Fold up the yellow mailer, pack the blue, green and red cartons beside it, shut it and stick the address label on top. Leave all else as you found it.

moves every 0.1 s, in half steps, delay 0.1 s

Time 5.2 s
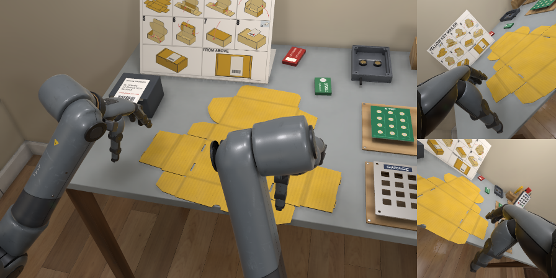C544 R522639366500600500545500589096t517487622i529606624m506607625r482607621e510662290 L440652412501600500454500411096t517513622i529394623m506393625r482393621e379664345

hold
R500494500 L500494500
R500482500e500482500 L500480500e500482500
R500466500e498464499 L500464500e500464500
R498452499e500454503 L501452498e502456501
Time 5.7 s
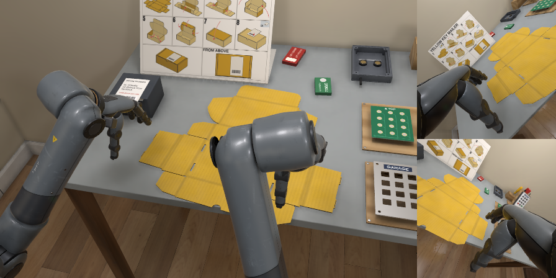C544 R522635366500600500545500589096t517487622i529606624m506607625r482607621e510658291 L440648412501600500454500411096t517513622i529394623m506393625r482393621e379660346

R500450497e501454506 L500452497e502456504
R500454500e500456503 L500456500e500458503
R500458500e500458500 L500458500e500458500
R500466500e499462494 L500466500e498460496
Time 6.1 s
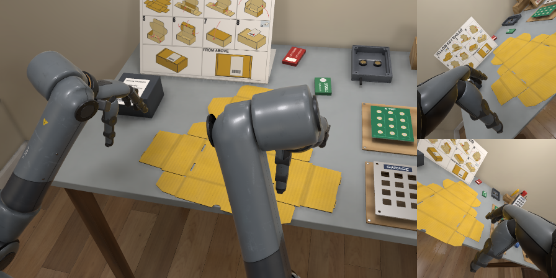C544 R522624366500600500545500589096t517487622i529606624m506607625r482607621e510649291 L440638412501600500454500411096t517513622i529394623m506393625r482393621e379650346

R500482500e499476492 L500482500e496474492
hold
L500500500
hold
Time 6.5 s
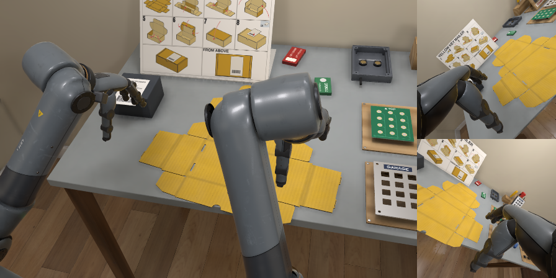C544 R522622366500600500545500589096t517487622i529606623m506607625r482607621e510646290 L440636412501600500454500411096t517513622i529394623m506393625r482393621e379647345

hold
hold
L503500500500502500500
L514506501499512502500
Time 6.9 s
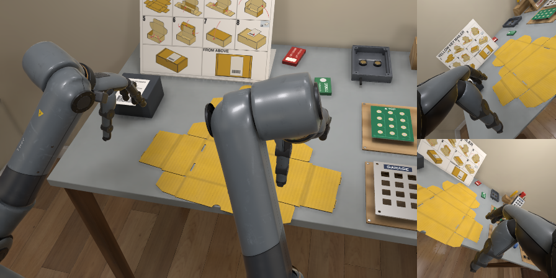C544 R522622366500600500545500589096t517487622i529606623m506607625r482607621e510646290 L440636412501600500454500411096t517513622i529394623m506393625r482393621e379647346

L530516502498526506500
L546524504497540510500e497482528
L561532505496552512500e496472539
L566540504493564512500e498468543
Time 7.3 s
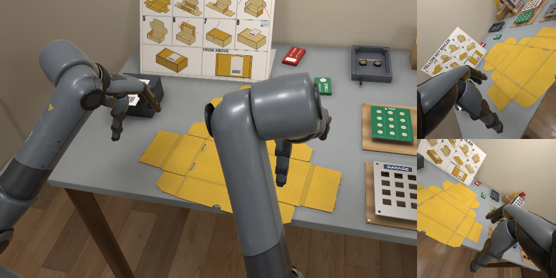C544 R522622366500600500545500589096t517487622i529606623m506607625r482607621e510646290 L450641412493600499431494428096t517513622i529394623m506393625r482393621e379643351

L568546502491570509500e500462547
L564550504491574506500e498456550
L554550507492572501500e498450553
L543544512489568495500e498446550
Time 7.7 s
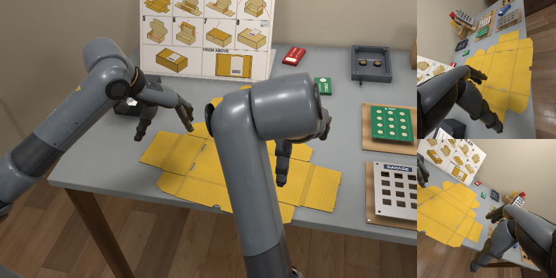C544 R522622366500600500545500589096t517487622i529606623m506607625r482607621e510646290 L463651413486599498404486475096t517513622i529394623m506393625r482393621e379634362

L531534518490560490500e497442548
L520524527492550484500e495440544
L510514534493540480500e494442538
L502502541495530476500e494444532
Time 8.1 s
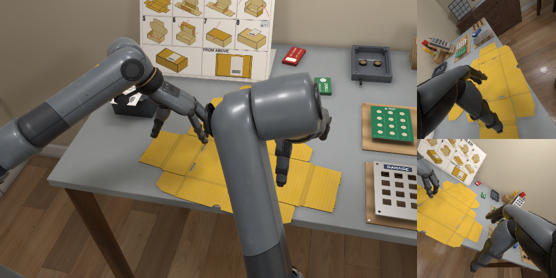C544 R522622366500600500545500589096t517487622i529606623m506607625r482607621e510646290 L468657418494600495401495514096t517513622i529394623m506393625r482393621e379621372

L499494546499520474500e493448527
L494488545502512477500e492456521
L493484540503506482500e494464515
L495486531502502487500e495472511
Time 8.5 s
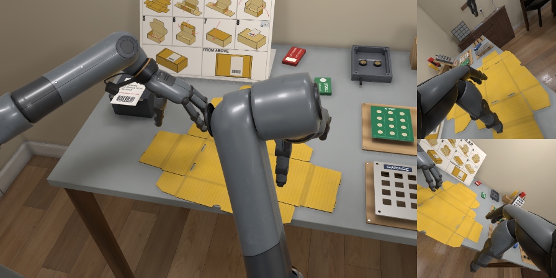C544 R522622366500600500545500589096t517487622i529606623m506607625r482607621e510646290 L468655427509599495404510525096t517513622i529394623m506393625r482393621e378611377

L496490519501500491500e496486505
L499496509501500496500e499496502
hold
hold
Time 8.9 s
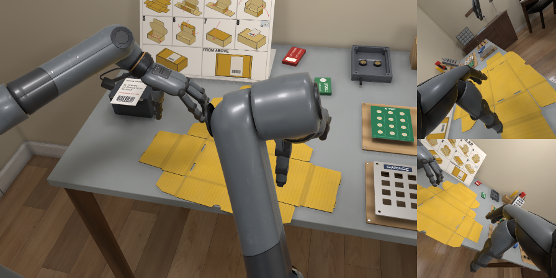C544 R522622366500600500545500589096t517487622i529606623m506607625r482607621e510646290 L468654430513599496404514526096t517513622i529394623m506393625r482393621e378609378

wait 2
Lm500513500r500505501
Lm500539491r502527499
Li500501500m500556469r505559478
Lm500546455r504558453
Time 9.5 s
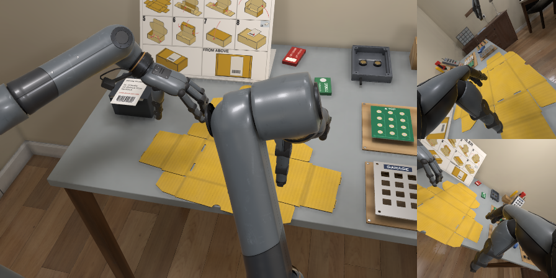C544 R522622366500600500545500589096t517487622i529606623m506607625r482607621e510646290 L468654430513599496404514525088t517513622i529394624m506422620r484412622e378609378

Lm500523462r502534450
Lm500506480
Lm500501493
Lr500500496
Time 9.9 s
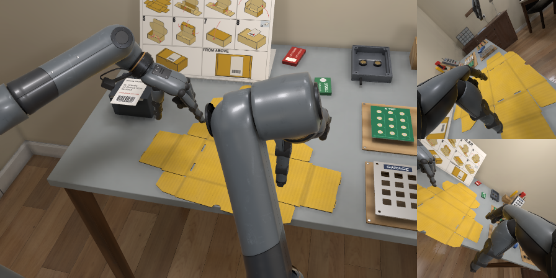C544 R522622366500600500545500589096t517487622i529606623m506607625r482607621e510646290 L468654430513599496404514525071t517513622i529395624m506456576r487460569e378609378

hold
R495500506500494497500
R485502521499480494500e513492502
R472504539497464490500e525486506
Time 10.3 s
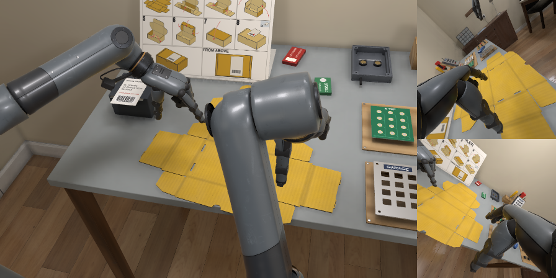C544 R521622367501600500541499591096t517487622i529606623m506607625r482607621e511645291 L468654430513599496404514525071t517513622i529395624m506456575r487460567e378609378

R459508552497452488500e535480510
R449516559495440486500e541474512
R441526561492430487500e548466513
R439536557491424489500e553458512
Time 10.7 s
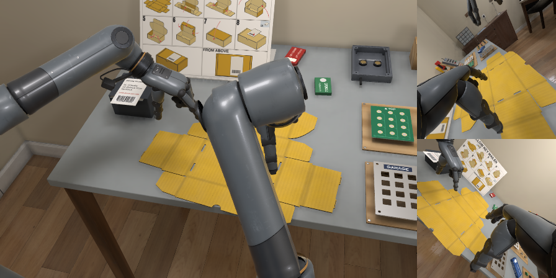C544 R512625378512599498503501600096t517487622i529606623m506607625r482607621e520639293 L468654430513599496404514525071t517513622i529395624m506456575r487460567e378609378

R442546549491424491500e557454510
R451554541491428496500e559448508
R463560530489432502500e557442507
R477558521490440507500e555440503
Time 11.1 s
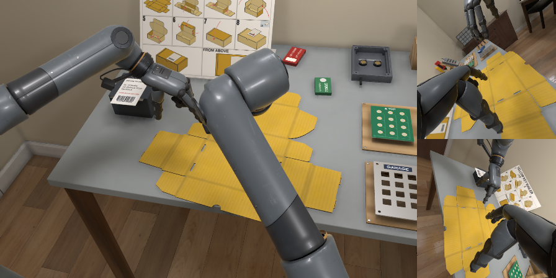C544 R501635388519598498451511586096t517487622i529606623m506607625r482607621e532627296 L468654430513599496404514525071t517513622i529395624m506456575r487460567e378609378

R495552514492452511500e551440498
R510542507494464515500e546440494
R521532505497474518500e540444492
R528522506501482518500e536448492
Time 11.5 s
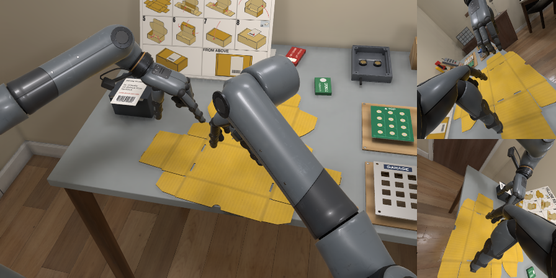C544 R501646391512599497424511565096t517487622i529606623m506607625r482607621e542614296 L468654430513599496404514525071t517513622i529395624m506456575r487460567e378609378

R530514507503490517500e529456491
R528506506503494512500e520466493
R522502504503498510500e514476495
R515500503e508484496
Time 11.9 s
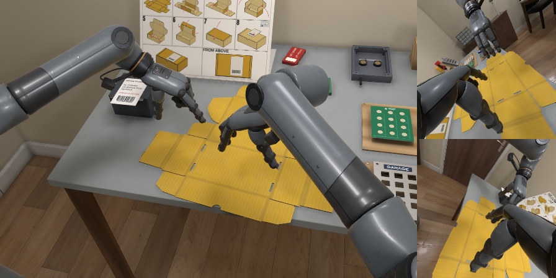C544 R506649393502600500419501559096t517487622i529606623m506607625r482607621e547607294 L468654430513599496404514525071t517513622i529395624m506456575r487460567e378609378

hold
hold
hold
Rm500499500
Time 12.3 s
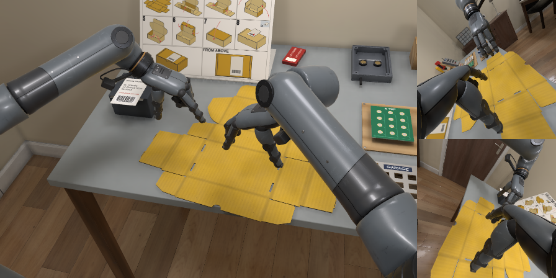C544 R508649393500600500419500559096t517487622i529606623m506607625r482607621e547606294 L468654430513599496404514525071t517513622i529395624m506456575r487460567e378609378

Rm500485500r501492501
Rm500453486r503463497
Ri500499500m500445466r505438472
Rm500458454r504447451
Rm500482465r501473456
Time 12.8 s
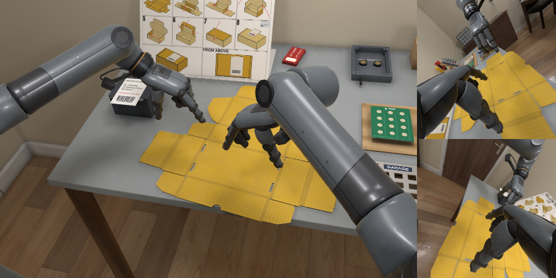C544 R508649393500600500419500559075t517487622i529605624m506554601r487553606e547606294 L468654430513599496404514525071t517513622i529395624m506456575r487460567e378609378

Rr500494476
hold
Rr500500495
Rr500501496 B501500497
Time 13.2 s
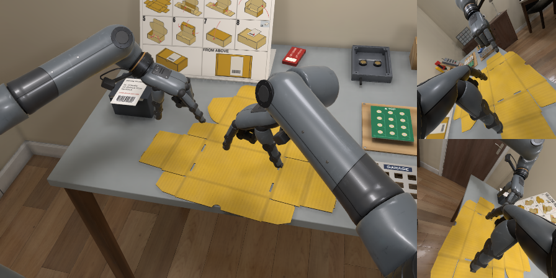C544 R508649393500600500419500559071t517487622i529605624m506544575r487539571e547606294 L468654430513599496404514525071t517513622i529395624m506456575r487460567e378609378

B504500486
B509500471
R506502499 L506500499 B513499455
B517499444
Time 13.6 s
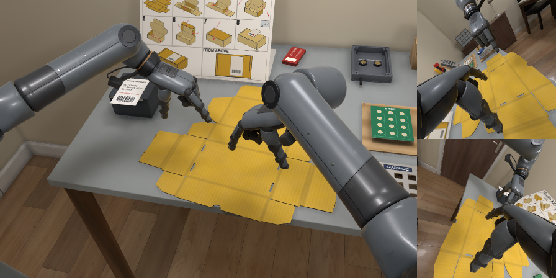C544 R515648390501600500423500563071t517487622i529605623m506544575r487540567e550606288 L478654430514599495406514531071t517513622i529395624m506456575r487460567e388609384

B520499435
L504500498 B522499431
B523498427
R501500498 B523498428
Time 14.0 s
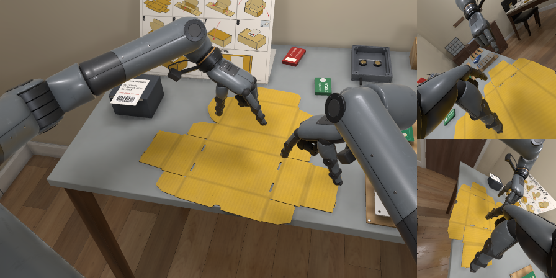C544 R543649378500600500437500577071t517487622i529605623m506544575r487540567e557606270 L515654424512599493414514549071t517513622i529395624m506456575r487460567e419609397

B521499432
B519499441
B516499449
R494496501 B512499461
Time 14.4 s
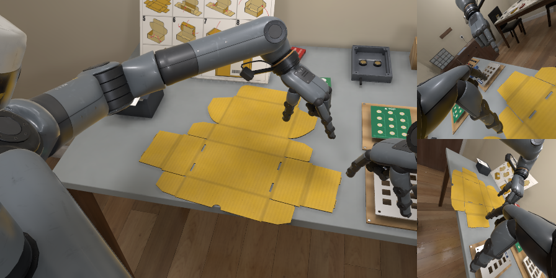C544 R569649360500600500453500588071t517487622i529605623m506544575r487540567e560606252 L549654411510599491425514565071t517513622i529395624m506456575r487460567e448609404

L496498502 B507499476
R496498502 B503500492
R495498504 L493498502 B501500507
B500500521
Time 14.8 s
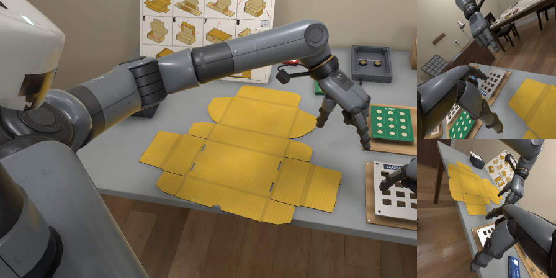C544 R575649354500600500459500591071t517487622i529605623m506544575r487540567e561606249 L559654406509599490429514569071t517513622i529395624m506456575r487460567e454609405

L498500503 B500500536
R498500503 L498500503 B500500548
L498500503 B500500558
R496500502500498500500 L496500502 B499500566
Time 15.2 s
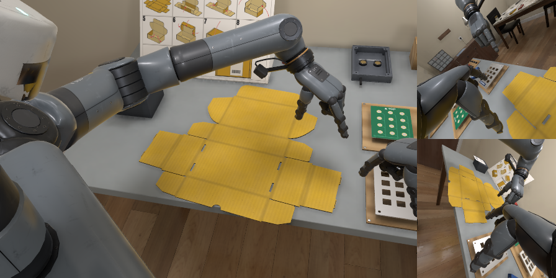C544 R566649369500600500449500586071t517487622i529605623m506544575r487540567e564606265 L544654419511599491422514561071t517513622i529395624m506456575r487460567e437609405

B499500572
R497498500 L496498499 B500500575
L497500500 B500500574
B500500571
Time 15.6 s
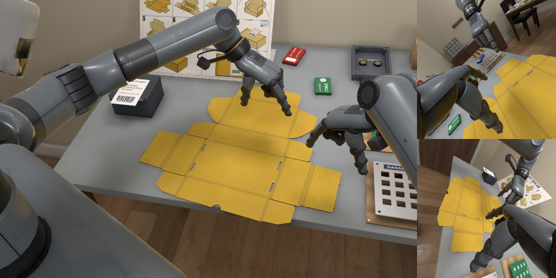C544 R544649394500600500431500572071t517487622i529605623m506544575r487540567e565606293 L512654437513599494411514542071t517513622i529395624m506456575r487460567e410609401

B500500566
L501498498 B500500558
B500500546
R504500498 L504498498 B500500533
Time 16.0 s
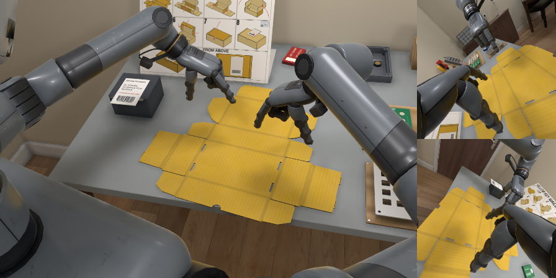C544 R521649411500600500418500558071t517487622i529605623m506544575r487540567e561606314 L481654448514599496404514525071t517513622i529395624m506456575r487460567e390609393

B500500519
hold
R504500498500502500500 L504500498
hold
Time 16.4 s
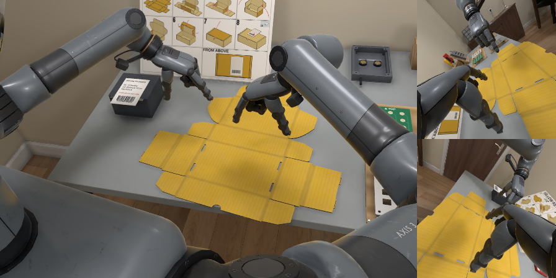C544 R515649415500600500416500554071t517487622i529605623m506544575r487540567e560606318 L473654449514599497403514520071t517513622i529395624m506456575r487460567e386609391

hold
hold
R500506500t500501500i500497501 L500504500t500499500i500503501
R500512500t500506502i499488502 L500510500t500494502i499512502
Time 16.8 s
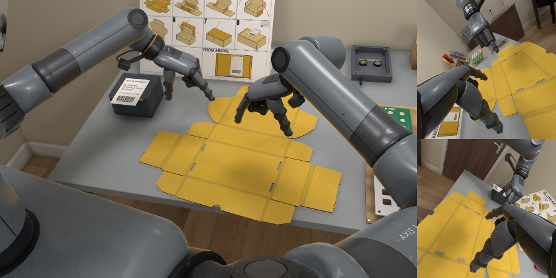C544 R515649414500600500416500554071t517487622i529605624m506544575r487540567e560606317 L474654449514599497403514520071t517513622i529395624m506456575r487460567e387609391

R497520500t500512502i498484499 L498518499t500488502i498516499
R497528500t500514501i499487497 L498524499t500486501i499513497
R497532500t500510499i499492493 L497528500t500490499i499510490
R497532500t500508494i500495494 L497528500t500492494i499511486
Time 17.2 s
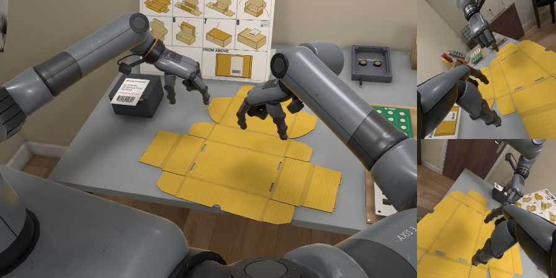C544 R515654414500600500416500554048t517500624i527588622m506544575r487540567e559608317 L473659449514599497403514520048t517500624i527413622m506456575r487460567e387611391

R497532500500498500500t500508496i500497498 L499528502t500489486i499511488
R497532500t500512501i499489497m500500498r500500498 L500528500t500489486i499511494
R497532500t500499500i500500499m500500499r500500499 L498528499t500490489i499510498
R497532500t500501497i500501500 L497528500t500490496i499505500
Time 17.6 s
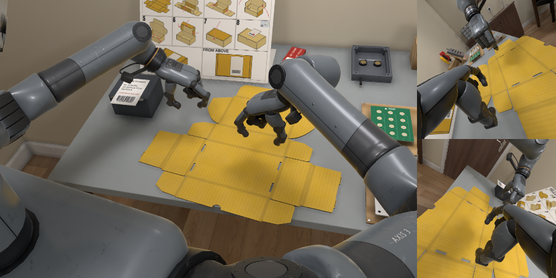C544 R514661415500600500416500554033t517511622i527578617m506544574r487540566e558611318 L473665449514599497403514520028t517486610i526427609m506456575r487460567e389613390

R497530500t500506497i500496500m500500499r500500499 L497528500t500493499i500501500
R499532502t500497498i500503500m500500501r500500501 L497528500t500497499i499506498m500500499r500500499
R499532502t500498500i500501500 L498528499t500501500i500502500m500500499r500500501
R497532500502498501500t500503500i500497499m500500499r500500499 L500528500t500498500m500500501r500500501
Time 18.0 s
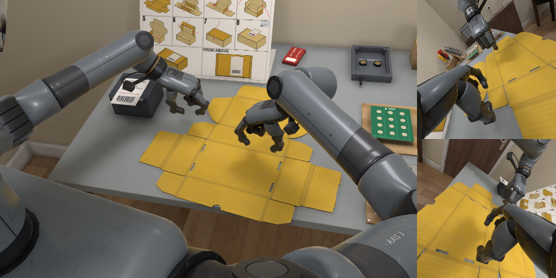C544 R514668415500600500416500554034t517511619i527580617m506544574r487540566e556614318 L473671449514599497403514520017t517478608i526434608m506456575r487460566e390616389

R497532500t500512499i499488497m500500497r500500497 L500526500t500497500m500500501
R498530499t500510499i499491498 L498526499500502500500t501494498i500505498m500500499r500500498
R497526500t500493499i501507501m500500502r500500502 L498526499t500498500i500499500m500500499r500500499
R500522500t500489498i501512502 L497524500
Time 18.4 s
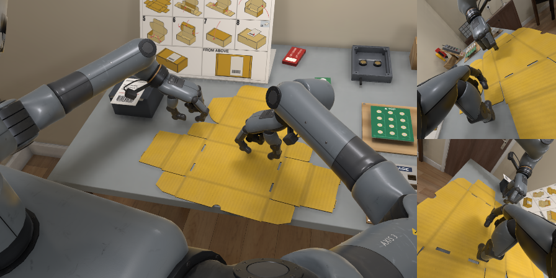C544 R513675415500600500415500553021t517520618i526572615m506544572r487540564e554617318 L472677449514599497403514521012t518475607i526436608m506456574r487460566e392617389

R500520500 L500518500m500500501
R500518500 L500514500
R498518499t500499499 L500510500
R498516499 L500510500
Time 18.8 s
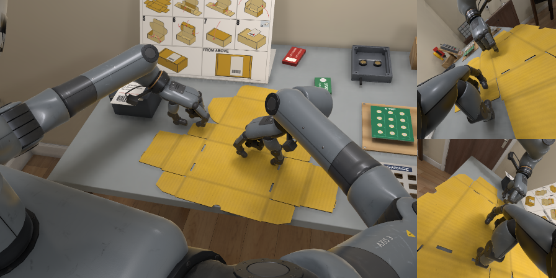C544 R514679415500600500415500553038t517509616i527583617m506544575r487540567e553618318 L472681449514599497403514521014t517475608i526432609m506456575r487460566e394618388

R498512499 L501510498
R501510498 L501508498
Ri500501500 L500508500
R500510500
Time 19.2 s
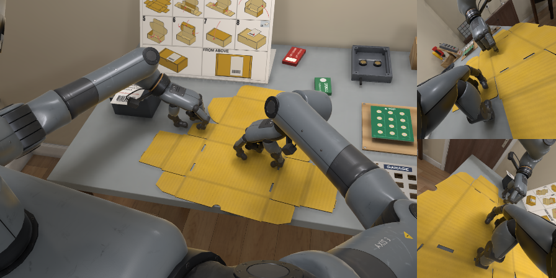C544 R513681415500600501415499553038t517509615i527584617m506544575r487540567e552619319 L472683449514599497403514521014t517475608i526432609m506456575r487460566e395619388

L502504501
hold
hold
hold
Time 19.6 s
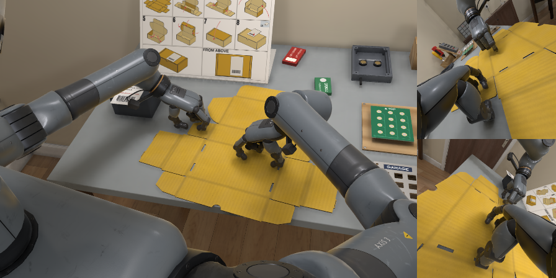C544 R513681415500600500415500553039t517508615i527584617m506544575r487540567e552619319 L473683449514599497403514521014t517475608i526432609m506456575r487460566e395619388

Rt500500501
hold
L499502504
Ri500501501
hold
Ri500502501
hold
R501512498
hold
R501516498i500503500 L502504501
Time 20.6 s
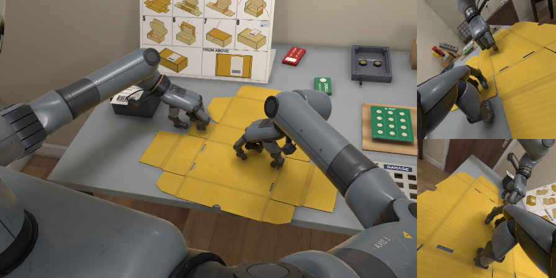C544 R513680415500600501415500553039t517508616i527583617m506544575r487540567e552619319 L472683449514599497403514521014t517475608i526432609m506456575r487460566e395619388

R501518498498500499500 L502506501
R501522498 L500506503
R501524498 L500506503
R501526498
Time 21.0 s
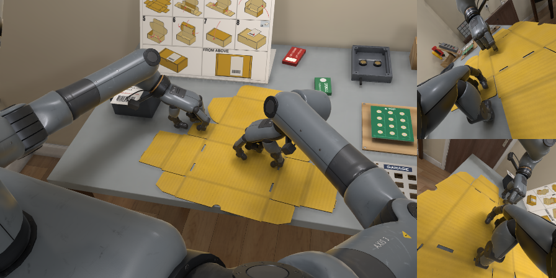C544 R513681415501600500415500553039t517508616i527584616m506544575r487540567e552619319 L472684449514599497403514521014t517475608i526432609m506456575r487460566e396619388

L500506503
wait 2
R501528498
R501528498498500499500i500503502
R500530500t499501501 L503506502
L506506502
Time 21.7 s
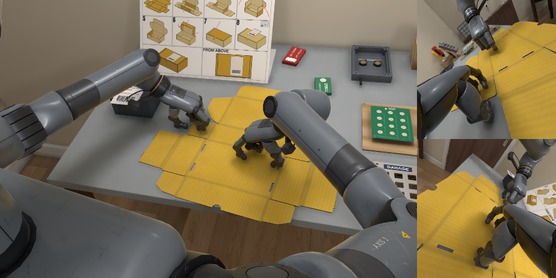C544 R513681415501600500415501553039t517508616i527583616m506544575r487540567e552619320 L472684449514599497403514521014t517475608i526432609m506456575r487460566e396619388

L510506500
L513504499
Ri500505502 L514504501
L514504501t500501500
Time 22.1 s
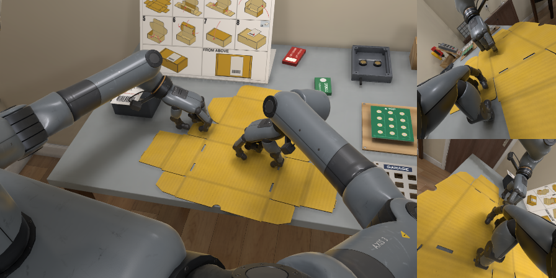C544 R513681415501600500415501553039t517507616i527583616m506544575r487540567e552619320 L474684448513599497403514521015t517475608i526432609m506456575r487460566e396619388

L514504501
Rt499503500 L514506501
R501532498i501506502 Lt501498499
hold
R501532498i501507502 Lt501497499
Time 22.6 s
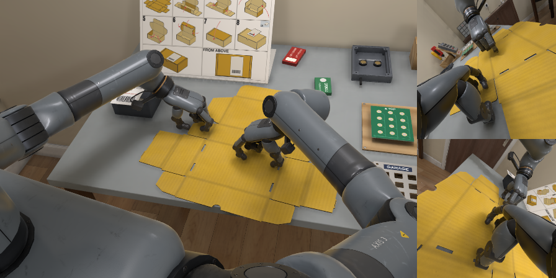C544 R513681415501600500415501553039t517508616i527583617m506544575r487540567e552619320 L475683448513599497403513521017t517477608i526432609m506456575r487460566e397619388

Rt499504500 L512506501
R501532498 Lt501496498
Ri501507502 L510506500
Lt501495498
Ri501508502 Lt501495498
L512504501t501494498
L512502501
L513498499t501493498
Ri501508503 L513490499500500497500e492494504
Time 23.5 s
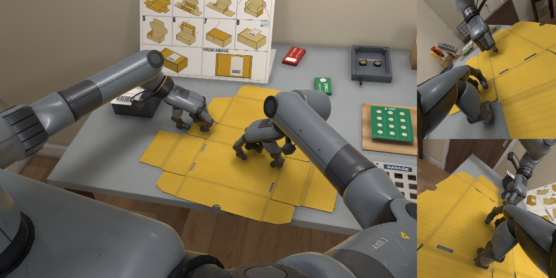C544 R513681415500600500415500553038t517508615i527583616m506544575r487540567e552619319 L475683448513599497403513521017t517477608i526432609m506456575r487460566e396619388

Rt499503501 L514482501
L514480501t502492497
Ri501509502 L517480500498500496500
L522474497t502491497
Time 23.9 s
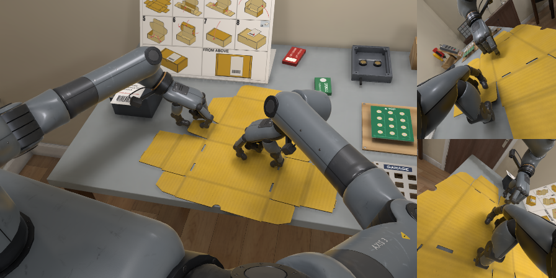C544 R513680415500600501415500553038t517509616i527583617m506544575r487540567e552619319 L475679447515599497403515521016t517477608i526432609m506456575r487460566e394618388

Ri501510502 L529468494498500496500t502491497
L536470492498500493500t502491497
L540476489498500493500t502491498
L542490486497500490500
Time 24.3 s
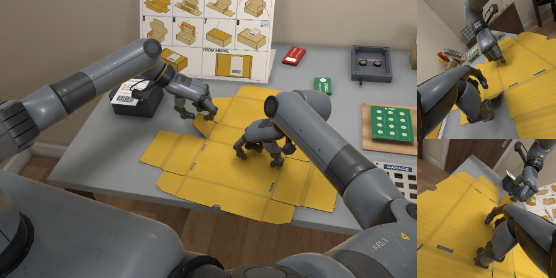C544 R513680415500600501415500553038t517509616i527583617m506544575r487540567e552619319 L480671445518598497404518520010t518471605i526432609m506456575r487460566e393617389

L545504486495500486500
Ri501510501 L542516486495500484500t500501502
R500532500 L538522488494500481500t499505504
Rt500501501i501509501 L537522490494500478500t499507504
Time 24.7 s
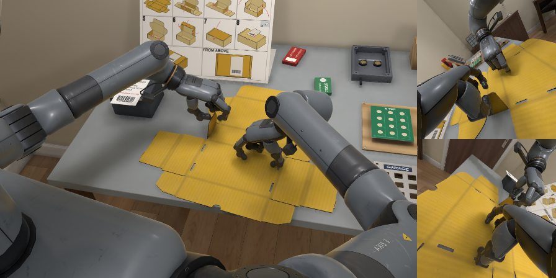C544 R514680415500600501415500553037t517510616i527585617m506544575r487540567e552619319 L490672441529595494407530520008t519468605i526432609m506456575r487460566e396621387

R497532500t500500501 L537516490495500476500t499506503
L534524490495500476500t499505502
L531532491495500476500t499504501
Rt500500501 L522530497497500480500
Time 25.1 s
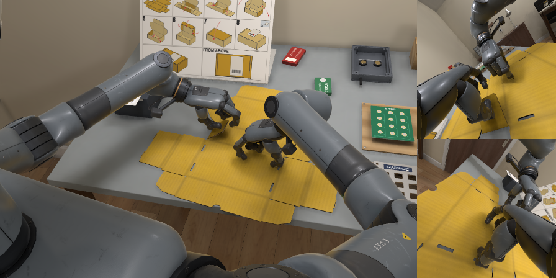C544 R513681415500600500415500553038t517510616i527584617m506544575r487540567e552619319 L497675437545589490413546519014t517475608i526432609m506456575r487460566e401626384

L513522499497500488500
R500532500 L506514502
hold
R501532498t499500501 L504506505
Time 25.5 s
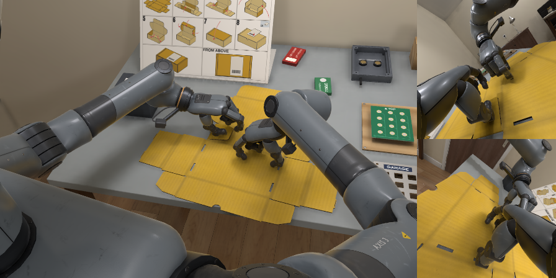C544 R513681415500600500415500552038t517509616i527584617m506544575r487540567e552619320 L499678437550586489416551518015t517476608i526432609m506456575r487460566e404627383

hold
Rt499499501 L501504506t501499500
L491496509501500508500
L482488514503500517500
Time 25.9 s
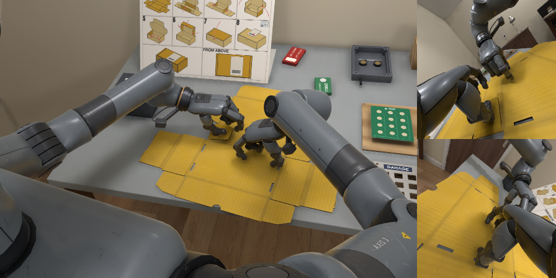C544 R513681415500600500415500552038t517509616i527584617m506544575r487540567e552619319 L498677437548587490415549518015t517475608i526432609m506456575r487460566e402627383

L473482520503500522500t500499499e468472516
L466478522506500526500
Ri501510502 L467470521503500522500
Rt499498501 L473462517503500517500
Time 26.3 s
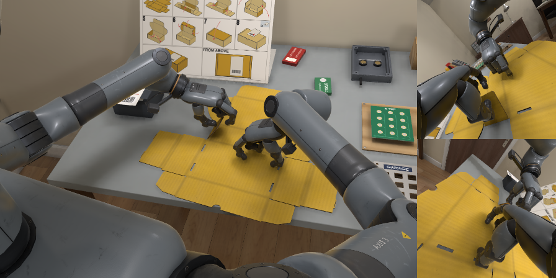C544 R513681415500600500415500553038t517509616i527584617m506544575r487540567e552619319 L491671440532594493408533520014t517475607i526432609m506456575r487460566e396621387

L485446514
L490440507
L459466502499502502500
L421496497499506504500
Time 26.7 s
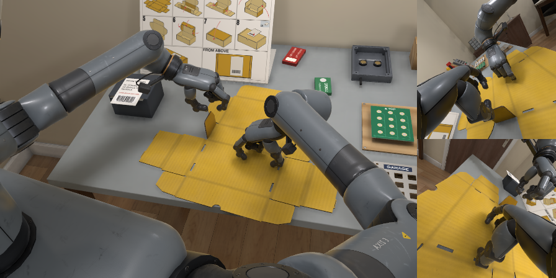C544 R513680415500600500415500553038t517509616i527584617m506544575r487540567e552619319 L485660441528596495407529521014t517474607i526432609m506456575r487460566e389617388

L399510496499508504500t500501500
Ri501511501 L396512496499508504500e427488481
L400522494500506507500e434490479
Rt499497500 L404532492500506510500e443494476
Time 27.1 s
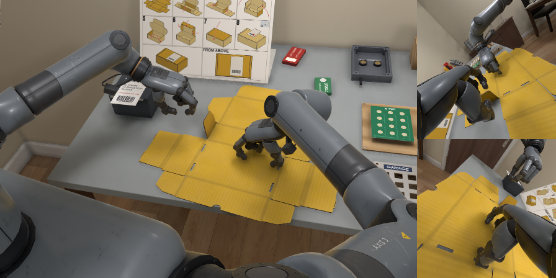C544 R513680415500600500415500553038t517509616i527584617m506544575r487540567e552619319 L463662439524597494407525525014t517475607i526432609m506456575r487460566e374616384

L414550489500508510500e455500477
Rt499497501 L428560490502508511500
L449554492500504510500
L468538496500502507500
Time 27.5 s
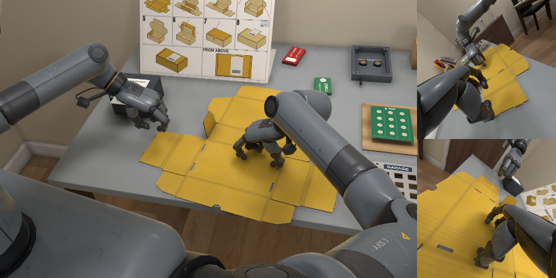C544 R513681415500600500415500553038t517509615i527584617m506544575r487540567e552619319 L446672436517598495406518530014t517475607i526432609m506456575r487460566e365616379

L484524501499502504500
Rt499497501
hold
Ri501512502
hold
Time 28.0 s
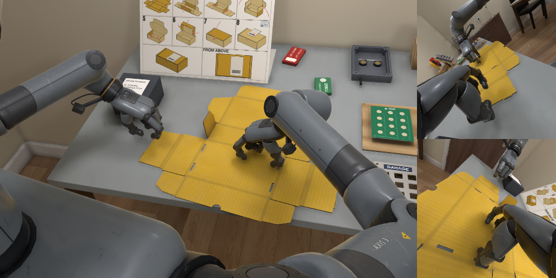C544 R513681415500600500415500553038t517509615i527584617m506544575r487540567e552619319 L444675436515599495406516531014t517475607i526432609m506456575r487460566e365616379

hold
L504504505
L504506508
Rt499496501
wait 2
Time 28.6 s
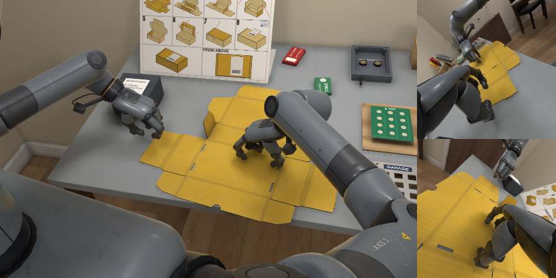C544 R513681415500600501415500553038t517509615i527584617m506544575r487540567e552619319 L445675436515599495406516531014t517475607i526432609m506456575r487460566e365616379

R501534498 L501512506
R501536498 L499520504
R501538498i501513501 L498532503
L498538503
L500534503
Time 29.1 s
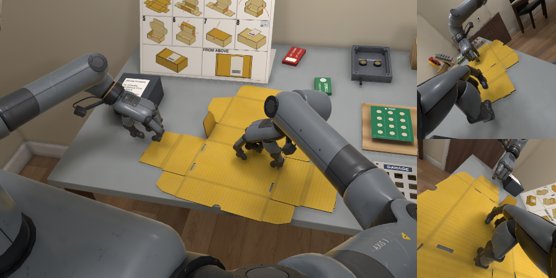C544 R513681415500600501415500553038t517509615i527584617m506544575r487540567e552619319 L444679436515599495406516531014t517475607i526432609m506456575r487460566e367618379

L504526505
R501538498 L504518505
L504512505
hold
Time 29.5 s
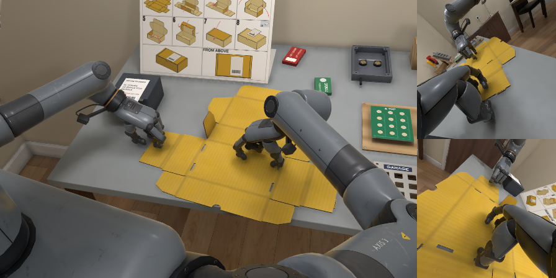C544 R513681415500600501415500553038t517509615i527584617m506544575r487540567e552619319 L444683435515599495406516531014t517475607i526432609m506456575r487460566e368620378

Ri501514502
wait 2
R501540498498500499500 L501508506
hold
L502510507
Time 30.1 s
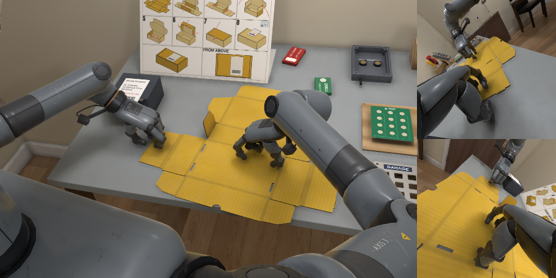C544 R513681415500600501415499552039t517509615i527584617m506544575r487540567e552619319 L444684435515599495406516531014t517475607i526432609m506456575r487460566e368620378

R501542498498502499500
Ri501514501
Rt499497501 Lt499500501
Rt499498501
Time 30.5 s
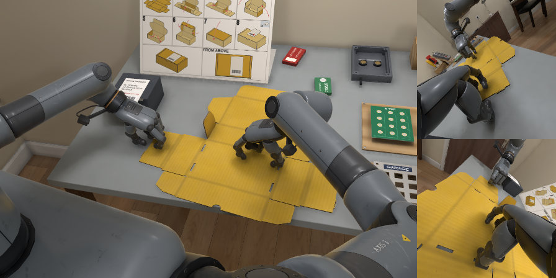C544 R513681415499600502415498553039t517508615i527585617m506544575r487540567e552619319 L444684435515599495406516531014t518475607i526432609m506456575r487460566e368620378

Ri501513501 Lt499500502
hold
Ri501512501
hold
Rt499498501 L504512505
Rt499499501 L506512505t499501501
L510510503
Ri501511501 L514510501
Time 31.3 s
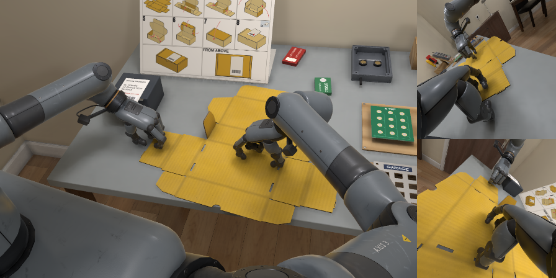C544 R513681415499600502415498553039t517509615i527585617m506544575r487540567e552619319 L445684435515599495406515530014t517475608i526432609m506456575r487460566e368620378

L514510501
R501542498497500498500i501510501 L514510501
L514510501
L513510499
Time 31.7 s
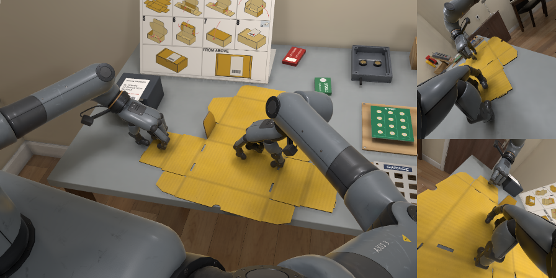C544 R513681415499600501415498553039t517509614i527586617m506544575r487540567e552619319 L447683434515599496406515530015t517476608i526432609m506456575r487460566e368620379

Rt499499502i501509502 L513510499t500499500
L513512499t501498499
Ri501508502
Lt501497499
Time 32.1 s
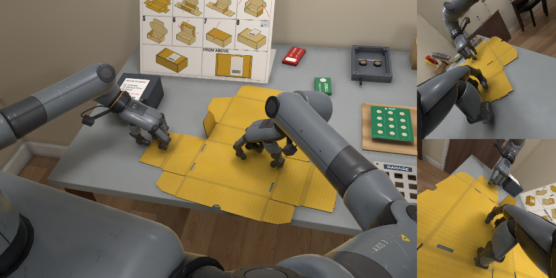C544 R513681415499600501415499553039t517509615i527585617m506544575r487540567e552619319 L447683434515599496406515530017t516477608i526432609m506456575r487460566e368620378

Rt499500501 Lt502496499
hold
Ri501508502 Lt502495498
hold
Lt502494498
Ri501507502 L513510499
L514510498t502493498
Rt499500501 L517510497
R501542498 Lt502492498
Ri501506502
hold
Lt502491497
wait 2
Rt499501501 L517508497
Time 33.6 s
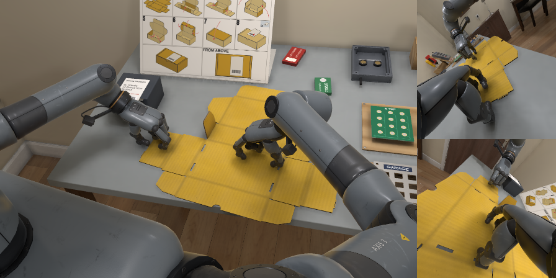C544 R513681415500600501415499553039t517508615i527585617m506544575r487540567e552619319 L448684434514599496406515530017t517477608i526432609m506456575r487460566e369621378

Ri501506502 L517504497
L517498497496502495500t502490498
Ri501505502 L517492497496502492500
L517490497496500492500
L517488497496500492500
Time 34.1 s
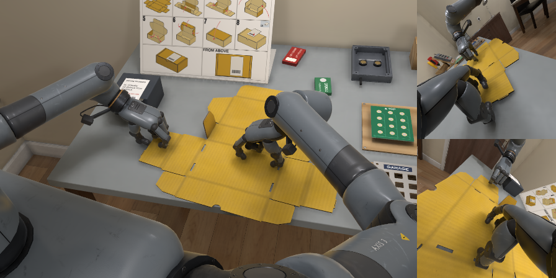C544 R513681415500600501415499553039t517508615i527585617m506544575r487540567e552619319 L448681434518598495406519530018t517479609i526432609m506456575r487460566e368621378

L517488497497502490500
L520488497495502489500
L522486497494502488500
L526484494493502485500e500500500
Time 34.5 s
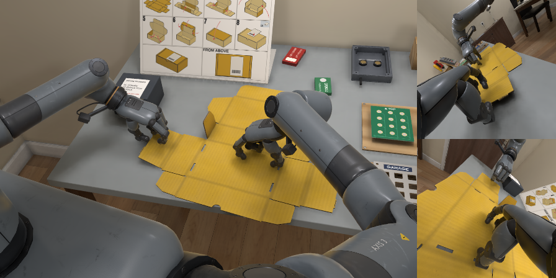C544 R513681415500600501415499553039t517508615i527585617m506544575r487540567e552619319 L448677434525597493408526530018t517479609i526432609m506456575r487460566e367621377

L530482492493502482500
L535484489491502481500
L539490487491500481500
R501542498 L539496487491500481500t503490498
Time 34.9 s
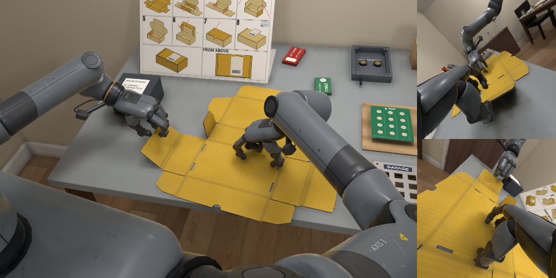C544 R513681415500600501415499553039t517508615i527584617m506544575r487540567e552619319 L452671432536593489412538529013t517474605i526432609m506456575r487460566e366621377

Ri501505501e496506499 L533506489493502485500
L522512494494502491500t502499502
Ri500504501 L513512499496500495500t501504504
L505506506t500505503
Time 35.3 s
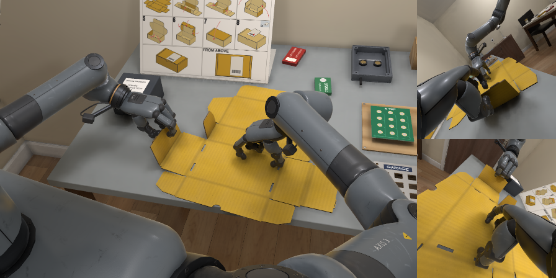C544 R513681415500600501415499553039t517509615i527586617m506544575r487540567e552618319 L457670430543589486415545528008t519469605i526432609m506456575r487460566e368623376

R501542498i500503502 L501504506t500505502
Ri500502502 L501504506t499504502
Lt499503502
R501542498 Lt499502501
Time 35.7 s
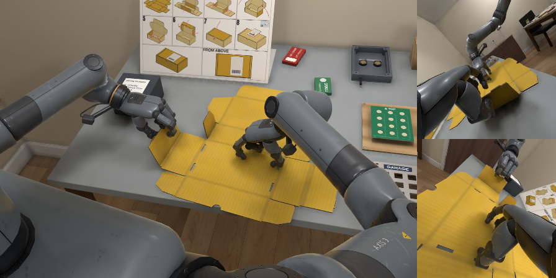C544 R513681415500600501415499553039t517508615i527585617m506544575r487540567e552618319 L457670430543589486415545528013t518474608i526432609m506456575r487460566e368623376

hold
Rt499502501 Lt499501500
Ri500503502 L505506506
R502542497 L500506510t499506500i500495500
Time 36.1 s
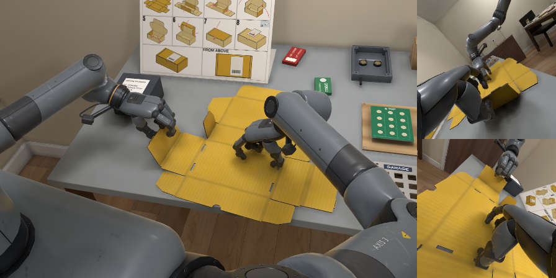C544 R513681415500600501415499553039t517508615i527584617m506544575r487540567e552618320 L457670430543589486415545528015t518476608i526432609m506456575r487460566e368623376

L489504515500500503500t499509501i500494500
L474500518501500506500t499508501
L461496523501500508500t500505499
L456494527502500511500t500500499i500499500
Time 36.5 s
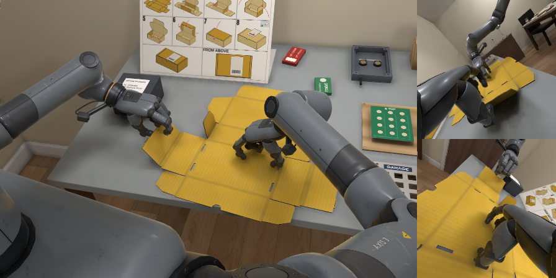C544 R513681415500600501415499553039t517508615i527584617m506544575r487540567e552618319 L451669432540591487414542528027t516485609i526426609m506456575r487460566e366621376

L454490529504500515500t501497499
Ri500502502 L468474524506500519500
L495450511504500518500
L518450493502488514500e468464496
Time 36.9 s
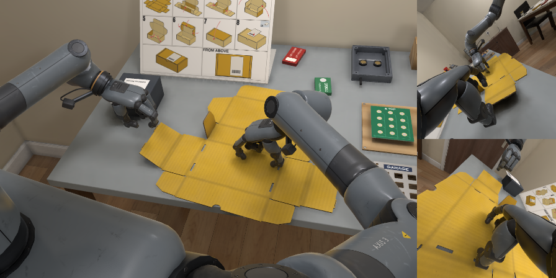C544 R513681415500600501415499553039t517508615i527584617m506544575r487540567e552618319 L444662435529595491409530530025t517482608i526426609m506456575r487460566e362615378

L534480470500466510500
Ri500502501 L540504455499450504500
L544510450499446502500
L543510452500448500500
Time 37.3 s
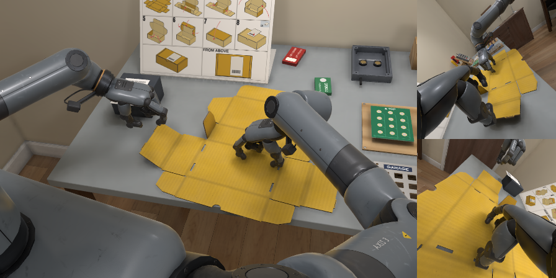C544 R513681415500600501415499553039t517508615i527584617m506544575r487540567e552618319 L451659426525597500403525499024t517482608i526426609m506456575r487460566e351610371

L542512456500452500500
L541512458501458498500
Rt499502501 L545514456502460497500
L547516455502460497500e524608443
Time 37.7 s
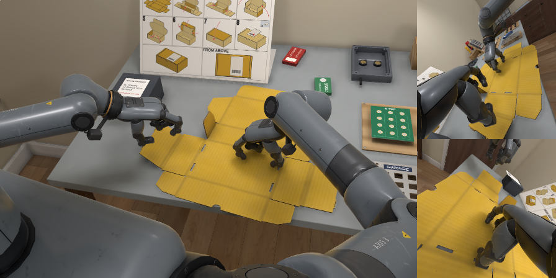C544 R513681415500600501415499553039t517508615i527585617m506544575r487540567e552618319 L460661415524597509409525468024t517482608i526426609m506456575r487460566e347613364

Ri500501502 L550518455504458495500e545632429
L559524449508454493500e568638411
L567530442510454493500e591632396
L572532439511454491500e604612385
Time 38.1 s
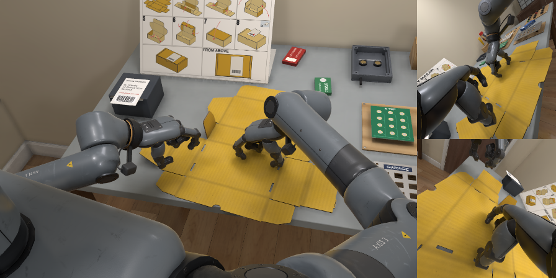C544 R513681415500600501415499553039t517508615i527584617m506544575r487540567e552618319 L472664403524595521425532442024t517482608i526426609m506456575r487460566e360641346

L576536437511454491500e608588383
L576536437511456491500
L576536437511458491500
L576534437511458491500e588522440
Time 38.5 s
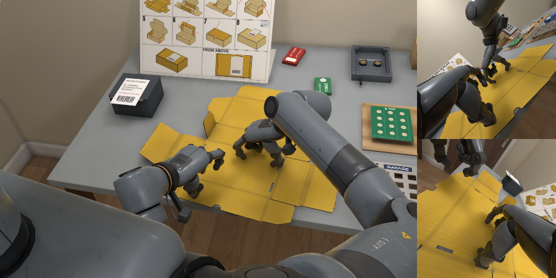C544 R513681415500600501415499553039t517508615i527584617m506544575r487540567e552618319 L487670389522590537451543424024t517482608i526426609m506456575r487460566e383656322

L571530443510462493500e570510496
L553522462509470494500e551506522
L533516479506482495500e535504523
L516510492501492498500e516502512
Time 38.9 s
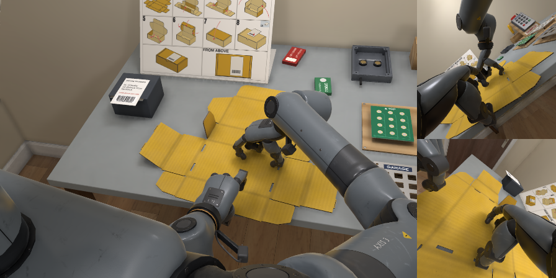C544 R513681415500600501415499553039t517508615i527584617m506544575r487540567e552619319 L498674378517586548471550419024t517482608i526426609m506456575r487460566e395657323

Rt500503501i500501502
hold
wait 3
L501504508
Ri500500501
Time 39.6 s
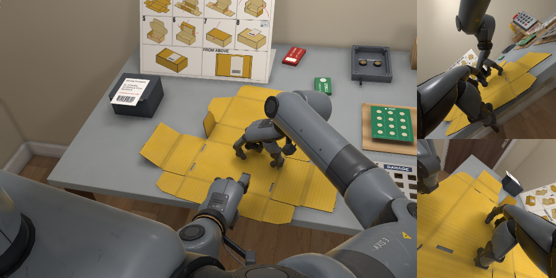C544 R513681415500600501415499553039t517508615i527584617m506544575r487540567e552619319 L498674378516587547472550418024t517482608i526426609m506456575r487460566e395657323

L501504508
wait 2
L504512508
L507522508
L509532509
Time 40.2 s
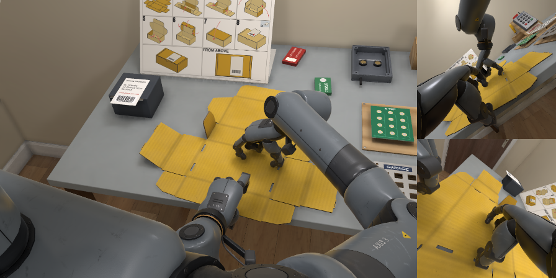C544 R513681415500600501415499553039t517508615i527584617m506544575r487540567e552618319 L499675378516587547472550418024t517482608i526426609m506456575r487460566e395657324

L510540507
L510544510
L512540514
L511524518
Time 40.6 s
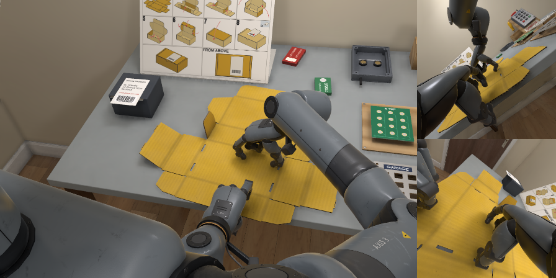C544 R513681415500600501415499553039t517508615i527584617m506544575r487540567e552618319 L500683379516587548472550418024t517482608i526426609m506456575r487460566e397657325

L511510523
L507496520
L507488515497500500500
Ri500499502 L505484514494500501500
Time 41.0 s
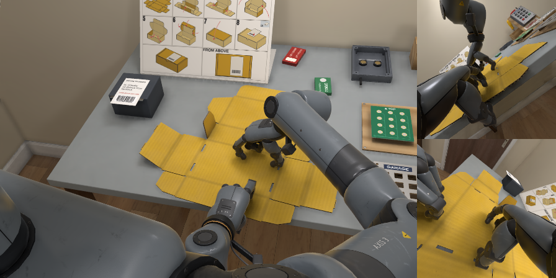C544 R513681415500600501415499553039t517508615i527584617m506544575r487540567e552618319 L502683382516587547472550418025t517482608i526426609m506456575r487460566e399657326

L504482515490500503500t500499499
L502480524484498505500t500498499e511498518
L499478532478498506500t500497499e513496537
L494478538477500508500e510496544
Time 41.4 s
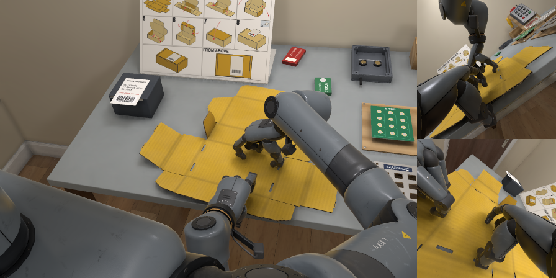C544 R513681415500600501415499553039t517508615i527584617m506544575r487540567e552618319 L502679384514591540471542414026t518483608i526426609m506456575r487460566e401657329

L488480543476500510500e507494548
L486480547478500506500t499496499e505492551
L486480547482500504500t499496498e500488554
Rt499504501 L485482548488500503500t498495498e493486554
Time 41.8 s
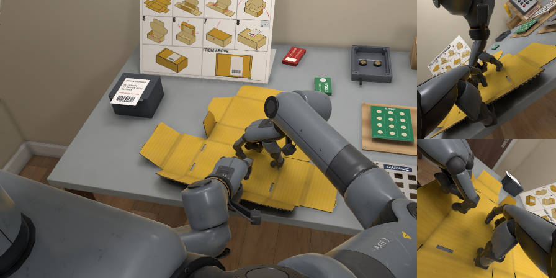C544 R513681416500600501415499553039t517508615i527584617m506544575r487540567e552619319 L500675391509596525469527409026t518483608i526426609m506456575r487460566e401655340

L482484551493500502500e491488540
Ri500499501 L472490549e482494521
L465496544500500500500e472496512
L461500541502500501500
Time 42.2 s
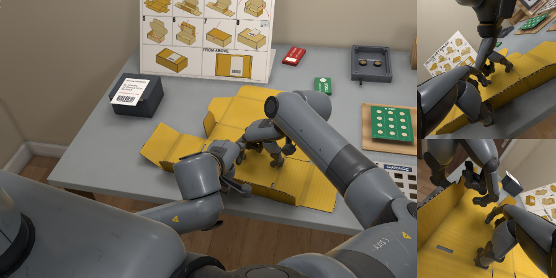C544 R513681415500600501415499553039t517508615i527584617m506544575r487540567e552618319 L495671399508597522468523408024t517482607i526426609m506456575r487460566e397654345

R502542497 L459500542502500501500t499496499
L461500543503500500500
L465502544503500500500
L476506547504500498500t499497500
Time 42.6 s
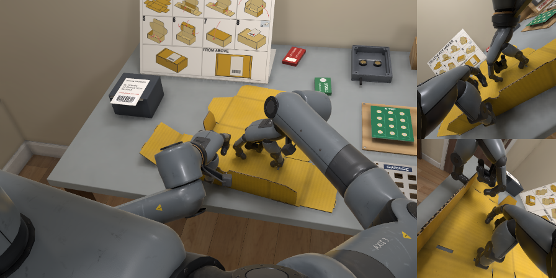C544 R513681415500600501415499553039t517508615i527585617m506544575r487540567e552618319 L487670406508597524468525409023t517481607i526426609m506456575r487460566e391653346

Ri500498501 L491510550507498498500
L503518550506498499500
L512524548506500499500
L513524539t499498500
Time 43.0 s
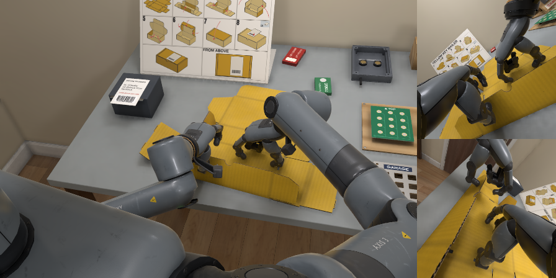C544 R513681416500600501415499553039t517508615i527584617m506544575r487540567e552618319 L485672414510595528469530410023t517481607i526426609m506456575r487460566e390652349

L510520527t500498501
L506518519
hold
Lt502497501
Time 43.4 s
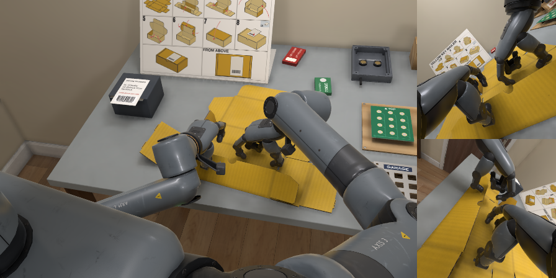C544 R513681416500600502416499554039t517508615i527584617m506544575r487540567e552618320 L487673417511595529469531410024t515482607i526426609m506456575r487460566e391652349

L503516517
L502516514i500503500
L499512504499498502500t502495501i500505500e493500502
L494508491
Ri500497501 L489502477496500502500i500504500
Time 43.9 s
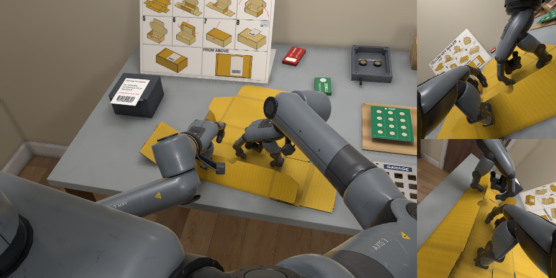C544 R513681416500600501416499554039t517508615i527584617m506544575r487540567e552619319 L486673416510595529469530410020t516480607i526430609m506456575r487460566e390652349

L485498469493500502500
L476496468493500502500t500503500i500501500
L467502471492500504500t501500499i500503499m500500499
Rt499504501i500497502 L455508480492506504500t500499499m500500497r500500498
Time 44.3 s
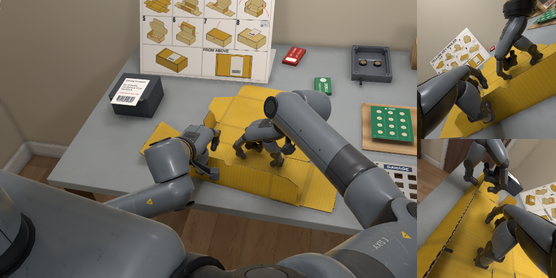C544 R513681416500600501416499553039t517508615i527584617m506544575r487540567e552619319 L481671408509596525469527409018t517479608i526432609m506456575r487460566e385653345

L451510489493516502500t501496499i500504499r500500497
L455512497498530499500t500496499i500503499m500500497e418474494
Rt499505501 L462512504502540497500t499498501i500497501m500500502r500500502e407460502
L467514508505544496500t499500501m500500503e411452507
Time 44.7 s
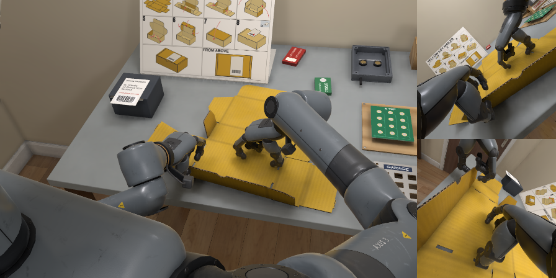C544 R513680416500600501415499553039t517508615i527584617m506544575r487540567e552618319 L471672405512597521454525415012t518475606i526436608m506456572r487460564e369648343

Ri500497501 L469514509506544495500e415446512
L470512510505544494500
L472510512505544494500
L473512510504540495500
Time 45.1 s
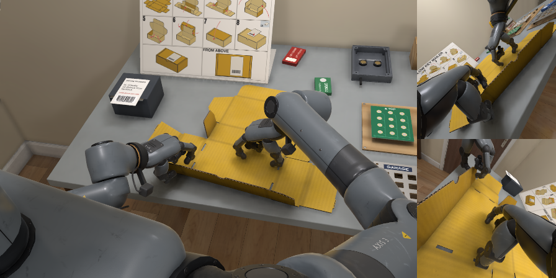C544 R513680416500600501415499553039t517508615i527584617m506544575r487540567e552619319 L464674406523595521430531436014t517475608i526432609m506456575r487460566e352635347

L479510512504534495500
L492502521502522497500
L506494532500514500500
L519492539497522500500
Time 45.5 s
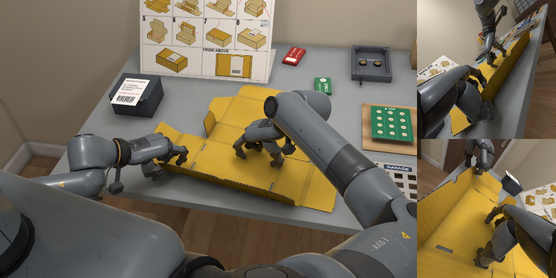C544 R513680416500600501415499553039t517508615i527584617m506544575r487540567e552619319 L461674408530594518419535453014t517475608i526432609m506456575r487460566e347624355

L525490543497532500500
L527490537497536500500
L529494528498534499500t500499500e531414582
L528496523500532500500e539410576
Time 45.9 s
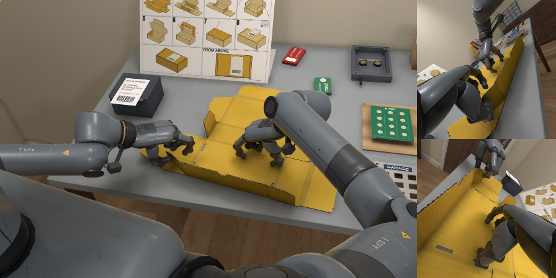C544 R513680416500600501415499553039t517508615i527584617m506544575r487540567e552618319 L466672414533594510410534473015t517476608i526432609m506456575r487460566e351606373

Rt498505501 L528496516499528502500e545406570
L520500520499518502500e542432551
L519502514499516502500t500498499e525490520
L522502504498520503500e515532503
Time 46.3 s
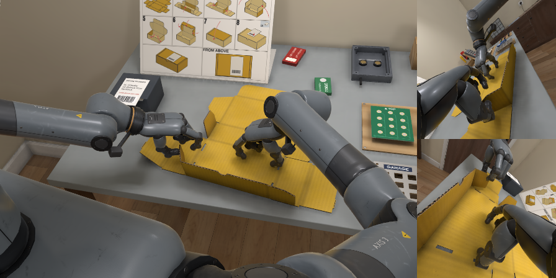C544 R513680416500600501415499553039t517508615i527584617m506544575r487540567e552618319 L471671417534594505407534489015t517476608i526432609m506456575r487460566e359594384

Ri500497501 L525500496497524500500
Ri500497500 L535500493497530500500
Rt498506501 L545502489497534500500
L547506480499536502500t501498499
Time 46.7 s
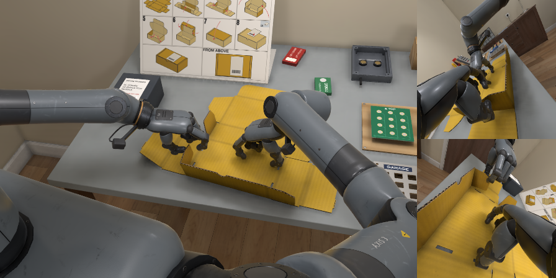C544 R513681416500600501416500554039t517508615i527584617m506544575r487540567e552618320 L477670414534594497406534508015t517475608i526432609m506456575r487460566e365603385

L540508472500532500500
L532510466500526500500
Ri500497501 L524512463499522502500
L515512469t500499500
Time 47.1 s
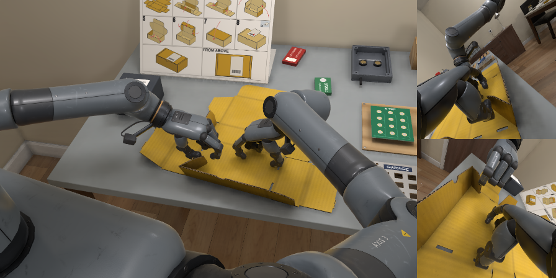C544 R513681416501600501416500554039t517508615i527584616m506544575r487540567e552618320 L484671407533594490411534529013t518474607i526432609m506456575r487460566e371608387

L509510477497504500500
L503508490t500500501
Ri500497502
hold
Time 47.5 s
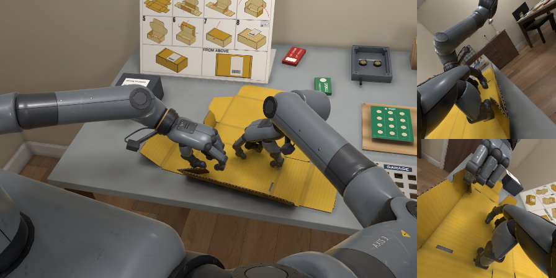C544 R513681416501600501416500554039t517508615i527584616m506544575r487540567e552618320 L485672401532594488412534532013t517474607i526432609m506456575r487460566e371608386

hold
Rt500508493i500493493 L501504518500496500500t500507502i500495500e499492504
Rt500512492i499488492 L498504530500494500500t501512502i501489501
Rt500513493i499486493 L494502542499490502500t501517504i501488504
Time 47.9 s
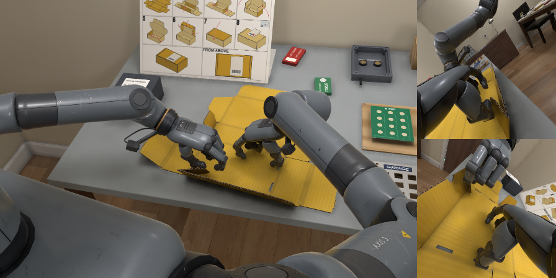C544 R513682415500600501415500553034t517512612i527582613m506544575r487540567e552619319 L485672403533594489411534530018t517477609i526429609m506456575r487460566e371607387

R502526497t500510498i499489498 L490498547500486500500t501515503
R502508494t501506499i500494499m500500499r500500499 L483498544500482500500t500510502
R503488492t501513498i499490497m500500497r500500497 L477496538500480500500t499500500
R502458494t502517496i499486494 L476478530500480500500t499495500
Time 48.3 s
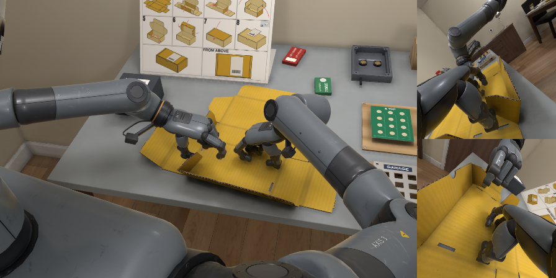C544 R513683415500600500415500553017t517523606i526569607m506544574r487540566e553619318 L482671413533594492408534520040t518494612i527419613m506456575r487460566e368606386

R501428491500502500500t501515496i499487495m500500497r500500497 L476458520500482500500
R498416489t501510497i499492498m500500497r500500497 L480444510500488500500
R500432490t499489504i501511506m500500503r500500503 L489452505500494500500e481460499
R501468498 L498476503e494480501
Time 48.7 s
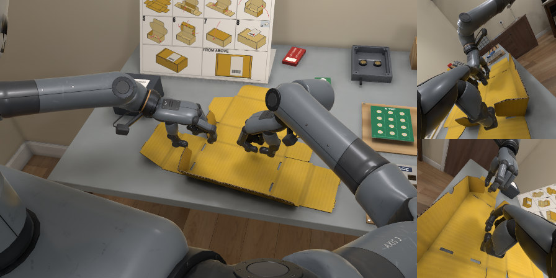C544 R513668413500600500416500554000t519539603i525555603m506544570r487541562e557614316 L477662417534594496407534510034t517489612i527419613m506456575r487460566e363598385

Le500498500
L500504500500500500500
hold
hold
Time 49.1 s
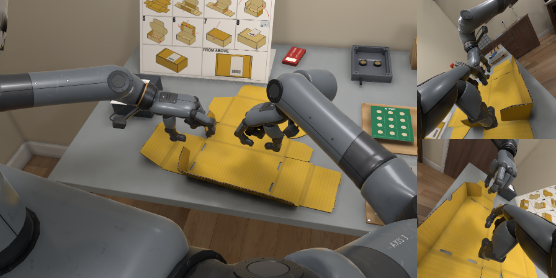C544 R513666413500600500416500554013t517526607i526568609m506544575r487540567e557613316 L477660417534594496406534509034t517489612i527419613m506456575r487460566e363597385

R500492497 L498492496
R502482494500502500500 L499486494502500501500
R505464479503512502500 L508484499502504511500
R509452460508522506500 L516486505502508521500
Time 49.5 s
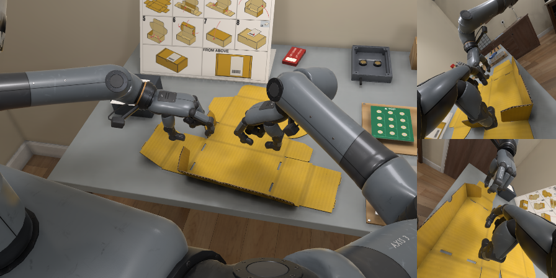C544 R513663412500600500417500555014t517525607i526568609m506544575r487540567e560612313 L477658417533594497406533509034t517489612i527419613m506456575r487460566e363595386

R515468446514532508500 L524484505504512525500
R518494439515538511500 L524486505506512526500
R518508434515542511500 L522486507506512526500
R517510436515542511500 L521488508504512525500
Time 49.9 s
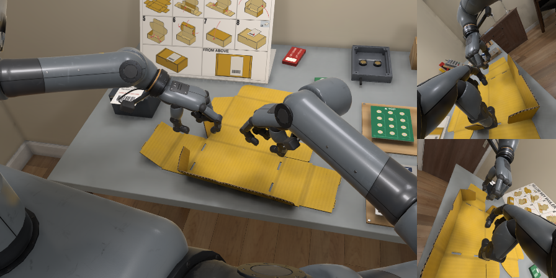C544 R517658401495599511433489574014t517525607i526568609m506544575r487540567e567613291 L481656418514599498403514519034t517489612i527419613m506456575r487460566e373592392

R514512436516542512500 L515490506505510521500
R514512436516542512500 L512492504504506515500
R513512435516542512500 L506496502
R512512439515540511500
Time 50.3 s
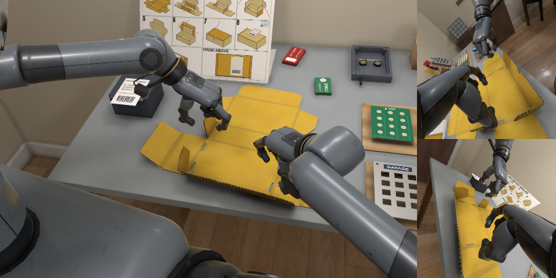C544 R520660387492597525461474588014t517525607i526568609m506544575r487540567e564619267 L484654419500600500403500525034t517489612i527419613m506456575r487460566e380590395

R513510452512532507500 L498500499500500500500
R511508468508522503500
R505506486
R502504497500504500500
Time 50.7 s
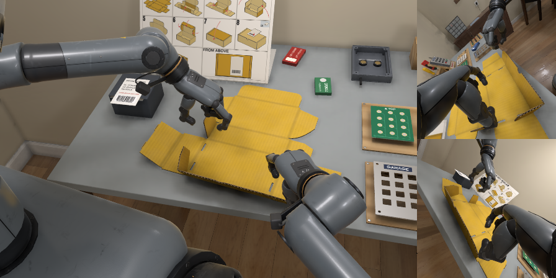C544 R522661378493594533481466592014t517525607i526568609m506544575r487540567e556626254 L484653419500600500403500525034t517489612i527419613m506456575r487460566e380590395

hold
R500500500500500500500
hold
hold
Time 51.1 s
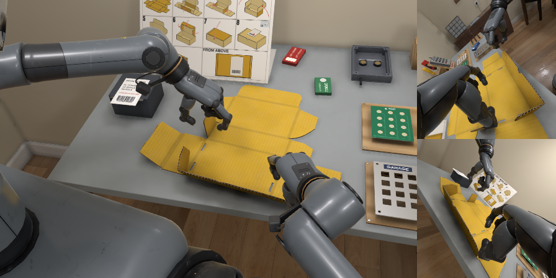C544 R522661378493594534482466592014t517525607i526568609m506544575r487540567e556626254 L484654419500600500403500525034t517489612i527419613m506456575r487460566e380590395

hold
L500498497
L499496494
L499498494
hold
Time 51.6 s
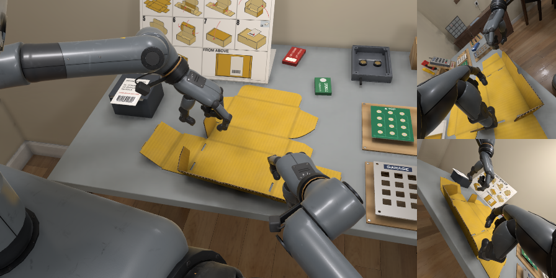C544 R522662378493594533482466592014t517525607i526568609m506544575r487540567e556626254 L484653418500600500403500525034t517489612i527419613m506456575r487460566e379589394

hold
hold
R498506499 L507514500500502500500
R496514499 L517530500
R496524499 L523552499500502500500e528518506
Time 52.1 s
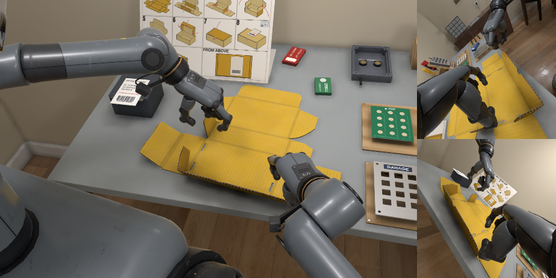C544 R522662378494594533481466592014t517525607i526568609m506544575r487540567e555627254 L485655418500600500403500526034t517489612i527419613m506456575r487460566e382591395

R494530501 L523570499500502500500
R494534501500498500500 L514578501500502500500
R497536500 L504578501
R499534504 L500566500
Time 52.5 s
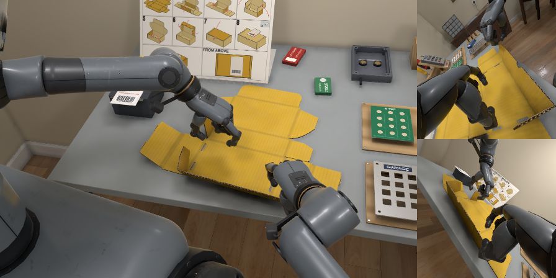C544 R521669378493594533481466592014t517525607i526568609m506544575r487540567e553630254 L489670418500600500404500527034t517489612i527419613m506456575r487460566e388599395

R500534503 L498556499
R500526503 L500544500
R502516501 L500534500
R502508501 L498526499
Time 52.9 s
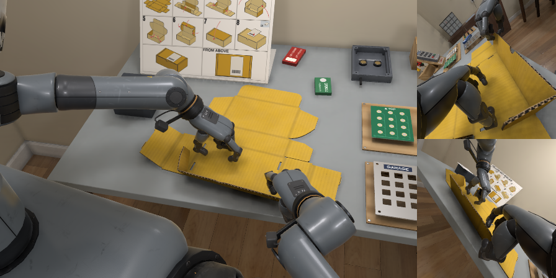C544 R521676379493594533481466592014t517525607i526568609m506544575r487540567e551632254 L489682418500600500404500527034t517489612i527419613m506456575r487460566e390604394

L498518499
L498518499
hold
Li500500501
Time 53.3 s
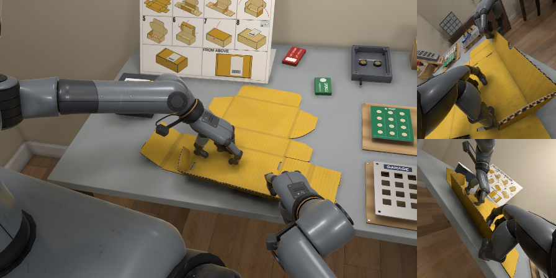C544 R521676379493594533481466592014t517525607i526568609m506544575r487540567e551632254 L489683418500600500404500527034t517488611i527419612m506456575r487460566e390604394

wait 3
R502500504 Li500499502
hold
R502502504
hold
hold
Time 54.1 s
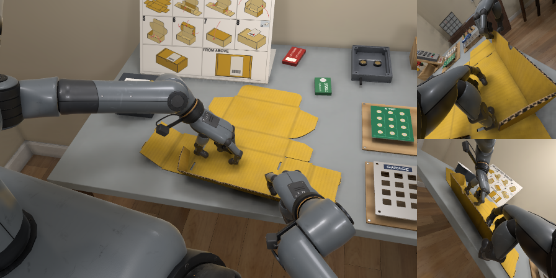C544 R521676379493594534481466592014t517525607i526568609m506544575r487540567e551632254 L489683418501600500404501527034t517489611i527420613m506456575r487460566e390605394

Lt500499501
L498520499
L498524499i500498502
L498526499
L498528499
L498530499t500499502
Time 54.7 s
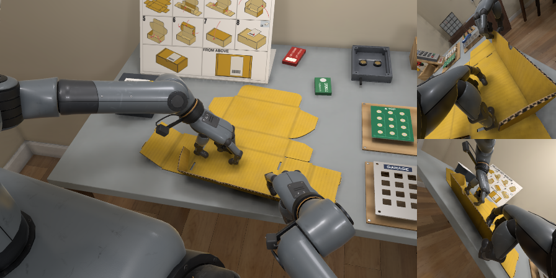C544 R521676379493594534481466592014t517525607i526568609m506544575r487540567e551632254 L489683418501600500404501527035t517489611i527420613m506456575r487460566e390605394

hold
Lt500498502i500497502
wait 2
R509496514500498500500 Li500496502
R513488527500492500500 Lt500497502
R512486538499476502500 L497532500
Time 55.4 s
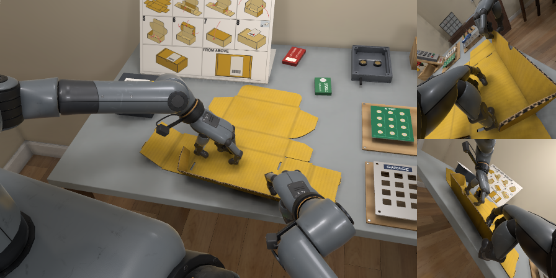C544 R522675380493594534479465592014t517525607i526568609m506544575r487540567e554630257 L489683418501600500404500527035t517489611i527420613m506456575r487460566e390605394

R508486543499462502500 L497532500499500504500i500495502
R505486544499460502500
R498488540499462502500 L497532500499500502500t500497502
R492488539499462502500
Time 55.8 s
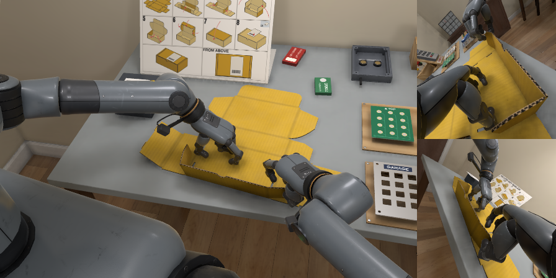C544 R522671388485594531457466583014t518525608i526568609m506544575r487540567e569610274 L489683418499600500404499527035t517489612i527420612m506456575r487460566e391605394

R490492535497466500500e526416583 Lt500496502
R488494531498468499500e504470562 Li500494503
R471494526499464502500e491514546
R461494526499462502500
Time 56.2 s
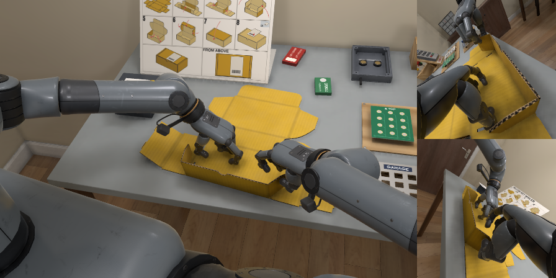C544 R519669394478594526437466570015t517525608i526568609m506544575r487540567e572602288 L489683418500600500404499527034t517489612i527420612m506456575r487460566e391605394

R455500521499464502500
R451506513499466502500
R452510502499470502500
R455514494498476499500 Li501494503
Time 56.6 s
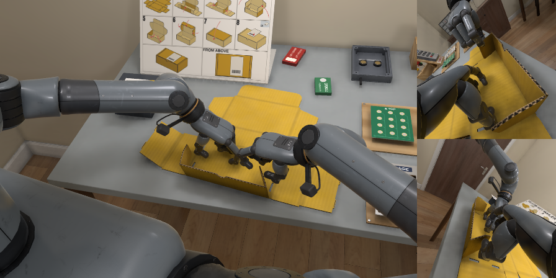C544 R508669396471594519421465551014t517525608i526568609m506544575r487540567e568609297 L489683418500600500404500527034t517489612i527420613m506456575r487460566e391605394

R464514491498484499500
R475514490
R486512492 Lt500496501i501493503
hold
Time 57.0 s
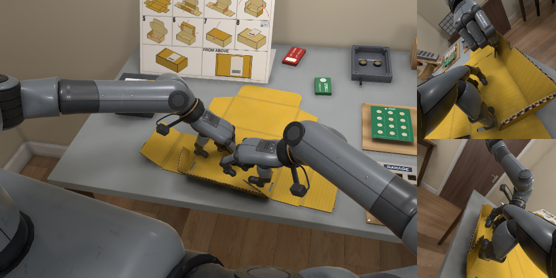C544 R500671393470594516416466543014t517525608i526568609m506544575r487540567e567610298 L489683418500600500404500527034t517489612i527419613m506456575r487460566e391605394

L498532499
R504504505499500502500
hold
hold
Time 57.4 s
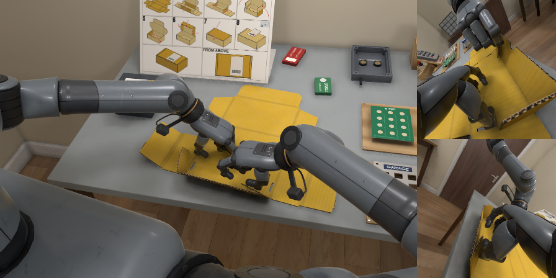C544 R500671393470594516416466543014t517525607i526568609m506544575r487540567e567611298 L489683418500600500404500527034t517488612i527419613m506456575r487460566e391605394

R510502510500502500500
R520502517500506500500 L498534499
R531502525500508500500 L498536499t499497501
R538502530499510502500e501494506
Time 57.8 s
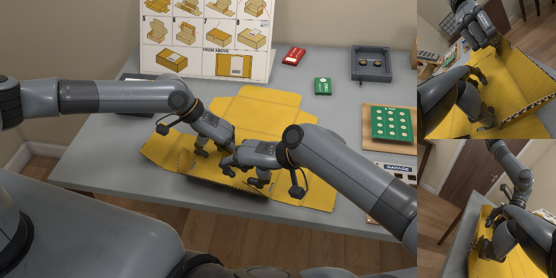C544 R502671395470594517417466545014t517525607i526568609m506544575r487540567e567610298 L489683418500600500404500527034t517488612i527419613m506456575r487460566e391605394

R543502529499514502500 L498538499
R548502525500520500500
R547492514500522500500
R541472505500520500500
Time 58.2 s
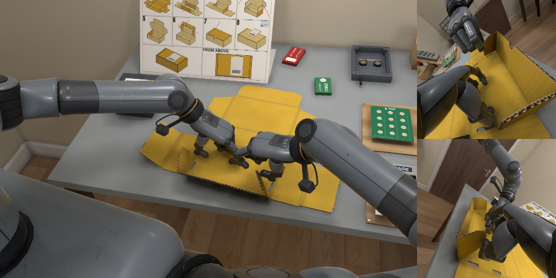C544 R511670399472594520424466555014t517525607i526568609m506544575r487540567e568608296 L489683418501600500404501527034t517489611i527419613m506456575r487460566e391605394

R532454501500516500500
R523444502497510500500 Li500492503
R538458498497500498500
R569484491495488494500e507480490 Lt500496501
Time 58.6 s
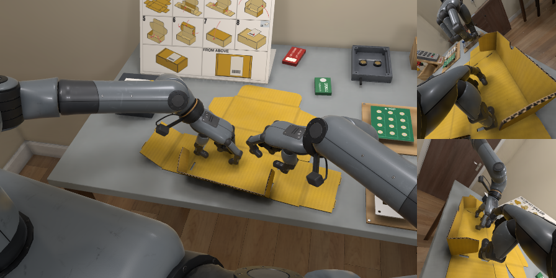C544 R518659398475594523429466562014t517525607i526568609m506544575r487540567e572601291 L489683418501600500404501527034t517489611i527419613m506456575r487460566e391605394

R591502484491482491500
R597506486491480491500 Li501492504
R592514486491480491500
R589524486490482490500
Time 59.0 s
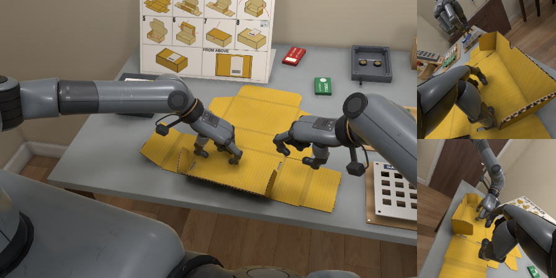C544 R536658394479596516420474554014t517525607i526568609m506544575r487540567e572599290 L489683418501600500404501527034t517488611i527419613m506456575r487460566e390605394

R577546487490486490500
R560568489491492491500e494514515
R541572491495496494500 Le507504500
R525554496496500495500
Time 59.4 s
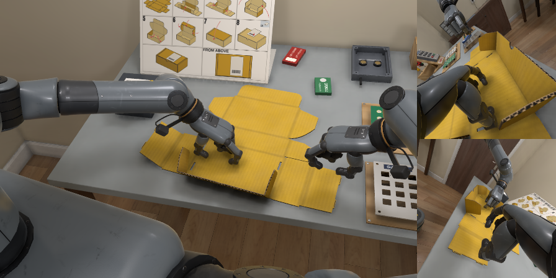C544 R550668390484598509414482548014t517525607i526568609m506544575r487540567e571602293 L489683418501600500404501527034t517488611i527419613m506456575r487460566e391604394

R514534501
R506516505 Lt499495501
hold
hold
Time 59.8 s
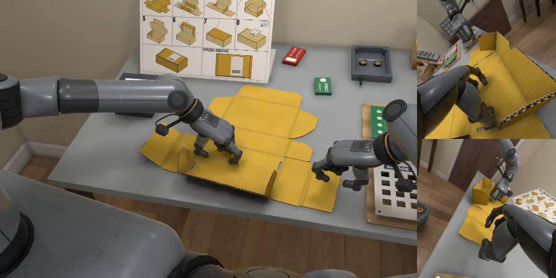C544 R553673389486599508414484548014t517525607i526568609m506544575r487540567e570604294 L489683418501600500404501527034t517488611i527419613m506456575r487460566e391604394

hold
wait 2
R507508508 Lt500497501
Li501491503
R504508508
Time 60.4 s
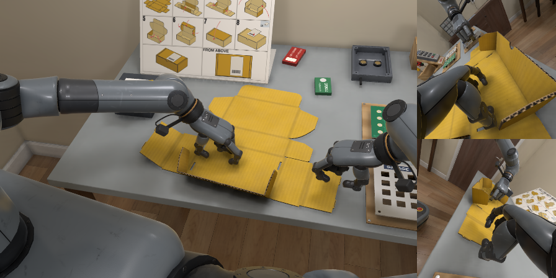C544 R553674389486599508414484548014t517525607i526568609m506544575r487540567e570604294 L489683418501600500404501527033t517487611i527419613m506456575r487460566e391604394

hold
Lt500498501
hold
R504510505
R504516505 L498538499500500503500
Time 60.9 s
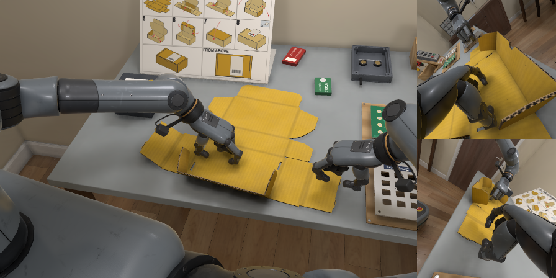C544 R553674389486599508414484548014t517525607i526568609m506544575r487540567e570604294 L489683418501600500404501527033t517487611i527419613m506456575r487460566e391604394

R505528506 Lt501499501
R507540508 Li501490504
R505540506 L498538499500500503500
R502532507
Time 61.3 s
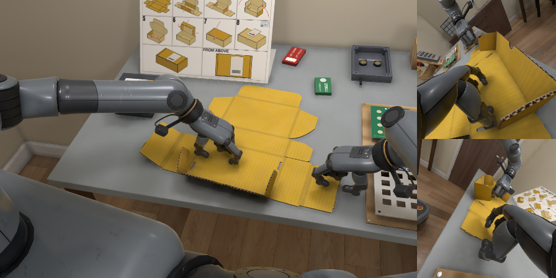C544 R553680389486599508414484548014t517525607i526568609m506544575r487540567e569607296 L489683418502600500404502528033t517487610i527419613m506456575r487460566e390604394

R501522506
R501516506 L498538499499498504500
R501512506 Lt501500502
hold
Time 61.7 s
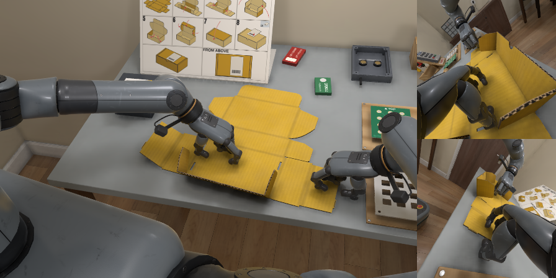C544 R553683389487599508414484548014t517525607i526568609m506544575r487540567e568609297 L489683418503600500404503527033t517487610i527419613m506456575r487460566e390605394

hold
Rt500499501 Li501490503
L498540499
R501508506
R500508507 L498540499500500503500
R496508509
R491508509
R490508510 Lt501501502
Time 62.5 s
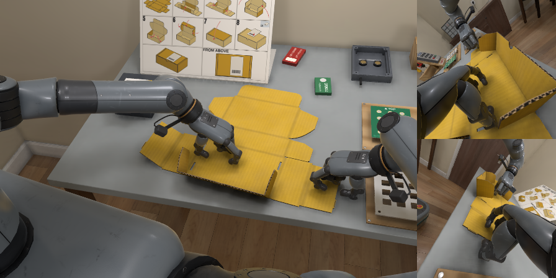C544 R552683390487599508414484548014t517525608i526568609m506544575r487540567e568609297 L489683418503600500404503528033t517487610i527419613m506456575r487460566e390605394

R493508510
R493508510
R490508510
R487508511 L498540499498498503500i501489503
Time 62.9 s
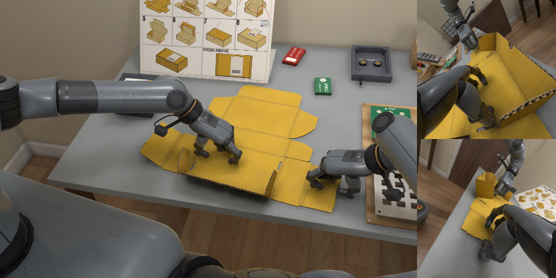C544 R551683391487599508414485549016t517524608i526568609m506544575r487540567e568609297 L489683418503600500404503528033t517488610i527419613m506456575r487460566e390605394

hold
Rt500503499
hold
R490510510t500504498 L497540498
Rt500505498
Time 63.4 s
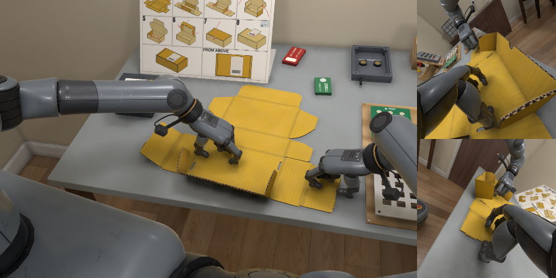C544 R550682391487599508414485549018t517522609i526568609m506544575r487540567e568609297 L489683418503600499404503528033t517488610i527419613m506456575r487460566e390605394

Rt500506498 Li501488503
Rt500507498
hold
Rt500508497 Lt502501502
hold
Rt501509497 L498540499
R487508511
Rt501510497
hold
Rt501511497
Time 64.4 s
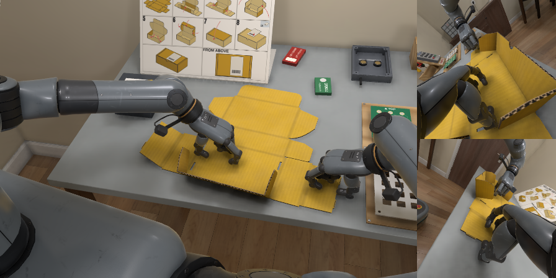C544 R550683391487599508414485549017t517522608i526568609m506544575r487540567e568609297 L489683418503600499404503528034t518488610i527418613m506456575r487460566e390605394

Li501487502
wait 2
R487506511
R487502511502498504500t501511498
R487496511502498507500 Li501489503
R489490512502498507500e502494501
R488488513503500510500
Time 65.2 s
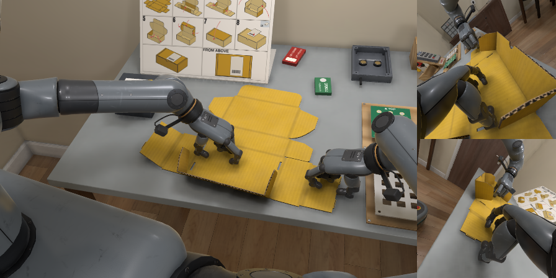C544 R550681391485598509414482548018t517521609i526568609m506544575r487540567e568608296 L489683418503600499404503528034t518488610i527418613m506456575r487460566e390605394

R488486513503500510500
R486486512503498510500 Li501490503
R483486513505498511500
R481484513508498513500 Lt501502503
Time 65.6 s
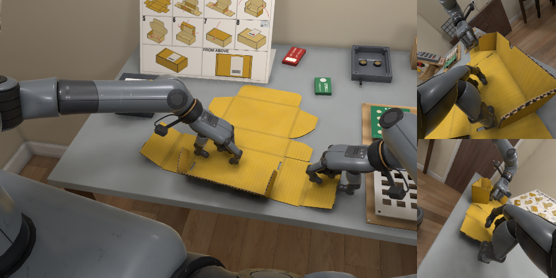C544 R550677391480597512416476548018t517521609i526568609m506544575r487540567e569608295 L489683418503600499404503528034t518488610i527418613m506456575r487460566e390605394

R475480517508498516500
R471480519507498518500
R467482521509500519500 Li501490504
R462490522509500519500t501512498
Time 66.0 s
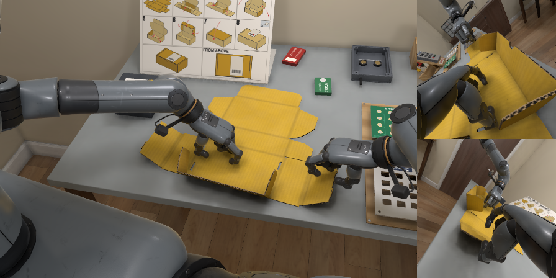C544 R547671392470594519419465546016t517523606i526568609m506544575r487540567e569609294 L489683418503600500404503528034t518488610i527419613m506456575r487460566e390605394

R462496522507498518500 Lt501501502
R470506518505498514500
R482510514503500510500t500499503 Li501490503
R493510510t500494504
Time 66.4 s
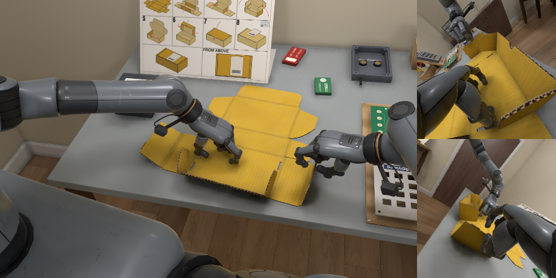C544 R540668395461590522422455543002t518537602i526568609m506544575r487540567e567612295 L489683418503600499404504527034t518487610i527418613m506456575r487460566e390605393

R501510506t499491505 L497540498
R502512504t499489505
Rt499488505
Rt499487506
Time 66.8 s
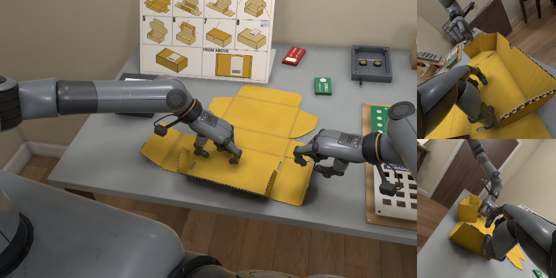C544 R540668395461589523422455543007t518532603i526568609m506544575r487540567e567612294 L489683418504600499404504527034t518487610i527418613m506456575r487460566e390605393

Rt499487506 Li501491502
Rt499487507
Rt499488506 Lt501502502i501491502
R498520506 L497540498t500502502
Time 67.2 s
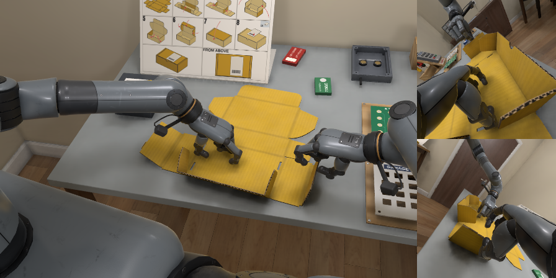C544 R540667395461589523422455543013t518526606i526568609m506544575r487540567e567611294 L489683418503600500404503527034t518487610i527418613m506456575r487460566e390605394

Rt499490505 Li501492503
Rt499491504
R502522504
R513522499497500500500t499492503
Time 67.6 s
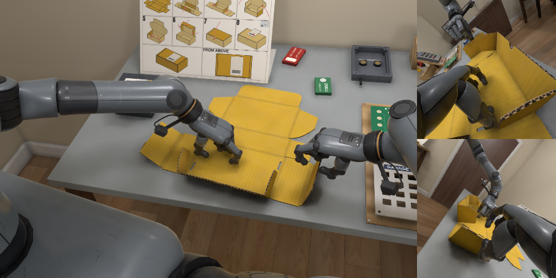C544 R541667395461589523422455543015t518524606i526568609m506544575r487540567e568611294 L489683418503600500404503527034t517488610i527418613m506456575r487460566e390605394

R525520493497500498500e504494495 Lt500503503
R538516488495500496500t500495502e506488495
R547508487495500494500t501499500
R555496486492500487500t501505499 Li500492503
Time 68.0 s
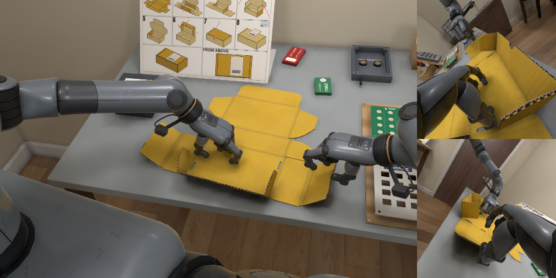C544 R548668392465591520420460545022t517518608i526568609m506544575r487540567e569609293 L489683418503600499404503527034t517488610i527418613m506456575r487460566e390605394

R547480487490500483500t500507500
R518454499491500486500
R493446522491502486500
R482472559492506487500 Li501493502
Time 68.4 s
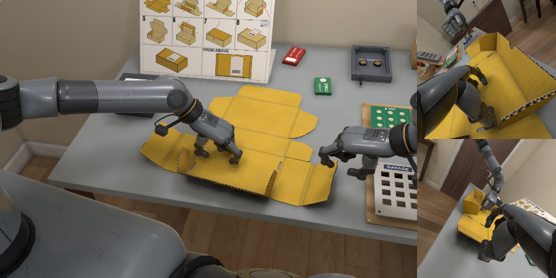C544 R553659390476596514417472548015t517524608i526568609m506544575r487540567e571601292 L489683418503600499404503527034t517488610i527419613m506456575r487460566e390605394

R477500585491508489500e485496568
R476512597493510490500e477500582
R478516595493510490500
R480524582494508491500
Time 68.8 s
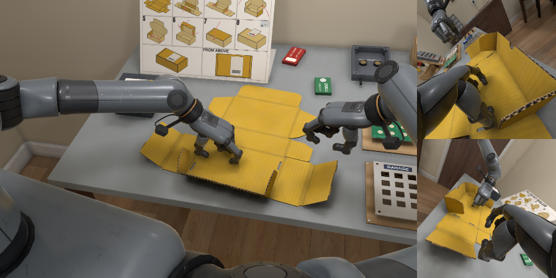C544 R548660408484598510418482554015t517524608i526568609m506544575r487540567e567601308 L489683418502600499404503527034t517488610i527419613m506456575r487460566e390605394

R484534565496506492500
R491548543
R500558524500502497500
R502560514
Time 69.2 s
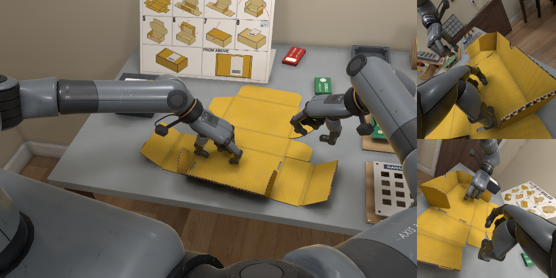C544 R545668417488599508419486557015t517524608i526568609m506544575r487540567e560605318 L489683418502600500404503527034t517488610i527419613m506456575r487460566e390605394

R502554511
R501542508
R502528507
R502516507
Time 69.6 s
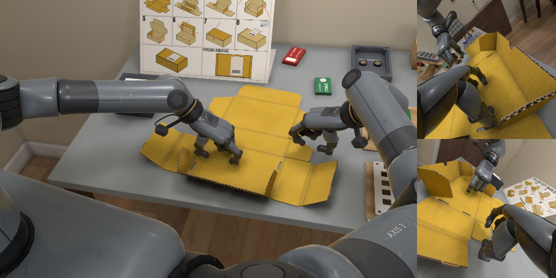C544 R545676418489599508419486557015t517524608i526568609m506544575r487540567e557609320 L489683418502600500404502527034t517488610i527419613m506456575r487460566e390605394

hold
hold
R502510507
R501518508 L497538498500500503500t500502502i501494503
R499528509 L497536498
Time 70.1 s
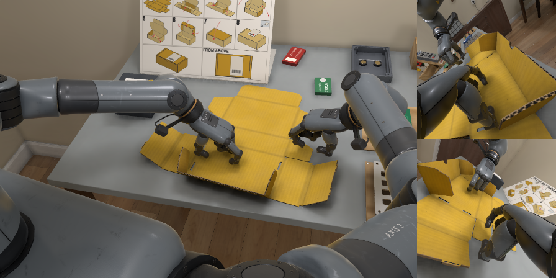C544 R545677418489599508419486557015t517524608i526568609m506544575r487540567e556609321 L489683418502600500404502527034t517488610i527419613m506456575r487460566e390605394

R499532509
R500528507 L497536498499500504500
R500522507
R501518506
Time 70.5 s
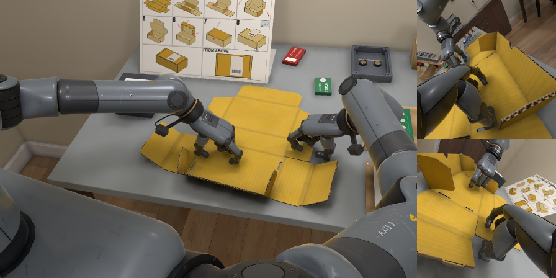C544 R544682419489599508419486557015t517524608i526568609m506544575r487540567e554612323 L489683418502600500404502528034t517488611i527419613m506456575r487460566e391604394

R502512504e499496504
hold
Lt500501502
Li501493503
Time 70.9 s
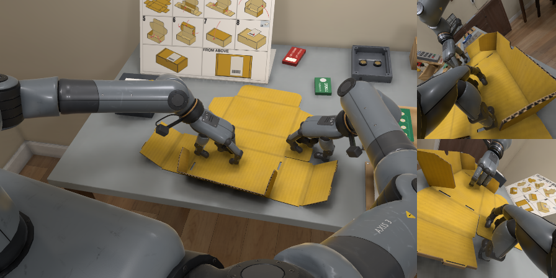C544 R544683419489599508419487557014t517525607i526568609m506544575r487540567e554611323 L489683418502600500404502527034t517488611i527419613m506456575r487460566e391604394

hold
Rt500501500
hold
R501510506
R498510506
R495510506 Lt500500502i501492503
R492508507
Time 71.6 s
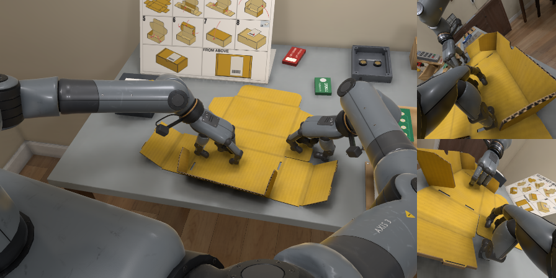C544 R544683420489599508419487557014t517526607i526568609m506544575r487540567e553611324 L489683418502600500404502527034t517488611i527419613m506456575r487460566e391604394

R489508509t500499501
R487508511
R489508509
R487508508
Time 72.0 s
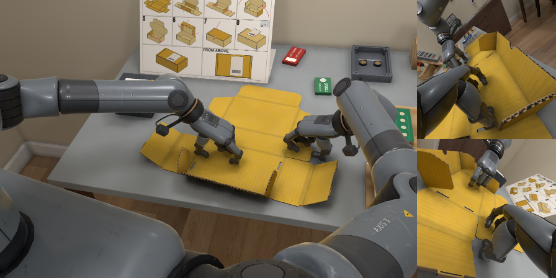C544 R542683420490599508419487557015t517524607i526568609m506544575r487540567e553611324 L489683418502600500404502527034t517488611i527419613m506456575r487460566e391604394

R489510509
R489510509t501502500
Lt499499501
L496536499
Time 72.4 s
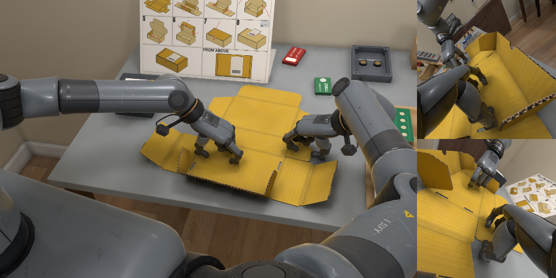C544 R542682421490599508419487557017t516522608i526568609m506544575r487540567e553611324 L490683418502600500404501527034t517489611i527419613m506456575r487460566e391604394

Rt502504499
Rt502505498
Li501492503
hold
L497536498
hold
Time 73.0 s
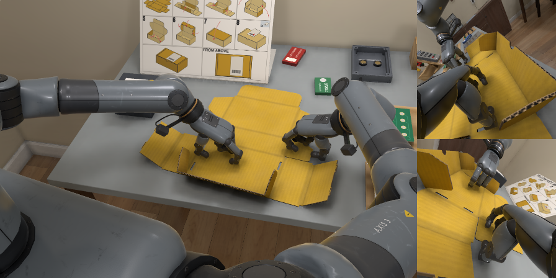C544 R542683421490599508419487557017t517522608i526568609m506544575r487540567e553611324 L489683418502600500404502527034t517488611i527419613m506456575r487460566e390604394

R489510509
R487510508
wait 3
R487506508
R487502508
R486496509
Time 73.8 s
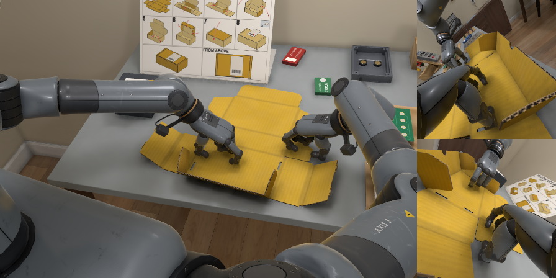C544 R542682421490599508419487557018t516522608i526568609m506544575r487540567e553611324 L489683418502600500404502527034t517488611i527419613m506456575r487460566e390604394

R486488509501500506500
R486482509t503506498 L497534498500500503500i501492504
R485480511
R478474513502500504500 Lt499499502
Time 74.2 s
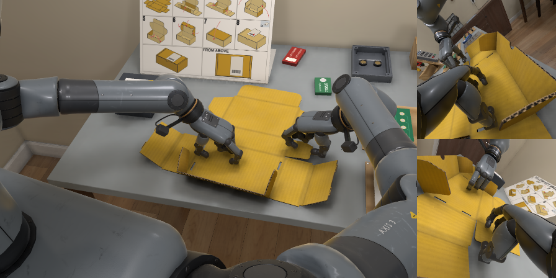C544 R541678421488599509419486557018t516521609i526568609m506544575r487540567e555610323 L489683418502600500404502527034t517488611i527419613m506456575r487460566e390604394

R472470514 L496536499
R464470518502500507500 Li501491503
R459478522502498507500t503507498
R453494523505498511500e495502506
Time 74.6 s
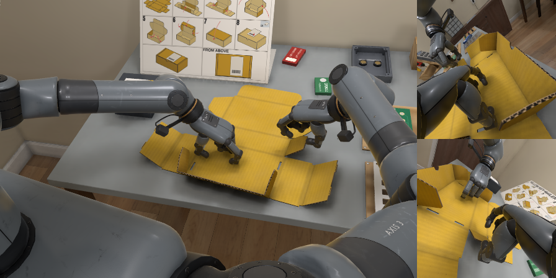C544 R536670423486598511419482556016t517523607i526568609m506544575r487540567e556608322 L489683418502600500404502527034t517488611i527419613m506456575r487460566e390604394

R452510522507500515500t502505499
R456524520509500519500
R459530519510500520500
R465522521513502519500t500498501 L498536499
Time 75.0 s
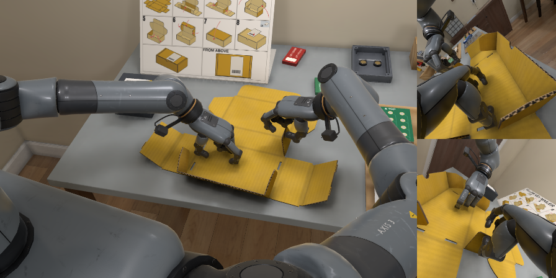C544 R526671427475595518422469554011t519528605i526568609m506544575r487540567e553612324 L489683418502600500404502527033t517487611i527418613m506456575r487460566e390605394

R466518520513502519500t499498502
R471528516513500519500t499498502
R475534517513500519500t499498502
R485532514509500514500t499498501 L500536497t500501501i501493503
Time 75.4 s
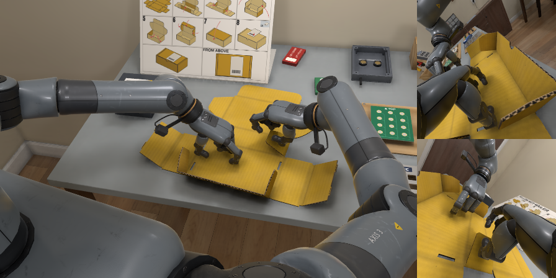C544 R518675430462588527428453551013t518526607i526568609m506544575r487540567e547619325 L489683418502600500404502527033t517487611i527418613m506456575r487460566e390605394

R491526509506500509500
L497536498
R499512504500500503500t499499500
hold
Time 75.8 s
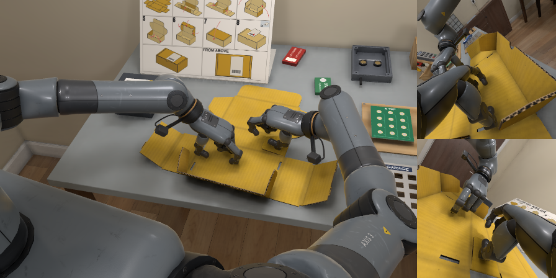C544 R517677431459586530430449549014t517525608i526568609m506544575r487540567e545621326 L489683418502600500404502527034t517488611i527419613m506456575r487460566e390605394

L497536498i501492502
R504512505497500500500t500498501i500501501
R510502503495500494500i500501500
R521490498491498489500
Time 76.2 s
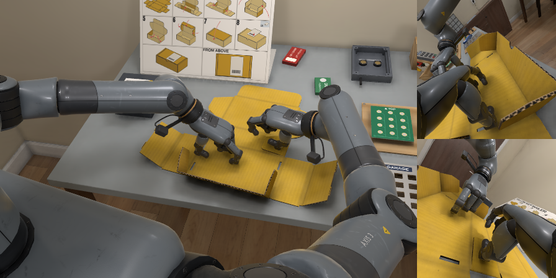C544 R518677431461587529429451550016t517524608i526569609m506544575r487540567e546620325 L489683418502600500404502527034t517488610i527418613m506456575r487460566e390605394

R532478494487498483500t500498500e533464492
R537472490485500479500
R537466490486500482500 Li500493503
R534462490488500486500t500501499 Lt499501502
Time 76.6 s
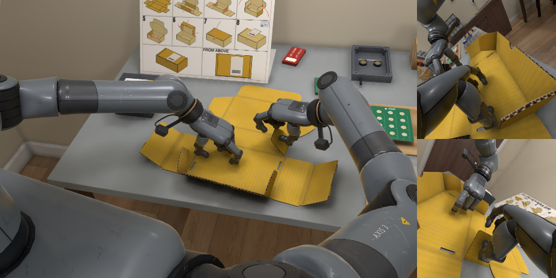C544 R525671428473594520423466554017t517522608i526569609m506544575r487540567e553612323 L489683418502600500404502527034t517488610i527418613m506456575r487460566e390605394

R524448498493500492500 Li500494503
R512440504499500494500t500501500
R512462511503494482500
R519496514504488468500
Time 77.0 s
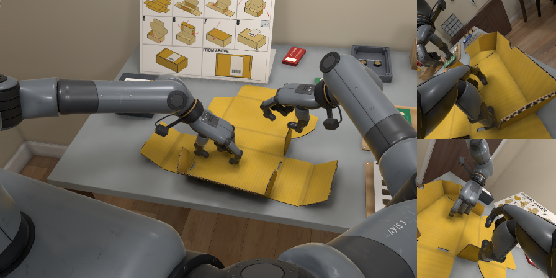C544 R529659427485597518418477552016t517523608i526569609m506544575r487540567e558606321 L489683418502600500404502527034t517488610i527419613m506456575r487460566e390605394

R524512518506484462500e497472518
R524514518506484462500
R519512514505488469500
R513510509504492481500
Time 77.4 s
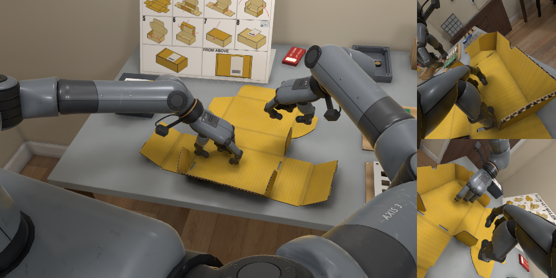C544 R534661429506598521410496544016t517523608i526569609m506544575r487540567e557601325 L489683418502600500404502527034t517488610i527419613m506456575r487460566e390604394

R510506507501498491500 Li501494504
R505506506500500497500 Lt500501502
hold
hold
hold
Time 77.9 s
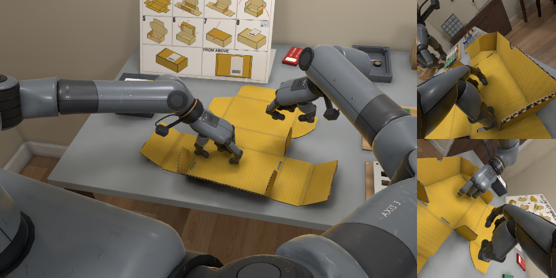C544 R535661430510597522409499542016t517523608i526569609m506544575r487540567e557600325 L489683418502600500404502527034t517488611i527419613m506456575r487460566e390605394

hold
R502506504 Li501493503
R500506503
Lt500500502
hold
Lt500500501
Li501492502
R504510505
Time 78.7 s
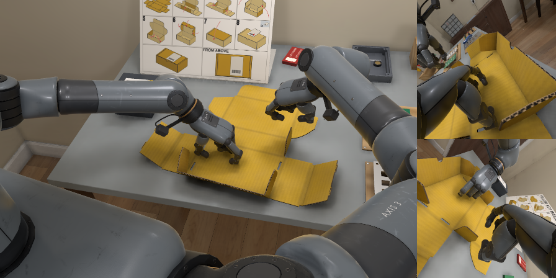C544 R534661429510597522409499542016t517523608i526569609m506544575r487540567e557600325 L489683418502600500404502527034t517488611i527419613m506456575r487460566e390605394

R504518505
R504528505
R504540505
R505548504
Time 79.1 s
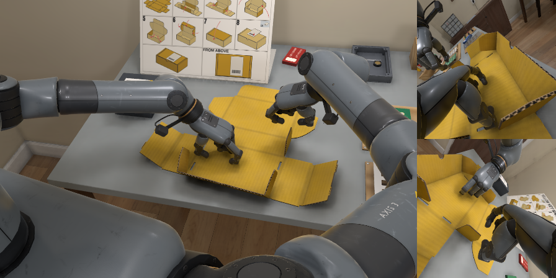C544 R534666429510597522409499542016t517523608i526569609m506544575r487540567e556603325 L489683418502600500404502527034t517488610i527418613m506456575r487460566e390605394

R505548504
R505542504 Li501494503
R505532504
R505522504
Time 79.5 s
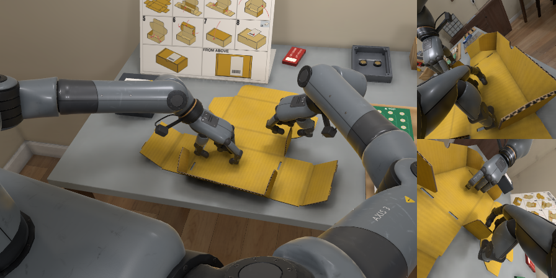C544 R535674429510597522409499543016t517523608i526569609m506544575r487540567e554606326 L489683418502600500404502527034t517488610i527418613m506456575r487460566e390605394

hold
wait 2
Rt500505500i499495500 Li500494504
hold
hold
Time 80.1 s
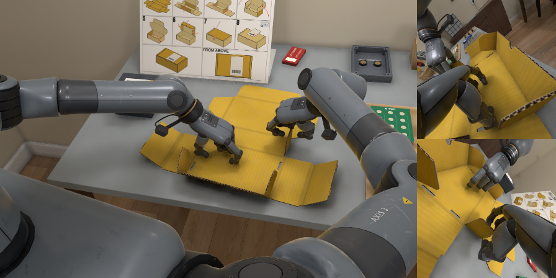C544 R535675429510597522409499542013t517526608i526567609m506544574r487540567e554607326 L489683418502600500404502527034t517488610i527419613m506456575r487460566e390605394

Ri499495500
Rt500501500
Rt500502500i499495500
Rt500503500i499495500
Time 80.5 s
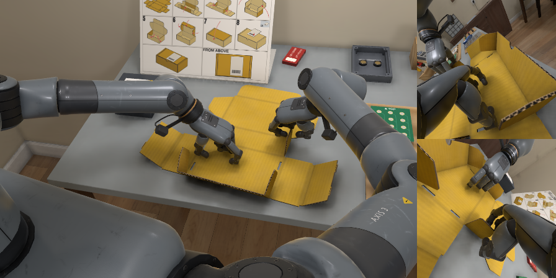C544 R535675429510597522409499543007t517529608i525561609m506544574r487540567e554607326 L489683418503600500404503527034t517488611i527419613m506456575r487460566e390605394

Rt500503500i499495500
Rt500503500i499495500
Rt500504500i500499500
Rt500504500i500501500 Li501494503
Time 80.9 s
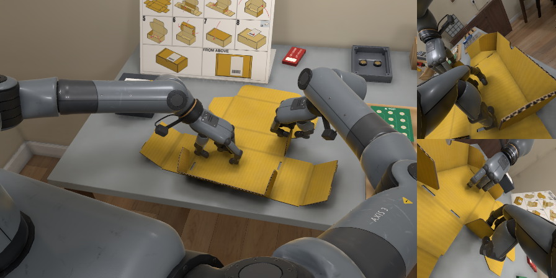C544 R535675429510597522409499543001t517532608i525555609m506544574r487540567e554607326 L489683418503600500404503527034t517488611i527419613m506456575r487460566e390605394

Rt500504500
Rt500505500
Rt500505500
Rt501501499i500497499
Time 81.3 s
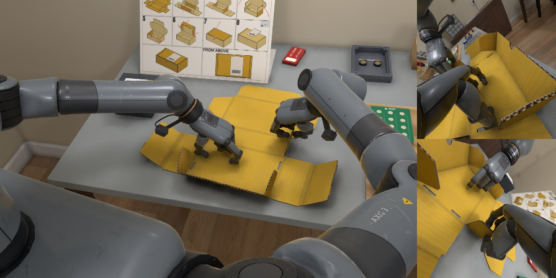C544 R535675429510597522409499543000t517537608i525557609m506544575r487540567e554607326 L489683418503600500404503527034t517488611i527419613m506456575r487460566e390605394

Rt501505496i499493496m500500498r500500498
Rt502511493i499488493m500500497r500500497
Rt502513492i499489492m500500497
R502502504500500500500t501510494i499491494m500500497r500500497
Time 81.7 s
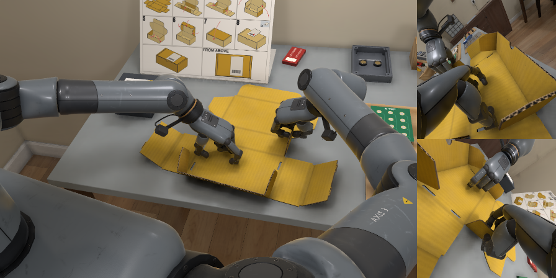C544 R535675429510597522409499543000t518538607i525554608m506544573r487541564e554607326 L489683418503600500404503527034t517488611i527419613m506456575r487460566e390605394

R500500500501500498500t502512493i499489493m500500497r500500497
R498494496504500498500t502513493i499488492m500500497r500500497e518488486 Li501494502
R495488489507500498500t502513492i499487491m500500497r500500497
R493486482507498498500t503514492i499485490m500500497
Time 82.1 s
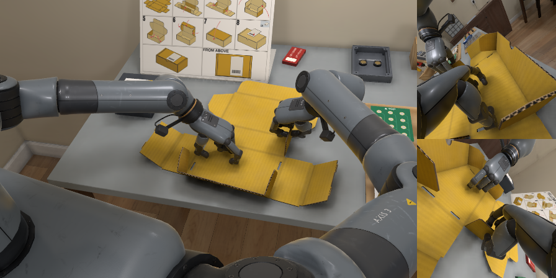C544 R534674428511596525410499543000t517539607i525554609m506544569r487541561e557605323 L489683418503600500404503527034t517488610i527419613m506456575r487460566e390605394

R491486479507498498500t503514492m500500497r500501497 Lt499500502
R489488475507498498500i499484489m500500497
R487488473507498498500 Lt500500502
R486494472506498499500t503515492i499483487m500500497r500501499 Li500495503
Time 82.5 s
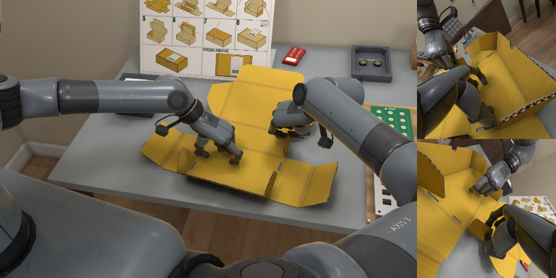C544 R532670424514594531410499543000t517539607i525554610m506545566r487541558e563604315 L489683418502600499404502528034t517488610i527418612m506456575r487460566e390605394

R484498471504498498500
R484502471505498496500
R484508471507498498500
R484514471507498498500 Lt501500502
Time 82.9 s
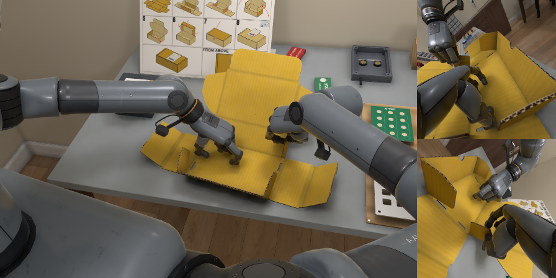C544 R530669418516592536410498543000t516539607i525554610m506545563r486542557e566603308 L489683418502600500404502528034t517488610i527419612m506456575r487460566e390605394

R484518471505498496500
R484522474504498498500 Li500495504
R483526475501498498500
R487528481
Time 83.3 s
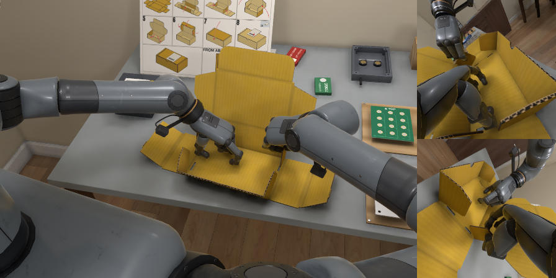C544 R528671412518589542410498543000t516539607i525554610m506545563r486542557e568604302 L490683418502600500404502528034t517488611i527419613m506456575r487460566e390605394

R490528490498498499500
R494526498
R496524502497498500500
R496522505t505515493r500501499 Lt502499502
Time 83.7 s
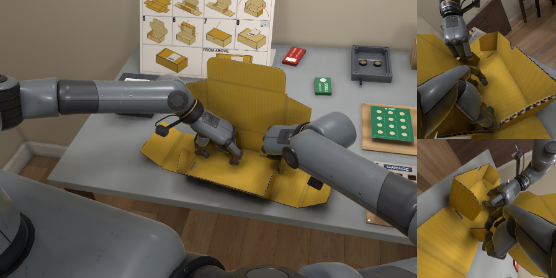C544 R527673409519588543410498543000t516539606i524553609m506545563r486542557e568605300 L490683418502600500404502528034t517488611i527419613m506456575r487460566e390605394

hold
hold
hold
L494522501i500494503
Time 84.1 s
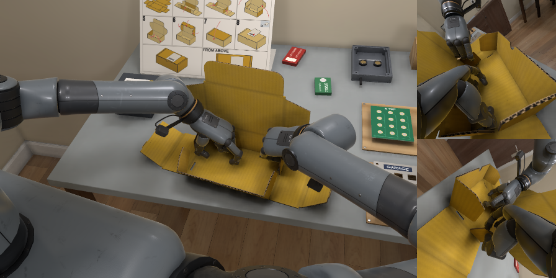C544 R526674409518588543410498543000t517539606i524553609m506545563r486543556e568606300 L490683418502600500404502528034t517488611i527419613m506456575r487460566e390605394

L494504501
L494474498i501494502
L495440496t500501500
L498418499t499501499i500503498e480452507
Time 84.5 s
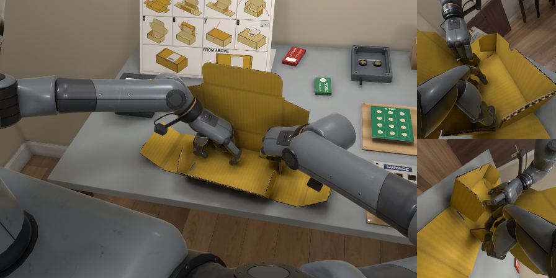C544 R526674410518589542410498543000t517539606i524553608m506545563r486543556e568606301 L488678418501600500404501527036t518487613i527413616m506456575r487460566e387601394

L498416496i500505497
L494416498500502500500i500505497
L483420500498504496500
L456434505492506484500i500501500
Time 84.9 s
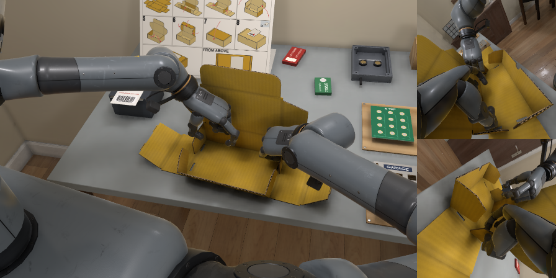C544 R526674410518589542410498543000t517539607i524553608m506545563r486543556e568606301 L487660417501600500404501528034t518488612i527418613m506456575r487460566e381592395

L429456513487510471500
L411490517484512461500
L410526518481512454500
L429560515480512453500e469570465
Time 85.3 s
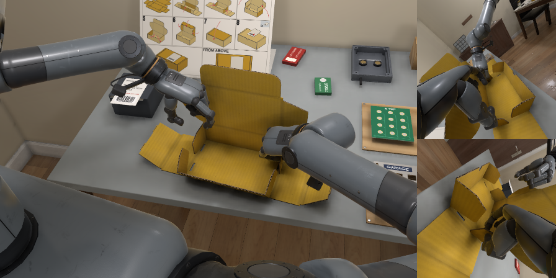C544 R526674410518589542410498543000t517539607i524553608m506545563r486543556e568606301 L472652419524597491409526534034t518488612i527419613m506456575r487460566e365597387

L451582513481512454500e502584474
L471576509486510465500e521574485
L483556503489506477500
L492528501495504489500
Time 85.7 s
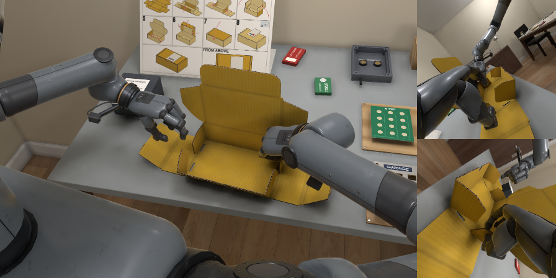C544 R526674410518589542410498543000t517539607i524553608m506545563r486543556e568606301 L464666421550584477424555535034t518488612i527419613m506456575r487460566e367611383

hold
hold
L502502501
hold
L502504504
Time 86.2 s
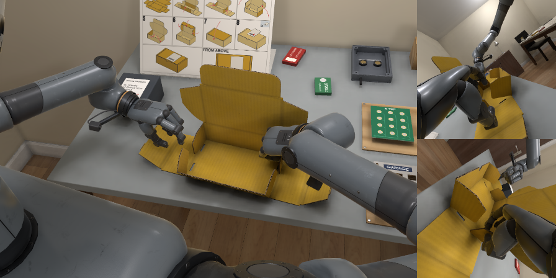C544 R526674410518589542410498543000t517539607i524553608m506545563r486543556e568606301 L463668421552582475426557536034t518488612i527419613m506456575r487460566e368612383

hold
hold
hold
Rt504515494i499484488 Lt504498501i500497501m500500501
Lt526484503i502482503m500500515r500501507
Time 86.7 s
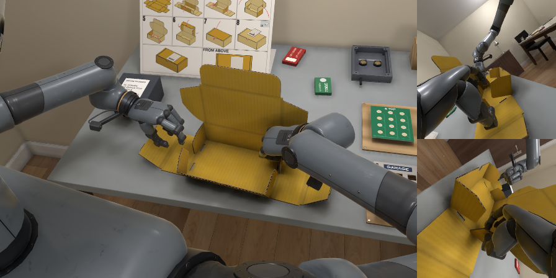C544 R526674410518589542410498543000t517539607i524553608m506545563r486543556e568606301 L463669421552582475426557536034t518488612i527418613m506456575r487460566e368613383

Lt547461496i504461499m500471544r500491533
Lt548440479i505452489m500419542r497450552
Lt522431464i504462484m500400512r492407530
Lt495445466m500425485r491407495
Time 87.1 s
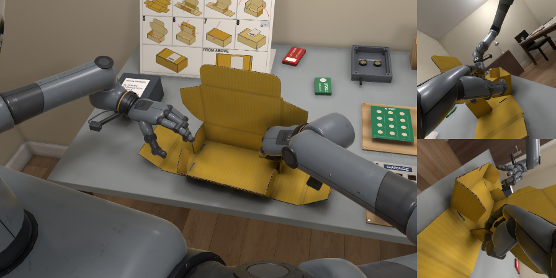C544 R526674410518589542410498543000t517539607i524553608m506545563r486543556e568606301 L463669421552582475426557536038t576430595i532367606m506384624r484412621e368613383

Li501491491
Li501495494m500490491r498481484
Lt495496498m500494494
L500506500t496497499
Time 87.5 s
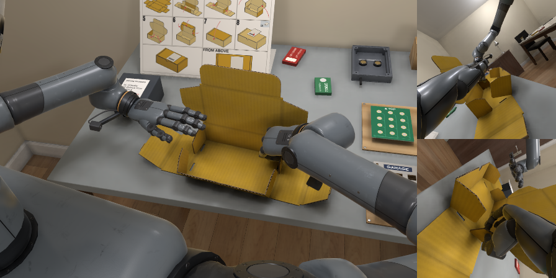C544 R526674410518589542410498543000t517539607i524553608m506545563r486543556e568606301 L463669421552582475426557536028t561399575i533358597m506350604r478357598e368613383

L498512496500498500500t496498499m500497497r500499499
L494522491t497498499
L489532485500496500500
L488540479500496500500
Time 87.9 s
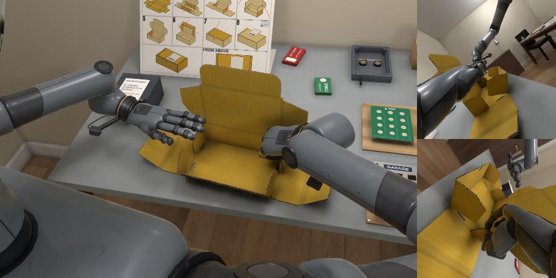C544 R526674410518589542410498543000t517539607i524553608m506545563r486543556e568606301 L462673419552582476426557534028t558397574i533357596m506347601r478356597e367614381

L487544478500496500500
L490540483500496500500
L496534495
L504528505500498500500
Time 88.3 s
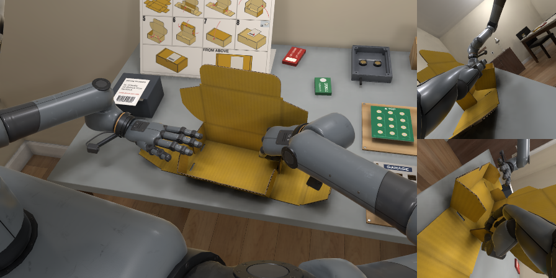C544 R526674410518589542410498543000t517539607i524553608m506545563r486543556e568606301 L460681415553582478425557532028t558396574i533357596m506347601r478356597e365618378

L508522513
L510516517
L513514519i500501501e527502514
L513516519499500502500i500501502
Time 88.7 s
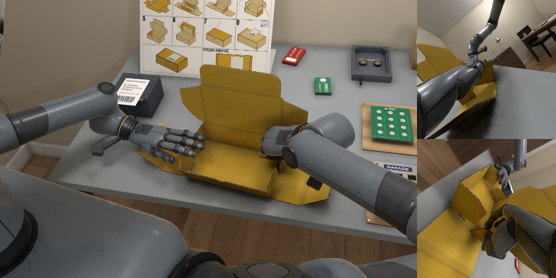C544 R526674410518589542410498543000t517539607i524553608m506545563r486543556e568606301 L462685419553582478425558532028t558396574i534356594m506347601r478356597e370620380

Ri499484486 L513518517i500501502
L509518514498500503500
L506520512494500505500i499504505
L502520507491500506500
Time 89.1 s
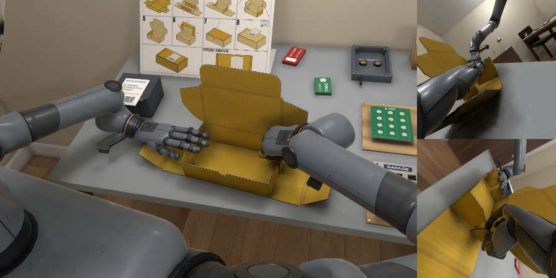C544 R526674410518589542410498543000t517539607i524553608m506545563r486543556e568606301 L464687422553581475424558529029t558396574i534354592m506347601r478355596e377621382

L498520499490500507500i499505506
L497520498491500509500i499505507
L497520498491500509500
Li499506508
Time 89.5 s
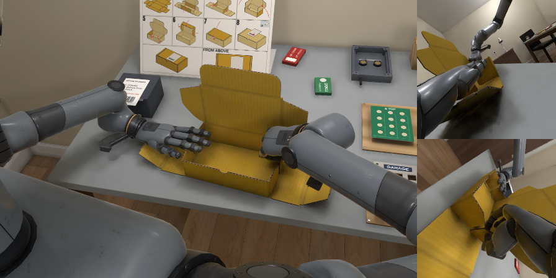C544 R526674410518589543410498543000t517539607i524553608m506545563r486543556e568606301 L464687421552580470424559526029t558396574i534354592m506347601r478352592e379622383

Li499506507
L497522498i499506507r501505506
Li499506507r501505507
Li499507508r501505507
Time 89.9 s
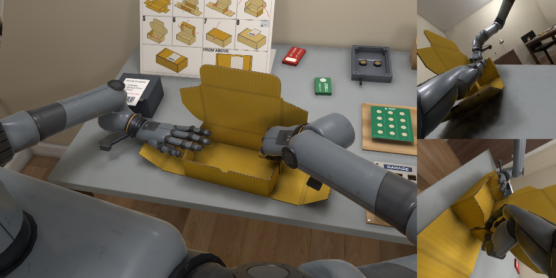C544 R526674410518589543410498543000t517539607i524553608m506545563r486543556e568606301 L464687422552580469424560525029t558396574i534355594m506347601r478353593e379622383

Lr501506507
Li499507507
Li499506505r501507508
R502502504500500500500 Li499507506r501507508
Li499505504
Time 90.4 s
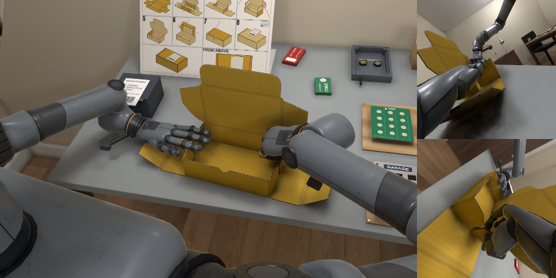C544 R526674410518589543410498543000t517539607i524553608m506545563r486543556e568606301 L464686422552579469424560525028t558396574i533357597m506347601r478355595e379622383

Rt505514494i499483486 Li499506505r501507508
R500504503 Li500504502
Rt503509497i499489492 Li500503501r501507508
Rt500502500i500498499 L496528495499500509500i500502500
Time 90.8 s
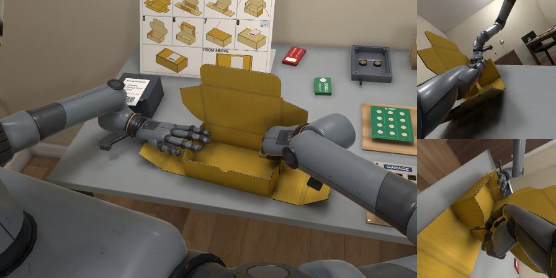C544 R526674410518589543410497543000t517539607i524553608m506545563r486543556e568606301 L464687421552579469424560525027t558396574i533359598m506347601r478354595e379622382

Rt500499500i500501500 L496528495i500503500r501509510
Rt500498500i500502500 L496528495495502511500i500501500
Rt500498500i500502500 L496528495
Rt500497500i500503500 L496530495495500511500r501512514
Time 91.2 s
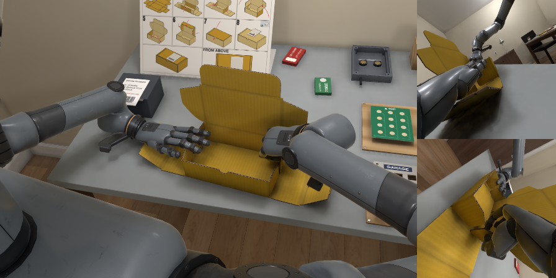C544 R526674410518589543410498543000t517537607i525554609m506545563r486543556e568606301 L464687421552580469424560525026t558396574i533361597m506347601r478352592e380622382

R500500503t500492501i501508500m500499503r500499503 Li500499499r502513515
R500490500497500500500t500487501i501513500m500499507r500499505 Li500500501r502514516
R500476500t500484500i501516500m500499509r500499505 Li500499500r502516518
R500458500t501490499m500500506r500499505 Li500501502r502517518
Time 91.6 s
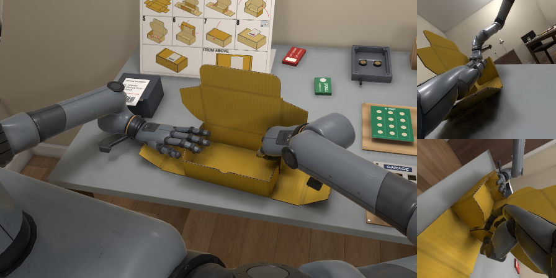C544 R526672409518589542410498543011t517527608i526565609m506543568r487542560e568604300 L464687421552579469424560525027t558396574i533359596m506347601r478351591e379622382

R498446499t501494499m500501504r500499505 Li500501502r502517519
R498442499m500501503r500499504 Li500501503r502518519
R512448494495498504500r500499503 Li500502503r502516517
R544466477486498519500 Lr502518518
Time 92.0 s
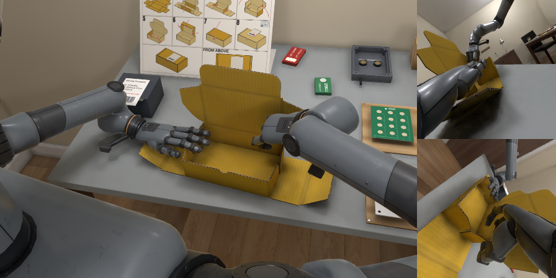C544 R526660408517589542409498542024t518519607i526574609m506544574r487541565e571598298 L464687421553579469424560525028t558396574i533357596m506347601r478353593e379622382

R568482465478498531500 L496532495493502512500i500502502r502518518
R577486459476496537500 Li500500501r502518518
R574486460474496538500 L496534495493500512500i500500501r502518518
R574486460474496538500 Li500501502r502519518
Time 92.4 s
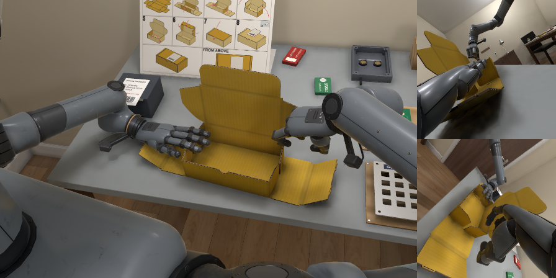C544 R539655399496596529411484542024t518518607i526574609m506544575r487540567e573595292 L464687421553579469424560525028t558396574i533357596m506347601r478354595e380622382

R566488464477496535500
R550492475483496527500 Li500501502r502519518
R532498486490498517500 Li500501501r502519517
Lr502518517
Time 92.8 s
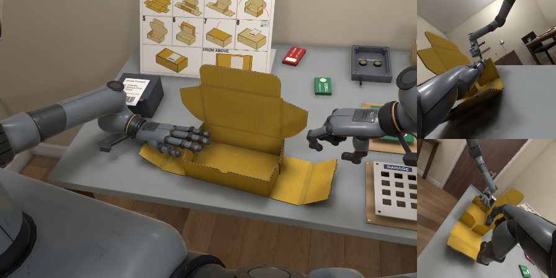C544 R550652391474595516415470542024t518518607i526574609m506544575r487540567e572597291 L464687421553579469425561525028t558396574i534356595m506347601r478356597e380622382

Li500503503
L494536495i499503504
R502504504497500500500
Li500502502
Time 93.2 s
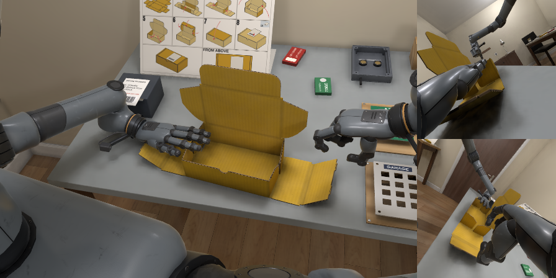C544 R550652390472595515415469543024t518518607i526574609m506544575r487540567e572597291 L464686421553578468425561525028t558396574i533357597m506347601r478356597e380622382

hold
Li500502501r502517516
Li500503502
R501502508 Li500502501
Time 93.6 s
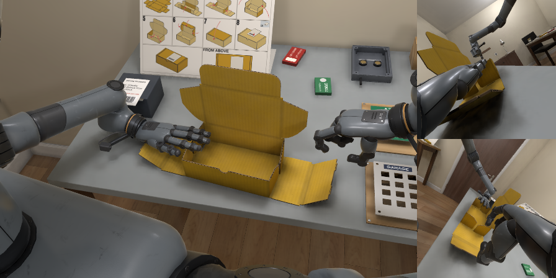C544 R551652390472595514415469543024t518518607i526574609m506544575r487540567e572597291 L464686421553578468425561525028t558396574i533357597m506347601r478356598e380622382

Li500503502r502516515
Li500501500
R501502506 Li500502501
Li500502500
Li500500498r502516514
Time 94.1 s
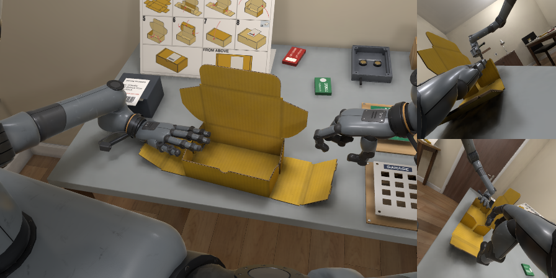C544 R551651390472595514415469543024t518518607i526574609m506544575r487540567e572597292 L464686421553578468425561525027t558396574i533357597m506347601r478356598e380622382

Rt499499503i500503504 Li500499497r502516514
Rt499493510i500511512 Li500499497
Rt499481515i501522515 Li500499500r502517516
Rt500474511i502523510 Li500500502
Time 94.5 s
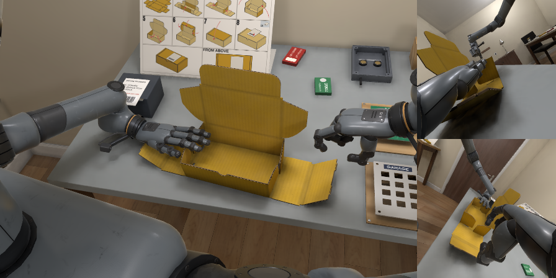C544 R551651390472595514415469543032t517514614i527582618m506544575r487540567e572597292 L464687421553579469425561525028t558396574i533357595m506347601r478356596e380622382

Rt501477505i502518503 Li500497498
Rt501487500 Li500502502
Ri500504499 Li500502503r502518517
Li500504504
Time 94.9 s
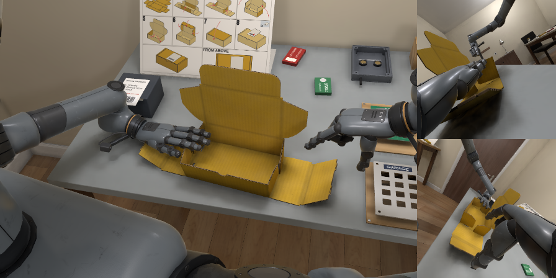C544 R551651390472595514415469543070t517488622i529605624m506544575r487540567e572597292 L464687421553579469424560525029t558396574i534355594m506347601r478355596e380622382

Li499504505
R499504504t500501500i500495501
R489504505498502499500t500506502i499488502e502490497
R474506506t500511501i499484501 Lr502518517
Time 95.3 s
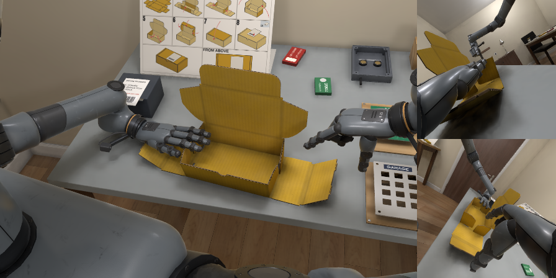C544 R550652390472595514415469543068t517488622i529602624m506544575r487540567e573596291 L464687421553579469425561525028t558396574i533357596m506347601r478356597e380622382

R450506503498506496500t500515501i499487500 Li500503503
R427508501496508495500t500512500i499489500
R416506500496510495500t499511500i499495500 Lr502518517
R414506502498510496500t499506500i499495500 Li500502502
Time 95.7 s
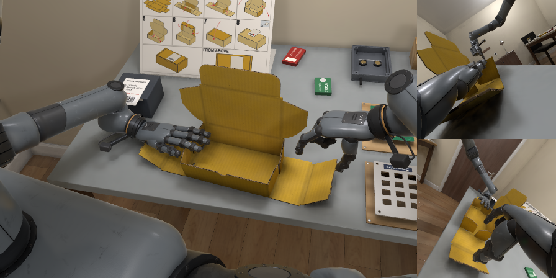C544 R538652390476596514416472548044t517504624i527585625m506544575r487540567e573594289 L464687421553579469425561525027t558396574i533358597m506347601r478356597e380622382

R414508502498510496500t500505500e503482500
R414508502496510495500t500501500 Li500502502
R416508500496510495500t500509499i499491499m500500498r500500498 Li500500501
R414508502497510498500t500501500i500499500m500499500r500500501
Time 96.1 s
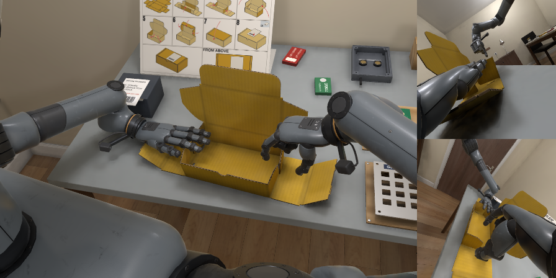C544 R519654389481597513419477555037t517509624i527581625m506544575r487540566e573591291 L464687421553579469425561525027t558396574i533359598m506347601r478355596e380622382

R414508502497510498500i500502500m500500501r500500501 Lr502519518
R414508502496510495500t500497500m500500501r500500501 Li500501502
R422514502498510496500t500499500 Li500501501
R432522505500508497500 Lr502518517
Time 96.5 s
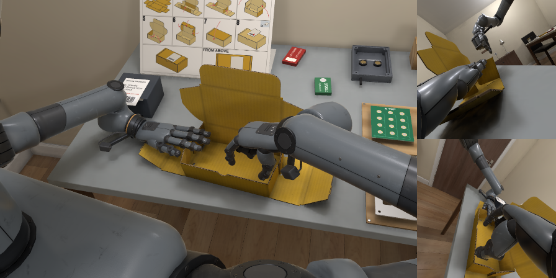C544 R500655388485598512423481561035t517511624i527581625m506544575r487540567e572593297 L464686421553579469425561525028t558396574i534356595m506347601r478356597e380622382

R451534506498506499500 Lr502518517
R470546508 Li500503503r502518516
R483552510 Li500502502r502519517
R489552512 Li500503503
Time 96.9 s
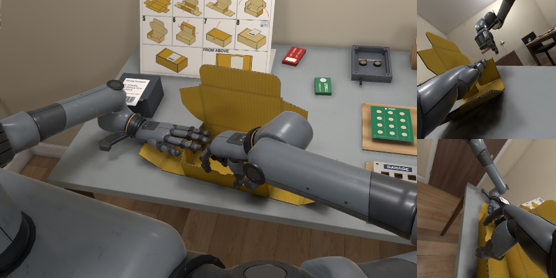C544 R490663389486598511425482563035t517511624i527581625m506544575r487540567e569602301 L464686421553578469425561525028t558396574i533357597m506347601r478357599e380622382

R495540514e491518513 Li500502501
R500526517 Li500503502r502517514
R505512521 Li500501500
R507506520 Li500502501r502515513
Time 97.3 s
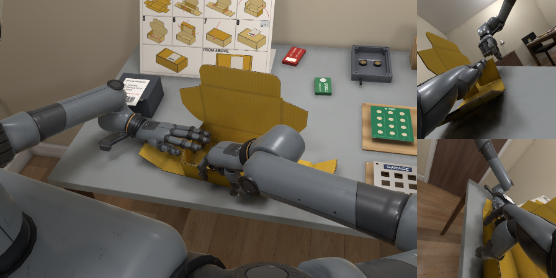C544 R489670391486598512425482563035t517511624i527581625m506544575r487540567e568604303 L464686421553578468425561525027t558396574i533357597m506347601r478359600e380622383

R509504521 Li500501500
R509504521 Li500501499r502513512
R506502519 L494542495i500501499r502513511
R505504516 L495542496498500513500i500500498r501512511
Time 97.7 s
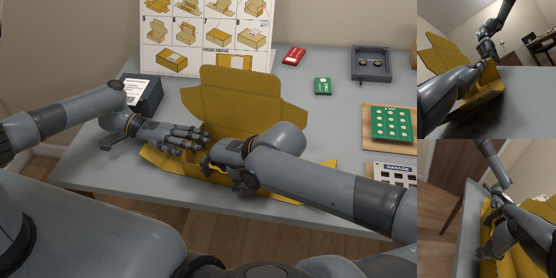C544 R491670394486598512425482563035t517511624i527581625m506544575r487540567e567604305 L464686421553579468425561525027t558396574i533357597m506347601r478358599e380622383

L495544496502500511500i500499496
L495546496503500510500i500498495r501512512
L496546499503500510500i500498495r502514514
Li500501498r502514515
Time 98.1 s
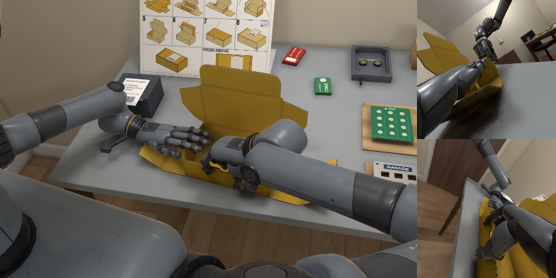C544 R491670395486598512425482563035t517511624i527581625m506544575r487540567e567603306 L464688422555579472426561528028t558396574i534356593m506347601r478353594e380623382

L496538499i500500499r502516516
R502504507498500499500 L497536500i500501501r502516517
Ri500501500 Li500500501r502517518
Ri500501501 L497536500492498514500i500501502r502516517
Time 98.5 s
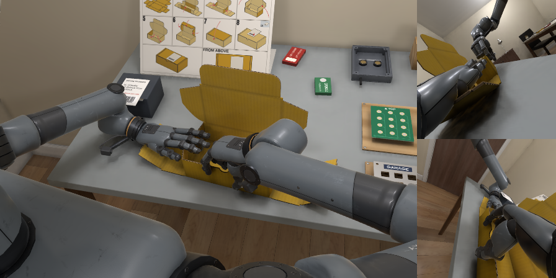C544 R491669395487598512425482563035t517511624i527581625m506544575r487540567e567603306 L464688422555579474426561530029t558396574i534355591m506347601r478352592e380624382

Li500501503r502518519
Li500502503r502519520
Ri500501500 L496536499i500502504r502520520
R501506508 L496536499r502521521
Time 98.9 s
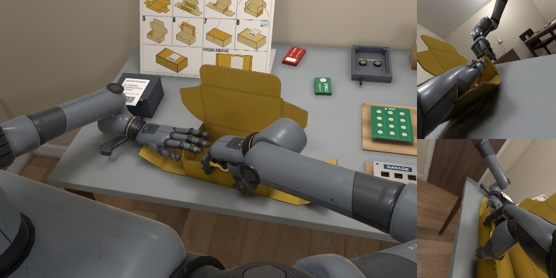C544 R491669395487598512425482563036t517511624i527582626m506544575r487540567e567603306 L464688422556579474427561530029t558396574i534355592m506347601r478353593e380624382

Li499503504
R504506508i500500499 Li499503505r503521520
Lr503522520
hold
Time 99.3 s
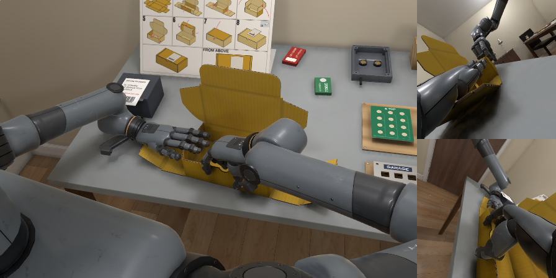C544 R491669395487598512425482563036t517511624i527582625m506544575r487540567e567603306 L465688422556579474427561530029t558396574i534354593m506347601r478355596e380623382

Li499504506
Li499506507
L496542499494498515500
L496544499497498515500
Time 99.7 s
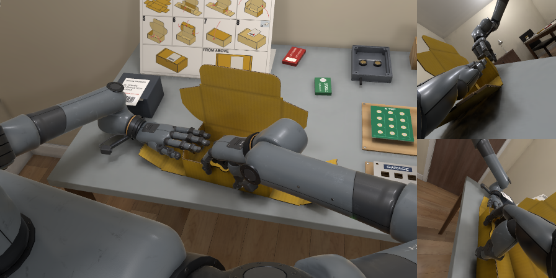C544 R491670395487598512425482563036t517511624i527582625m506544575r487540567e567603306 L465687422556579474427562530028t558396574i533356595m506347601r478357599e380623382

L496544502497498515500i499506507r502518516
Ri500499500 L496544502498498513500
Li499506507r502517515
hold
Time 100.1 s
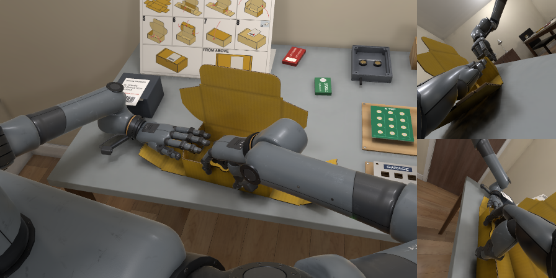C544 R491670395487598512425482563035t517511624i527582625m506544575r487540567e567603306 L465687422557579476428562531028t558396574i533357595m506347601r478358600e380624382

Lr502515514
Ri500499501 Li499506507r502514513
Lr502514513
Lr502515514
R501504506 Li499506508
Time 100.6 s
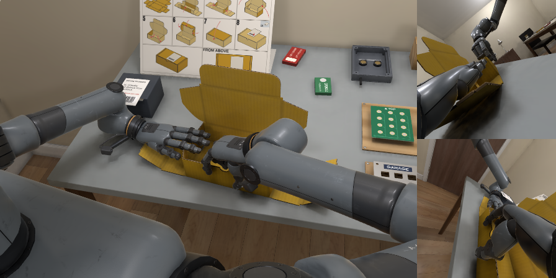C544 R491670395487598512425482563035t517511624i527581626m506544575r487540567e567603306 L465687422557579476428562531028t558396574i533357596m506347601r478357598e380624382

R500502500 Lr502515513
R502494494i500501499 Lr502514513
R507478488 Li499506508
R515460489
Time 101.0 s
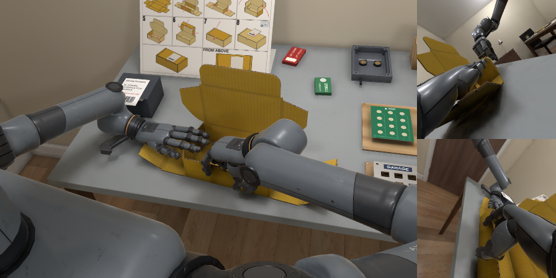C544 R491668393487598512425482563035t517511624i527581625m506544575r487540567e568602304 L464687423557578475428562530028t558396574i534356595m506347601r478358600e380624382

R524440495499498502500 Li499507509r502512511
R540436502499496502500 L498546496498500516500i499509510r501511511
R565452506500494503500 L498546496r501511510
R587472509501490506500 Li499506507r501510510
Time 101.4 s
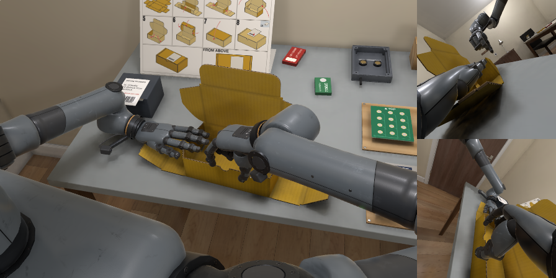C544 R498655391486598512424482562035t517511624i527582625m506544575r487540567e572591298 L464687423557578475428562530028t558396574i533357597m506347601r478357598e380624382

R603490511501486508500 Li499507507
R608502512503486510500 Li499507507
R611506511503486510500 Li499507507
R611508511503486510500 Li499506506
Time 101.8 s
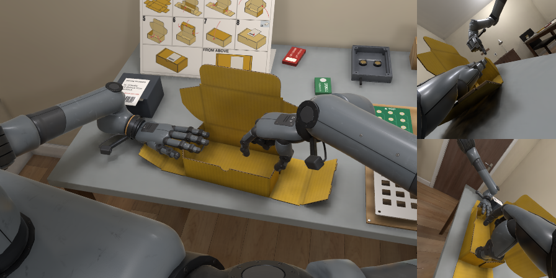C544 R519652392480597514420475554035t517511624i527582625m506544575r487540567e573591292 L464688423557579475428562530027t558396574i533358597m506347601r478356597e380624382

R609508513503486510500 Li499507507r501511511
R605512512503486510500 Li499506506
R599520510504488508500e493520520 Li499505506
R583534509504490508500
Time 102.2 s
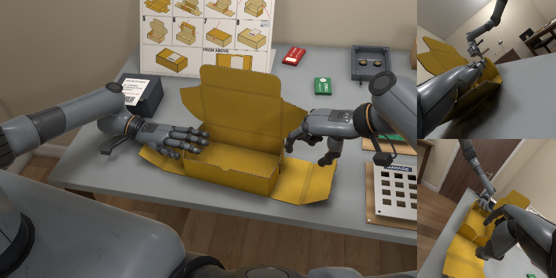C544 R541652393471595515416467544035t517511624i527582625m506544575r487540567e572597293 L464688423557579475427562530027t558396574i533359598m506347601r478356597e380624382

R555550506503494510500
R530558502503498510500
R516550502502500507500
R509532501
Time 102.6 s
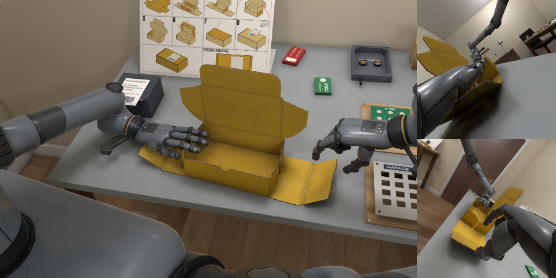C544 R551662392464592518417460539035t517511624i527582625m506544575r487540567e570604297 L464688423557579475427562530028t558396574i533357596m506347601r478356597e380624382

R505516504
hold
hold
R498512506499500502500
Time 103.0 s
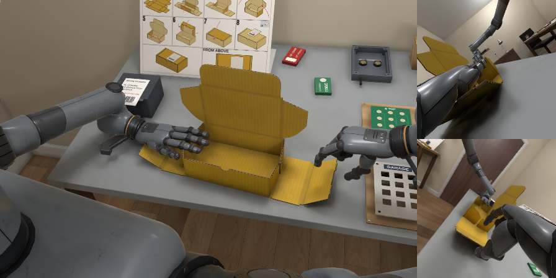C544 R552664392464591518417460539035t517511624i527582625m506544575r487540567e569605297 L464688423557579475427562530028t558396574i533357596m506347601r478356597e380624382

R494520505
R492534507500502503500
R494544508502502504500
R496546509501500506500
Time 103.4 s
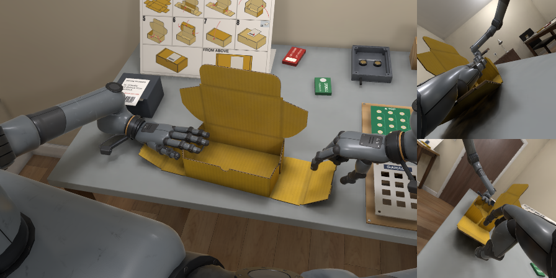C544 R550670392462591519419458540035t517511624i527582625m506544575r487540567e568608298 L464688423557579475427562530028t558396574i533357596m506347601r478356597e380624382

R492538511501500506500
R483526513e493510510
R477512515500500503500e496502505
R473504517502500504500e498502503
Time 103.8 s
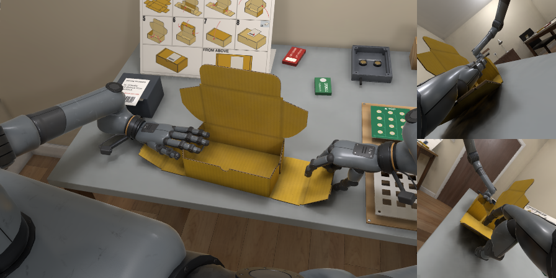C544 R546675394459589520420455539035t517511624i527582625m506544575r487540567e566611300 L464688423557579475427562530028t558396574i533357596m506347601r478356597e380624382

R473502517 Li499507508
R479496515500500503500
R483488513
R489480512
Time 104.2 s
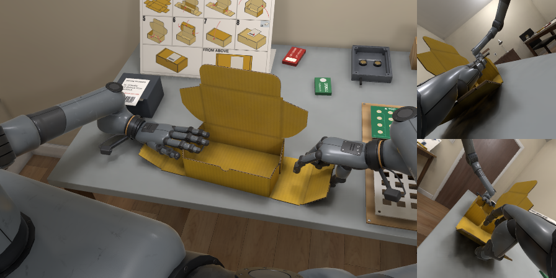C544 R541673396458588521421453539036t517511624i527582625m506544575r487540567e566611300 L464688423557579475427562530028t558396574i533357596m506347601r478356597e380624382

R492476511
R493474510
R490474510
R487474511
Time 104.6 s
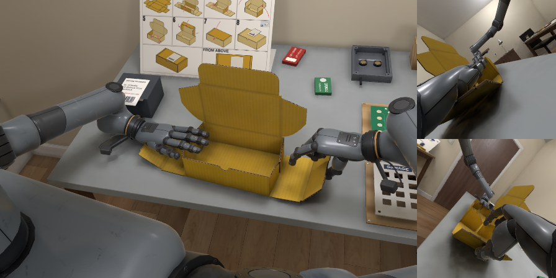C544 R538666397458588521421453539036t516510624i527582625m506544575r487540567e567609299 L464688423557579475427562530028t558396574i533357596m506347601r478356597e380624382

R485472514t501502500
R478468516
R471466519e506480502
R465470521e504482508
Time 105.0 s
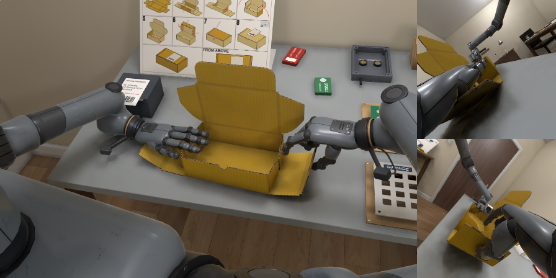C544 R533659399458588521421453539037t517509624i527582625m506544575r487540567e569606299 L464688423557578475428562530028t558396574i533357596m506347601r478356597e380624382

R461472523t500504500e501488508
R459478522t500504500e499494512
R456482523e498494513
R454490526t501504500e495496516
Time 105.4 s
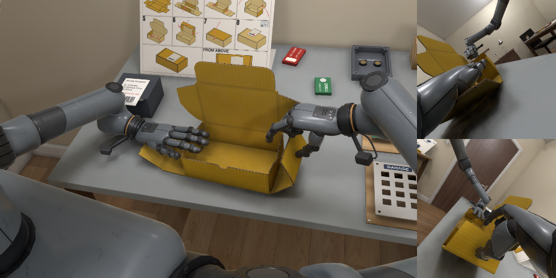C544 R524653402458588521421453539036t516510624i527582625m506544575r487540567e569603301 L464688423557578475428562530028t558396574i533357596m506347601r478356597e380624382

R456496527
R466500520
R478502516
hold
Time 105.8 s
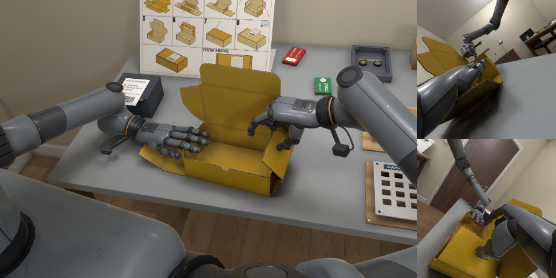C544 R516651406458588521421453539034t517512624i527582625m506544575r487540567e567603304 L464688423557579475427562530028t558396574i533357596m506347601r478356597e380623382

R499506509 Lr501511511
R502506507t500501500
hold
R504504505
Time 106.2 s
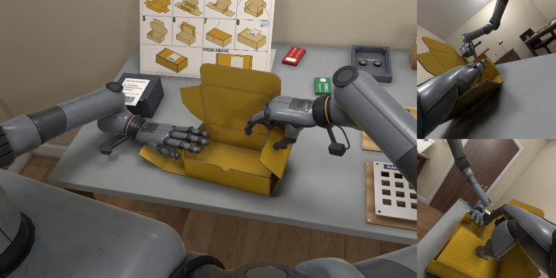C544 R516651406458588521421453539034t517512624i527582625m506544575r487540567e567604305 L464688423557579475427562530028t558396574i533357596m506347601r478356597e380623382

R513500502 Lr501510511
R527494497
R541488491t499500500
R555486486
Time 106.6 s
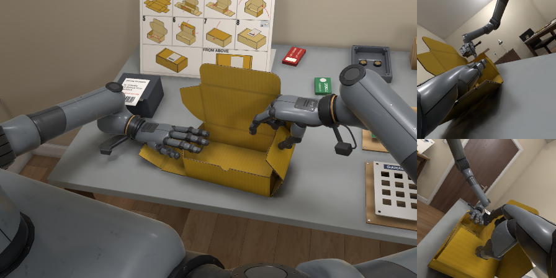C544 R520649404458588521421453538034t517512624i527582625m506544575r487540567e569602302 L464688423557579475427562530028t558396574i533357596m506347601r478354595e380623382

R563492482t499499500e512484477
R567500480t500499500e510486475 Lr502513514
R571506477500500503500e508494476
R575514475
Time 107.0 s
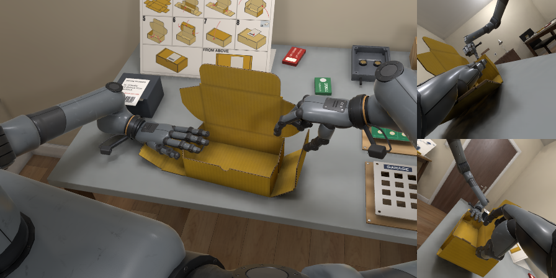C544 R534647398457588522421452538035t516511624i527582625m506544575r487540567e571600296 L464687423557578475428562530027t558396574i533357597m506347601r478354595e380623382

R575518475499500504500 Lr502514514
R572520476
R567528480
R560536482
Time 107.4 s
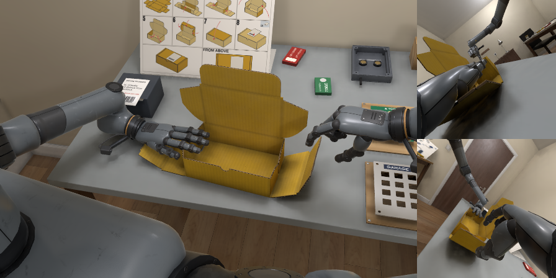C544 R549651391456587523422450538035t516511624i527582625m506544575r487540567e571602293 L464687423557579475428562530028t558396574i533357597m506347601r478357598e380623382

R549540487
R541540491e497508510 Li499507507
R527548497
R512552504 Lr501510510
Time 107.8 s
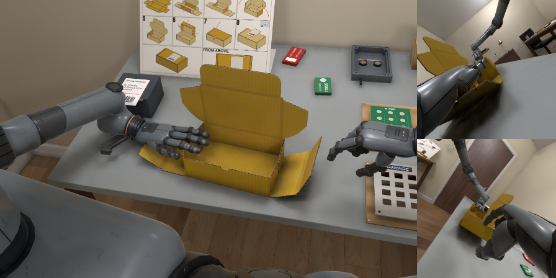C544 R558659388455587522422450538035t516511624i527582625m506544575r487540567e570604294 L464688423557579475427562530027t558396574i533359598m506347601r478356597e380624382

R493556510500500503500 Li499506507
R479548515 Li499505506
R466528520500500503500 Li499506507
R455504524502500504500 Li499506507
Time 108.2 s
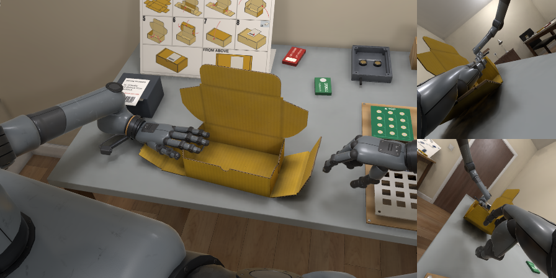C544 R553667390454586523423448538035t516511624i527582625m506544575r487540567e568610296 L464688423557579475427562530028t558396574i533357596m506347601r478356597e380624382

R451486526e503494500
R454478526 Li499507508
R454476526
R451482526
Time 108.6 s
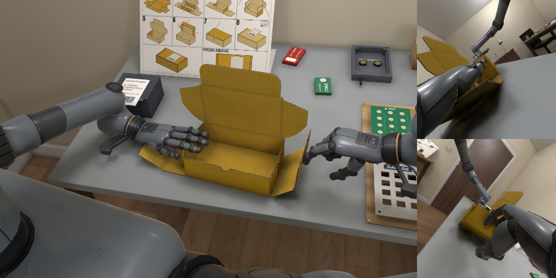C544 R543663394453585524424447537035t516511624i527581625m506544575r487540567e568608296 L464688423557579475427562530028t558396574i533356595m506347601r478356597e380623382

R455490524500500503500i500500501 Li499508509
R459496522
R462504522500500503500
R462508522e497502515
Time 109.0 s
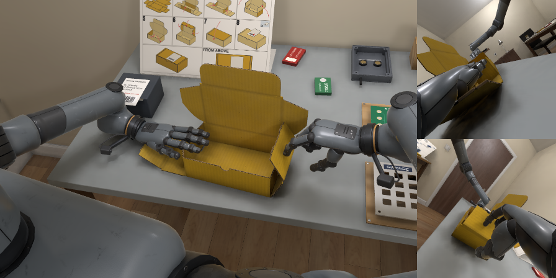C544 R533660398452584524424446537034t516511624i527580625m506544575r487540567e567609297 L464688423557579475427562530028t558396574i533357596m506347601r478356597e380623382

R463514523i500502500
R465518521 Li499508508
R466524520496500495500
R469526519494500488500 Lr501510511
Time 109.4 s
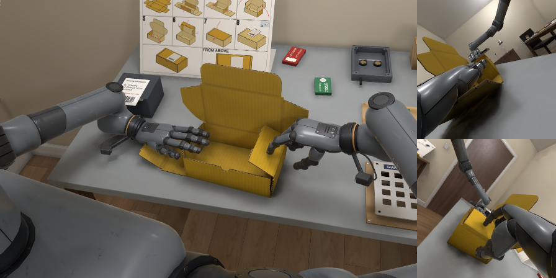C544 R525663401453585524424447537035t516511624i527581625m506544575r487540567e566610301 L464688423557579475427562530027t558396574i533359598m506347601r478356597e380624382

R474524518488500479500i500501499 Li499507507
R482518514486500472500 Li499507507
R492512511487500473500 Li499507507
R497510508491500481500e505470514 Lr502513514
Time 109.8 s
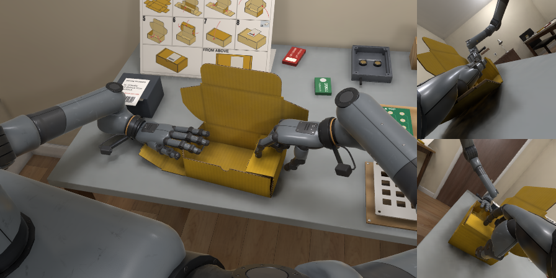C544 R521666403468593516416464541035t516511624i527582624m506544575r487540567e566606305 L464688423557579475427562530026t558396574i533360599m506347601r478353594e380624382

R500508507495500489500 Li499506506r502514514
Ri500500501 Li499505506r502514515
Lr502513513
Li499505506r502513513
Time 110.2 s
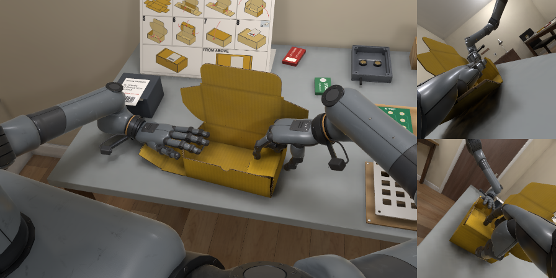C544 R521667403472595514414469541035t516511624i527582625m506544575r487540567e567603306 L464688423557579475427562530027t558396574i533358597m506347601r478354596e380624382

Li499504505r502513513
Li499504505r502512512
Rt500502500
R502506507496502495500t500508500
R504504508492502487500t501503500i500497500
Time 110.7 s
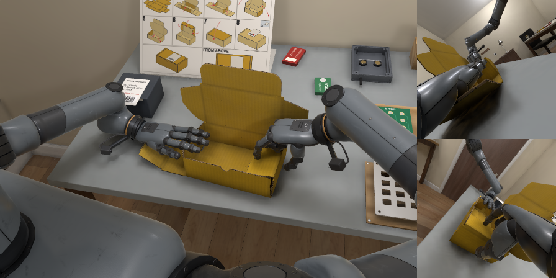C544 R521667403473595514414469542034t516512624i527582625m506544575r487540567e567602306 L464688423557579475427562530028t558396574i533356595m506347601r478356597e380624382

R503502510488500479500t501504499i500493499m500500498r500500498 Li499506507
R502500511486498472500t500503499i499492499 Li499506507
R502498511484500468500t500505499i499492499m500500497r500500498 Li499506507
R502498511484500468500t500506500i499493500r500500498 Li499506507
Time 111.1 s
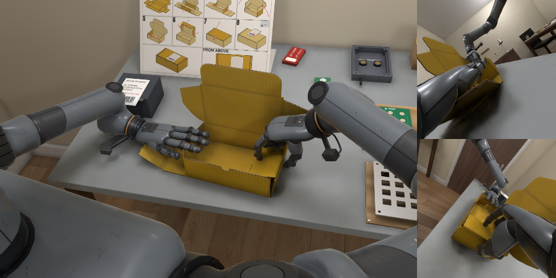C544 R521666403489599505411488543026t517518623i526577624m506544573r487540565e567596312 L464688423557579475427562530028t558396574i533356595m506347601r478356597e380624382

R499496512485500467500t500507500i499492499m500500498
R495496511485500467500t500508499i499491499r500500498e484462538 Li499507508
R492498511488500476500t500510498i499490498m500500498e483472537 Lr502511511
R489502512492500484500t501512498i499489498r500501498
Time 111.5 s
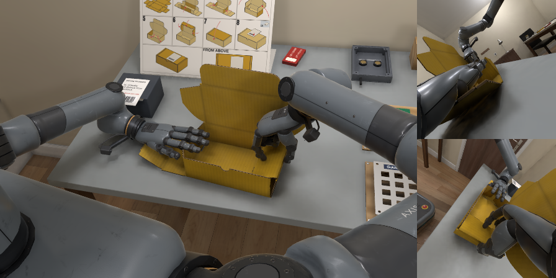C544 R521664404513599494411514544021t517520623i526572624m506544571r487540563e564589319 L464688423557579475427562530028t558396574i533356595m506347601r478356597e380623382

R486504512496500492500t501512498i499490498m500500498
R485504514t501513498i499492499m500500498r500501498
R482506514498500499500t501513498i500496499m500500497r500500497 Li499508508
R478506516t501510499i500501501m500500497r500500497 Lr502510511
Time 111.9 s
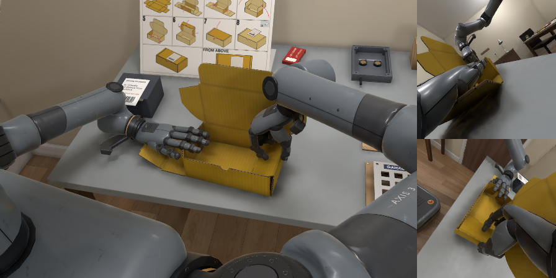C544 R520664404518598491412520544016t517520624i525561623m506544568r487542561e562588322 L465687423557579475427562530028t558396574i533357596m506347601r478357598e380623382

R477506515t501509499i501505501m500500497r500501497
R479506515t501509499i501507502r500501499
Rt501511499i501506501m500500501r500500501 L494544498i499505506r502511512
Rt501509499i501507501m500501508r500499507 Li499505506
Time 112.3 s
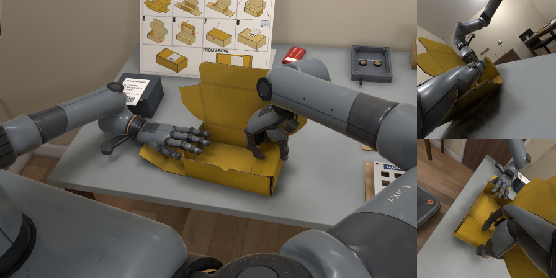C544 R518664405520598491413522544028t516511624i525567624m506544565r487542558e561588323 L465688422556579475427562531027t558396574i533358597m506347601r478354595e380624382

Rt501512499
Rt501514499m500500506r500500506
Rt501518498m500499504r500499504
Rt501520498m500499502r500499502 L500542497r502512513
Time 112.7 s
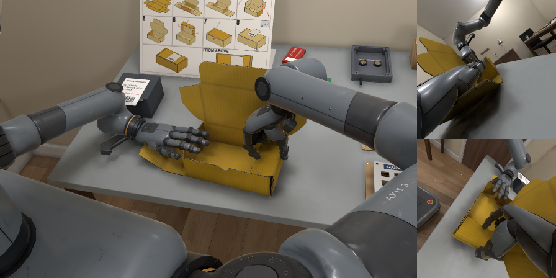C544 R517664406520598491413522544032t516509624i526571625m506544573r487541565e561588323 L464688423556579475427562530028t558396574i533357596m506347601r478354595e380624382

R491504509t501522497 Li499507508
Rt502524497 Lr502513513
R500504507500500500500t502525497 L500506507500500500500r502513513
Rt502526496 Lr502513513
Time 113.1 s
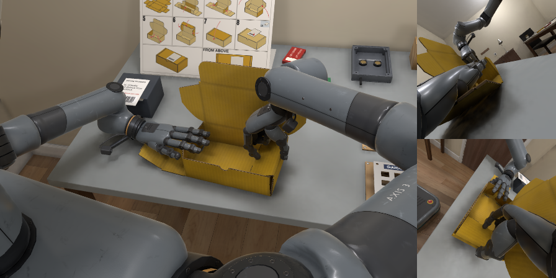C544 R518664405520598491413522544029t516512624i526572625m506544575r487540567e561588323 L465687423557578475428562530027t558396574i533358597m506347601r478357598e380624381

Rt503522496 Li499505505r501510509
Li499504505r501509508
L500516497497500508500i499503504r501508507
R494504505t502513497 Li499503503r501506505
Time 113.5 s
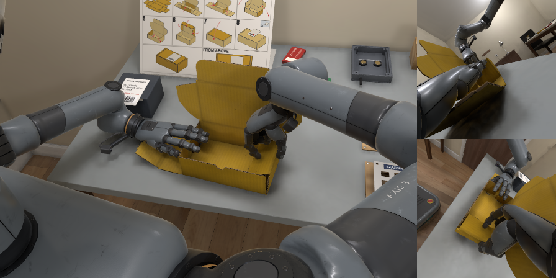C544 R518664406520598491413522544017t517525623i526573625m506544575r487540567e561588323 L465686424559577476429563531026t558396574i533361602m506347601r479364606e380624381

Ri500499500 Li499502502r501504503
Rt502511498 Lt500500501i499501501r501502502
Rt501506499 Li499500500r500501500
R491502506499498502500t501505499i500499500 L496536492499500512500i499500499r501500500
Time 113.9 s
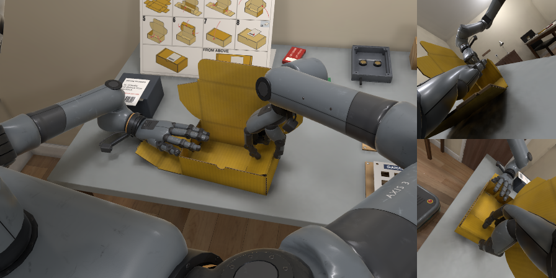C544 R518665406520598491413522544013t517528622i526573625m506544575r487540567e561588323 L465686424558577475429564530026t559397574i533361601m506347601r479364605e380624382

R482502504499498504500t501503499 L495560484496500522500t501500500i499500499r500499499
R479502505499498504500t501503499 L494568481496500522500t499500500i499501500r500497498
Rt502505499 Li499503503r501501501
Rt503506499 L493562485t500500499i499504505r501504505
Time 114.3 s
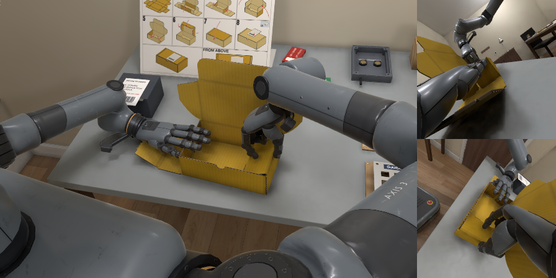C544 R516664406519598491412521543019t515522623i526571625m506544575r487540567e561589324 L465687423554580473425560527031t559397574i534353591m506347601r478352592e381623382

R502504507500500500500i500500501 L500504507500500500500t498499500i499505506r501507509
Lt497498500i499507507r501509511
Rt503506499 Li499506505r501507509
Rt502505500 Lt499500500i499501499r501506507
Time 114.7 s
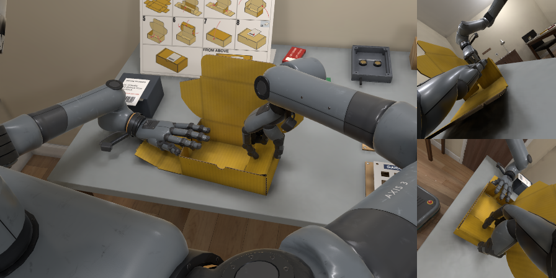C544 R517664406519598491412521543019t518522623i526572626m506544575r487540567e561589323 L465687424556578473427562527027t558397574i533359598m506347601r478355595e380624382

Li500499499r501506507
Rt501504500i500500499 Li500499500r501506507
Rt500504499 Lr501506507
Rt500504499 L498512499t499500500i500499499r501506507
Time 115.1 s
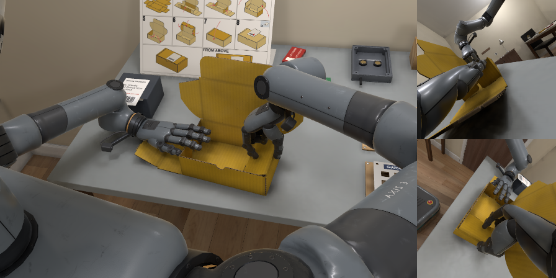C544 R516664406519598491412521543019t518522624i526572625m506544575r487540567e561589323 L465687424556579474427562528027t557397574i533359598m506347601r478355596e380624382

Rt499503499 L497514498497500508500r501506507
Ri500499500 L495516496496500509500r501506507
L492518497497500510500t501500500r501506507
L491520496498500513500
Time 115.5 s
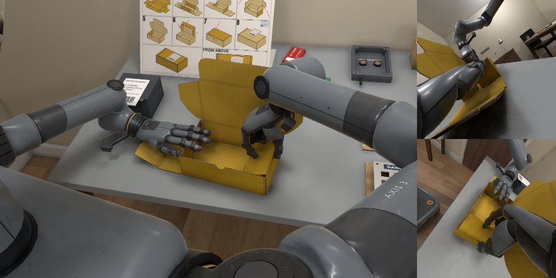C544 R516664406519598491412521543020t517522623i526572625m506544575r487540567e561589323 L465687423554580474426560529028t556397574i533358596m506347601r478355596e379623381

Rt500503500 L492524497i500501501r501507508
L494528498497500510500i500501502
Rt500503500 L494532498i500501502
L494538498i500501502
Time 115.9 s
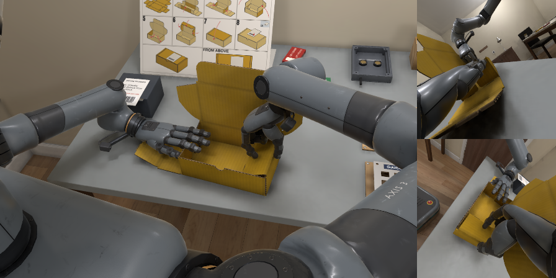C544 R516664406519598491412521543020t517521624i526572625m506544575r487540567e561589323 L464687423552581474424558530029t557397574i534355593m506347601r478354595e379623382

R499504504t500502499 L494542498
Rt500502499 L494546498497498510500r502509510
L494546498i499506508r502510512
Li499508510r502511513
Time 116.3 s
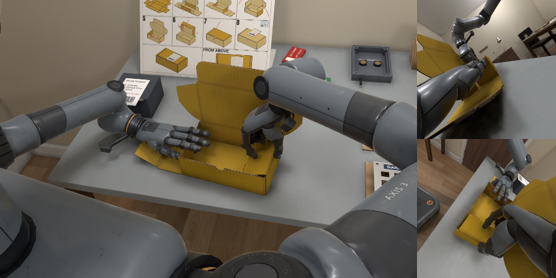C544 R516664406519598491412521543020t517521623i526572625m506544575r487540567e561589323 L464688423554581475425559530031t558397574i534351588m506347601r478352593e380624381

L491544499496500512500i499509512
Li499510512r502515516
Rt500502500 Li499510513r502516517
Li499511513r502515516
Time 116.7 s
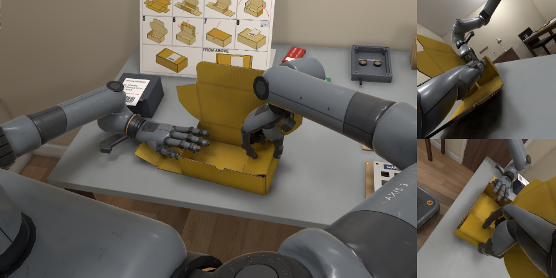C544 R516664406519598491412521543020t516521623i526572625m506544575r487540567e561589323 L464688423554580475426560530030t558397574i534353591m506347601r478354595e380624381

L492546497i499511513r502514514
Rt501501500
hold
R500506507 Li499510512r502513513
R497506508 Li499511512r502514513
R491506509i500501500 Li498512513
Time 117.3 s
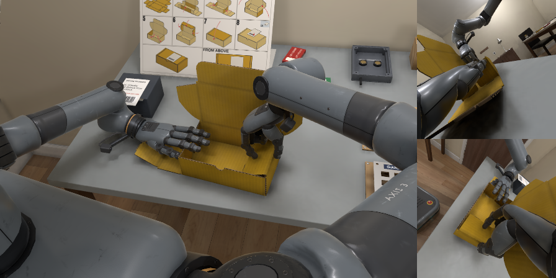C544 R516664406519598491412521543021t516520623i526571625m506544575r487540567e561589324 L464687423554580474426560530029t558397574i534354592m506347601r478357597e380624381

R489506509t501502500 Li498513514r502512513
R489508509 Li498512513
R489508509 Lr502512512
R487508511499502502500t503508499 Lr502514514
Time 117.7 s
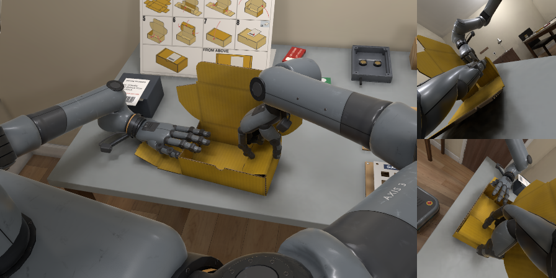C544 R514664406519598491412521543026t515515624i526572625m506544575r487540567e560589324 L464687423555580475426560530028t558397574i533357596m506347601r478355597e380624381

R486508509t503510499 Li498512513
R486508509t504512499
Rt504515499
Rt504517499 Lr502512511
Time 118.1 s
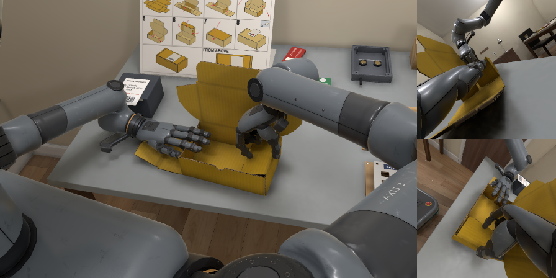C544 R513664406519598491413521544029t515512624i526572625m506544575r487540567e560589325 L465687423555580474426560530029t558397574i534355595m506347601r478357598e380624382

Rt505519498 Li498514514r502511511
Rt505520498 L488552499
R489508509t505522497 Lt499500500r502509509
R489508509t506523497
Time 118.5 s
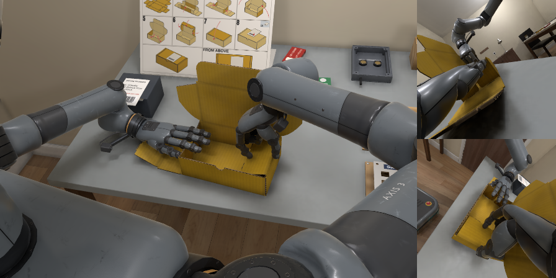C544 R513664406519598491413521544029t515513624i526573625m506544575r487540567e560589325 L465687423554580474426560530028t558397574i533358597m506347601r478357598e380624382

Rt506524497 L490552497t499499500
Rt506526496 Lt501500500
Rt506527496 Lt500500501r502509509
Rt506527495
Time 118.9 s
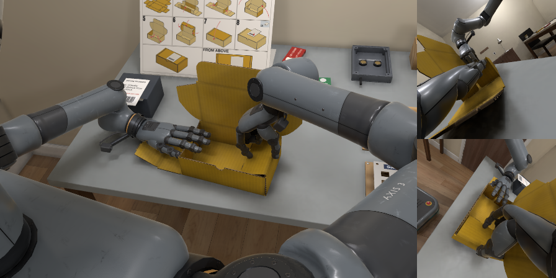C544 R513664406519598491413521544027t516514624i526573625m506544575r487540567e560589325 L465687423554580474426560530028t558397574i533358597m506347601r478357598e380624382

Rt506528495
Rt506528494i500499500 Lt501500500r501508509
Rt506528494
Rt506528493 Lt501500499
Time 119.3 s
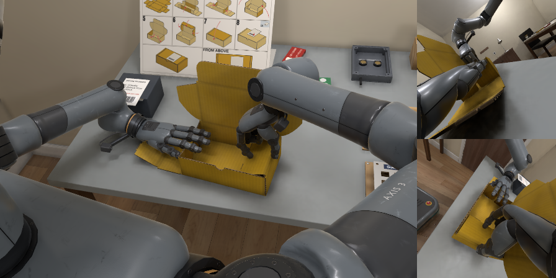C544 R514664406519598491413521544024t516517624i526573625m506544575r487540567e560589325 L465687423554580474426560530028t559397574i533358597m506347601r478354596e380624382

Rt506528493i500499500 Li498511511r502509510
Rt506528493
Rt506528493 Lt499499500
hold
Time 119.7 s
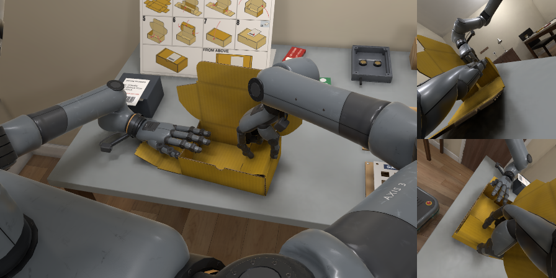C544 R514664406519598491413521544022t517519624i526572625m506544575r487540567e560589325 L465687423554580474426560530028t559397574i533358597m506347601r478354595e380624382

Rt506528493 Lt498499500r502510510
hold
Lt499500500r502511511
Lr502511511
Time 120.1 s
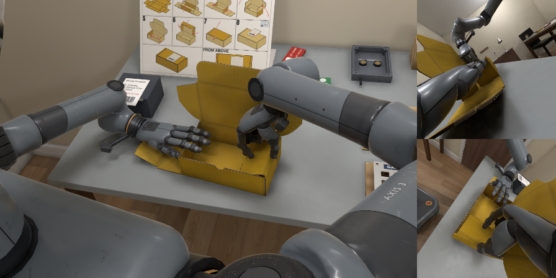C544 R514664406519598491413521544021t517520624i526572625m506544575r487540567e560589325 L464687423554580474426560530028t559397574i533357596m506347601r478356597e380624382

Lr502511511
Rt505526494 Lt498499500r502511511
R484510508t501509499i500495500 Lr502511511
R484510508499498502500t500504500 L490550497r502511511
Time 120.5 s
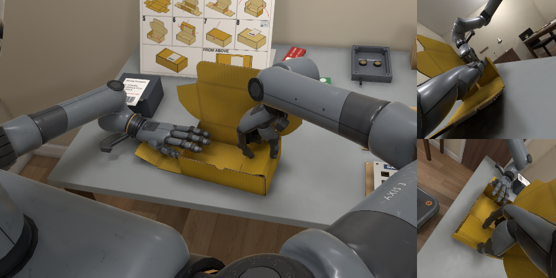C544 R514664406519598491413521544022t517519624i526571625m506544575r487540567e560589325 L464687423554580474426560530028t558397574i533357596m506347601r478357598e380624382

R486510509497500500500t500503500i499495500 Lr502511511
R491510509497500498500t501504499i499495500 Lt499500501r502511511
R494510508497500498500t502514498i500495498m500500499r500500499 Lt500500501
R495510506497500498500m500500498r500500498 Lt501501500
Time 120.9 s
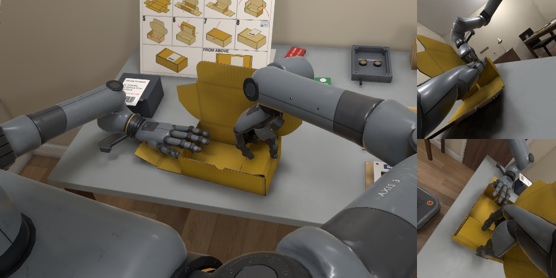C544 R512665407521597489413524543025t515512624i525564625m506544575r487540566e559589326 L464687423554580474426560529028t558397574i533357596m506347601r478357598e380624381

Rm500500497 Lr502510511
R496508509498500499500r500500498 L492550497t499500500r502510511
Lt499499500r502510511
R494508508
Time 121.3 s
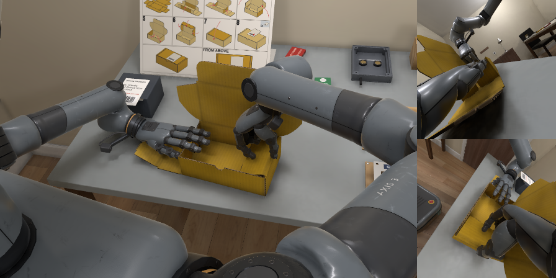C544 R513665406523597488414526543022t515514624i525562623m506544572r487540564e558589327 L464687423554580474426560530028t558397574i533357596m506347601r478355596e380624381

L490550497r502511512
Lr502511512
Lt501500500r502511512
Lr502511512
Lt502501500r502511512
R498506506 Lr502511512
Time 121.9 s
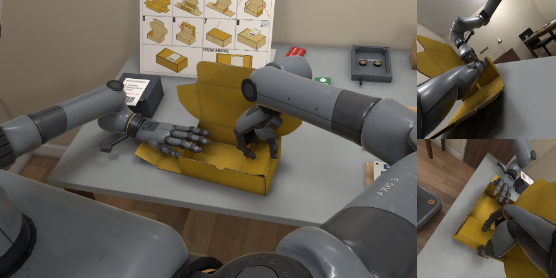C544 R513665406523597489414526543022t515514624i525562623m506544572r487540564e558589327 L464687423554580474426560530028t559397574i533357596m506347601r478354595e380624381

R501504506501498506500 Lt499500500r502512512
R506502505502500507500 Li498511512r502512512
R509500504502500507500 Lr502513513
R510498503503500510500
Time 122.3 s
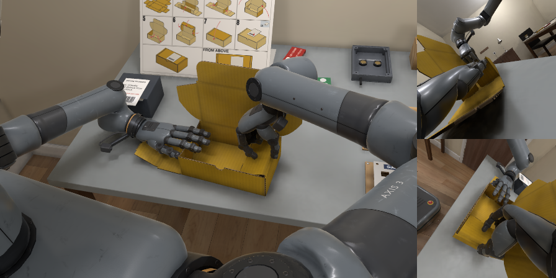C544 R514664406520598490413522543017t516520623i525562623m506544572r487540564e560589324 L464687423554580474426560530029t558397574i534356595m506347601r478356597e380624381

R512500501503500510500 Li498512513
R514502501505500511500i500499500 Li498511512
R516506502505500514500t501505499i500498500
R516510502507500515500t501504500
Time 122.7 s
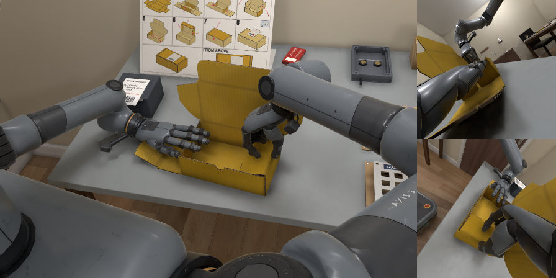C544 R516663405511599494411512544011t517526623i525562623m506544572r487540564e563590320 L464687423554580474426560530029t558397574i534356595m506347601r478356597e380624381

R516512502507500518500
R514518501507500520500i500498500 Li498512513
R512522504507500520500t500503500i500497500e508518479 Lr502511511
R510524503507500518500i500496500 Lr502511511
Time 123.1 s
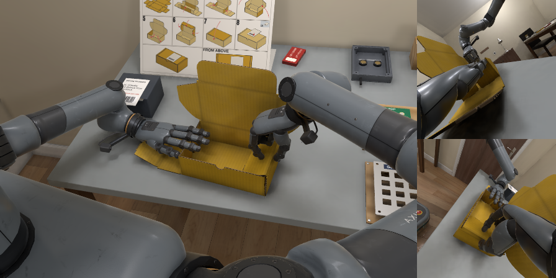C544 R518665404497600501410497544008t517528623i525562624m506544572r487540564e566594314 L464687423555580474426560530029t558397574i534355594m506347601r478356597e380624381

R509522504507500518500t500504499
R509522504507500515500i500496499m500500499 Li498513514r502510511
R509522504505500511500i500496499 Lr502510510
R506520505501500508500r500500499
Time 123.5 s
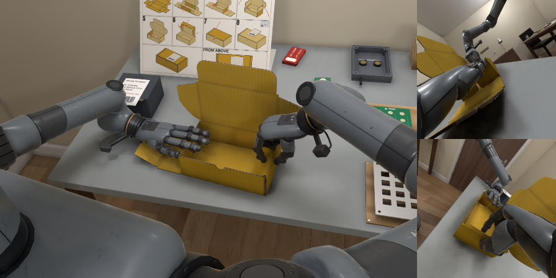C544 R519667404486599507411485544004t517530622i525559624m506544571r487540564e566598311 L464687423555580474426560530029t558397574i534355595m506347601r478355597e380624381

R505516506501500506500 Li498513513r502511511
Rt501502500i500496499m500500499r500501499
Rt501503500i500495499m500500498r500501498
Rt500505499i499494498m500500498 Li498513512r502509510
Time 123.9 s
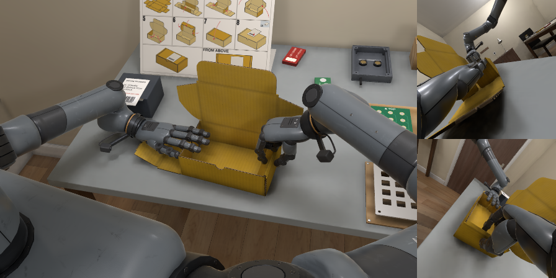C544 R519668404484598508412482544003t517531622i525559623m506544570r487541562e566599310 L464687423555580474426560530028t558397574i533358597m506347601r478357598e380624381

Rt500506499i499492498m500500497r500500498
Rt500506499m500500497r500500497 Lr502510510
Rt500504499i499494498m500500497 Li498513512
Rt501501500i500496499m500500497r500501497 Lr502510511
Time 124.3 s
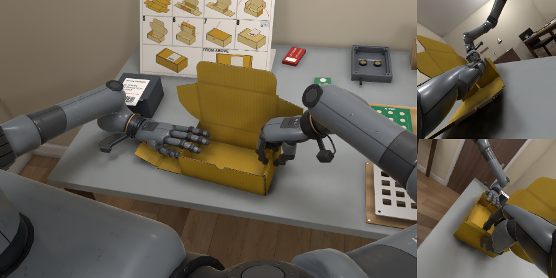C544 R519668404484598508412482544001t517533622i524557624m506544566r487541559e566599310 L464687423554580474426560530027t558397574i533360598m506347601r478356597e380624381

Rt500499500i500498499m500501498 Li498512511r502509510
Rt500498501i500499500m500501500r500501500 Lr502510510
Rt500497501i500500501m500500503r500500502 Lr502510511
Ri500501501m500499504r500499503 Li498510510r502510511
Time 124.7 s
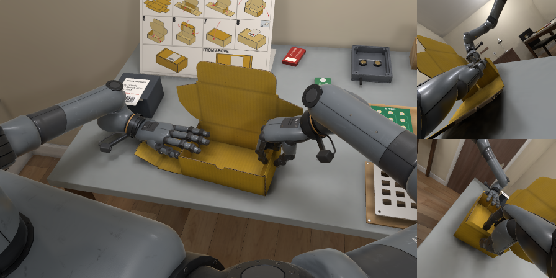C544 R519668404484598508412482544004t517531623i525559624m506544566r487542558e566599310 L464687423555580474426560530027t558397574i533360599m506347601r478356597e380624381

Rt500498500m500499504r500499504 Lr502510510
Rt500499500i501504500m500500506r500499506 Lr502512512
Rm500500506r500500506 Li498510510
Ri500503500r500499504 Lr502510510
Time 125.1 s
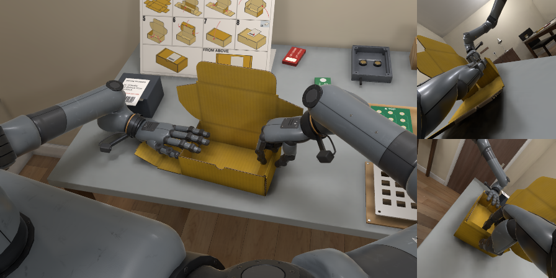C544 R519668403484598508412482544008t517529623i525564625m506544573r487541565e566599310 L464687423554580474426560530027t558397574i533359598m506347601r478357598e380624381

Li499510510
hold
Li499509510
Rt500503501
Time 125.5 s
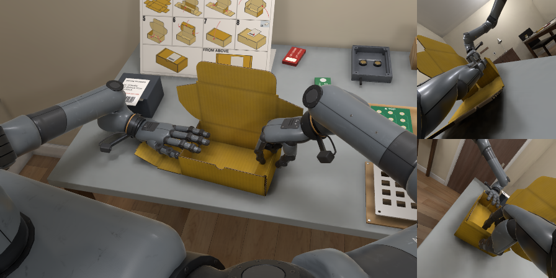C544 R519668403484598508412482544009t517529623i525565625m506544574r487540566e566599310 L464687423554580474426560530028t558397574i533357596m506347601r478357598e380624381

R502510507t500504501 Li499509510
R502514507499500502500t500504500
R504518505t500506500
R505520506t500503499i500496499 Lr502509510
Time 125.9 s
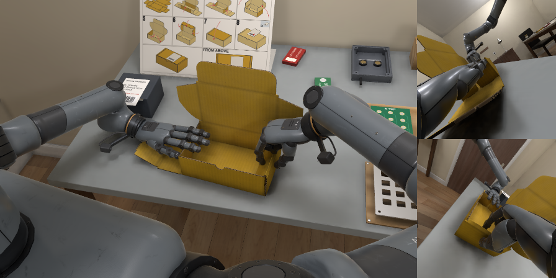C544 R519669403483598508412482544005t517533624i525566625m506544574r487540566e566600310 L464687423554580474426560530029t558397574i534355594m506347601r478357597e380624381

R505524506t500507498i499491498m500500499r500500498 Li498512513r502509510
R504526505498500496500t501510496i499487496m500500497r500500497 Lr502509510
R505532506496500495500t501511496i499488496m500500497r500500497 Lr502510511
R506534505495500496500m500500497r500500497 Lr502510511
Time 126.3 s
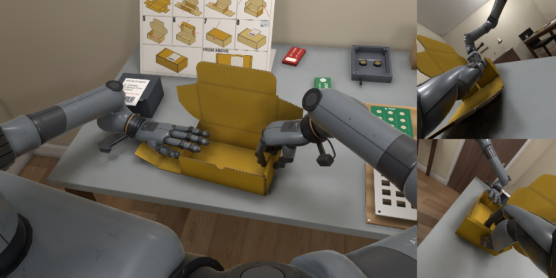C544 R519671403485599508412483543001t517535623i525560624m506545570r487540564e566601310 L464687423554580474426560530029t558397574i534356595m506347601r478355596e380624381

R506536505495500496500t501510497m500500497r500500497 Lr502510511
R506536505m500500497r500500497 Lr502510510
Rm500500498r500500497 Li498512513r502509510
Lr502510510
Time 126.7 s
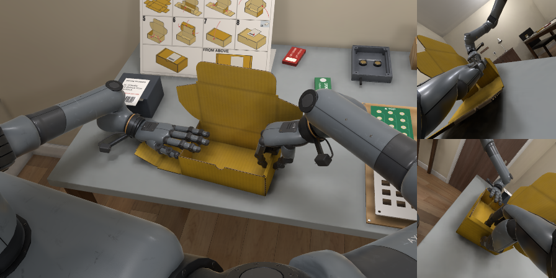C544 R519671403487599508411485543001t517536622i525560623m506547566r487540560e565601311 L464687423554580474426560529029t558397574i534355594m506347601r478356597e381624381

Rm500499498r500501497 Li498512513r502510510
hold
Li498513514r502509509
R506532505496500499500r500501499 Lr502508509
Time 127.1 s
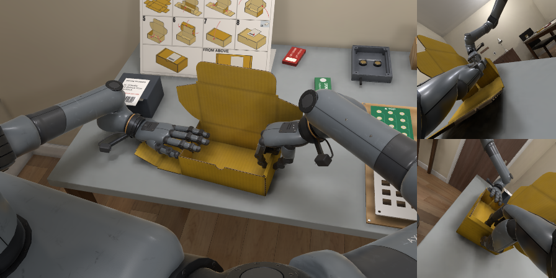C544 R519671403487599508411485543001t517536622i525560623m506547564r487541557e565601311 L464687423554580474426560529029t558397574i534356595m506347601r478358599e381624382

hold
Li498513512r502508509
hold
Li498513512r502510510
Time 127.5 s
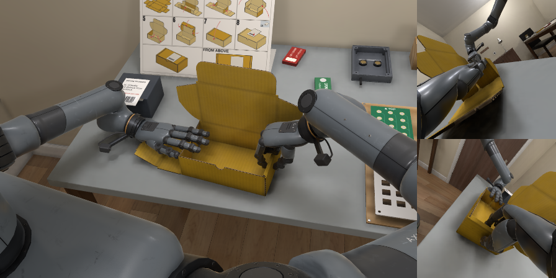C544 R519671403488599507411486544001t517536622i525560623m506547564r487542557e565601311 L464687423554580474426560530027t558397574i533359598m506347601r478354596e381624381

Lr502511511
Lr502510510
Li498510510r502509509
Rt501511497i499491497m500498500r500501500
R506532505496500499500t503520493i499482493 Li498510510r502508509
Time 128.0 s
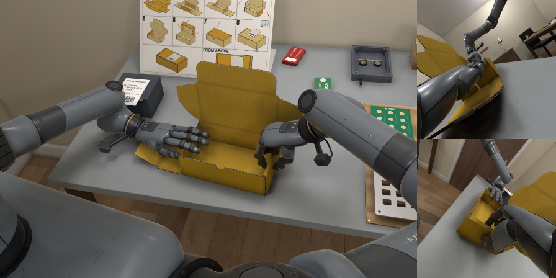C544 R519671403488599507411486544001t517536622i525560623m506547564r487542557e565601311 L464687423554580474426560529027t558397574i533359598m506347601r478357598e381624381

R506532505495502496500t504527488i498475488 Lr502508509
R508532503494500495500 Li498510510r502508509
R508534503494500495500t504527488 Lr502509510
R508534503495500496500 Lr502510510
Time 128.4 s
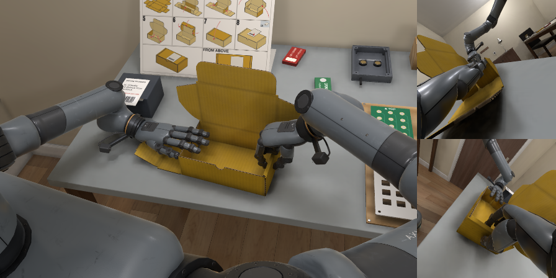C544 R519672403491599506411490544000t516537622i525558623m506546564r486543557e565599312 L464687423554580474426560530027t558397574i533359598m506347601r478355596e381624381

Rm500499500 Li498509510r502510510
Lr502510510
Lr502509509
Lr502509509
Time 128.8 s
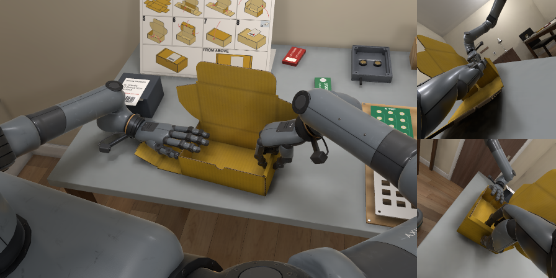C544 R519672403492600505411490544000t516537622i525558623m506547563r486543557e565599312 L464687423554580474426560529028t558397574i533357596m506347601r478358598e381624381

Lr502509509
Li498513513r502509509
Li498513514r502509509
Lr502508509
Li498513513r502508509
Li498513513r501507508
Li498512513r501507508
Li498512512
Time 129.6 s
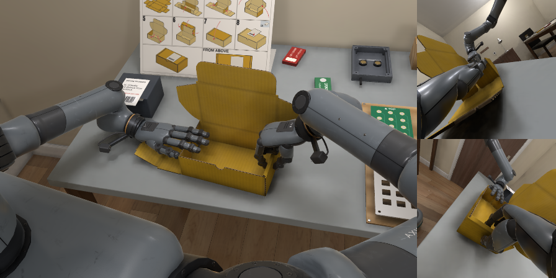C544 R519672403492600505411490544000t516537622i525558623m506547563r486543557e565599312 L464687423554580474426560529028t558397574i533357596m506347601r478355596e381624381

Li498513513r502507508
Lr502509510
Lr502509510
Rt503521491i498481492 Lr502509509
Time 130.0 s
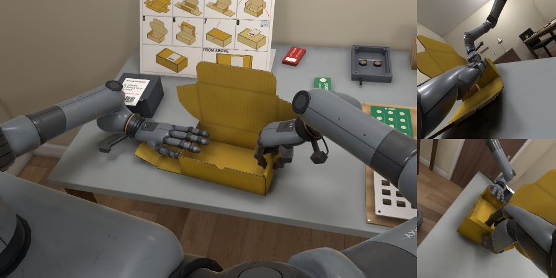C544 R519672403492600505411490544000t516537622i525558623m506547563r486543557e565599312 L464687423554580474426560529028t558397574i533358597m506347601r478355596e380624381

R508536503t503516494i499486495 Li498512512r502509509
R506540505t502513496i499489497 Li498512512r502508508
R506544505t502511497i499491497 Lr501507507
R508548503t501510498i499493498 Lr501507507
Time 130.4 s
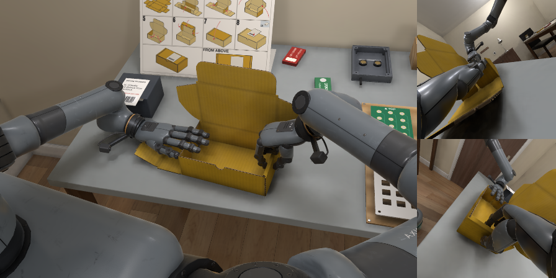C544 R519672404492600506411490544000t516536622i525558623m506547563r486543557e565600312 L464687423554580474425560529028t558397574i533357597m506347601r478357598e381624382

R508550503494500501500t501509498i499494498 Lr501507507
R508550503t502509498i500495499 Lr501507507
Rt502509498i500496499 Lr501507507
Ri500497499 Lr501506507
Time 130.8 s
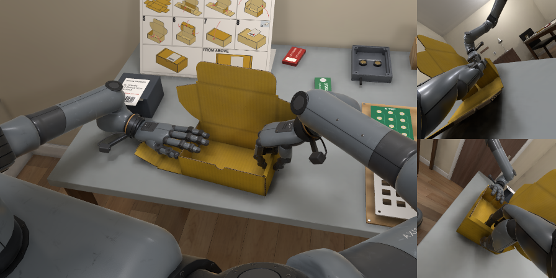C544 R519672404493600506411491544001t516534623i524558623m506546561r486543557e565600313 L464687423554580474425560529028t558397574i533357597m506347601r478358599e381624382

Rt501509497 Li498512512r501506507
Ri500498499 Li498512512r501506506
Rt501509498 Li498512512r501505506
R512548501 Li498512512r501505506
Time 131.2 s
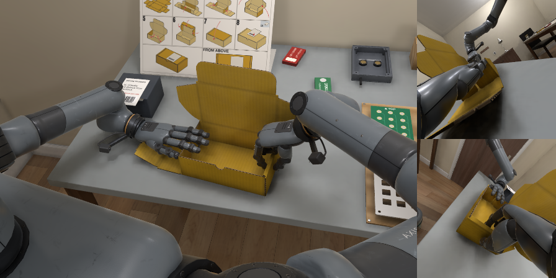C544 R519672404493600506411491544002t516533623i525558623m506546561r486543557e565600313 L464687423554580474425560529028t558397574i533357596m506347601r478356598e381624382

Rt501509498 Li498512512r501505506
Li498512512r501507508
Ri500498500 Li498512512
Rt502515495i499492497m500499504r500500501 Li498512512
R512544501t503525490i498483492r500499501 Li498512512r502507508
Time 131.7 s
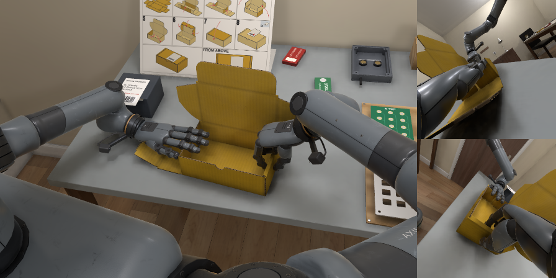C544 R519672404493600506411491544002t516533624i525558623m506546561r486543557e565600313 L464687422554580474425560529028t558397574i533358596m506347601r478355596e381624382

R512540501493500500500t504531487i498477489 Li498512512r502507508
R510534503491500499500m500499503e496502505 Lr502507508
R510526503491502499500r500501499e498496506 Lr502507508
R510520503493502500500m500499502 Lr502508508
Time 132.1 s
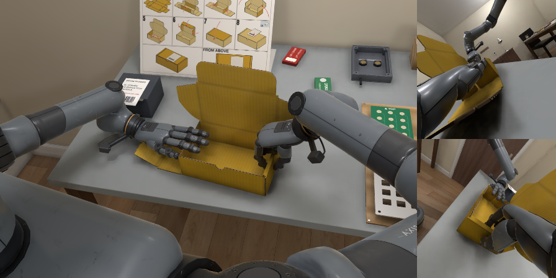C544 R519672404496600504410494544000t516535623i524556623m506546561r487542558e565598314 L464687423554580474426560529028t558397574i533357596m506347601r478355596e380624381

R510514503494500501500 Lr502508509
R510512503494500501500i498479488 Li498512512r502508509
R509510504 Lr502508508
R509510504497500500500 Lr502509509
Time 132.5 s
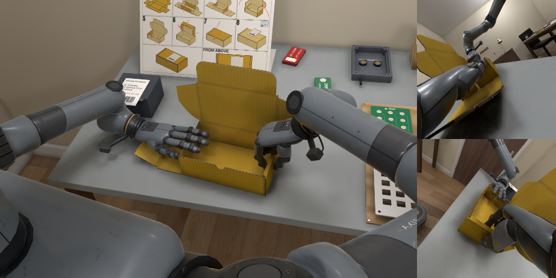C544 R519672404497600502410496544000t516536623i524557623m506546562r486543557e565597314 L464687423554580474426560530028t558397574i533357596m506347601r478355596e380624381

Li498512513r502508509
Li498513513r502508509
Lr502508509
Lr502508509
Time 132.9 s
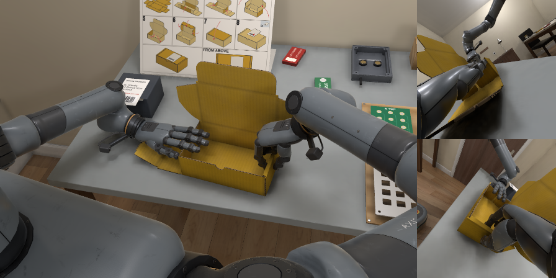C544 R519672404497600502410497544000t516536623i524557623m506546562r486543557e565597314 L464687423554580474426560530029t558397574i533356595m506347601r478355596e380624381

Li498513513r502508509
Li498513513r502508509
Lr502509509
Lr502509510
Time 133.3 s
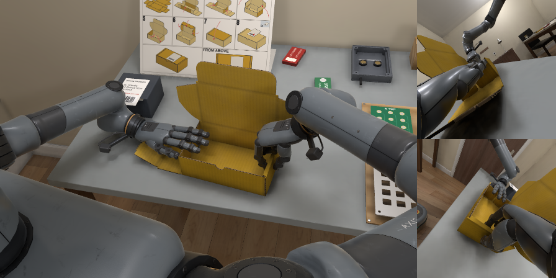C544 R519672404497600502410496544000t516536623i524557623m506546562r486543557e565597314 L464687423554580474426560530028t558397574i533357596m506347601r478355596e380624381

R509512504 Lr502509509
R510516503497500500500 Lr502508509
R510520503496500499500 Lr502509509
R510526503 Li498513514r502508509
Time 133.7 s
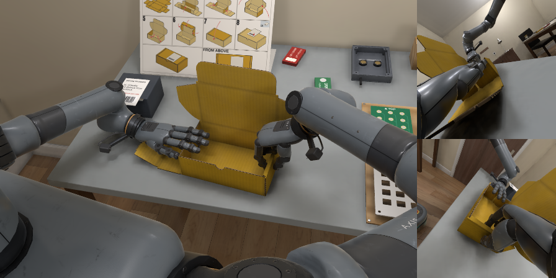C544 R519672404498600503410497544000t516536623i524557623m506546562r486543557e565597314 L464687423554580474426560530028t558397574i533357596m506347601r478356597e380624381

R510530503496500499500 Li498513514r502508509
R510534503 Li498514515r502507508
R510540503494500501500 Li498514515r502507508
R512542501493500500500 Li498515515r502507507
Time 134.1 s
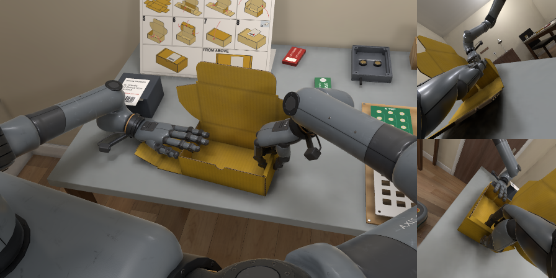C544 R519672404500600503410498544000t516536623i524556623m506546561r486543557e564597315 L464687423554580474426560530029t558397574i534355594m506347601r478357598e381624382

R512544501 Lr502508508
Li497516516r502508508
R512544501 Lr501505505
Lr501505505
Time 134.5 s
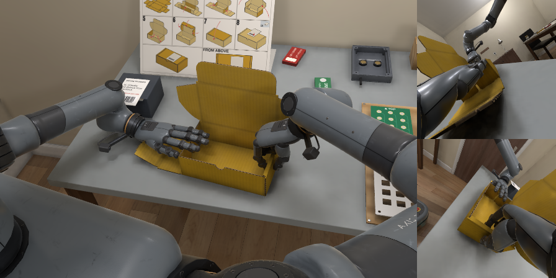C544 R519672404501600502410500544000t516536623i524556622m506546560r486543557e564597315 L464686422554580473426561529029t558397574i533356595m506347601r479359601e381624382

Li498515515r501504504
Li497516516r501503503
Li498515514r501503503
Li497517515r501502502
Rt504524489i499483492 Li498516514r501501501
R512546501t504521491i499486494 Li497517515r501500501
R510546503495500504500t503519493i499488495 Li498515513r501501501
R509546501495500506500t503518494i499490496 Li498515512r501504504
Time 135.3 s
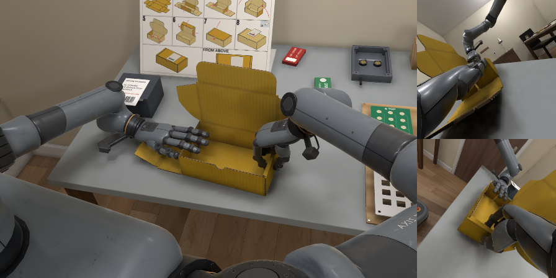C544 R519672404501600503410500544000t516535623i524555622m506545560r486543557e564597315 L464687422554580474425560529027t558397574i533360598m506347601r478353594e381624382

R508546503t502517494i499492496 Li498514511r501506506
R505548504495500506500t502516495i499492497 Li498513511r501505506
R504548505i499493498 Li498510510r501504506
Rt502516495 Lr501504506
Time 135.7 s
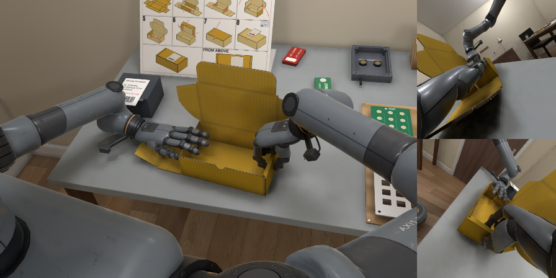C544 R519673404499600504410497544000t516534623i524555622m506545560r486543557e564598315 L464688422554580474425559529026t558397574i533361599m506347601r478353594e381624382

R504548505494500505500i499494498 Li498509510r502506508
Rt502516495 L496548502t499499500i498510510r502509510
R504548505i500495498 Li498511511r502510511
Lr502509510
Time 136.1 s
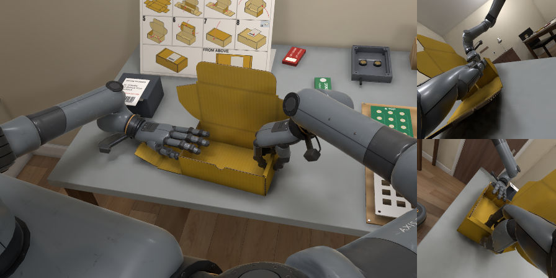C544 R519673404498600504410497544000t516533623i524554622m506545560r486543557e564598315 L464688422554580474425560529027t558397574i533359597m506347601r478355596e381624382

Rt503516495i500496498 Lt500500501r502507508
Lt501501500i498511512r502507508
Lt499500500i498511512r502507508
Rt502516495 Lt496498500i498512513r502507508
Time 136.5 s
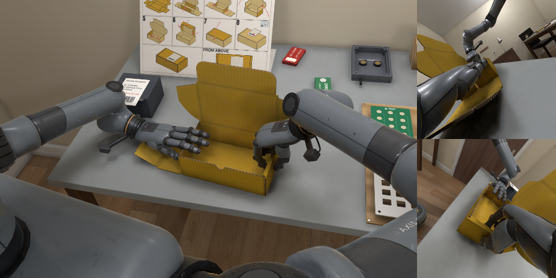C544 R519673404498600504410497544000t516533623i524554622m506545559r486543557e564598315 L464687422554580474425560529029t560398574i533357595m506347601r478355596e381624382

Lt494497500i498512513r502507508
Rt503523492i499490495m500500505 Lt499499500r502507508
R504544505493500502500t505531487i499483491 Lt499500500i498513514r502507507
R506540505491502499500i499483491m500500504 L496550502i498514515r502507508
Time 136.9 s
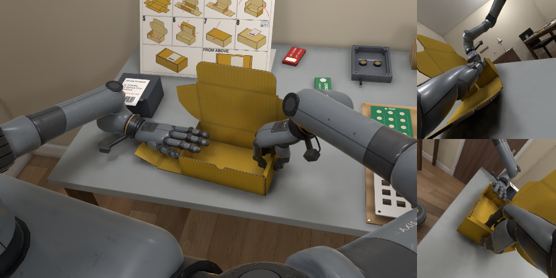C544 R519673404499600504410497544000t516533623i524552621m506545560r486543557e564598315 L464687422554580474425560529029t557396574i534355594m506347601r478356597e381624382

R506534505489502495500 Lt501500500i498515515r502506507
R506528505489500495500i499483491 Li497516516r501506507
R506522505490500493500 Lr502507507
R506516505489500492500 Li498514514r502507508
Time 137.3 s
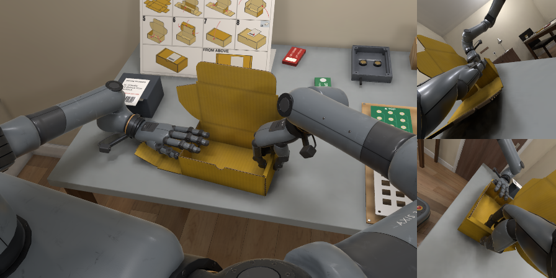C544 R519673404505600499411505545000t516535623i524554622m506545560r486543557e564596317 L464687422554580474426560530028t558397574i533357596m506347601r478356597e380624381

R508510506490500490500e495486514 Lr502507507
R508508506491500491500e496484512 Li498514514r502506507e504500501
R506504505495498494500t504527488i498479489 Lr502507508
R508504503495498496500 L496550499r502506507
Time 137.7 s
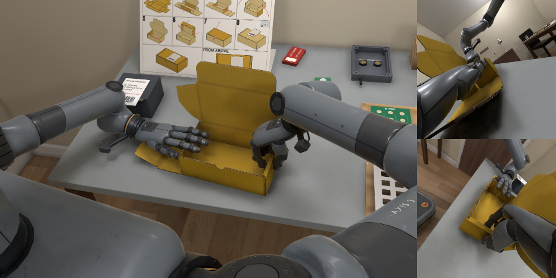C544 R519672404511599495411512544000t516537623i524556623m506545561r486543557e563593319 L464687423554580474426560530028t558397574i533356595m506347601r478355596e380623382

Lr502507508
R509506504 Li497515515r502508508
R509506504498500499500 Li497516515r502508508
Lr502507508
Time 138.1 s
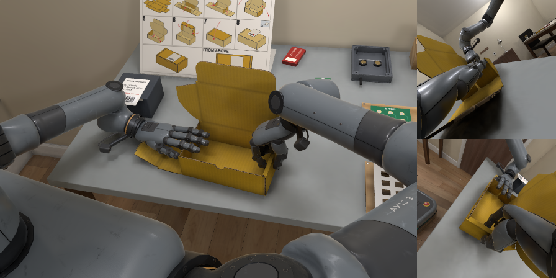C544 R519672404512599494411513544000t516538623i524556623m506545562r486543557e563593319 L464687423554580474426560530028t558397574i533357596m506347601r478357598e380623382

Li497516515r502507508
Lr502507508
R506506505 L493548500i498514514r502507508
Li498514514r502507508
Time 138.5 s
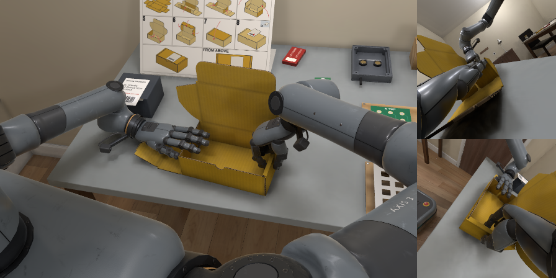C544 R519672404512599494411513545000t516538623i524556623m506545562r486543557e563593319 L464687423554580474426560530028t558397574i533358597m506347601r478355597e380623382

Rt505525489i498477488 Lr502508508
Lr502508509
Li497516516r502507508
Li497516516r502507507
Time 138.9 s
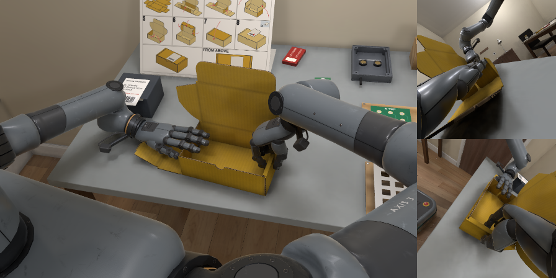C544 R519672404512599494412513545000t516538623i524556623m506545562r486543557e563593319 L464687423554580474426560530028t558397574i533356595m506347601r478355597e380623382

L496550499i497516516r502508508
Li497516516r502507507
Li497517517r502506507
Li497518517r502506507
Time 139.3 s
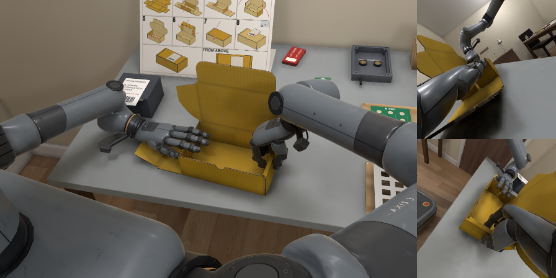C544 R519672404512599495411513545000t516538623i524556623m506545562r486543557e563593319 L464687423554580474426560530029t558397574i534355594m506347601r478357598e380623382

Lr502506506
R509510504 Li497518517r502506507
R509512504 Li497516515r501505506
R509516504 Li497516515r501505506
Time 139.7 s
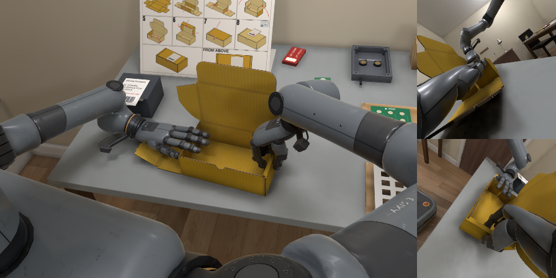C544 R519672404512599495411513545000t516538623i524556623m506545562r486543557e563593319 L464687423555580474426560530028t558397574i533358597m506347601r478355597e380623382

R509520504497498500500 Lr502506506
R509526504 Lr502507507
R509530504497500500500 Lr502506506
R510534503t504527487i498479489 Li497515515r501505506
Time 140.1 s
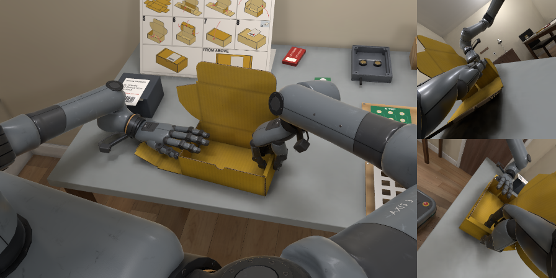C544 R519673404511599496411512545000t516537623i524556622m506545561r486543557e563594319 L464687422554580474426560529028t558397574i533358597m506347601r478357598e381623382

R510538503496500502500 Lr501505506
R509540504 L494550501r501504505
R510540503 L494552501i497515515r501505505
R510540503 Li497516516r501504505
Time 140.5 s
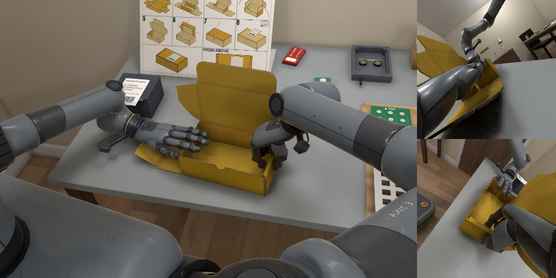C544 R519673404511599496411511545000t516536623i524555622m506545560r486543557e563594319 L464687422554580473426560529029t558397574i533356595m506347601r478357598e381623382

Lr501504505
Li497516515r501505505
Lr502507507
Li497516515r502506506
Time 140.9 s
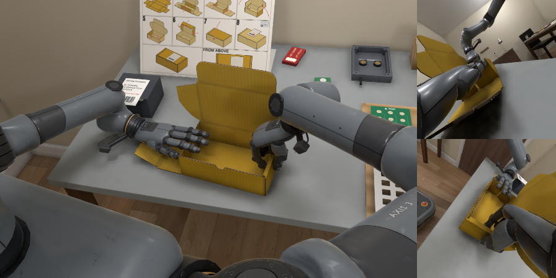C544 R519673404511599496411512545000t516536623i524555622m506545560r486543557e563594319 L464687422554580474426560529028t558397574i533358597m506347601r478356598e381623382

Li497516514r501504505
Rt504523490i499485493 Lr501505505
R510542503496498502500t503519492i499489495 Li497516514r501504505
Rt503517494i499491497 Li497516514r501505506
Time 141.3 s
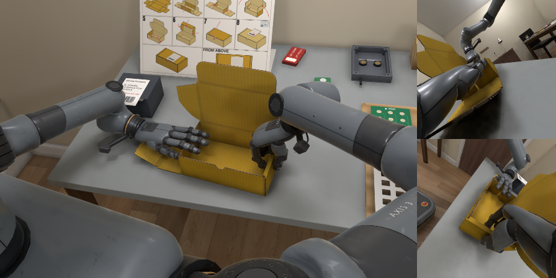C544 R519673404511599496411511544000t516536623i524554622m506545560r486543557e563594319 L464687422554580473425560529027t558397574i533360598m506347601r478356597e381623382

R512544501496500502500t502515495i499493498 Li498515514r501505505
R512546501t502514495i499494498 Lr502506506
R512546501495500504500t502513496i500495498 Li498514514r502505506
Ri500496499 L499550502i498515514r501504505
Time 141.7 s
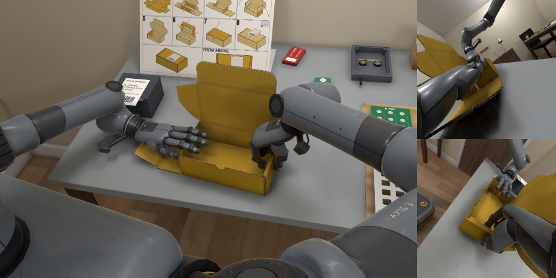C544 R519673404510599497411510544000t516535623i524554622m506545559r486543557e563595319 L463687422554580473425560529028t558397574i533358597m506347601r478357597e381623382

Rt502512497 Li498514514r501504505
Ri500497499 Li498515514r501505506
Li498514514r502505506
Li498514514r502505506
Li498514514r502506507
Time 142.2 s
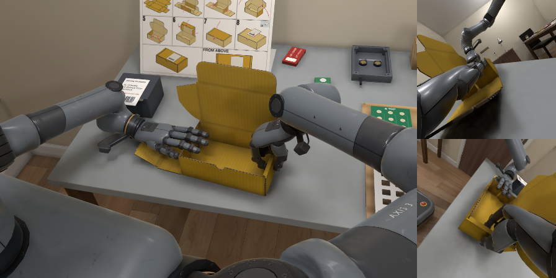C544 R519673404510599498411510544000t516534623i524554622m506545559r486543557e563595319 L464687422554580474426560529028t558397574i533357596m506347601r478355596e381623382

Li497515515r502506507
Rt502512497 Li497516515r502506507
Ri500498500 Li497516516r502506507
R506510512499500502500 Li497515515r502507507
Li498515514r502507507
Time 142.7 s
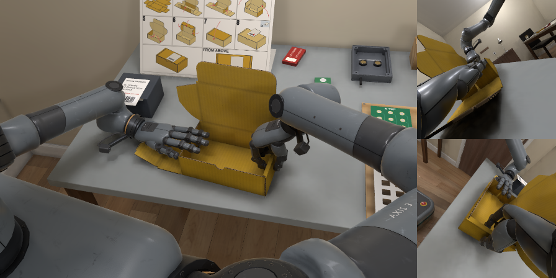C544 R519673404511599498411511544000t516534623i524555622m506545559r486543557e563594319 L464687422554580474426560529028t558397574i533357596m506347601r478355596e381623382

Ri500496498 Li497516516r502506507
Li497516516r502506507
R501506508497500500500 Li497516515r502506506
Rt500510496 Li497516516r502506506
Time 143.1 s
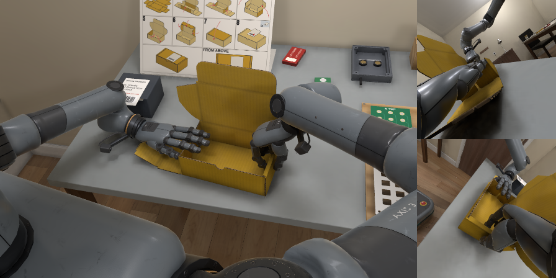C544 R519673404511599498411511544000t517535623i524556623m506546561r486543557e563594318 L464687422554580474426560530028t558397574i533356595m506347601r478357598e381623382

R502508511499500502500t500511496i499494498 Li497516516r502505506
Li497516515r502506506
Li497517516r502505506
R501506508t501511497 Li497517516r501505506
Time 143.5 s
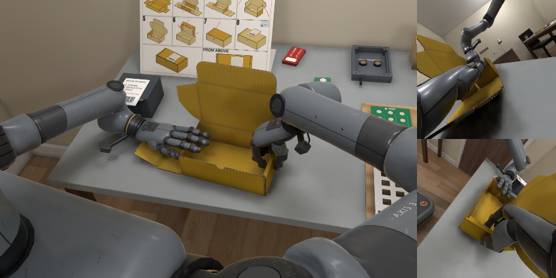C544 R519673404511599498411511544000t517535623i524556623m506545561r486543557e563594318 L464687422554580474426560530028t558397574i533357596m506347601r478357598e381623382

Li497516515r501505505
Li497516515r502505506
Lt499500500i497516515r502505506
Rt501507498i500496499m500500501 Li497516515r501504505
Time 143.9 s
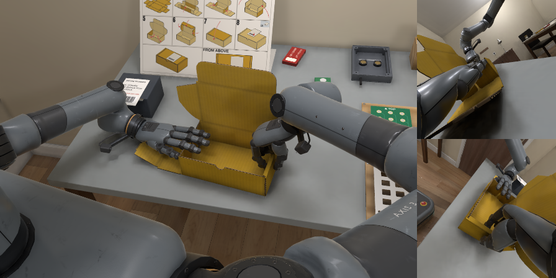C544 R519673404511599498411510544000t517535624i524556623m506545562r486543557e563594318 L464687422554580474426560530028t558397574i533358597m506347601r478356597e380623382

Rt500502500i500499500 Li497516515r502506507
Rt500499500i500501500m500500501 Lr502506507
Rt500499500i500501500m500500501 Li497515515r502506507
Rt500499500i500502500m500500499 Li497515515r502506507
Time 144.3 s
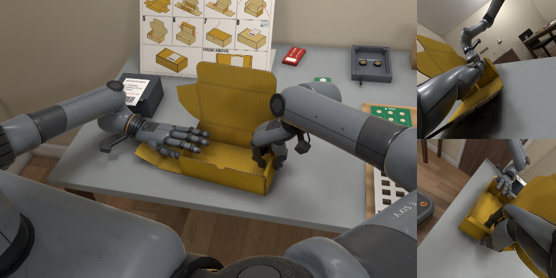C544 R519673404510599498411510544002t517533624i524558623m506546562r486543557e563594318 L464687422554580474426560530028t558397574i533358597m506347601r478355596e380623382

Rt500498500i500502500m500500499 Li497516515r502507507
Rt500491499i501509500m500499503r500499503 Li497516516r502507507
Rt500487499i501515501m500498507r500499505 Li497517516r502506507
R502508507498500499500t500491500i501516501r500499505 Li497516516r502506507
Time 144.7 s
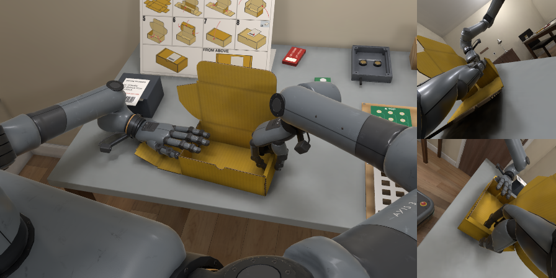C544 R519672404510599498411510544010t517528624i525564624m506545563r487542558e563594319 L464687423554580474426560530028t558397574i533357596m506347601r478357598e380623382

Rt500496500i501511501m500498508r500499505 Li497517516r502506507
R506516505497500500500i500502500m500500510r500499504 Li497517516r502506507
R509534501496500505500i500496500m500501510r500499504 Li497517516r502506507
R511546498495502506500i499494500m500502511 Li497516515r502506506
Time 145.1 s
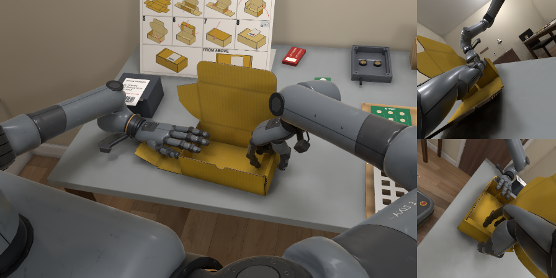C544 R519672404510599498411510544021t517521624i526576625m506542568r487541565e563595318 L464687422554580474426560530028t558397574i533358597m506347601r478356597e381623382

R511540498496502509500 Li497515515r502506507
R511530498496500509500m500503513 Li497515514r502505506
R513524499497500510500m500503514 Li497516516r502505505
R513520499499500512500i500497500m500503515 L497552500i497515515r502505506
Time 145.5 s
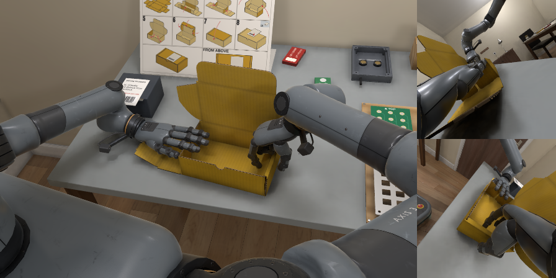C544 R519672404505600500410504544020t517521623i526573625m506543569r487541566e564596317 L464687422554580474426560529028t558397574i533357596m506347601r478355597e381623382

R510516500499500512500m500502514 Li497517516r502505506
R509514501499500509500m500503512 Li497518517r502505505
R508516503498502506500m500503510 Li497516515r502506507
R505516504496502505500 Li497516515r502506506
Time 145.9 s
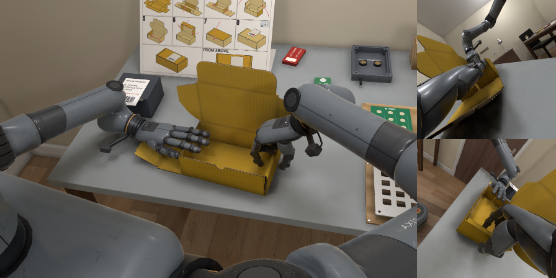C544 R520670404498600503410497544020t517521624i526571625m506545578r487541566e565597314 L464687422554580474426560530028t558397574i533358597m506347601r478356597e380623382

R504518505m500503507 L492550501t499500500i497515514r502505505
R504518505496500502500m500501505 Li497515514r502506506
Rm500500502 L494550501t501500500i497515515r502505505
Rm500499500 Lt501500500i497515515r502505505
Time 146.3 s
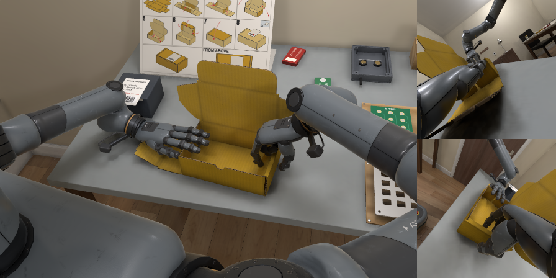C544 R519671404497600502410496544021t517521624i526570625m506547584r487541566e565597314 L464687423554580473426560530028t557397574i533358597m506347601r478357597e380623382

Rm500498499 Li497516515r502504505
Rm500497497 Li497518517r501504505
Rm500497497 Li497517517r501504505
Ri500501500m500497496 Li497516515r502506507
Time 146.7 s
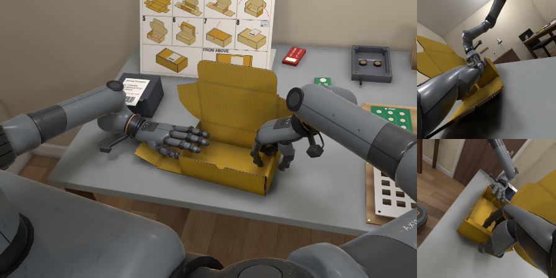C544 R519671404496600502410496544020t517521624i526570625m506546583r487541566e565597314 L464687423554580473426560530028t558397574i533358596m506347601r478356596e380623382

Rm500497496 Li497517516r502506507
R509512504m500497495 Li497518517r502506507
Rm500497495 L496550499i497516515r502506507
Rm500497494 Li497516515r502506507
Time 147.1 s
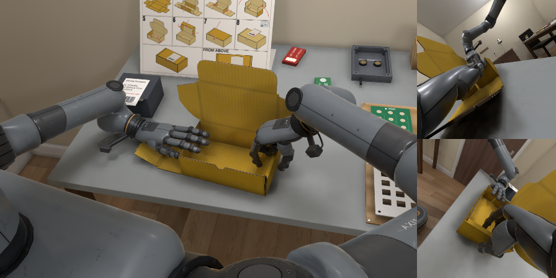C544 R519671404497600502410496544020t517521624i526571625m506546581r487541566e565597314 L464687423554580474426560530028t558397574i533358597m506347601r478356596e380623382

Rm500497494 Li497516515r502506507
R512510504m500497494 Li497516515r502506507
Rm500497494 Li497516515r502506508
Ri500499500m500497494 Li497516515r502507508
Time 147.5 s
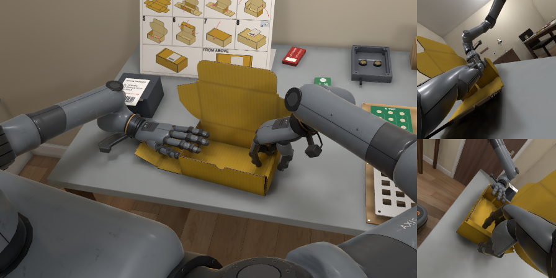C544 R519671404497600502410496544020t517521624i526572625m506545576r487541566e565597314 L464687423554580474426560530028t558397574i533358597m506347601r478355596e380623382

Rm500497495 Li497515515r502507508
L496550499i497515515r502506507
Rm500498498 Li497516515r502507508
R505512506i500497500m500500501 L493552500i497516516r502507507
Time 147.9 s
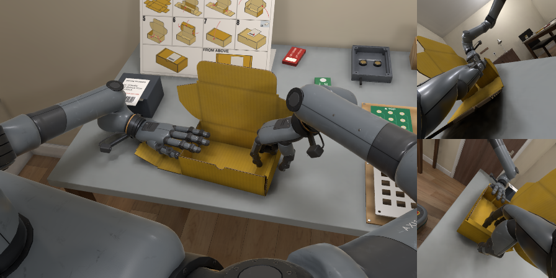C544 R519671403497600502410496544020t517521624i526573625m506542570r487541566e565597314 L464687423554580474426560530029t558397574i534356595m506347601r478355597e380623382

Ri500496500 Li497516516r502507507
Rm500501503 Li497516515r502507507
Ri500496499m500501503 Li497516516r502506506
Ri499494499m500501504 Li497516516r502505506
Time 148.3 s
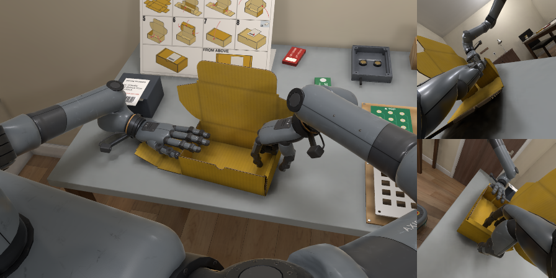C544 R520671403496600502411496545019t517522623i526573626m506542570r487541566e565597314 L464687422554580474426560530028t558397574i533357596m506347601r478357598e381623382

R505510506t500505500i500496499m500501505 Li497517516r502504505
R505508506499500502500i500498499 Li497517516r502504505
R505506506 Li497517516r502505506
R505506506499500502500t500504500i500499500m500501503 Li497516515r502506506
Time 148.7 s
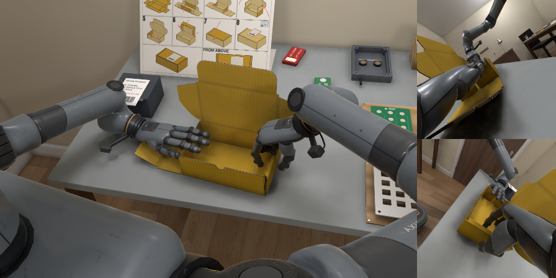C544 R520670403496600502411495545015t517526623i526572625m506543572r487541566e565597313 L464687422554580474426560530028t558397574i533358597m506347601r478356597e381623382

R505506506i500500501m500501502 L493550500i497516515r502506507
R505506506499500502500t500503500i500500501 Li497516515r502506507
R504508508t500503500i500499499 Li497516515r502505506
Rt500503500i500499499 Li497516515r502506507
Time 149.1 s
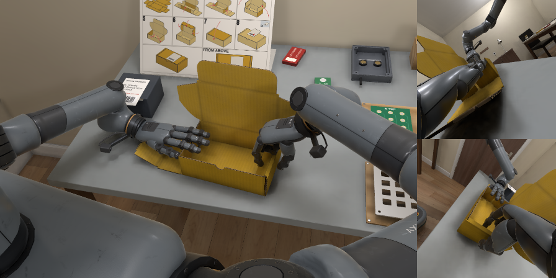C544 R520670403495600503411494544013t517529623i526573626m506543574r487541566e565597313 L464687423554580474426560530028t558397574i533358597m506347601r478355596e380623382

Rt500503500 Li497515515r502506507
Rt500503500 Li497515514r502507507
Rt500503500i500499500 Li497516515r502507508
Rt500503500 Li497516516r502506507
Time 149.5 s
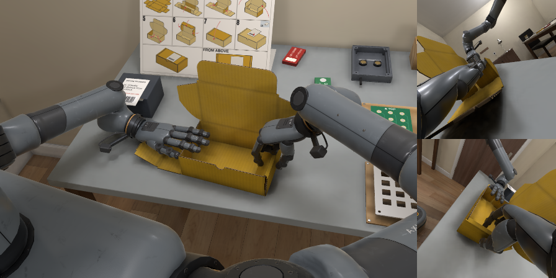C544 R520670403495600503411494544009t517533623i526573625m506543574r487541566e565597313 L464687423554580474426560530028t558397574i533357596m506347601r478356597e380623382

Rt500503500 Li497515514r502506506
Rt500503500i500499500 Li497516515r502507507
Rt500499500 Li497517516r502506507
Rt501511496i499487497m500500499r500500499 Li497515515r502506507
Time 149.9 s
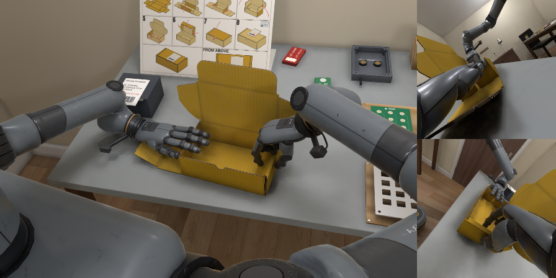C544 R520670403495600503411494544007t517535624i526574625m506543574r487541566e565597313 L464687423554580474426560530028t558397574i533358597m506347601r478357598e380623382

Rt502522491i498476493m500500497r500500497 Li497515514r502506507
Rt504528487i498470489 Li497516515r502506507
Ri498478491m500500497r500500497 Li497516515r502506507
Rt504526488i499482493m500500497r500500497 Li497515514r502506507
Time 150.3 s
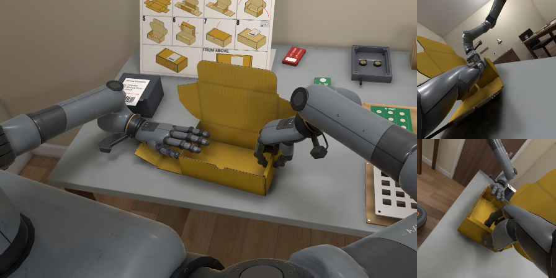C544 R520670403495600502411495545000t517541622i525561622m506544571r487541564e565598313 L464687423554580474426560530027t558397574i533358597m506347601r478355596e380623382

Rm500500497 Li497515514r502507508
Rm500500497r500500497 Li497515514r502507508
Ri499480492m500500497 Li497514514r502507508
Rm500500497r500501497 Li497514514r502507508
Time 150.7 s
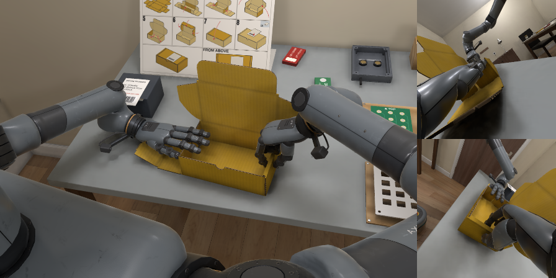C544 R521670403495600502411495545000t517543622i525562623m506544567r487541560e566598313 L464687423554580474426560530027t558397574i533358597m506347601r478355596e380623382

Li497514514r502507508
Rm500501498r500501498 Li497515515r502507507
R497506510498498499500 Li497515515r502507507
R497506510496498495500 Li497515515r502507507
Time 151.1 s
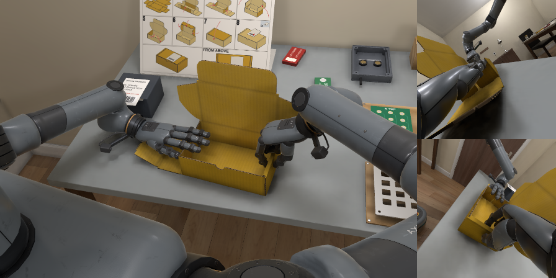C544 R521670403495600502411495545000t517543622i525562623m506545564r487542557e565597313 L464687423554580474426560530028t558397574i533356595m506347601r478356598e380623382

R496508509494500488500 Li497516515r502506507
R495512511490500480500 Li497516515r502506507
R495514511488498479500e488480531 Li497516515r502506506
R497514510490498483500 Li497515514r502506507
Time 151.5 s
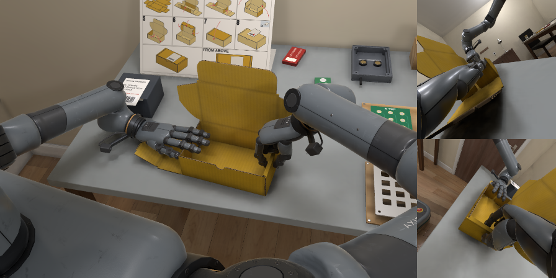C544 R521670403505600497411506545000t517542622i525561623m506545564r487542557e564594317 L464687422554580474426560530027t558397574i533359597m506347601r478356597e380623382

R497516510494498488500 Li497515514r502505506
R499516509 Li497515514r502505506
Li497514514r502506507
Li497514514r502507507
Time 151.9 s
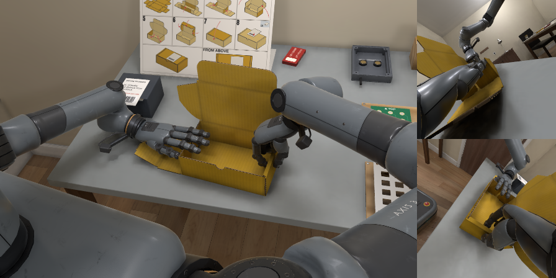C544 R520670403512599495411513544000t517542622i525561623m506545564r487542557e563593319 L464687422554580474426560530027t558397574i533359597m506347601r478355596e380623382

Li497514514r502507507
Li497515515r502506507
Li497515515r502506506
Li497515515r502505506
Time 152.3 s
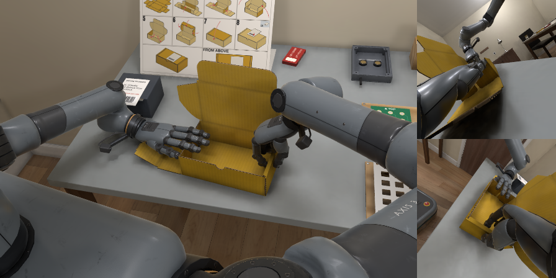C544 R520670403512599495411513544000t517542622i525561623m506545564r487542557e563593319 L464687422554580474426560529028t558397574i533356595m506347601r478356597e380623382

Rt503525487i499482492r500501499 Li497516515r502506506
Li497516515r502505506
Li497516515r502505506
Li497515514r502505506
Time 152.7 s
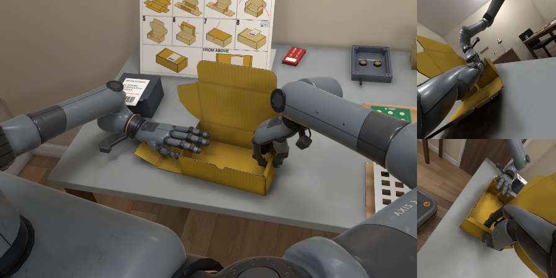C544 R520670403512599495411513544000t516542622i525561622m506545564r486543556e563593319 L464687422554580474426560530027t558397574i533358597m506347601r478355597e380623382

Li497515514r502506507
Rt503521490i499485495 Li497515514r502506507
R499518509495500496500t502519492i499488496 Li497515514r502506507
R499524509493500492500t502518492i499489496 Li497515514r502507507
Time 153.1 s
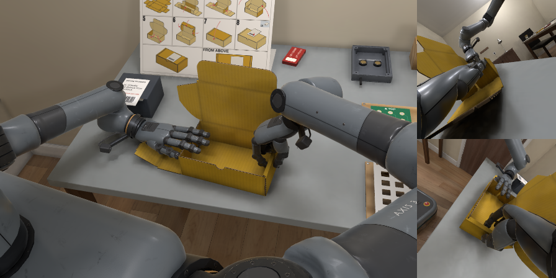C544 R520671403513599494412514545000t516542622i525561623m506545564r486543556e563593319 L464687422554580474426560530027t558397574i533359597m506347601r478355596e380623382

R499530509493498490500t501517493i499490497 Li497514514r502507508
R499534509492498487500t503516493i499489496 Li497514514r502506507
R500540507i499490497 Li497514514r502505506
R501540508494498495500 Li497515515r502506507
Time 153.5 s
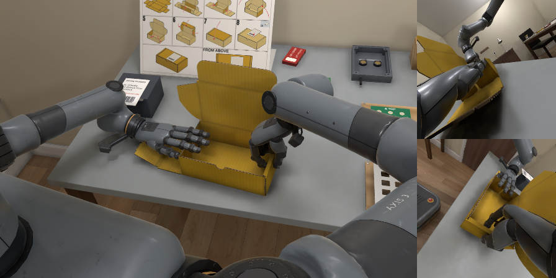C544 R520672404520598491413522544000t516539622i525559621m506545563r486543556e561592322 L464687422554580474426560529028t558397574i533357596m506347601r478355597e380623382

R502540507495498496500t503517494i499492498 Li497515515r502506507
R504544505495500496500 Li497515515r502506507
R504548505495500496500 Li497515515r502506507
R505548504i499495498 Li497515515r502506507
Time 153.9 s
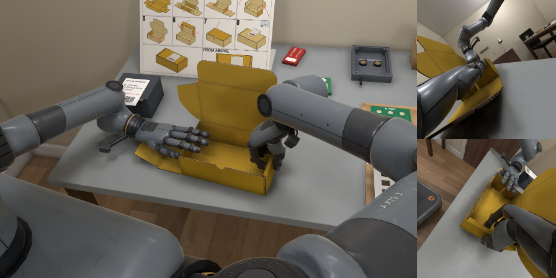C544 R519674404522597491413524544000t516537623i524556621m506545560r486543556e560593323 L464687422554580474426560529028t558397574i533356596m506347601r478355596e380623382

R506548502 Li497515515r502506506
R506548502 Li497515515r502505506
Li497515515r502506506
Li497515515r502506506
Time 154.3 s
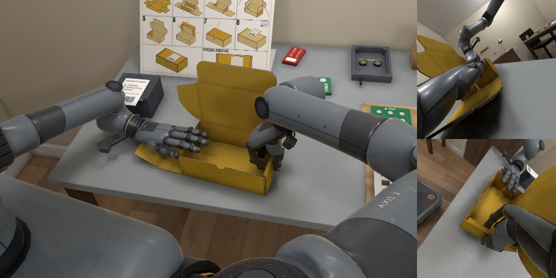C544 R519674404523597491414525544000t516536624i524555620m506545559r486543556e560593324 L464687422554580474425560529028t558397574i533356595m506347601r478356598e380623382

Li497515515r502506506
Li497515515r502505505
Li497515515r502504504
Li497516515r502503504
Li497516515r501503504
Li497516515r501503504
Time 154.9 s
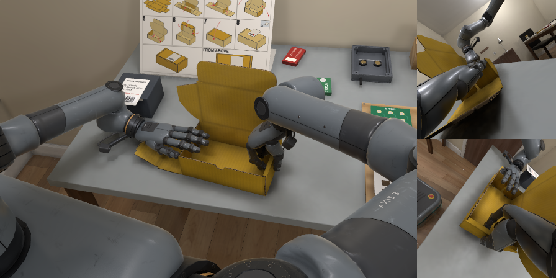C544 R519674404524597491414525544000t516536624i524555620m506545558r486543556e560593324 L464687422554580473425560529028t558397574i533358597m506347601r478357598e381623382

Li497515514r502504505
R507546500493500502500 Li497515514r502505505
R507544500 Li497515514r502505506
R509540501 Li497514514r502505505
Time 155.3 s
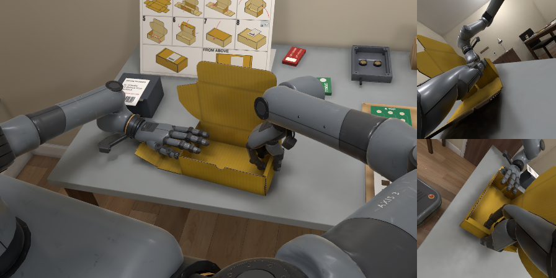C544 R519674404524597491414525543000t516536624i524555620m506545558r486543556e560593324 L464687422554580473425560529027t558397574i533359597m506347601r478356598e381623382

R509532501495500504500 Li497514514r502504505
R509524501496500505500 L496548502i497514514r502504505
R509514501497500508500 L494546501499500514500i497516515r502504505
R509506501499500509500i500496499 L494542501i497516515r502505506
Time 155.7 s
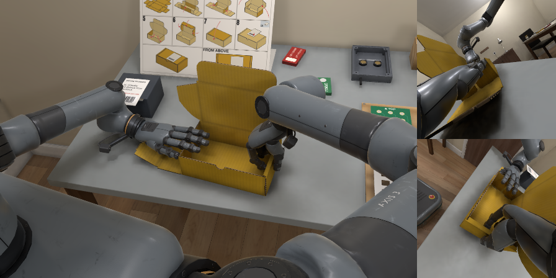C544 R519674404522597491413524543000t516536623i524556621m506545560r486543556e561593323 L464687422554580473425560529028t558397574i533356595m506347601r478355596e380623382

R509500501t503519493 L496540499498498513500i497515515r502506506
R508498503499502504500i499494498 L496540499497498515500i497514513r502506507
R506498502499502504500 L496538499i497514513r502505506
Rt503517493i499492497 Li497514513r502505506
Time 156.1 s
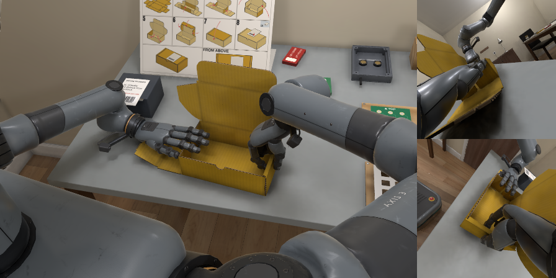C544 R520673404520598491412522543000t516538623i525559622m506547562r486543556e562593321 L463687422553580472425559529027t558397574i533359598m506347601r478356597e379623382

Li498513512r502506506
Rt503519493i499489496 Li498511511r502506507
R506504505 Li498511511r502505506
Li498511511r502505505
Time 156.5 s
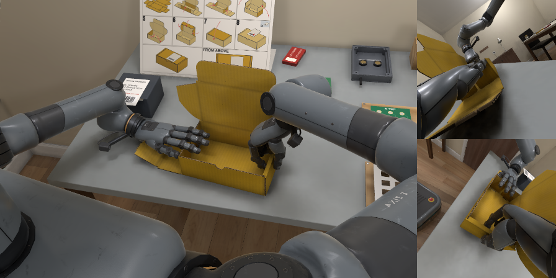C544 R520672404519598491412521543000t516538623i525559622m506547563r486543556e562593321 L463687422553581473425559529027t558397574i533358598m506347601r478355597e379623382

Li498511511r502505506
Ri499488495 Li498511511r502505506
L496540499i498511511r502504505
R506504505 Li498511511r502506506
Li498511511r502506506
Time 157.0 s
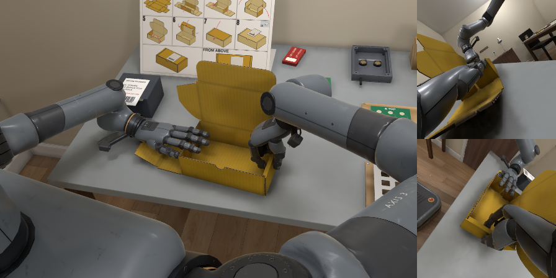C544 R520672404519598491412521543000t516538623i525559622m506547563r486543556e562593321 L463687422553581473425559529027t558397574i533358597m506347601r478355596e379623382

R504504505 Li498511511r502505506
L496540499i498511511r502505506
Li498511511r502505506
L496538499496498512500i498510510r502505506
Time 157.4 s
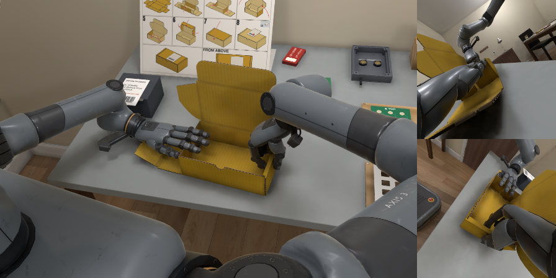C544 R520672404519598491412521543000t515538623i525558622m506547563r486543556e562593321 L464687422552581472425559529027t558397574i533358597m506347601r478356597e379623382

L494534498i498510510r502505506
L495530496495498514500i498509510r502506506
L497528498492500514500i498509509r502506507
L497524498493500512500i498509509r502506506
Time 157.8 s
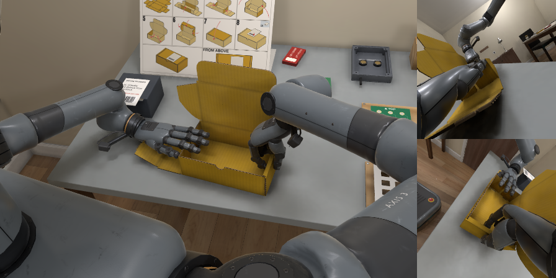C544 R520673404519598491412521543000t515538623i525558622m506547563r486543556e562593321 L463687422552581471424559527028t558397574i533357597m506347601r478357598e379623382

L497522498493498512500i498511510r502504505
Li498508507r502505505
L496522499i498506506r502504505
Li498505505r502504505
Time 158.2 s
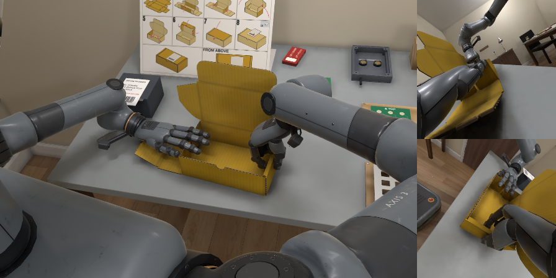C544 R520673404519598491412521543000t515538623i525558622m506547563r486543556e562593321 L463686421550581469423558526025t558397574i533363602m506347601r478357598e378622382

Rt504518493i499488495 Li498505505r502504505
Li499504504r502505505
Li499503504r502505506
Li499503503r502504505
Li499504504r502504505
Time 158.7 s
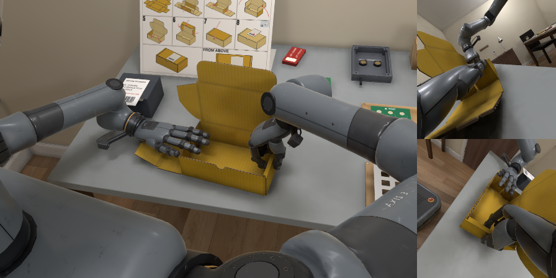C544 R520673404519598491412521543000t516538623i525558622m506547562r486543556e562593321 L463686421550581469422558526027t558397574i533359599m506347601r478356597e378622382

Li498505505r502504505
Li499502502r502504505
Rt502510497i499493497m500499501 Li499502502r502505506
Rt500501500i500499500m500500501 L497520500494500508500i499501501r502506507
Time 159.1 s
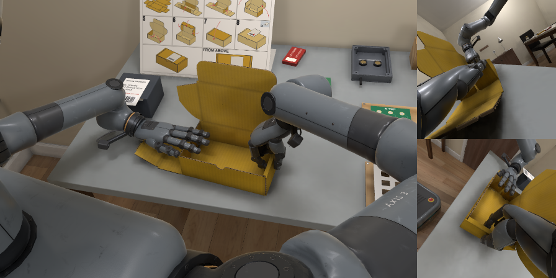C544 R520673404519598491412521543000t516538624i525558622m506547562r486543556e562593321 L463686421550581470422558526026t558397574i533360600m506347601r478354595e378622382

Rt500499500i500501500 Li499500501r502507507
Rt500499500i500502500 L498518499i499500500r502506507
Rt500498500i500502500 L498516499496498509500i499501501r502506506
R503502502499500502500t500498500i500501500 Li498505505r502504505
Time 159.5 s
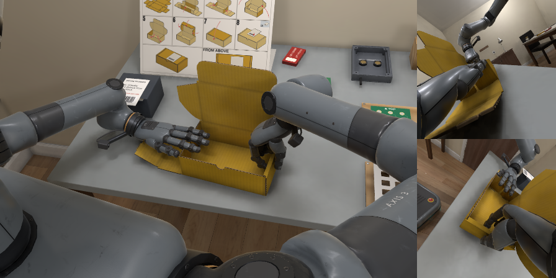C544 R520672404519598491412521544002t515536624i525561623m506547563r486543556e562593321 L463686421550581468422558526028t558397574i533357596m506347601r478356598e378622382

R502498504500500503500t500496499i500503500m500499501r500500501 Li498505506r502504504
R500496503502500504500e503492500 Li499501501r502503503
R500494503502500504500 L497522500497500508500i499501500r502503503
R500496503500500503500 Li499501499r502503503
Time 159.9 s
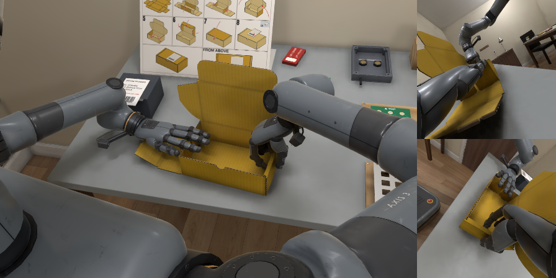C544 R520671404517598492412519544007t515532623i525566623m506546564r486543557e562592320 L463686421549581468422557525028t558397574i533358597m506347601r478358599e378622382

R499498504 Li498505504r501502503
R500500503499500502500i500497499 Li499501500r501502503
Li499501500r501502503
Ri500496499 Li499501499r502503504
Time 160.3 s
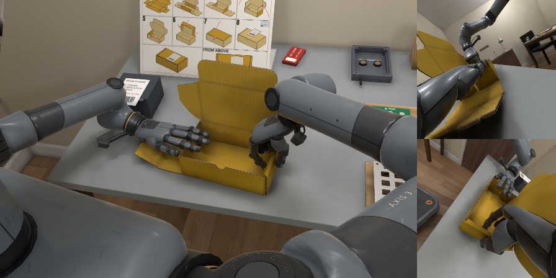C544 R520670404515599492412517544008t515532623i525566623m506546564r486543557e562592320 L463686421549581468422557525028t558397574i533357597m506347601r478356597e378622382

R502504504 Li499502499r502504504
Li498505502r502504505
Ri500496499 Li499502499r502505505
Li500499499r502505507
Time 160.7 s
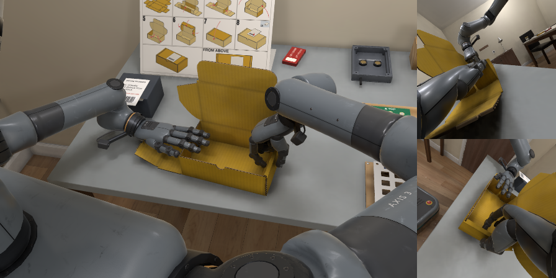C544 R520671404515599492412517544007t515532623i525565623m506546564r486543557e562592320 L463687421549581468422557526026t558397574i533361598m506347601r478353594e378622382

Li500498500r502506508
Ri500496500 Lr502507508
Lr502507508
Rt501503501i500505502m500498511r500497510 Li500499499r502506507
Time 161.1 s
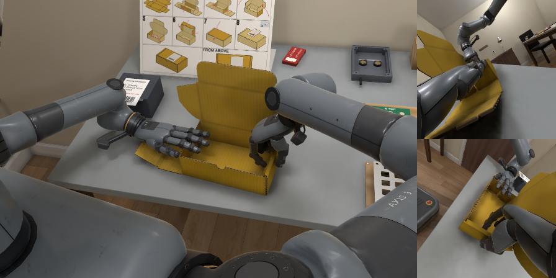C544 R520671404515599492412517544007t515532623i525565623m506546564r486543557e562592321 L463686421549582469422557526027t558397574i533359597m506347601r478354595e378622382

R503504502 Li500500501r502507508
R503506502t501504500i500506501 Li500500501r502508508
R503508502t501505500 Li500499500r502508509
R504510501500498500500t501505500 Lr502507508
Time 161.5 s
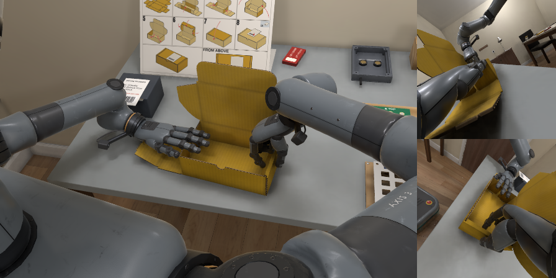C544 R520670404515599492412517544006t516534624i526570625m506543573r487540567e562592320 L463686421549582469422557526028t558397574i533357596m506347601r478357598e378622382

R506512502t501503499i500495499r500500499 Lr502507507
Rt501506497i499490498m500500499r500500498 Li500502502r502506506
Rt501509496i499487497m500500497r500500497 Li500503503r502505506
Rr500500497 Li500502502r502505506
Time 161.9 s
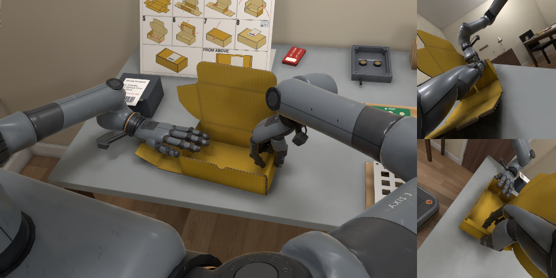C544 R520671404516599493411517543004t517536623i525568625m506544572r487540566e562592320 L463686421549581469422557526028t558397574i533356595m506347601r478358599e378622382

Rt501510497i499493498m500500497r500500497 Lr502505506
Rm500500497r500500497 Lr502506507
Rm500500497r500500497 Lr502506506
Rm500500497r500500497 Lr502506507
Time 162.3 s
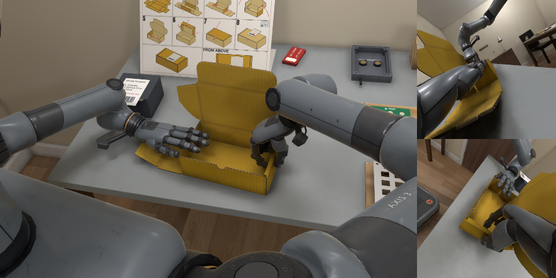C544 R520671404516598493411517543000t517539622i525564624m506545568r487540562e562592320 L463686421549581469422557526028t558397574i533357596m506347601r478355597e378622382

Ri500495499m500500497r500500497 Lr502506507
Lr502505506
Ri500495499m500500498r500501498 Lr502506507
Lr502507507
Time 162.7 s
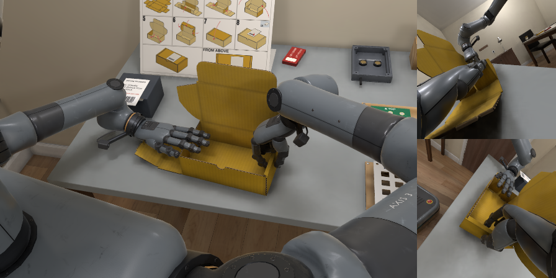C544 R521671404516598493411517543000t517540622i525563624m506545565r487540558e562592320 L463686421549581469422557526028t558397574i533357596m506347601r478355596e378622382

Ri500494498r500501499 Lr502507508
Rt500506498r500501499 Lr502506507
Rr500501499 Lr502506507
Ri500495499r500502499 Lr502507508
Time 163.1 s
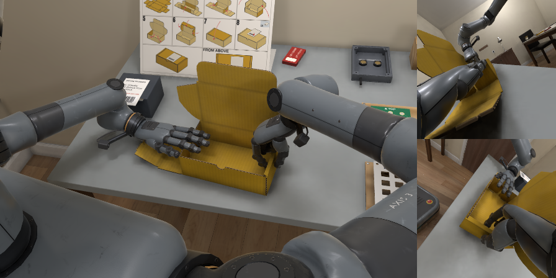C544 R521671404515599492412517543000t516540622i525563624m506545564r487542557e562592320 L463686421549581469422557526028t558397574i533357596m506347601r478355596e378622382

R499506504 Lr502507508
R499508504 Lr502507508
R499512504 Lr502507508
R500516503498500499500 Lr502507508
R500520503 Lr502507507
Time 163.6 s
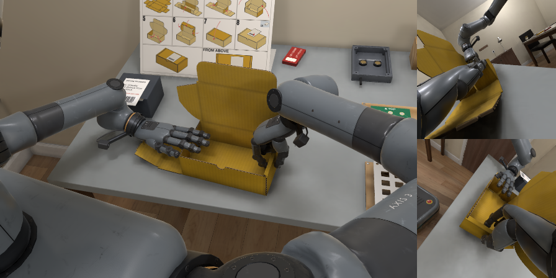C544 R521672404515599493412517543000t516540622i525562624m506545563r486543556e562593320 L463686421549581469422557526028t558397574i533357596m506347601r478355596e378622382

R500524503497500498500 Lr502507507
R500528503t501508498i500498499 Lr502507507
R502532501 Lr502506507
R502534501496500499500t502508498i500497499 Lr502505506
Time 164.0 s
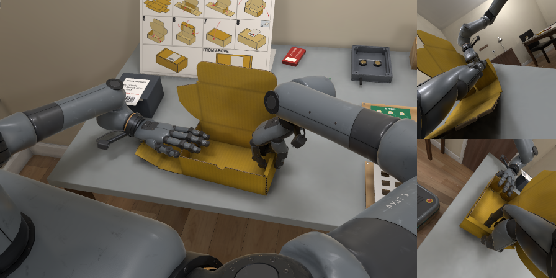C544 R520673404517598493412519543000t516538623i525560623m506545560r486543556e562593321 L463686421549582469422557526028t558397574i533357596m506347601r478357598e378622382

R504538501t502509497 Lr502506506
R506540499496500499500i500498500 Lr502505506
R506540499 Lr502505505
R507540498 Lr502504505
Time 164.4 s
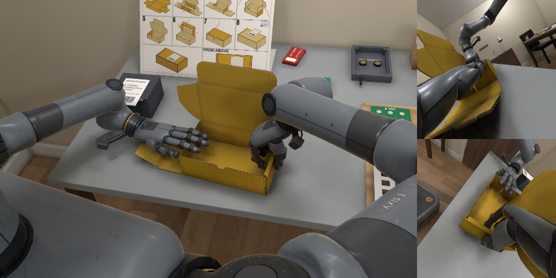C544 R520674405519598493412520543000t516536623i525558623m506545558r486543556e561594322 L462686421549582469422557526028t558397574i533357596m506347601r478357598e378622382

Lr502505505
Lr502504505
L502516504r502504505
Lr502504504
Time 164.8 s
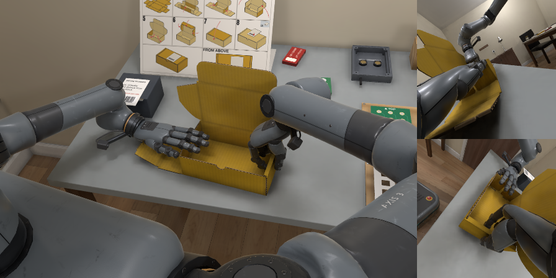C544 R520674405519598493412520543000t516535623i525558623m506545558r486543556e561594322 L462686421549582469422557526028t558397574i533357596m506347601r478356597e378622382

Li500501501r502505505
Lr502505505
Lr502504505
Lr502504505
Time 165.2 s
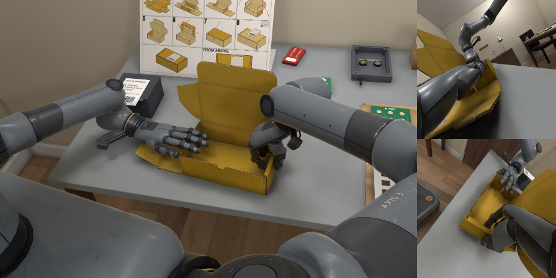C544 R520674405520598493412521543000t516535623i525558623m506545558r486543556e561594322 L462687421548582468422556526028t558397574i533358596m506347601r478357598e378622382

R508538496493502502500 Lr502504505
R508540496493502500500 Lr502504505
R507542498491500496500 Lr502504505
R504546498490500493500 Lr502504505
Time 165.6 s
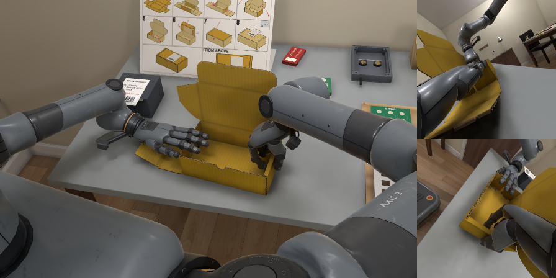C544 R520674405522597492413524543000t516535623i525558623m506544558r486543556e560593323 L462686421548582469422556526028t558397574i533358597m506347601r478355597e378622382

R503546500489500492500 Lr502505505
R504544498489500495500 Lr502505506
R505542496491502499500 L499516504r502505505
Lr502504505
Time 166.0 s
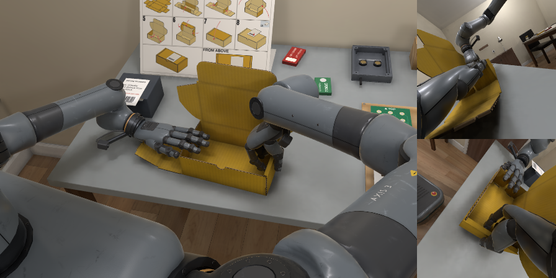C544 R519676405529595488415531542002t516532624i525558623m506544557r486543556e558593326 L462686421548582469422556526028t558397574i533358597m506347601r478356597e378622382

Lr502504505
Lr502504505
Lr502505506
Lr502505506
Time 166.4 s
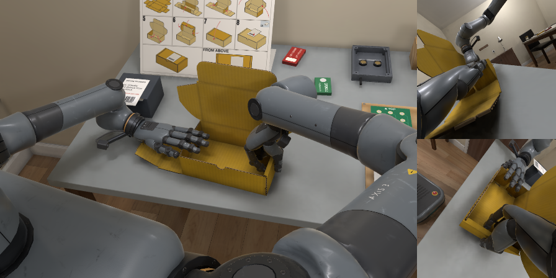C544 R519677405529595488414531541003t516532624i524557623m506545563r486543555e558594327 L462686421549582468422557526028t558397574i533358597m506347601r478355596e378622382

Lr502505506
R504506505499500502500 L504504505499500502500r502505506
Lr502505506
Lr502504504
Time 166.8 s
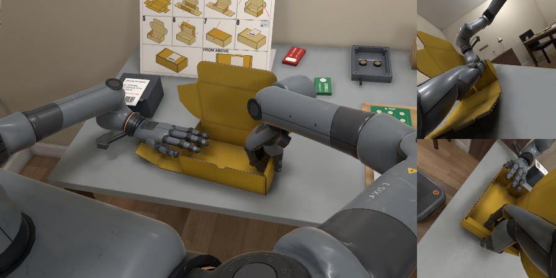C544 R519677406530595489414532540002t516533623i525558623m506546563r486543555e558593326 L463686421549581469422557526028t558397574i533358597m506347601r478358600e377622382

L500506500r502503503
Li500499500r501503503
L502506501499500502500r501501501
R503510500 Lt499499500r501500500
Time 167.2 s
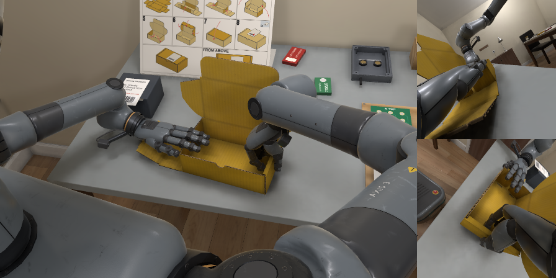C544 R519677406530595489414532540002t516533624i525558623m506546564r486543555e558593326 L463686421549581468422557526029t558397574i534356595m506347601r479360601e378622382

R506524495495506504500 Lr501500500
R510534490494508505500 Lr501499499
R511536488 Lt501500500i500502502r501498498
Lr501497497
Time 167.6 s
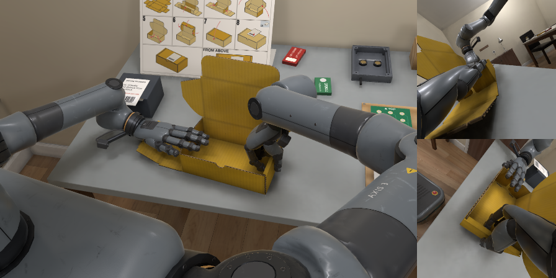C544 R519677406529595488414531541003t516532624i525558623m506545564r486543554e558594327 L462686421549581468422557525028t558397574i534356595m506347601r478359600e378622382

Lr500497497
Lt501500500i500501501r500498498
Lt499500500
Rt503518495i500496498r500500503 Lt499500500i500501501r500499499
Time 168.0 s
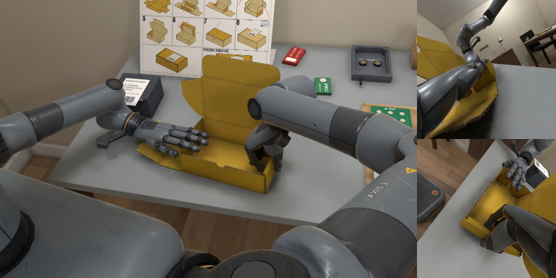C544 R519677406529595488414532541003t516532624i525558623m506545564r486543554e558594327 L462686421549581468422557525029t560397574i533357596m506347601r478355597e378622382

Rt504528490i499487494m500499501 Lt497499500
Rt505534486i499482491 Lt495498501i500501501r501500500
Lt498499500r501501501
Rm500500499 Li500501501
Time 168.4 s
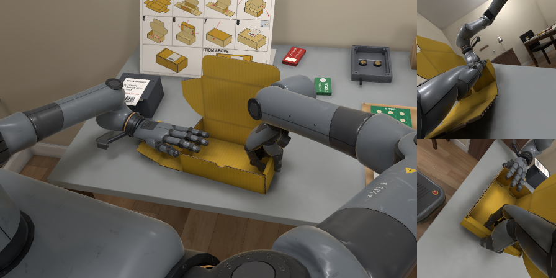C544 R519677406530595488414532541000t516533623i524554621m506544564r486543554e558594327 L462686421549581468422557525027t557396574i533357596m506347601r478355596e378622382

Ri499486493 Li500501502
Lr501501500
hold
Rr500500502
hold
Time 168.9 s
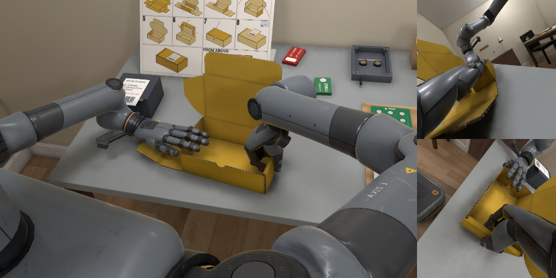C544 R519677406530595488414532541000t516533623i524554621m506545564r486543554e558594327 L462686421549581468422557525028t558396574i533356595m506347601r478356596e378622382

Lr500500501
Li500503502
hold
Rt503524491i499490495
Rt501507498i500497499r500500501 L502500501
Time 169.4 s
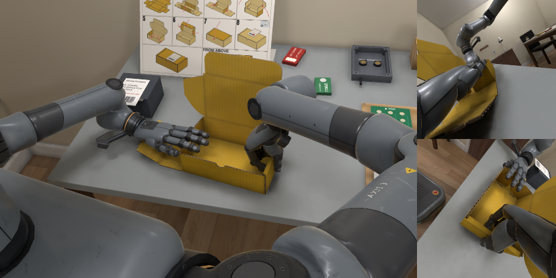C544 R519677406530595488414532541000t516533623i524554621m506545564r486543554e558594327 L462686421549581468422557525027t558396574i533359597m506347601r478356597e378622382

Rt500499500i500501500 L503494502
Rt500499500r500500501 L504490508499500502500
Rt500499500i500503501 L504490515499502502500i500499500
R507512498499504504500 L505494521496504502500
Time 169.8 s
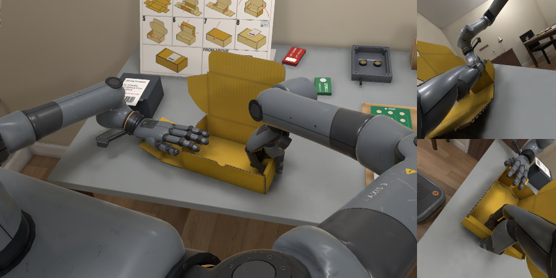C544 R520679405528595487415531542003t516529624i524554620m506545563r486543554e558595326 L463685422548581468422557525027t558396574i533359597m506347601r478356597e378621383

R507506498 L503502522496504502500i500499499
R507498498499504504500i500503501 L505508514
R506490502499504504500t500502500 L505512506
R503484510501504506500i500501500 L505516504
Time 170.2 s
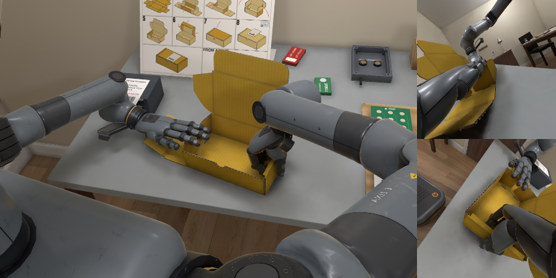C544 R520678404525596486415529543005t516529624i525558622m506545563r486543555e559595325 L463685425547582466421556526027t558396574i533358597m506347601r478356597e384621384

R500482510501504506500r500500499 L506518499497502500500
R503484510501504506500t501503499 L504516498i500501501
R506486509502502507500 L507516498
R506488505505502511500t501507498i500499499 L508514499
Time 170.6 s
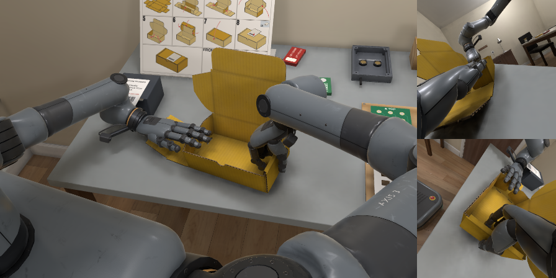C544 R520674404522597487415525546010t516525624i525558622m506545563r486543554e560593323 L463686424547581465422556526028t558396574i533357596m506347601r478356597e384622384

R508490503507502515500t501509498i500498499 Li500501502
R506492505506502512500t501512498 L504512501
R504496505504502508500t502511498i501508503m500499512r501497511 Li500501502
Rt501514498i500505503m500499510 L502510501
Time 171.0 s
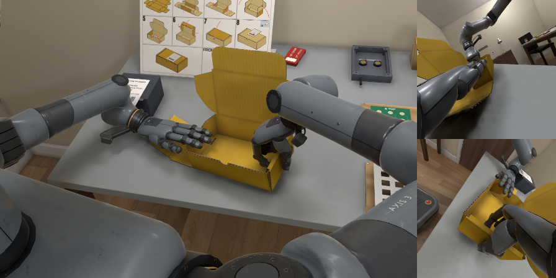C544 R521671404515598491413517547014t516521625i525558621m506545564r486543555e563593319 L464687424547581465422557526029t558396574i534355593m506347601r478356597e385622384

Rt502517497i500500501m500500505r500498506 Li500503505
Rt501517497i499495499m500500497r500501498 Li499504506
Rt501515497i500497499r500500497 Li499506507
R498504506t501511498i500502501m500500497r500500497
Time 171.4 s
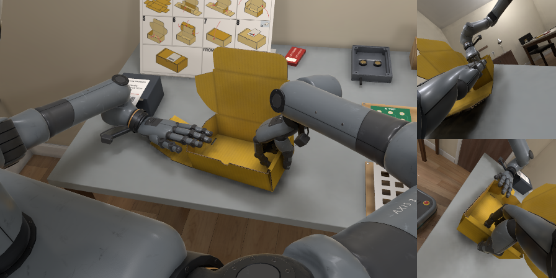C544 R522671404514599492414516548013t516523625i525560623m506544570r487542562e563593319 L464686424547580464422557526029t558396574i534354592m506347601r478356597e385622384

Rt501510498i500504501m500500497 Li499506506
R498504506500500503500t501509498i501505501m500500498
R497504508t501509498m500500501r500499500 L502512501i500503504
R500504507t501506499i500501501m500500508r500497505
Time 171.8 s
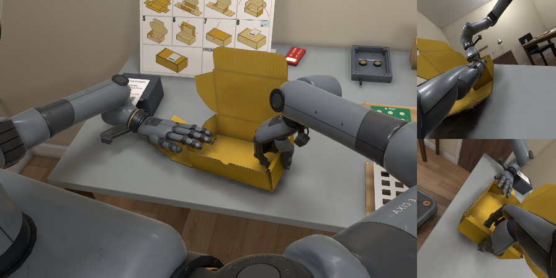C544 R521671404514599492413516547016t516522625i525565624m506544568r487542560e563594319 L464687424547581464422557526027t558396574i533358597m506347601r478356597e385622384

Rt501508499m500500509r500497506
Rt501509498m500500507r500498506
Rt501511498m500500501r500500505 L502512501i499505506
Rt501512498r500501505 L502510501
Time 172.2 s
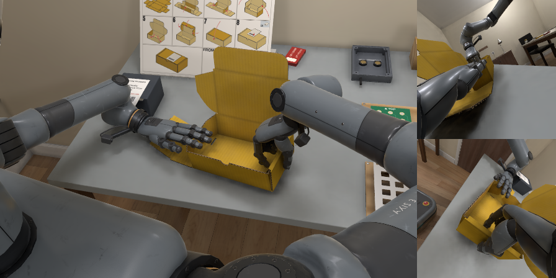C544 R521671404513599492413515547017t516521625i525565625m506544577r487539566e563594319 L464686424547581464422557526028t558396574i533356595m506347601r478356597e385622384

R499504504t501513498 L500506500
R498506503t501514497m500500499 L498500499
R499508502t501514497 L496496495
R498510499t502514497 L493488492
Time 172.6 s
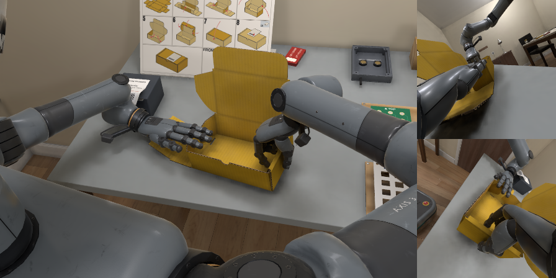C544 R522672405513599492413515547014t516524624i525565625m506544575r487541569e563594319 L464686424547581464422557526027t558396574i533358598m506347601r478356597e382622384

R498512499t502514497 L493480492i500503503
R500514500 L496470499507502498500i500503503e478482503
R503516500t501512497r500500499 L501458506511506495500i500499498
R504514498r500500498 L506448509512510494500i500496496
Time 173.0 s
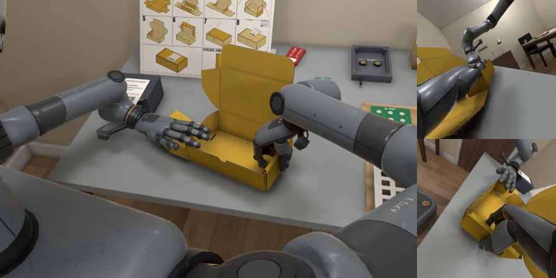C544 R521674405513599492413515547010t518528624i525566625m506544575r487541570e562595319 L463680423547581466423557529025t558396574i533362602m506347601r478356597e378619384

R505508496t500510497i500499499 L507446510515510493500i501496495
R502504497r500500498 L506454509512508494500
Ri500498499m500499500r500499498 L504468505508506496500
Rt500509497r500499498 L500484503504504498500i500499499
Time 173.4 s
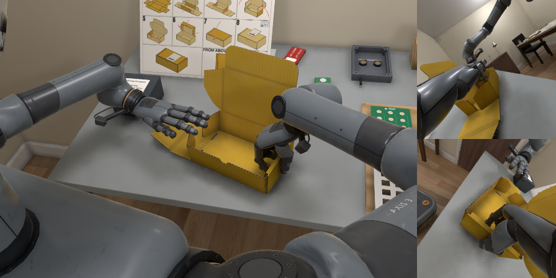C544 R522676404513599492413515548010t518529623i525567625m506544575r487541568e563596319 L464670425549582471427557539027t558396574i533358597m506347601r478356597e376616385

Rr500499498
Rt500508498i500497500m500499500
hold
Rt499508498
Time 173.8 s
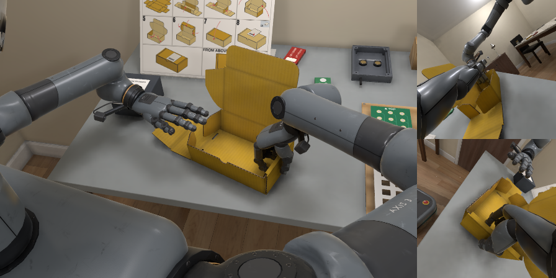C544 R522676404513599492413515547010t518528623i525566625m506544574r487540566e562596319 L464669425549582471428557540028t558396574i533357596m506347601r478356597e376615385

Rm500499501
hold
R500496497e502490501 L501498498
R498494493t499508498i500497499 L500498497
Rr500500501
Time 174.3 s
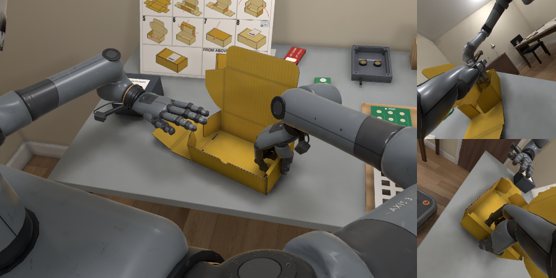C544 R522676404513599492413515547010t517528623i525566625m506543575r487540566e563594319 L464668425549582471428557540028t558396574i533357596m506347601r478356597e376615385

hold
hold
hold
Ri500497500
Rt498501499i500503500
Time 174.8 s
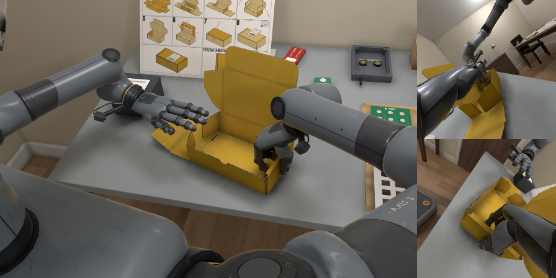C544 R522676404513599492413515548010t517528623i525565625m506543575r487540567e563594319 L464669425549582471428557540028t558396574i533357596m506347601r478356597e376615385

Rt498494499i501510500
Rt498492499i501512500
Rt499493499
Rt500494500i500503500m500501499
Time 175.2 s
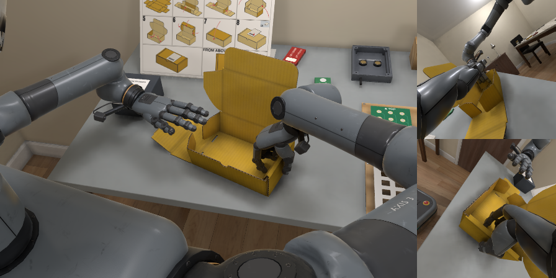C544 R522675404513599492413515548021t515521623i526576625m506543575r487540567e563594319 L464668425549582471428557540028t558396574i533357596m506347601r478356597e376615385

Rt501496501
Ri500499500
hold
Rt501500500i500498500
hold
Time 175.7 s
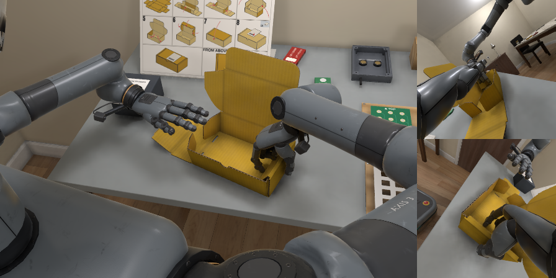C544 R522675404513599492413515548028t516516623i526577625m506544574r487540567e563594319 L464669425549582471428557540028t558396574i533357596m506347601r478356597e376615385

hold
R500496500
R500490500
R500484500
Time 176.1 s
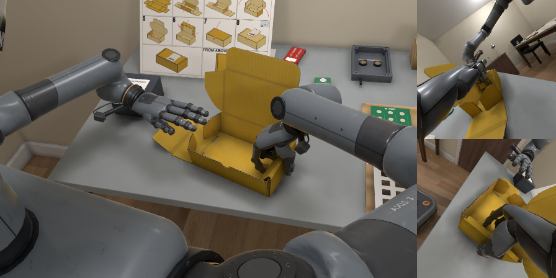C544 R522675404513599492413515548027t517516623i526576625m506544574r487540567e563594318 L464669425549582471428557540028t558396574i533357596m506347601r478356597e376615385

R501482498500504503500
R502482497502508504500
R504486495504512505500
R505490494505514506500
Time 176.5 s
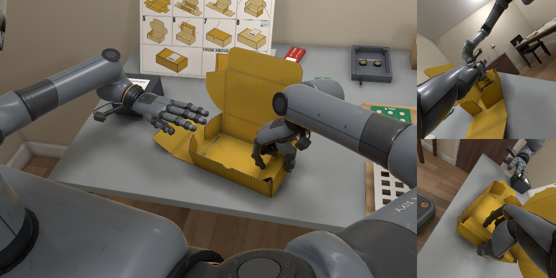C544 R522671403511599493415513551027t517516623i526576625m506544574r487540567e565593316 L464669425549582471428557540028t558396574i533357596m506347601r478356597e376615385

R505494494504514508500
R504494495502512507500
R504496495504510505500
R501498496502508504500
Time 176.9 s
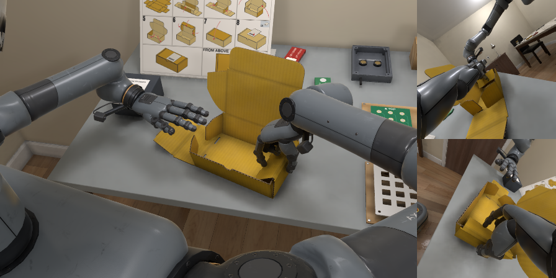C544 R522670402505600495420507560027t517516623i526576625m506544574r487540567e567592311 L464668425549582471428557540028t558396574i533357596m506347601r478356597e376615385

R502498497502506501500
R500498500502502501500
hold
R500500500
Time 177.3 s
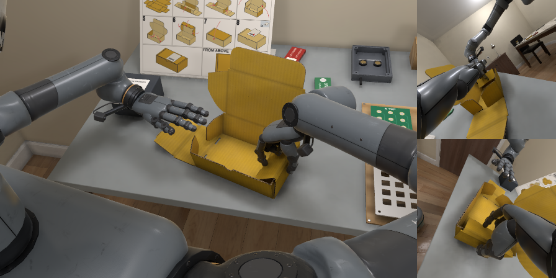C544 R523669402503600496422505562027t517516623i526576625m506544574r487540567e568592310 L464668425549582471428557540028t558396574i533357596m506347601r478356597e376615385

hold
Ri500498500
R501502498498500499500t500505500i499495499r500500499
R504502498t500507500i499493499m500500498r500500497
R507504498498498496500m500500497
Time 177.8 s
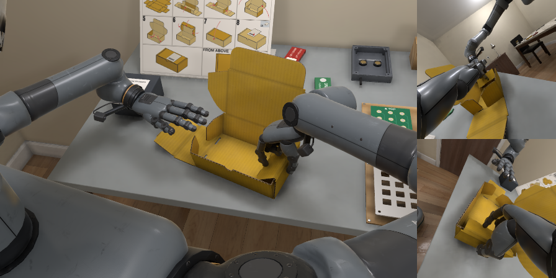C544 R523670402504600495422506562023t517519623i526573625m506544574r487540566e568592310 L464669425549582471428557540028t558396574i533357596m506347601r478356597e376615385

R507506498498496496500t500507499i499493499m500500497r500500497
R507506498498496496500t500507499i499493499m500500497r500500497
R508506496497498498500m500500497
R509508494497498498500i499493499m500500497r500501498
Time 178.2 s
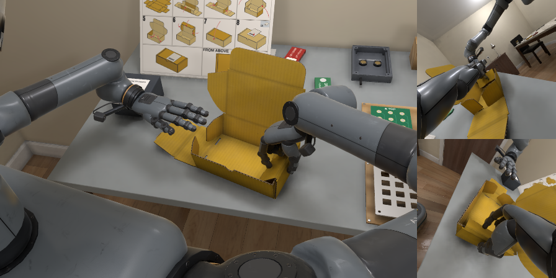C544 R524670401506600494421509560019t517522623i526571625m506544570r487540562e568592311 L464668425549582471428557540028t558396574i533357596m506347601r478356597e376615385

R509510494496498495500
R508512496t501503500i500494499
R508512496497500498500
R509514494495500496500 L502500501
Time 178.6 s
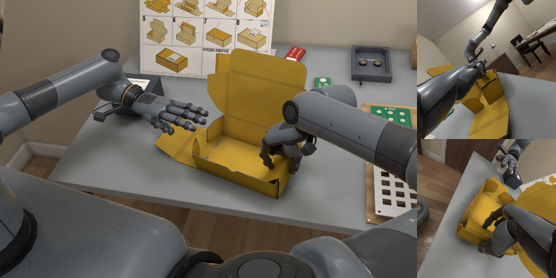C544 R525671401508599493420511560019t517522623i526570624m506544568r487541561e567592311 L464668425549582471428557540028t558396574i533357596m506347601r478356597e376615385

R509516494
R509516494498500496500t500504499m500500501
R509516494498500496500
R509516494
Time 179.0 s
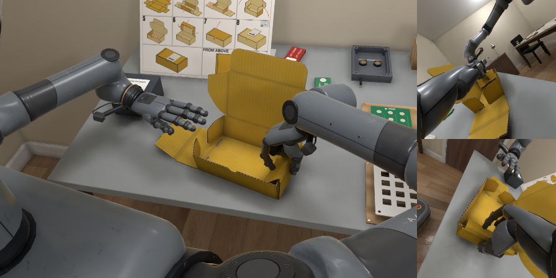C544 R526671401509599492420512559018t517523623i526571624m506544569r487541561e567592312 L464668425549582471428557540028t558396574i533357596m506347601r478356597e376615385

hold
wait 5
L504490501502494504500
L506478502503488510500
L507460500507480518500e452458497
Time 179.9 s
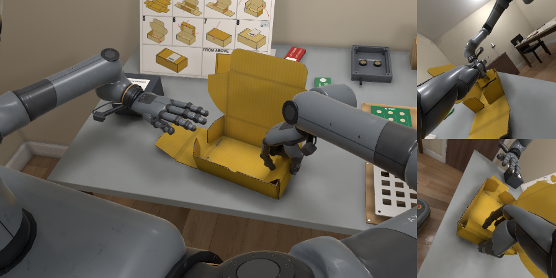C544 R526671400509599492420512559018t517523623i526571624m506544569r487541561e567592311 L464667425548584473426555539028t558396574i533357596m506347601r478356597e373613385

L511448498510474524500e442438498
L512442497510470527500
L513444499510470524500
L510454500507476518500
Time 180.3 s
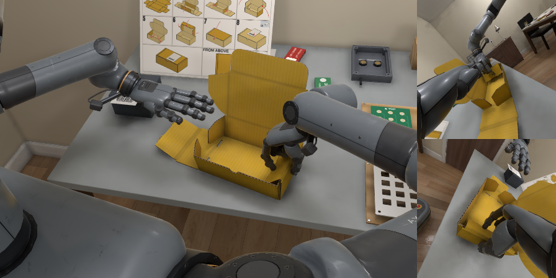C544 R526671400509599492420512559018t516522623i526570624m506544569r487541561e567592311 L466656425536593488411538525028t558396574i533357596m506347601r478356597e362599384

L508472499503484512500
L504486501
hold
L502502501500500500500
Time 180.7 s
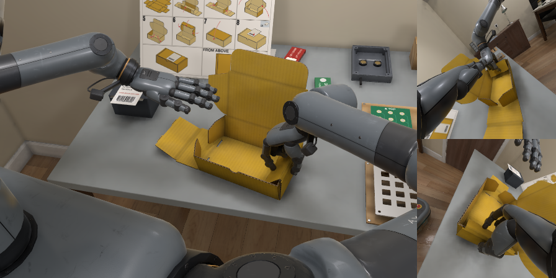C544 R526671400509599492420512559018t516522623i526570624m506544569r487541561e567592311 L467650425530595493406530517028t558396574i533357596m506347601r478356597e360594384

hold
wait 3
L503500502
hold
L503502502
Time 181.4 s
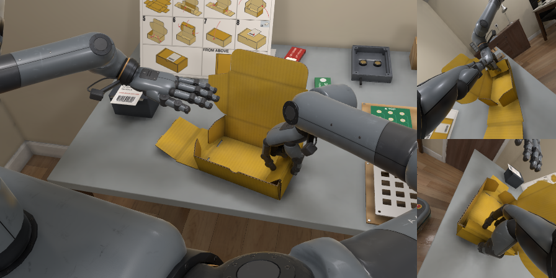C544 R526671400509599492420512559018t516522623i526570624m506544569r487541561e567592311 L467651425530595494406530517028t558396574i533357596m506347601r478356597e360595384

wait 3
Lt504502501i500502502m500501501
Lt518517511i499509510m500518514r501508508
Lt522545529i498517517m500570522r505547523
Lt502573543i497532523m500600490r508589505
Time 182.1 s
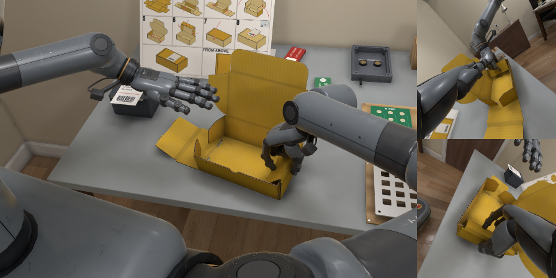C544 R526671400509599492420512559018t516522623i526570624m506544569r487541561e567592311 L467651425530595494406530517028t569405579i533362602m506359612r479362603e361595384

Lt460589540i497525516m500583461r507589466
Lt441575522i498517509m500538457r504553448
Li499506503
Lm500502493
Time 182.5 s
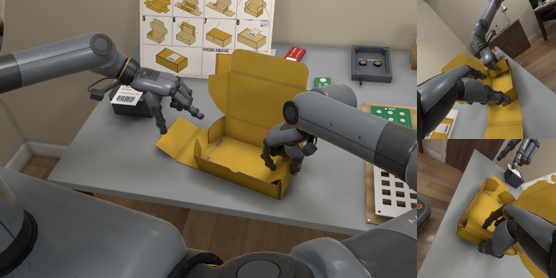C544 R526671400509599492420512559018t516522623i526570624m506544569r487541561e567592311 L467651425530595494406530517059t532501625i529394623m506455581r487459574e361595384

Lt491507497m500501495r500500496
L504500501500496503500t496492500i500505501
L507500500499488504500t497490501i499510501
L513502499499476509500t499490501i499514501
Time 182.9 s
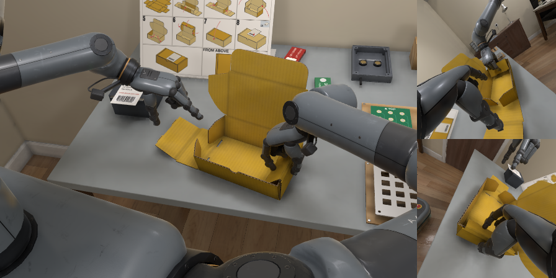C544 R526671400509599492420512559018t516522623i526570624m506544569r487541561e567592311 L467651425529596494406529515063t518507623i529398624m506457575r487460567e360594384

L520502500498462513500t499493500i499506500
L524500498499454514500i500505500
L524498498499452514500t500492501i499506501m500500499r500500499
L525500496498452513500t500499500i500502500m500499500r500501500
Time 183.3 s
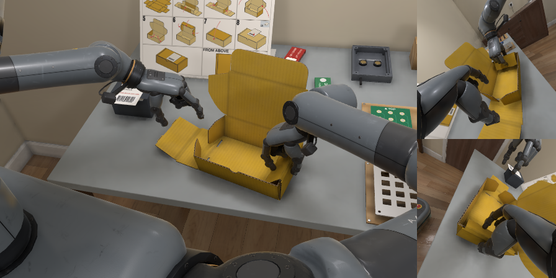C544 R526671400509599492420512559018t516522623i526570624m506544569r487541561e567592311 L470651425520598500403520487048t517497623i528409625m506457575r487460567e360587385

L527502497498452513500t500501500r500500501
L526504499498450513500r500500501
L523508502497448510500e526534512
L522512507499448509500
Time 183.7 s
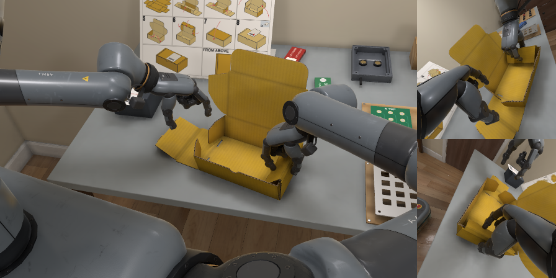C544 R526671400510599492420512559018t516522623i526570624m506544569r487541561e567592311 L475651424509600503413509452047t516497623i527410625m506456575r487460567e364592387

L520516510497448508500m500501500
L519520511497448508500
Rt502505500 L516524512498450506500
L513526512498456503500
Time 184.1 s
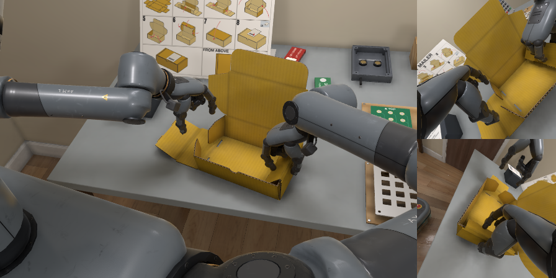C544 R526671400510599492420512559018t516522623i526570624m506544569r487541561e567592311 L479655426502600503437504422047t516497623i527410625m506456575r487460567e373601390

L510520510499466502500
L507512508499480502500
L502506504499492502500
L502502501
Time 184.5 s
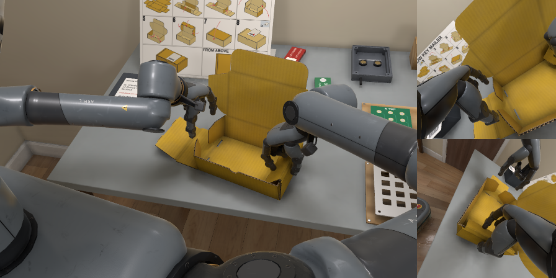C544 R526671400510599492420512559018t517523623i526570624m506544569r487541561e567592311 L480658428501600501455502411047t516497623i527410625m506457575r487460567e378604391

hold
hold
L503504500
L503510500502502501500
L504518498502506501500
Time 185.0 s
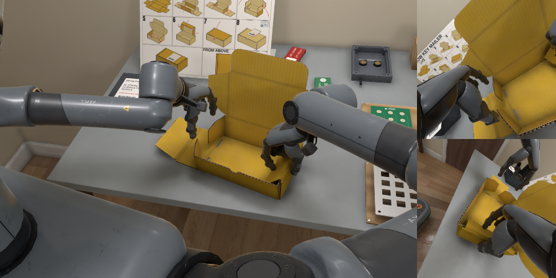C544 R526671400510599492420512559018t517523623i526570624m506544569r487541561e567592311 L480659428500600502455502411047t516497623i527410625m506457575r487460567e378605391

L507522498501506498500
L506520499501504498500e500502500
L503516500500502500500
L502512501
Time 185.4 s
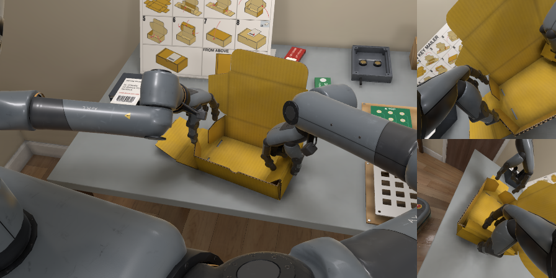C544 R526671400510599492420512559018t517523623i526570624m506544569r487541561e567592311 L481663427501600503452503413047t516497623i527410625m506457575r487460567e378606390

L503512500
Rt500504499 L501510498
L500512500
hold
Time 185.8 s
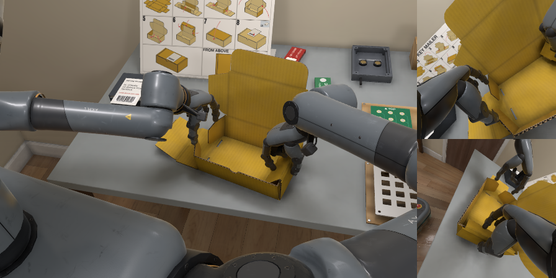C544 R526671400510599492420512559018t517523623i526571624m506544569r487541561e567592311 L481663427501600503452503413048t516498623i527410625m506457575r487460567e379606390

Lt502499501
hold
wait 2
Lt503499500
Rt501503500i500497500
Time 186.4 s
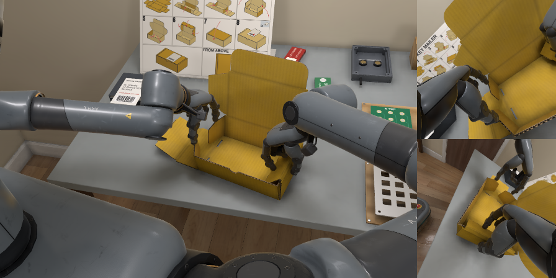C544 R526671400510599492420512559018t517523623i526570624m506544569r487541561e567592311 L481663427501600502451502413048t516498624i527410625m506457575r487460567e379606390

R505512496t500501500i500499500 L501512498499500502500
R505510496t500499500i500501500 Lt503499500
R504506498i500501500e499490504 L502510501496502502500
R501500498t500498500i500502500e499490504 L502510501496502502500
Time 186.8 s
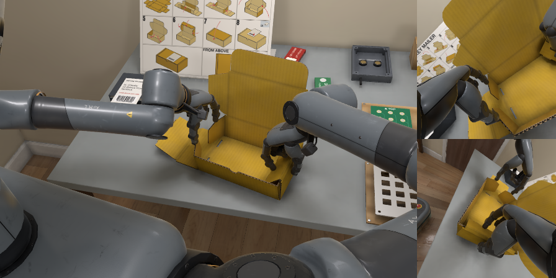C544 R526671400510599492421513559020t517522623i526572624m506544569r487541561e567591312 L481664427500600500451500413047t518497624i528410625m506457575r487460567e379605391

R500498500t500497500i500502500 Lt500499500
R500498500t500495500i500504500 Lt498500500
hold
Ri500503500 Lt498501500
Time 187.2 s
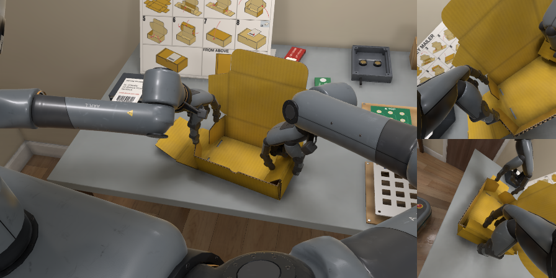C544 R526670400510599491421513559026t517517623i526576624m506544569r487541561e567590312 L482664427500600500450500413047t518497624i527411625m506457575r487460567e379605391

hold
hold
hold
R500502503
Lt500495500i499506500
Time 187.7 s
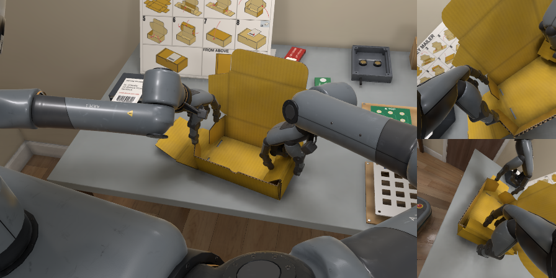C544 R526670400510599491421514559027t516517623i526577624m506544569r487541561e567590312 L482664427500600500450500413047t517498624i527411625m506457575r487460567e379605391

Ri500499500 L500510500t500489500i499512500
L501510498t500488500i499512500
L502510497t500490500i499505500
Ri500499501 L502508497499498502500t500497500i499505500
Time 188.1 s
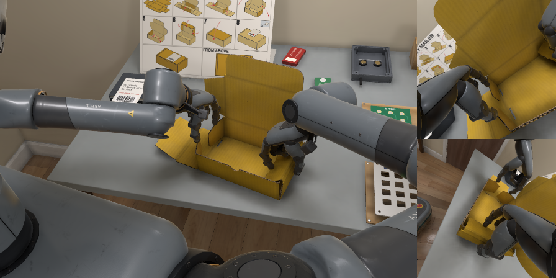C544 R526670400510599491421514559027t516516623i526577624m506544569r487541561e567590312 L482664427500600500450500413033t517488624i527420625m506457575r487460567e380606391

L502508497t500499500
L502508497500498500500t500499500
L502508497t500502500i500501500
Lt501490499i499511498m500500498r500500498
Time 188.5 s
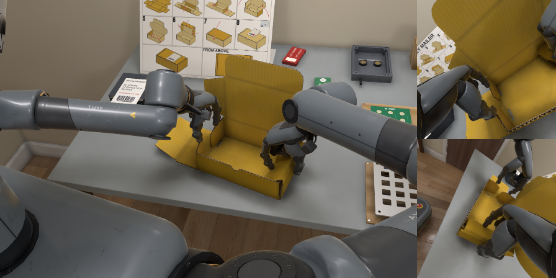C544 R526670400510599491421514559027t516516623i526576625m506544569r487541561e567590312 L483664427500600500452500412030t516486623i526422625m506457575r487460567e380606391

Ri500500499 L502510497t502479496i498522495m500500497r500500497
L502510497502500501500t502475495i498525494m500500497r500500497
L501502498t501487497i499510498m500500497r500500497
Lt499516503i502482504m500500503r500500502
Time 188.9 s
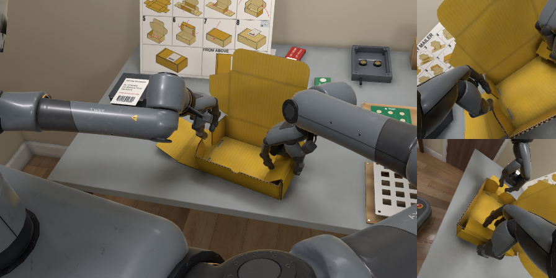C544 R526670400510599491421514559027t516516623i526576624m506544569r487541561e567590312 L483666426500600501452501412000t518464619i524445620m506456572r487460564e381607391

Ri500499500 Lr500500503
hold
Li501491501
L500500500
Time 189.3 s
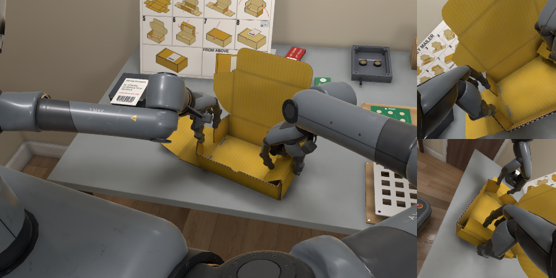C544 R526670400510599491421514559027t516516623i526576624m506544569r487541561e567590312 L483665426500600501452501412026t517483624i526426624m506457575r487460566e381607391

R500500500 Li501494501
hold
hold
L499504502
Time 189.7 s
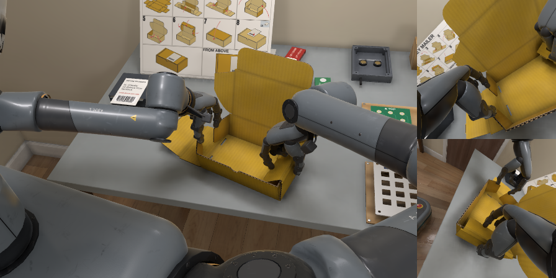C544 R526670400510599491421514559027t516516623i526576624m506544569r487541561e567590312 L483665426500600501452501412028t517484624i526422625m506457575r487460567e381607391

L499506502498500499500
hold
Li500498500
hold
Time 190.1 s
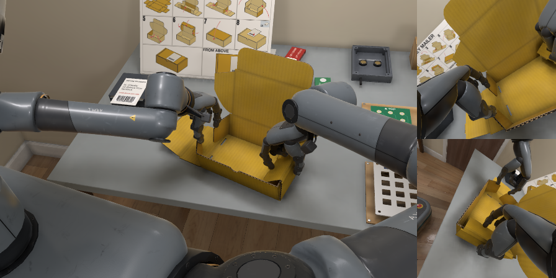C544 R526670400510599491421514559027t516516623i526576624m506544569r487541561e567590312 L483665426501600501452501412028t517485624i526423625m506457575r487460567e380607391

hold
L498500499
Ri500500501 L498492496i500499500
L500478493505500496500
L505468486513504492500i500502500
L507474480520506490500
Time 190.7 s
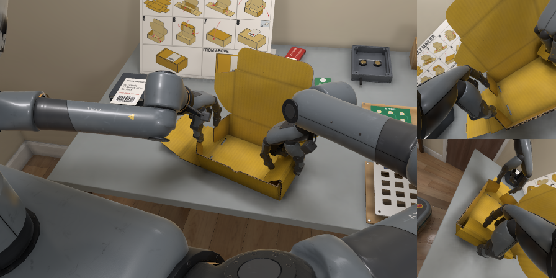C544 R526670400510599491421514559027t516516623i526576625m506544569r487541561e567590312 L483662425502600503451504413029t517484624i526421625m506457575r487460567e378606390

L511484478524506488500
Ri500500499 L510492483521506488500
L508496489514504491500
L505498494508502496500
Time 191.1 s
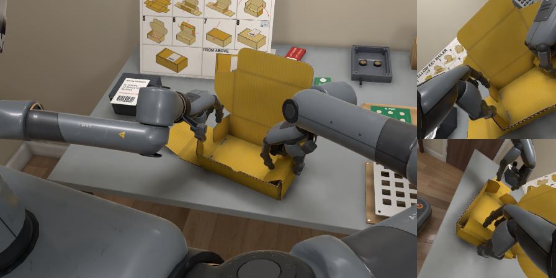C544 R526670400510599491421514559027t516516623i526576625m506544569r487541561e567590312 L485658422511598518449522417028t517485624i526423625m506457575r487460567e376610388

hold
hold
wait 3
L498498499
hold
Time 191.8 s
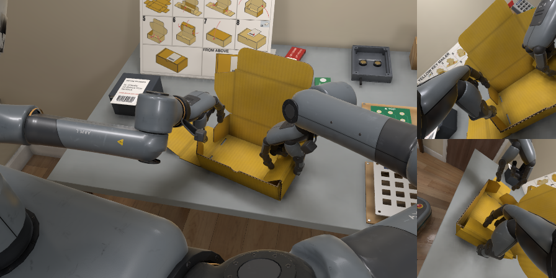C544 R526670400510599491421514559027t516516623i526576624m506544569r487541561e567590312 L486658421513597520449524418028t517485624i526423625m506457575r487460567e376610388

Ri500499500 L498500499
hold
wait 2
Lt500506501i501492500m500499505r500500501
Lt499523500i503473496m500487524r500499513
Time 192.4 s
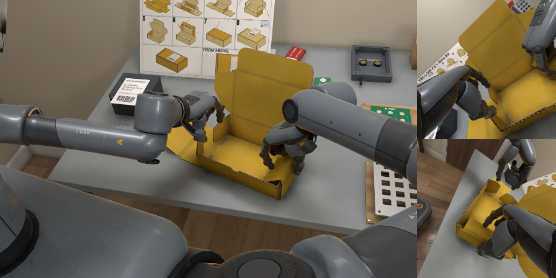C544 R526670400510599491421514559027t516516623i526576624m506544569r487541561e567590312 L485658421513597520449524418030t517486624i526421625m506456576r487460567e375610388

Lt500537494i504461490m500453539r499474541
Lt500542483i504458482m500423527r495438545
Ri500500501 Lt501530484m500427506r493413520
hold
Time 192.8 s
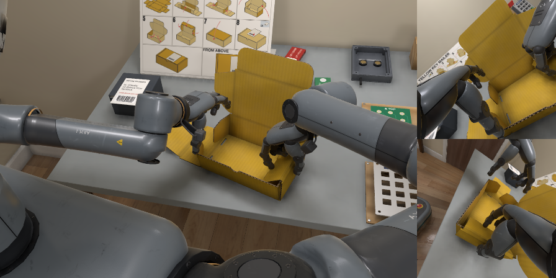C544 R526670400510599491421514559027t516516623i526576624m506544569r487541561e567590312 L485658421513597520449524418096t517527615i531374610m506385614r483402616e375610388

Lm500484493
Lr499491494
Lt500502497i500499499
Lt500501498
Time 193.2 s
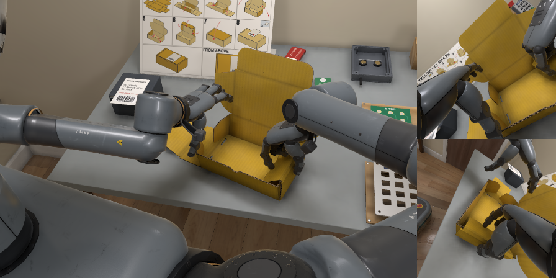C544 R526670400510599491421514559027t516516623i526576625m506544569r487541561e567590312 L485658421513597520449524418096t517537606i532370606m506369607r480370604e375610388

Ri500500499
Lt500496503i499504504m500504504r500504504
Lt500493508i499510509m500510509r501510509
Lt500488510i499512510m500511510r501512510
Ri500499500 Lt500492506i499512509m500512509r501512509
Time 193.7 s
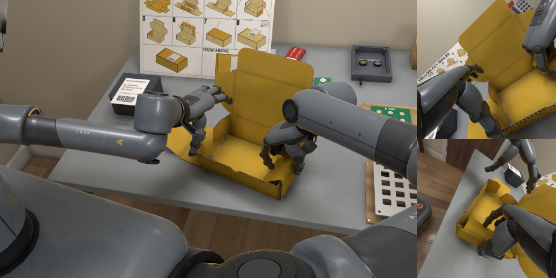C544 R526670400510599491421514559027t516516623i526576624m506544569r487541561e567590312 L485658421513597520449524418096t517528615i531378614m506378615r480378612e375610388

Lt500496502i499507505m500506504r501506504
Lt500498500m500504502r500504502
hold
Li500501500
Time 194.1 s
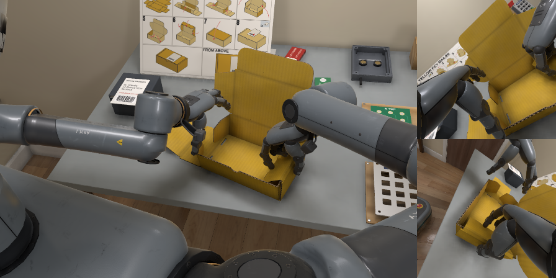C544 R526670400510599491421514559027t516516623i526576624m506544569r487541561e567590312 L485658421513597520449524418096t517524617i530385619m506384620r481385616e375610388

hold
Lt500499500
Lt499498502i500502501m500502501
Lt499500500i500499500m500501500
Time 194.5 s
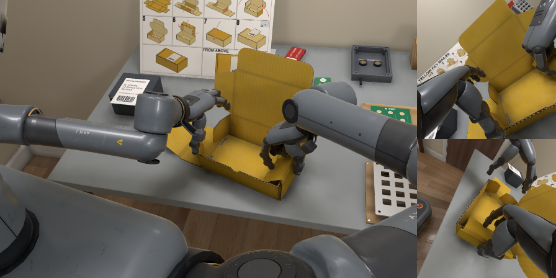C544 R526670400510599491421514559027t516516623i526576624m506544569r487541561e567590312 L485658421513597520449524418096t517522617i530387619m506385620r481385616e375610388

Lt500497500i500501500
Lt500492502i500503501m500501500
Lt500485505i500508503m500504501
Ri500500501 L500502500t500502499i500498499m500499500
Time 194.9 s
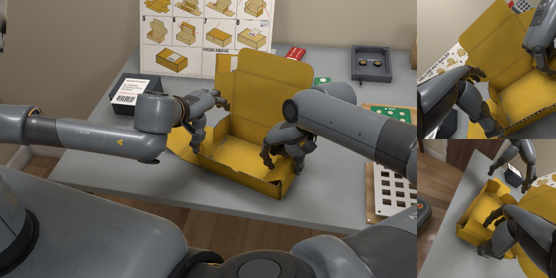C544 R526670400510599491421514559027t516516623i526576624m506544569r487541561e567590312 L485658421513597520449524418096t517515620i530390620m506387620r481385616e375610388

L500508500t500506498
L500512500
L500512500
L500510500
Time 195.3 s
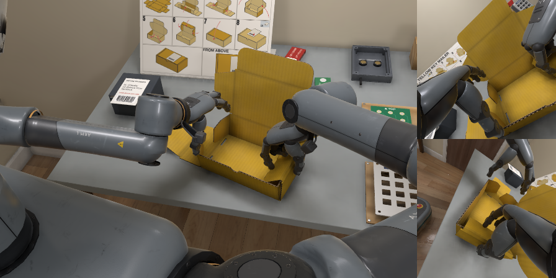C544 R526670400510599491421514559027t516516623i526576625m506544569r487541561e567590312 L485660421513597520449524418096t517520618i530386619m506385620r481385616e376611387

Ri500500499 L500506500
hold
hold
L501500498
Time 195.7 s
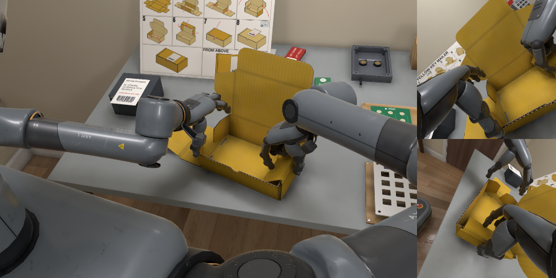C544 R526670400510599491421514559027t516516623i526576624m506544569r487541561e567590312 L486661421513597520449524418096t517521618i530386618m506385620r481385616e376611387

hold
L500502500497500500500
L500504500492500504500e505490506
L500508500491500506500
L501516498494500505500
L501520498
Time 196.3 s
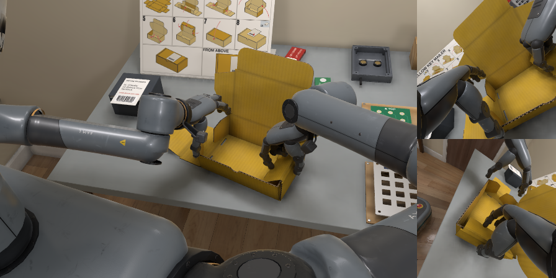C544 R526670400510599491421514559027t516516623i526576624m506544569r487541561e567590312 L485662421510598516448518417096t517521618i530386618m506385620r481385616e377611388

L500522500
L500520500
Ri500499501 L500514500
L500512500
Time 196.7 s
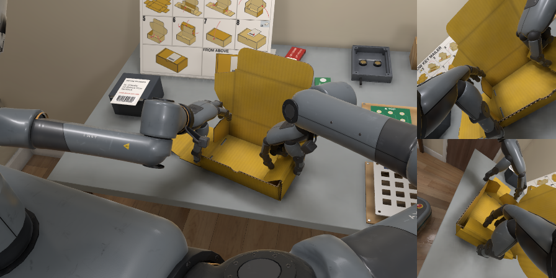C544 R526670400510599491421514559027t516516623i526576624m506544569r487541561e567590312 L486667421509598515448518417096t517521618i530386618m506385620r481385616e378612387

L500512500
L500510500
L498508499
Ri500500499 L500508500497500500500
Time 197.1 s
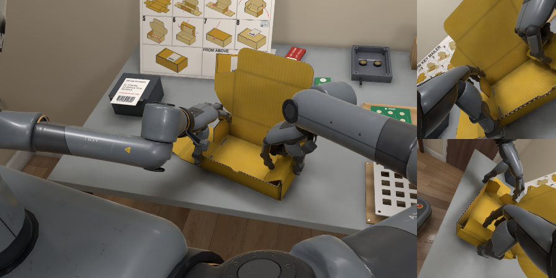C544 R526670400510599491421514559027t516516623i526576625m506544569r487541561e567590312 L486668421509598516448518417096t517521618i530386618m506384619r481385616e378613387

Lm500502501
hold
Lm500503502
Ri500499500
Lm500504502
hold
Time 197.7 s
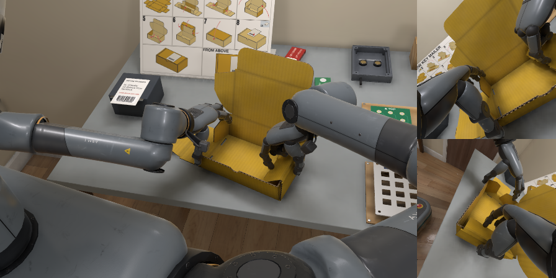C544 R526670400510599491421514559027t516516623i526576624m506544569r487541561e567590312 L486668421510598516448519417096t517521618i530386618m506383620r481385616e378614387

L500510500t500495502i500503502m500507503r500503502
L500516500t500490505i499508505m500512505r501509505
L497522500t500493503i500503502m500502500r500504503
L496522499496500502500t500493502i500502500m500504501
L498520499496502502500t500499499i501497497m500503500
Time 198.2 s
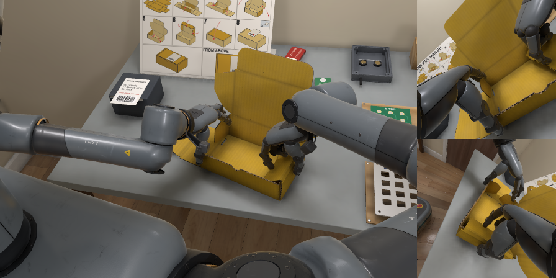C544 R526670400510599491421514559027t516516623i526576624m506544569r487541561e567590312 L486669420511598517448520417096t516514621i529391622m506382619r482391620e377614386

L498516499497502500500t500497501i500501500m500508504r500503501e499496502
L498514499499502502500
L498512499
L500512497496502502500
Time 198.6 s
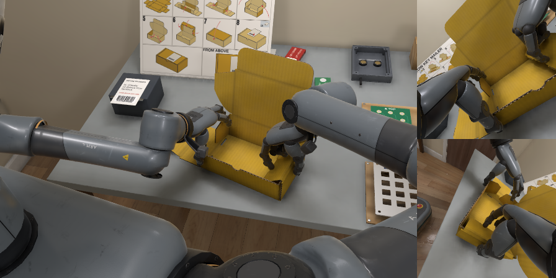C544 R526670400510599491421514559027t516516623i526576624m506544569r487541561e567590312 L486669420512597519447523418096t517512621i529391621m506382620r482393621e377614386

hold
hold
hold
Ri500500501
hold
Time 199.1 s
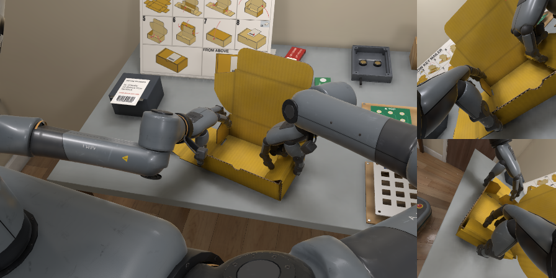C544 R526670400510599491421514559027t516516623i526576624m506544569r487541561e567590312 L486669420513597519447523419096t516511622i529392621m506382620r482393621e377614386

hold
hold
L497512498
Ri500500499 L496514495
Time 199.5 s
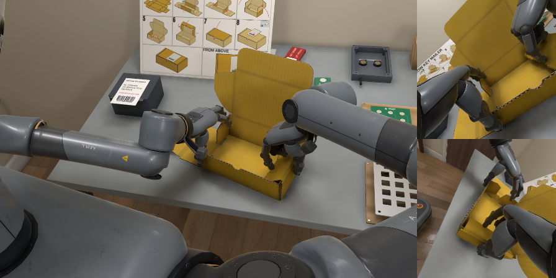C544 R526670400510599491421514559027t516516623i526576625m506544569r487541561e567590312 L486669420513597519447523419096t516511622i529392621m506382620r482393621e376614386

L495514494
L493514492t501498501m500509503
Rt500501500 L493514492t500497501i500501501
L495514494t500496501i500502501m500509503
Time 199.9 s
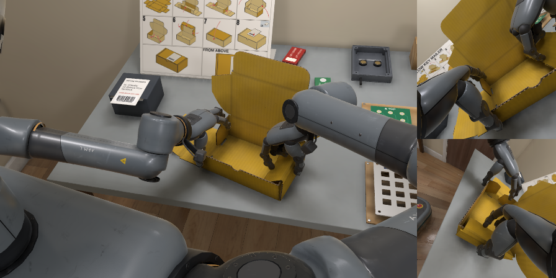C544 R526670400510599491421514559027t516516623i526576624m506544569r487541561e567590312 L485670418513597520447523419096t517509622i529392622m506383620r482393621e376615385

Ri500501500 L495512494t500495501i500503501m500509503
L495512496t500495501i500503501m500510503r500501500
L497512498m500509503
Lt500493502i500507503m500514504r500505500
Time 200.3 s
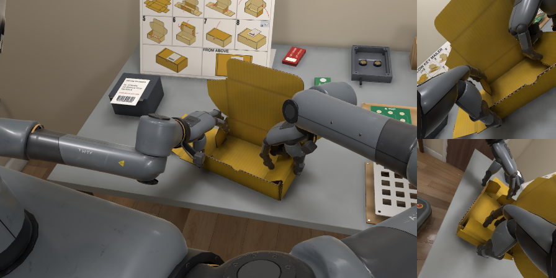C544 R526670400510599491421514559027t516516623i526576624m506544569r487541561e567590312 L485670417513597520447523419096t517504624i529395623m506385621r482394621e375615385

L502500501500500500500r501506500
Lt500492502i499508503m500517504r501508500
L499504502
Rt501502500
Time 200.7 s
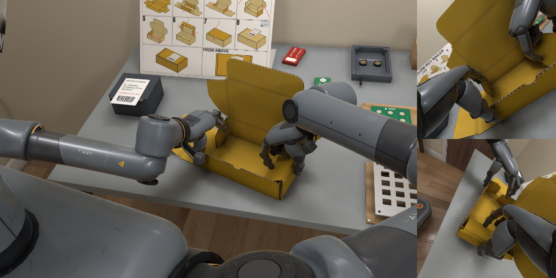C544 R526670400510599491421514559028t516516623i526577624m506544569r487541561e567590312 L485669418513597521447525419084t517499625i528403626m506393623r483403621e375615385

hold
Ri500499500
hold
Rt500502500
L498510499
L497518498492500504500
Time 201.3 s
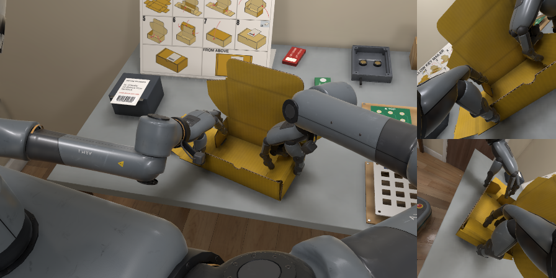C544 R526670400510599491421514559027t517517623i526576624m506544569r487541561e567590312 L485669417513597521447525419082t517498626i528404627m506395624r483403621e375615385

L494524498488500506500
L494526498
Lt500499500
hold
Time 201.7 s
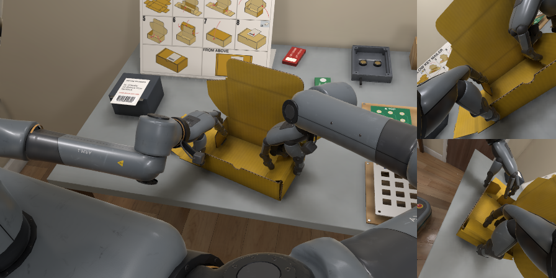C544 R526670400510599491421513559027t517517623i526576624m506544569r487541561e567590312 L484669417513597520446524419081t517496626i528404627m506392622r483403621e375615385

hold
Rt500502499
hold
Ri500500501
hold
Rt501503500i500499500m500500506r500499506 Lt500497501
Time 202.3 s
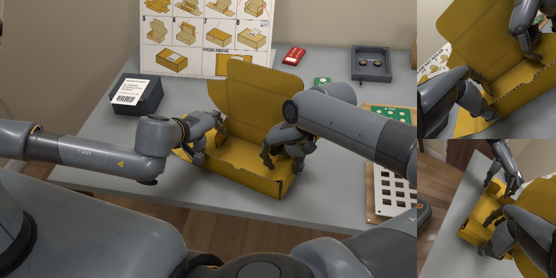C544 R526670400510599491421513559027t516517623i526576625m506544569r487541561e567590312 L484669417513597520446524419082t517497626i528404627m506392622r483403621e375615385

R502502504t501507500i500494499m500500504r500499504 L496522502t500496501i500501500m500511503
R505504504t501512499i499489498m500500499r500501500 L496520502
R508504503502502501500t501513498i499489498m500500497r500500497 L496518505i500501500
R510504503503502502500t501514498i500491498m500500497r500500497 L498516506
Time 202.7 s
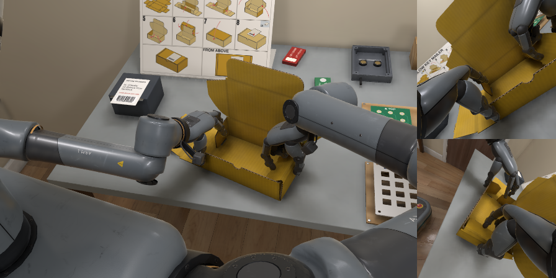C544 R527670400510599491421513559020t517521623i526569624m506544571r487541563e568590311 L484669417513597520446524419080t517495626i528406627m506392623r483403621e375615385

R512506504503502502500t500513498i499493499m500500497r500500497 L498514506
R511506505t500511498m500500497 Lm500510502
R509508504t499510498i500494499m500500497r500500497
R507508500i500493499m500500497r500501497 Lt500498500r500501500
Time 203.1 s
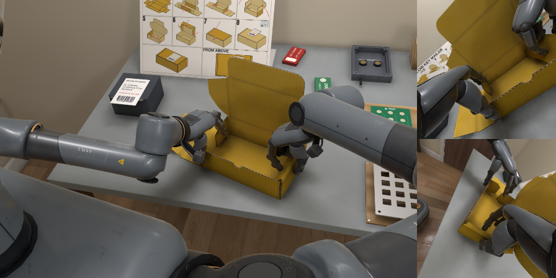C544 R529671400509599493421511561007t517531622i525564623m506544567r487541560e568591310 L484670417512598518446522418074t517494626i528406627m506401624r483403621e375615385

R507506498498500499500t500506499i500493498m500500497 L500506500t500498500i500501500m500503501
R508506496t500506499i500493498 Lr500501500
R507506498498500499500i500493498m500501498r500501499 Lr500501500
Lt500499499r500501500
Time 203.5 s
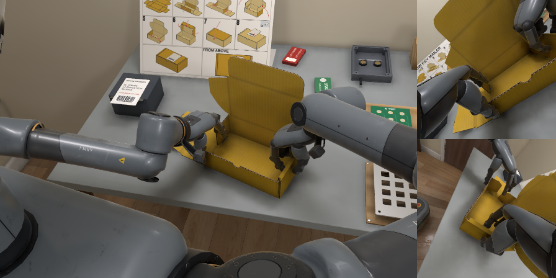C544 R530672399509599493421512561000t517536621i525560622m506544564r487542557e568591310 L484670417511598517446520418070t517491627i528407627m506403625r483404621e375615385

R500502500t500504500i500494499 Li500501500m500501500r500501500
Rt500505500 Lr500501500
Rt500505499 L500500500500500500500t500499500i500502500m500502500r500502500
Rt500507498i500493498 Lt500498499i500502499m500503500
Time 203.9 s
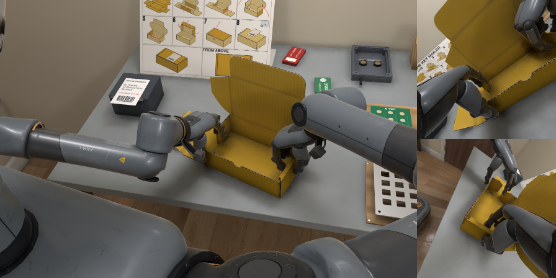C544 R530672399510599492421512561000t516536622i525558623m506545563r486543557e568591310 L484671418511598517446520418067t517490626i528408627m506404625r483405621e375615385

hold
Lt500498499i500501499m500502500
Ri500493498 Lt500496499i500503500m500504500
Lt500512499i500497499m500500499
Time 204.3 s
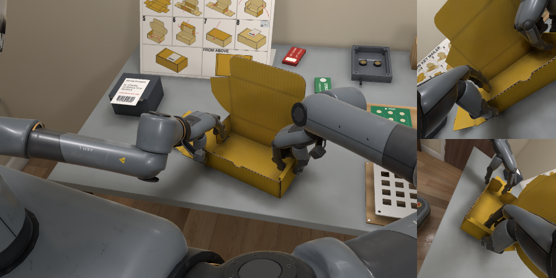C544 R530672399510599492422512561000t516537622i525558623m506545563r486543557e568591310 L484671417511598517446520418061t517487625i527411626m506408625r483407621e375615385

R503502500t500507498 L502498501m500499500
R504504498500500497500 L503496502501500498500t500512499
R505506496 Lt500504499
R502506497498500499500i500492497
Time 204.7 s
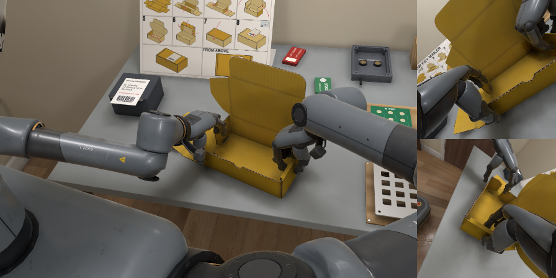C544 R531672399511599492422513561000t515537622i524558623m506545563r486543557e568591309 L485670418512598517446521418076t517500624i528407625m506407625r483407621e375614385

hold
hold
R502506497
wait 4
L500496500
L500488497
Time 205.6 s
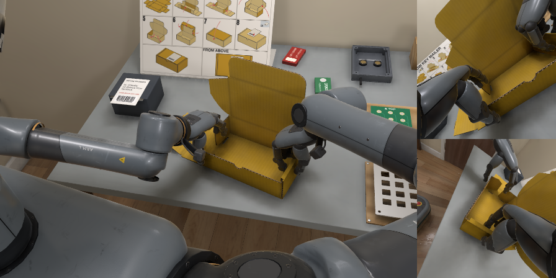C544 R531672399511599492422513561000t515537622i524558623m506545563r486543557e568591309 L485670418512598517446521418076t517499623i528407625m506407625r483407621e375614385

L498478493
L501474488499500502500
L514482481494500505500
L530490475489502509500
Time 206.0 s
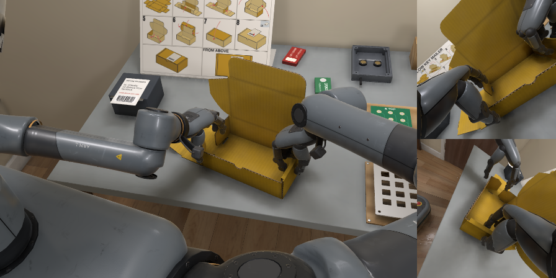C544 R531672399511599492422514561000t515537622i524557623m506545563r486543557e568591309 L484665416511598517446520418076t517499623i528407625m506407625r483407621e376613386

L538500476485502511500
L539506477482502511500
R501506498 L529516484481502513500e545494516
L519526494478500513500e542492513
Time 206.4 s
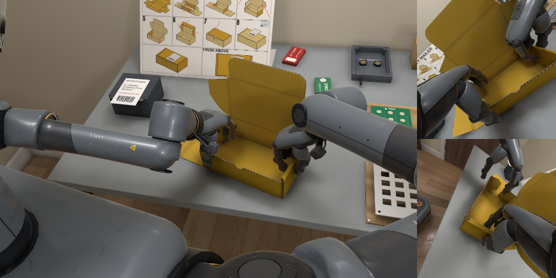C544 R531672399511599492422514561000t515537622i524557623m506545563r486543557e568591309 L492666410503600504444505417076t517499623i528407625m506407625r483407621e386613390

L514530501477500515500
Rt500507498 L509532504477500515500
L506530505481500513500
L505524504486500509500
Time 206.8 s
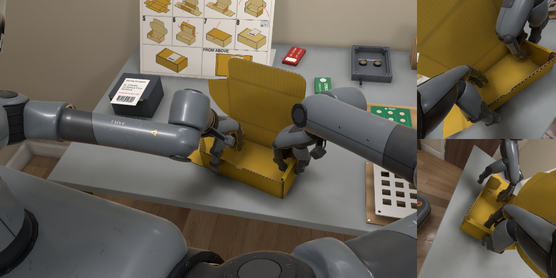C544 R531672399511599492422514561000t515537622i524557623m506545563r486543557e568591309 L494673409491599487444485418076t517499623i528407625m506407625r483407621e393612391

L503520502
L500516503
L499514502500500500500
L500514500
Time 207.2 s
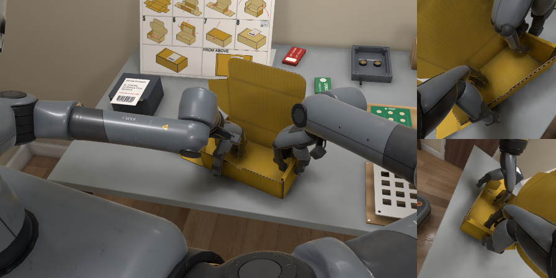C544 R531672399511599492422514561000t515537622i524557623m506545563r486543557e568591309 L494677410488598483445479419076t517499623i528407625m506407625r483407621e395613391

L502516501
L500520500
L498522499
L498524499t500499501i500498500m500497500
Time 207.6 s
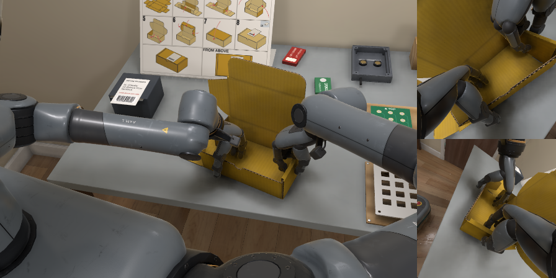C544 R531672399511599492422514561000t515537622i524557623m506545563r486543557e568591310 L494678410490598485445481419075t517501623i528409625m506409624r483407621e395614391

Li500497500
Lt500498501m500496500
Lt500497501i500496500
Lt500496501
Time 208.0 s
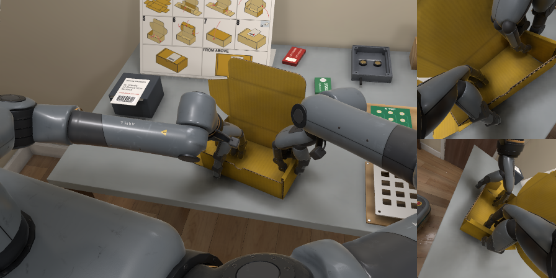C544 R531672399511599492422514561000t514537622i524557623m506545563r486543557e568591310 L494678410491598485445483419077t517502624i528409625m506408624r483407621e395614390

Lm500496500
Lt500495500i500495499
L500522500494500505500t500495500
L500522500492500507500t500495500m500497501
hold
L500520500490500507500i501495500
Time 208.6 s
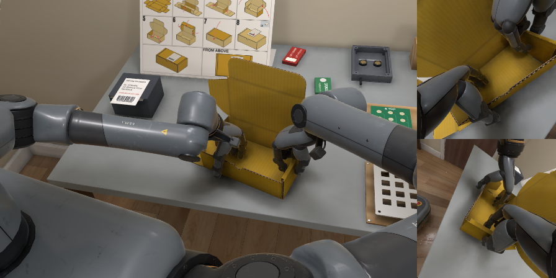C544 R531672399511599492422514561000t514537622i524557623m506545563r486543557e568591310 L495678410490598485445482419074t517499623i528409625m506407624r483407621e395614390

L502520501487500508500i501494500
L502520501487500508500
L502520501487502511500
L502520501487502511500m500497501
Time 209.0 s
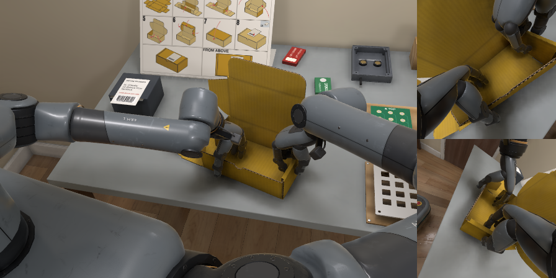C544 R531672399511599492422514561000t514537622i524557623m506545563r486543557e568591310 L495677410488597481445478419075t517499623i528408625m506407624r483407621e397613391

Li501493499
L500522500m500497501
Lt501497501
hold
L500522500491500506500i501492498
hold
Lt500496501
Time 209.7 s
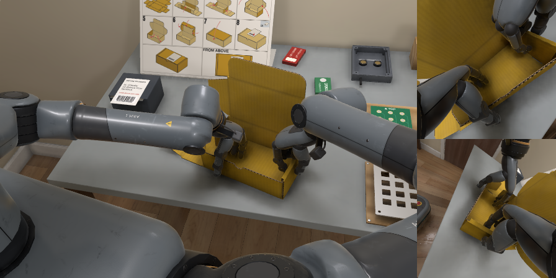C544 R531672399511599492422514561000t514537622i524557623m506545563r486543557e568591310 L495677410487597480446476420077t517500624i528407625m506407624r483407621e397613391

hold
hold
L500522500490500507500i500496500
L502520501489500509500t500495501
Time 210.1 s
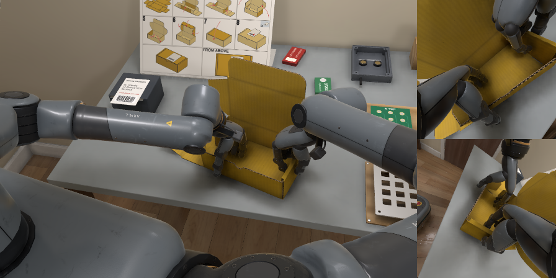C544 R531672399511599492422514561000t514537622i524557623m506545563r486543557e568591310 L495677410486597479446475420078t517501624i528405624m506407624r483407621e398613391

L502520501486500509500i500497500
L502520501484500508500t501495500
L502520501483500510500i500497500m500497501
L502520501483500513500
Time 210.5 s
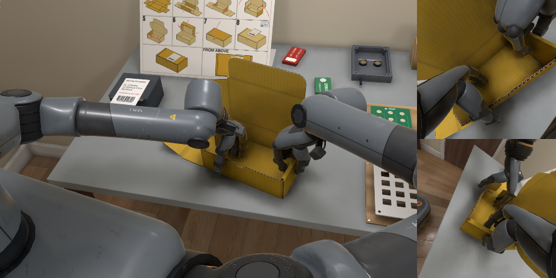C544 R531672399511599492422514561000t514537622i524557623m506545563r486543557e568591310 L495676411484595475447470421076t517499624i528406624m506407625r483407621e399612392

L502520501485502511500i500498500
hold
L498522499490500507500
hold
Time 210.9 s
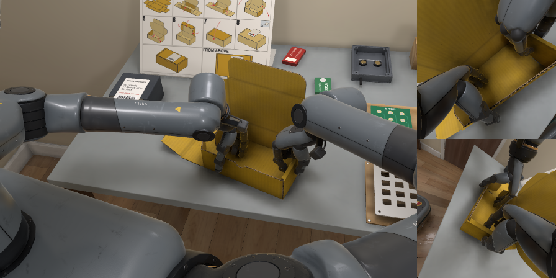C544 R531672399511599492422514561000t514537622i524557623m506545563r486543557e568591310 L495676411481594472447466422075t518499623i528406625m506408625r483407621e401612392

Li500498500
Lt499497500m500495500
Lt499497501
hold
Rt501509497i499490496
R502510501t502511496i499488495 Li500499500
R503512502t502512496 Lm500495500
R504516501
R506520502
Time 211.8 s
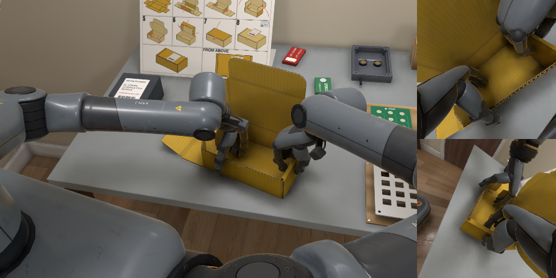C544 R531672399511599492422513561000t514537622i524557623m506545563r486543557e568591310 L495676411481594471448466422077t517500624i528406625m506407625r483407621e402611392

R508524503 Lt500495500
R509530501 Li500501501
R510534503497498500500t504513496
R513538502 Lt499498500m500496500
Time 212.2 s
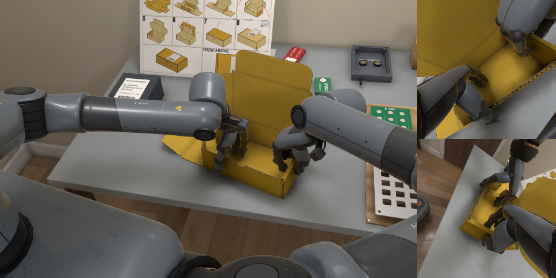C544 R531673399511599493422513561000t514536622i524556622m506546561r486543557e568592310 L495676411481594471448465422074t517497624i528405625m506406625r483407621e402611392

R513542502 Lt499500500i500502500m500497499
R516544502 Li500503500
R517546500 Lt500501500
R517546500 Lt500502500i500504500m500499500
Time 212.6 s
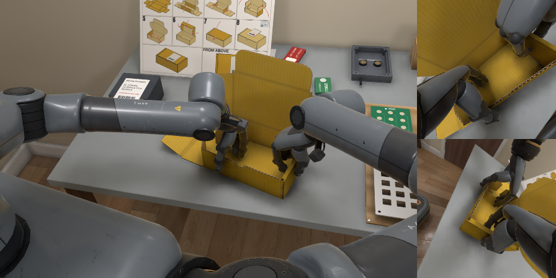C544 R531673399512599494421513560000t516535623i524554621m506545559r486543557e568593310 L495676411481594471448465422076t517497624i528404624m506404624r483407621e402612392

R517546500 Li500505500
Lt500502500i499506501m500500501
Lm500501501
Li500504501
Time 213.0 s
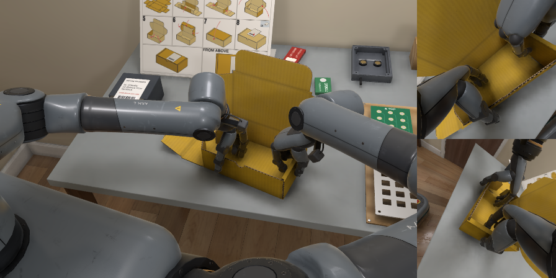C544 R531674400512599494421513560000t516534623i524553621m506545559r486543557e568593311 L495676411481594471447465422076t516499624i528408625m506404624r483407621e402612392

Li500499500m500502501
hold
Li500497500m500503502
hold
Lt500504500i501493499m500500502r500497500
L500516500496500502500t500509500i501487499m500494502r499492500
L500508497500500500500t501513498i502480496m500486501r499490500e486496502
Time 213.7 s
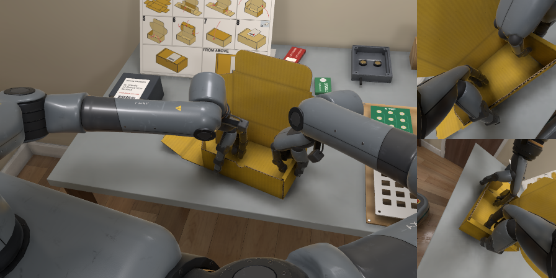C544 R531674400513599494421514560000t516534623i524553621m506545559r486543557e568593311 L495675410481594471447466422083t516504624i528404625m506403625r483403621e402611392

L498496496508500496500t501515495i503476492m500479497r499486497e476492502
L498480499514500491500t500512495i501489495m500479495r499488497
L500472503518500489500t500507497m500485494
L501472506519500487500t500502499
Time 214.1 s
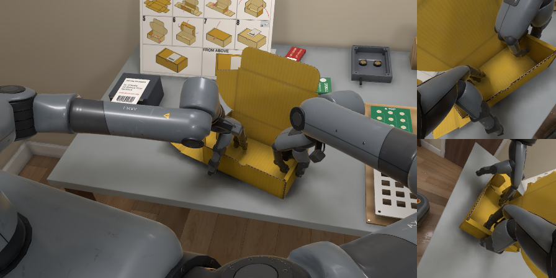C544 R532675400512599493422514560000t517533623i524553621m506545559r486543557e567593311 L494671409487598482445478419096t517519619i530387621m506381621r482388618e395610392

L501472506521500485500i500498499m500499499
L500474507523500485500m500506501
L497476510523500485500m500508502
L495480514521500485500
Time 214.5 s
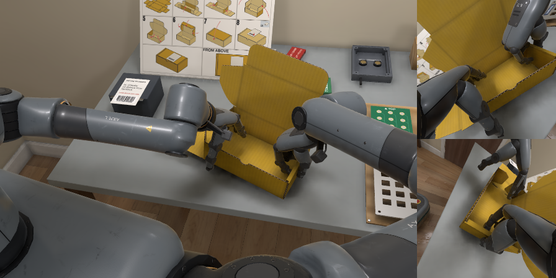C544 R532675400512599493422513561000t516533623i524553621m506545559r486543557e567593311 L493664411500600500444499417096t517519619i530388621m506384621r481388618e388611391

L491488519519500487500
L488496526517498490500
L485504531510498493500
L485510531506498495500
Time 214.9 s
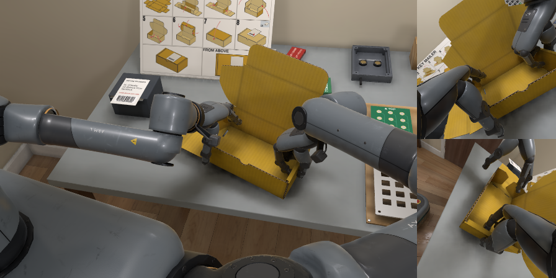C544 R532675400512599493421513560000t516533623i524553621m506545559r486543557e567593311 L490661415508599512445514418096t517518619i530387621m506386621r481388618e382611389

L486512529505498496500e482494497
L489512529504498498500
L492510524503500500500
L494508518503500500500
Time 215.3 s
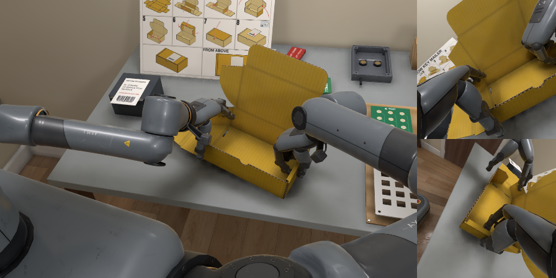C544 R532675400512599493421513560000t516533623i524553621m506545559r486543557e567593311 L487663420510598516446519418096t517518619i530387621m506387621r481388618e379610389

hold
Lr500499499
hold
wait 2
L504506508
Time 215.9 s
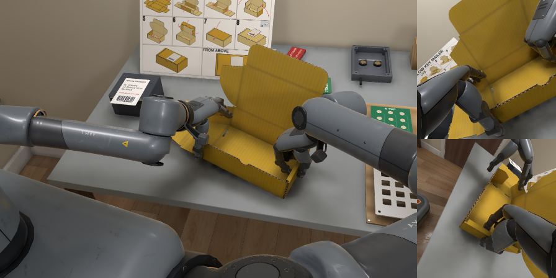C544 R532675400512599493421513560000t516533623i524553621m506545559r486543557e567593311 L486663421510598517447520418096t517518619i530387621m506387621r481387617e378611388

L506508509
L507508510
hold
L505506506r500500501
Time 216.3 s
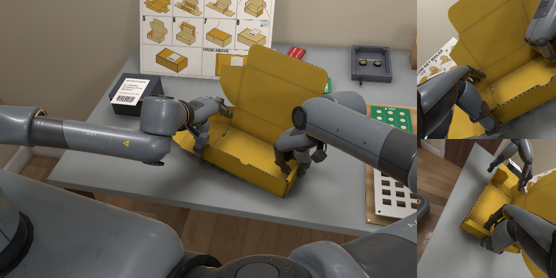C544 R532675400512599493421513560000t516533623i524553621m506545559r486543557e567593311 L487664422510598517447520418096t517518619i530387621m506387621r481387617e378611388

hold
hold
L502496501
L500486497
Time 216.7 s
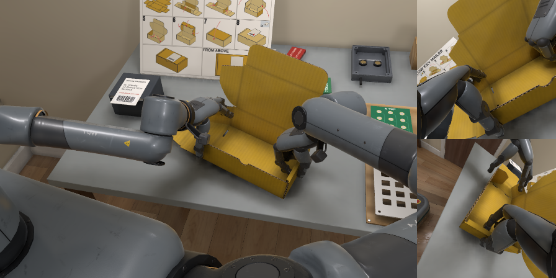C544 R532675400512599493421513560000t516533623i524553621m506545559r486543557e567593311 L487664422510598517447520418096t517518619i530387621m506387621r481387618e378611388

L496472492
R507532498 L490464490499506502500
R504530498 L484460498499522502500
L480462510497538500500
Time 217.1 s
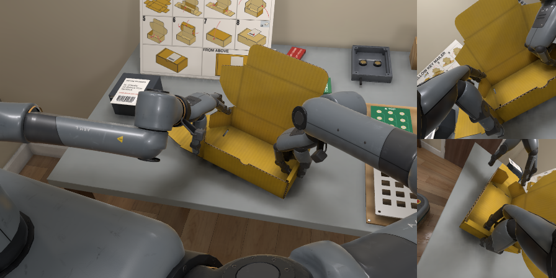C544 R532675400511599493421513560000t516533623i524553621m506545559r486543557e567593311 L485656419511598516443519420096t517518619i530387621m506387621r481387618e373606388

R503528500 L479472519496546502500
R502526501 L481480523498550503500e459434495
R500524500 L482486524499550502500e468428496
R502522501 L484486525500550500500e481430499
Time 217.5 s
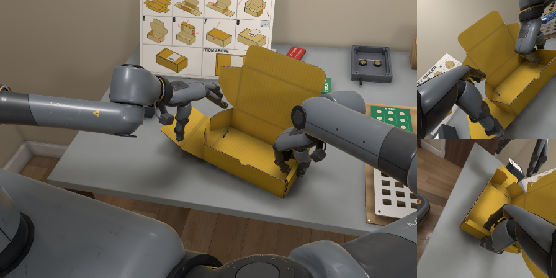C544 R532675400512599493422514560000t516532623i524552621m506545559r486543557e567593311 L480650422514598511419518444096t517518619i530387621m506387621r481387618e364592387

L488488523503550502500
R500522500 L495492521506548502500
L500498520510546503500
L504502518515546503500
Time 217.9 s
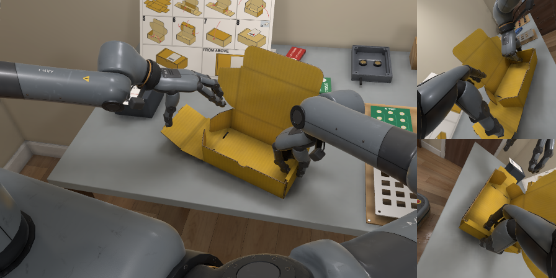C544 R531675400512599492422514560000t516532623i524552621m506545560r486543557e567593311 L477647425517598509404519478096t517518619i530387621m506387621r481387618e365579389

L507504515518546503500
L509504514518546503500
L511506513518546503500
L511506513519546501500
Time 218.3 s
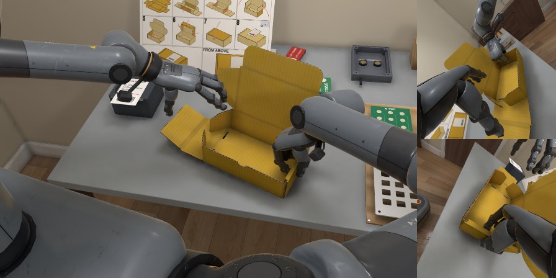C544 R531675400512599492422514560000t516532623i524552621m506545560r486543557e567593311 L479647428520597517403517514096t517518619i530387621m506387621r481387618e370579391

L509506511519546501500
L509506511519542501500
L509506511514532501500
L506506509509522501500
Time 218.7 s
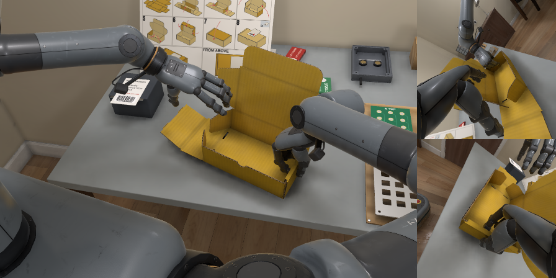C544 R531675400512599492422514560000t516532623i524552621m506545560r486543557e567593311 L480648430526594523413513547096t517518619i530387621m506387621r481387618e373584392

L505504506503512502500
hold
hold
hold
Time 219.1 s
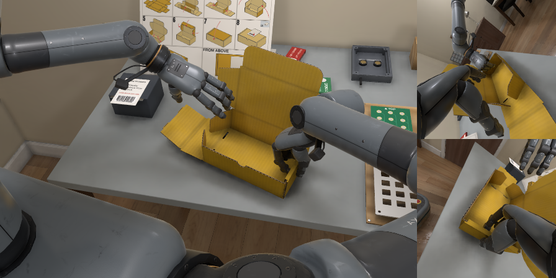C544 R531675400512599492422514560000t516532623i524552621m506545560r486543557e567593311 L481648431527593523416511554096t517518619i530387621m506387621r481387618e374585393

hold
hold
L499502504
hold
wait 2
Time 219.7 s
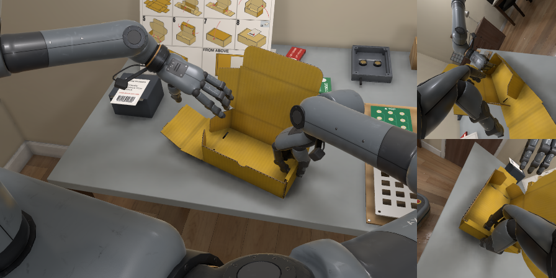C544 R531675400512599492422514560000t516532623i524552621m506545560r486543557e567593311 L481648431527593523416511554096t517518619i530387621m506387621r481387618e374585393

Li500499499m500502500
Lt500499500i500501500m500519501r501509501
Lt500497502i500504502m500550489r503539499
Lt500494503i499504502m500561466r505566475
Lt500495502i500503501m500544458r504557455
Lt500497501m500519471r502531453
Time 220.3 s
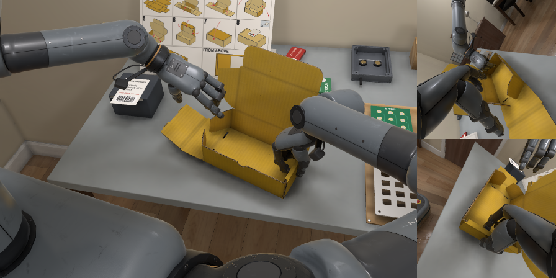C544 R531675400512599492422514560000t516532623i524552621m506545560r486543557e567593311 L481648431527593523416511554078t517515621i529394623m506446600r486444606e374585393

Lm500505488r500508476
Lm500502493
L500504503500500500500r500500495
hold
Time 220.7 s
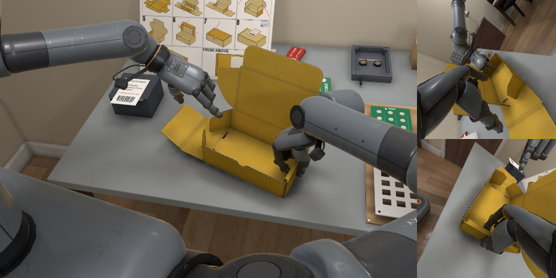C544 R531675400512599492422514560000t516532623i524552621m506545560r486543557e567593311 L481648431527593523416511554070t517513622i529398625m506456577r487460571e374585393

hold
hold
hold
hold
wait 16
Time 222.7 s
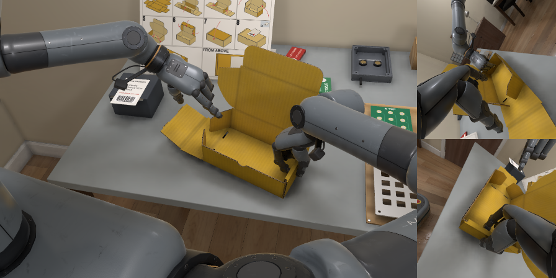C544 R531675401512599492422514560000t516532623i524552621m506545560r486543557e567593311 L481648430527593524416511554070t517513622i529396624m506456575r487460566e374585393

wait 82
R502522497
hold
hold
hold
hold
hold
hold
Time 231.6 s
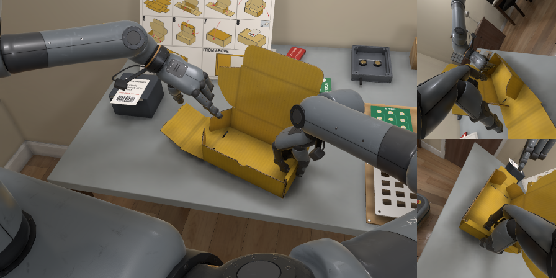C544 R531675401512599492421514560000t516532623i524552621m506545560r486543557e567593311 L480648431527593523416511554070t517513622i529396624m506456575r487460566e374585393

hold
hold
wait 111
L502500504493494500500
L500498507485486497500
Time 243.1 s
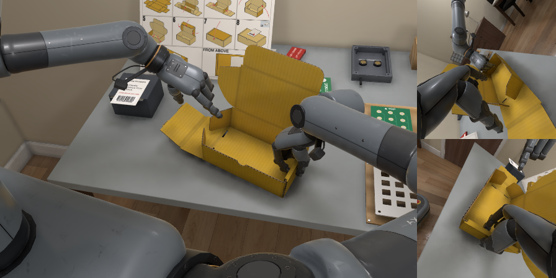C544 R531675401512599492421514560000t516532623i524552621m506545560r486543557e567593312 L480648431527593523416511553070t517513622i529396624m506456575r487460566e374585393

L496498509476478495500
L493498510466470495500e492496497
L493496510462466494500
L492494511462466494500
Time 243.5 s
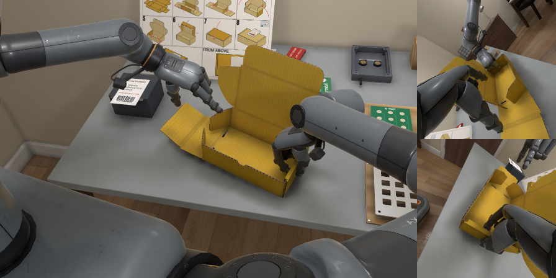C544 R531675401512599492421514560000t516532623i524552621m506545560r486543557e567593312 L479647431527596509408523533070t517513622i529396624m506456575r487460566e372585392

L491496509463466493500
L491498509463466493500
L493502510462466494500
L495504511462466494500
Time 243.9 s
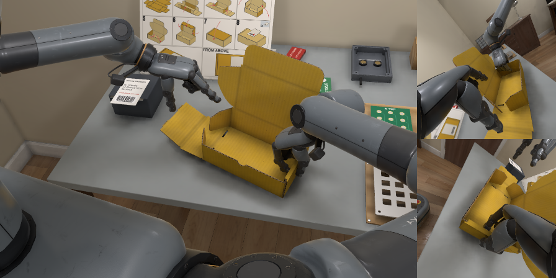C544 R531675401512599492421514560000t516532623i524552621m506545560r486543557e567593312 L477645432532594489405532500070t517513622i529396624m506456575r487460566e369585391

L496508509462466494500
L498512506461464492500e491496496
L504522505461464492500
L508528506462466494500
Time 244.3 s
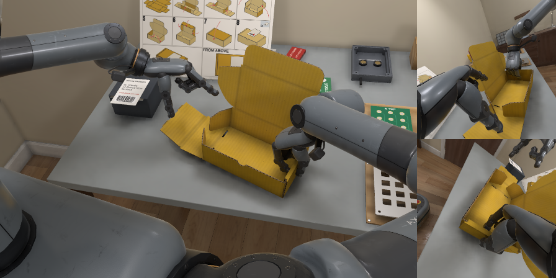C544 R531675401512599492421514560000t516532623i524552621m506545560r486543557e567594311 L476647433542587472411532466070t517513622i529396624m506456575r487460566e368585390

L511534505462466494500
L512536504463466493500
L512538504463466493500e501520498
L512538504462466494500e503516500
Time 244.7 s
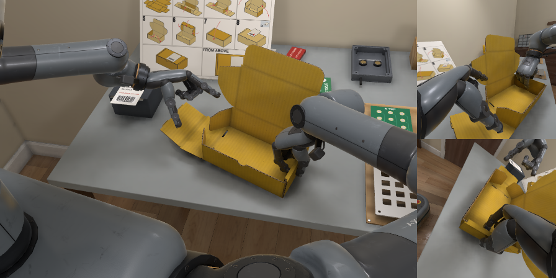C544 R531675401512599492421514560000t516532623i524552621m506545560r486543557e567593311 L479653433554575461425521437070t517513622i529396624m506456575r487460566e368589390

L512538501464466496500e504514501
L512536501466466495500
L509528501474474496500
L508518503481482496500
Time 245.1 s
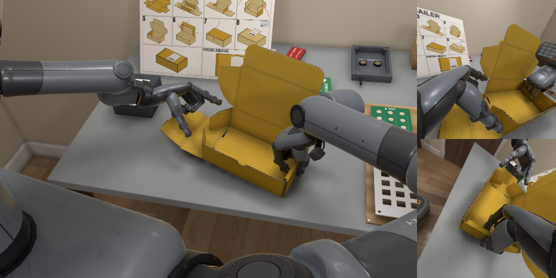C544 R531675401512599492421514560000t516532623i524552621m506545560r486543557e567593311 L481660432567561458444504417070t517513622i529396624m506456575r487460566e370590390

hold
L502504504497498500500
L500504503
hold
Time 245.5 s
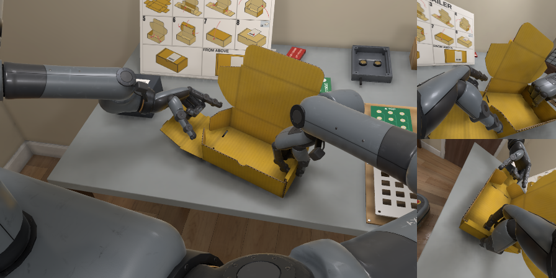C544 R531675401512599492421514560000t516532623i524552621m506545560r486543557e567593311 L482661432570558458449499414070t517513622i529396624m506456575r487460566e370590391

hold
hold
L503502502
hold
hold
L502502501
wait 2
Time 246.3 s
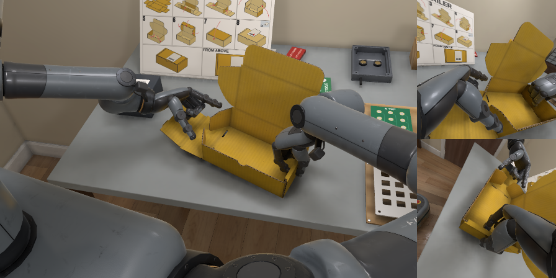C544 R531675401512599492421514560000t516532623i524552621m506545560r486543557e567593311 L481661432570558458449499414070t517513622i529396624m506456575r487460566e370590391

Lt500501500i500497499
Lt500507498i501490496m500496512r500500506
Lt500515493i502484492m500475533r500491528
Lt500519488i502481487m500435536r497452547
Lt500517487i502483486m500422518r494425535
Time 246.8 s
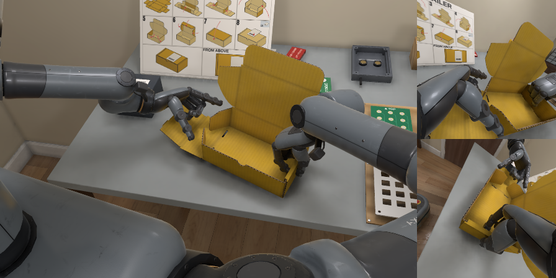C544 R531675401512599492421514560000t516532623i524552621m506545560r486543557e567593311 L481661432570558458449499414093t517523617i530385619m506443601r487457586e370590391

Lt500510491i501489490m500443500r494426509
Li501494494
Lm500489495
Lm500494497r499490495
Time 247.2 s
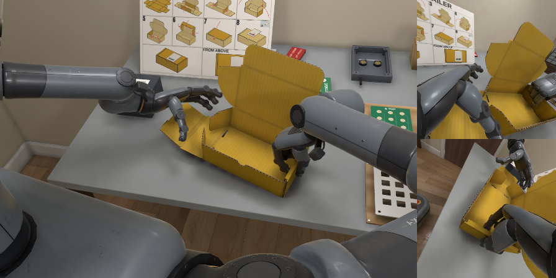C544 R531675401512599492421514560000t516532623i524552621m506545560r486543557e567593311 L481661432570558458449499414096t517536607i532371607m506374610r480377608e370590391

L506504502
L507510500
L513516499
L518524496500498503500
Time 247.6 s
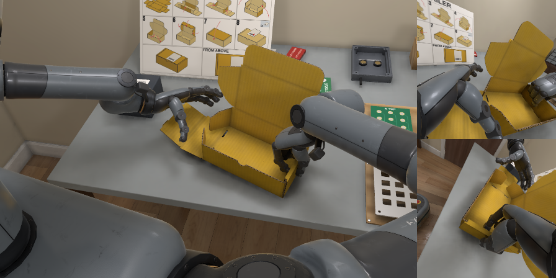C544 R531675401512599492421514560000t516532623i524552621m506545560r486543557e567593311 L482662432570558458449499414096t517537606i532370607m506369607r480370604e371591391

L521528495
L522524494
L518522493
L518516493
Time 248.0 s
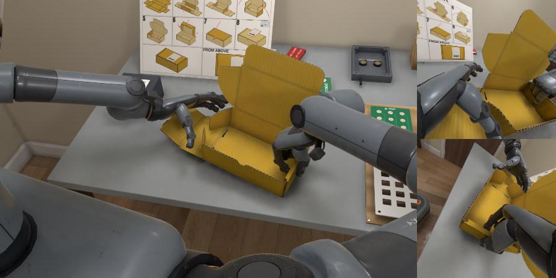C544 R531675401511599492421514560000t516532623i524552621m506545560r486543557e567593311 L486667430569559458449499414096t517537606i532370607m506369607r480370604e375592393

L516512495
L518512493
L518512493
L518510496
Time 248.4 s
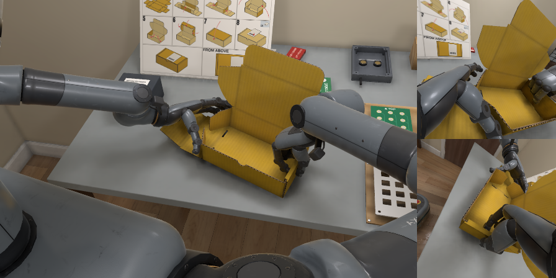C544 R531675401512599492421514560000t516532623i524552621m506545560r486543557e567593311 L490670428569559458449499414096t517537606i532370607m506369607r480370604e378593394

L516510495
L515510493
L515510493t502500500
Lt503500500
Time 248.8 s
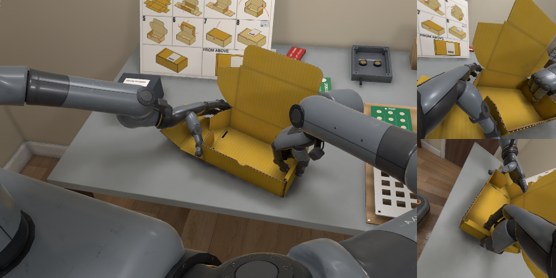C544 R531675401512599492421514560000t516532623i524552621m506545560r486543557e567593312 L491671427569559458449498414096t515537606i532370607m506369607r480370604e379594394

hold
Lt504500500
hold
Lt502495504i499506505m500505504r501505505
hold
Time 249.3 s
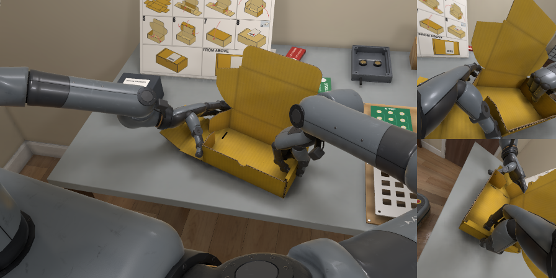C544 R531675401512599492421514560000t516532623i524552621m506545560r486543557e567593312 L491671427568559457448498415096t515537606i532371608m506370608r480371605e379594394

L510504497i499506505m500505504r501506505
Li500504503m500504504r500504503
Li500501500m500504503r500503502
Lt502498502
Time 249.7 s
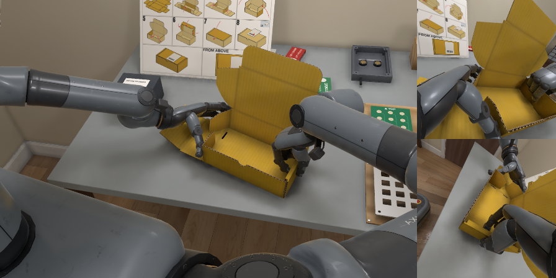C544 R531675401512599492421514560000t516532623i524552621m506545560r486543557e567593312 L491671427569559457448498414096t515537606i531376612m506376614r480377611e379594394

Lt502496504i500504503m500500499r500505503
Li500504503m500499499
hold
L509506494t502496503i500504502r500501501
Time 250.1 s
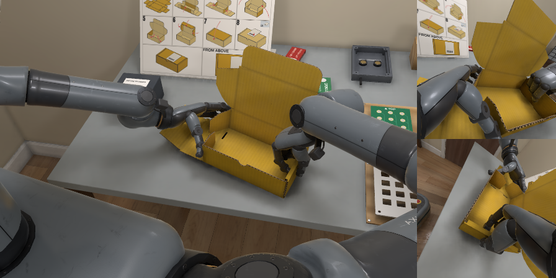C544 R531675401512599492421514560000t516532623i524552621m506545560r486543557e567593311 L491671427569559457448498414096t515536607i531377613m506377613r481381614e379593394

L508506493
L508506493
L505506494
hold
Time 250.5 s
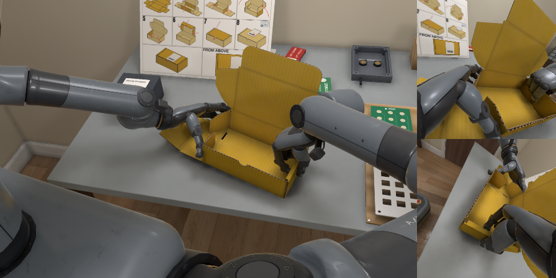C544 R531675401512599492421514560000t516532623i524552621m506545560r486543557e567593311 L491670426569559458449498414096t515536607i531378613m506376613r481382614e379593394

L506506495
hold
R500522497 L507504498
hold
hold
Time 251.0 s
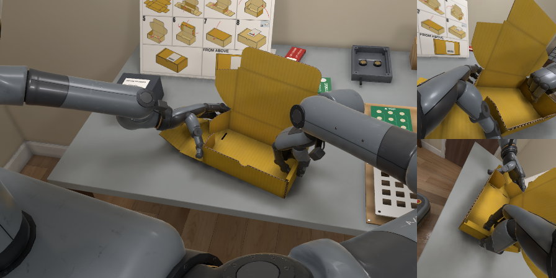C544 R531675401512599492422514560000t516532623i524552621m506545560r486543557e567593311 L491670426569559458449498414096t515536607i531378613m506376613r481382614e379593394

hold
R500520497
R500516497t503519494
R500512497
R501508498 L508504496
R501506498
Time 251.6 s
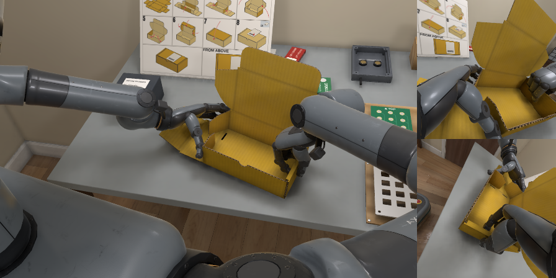C544 R532675401512599492421515560000t516532623i524552621m506546560r486543557e567593311 L491671426569559458449498414096t515536607i531378613m506376613r481382614e379593394

hold
R498506499
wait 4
Lt502496503i500503503m500503504
hold
hold
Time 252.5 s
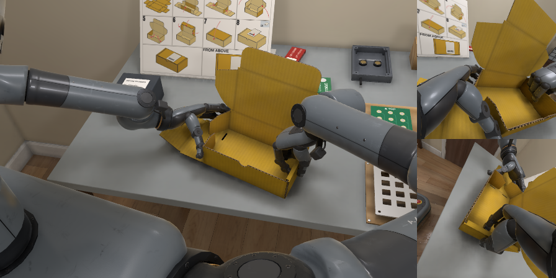C544 R532675400512599492421514560000t516532623i524552621m506546561r486543557e567593311 L491671426569559458449498414096t515536607i531377613m506378616r481382614e379592394

Lm500503503
Lm500503503
Lm500503503
hold
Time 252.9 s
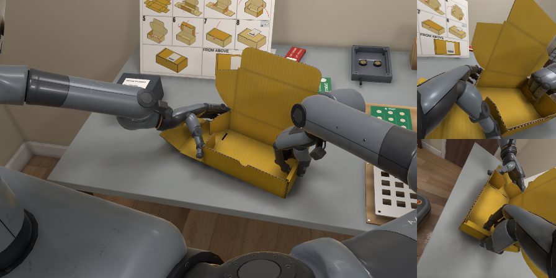C544 R532675400512599492421514560000t516532623i524552621m506546561r486543557e567593311 L491671426569559458449499414096t515536607i531377613m506382620r481382614e379593394

hold
Ri499493497
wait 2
R498504499500500503500t502509498i500496499m500500502
R498504499502500504500t500501500i500500499m500500501
R499502502504500508500t500499500i500501500
R499500502505500511500t500499500i500502500 L505502496
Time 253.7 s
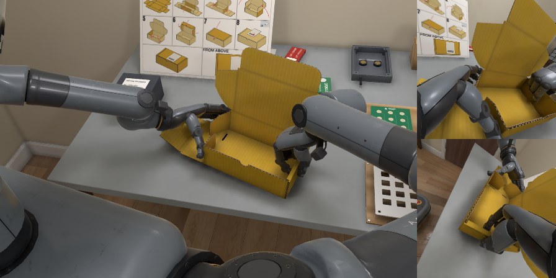C544 R532675400510599493421513560003t515530624i524552621m506546561r486543557e568593310 L491671426569559458449499414096t515535608i531378614m506383620r481382614e379593394

R499498502505500511500 Lm500503503
R498496503504500508500
R498496503504500505500t501502499m500499501r500500501 Lm500503503
R497496500504500505500t501504499 Lm500503502
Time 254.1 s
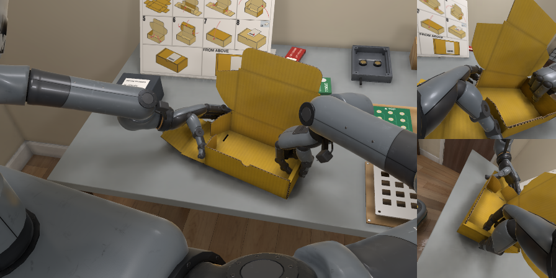C544 R531674401504600496421506561007t515526624i524554621m506546561r486543557e568594308 L491671426569559458449499414096t516534608i531378614m506384623r481382614e379593394

Rt501505498m500500501 L501500496m500505502
R498498503t501506498 Lm500506501
R498498503t502507498
hold
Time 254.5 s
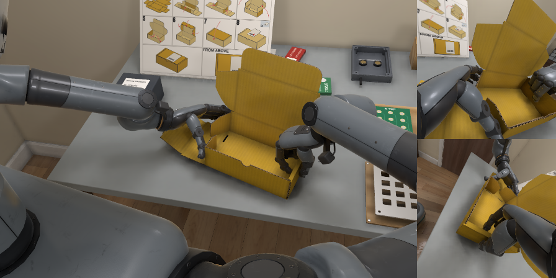C544 R531674401502600497421504561008t515525624i524554621m506545562r486543558e568595308 L491671426569559459450499414096t516534608i531379615m506387624r481382614e379592394

Rt502508498
Rt501509498
Rt501510498
hold
Rt502511498 Li500503503m500492498r500500501
Rt502511498 Lm500491497r499492495
Rt502512498 Lm500491497
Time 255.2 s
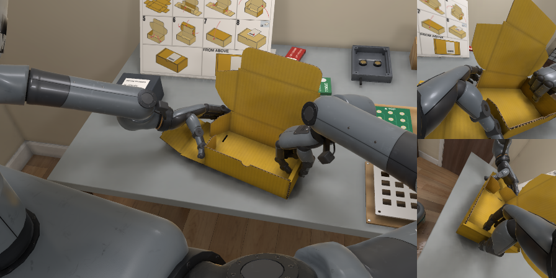C544 R531674401502600497421504561007t515526623i524554621m506546562r486543558e568595308 L491671426569559459450499414096t516534608i531378615m506381622r481380614e379592394

Rm500499500 L504502495i500503502m500491496r499492495
Rt502513498 Li500504502m500491496r499495497
Lm500491495
Rt502514497m500499500 Lm500493496r500497499
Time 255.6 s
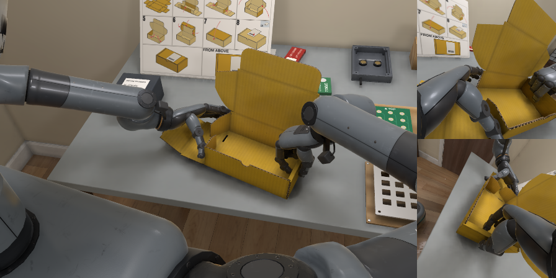C544 R531674401503600497421504561007t516526624i524554621m506546562r486543558e568595308 L491671426570559459450499413096t516534608i531379616m506370617r480371608e379592394

Li500503502m500495498
Rt502514497
hold
Rt502515496
hold
Rt502516496
hold
Rt502516495 L504504495
R496498502500500500500m500499500 L504506495501502498500
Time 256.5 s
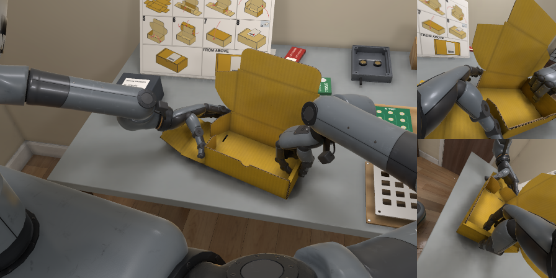C544 R532674401503600497421504561006t516527624i524554621m506545562r486543558e568595308 L491671426570559459450499413096t516534608i531378615m506365615r480369608e379593394

R495498504498500499500 L502510494502502494500
R495498504498500496500t503517495 L501514496503502492500
R494498505498500496500 L501516496503500492500
R494498505500500497500 L501516496506500492500
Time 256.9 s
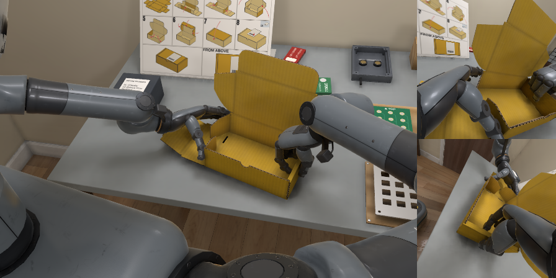C544 R531674401506600495421508560006t515527624i524554621m506546562r486543558e568594309 L491673427572557459449502414096t517534608i531378616m506365615r480369608e376601391

R495498504500500497500t503518495 L502514494506502492500
R495496504498500496500m500498501 L501516496504502491500
R492496504498500496500e496490512 L501516496504502491500
Rt503519494 L500516497504500491500
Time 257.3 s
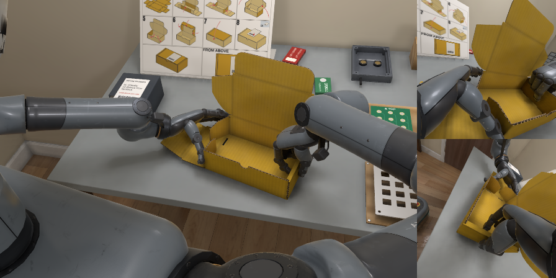C544 R531674401509599493421512560006t516527624i524554621m506545562r486543558e567593311 L490676427575553461449508414096t517534609i531379616m506365615r480369608e373613385

R494498505498500499500 L500510497505500494500
Rm500499500 L501508496504500495500
R495496504500502500500t503519494
hold
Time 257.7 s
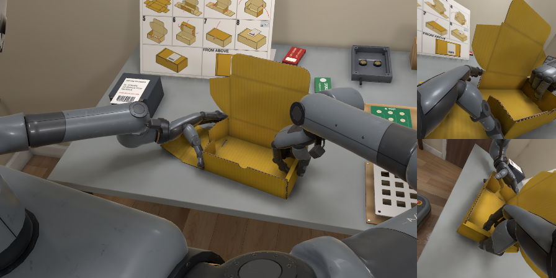C544 R531674401511599491421514560005t516528623i524554621m506545562r486543558e567592312 L490677427577551462450512414096t517534608i531379616m506365615r480369608e372619381

Rt503519494
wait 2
Rt503520494 L502504494m500495498r500495497
R496494502 Lm500495497
R496492502 Lm500495497r500496497
R498490503 Lr500496497
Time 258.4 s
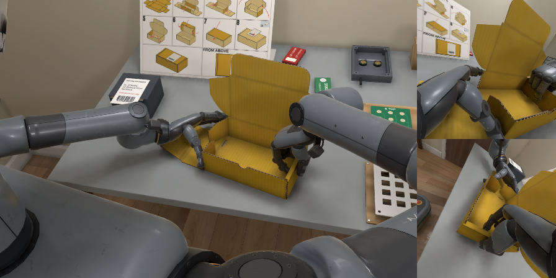C544 R531674401512599491421515560005t516528623i524554621m506545562r486543558e567592312 L490677427577551462450512414096t517534608i531379616m506361613r479365605e372619381

L502504494
R498492503 Lr500497498
Rt503520493m500499501
hold
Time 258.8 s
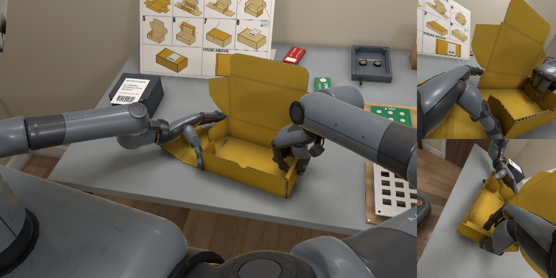C544 R531673401512599491421515560005t516528623i524554621m506545562r486543558e567592312 L490677427578551462450512414096t517534608i531379616m506359612r479361602e372619381

hold
Li499505503
hold
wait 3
Rm500498501
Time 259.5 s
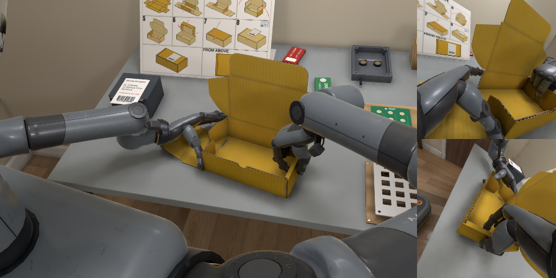C544 R531673401512599491421515560004t516529623i524554621m506545562r486543558e567592312 L490677427578550463451512414096t517534608i531379616m506359612r479360602e372619381

L502504494
Rm500498502
hold
Rt503520494
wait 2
R498496503502500504500t502517495i500503501
R499494502504498505500t502516495m500498501
R502492501506498509500t502515495
R503492500509498511500t502514495i500501500
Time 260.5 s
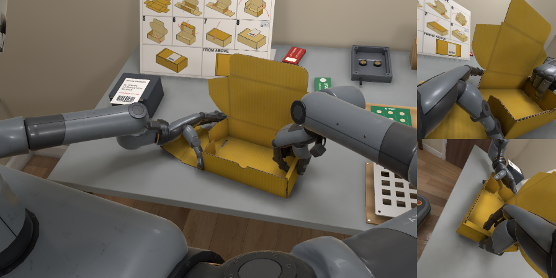C544 R531673401510599493420512559006t516528624i524556622m506545562r486543558e568592310 L490677427578550463451512414096t517534608i531380616m506359612r479360602e372620381

R504492501509496511500
R506492499508496513500t501514496 Li500503502
R504492498508496513500
R504492498507496510500t501510497
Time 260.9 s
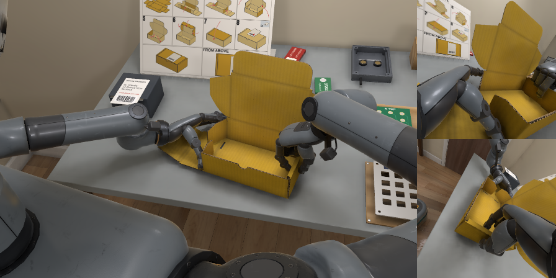C544 R532671401502600499418502557004t517530623i524557622m506544562r486543558e569594307 L490678427578551463451512414096t517533609i530381617m506359612r479360602e372620381

R506494499507498510500t501510497 Li500503502
R506494499507498510500t501509497
R504496498504498508500t501508498m500500501 Li500503501
Rt500507498i500498499 Li500503502
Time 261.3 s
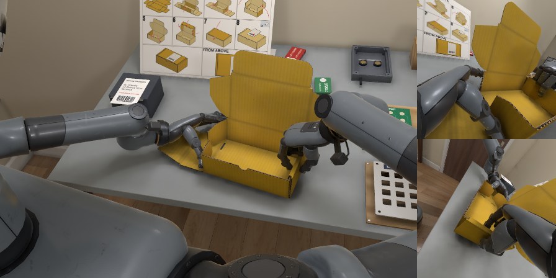C544 R533670400495600504417494555004t517531622i525559623m506544563r486543558e570595304 L490678427578550463451512414096t517532610i530383619m506359612r479360602e372620381

Rt500505498m500501500 Li500503502
Rt500504499i500497499 L500500500500500500500i500503502
Rt500504499 L498498499i500504502
R500498500502498501500t500503499i500497499 L498496496i500503501
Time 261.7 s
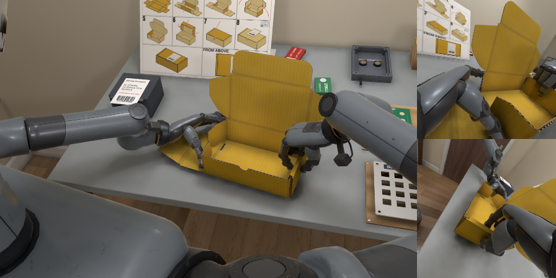C544 R533670400494600504417493555005t516530622i525558622m506545562r486543558e570595304 L490678427578550462451512414096t517532610i530386620m506359612r479360602e372619381

Rt500502500i500497499 Li500503501
R501500498500500503500m500501500 Li500502501
R500500500t500501500i500496499
R500500500500500500500t500501500
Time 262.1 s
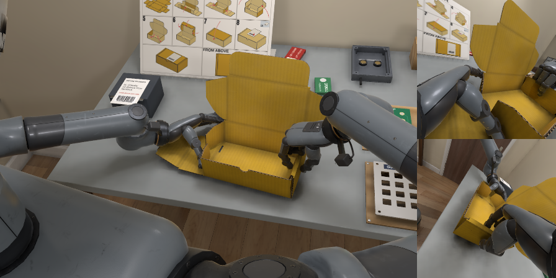C544 R533670400493600505417491555006t516529623i525558622m506545562r486543558e570596304 L490677426578550462451512414096t517532610i530389621m506359612r479360602e371619381

Rt500501500 L498500499500502500500
Rt500501500 L498500499i500502501
Rt501500500
hold
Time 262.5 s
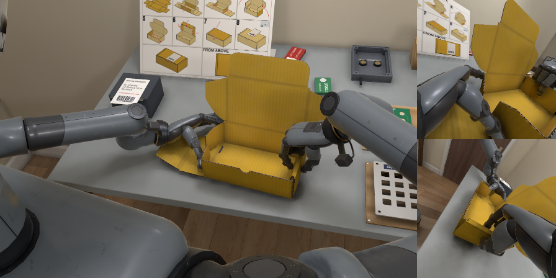C544 R533670400493600505417491555007t516528623i524557622m506546563r486543558e570596304 L489677426577550462450512414096t517532610i529390622m506359612r479360602e371619381

Rt501500500
hold
Lm500499499
Rt500500499i500498499
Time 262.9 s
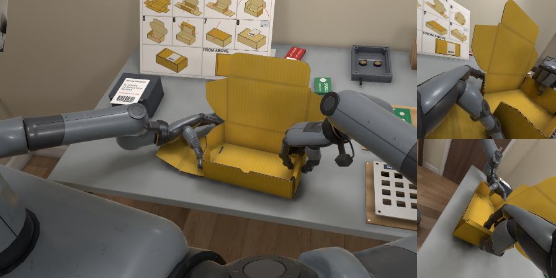C544 R533670400493600505417491555008t516526623i524556622m506546563r486543558e570596304 L489677426577550462450512414096t517532610i529391622m506359612r479360602e371619381

hold
Rt500501500
Rt500501500i500499499
hold
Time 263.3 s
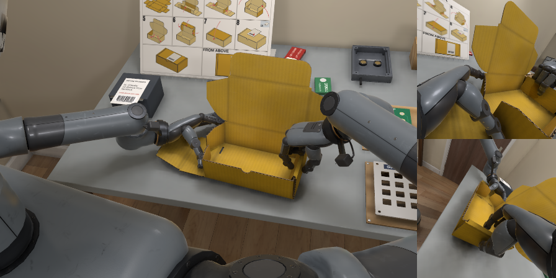C544 R533670400493600505417491555009t516525623i524556622m506546563r486543558e570596304 L489677426577550462450512414096t517532610i529391622m506358611r479360602e371619381

Rt500502500i500499499
Ri500499499 L500498497
L500496497
hold
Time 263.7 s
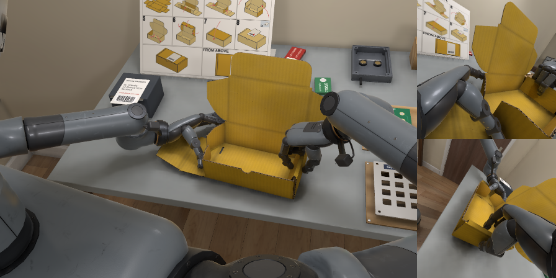C544 R533670400493600505417491555010t515525623i524557621m506546563r486543558e570596304 L489677426577550462450512414096t517532610i529391622m506358611r479360602e371619381

Rt501503500i500499500 L498500499
hold
Li501494497
Ri500498500 Li501495497
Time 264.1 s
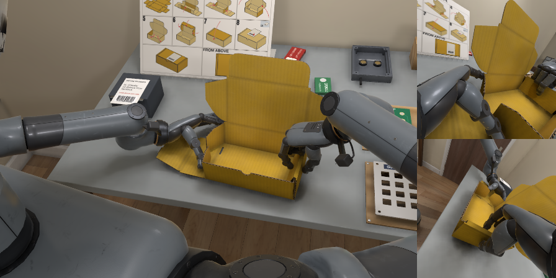C544 R533670400493600505417491555010t516526624i525558622m506546563r486543558e570596304 L489677426577550462450512414096t517532610i530390622m506358611r479360602e371619381

Li501495497
Li501494497
Rt501503499 Li501494497
hold
Ri500498499 Li501495497
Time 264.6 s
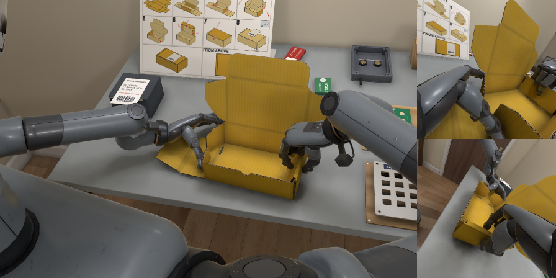C544 R533670400493600505417491555009t516526623i525557622m506546563r486543558e570596304 L489677426577550462450512414096t517532610i530386620m506358611r479360602e371619381

Li501495497
hold
Ri500498499 Li501495497
Li501495497
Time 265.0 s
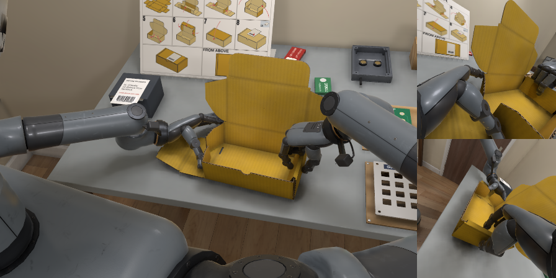C544 R533670400493600505417491555009t516526623i524557622m506546563r486543558e570596304 L489677426577550462450512414096t517532610i530385619m506358611r479360602e371619381

Li501495497
Li501495497
Li501495497
L498498496500498500500i501495497
L494498491500496500500i501495497
Ri500498500 L489496482502492501500i501495497
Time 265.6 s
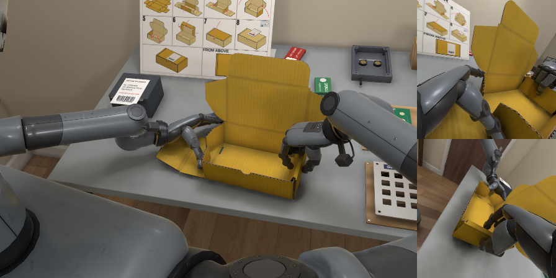C544 R533670400493600505417491555009t516526623i524557622m506546563r486543558e570596304 L489677425578551463451512414096t517532610i530382618m506358611r479360602e370618381

Rt501502500 L484496474500488500500i501495497
Ri500497500 L484496471501486498500i501495497
L488496472501488498500i501495497
L498498476500492500500i501495496
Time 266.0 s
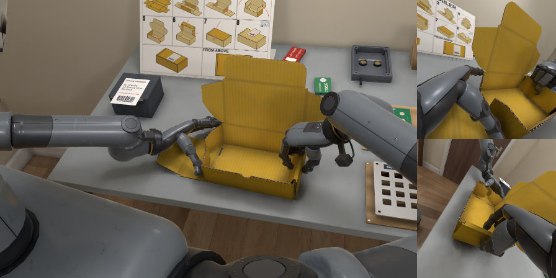C544 R533670400493600505417491555009t516525624i524557623m506546563r486543558e570596304 L486676419581550471460513409096t517532610i531376614m506358611r479360602e366611382

Ri500498499 L507502480i501495496
L515504483i501495496
Rt501504499i500499499 L515504486i501495496
R497498500t501506499 L517502490i501495496
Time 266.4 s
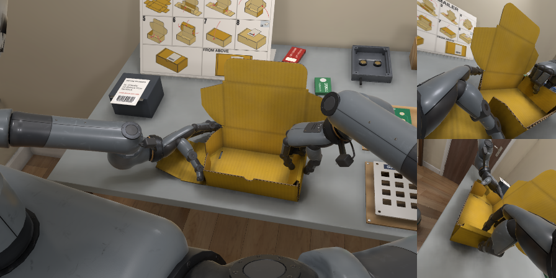C544 R533670400493600505417492555012t516522624i524556622m506546563r486543558e570596304 L487676416582551473462513408096t517532610i532371611m506358611r479360602e367609384

Ri500500499 L516502495i501495496
Rt501509499 L515502496i501495496
Rt501510498 L511502495i501496496
Rt501511498i500500501 Li501496495
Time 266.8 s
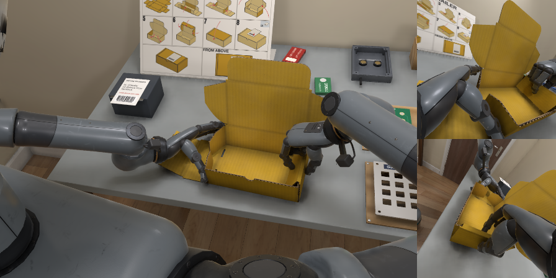C544 R534670400493600505417492555013t516521624i524556621m506546563r486543558e570596304 L489677416582551473462513408096t517533609i532365605m506358611r479360602e369609385

Rt501512498 Li501496496
Rt501512497 L505500496i501496496
Rt502512498 Li501496495
Rt502512497 Li500496495
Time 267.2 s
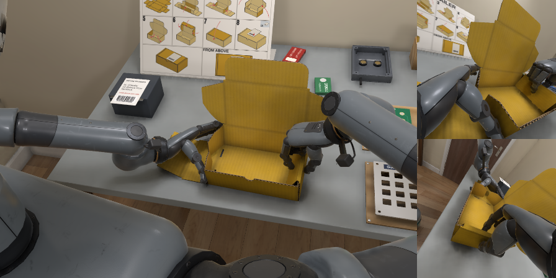C544 R534670400493600505417492555011t515524623i524557623m506546563r486543558e570596304 L489677416582551472461512409096t516534608i533361601m506358611r479360602e369609385

Ri500499499
L504500498500498500500
Rt503511498 L501500498500496500500
Rt503511498 L498500496500494500500
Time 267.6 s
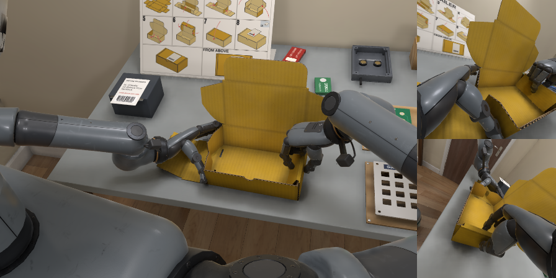C544 R534670400493600505417492555010t515525623i525558622m506546563r486543558e570596304 L489677416582551473462512408096t516534608i533360600m506358611r479360602e369609385

Rt503511498 L495502496497494500500
L492502497497492500500
Rt503510498i500497499 L491502496497490500500i500498497
Rt503509498 L495502496497492500500i500498498
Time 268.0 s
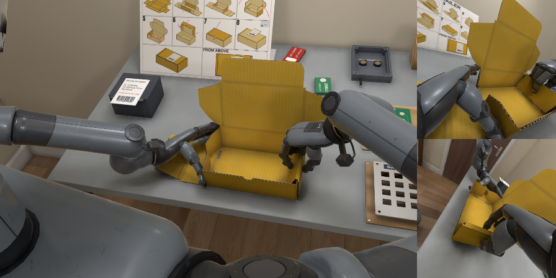C544 R533670400493600505417491555008t515528623i525559622m506546563r486543558e570596304 L487677415583551476467510406096t516534608i533360601m506358611r479360602e368607385

L502502497i500499498
Rt503508499i499496499 L504500498500498500500i500499499
Rt503507499i499495499 Li500503503
hold
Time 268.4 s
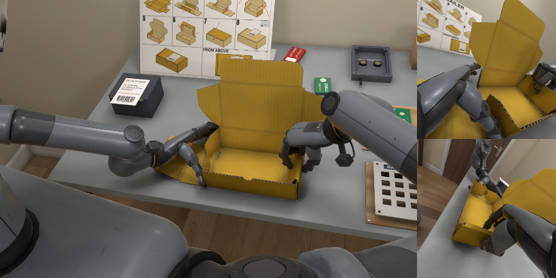C544 R533670400493600505417491555008t515527623i525559623m506546563r486543558e570596304 L487678415583551477468509406096t516534608i533360600m506358611r479360602e368606386

R500500500 L500500500500500500500
Rt503507498i499495498
hold
hold
Rt503506499i500495498
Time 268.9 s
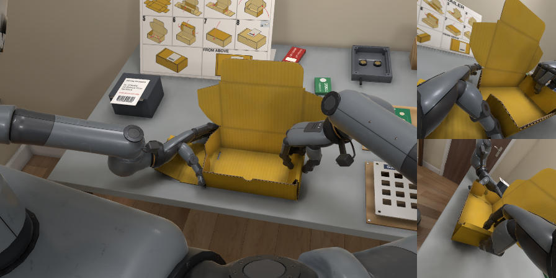C544 R533670400493600505417491555008t516527623i525558622m506546563r486543558e570596304 L487678415583551477468509406096t516534609i533362602m506358611r479360602e368606386

L503500500
L508502499501498498500
Ri500495498 L513502499
L514502498
L512502497
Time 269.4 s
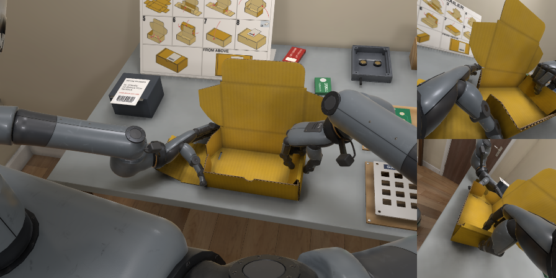C544 R534670400493600505417492555010t516525624i524556622m506546563r486543558e570596304 L488678415583550477468509406096t516536607i533362602m506358611r479360602e369607386

Rt503508498 L510502497
Rt503509498 L508502499
hold
Rt503510498i500498499
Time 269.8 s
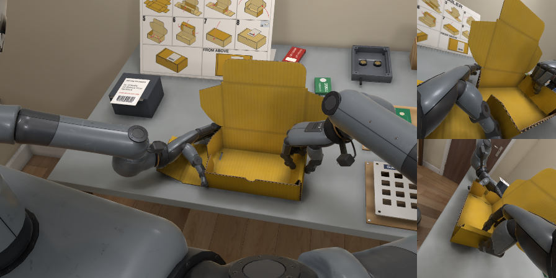C544 R534670400493600505417492555010t515524623i524556621m506546563r486543558e570596304 L489678415583550476468509406096t516537606i533362602m506358611r479360602e370607386

Rt503511498
hold
Rt504511498i500498499
Rt504512498
Ri500499500 Li499506506
hold
Li499507506
Rt504512497 Li499510508
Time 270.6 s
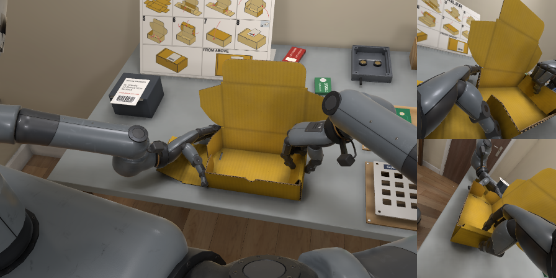C544 R534670400493600505417492555010t515525624i524557622m506546563r486543558e570596304 L489678415583551476468509406096t516537606i532367608m506358611r479360602e370607386

Li499511508
Rt504513497 Li499510507
Li499511507
Ri500499499 Li499511507
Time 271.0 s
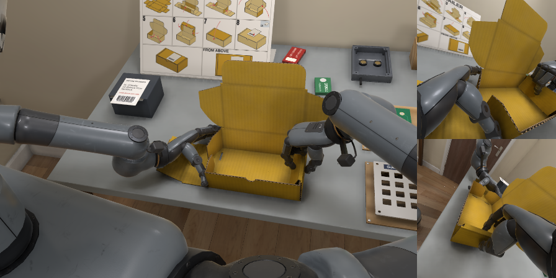C544 R534670400493600505417492555010t515525623i524556622m506546563r486543558e570596304 L489678415583550477468510406096t516537606i531374613m506358611r479360602e370607386

L505502496500498500500
hold
Rt504513497i500499500 L506504495
hold
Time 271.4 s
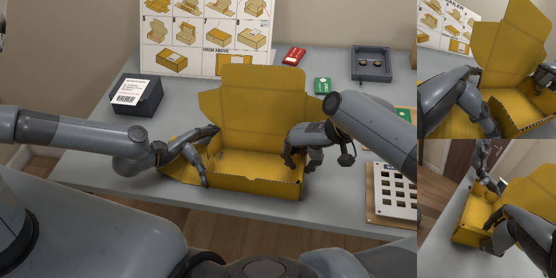C544 R534670400493600505417492555010t516525623i524557621m506546563r486543558e570596304 L489677415584550478469510405096t515537606i531377615m506358611r479360602e370607386

Rt504514497i500499500
Li499508504
hold
Li499507504
Li500505503
Rt504514497i500499500
Ri500500501
hold
Ri500499500
Rt504514497i500499499
hold
Rt504515497
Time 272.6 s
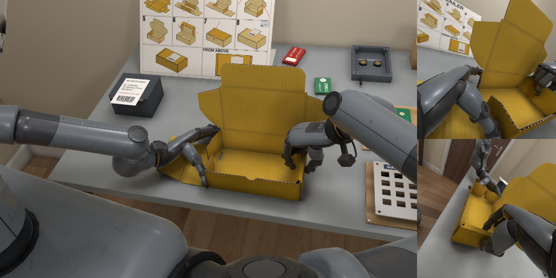C544 R534670400493600505417492555009t516526623i525558622m506546563r486543558e570596304 L489677415584550478469510405096t515537606i531378615m506358611r479360602e370607386

hold
hold
Li499505503
Ri500499499
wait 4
Rt503514497i500498500
hold
hold
L506504495500498500500
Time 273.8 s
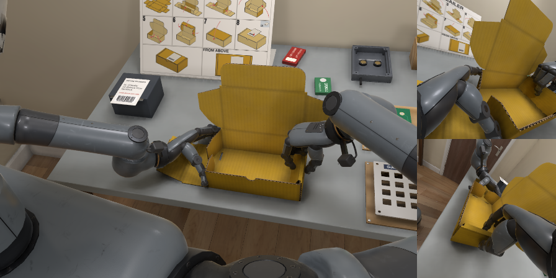C544 R534670400493600505417492555009t516526624i525557622m506546563r486543558e570596304 L489677415584550478469510405096t515537606i531377615m506358611r479360602e370607386

Ri500498499 L504504495500496500500
L501504496499494502500
Rt504514496 L501504496499494502500
L502504497500494500500
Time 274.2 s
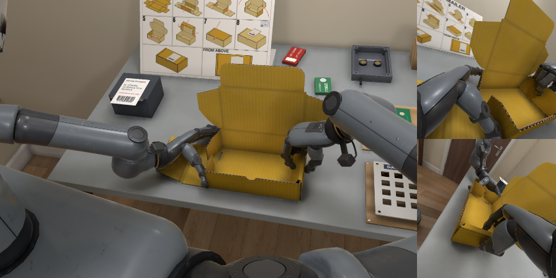C544 R534670400493600505417492555008t516526623i525557622m506546563r486543558e570596304 L489678415584551480471509405096t515537606i531379616m506358611r479360602e370606386

hold
L504502498500496500500
hold
Rt504512497
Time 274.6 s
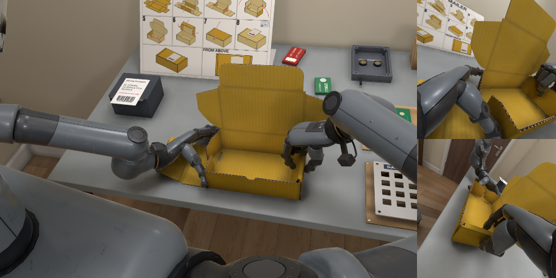C544 R534670400493600505417492555008t516527623i524557622m506546563r486543558e570596304 L488678415584551481472509404096t516537606i531379616m506358611r479360602e370606387

hold
hold
Li499506503
Rt504511497i500498499
Rt504511498 Li500505503
Li500503502
Ri500498500
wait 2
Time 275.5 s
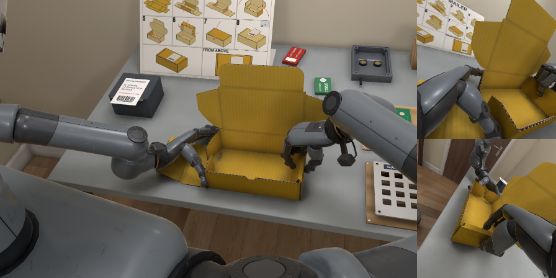C544 R534670400493600505417492555009t516526623i524557622m506546563r486543558e570596304 L488678415584551481473509404096t516537606i531380617m506358611r479360602e370606387

hold
Rt504511497
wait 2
R493500500500498500500t503513498i500500501m500498511r500498508
R493500500498494499500t503519496i500493498m500498509r500498506
R493500500498492496500t504526492i499486494m500499503r500499501
R492500501496488495500t504525492m500501498
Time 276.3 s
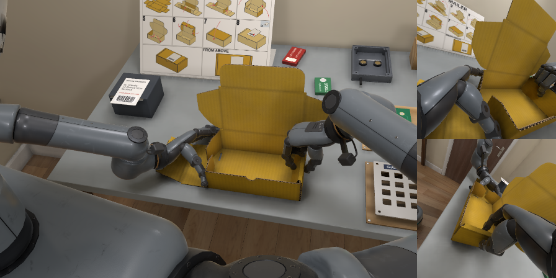C544 R534670400495600504415494552004t515528624i524552621m506544569r487541563e569596305 L488678415584551481473509404096t516537606i531380617m506358611r479360602e370606386

R492500501496486492500t504527491i499489495
R492500501496486492500i499494498m500500497r500500497
R492500501495486494500m500500497
R490500500495486494500r500501497
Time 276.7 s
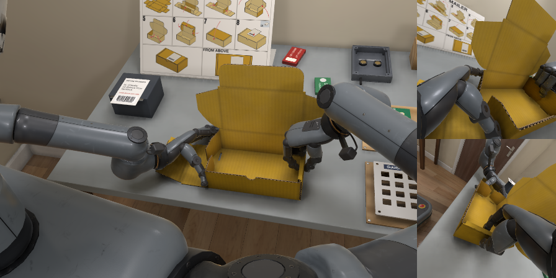C544 R535670400501600500410501543000t515530623i524550621m506545565r487541559e568595308 L488678415584551481473509404096t516537606i531380617m506358611r479360602e370606386

R490502500496486492500i499492496
R492502501498488493500r500501499
R492500501498490496500r500501499
R492500501497492498500
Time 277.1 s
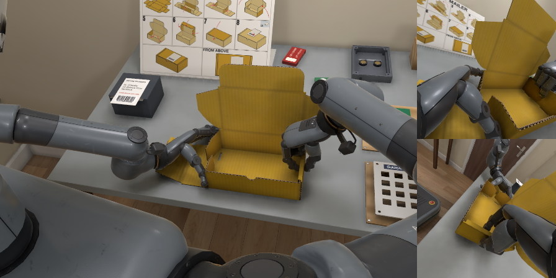C544 R534671400506600498407506536000t516530623i524550621m506545564r487542557e567595311 L488678415584551481473509404096t516537606i531380617m506358611r479360602e370606386

hold
R493500500500498500500i499493497
hold
hold
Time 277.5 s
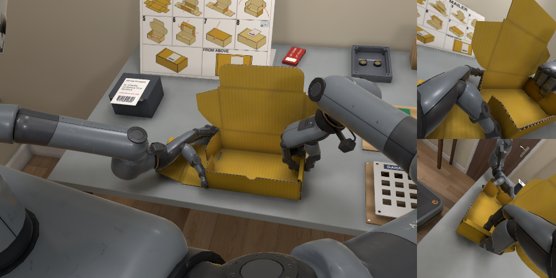C544 R534671400507600498406507534001t516530623i524550621m506545564r486543556e566595312 L488678415584551481473509404096t516537606i531380617m506358611r479360602e370606386

R493502500t503523492i500494497
R494506501t503521493i500496498
R494510501500498503500t502519494i500497499
R494512501t502518494i500498499
R494514501500500503500t502517495i500499500
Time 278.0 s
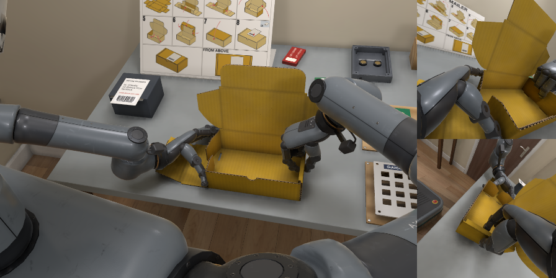C544 R535672400506600498406507534001t516530623i524550621m506545564r486543556e566596312 L488678415584551481473509404096t516537606i531380617m506358611r479360602e370606386

R494518501500500503500
R497522500
R497526500500498503500t502515495
R498530499t503514496i500497498
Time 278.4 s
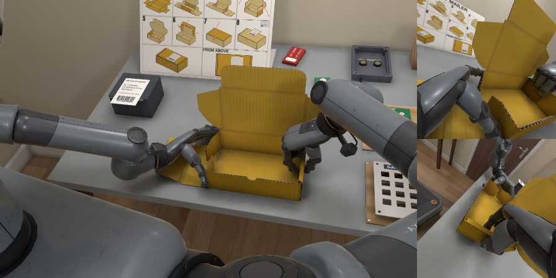C544 R535673400506600499406506534001t516531623i524551622m506545563r486543556e566597312 L488678415584551482473509404096t516537606i531380617m506358611r479360602e370606386

R498534499499500504500
R498534499
R501534498t502515496i500498500
hold
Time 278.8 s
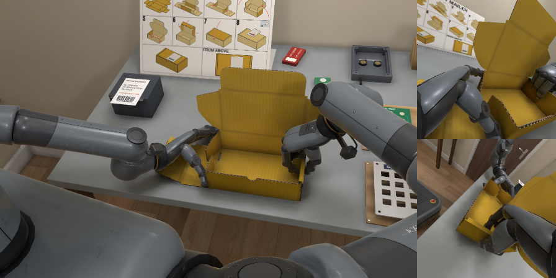C544 R535674400505600501406505534002t516529623i524550620m506545560r486543556e566598312 L488677415584551482473510404096t516536607i530381617m506358611r479360602e370606386

hold
hold
hold
R502530497 L502504501
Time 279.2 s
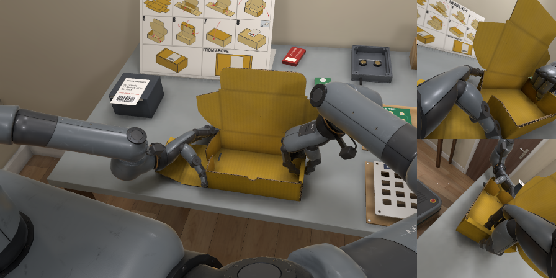C544 R535674400506600501406505534002t516529623i524550621m506545560r486543556e566598312 L488677415584551482473509404096t516536607i530381617m506358611r479360602e370606386

R502526497 L495504504
R502522497496498505500 L485502507500498500500
R502516497 L474500508i500503502
R501512498496498505500 L467496511
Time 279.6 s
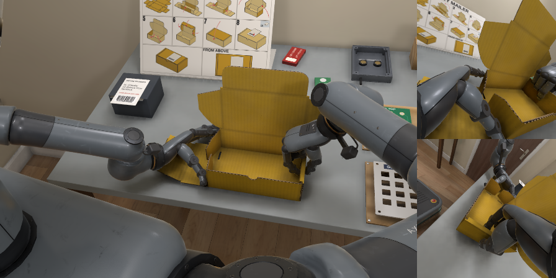C544 R535674400505600500406505533002t516530623i524551621m506545561r486543556e566598312 L485677416584551482474509404096t517532610i530384619m506358611r479360602e367606385

R501512498 L465490511
L470488508
hold
Ri500497498 L498500503
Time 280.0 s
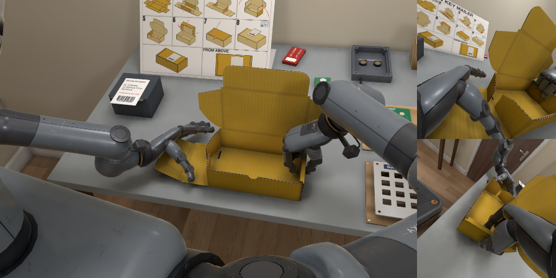C544 R535674400504600500405504532002t516530623i524551622m506546561r486543556e566598312 L479675417584551482474510404096t517532610i530385619m506358611r479360602e362603383

R498512499
hold
R500502503500500500500
hold
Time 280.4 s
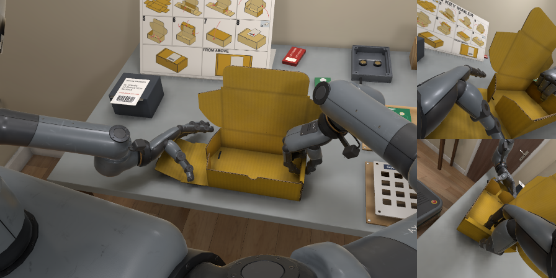C544 R535673400505600500405504532001t516531623i524552621m506546561r486543556e566598312 L479675417584551482474510404096t517532610i530385619m506358611r479360602e362604383

Ri500495498
Ri500494498
hold
hold
R501508496498500503500 L490496503
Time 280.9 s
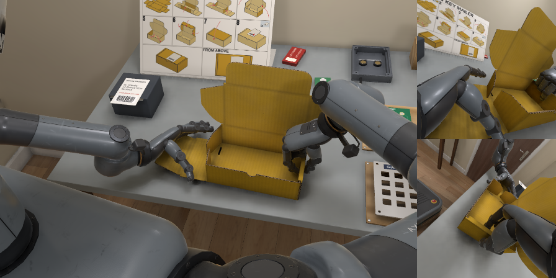C544 R535673401505600500405504532001t516532623i524553622m506545562r486543556e566598312 L479675417584551482474510404096t517532610i530385619m506358611r479360602e362603383

R500514493495500504500 L479490505
R500516493 L475488504
L479490505
L488494503
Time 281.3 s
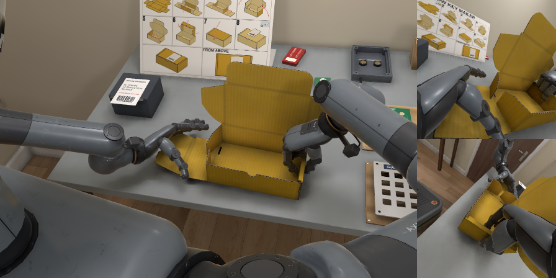C544 R535674401504600499405504532001t516532623i524552622m506546561r486543556e566598312 L474673418584551482474509404096t517532610i530385619m506358611r479360602e358601381

hold
hold
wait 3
L503502502
hold
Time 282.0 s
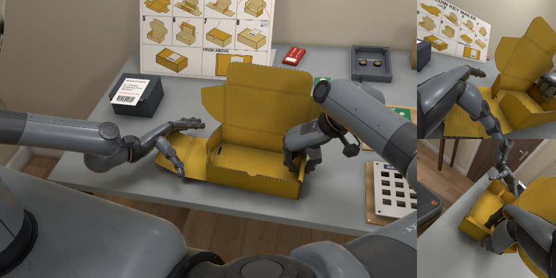C544 R535674400504600499405504532001t516532623i524552622m506546561r486543556e566598312 L473673418584550482474510404096t517532610i530385619m506358611r479360602e358601381

hold
hold
Lt500499501i500501501m500503502
Lt500495505i500504502m500527513r501514510
Lt500490508i499507503m500576503r505555518
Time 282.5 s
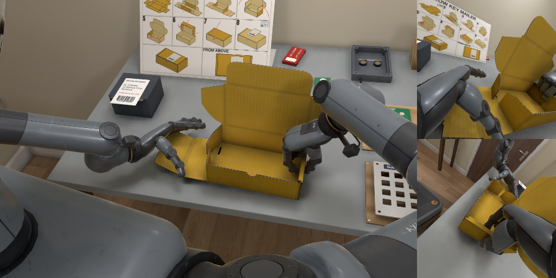C544 R535674400504600499405504532001t516532623i524552622m506546561r486543556e566598312 L474673419584550482474510404096t517530612i530387620m506366616r479363605e358601381

Lt500484509i499507503m500589471r508590492
Lt500487506i500506502m500563452r506578458
Rt503514496 Lt500492504r503544453
R501516498498500503500 Lt500496502r500511470
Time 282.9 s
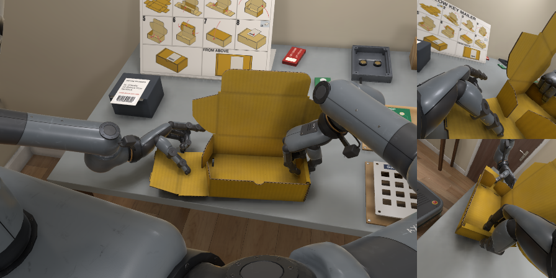C544 R535674400504600499405504532001t515531623i524551621m506546561r486543556e566598312 L474673418584550482474510404073t517515621i529395624m506455580r487458579e358601381

Rt504514496 Lt500497501m500501495r500502488
Lt500497501i500503501r500500491
R502512497 L494498501t499493502i499512501r500500497
R502510497498504503500 L486492502t499488501i498516501
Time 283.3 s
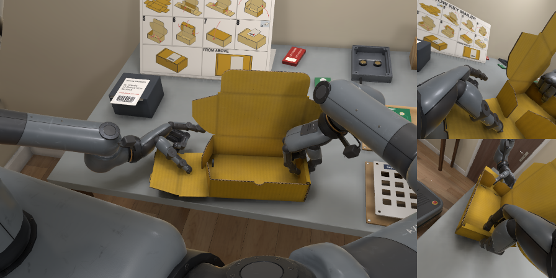C544 R535674400504600499405504531001t515531623i524550621m506546561r486543556e566598312 L473672418584550482474509404067t518511622i528400625m506456575r487460565e357601381

R501504498498508503500 L470482503t499484501i499514500r500500502
R501498498499510504500 L457474501t500487500i499512500
R501490498501512506500 L458470507498504506500t500488500i499513500
R501484498501514506500 L472466514496506512500t500488500i499512500
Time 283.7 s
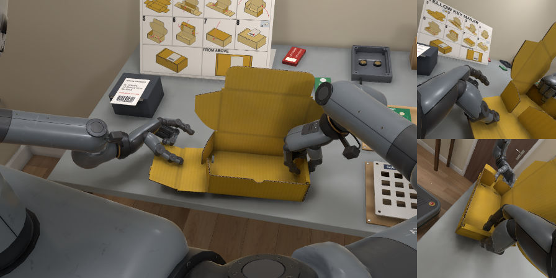C544 R535673400501600499407502538001t515531623i524551621m506546562r486543556e567598310 L465668419583552481473508404040t517494624i527418625m506456575r487460567e352594377

R502486501500514503500t504513497 L495470524495510516500t500488500i500505500
R502492501499516502500 L517478527496512519500t499500500
R503496502499518502500 L523484527497510518500t500492499i499511498m500500498r500500498
R502498501502520501500t504512497i500496499 L517488520498506513500t501481497i498522495m500500497r500500497
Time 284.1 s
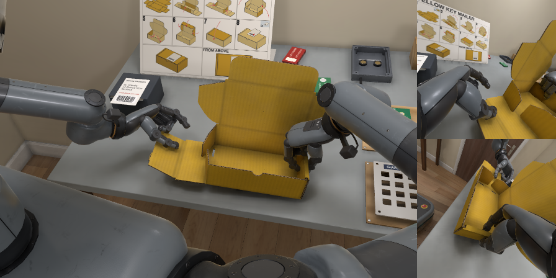C544 R536671400500600499412500548000t516532624i524551622m506545563r486543556e568596307 L467663424575561474466502406028t517486624i526426624m506456574r487460566e359580385

R501500498502520501500t504513496i500495498 L507492510499504509500t502469493i497530490m500500497r500500497
R500500497500520500500 Lt500503501i501491502m500500502r500500502
R498500499500520500500e506486492 L500500500
R502500501500520500500t504513496
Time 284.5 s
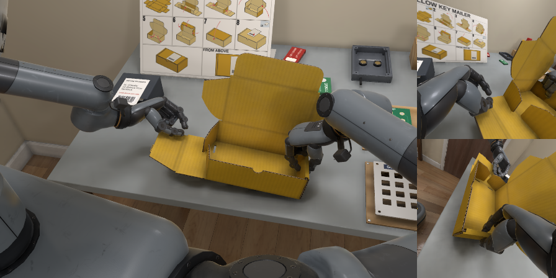C544 R536671400500600499422500562000t515532624i524551622m506545563r486543556e570595305 L467662426572564472464500407018t517478623i526429624m506456575r487460567e363575387

R502498501500520500500 Lm500500501
R502500501500520500500
R502500501502520501500
R500500500502518501500
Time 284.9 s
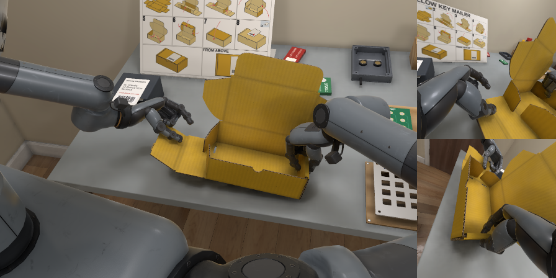C544 R536671400499600499430500572000t515531623i524551622m506545563r486543557e571593302 L468662426572564472464500407024t517482624i526426625m506456575r487459567e363575387

R500500500500516500500
R500500500500512500500
R500500500500508500500 Lr500501500
hold
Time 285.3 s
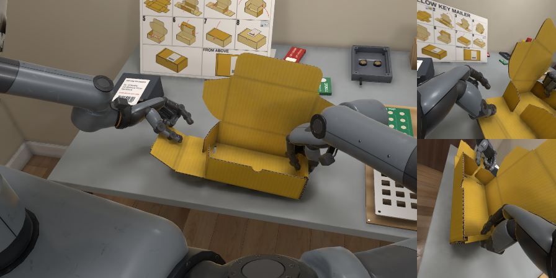C544 R536671400499600500436500577000t514531623i524551622m506546563r486543556e571592301 L468662426572564472464500407024t517482624i526426625m506456575r487460567e363575387

hold
hold
Rt507514496
L498500499
hold
Lr500500499
Lr500499499
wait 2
R502500501500504497500 Lm500500499
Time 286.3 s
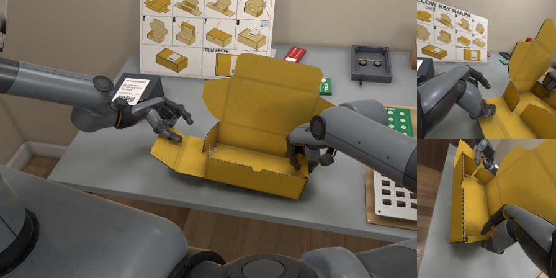C544 R536671400499600500436500577000t514531623i524551622m506546563r486543556e571592301 L467662426572564472464500407024t517482624i526426625m506456575r487459566e363575387

R500500500
R500502500501506496500
R500502500501510491500
R497502500501510488500
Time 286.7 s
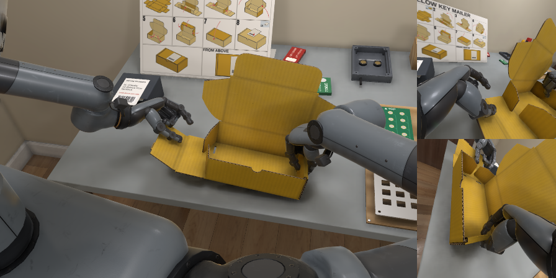C544 R536671400503600500439502579000t514532623i524551622m506546563r486543556e571592301 L467662426572564472464500407024t517482624i526426625m506456575r487459566e363575387

R497504500503510490500 Lm500501500r500501500
R497504500503512490500t508514496
R497502500500512490500
R497502500500510490500
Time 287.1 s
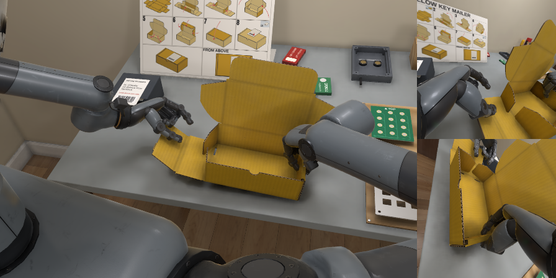C544 R536672400511599501445505583000t514532623i524551622m506546563r486543556e571592300 L467662426572564472464500407024t517482624i526426625m506457575r487460567e363576387

R496504502501510488500e499504502
R497504500501512488500
R499502502503512490500
R496502502501508491500t505512497i499492497 L500498500m500499500
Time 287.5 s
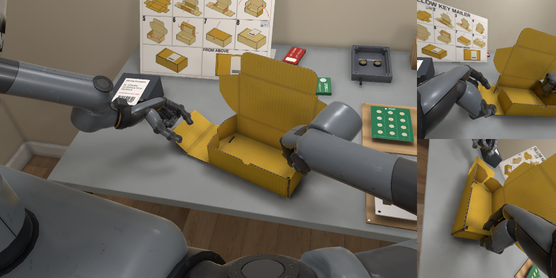C544 R535672401518598502451508587000t519533623i524554623m506545563r486543556e571594301 L467662426572564472464500407024t517482624i526426625m506457575r487460566e363575387

R497500500500506493500t502506499i499495498
Rt500503499i500499499
R500500500501500498500t499503499r500500501
Rm500500501
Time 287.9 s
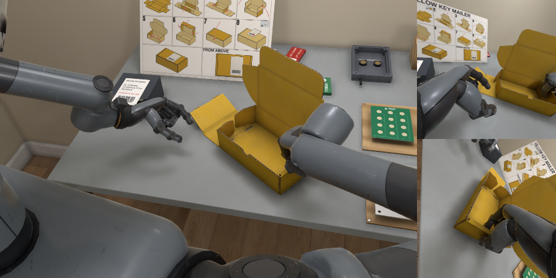C544 R535672401522598501453509588001t519533623i524555623m506545564r486543556e571595301 L467662426572564472464500407024t517482624i526426625m506456575r487460566e363575387

Rt500505499i500496499
hold
Rt500504499i500497500m500500501r500499501
R500500500499496502500t500503499i500498500m500500502
R500500500498492503500i500499500r500499502
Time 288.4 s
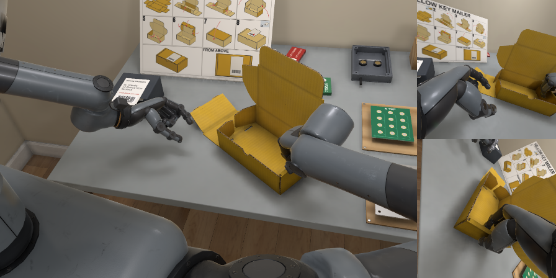C544 R535673401521598502452509587001t518533624i524555623m506545565r487542558e571594301 L467662426572564472464500407024t517482624i526426625m506456575r487460566e363575387

R500500500498488506500t499503499m500499502
R498500499498486506500r500500502
R500500500498484506500i500498499m500500502
R500502500497484508500t500504499i500497499m500500501
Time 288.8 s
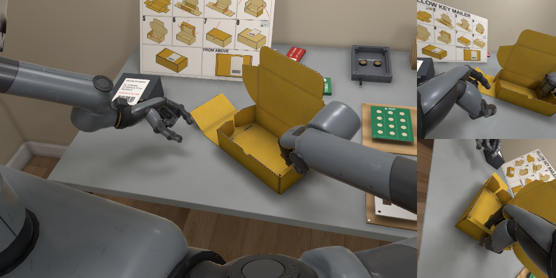C544 R535673401517599502443508582001t518533623i524555624m506544567r487542560e571592302 L467662426572564472464500407024t517482624i526426625m506456575r487460566e363575387

R500502500497486508500i500496498
R500502500496486505500t500505499i500495498m500500499r500500499
R500502500498486506500t500504499i500496499e499488509
R500502500497486508500t499504499
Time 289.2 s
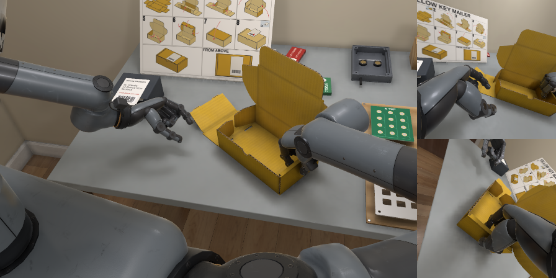C544 R534673401512599502434506575001t518532623i524555623m506544566r487542559e571590304 L467662426572564472464500407024t517482624i526426625m506456575r487460566e363575387

R500502500497484508500
R500502500497484508500
R500502500497484508500t499505499i500495498r500500499
R499502502496486505500t499506499i500494498r500501499
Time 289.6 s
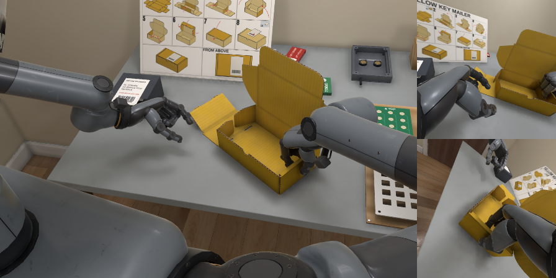C544 R534673401506600502426503567001t518532624i524555624m506544565r487542559e570591305 L467662425572564472464500407024t517482624i526426625m506456575r487460566e363575387

R499502502496486505500i500493497m500501499r500501498
R500502500497484508500
R500502500497484508500i500494497m500501498
R499502502498488506500r500500499
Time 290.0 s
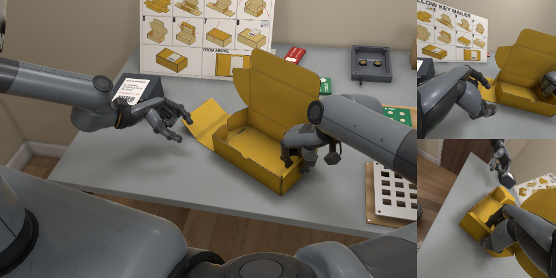C544 R534673401502600500419501558001t517532624i524554623m506545564r486543557e569593307 L467662426572564472464500407024t517482624i526426625m506456575r487460566e363575387

R499502502499492504500
hold
R498502499499498502500
hold
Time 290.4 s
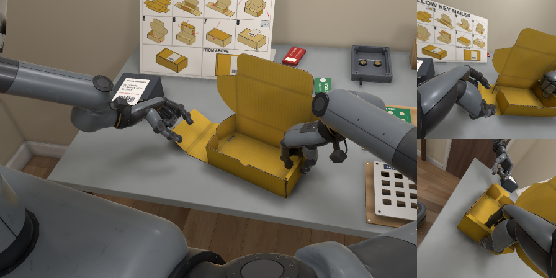C544 R534673401500600500416500555001t516532624i524554623m506545563r486543556e568594308 L467662426572564472464500407024t517482624i526426625m506456575r487460566e363575387

R500502500
hold
R500502500500498500500
R500502500500496500500
R500502500500492500500
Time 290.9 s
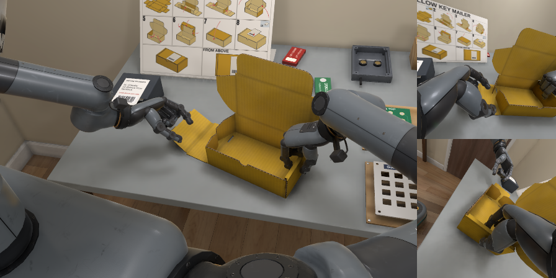C544 R534673401499600499416500554001t516532624i524554623m506545563r486543556e568594309 L467662426572564472464500407024t517482624i526426625m506456575r487460566e363575387

R500502497500488500500
R498500499500486500500
R498500499500486500500
R498500499500484500500
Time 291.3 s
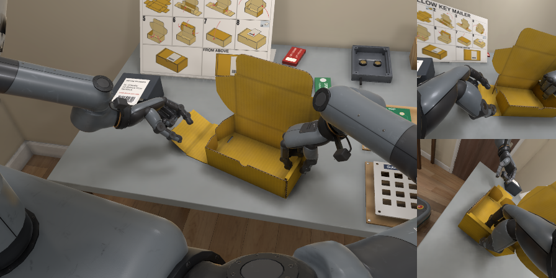C544 R533673401500600500411500546001t517532624i524555623m506545563r486543556e567595310 L467662426572564472464500407024t517482624i526426625m506456575r487460566e363575387

R500500497500484500500
R501500498499488502500e496496509
R500500500499492502500
R500500500500494500500
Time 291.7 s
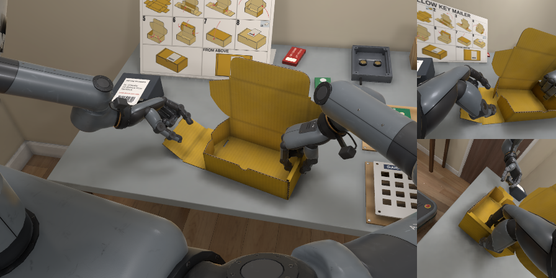C544 R533673401499600499407500537001t517532624i524555623m506545563r486543556e566595312 L467662426572564472464500407024t517482624i526426625m506456575r487460566e363575387

hold
hold
Rt500504499i500496499
Rt500501500i500499500
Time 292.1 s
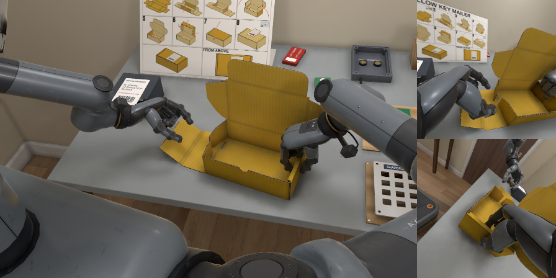C544 R533673401499600499407500536001t517532624i524555623m506545563r486543556e566595312 L467662426572564472464500407024t517482624i526426625m506456575r487460566e363575387

Rt500499500i500501500
Rt500498500i500501500
Rt500498500i500502500
Rt500497500i500502500
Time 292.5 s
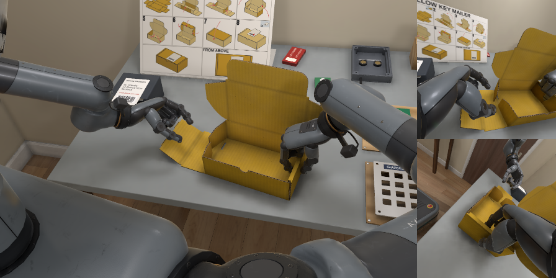C544 R533673401499600499407500536004t517530624i524557624m506545563r486543556e566595312 L467662426572564472464500407024t517482624i526426625m506456575r487460566e363575387

Rt500494500i501507500m500500502r500499502
Rt500490500i501513501m500500505r500499505
Rm500499509r500498506
Rt500496500i501507501m500499512r500498506
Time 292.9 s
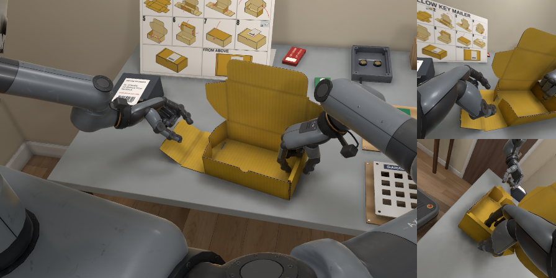C544 R533672401499600500407500536018t517522624i525569624m506545566r487541561e566595312 L467662426572564472464500407024t517482624i526426625m506456575r487460566e363575387

Ri500503500m500500511r500499505
Ri500502500m500502509
Rm500501509r500500502
Rm500502510r500500501
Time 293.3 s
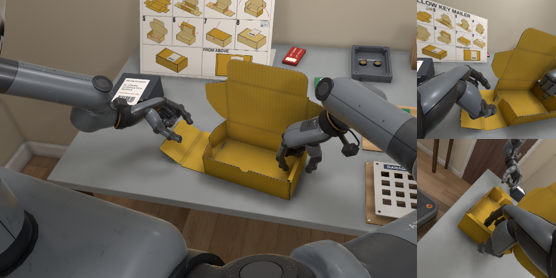C544 R534671401499600500407499536020t517521624i526572625m506543572r487540566e567595312 L467662425572564473464500407024t517482624i526426625m506456575r487460566e363575387

Rm500502510
Rm500503510
hold
Rm500504509
R496512499
R496502499
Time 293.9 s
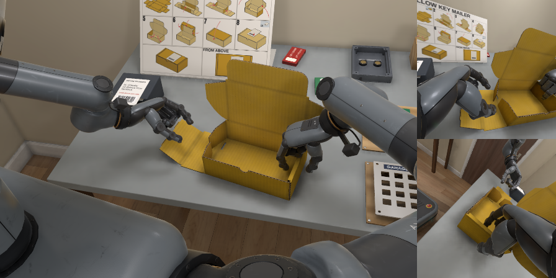C544 R534671401499600501407499536020t517521624i526572625m506542574r487540566e567595312 L467662425572564472464500407024t517482624i526426625m506456575r487460566e363575387

R497488500m500504508
R500458503m500501500
R496436502500502500500m500498495
R472440507500512500500m500498494
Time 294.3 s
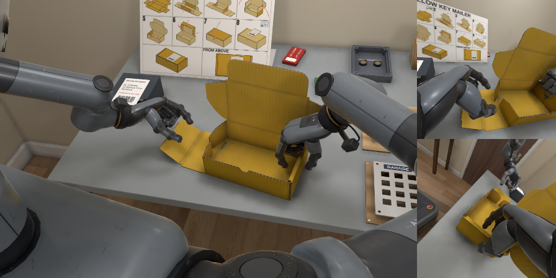C544 R533665401499600500407500536022t517521624i526572625m506546581r487540566e568592311 L467662426572564472464500407024t517482624i526426625m506456575r487460566e363575387

R448454517500522500500m500498495
R431476524500530500500e497478510
R426500527500532500500e491486523
R441534519500524500500m500500499e489502522
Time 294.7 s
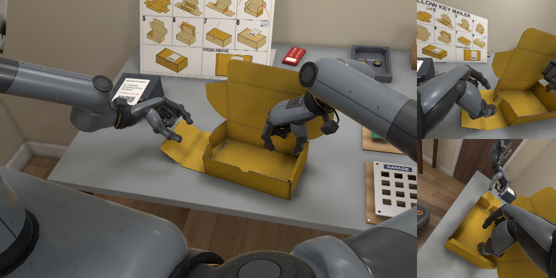C544 R522657405499600499414500552021t517521624i526572625m506544576r487540566e567587313 L467662426572564472464500407024t517482624i526426625m506456575r487460566e363575387

R463562510500514500500 L500502500
R485576504 L505504504500502500500
R496578499 L509510509500504500500
R500570497 L512518514500508500500
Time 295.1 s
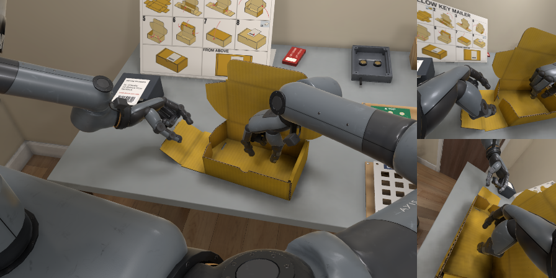C544 R515670407499600499420500559021t517521624i526572625m506544575r487540566e564594317 L468662426572564472463500407024t517482624i526426625m506456575r487460566e363577387

R498556499 L514524518499510502500
R500544500 L515526521502510501500
R501536498 L515524521502510501500
R502544494t499502499 L513522517500506500500e508532503
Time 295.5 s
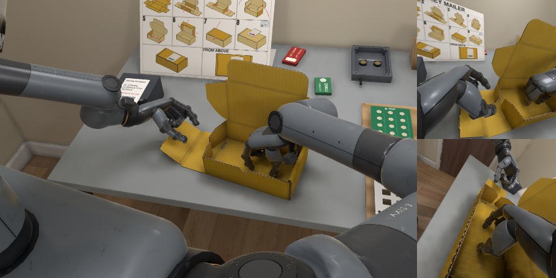C544 R515679407500600500420500560022t518519624i526572625m506544575r487540566e563598318 L471667429569564467456500410024t517482624i526426625m506456575r487460566e367584390

R504550495 L511516515500504500500e501528498
hold
Rt500510499i500496500m500500499r500500499
Rt500517498i499489498m500500497r500500497
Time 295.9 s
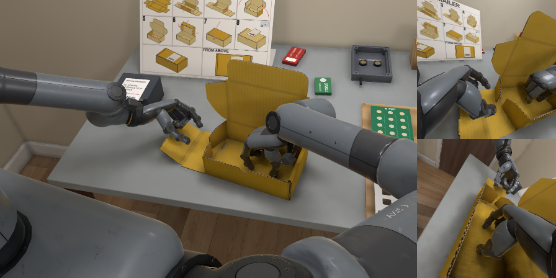C544 R514679408500600500420500560024t518517623i526570624m506544575r487540566e562598318 L472669430568564465453501412024t517482624i526426625m506456575r487460566e367588389

R506548492499500502500t501526495i498482495
Rt501528494i498480494m500500497r500500497
R501548496t501523495i499489497m500500497r500500497
Rt499497502i502518505m500500503r500500504 L503506510
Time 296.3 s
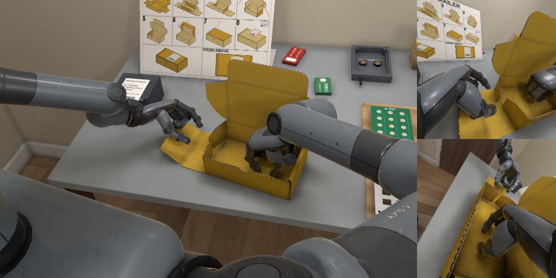C544 R516679407502600499420502560007t518524622i524553619m506544571r487540563e562597318 L473669430568565465453501411024t517482624i526426625m506456575r487460566e367587389

R492546501 L499506512
R492544501t498494503 L501508508
R498546496499498502500t497497502i501511503 L509508504
R503544492498498499500i501511502 L521508498
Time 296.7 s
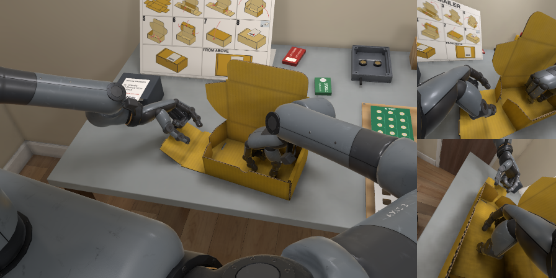C544 R514679408502600499420502560020t518517624i525565623m506544575r487540567e562597319 L472669431568564465454501411024t517482624i526426625m506456575r487460566e367587389

R509540491495500496500t497502501i501512503 L529510494499498502500
R509538491495500494500t497503500i501514503 L531512491
R510536490496500495500i501515503 L534510490499500502500
R510536490496500495500t499503499i502517503 L533510489498500503500
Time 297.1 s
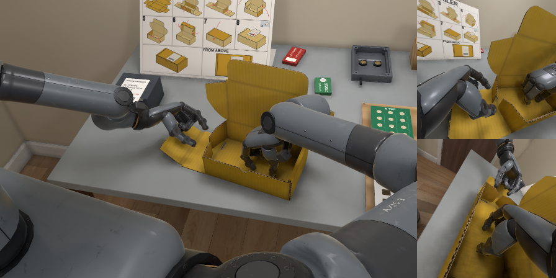C544 R514679408506600497420506560019t516519625i525565623m506544575r487540567e562596320 L477671428568565466455500411024t517482624i526426625m506456575r487460566e373585392

Rt501501499i502517503 L533508489
R509538491i501517503 L533506489
Ri501518503e498510503 L531506491e539476514
R506538492t501500500i502518504 L531504491e543472512
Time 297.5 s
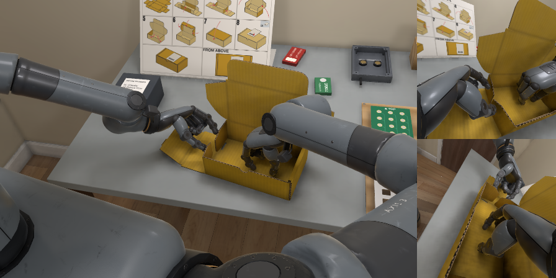C544 R515679407505600498420506560019t516520624i526568623m506544575r487540567e562596320 L484671425567565465455499411024t517482624i526426625m506456575r487460566e381581395

R505538494i502519504e494506508 L531502491500500503500e537480510
Ri502520503 L531502491e534484508
Ri502521502 L531504491
Ri502522502 L528506493i500499500
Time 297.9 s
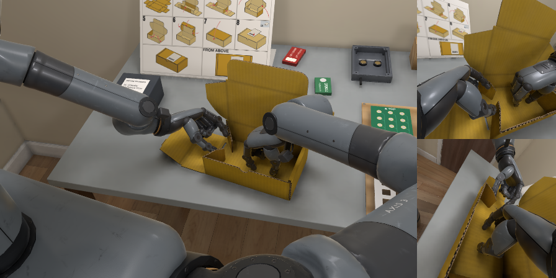C544 R515678407505600498420505560019t517520624i525568625m506544575r487540567e562595320 L490671421566566466454499411024t517482624i526426625m506456575r487460566e389578397

Ri502522501 L520506497
Ri502523501 L512504501
Ri502524501 Lt500500499
Ri502524501
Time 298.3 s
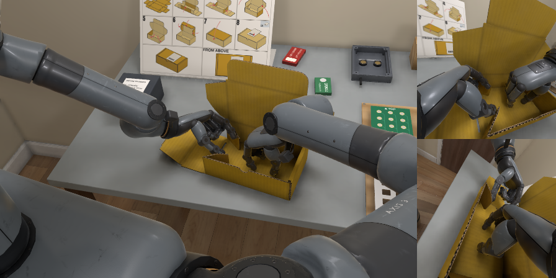C544 R515678407505600498420505560019t517520624i526569625m506544575r487540567e562595320 L493671420566566466455499411024t517481624i526426625m506456575r487460566e391577398

L502506507
Ri502525501
Ri502525500
Ri503526500 Lt499502501i500498501
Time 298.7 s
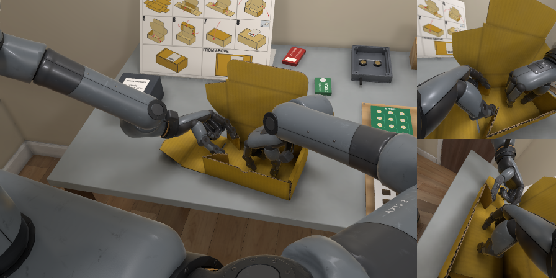C544 R515678407505600498420505560020t517520624i526570625m506544575r487540567e562595320 L493671420566566466455499411024t517481623i526426625m506456575r487460566e391577398

R502540494495500496500 Lt500508501i501492501
Ri502526501 L502506504t500516500i502484500
R501540496497500498500 L504506501t500523499i502478498
R501538496497500500500i503526501 L506506499t500523498i502478497
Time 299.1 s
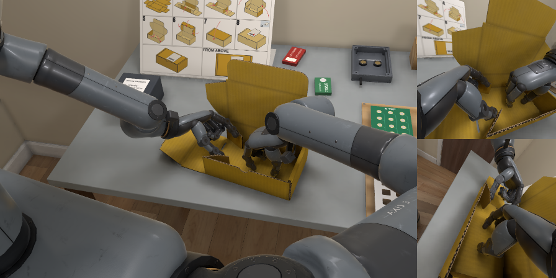C544 R515678407503600499420503560020t517520624i526571624m506544575r487540567e563596319 L494671419566566466455499411050t517499623i528408625m506456575r487460566e392577398

R501538496 L504506501t500518497i501483497
Ri503526501 L504506501
L504504501t501507498i501495499
L506504499t501505500i500498500
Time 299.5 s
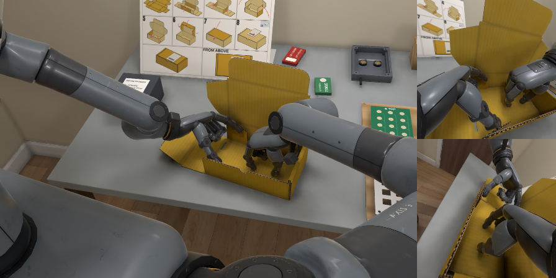C544 R516678407501600499420502560020t517520624i526571625m506544575r487540567e563596318 L494671419566567466455499411063t516507622i529399623m506456575r487460566e393576398

Lt501494502i500507502
Ri503527500 Lt501488502i499513502m500500498r500499498
Lt501481501i498519502m500500497r500500497
Lt501476500i498524500m500500497r500500497
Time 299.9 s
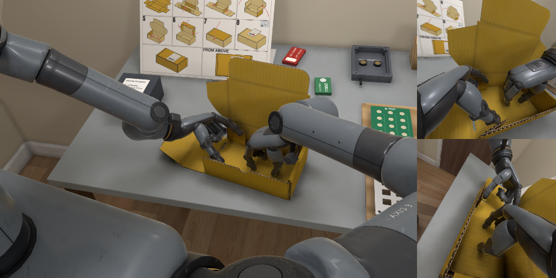C544 R516678407501600499420502560021t517520624i526572625m506544575r487540567e563597318 L495671418566567466454499411044t517495625i527412626m506456573r487460565e393576398

Lt501485500i499516500m500500497r500500497
Ri503527500 Lt500498500i500502500m500500497r500500497
Lt500509500i501491500m500500497r500500497
Lt499515500i501485500m500500497r500500497
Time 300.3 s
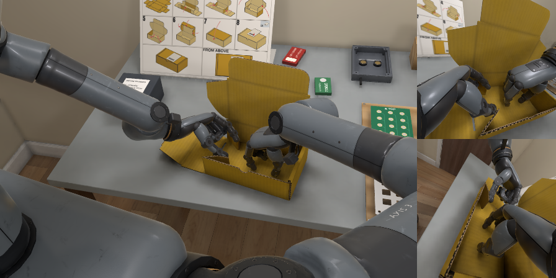C544 R516678407501600499420502560021t517520624i526572625m506544575r487540567e563597318 L495671418566567466455499411028t517484625i526423626m506456569r487460561e393576398

Ri503527499 Lt499513500i501487500m500500497r500499498
Lm500500499r500499500
Lt500505499m500500501r500499501
Lt500504499i500497499m500500502r500500502
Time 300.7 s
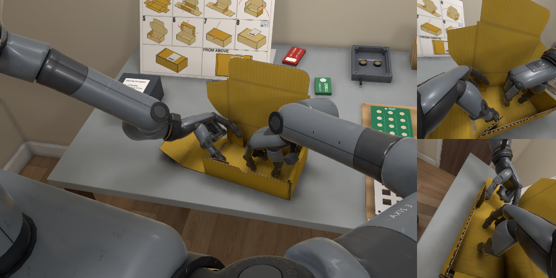C544 R516679407501600499420502560021t517520624i526572624m506544575r487540567e563597318 L495671418566567466455499411045t516495625i527411626m506456567r487459560e393576398

Lm500500502r500500502
Lt500503500m500500502r500500502
Lt500503500i500498500m500501502r500500502
Li500498500m500500503r500501502
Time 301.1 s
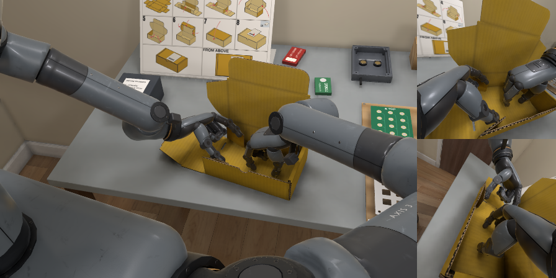C544 R516679407501600499420502560021t517520624i526573624m506544575r487540567e563597318 L495671418566567466455499411048t516498624i528410625m506456570r487459562e393576398

Ri502525501 Lt500503500i500498500m500500502r500501502
L500508510i500498500m500500502
Ri502524501 L501510513r500500501
Lr500500501
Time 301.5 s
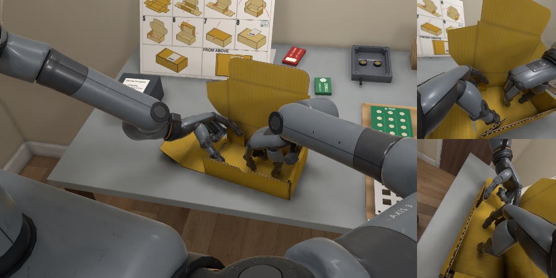C544 R516678407501600499420502560021t517520624i526572625m506544575r487540567e563597318 L495672418566566466455499411051t517500624i528408625m506456573r487460564e393577398

Lt500498500i500502500
Lt501494500i500506500m500500498r500499498
Lm500500497r500500497
Lt500498500i500501500m500500497r500500497
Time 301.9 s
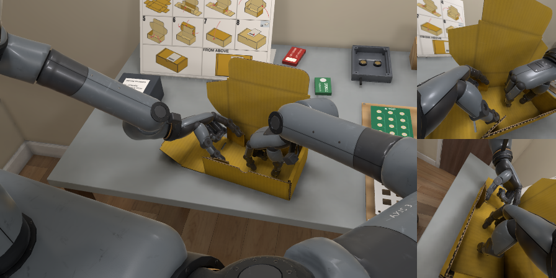C544 R516678407501600499420502560021t517520624i526572625m506544575r487540567e563597318 L495672419566566466455499411043t517495624i527413625m506456571r487459563e393577398

Lt500502500i501497500m500500497r500500497
L500506507t500489499i499510499r500499499
L495506511t500479498i498520498m500500499
L485504517t502470495i498529495m500500499r500499500
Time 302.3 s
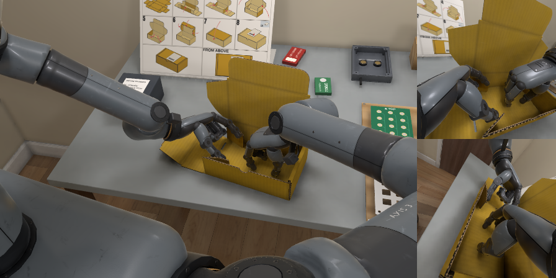C544 R516678407501600499420502560021t517520624i526572625m506544575r487540567e563597318 L494672419566567466455499411028t517485624i526423625m506456568r487459561e392577398

L473502523t502474494i498524494m500499498r500499498
L462500529498500499500t501492498i500507498m500500497
L458500534t499510502i501490503m500500497r500499497
L455500534497500498500t499519504i502482505m500500497
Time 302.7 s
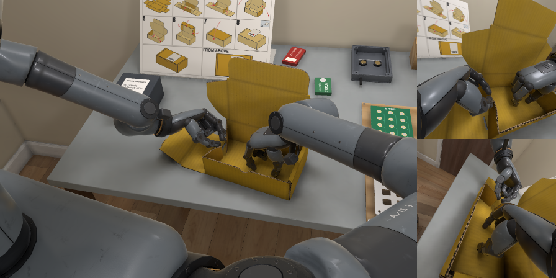C544 R516678407501600499420502560021t517520624i526572625m506544575r487540567e563597318 L487671423567566465454499411003t518467621i525439622m506456565r487458559e384579396

L452494535496500495500t499512503i501489503m500500507r500502506
L448488534498500493500t499510501i501491501m500500507r500501507
L454486529501504496500t499511500i501490500m500500506
L476494520m500500505r500501504
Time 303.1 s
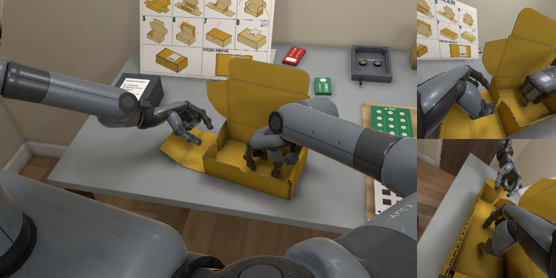C544 R516678407501600499420502560021t517520624i526572625m506544575r487540567e563597318 L477668429568564464453500412027t517483623i526424625m506456571r487459564e370586391

Lt500506500
hold
L502506504500500500500
hold
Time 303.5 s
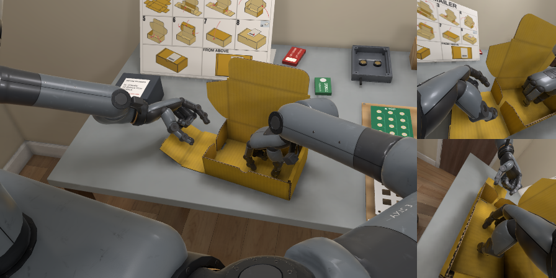C544 R516678407501600499420501560021t517520624i526572625m506544575r487540567e563597318 L476667429568564464453501412035t517489623i527419625m506456575r487460567e368587390

hold
R501504506500500500500
Ri502526500
Ri501505500
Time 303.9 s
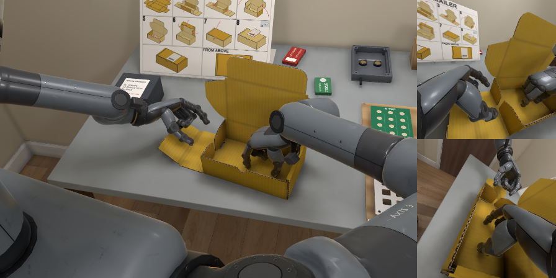C544 R516679408500600499420500560033t517520624i528594626m506544575r487540567e563597318 L476668430568564464453501412035t517489623i527419625m506456575r487460567e368587390

Ri498483500
Ri498478500
R504504498498500499500i498478499 L503500500
Ri499484498
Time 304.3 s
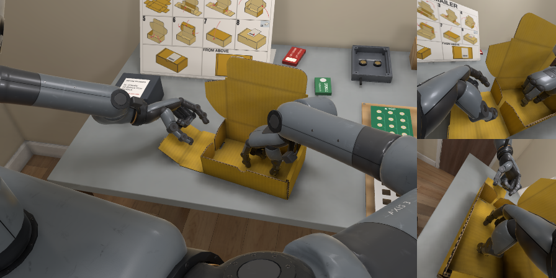C544 R515678408501600499420501560024t517520624i526577626m506544575r487540567e563597318 L476668430568564464453501412035t517489623i527419625m506456575r487460567e368586390

Ri499488498
Ri499492498 L498500499500502500500
R502504497 L487488498506508499500
Ri500503501 L471476499514516498500
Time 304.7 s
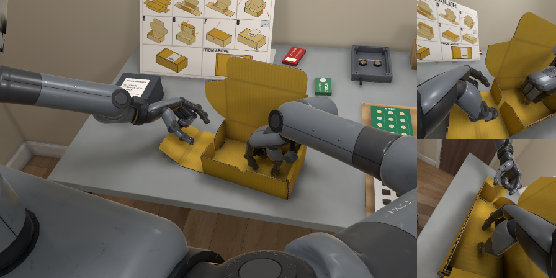C544 R516679408501600499420502560016t517522624i525565623m506544575r487540567e563597318 L475667430568564463450502413035t517489623i527419625m506456575r487460567e366588389

R498504499i500506502 L466472502523528499500e449560458
Rt499498500i500506501 L471476509529536501500e469558468
Ri501506501 L479478509532540501500e488552479
R503504500t500499500i501507501 L484480508533542499500e500538490
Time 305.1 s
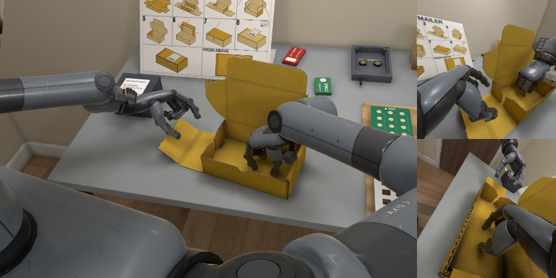C544 R516679408501600499420502560018t517521624i525567624m506544575r487540567e563597318 L469661431558572461431518430035t517489623i527419625m506456575r487460567e359599382

Ri500508501 L487480508533542499500
L488480506533542502500
Ri501508501 L491484506533542502500
L491484509533542502500
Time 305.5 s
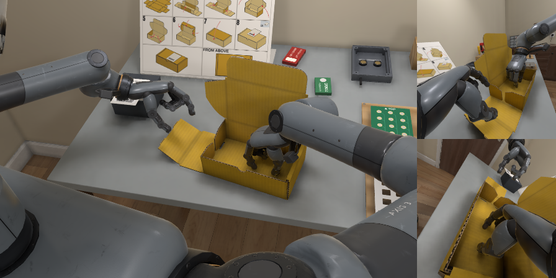C544 R516679408501600499420502560021t517520624i526571624m506544575r487540567e563597318 L465657432546582465413532462035t517489623i527419625m506456575r487460567e361604382

Ri501506502 L492486507533542502500
L492486507533540502500
L495486506533540502500
Rt500501500i501506501 L495486506533542502500
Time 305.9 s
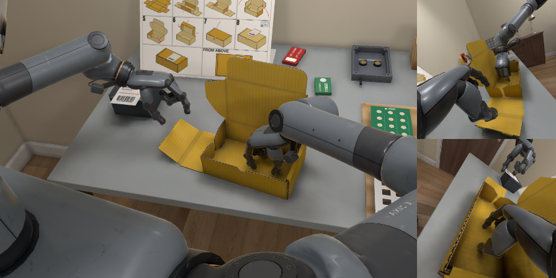C544 R516678408501600499420501560021t517520624i526572625m506544575r487540567e563597318 L463654434536590474407537499035t517489623i527419625m506456575r487460567e366605385

L494488508530542502500e525490516
L494488508530538502500e523486517
Ri501507500 L496492505523530502500
L498496503516520502500
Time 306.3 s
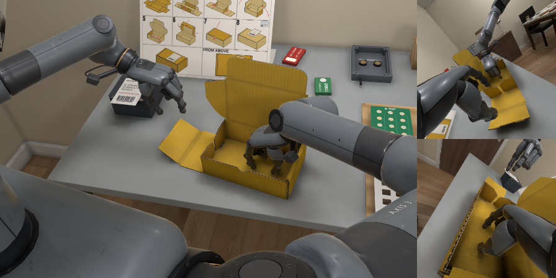C544 R516678408501600499420501560021t517521624i526572625m506544575r487540567e563596318 L462652436529595486411532532035t517489623i527419625m506456575r487460567e370603388

L499498502507510500500
hold
L499502502500500500500
Ri500505501
hold
R498508499500500500500 L499512502498500499500
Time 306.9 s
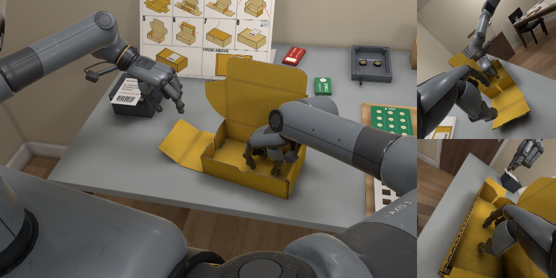C544 R516678408501600499420501560021t517521624i526573625m506544575r487540567e563597318 L462652436528595488413531538035t517489623i527419625m506456575r487460567e371603388

R500512497 L498526503498500496500
R501518498500500500500i500505501 L495546504496500492500
R501524498499500502500 L491560506495500489500
R501528498499500502500 L492566507495500489500
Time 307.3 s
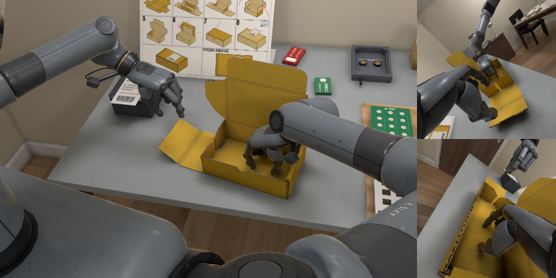C544 R516679408500600500420500560021t517520624i526572625m506544575r487540567e563597318 L461659436532594486414535537035t517489623i527419625m506456575r487460567e373608387

R501530498 L497564508497500490500
R502530497 L502558504496500492500
R502530497499500502500 L506550502496500495500e517518500
L513538499498500496500
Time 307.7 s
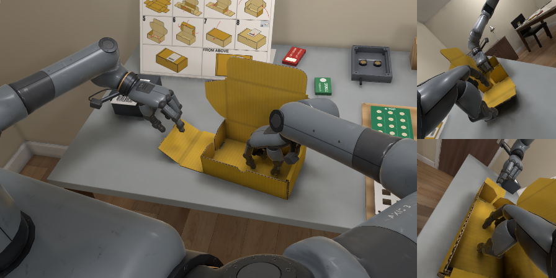C544 R515679408499600500420499560021t517520623i526571625m506544575r487540567e563598318 L460671436539591483417542536035t517489623i527419625m506456575r487460567e377614386

L520526497498500496500
L525516493
L529508491498500499500
L529502491498500499500
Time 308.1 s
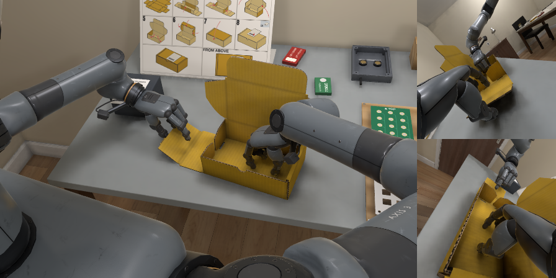C544 R515679408499600500420499560021t517520623i526571625m506544575r487540567e563598318 L465675434541589482418545536035t517489623i527419625m506456575r487460567e380617386

Rt500502500 L529502491498498496500
Ri500507501 L526496492
L521486495
L516478499
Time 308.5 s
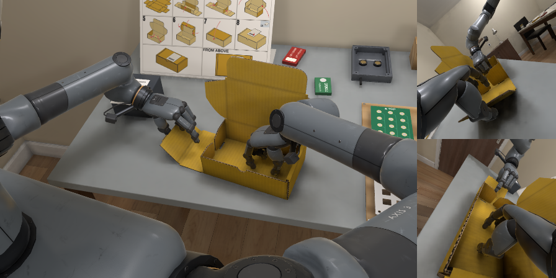C544 R515679408499600500420499560021t517520623i526571625m506544575r487540567e563598318 L470674431543588482419547535035t517490623i527419625m506456575r487460567e380617386

L513476499
L513474499t500499501
Rt500503501 L513474499
L516472499e495484506
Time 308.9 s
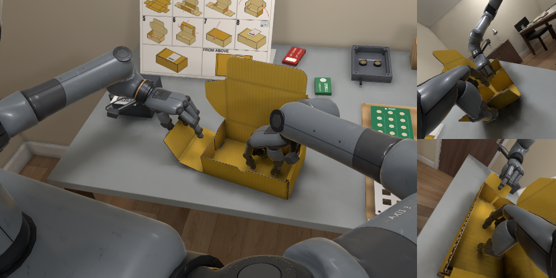C544 R515679408499600500420499560021t517520623i526572625m506544575r487540567e563598318 L472668430543588482419547535037t517491624i527419625m506456575r487460567e378616386

L520470497t500497500
Ri500507501 L526468492
R502532497 L533466489
L538466488t500497499
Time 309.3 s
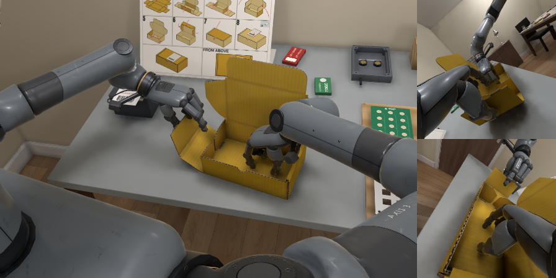C544 R516678408500600500420500560021t517520624i526572625m506544575r487540567e563598318 L477661427543588482419547535036t516490624i527419625m506456575r487460567e377613387

Rt500503500 L542470486t501497499
L545476483
L547482483t501497500e513490509
Rt500502499 L547490483
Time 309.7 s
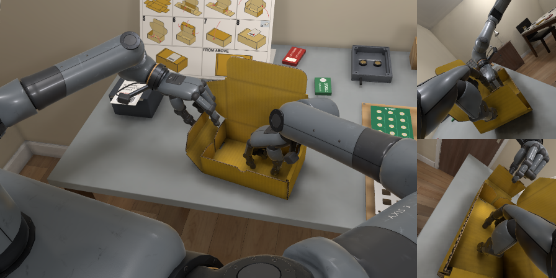C544 R516678408500600500420500560021t517521624i526573625m506544575r487540567e563598318 L485654423543589482419547535035t517489623i527419625m506456575r487460567e379611389

L546494484
Ri501506500 L537500487
L526500494
Rt500503500 L514502501t500499500
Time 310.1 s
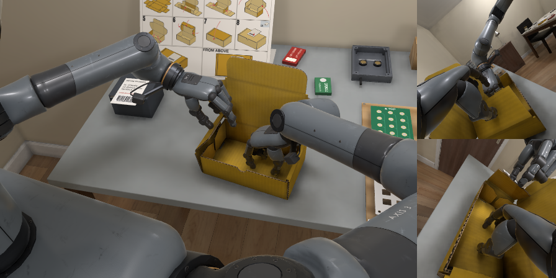C544 R516679408499600500420499560022t517520623i526573625m506544575r487540567e563598318 L494652419543589482419546535034t517488623i527419625m506456575r487460567e383611390

L505504504
hold
Ri501504501
Lt500500501
Rt500503501
hold
Ri500504502 L504506505t499501500
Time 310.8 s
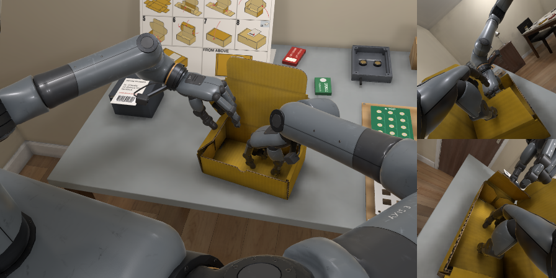C544 R516679408499600500420500560022t517520623i526573625m506544575r487540567e563598318 L495651418543588482419547535034t517488624i527419625m506456575r487460567e383611390

hold
hold
Ri500504501
Lt500501499
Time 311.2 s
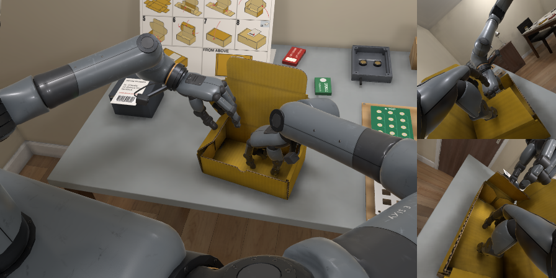C544 R515678408499600500420499560021t517520624i526572626m506544575r487540567e563598318 L495652418543588482419547535034t516488624i527419625m506456575r487460567e383611390

L496502509
Ri500505500 L485498514
Rt499504499 L473490520
L461484526
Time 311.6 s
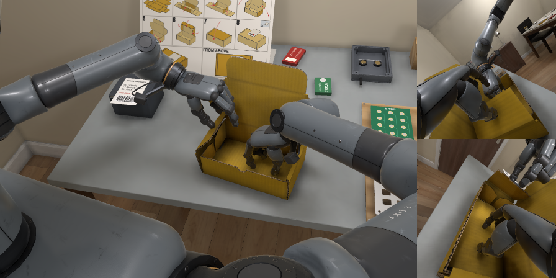C544 R516678408499600500420499560021t517520624i526572625m506544575r487540567e563598318 L492651419543589482419547535036t516490623i527419625m506456575r487460567e381610389

L449486532e472484497
L440494535498502499500e472486494
L436502537
L433510538497500498500
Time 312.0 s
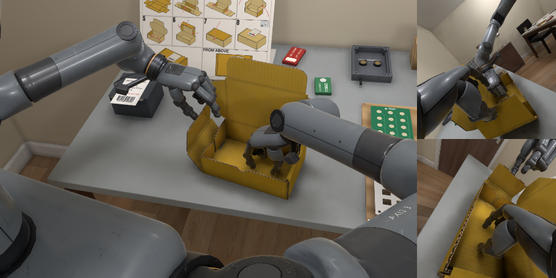C544 R516679408499600500420499560021t517520623i526573625m506544575r487540567e563598318 L480648425544588482419547535036t516490623i527419625m506456575r487460567e375608388

Ri500503500 L431514536
L431518536497500498500
L436522537e488500493
L441532534498500499500e494500498
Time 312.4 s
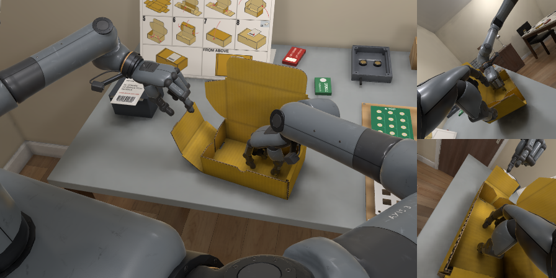C544 R516679408499600500420500560022t517520623i526573625m506544575r487540567e563598318 L465650432546587481420550534036t516490623i527419625m506456575r487460567e371608386

Rt499505500 L450538531
Ri500502501 L460540528
L472542522
L486550512
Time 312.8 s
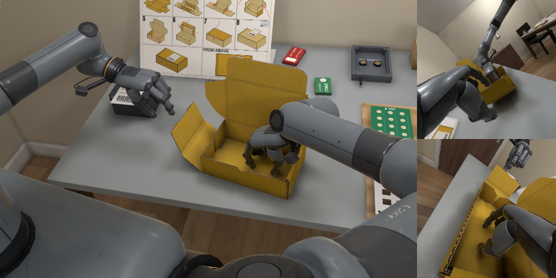C544 R516679408500600500420500560022t517520623i526573625m506544575r487540567e563598318 L454657438546586481421550534036t516490623i527419625m506456575r487460567e371610386

L502554504
Rt500505500i500502501 L518554499498500499500
L530538492498500496500
L543514485498500496500
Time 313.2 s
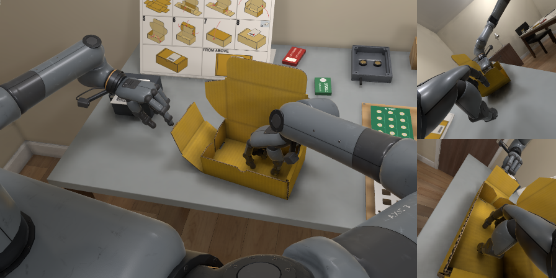C544 R515679408499600500420499560022t517520624i526572625m506544575r487540567e563598318 L455667437547586480421551534036t516490623i527419625m506456575r487460567e376615385

L551492481e498502499
L551480481e495492504
Rt499506500 L550476482e496492502
L551480481498500499500e502498501
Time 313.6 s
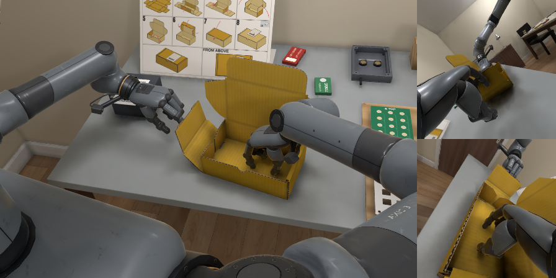C544 R515678408499600500420499560021t517520624i526572625m506544575r487540567e563598318 L465664432548585480422552534035t516490623i527419625m506456575r487460567e375615385

L549486481e506500505
L545492483500500497500
L542500486
Rt500506499i500502500 L539506487498500499500i500499501
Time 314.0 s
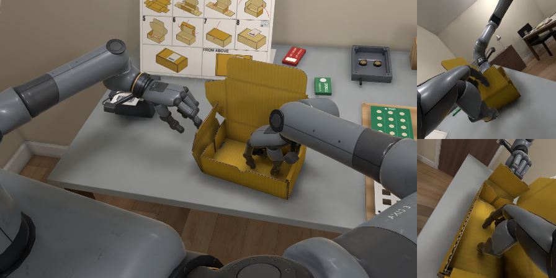C544 R515678408499600500420500560021t517520624i526572625m506544575r487540567e563598318 L475661427549585480422553534035t516490623i527419625m506456575r487460567e377615386

L539510487498500499500
L539516487
L539522487500500503500i500499500
L537526487501500508500i500498500
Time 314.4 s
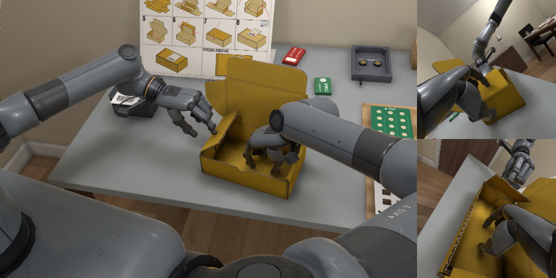C544 R516679408500600500420500560021t517520624i526573625m506544575r487540567e563598318 L483663423550584479423554534035t516489623i527419625m506456575r487460567e381617386

L533526489505500516500
L525520496511500525500e510468520
Ri500501501 L517514500513500529500e507462520
L510510503510498524500i500500499e507472515
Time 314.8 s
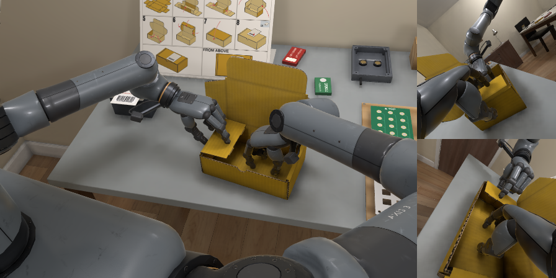C544 R516679408499600500420500560021t517520624i526573625m506544575r487540567e563598318 L489667420537591484416541537036t516489623i527418625m506456575r487460567e384613389

L506510502505498516500
Ri500501500
hold
hold
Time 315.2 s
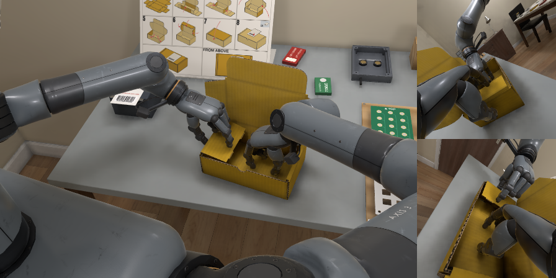C544 R516679408499600500420499560021t517520624i526573625m506544575r487540567e563598318 L489668420528595488412531537036t516489623i527418624m506456575r487460567e384611390

hold
L502504507502500507500t500494501
R502534497i500500501 L504502508505500514500i500501501
R502536497 L506500509509502521500t500494500i499508500m500500499r500500499
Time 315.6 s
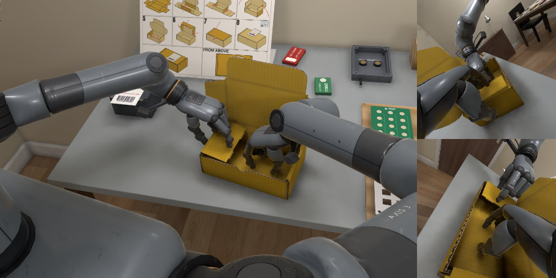C544 R516679408499600500420500560021t517520624i526573625m506544575r487540567e563598318 L489667420525596489412528538033t517487624i527417624m506456575r487460567e385609391

L507498510510502530500t500495500i499510500m500500497r500499498
Rt500507499 L507498510512500534500t501494499i499510499r500500497
L509498509514500535500t501492499i499510499m500500497r500500497
Ri500501500 L511498505514500535500t501490498i499510498m500500497r500500497
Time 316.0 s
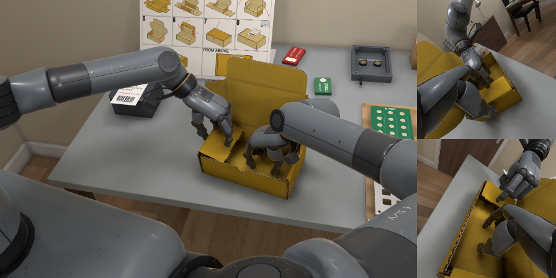C544 R515678408499600500420499560021t517520624i526572625m506544575r487540567e563598318 L489666421504600498408504540024t517481624i526426625m506456572r487460564e391602395

L512498504514500532500t500489498i499510498r500499498e539464514
Rt500508500 L514500501511500525500t500489498i499510498m500500498
L517502500507500515500t500489498i499509498m500500498r500499498
L520504497502500507500t501487497i499509498m500500497r500499498
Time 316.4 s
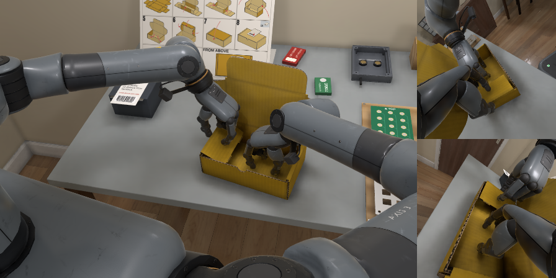C544 R516679408499600500420499560021t517520624i526572625m506544575r487540567e563598318 L490665421483598508410481539014t517477623i525436623m506456569r487459562e398597397

L524504495t501488498i500504500m500500497r500500497
L525504493t501491499i500499501m500500497r500499497
R504538495t500509499i500501500 L528504493t501492499i501495502m500499498
L528506493t501492499i501493502
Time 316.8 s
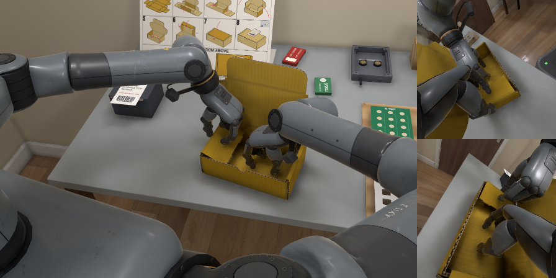C544 R515678408500600500420500560022t517519624i526571625m506544575r487540567e562598318 L492665420481598509410479538017t516482624i525441622m506456566r487458558e400597397

Ri500502500 L524506495500502500500t501491499i501493502m500500501r500501501
Rt500510498 Lt501489499m500501503r500501503
Li500496501m500501504r500501504
Lt500487499m500500504
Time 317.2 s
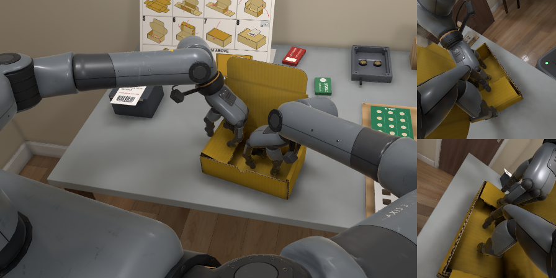C544 R515679408500600500420500560022t517520624i526572624m506544575r487540567e562598318 L494665419480598510410478539027t517489624i525434624m506456567r487459560e402597397

Lt500487499i500498500m500500503r500501503
R502536497 Lt501484499i500501500m500500503
Ri500500501 Lt501475496i499510497m500500501
Rt500510499 Lt502464492i498519493m500500498r500499499
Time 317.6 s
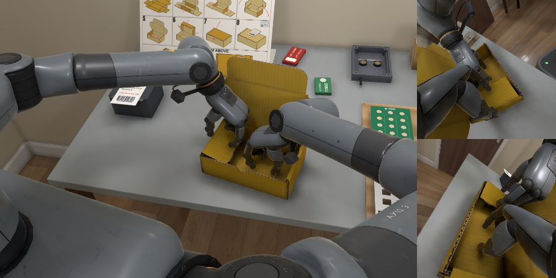C544 R516679408500600500420500560022t517520623i526573624m506544575r487540567e563598318 L494665419480598510410478539029t516490624i525433625m506456571r487460563e402597397

L513506499m500500497r500500497
Li499509497m500500497r500500497
Lt502472494i500500501m500500497r500500497
Rt500511499 L518508496t503480496i501493503r500499499
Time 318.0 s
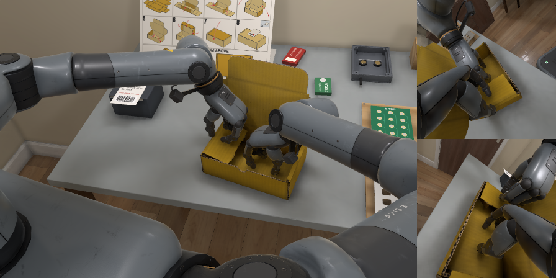C544 R515679408500600500420500560021t516519624i526570625m506544575r487540567e563598318 L493665420480597510410478538011t516481623i524451618m506456568r487459560e401596397

Rt500512499i500503501 Lt502486498i501488505m500499500
Lt501490499i501485505m500500502r500500502
Ri500503501 L515510496i501488504m500500503
Lr500501502
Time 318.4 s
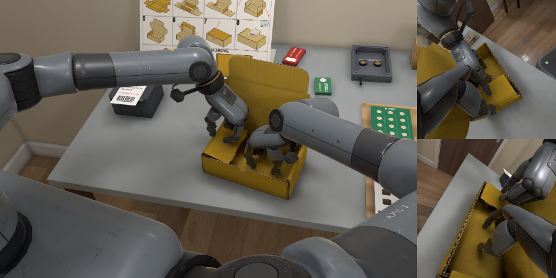C544 R516679408500600500420500560021t516520624i526571625m506544575r487540567e563598318 L494665419480598510410478539018t516484624i525442622m506456568r487459561e402596397

Ri500503501 Lm500500502r500500502
hold
hold
hold
L507512500495500496500t502486498m500500501
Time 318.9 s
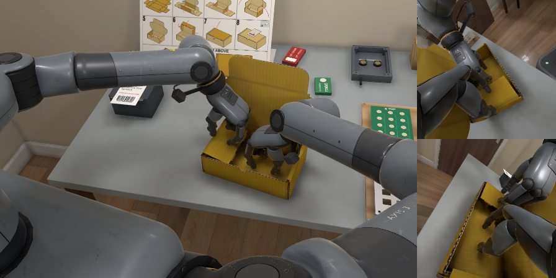C544 R516678408499600500420499560020t517521624i526572625m506544575r487540567e563598318 L494665419480598510410478539021t515485624i525439623m506456570r487459563e402596397

Rt501510498 L504512501493500492500t502487498i501496501m500500502r500501501
Ri500503500 L503512502494502488500t501489499i500494502m500500503r500501503
L500512503492502484500t501491499i500493502m500500503r500501504
L496512505490500483500i500498501r500500502
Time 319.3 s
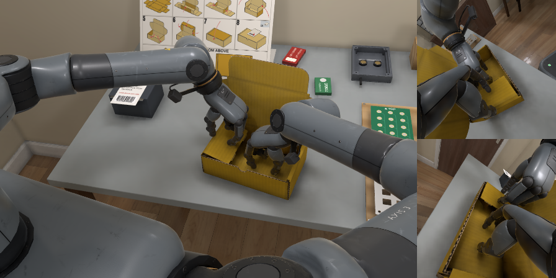C544 R516679408499600500420499560020t517521623i526572625m506544575r487540567e563598318 L494665419487599507409485539023t515485624i525434624m506456573r487460566e399598396

Rt501509499 L495512506491500486500t502488498i500504499m500500499r500500499
L498512506492500487500m500500497r500500497
L499514504494500491500
Rt501508499 L502514504m500500498r500499498
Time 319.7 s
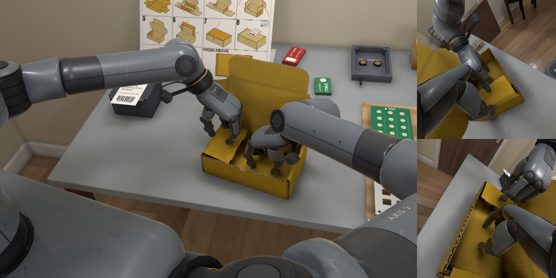C544 R516679408500600500420499560020t517521623i526572625m506544575r487540567e563598318 L492664420495600503408494539018t516481623i525437624m506456571r487460564e394600396

L506514502495502496500
L506514502m500500499r500499499
hold
Rt501508499 Lm500500499
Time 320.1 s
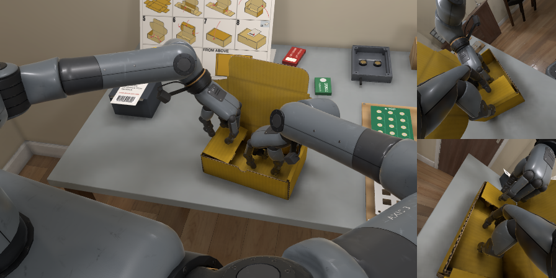C544 R516679408500600500420499560020t517521623i526572625m506544575r487540567e563598318 L492664420496600503408495540017t516481623i525437623m506456570r487459562e394600396

hold
Rt501507499
Ri500502501 L503514502497500500500
Rt501507500 L500512503499500502500m500500501
L496510505501500506500
Ri500503501 L492510507501500508500r500501501
L489510509
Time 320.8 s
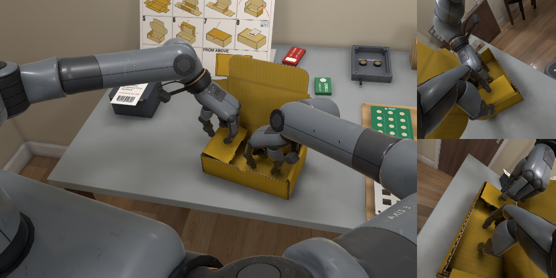C544 R516679408499600500420499560020t517521624i526572625m506544575r487540567e563598318 L491664420493600504409492540014t516477622i525437623m506456570r487459562e395599396

L489510509t501495500i500502500
Ri500503501 L490516510496500495500
L491522509495500489500i500503500
Rt501506500 L491526509494500488500t501497500
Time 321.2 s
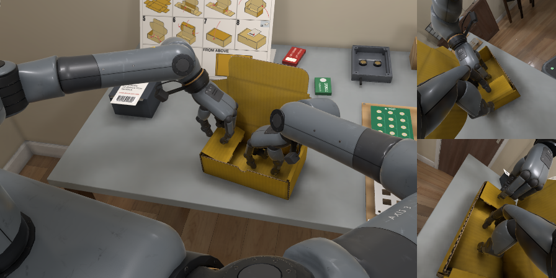C544 R516678408499600500420499560020t517522624i526572625m506544575r487540567e563598318 L489665421494600504408493540011t516474622i525437624m506456571r487460563e392600395

Rt501506499 L494528508492500487500t501496500i500504499
L497524508494500488500t501496500i500504499
Rt501505499 L498518506496500492500t501496500
Lt500496499
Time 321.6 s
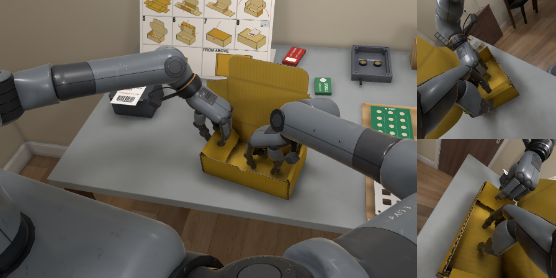C544 R516678408499600500420499560020t517521624i526571625m506544575r487540567e563598318 L488669422502600500408502540007t517472623i525440623m506456571r487460563e390603394

Lt500495499i500502500
Ri500504500 Lt500494499i500503500
Li500505499r500499499
Ri500505500 Lt501493498i500506498m500500499
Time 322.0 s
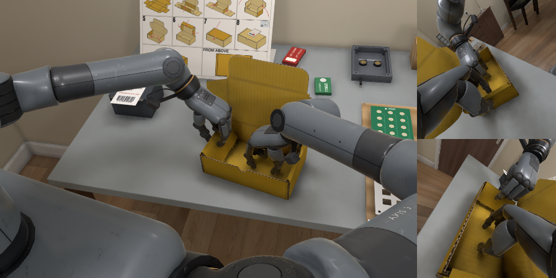C544 R516679408499600500420499560020t517521623i526572625m506544575r487540567e563598318 L488669421503600500408503539005t516470623i525441624m506456571r487460563e389603394

Lt501492498i500508498r500499498
Lt501491498m500500498r500500498
Rt501505500 Lt501490497i500509497m500500497r500500498
Lt501489497i499510496m500500497r500500497
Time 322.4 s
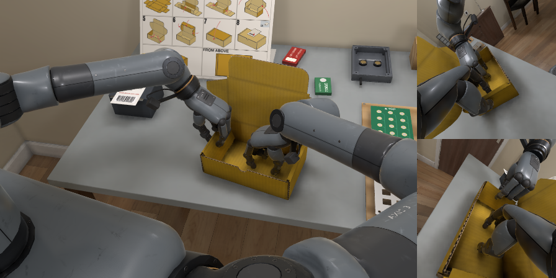C544 R516679408500600500420500560020t517521623i526572624m506544575r487540567e563598318 L488669422503600500408503539002t517468622i524443623m506456568r487459561e389603394

Ri500504501 Lt501491498i500508497m500500497
Lt501495499i500504499m500500497r500499497
Rt501505500 L504508505t501493498i500506498m500499498
L504510505499502502500t501486496i499513495r500499499
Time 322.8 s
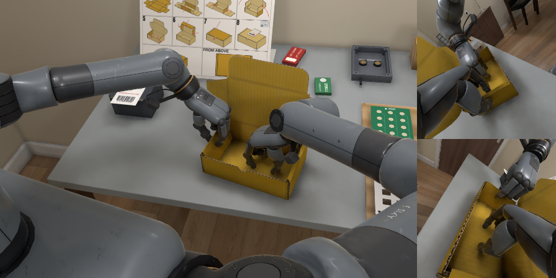C544 R516679408500600500420500560020t517521623i526572624m506544575r487540567e562598318 L488669422503600500408503539001t516467622i524443623m506456565r487458558e389604394

L505512504499502504500t501485495i499514494e508494503
L506516505502500507500t502483495i499515494
Ri500504502 L506518505502500507500m500500499
L505520504501500506500r500500499
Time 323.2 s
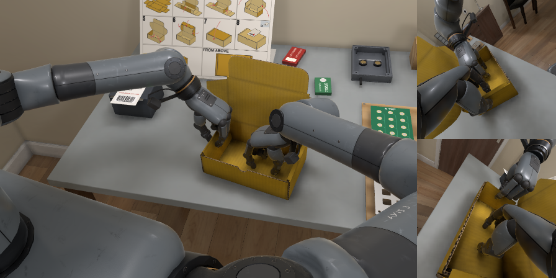C544 R516679408500600500420500560020t517521623i526572625m506544575r487540567e562598318 L488669422500600501408499540000t516467622i524445623m506455564r486457557e391602395

Rt501504500 L505520504499500504500t502482494
Rt501505500i500506501 L504520505499502504500
L504520505
hold
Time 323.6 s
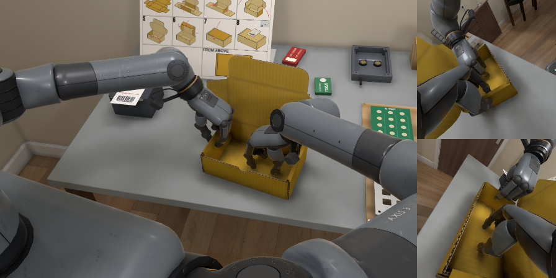C544 R516678408499600501420499560020t517520624i526571625m506544575r487540567e563598318 L488669422497600502408496540000t516467622i524446623m506455564r486457556e392602395

hold
hold
Ri500507500 L504524505t501483495i499512495
L504526505t501485495i499511495
L504532505t502486496
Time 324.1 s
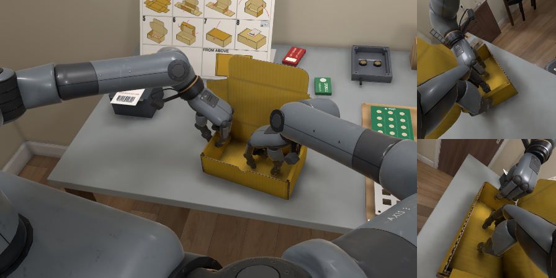C544 R516679408500600501420499560020t517521624i526572625m506544575r487540567e563598318 L488670421497600503408496540001t516468622i524446623m506455564r486457556e392602395

L504538505497500500500t502487496i499510496
Rt502503500 L501542506i499508497
L498544506
L498542506498502499500t503486496
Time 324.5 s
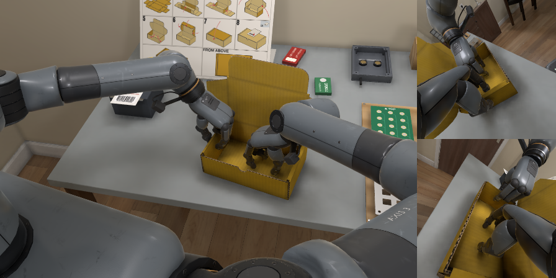C544 R516679408500600500420500560020t517522623i526573625m506544575r487540567e563598318 L488673422497600502408496540001t515469623i524447622m506455564r486457556e393603394

L499542504497502498500i500507497
Rt501502500i500504501 L499538504t503486497
L498540506
Rt501501500
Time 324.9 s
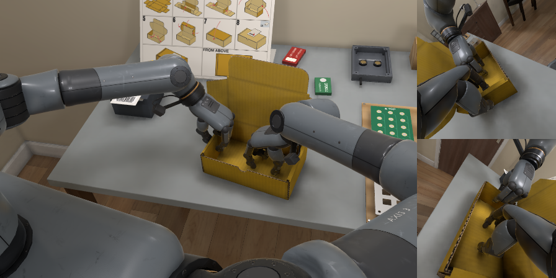C544 R516679408500600501420499560020t517522623i526573625m506544575r487540567e562598318 L489674421499600503408498540003t516471623i524449621m506454561r486457556e393605394

hold
Rt502501501
Rt502501501i500504501
hold
Rt502500501
Lt502482494i499508497
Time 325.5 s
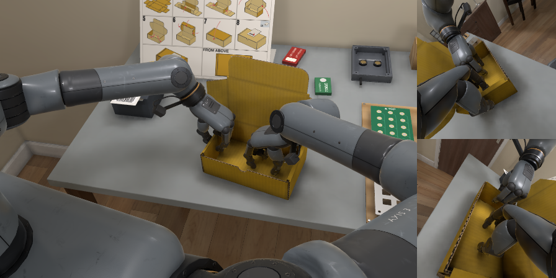C544 R516678408500600501420499560020t517522624i526573625m506544575r487540567e562598318 L489674422498600503409497540003t516471623i524449621m506454561r486457556e393605394

Ri500503501 Lt504472490i499516492r500500501
Rt502499500 L495536506496498502500t504470488i498518490
L494538505496498505500t505469488
L492538507496500505500
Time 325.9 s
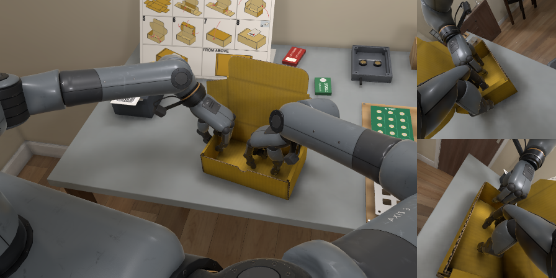C544 R516678408500600501420499560020t517521624i526571625m506544575r487540567e562598318 L489674422497600504408495539001t516470623i524451621m506454560r486457557e393604394

Lr500500499
Ri500505500 L492538507496500502500
hold
hold
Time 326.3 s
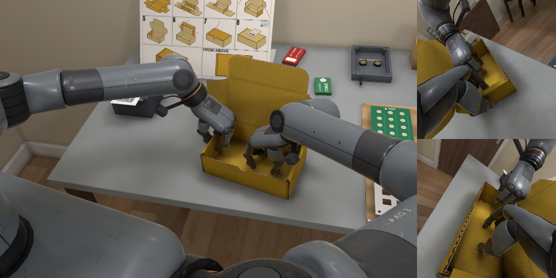C544 R516679408500600501420499560020t517521623i526572625m506544575r487540567e562598318 L489675422495600505408494540001t516470623i524451621m506455560r486457556e394604394

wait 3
Rt502499501
hold
hold
Ri500503501 Lt504475491i499513493
L492540507494500498500t503478493i499511495
L492542507t503480494i499509496
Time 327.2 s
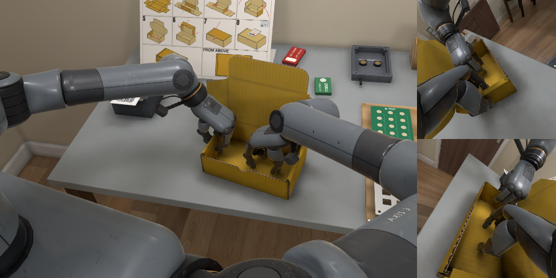C544 R516679408500600501420499560020t517521623i526572625m506544575r487540567e562598318 L489675422496600505408494540001t516470623i524451621m506455560r486457556e394604394

Rt502498501 L492546507492500497500t503482494i500507497
L492548507t503483495i500506497
Rt503498501 L492550507492500497500i500505498
L492552507t503483496
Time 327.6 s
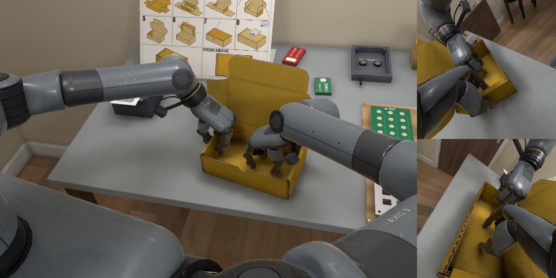C544 R516678408500600501420499560020t517521624i526572625m506544575r487540567e562598318 L489675421498600504408496540002t516472623i524451621m506455560r486457556e393605394

Li500503499
L490552507t502483496
Rt503497501
Lt502483496
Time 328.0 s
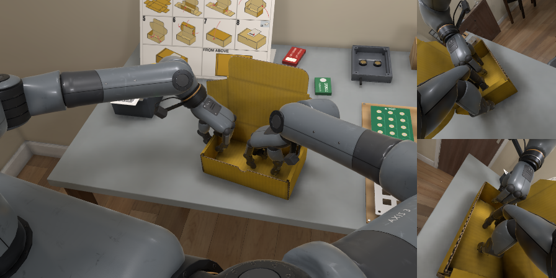C544 R516678408500600501420499560020t517521624i526572625m506544575r487540567e562598318 L489675421498600505409496540002t516473624i524452620m506455559r486457556e393605394

hold
hold
Li500501500
Rt503496501
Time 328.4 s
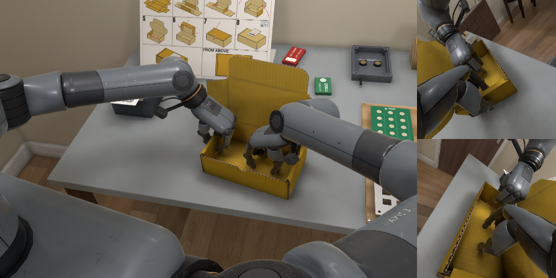C544 R516678408500600501420499560020t517521624i526572625m506544575r487540567e562598318 L489675421497600505409496540003t516473624i524452621m506455559r486457556e394605394

hold
L503508510497500500500
hold
Lt503485496i500504498
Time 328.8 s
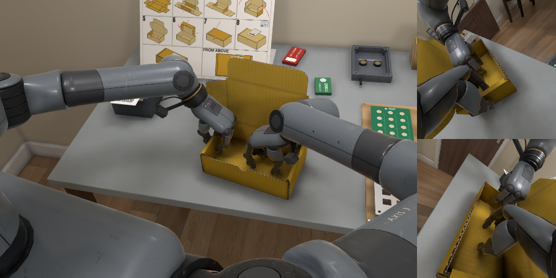C544 R515679409500600500420500560021t517519624i526571625m506544575r487540567e562598318 L489675422496600505409494541002t516472624i524450622m506454561r486457556e393604394

Lt502485496
L504512508
R503538492 L504506505499500502500
Rt502499500i500505501
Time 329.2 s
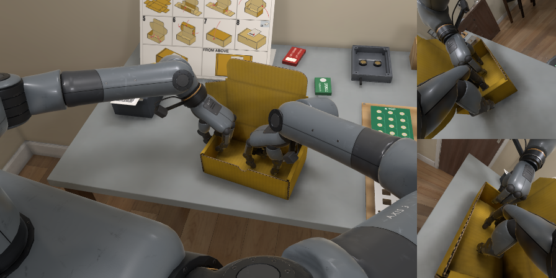C544 R515678409500600500420500560021t517519624i526571625m506544575r487540567e562598318 L489675422496600506409494540002t516471624i524450622m506454561r486457556e393604394

Ri500506501
hold
hold
Rt502500501i501506501 L504504505500500500500
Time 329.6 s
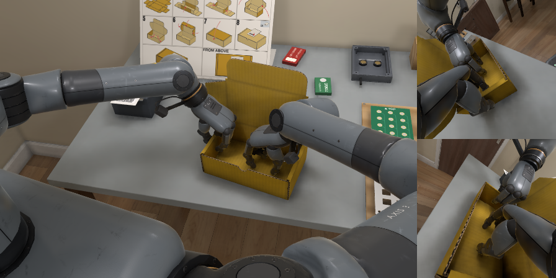C544 R515679409499600501420499560022t517519623i526571625m506544575r487540567e562598318 L489675422496600506409494541002t516471624i524450622m506454561r486457556e393604394

Ri501507501
Lt501486496
Rt502500501
Lt501491498i500503499m500500501
Lt500498500i500501500
Rt501500500 Lt500501500i500499500
L504504505t500501500i500498500
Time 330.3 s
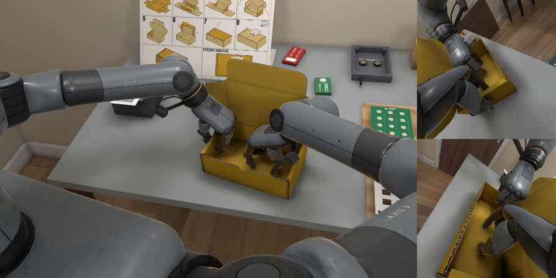C544 R516678408500600500420500560021t517520624i526572625m506544575r487540567e563598318 L489675422496600506409493541004t516472624i524450622m506454561r486457556e393604394

Lt500501500i500498500
L501506506t500501499i500497500
Lt500505499i501490501m500500502r500501503
Lt501509499i502484502m500502507r500501505
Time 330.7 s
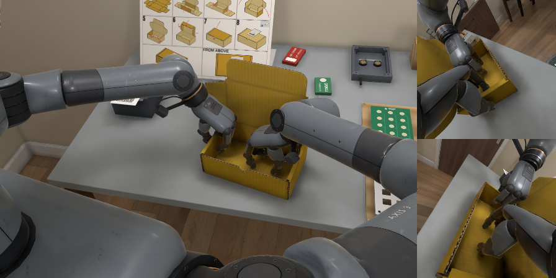C544 R516679408499600501420499560021t517520623i526572625m506544575r487540567e563598318 L489675422496600506409494541007t516475624i524447622m506454562r486457556e393604394

Lt500506500i501485503m500502511r500500506
Lt500502500i501490502m500501513r500501506
Lt500499500m500500511r500501505
Lt500498500i500497500m500499509r500501504
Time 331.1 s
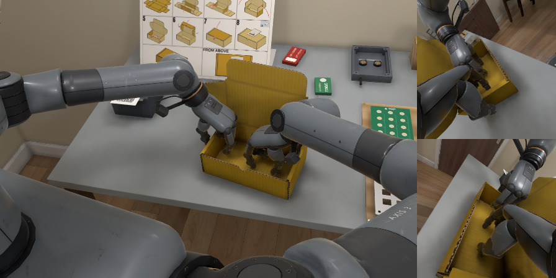C544 R516679408499600501420499560021t517521623i526573625m506544575r487540567e563598318 L489675422496600506409493541021t516481623i526430625m506456574r487459564e393604394

Rt501499501 Lm500500502
Lm500500497
Lr500500503
Rt500499501
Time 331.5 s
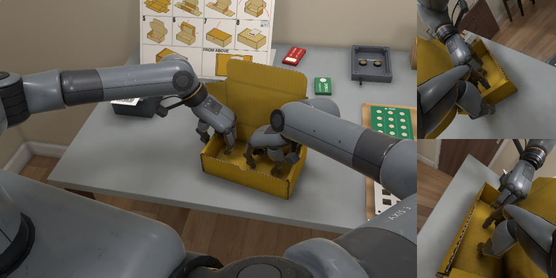C544 R516679408499600501420499560021t517521623i526573625m506544575r487540567e563598318 L489674422496600507409494541021t517480623i526428625m506456577r487460565e393604394

Lr500500503
L502510504r500500501
Lt500505501i501493502m500500506r500500503
Ri500505501 Lt500516502i502481502m500494525r501502517
Lt500526500i502476500m500470543r499483545
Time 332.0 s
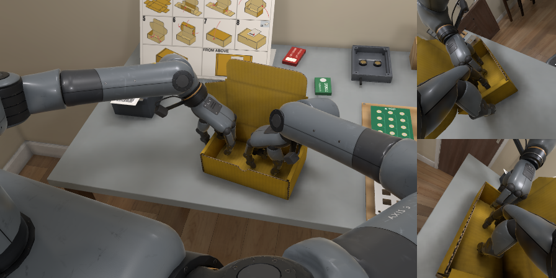C544 R516679408500600500420500560021t517521624i526572625m506544575r487540567e563598318 L489674422496600507409494541026t516482624i526423626m506456579r487460566e393604394

Lt500527498i502478498m500444542r497451554
Lt500518497i501485497m500443536r495437535
Li501491498m500464508r495438521
L506508509m500483499r498475500
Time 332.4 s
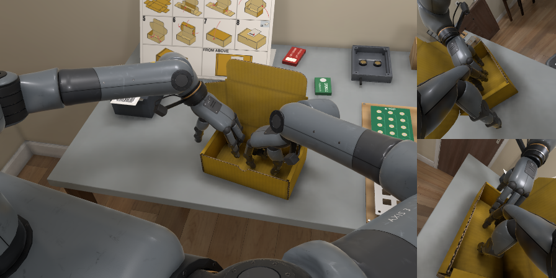C544 R516678408499600500420499560021t516520624i526572625m506544575r487540567e563598318 L489675422496600507409493541094t516511622i529397624m506405625r484410623e393604394

Lr499490498
Ri500501500 Lt501501500
Rt500495501i501507502m500500507r500500502 Lr500498500
Rt500484501i502517502m500508527r500500517
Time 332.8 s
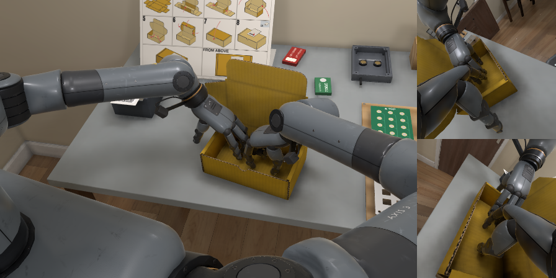C544 R515678408500600500420500560021t517520624i526572625m506544575r487540567e562598318 L489675422496600506409494541096t517513622i529394623m506393624r482393621e393604394

Rt500475500i503530500m500534544r500514542
Rt501470498i503535498m500556540r497546551
Rm500550522r495560535
R493540500t500488497i503530495m500532505r496547511
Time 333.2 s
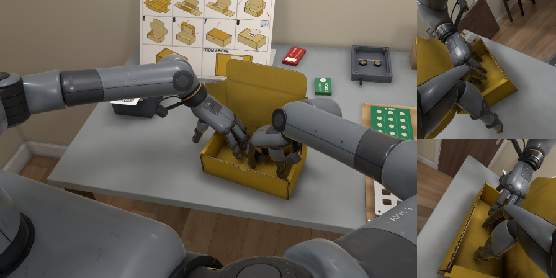C544 R517678407498600501420497560069t517495624i526580628m506581624r486567619e563599316 L489675422496600506409494540096t517513622i529394623m506397625r482393621e393604394

R488534503t500493498i502520493m500521499 L502508504m500492498
Rt500495498i500505498m500528499r499512498 Lm500490498
Rt500497499i500501500m500533499 Lm500489498
Ri500499500m500537498 Lm500488497
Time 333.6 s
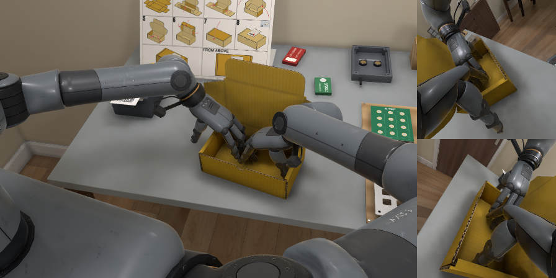C544 R516679408498600502421497561090t517488622i529606623m506583623r482604622e563598317 L488675423496600506408494540096t517513622i529394623m506399626r482393621e392604394

Rm500539497 Lm500487497
R494532498m500542494 L511506498m500487496
Rt499494498m500544492 Lm500486496
Rm500542490
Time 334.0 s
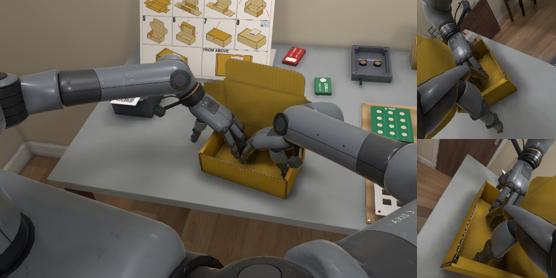C544 R517679408498600503421497561096t518491623i529606623m506601625r482607621e564598316 L488674423497600506408494539096t517513622i529394623m506398626r482393621e392604394

Rm500536488 Lm500485495
Rt499495497 Lm500483495
Rt499496498m500524489 Lm500481494
Rm500519490 Lm500479494
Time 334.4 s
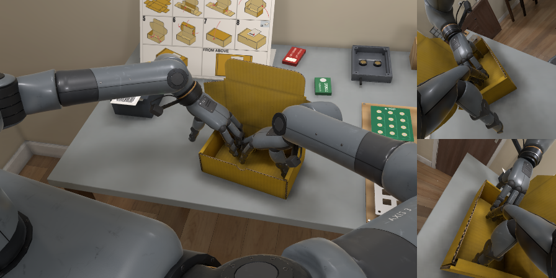C544 R517679408499600501421498562096t517489622i529606623m506615624r482607621e563598317 L487674424497600506408495539096t517513622i529394623m506400626r482393621e391604394

R494530498t500498499m500518491 L521510491m500478494
Rm500516492 Lm500476493
Rt500499500m500514493 Lm500475492
Rt501500500m500512494 Lm500474492
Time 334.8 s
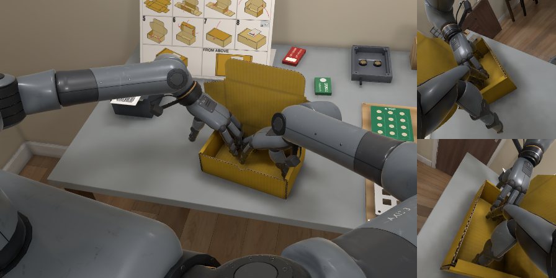C544 R517679408499600501421499562096t517490622i529606623m506617623r482607621e563598317 L487674424498600506408495539096t517513622i529394623m506400626r482393621e391604394

Rt501501500m500510494 Lm500473491
R491530499m500508495 L520508490m500472491
Rt501501500m500506496 Lm500470490
Rt501502501i500499501m500505497 Lm500470489
Rt501503501m500503498 Lm500469488
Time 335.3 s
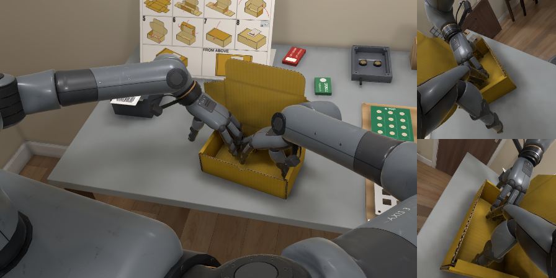C544 R517680408499600501421499562096t517489622i529606623m506616623r482607621e563598317 L486674424497600506408495539096t517513622i529394623m506398626r482393621e391604394

Rt501504501m500501498 Lm500469488
Rm500500499 Lm500469487
Rt500503501i500501500m500499499 Lm500469487
Rm500498499 Lm500469487
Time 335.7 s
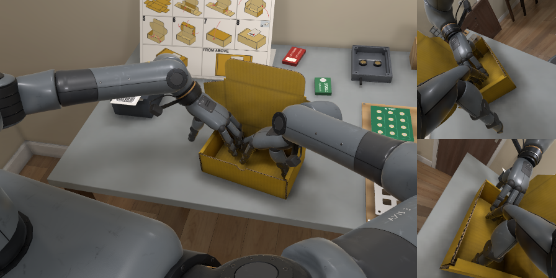C544 R517679408499600501421498562096t518489622i529605624m506614623r482607621e563598317 L486675424497600506408495538096t517513622i529394623m506395625r482393621e391604394

Rt500503500m500497499
Rt500503500m500497499 L527506487m500470487
Rm500497499 Lm500470487
Rm500497499
Rt499505501
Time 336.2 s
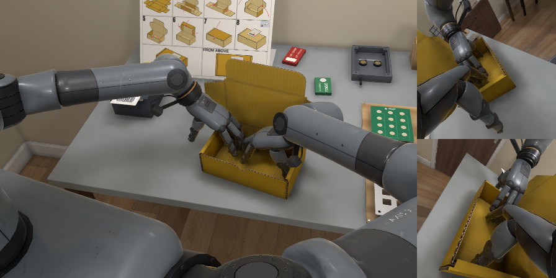C544 R517679408498600502422497562096t518488621i529605624m506608624r482607621e564599316 L486675424497600506408495538096t517513622i529394623m506392625r482393621e391604394

Rm500500499
Rt499505501 L524504488
Rm500502499 Lm500475488
L524502488
Rm500503499 Lm500476489
Rm500504499 Lm500477489
Rt498505501
Lm500478490
Rm500505499 Lm500478490
Lm500479490
Rm500506499 Lm500479491
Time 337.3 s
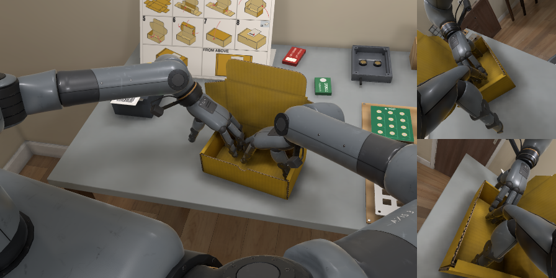C544 R517679408497600503422496562096t518488621i529605624m506605625r482607621e564599316 L487675424496600506408494538096t517513622i529394623m506391624r482393621e391604394

Lm500479491
Rm500507499 Lm500480491
hold
Rt498505501 Lm500480492
Rm500508499 Lm500480492
hold
Rm500509498 Lm500481492
Rt497505501 Lm500481493
hold
Rm500510498 Lm500482493
Rm500510497
Rm500511497
Lm500483493
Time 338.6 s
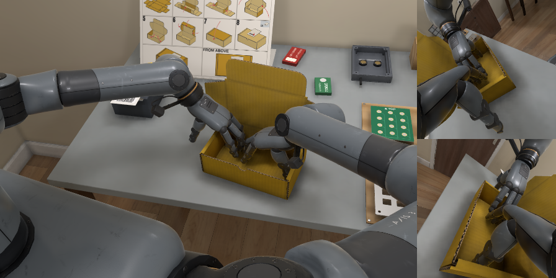C544 R517679408498600503422496562096t517489622i529605624m506606625r482607621e564598316 L487675424496600506408494539096t517513622i529394623m506392624r482393621e392604394

Rm500511497
Lm500483494
hold
Rm500511496
Rm500512496 Lm500483494
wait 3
R488532499m500512497
hold
hold
Rm500513497
hold
Lm500483493
L519504491
Rt497503500
hold
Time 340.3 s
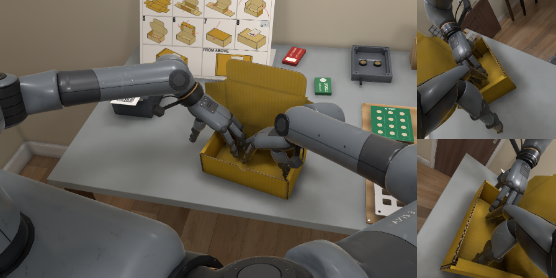C544 R517679408498600503422496562096t517489622i529605624m506606625r482607621e564598316 L487675424496600506408494539096t517513622i529394623m506393625r482393621e392604394

Rm500513496 Lm500482494
hold
Rt497504501m500514496
hold
Rm500515496
hold
hold
Rt497503500
Rm500515496
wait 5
Rm500516495 Lm500483493
hold
hold
Lm500482493
hold
Rm500517495 Lm500481493
hold
hold
hold
hold
Lm500481493
Rm500518495 Lm500480493
hold
hold
hold
Rm500518494
hold
Lm500481493
hold
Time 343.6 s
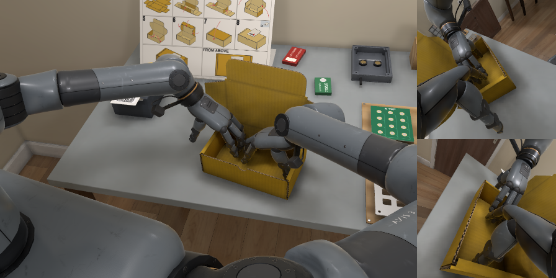C544 R518679408498600502422497562096t517491622i529605624m506607625r482607621e564598316 L487675423496600506408494539096t517513622i529394623m506393625r482393621e392604394

hold
Rm500519494
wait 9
Rm500520494 Lm500482493
hold
hold
hold
hold
hold
hold
hold
Rt498503501
hold
Rt498503500
hold
Rt498501499
hold
Rt498502500m500520493
hold
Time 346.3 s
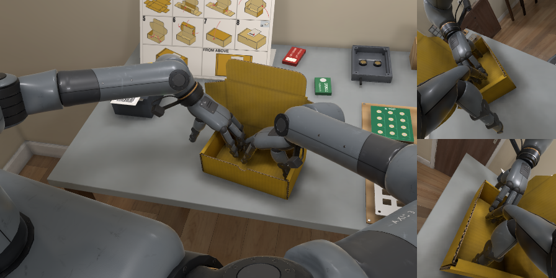C544 R517679408498600503422497562096t517490622i529605624m506607625r482607621e564598316 L487675424496600506408494539096t517513622i529394623m506393625r482393621e392604394

Rt499512503i500497501m500506498r500497500 L519510491t500497501i499507501m500494498r500503500
R488528499i499491501m500493500r501492500 L513528492t500491502i499513502m500506500r501509500
R488524499t500511502i499489501m500488500r501489500 L505542494t500489502i499514501m500511500r501511500
R488516499t500510501i499490499m500487500r501489500 L497520500t500489501i500505500m500510499r501511500
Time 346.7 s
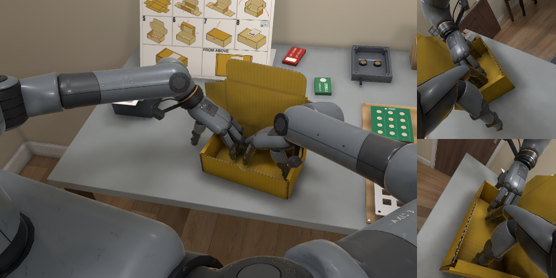C544 R517679408498600502422497562095t517490622i528596625m506606624r483599621e563598316 L487679423497600506408495540084t517505624i528406625m506403626r483401621e392606393

R490506497i500497499m500487500r500496500 L496486505499502504500t499496500i500503500m500503499r500504500
R494496495t500510501i500496500m500488501r500496500 L498456506t499497500i500502500m500504500r500504500
R498480496t500509501m500493501r500497500 L498432503t500497500m500502500r500503500
R501456498t500503500i500499500m500499500 L490424503500498500500
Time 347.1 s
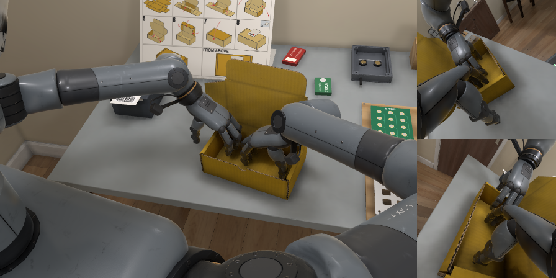C544 R516678408498600500420499560074t517501623i528591625m506592625r483592621e564597317 L486671424496600505409494541073t517499624i528410625m506409625r483408621e389603394

R500438500t501513501i499493500m500498500 L482424501498494496500e466462502
R499434502t501522500i499488500m500494500 L460432503494484488500t500491500i500506500m500503499e439466492
R499434502t500503500i500499500m500498500 L442440508491476481500t500499500i500500499m500501500
R500434500t499491499i501506500m500499500e509464491 L432452508488472479500t500493500i500504500m500502500
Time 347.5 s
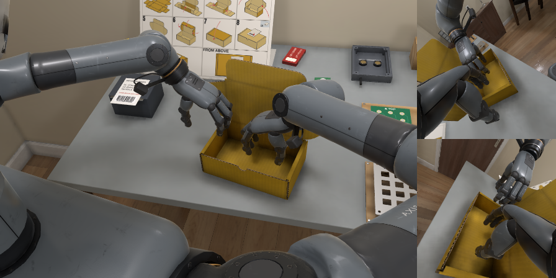C544 R516664408499600500420499560052t517516624i527582625m506589624r483591621e566591315 L479655425504600502405503530064t517493624i527413625m506412624r483409621e377596393

R505436494500502500500m500501500e512464484 L435462507490474480500t500503500i500497500m500498501
R525440479503506502500t500493500e521468461 L452474505492480484500
R547450463505510506500e529470437 L472484502494486491500m500499500
R565462448506512509500e532472419 L489492502496494495500
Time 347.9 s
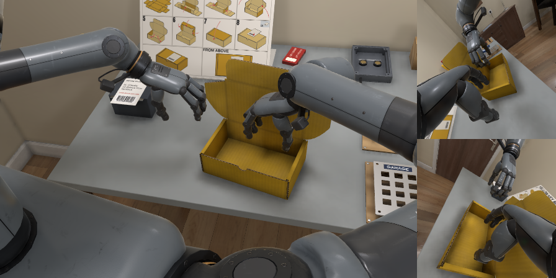C544 R520650404497600503423496563070t517503624i527590625m506590624r483591621e570583307 L468649426516599497402516514068t517495624i527411625m506410625r483409621e363592386

R572472441507514508500e526474410 L497498500
R574478440507514508500e520476405
R567478445507514508500e511474417
R551482458505510506500
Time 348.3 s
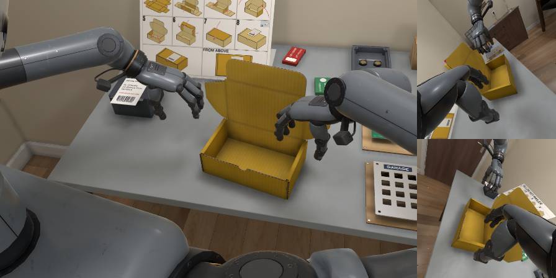C544 R536644391492599509430488571070t517503624i528590625m506590624r483591621e574577287 L468648426517599497402517514068t517496624i527411625m506410625r483409621e362592386

R533488472502506504500
R515496489500504503500
hold
hold
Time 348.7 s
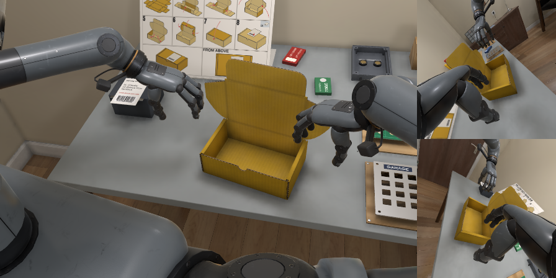C544 R540643388490599511433485573070t517503624i528590625m506590624r483591621e574575281 L468649426517599497402517514068t517496624i527411625m506410625r483409621e363592386

hold
hold
R501500498
L500498497
L499496494
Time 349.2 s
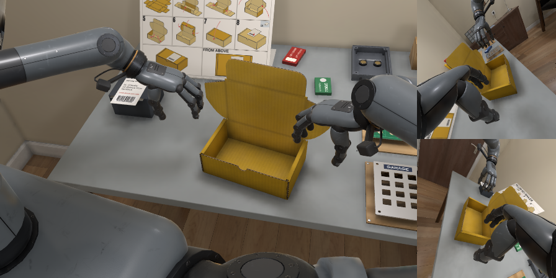C544 R540643388490599511433485573070t517503624i528590625m506590624r483591621e574575282 L468648426517599497402517514068t517496624i527411625m506410625r483409621e362592386

L498496496
hold
L498500499
hold
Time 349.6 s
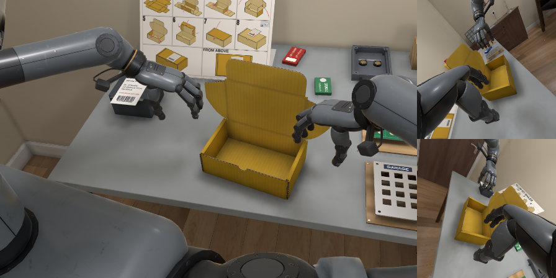C544 R540643388490599511433485573070t517503624i528590625m506590624r483591621e574575282 L468648425517599497402517514068t517496624i527411625m506410625r483409621e362592386

hold
R501508506498494499500
R502518511496486495500
R502530521493476490500
R503540530489468487500
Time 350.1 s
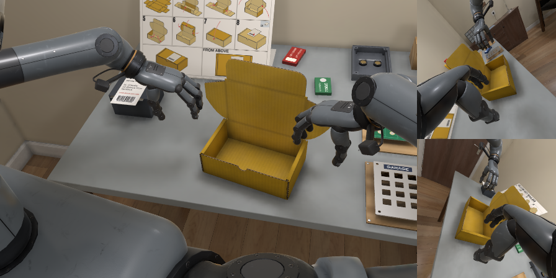C544 R541646389492599508428488568070t517503624i528590625m506590624r483591621e574579287 L468648425517599497402517514068t517496624i527411625m506410625r483409621e362592386

R505550531489466487500
R503554527491470489500
R501550516496482492500
R501544506500494497500e494514518
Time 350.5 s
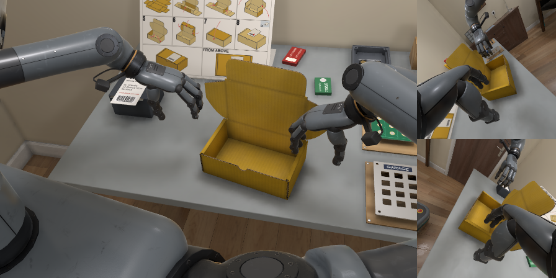C544 R541657395499600500413499550070t517503624i528590625m506590624r483591621e572587301 L468648425517599497402517514068t517496624i527411625m506410625r483409621e362592386

R501534498
R501522498
R500518500
R501524498m500501501
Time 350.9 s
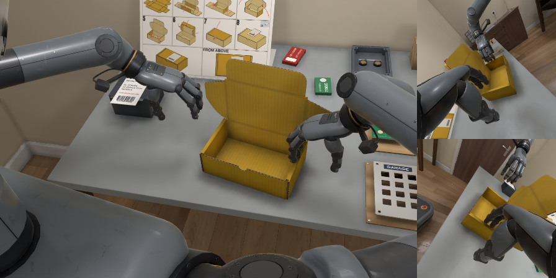C544 R541662395499600501413499549070t517503624i528590625m506589624r483591621e571589302 L467648425517599497402517514068t517496624i527411625m506410625r483409621e362592386

R503526500
R504528498m500502502
Rm500503503
hold
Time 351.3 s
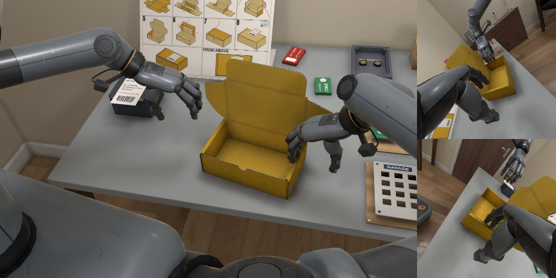C544 R541663396498600503413497548069t517503624i528590625m506588622r483591621e571589302 L467648424517599497402517514068t517496624i527411625m506410625r483409621e362592386

Rm500504504
hold
Rm500505504
hold
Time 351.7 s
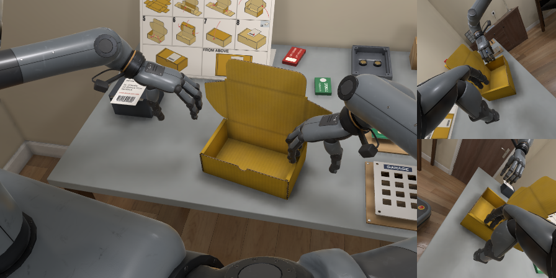C544 R541663396498600503413497549069t517503624i528590625m506588624r483591621e571589302 L467648424517599497402517514068t517496624i527411625m506410625r483409621e362592386

Rm500505503
Rm500506503
R503520500
R501512498495500496500
R500502500497500498500m500506502
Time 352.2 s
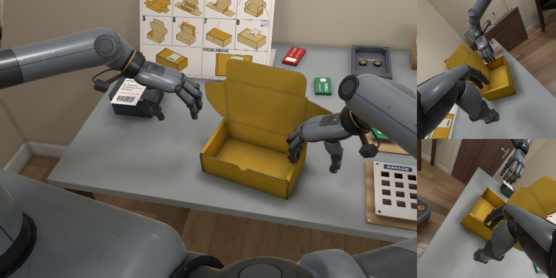C544 R541662396498600503413497549069t517503624i528590625m506589625r483591621e571589301 L467648424517599497402517514068t517496624i527411625m506410625r483409621e362592386

R497484500498500499500
R497456500
R505430496501502498500m500497498
R523428485500510500500m500496498
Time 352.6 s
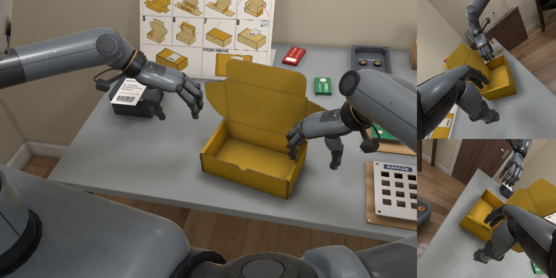C544 R541656396498600503413497548072t517503624i528590625m506594627r483591621e572586299 L468648425517599496402517514068t517496624i527411625m506410625r483409621e362592386

R545434476499520502500e511458458
R562452466497528500500e510458443
R572466463497532500500e506464440
R560478469497526500500
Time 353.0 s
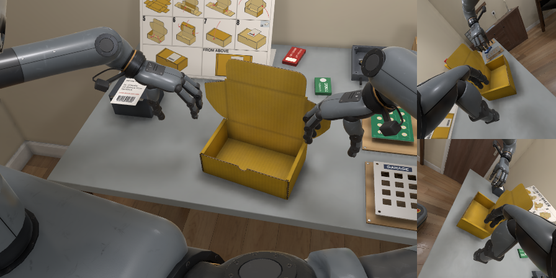C544 R552643390498600503422497562070t517503624i528590625m506590625r483591621e574577288 L468648425517599497402517514068t517496624i527411625m506410625r483409621e362592386

R538484478497516500500
R519492491500508500500
hold
hold
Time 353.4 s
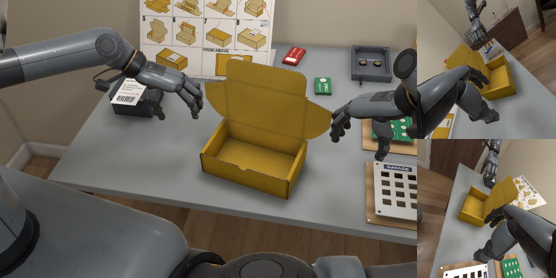C544 R559641386498600502429497571070t517503624i528590625m506590625r483591621e574575283 L468648425517599497402517514068t517496624i527411625m506410625r483409621e362592386

hold
R511502498500510500500
R527506497500520500500
R545512496500534500500
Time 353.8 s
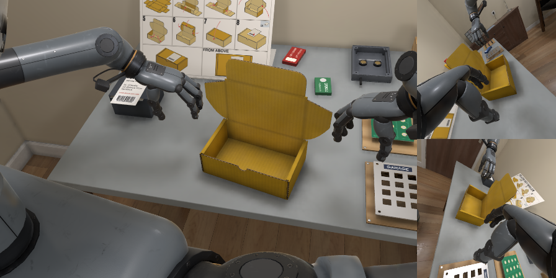C544 R562641386498600502434497575070t517503624i528590625m506590625r483591621e574575282 L467648425517599497402517514068t517496624i527411625m506410625r483409621e362592386

R561518495500548500500
R569520494500554500500
R571518495500554500500
R570518496501554498500
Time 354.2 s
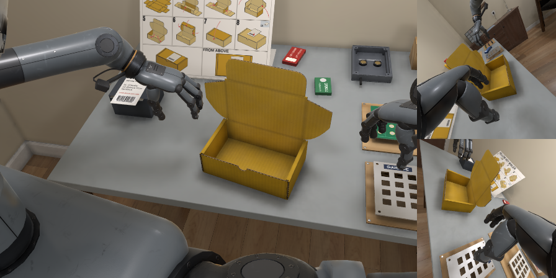C544 R576645384498600502467497595070t517503624i528590625m506590625r483591621e574573277 L468648425517599497402517514068t517496624i527411625m506410625r483409621e362592386

R571518497501556498500
R572520496501556498500
R571520495501554498500e500498497
R571520495501554498500
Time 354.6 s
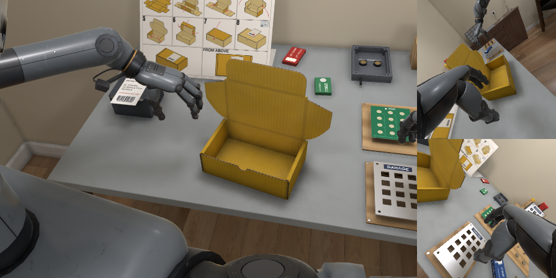C544 R592649383500600503508497600070t517503624i528590625m506590625r483591621e574573275 L468648425517599497402517514068t517496624i527411625m506410625r483409621e362592386

R572518496500556497500
R571520495498556499500
R571518497501556498500
R574520497501556498500
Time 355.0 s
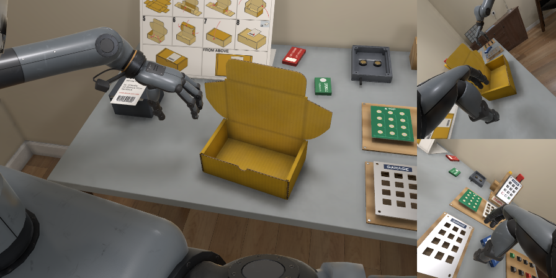C544 R607653382501600502548498588070t517503624i528590625m506590625r483591621e574576277 L468648425517599497402517514068t517496624i527411625m506410625r483409621e362592386

R572520496501556498500
R572520496500556497500
R567518497500552497500
R552514496500540497500
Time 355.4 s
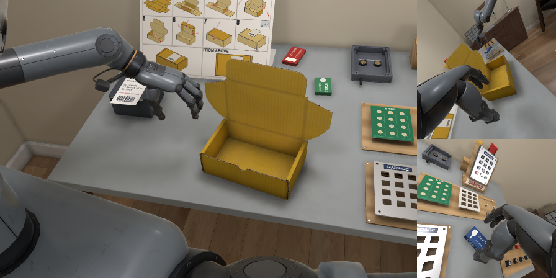C544 R622657381502600502579498562070t517503624i528590625m506590625r483591621e575583283 L468648425517599497402517514068t517496624i527411625m506410625r483409621e362592386

R537508497500528497500
R518504499500514500500
R504500501500504500500
hold
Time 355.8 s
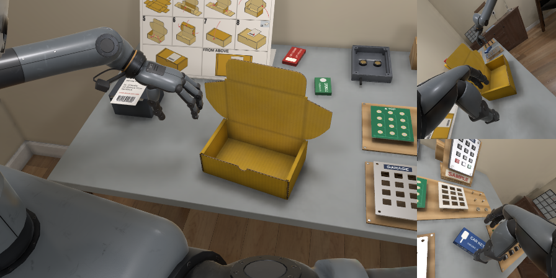C544 R627659381502600502586498551070t517503624i528590625m506590625r483591621e574585286 L468648425517599497402517514068t517496624i527411625m506410625r483409621e362592386

hold
R499512502
R499528504
R501546508500502500500e496518519
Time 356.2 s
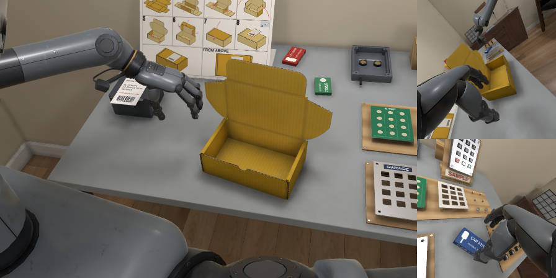C544 R627661382502600501586497551070t517503624i528590625m506590625r483591621e574586287 L468648425517599497402517514068t517496624i527411625m506410625r483409621e362592386

R502558511
R501564508
R500564503500502500500
R500548500
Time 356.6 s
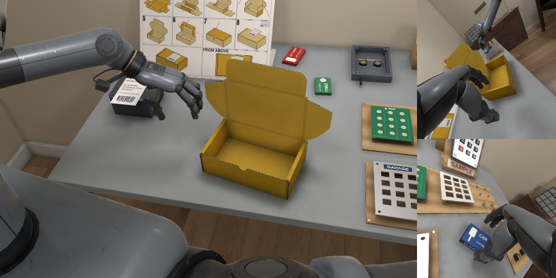C544 R628675383502600501587498550070t517503624i528590625m506590625r483591621e573593292 L468648425517599497402517514068t517496624i527411625m506410625r483409621e362592386

R500532500
R500520500
R499510502
R498506499
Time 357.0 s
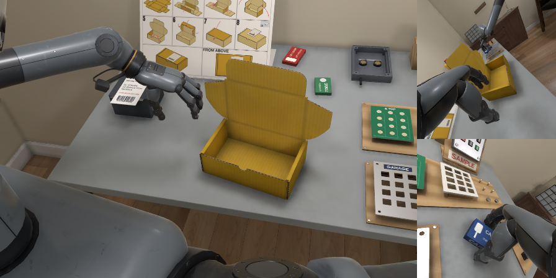C544 R628679383502600501587498549070t516503624i528590625m506590625r483591621e572596293 L467648425517599497402517514068t517496624i527411625m506410625r483409621e362592386

Rt501500500
R500506500
hold
Rt501502500i500498500m500497500r500498500
Rt501505500i500495500m500495500r500496500
Rm500495500r500496500
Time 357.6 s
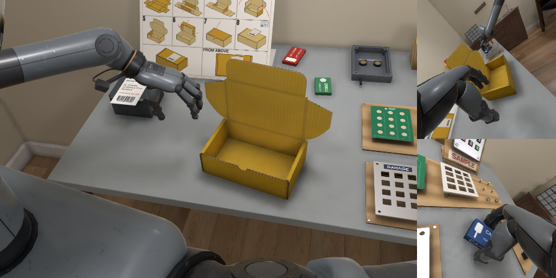C544 R628679383502600501587498549068t516503623i527588625m506588625r484589621e572596293 L467648425517599497402517514068t517496624i527411625m506410625r483409621e362592386

Rt501506500i500495500m500495500r500496500
Ri500495500m500495500r500496500
Rt501506500i500495500m500495500r500495500
Rt501506500i500495500m500495500r500495500
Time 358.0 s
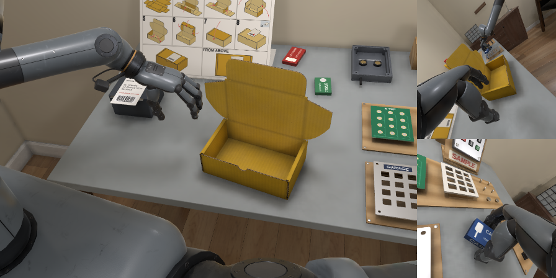C544 R628679383502600501587498550060t516505623i527582625m506582625r484584621e572596293 L467648425517599497402517514068t517496624i527411625m506410625r483409621e362592386

Rt501506500i500495500m500495500r500495500
Rt500507501i500495500m500495500r500495500
Ri500495500m500495500r500495500
Ri500495500m500494500r500495500
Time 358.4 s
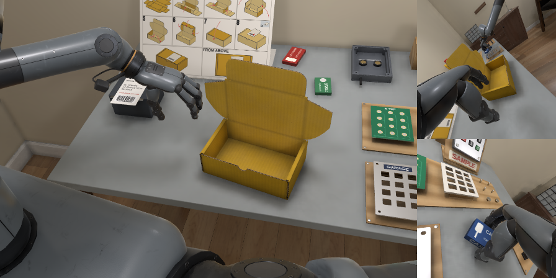C544 R627679383502600501587498549052t516507624i526576625m506576625r485577621e572596293 L467648425517599497402517514068t517496624i527411625m506410625r483409621e362592386

Rt501505500i500495500m500494500r500494500
Ri500495500m500494500r501494500
Rt501500500i499495500m500499500r501494500
Rt501503500i500499500m500499500r501493500
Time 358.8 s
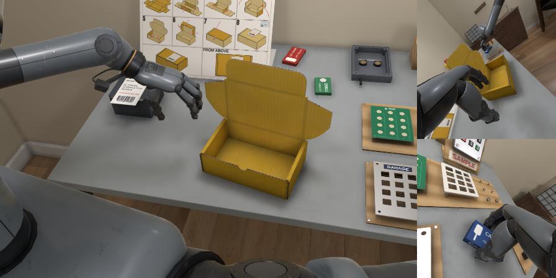C544 R628679384502600501587498549048t516506624i526570625m506571625r485571622e572596293 L467648425517599497402517514068t517496624i527411625m506410625r483409621e362592386

Rt501511500i500497499m500498499r500498499
Rt501518499i500494498m500496498r500497499
Rt501520498i499493498m500495498r500497499
Rt501520499i499492499m500495499r500498499
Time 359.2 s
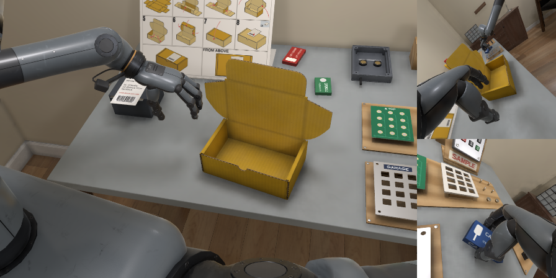C544 R628679383502600501587498550045t516507624i526569624m506570624r485569621e572596293 L467648425517599497402517514068t517496624i527411625m506410625r483409621e362592386

Rm500495499
Ri499492498
Rt501519498
Rr500499500
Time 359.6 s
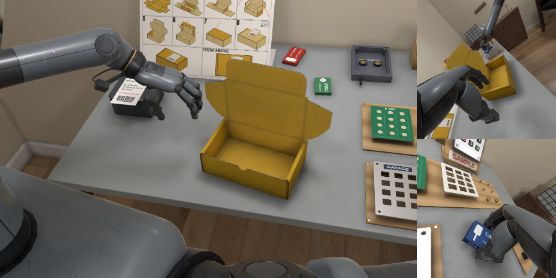C544 R628679383502600501587498549045t516507624i526569624m506569624r485570621e572596293 L467648425517599497402517514068t517496624i527411625m506410625r483409621e362592386

hold
hold
hold
R503492500
R503478500
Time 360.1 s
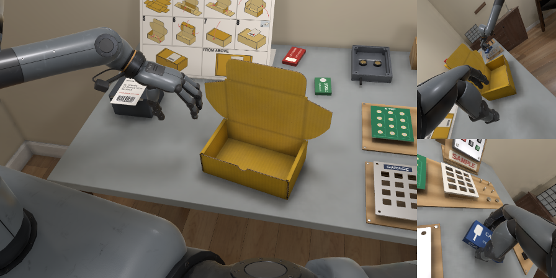C544 R627679383501600501587498549045t516508623i526569624m506569625r485570621e572596293 L467648425517599497402517514068t517496624i527411625m506410625r483409621e362592386

R502452501
R497434500
R498424499e507456483
R493430500500496500500
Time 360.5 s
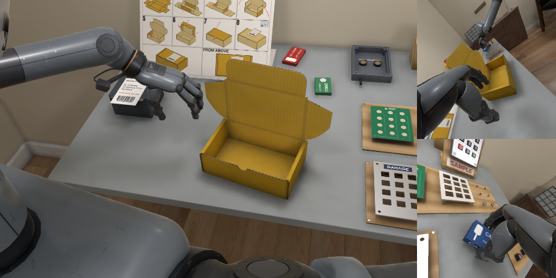C544 R628669383502600501587497549045t516508623i526569624m506570625r485570621e574589290 L468648425517599497402517514068t517496624i527411625m506410625r483409621e362592386

R454448501500478500500
R410470501500458500500 L498500499
R387478499500450500500 L488498493502498501500
R384478499499448502500 L474498488500498503500
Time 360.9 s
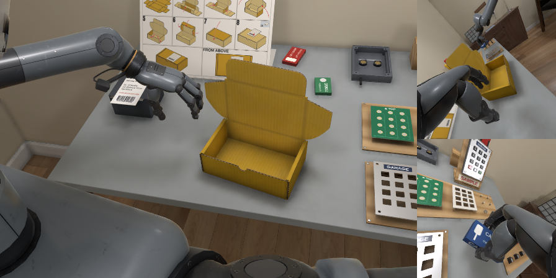C544 R615659384503600502575497566045t516508623i526569624m506570625r485570621e575582280 L467648425517599497402517514068t517496624i527411625m506410625r483409621e361591385

R383478501499448502500 L454496481501498506500
R384480502499448502500 L440496476501496508500
R384480502500446503500e497472480 L433496473501494508500
R384480502500446503500e497474490 L430496471500494507500
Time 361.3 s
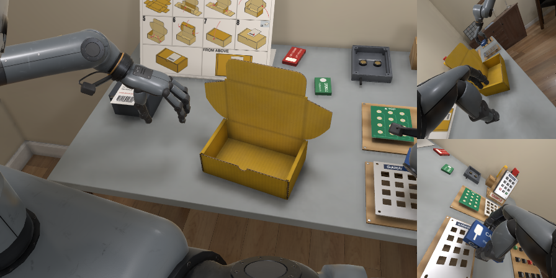C544 R590654384502600502544497590045t516508623i526569624m506570625r485570621e574576275 L456647421512599498401512511068t517496624i527411625m506410625r483409621e352585379

R384480502499448502500 L430496471500496507500
R385482505499448502500 L431496472500496507500
R389484510499446502500 L431496472501496508500
R390486519499446502500 L431496472501494508500
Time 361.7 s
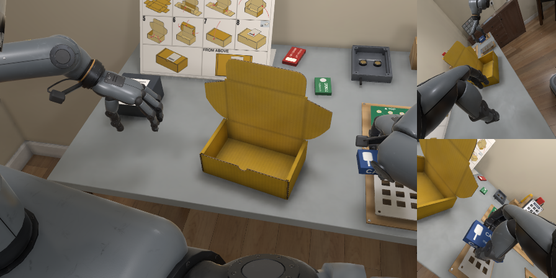C544 R565650385501600503506497600045t516508623i526569624m506570625r485570621e574573275 L441646415507600499401507507068t517496624i527411625m506410625r483409621e343574368

R394490527500446503500 L433496473499494509500
R396494533500446503500 L436496473499496509500
R402500542500446500500e498508570 L450498481500498507500
R406502548500446500500e492514586 L465500487499498504500
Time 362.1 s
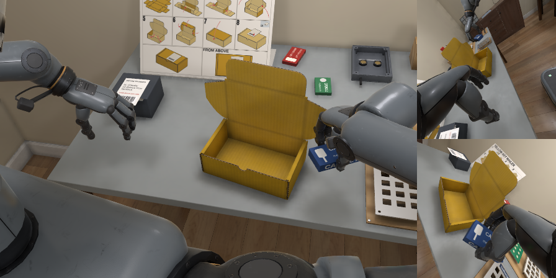C544 R542648392499600503465497594045t516508623i526569624m506570625r485570621e574575287 L426645409501600500400501503068t517496624i527411625m506410625r483409621e340563358

R409504553500446500500 L484500495
R408504554500446500500 L496500499
R410504556500448500500
R415504552500450500500
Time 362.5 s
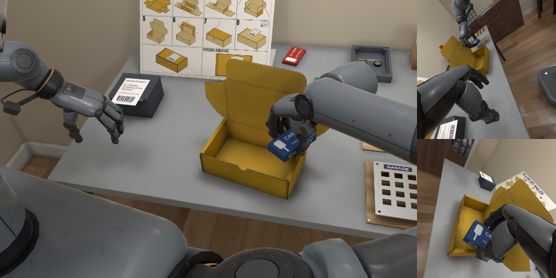C544 R522649403499600502431498572045t516508623i526569624m506570625r485570621e570581308 L423645408500600500400500503068t517496624i527411625m506410625r483409621e339561357

R434502539500460500500
R457500525502474501500
R479500512502488501500
hold
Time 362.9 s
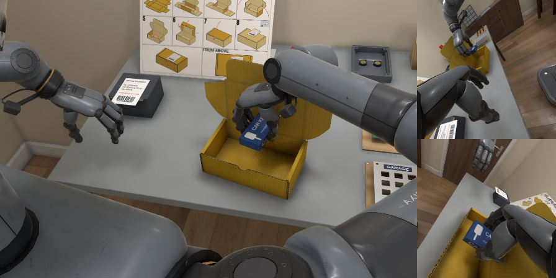C544 R509650411498600501415497552045t516508623i526569624m506570625r485570621e564586319 L423646408500600500400500503068t517496624i527411625m506410625r483409621e339561357

L501498498
hold
hold
R501508498e500498500
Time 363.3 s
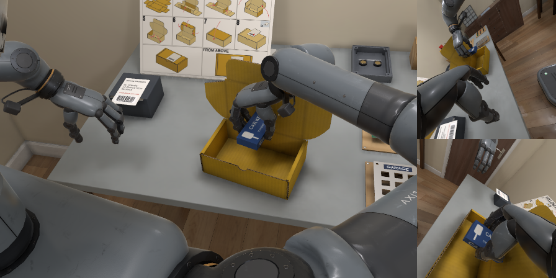C544 R509650411498600502415497552045t516508623i526569624m506570625r485570621e564586319 L423645408500600500400500503068t517496624i527411625m506410625r483409621e339561357

R501520498e499502502
R502536497e496514505
R502550497e497524500
R501554498e495524504
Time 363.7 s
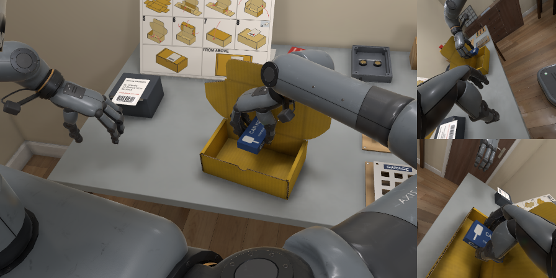C544 R509656411498600501415497552045t516508623i526569624m506570625r485570621e564589319 L423645408500600500400500503068t517496624i527411625m506410625r483409621e339561357

R501556498e492524507
R500556500
R500554500
R498552499
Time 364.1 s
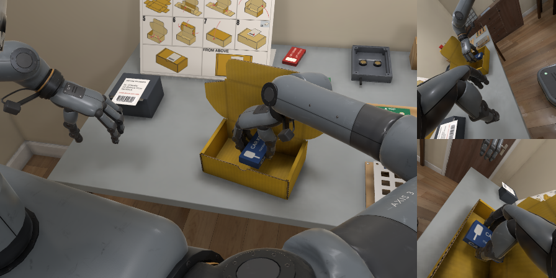C544 R509668411498600501415497552045t516508623i526569624m506570625r485570621e562595320 L423645408500600500400500503068t517496624i527411625m506410625r483409621e339561357

R500546497
R501532498
R500518500
R500510500
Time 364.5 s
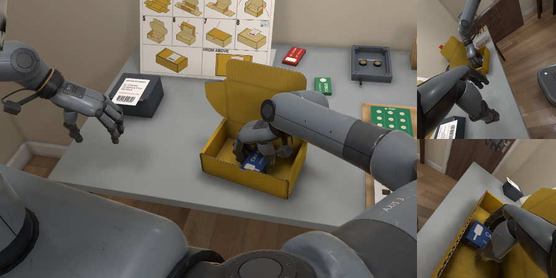C544 R509677410498600501415497552045t516508623i526569624m506570625r485570621e560599321 L423645408500600500400500503068t517496624i527411625m506410625r483409621e339561357

R500506500t500519499r500497499
hold
R500500500
hold
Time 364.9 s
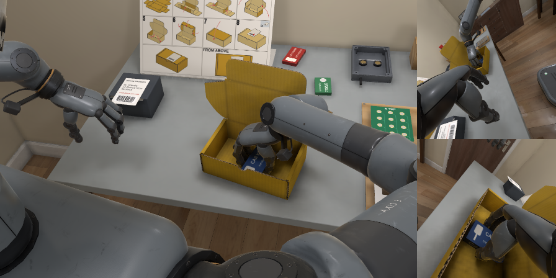C544 R509678411498600502415497552045t516508624i526569624m506570625r485570621e560599321 L423645408500600500400500503068t517496624i527411625m506410625r483409621e339561357

hold
R500500500
R500502500
R500504500
R500500500
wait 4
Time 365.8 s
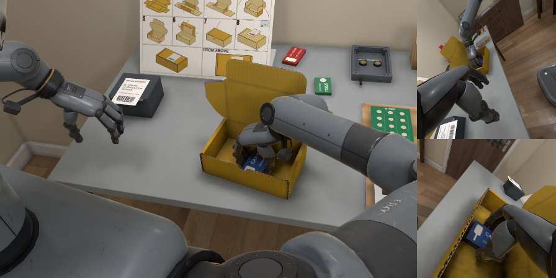C544 R509678411498600501415498552045t516508624i526569624m506570625r485570621e560599321 L423645408500600500400500503068t517496624i527411625m506410625r483409621e339561357

hold
Rt501516499i500493499r500498500
R500500500500498500500t500507500i500497500m500498500r500499500
Rt500499500i500501500m500501500r500501500
hold
Rt500498500i500502500m500502500r500502500
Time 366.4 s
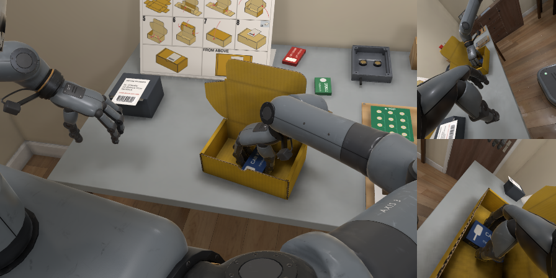C544 R509678411498600501414498551048t516506624i526571625m506571625r485571621e560600321 L423645408500600500400500503068t517496624i527411625m506410625r483409621e339561357

Rt500498500i500502500m500502500r500502500
Rt500496500i500505500m500505500r500505500
Rt501493500i501514500m500515500r499513500
Rt501490500i502519500m500519500r499515501
Rt501487499i502520500m500519500r498518501
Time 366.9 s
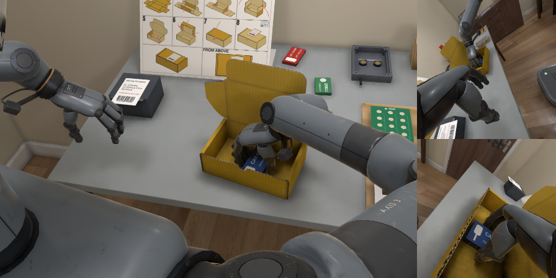C544 R509678411498600501414498551064t516501624i527581625m506582625r484581621e560600321 L423645408500600500400500503068t517496624i527411625m506410625r483409621e339561357

Rt501489498i501514500m500516499r498518499
Rt500495499
Rt500499500i500505500
Rt500503501r500502500
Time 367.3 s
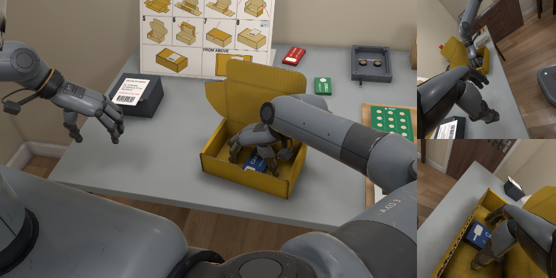C544 R509678411498600501414498551094t517489622i528599625m506601624r483601621e560600321 L423645408500600500400500503068t517496624i527411625m506410625r483409621e339561357

hold
hold
R500498500
R500486500
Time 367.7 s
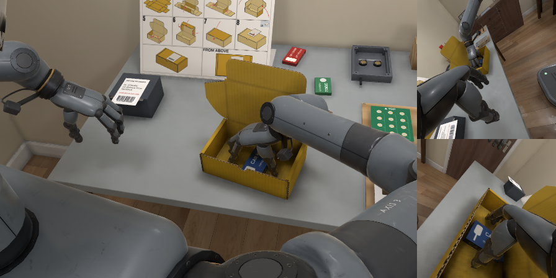C544 R509678411498600501414498551093t517492623i529602625m506601624r482602621e560600321 L423645408500600500400500503068t517496624i527411625m506410625r483409621e339561357

R500470500
R500444500
R500420500
R503406500e517454487
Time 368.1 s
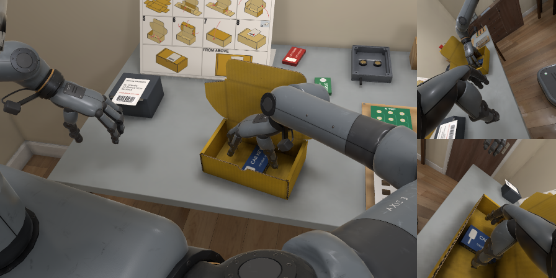C544 R509667411498600502414498551093t517492623i529601625m506601624r482602621e562594320 L423645408500600500400500503068t517496624i527411625m506410625r483409621e339561357

R505404496e515450489
R530420480499506502500e525456466
R561440458499512502500e535464439
R585464441500516500500e539466417 Le501498498
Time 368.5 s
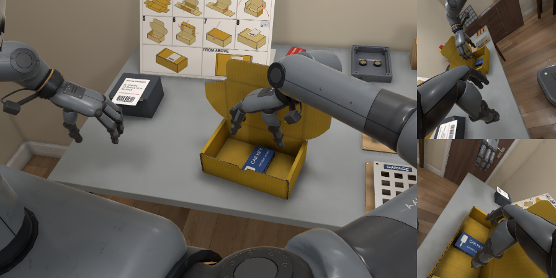C544 R516649406498600502417497555093t517492623i529601625m506601624r482602621e568585312 L423645408500600500400500503068t517496624i527411625m506410625r483409621e339561357

R596484434499518502500e533470410
R600492432499518502500
R601494433497520500500
R606496446498524499500
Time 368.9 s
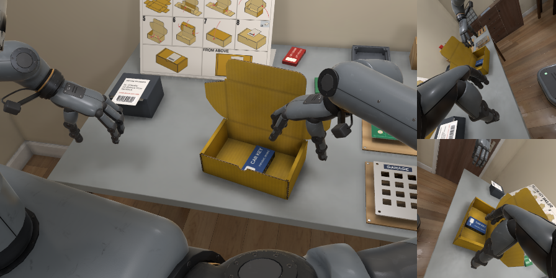C544 R537646391498600502425497567093t517492623i529601625m506601624r482602621e574578291 L423645408500600500400500503068t517496624i527411625m506410625r483409621e339561357

R610500464498530499500
R614504497498536499500
R613510528498542499500e499496504
R607512551500546500500
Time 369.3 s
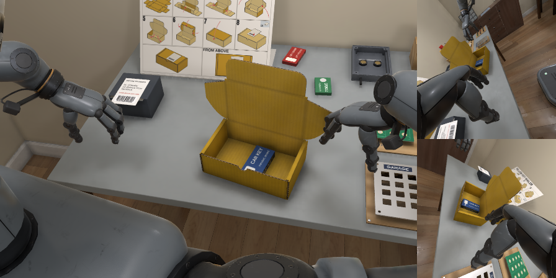C544 R562647389498600502446497584093t517492623i529601625m506601624r482602621e574576284 L423645408500600500400500503068t517496624i527411625m506410625r483409621e339561357

R598512562500546500500
R578512552498538499500
R553508536500528497500
R527502520501514498500
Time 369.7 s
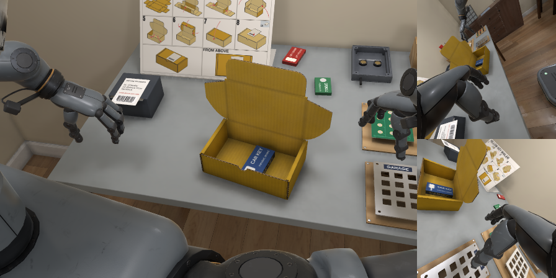C544 R579650400498600502472498596093t517492623i529601625m506601624r482602621e574579291 L423645408500600500400500503068t517496624i527411625m506410625r483409621e339561357

R509500509
R502500501501502498500
hold
hold
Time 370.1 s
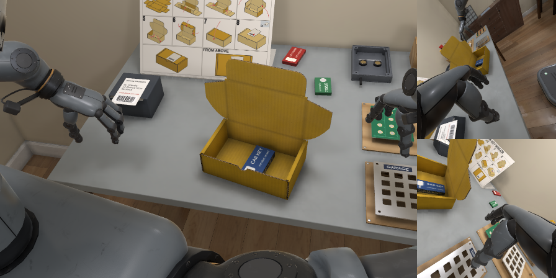C544 R580650401499600502474497597093t517492623i529601625m506601624r482602621e574580292 L423645408500600500400500503068t517496624i527411625m506410625r483409621e339561357

hold
B506500500
B520500500
B535500500
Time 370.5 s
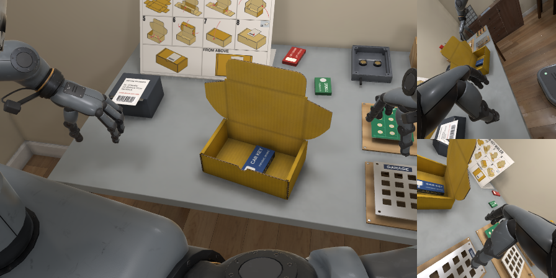C544 R581648403499600503474497596093t517492623i529601625m506601624r482602621e575579295 L424645410500600500400500503068t517496624i527411625m506410625r483409621e341561360

B546500500
B553500500
B555500500
B550500500
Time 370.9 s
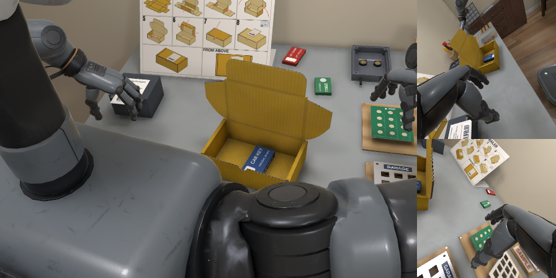C544 R591650425499600502474498596093t517492623i529601625m506601624r482602621e584580315 L434646432500600500400500503068t517496624i527411625m506410625r483409621e350561380

B540500500
B527500500
B512500500
hold
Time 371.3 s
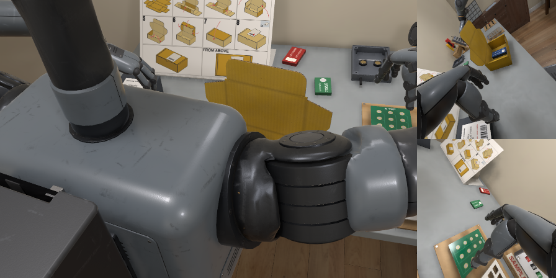C544 R596650436499600502474498596093t517492623i529601625m506601624r482602621e589580327 L439646444500600499400500503068t517496624i527411625m506410625r483409621e355561392

hold
hold
R500502503
hold
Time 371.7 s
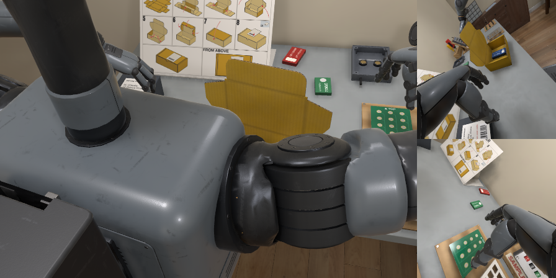C544 R596649435499600503474497596093t517492623i529601625m506601624r482602621e589579326 L438645442500600500400500503068t517496624i527411625m506410625r483409621e355561391

hold
hold
hold
hold
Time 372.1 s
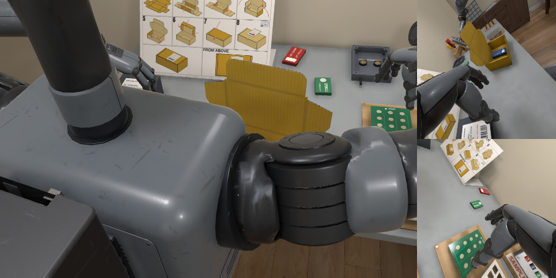C544 R595649435499600503474497596093t517492623i529601625m506601624r482602621e589579326 L438645442500600500400500503068t517496624i527411625m506410625r483409621e355561391

R491504516500504500500
R478510536500510500500
R465516561500516500500
R453518582500520500500
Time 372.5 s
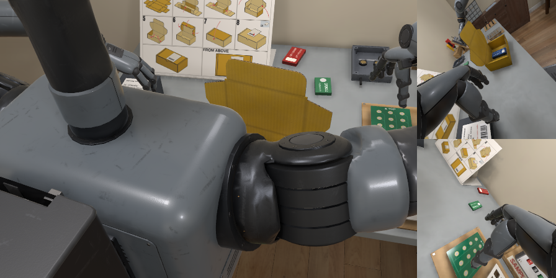C544 R592651443499600502481498598093t517492623i529601625m506601624r482602621e588581332 L438645442500600500400500503068t517496624i527411625m506410625r483409621e355561391

R446520592501522498500
R443522595501524498500
R443522595501524498500e458520588
R446522594501524498500
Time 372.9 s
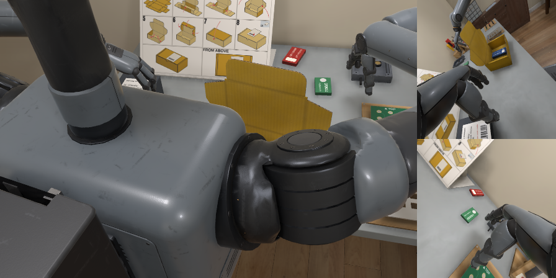C544 R580656463499600502498498600093t517492623i529601625m506601624r482602621e581586350 L438645442500600500400500503068t517496624i527411625m506410625r483409621e355561391

R446522594501524498500
R448522588501524498500
R459516569503518500500
R471510546503512500500
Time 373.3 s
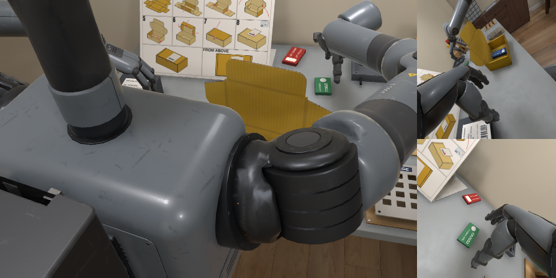C544 R569661481499600502514499599093t517492623i529601625m506601624r482602621e567592368 L438645443500600500400500503068t517496624i527411625m506410625r483409621e355561391

R486504522
R498500506501502498500
hold
hold
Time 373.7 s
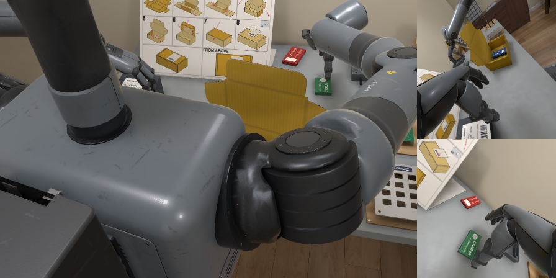C544 R568661484500600502517498599093t517492623i529601625m506601624r482602621e564594370 L438645442500600500400500503068t517496624i527411625m506410625r483409621e355561391

R499512502
R499524502
R500540500
R503554500497500500500
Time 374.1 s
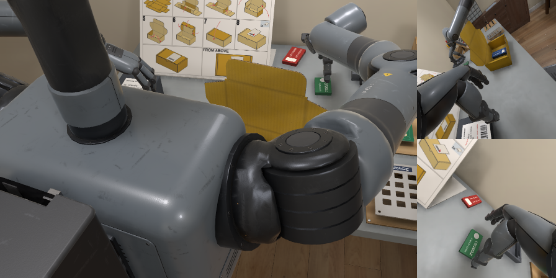C544 R568666484500600502517498599093t517492623i529601625m506601624r482602621e562596371 L438645442500600500400500503068t517496624i527411625m506410625r483409621e355561391

R500558500
R500554500
R500542500
R500526500
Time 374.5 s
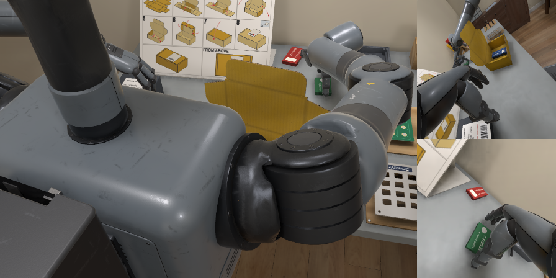C544 R568678484500600501516499599093t517492623i529601625m506601624r482602621e555603374 L438645442500600500400500503068t517496624i527411625m506410625r483409621e355561391

R500514500
R500508500
hold
Rm500501501
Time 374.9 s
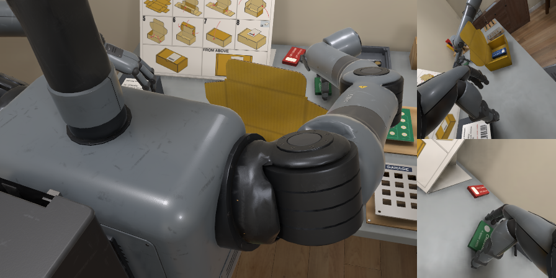C544 R568679484500600502516498599093t517492623i529601625m506601624r482602621e554604374 L438645442500600500400500503068t517496624i527411625m506410625r483409621e355561391

hold
hold
Rt500504500i500498499m500497500r500498500
Rt500506500i500496500m500495500r500495500
Rt500506500
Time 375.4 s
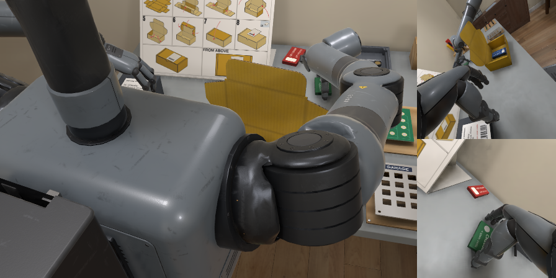C544 R568679484500600502516498599089t517494624i528599625m506600624r483601621e554604374 L438645442500600500400500503068t517496624i527411625m506410625r483409621e355561391

Rt500505500i500496500m500494500r500495500
Rt500506500i500496500r500495500
Rt500506500i500496500m500494501r500495500
Rt500506500i500496500m500494501r500495500
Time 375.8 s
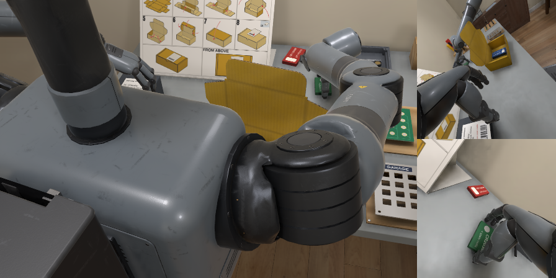C544 R568679484500600502516498599079t517500623i528594625m506596624r483594621e554604374 L438645442500600500400500503068t517496624i527411625m506410625r483409621e355561391

Rt500506501i500496500r500495500
Rt500506500i500496500m500495500r500495500
Ri500496500m500495500r500495500
Rt500499500i500501500m500495500r500495500
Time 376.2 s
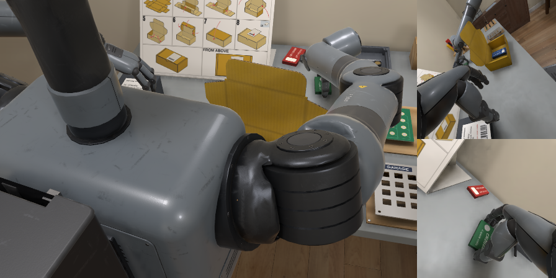C544 R568679484500600502516498599071t517504624i528590625m506593624r484588621e554604374 L438645442500600500400500503068t517496624i527411625m506410625r483409621e355561391

Rt500499500m500495500r500495500
Rm500495500r500495500
Rm500495500r500495500
Rt500507500i500497500m500499500r500503500
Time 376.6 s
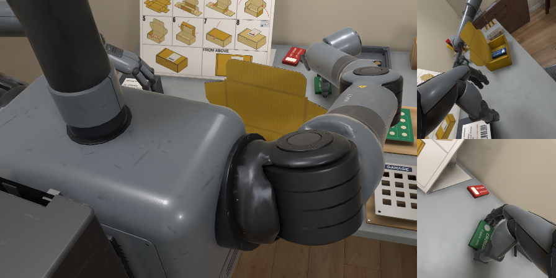C544 R568679485500600502516498599071t517504623i528591625m506590624r484582621e554604374 L438645442500600500400500503068t517496624i527411625m506410625r483409621e355561391

Rt500513500i500494500m500497500
Rt501519499i499491500m500496500
Rm500495500
Rt501518499i499491500m500493500r500499500
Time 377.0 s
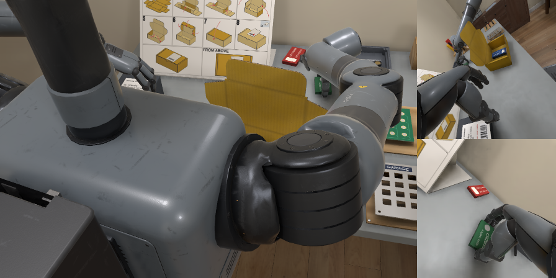C544 R568679484500600501516499599067t516506623i528590625m506591624r484585621e554604374 L438645442500600500400500503068t517496624i527411625m506410625r483409621e355561391

Ri499490500m500492500
hold
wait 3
R500490500
R501472498e524476495
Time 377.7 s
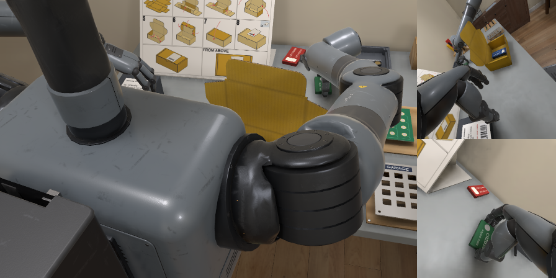C544 R568678484500600501516499599067t516507623i527590625m506590624r484584621e555604374 L438645442500600500400500503068t517496624i527411625m506410625r483409621e355561391

R502442497
R502424487500498500500
R511424458500490500500t503517499
R519438423500484500500
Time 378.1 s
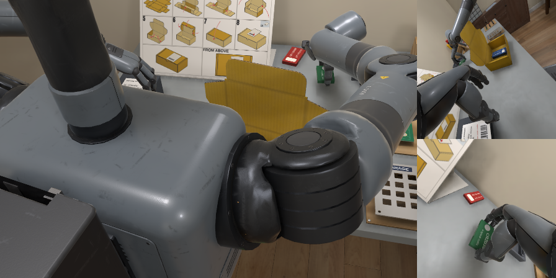C544 R569665480501600501513499599067t516506623i527590625m506590624r484584621e566594368 L438645442500600500400500503068t517496624i527411625m506410625r483409621e355561391

R525456397499480502500e591454403
R526470383499476502500e578454396
R527478378499474502500e563458393
R527478378499474502500e550458391
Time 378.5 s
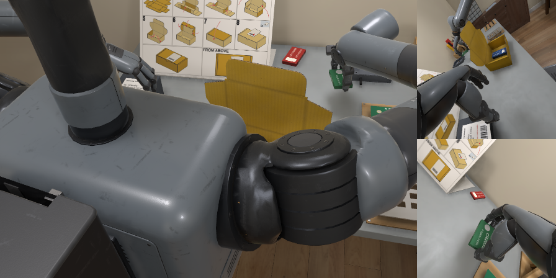C544 R574657457501600502497498600067t517506623i527590625m506590624r484584621e584585345 L438645442500600500400500503068t517496624i527411625m506410625r483409621e355561391

R526476380499476502500
R526480380498476503500
R517478381498474503500
R507480379497472500500
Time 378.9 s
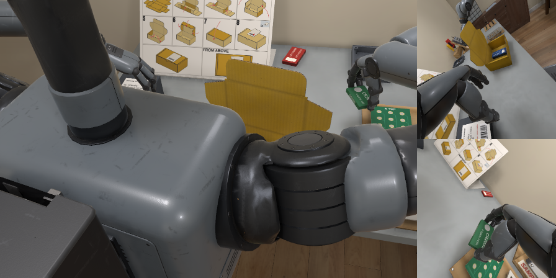C544 R579652431500600502479498598067t517506623i527590625m506590624r484584621e589576321 L438645442500600500400500503068t517496624i527411625m506410625r483409621e355561391

R491482380497470500500
R474484382499470502500t500517499
R457486387499470502500
R443490392497468500500
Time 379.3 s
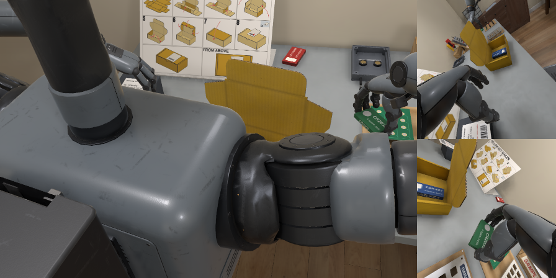C544 R574648405500600503458498591067t517506623i527590625m506590624r484584621e586567301 L438645442500600500400500503068t517496624i527411625m506410625r483409621e355561391

R432494400497466500500
R419496414498466503500
R401498442498466503500
R396498473499468502500
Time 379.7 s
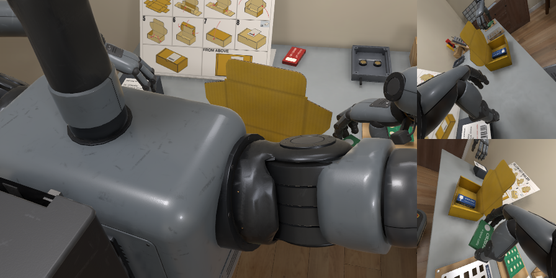C544 R556647387499600502437498578067t516506623i527590625m506590624r484584621e582560290 L438645442500600500400500503068t517496624i527411625m506410625r483409621e355561391

R420500498497478500500
R451502513497488500500e517528525
R464502518499492502500e516536522
R465504517500494503500e516542519
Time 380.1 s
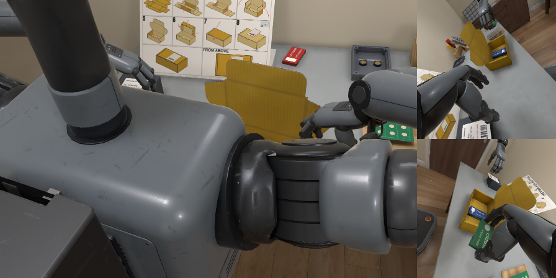C544 R543648389499600500428499569067t516506623i527590625m506590624r484584621e585565295 L438645442500600500400500503068t517496624i527411625m506410625r483409621e355561391

R466500520502494501500
R467500518502494501500t502517499
R450502531502490501500
R425504552500484500500
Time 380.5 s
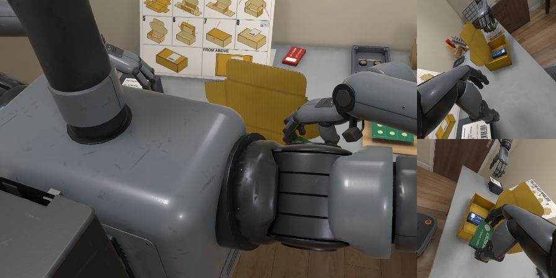C544 R534648394498600501424498565067t516506623i527590625m506590624r484584621e588575301 L438645442500600500400500503068t517496624i527411625m506410625r483409621e355561391

R407504566501482498500
R402504570501482498500
R413502558502484501500
R435502542502488501500
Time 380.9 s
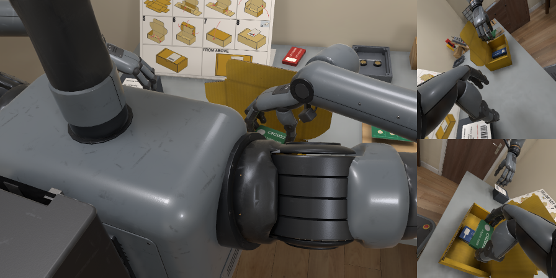C544 R514649408499600500416499554067t517506623i527590625m506590624r484584621e588594324 L438645443500600500400500503068t517496624i527411625m506410625r483409621e355561391

R463500523
R487500508503498500500
hold
hold
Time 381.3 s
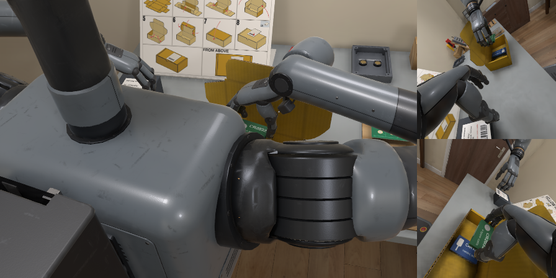C544 R509649411499600501415499552067t517506623i527590625m506590624r484584621e587597329 L438645442500600500400500503068t517496624i527411625m506410625r483409621e355561391

hold
R501510498
R504522498e499500502
R504538498
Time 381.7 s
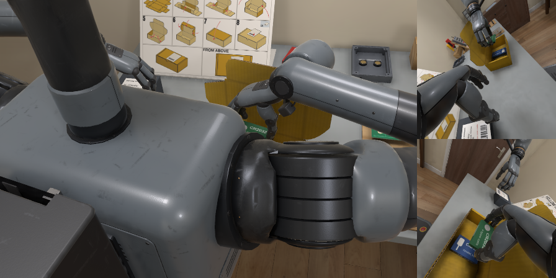C544 R510652411499600501415499552067t517506623i527590625m506590624r484584621e587598329 L438645442500600500400500503068t517496624i527411625m506410625r483409621e355561391

R506550499500500500500
R504558498
R501560498
R500558497
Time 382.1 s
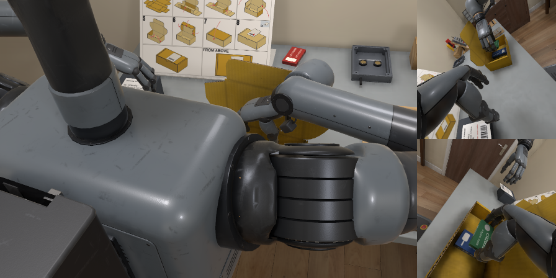C544 R511664411499600501415499552067t517506623i527590625m506590624r484584621e586603329 L438645442500600500400500503068t517496624i527411625m506410625r483409621e355561391

R500552497
R500538500
R500524500
R500512500
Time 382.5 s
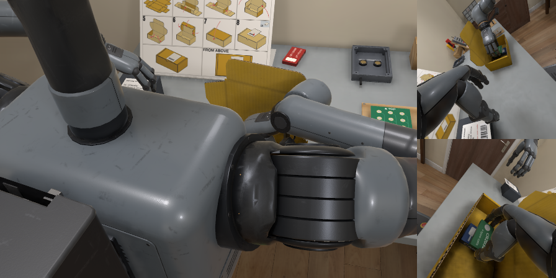C544 R511673411499600501415499552067t517506623i527590625m506590624r484584621e584607328 L438645442500600500400500503068t517496624i527411625m506410625r483409621e355561391

R500506500
hold
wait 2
R501502498
hold
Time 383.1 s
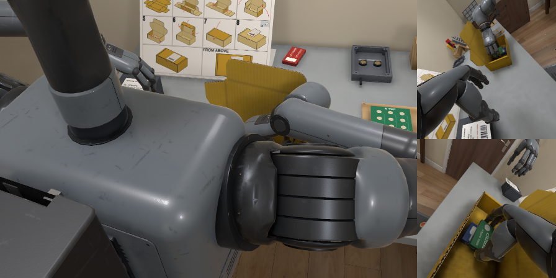C544 R511673411499600501415499552067t517506623i527590625m506590624r484584621e584608328 L438645442500600500400500503068t517496624i527411625m506410625r483409621e355561391

R500504500
R500506500
R500506500
R500500500
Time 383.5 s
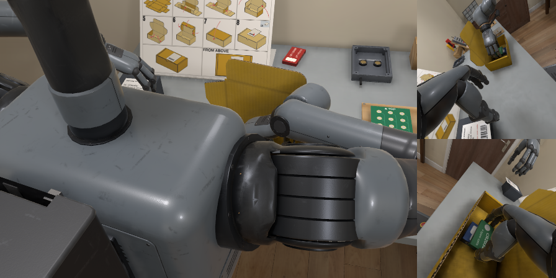C544 R511674411499600501415499552067t517506623i527590625m506590624r484584621e584608328 L438645442500600500400500503068t517496624i527411625m506410625r483409621e355561391

hold
Rt503518499
hold
hold
hold
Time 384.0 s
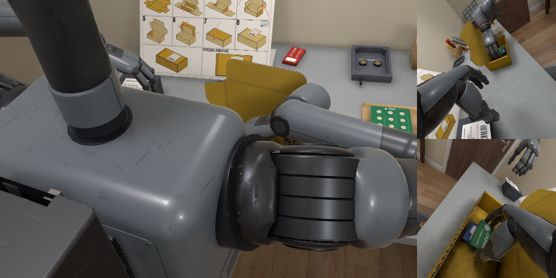C544 R511674411499600501415499552068t517505623i528590625m506591624r484584621e584608328 L438645442500600500400500503068t517496624i527411625m506410625r483409621e355561391

Rt501517499
Rt501508500i500495500m500497500
Rt500499500i500501500m500501500
Rr500501500
Rt500499500i500502500m500502500r500502500
Rt500498500i500502500m500502500r500503500
Rt500497500i500503500m500503500r500504500
Rt500493500i500504500m500504500r499509500
Rt500495500i500502500m500502500
hold
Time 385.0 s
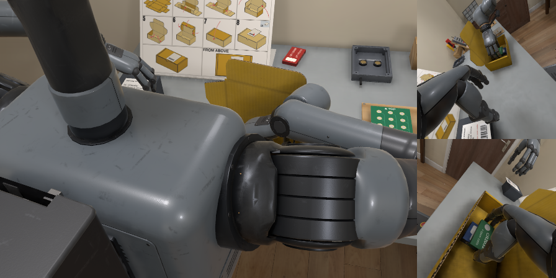C544 R511674411499600501415499552079t517499623i528595625m506595624r483592621e584608328 L438645442500600500400500503068t517496624i527411625m506410625r483409621e355561391

hold
Rr500501500
hold
R500490500
R500472500
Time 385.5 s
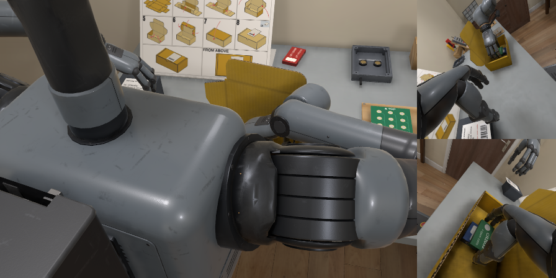C544 R511674411499600501415499552081t517498623i528595625m506595624r483595621e584608328 L438645442500600500400500503068t517496624i527411625m506410625r483409621e355561391

R500448500
R500422500
R509408494
R521406485497504500500
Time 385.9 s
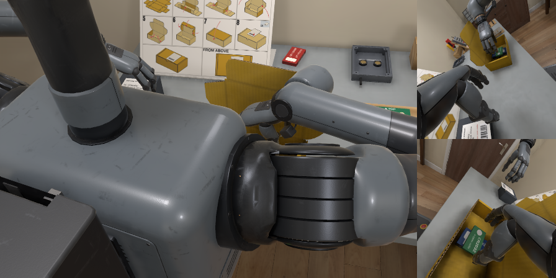C544 R511658410499600501415498552081t517498623i528595625m506595624r483595621e587600327 L438645442500600500400500503068t517496624i527411625m506410625r483409621e355561391

R548428465497512500500
R578460443499518502500
R578484443500518500500
R555494458500514500500
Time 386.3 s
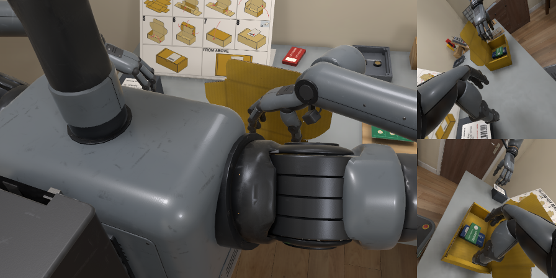C544 R525647400499600501421498561081t517498623i528595625m506595624r483595621e590585310 L438645442500600500400500503068t517496624i527411625m506410625r483409621e355561391

R536498474499510502500
R531500481497508500500
R530500480498508499500e493498458
R532498476500508500500e491522451
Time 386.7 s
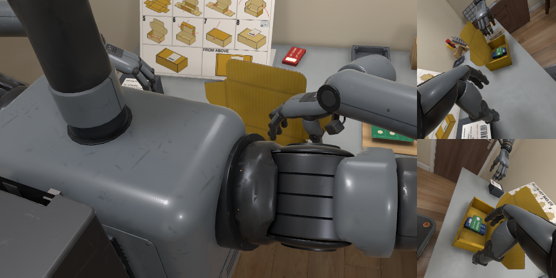C544 R532647395498600501425498567081t517498623i528595625m506595624r483595621e588579301 L438645443500600500400500503068t517496624i527411625m506410625r483409621e355561391

R537498473500508500500e489518447
R549498467500512500500e482472450
R557498462500514500500
R557498462498512499500
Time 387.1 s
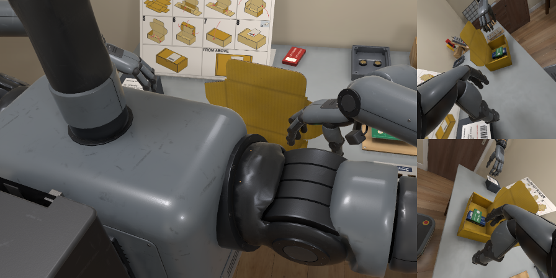C544 R542646388498600502432497573081t517498623i528595625m506595624r483595621e584571290 L438645442500600500400500503068t517496624i527411625m506410625r483409621e355561391

R572500463497516500500e445340514
R600498462498524499500e443384503
R621498467500530500500e461440486
R624504469499530502500
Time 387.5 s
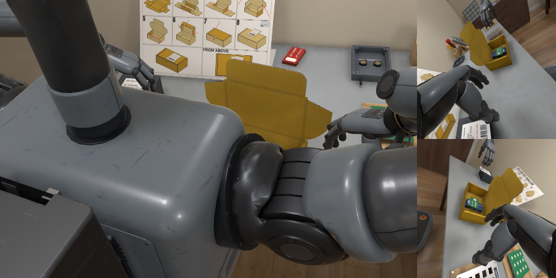C544 R562646380499600502445497583081t517498623i528595625m506595624r483595621e574546290 L438646443500600500400500503068t517496624i527411625m506410625r483409621e355561391

R624508472499530502500
R624506476498528499500
R621506480498528499500
R621508480498528499500
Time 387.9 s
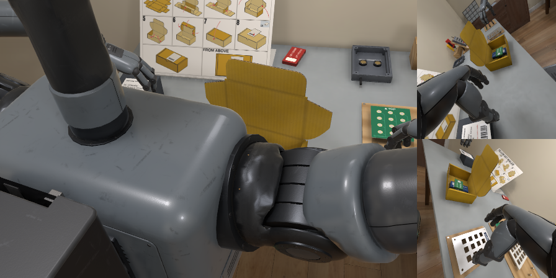C544 R590648375499600503464497593081t517498623i528595625m506595624r483595621e574547288 L438645442500600500400500503068t517496624i527411625m506410625r483409621e355561391

R621508480498528499500
R620508478498528499500
R599506483498524499500
R568504488500518497500
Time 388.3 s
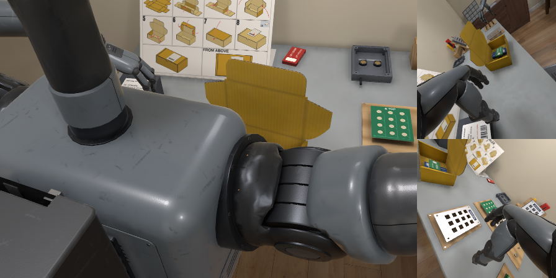C544 R614649370499600502483498599081t517498623i528595625m506595624r483595621e577553288 L438645442500600500400500503068t517496624i527411625m506410625r483409621e355561391

R535502493
R511500498
R502498501500500500500
hold
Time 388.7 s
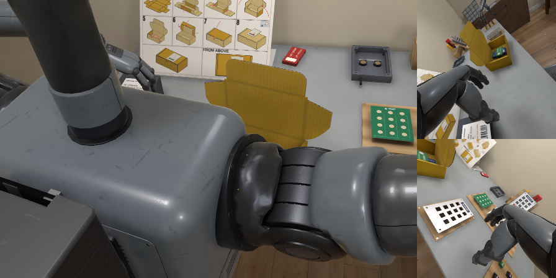C544 R619649370499600502487498599081t517498623i528595625m506595624r483595621e578554288 L438645442500600500400500503068t517496624i527411625m506410625r483409621e355561391

R500500500
B502500506
B507500518
B513500535
R500500507 L498502503 B519501551
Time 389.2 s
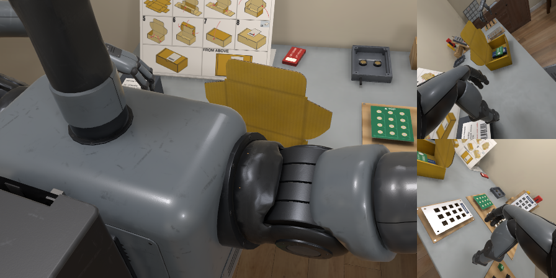C544 R618649376499600502484498599081t517498623i528595625m506595624r483595621e580554297 L435645443500600500400500500068t517496624i527411625m506410625r483409621e352561389

R499500509 B523501562
B526502568
R497500500 B527502570
L497500500 B527502569
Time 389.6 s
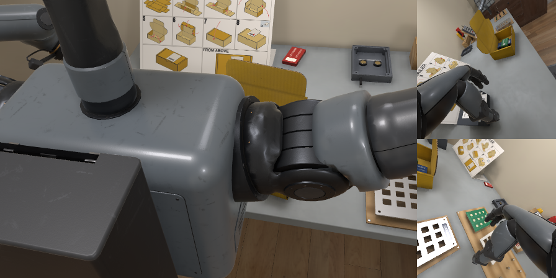C544 R607649416499600502466498594081t517498623i528595625m506595624r483595621e586554332 L415645447500600500402500481068t517496624i527411625m506410625r483409621e344561376

B524501561
B520501551
B515501539
B510500524
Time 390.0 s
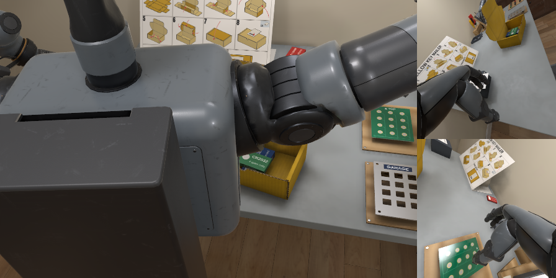C544 R591650450499600501450498586081t517498623i528595625m506595624r483595621e584554361 L396646447500600500407500464068t517496624i527411625m506410625r483409621e339561366

R502498494 L502498497
R505498494 L504498498
hold
hold
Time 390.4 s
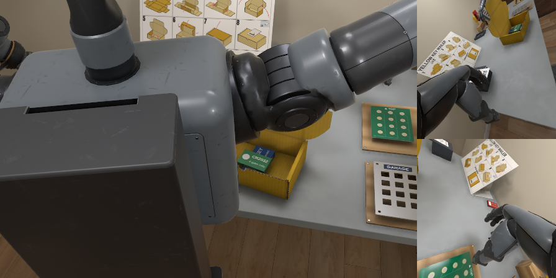C544 R588649454499600501447498585081t517498623i528595625m506595624r483595621e584554363 L393645446500600500408500461068t517496624i527411625m506410625r483409621e338561365

hold
hold
L500500500
R500500500
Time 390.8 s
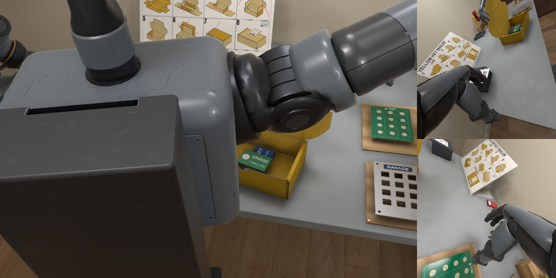C544 R588649454499600501448498585081t517498623i528595625m506595624r483595621e584554363 L393645446500600500408500461068t517496624i527411625m506410625r483409621e338561365

hold
hold
R491502516501496498500t500506500i500496500m500496500r500497500
R481506536505494496500i499495500m500495500r500496500
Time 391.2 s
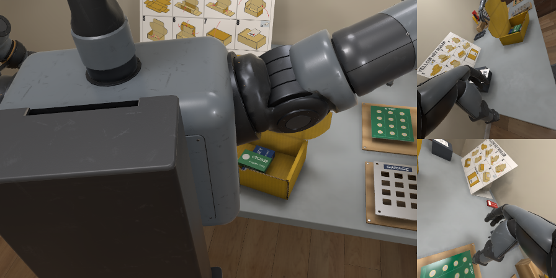C544 R588649455499600502447498585080t517498623i528595625m506595624r483595621e585555364 L394645446500600500408500461068t517496624i527411625m506410625r483409621e338561365

R468512561509488494500t500502500i500499500m500499500r500495500
R457516580511484491500t500506500i500496500m500498500
R451518591511482491500t500501500i500498500m500498500
R449518594513482489500
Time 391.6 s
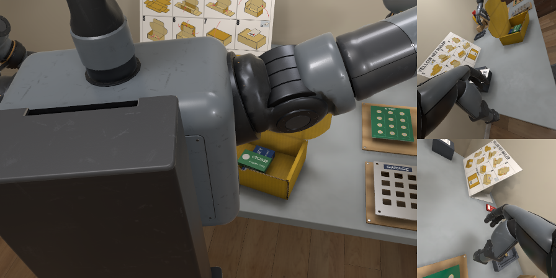C544 R581652469503600508439496579069t517505623i528590625m506591624r484590621e589570370 L393645446500600500408500461068t517496624i527411625m506410625r483409621e338561365

R448516595514482491500
R448516595514482491500
R449518594514482491500e482570566
R450520592515482489500e473560574
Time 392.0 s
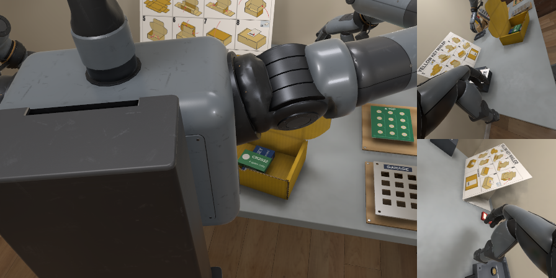C544 R570656490508598517428494570069t517504623i527589625m506590624r484590621e587588383 L393645446500600500408500461068t517496624i527411625m506410625r483409621e338561365

R450518595515480489500
R449518594514480491500
R450518592513482489500
R454518587513484489500
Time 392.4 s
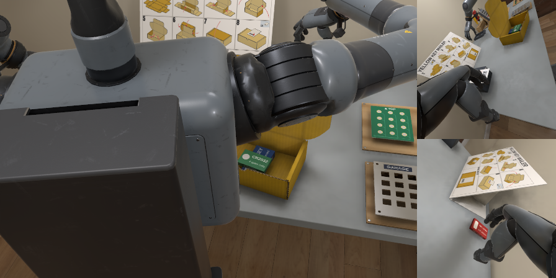C544 R559660511511595528419493558069t517504623i527589625m506590624r484590621e577600401 L393645446500600500408500461068t517496624i527411625m506410625r483409621e338561365

R463514567510486493500
R475508544508490496500
R489502522505496496500
R498500506
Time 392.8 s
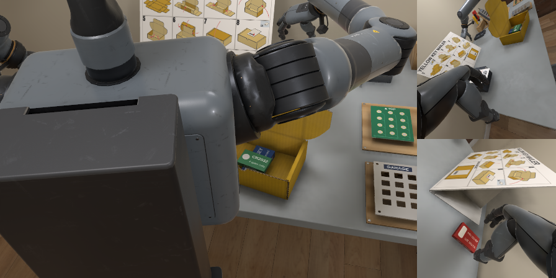C544 R552662524513593535414493550069t517504623i527589625m506590624r484590621e569604410 L393645446500600500408500461068t517496624i527411625m506410625r483409621e338561365

hold
hold
R500510503
R498522506502500501500
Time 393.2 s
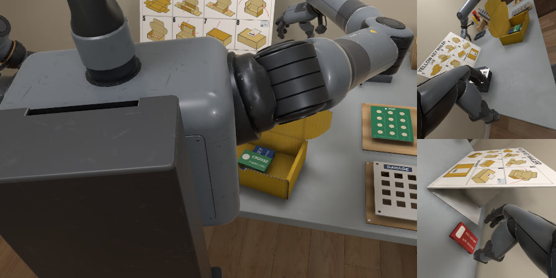C544 R553663524514593535414494550069t517504623i527589625m506590624r484590621e568604410 L393645446500600500408500461068t517496624i527411625m506410625r483409621e338561365

R498538506
R501550506
R499554504500500503500
R500550503
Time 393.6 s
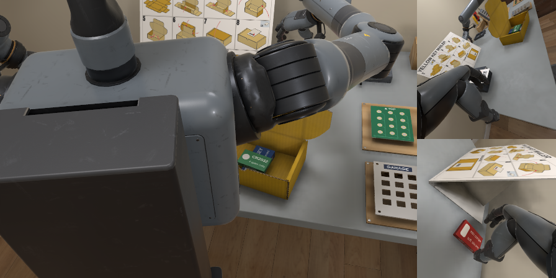C544 R553672526513593536414493550069t517504623i527589625m506590624r484590621e564609413 L393645446500600500408500461068t517496624i527411625m506410625r483409621e338561365

R500536500
R500522500
R500512500
R500508500
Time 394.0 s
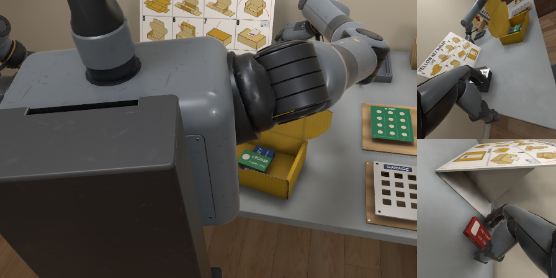C544 R553678526512592536414492550069t517504623i527589625m506590624r484590621e561611414 L393645446500600500408500461068t517496624i527411625m506410625r483409621e338561365

hold
hold
R503508500500500500500t500505501i500497500m500497500r500498500
Rt500507500i499495500m500495500r500495500
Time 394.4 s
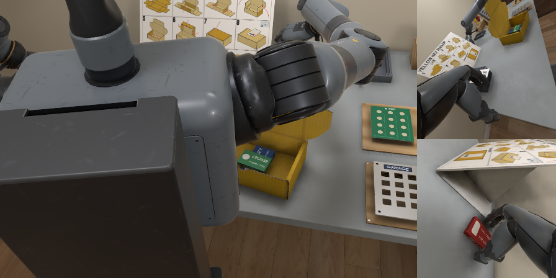C544 R552678526513592536414492550069t516503623i527589625m506590624r484590621e561611414 L393645446500600500408500461068t517496624i527411625m506410625r483409621e338561365

Ri499495500m500495500
Rt501505500i499495500m500495500r500495500
R497506500t501506500i500495500m500495500r500495500
Ri500495500m500495500r500495500
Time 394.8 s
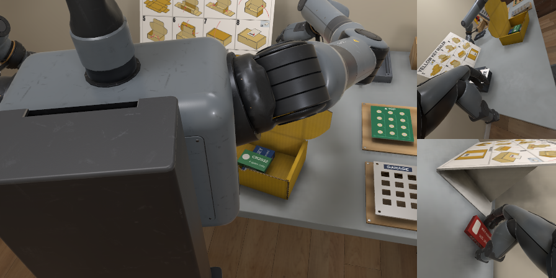C544 R553679526514592536414493551060t516507623i527583625m506583625r484584621e561611414 L393645446500600500408500461068t517496624i527411625m506410625r483409621e338561365

Rt501506500i500495500m500495500r500495500
Rt502506500i500495500m500495500r500495500
Rt502506501i500495500m500495500r500495500
Ri500495500m500495500r500495500
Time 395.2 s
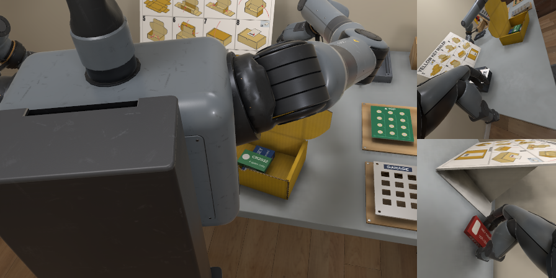C544 R553679526513592536414493550050t515511623i526578625m506577625r485578621e561611414 L393645446500600500408500461068t517496624i527411625m506410625r483409621e338561365

Rt501506500i500495500m500495500r500495500
Ri500495500m500495500r500495500
Rt502501500i500499500m500495500r500495500
Rt502505500i500498500m500499500r500496500
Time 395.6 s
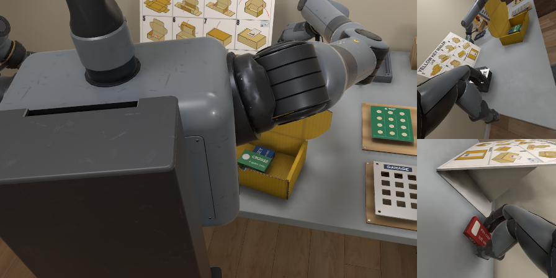C544 R553679526513592536414492550044t515512623i526574625m506572625r485571621e561611414 L393645446500600500408500461068t517496624i527411625m506410625r483409621e338561365

Rt502512499i500496499m500499499r500497500
Rt502518498i499492499m500498499
Rt502518498m500496499
Rt502518498i499489498m500494499r500498500
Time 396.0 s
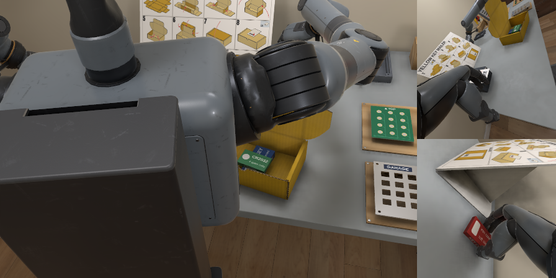C544 R553679526513592536414492550042t515514623i526574625m506572625r486568621e561611414 L393645446500600500408500461068t517496624i527411625m506410625r483409621e338561365

hold
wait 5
R500502500
R500494500e506490499
R500484500e511484498
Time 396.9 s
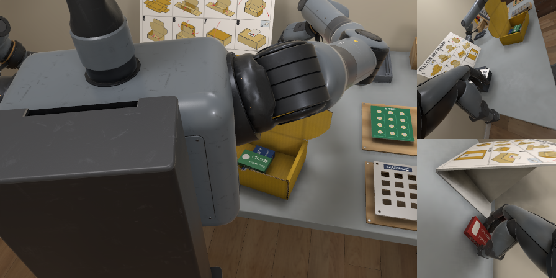C544 R553678526513592536414492550041t515515624i526573625m506571625r486566621e561610414 L393645446500600500408500461068t517496624i527411625m506410625r483409621e338561365

R501472496t502512499i499492499m500496499
R499462482
R500456466
R502454450i499491498
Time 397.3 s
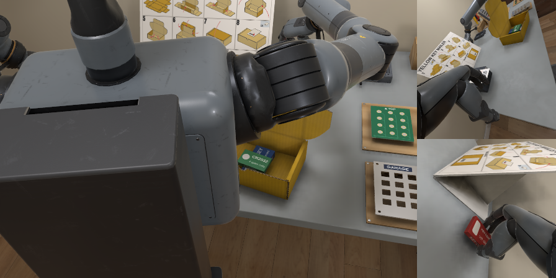C544 R552672524513592536414492550041t515515624i526574625m506571625r486566621e569607409 L393645446500600500408500461068t517496624i527411625m506410625r483409621e338561365

R501454441t502513498
R499454437t502515498i499490498
R496456440t502517498i499489498 L500500500
R494468454m500495499
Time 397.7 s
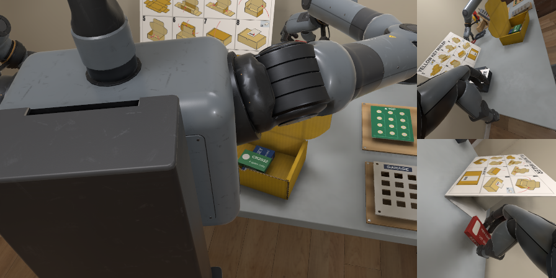C544 R553662511513592536414492550041t515515624i526574625m506571625r486566621e580599396 L394645446500600500408500461068t517496624i527411625m506410625r483409621e338561365

R497478470
R499490487t502514498i499490498m500496499
Rt502512498i499491498
hold
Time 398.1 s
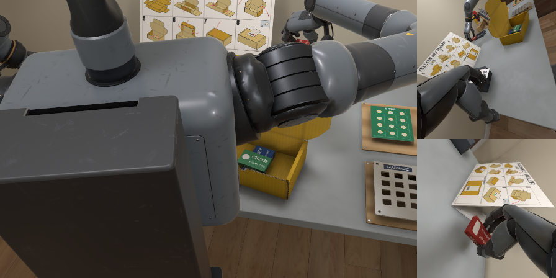C544 R552658505513592536414492550041t515515624i526574625m506571625r486566621e583596392 L393645446500600500408500461068t517496624i527411625m506410625r483409621e338561365

R500500500
B499500499
B493500492
B482500478
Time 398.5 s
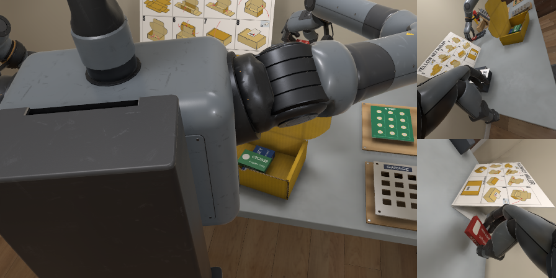C544 R552658505513592536414492550041t516515623i526574625m506571625r486566621e583596391 L394645446500600500408500461068t517496624i527411625m506410625r483409621e338561364

R502496494 B468501461
R505494489 B457502445
L504494491 B448504434
R503496492 L504496495 B441505428
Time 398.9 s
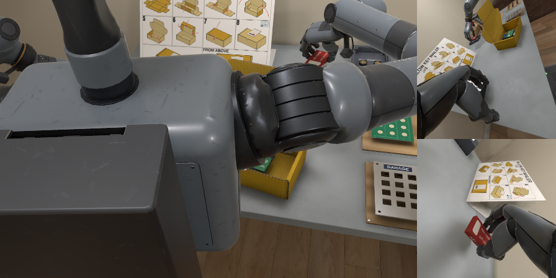C544 R570658479517593534420492560041t516515623i526574625m506571625r486566621e588596356 L405646438500600500404500472069t517496624i527411625m506410625r483409621e342561364

B438505426
L498500499 B438505429
R497498500 B441505433
B447504441
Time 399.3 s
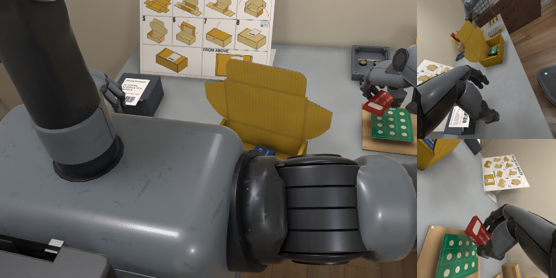C544 R595658425524592530435492576041t516515623i526574625m506571625r486566621e586596302 L426645422500600500400500494068t517496624i527411625m506410625r483409621e348561363

B456503453
R497502508 L498504506 B467502466
B481502480
L498504506
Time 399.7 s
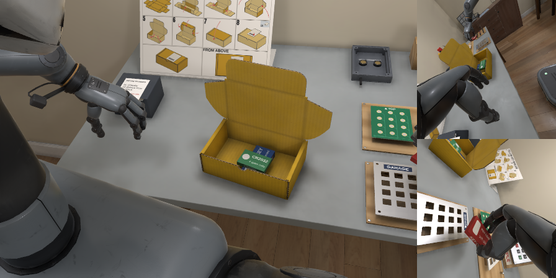C544 R604658388528592527446492584041t516515623i526574625m506570625r486566621e580596273 L437645408500600500400500508068t517496624i527411625m506410625r483409621e350561362

R500504510 L498504506
hold
hold
hold
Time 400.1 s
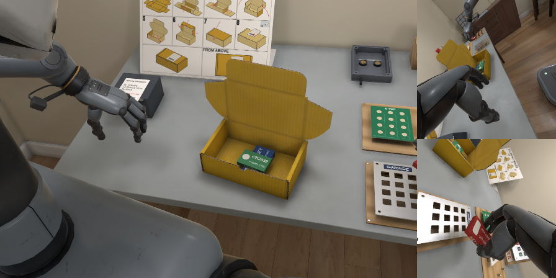C544 R604658390527593526446492584041t516515623i526574625m506570625r486566621e580596274 L436646409500600500400500507068t517496624i527411625m506410625r483409621e350561361

hold
Rt501512499
hold
hold
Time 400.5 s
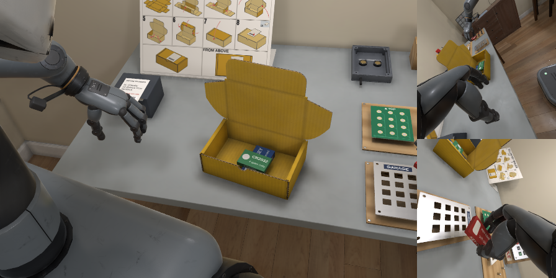C544 R604658389528592526446492584041t515514623i526573625m506570625r486566621e580596274 L436645408500600500400500508068t517496624i527411625m506410625r483409621e350561361

hold
R482494494500498500500 B500500500
R460490491500494500500
R435484484500490500500
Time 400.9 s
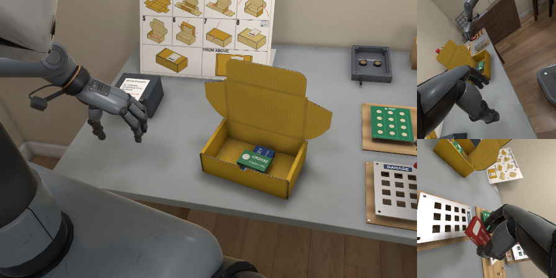C544 R601657388527593526445492583041t515514623i526573625m506570625r486566621e580595272 L436645408500600500400500508068t517496624i527411625m506410625r483409621e350561361

R413478481499486502500
R400474477499484502500
R396476476499484502500t501514498
R395478481499484502500t502516498i499490498m500496498
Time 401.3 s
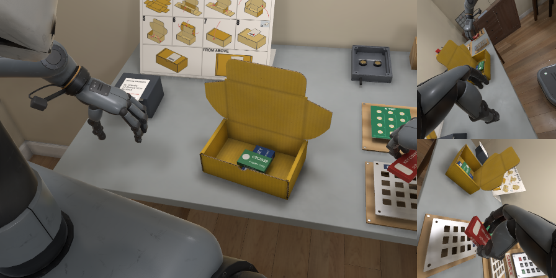C544 R582653384524593529437492577041t515514623i526573625m506570625r486566621e580590265 L436645408500600500400500508068t517496624i527411625m506410625r483409621e350561361

R396480486498484503500t502517498i499489498m500495498
R396480496498484503500
R396484511499484502500t502515498i499491498e502512524
R398490527499484502500t502513499m500496499e503528544
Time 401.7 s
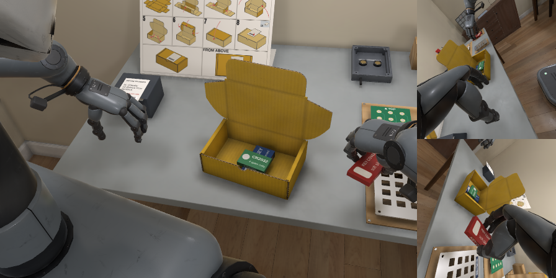C544 R559648382520593530428493569041t515515623i526573625m506571625r486566621e580590266 L436645408500600500400500508068t517496624i527411625m506410625r483409621e350561361

R402494540499484502500t502512499i500492499e500542557
R406498550499486502500e495550571
R410502558499486502500e489550583
R414502564500486503500t502513498i499491498e482544589
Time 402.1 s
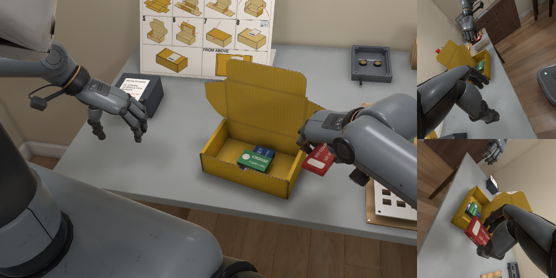C544 R538648392515594531421493561041t515515624i526574625m506571625r486566621e579600282 L436645408500600500400500508068t517496624i527411625m506410625r483409621e350561361

R414502564500486503500t502515498i499490498
R415502562499486502500t502516498i499489498m500495499
R419502560500486500500t502517498
R437502546502490501500m500495498
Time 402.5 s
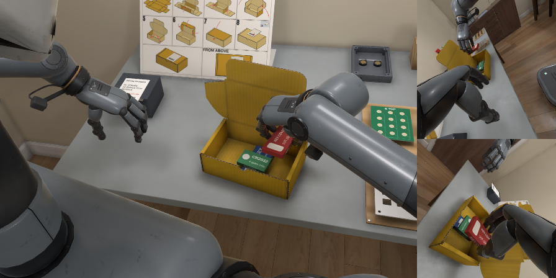C544 R519648406511594531415493552041t515515624i526573625m506571625r486566621e573606301 L436645408500600500400500508068t517496624i527411625m506410625r483409621e350561361

R458502531502494501500
R481500513
R496498502t501511499i499491498m500496499
hold
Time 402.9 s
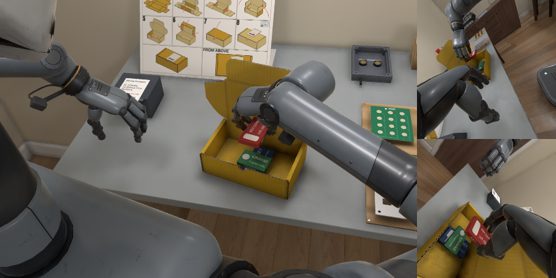C544 R511649411510594532413492549041t515515624i526574625m506571625r486566621e570608307 L436645408500600500400500508068t517496624i527411625m506410625r483409621e350561361

hold
R500510500t502512499
R500522503
R502536504
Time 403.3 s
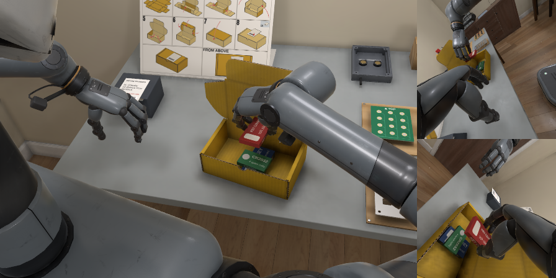C544 R511650412509594532413492549041t515514624i526573625m506571625r486566621e570609307 L436645408500600500400500508068t517496624i527411625m506410625r483409621e350561361

R503548502
R503554502
R502554501
R498552499
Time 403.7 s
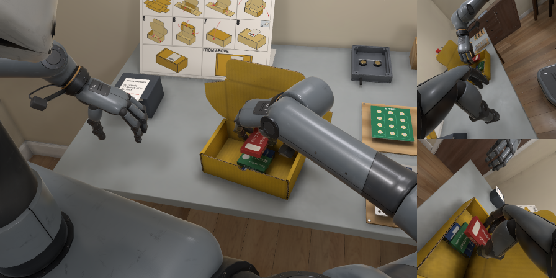C544 R512661412509594532413492549041t515514624i526573625m506571625r486566621e568613307 L436645408500600500400500508068t517496624i527411625m506410625r483409621e350561361

R500544500
R500532500
R500520500
R500512500
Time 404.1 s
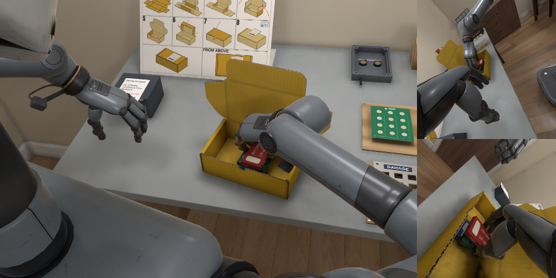C544 R512669412509594532413492549041t515514624i526573625m506571625r486566621e566617306 L436645408500600500400500508068t517496624i527411625m506410625r483409621e350561361

R500506500
hold
Rt502515498
Rt502516498i499491498m500496499
Rt502518497i499490498
R501504498t501513498i500492498 Li500502500m500503500r500502500
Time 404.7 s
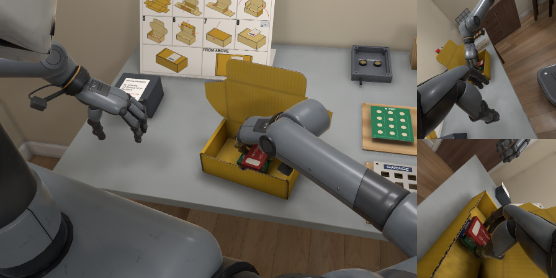C544 R512670412509594533413492549041t515514624i526573625m506570624r486566621e566617306 L436645408500600500400500508068t517496624i527411625m506410625r483409621e350561361

Rt500504500i500497500m500499500 Lt500494500i500505500m500505500r501507500
Rt500499500i500501500m500501500r500501500 Lt500491500m500505500r501510500
Rt500498500i500501500r500502500 Li500505500m500505500r500504500
Rt500498500i500502500m500503500r500503500 Lt500498500i500505500m500505500r500504500
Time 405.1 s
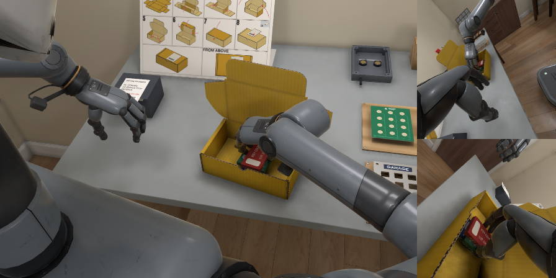C544 R512670412509594533413492549044t515512624i526575625m506571624r486567621e566617306 L436645408500600500400500508056t517488624i527416625m506416625r484418621e350561361

Rt500498500i500502500m500503500r500503500 Lt500498500
Rt501495500i501506500m500509501r499507500 Lt500495500i500503500
Rt501497500i501506500m500512501r499511500 Lt500500499
Rt502500500m500510500r499511500 Lt500498500i500503500m500502500
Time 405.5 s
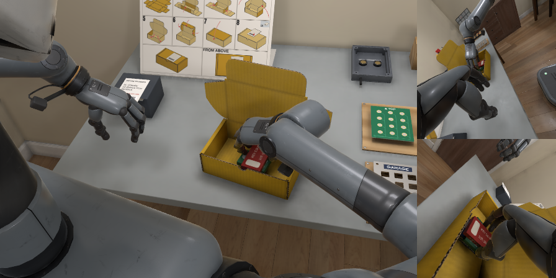C544 R512671412509594532413492549054t515509624i527580625m506580625r485574621e566617306 L436645408500600500400500508049t517485624i527420625m506419625r484419621e350561361

Rt501502500i500503500m500503500r499508500 Lt500501500i500501500m500501500
Ri500502500 Li500499500
Rt500502500m500498500 Li500499500m500499500
R500496500
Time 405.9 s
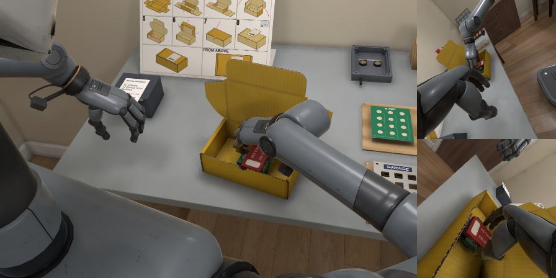C544 R512671412509594532413492549055t516511624i527582625m506583625r484582621e566617306 L436645408500600500400500508049t517486624i527420625m506420625r484419621e350561361

R500484500i500499500
R500470500
R500446500 L505500504505506496500
R498426499 L514500508511512491500
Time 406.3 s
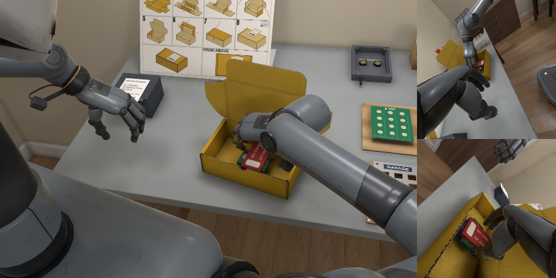C544 R512664412510594532413492549054t516511624i527582625m506582625r484582621e567615306 L436645409501600501400501509049t517486624i527420625m506420625r484419621e350561361

R498416493499508502500 L524500515520522483500
R498412486499518504500 L532498521527530477500
R496410475499530509500e519476481 L535498523530532475500
R495412466497542510500 L535500523530532475500
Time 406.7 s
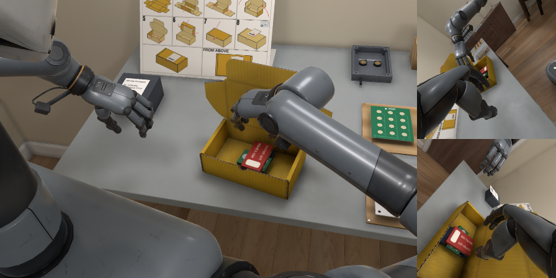C544 R511645409510595531420489560054t516511624i527582625m506582625r484582621e571609304 L444645413518597517405513530049t517486624i527420625m506420625r484419621e351564364

R495418466497548510500 L534500525532534476500
R494424474499548512500 L535502523533534475500
R497428488499548512500 L536502526532534474500
R498434499498548513500 L534502528530534475500
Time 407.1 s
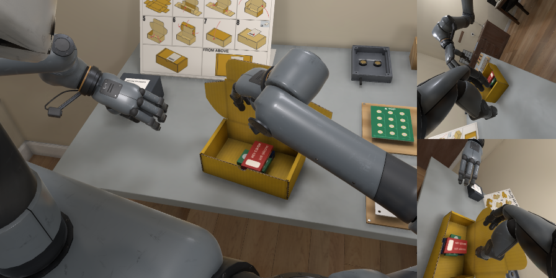C544 R511628403512596526448484584054t516512624i527582625m506582625r484582621e572608302 L452645419542585531420519556049t517486624i527420625m506420625r484419621e352571369

R499440512498548513500 L534502528530534475500
R500444520497548510500 L536504526530534475500
R502446524497548510500 L537504527532534474500e516576522
R505450531499548512500 L536502529532534474500e518596516
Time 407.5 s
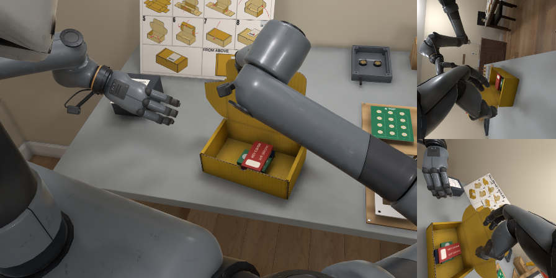C544 R511615406511597520483482597054t516512624i527582625m506582625r484582621e568606312 L461645425566566535441517579049t517486624i527420625m506420625r484419621e355585374

R509458539499548512500 L534504528532532476500e527600514
R511468545497546510500 L535504530532532476500e538596516
R521488560497546510500 L536504532530532475500e551598515
R528502570499544512500 L536504529529530477500e561588515
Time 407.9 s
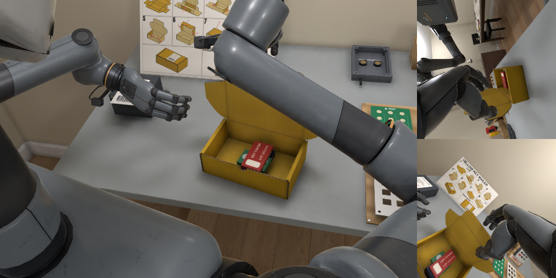C544 R514609417509599514520484597054t516512624i527582625m506582625r484582621e561602324 L469644431585544529465506594049t517486624i527420625m506420625r484419621e363607378

R525508560499534509500 L529506521523524482500e555566510
R517508542499524504500 L519502514515516489500e540542507
R509504519502512501500 L508498506506506495500e520522503
R502500504
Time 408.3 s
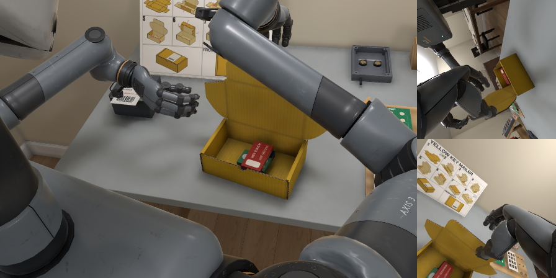C544 R517610426506599512539487591054t516512624i527582625m506582625r484582621e556601330 L474645434592532522478497598049t517486624i527420625m506420625r484419621e372617379

L500498497500500500500
L501500498
R500502500t500503500i500497500m500497500r500497500
R500508500t500508500i499492500m500492500r501492500
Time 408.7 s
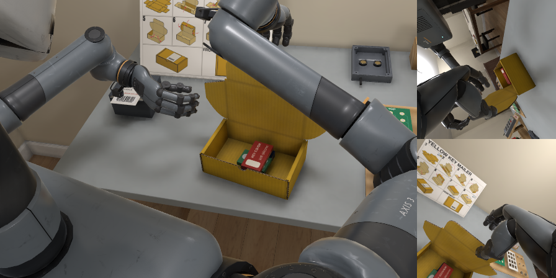C544 R517610426506599512539486591053t516512624i527581625m506582625r484582621e556601330 L474645434592532522478497598049t517486624i527420625m506420625r484419621e373617379

R499514502499500502500t500504500i500495500m500495500r501494500
R499524502t501505500m500499500r501494500
R499534502497500500500t500501500i500497500m500498500r500498500
R499540502497500500500t500504500i499495500m500495500r500495500
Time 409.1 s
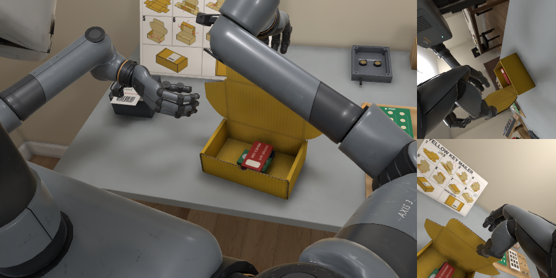C544 R517615427506599511539487591041t517518624i526575625m506577625r485574621e556603329 L474645434592532522478497598049t517486624i527420625m506420625r484419621e373617379

R498538503496500502500t500504500i500495500
R499530502t500505500m500496500
R497518500t500504499i500497499m500499499
R498508499t501510498i500494499m500497499
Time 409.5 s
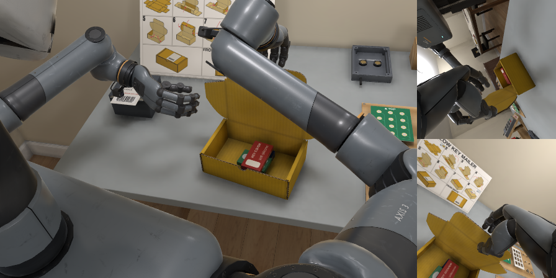C544 R517622427505599509539489592031t517523624i526570625m506571624r485571621e555606328 L474645434592532522478497598049t517486624i527420625m506420625r484419621e373617379

Rt500501500i500499500m500499500
R500500500t500504500i500498500m500498500
Rt500496501i500503501m500500501
Rt500500501i500498500m500498500r500497500
Rt500503500i500496500m500496500r500494500
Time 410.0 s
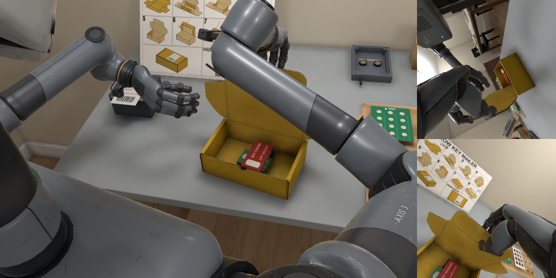C544 R517622427505599509539489591026t517526623i525568625m506569625r485570621e555606328 L474645434592532522478497598049t517486624i527420625m506420625r484419621e373617379

Ri499495500m500495500
Rt500505500i500495500m500495500r501494500
Rt500504500i500495500m500495500r501494500
Rt500503500i500495500m500495500r501494500
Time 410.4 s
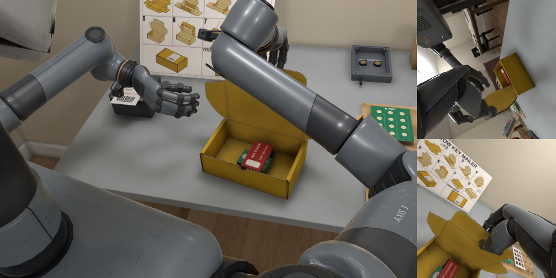C544 R517622427505599509539489591016t517530624i525562625m506564624r486563621e555606328 L474645434592532522478497598049t517486624i527420625m506420625r484419621e372617379

Rt500504500i500495500m500495500r501494500
Rt500504500i500495500m500495500r501494500
Rt500504500i499495500m500495500r501494500
Rt500504500i499494500m500495500r500495499
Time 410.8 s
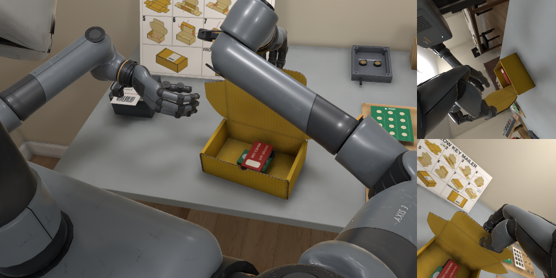C544 R517622427505599509539489591006t517535624i524557625m506558625r487556621e555606328 L474645434592532522478497598049t517486624i527420625m506420625r484419621e372617379

Rt500504500m500495500
Ri500498499m500496500
Rt500505498i500495498m500500499r500496500
Rt501511496i499493497m500499498
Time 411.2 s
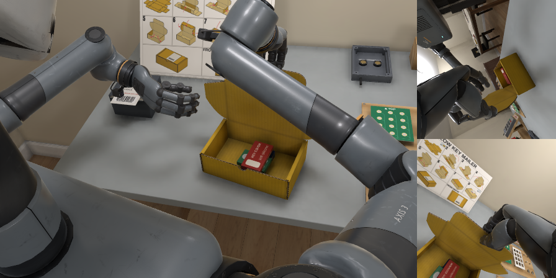C544 R517622427505599510539489591000t517536624i524554625m506553625r487552621e555606328 L474645434592532522478497598049t517486624i527420625m506420625r484419621e372617379

Rt502516494i499490496m500498498r500498499
Rr500497499
Ri499490496m500497499
Rr500497499
Rr500497498
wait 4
R499502494507500498500
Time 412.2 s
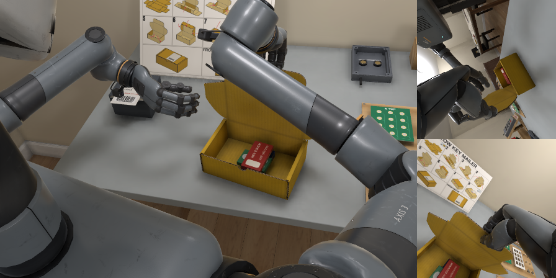C544 R517622427505599509539489592000t517538623i524553625m506552624r487551621e555606328 L474645434592532522478497598049t517486624i527420625m506420625r484419621e373617379

R495502489515500493500
R491506479523502489500e517514477
R487510473532502484500
R487512471536500482500
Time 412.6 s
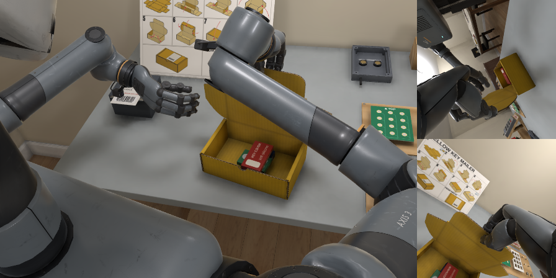C544 R515622424511597523538475589000t517538623i524553625m506552624r487551621e558609324 L474645434592532522478497598049t517486624i527420625m506420625r484419621e373617379

R487514471536500482500
R487518473536500482500
R489520477536500482500
R491524481536500482500e505520476
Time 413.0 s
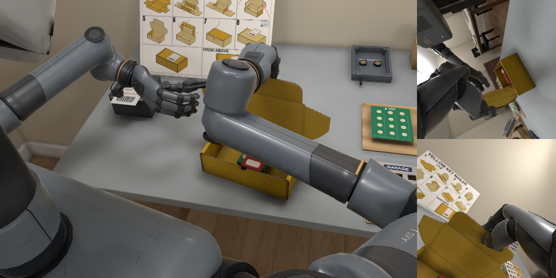C544 R513624419525584548532446578000t517538623i524553625m506553624r487552621e561615317 L474645434592532522478497598049t517486624i527420625m506420625r484419621e373617379

R492526484536502482500e503518480
R493530485535500483500e500518483
R493532485535500483500
R495534489536500482500
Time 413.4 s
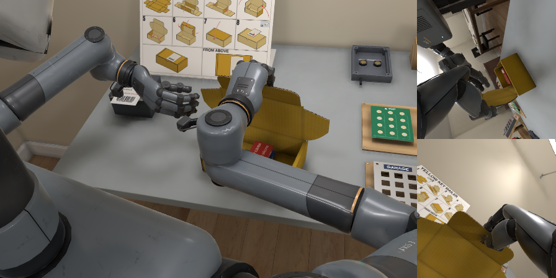C544 R511625415535564569523423560000t517539623i524554625m506554624r487553621e561618313 L474645434592532522478497598049t517486624i527420625m506420625r484419621e373617379

R498536493536502482500
R498538496536500482500t502512496m500495498
R500536497535500483500e485512507
R498534499535500483500e483510513
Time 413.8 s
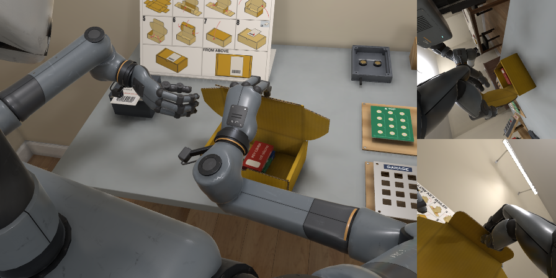C544 R510629413542537583511407536000t517539623i524554625m506554624r487552621e559622313 L474645434592532522478497598049t517486624i527420625m506420625r484419621e373617379

R498530499533500482500
R500524500525500486500
R500516500516500492500
R502512501508500496500
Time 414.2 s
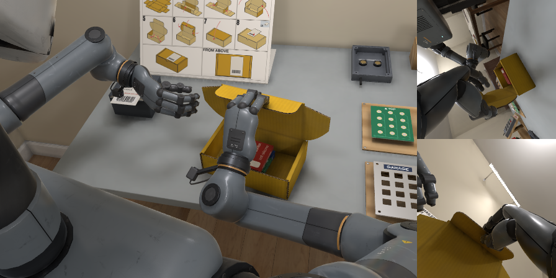C544 R509633413545513588500401515000t517539623i524554625m506553624r487552621e555624315 L474645434592532522478497598049t517486624i527420625m506420625r484419621e372617379

hold
hold
hold
R502500501500500500500
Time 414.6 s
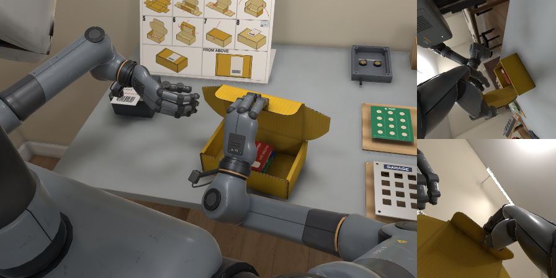C544 R509633412545510589498401512000t517539623i524553625m506553624r487552621e555624315 L474645434592532522478497598049t517486624i527420625m506420625r484419621e372617379

hold
hold
hold
R500500500
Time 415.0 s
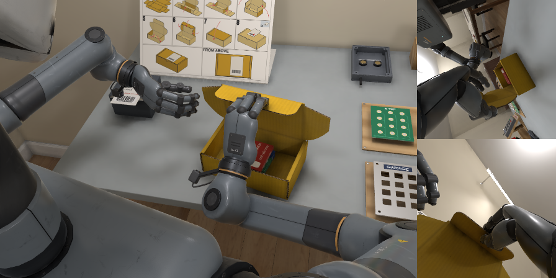C544 R509633412545510589498401512000t517539623i524553625m506553624r487551621e555624315 L474645434592532522478497598049t517486624i527420625m506420625r484419621e372617379

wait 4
Rt501507498i500495498m500498499r500498499
Rt499500500i500499500m500499500r500499500
Rt500499500i500501500m500501500r500501500
Rt500498500i500501500m500502500r500502500
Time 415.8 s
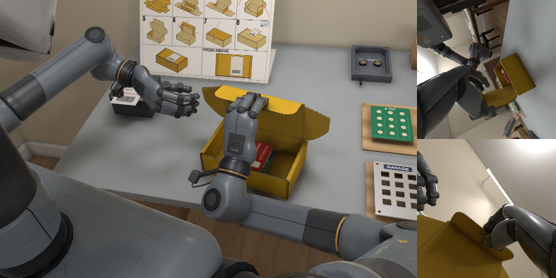C544 R509633412545510589498401512000t517537623i524554625m506553624r487552621e555624315 L474645434592532522478497598049t517486624i527420625m506420625r484419621e372617379

Rt500498500i500502500m500502500r500502500
Rt500497500i500502500m500503500r500502500
Rt500492500i501512500m500509500r499515501
Rt500487500i502516498m500513499r498521500
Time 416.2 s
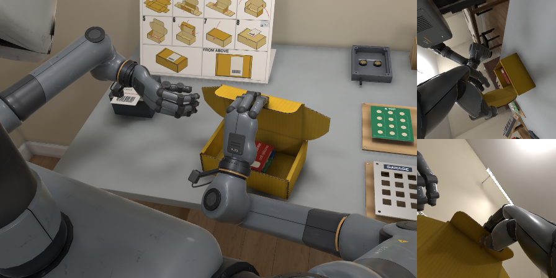C544 R509633412545510589498401512007t517535623i524558626m506558625r487556622e555624315 L474645434592532522478497598049t517486624i527420625m506420625r484419621e372617379

Rt500490500i501515497m500513498r499516498
Ri501510497m500511498r500504498
Ri500501500m500507499r500498499
Ri500496501m500504500r500497500
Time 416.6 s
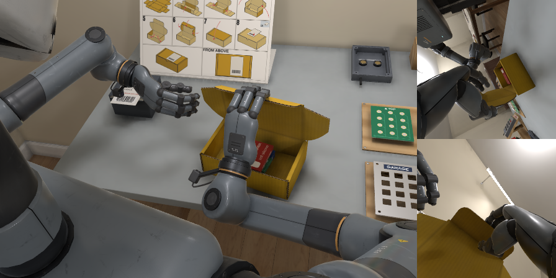C544 R509633412545510589498401512034t517524623i526575623m506574623r485573620e555624315 L474645434592532522478497598049t517486624i527420625m506420625r484419621e372617379

R500502500499498502500m500497501r500497500
R500508497495498506500i500496501m500495501
R498514493489496515500i500496501m500495501r500498500
R495516489482494521500
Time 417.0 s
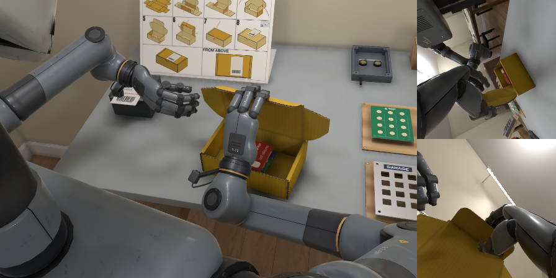C544 R509634412544514589502401515032t517523623i526572625m506572624r485571621e556625313 L474645434592532522478497598049t517486624i527420625m506420625r484419621e372617379

R498514489475494524500i500496499m500498500r500498500
R500512490472496522500i500496499m500498500r500498500
R499512494469498519500m500498500r500498500
R501514498467500518500m500498500r500498500e510496490
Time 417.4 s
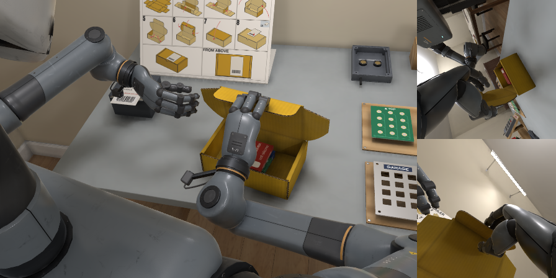C544 R508637410536537586517407533031t517523623i526571625m506571625r485571621e558626309 L474645434592532522478497598049t517486624i527420625m506420625r484419621e372617379

R503518500467500515500
R505524504467500515500i500497500m500497500
R505526506469500515500
R505522506477500511500i500499500r500501500
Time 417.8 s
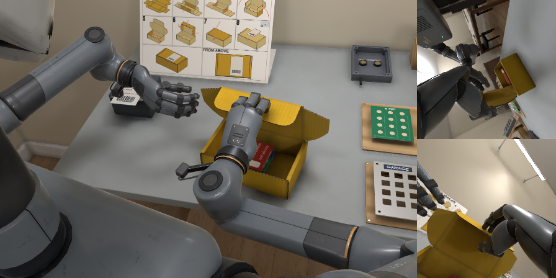C544 R507641409530559575527420553031t517523623i525568625m506573625r485569621e559625307 L474645434592532522478497598049t517486624i527420625m506420625r484419621e372617379

R505516506487500508500i500502500m500494499
Rm500493499
R502506501497500500500
R502504501m500496499
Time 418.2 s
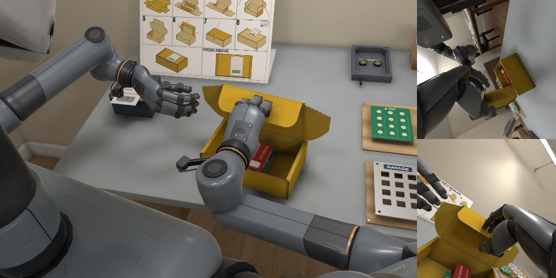C544 R508643410527566570530425559029t517523623i526569625m506569625r485570621e560626307 L474645434592532522478497598049t517486624i527420625m506420625r484419621e373617379

hold
R502498501500502500500t500495500i501506500m500504499r499506500 L498502499503500500500
R501490498503502500500t500490500i501510500m500509500r499510500 L495502496507500498500
R502476494504502498500m500511500e505490504 L494504495509500494500
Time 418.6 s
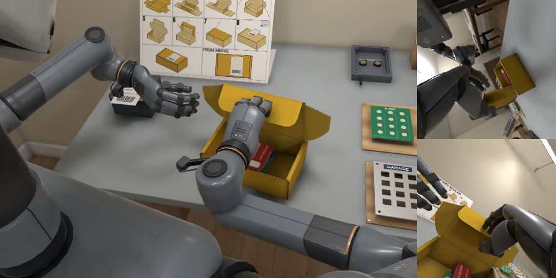C544 R508642410528566570530425559034t517521623i526573625m506570624r485573621e559626307 L474645434592531522478496598049t517486624i527420625m506420625r484419621e372617378

R501460488505502496500m500511500e508486506 L492504494509500494500e491514486
R500444483496504499500m500508500e507486508 L495502494508500496500e495514486
R498434476479506505500e503486512 L498502496
R507430470464500508500m500499501
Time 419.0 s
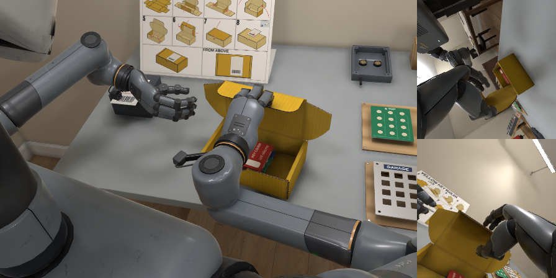C544 R508633406530567568531426559051t517514623i527580625m506583624r484580621e561622309 L473645433593527524478491597049t517486624i527420625m506420625r484419621e370619376

R526436467455490511500m500497501
R548452468450478511500
R564470470449466509500m500498500
R574486473452458512500
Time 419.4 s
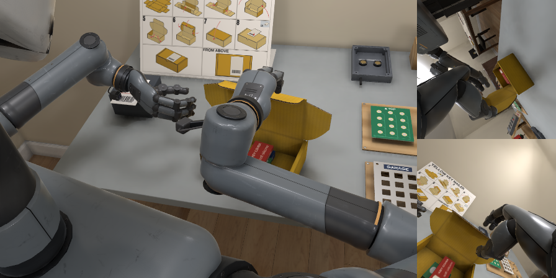C544 R514622399518588544528453584050t517513623i527580625m506581625r484580621e571613301 L472645433593527524478491597049t517486624i527420625m506420625r484419621e370620376

R576494474455452511500
R578506475464446508500
R579520476478440506500
R580532479492438504500
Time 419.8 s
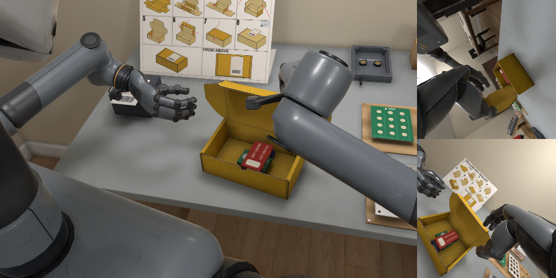C544 R530622392500598518494482598050t517513623i527580625m506580625r484580621e580597281 L473645433593527524478491597049t517486624i527420625m506420625r484419621e370620376

R579538481503438502500
R567540487512440497500
R546536491523444489500
R528534496532448484500
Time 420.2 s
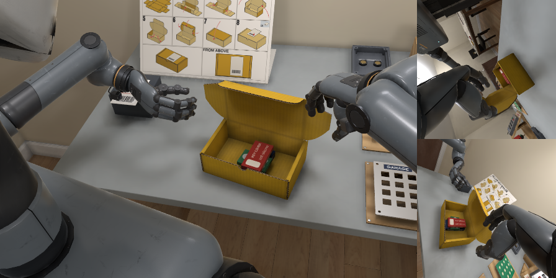C544 R545629389493597522451478584050t517513623i527580625m506580625r484580621e580592270 L473645433593527524478491597049t517486624i527420625m506420625r484419621e370620376

R520530497538452478500
R513528499542454476500
R507526500543456475500 L500500500
R506524502545458476500
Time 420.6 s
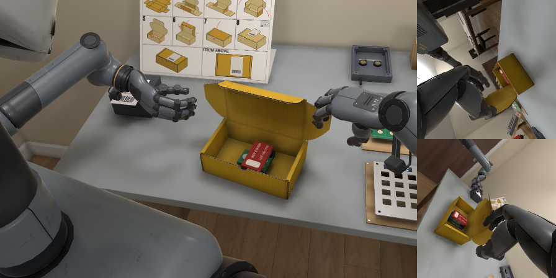C544 R549635389496588548421468552050t517513623i527580625m506580625r484580621e579600267 L472645433593527524478491597049t517486624i527420625m506420625r484419621e370620376

R505524504545458476500
R505524504546458474500
R504524505546458474500
R504524505548460475500e476556512
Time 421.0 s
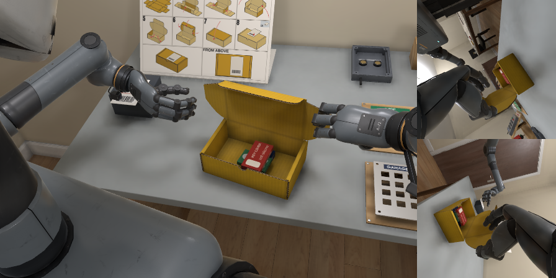C544 R550639391492568573405473514050t517513623i527580625m506580625r484580621e574614266 L473646433593527524478491597049t517486624i527420625m506420625r484419621e370620376

R502524507548460475500
R504524508546460474500
R504524508545460476500
R505520506541466478500
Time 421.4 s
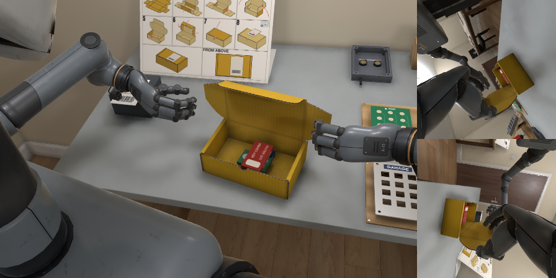C544 R550643393477541588403493478050t517513623i527580625m506580625r484580621e569624271 L473645433593527524478491597049t517486624i527420625m506420625r484419621e370619376

R504514505529476484500
R502506504517484490500
hold
R500500500501498498500
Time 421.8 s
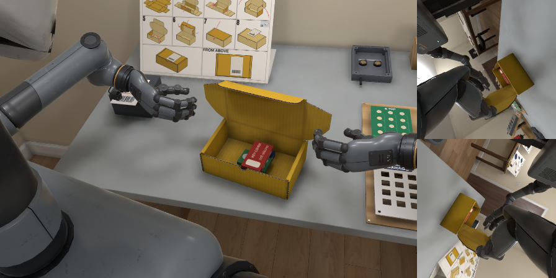C544 R550645394466527590408509462050t517513623i527580625m506580625r484580621e567627275 L473646433593527524478491597049t517486624i527420625m506420625r484419621e370619376

R500500500
hold
R499500504 L504500501
R497502510499502502500 L509502504497500500500
R495504521496502502500 L520504510495500504500
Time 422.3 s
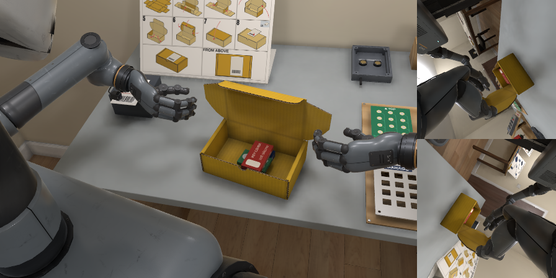C544 R550645394466527590408509462050t517513623i527580625m506580625r484580621e567627276 L473646433593527524478491597049t517486624i527420625m506420625r484419621e371620377

R492506534492500504500 L532506514492500504500
R491508543492500504500 L541508515492500504500
R490510545493500502500e499494546 L545510516493500502500
R487510542496500502500 L544512515
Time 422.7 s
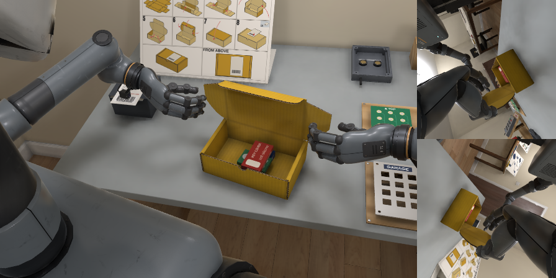C544 R548647402465530589408504462050t517513623i527580625m506580625r484580621e566627285 L480647436593531522478495598049t517486624i527420625m506420625r484419621e380621381

R485512541 L542514511
R484512535 L537512507
R490510525 L528508506
R494504515 L516506505
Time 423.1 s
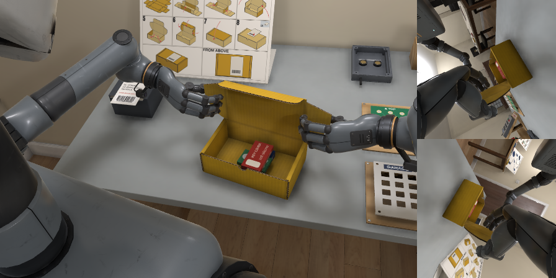C544 R545650410465531588408503462050t517513623i527580625m506580625r484580621e564627293 L489650438593531522479496598049t517486624i527420625m506420625r484419621e387622384

hold
hold
R498500499
hold
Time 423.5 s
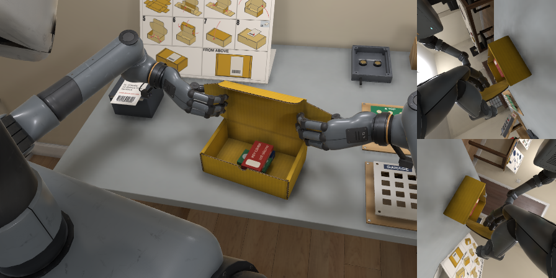C544 R545650412465531588408503462050t517513623i527580625m506580625r484580621e564627294 L491651438593531522478496598049t517486624i527420625m506420625r484419621e388622384

R497500498500504500500t500505500i500495500m500495500r500495500 L501500498500498500500t500495500i500505500m500505500r500505499
R494500495500508500500t500511500i499489500m500489500r501489500 L501500491500492500500t500490500i499511500m500511500r501511499
R490500493498516499500t500512500i499488500m500488500r501488500 L501500486499484502500t500488500i499512500m500512500r501512500
R485498489496524499500t500511500i499488500m500487500r501488500 L500498483496476505500t500489500i499513500m500513500r501512500e454498479
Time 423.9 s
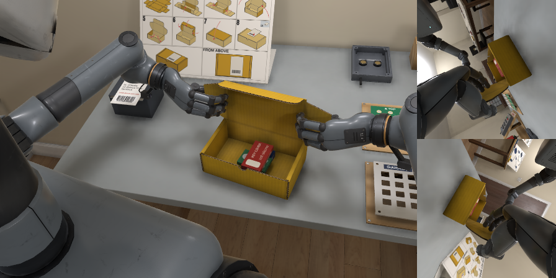C544 R544650411469532590406503466036t517520623i526572625m506573625r485572621e564628290 L491651438591531526474496597036t517480624i526428625m506427625r485427621e384623382

R485498489493530500500t500499500i499494500m500494500r500498500 L501498481495470506500t500497499i500502499m500501499r501506500e450492481
R486498492490530500500t500495500i499495500m500494500r500502500 L502498484494468508500t501490497i500504498m500500499r500502499
R486498495489530502500t500504499i500498499m500500499r500499499e517484463 L503498485494470508500t502479493i499508497m500501498r500504499
R486498495487532501500t501514498i500496498m500499499e519476467 L502498487493470510500t502473490i499512496m500506498
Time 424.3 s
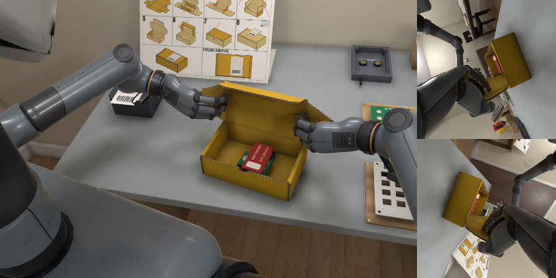C544 R542650410489538592401502487027t517520624i525563625m506563625r485569621e567627281 L491651435582538544454498589021t518472623i525436623m506432624r486434621e374621378

R486498495487532501500t501520496i500494498m500499499e519476474 L504498488493468510500t501480492m500505498
R485496494487530501500t501515497m500498499e516478485 L505498486492468511500t501484493i499509497m500507498r500503499
R484496495484530501500t501511497i500495499m500496499 L506498485489470512500t501486495i499509497m500506499r500503499
R484496498483528503500i500496499m500496499 L505498486486472512500t502486495i499510497r500502500
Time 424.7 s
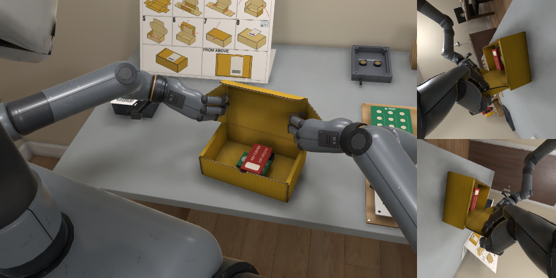C544 R540651408509547588400501510007t518536621i524557623m506562623r486566620e570623277 L491651433566547558435498576000t518458619i524443622m506440622r486437620e368612379

R483496500484528505500t500506498 L508498486485472511500t502485495i499511497m500504500r500501500
R483498500484528505500t500507498i500497500m500497500 L509498484485472511500t502488496r500499501
R482496501482528507500 L511500485485472511500t501491497i499508498m500502500
R485496504481528509500i500498500m500498500 L512500487483472510500t501496499i500504499m500500501r500497502
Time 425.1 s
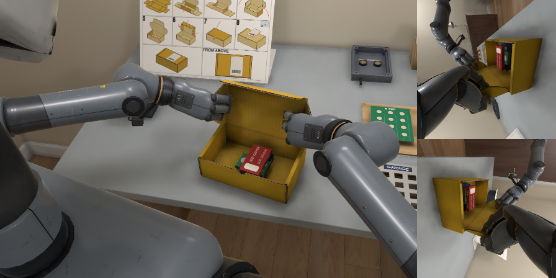C544 R537650407524558578404500530003t517536621i524553622m506557623r486564620e566628278 L492650430550558564421500561000t518459620i524444623m506443622r486440619e369612380

R485498504481528509500t501506499 L513500489481474509500t501499500i500502500m500498502r500496502
R485498504481528509500t500503500i500500501m500500501 L513500489480474510500t502501500i500499500m500498501
R486498505484524508500t501501500i500502501r500502501 L511500491483476510500t502501500i500498500
R489498505488518506500t501500500i500503501m500501501 L509500494488482506500t500502501i500497501m500498501r500499501
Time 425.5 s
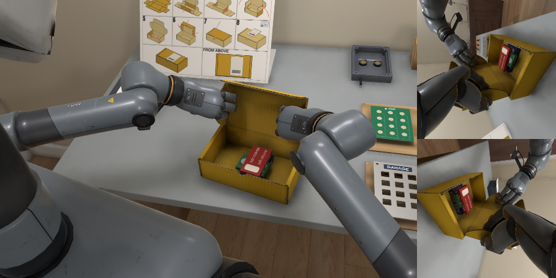C544 R534650408534570563412499548003t516535622i524553623m506556623r486563619e561634284 L493650427533570564411501545004t517464622i524445623m506441624r486438620e374619379

R493500502490512503500t501499500 L506500499494488505500t500501501i500497501
Rt501499500 Lt500501500r500499500
Ri500502500m500501500 L500502503499498502500i500498501m500499500r500499500
Rt501500500
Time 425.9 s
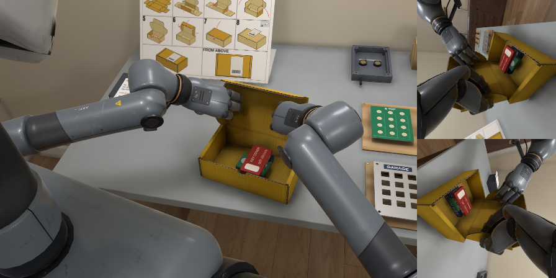C544 R533650408537573557416500554009t516531623i524556624m506557624r486564620e560635286 L494650427526573563408500538012t516469624i525442624m506440625r486438620e376621379

Rr500502501 L500500500t501498500i500499500
Ri500501501 Lt501498500
Lt501498500
hold
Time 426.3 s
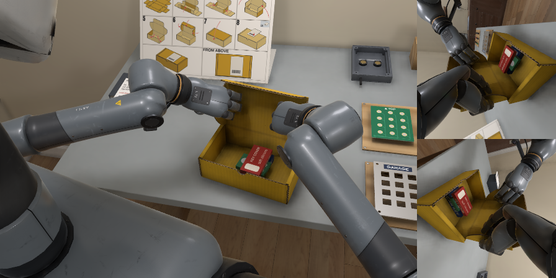C544 R533650408537573557416500554012t516529623i524558624m506558624r486564620e560635286 L494650427526573563408500538014t516470624i525440624m506439625r486438620e376621379

hold
hold
R497502498t501501500 L500502497
R496502492500498500500 L499502492501500498500
R495502486503498500500 L496502485
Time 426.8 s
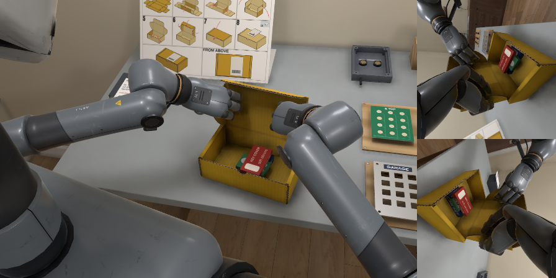C544 R533650407537573557416500554013t516528624i524558625m506558624r486565620e560635285 L494650426526573563408501538014t516471624i525440624m506439625r486438620e376621379

R493502482503498500500 L494502481503500500500t501498499
R493502485 L495502484503500500500
R495500489501498498500 L498500489
L499500494t501495499
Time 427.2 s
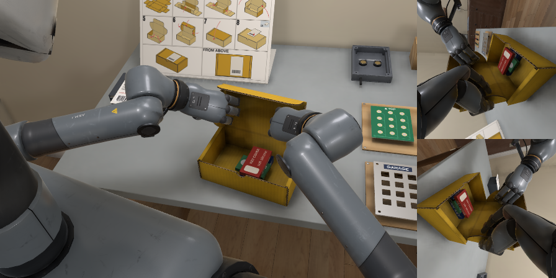C544 R532651404536572559415499553013t516528624i524558625m506558624r486565621e560635282 L493651423527572564408501538015t516472624i525440624m506439625r486438620e374622377

Lt501493499i500501500m500501500
Li500502500
Lt501495499i500501500
hold
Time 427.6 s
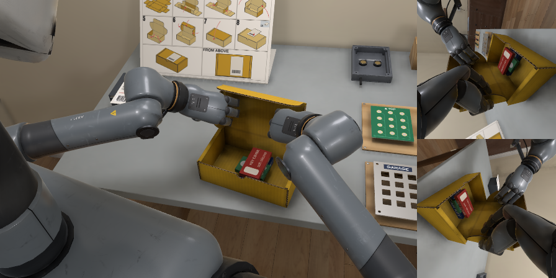C544 R532651404536572560415500552013t516528624i524558625m506558624r486565621e560635281 L493651423527572564408501538012t516469623i525441624m506440625r486438620e374622377

hold
Rt501504499 Lt501495499i500501500
Rt501508498i500497499m500499500r500499500 Lt502488497i500505499m500502499r500501500
Rt501512497i500495498m500498499 Lt503479493i499509496m500505498
Rt502513497i500495498 Lt503476490i499511495m500506497r500502499
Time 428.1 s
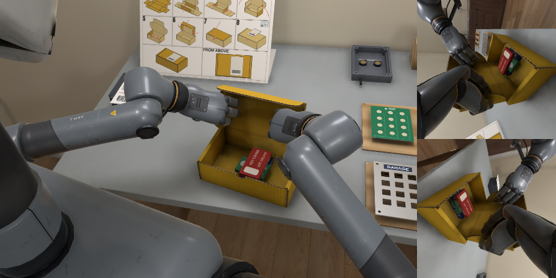C544 R532651404536572559415500552010t516530623i524556624m506557624r486565621e560635281 L493651423527572564408501538006t517465623i524445624m506441624r486438620e374622377

Rt502512497i500496498m500498499r500499500 Lt503481492m500504498
Rt502512497i500496499m500498500r500499500 Lt503482493i499510496m500503499r500502500
Rt502512496i500496499m500497500r500499500 L501500498501500498500r500501500
R497502498504500498500t502514495i500494498m500497499r500498500 L501502496504500498500t503482493i499511496m500503499
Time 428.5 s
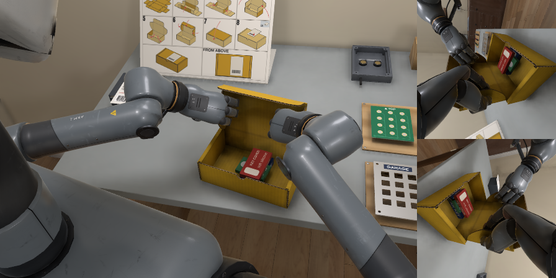C544 R532651404536572559415500552000t517537622i524553623m506555623r486564621e560635281 L492651423527572564408501538000t517460621i524445623m506445622r486440620e374623376

R496504495510500497500t502516493i499492496 L500504493508500496500i499512496m500504499r500501500
R494508491515500493500t502518492i499490495m500498498r500498499 L498508489515500493500t503481492
R494512488519500491500t502517493r500498499 L495512486519500491500i499512495
R492514487520500490500t503518493i499488496m500496499 L496516485521500491500
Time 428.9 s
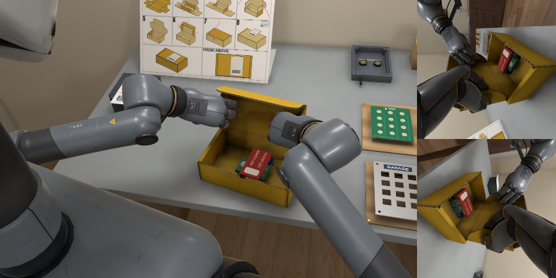C544 R531652403539565565415498552000t517538621i524553623m506553622r486561620e557638276 L492652422530565570408502538000t517460622i524446624m506446623r486441620e372627371

R493516490521500488500r500499500 L496516485523500489500
R494518491523500489500t503519492i499488495 L495518486523502489500
R495518489523500489500t503520492 L495520489523502489500
R497520490521500488500 L497522490523500489500
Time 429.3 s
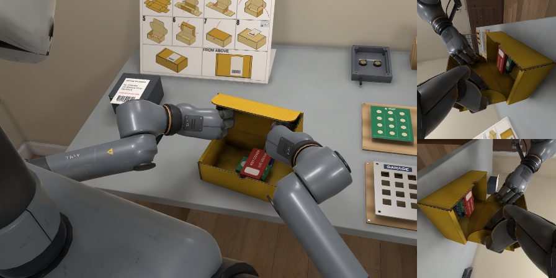C544 R530654400543551574415496552000t517538622i524552623m506552623r486560620e550644267 L491654419535550579408503539000t517461622i524446623m506446623r486441620e370635360

R496522492521500488500 L499522492521500488500
R496522492521500488500 L498524493521500491500
R496522495521500488500 L498524493521500491500
R498524496521500488500 L498526493521500491500
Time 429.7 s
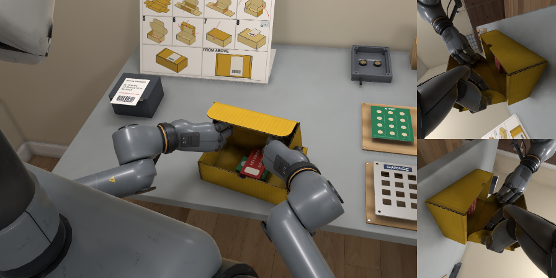C544 R529656398547534581414495551000t516538622i524552623m506552623r486560620e540649260 L490656417539534586408505539000t516461622i524446623m506446623r486441620e371644346

R498522496523500489500 L499526494523500489500
R498522496523500489500 L499524494523500489500
R498522496521500488500 L498524496520500490500
R498518499515500489500 L500522497515500493500
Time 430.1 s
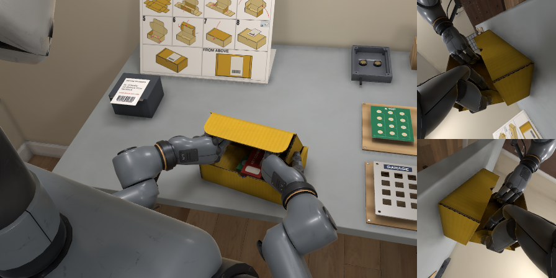C544 R529660397549516586414493550000t516538622i524552623m506552623r486560620e528653256 L489659416541516590409506540000t516461622i524446623m506446623r486441620e376650332

R498514499509500494500 L500516497510500497500
R499508502504500498500 L500512500506500499500
R499506502501500498500 L502508501
hold
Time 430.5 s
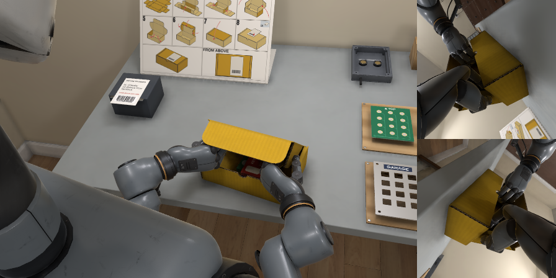C544 R528661397549509587414493550000t517538622i524552623m506552623r486560620e524653255 L489661415541508591409506541000t516461622i524446623m506446623r486441620e378651328

hold
Rt502510497i499494498m500499500
Rt500499500i500499500m500499500
Ri500501500m500501500r500501500
Rt500499500i500502500m500502500r500502500
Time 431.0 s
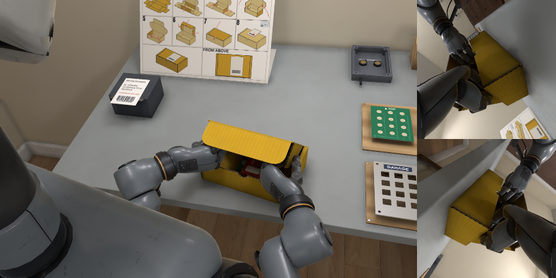C544 R528661397549509587413494550001t516535623i524552624m506552623r486560620e524653255 L489661415541508591409506541000t516461622i524446623m506446623r486441620e378651328

Rt500500499i500503500m500503500r500503500
R502500501t500499499i500503500m500504500r500504500
Rt501492500i501511501m500511501r499509501
Rt501484501i502517501m500513501r499514501
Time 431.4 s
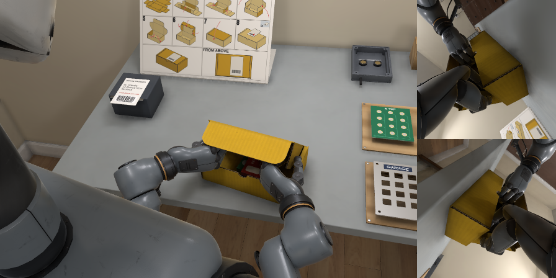C544 R528661397549509587413494550011t516531622i524558624m506558623r486565620e524653255 L489661416541508591409506541000t516461622i524446623m506446623r486441620e378651328

Rt502477500i502519501m500516501r499515501
Rt501475499i502520500m500517501r498520501 Lt504480492i499512495m500504498r500501500
Rt500485500i502517500m500519501r498517500
Rt499495500m500514500r499515499
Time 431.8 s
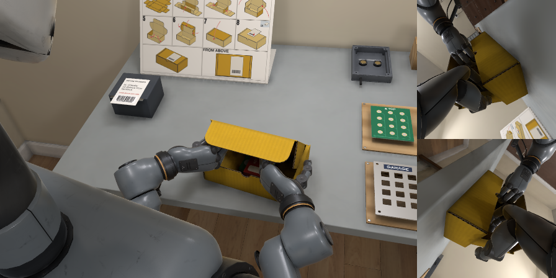C544 R528661397549509587413494550060t517504623i527583625m506580625r484587621e524653255 L489661416541508591409506541000t516460622i524447623m506446623r486442620e378652328

Rt500502501m500508500r499511499
Ri500501500r499508499
hold
R500500500r500501500 Lt505480492i499512495m500506498r500501500
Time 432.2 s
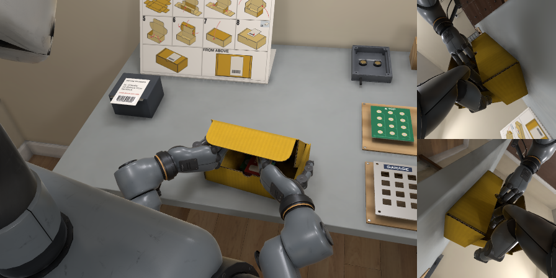C544 R528661397549509587413494550065t517506624i527587625m506587625r483598620e524653255 L489661416541508591409506541000t516460622i524447623m506445623r486442620e378652328

hold
R498500499r500498501
R496500492r500496501
R488498479r500495501
R481492461499500502500r501494500
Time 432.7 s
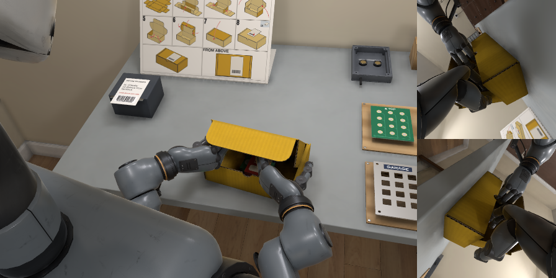C544 R527661394549509587413494550065t517506624i527587625m506587625r483594621e523653253 L489661415542508591409506541000t516460622i524447624m506446623r487443620e378651328

R471490444496500502500r500495500
R468490435r500495500
R475490432496498499500
R497490433495494496500
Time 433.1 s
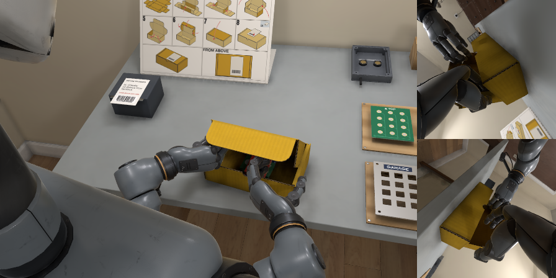C544 R521659381549512587413495549065t517506624i527587625m506587625r484588621e519649239 L489661415542508591409506541000t516460622i524447624m506446623r487443620e378652328

R528494438494490491500
R550496445494486488500
R560498452494484488500
R554496473492496501500
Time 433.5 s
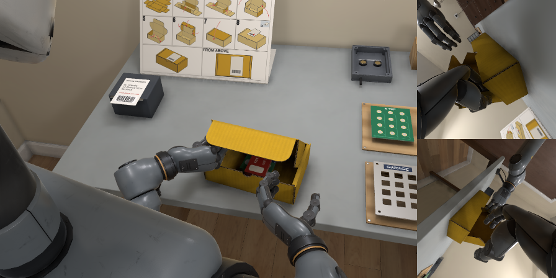C544 R529658368541513590409504541065t517506624i527587625m506587625r484588621e535635228 L489661415542508591409506541000t516460622i524447624m506446623r487443620e378651328

R542490503486520522500
R532486524481538536500
R529486528479542542500e448552531
R526484529479542542500e445556544 Lt506480491m500506496r500501500
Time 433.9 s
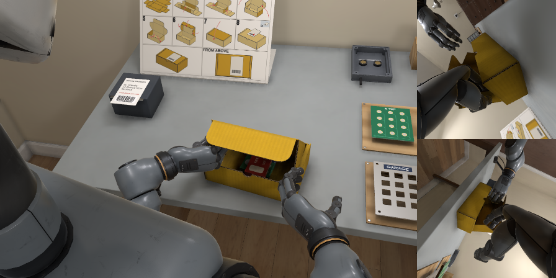C544 R538656371555538575423488563065t517506624i527587625m506587625r484588621e532639231 L489661415542508591409506541000t516460622i524447624m506446623r487443620e378651328

R525480530479542542500e450558562
R524474532479542542500
R518470533481542543500
R513466537481542543500
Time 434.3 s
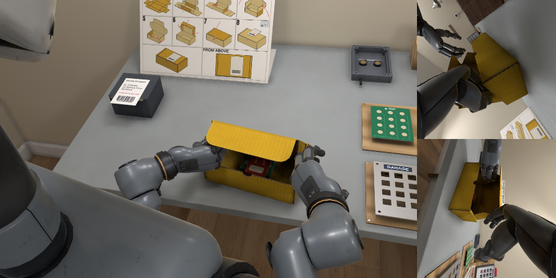C544 R543652376558562553448479583065t517506624i527587625m506587625r484588621e523651248 L489661415541508591409506541000t517460622i524447624m506446623r487444620e378651328

R512464538478542543500
R506462539478542543500e497522636
R502460538479540542500e532502630
R497462538479540542500e556482620
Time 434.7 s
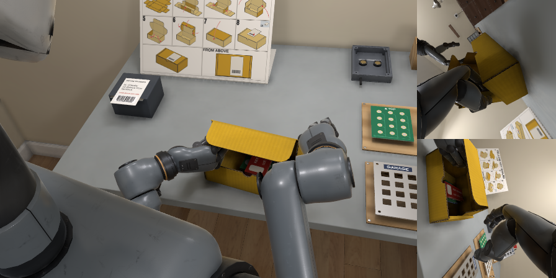C544 R543644384545586525483481597065t517506624i527587625m506587625r484588621e523656276 L489661416541508591409506541000t517460622i524447624m506446623r487443620e378651328

R493462537479542542500e548472617
R481462536479542542500e536466613
R464464536479540542500e531458604
R451466533479540542500e527454592
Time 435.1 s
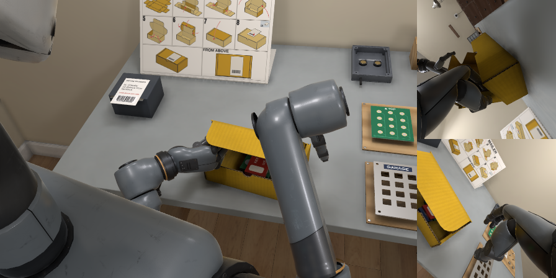C544 R538637391519598500517497599065t517506624i527587625m506587625r484588621e532649300 L489661415541508591409506541000t517460622i524447624m506446623r487444620e378651328

R436472533481538540500e518454580
R430480531485532534500e510460564
R430490528491522523500e507468545
R432500525494514515500e509476531
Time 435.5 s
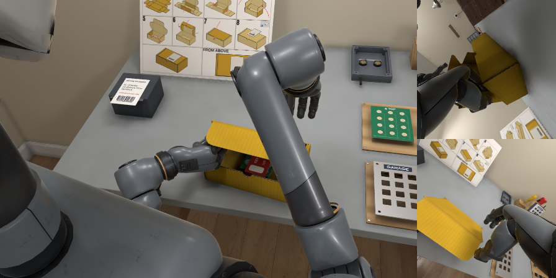C544 R523632397493599487538515591065t517506624i527587625m506587625r484588621e535640315 L489661415541508591409506541000t517460622i524447624m506446623r487444620e378651328

R435508522495510511500e512478524
R436512520497508508500e512478521
R440512518500506507500e503482520
R452516515e506488512
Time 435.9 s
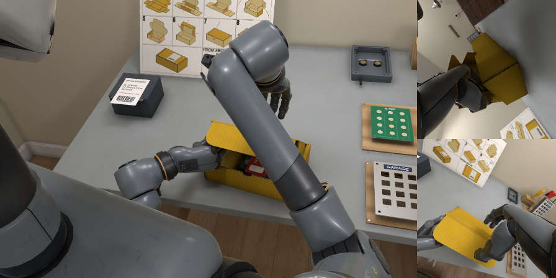C544 R508634401486598485543520588065t517506624i527587625m506587625r484588621e537635320 L489661415541508591409506541000t517460622i524447624m506446623r487444620e378651328

R471524509499502504500e509494501
R489530505
R496532502
R499528502
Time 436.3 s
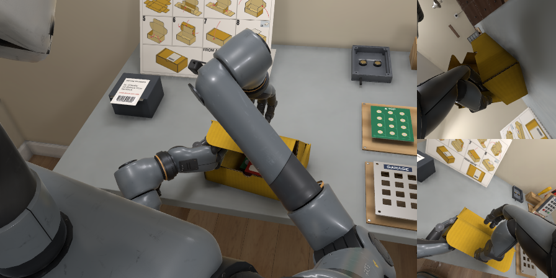C544 R504640402484597484544521587065t517506624i527587625m506587625r484588621e538635319 L489661415541508591409506541000t517460622i524447624m506446623r487444620e378651328

R500522500
R500514500
hold
hold
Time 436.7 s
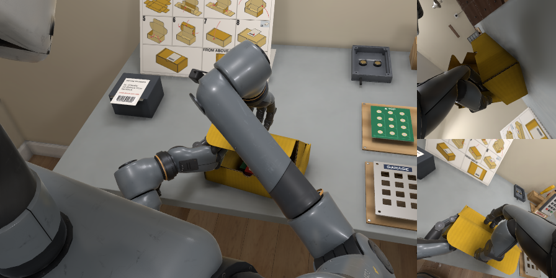C544 R504643402484598484543521588065t517506624i527587625m506588625r484588621e538636317 L489661415541508591409506541000t517460622i524447624m506446623r487444620e378651328

hold
R503502500 Lt503490497i499506498m500503499
R504504501501498498500 Lt500501500i500501500m500501500
R506504502504496498500 Li500499500m500499500r500499500
R505506504504496498500 L500504500t500501500i500498500m500498500r500498500
R505506504503496500500 Lt501501500i500497500m500497500r500497500
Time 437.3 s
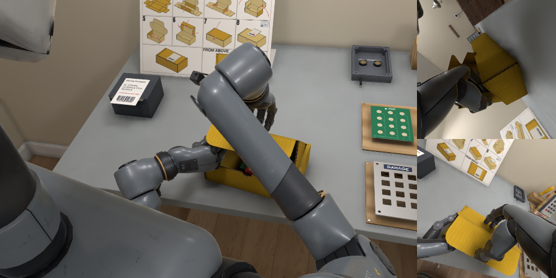C544 R505644402486598486542519589065t517506624i527587625m506588625r484588621e539637316 L489661415541508591409506541001t516463623i524446624m506445623r487443620e378651328

R504504501 Li500497500m500497500r500496500
Rt499500500 L500500497t501509500i501490501m500491501r499491501
R500500500501500498500 L498500496t501511500i501490501m500491501
L493498485t500509500i501491500m500493501
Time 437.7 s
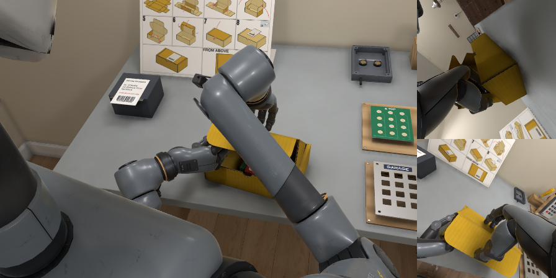C544 R506644403486598486541518589065t517506624i527587625m506588625r484588621e539637316 L489662415541509591409506541013t517468623i525439624m506438624r486436620e378651328

L485496469t500503501i500496500
L478496449i500498500m500498500r500499500
L473494436
Rt499501500 L464492434
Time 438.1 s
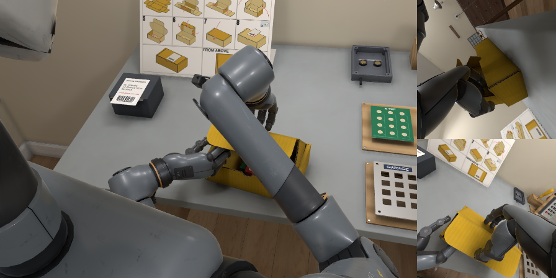C544 R506644403487598487541518589065t517506624i527587625m506588625r484588621e539637316 L485661407541509591409506541024t517474624i525433624m506433624r486433621e374649318

L452490443501502506500
L436488473500506510500
R500502500 L428486504495506511500
L439484530477494501500
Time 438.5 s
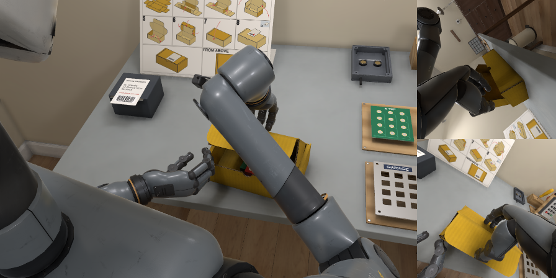C544 R506644403486598487541518590065t516506624i527587625m506588625r484588621e539637316 L473658398543511589410502543024t517474624i525433624m506432624r486432621e359639315

L459482542461480489500
Rt501501500 L479480542454472481500
L492482539454468479500
L499482542451470479500
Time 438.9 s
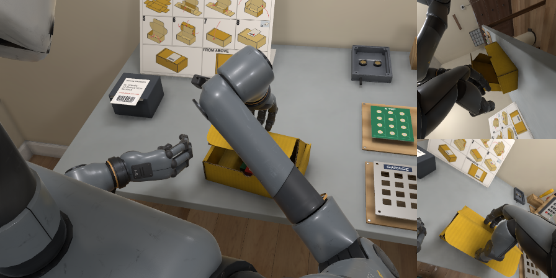C544 R506645403487598487541518590065t516506624i527587625m506588625r484588621e539637316 L465655406532534588406520527024t517474624i525433624m506432624r486432621e359639317

Rm500499500 L504480545447474481500e531528540
L511480553443482486500e515512581
L520478557441494489500e499486623
L527476562440506494500
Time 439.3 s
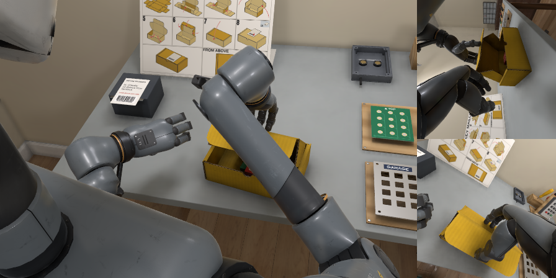C544 R506644403487598487541518590065t517506624i527587625m506588625r484588621e539637316 L467653416525564572407537499024t517474624i525433624m506432624r486432621e362641334

Rt501500500 L533476564440516498500
L536476566441520499500e505406660
Rm500498500 L540478567443522500500e535422635
L558486560446526500500e573450617
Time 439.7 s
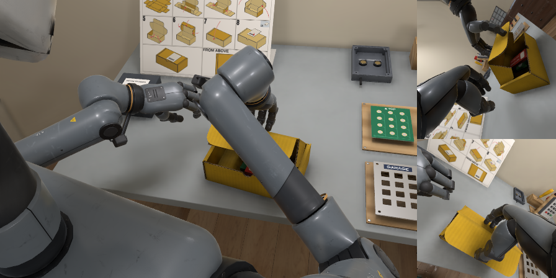C544 R506645403487598487541518590065t517506623i527587625m506588625r484588621e539637316 L475649429531589534407535494024t517474624i525433624m506432624r486432621e365624367

L577494551453532500500e605476601
L595510530468536499500e621496578
Rt500501500 L606524508486536499500
L608532497496534499500
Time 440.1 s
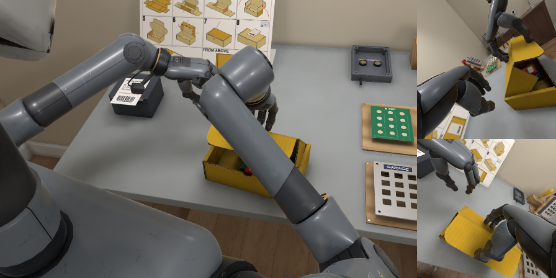C544 R506645403487598487541517590065t517506623i527587625m506587625r484588621e539637316 L493650436534594498406534507024t517474624i525433624m506432624r486432621e390621385

L604534494500534500500
L588540492501528498500
L566548491501520498500
R498502499503500500500 L533554489500512500500
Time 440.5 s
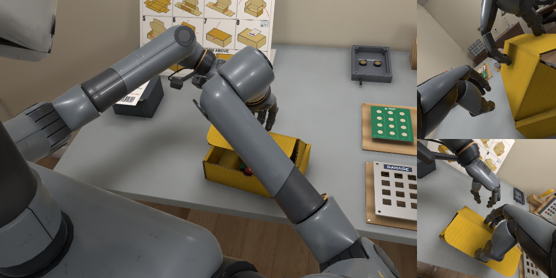C544 R506645403487598487541517590065t517506623i527587625m506587625r484588621e539637316 L513658434533594489410535528024t517474624i525433624m506432624r486432621e413620389

R498506499507500498500 L505554489
R498512496514500495500 L492544487
R498516496519500491500 L491530486
R500520500519500491500t500501501 L492516487
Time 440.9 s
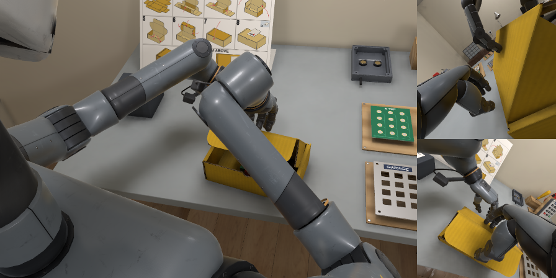C544 R506646403490599494541509591064t517506623i527587625m506587625r484588621e541639312 L515668431533594488412535531024t517474624i525433624m506432624r486432621e415624387

R500522503519500491500m500501500 L495510489
R502524504518500493500
R504524505516500495500
R504524505514500495500t500501500
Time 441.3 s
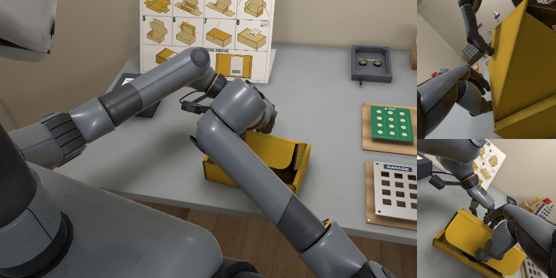C544 R506650404496600507541495591065t517506624i527587625m506587625r484588621e542641306 L514670429532594488411534531024t517474624i525433624m506432624r486432621e413625386

R502524507511500495500
R502520507508500496500 L500500500
R504514505
R503508502503500500500i500497500m500499500r500496500
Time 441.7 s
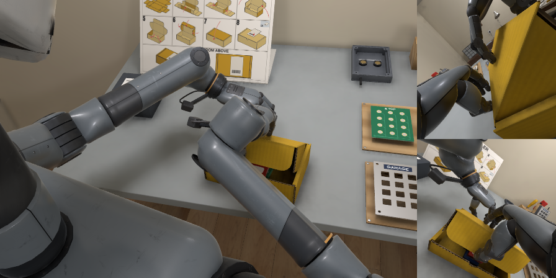C544 R506654405499599514541488591066t517505624i527587625m506588624r484588621e543642303 L514670429533594488411535531024t517474624i525433624m506432624r486432621e413625386

Rt500505500i500496500m500498500r501494500
hold
Rt500506500i500497500m500497500r500499500
Rt500506500i500496500
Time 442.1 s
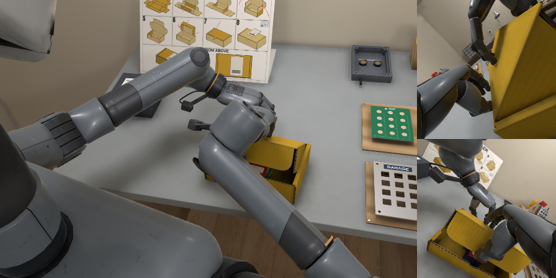C544 R507655405498599515541487590064t517505624i527585625m506587624r484584621e543642303 L514670429533594488411535531024t517474624i525433624m506432624r486432621e413625386

Rm500497500
hold
Rt500503500i500498500m500498500
R501502498501500498500t500505500i500497500m500497500
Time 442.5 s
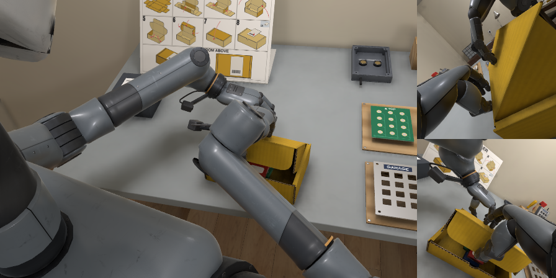C544 R507655405499599515541487590063t517506624i527585625m506586624r484585621e543642303 L514670429533594488411535531024t517474624i525433624m506432624r486432621e413625386

R501502498504500498500 L498502499
R501504498508500496500t500506500i500496500
R501506496515500493500m500496500 L500502497
R500506493519500491500t500506500i500496500
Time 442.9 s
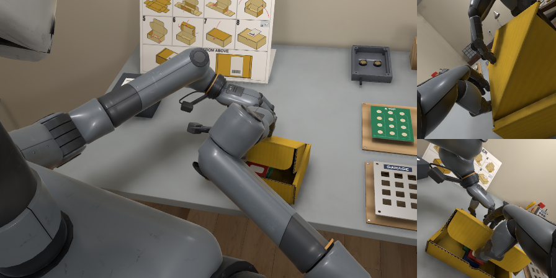C544 R507655405501598520540481590060t517508624i527584625m506585625r484585621e543643300 L514671429533594488411535531024t517474624i525433624m506432624r486432621e413625386

R500508493520500493500i500495500m500496500r500499500e512504474
R501512496519502491500t500505500i500495500m500496500
R501514496515500493500t499505500
R501514496511500495500t499506500i500496500m500496500
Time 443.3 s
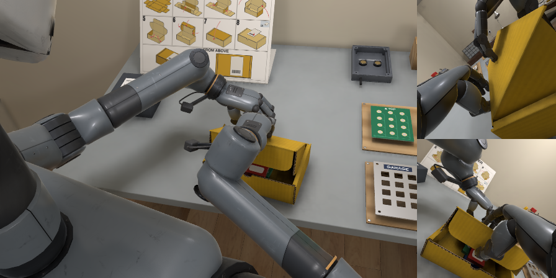C544 R507656404507594533539467586055t517510624i527581625m506582625r484584621e545644295 L514671429533594488411535531024t517474624i525433624m506432624r486432621e413625386

R501512496508500496500i500496500r500499500
R500508497 L500502500
R501506498501500498500
Rt499503500
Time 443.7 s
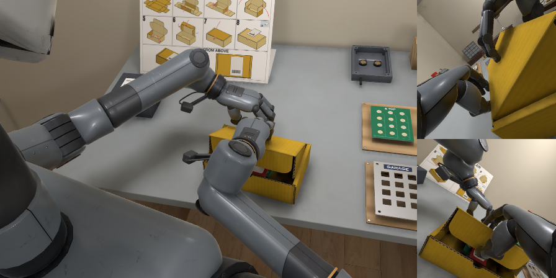C544 R506658404509592538538462584053t517512624i527581625m506582625r484583621e545645293 L514671429533594488411535531024t517474624i525433624m506432624r486432621e413625386

Rt499502500i500497500
Rt499501500i500498500m500498500
R501504498499500502500t499500500 Lt500504499i500496500m500497500r500496500
R501504498496500502500
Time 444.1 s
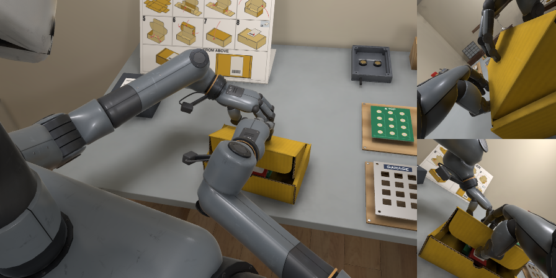C544 R506658404509592538538462584055t517510624i527581625m506582625r484583621e545645293 L514671429533594488411535531026t517474624i525432625m506432624r485431621e413625386

R501506496492500504500t499500500i500498500 Lt500503500
R499506492486500505500t499503499m500497499
R498506486484500505500t500508499i500496499m500495499r500499500
R498504486482500507500
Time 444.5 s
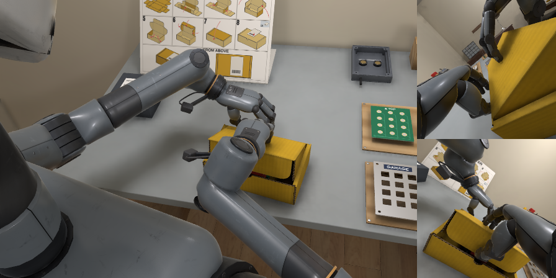C544 R506658402506595531539469587058t516508623i527582625m506584625r484583621e545645294 L514671429533594488411535531031t517477624i526429625m506429624r485428621e413625386

R495508486481500509500t501508500i500495500
R495510489481500509500
R495510489481500509500r500499500 L500494503
R495512489481500509500t501505500 L502486507
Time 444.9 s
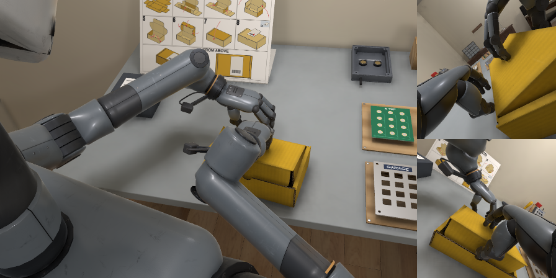C544 R505659399501598519540482590054t516511624i526579625m506585625r484582621e543645296 L514671429532594488411535531031t517477624i526429625m506429624r485428621e413625386

R495512489482500507500t501503500m500494500 L505472511502498501500
R495514489486500505500m500494500 L504456515
R495516489t500501500m500493500 L489444519502492497500e473484510
R495516489496500502500i500504500m500498500r500501500 L457442518505478489500e421500497
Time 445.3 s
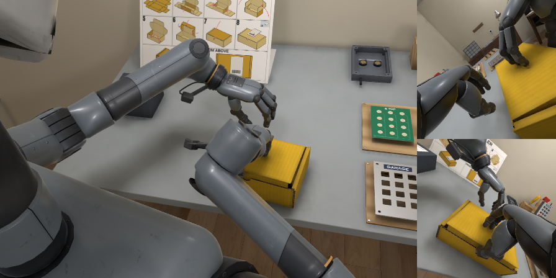C544 R504662397497599511540491591049t517514624i526577625m506582625r484582621e542645296 L514662432533594491411535529031t517477624i526429625m506429624r485428621e411622388

R496514492t500497500i501505500 L423448513508464486500e380518474
R496512495m500501500 L401454510510456483500
R497508498 L430472504508470489500
Ri500501500 L474492501
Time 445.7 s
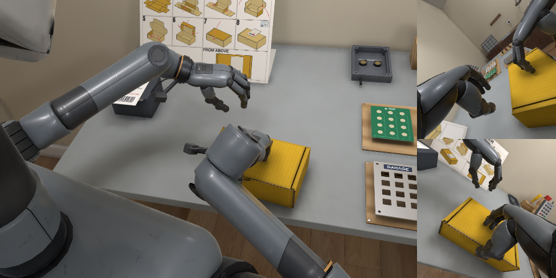C544 R503663396497599510540492591054t517511624i527582625m506583624r484582621e542646295 L497652435543590507410543508031t517477624i526429625m506429624r485428621e387625381

L500502503
hold
hold
hold
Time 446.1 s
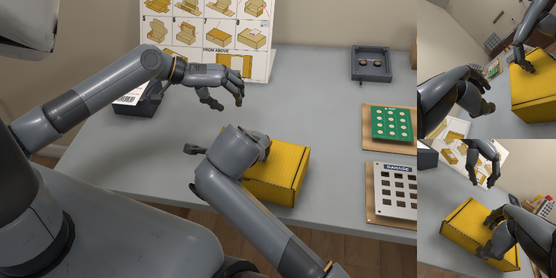C544 R503664396497599510540492591054t517511624i527582625m506582624r484582621e542646295 L497652436543590507410542507031t517477624i526429625m506429624r485428621e386625381

R500500500500500500500m500501501
hold
R500500500
hold
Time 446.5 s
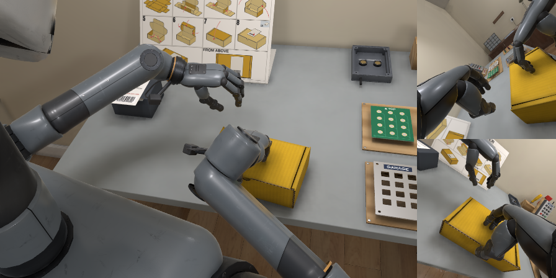C544 R503664396497599510540492591055t517511624i527582625m506582625r484582621e542646295 L497652436543590507410542507031t517477624i526429625m506429624r485428621e386625381

Rm500501500
L497498500
R502504501499500502500 L489496502501494498500
R504506501m500501500 L472492502504486495500
R503506500497500500500 L435480504508472489500
L405468508510458483500
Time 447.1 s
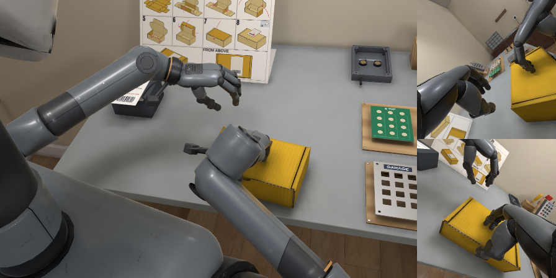C544 R503664396496599510540492591054t517511624i527582625m506582624r484582621e542646295 L493651436545589512411545501031t517477624i526429625m506429624r485428621e378626376

Rm500502501 L395468508511452481500
L396474511514450481500e432532396
Rm500502501 L401484514514450481500e467558382
L400494518513450479500e502576375
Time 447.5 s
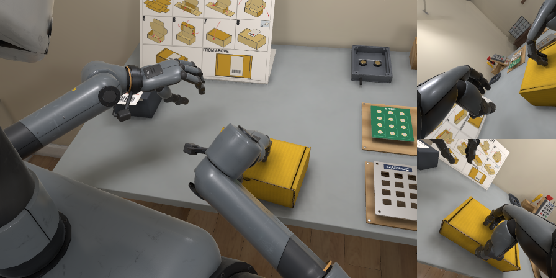C544 R503664396497599510540492591055t517511624i527582625m506582624r484582621e542645295 L468643440548578539425560472031t517477624i526429625m506429624r485428621e363633354

L401502524514448481500e534582376
L401508527513448482500e562580382
L404510526513448482500e586572392
Rm500502501 L404512526513446482500
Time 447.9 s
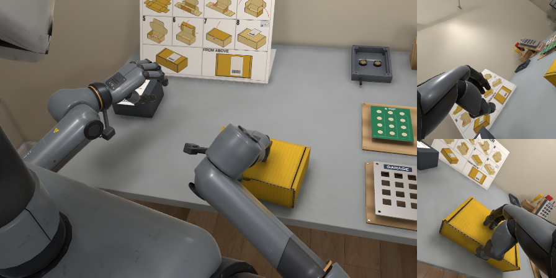C544 R503664396497599510540492591055t517511624i527582625m506582624r484582621e542645295 L449643445541568560446572456031t517477624i526429625m506429624r485428621e373649330

L406512528513448482500
L412512525510452483500
L433512520508462486500
Rm500502502 L458510514506474492500
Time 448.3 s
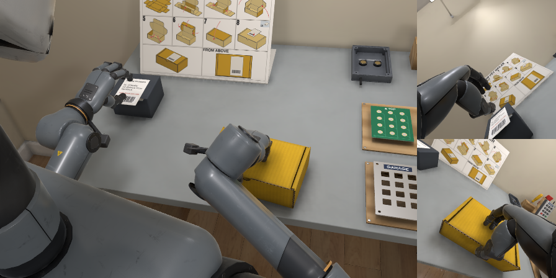C544 R503664396497599510540492591055t517511624i527582625m506582624r484582621e542646295 L428644451525558578474581448031t517477624i526429625m506429624r485428621e395656317

L480506507502486497500
hold
Rm500503501
hold
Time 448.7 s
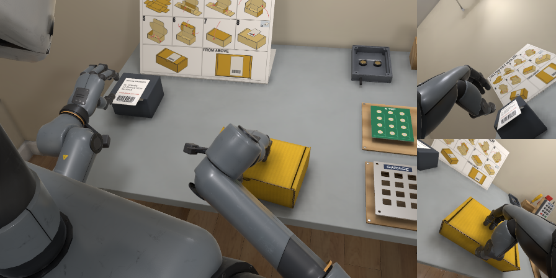C544 R503663396497599510540492591054t517511624i527582625m506582625r484582621e542645295 L424645453520556580480583447031t517477624i526429625m506429624r485428621e400657316

hold
hold
Rm500504501 L503500502
Rm500504500
hold
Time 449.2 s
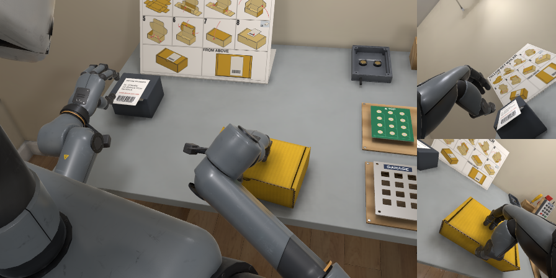C544 R503664396497599510540492591055t517511624i527582625m506582625r484582621e542646295 L424645453520556580480583447031t517477624i526429625m506429624r485428621e400657316

L502502501
hold
Rt500501500m500503501r500499500 Lt500498500
R502500501t500505500i500495500m500496501r500495500 L500506500m500499501r500504500
R502490501 L498516499t500490498i500504499m500501500
R503474500t500505500i500495500m500495500r500495500 L498530496t500498500i500502500m500502500r500502500
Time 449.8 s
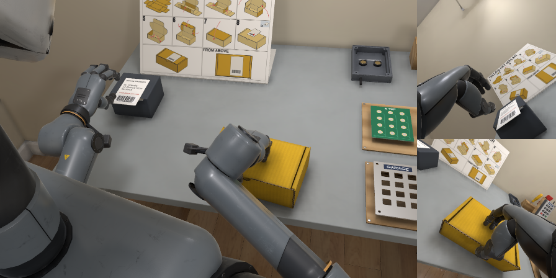C544 R503663396497600509540493591050t517513624i527580625m506581625r485580621e542645296 L424646453520556580480583447030t517475624i526429624m506429625r485430621e400657316

R503454500t500504500i500495500m500494500r500495500 L498544493502502501500t500495499i500502500r500501500
R519448501500490500500t500504500i500495500m500494500r500494500 L496552492500504500500t501488497i500506499m500504499r500501500
R545452503501476498500t500504500i499495500m500494500r500494500 L493554492500504500500t500501500i500499500m500500501
R568464502501466496500t500504500i499494500m500494500r501494500 L499548502t500495499i500504500m500502500
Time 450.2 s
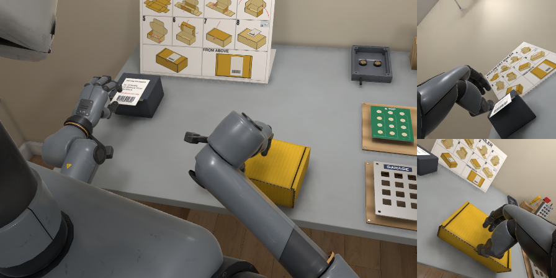C544 R506654396496600509535493593039t517518624i526573625m506574625r485573621e546643297 L424656451521556580480583448015t517465622i525434624m506432624r486432621e395656313

R579474503501460496500t500504500i499494500m500494500r501494500 L504536515t499509502i500499501
R584480504501458496500t500504500i499494500m500494500r501494500 L508522526500502500500m500501500
R584480504501456496500t500504500i499494500m500494500r501494500 L508512530
R582480503501456496500t500504500i499494500m500494500r501494500 L506504529
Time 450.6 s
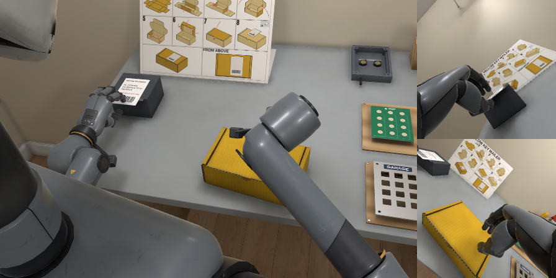C544 R524649397497600508505492600027t517523624i525566625m506567625r486565621e559635290 L425663455522556580479583448022t517472623i525434625m506433624r486433621e394656319

R584482504501458496500t500505500i499494500m500494500r501494500 L503502522
R569484504500466497500t500505500i499494500m500494500r501494500 L504500515
R549486501501476498500t500505500i499494500m500494500r501494499 L505500511
R527492500501486498500t500505500i499493500m500494500r501494499
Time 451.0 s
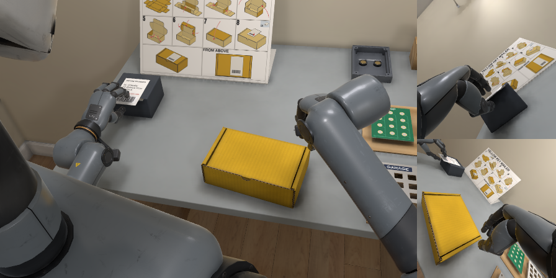C544 R540644397497600508477491597014t517528624i525559625m506559625r486558621e566627286 L426663460522556580479583448024t516474624i525433625m506433625r486433621e395656322

R510498500500494500500t500505500i499493500m500494500r500495500 L499502502
Rt500505500m500495499
Rt500505500i500497499r500498500
Rt499506500
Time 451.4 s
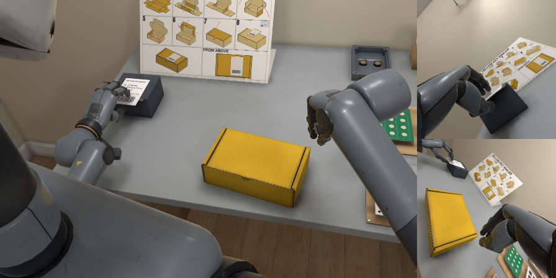C544 R542644397497600509473491596001t517534624i524552625m506552625r487552621e567626286 L426663460522556580479583448024t516474624i525433625m506433625r486433621e395656323

Rt499506500
Rt500506500
Rt501505498i500497499m500498500 L498498499
Rt502514495i499492497m500496499
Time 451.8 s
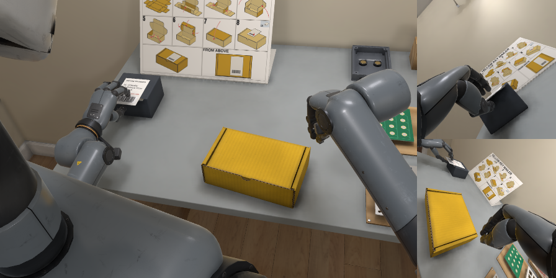C544 R542644397497600508473491596000t517540624i524552625m506551624r487552621e567626286 L426663460522556580479583448024t516474624i525433625m506433625r486433621e395656323

Rt502513495m500496498 L498500499
Rt501507498i500495498m500498499
Rt501502499i500498499m500500499
Lt500496500i500503500m500503500r500503500
Rt500502499 Lt500495500i500505500m500505500r500505500
Rm500499500 Lt500495500m500505500
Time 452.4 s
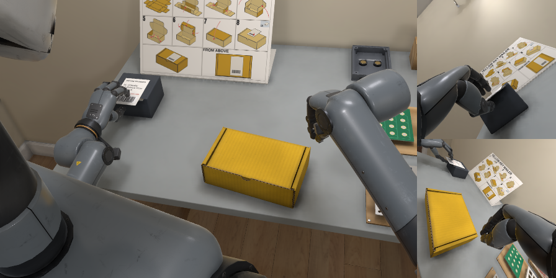C544 R542644397497600508473491596000t517541623i524552625m506551624r487552621e567626286 L426663460522556580479583448021t516472624i525435625m506434625r486434621e395656323

Lt500495500i500505500m500505500r500505500
Lt500496500i500505500m500505500r500505500
Lt500496500i500505500m500505500r500505500
Lt500496500i499505500m500505500r500505500
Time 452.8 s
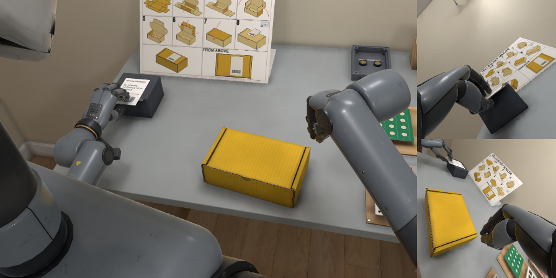C544 R542644397497600508473491596000t516540623i524552625m506550624r487552621e567626286 L426663460522556580479583448009t517466624i525441625m506441625r486441621e395656323

Lt500495500i499505500m500505500r500505500
Lt500495500i499506500m500505500r500505500
Rt501503499 Lt500495500i500501500m500504500r500504500
Lt501497499i500503499m500501499r500505500
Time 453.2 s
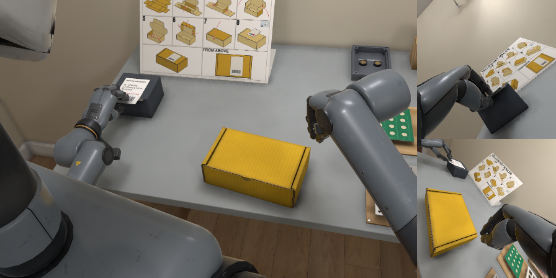C544 R542644397497600508473491596000t516540623i524552625m506550624r487552621e567626286 L426663460522556580479583448001t516463624i524445626m506446625r487447621e395656322

Ri500497499 Lt501492497i500506497m500502498r500505500
Lt502488495i499509496m500504497
Lt502486495i499509497r500502499
Li499509497r500503499
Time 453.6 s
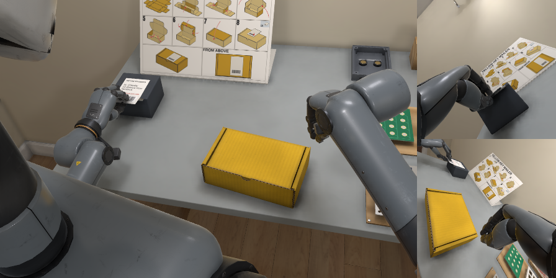C544 R542644397497600508473491596000t517540623i524551625m506550624r487552621e567626286 L426663460522555580479583448000t516462623i524446625m506446624r487450622e395656323

hold
Lr500503499
Lr500504498
hold
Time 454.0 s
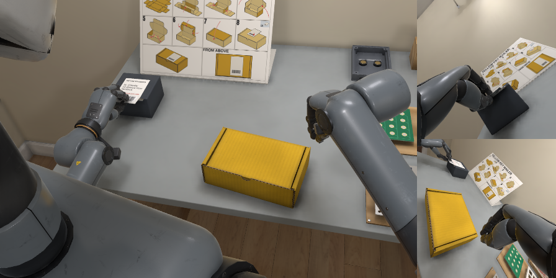C544 R542644397497600508473491596000t517540623i524552624m506550624r487552621e567626286 L426663460522555580478583449000t517461623i524446625m506447624r487451621e395656323

Ri500498499
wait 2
L500502500
Ri500497499 L500496500
L500488500
L500478497
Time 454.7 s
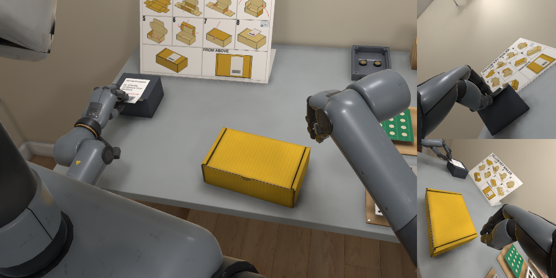C544 R542644397497600508473491596000t517540623i524552624m506550624r487552621e567626286 L426662460522556580478583448000t517461623i524447625m506447624r487451621e395656323

L500466497
L499456494
L499450494
L497446490
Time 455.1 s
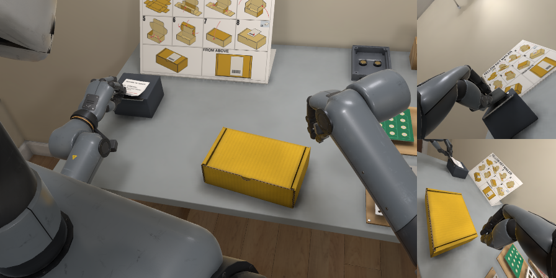C544 R542644397497600508473491596000t517540623i524552624m506550624r487552621e567626286 L426653459522556580478583448000t516459623i524447625m506447624r487454620e396657322

L497440488
Ri500498499 L495438484
L495442476t501491497r500499500
L491452459
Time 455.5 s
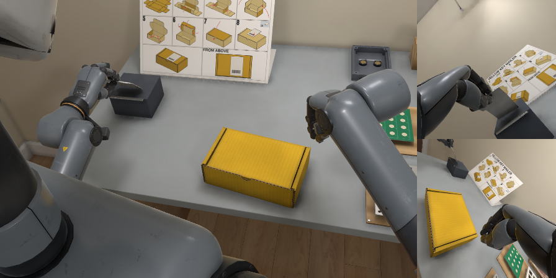C544 R542644397497600508473491596000t517540623i524552624m506550624r487552621e567626286 L425640456522556580479583448000t516459623i524447625m506447624r487454620e396657321

Ri500497499 L487464446
L488478452
L492486467
hold
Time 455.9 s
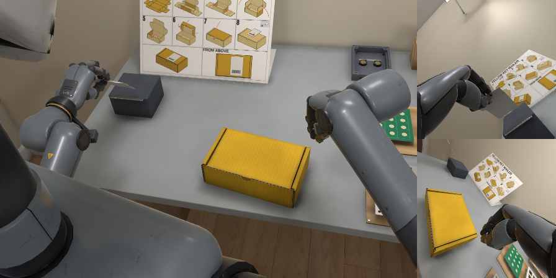C544 R542644397497600508473491596000t517540623i524552624m506550624r487552621e567626286 L422635446522556580479583448000t516459623i524447625m506447624r487453620e393655312

L500500497
hold
hold
hold
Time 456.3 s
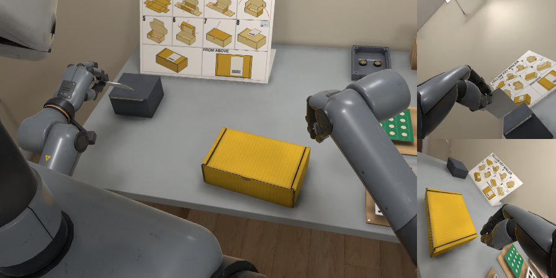C544 R542644397497600508473491596000t517540623i524552624m506550624r487552621e567626286 L422635445522556580479583448000t516459623i524447625m506447624r487453620e393655312

Le483498503
L499500502e462492504
Ri500498500 Le454488506
Le454486506
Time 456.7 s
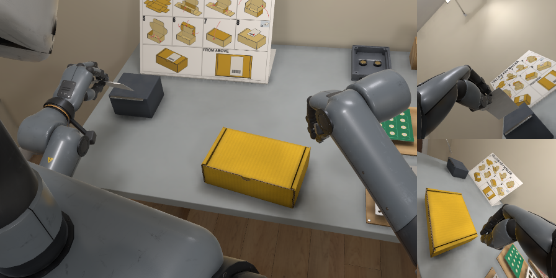C544 R542644397497600508473491596000t517540623i524552625m506550624r487552621e567626286 L422635446522556580479583448000t516459623i524447625m506447624r487453620e387654313

Ri500497499 Le456486505
Le460486508
Le462486507
L500498500e464486508
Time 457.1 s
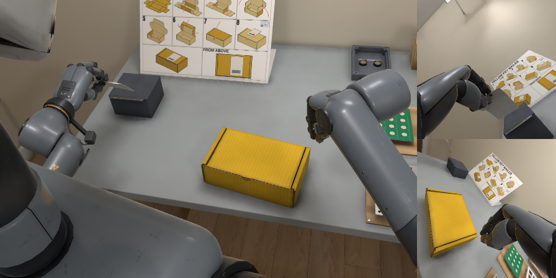C544 R542644397497600508473491596000t517540623i524551625m506550624r487552621e567626286 L422635445522556580478583448000t516459623i524447625m506447624r487453620e378651314

Le467486508
Le467484508
Le466482510
Ri500498499 L503500500e469482509
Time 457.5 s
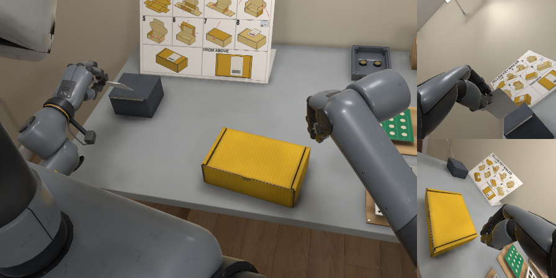C544 R542644397497600508473491596000t517540623i524551625m506550624r487552621e567626286 L422635445522556580478583448000t516459623i524447625m506447624r487453620e371647316

L513502492e486492502
L530502482501502498500e509506491
L554502470503502500500e530516482
L572504459503504500500e545520476
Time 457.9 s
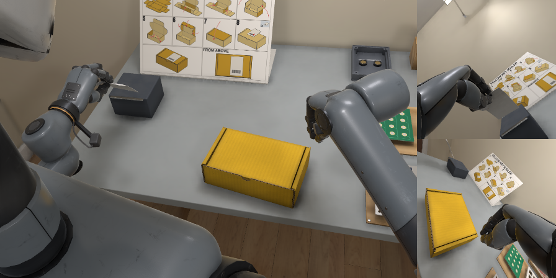C544 R542644397497600508473491596000t517540623i524552624m506550624r487552621e567626286 L428635442523555580478583449000t516459623i524447625m506447624r487453620e371648315

L580506455503504500500e554522470
Ri500497499 L583508454503504500500e558522468
L583506454502504497500e553516472
L583506454502506497500e531508481
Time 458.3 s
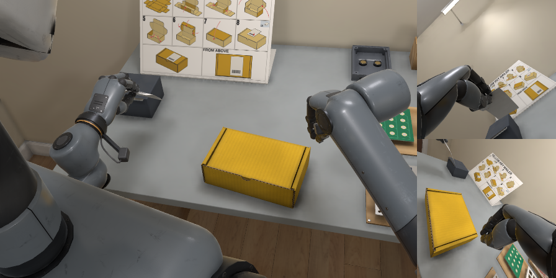C544 R542644397497600508473491596000t517540623i524552624m506550624r487552621e567626286 L446636431525553581478584451000t516459623i524447625m506447624r487453620e384652308

L583506454503506500500e511502495
L583506454503506500500e499500509
L583506454e497502515
L581508453503506500500
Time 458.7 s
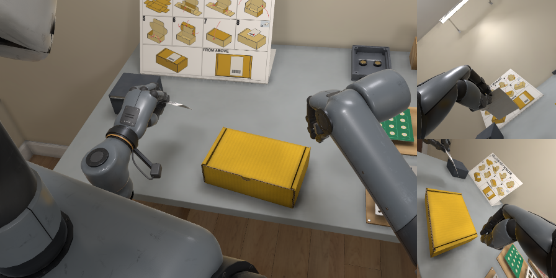C544 R542644397497600508473491596000t517540623i524552624m506550624r487552621e567626286 L465637421528552581477585454000t516459623i524447625m506447624r487453620e385653309

L583508454503506500500e513508517
L583506454501506498500e513510527
L583508454503504500500e520510524
L583506454503504500500e521508533
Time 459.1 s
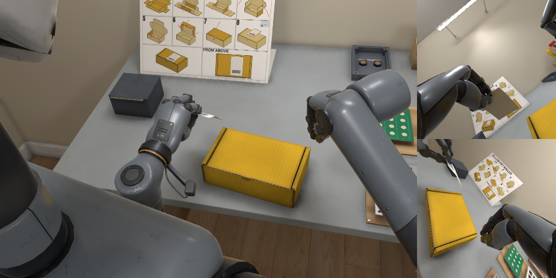C544 R542644397497600508473491596000t517540623i524552624m506550624r487552621e567626286 L483639411531550581476587456000t516459623i524447625m506447624r487453620e389655313

L583506454501506498500e524508535
L581506453501506498500e527510542
L581506453503504500500e531510550
L578506458503504500500e532506558
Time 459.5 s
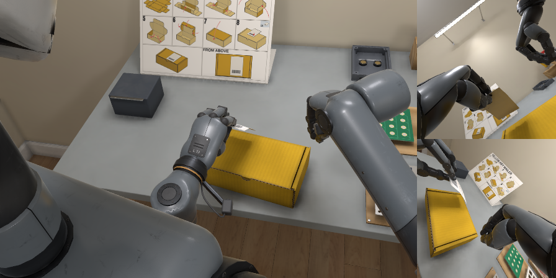C544 R542644397497600508473491596000t517540623i524552624m506550624r487552621e567626286 L501640400534548581475588459000t516459623i524447625m506447624r487453620e395657322

Ri500498499 L561504468501504498500e527502552
L538504478e520500530
L518502489500502500500e511500508
Ri500497499
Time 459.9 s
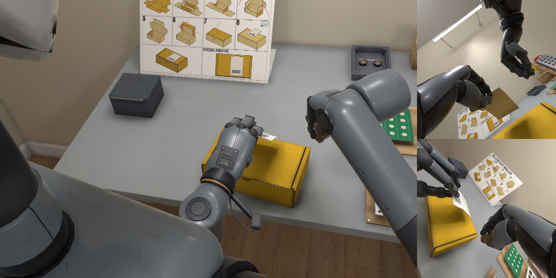C544 R542644397497600508473491596000t517540623i524552624m506550624r487552621e567626286 L510641395536547581475588460000t516459623i524447625m506447624r487453620e400657330

hold
L500500500
hold
L501508498500502497500
L502516497498502496500
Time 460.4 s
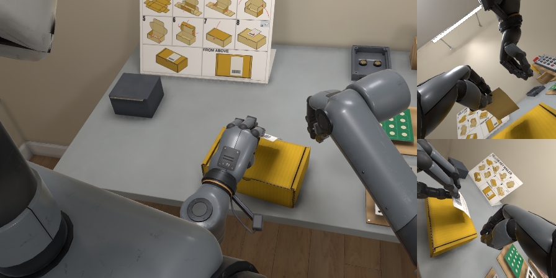C544 R542644397497600508473491596000t517540623i524552624m506550624r487552621e567626286 L511641395536547581475588460000t516459623i524447625m506447624r487453620e400657330

L502524494496502495500
R499500502 L502530494498502493500
R487502508498500499500 L501534496
R470504518496502499500 L501532496
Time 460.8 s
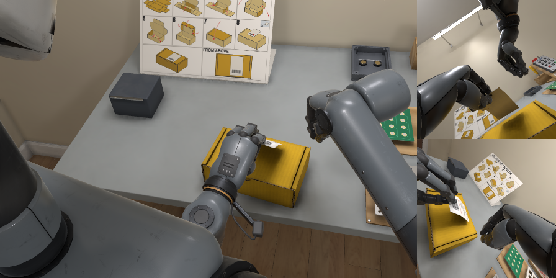C544 R542644397497600508473491596000t517540623i524552624m506550624r487552621e566626287 L511647393539547579478588459000t516459623i524447625m506447624r487453620e399657331

R448508531496506499500 L498530496
R428510541494506498500 L495526496
R419510547492506497500 L496524495
R421510544492506497500 L496520495
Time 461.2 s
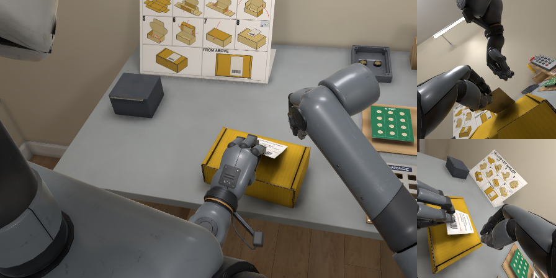C544 R529646405499600504476496597000t517540623i524552624m506550624r487552621e561628300 L511653393539546579478589459000t516459623i524447625m506447624r487453620e397656331

R439510532494506498500 L498518496t502491497i499508496r500499500
R459506522i500498500 L499518494
R480502510500502500500 L499512494
Ri500497499 L499508494
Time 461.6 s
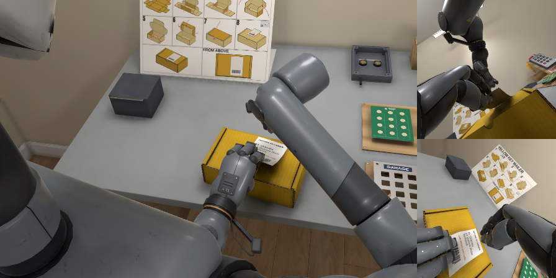C544 R517648411500600500479500598000t517540623i524552625m506550624r487552621e556628309 L510657392539547579478588459000t516459623i524448624m506446624r487452620e397656331

hold
hold
hold
R500504500
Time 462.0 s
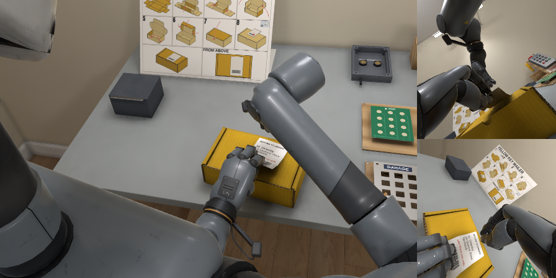C544 R517648411500600500480500598000t517540623i524551625m506550624r487552621e556628308 L510658391539547579478588459000t516459623i524448624m506446624r487452620e397656331

R500510500 L500500500500498500500
R500516500i500498499 L503500500500494500500
R500522500 L503500500500492500500
R500524500 L503500500500492500500
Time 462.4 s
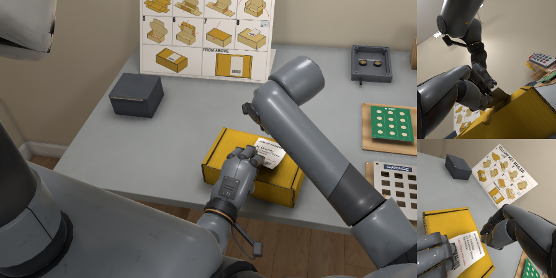C544 R517650411500600500480500598000t517540623i524552624m506550624r487552621e556629308 L510658391537547580479588458000t516459623i524448624m506446624r487452620e399657330

R500522500 L503500500500492500500
R500518500 L501500498500492500500
R500512500i500497499 L501500498
R498506499
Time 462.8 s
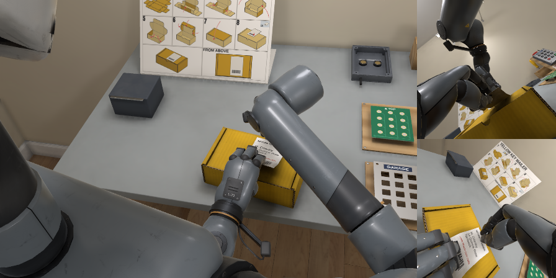C544 R517655411500600500480500598000t517540623i524552624m506550624r487552621e555630307 L511658391533547582481588457000t516459623i524448624m506446624r487452620e401657328

hold
hold
hold
R500508500
R502518501
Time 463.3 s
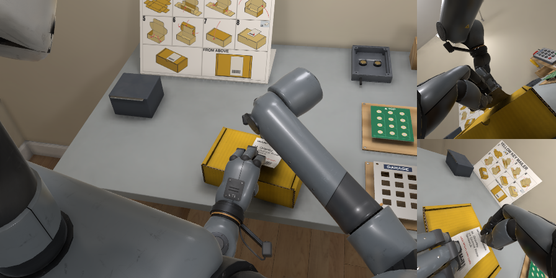C544 R517656411500600500480500598000t517540623i524552624m506550624r487552621e555631306 L511658391533547582482588457000t516459623i524448624m506446624r487452620e401657329

R502526501
R500530500
R500526500
R500520500
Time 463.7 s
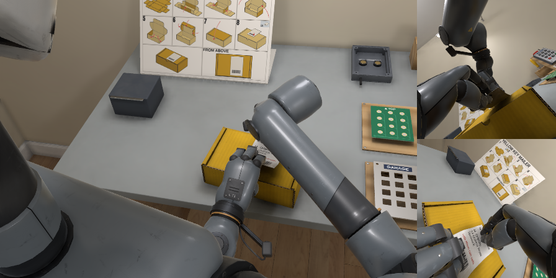C544 R517661412500600500480500598000t517540623i524552624m506550624r487552621e554632305 L511658391533547582482588457000t516459623i524448624m506446624r487452620e401657329

R500514500
R500512497i500498500
Rt502514495i499492497m500497498
Rt504524490i499486494m500494497
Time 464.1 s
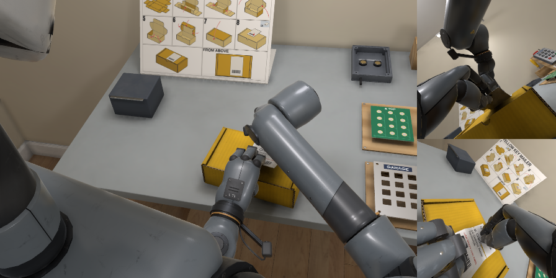C544 R517662412500600501480499598000t516540623i524550624m506550624r487552621e554633305 L511658391533547582482588457000t516460623i524448624m506446624r487452620e402657329

Rt505529486i499483492m500492496
Rt505528486
Lt501494498i500506498
Lt500498499i500502499m500501499
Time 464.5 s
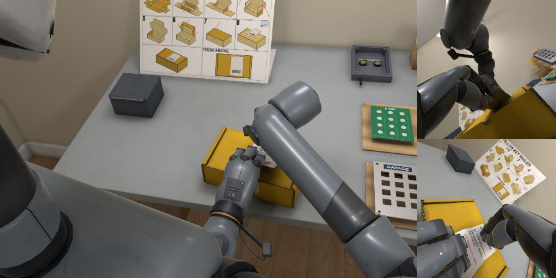C544 R517663412500600501480499598000t515544622i524550624m506550624r487552621e554633305 L511658391533547582482588457000t516460623i524447624m506446624r487452620e401657329

Lt500501500i500499500m500499500
Lt500501500m500498500r500498500
Lt500502500i500498500m500498500r500497500
Rt505523489i499486493m500494497 Lt500502500i500497500m500497500r500496500
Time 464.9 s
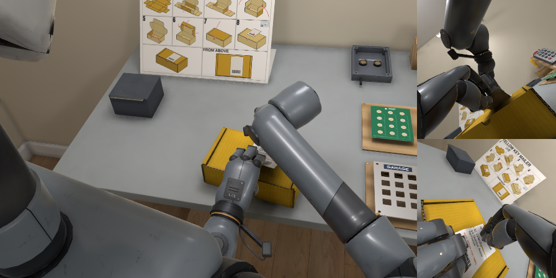C544 R517662412500600501480499598000t515544622i524550624m506550624r487552621e554633305 L511658391533547582482588457000t516461623i524446624m506445624r487451620e401657329

Rt503515493i499491496m500496498 Lt500506500i501493500m500494500r499492500
Rt502507496i500495498m500499499 Lt501509500i501492500m500493500r499492500
Rt501499499i500501500m500501500 Lt501509500r499491501
Rt501499499 Lt501507500r499493501
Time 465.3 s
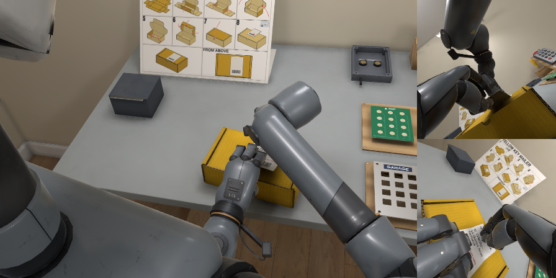C544 R517663412500600501480499598000t516541622i524550624m506550624r487552621e554633305 L511658391533547582482588457015t516470623i525438624m506438624r486441620e401657329

Rm500501501
Rt500501500 Lt501502501
hold
Lt501499501
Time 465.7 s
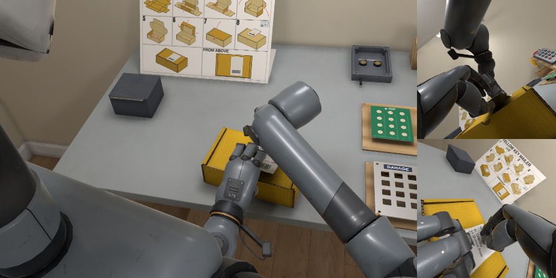C544 R517663412500600501480499598000t515540622i524551624m506551624r487552621e554633305 L511658391533547582482589457020t517474624i525437624m506437624r486437621e401657329

Lt501498500
Lt501497500
Rm500500501
Rm500499500 Lt501497500
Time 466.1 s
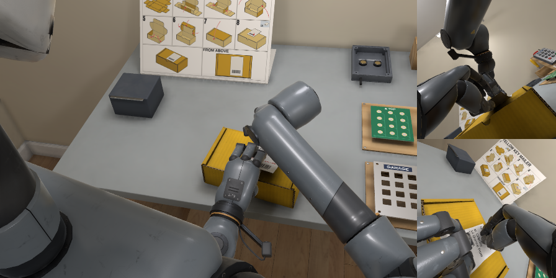C544 R517663412500600501480499598000t515540622i524551624m506550624r487552621e554633305 L511658391533547582482588457018t517472624i525437624m506437624r486437621e401657329

L502500504
hold
L502502501
Rt501502499 Lt500499499
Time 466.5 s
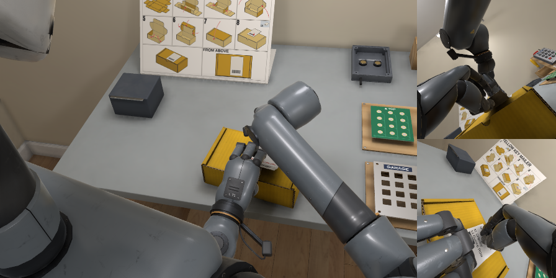C544 R517663412500600501480499598000t515540622i524551624m506550624r487552621e554633305 L511658391533547582482588457016t517470624i525437624m506437624r486437621e402657329

hold
hold
hold
Lt500501500
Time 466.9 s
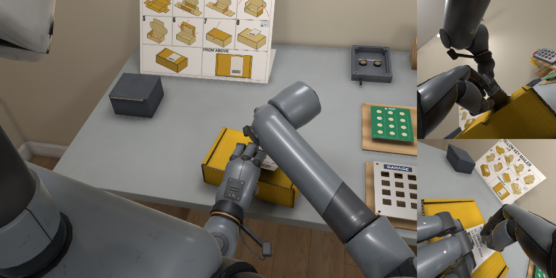C544 R517663412500600501480499598000t516540622i524551624m506550624r487552621e554633305 L511658391533547582482588457015t517469623i525437624m506437624r486437621e402657329

hold
L498500499
Ri500499500 L498500496
L496498492t500500501
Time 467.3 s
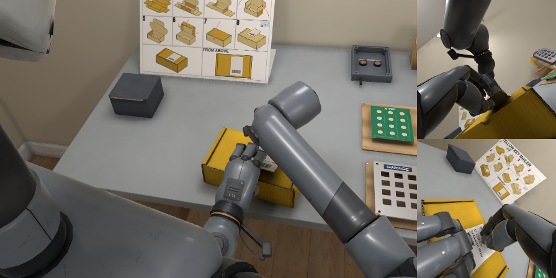C544 R517663412500600501480499598000t516540622i524551624m506550624r487552621e554633305 L511658391533547582482588457017t517470623i525437624m506437624r486437621e401657328

Rt501503500 L495498486
Ri500501500 L493498482
Rt501507499i500499500 L493496480
Rt502519493i499492496m500497498 L488494472
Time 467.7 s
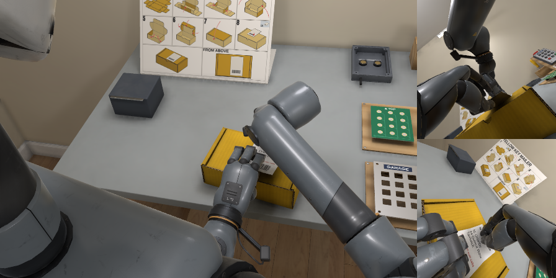C544 R517663411500600501480499598000t516540623i524550624m506549624r487552621e554633305 L509657387533546582482589457017t517471624i525437624m506437624r486437621e400657327

Rt504528487i499485493m500493496 L482496470t500499499
Rt505528486i499484492 L461494489497502500500
R503510500 L437492511497506500500
Rt506526487 L421490534497510500500
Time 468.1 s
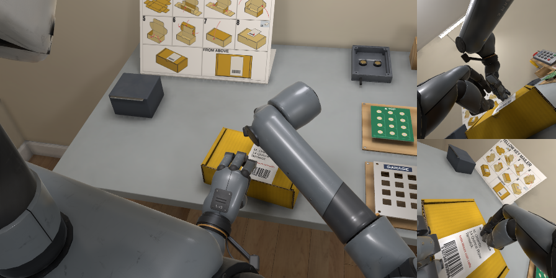C544 R517663412499600501480499598000t515544622i524550624m506550624r487552621e554633305 L501656385534548581480588456016t517470623i525437624m506437624r486437621e390655325

L413490548497510500500
L412490552497510500500
L414490554497510500500
R501510496 L414490554497510500500
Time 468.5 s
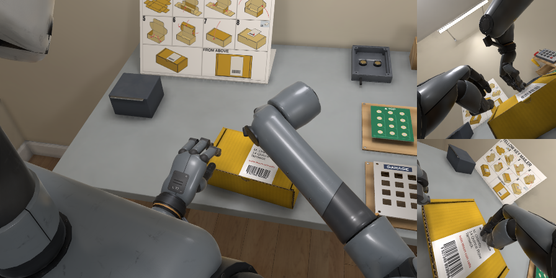C544 R517663412500600501480499598000t515544622i524550624m506550624r487552621e554633305 L482654395541550576476587456016t517470623i525437624m506437624r486437621e369646331

R499510492t505525487 L414490554499510502500
R496510485t504519491i499488495m500495498 L412490552498510503500
R493510480t503511495i499493497m500497499 L416490550496510502500
R492510477t502503498i500498499m500499500 L434490539497508500500
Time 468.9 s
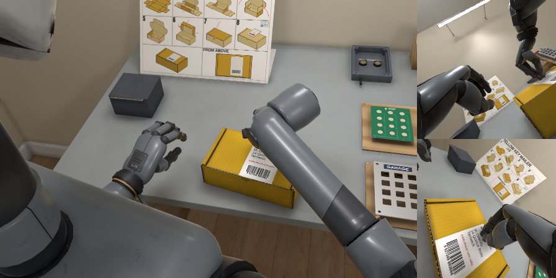C544 R516663409500600501480499598000t515544622i524550624m506550624r487552621e554633303 L463652407546553571471585456016t517470623i525437624m506437624r486437621e351628338

R490510476t501498500i500501500m500501501 L458492527500504500500
R493510480t500498500 L479498515500502500500
R493510482 L494500505
R495510486
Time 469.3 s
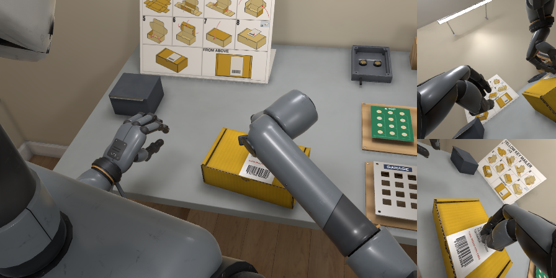C544 R515663406500600501480499598000t515540622i524552625m506551625r487552621e555635300 L457651410548553570470585456016t517470623i525437624m506437624r486437621e346620340

Rm500501500
Rt500501500
Ri500499500
hold
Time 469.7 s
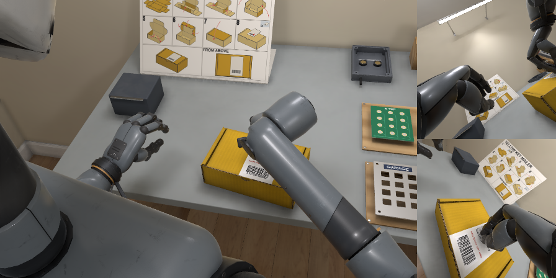C544 R514663405500600501480499598000t515541622i524552625m506551624r487552621e555635300 L457651410548553570470585456016t517470623i525437624m506437624r486437621e346620340

Rt500501500
R501510498i500499500m500499500
R502510501t500502500
R504510505
R507510508i500499500
R509510509t502512496i500494498m500497499
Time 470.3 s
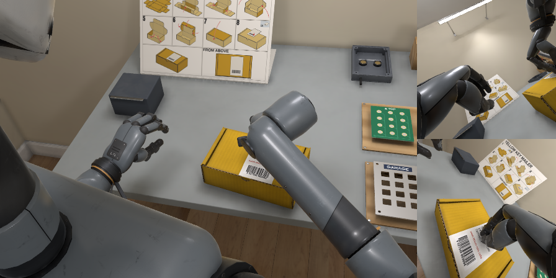C544 R514663406500600501480499598000t515540623i524550625m506550624r487552621e555634301 L457651410548553570470585456016t517470623i525437624m506437624r486437621e346620340

R507510508t503518493i499491496m500496498
Rt503518493m500496498
Rt503519492i499491495
Rt504519492i499490495m500495497
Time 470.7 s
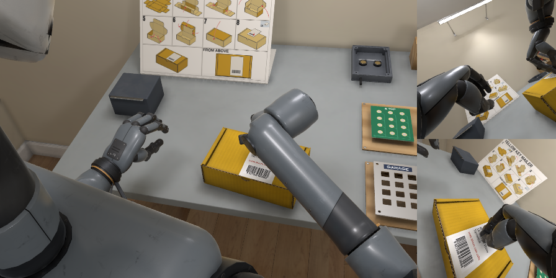C544 R515663407500600500480500598000t515542622i524549624m506549624r487552621e554634301 L457651410548553570470585456016t517470623i525437624m506437624r486437621e346620340

Rt505520492i499489495
Rt505521491
R501508498i499488494m500494497
R501508496t505522490i499487494
R498510489t505523490
R493510482t505523489i499485493m500493496
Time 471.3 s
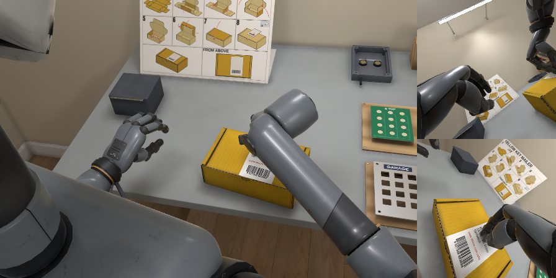C544 R515663407500600501480499598000t515544622i524550624m506550624r487552621e555634301 L457651410548553570470585456016t517470623i525437624m506437624r486437621e346620340

R491510479t505524489m500492496
R492510477t505524488i499484492
R492510477t506525487i499483492
R493510480
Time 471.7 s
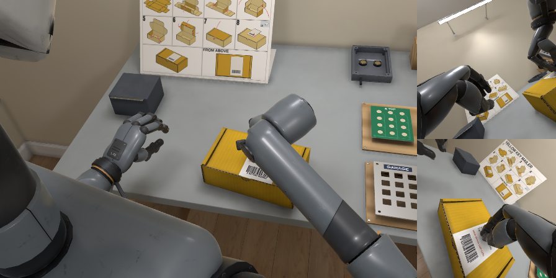C544 R513663403500600501480499598000t515545622i524550624m506551624r487552621e555636298 L457651410548553570470585456016t517470623i525437624m506437624r486437621e346620340

R493508480t505519491i499487494m500493497
R491508479t503511495i499492496m500496498e507500488
R491508479t502503498i500496498m500498499
R491508479t501498500i500499500m500500501
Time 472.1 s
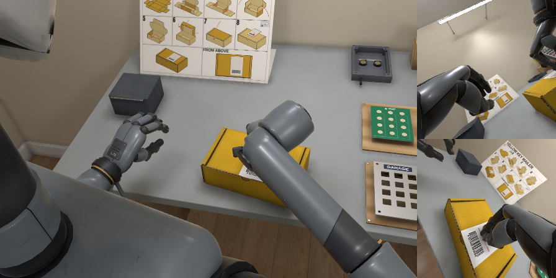C544 R511663399500600501480499598000t515544622i524551624m506551624r487552621e556636295 L457651410548553570470585456016t517470623i525437624m506437624r486437621e346620340

R492506477i500500501
R491506479t501499499
R491508479i500499499
R493508480i500499499m500501500
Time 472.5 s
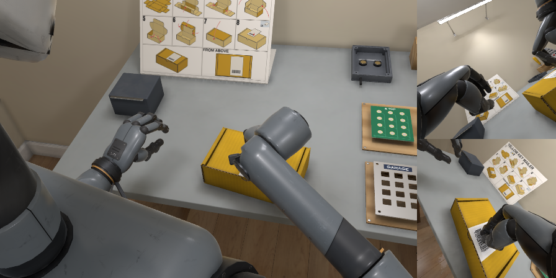C544 R509663395500600501480499598000t516541622i524552625m506551625r487552621e556637292 L457651410548553570470585456016t517470623i525437624m506437624r486437621e346620340

R495506484t500501500m500501500
R495506489t500502500
R498506493i500499500
hold
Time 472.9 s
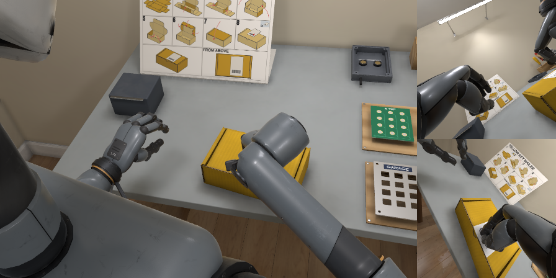C544 R508663392500600501480499598000t516541622i524552625m506551624r487552621e556637291 L457651410548553570470585456016t517470623i525437624m506437624r486437621e346620340

Rm500499500
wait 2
R501506498i500498499
R504508498
R508510499t501502500
R513510502
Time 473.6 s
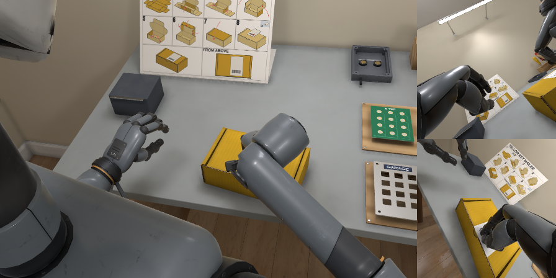C544 R508663392500600501480499598000t516541622i524552625m506550624r487552621e556637290 L457651410548553570470585456016t517470623i525437624m506437624r486437621e346620340

R517510510
R520510517
R519510519
R517510520t502512496i500495498m500498499
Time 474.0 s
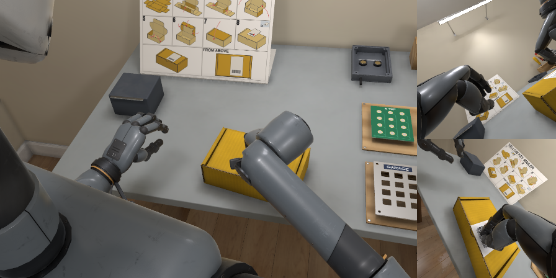C544 R511663394500600501480499598000t516540623i524550624m506549624r487552621e556636292 L457651410548553570470585456016t517470623i525437624m506437624r486437621e346620340

R516510522t503523490i499488495m500495497
R516510522t505529486i499484492m500493496
R517510525
R516508526t506527487
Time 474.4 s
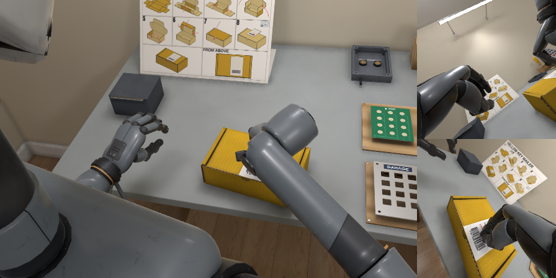C544 R514663398500600500480500598000t515543622i524548624m506549623r487552621e557635295 L457651410548553570470585456016t517470623i525437624m506437624r486437621e346620340

R514510525
R514510525
R514510525
R516510526
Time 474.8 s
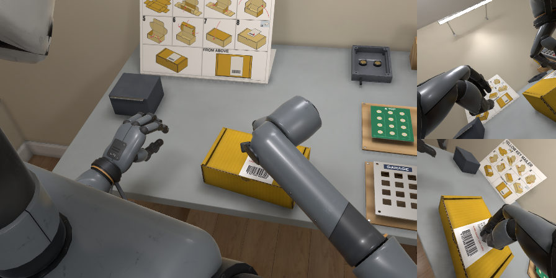C544 R516663403500600500480500598000t515543622i524548624m506549623r487552621e556634299 L457651410548553570470585456016t517470623i525437624m506437624r486437621e346620340

R514510525
R514510525
R512510521
R509512514
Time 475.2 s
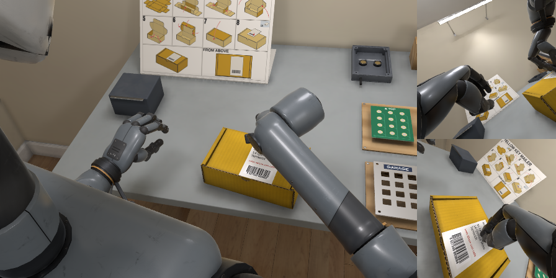C544 R518663408500600500480500598000t515543622i524548624m506549623r487552621e556633302 L457651410548553570470585456016t517470623i525437624m506437624r486437621e346620340

hold
R505512504
hold
hold
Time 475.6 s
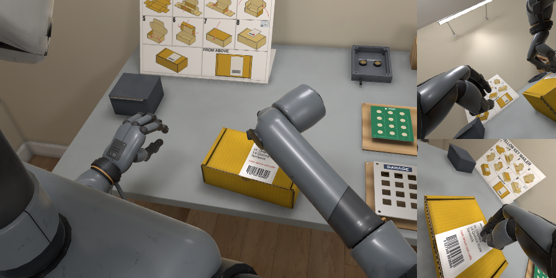C544 R519663409500600501480499598000t515543622i524548624m506549623r487552621e556633303 L457651410548553570470585456016t517470623i525437624m506437624r486437621e346620340

R503504502i499486493
R504494501t504516493i500495497m500501499r499506501
R503476502t502492500i501514501m500518502r499515501
R503458500t500473503i503528502m500526502r498526501
R509448491t500471503i502525501r498519500
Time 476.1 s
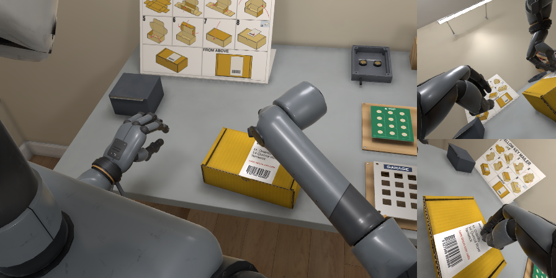C544 R519660410500600500480500598000t516542621i524557624m506559625r486562622e557631304 L457651410548553570470585456016t517470623i525437624m506437624r486437621e346620340

R519448481502498501500t501477501i502518499m500513499r499510499
R537458463m500507499r499506499
R556468447503496500500i500503500m500504499
R565472438504496501500
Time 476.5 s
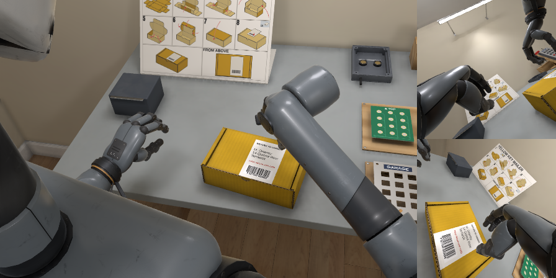C544 R525650404499600501479499598048t517515624i527580624m506579625r485578621e562628296 L457651410548553570470585456016t517470623i525437624m506437624r486437621e346620340

R566474437503496502500
R566474437503496502500
R568474438504496501500
R568476438504496501500
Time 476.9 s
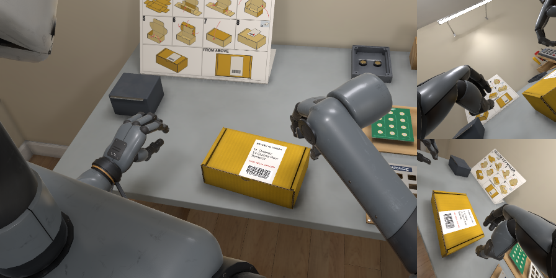C544 R539644390498600505476494597050t517514623i527580625m506580625r484580621e569625279 L457651410548553570470585456016t517470623i525437624m506437624r486437621e346620340

R562478442503496502500
R549482454502496501500
R532488469
R515494486
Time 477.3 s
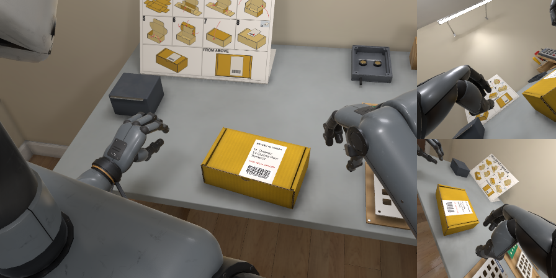C544 R552639379498600508473491596050t517514623i527580625m506580625r484580621e571621266 L457651410548553570470585456016t517470623i525437624m506437624r486437621e346620340

hold
R500500500500500500500
hold
hold
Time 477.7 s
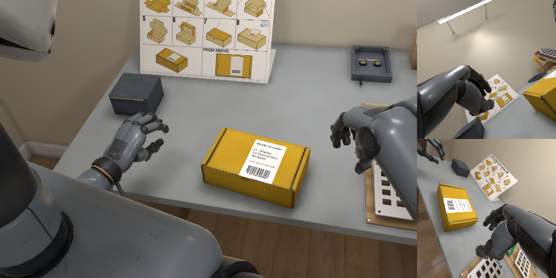C544 R553639378497600508473491596050t517514623i527580625m506580625r484580621e571620266 L457651410548553570470585456016t517470623i525437624m506437624r486437621e346620340

hold
hold
hold
hold
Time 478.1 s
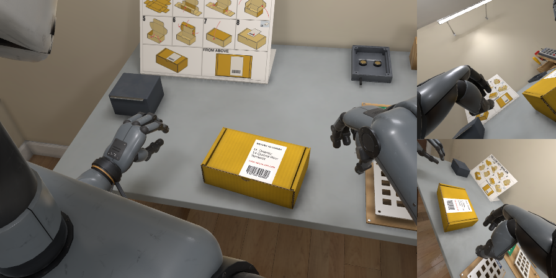C544 R553639378497600508473491596050t517514623i527580625m506580625r484580621e571620266 L457651410548553570470585456016t517470623i525437624m506437624r486437621e346620340

hold
hold
hold
hold
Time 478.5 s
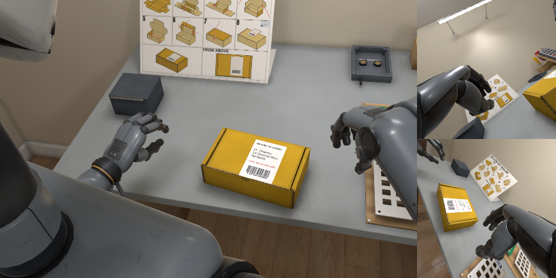C544 R553639378497600508473491596050t517514623i527580625m506580625r484580621e571620266 L457651410548553570470585456016t517470623i525437624m506437624r486437621e346620340

done
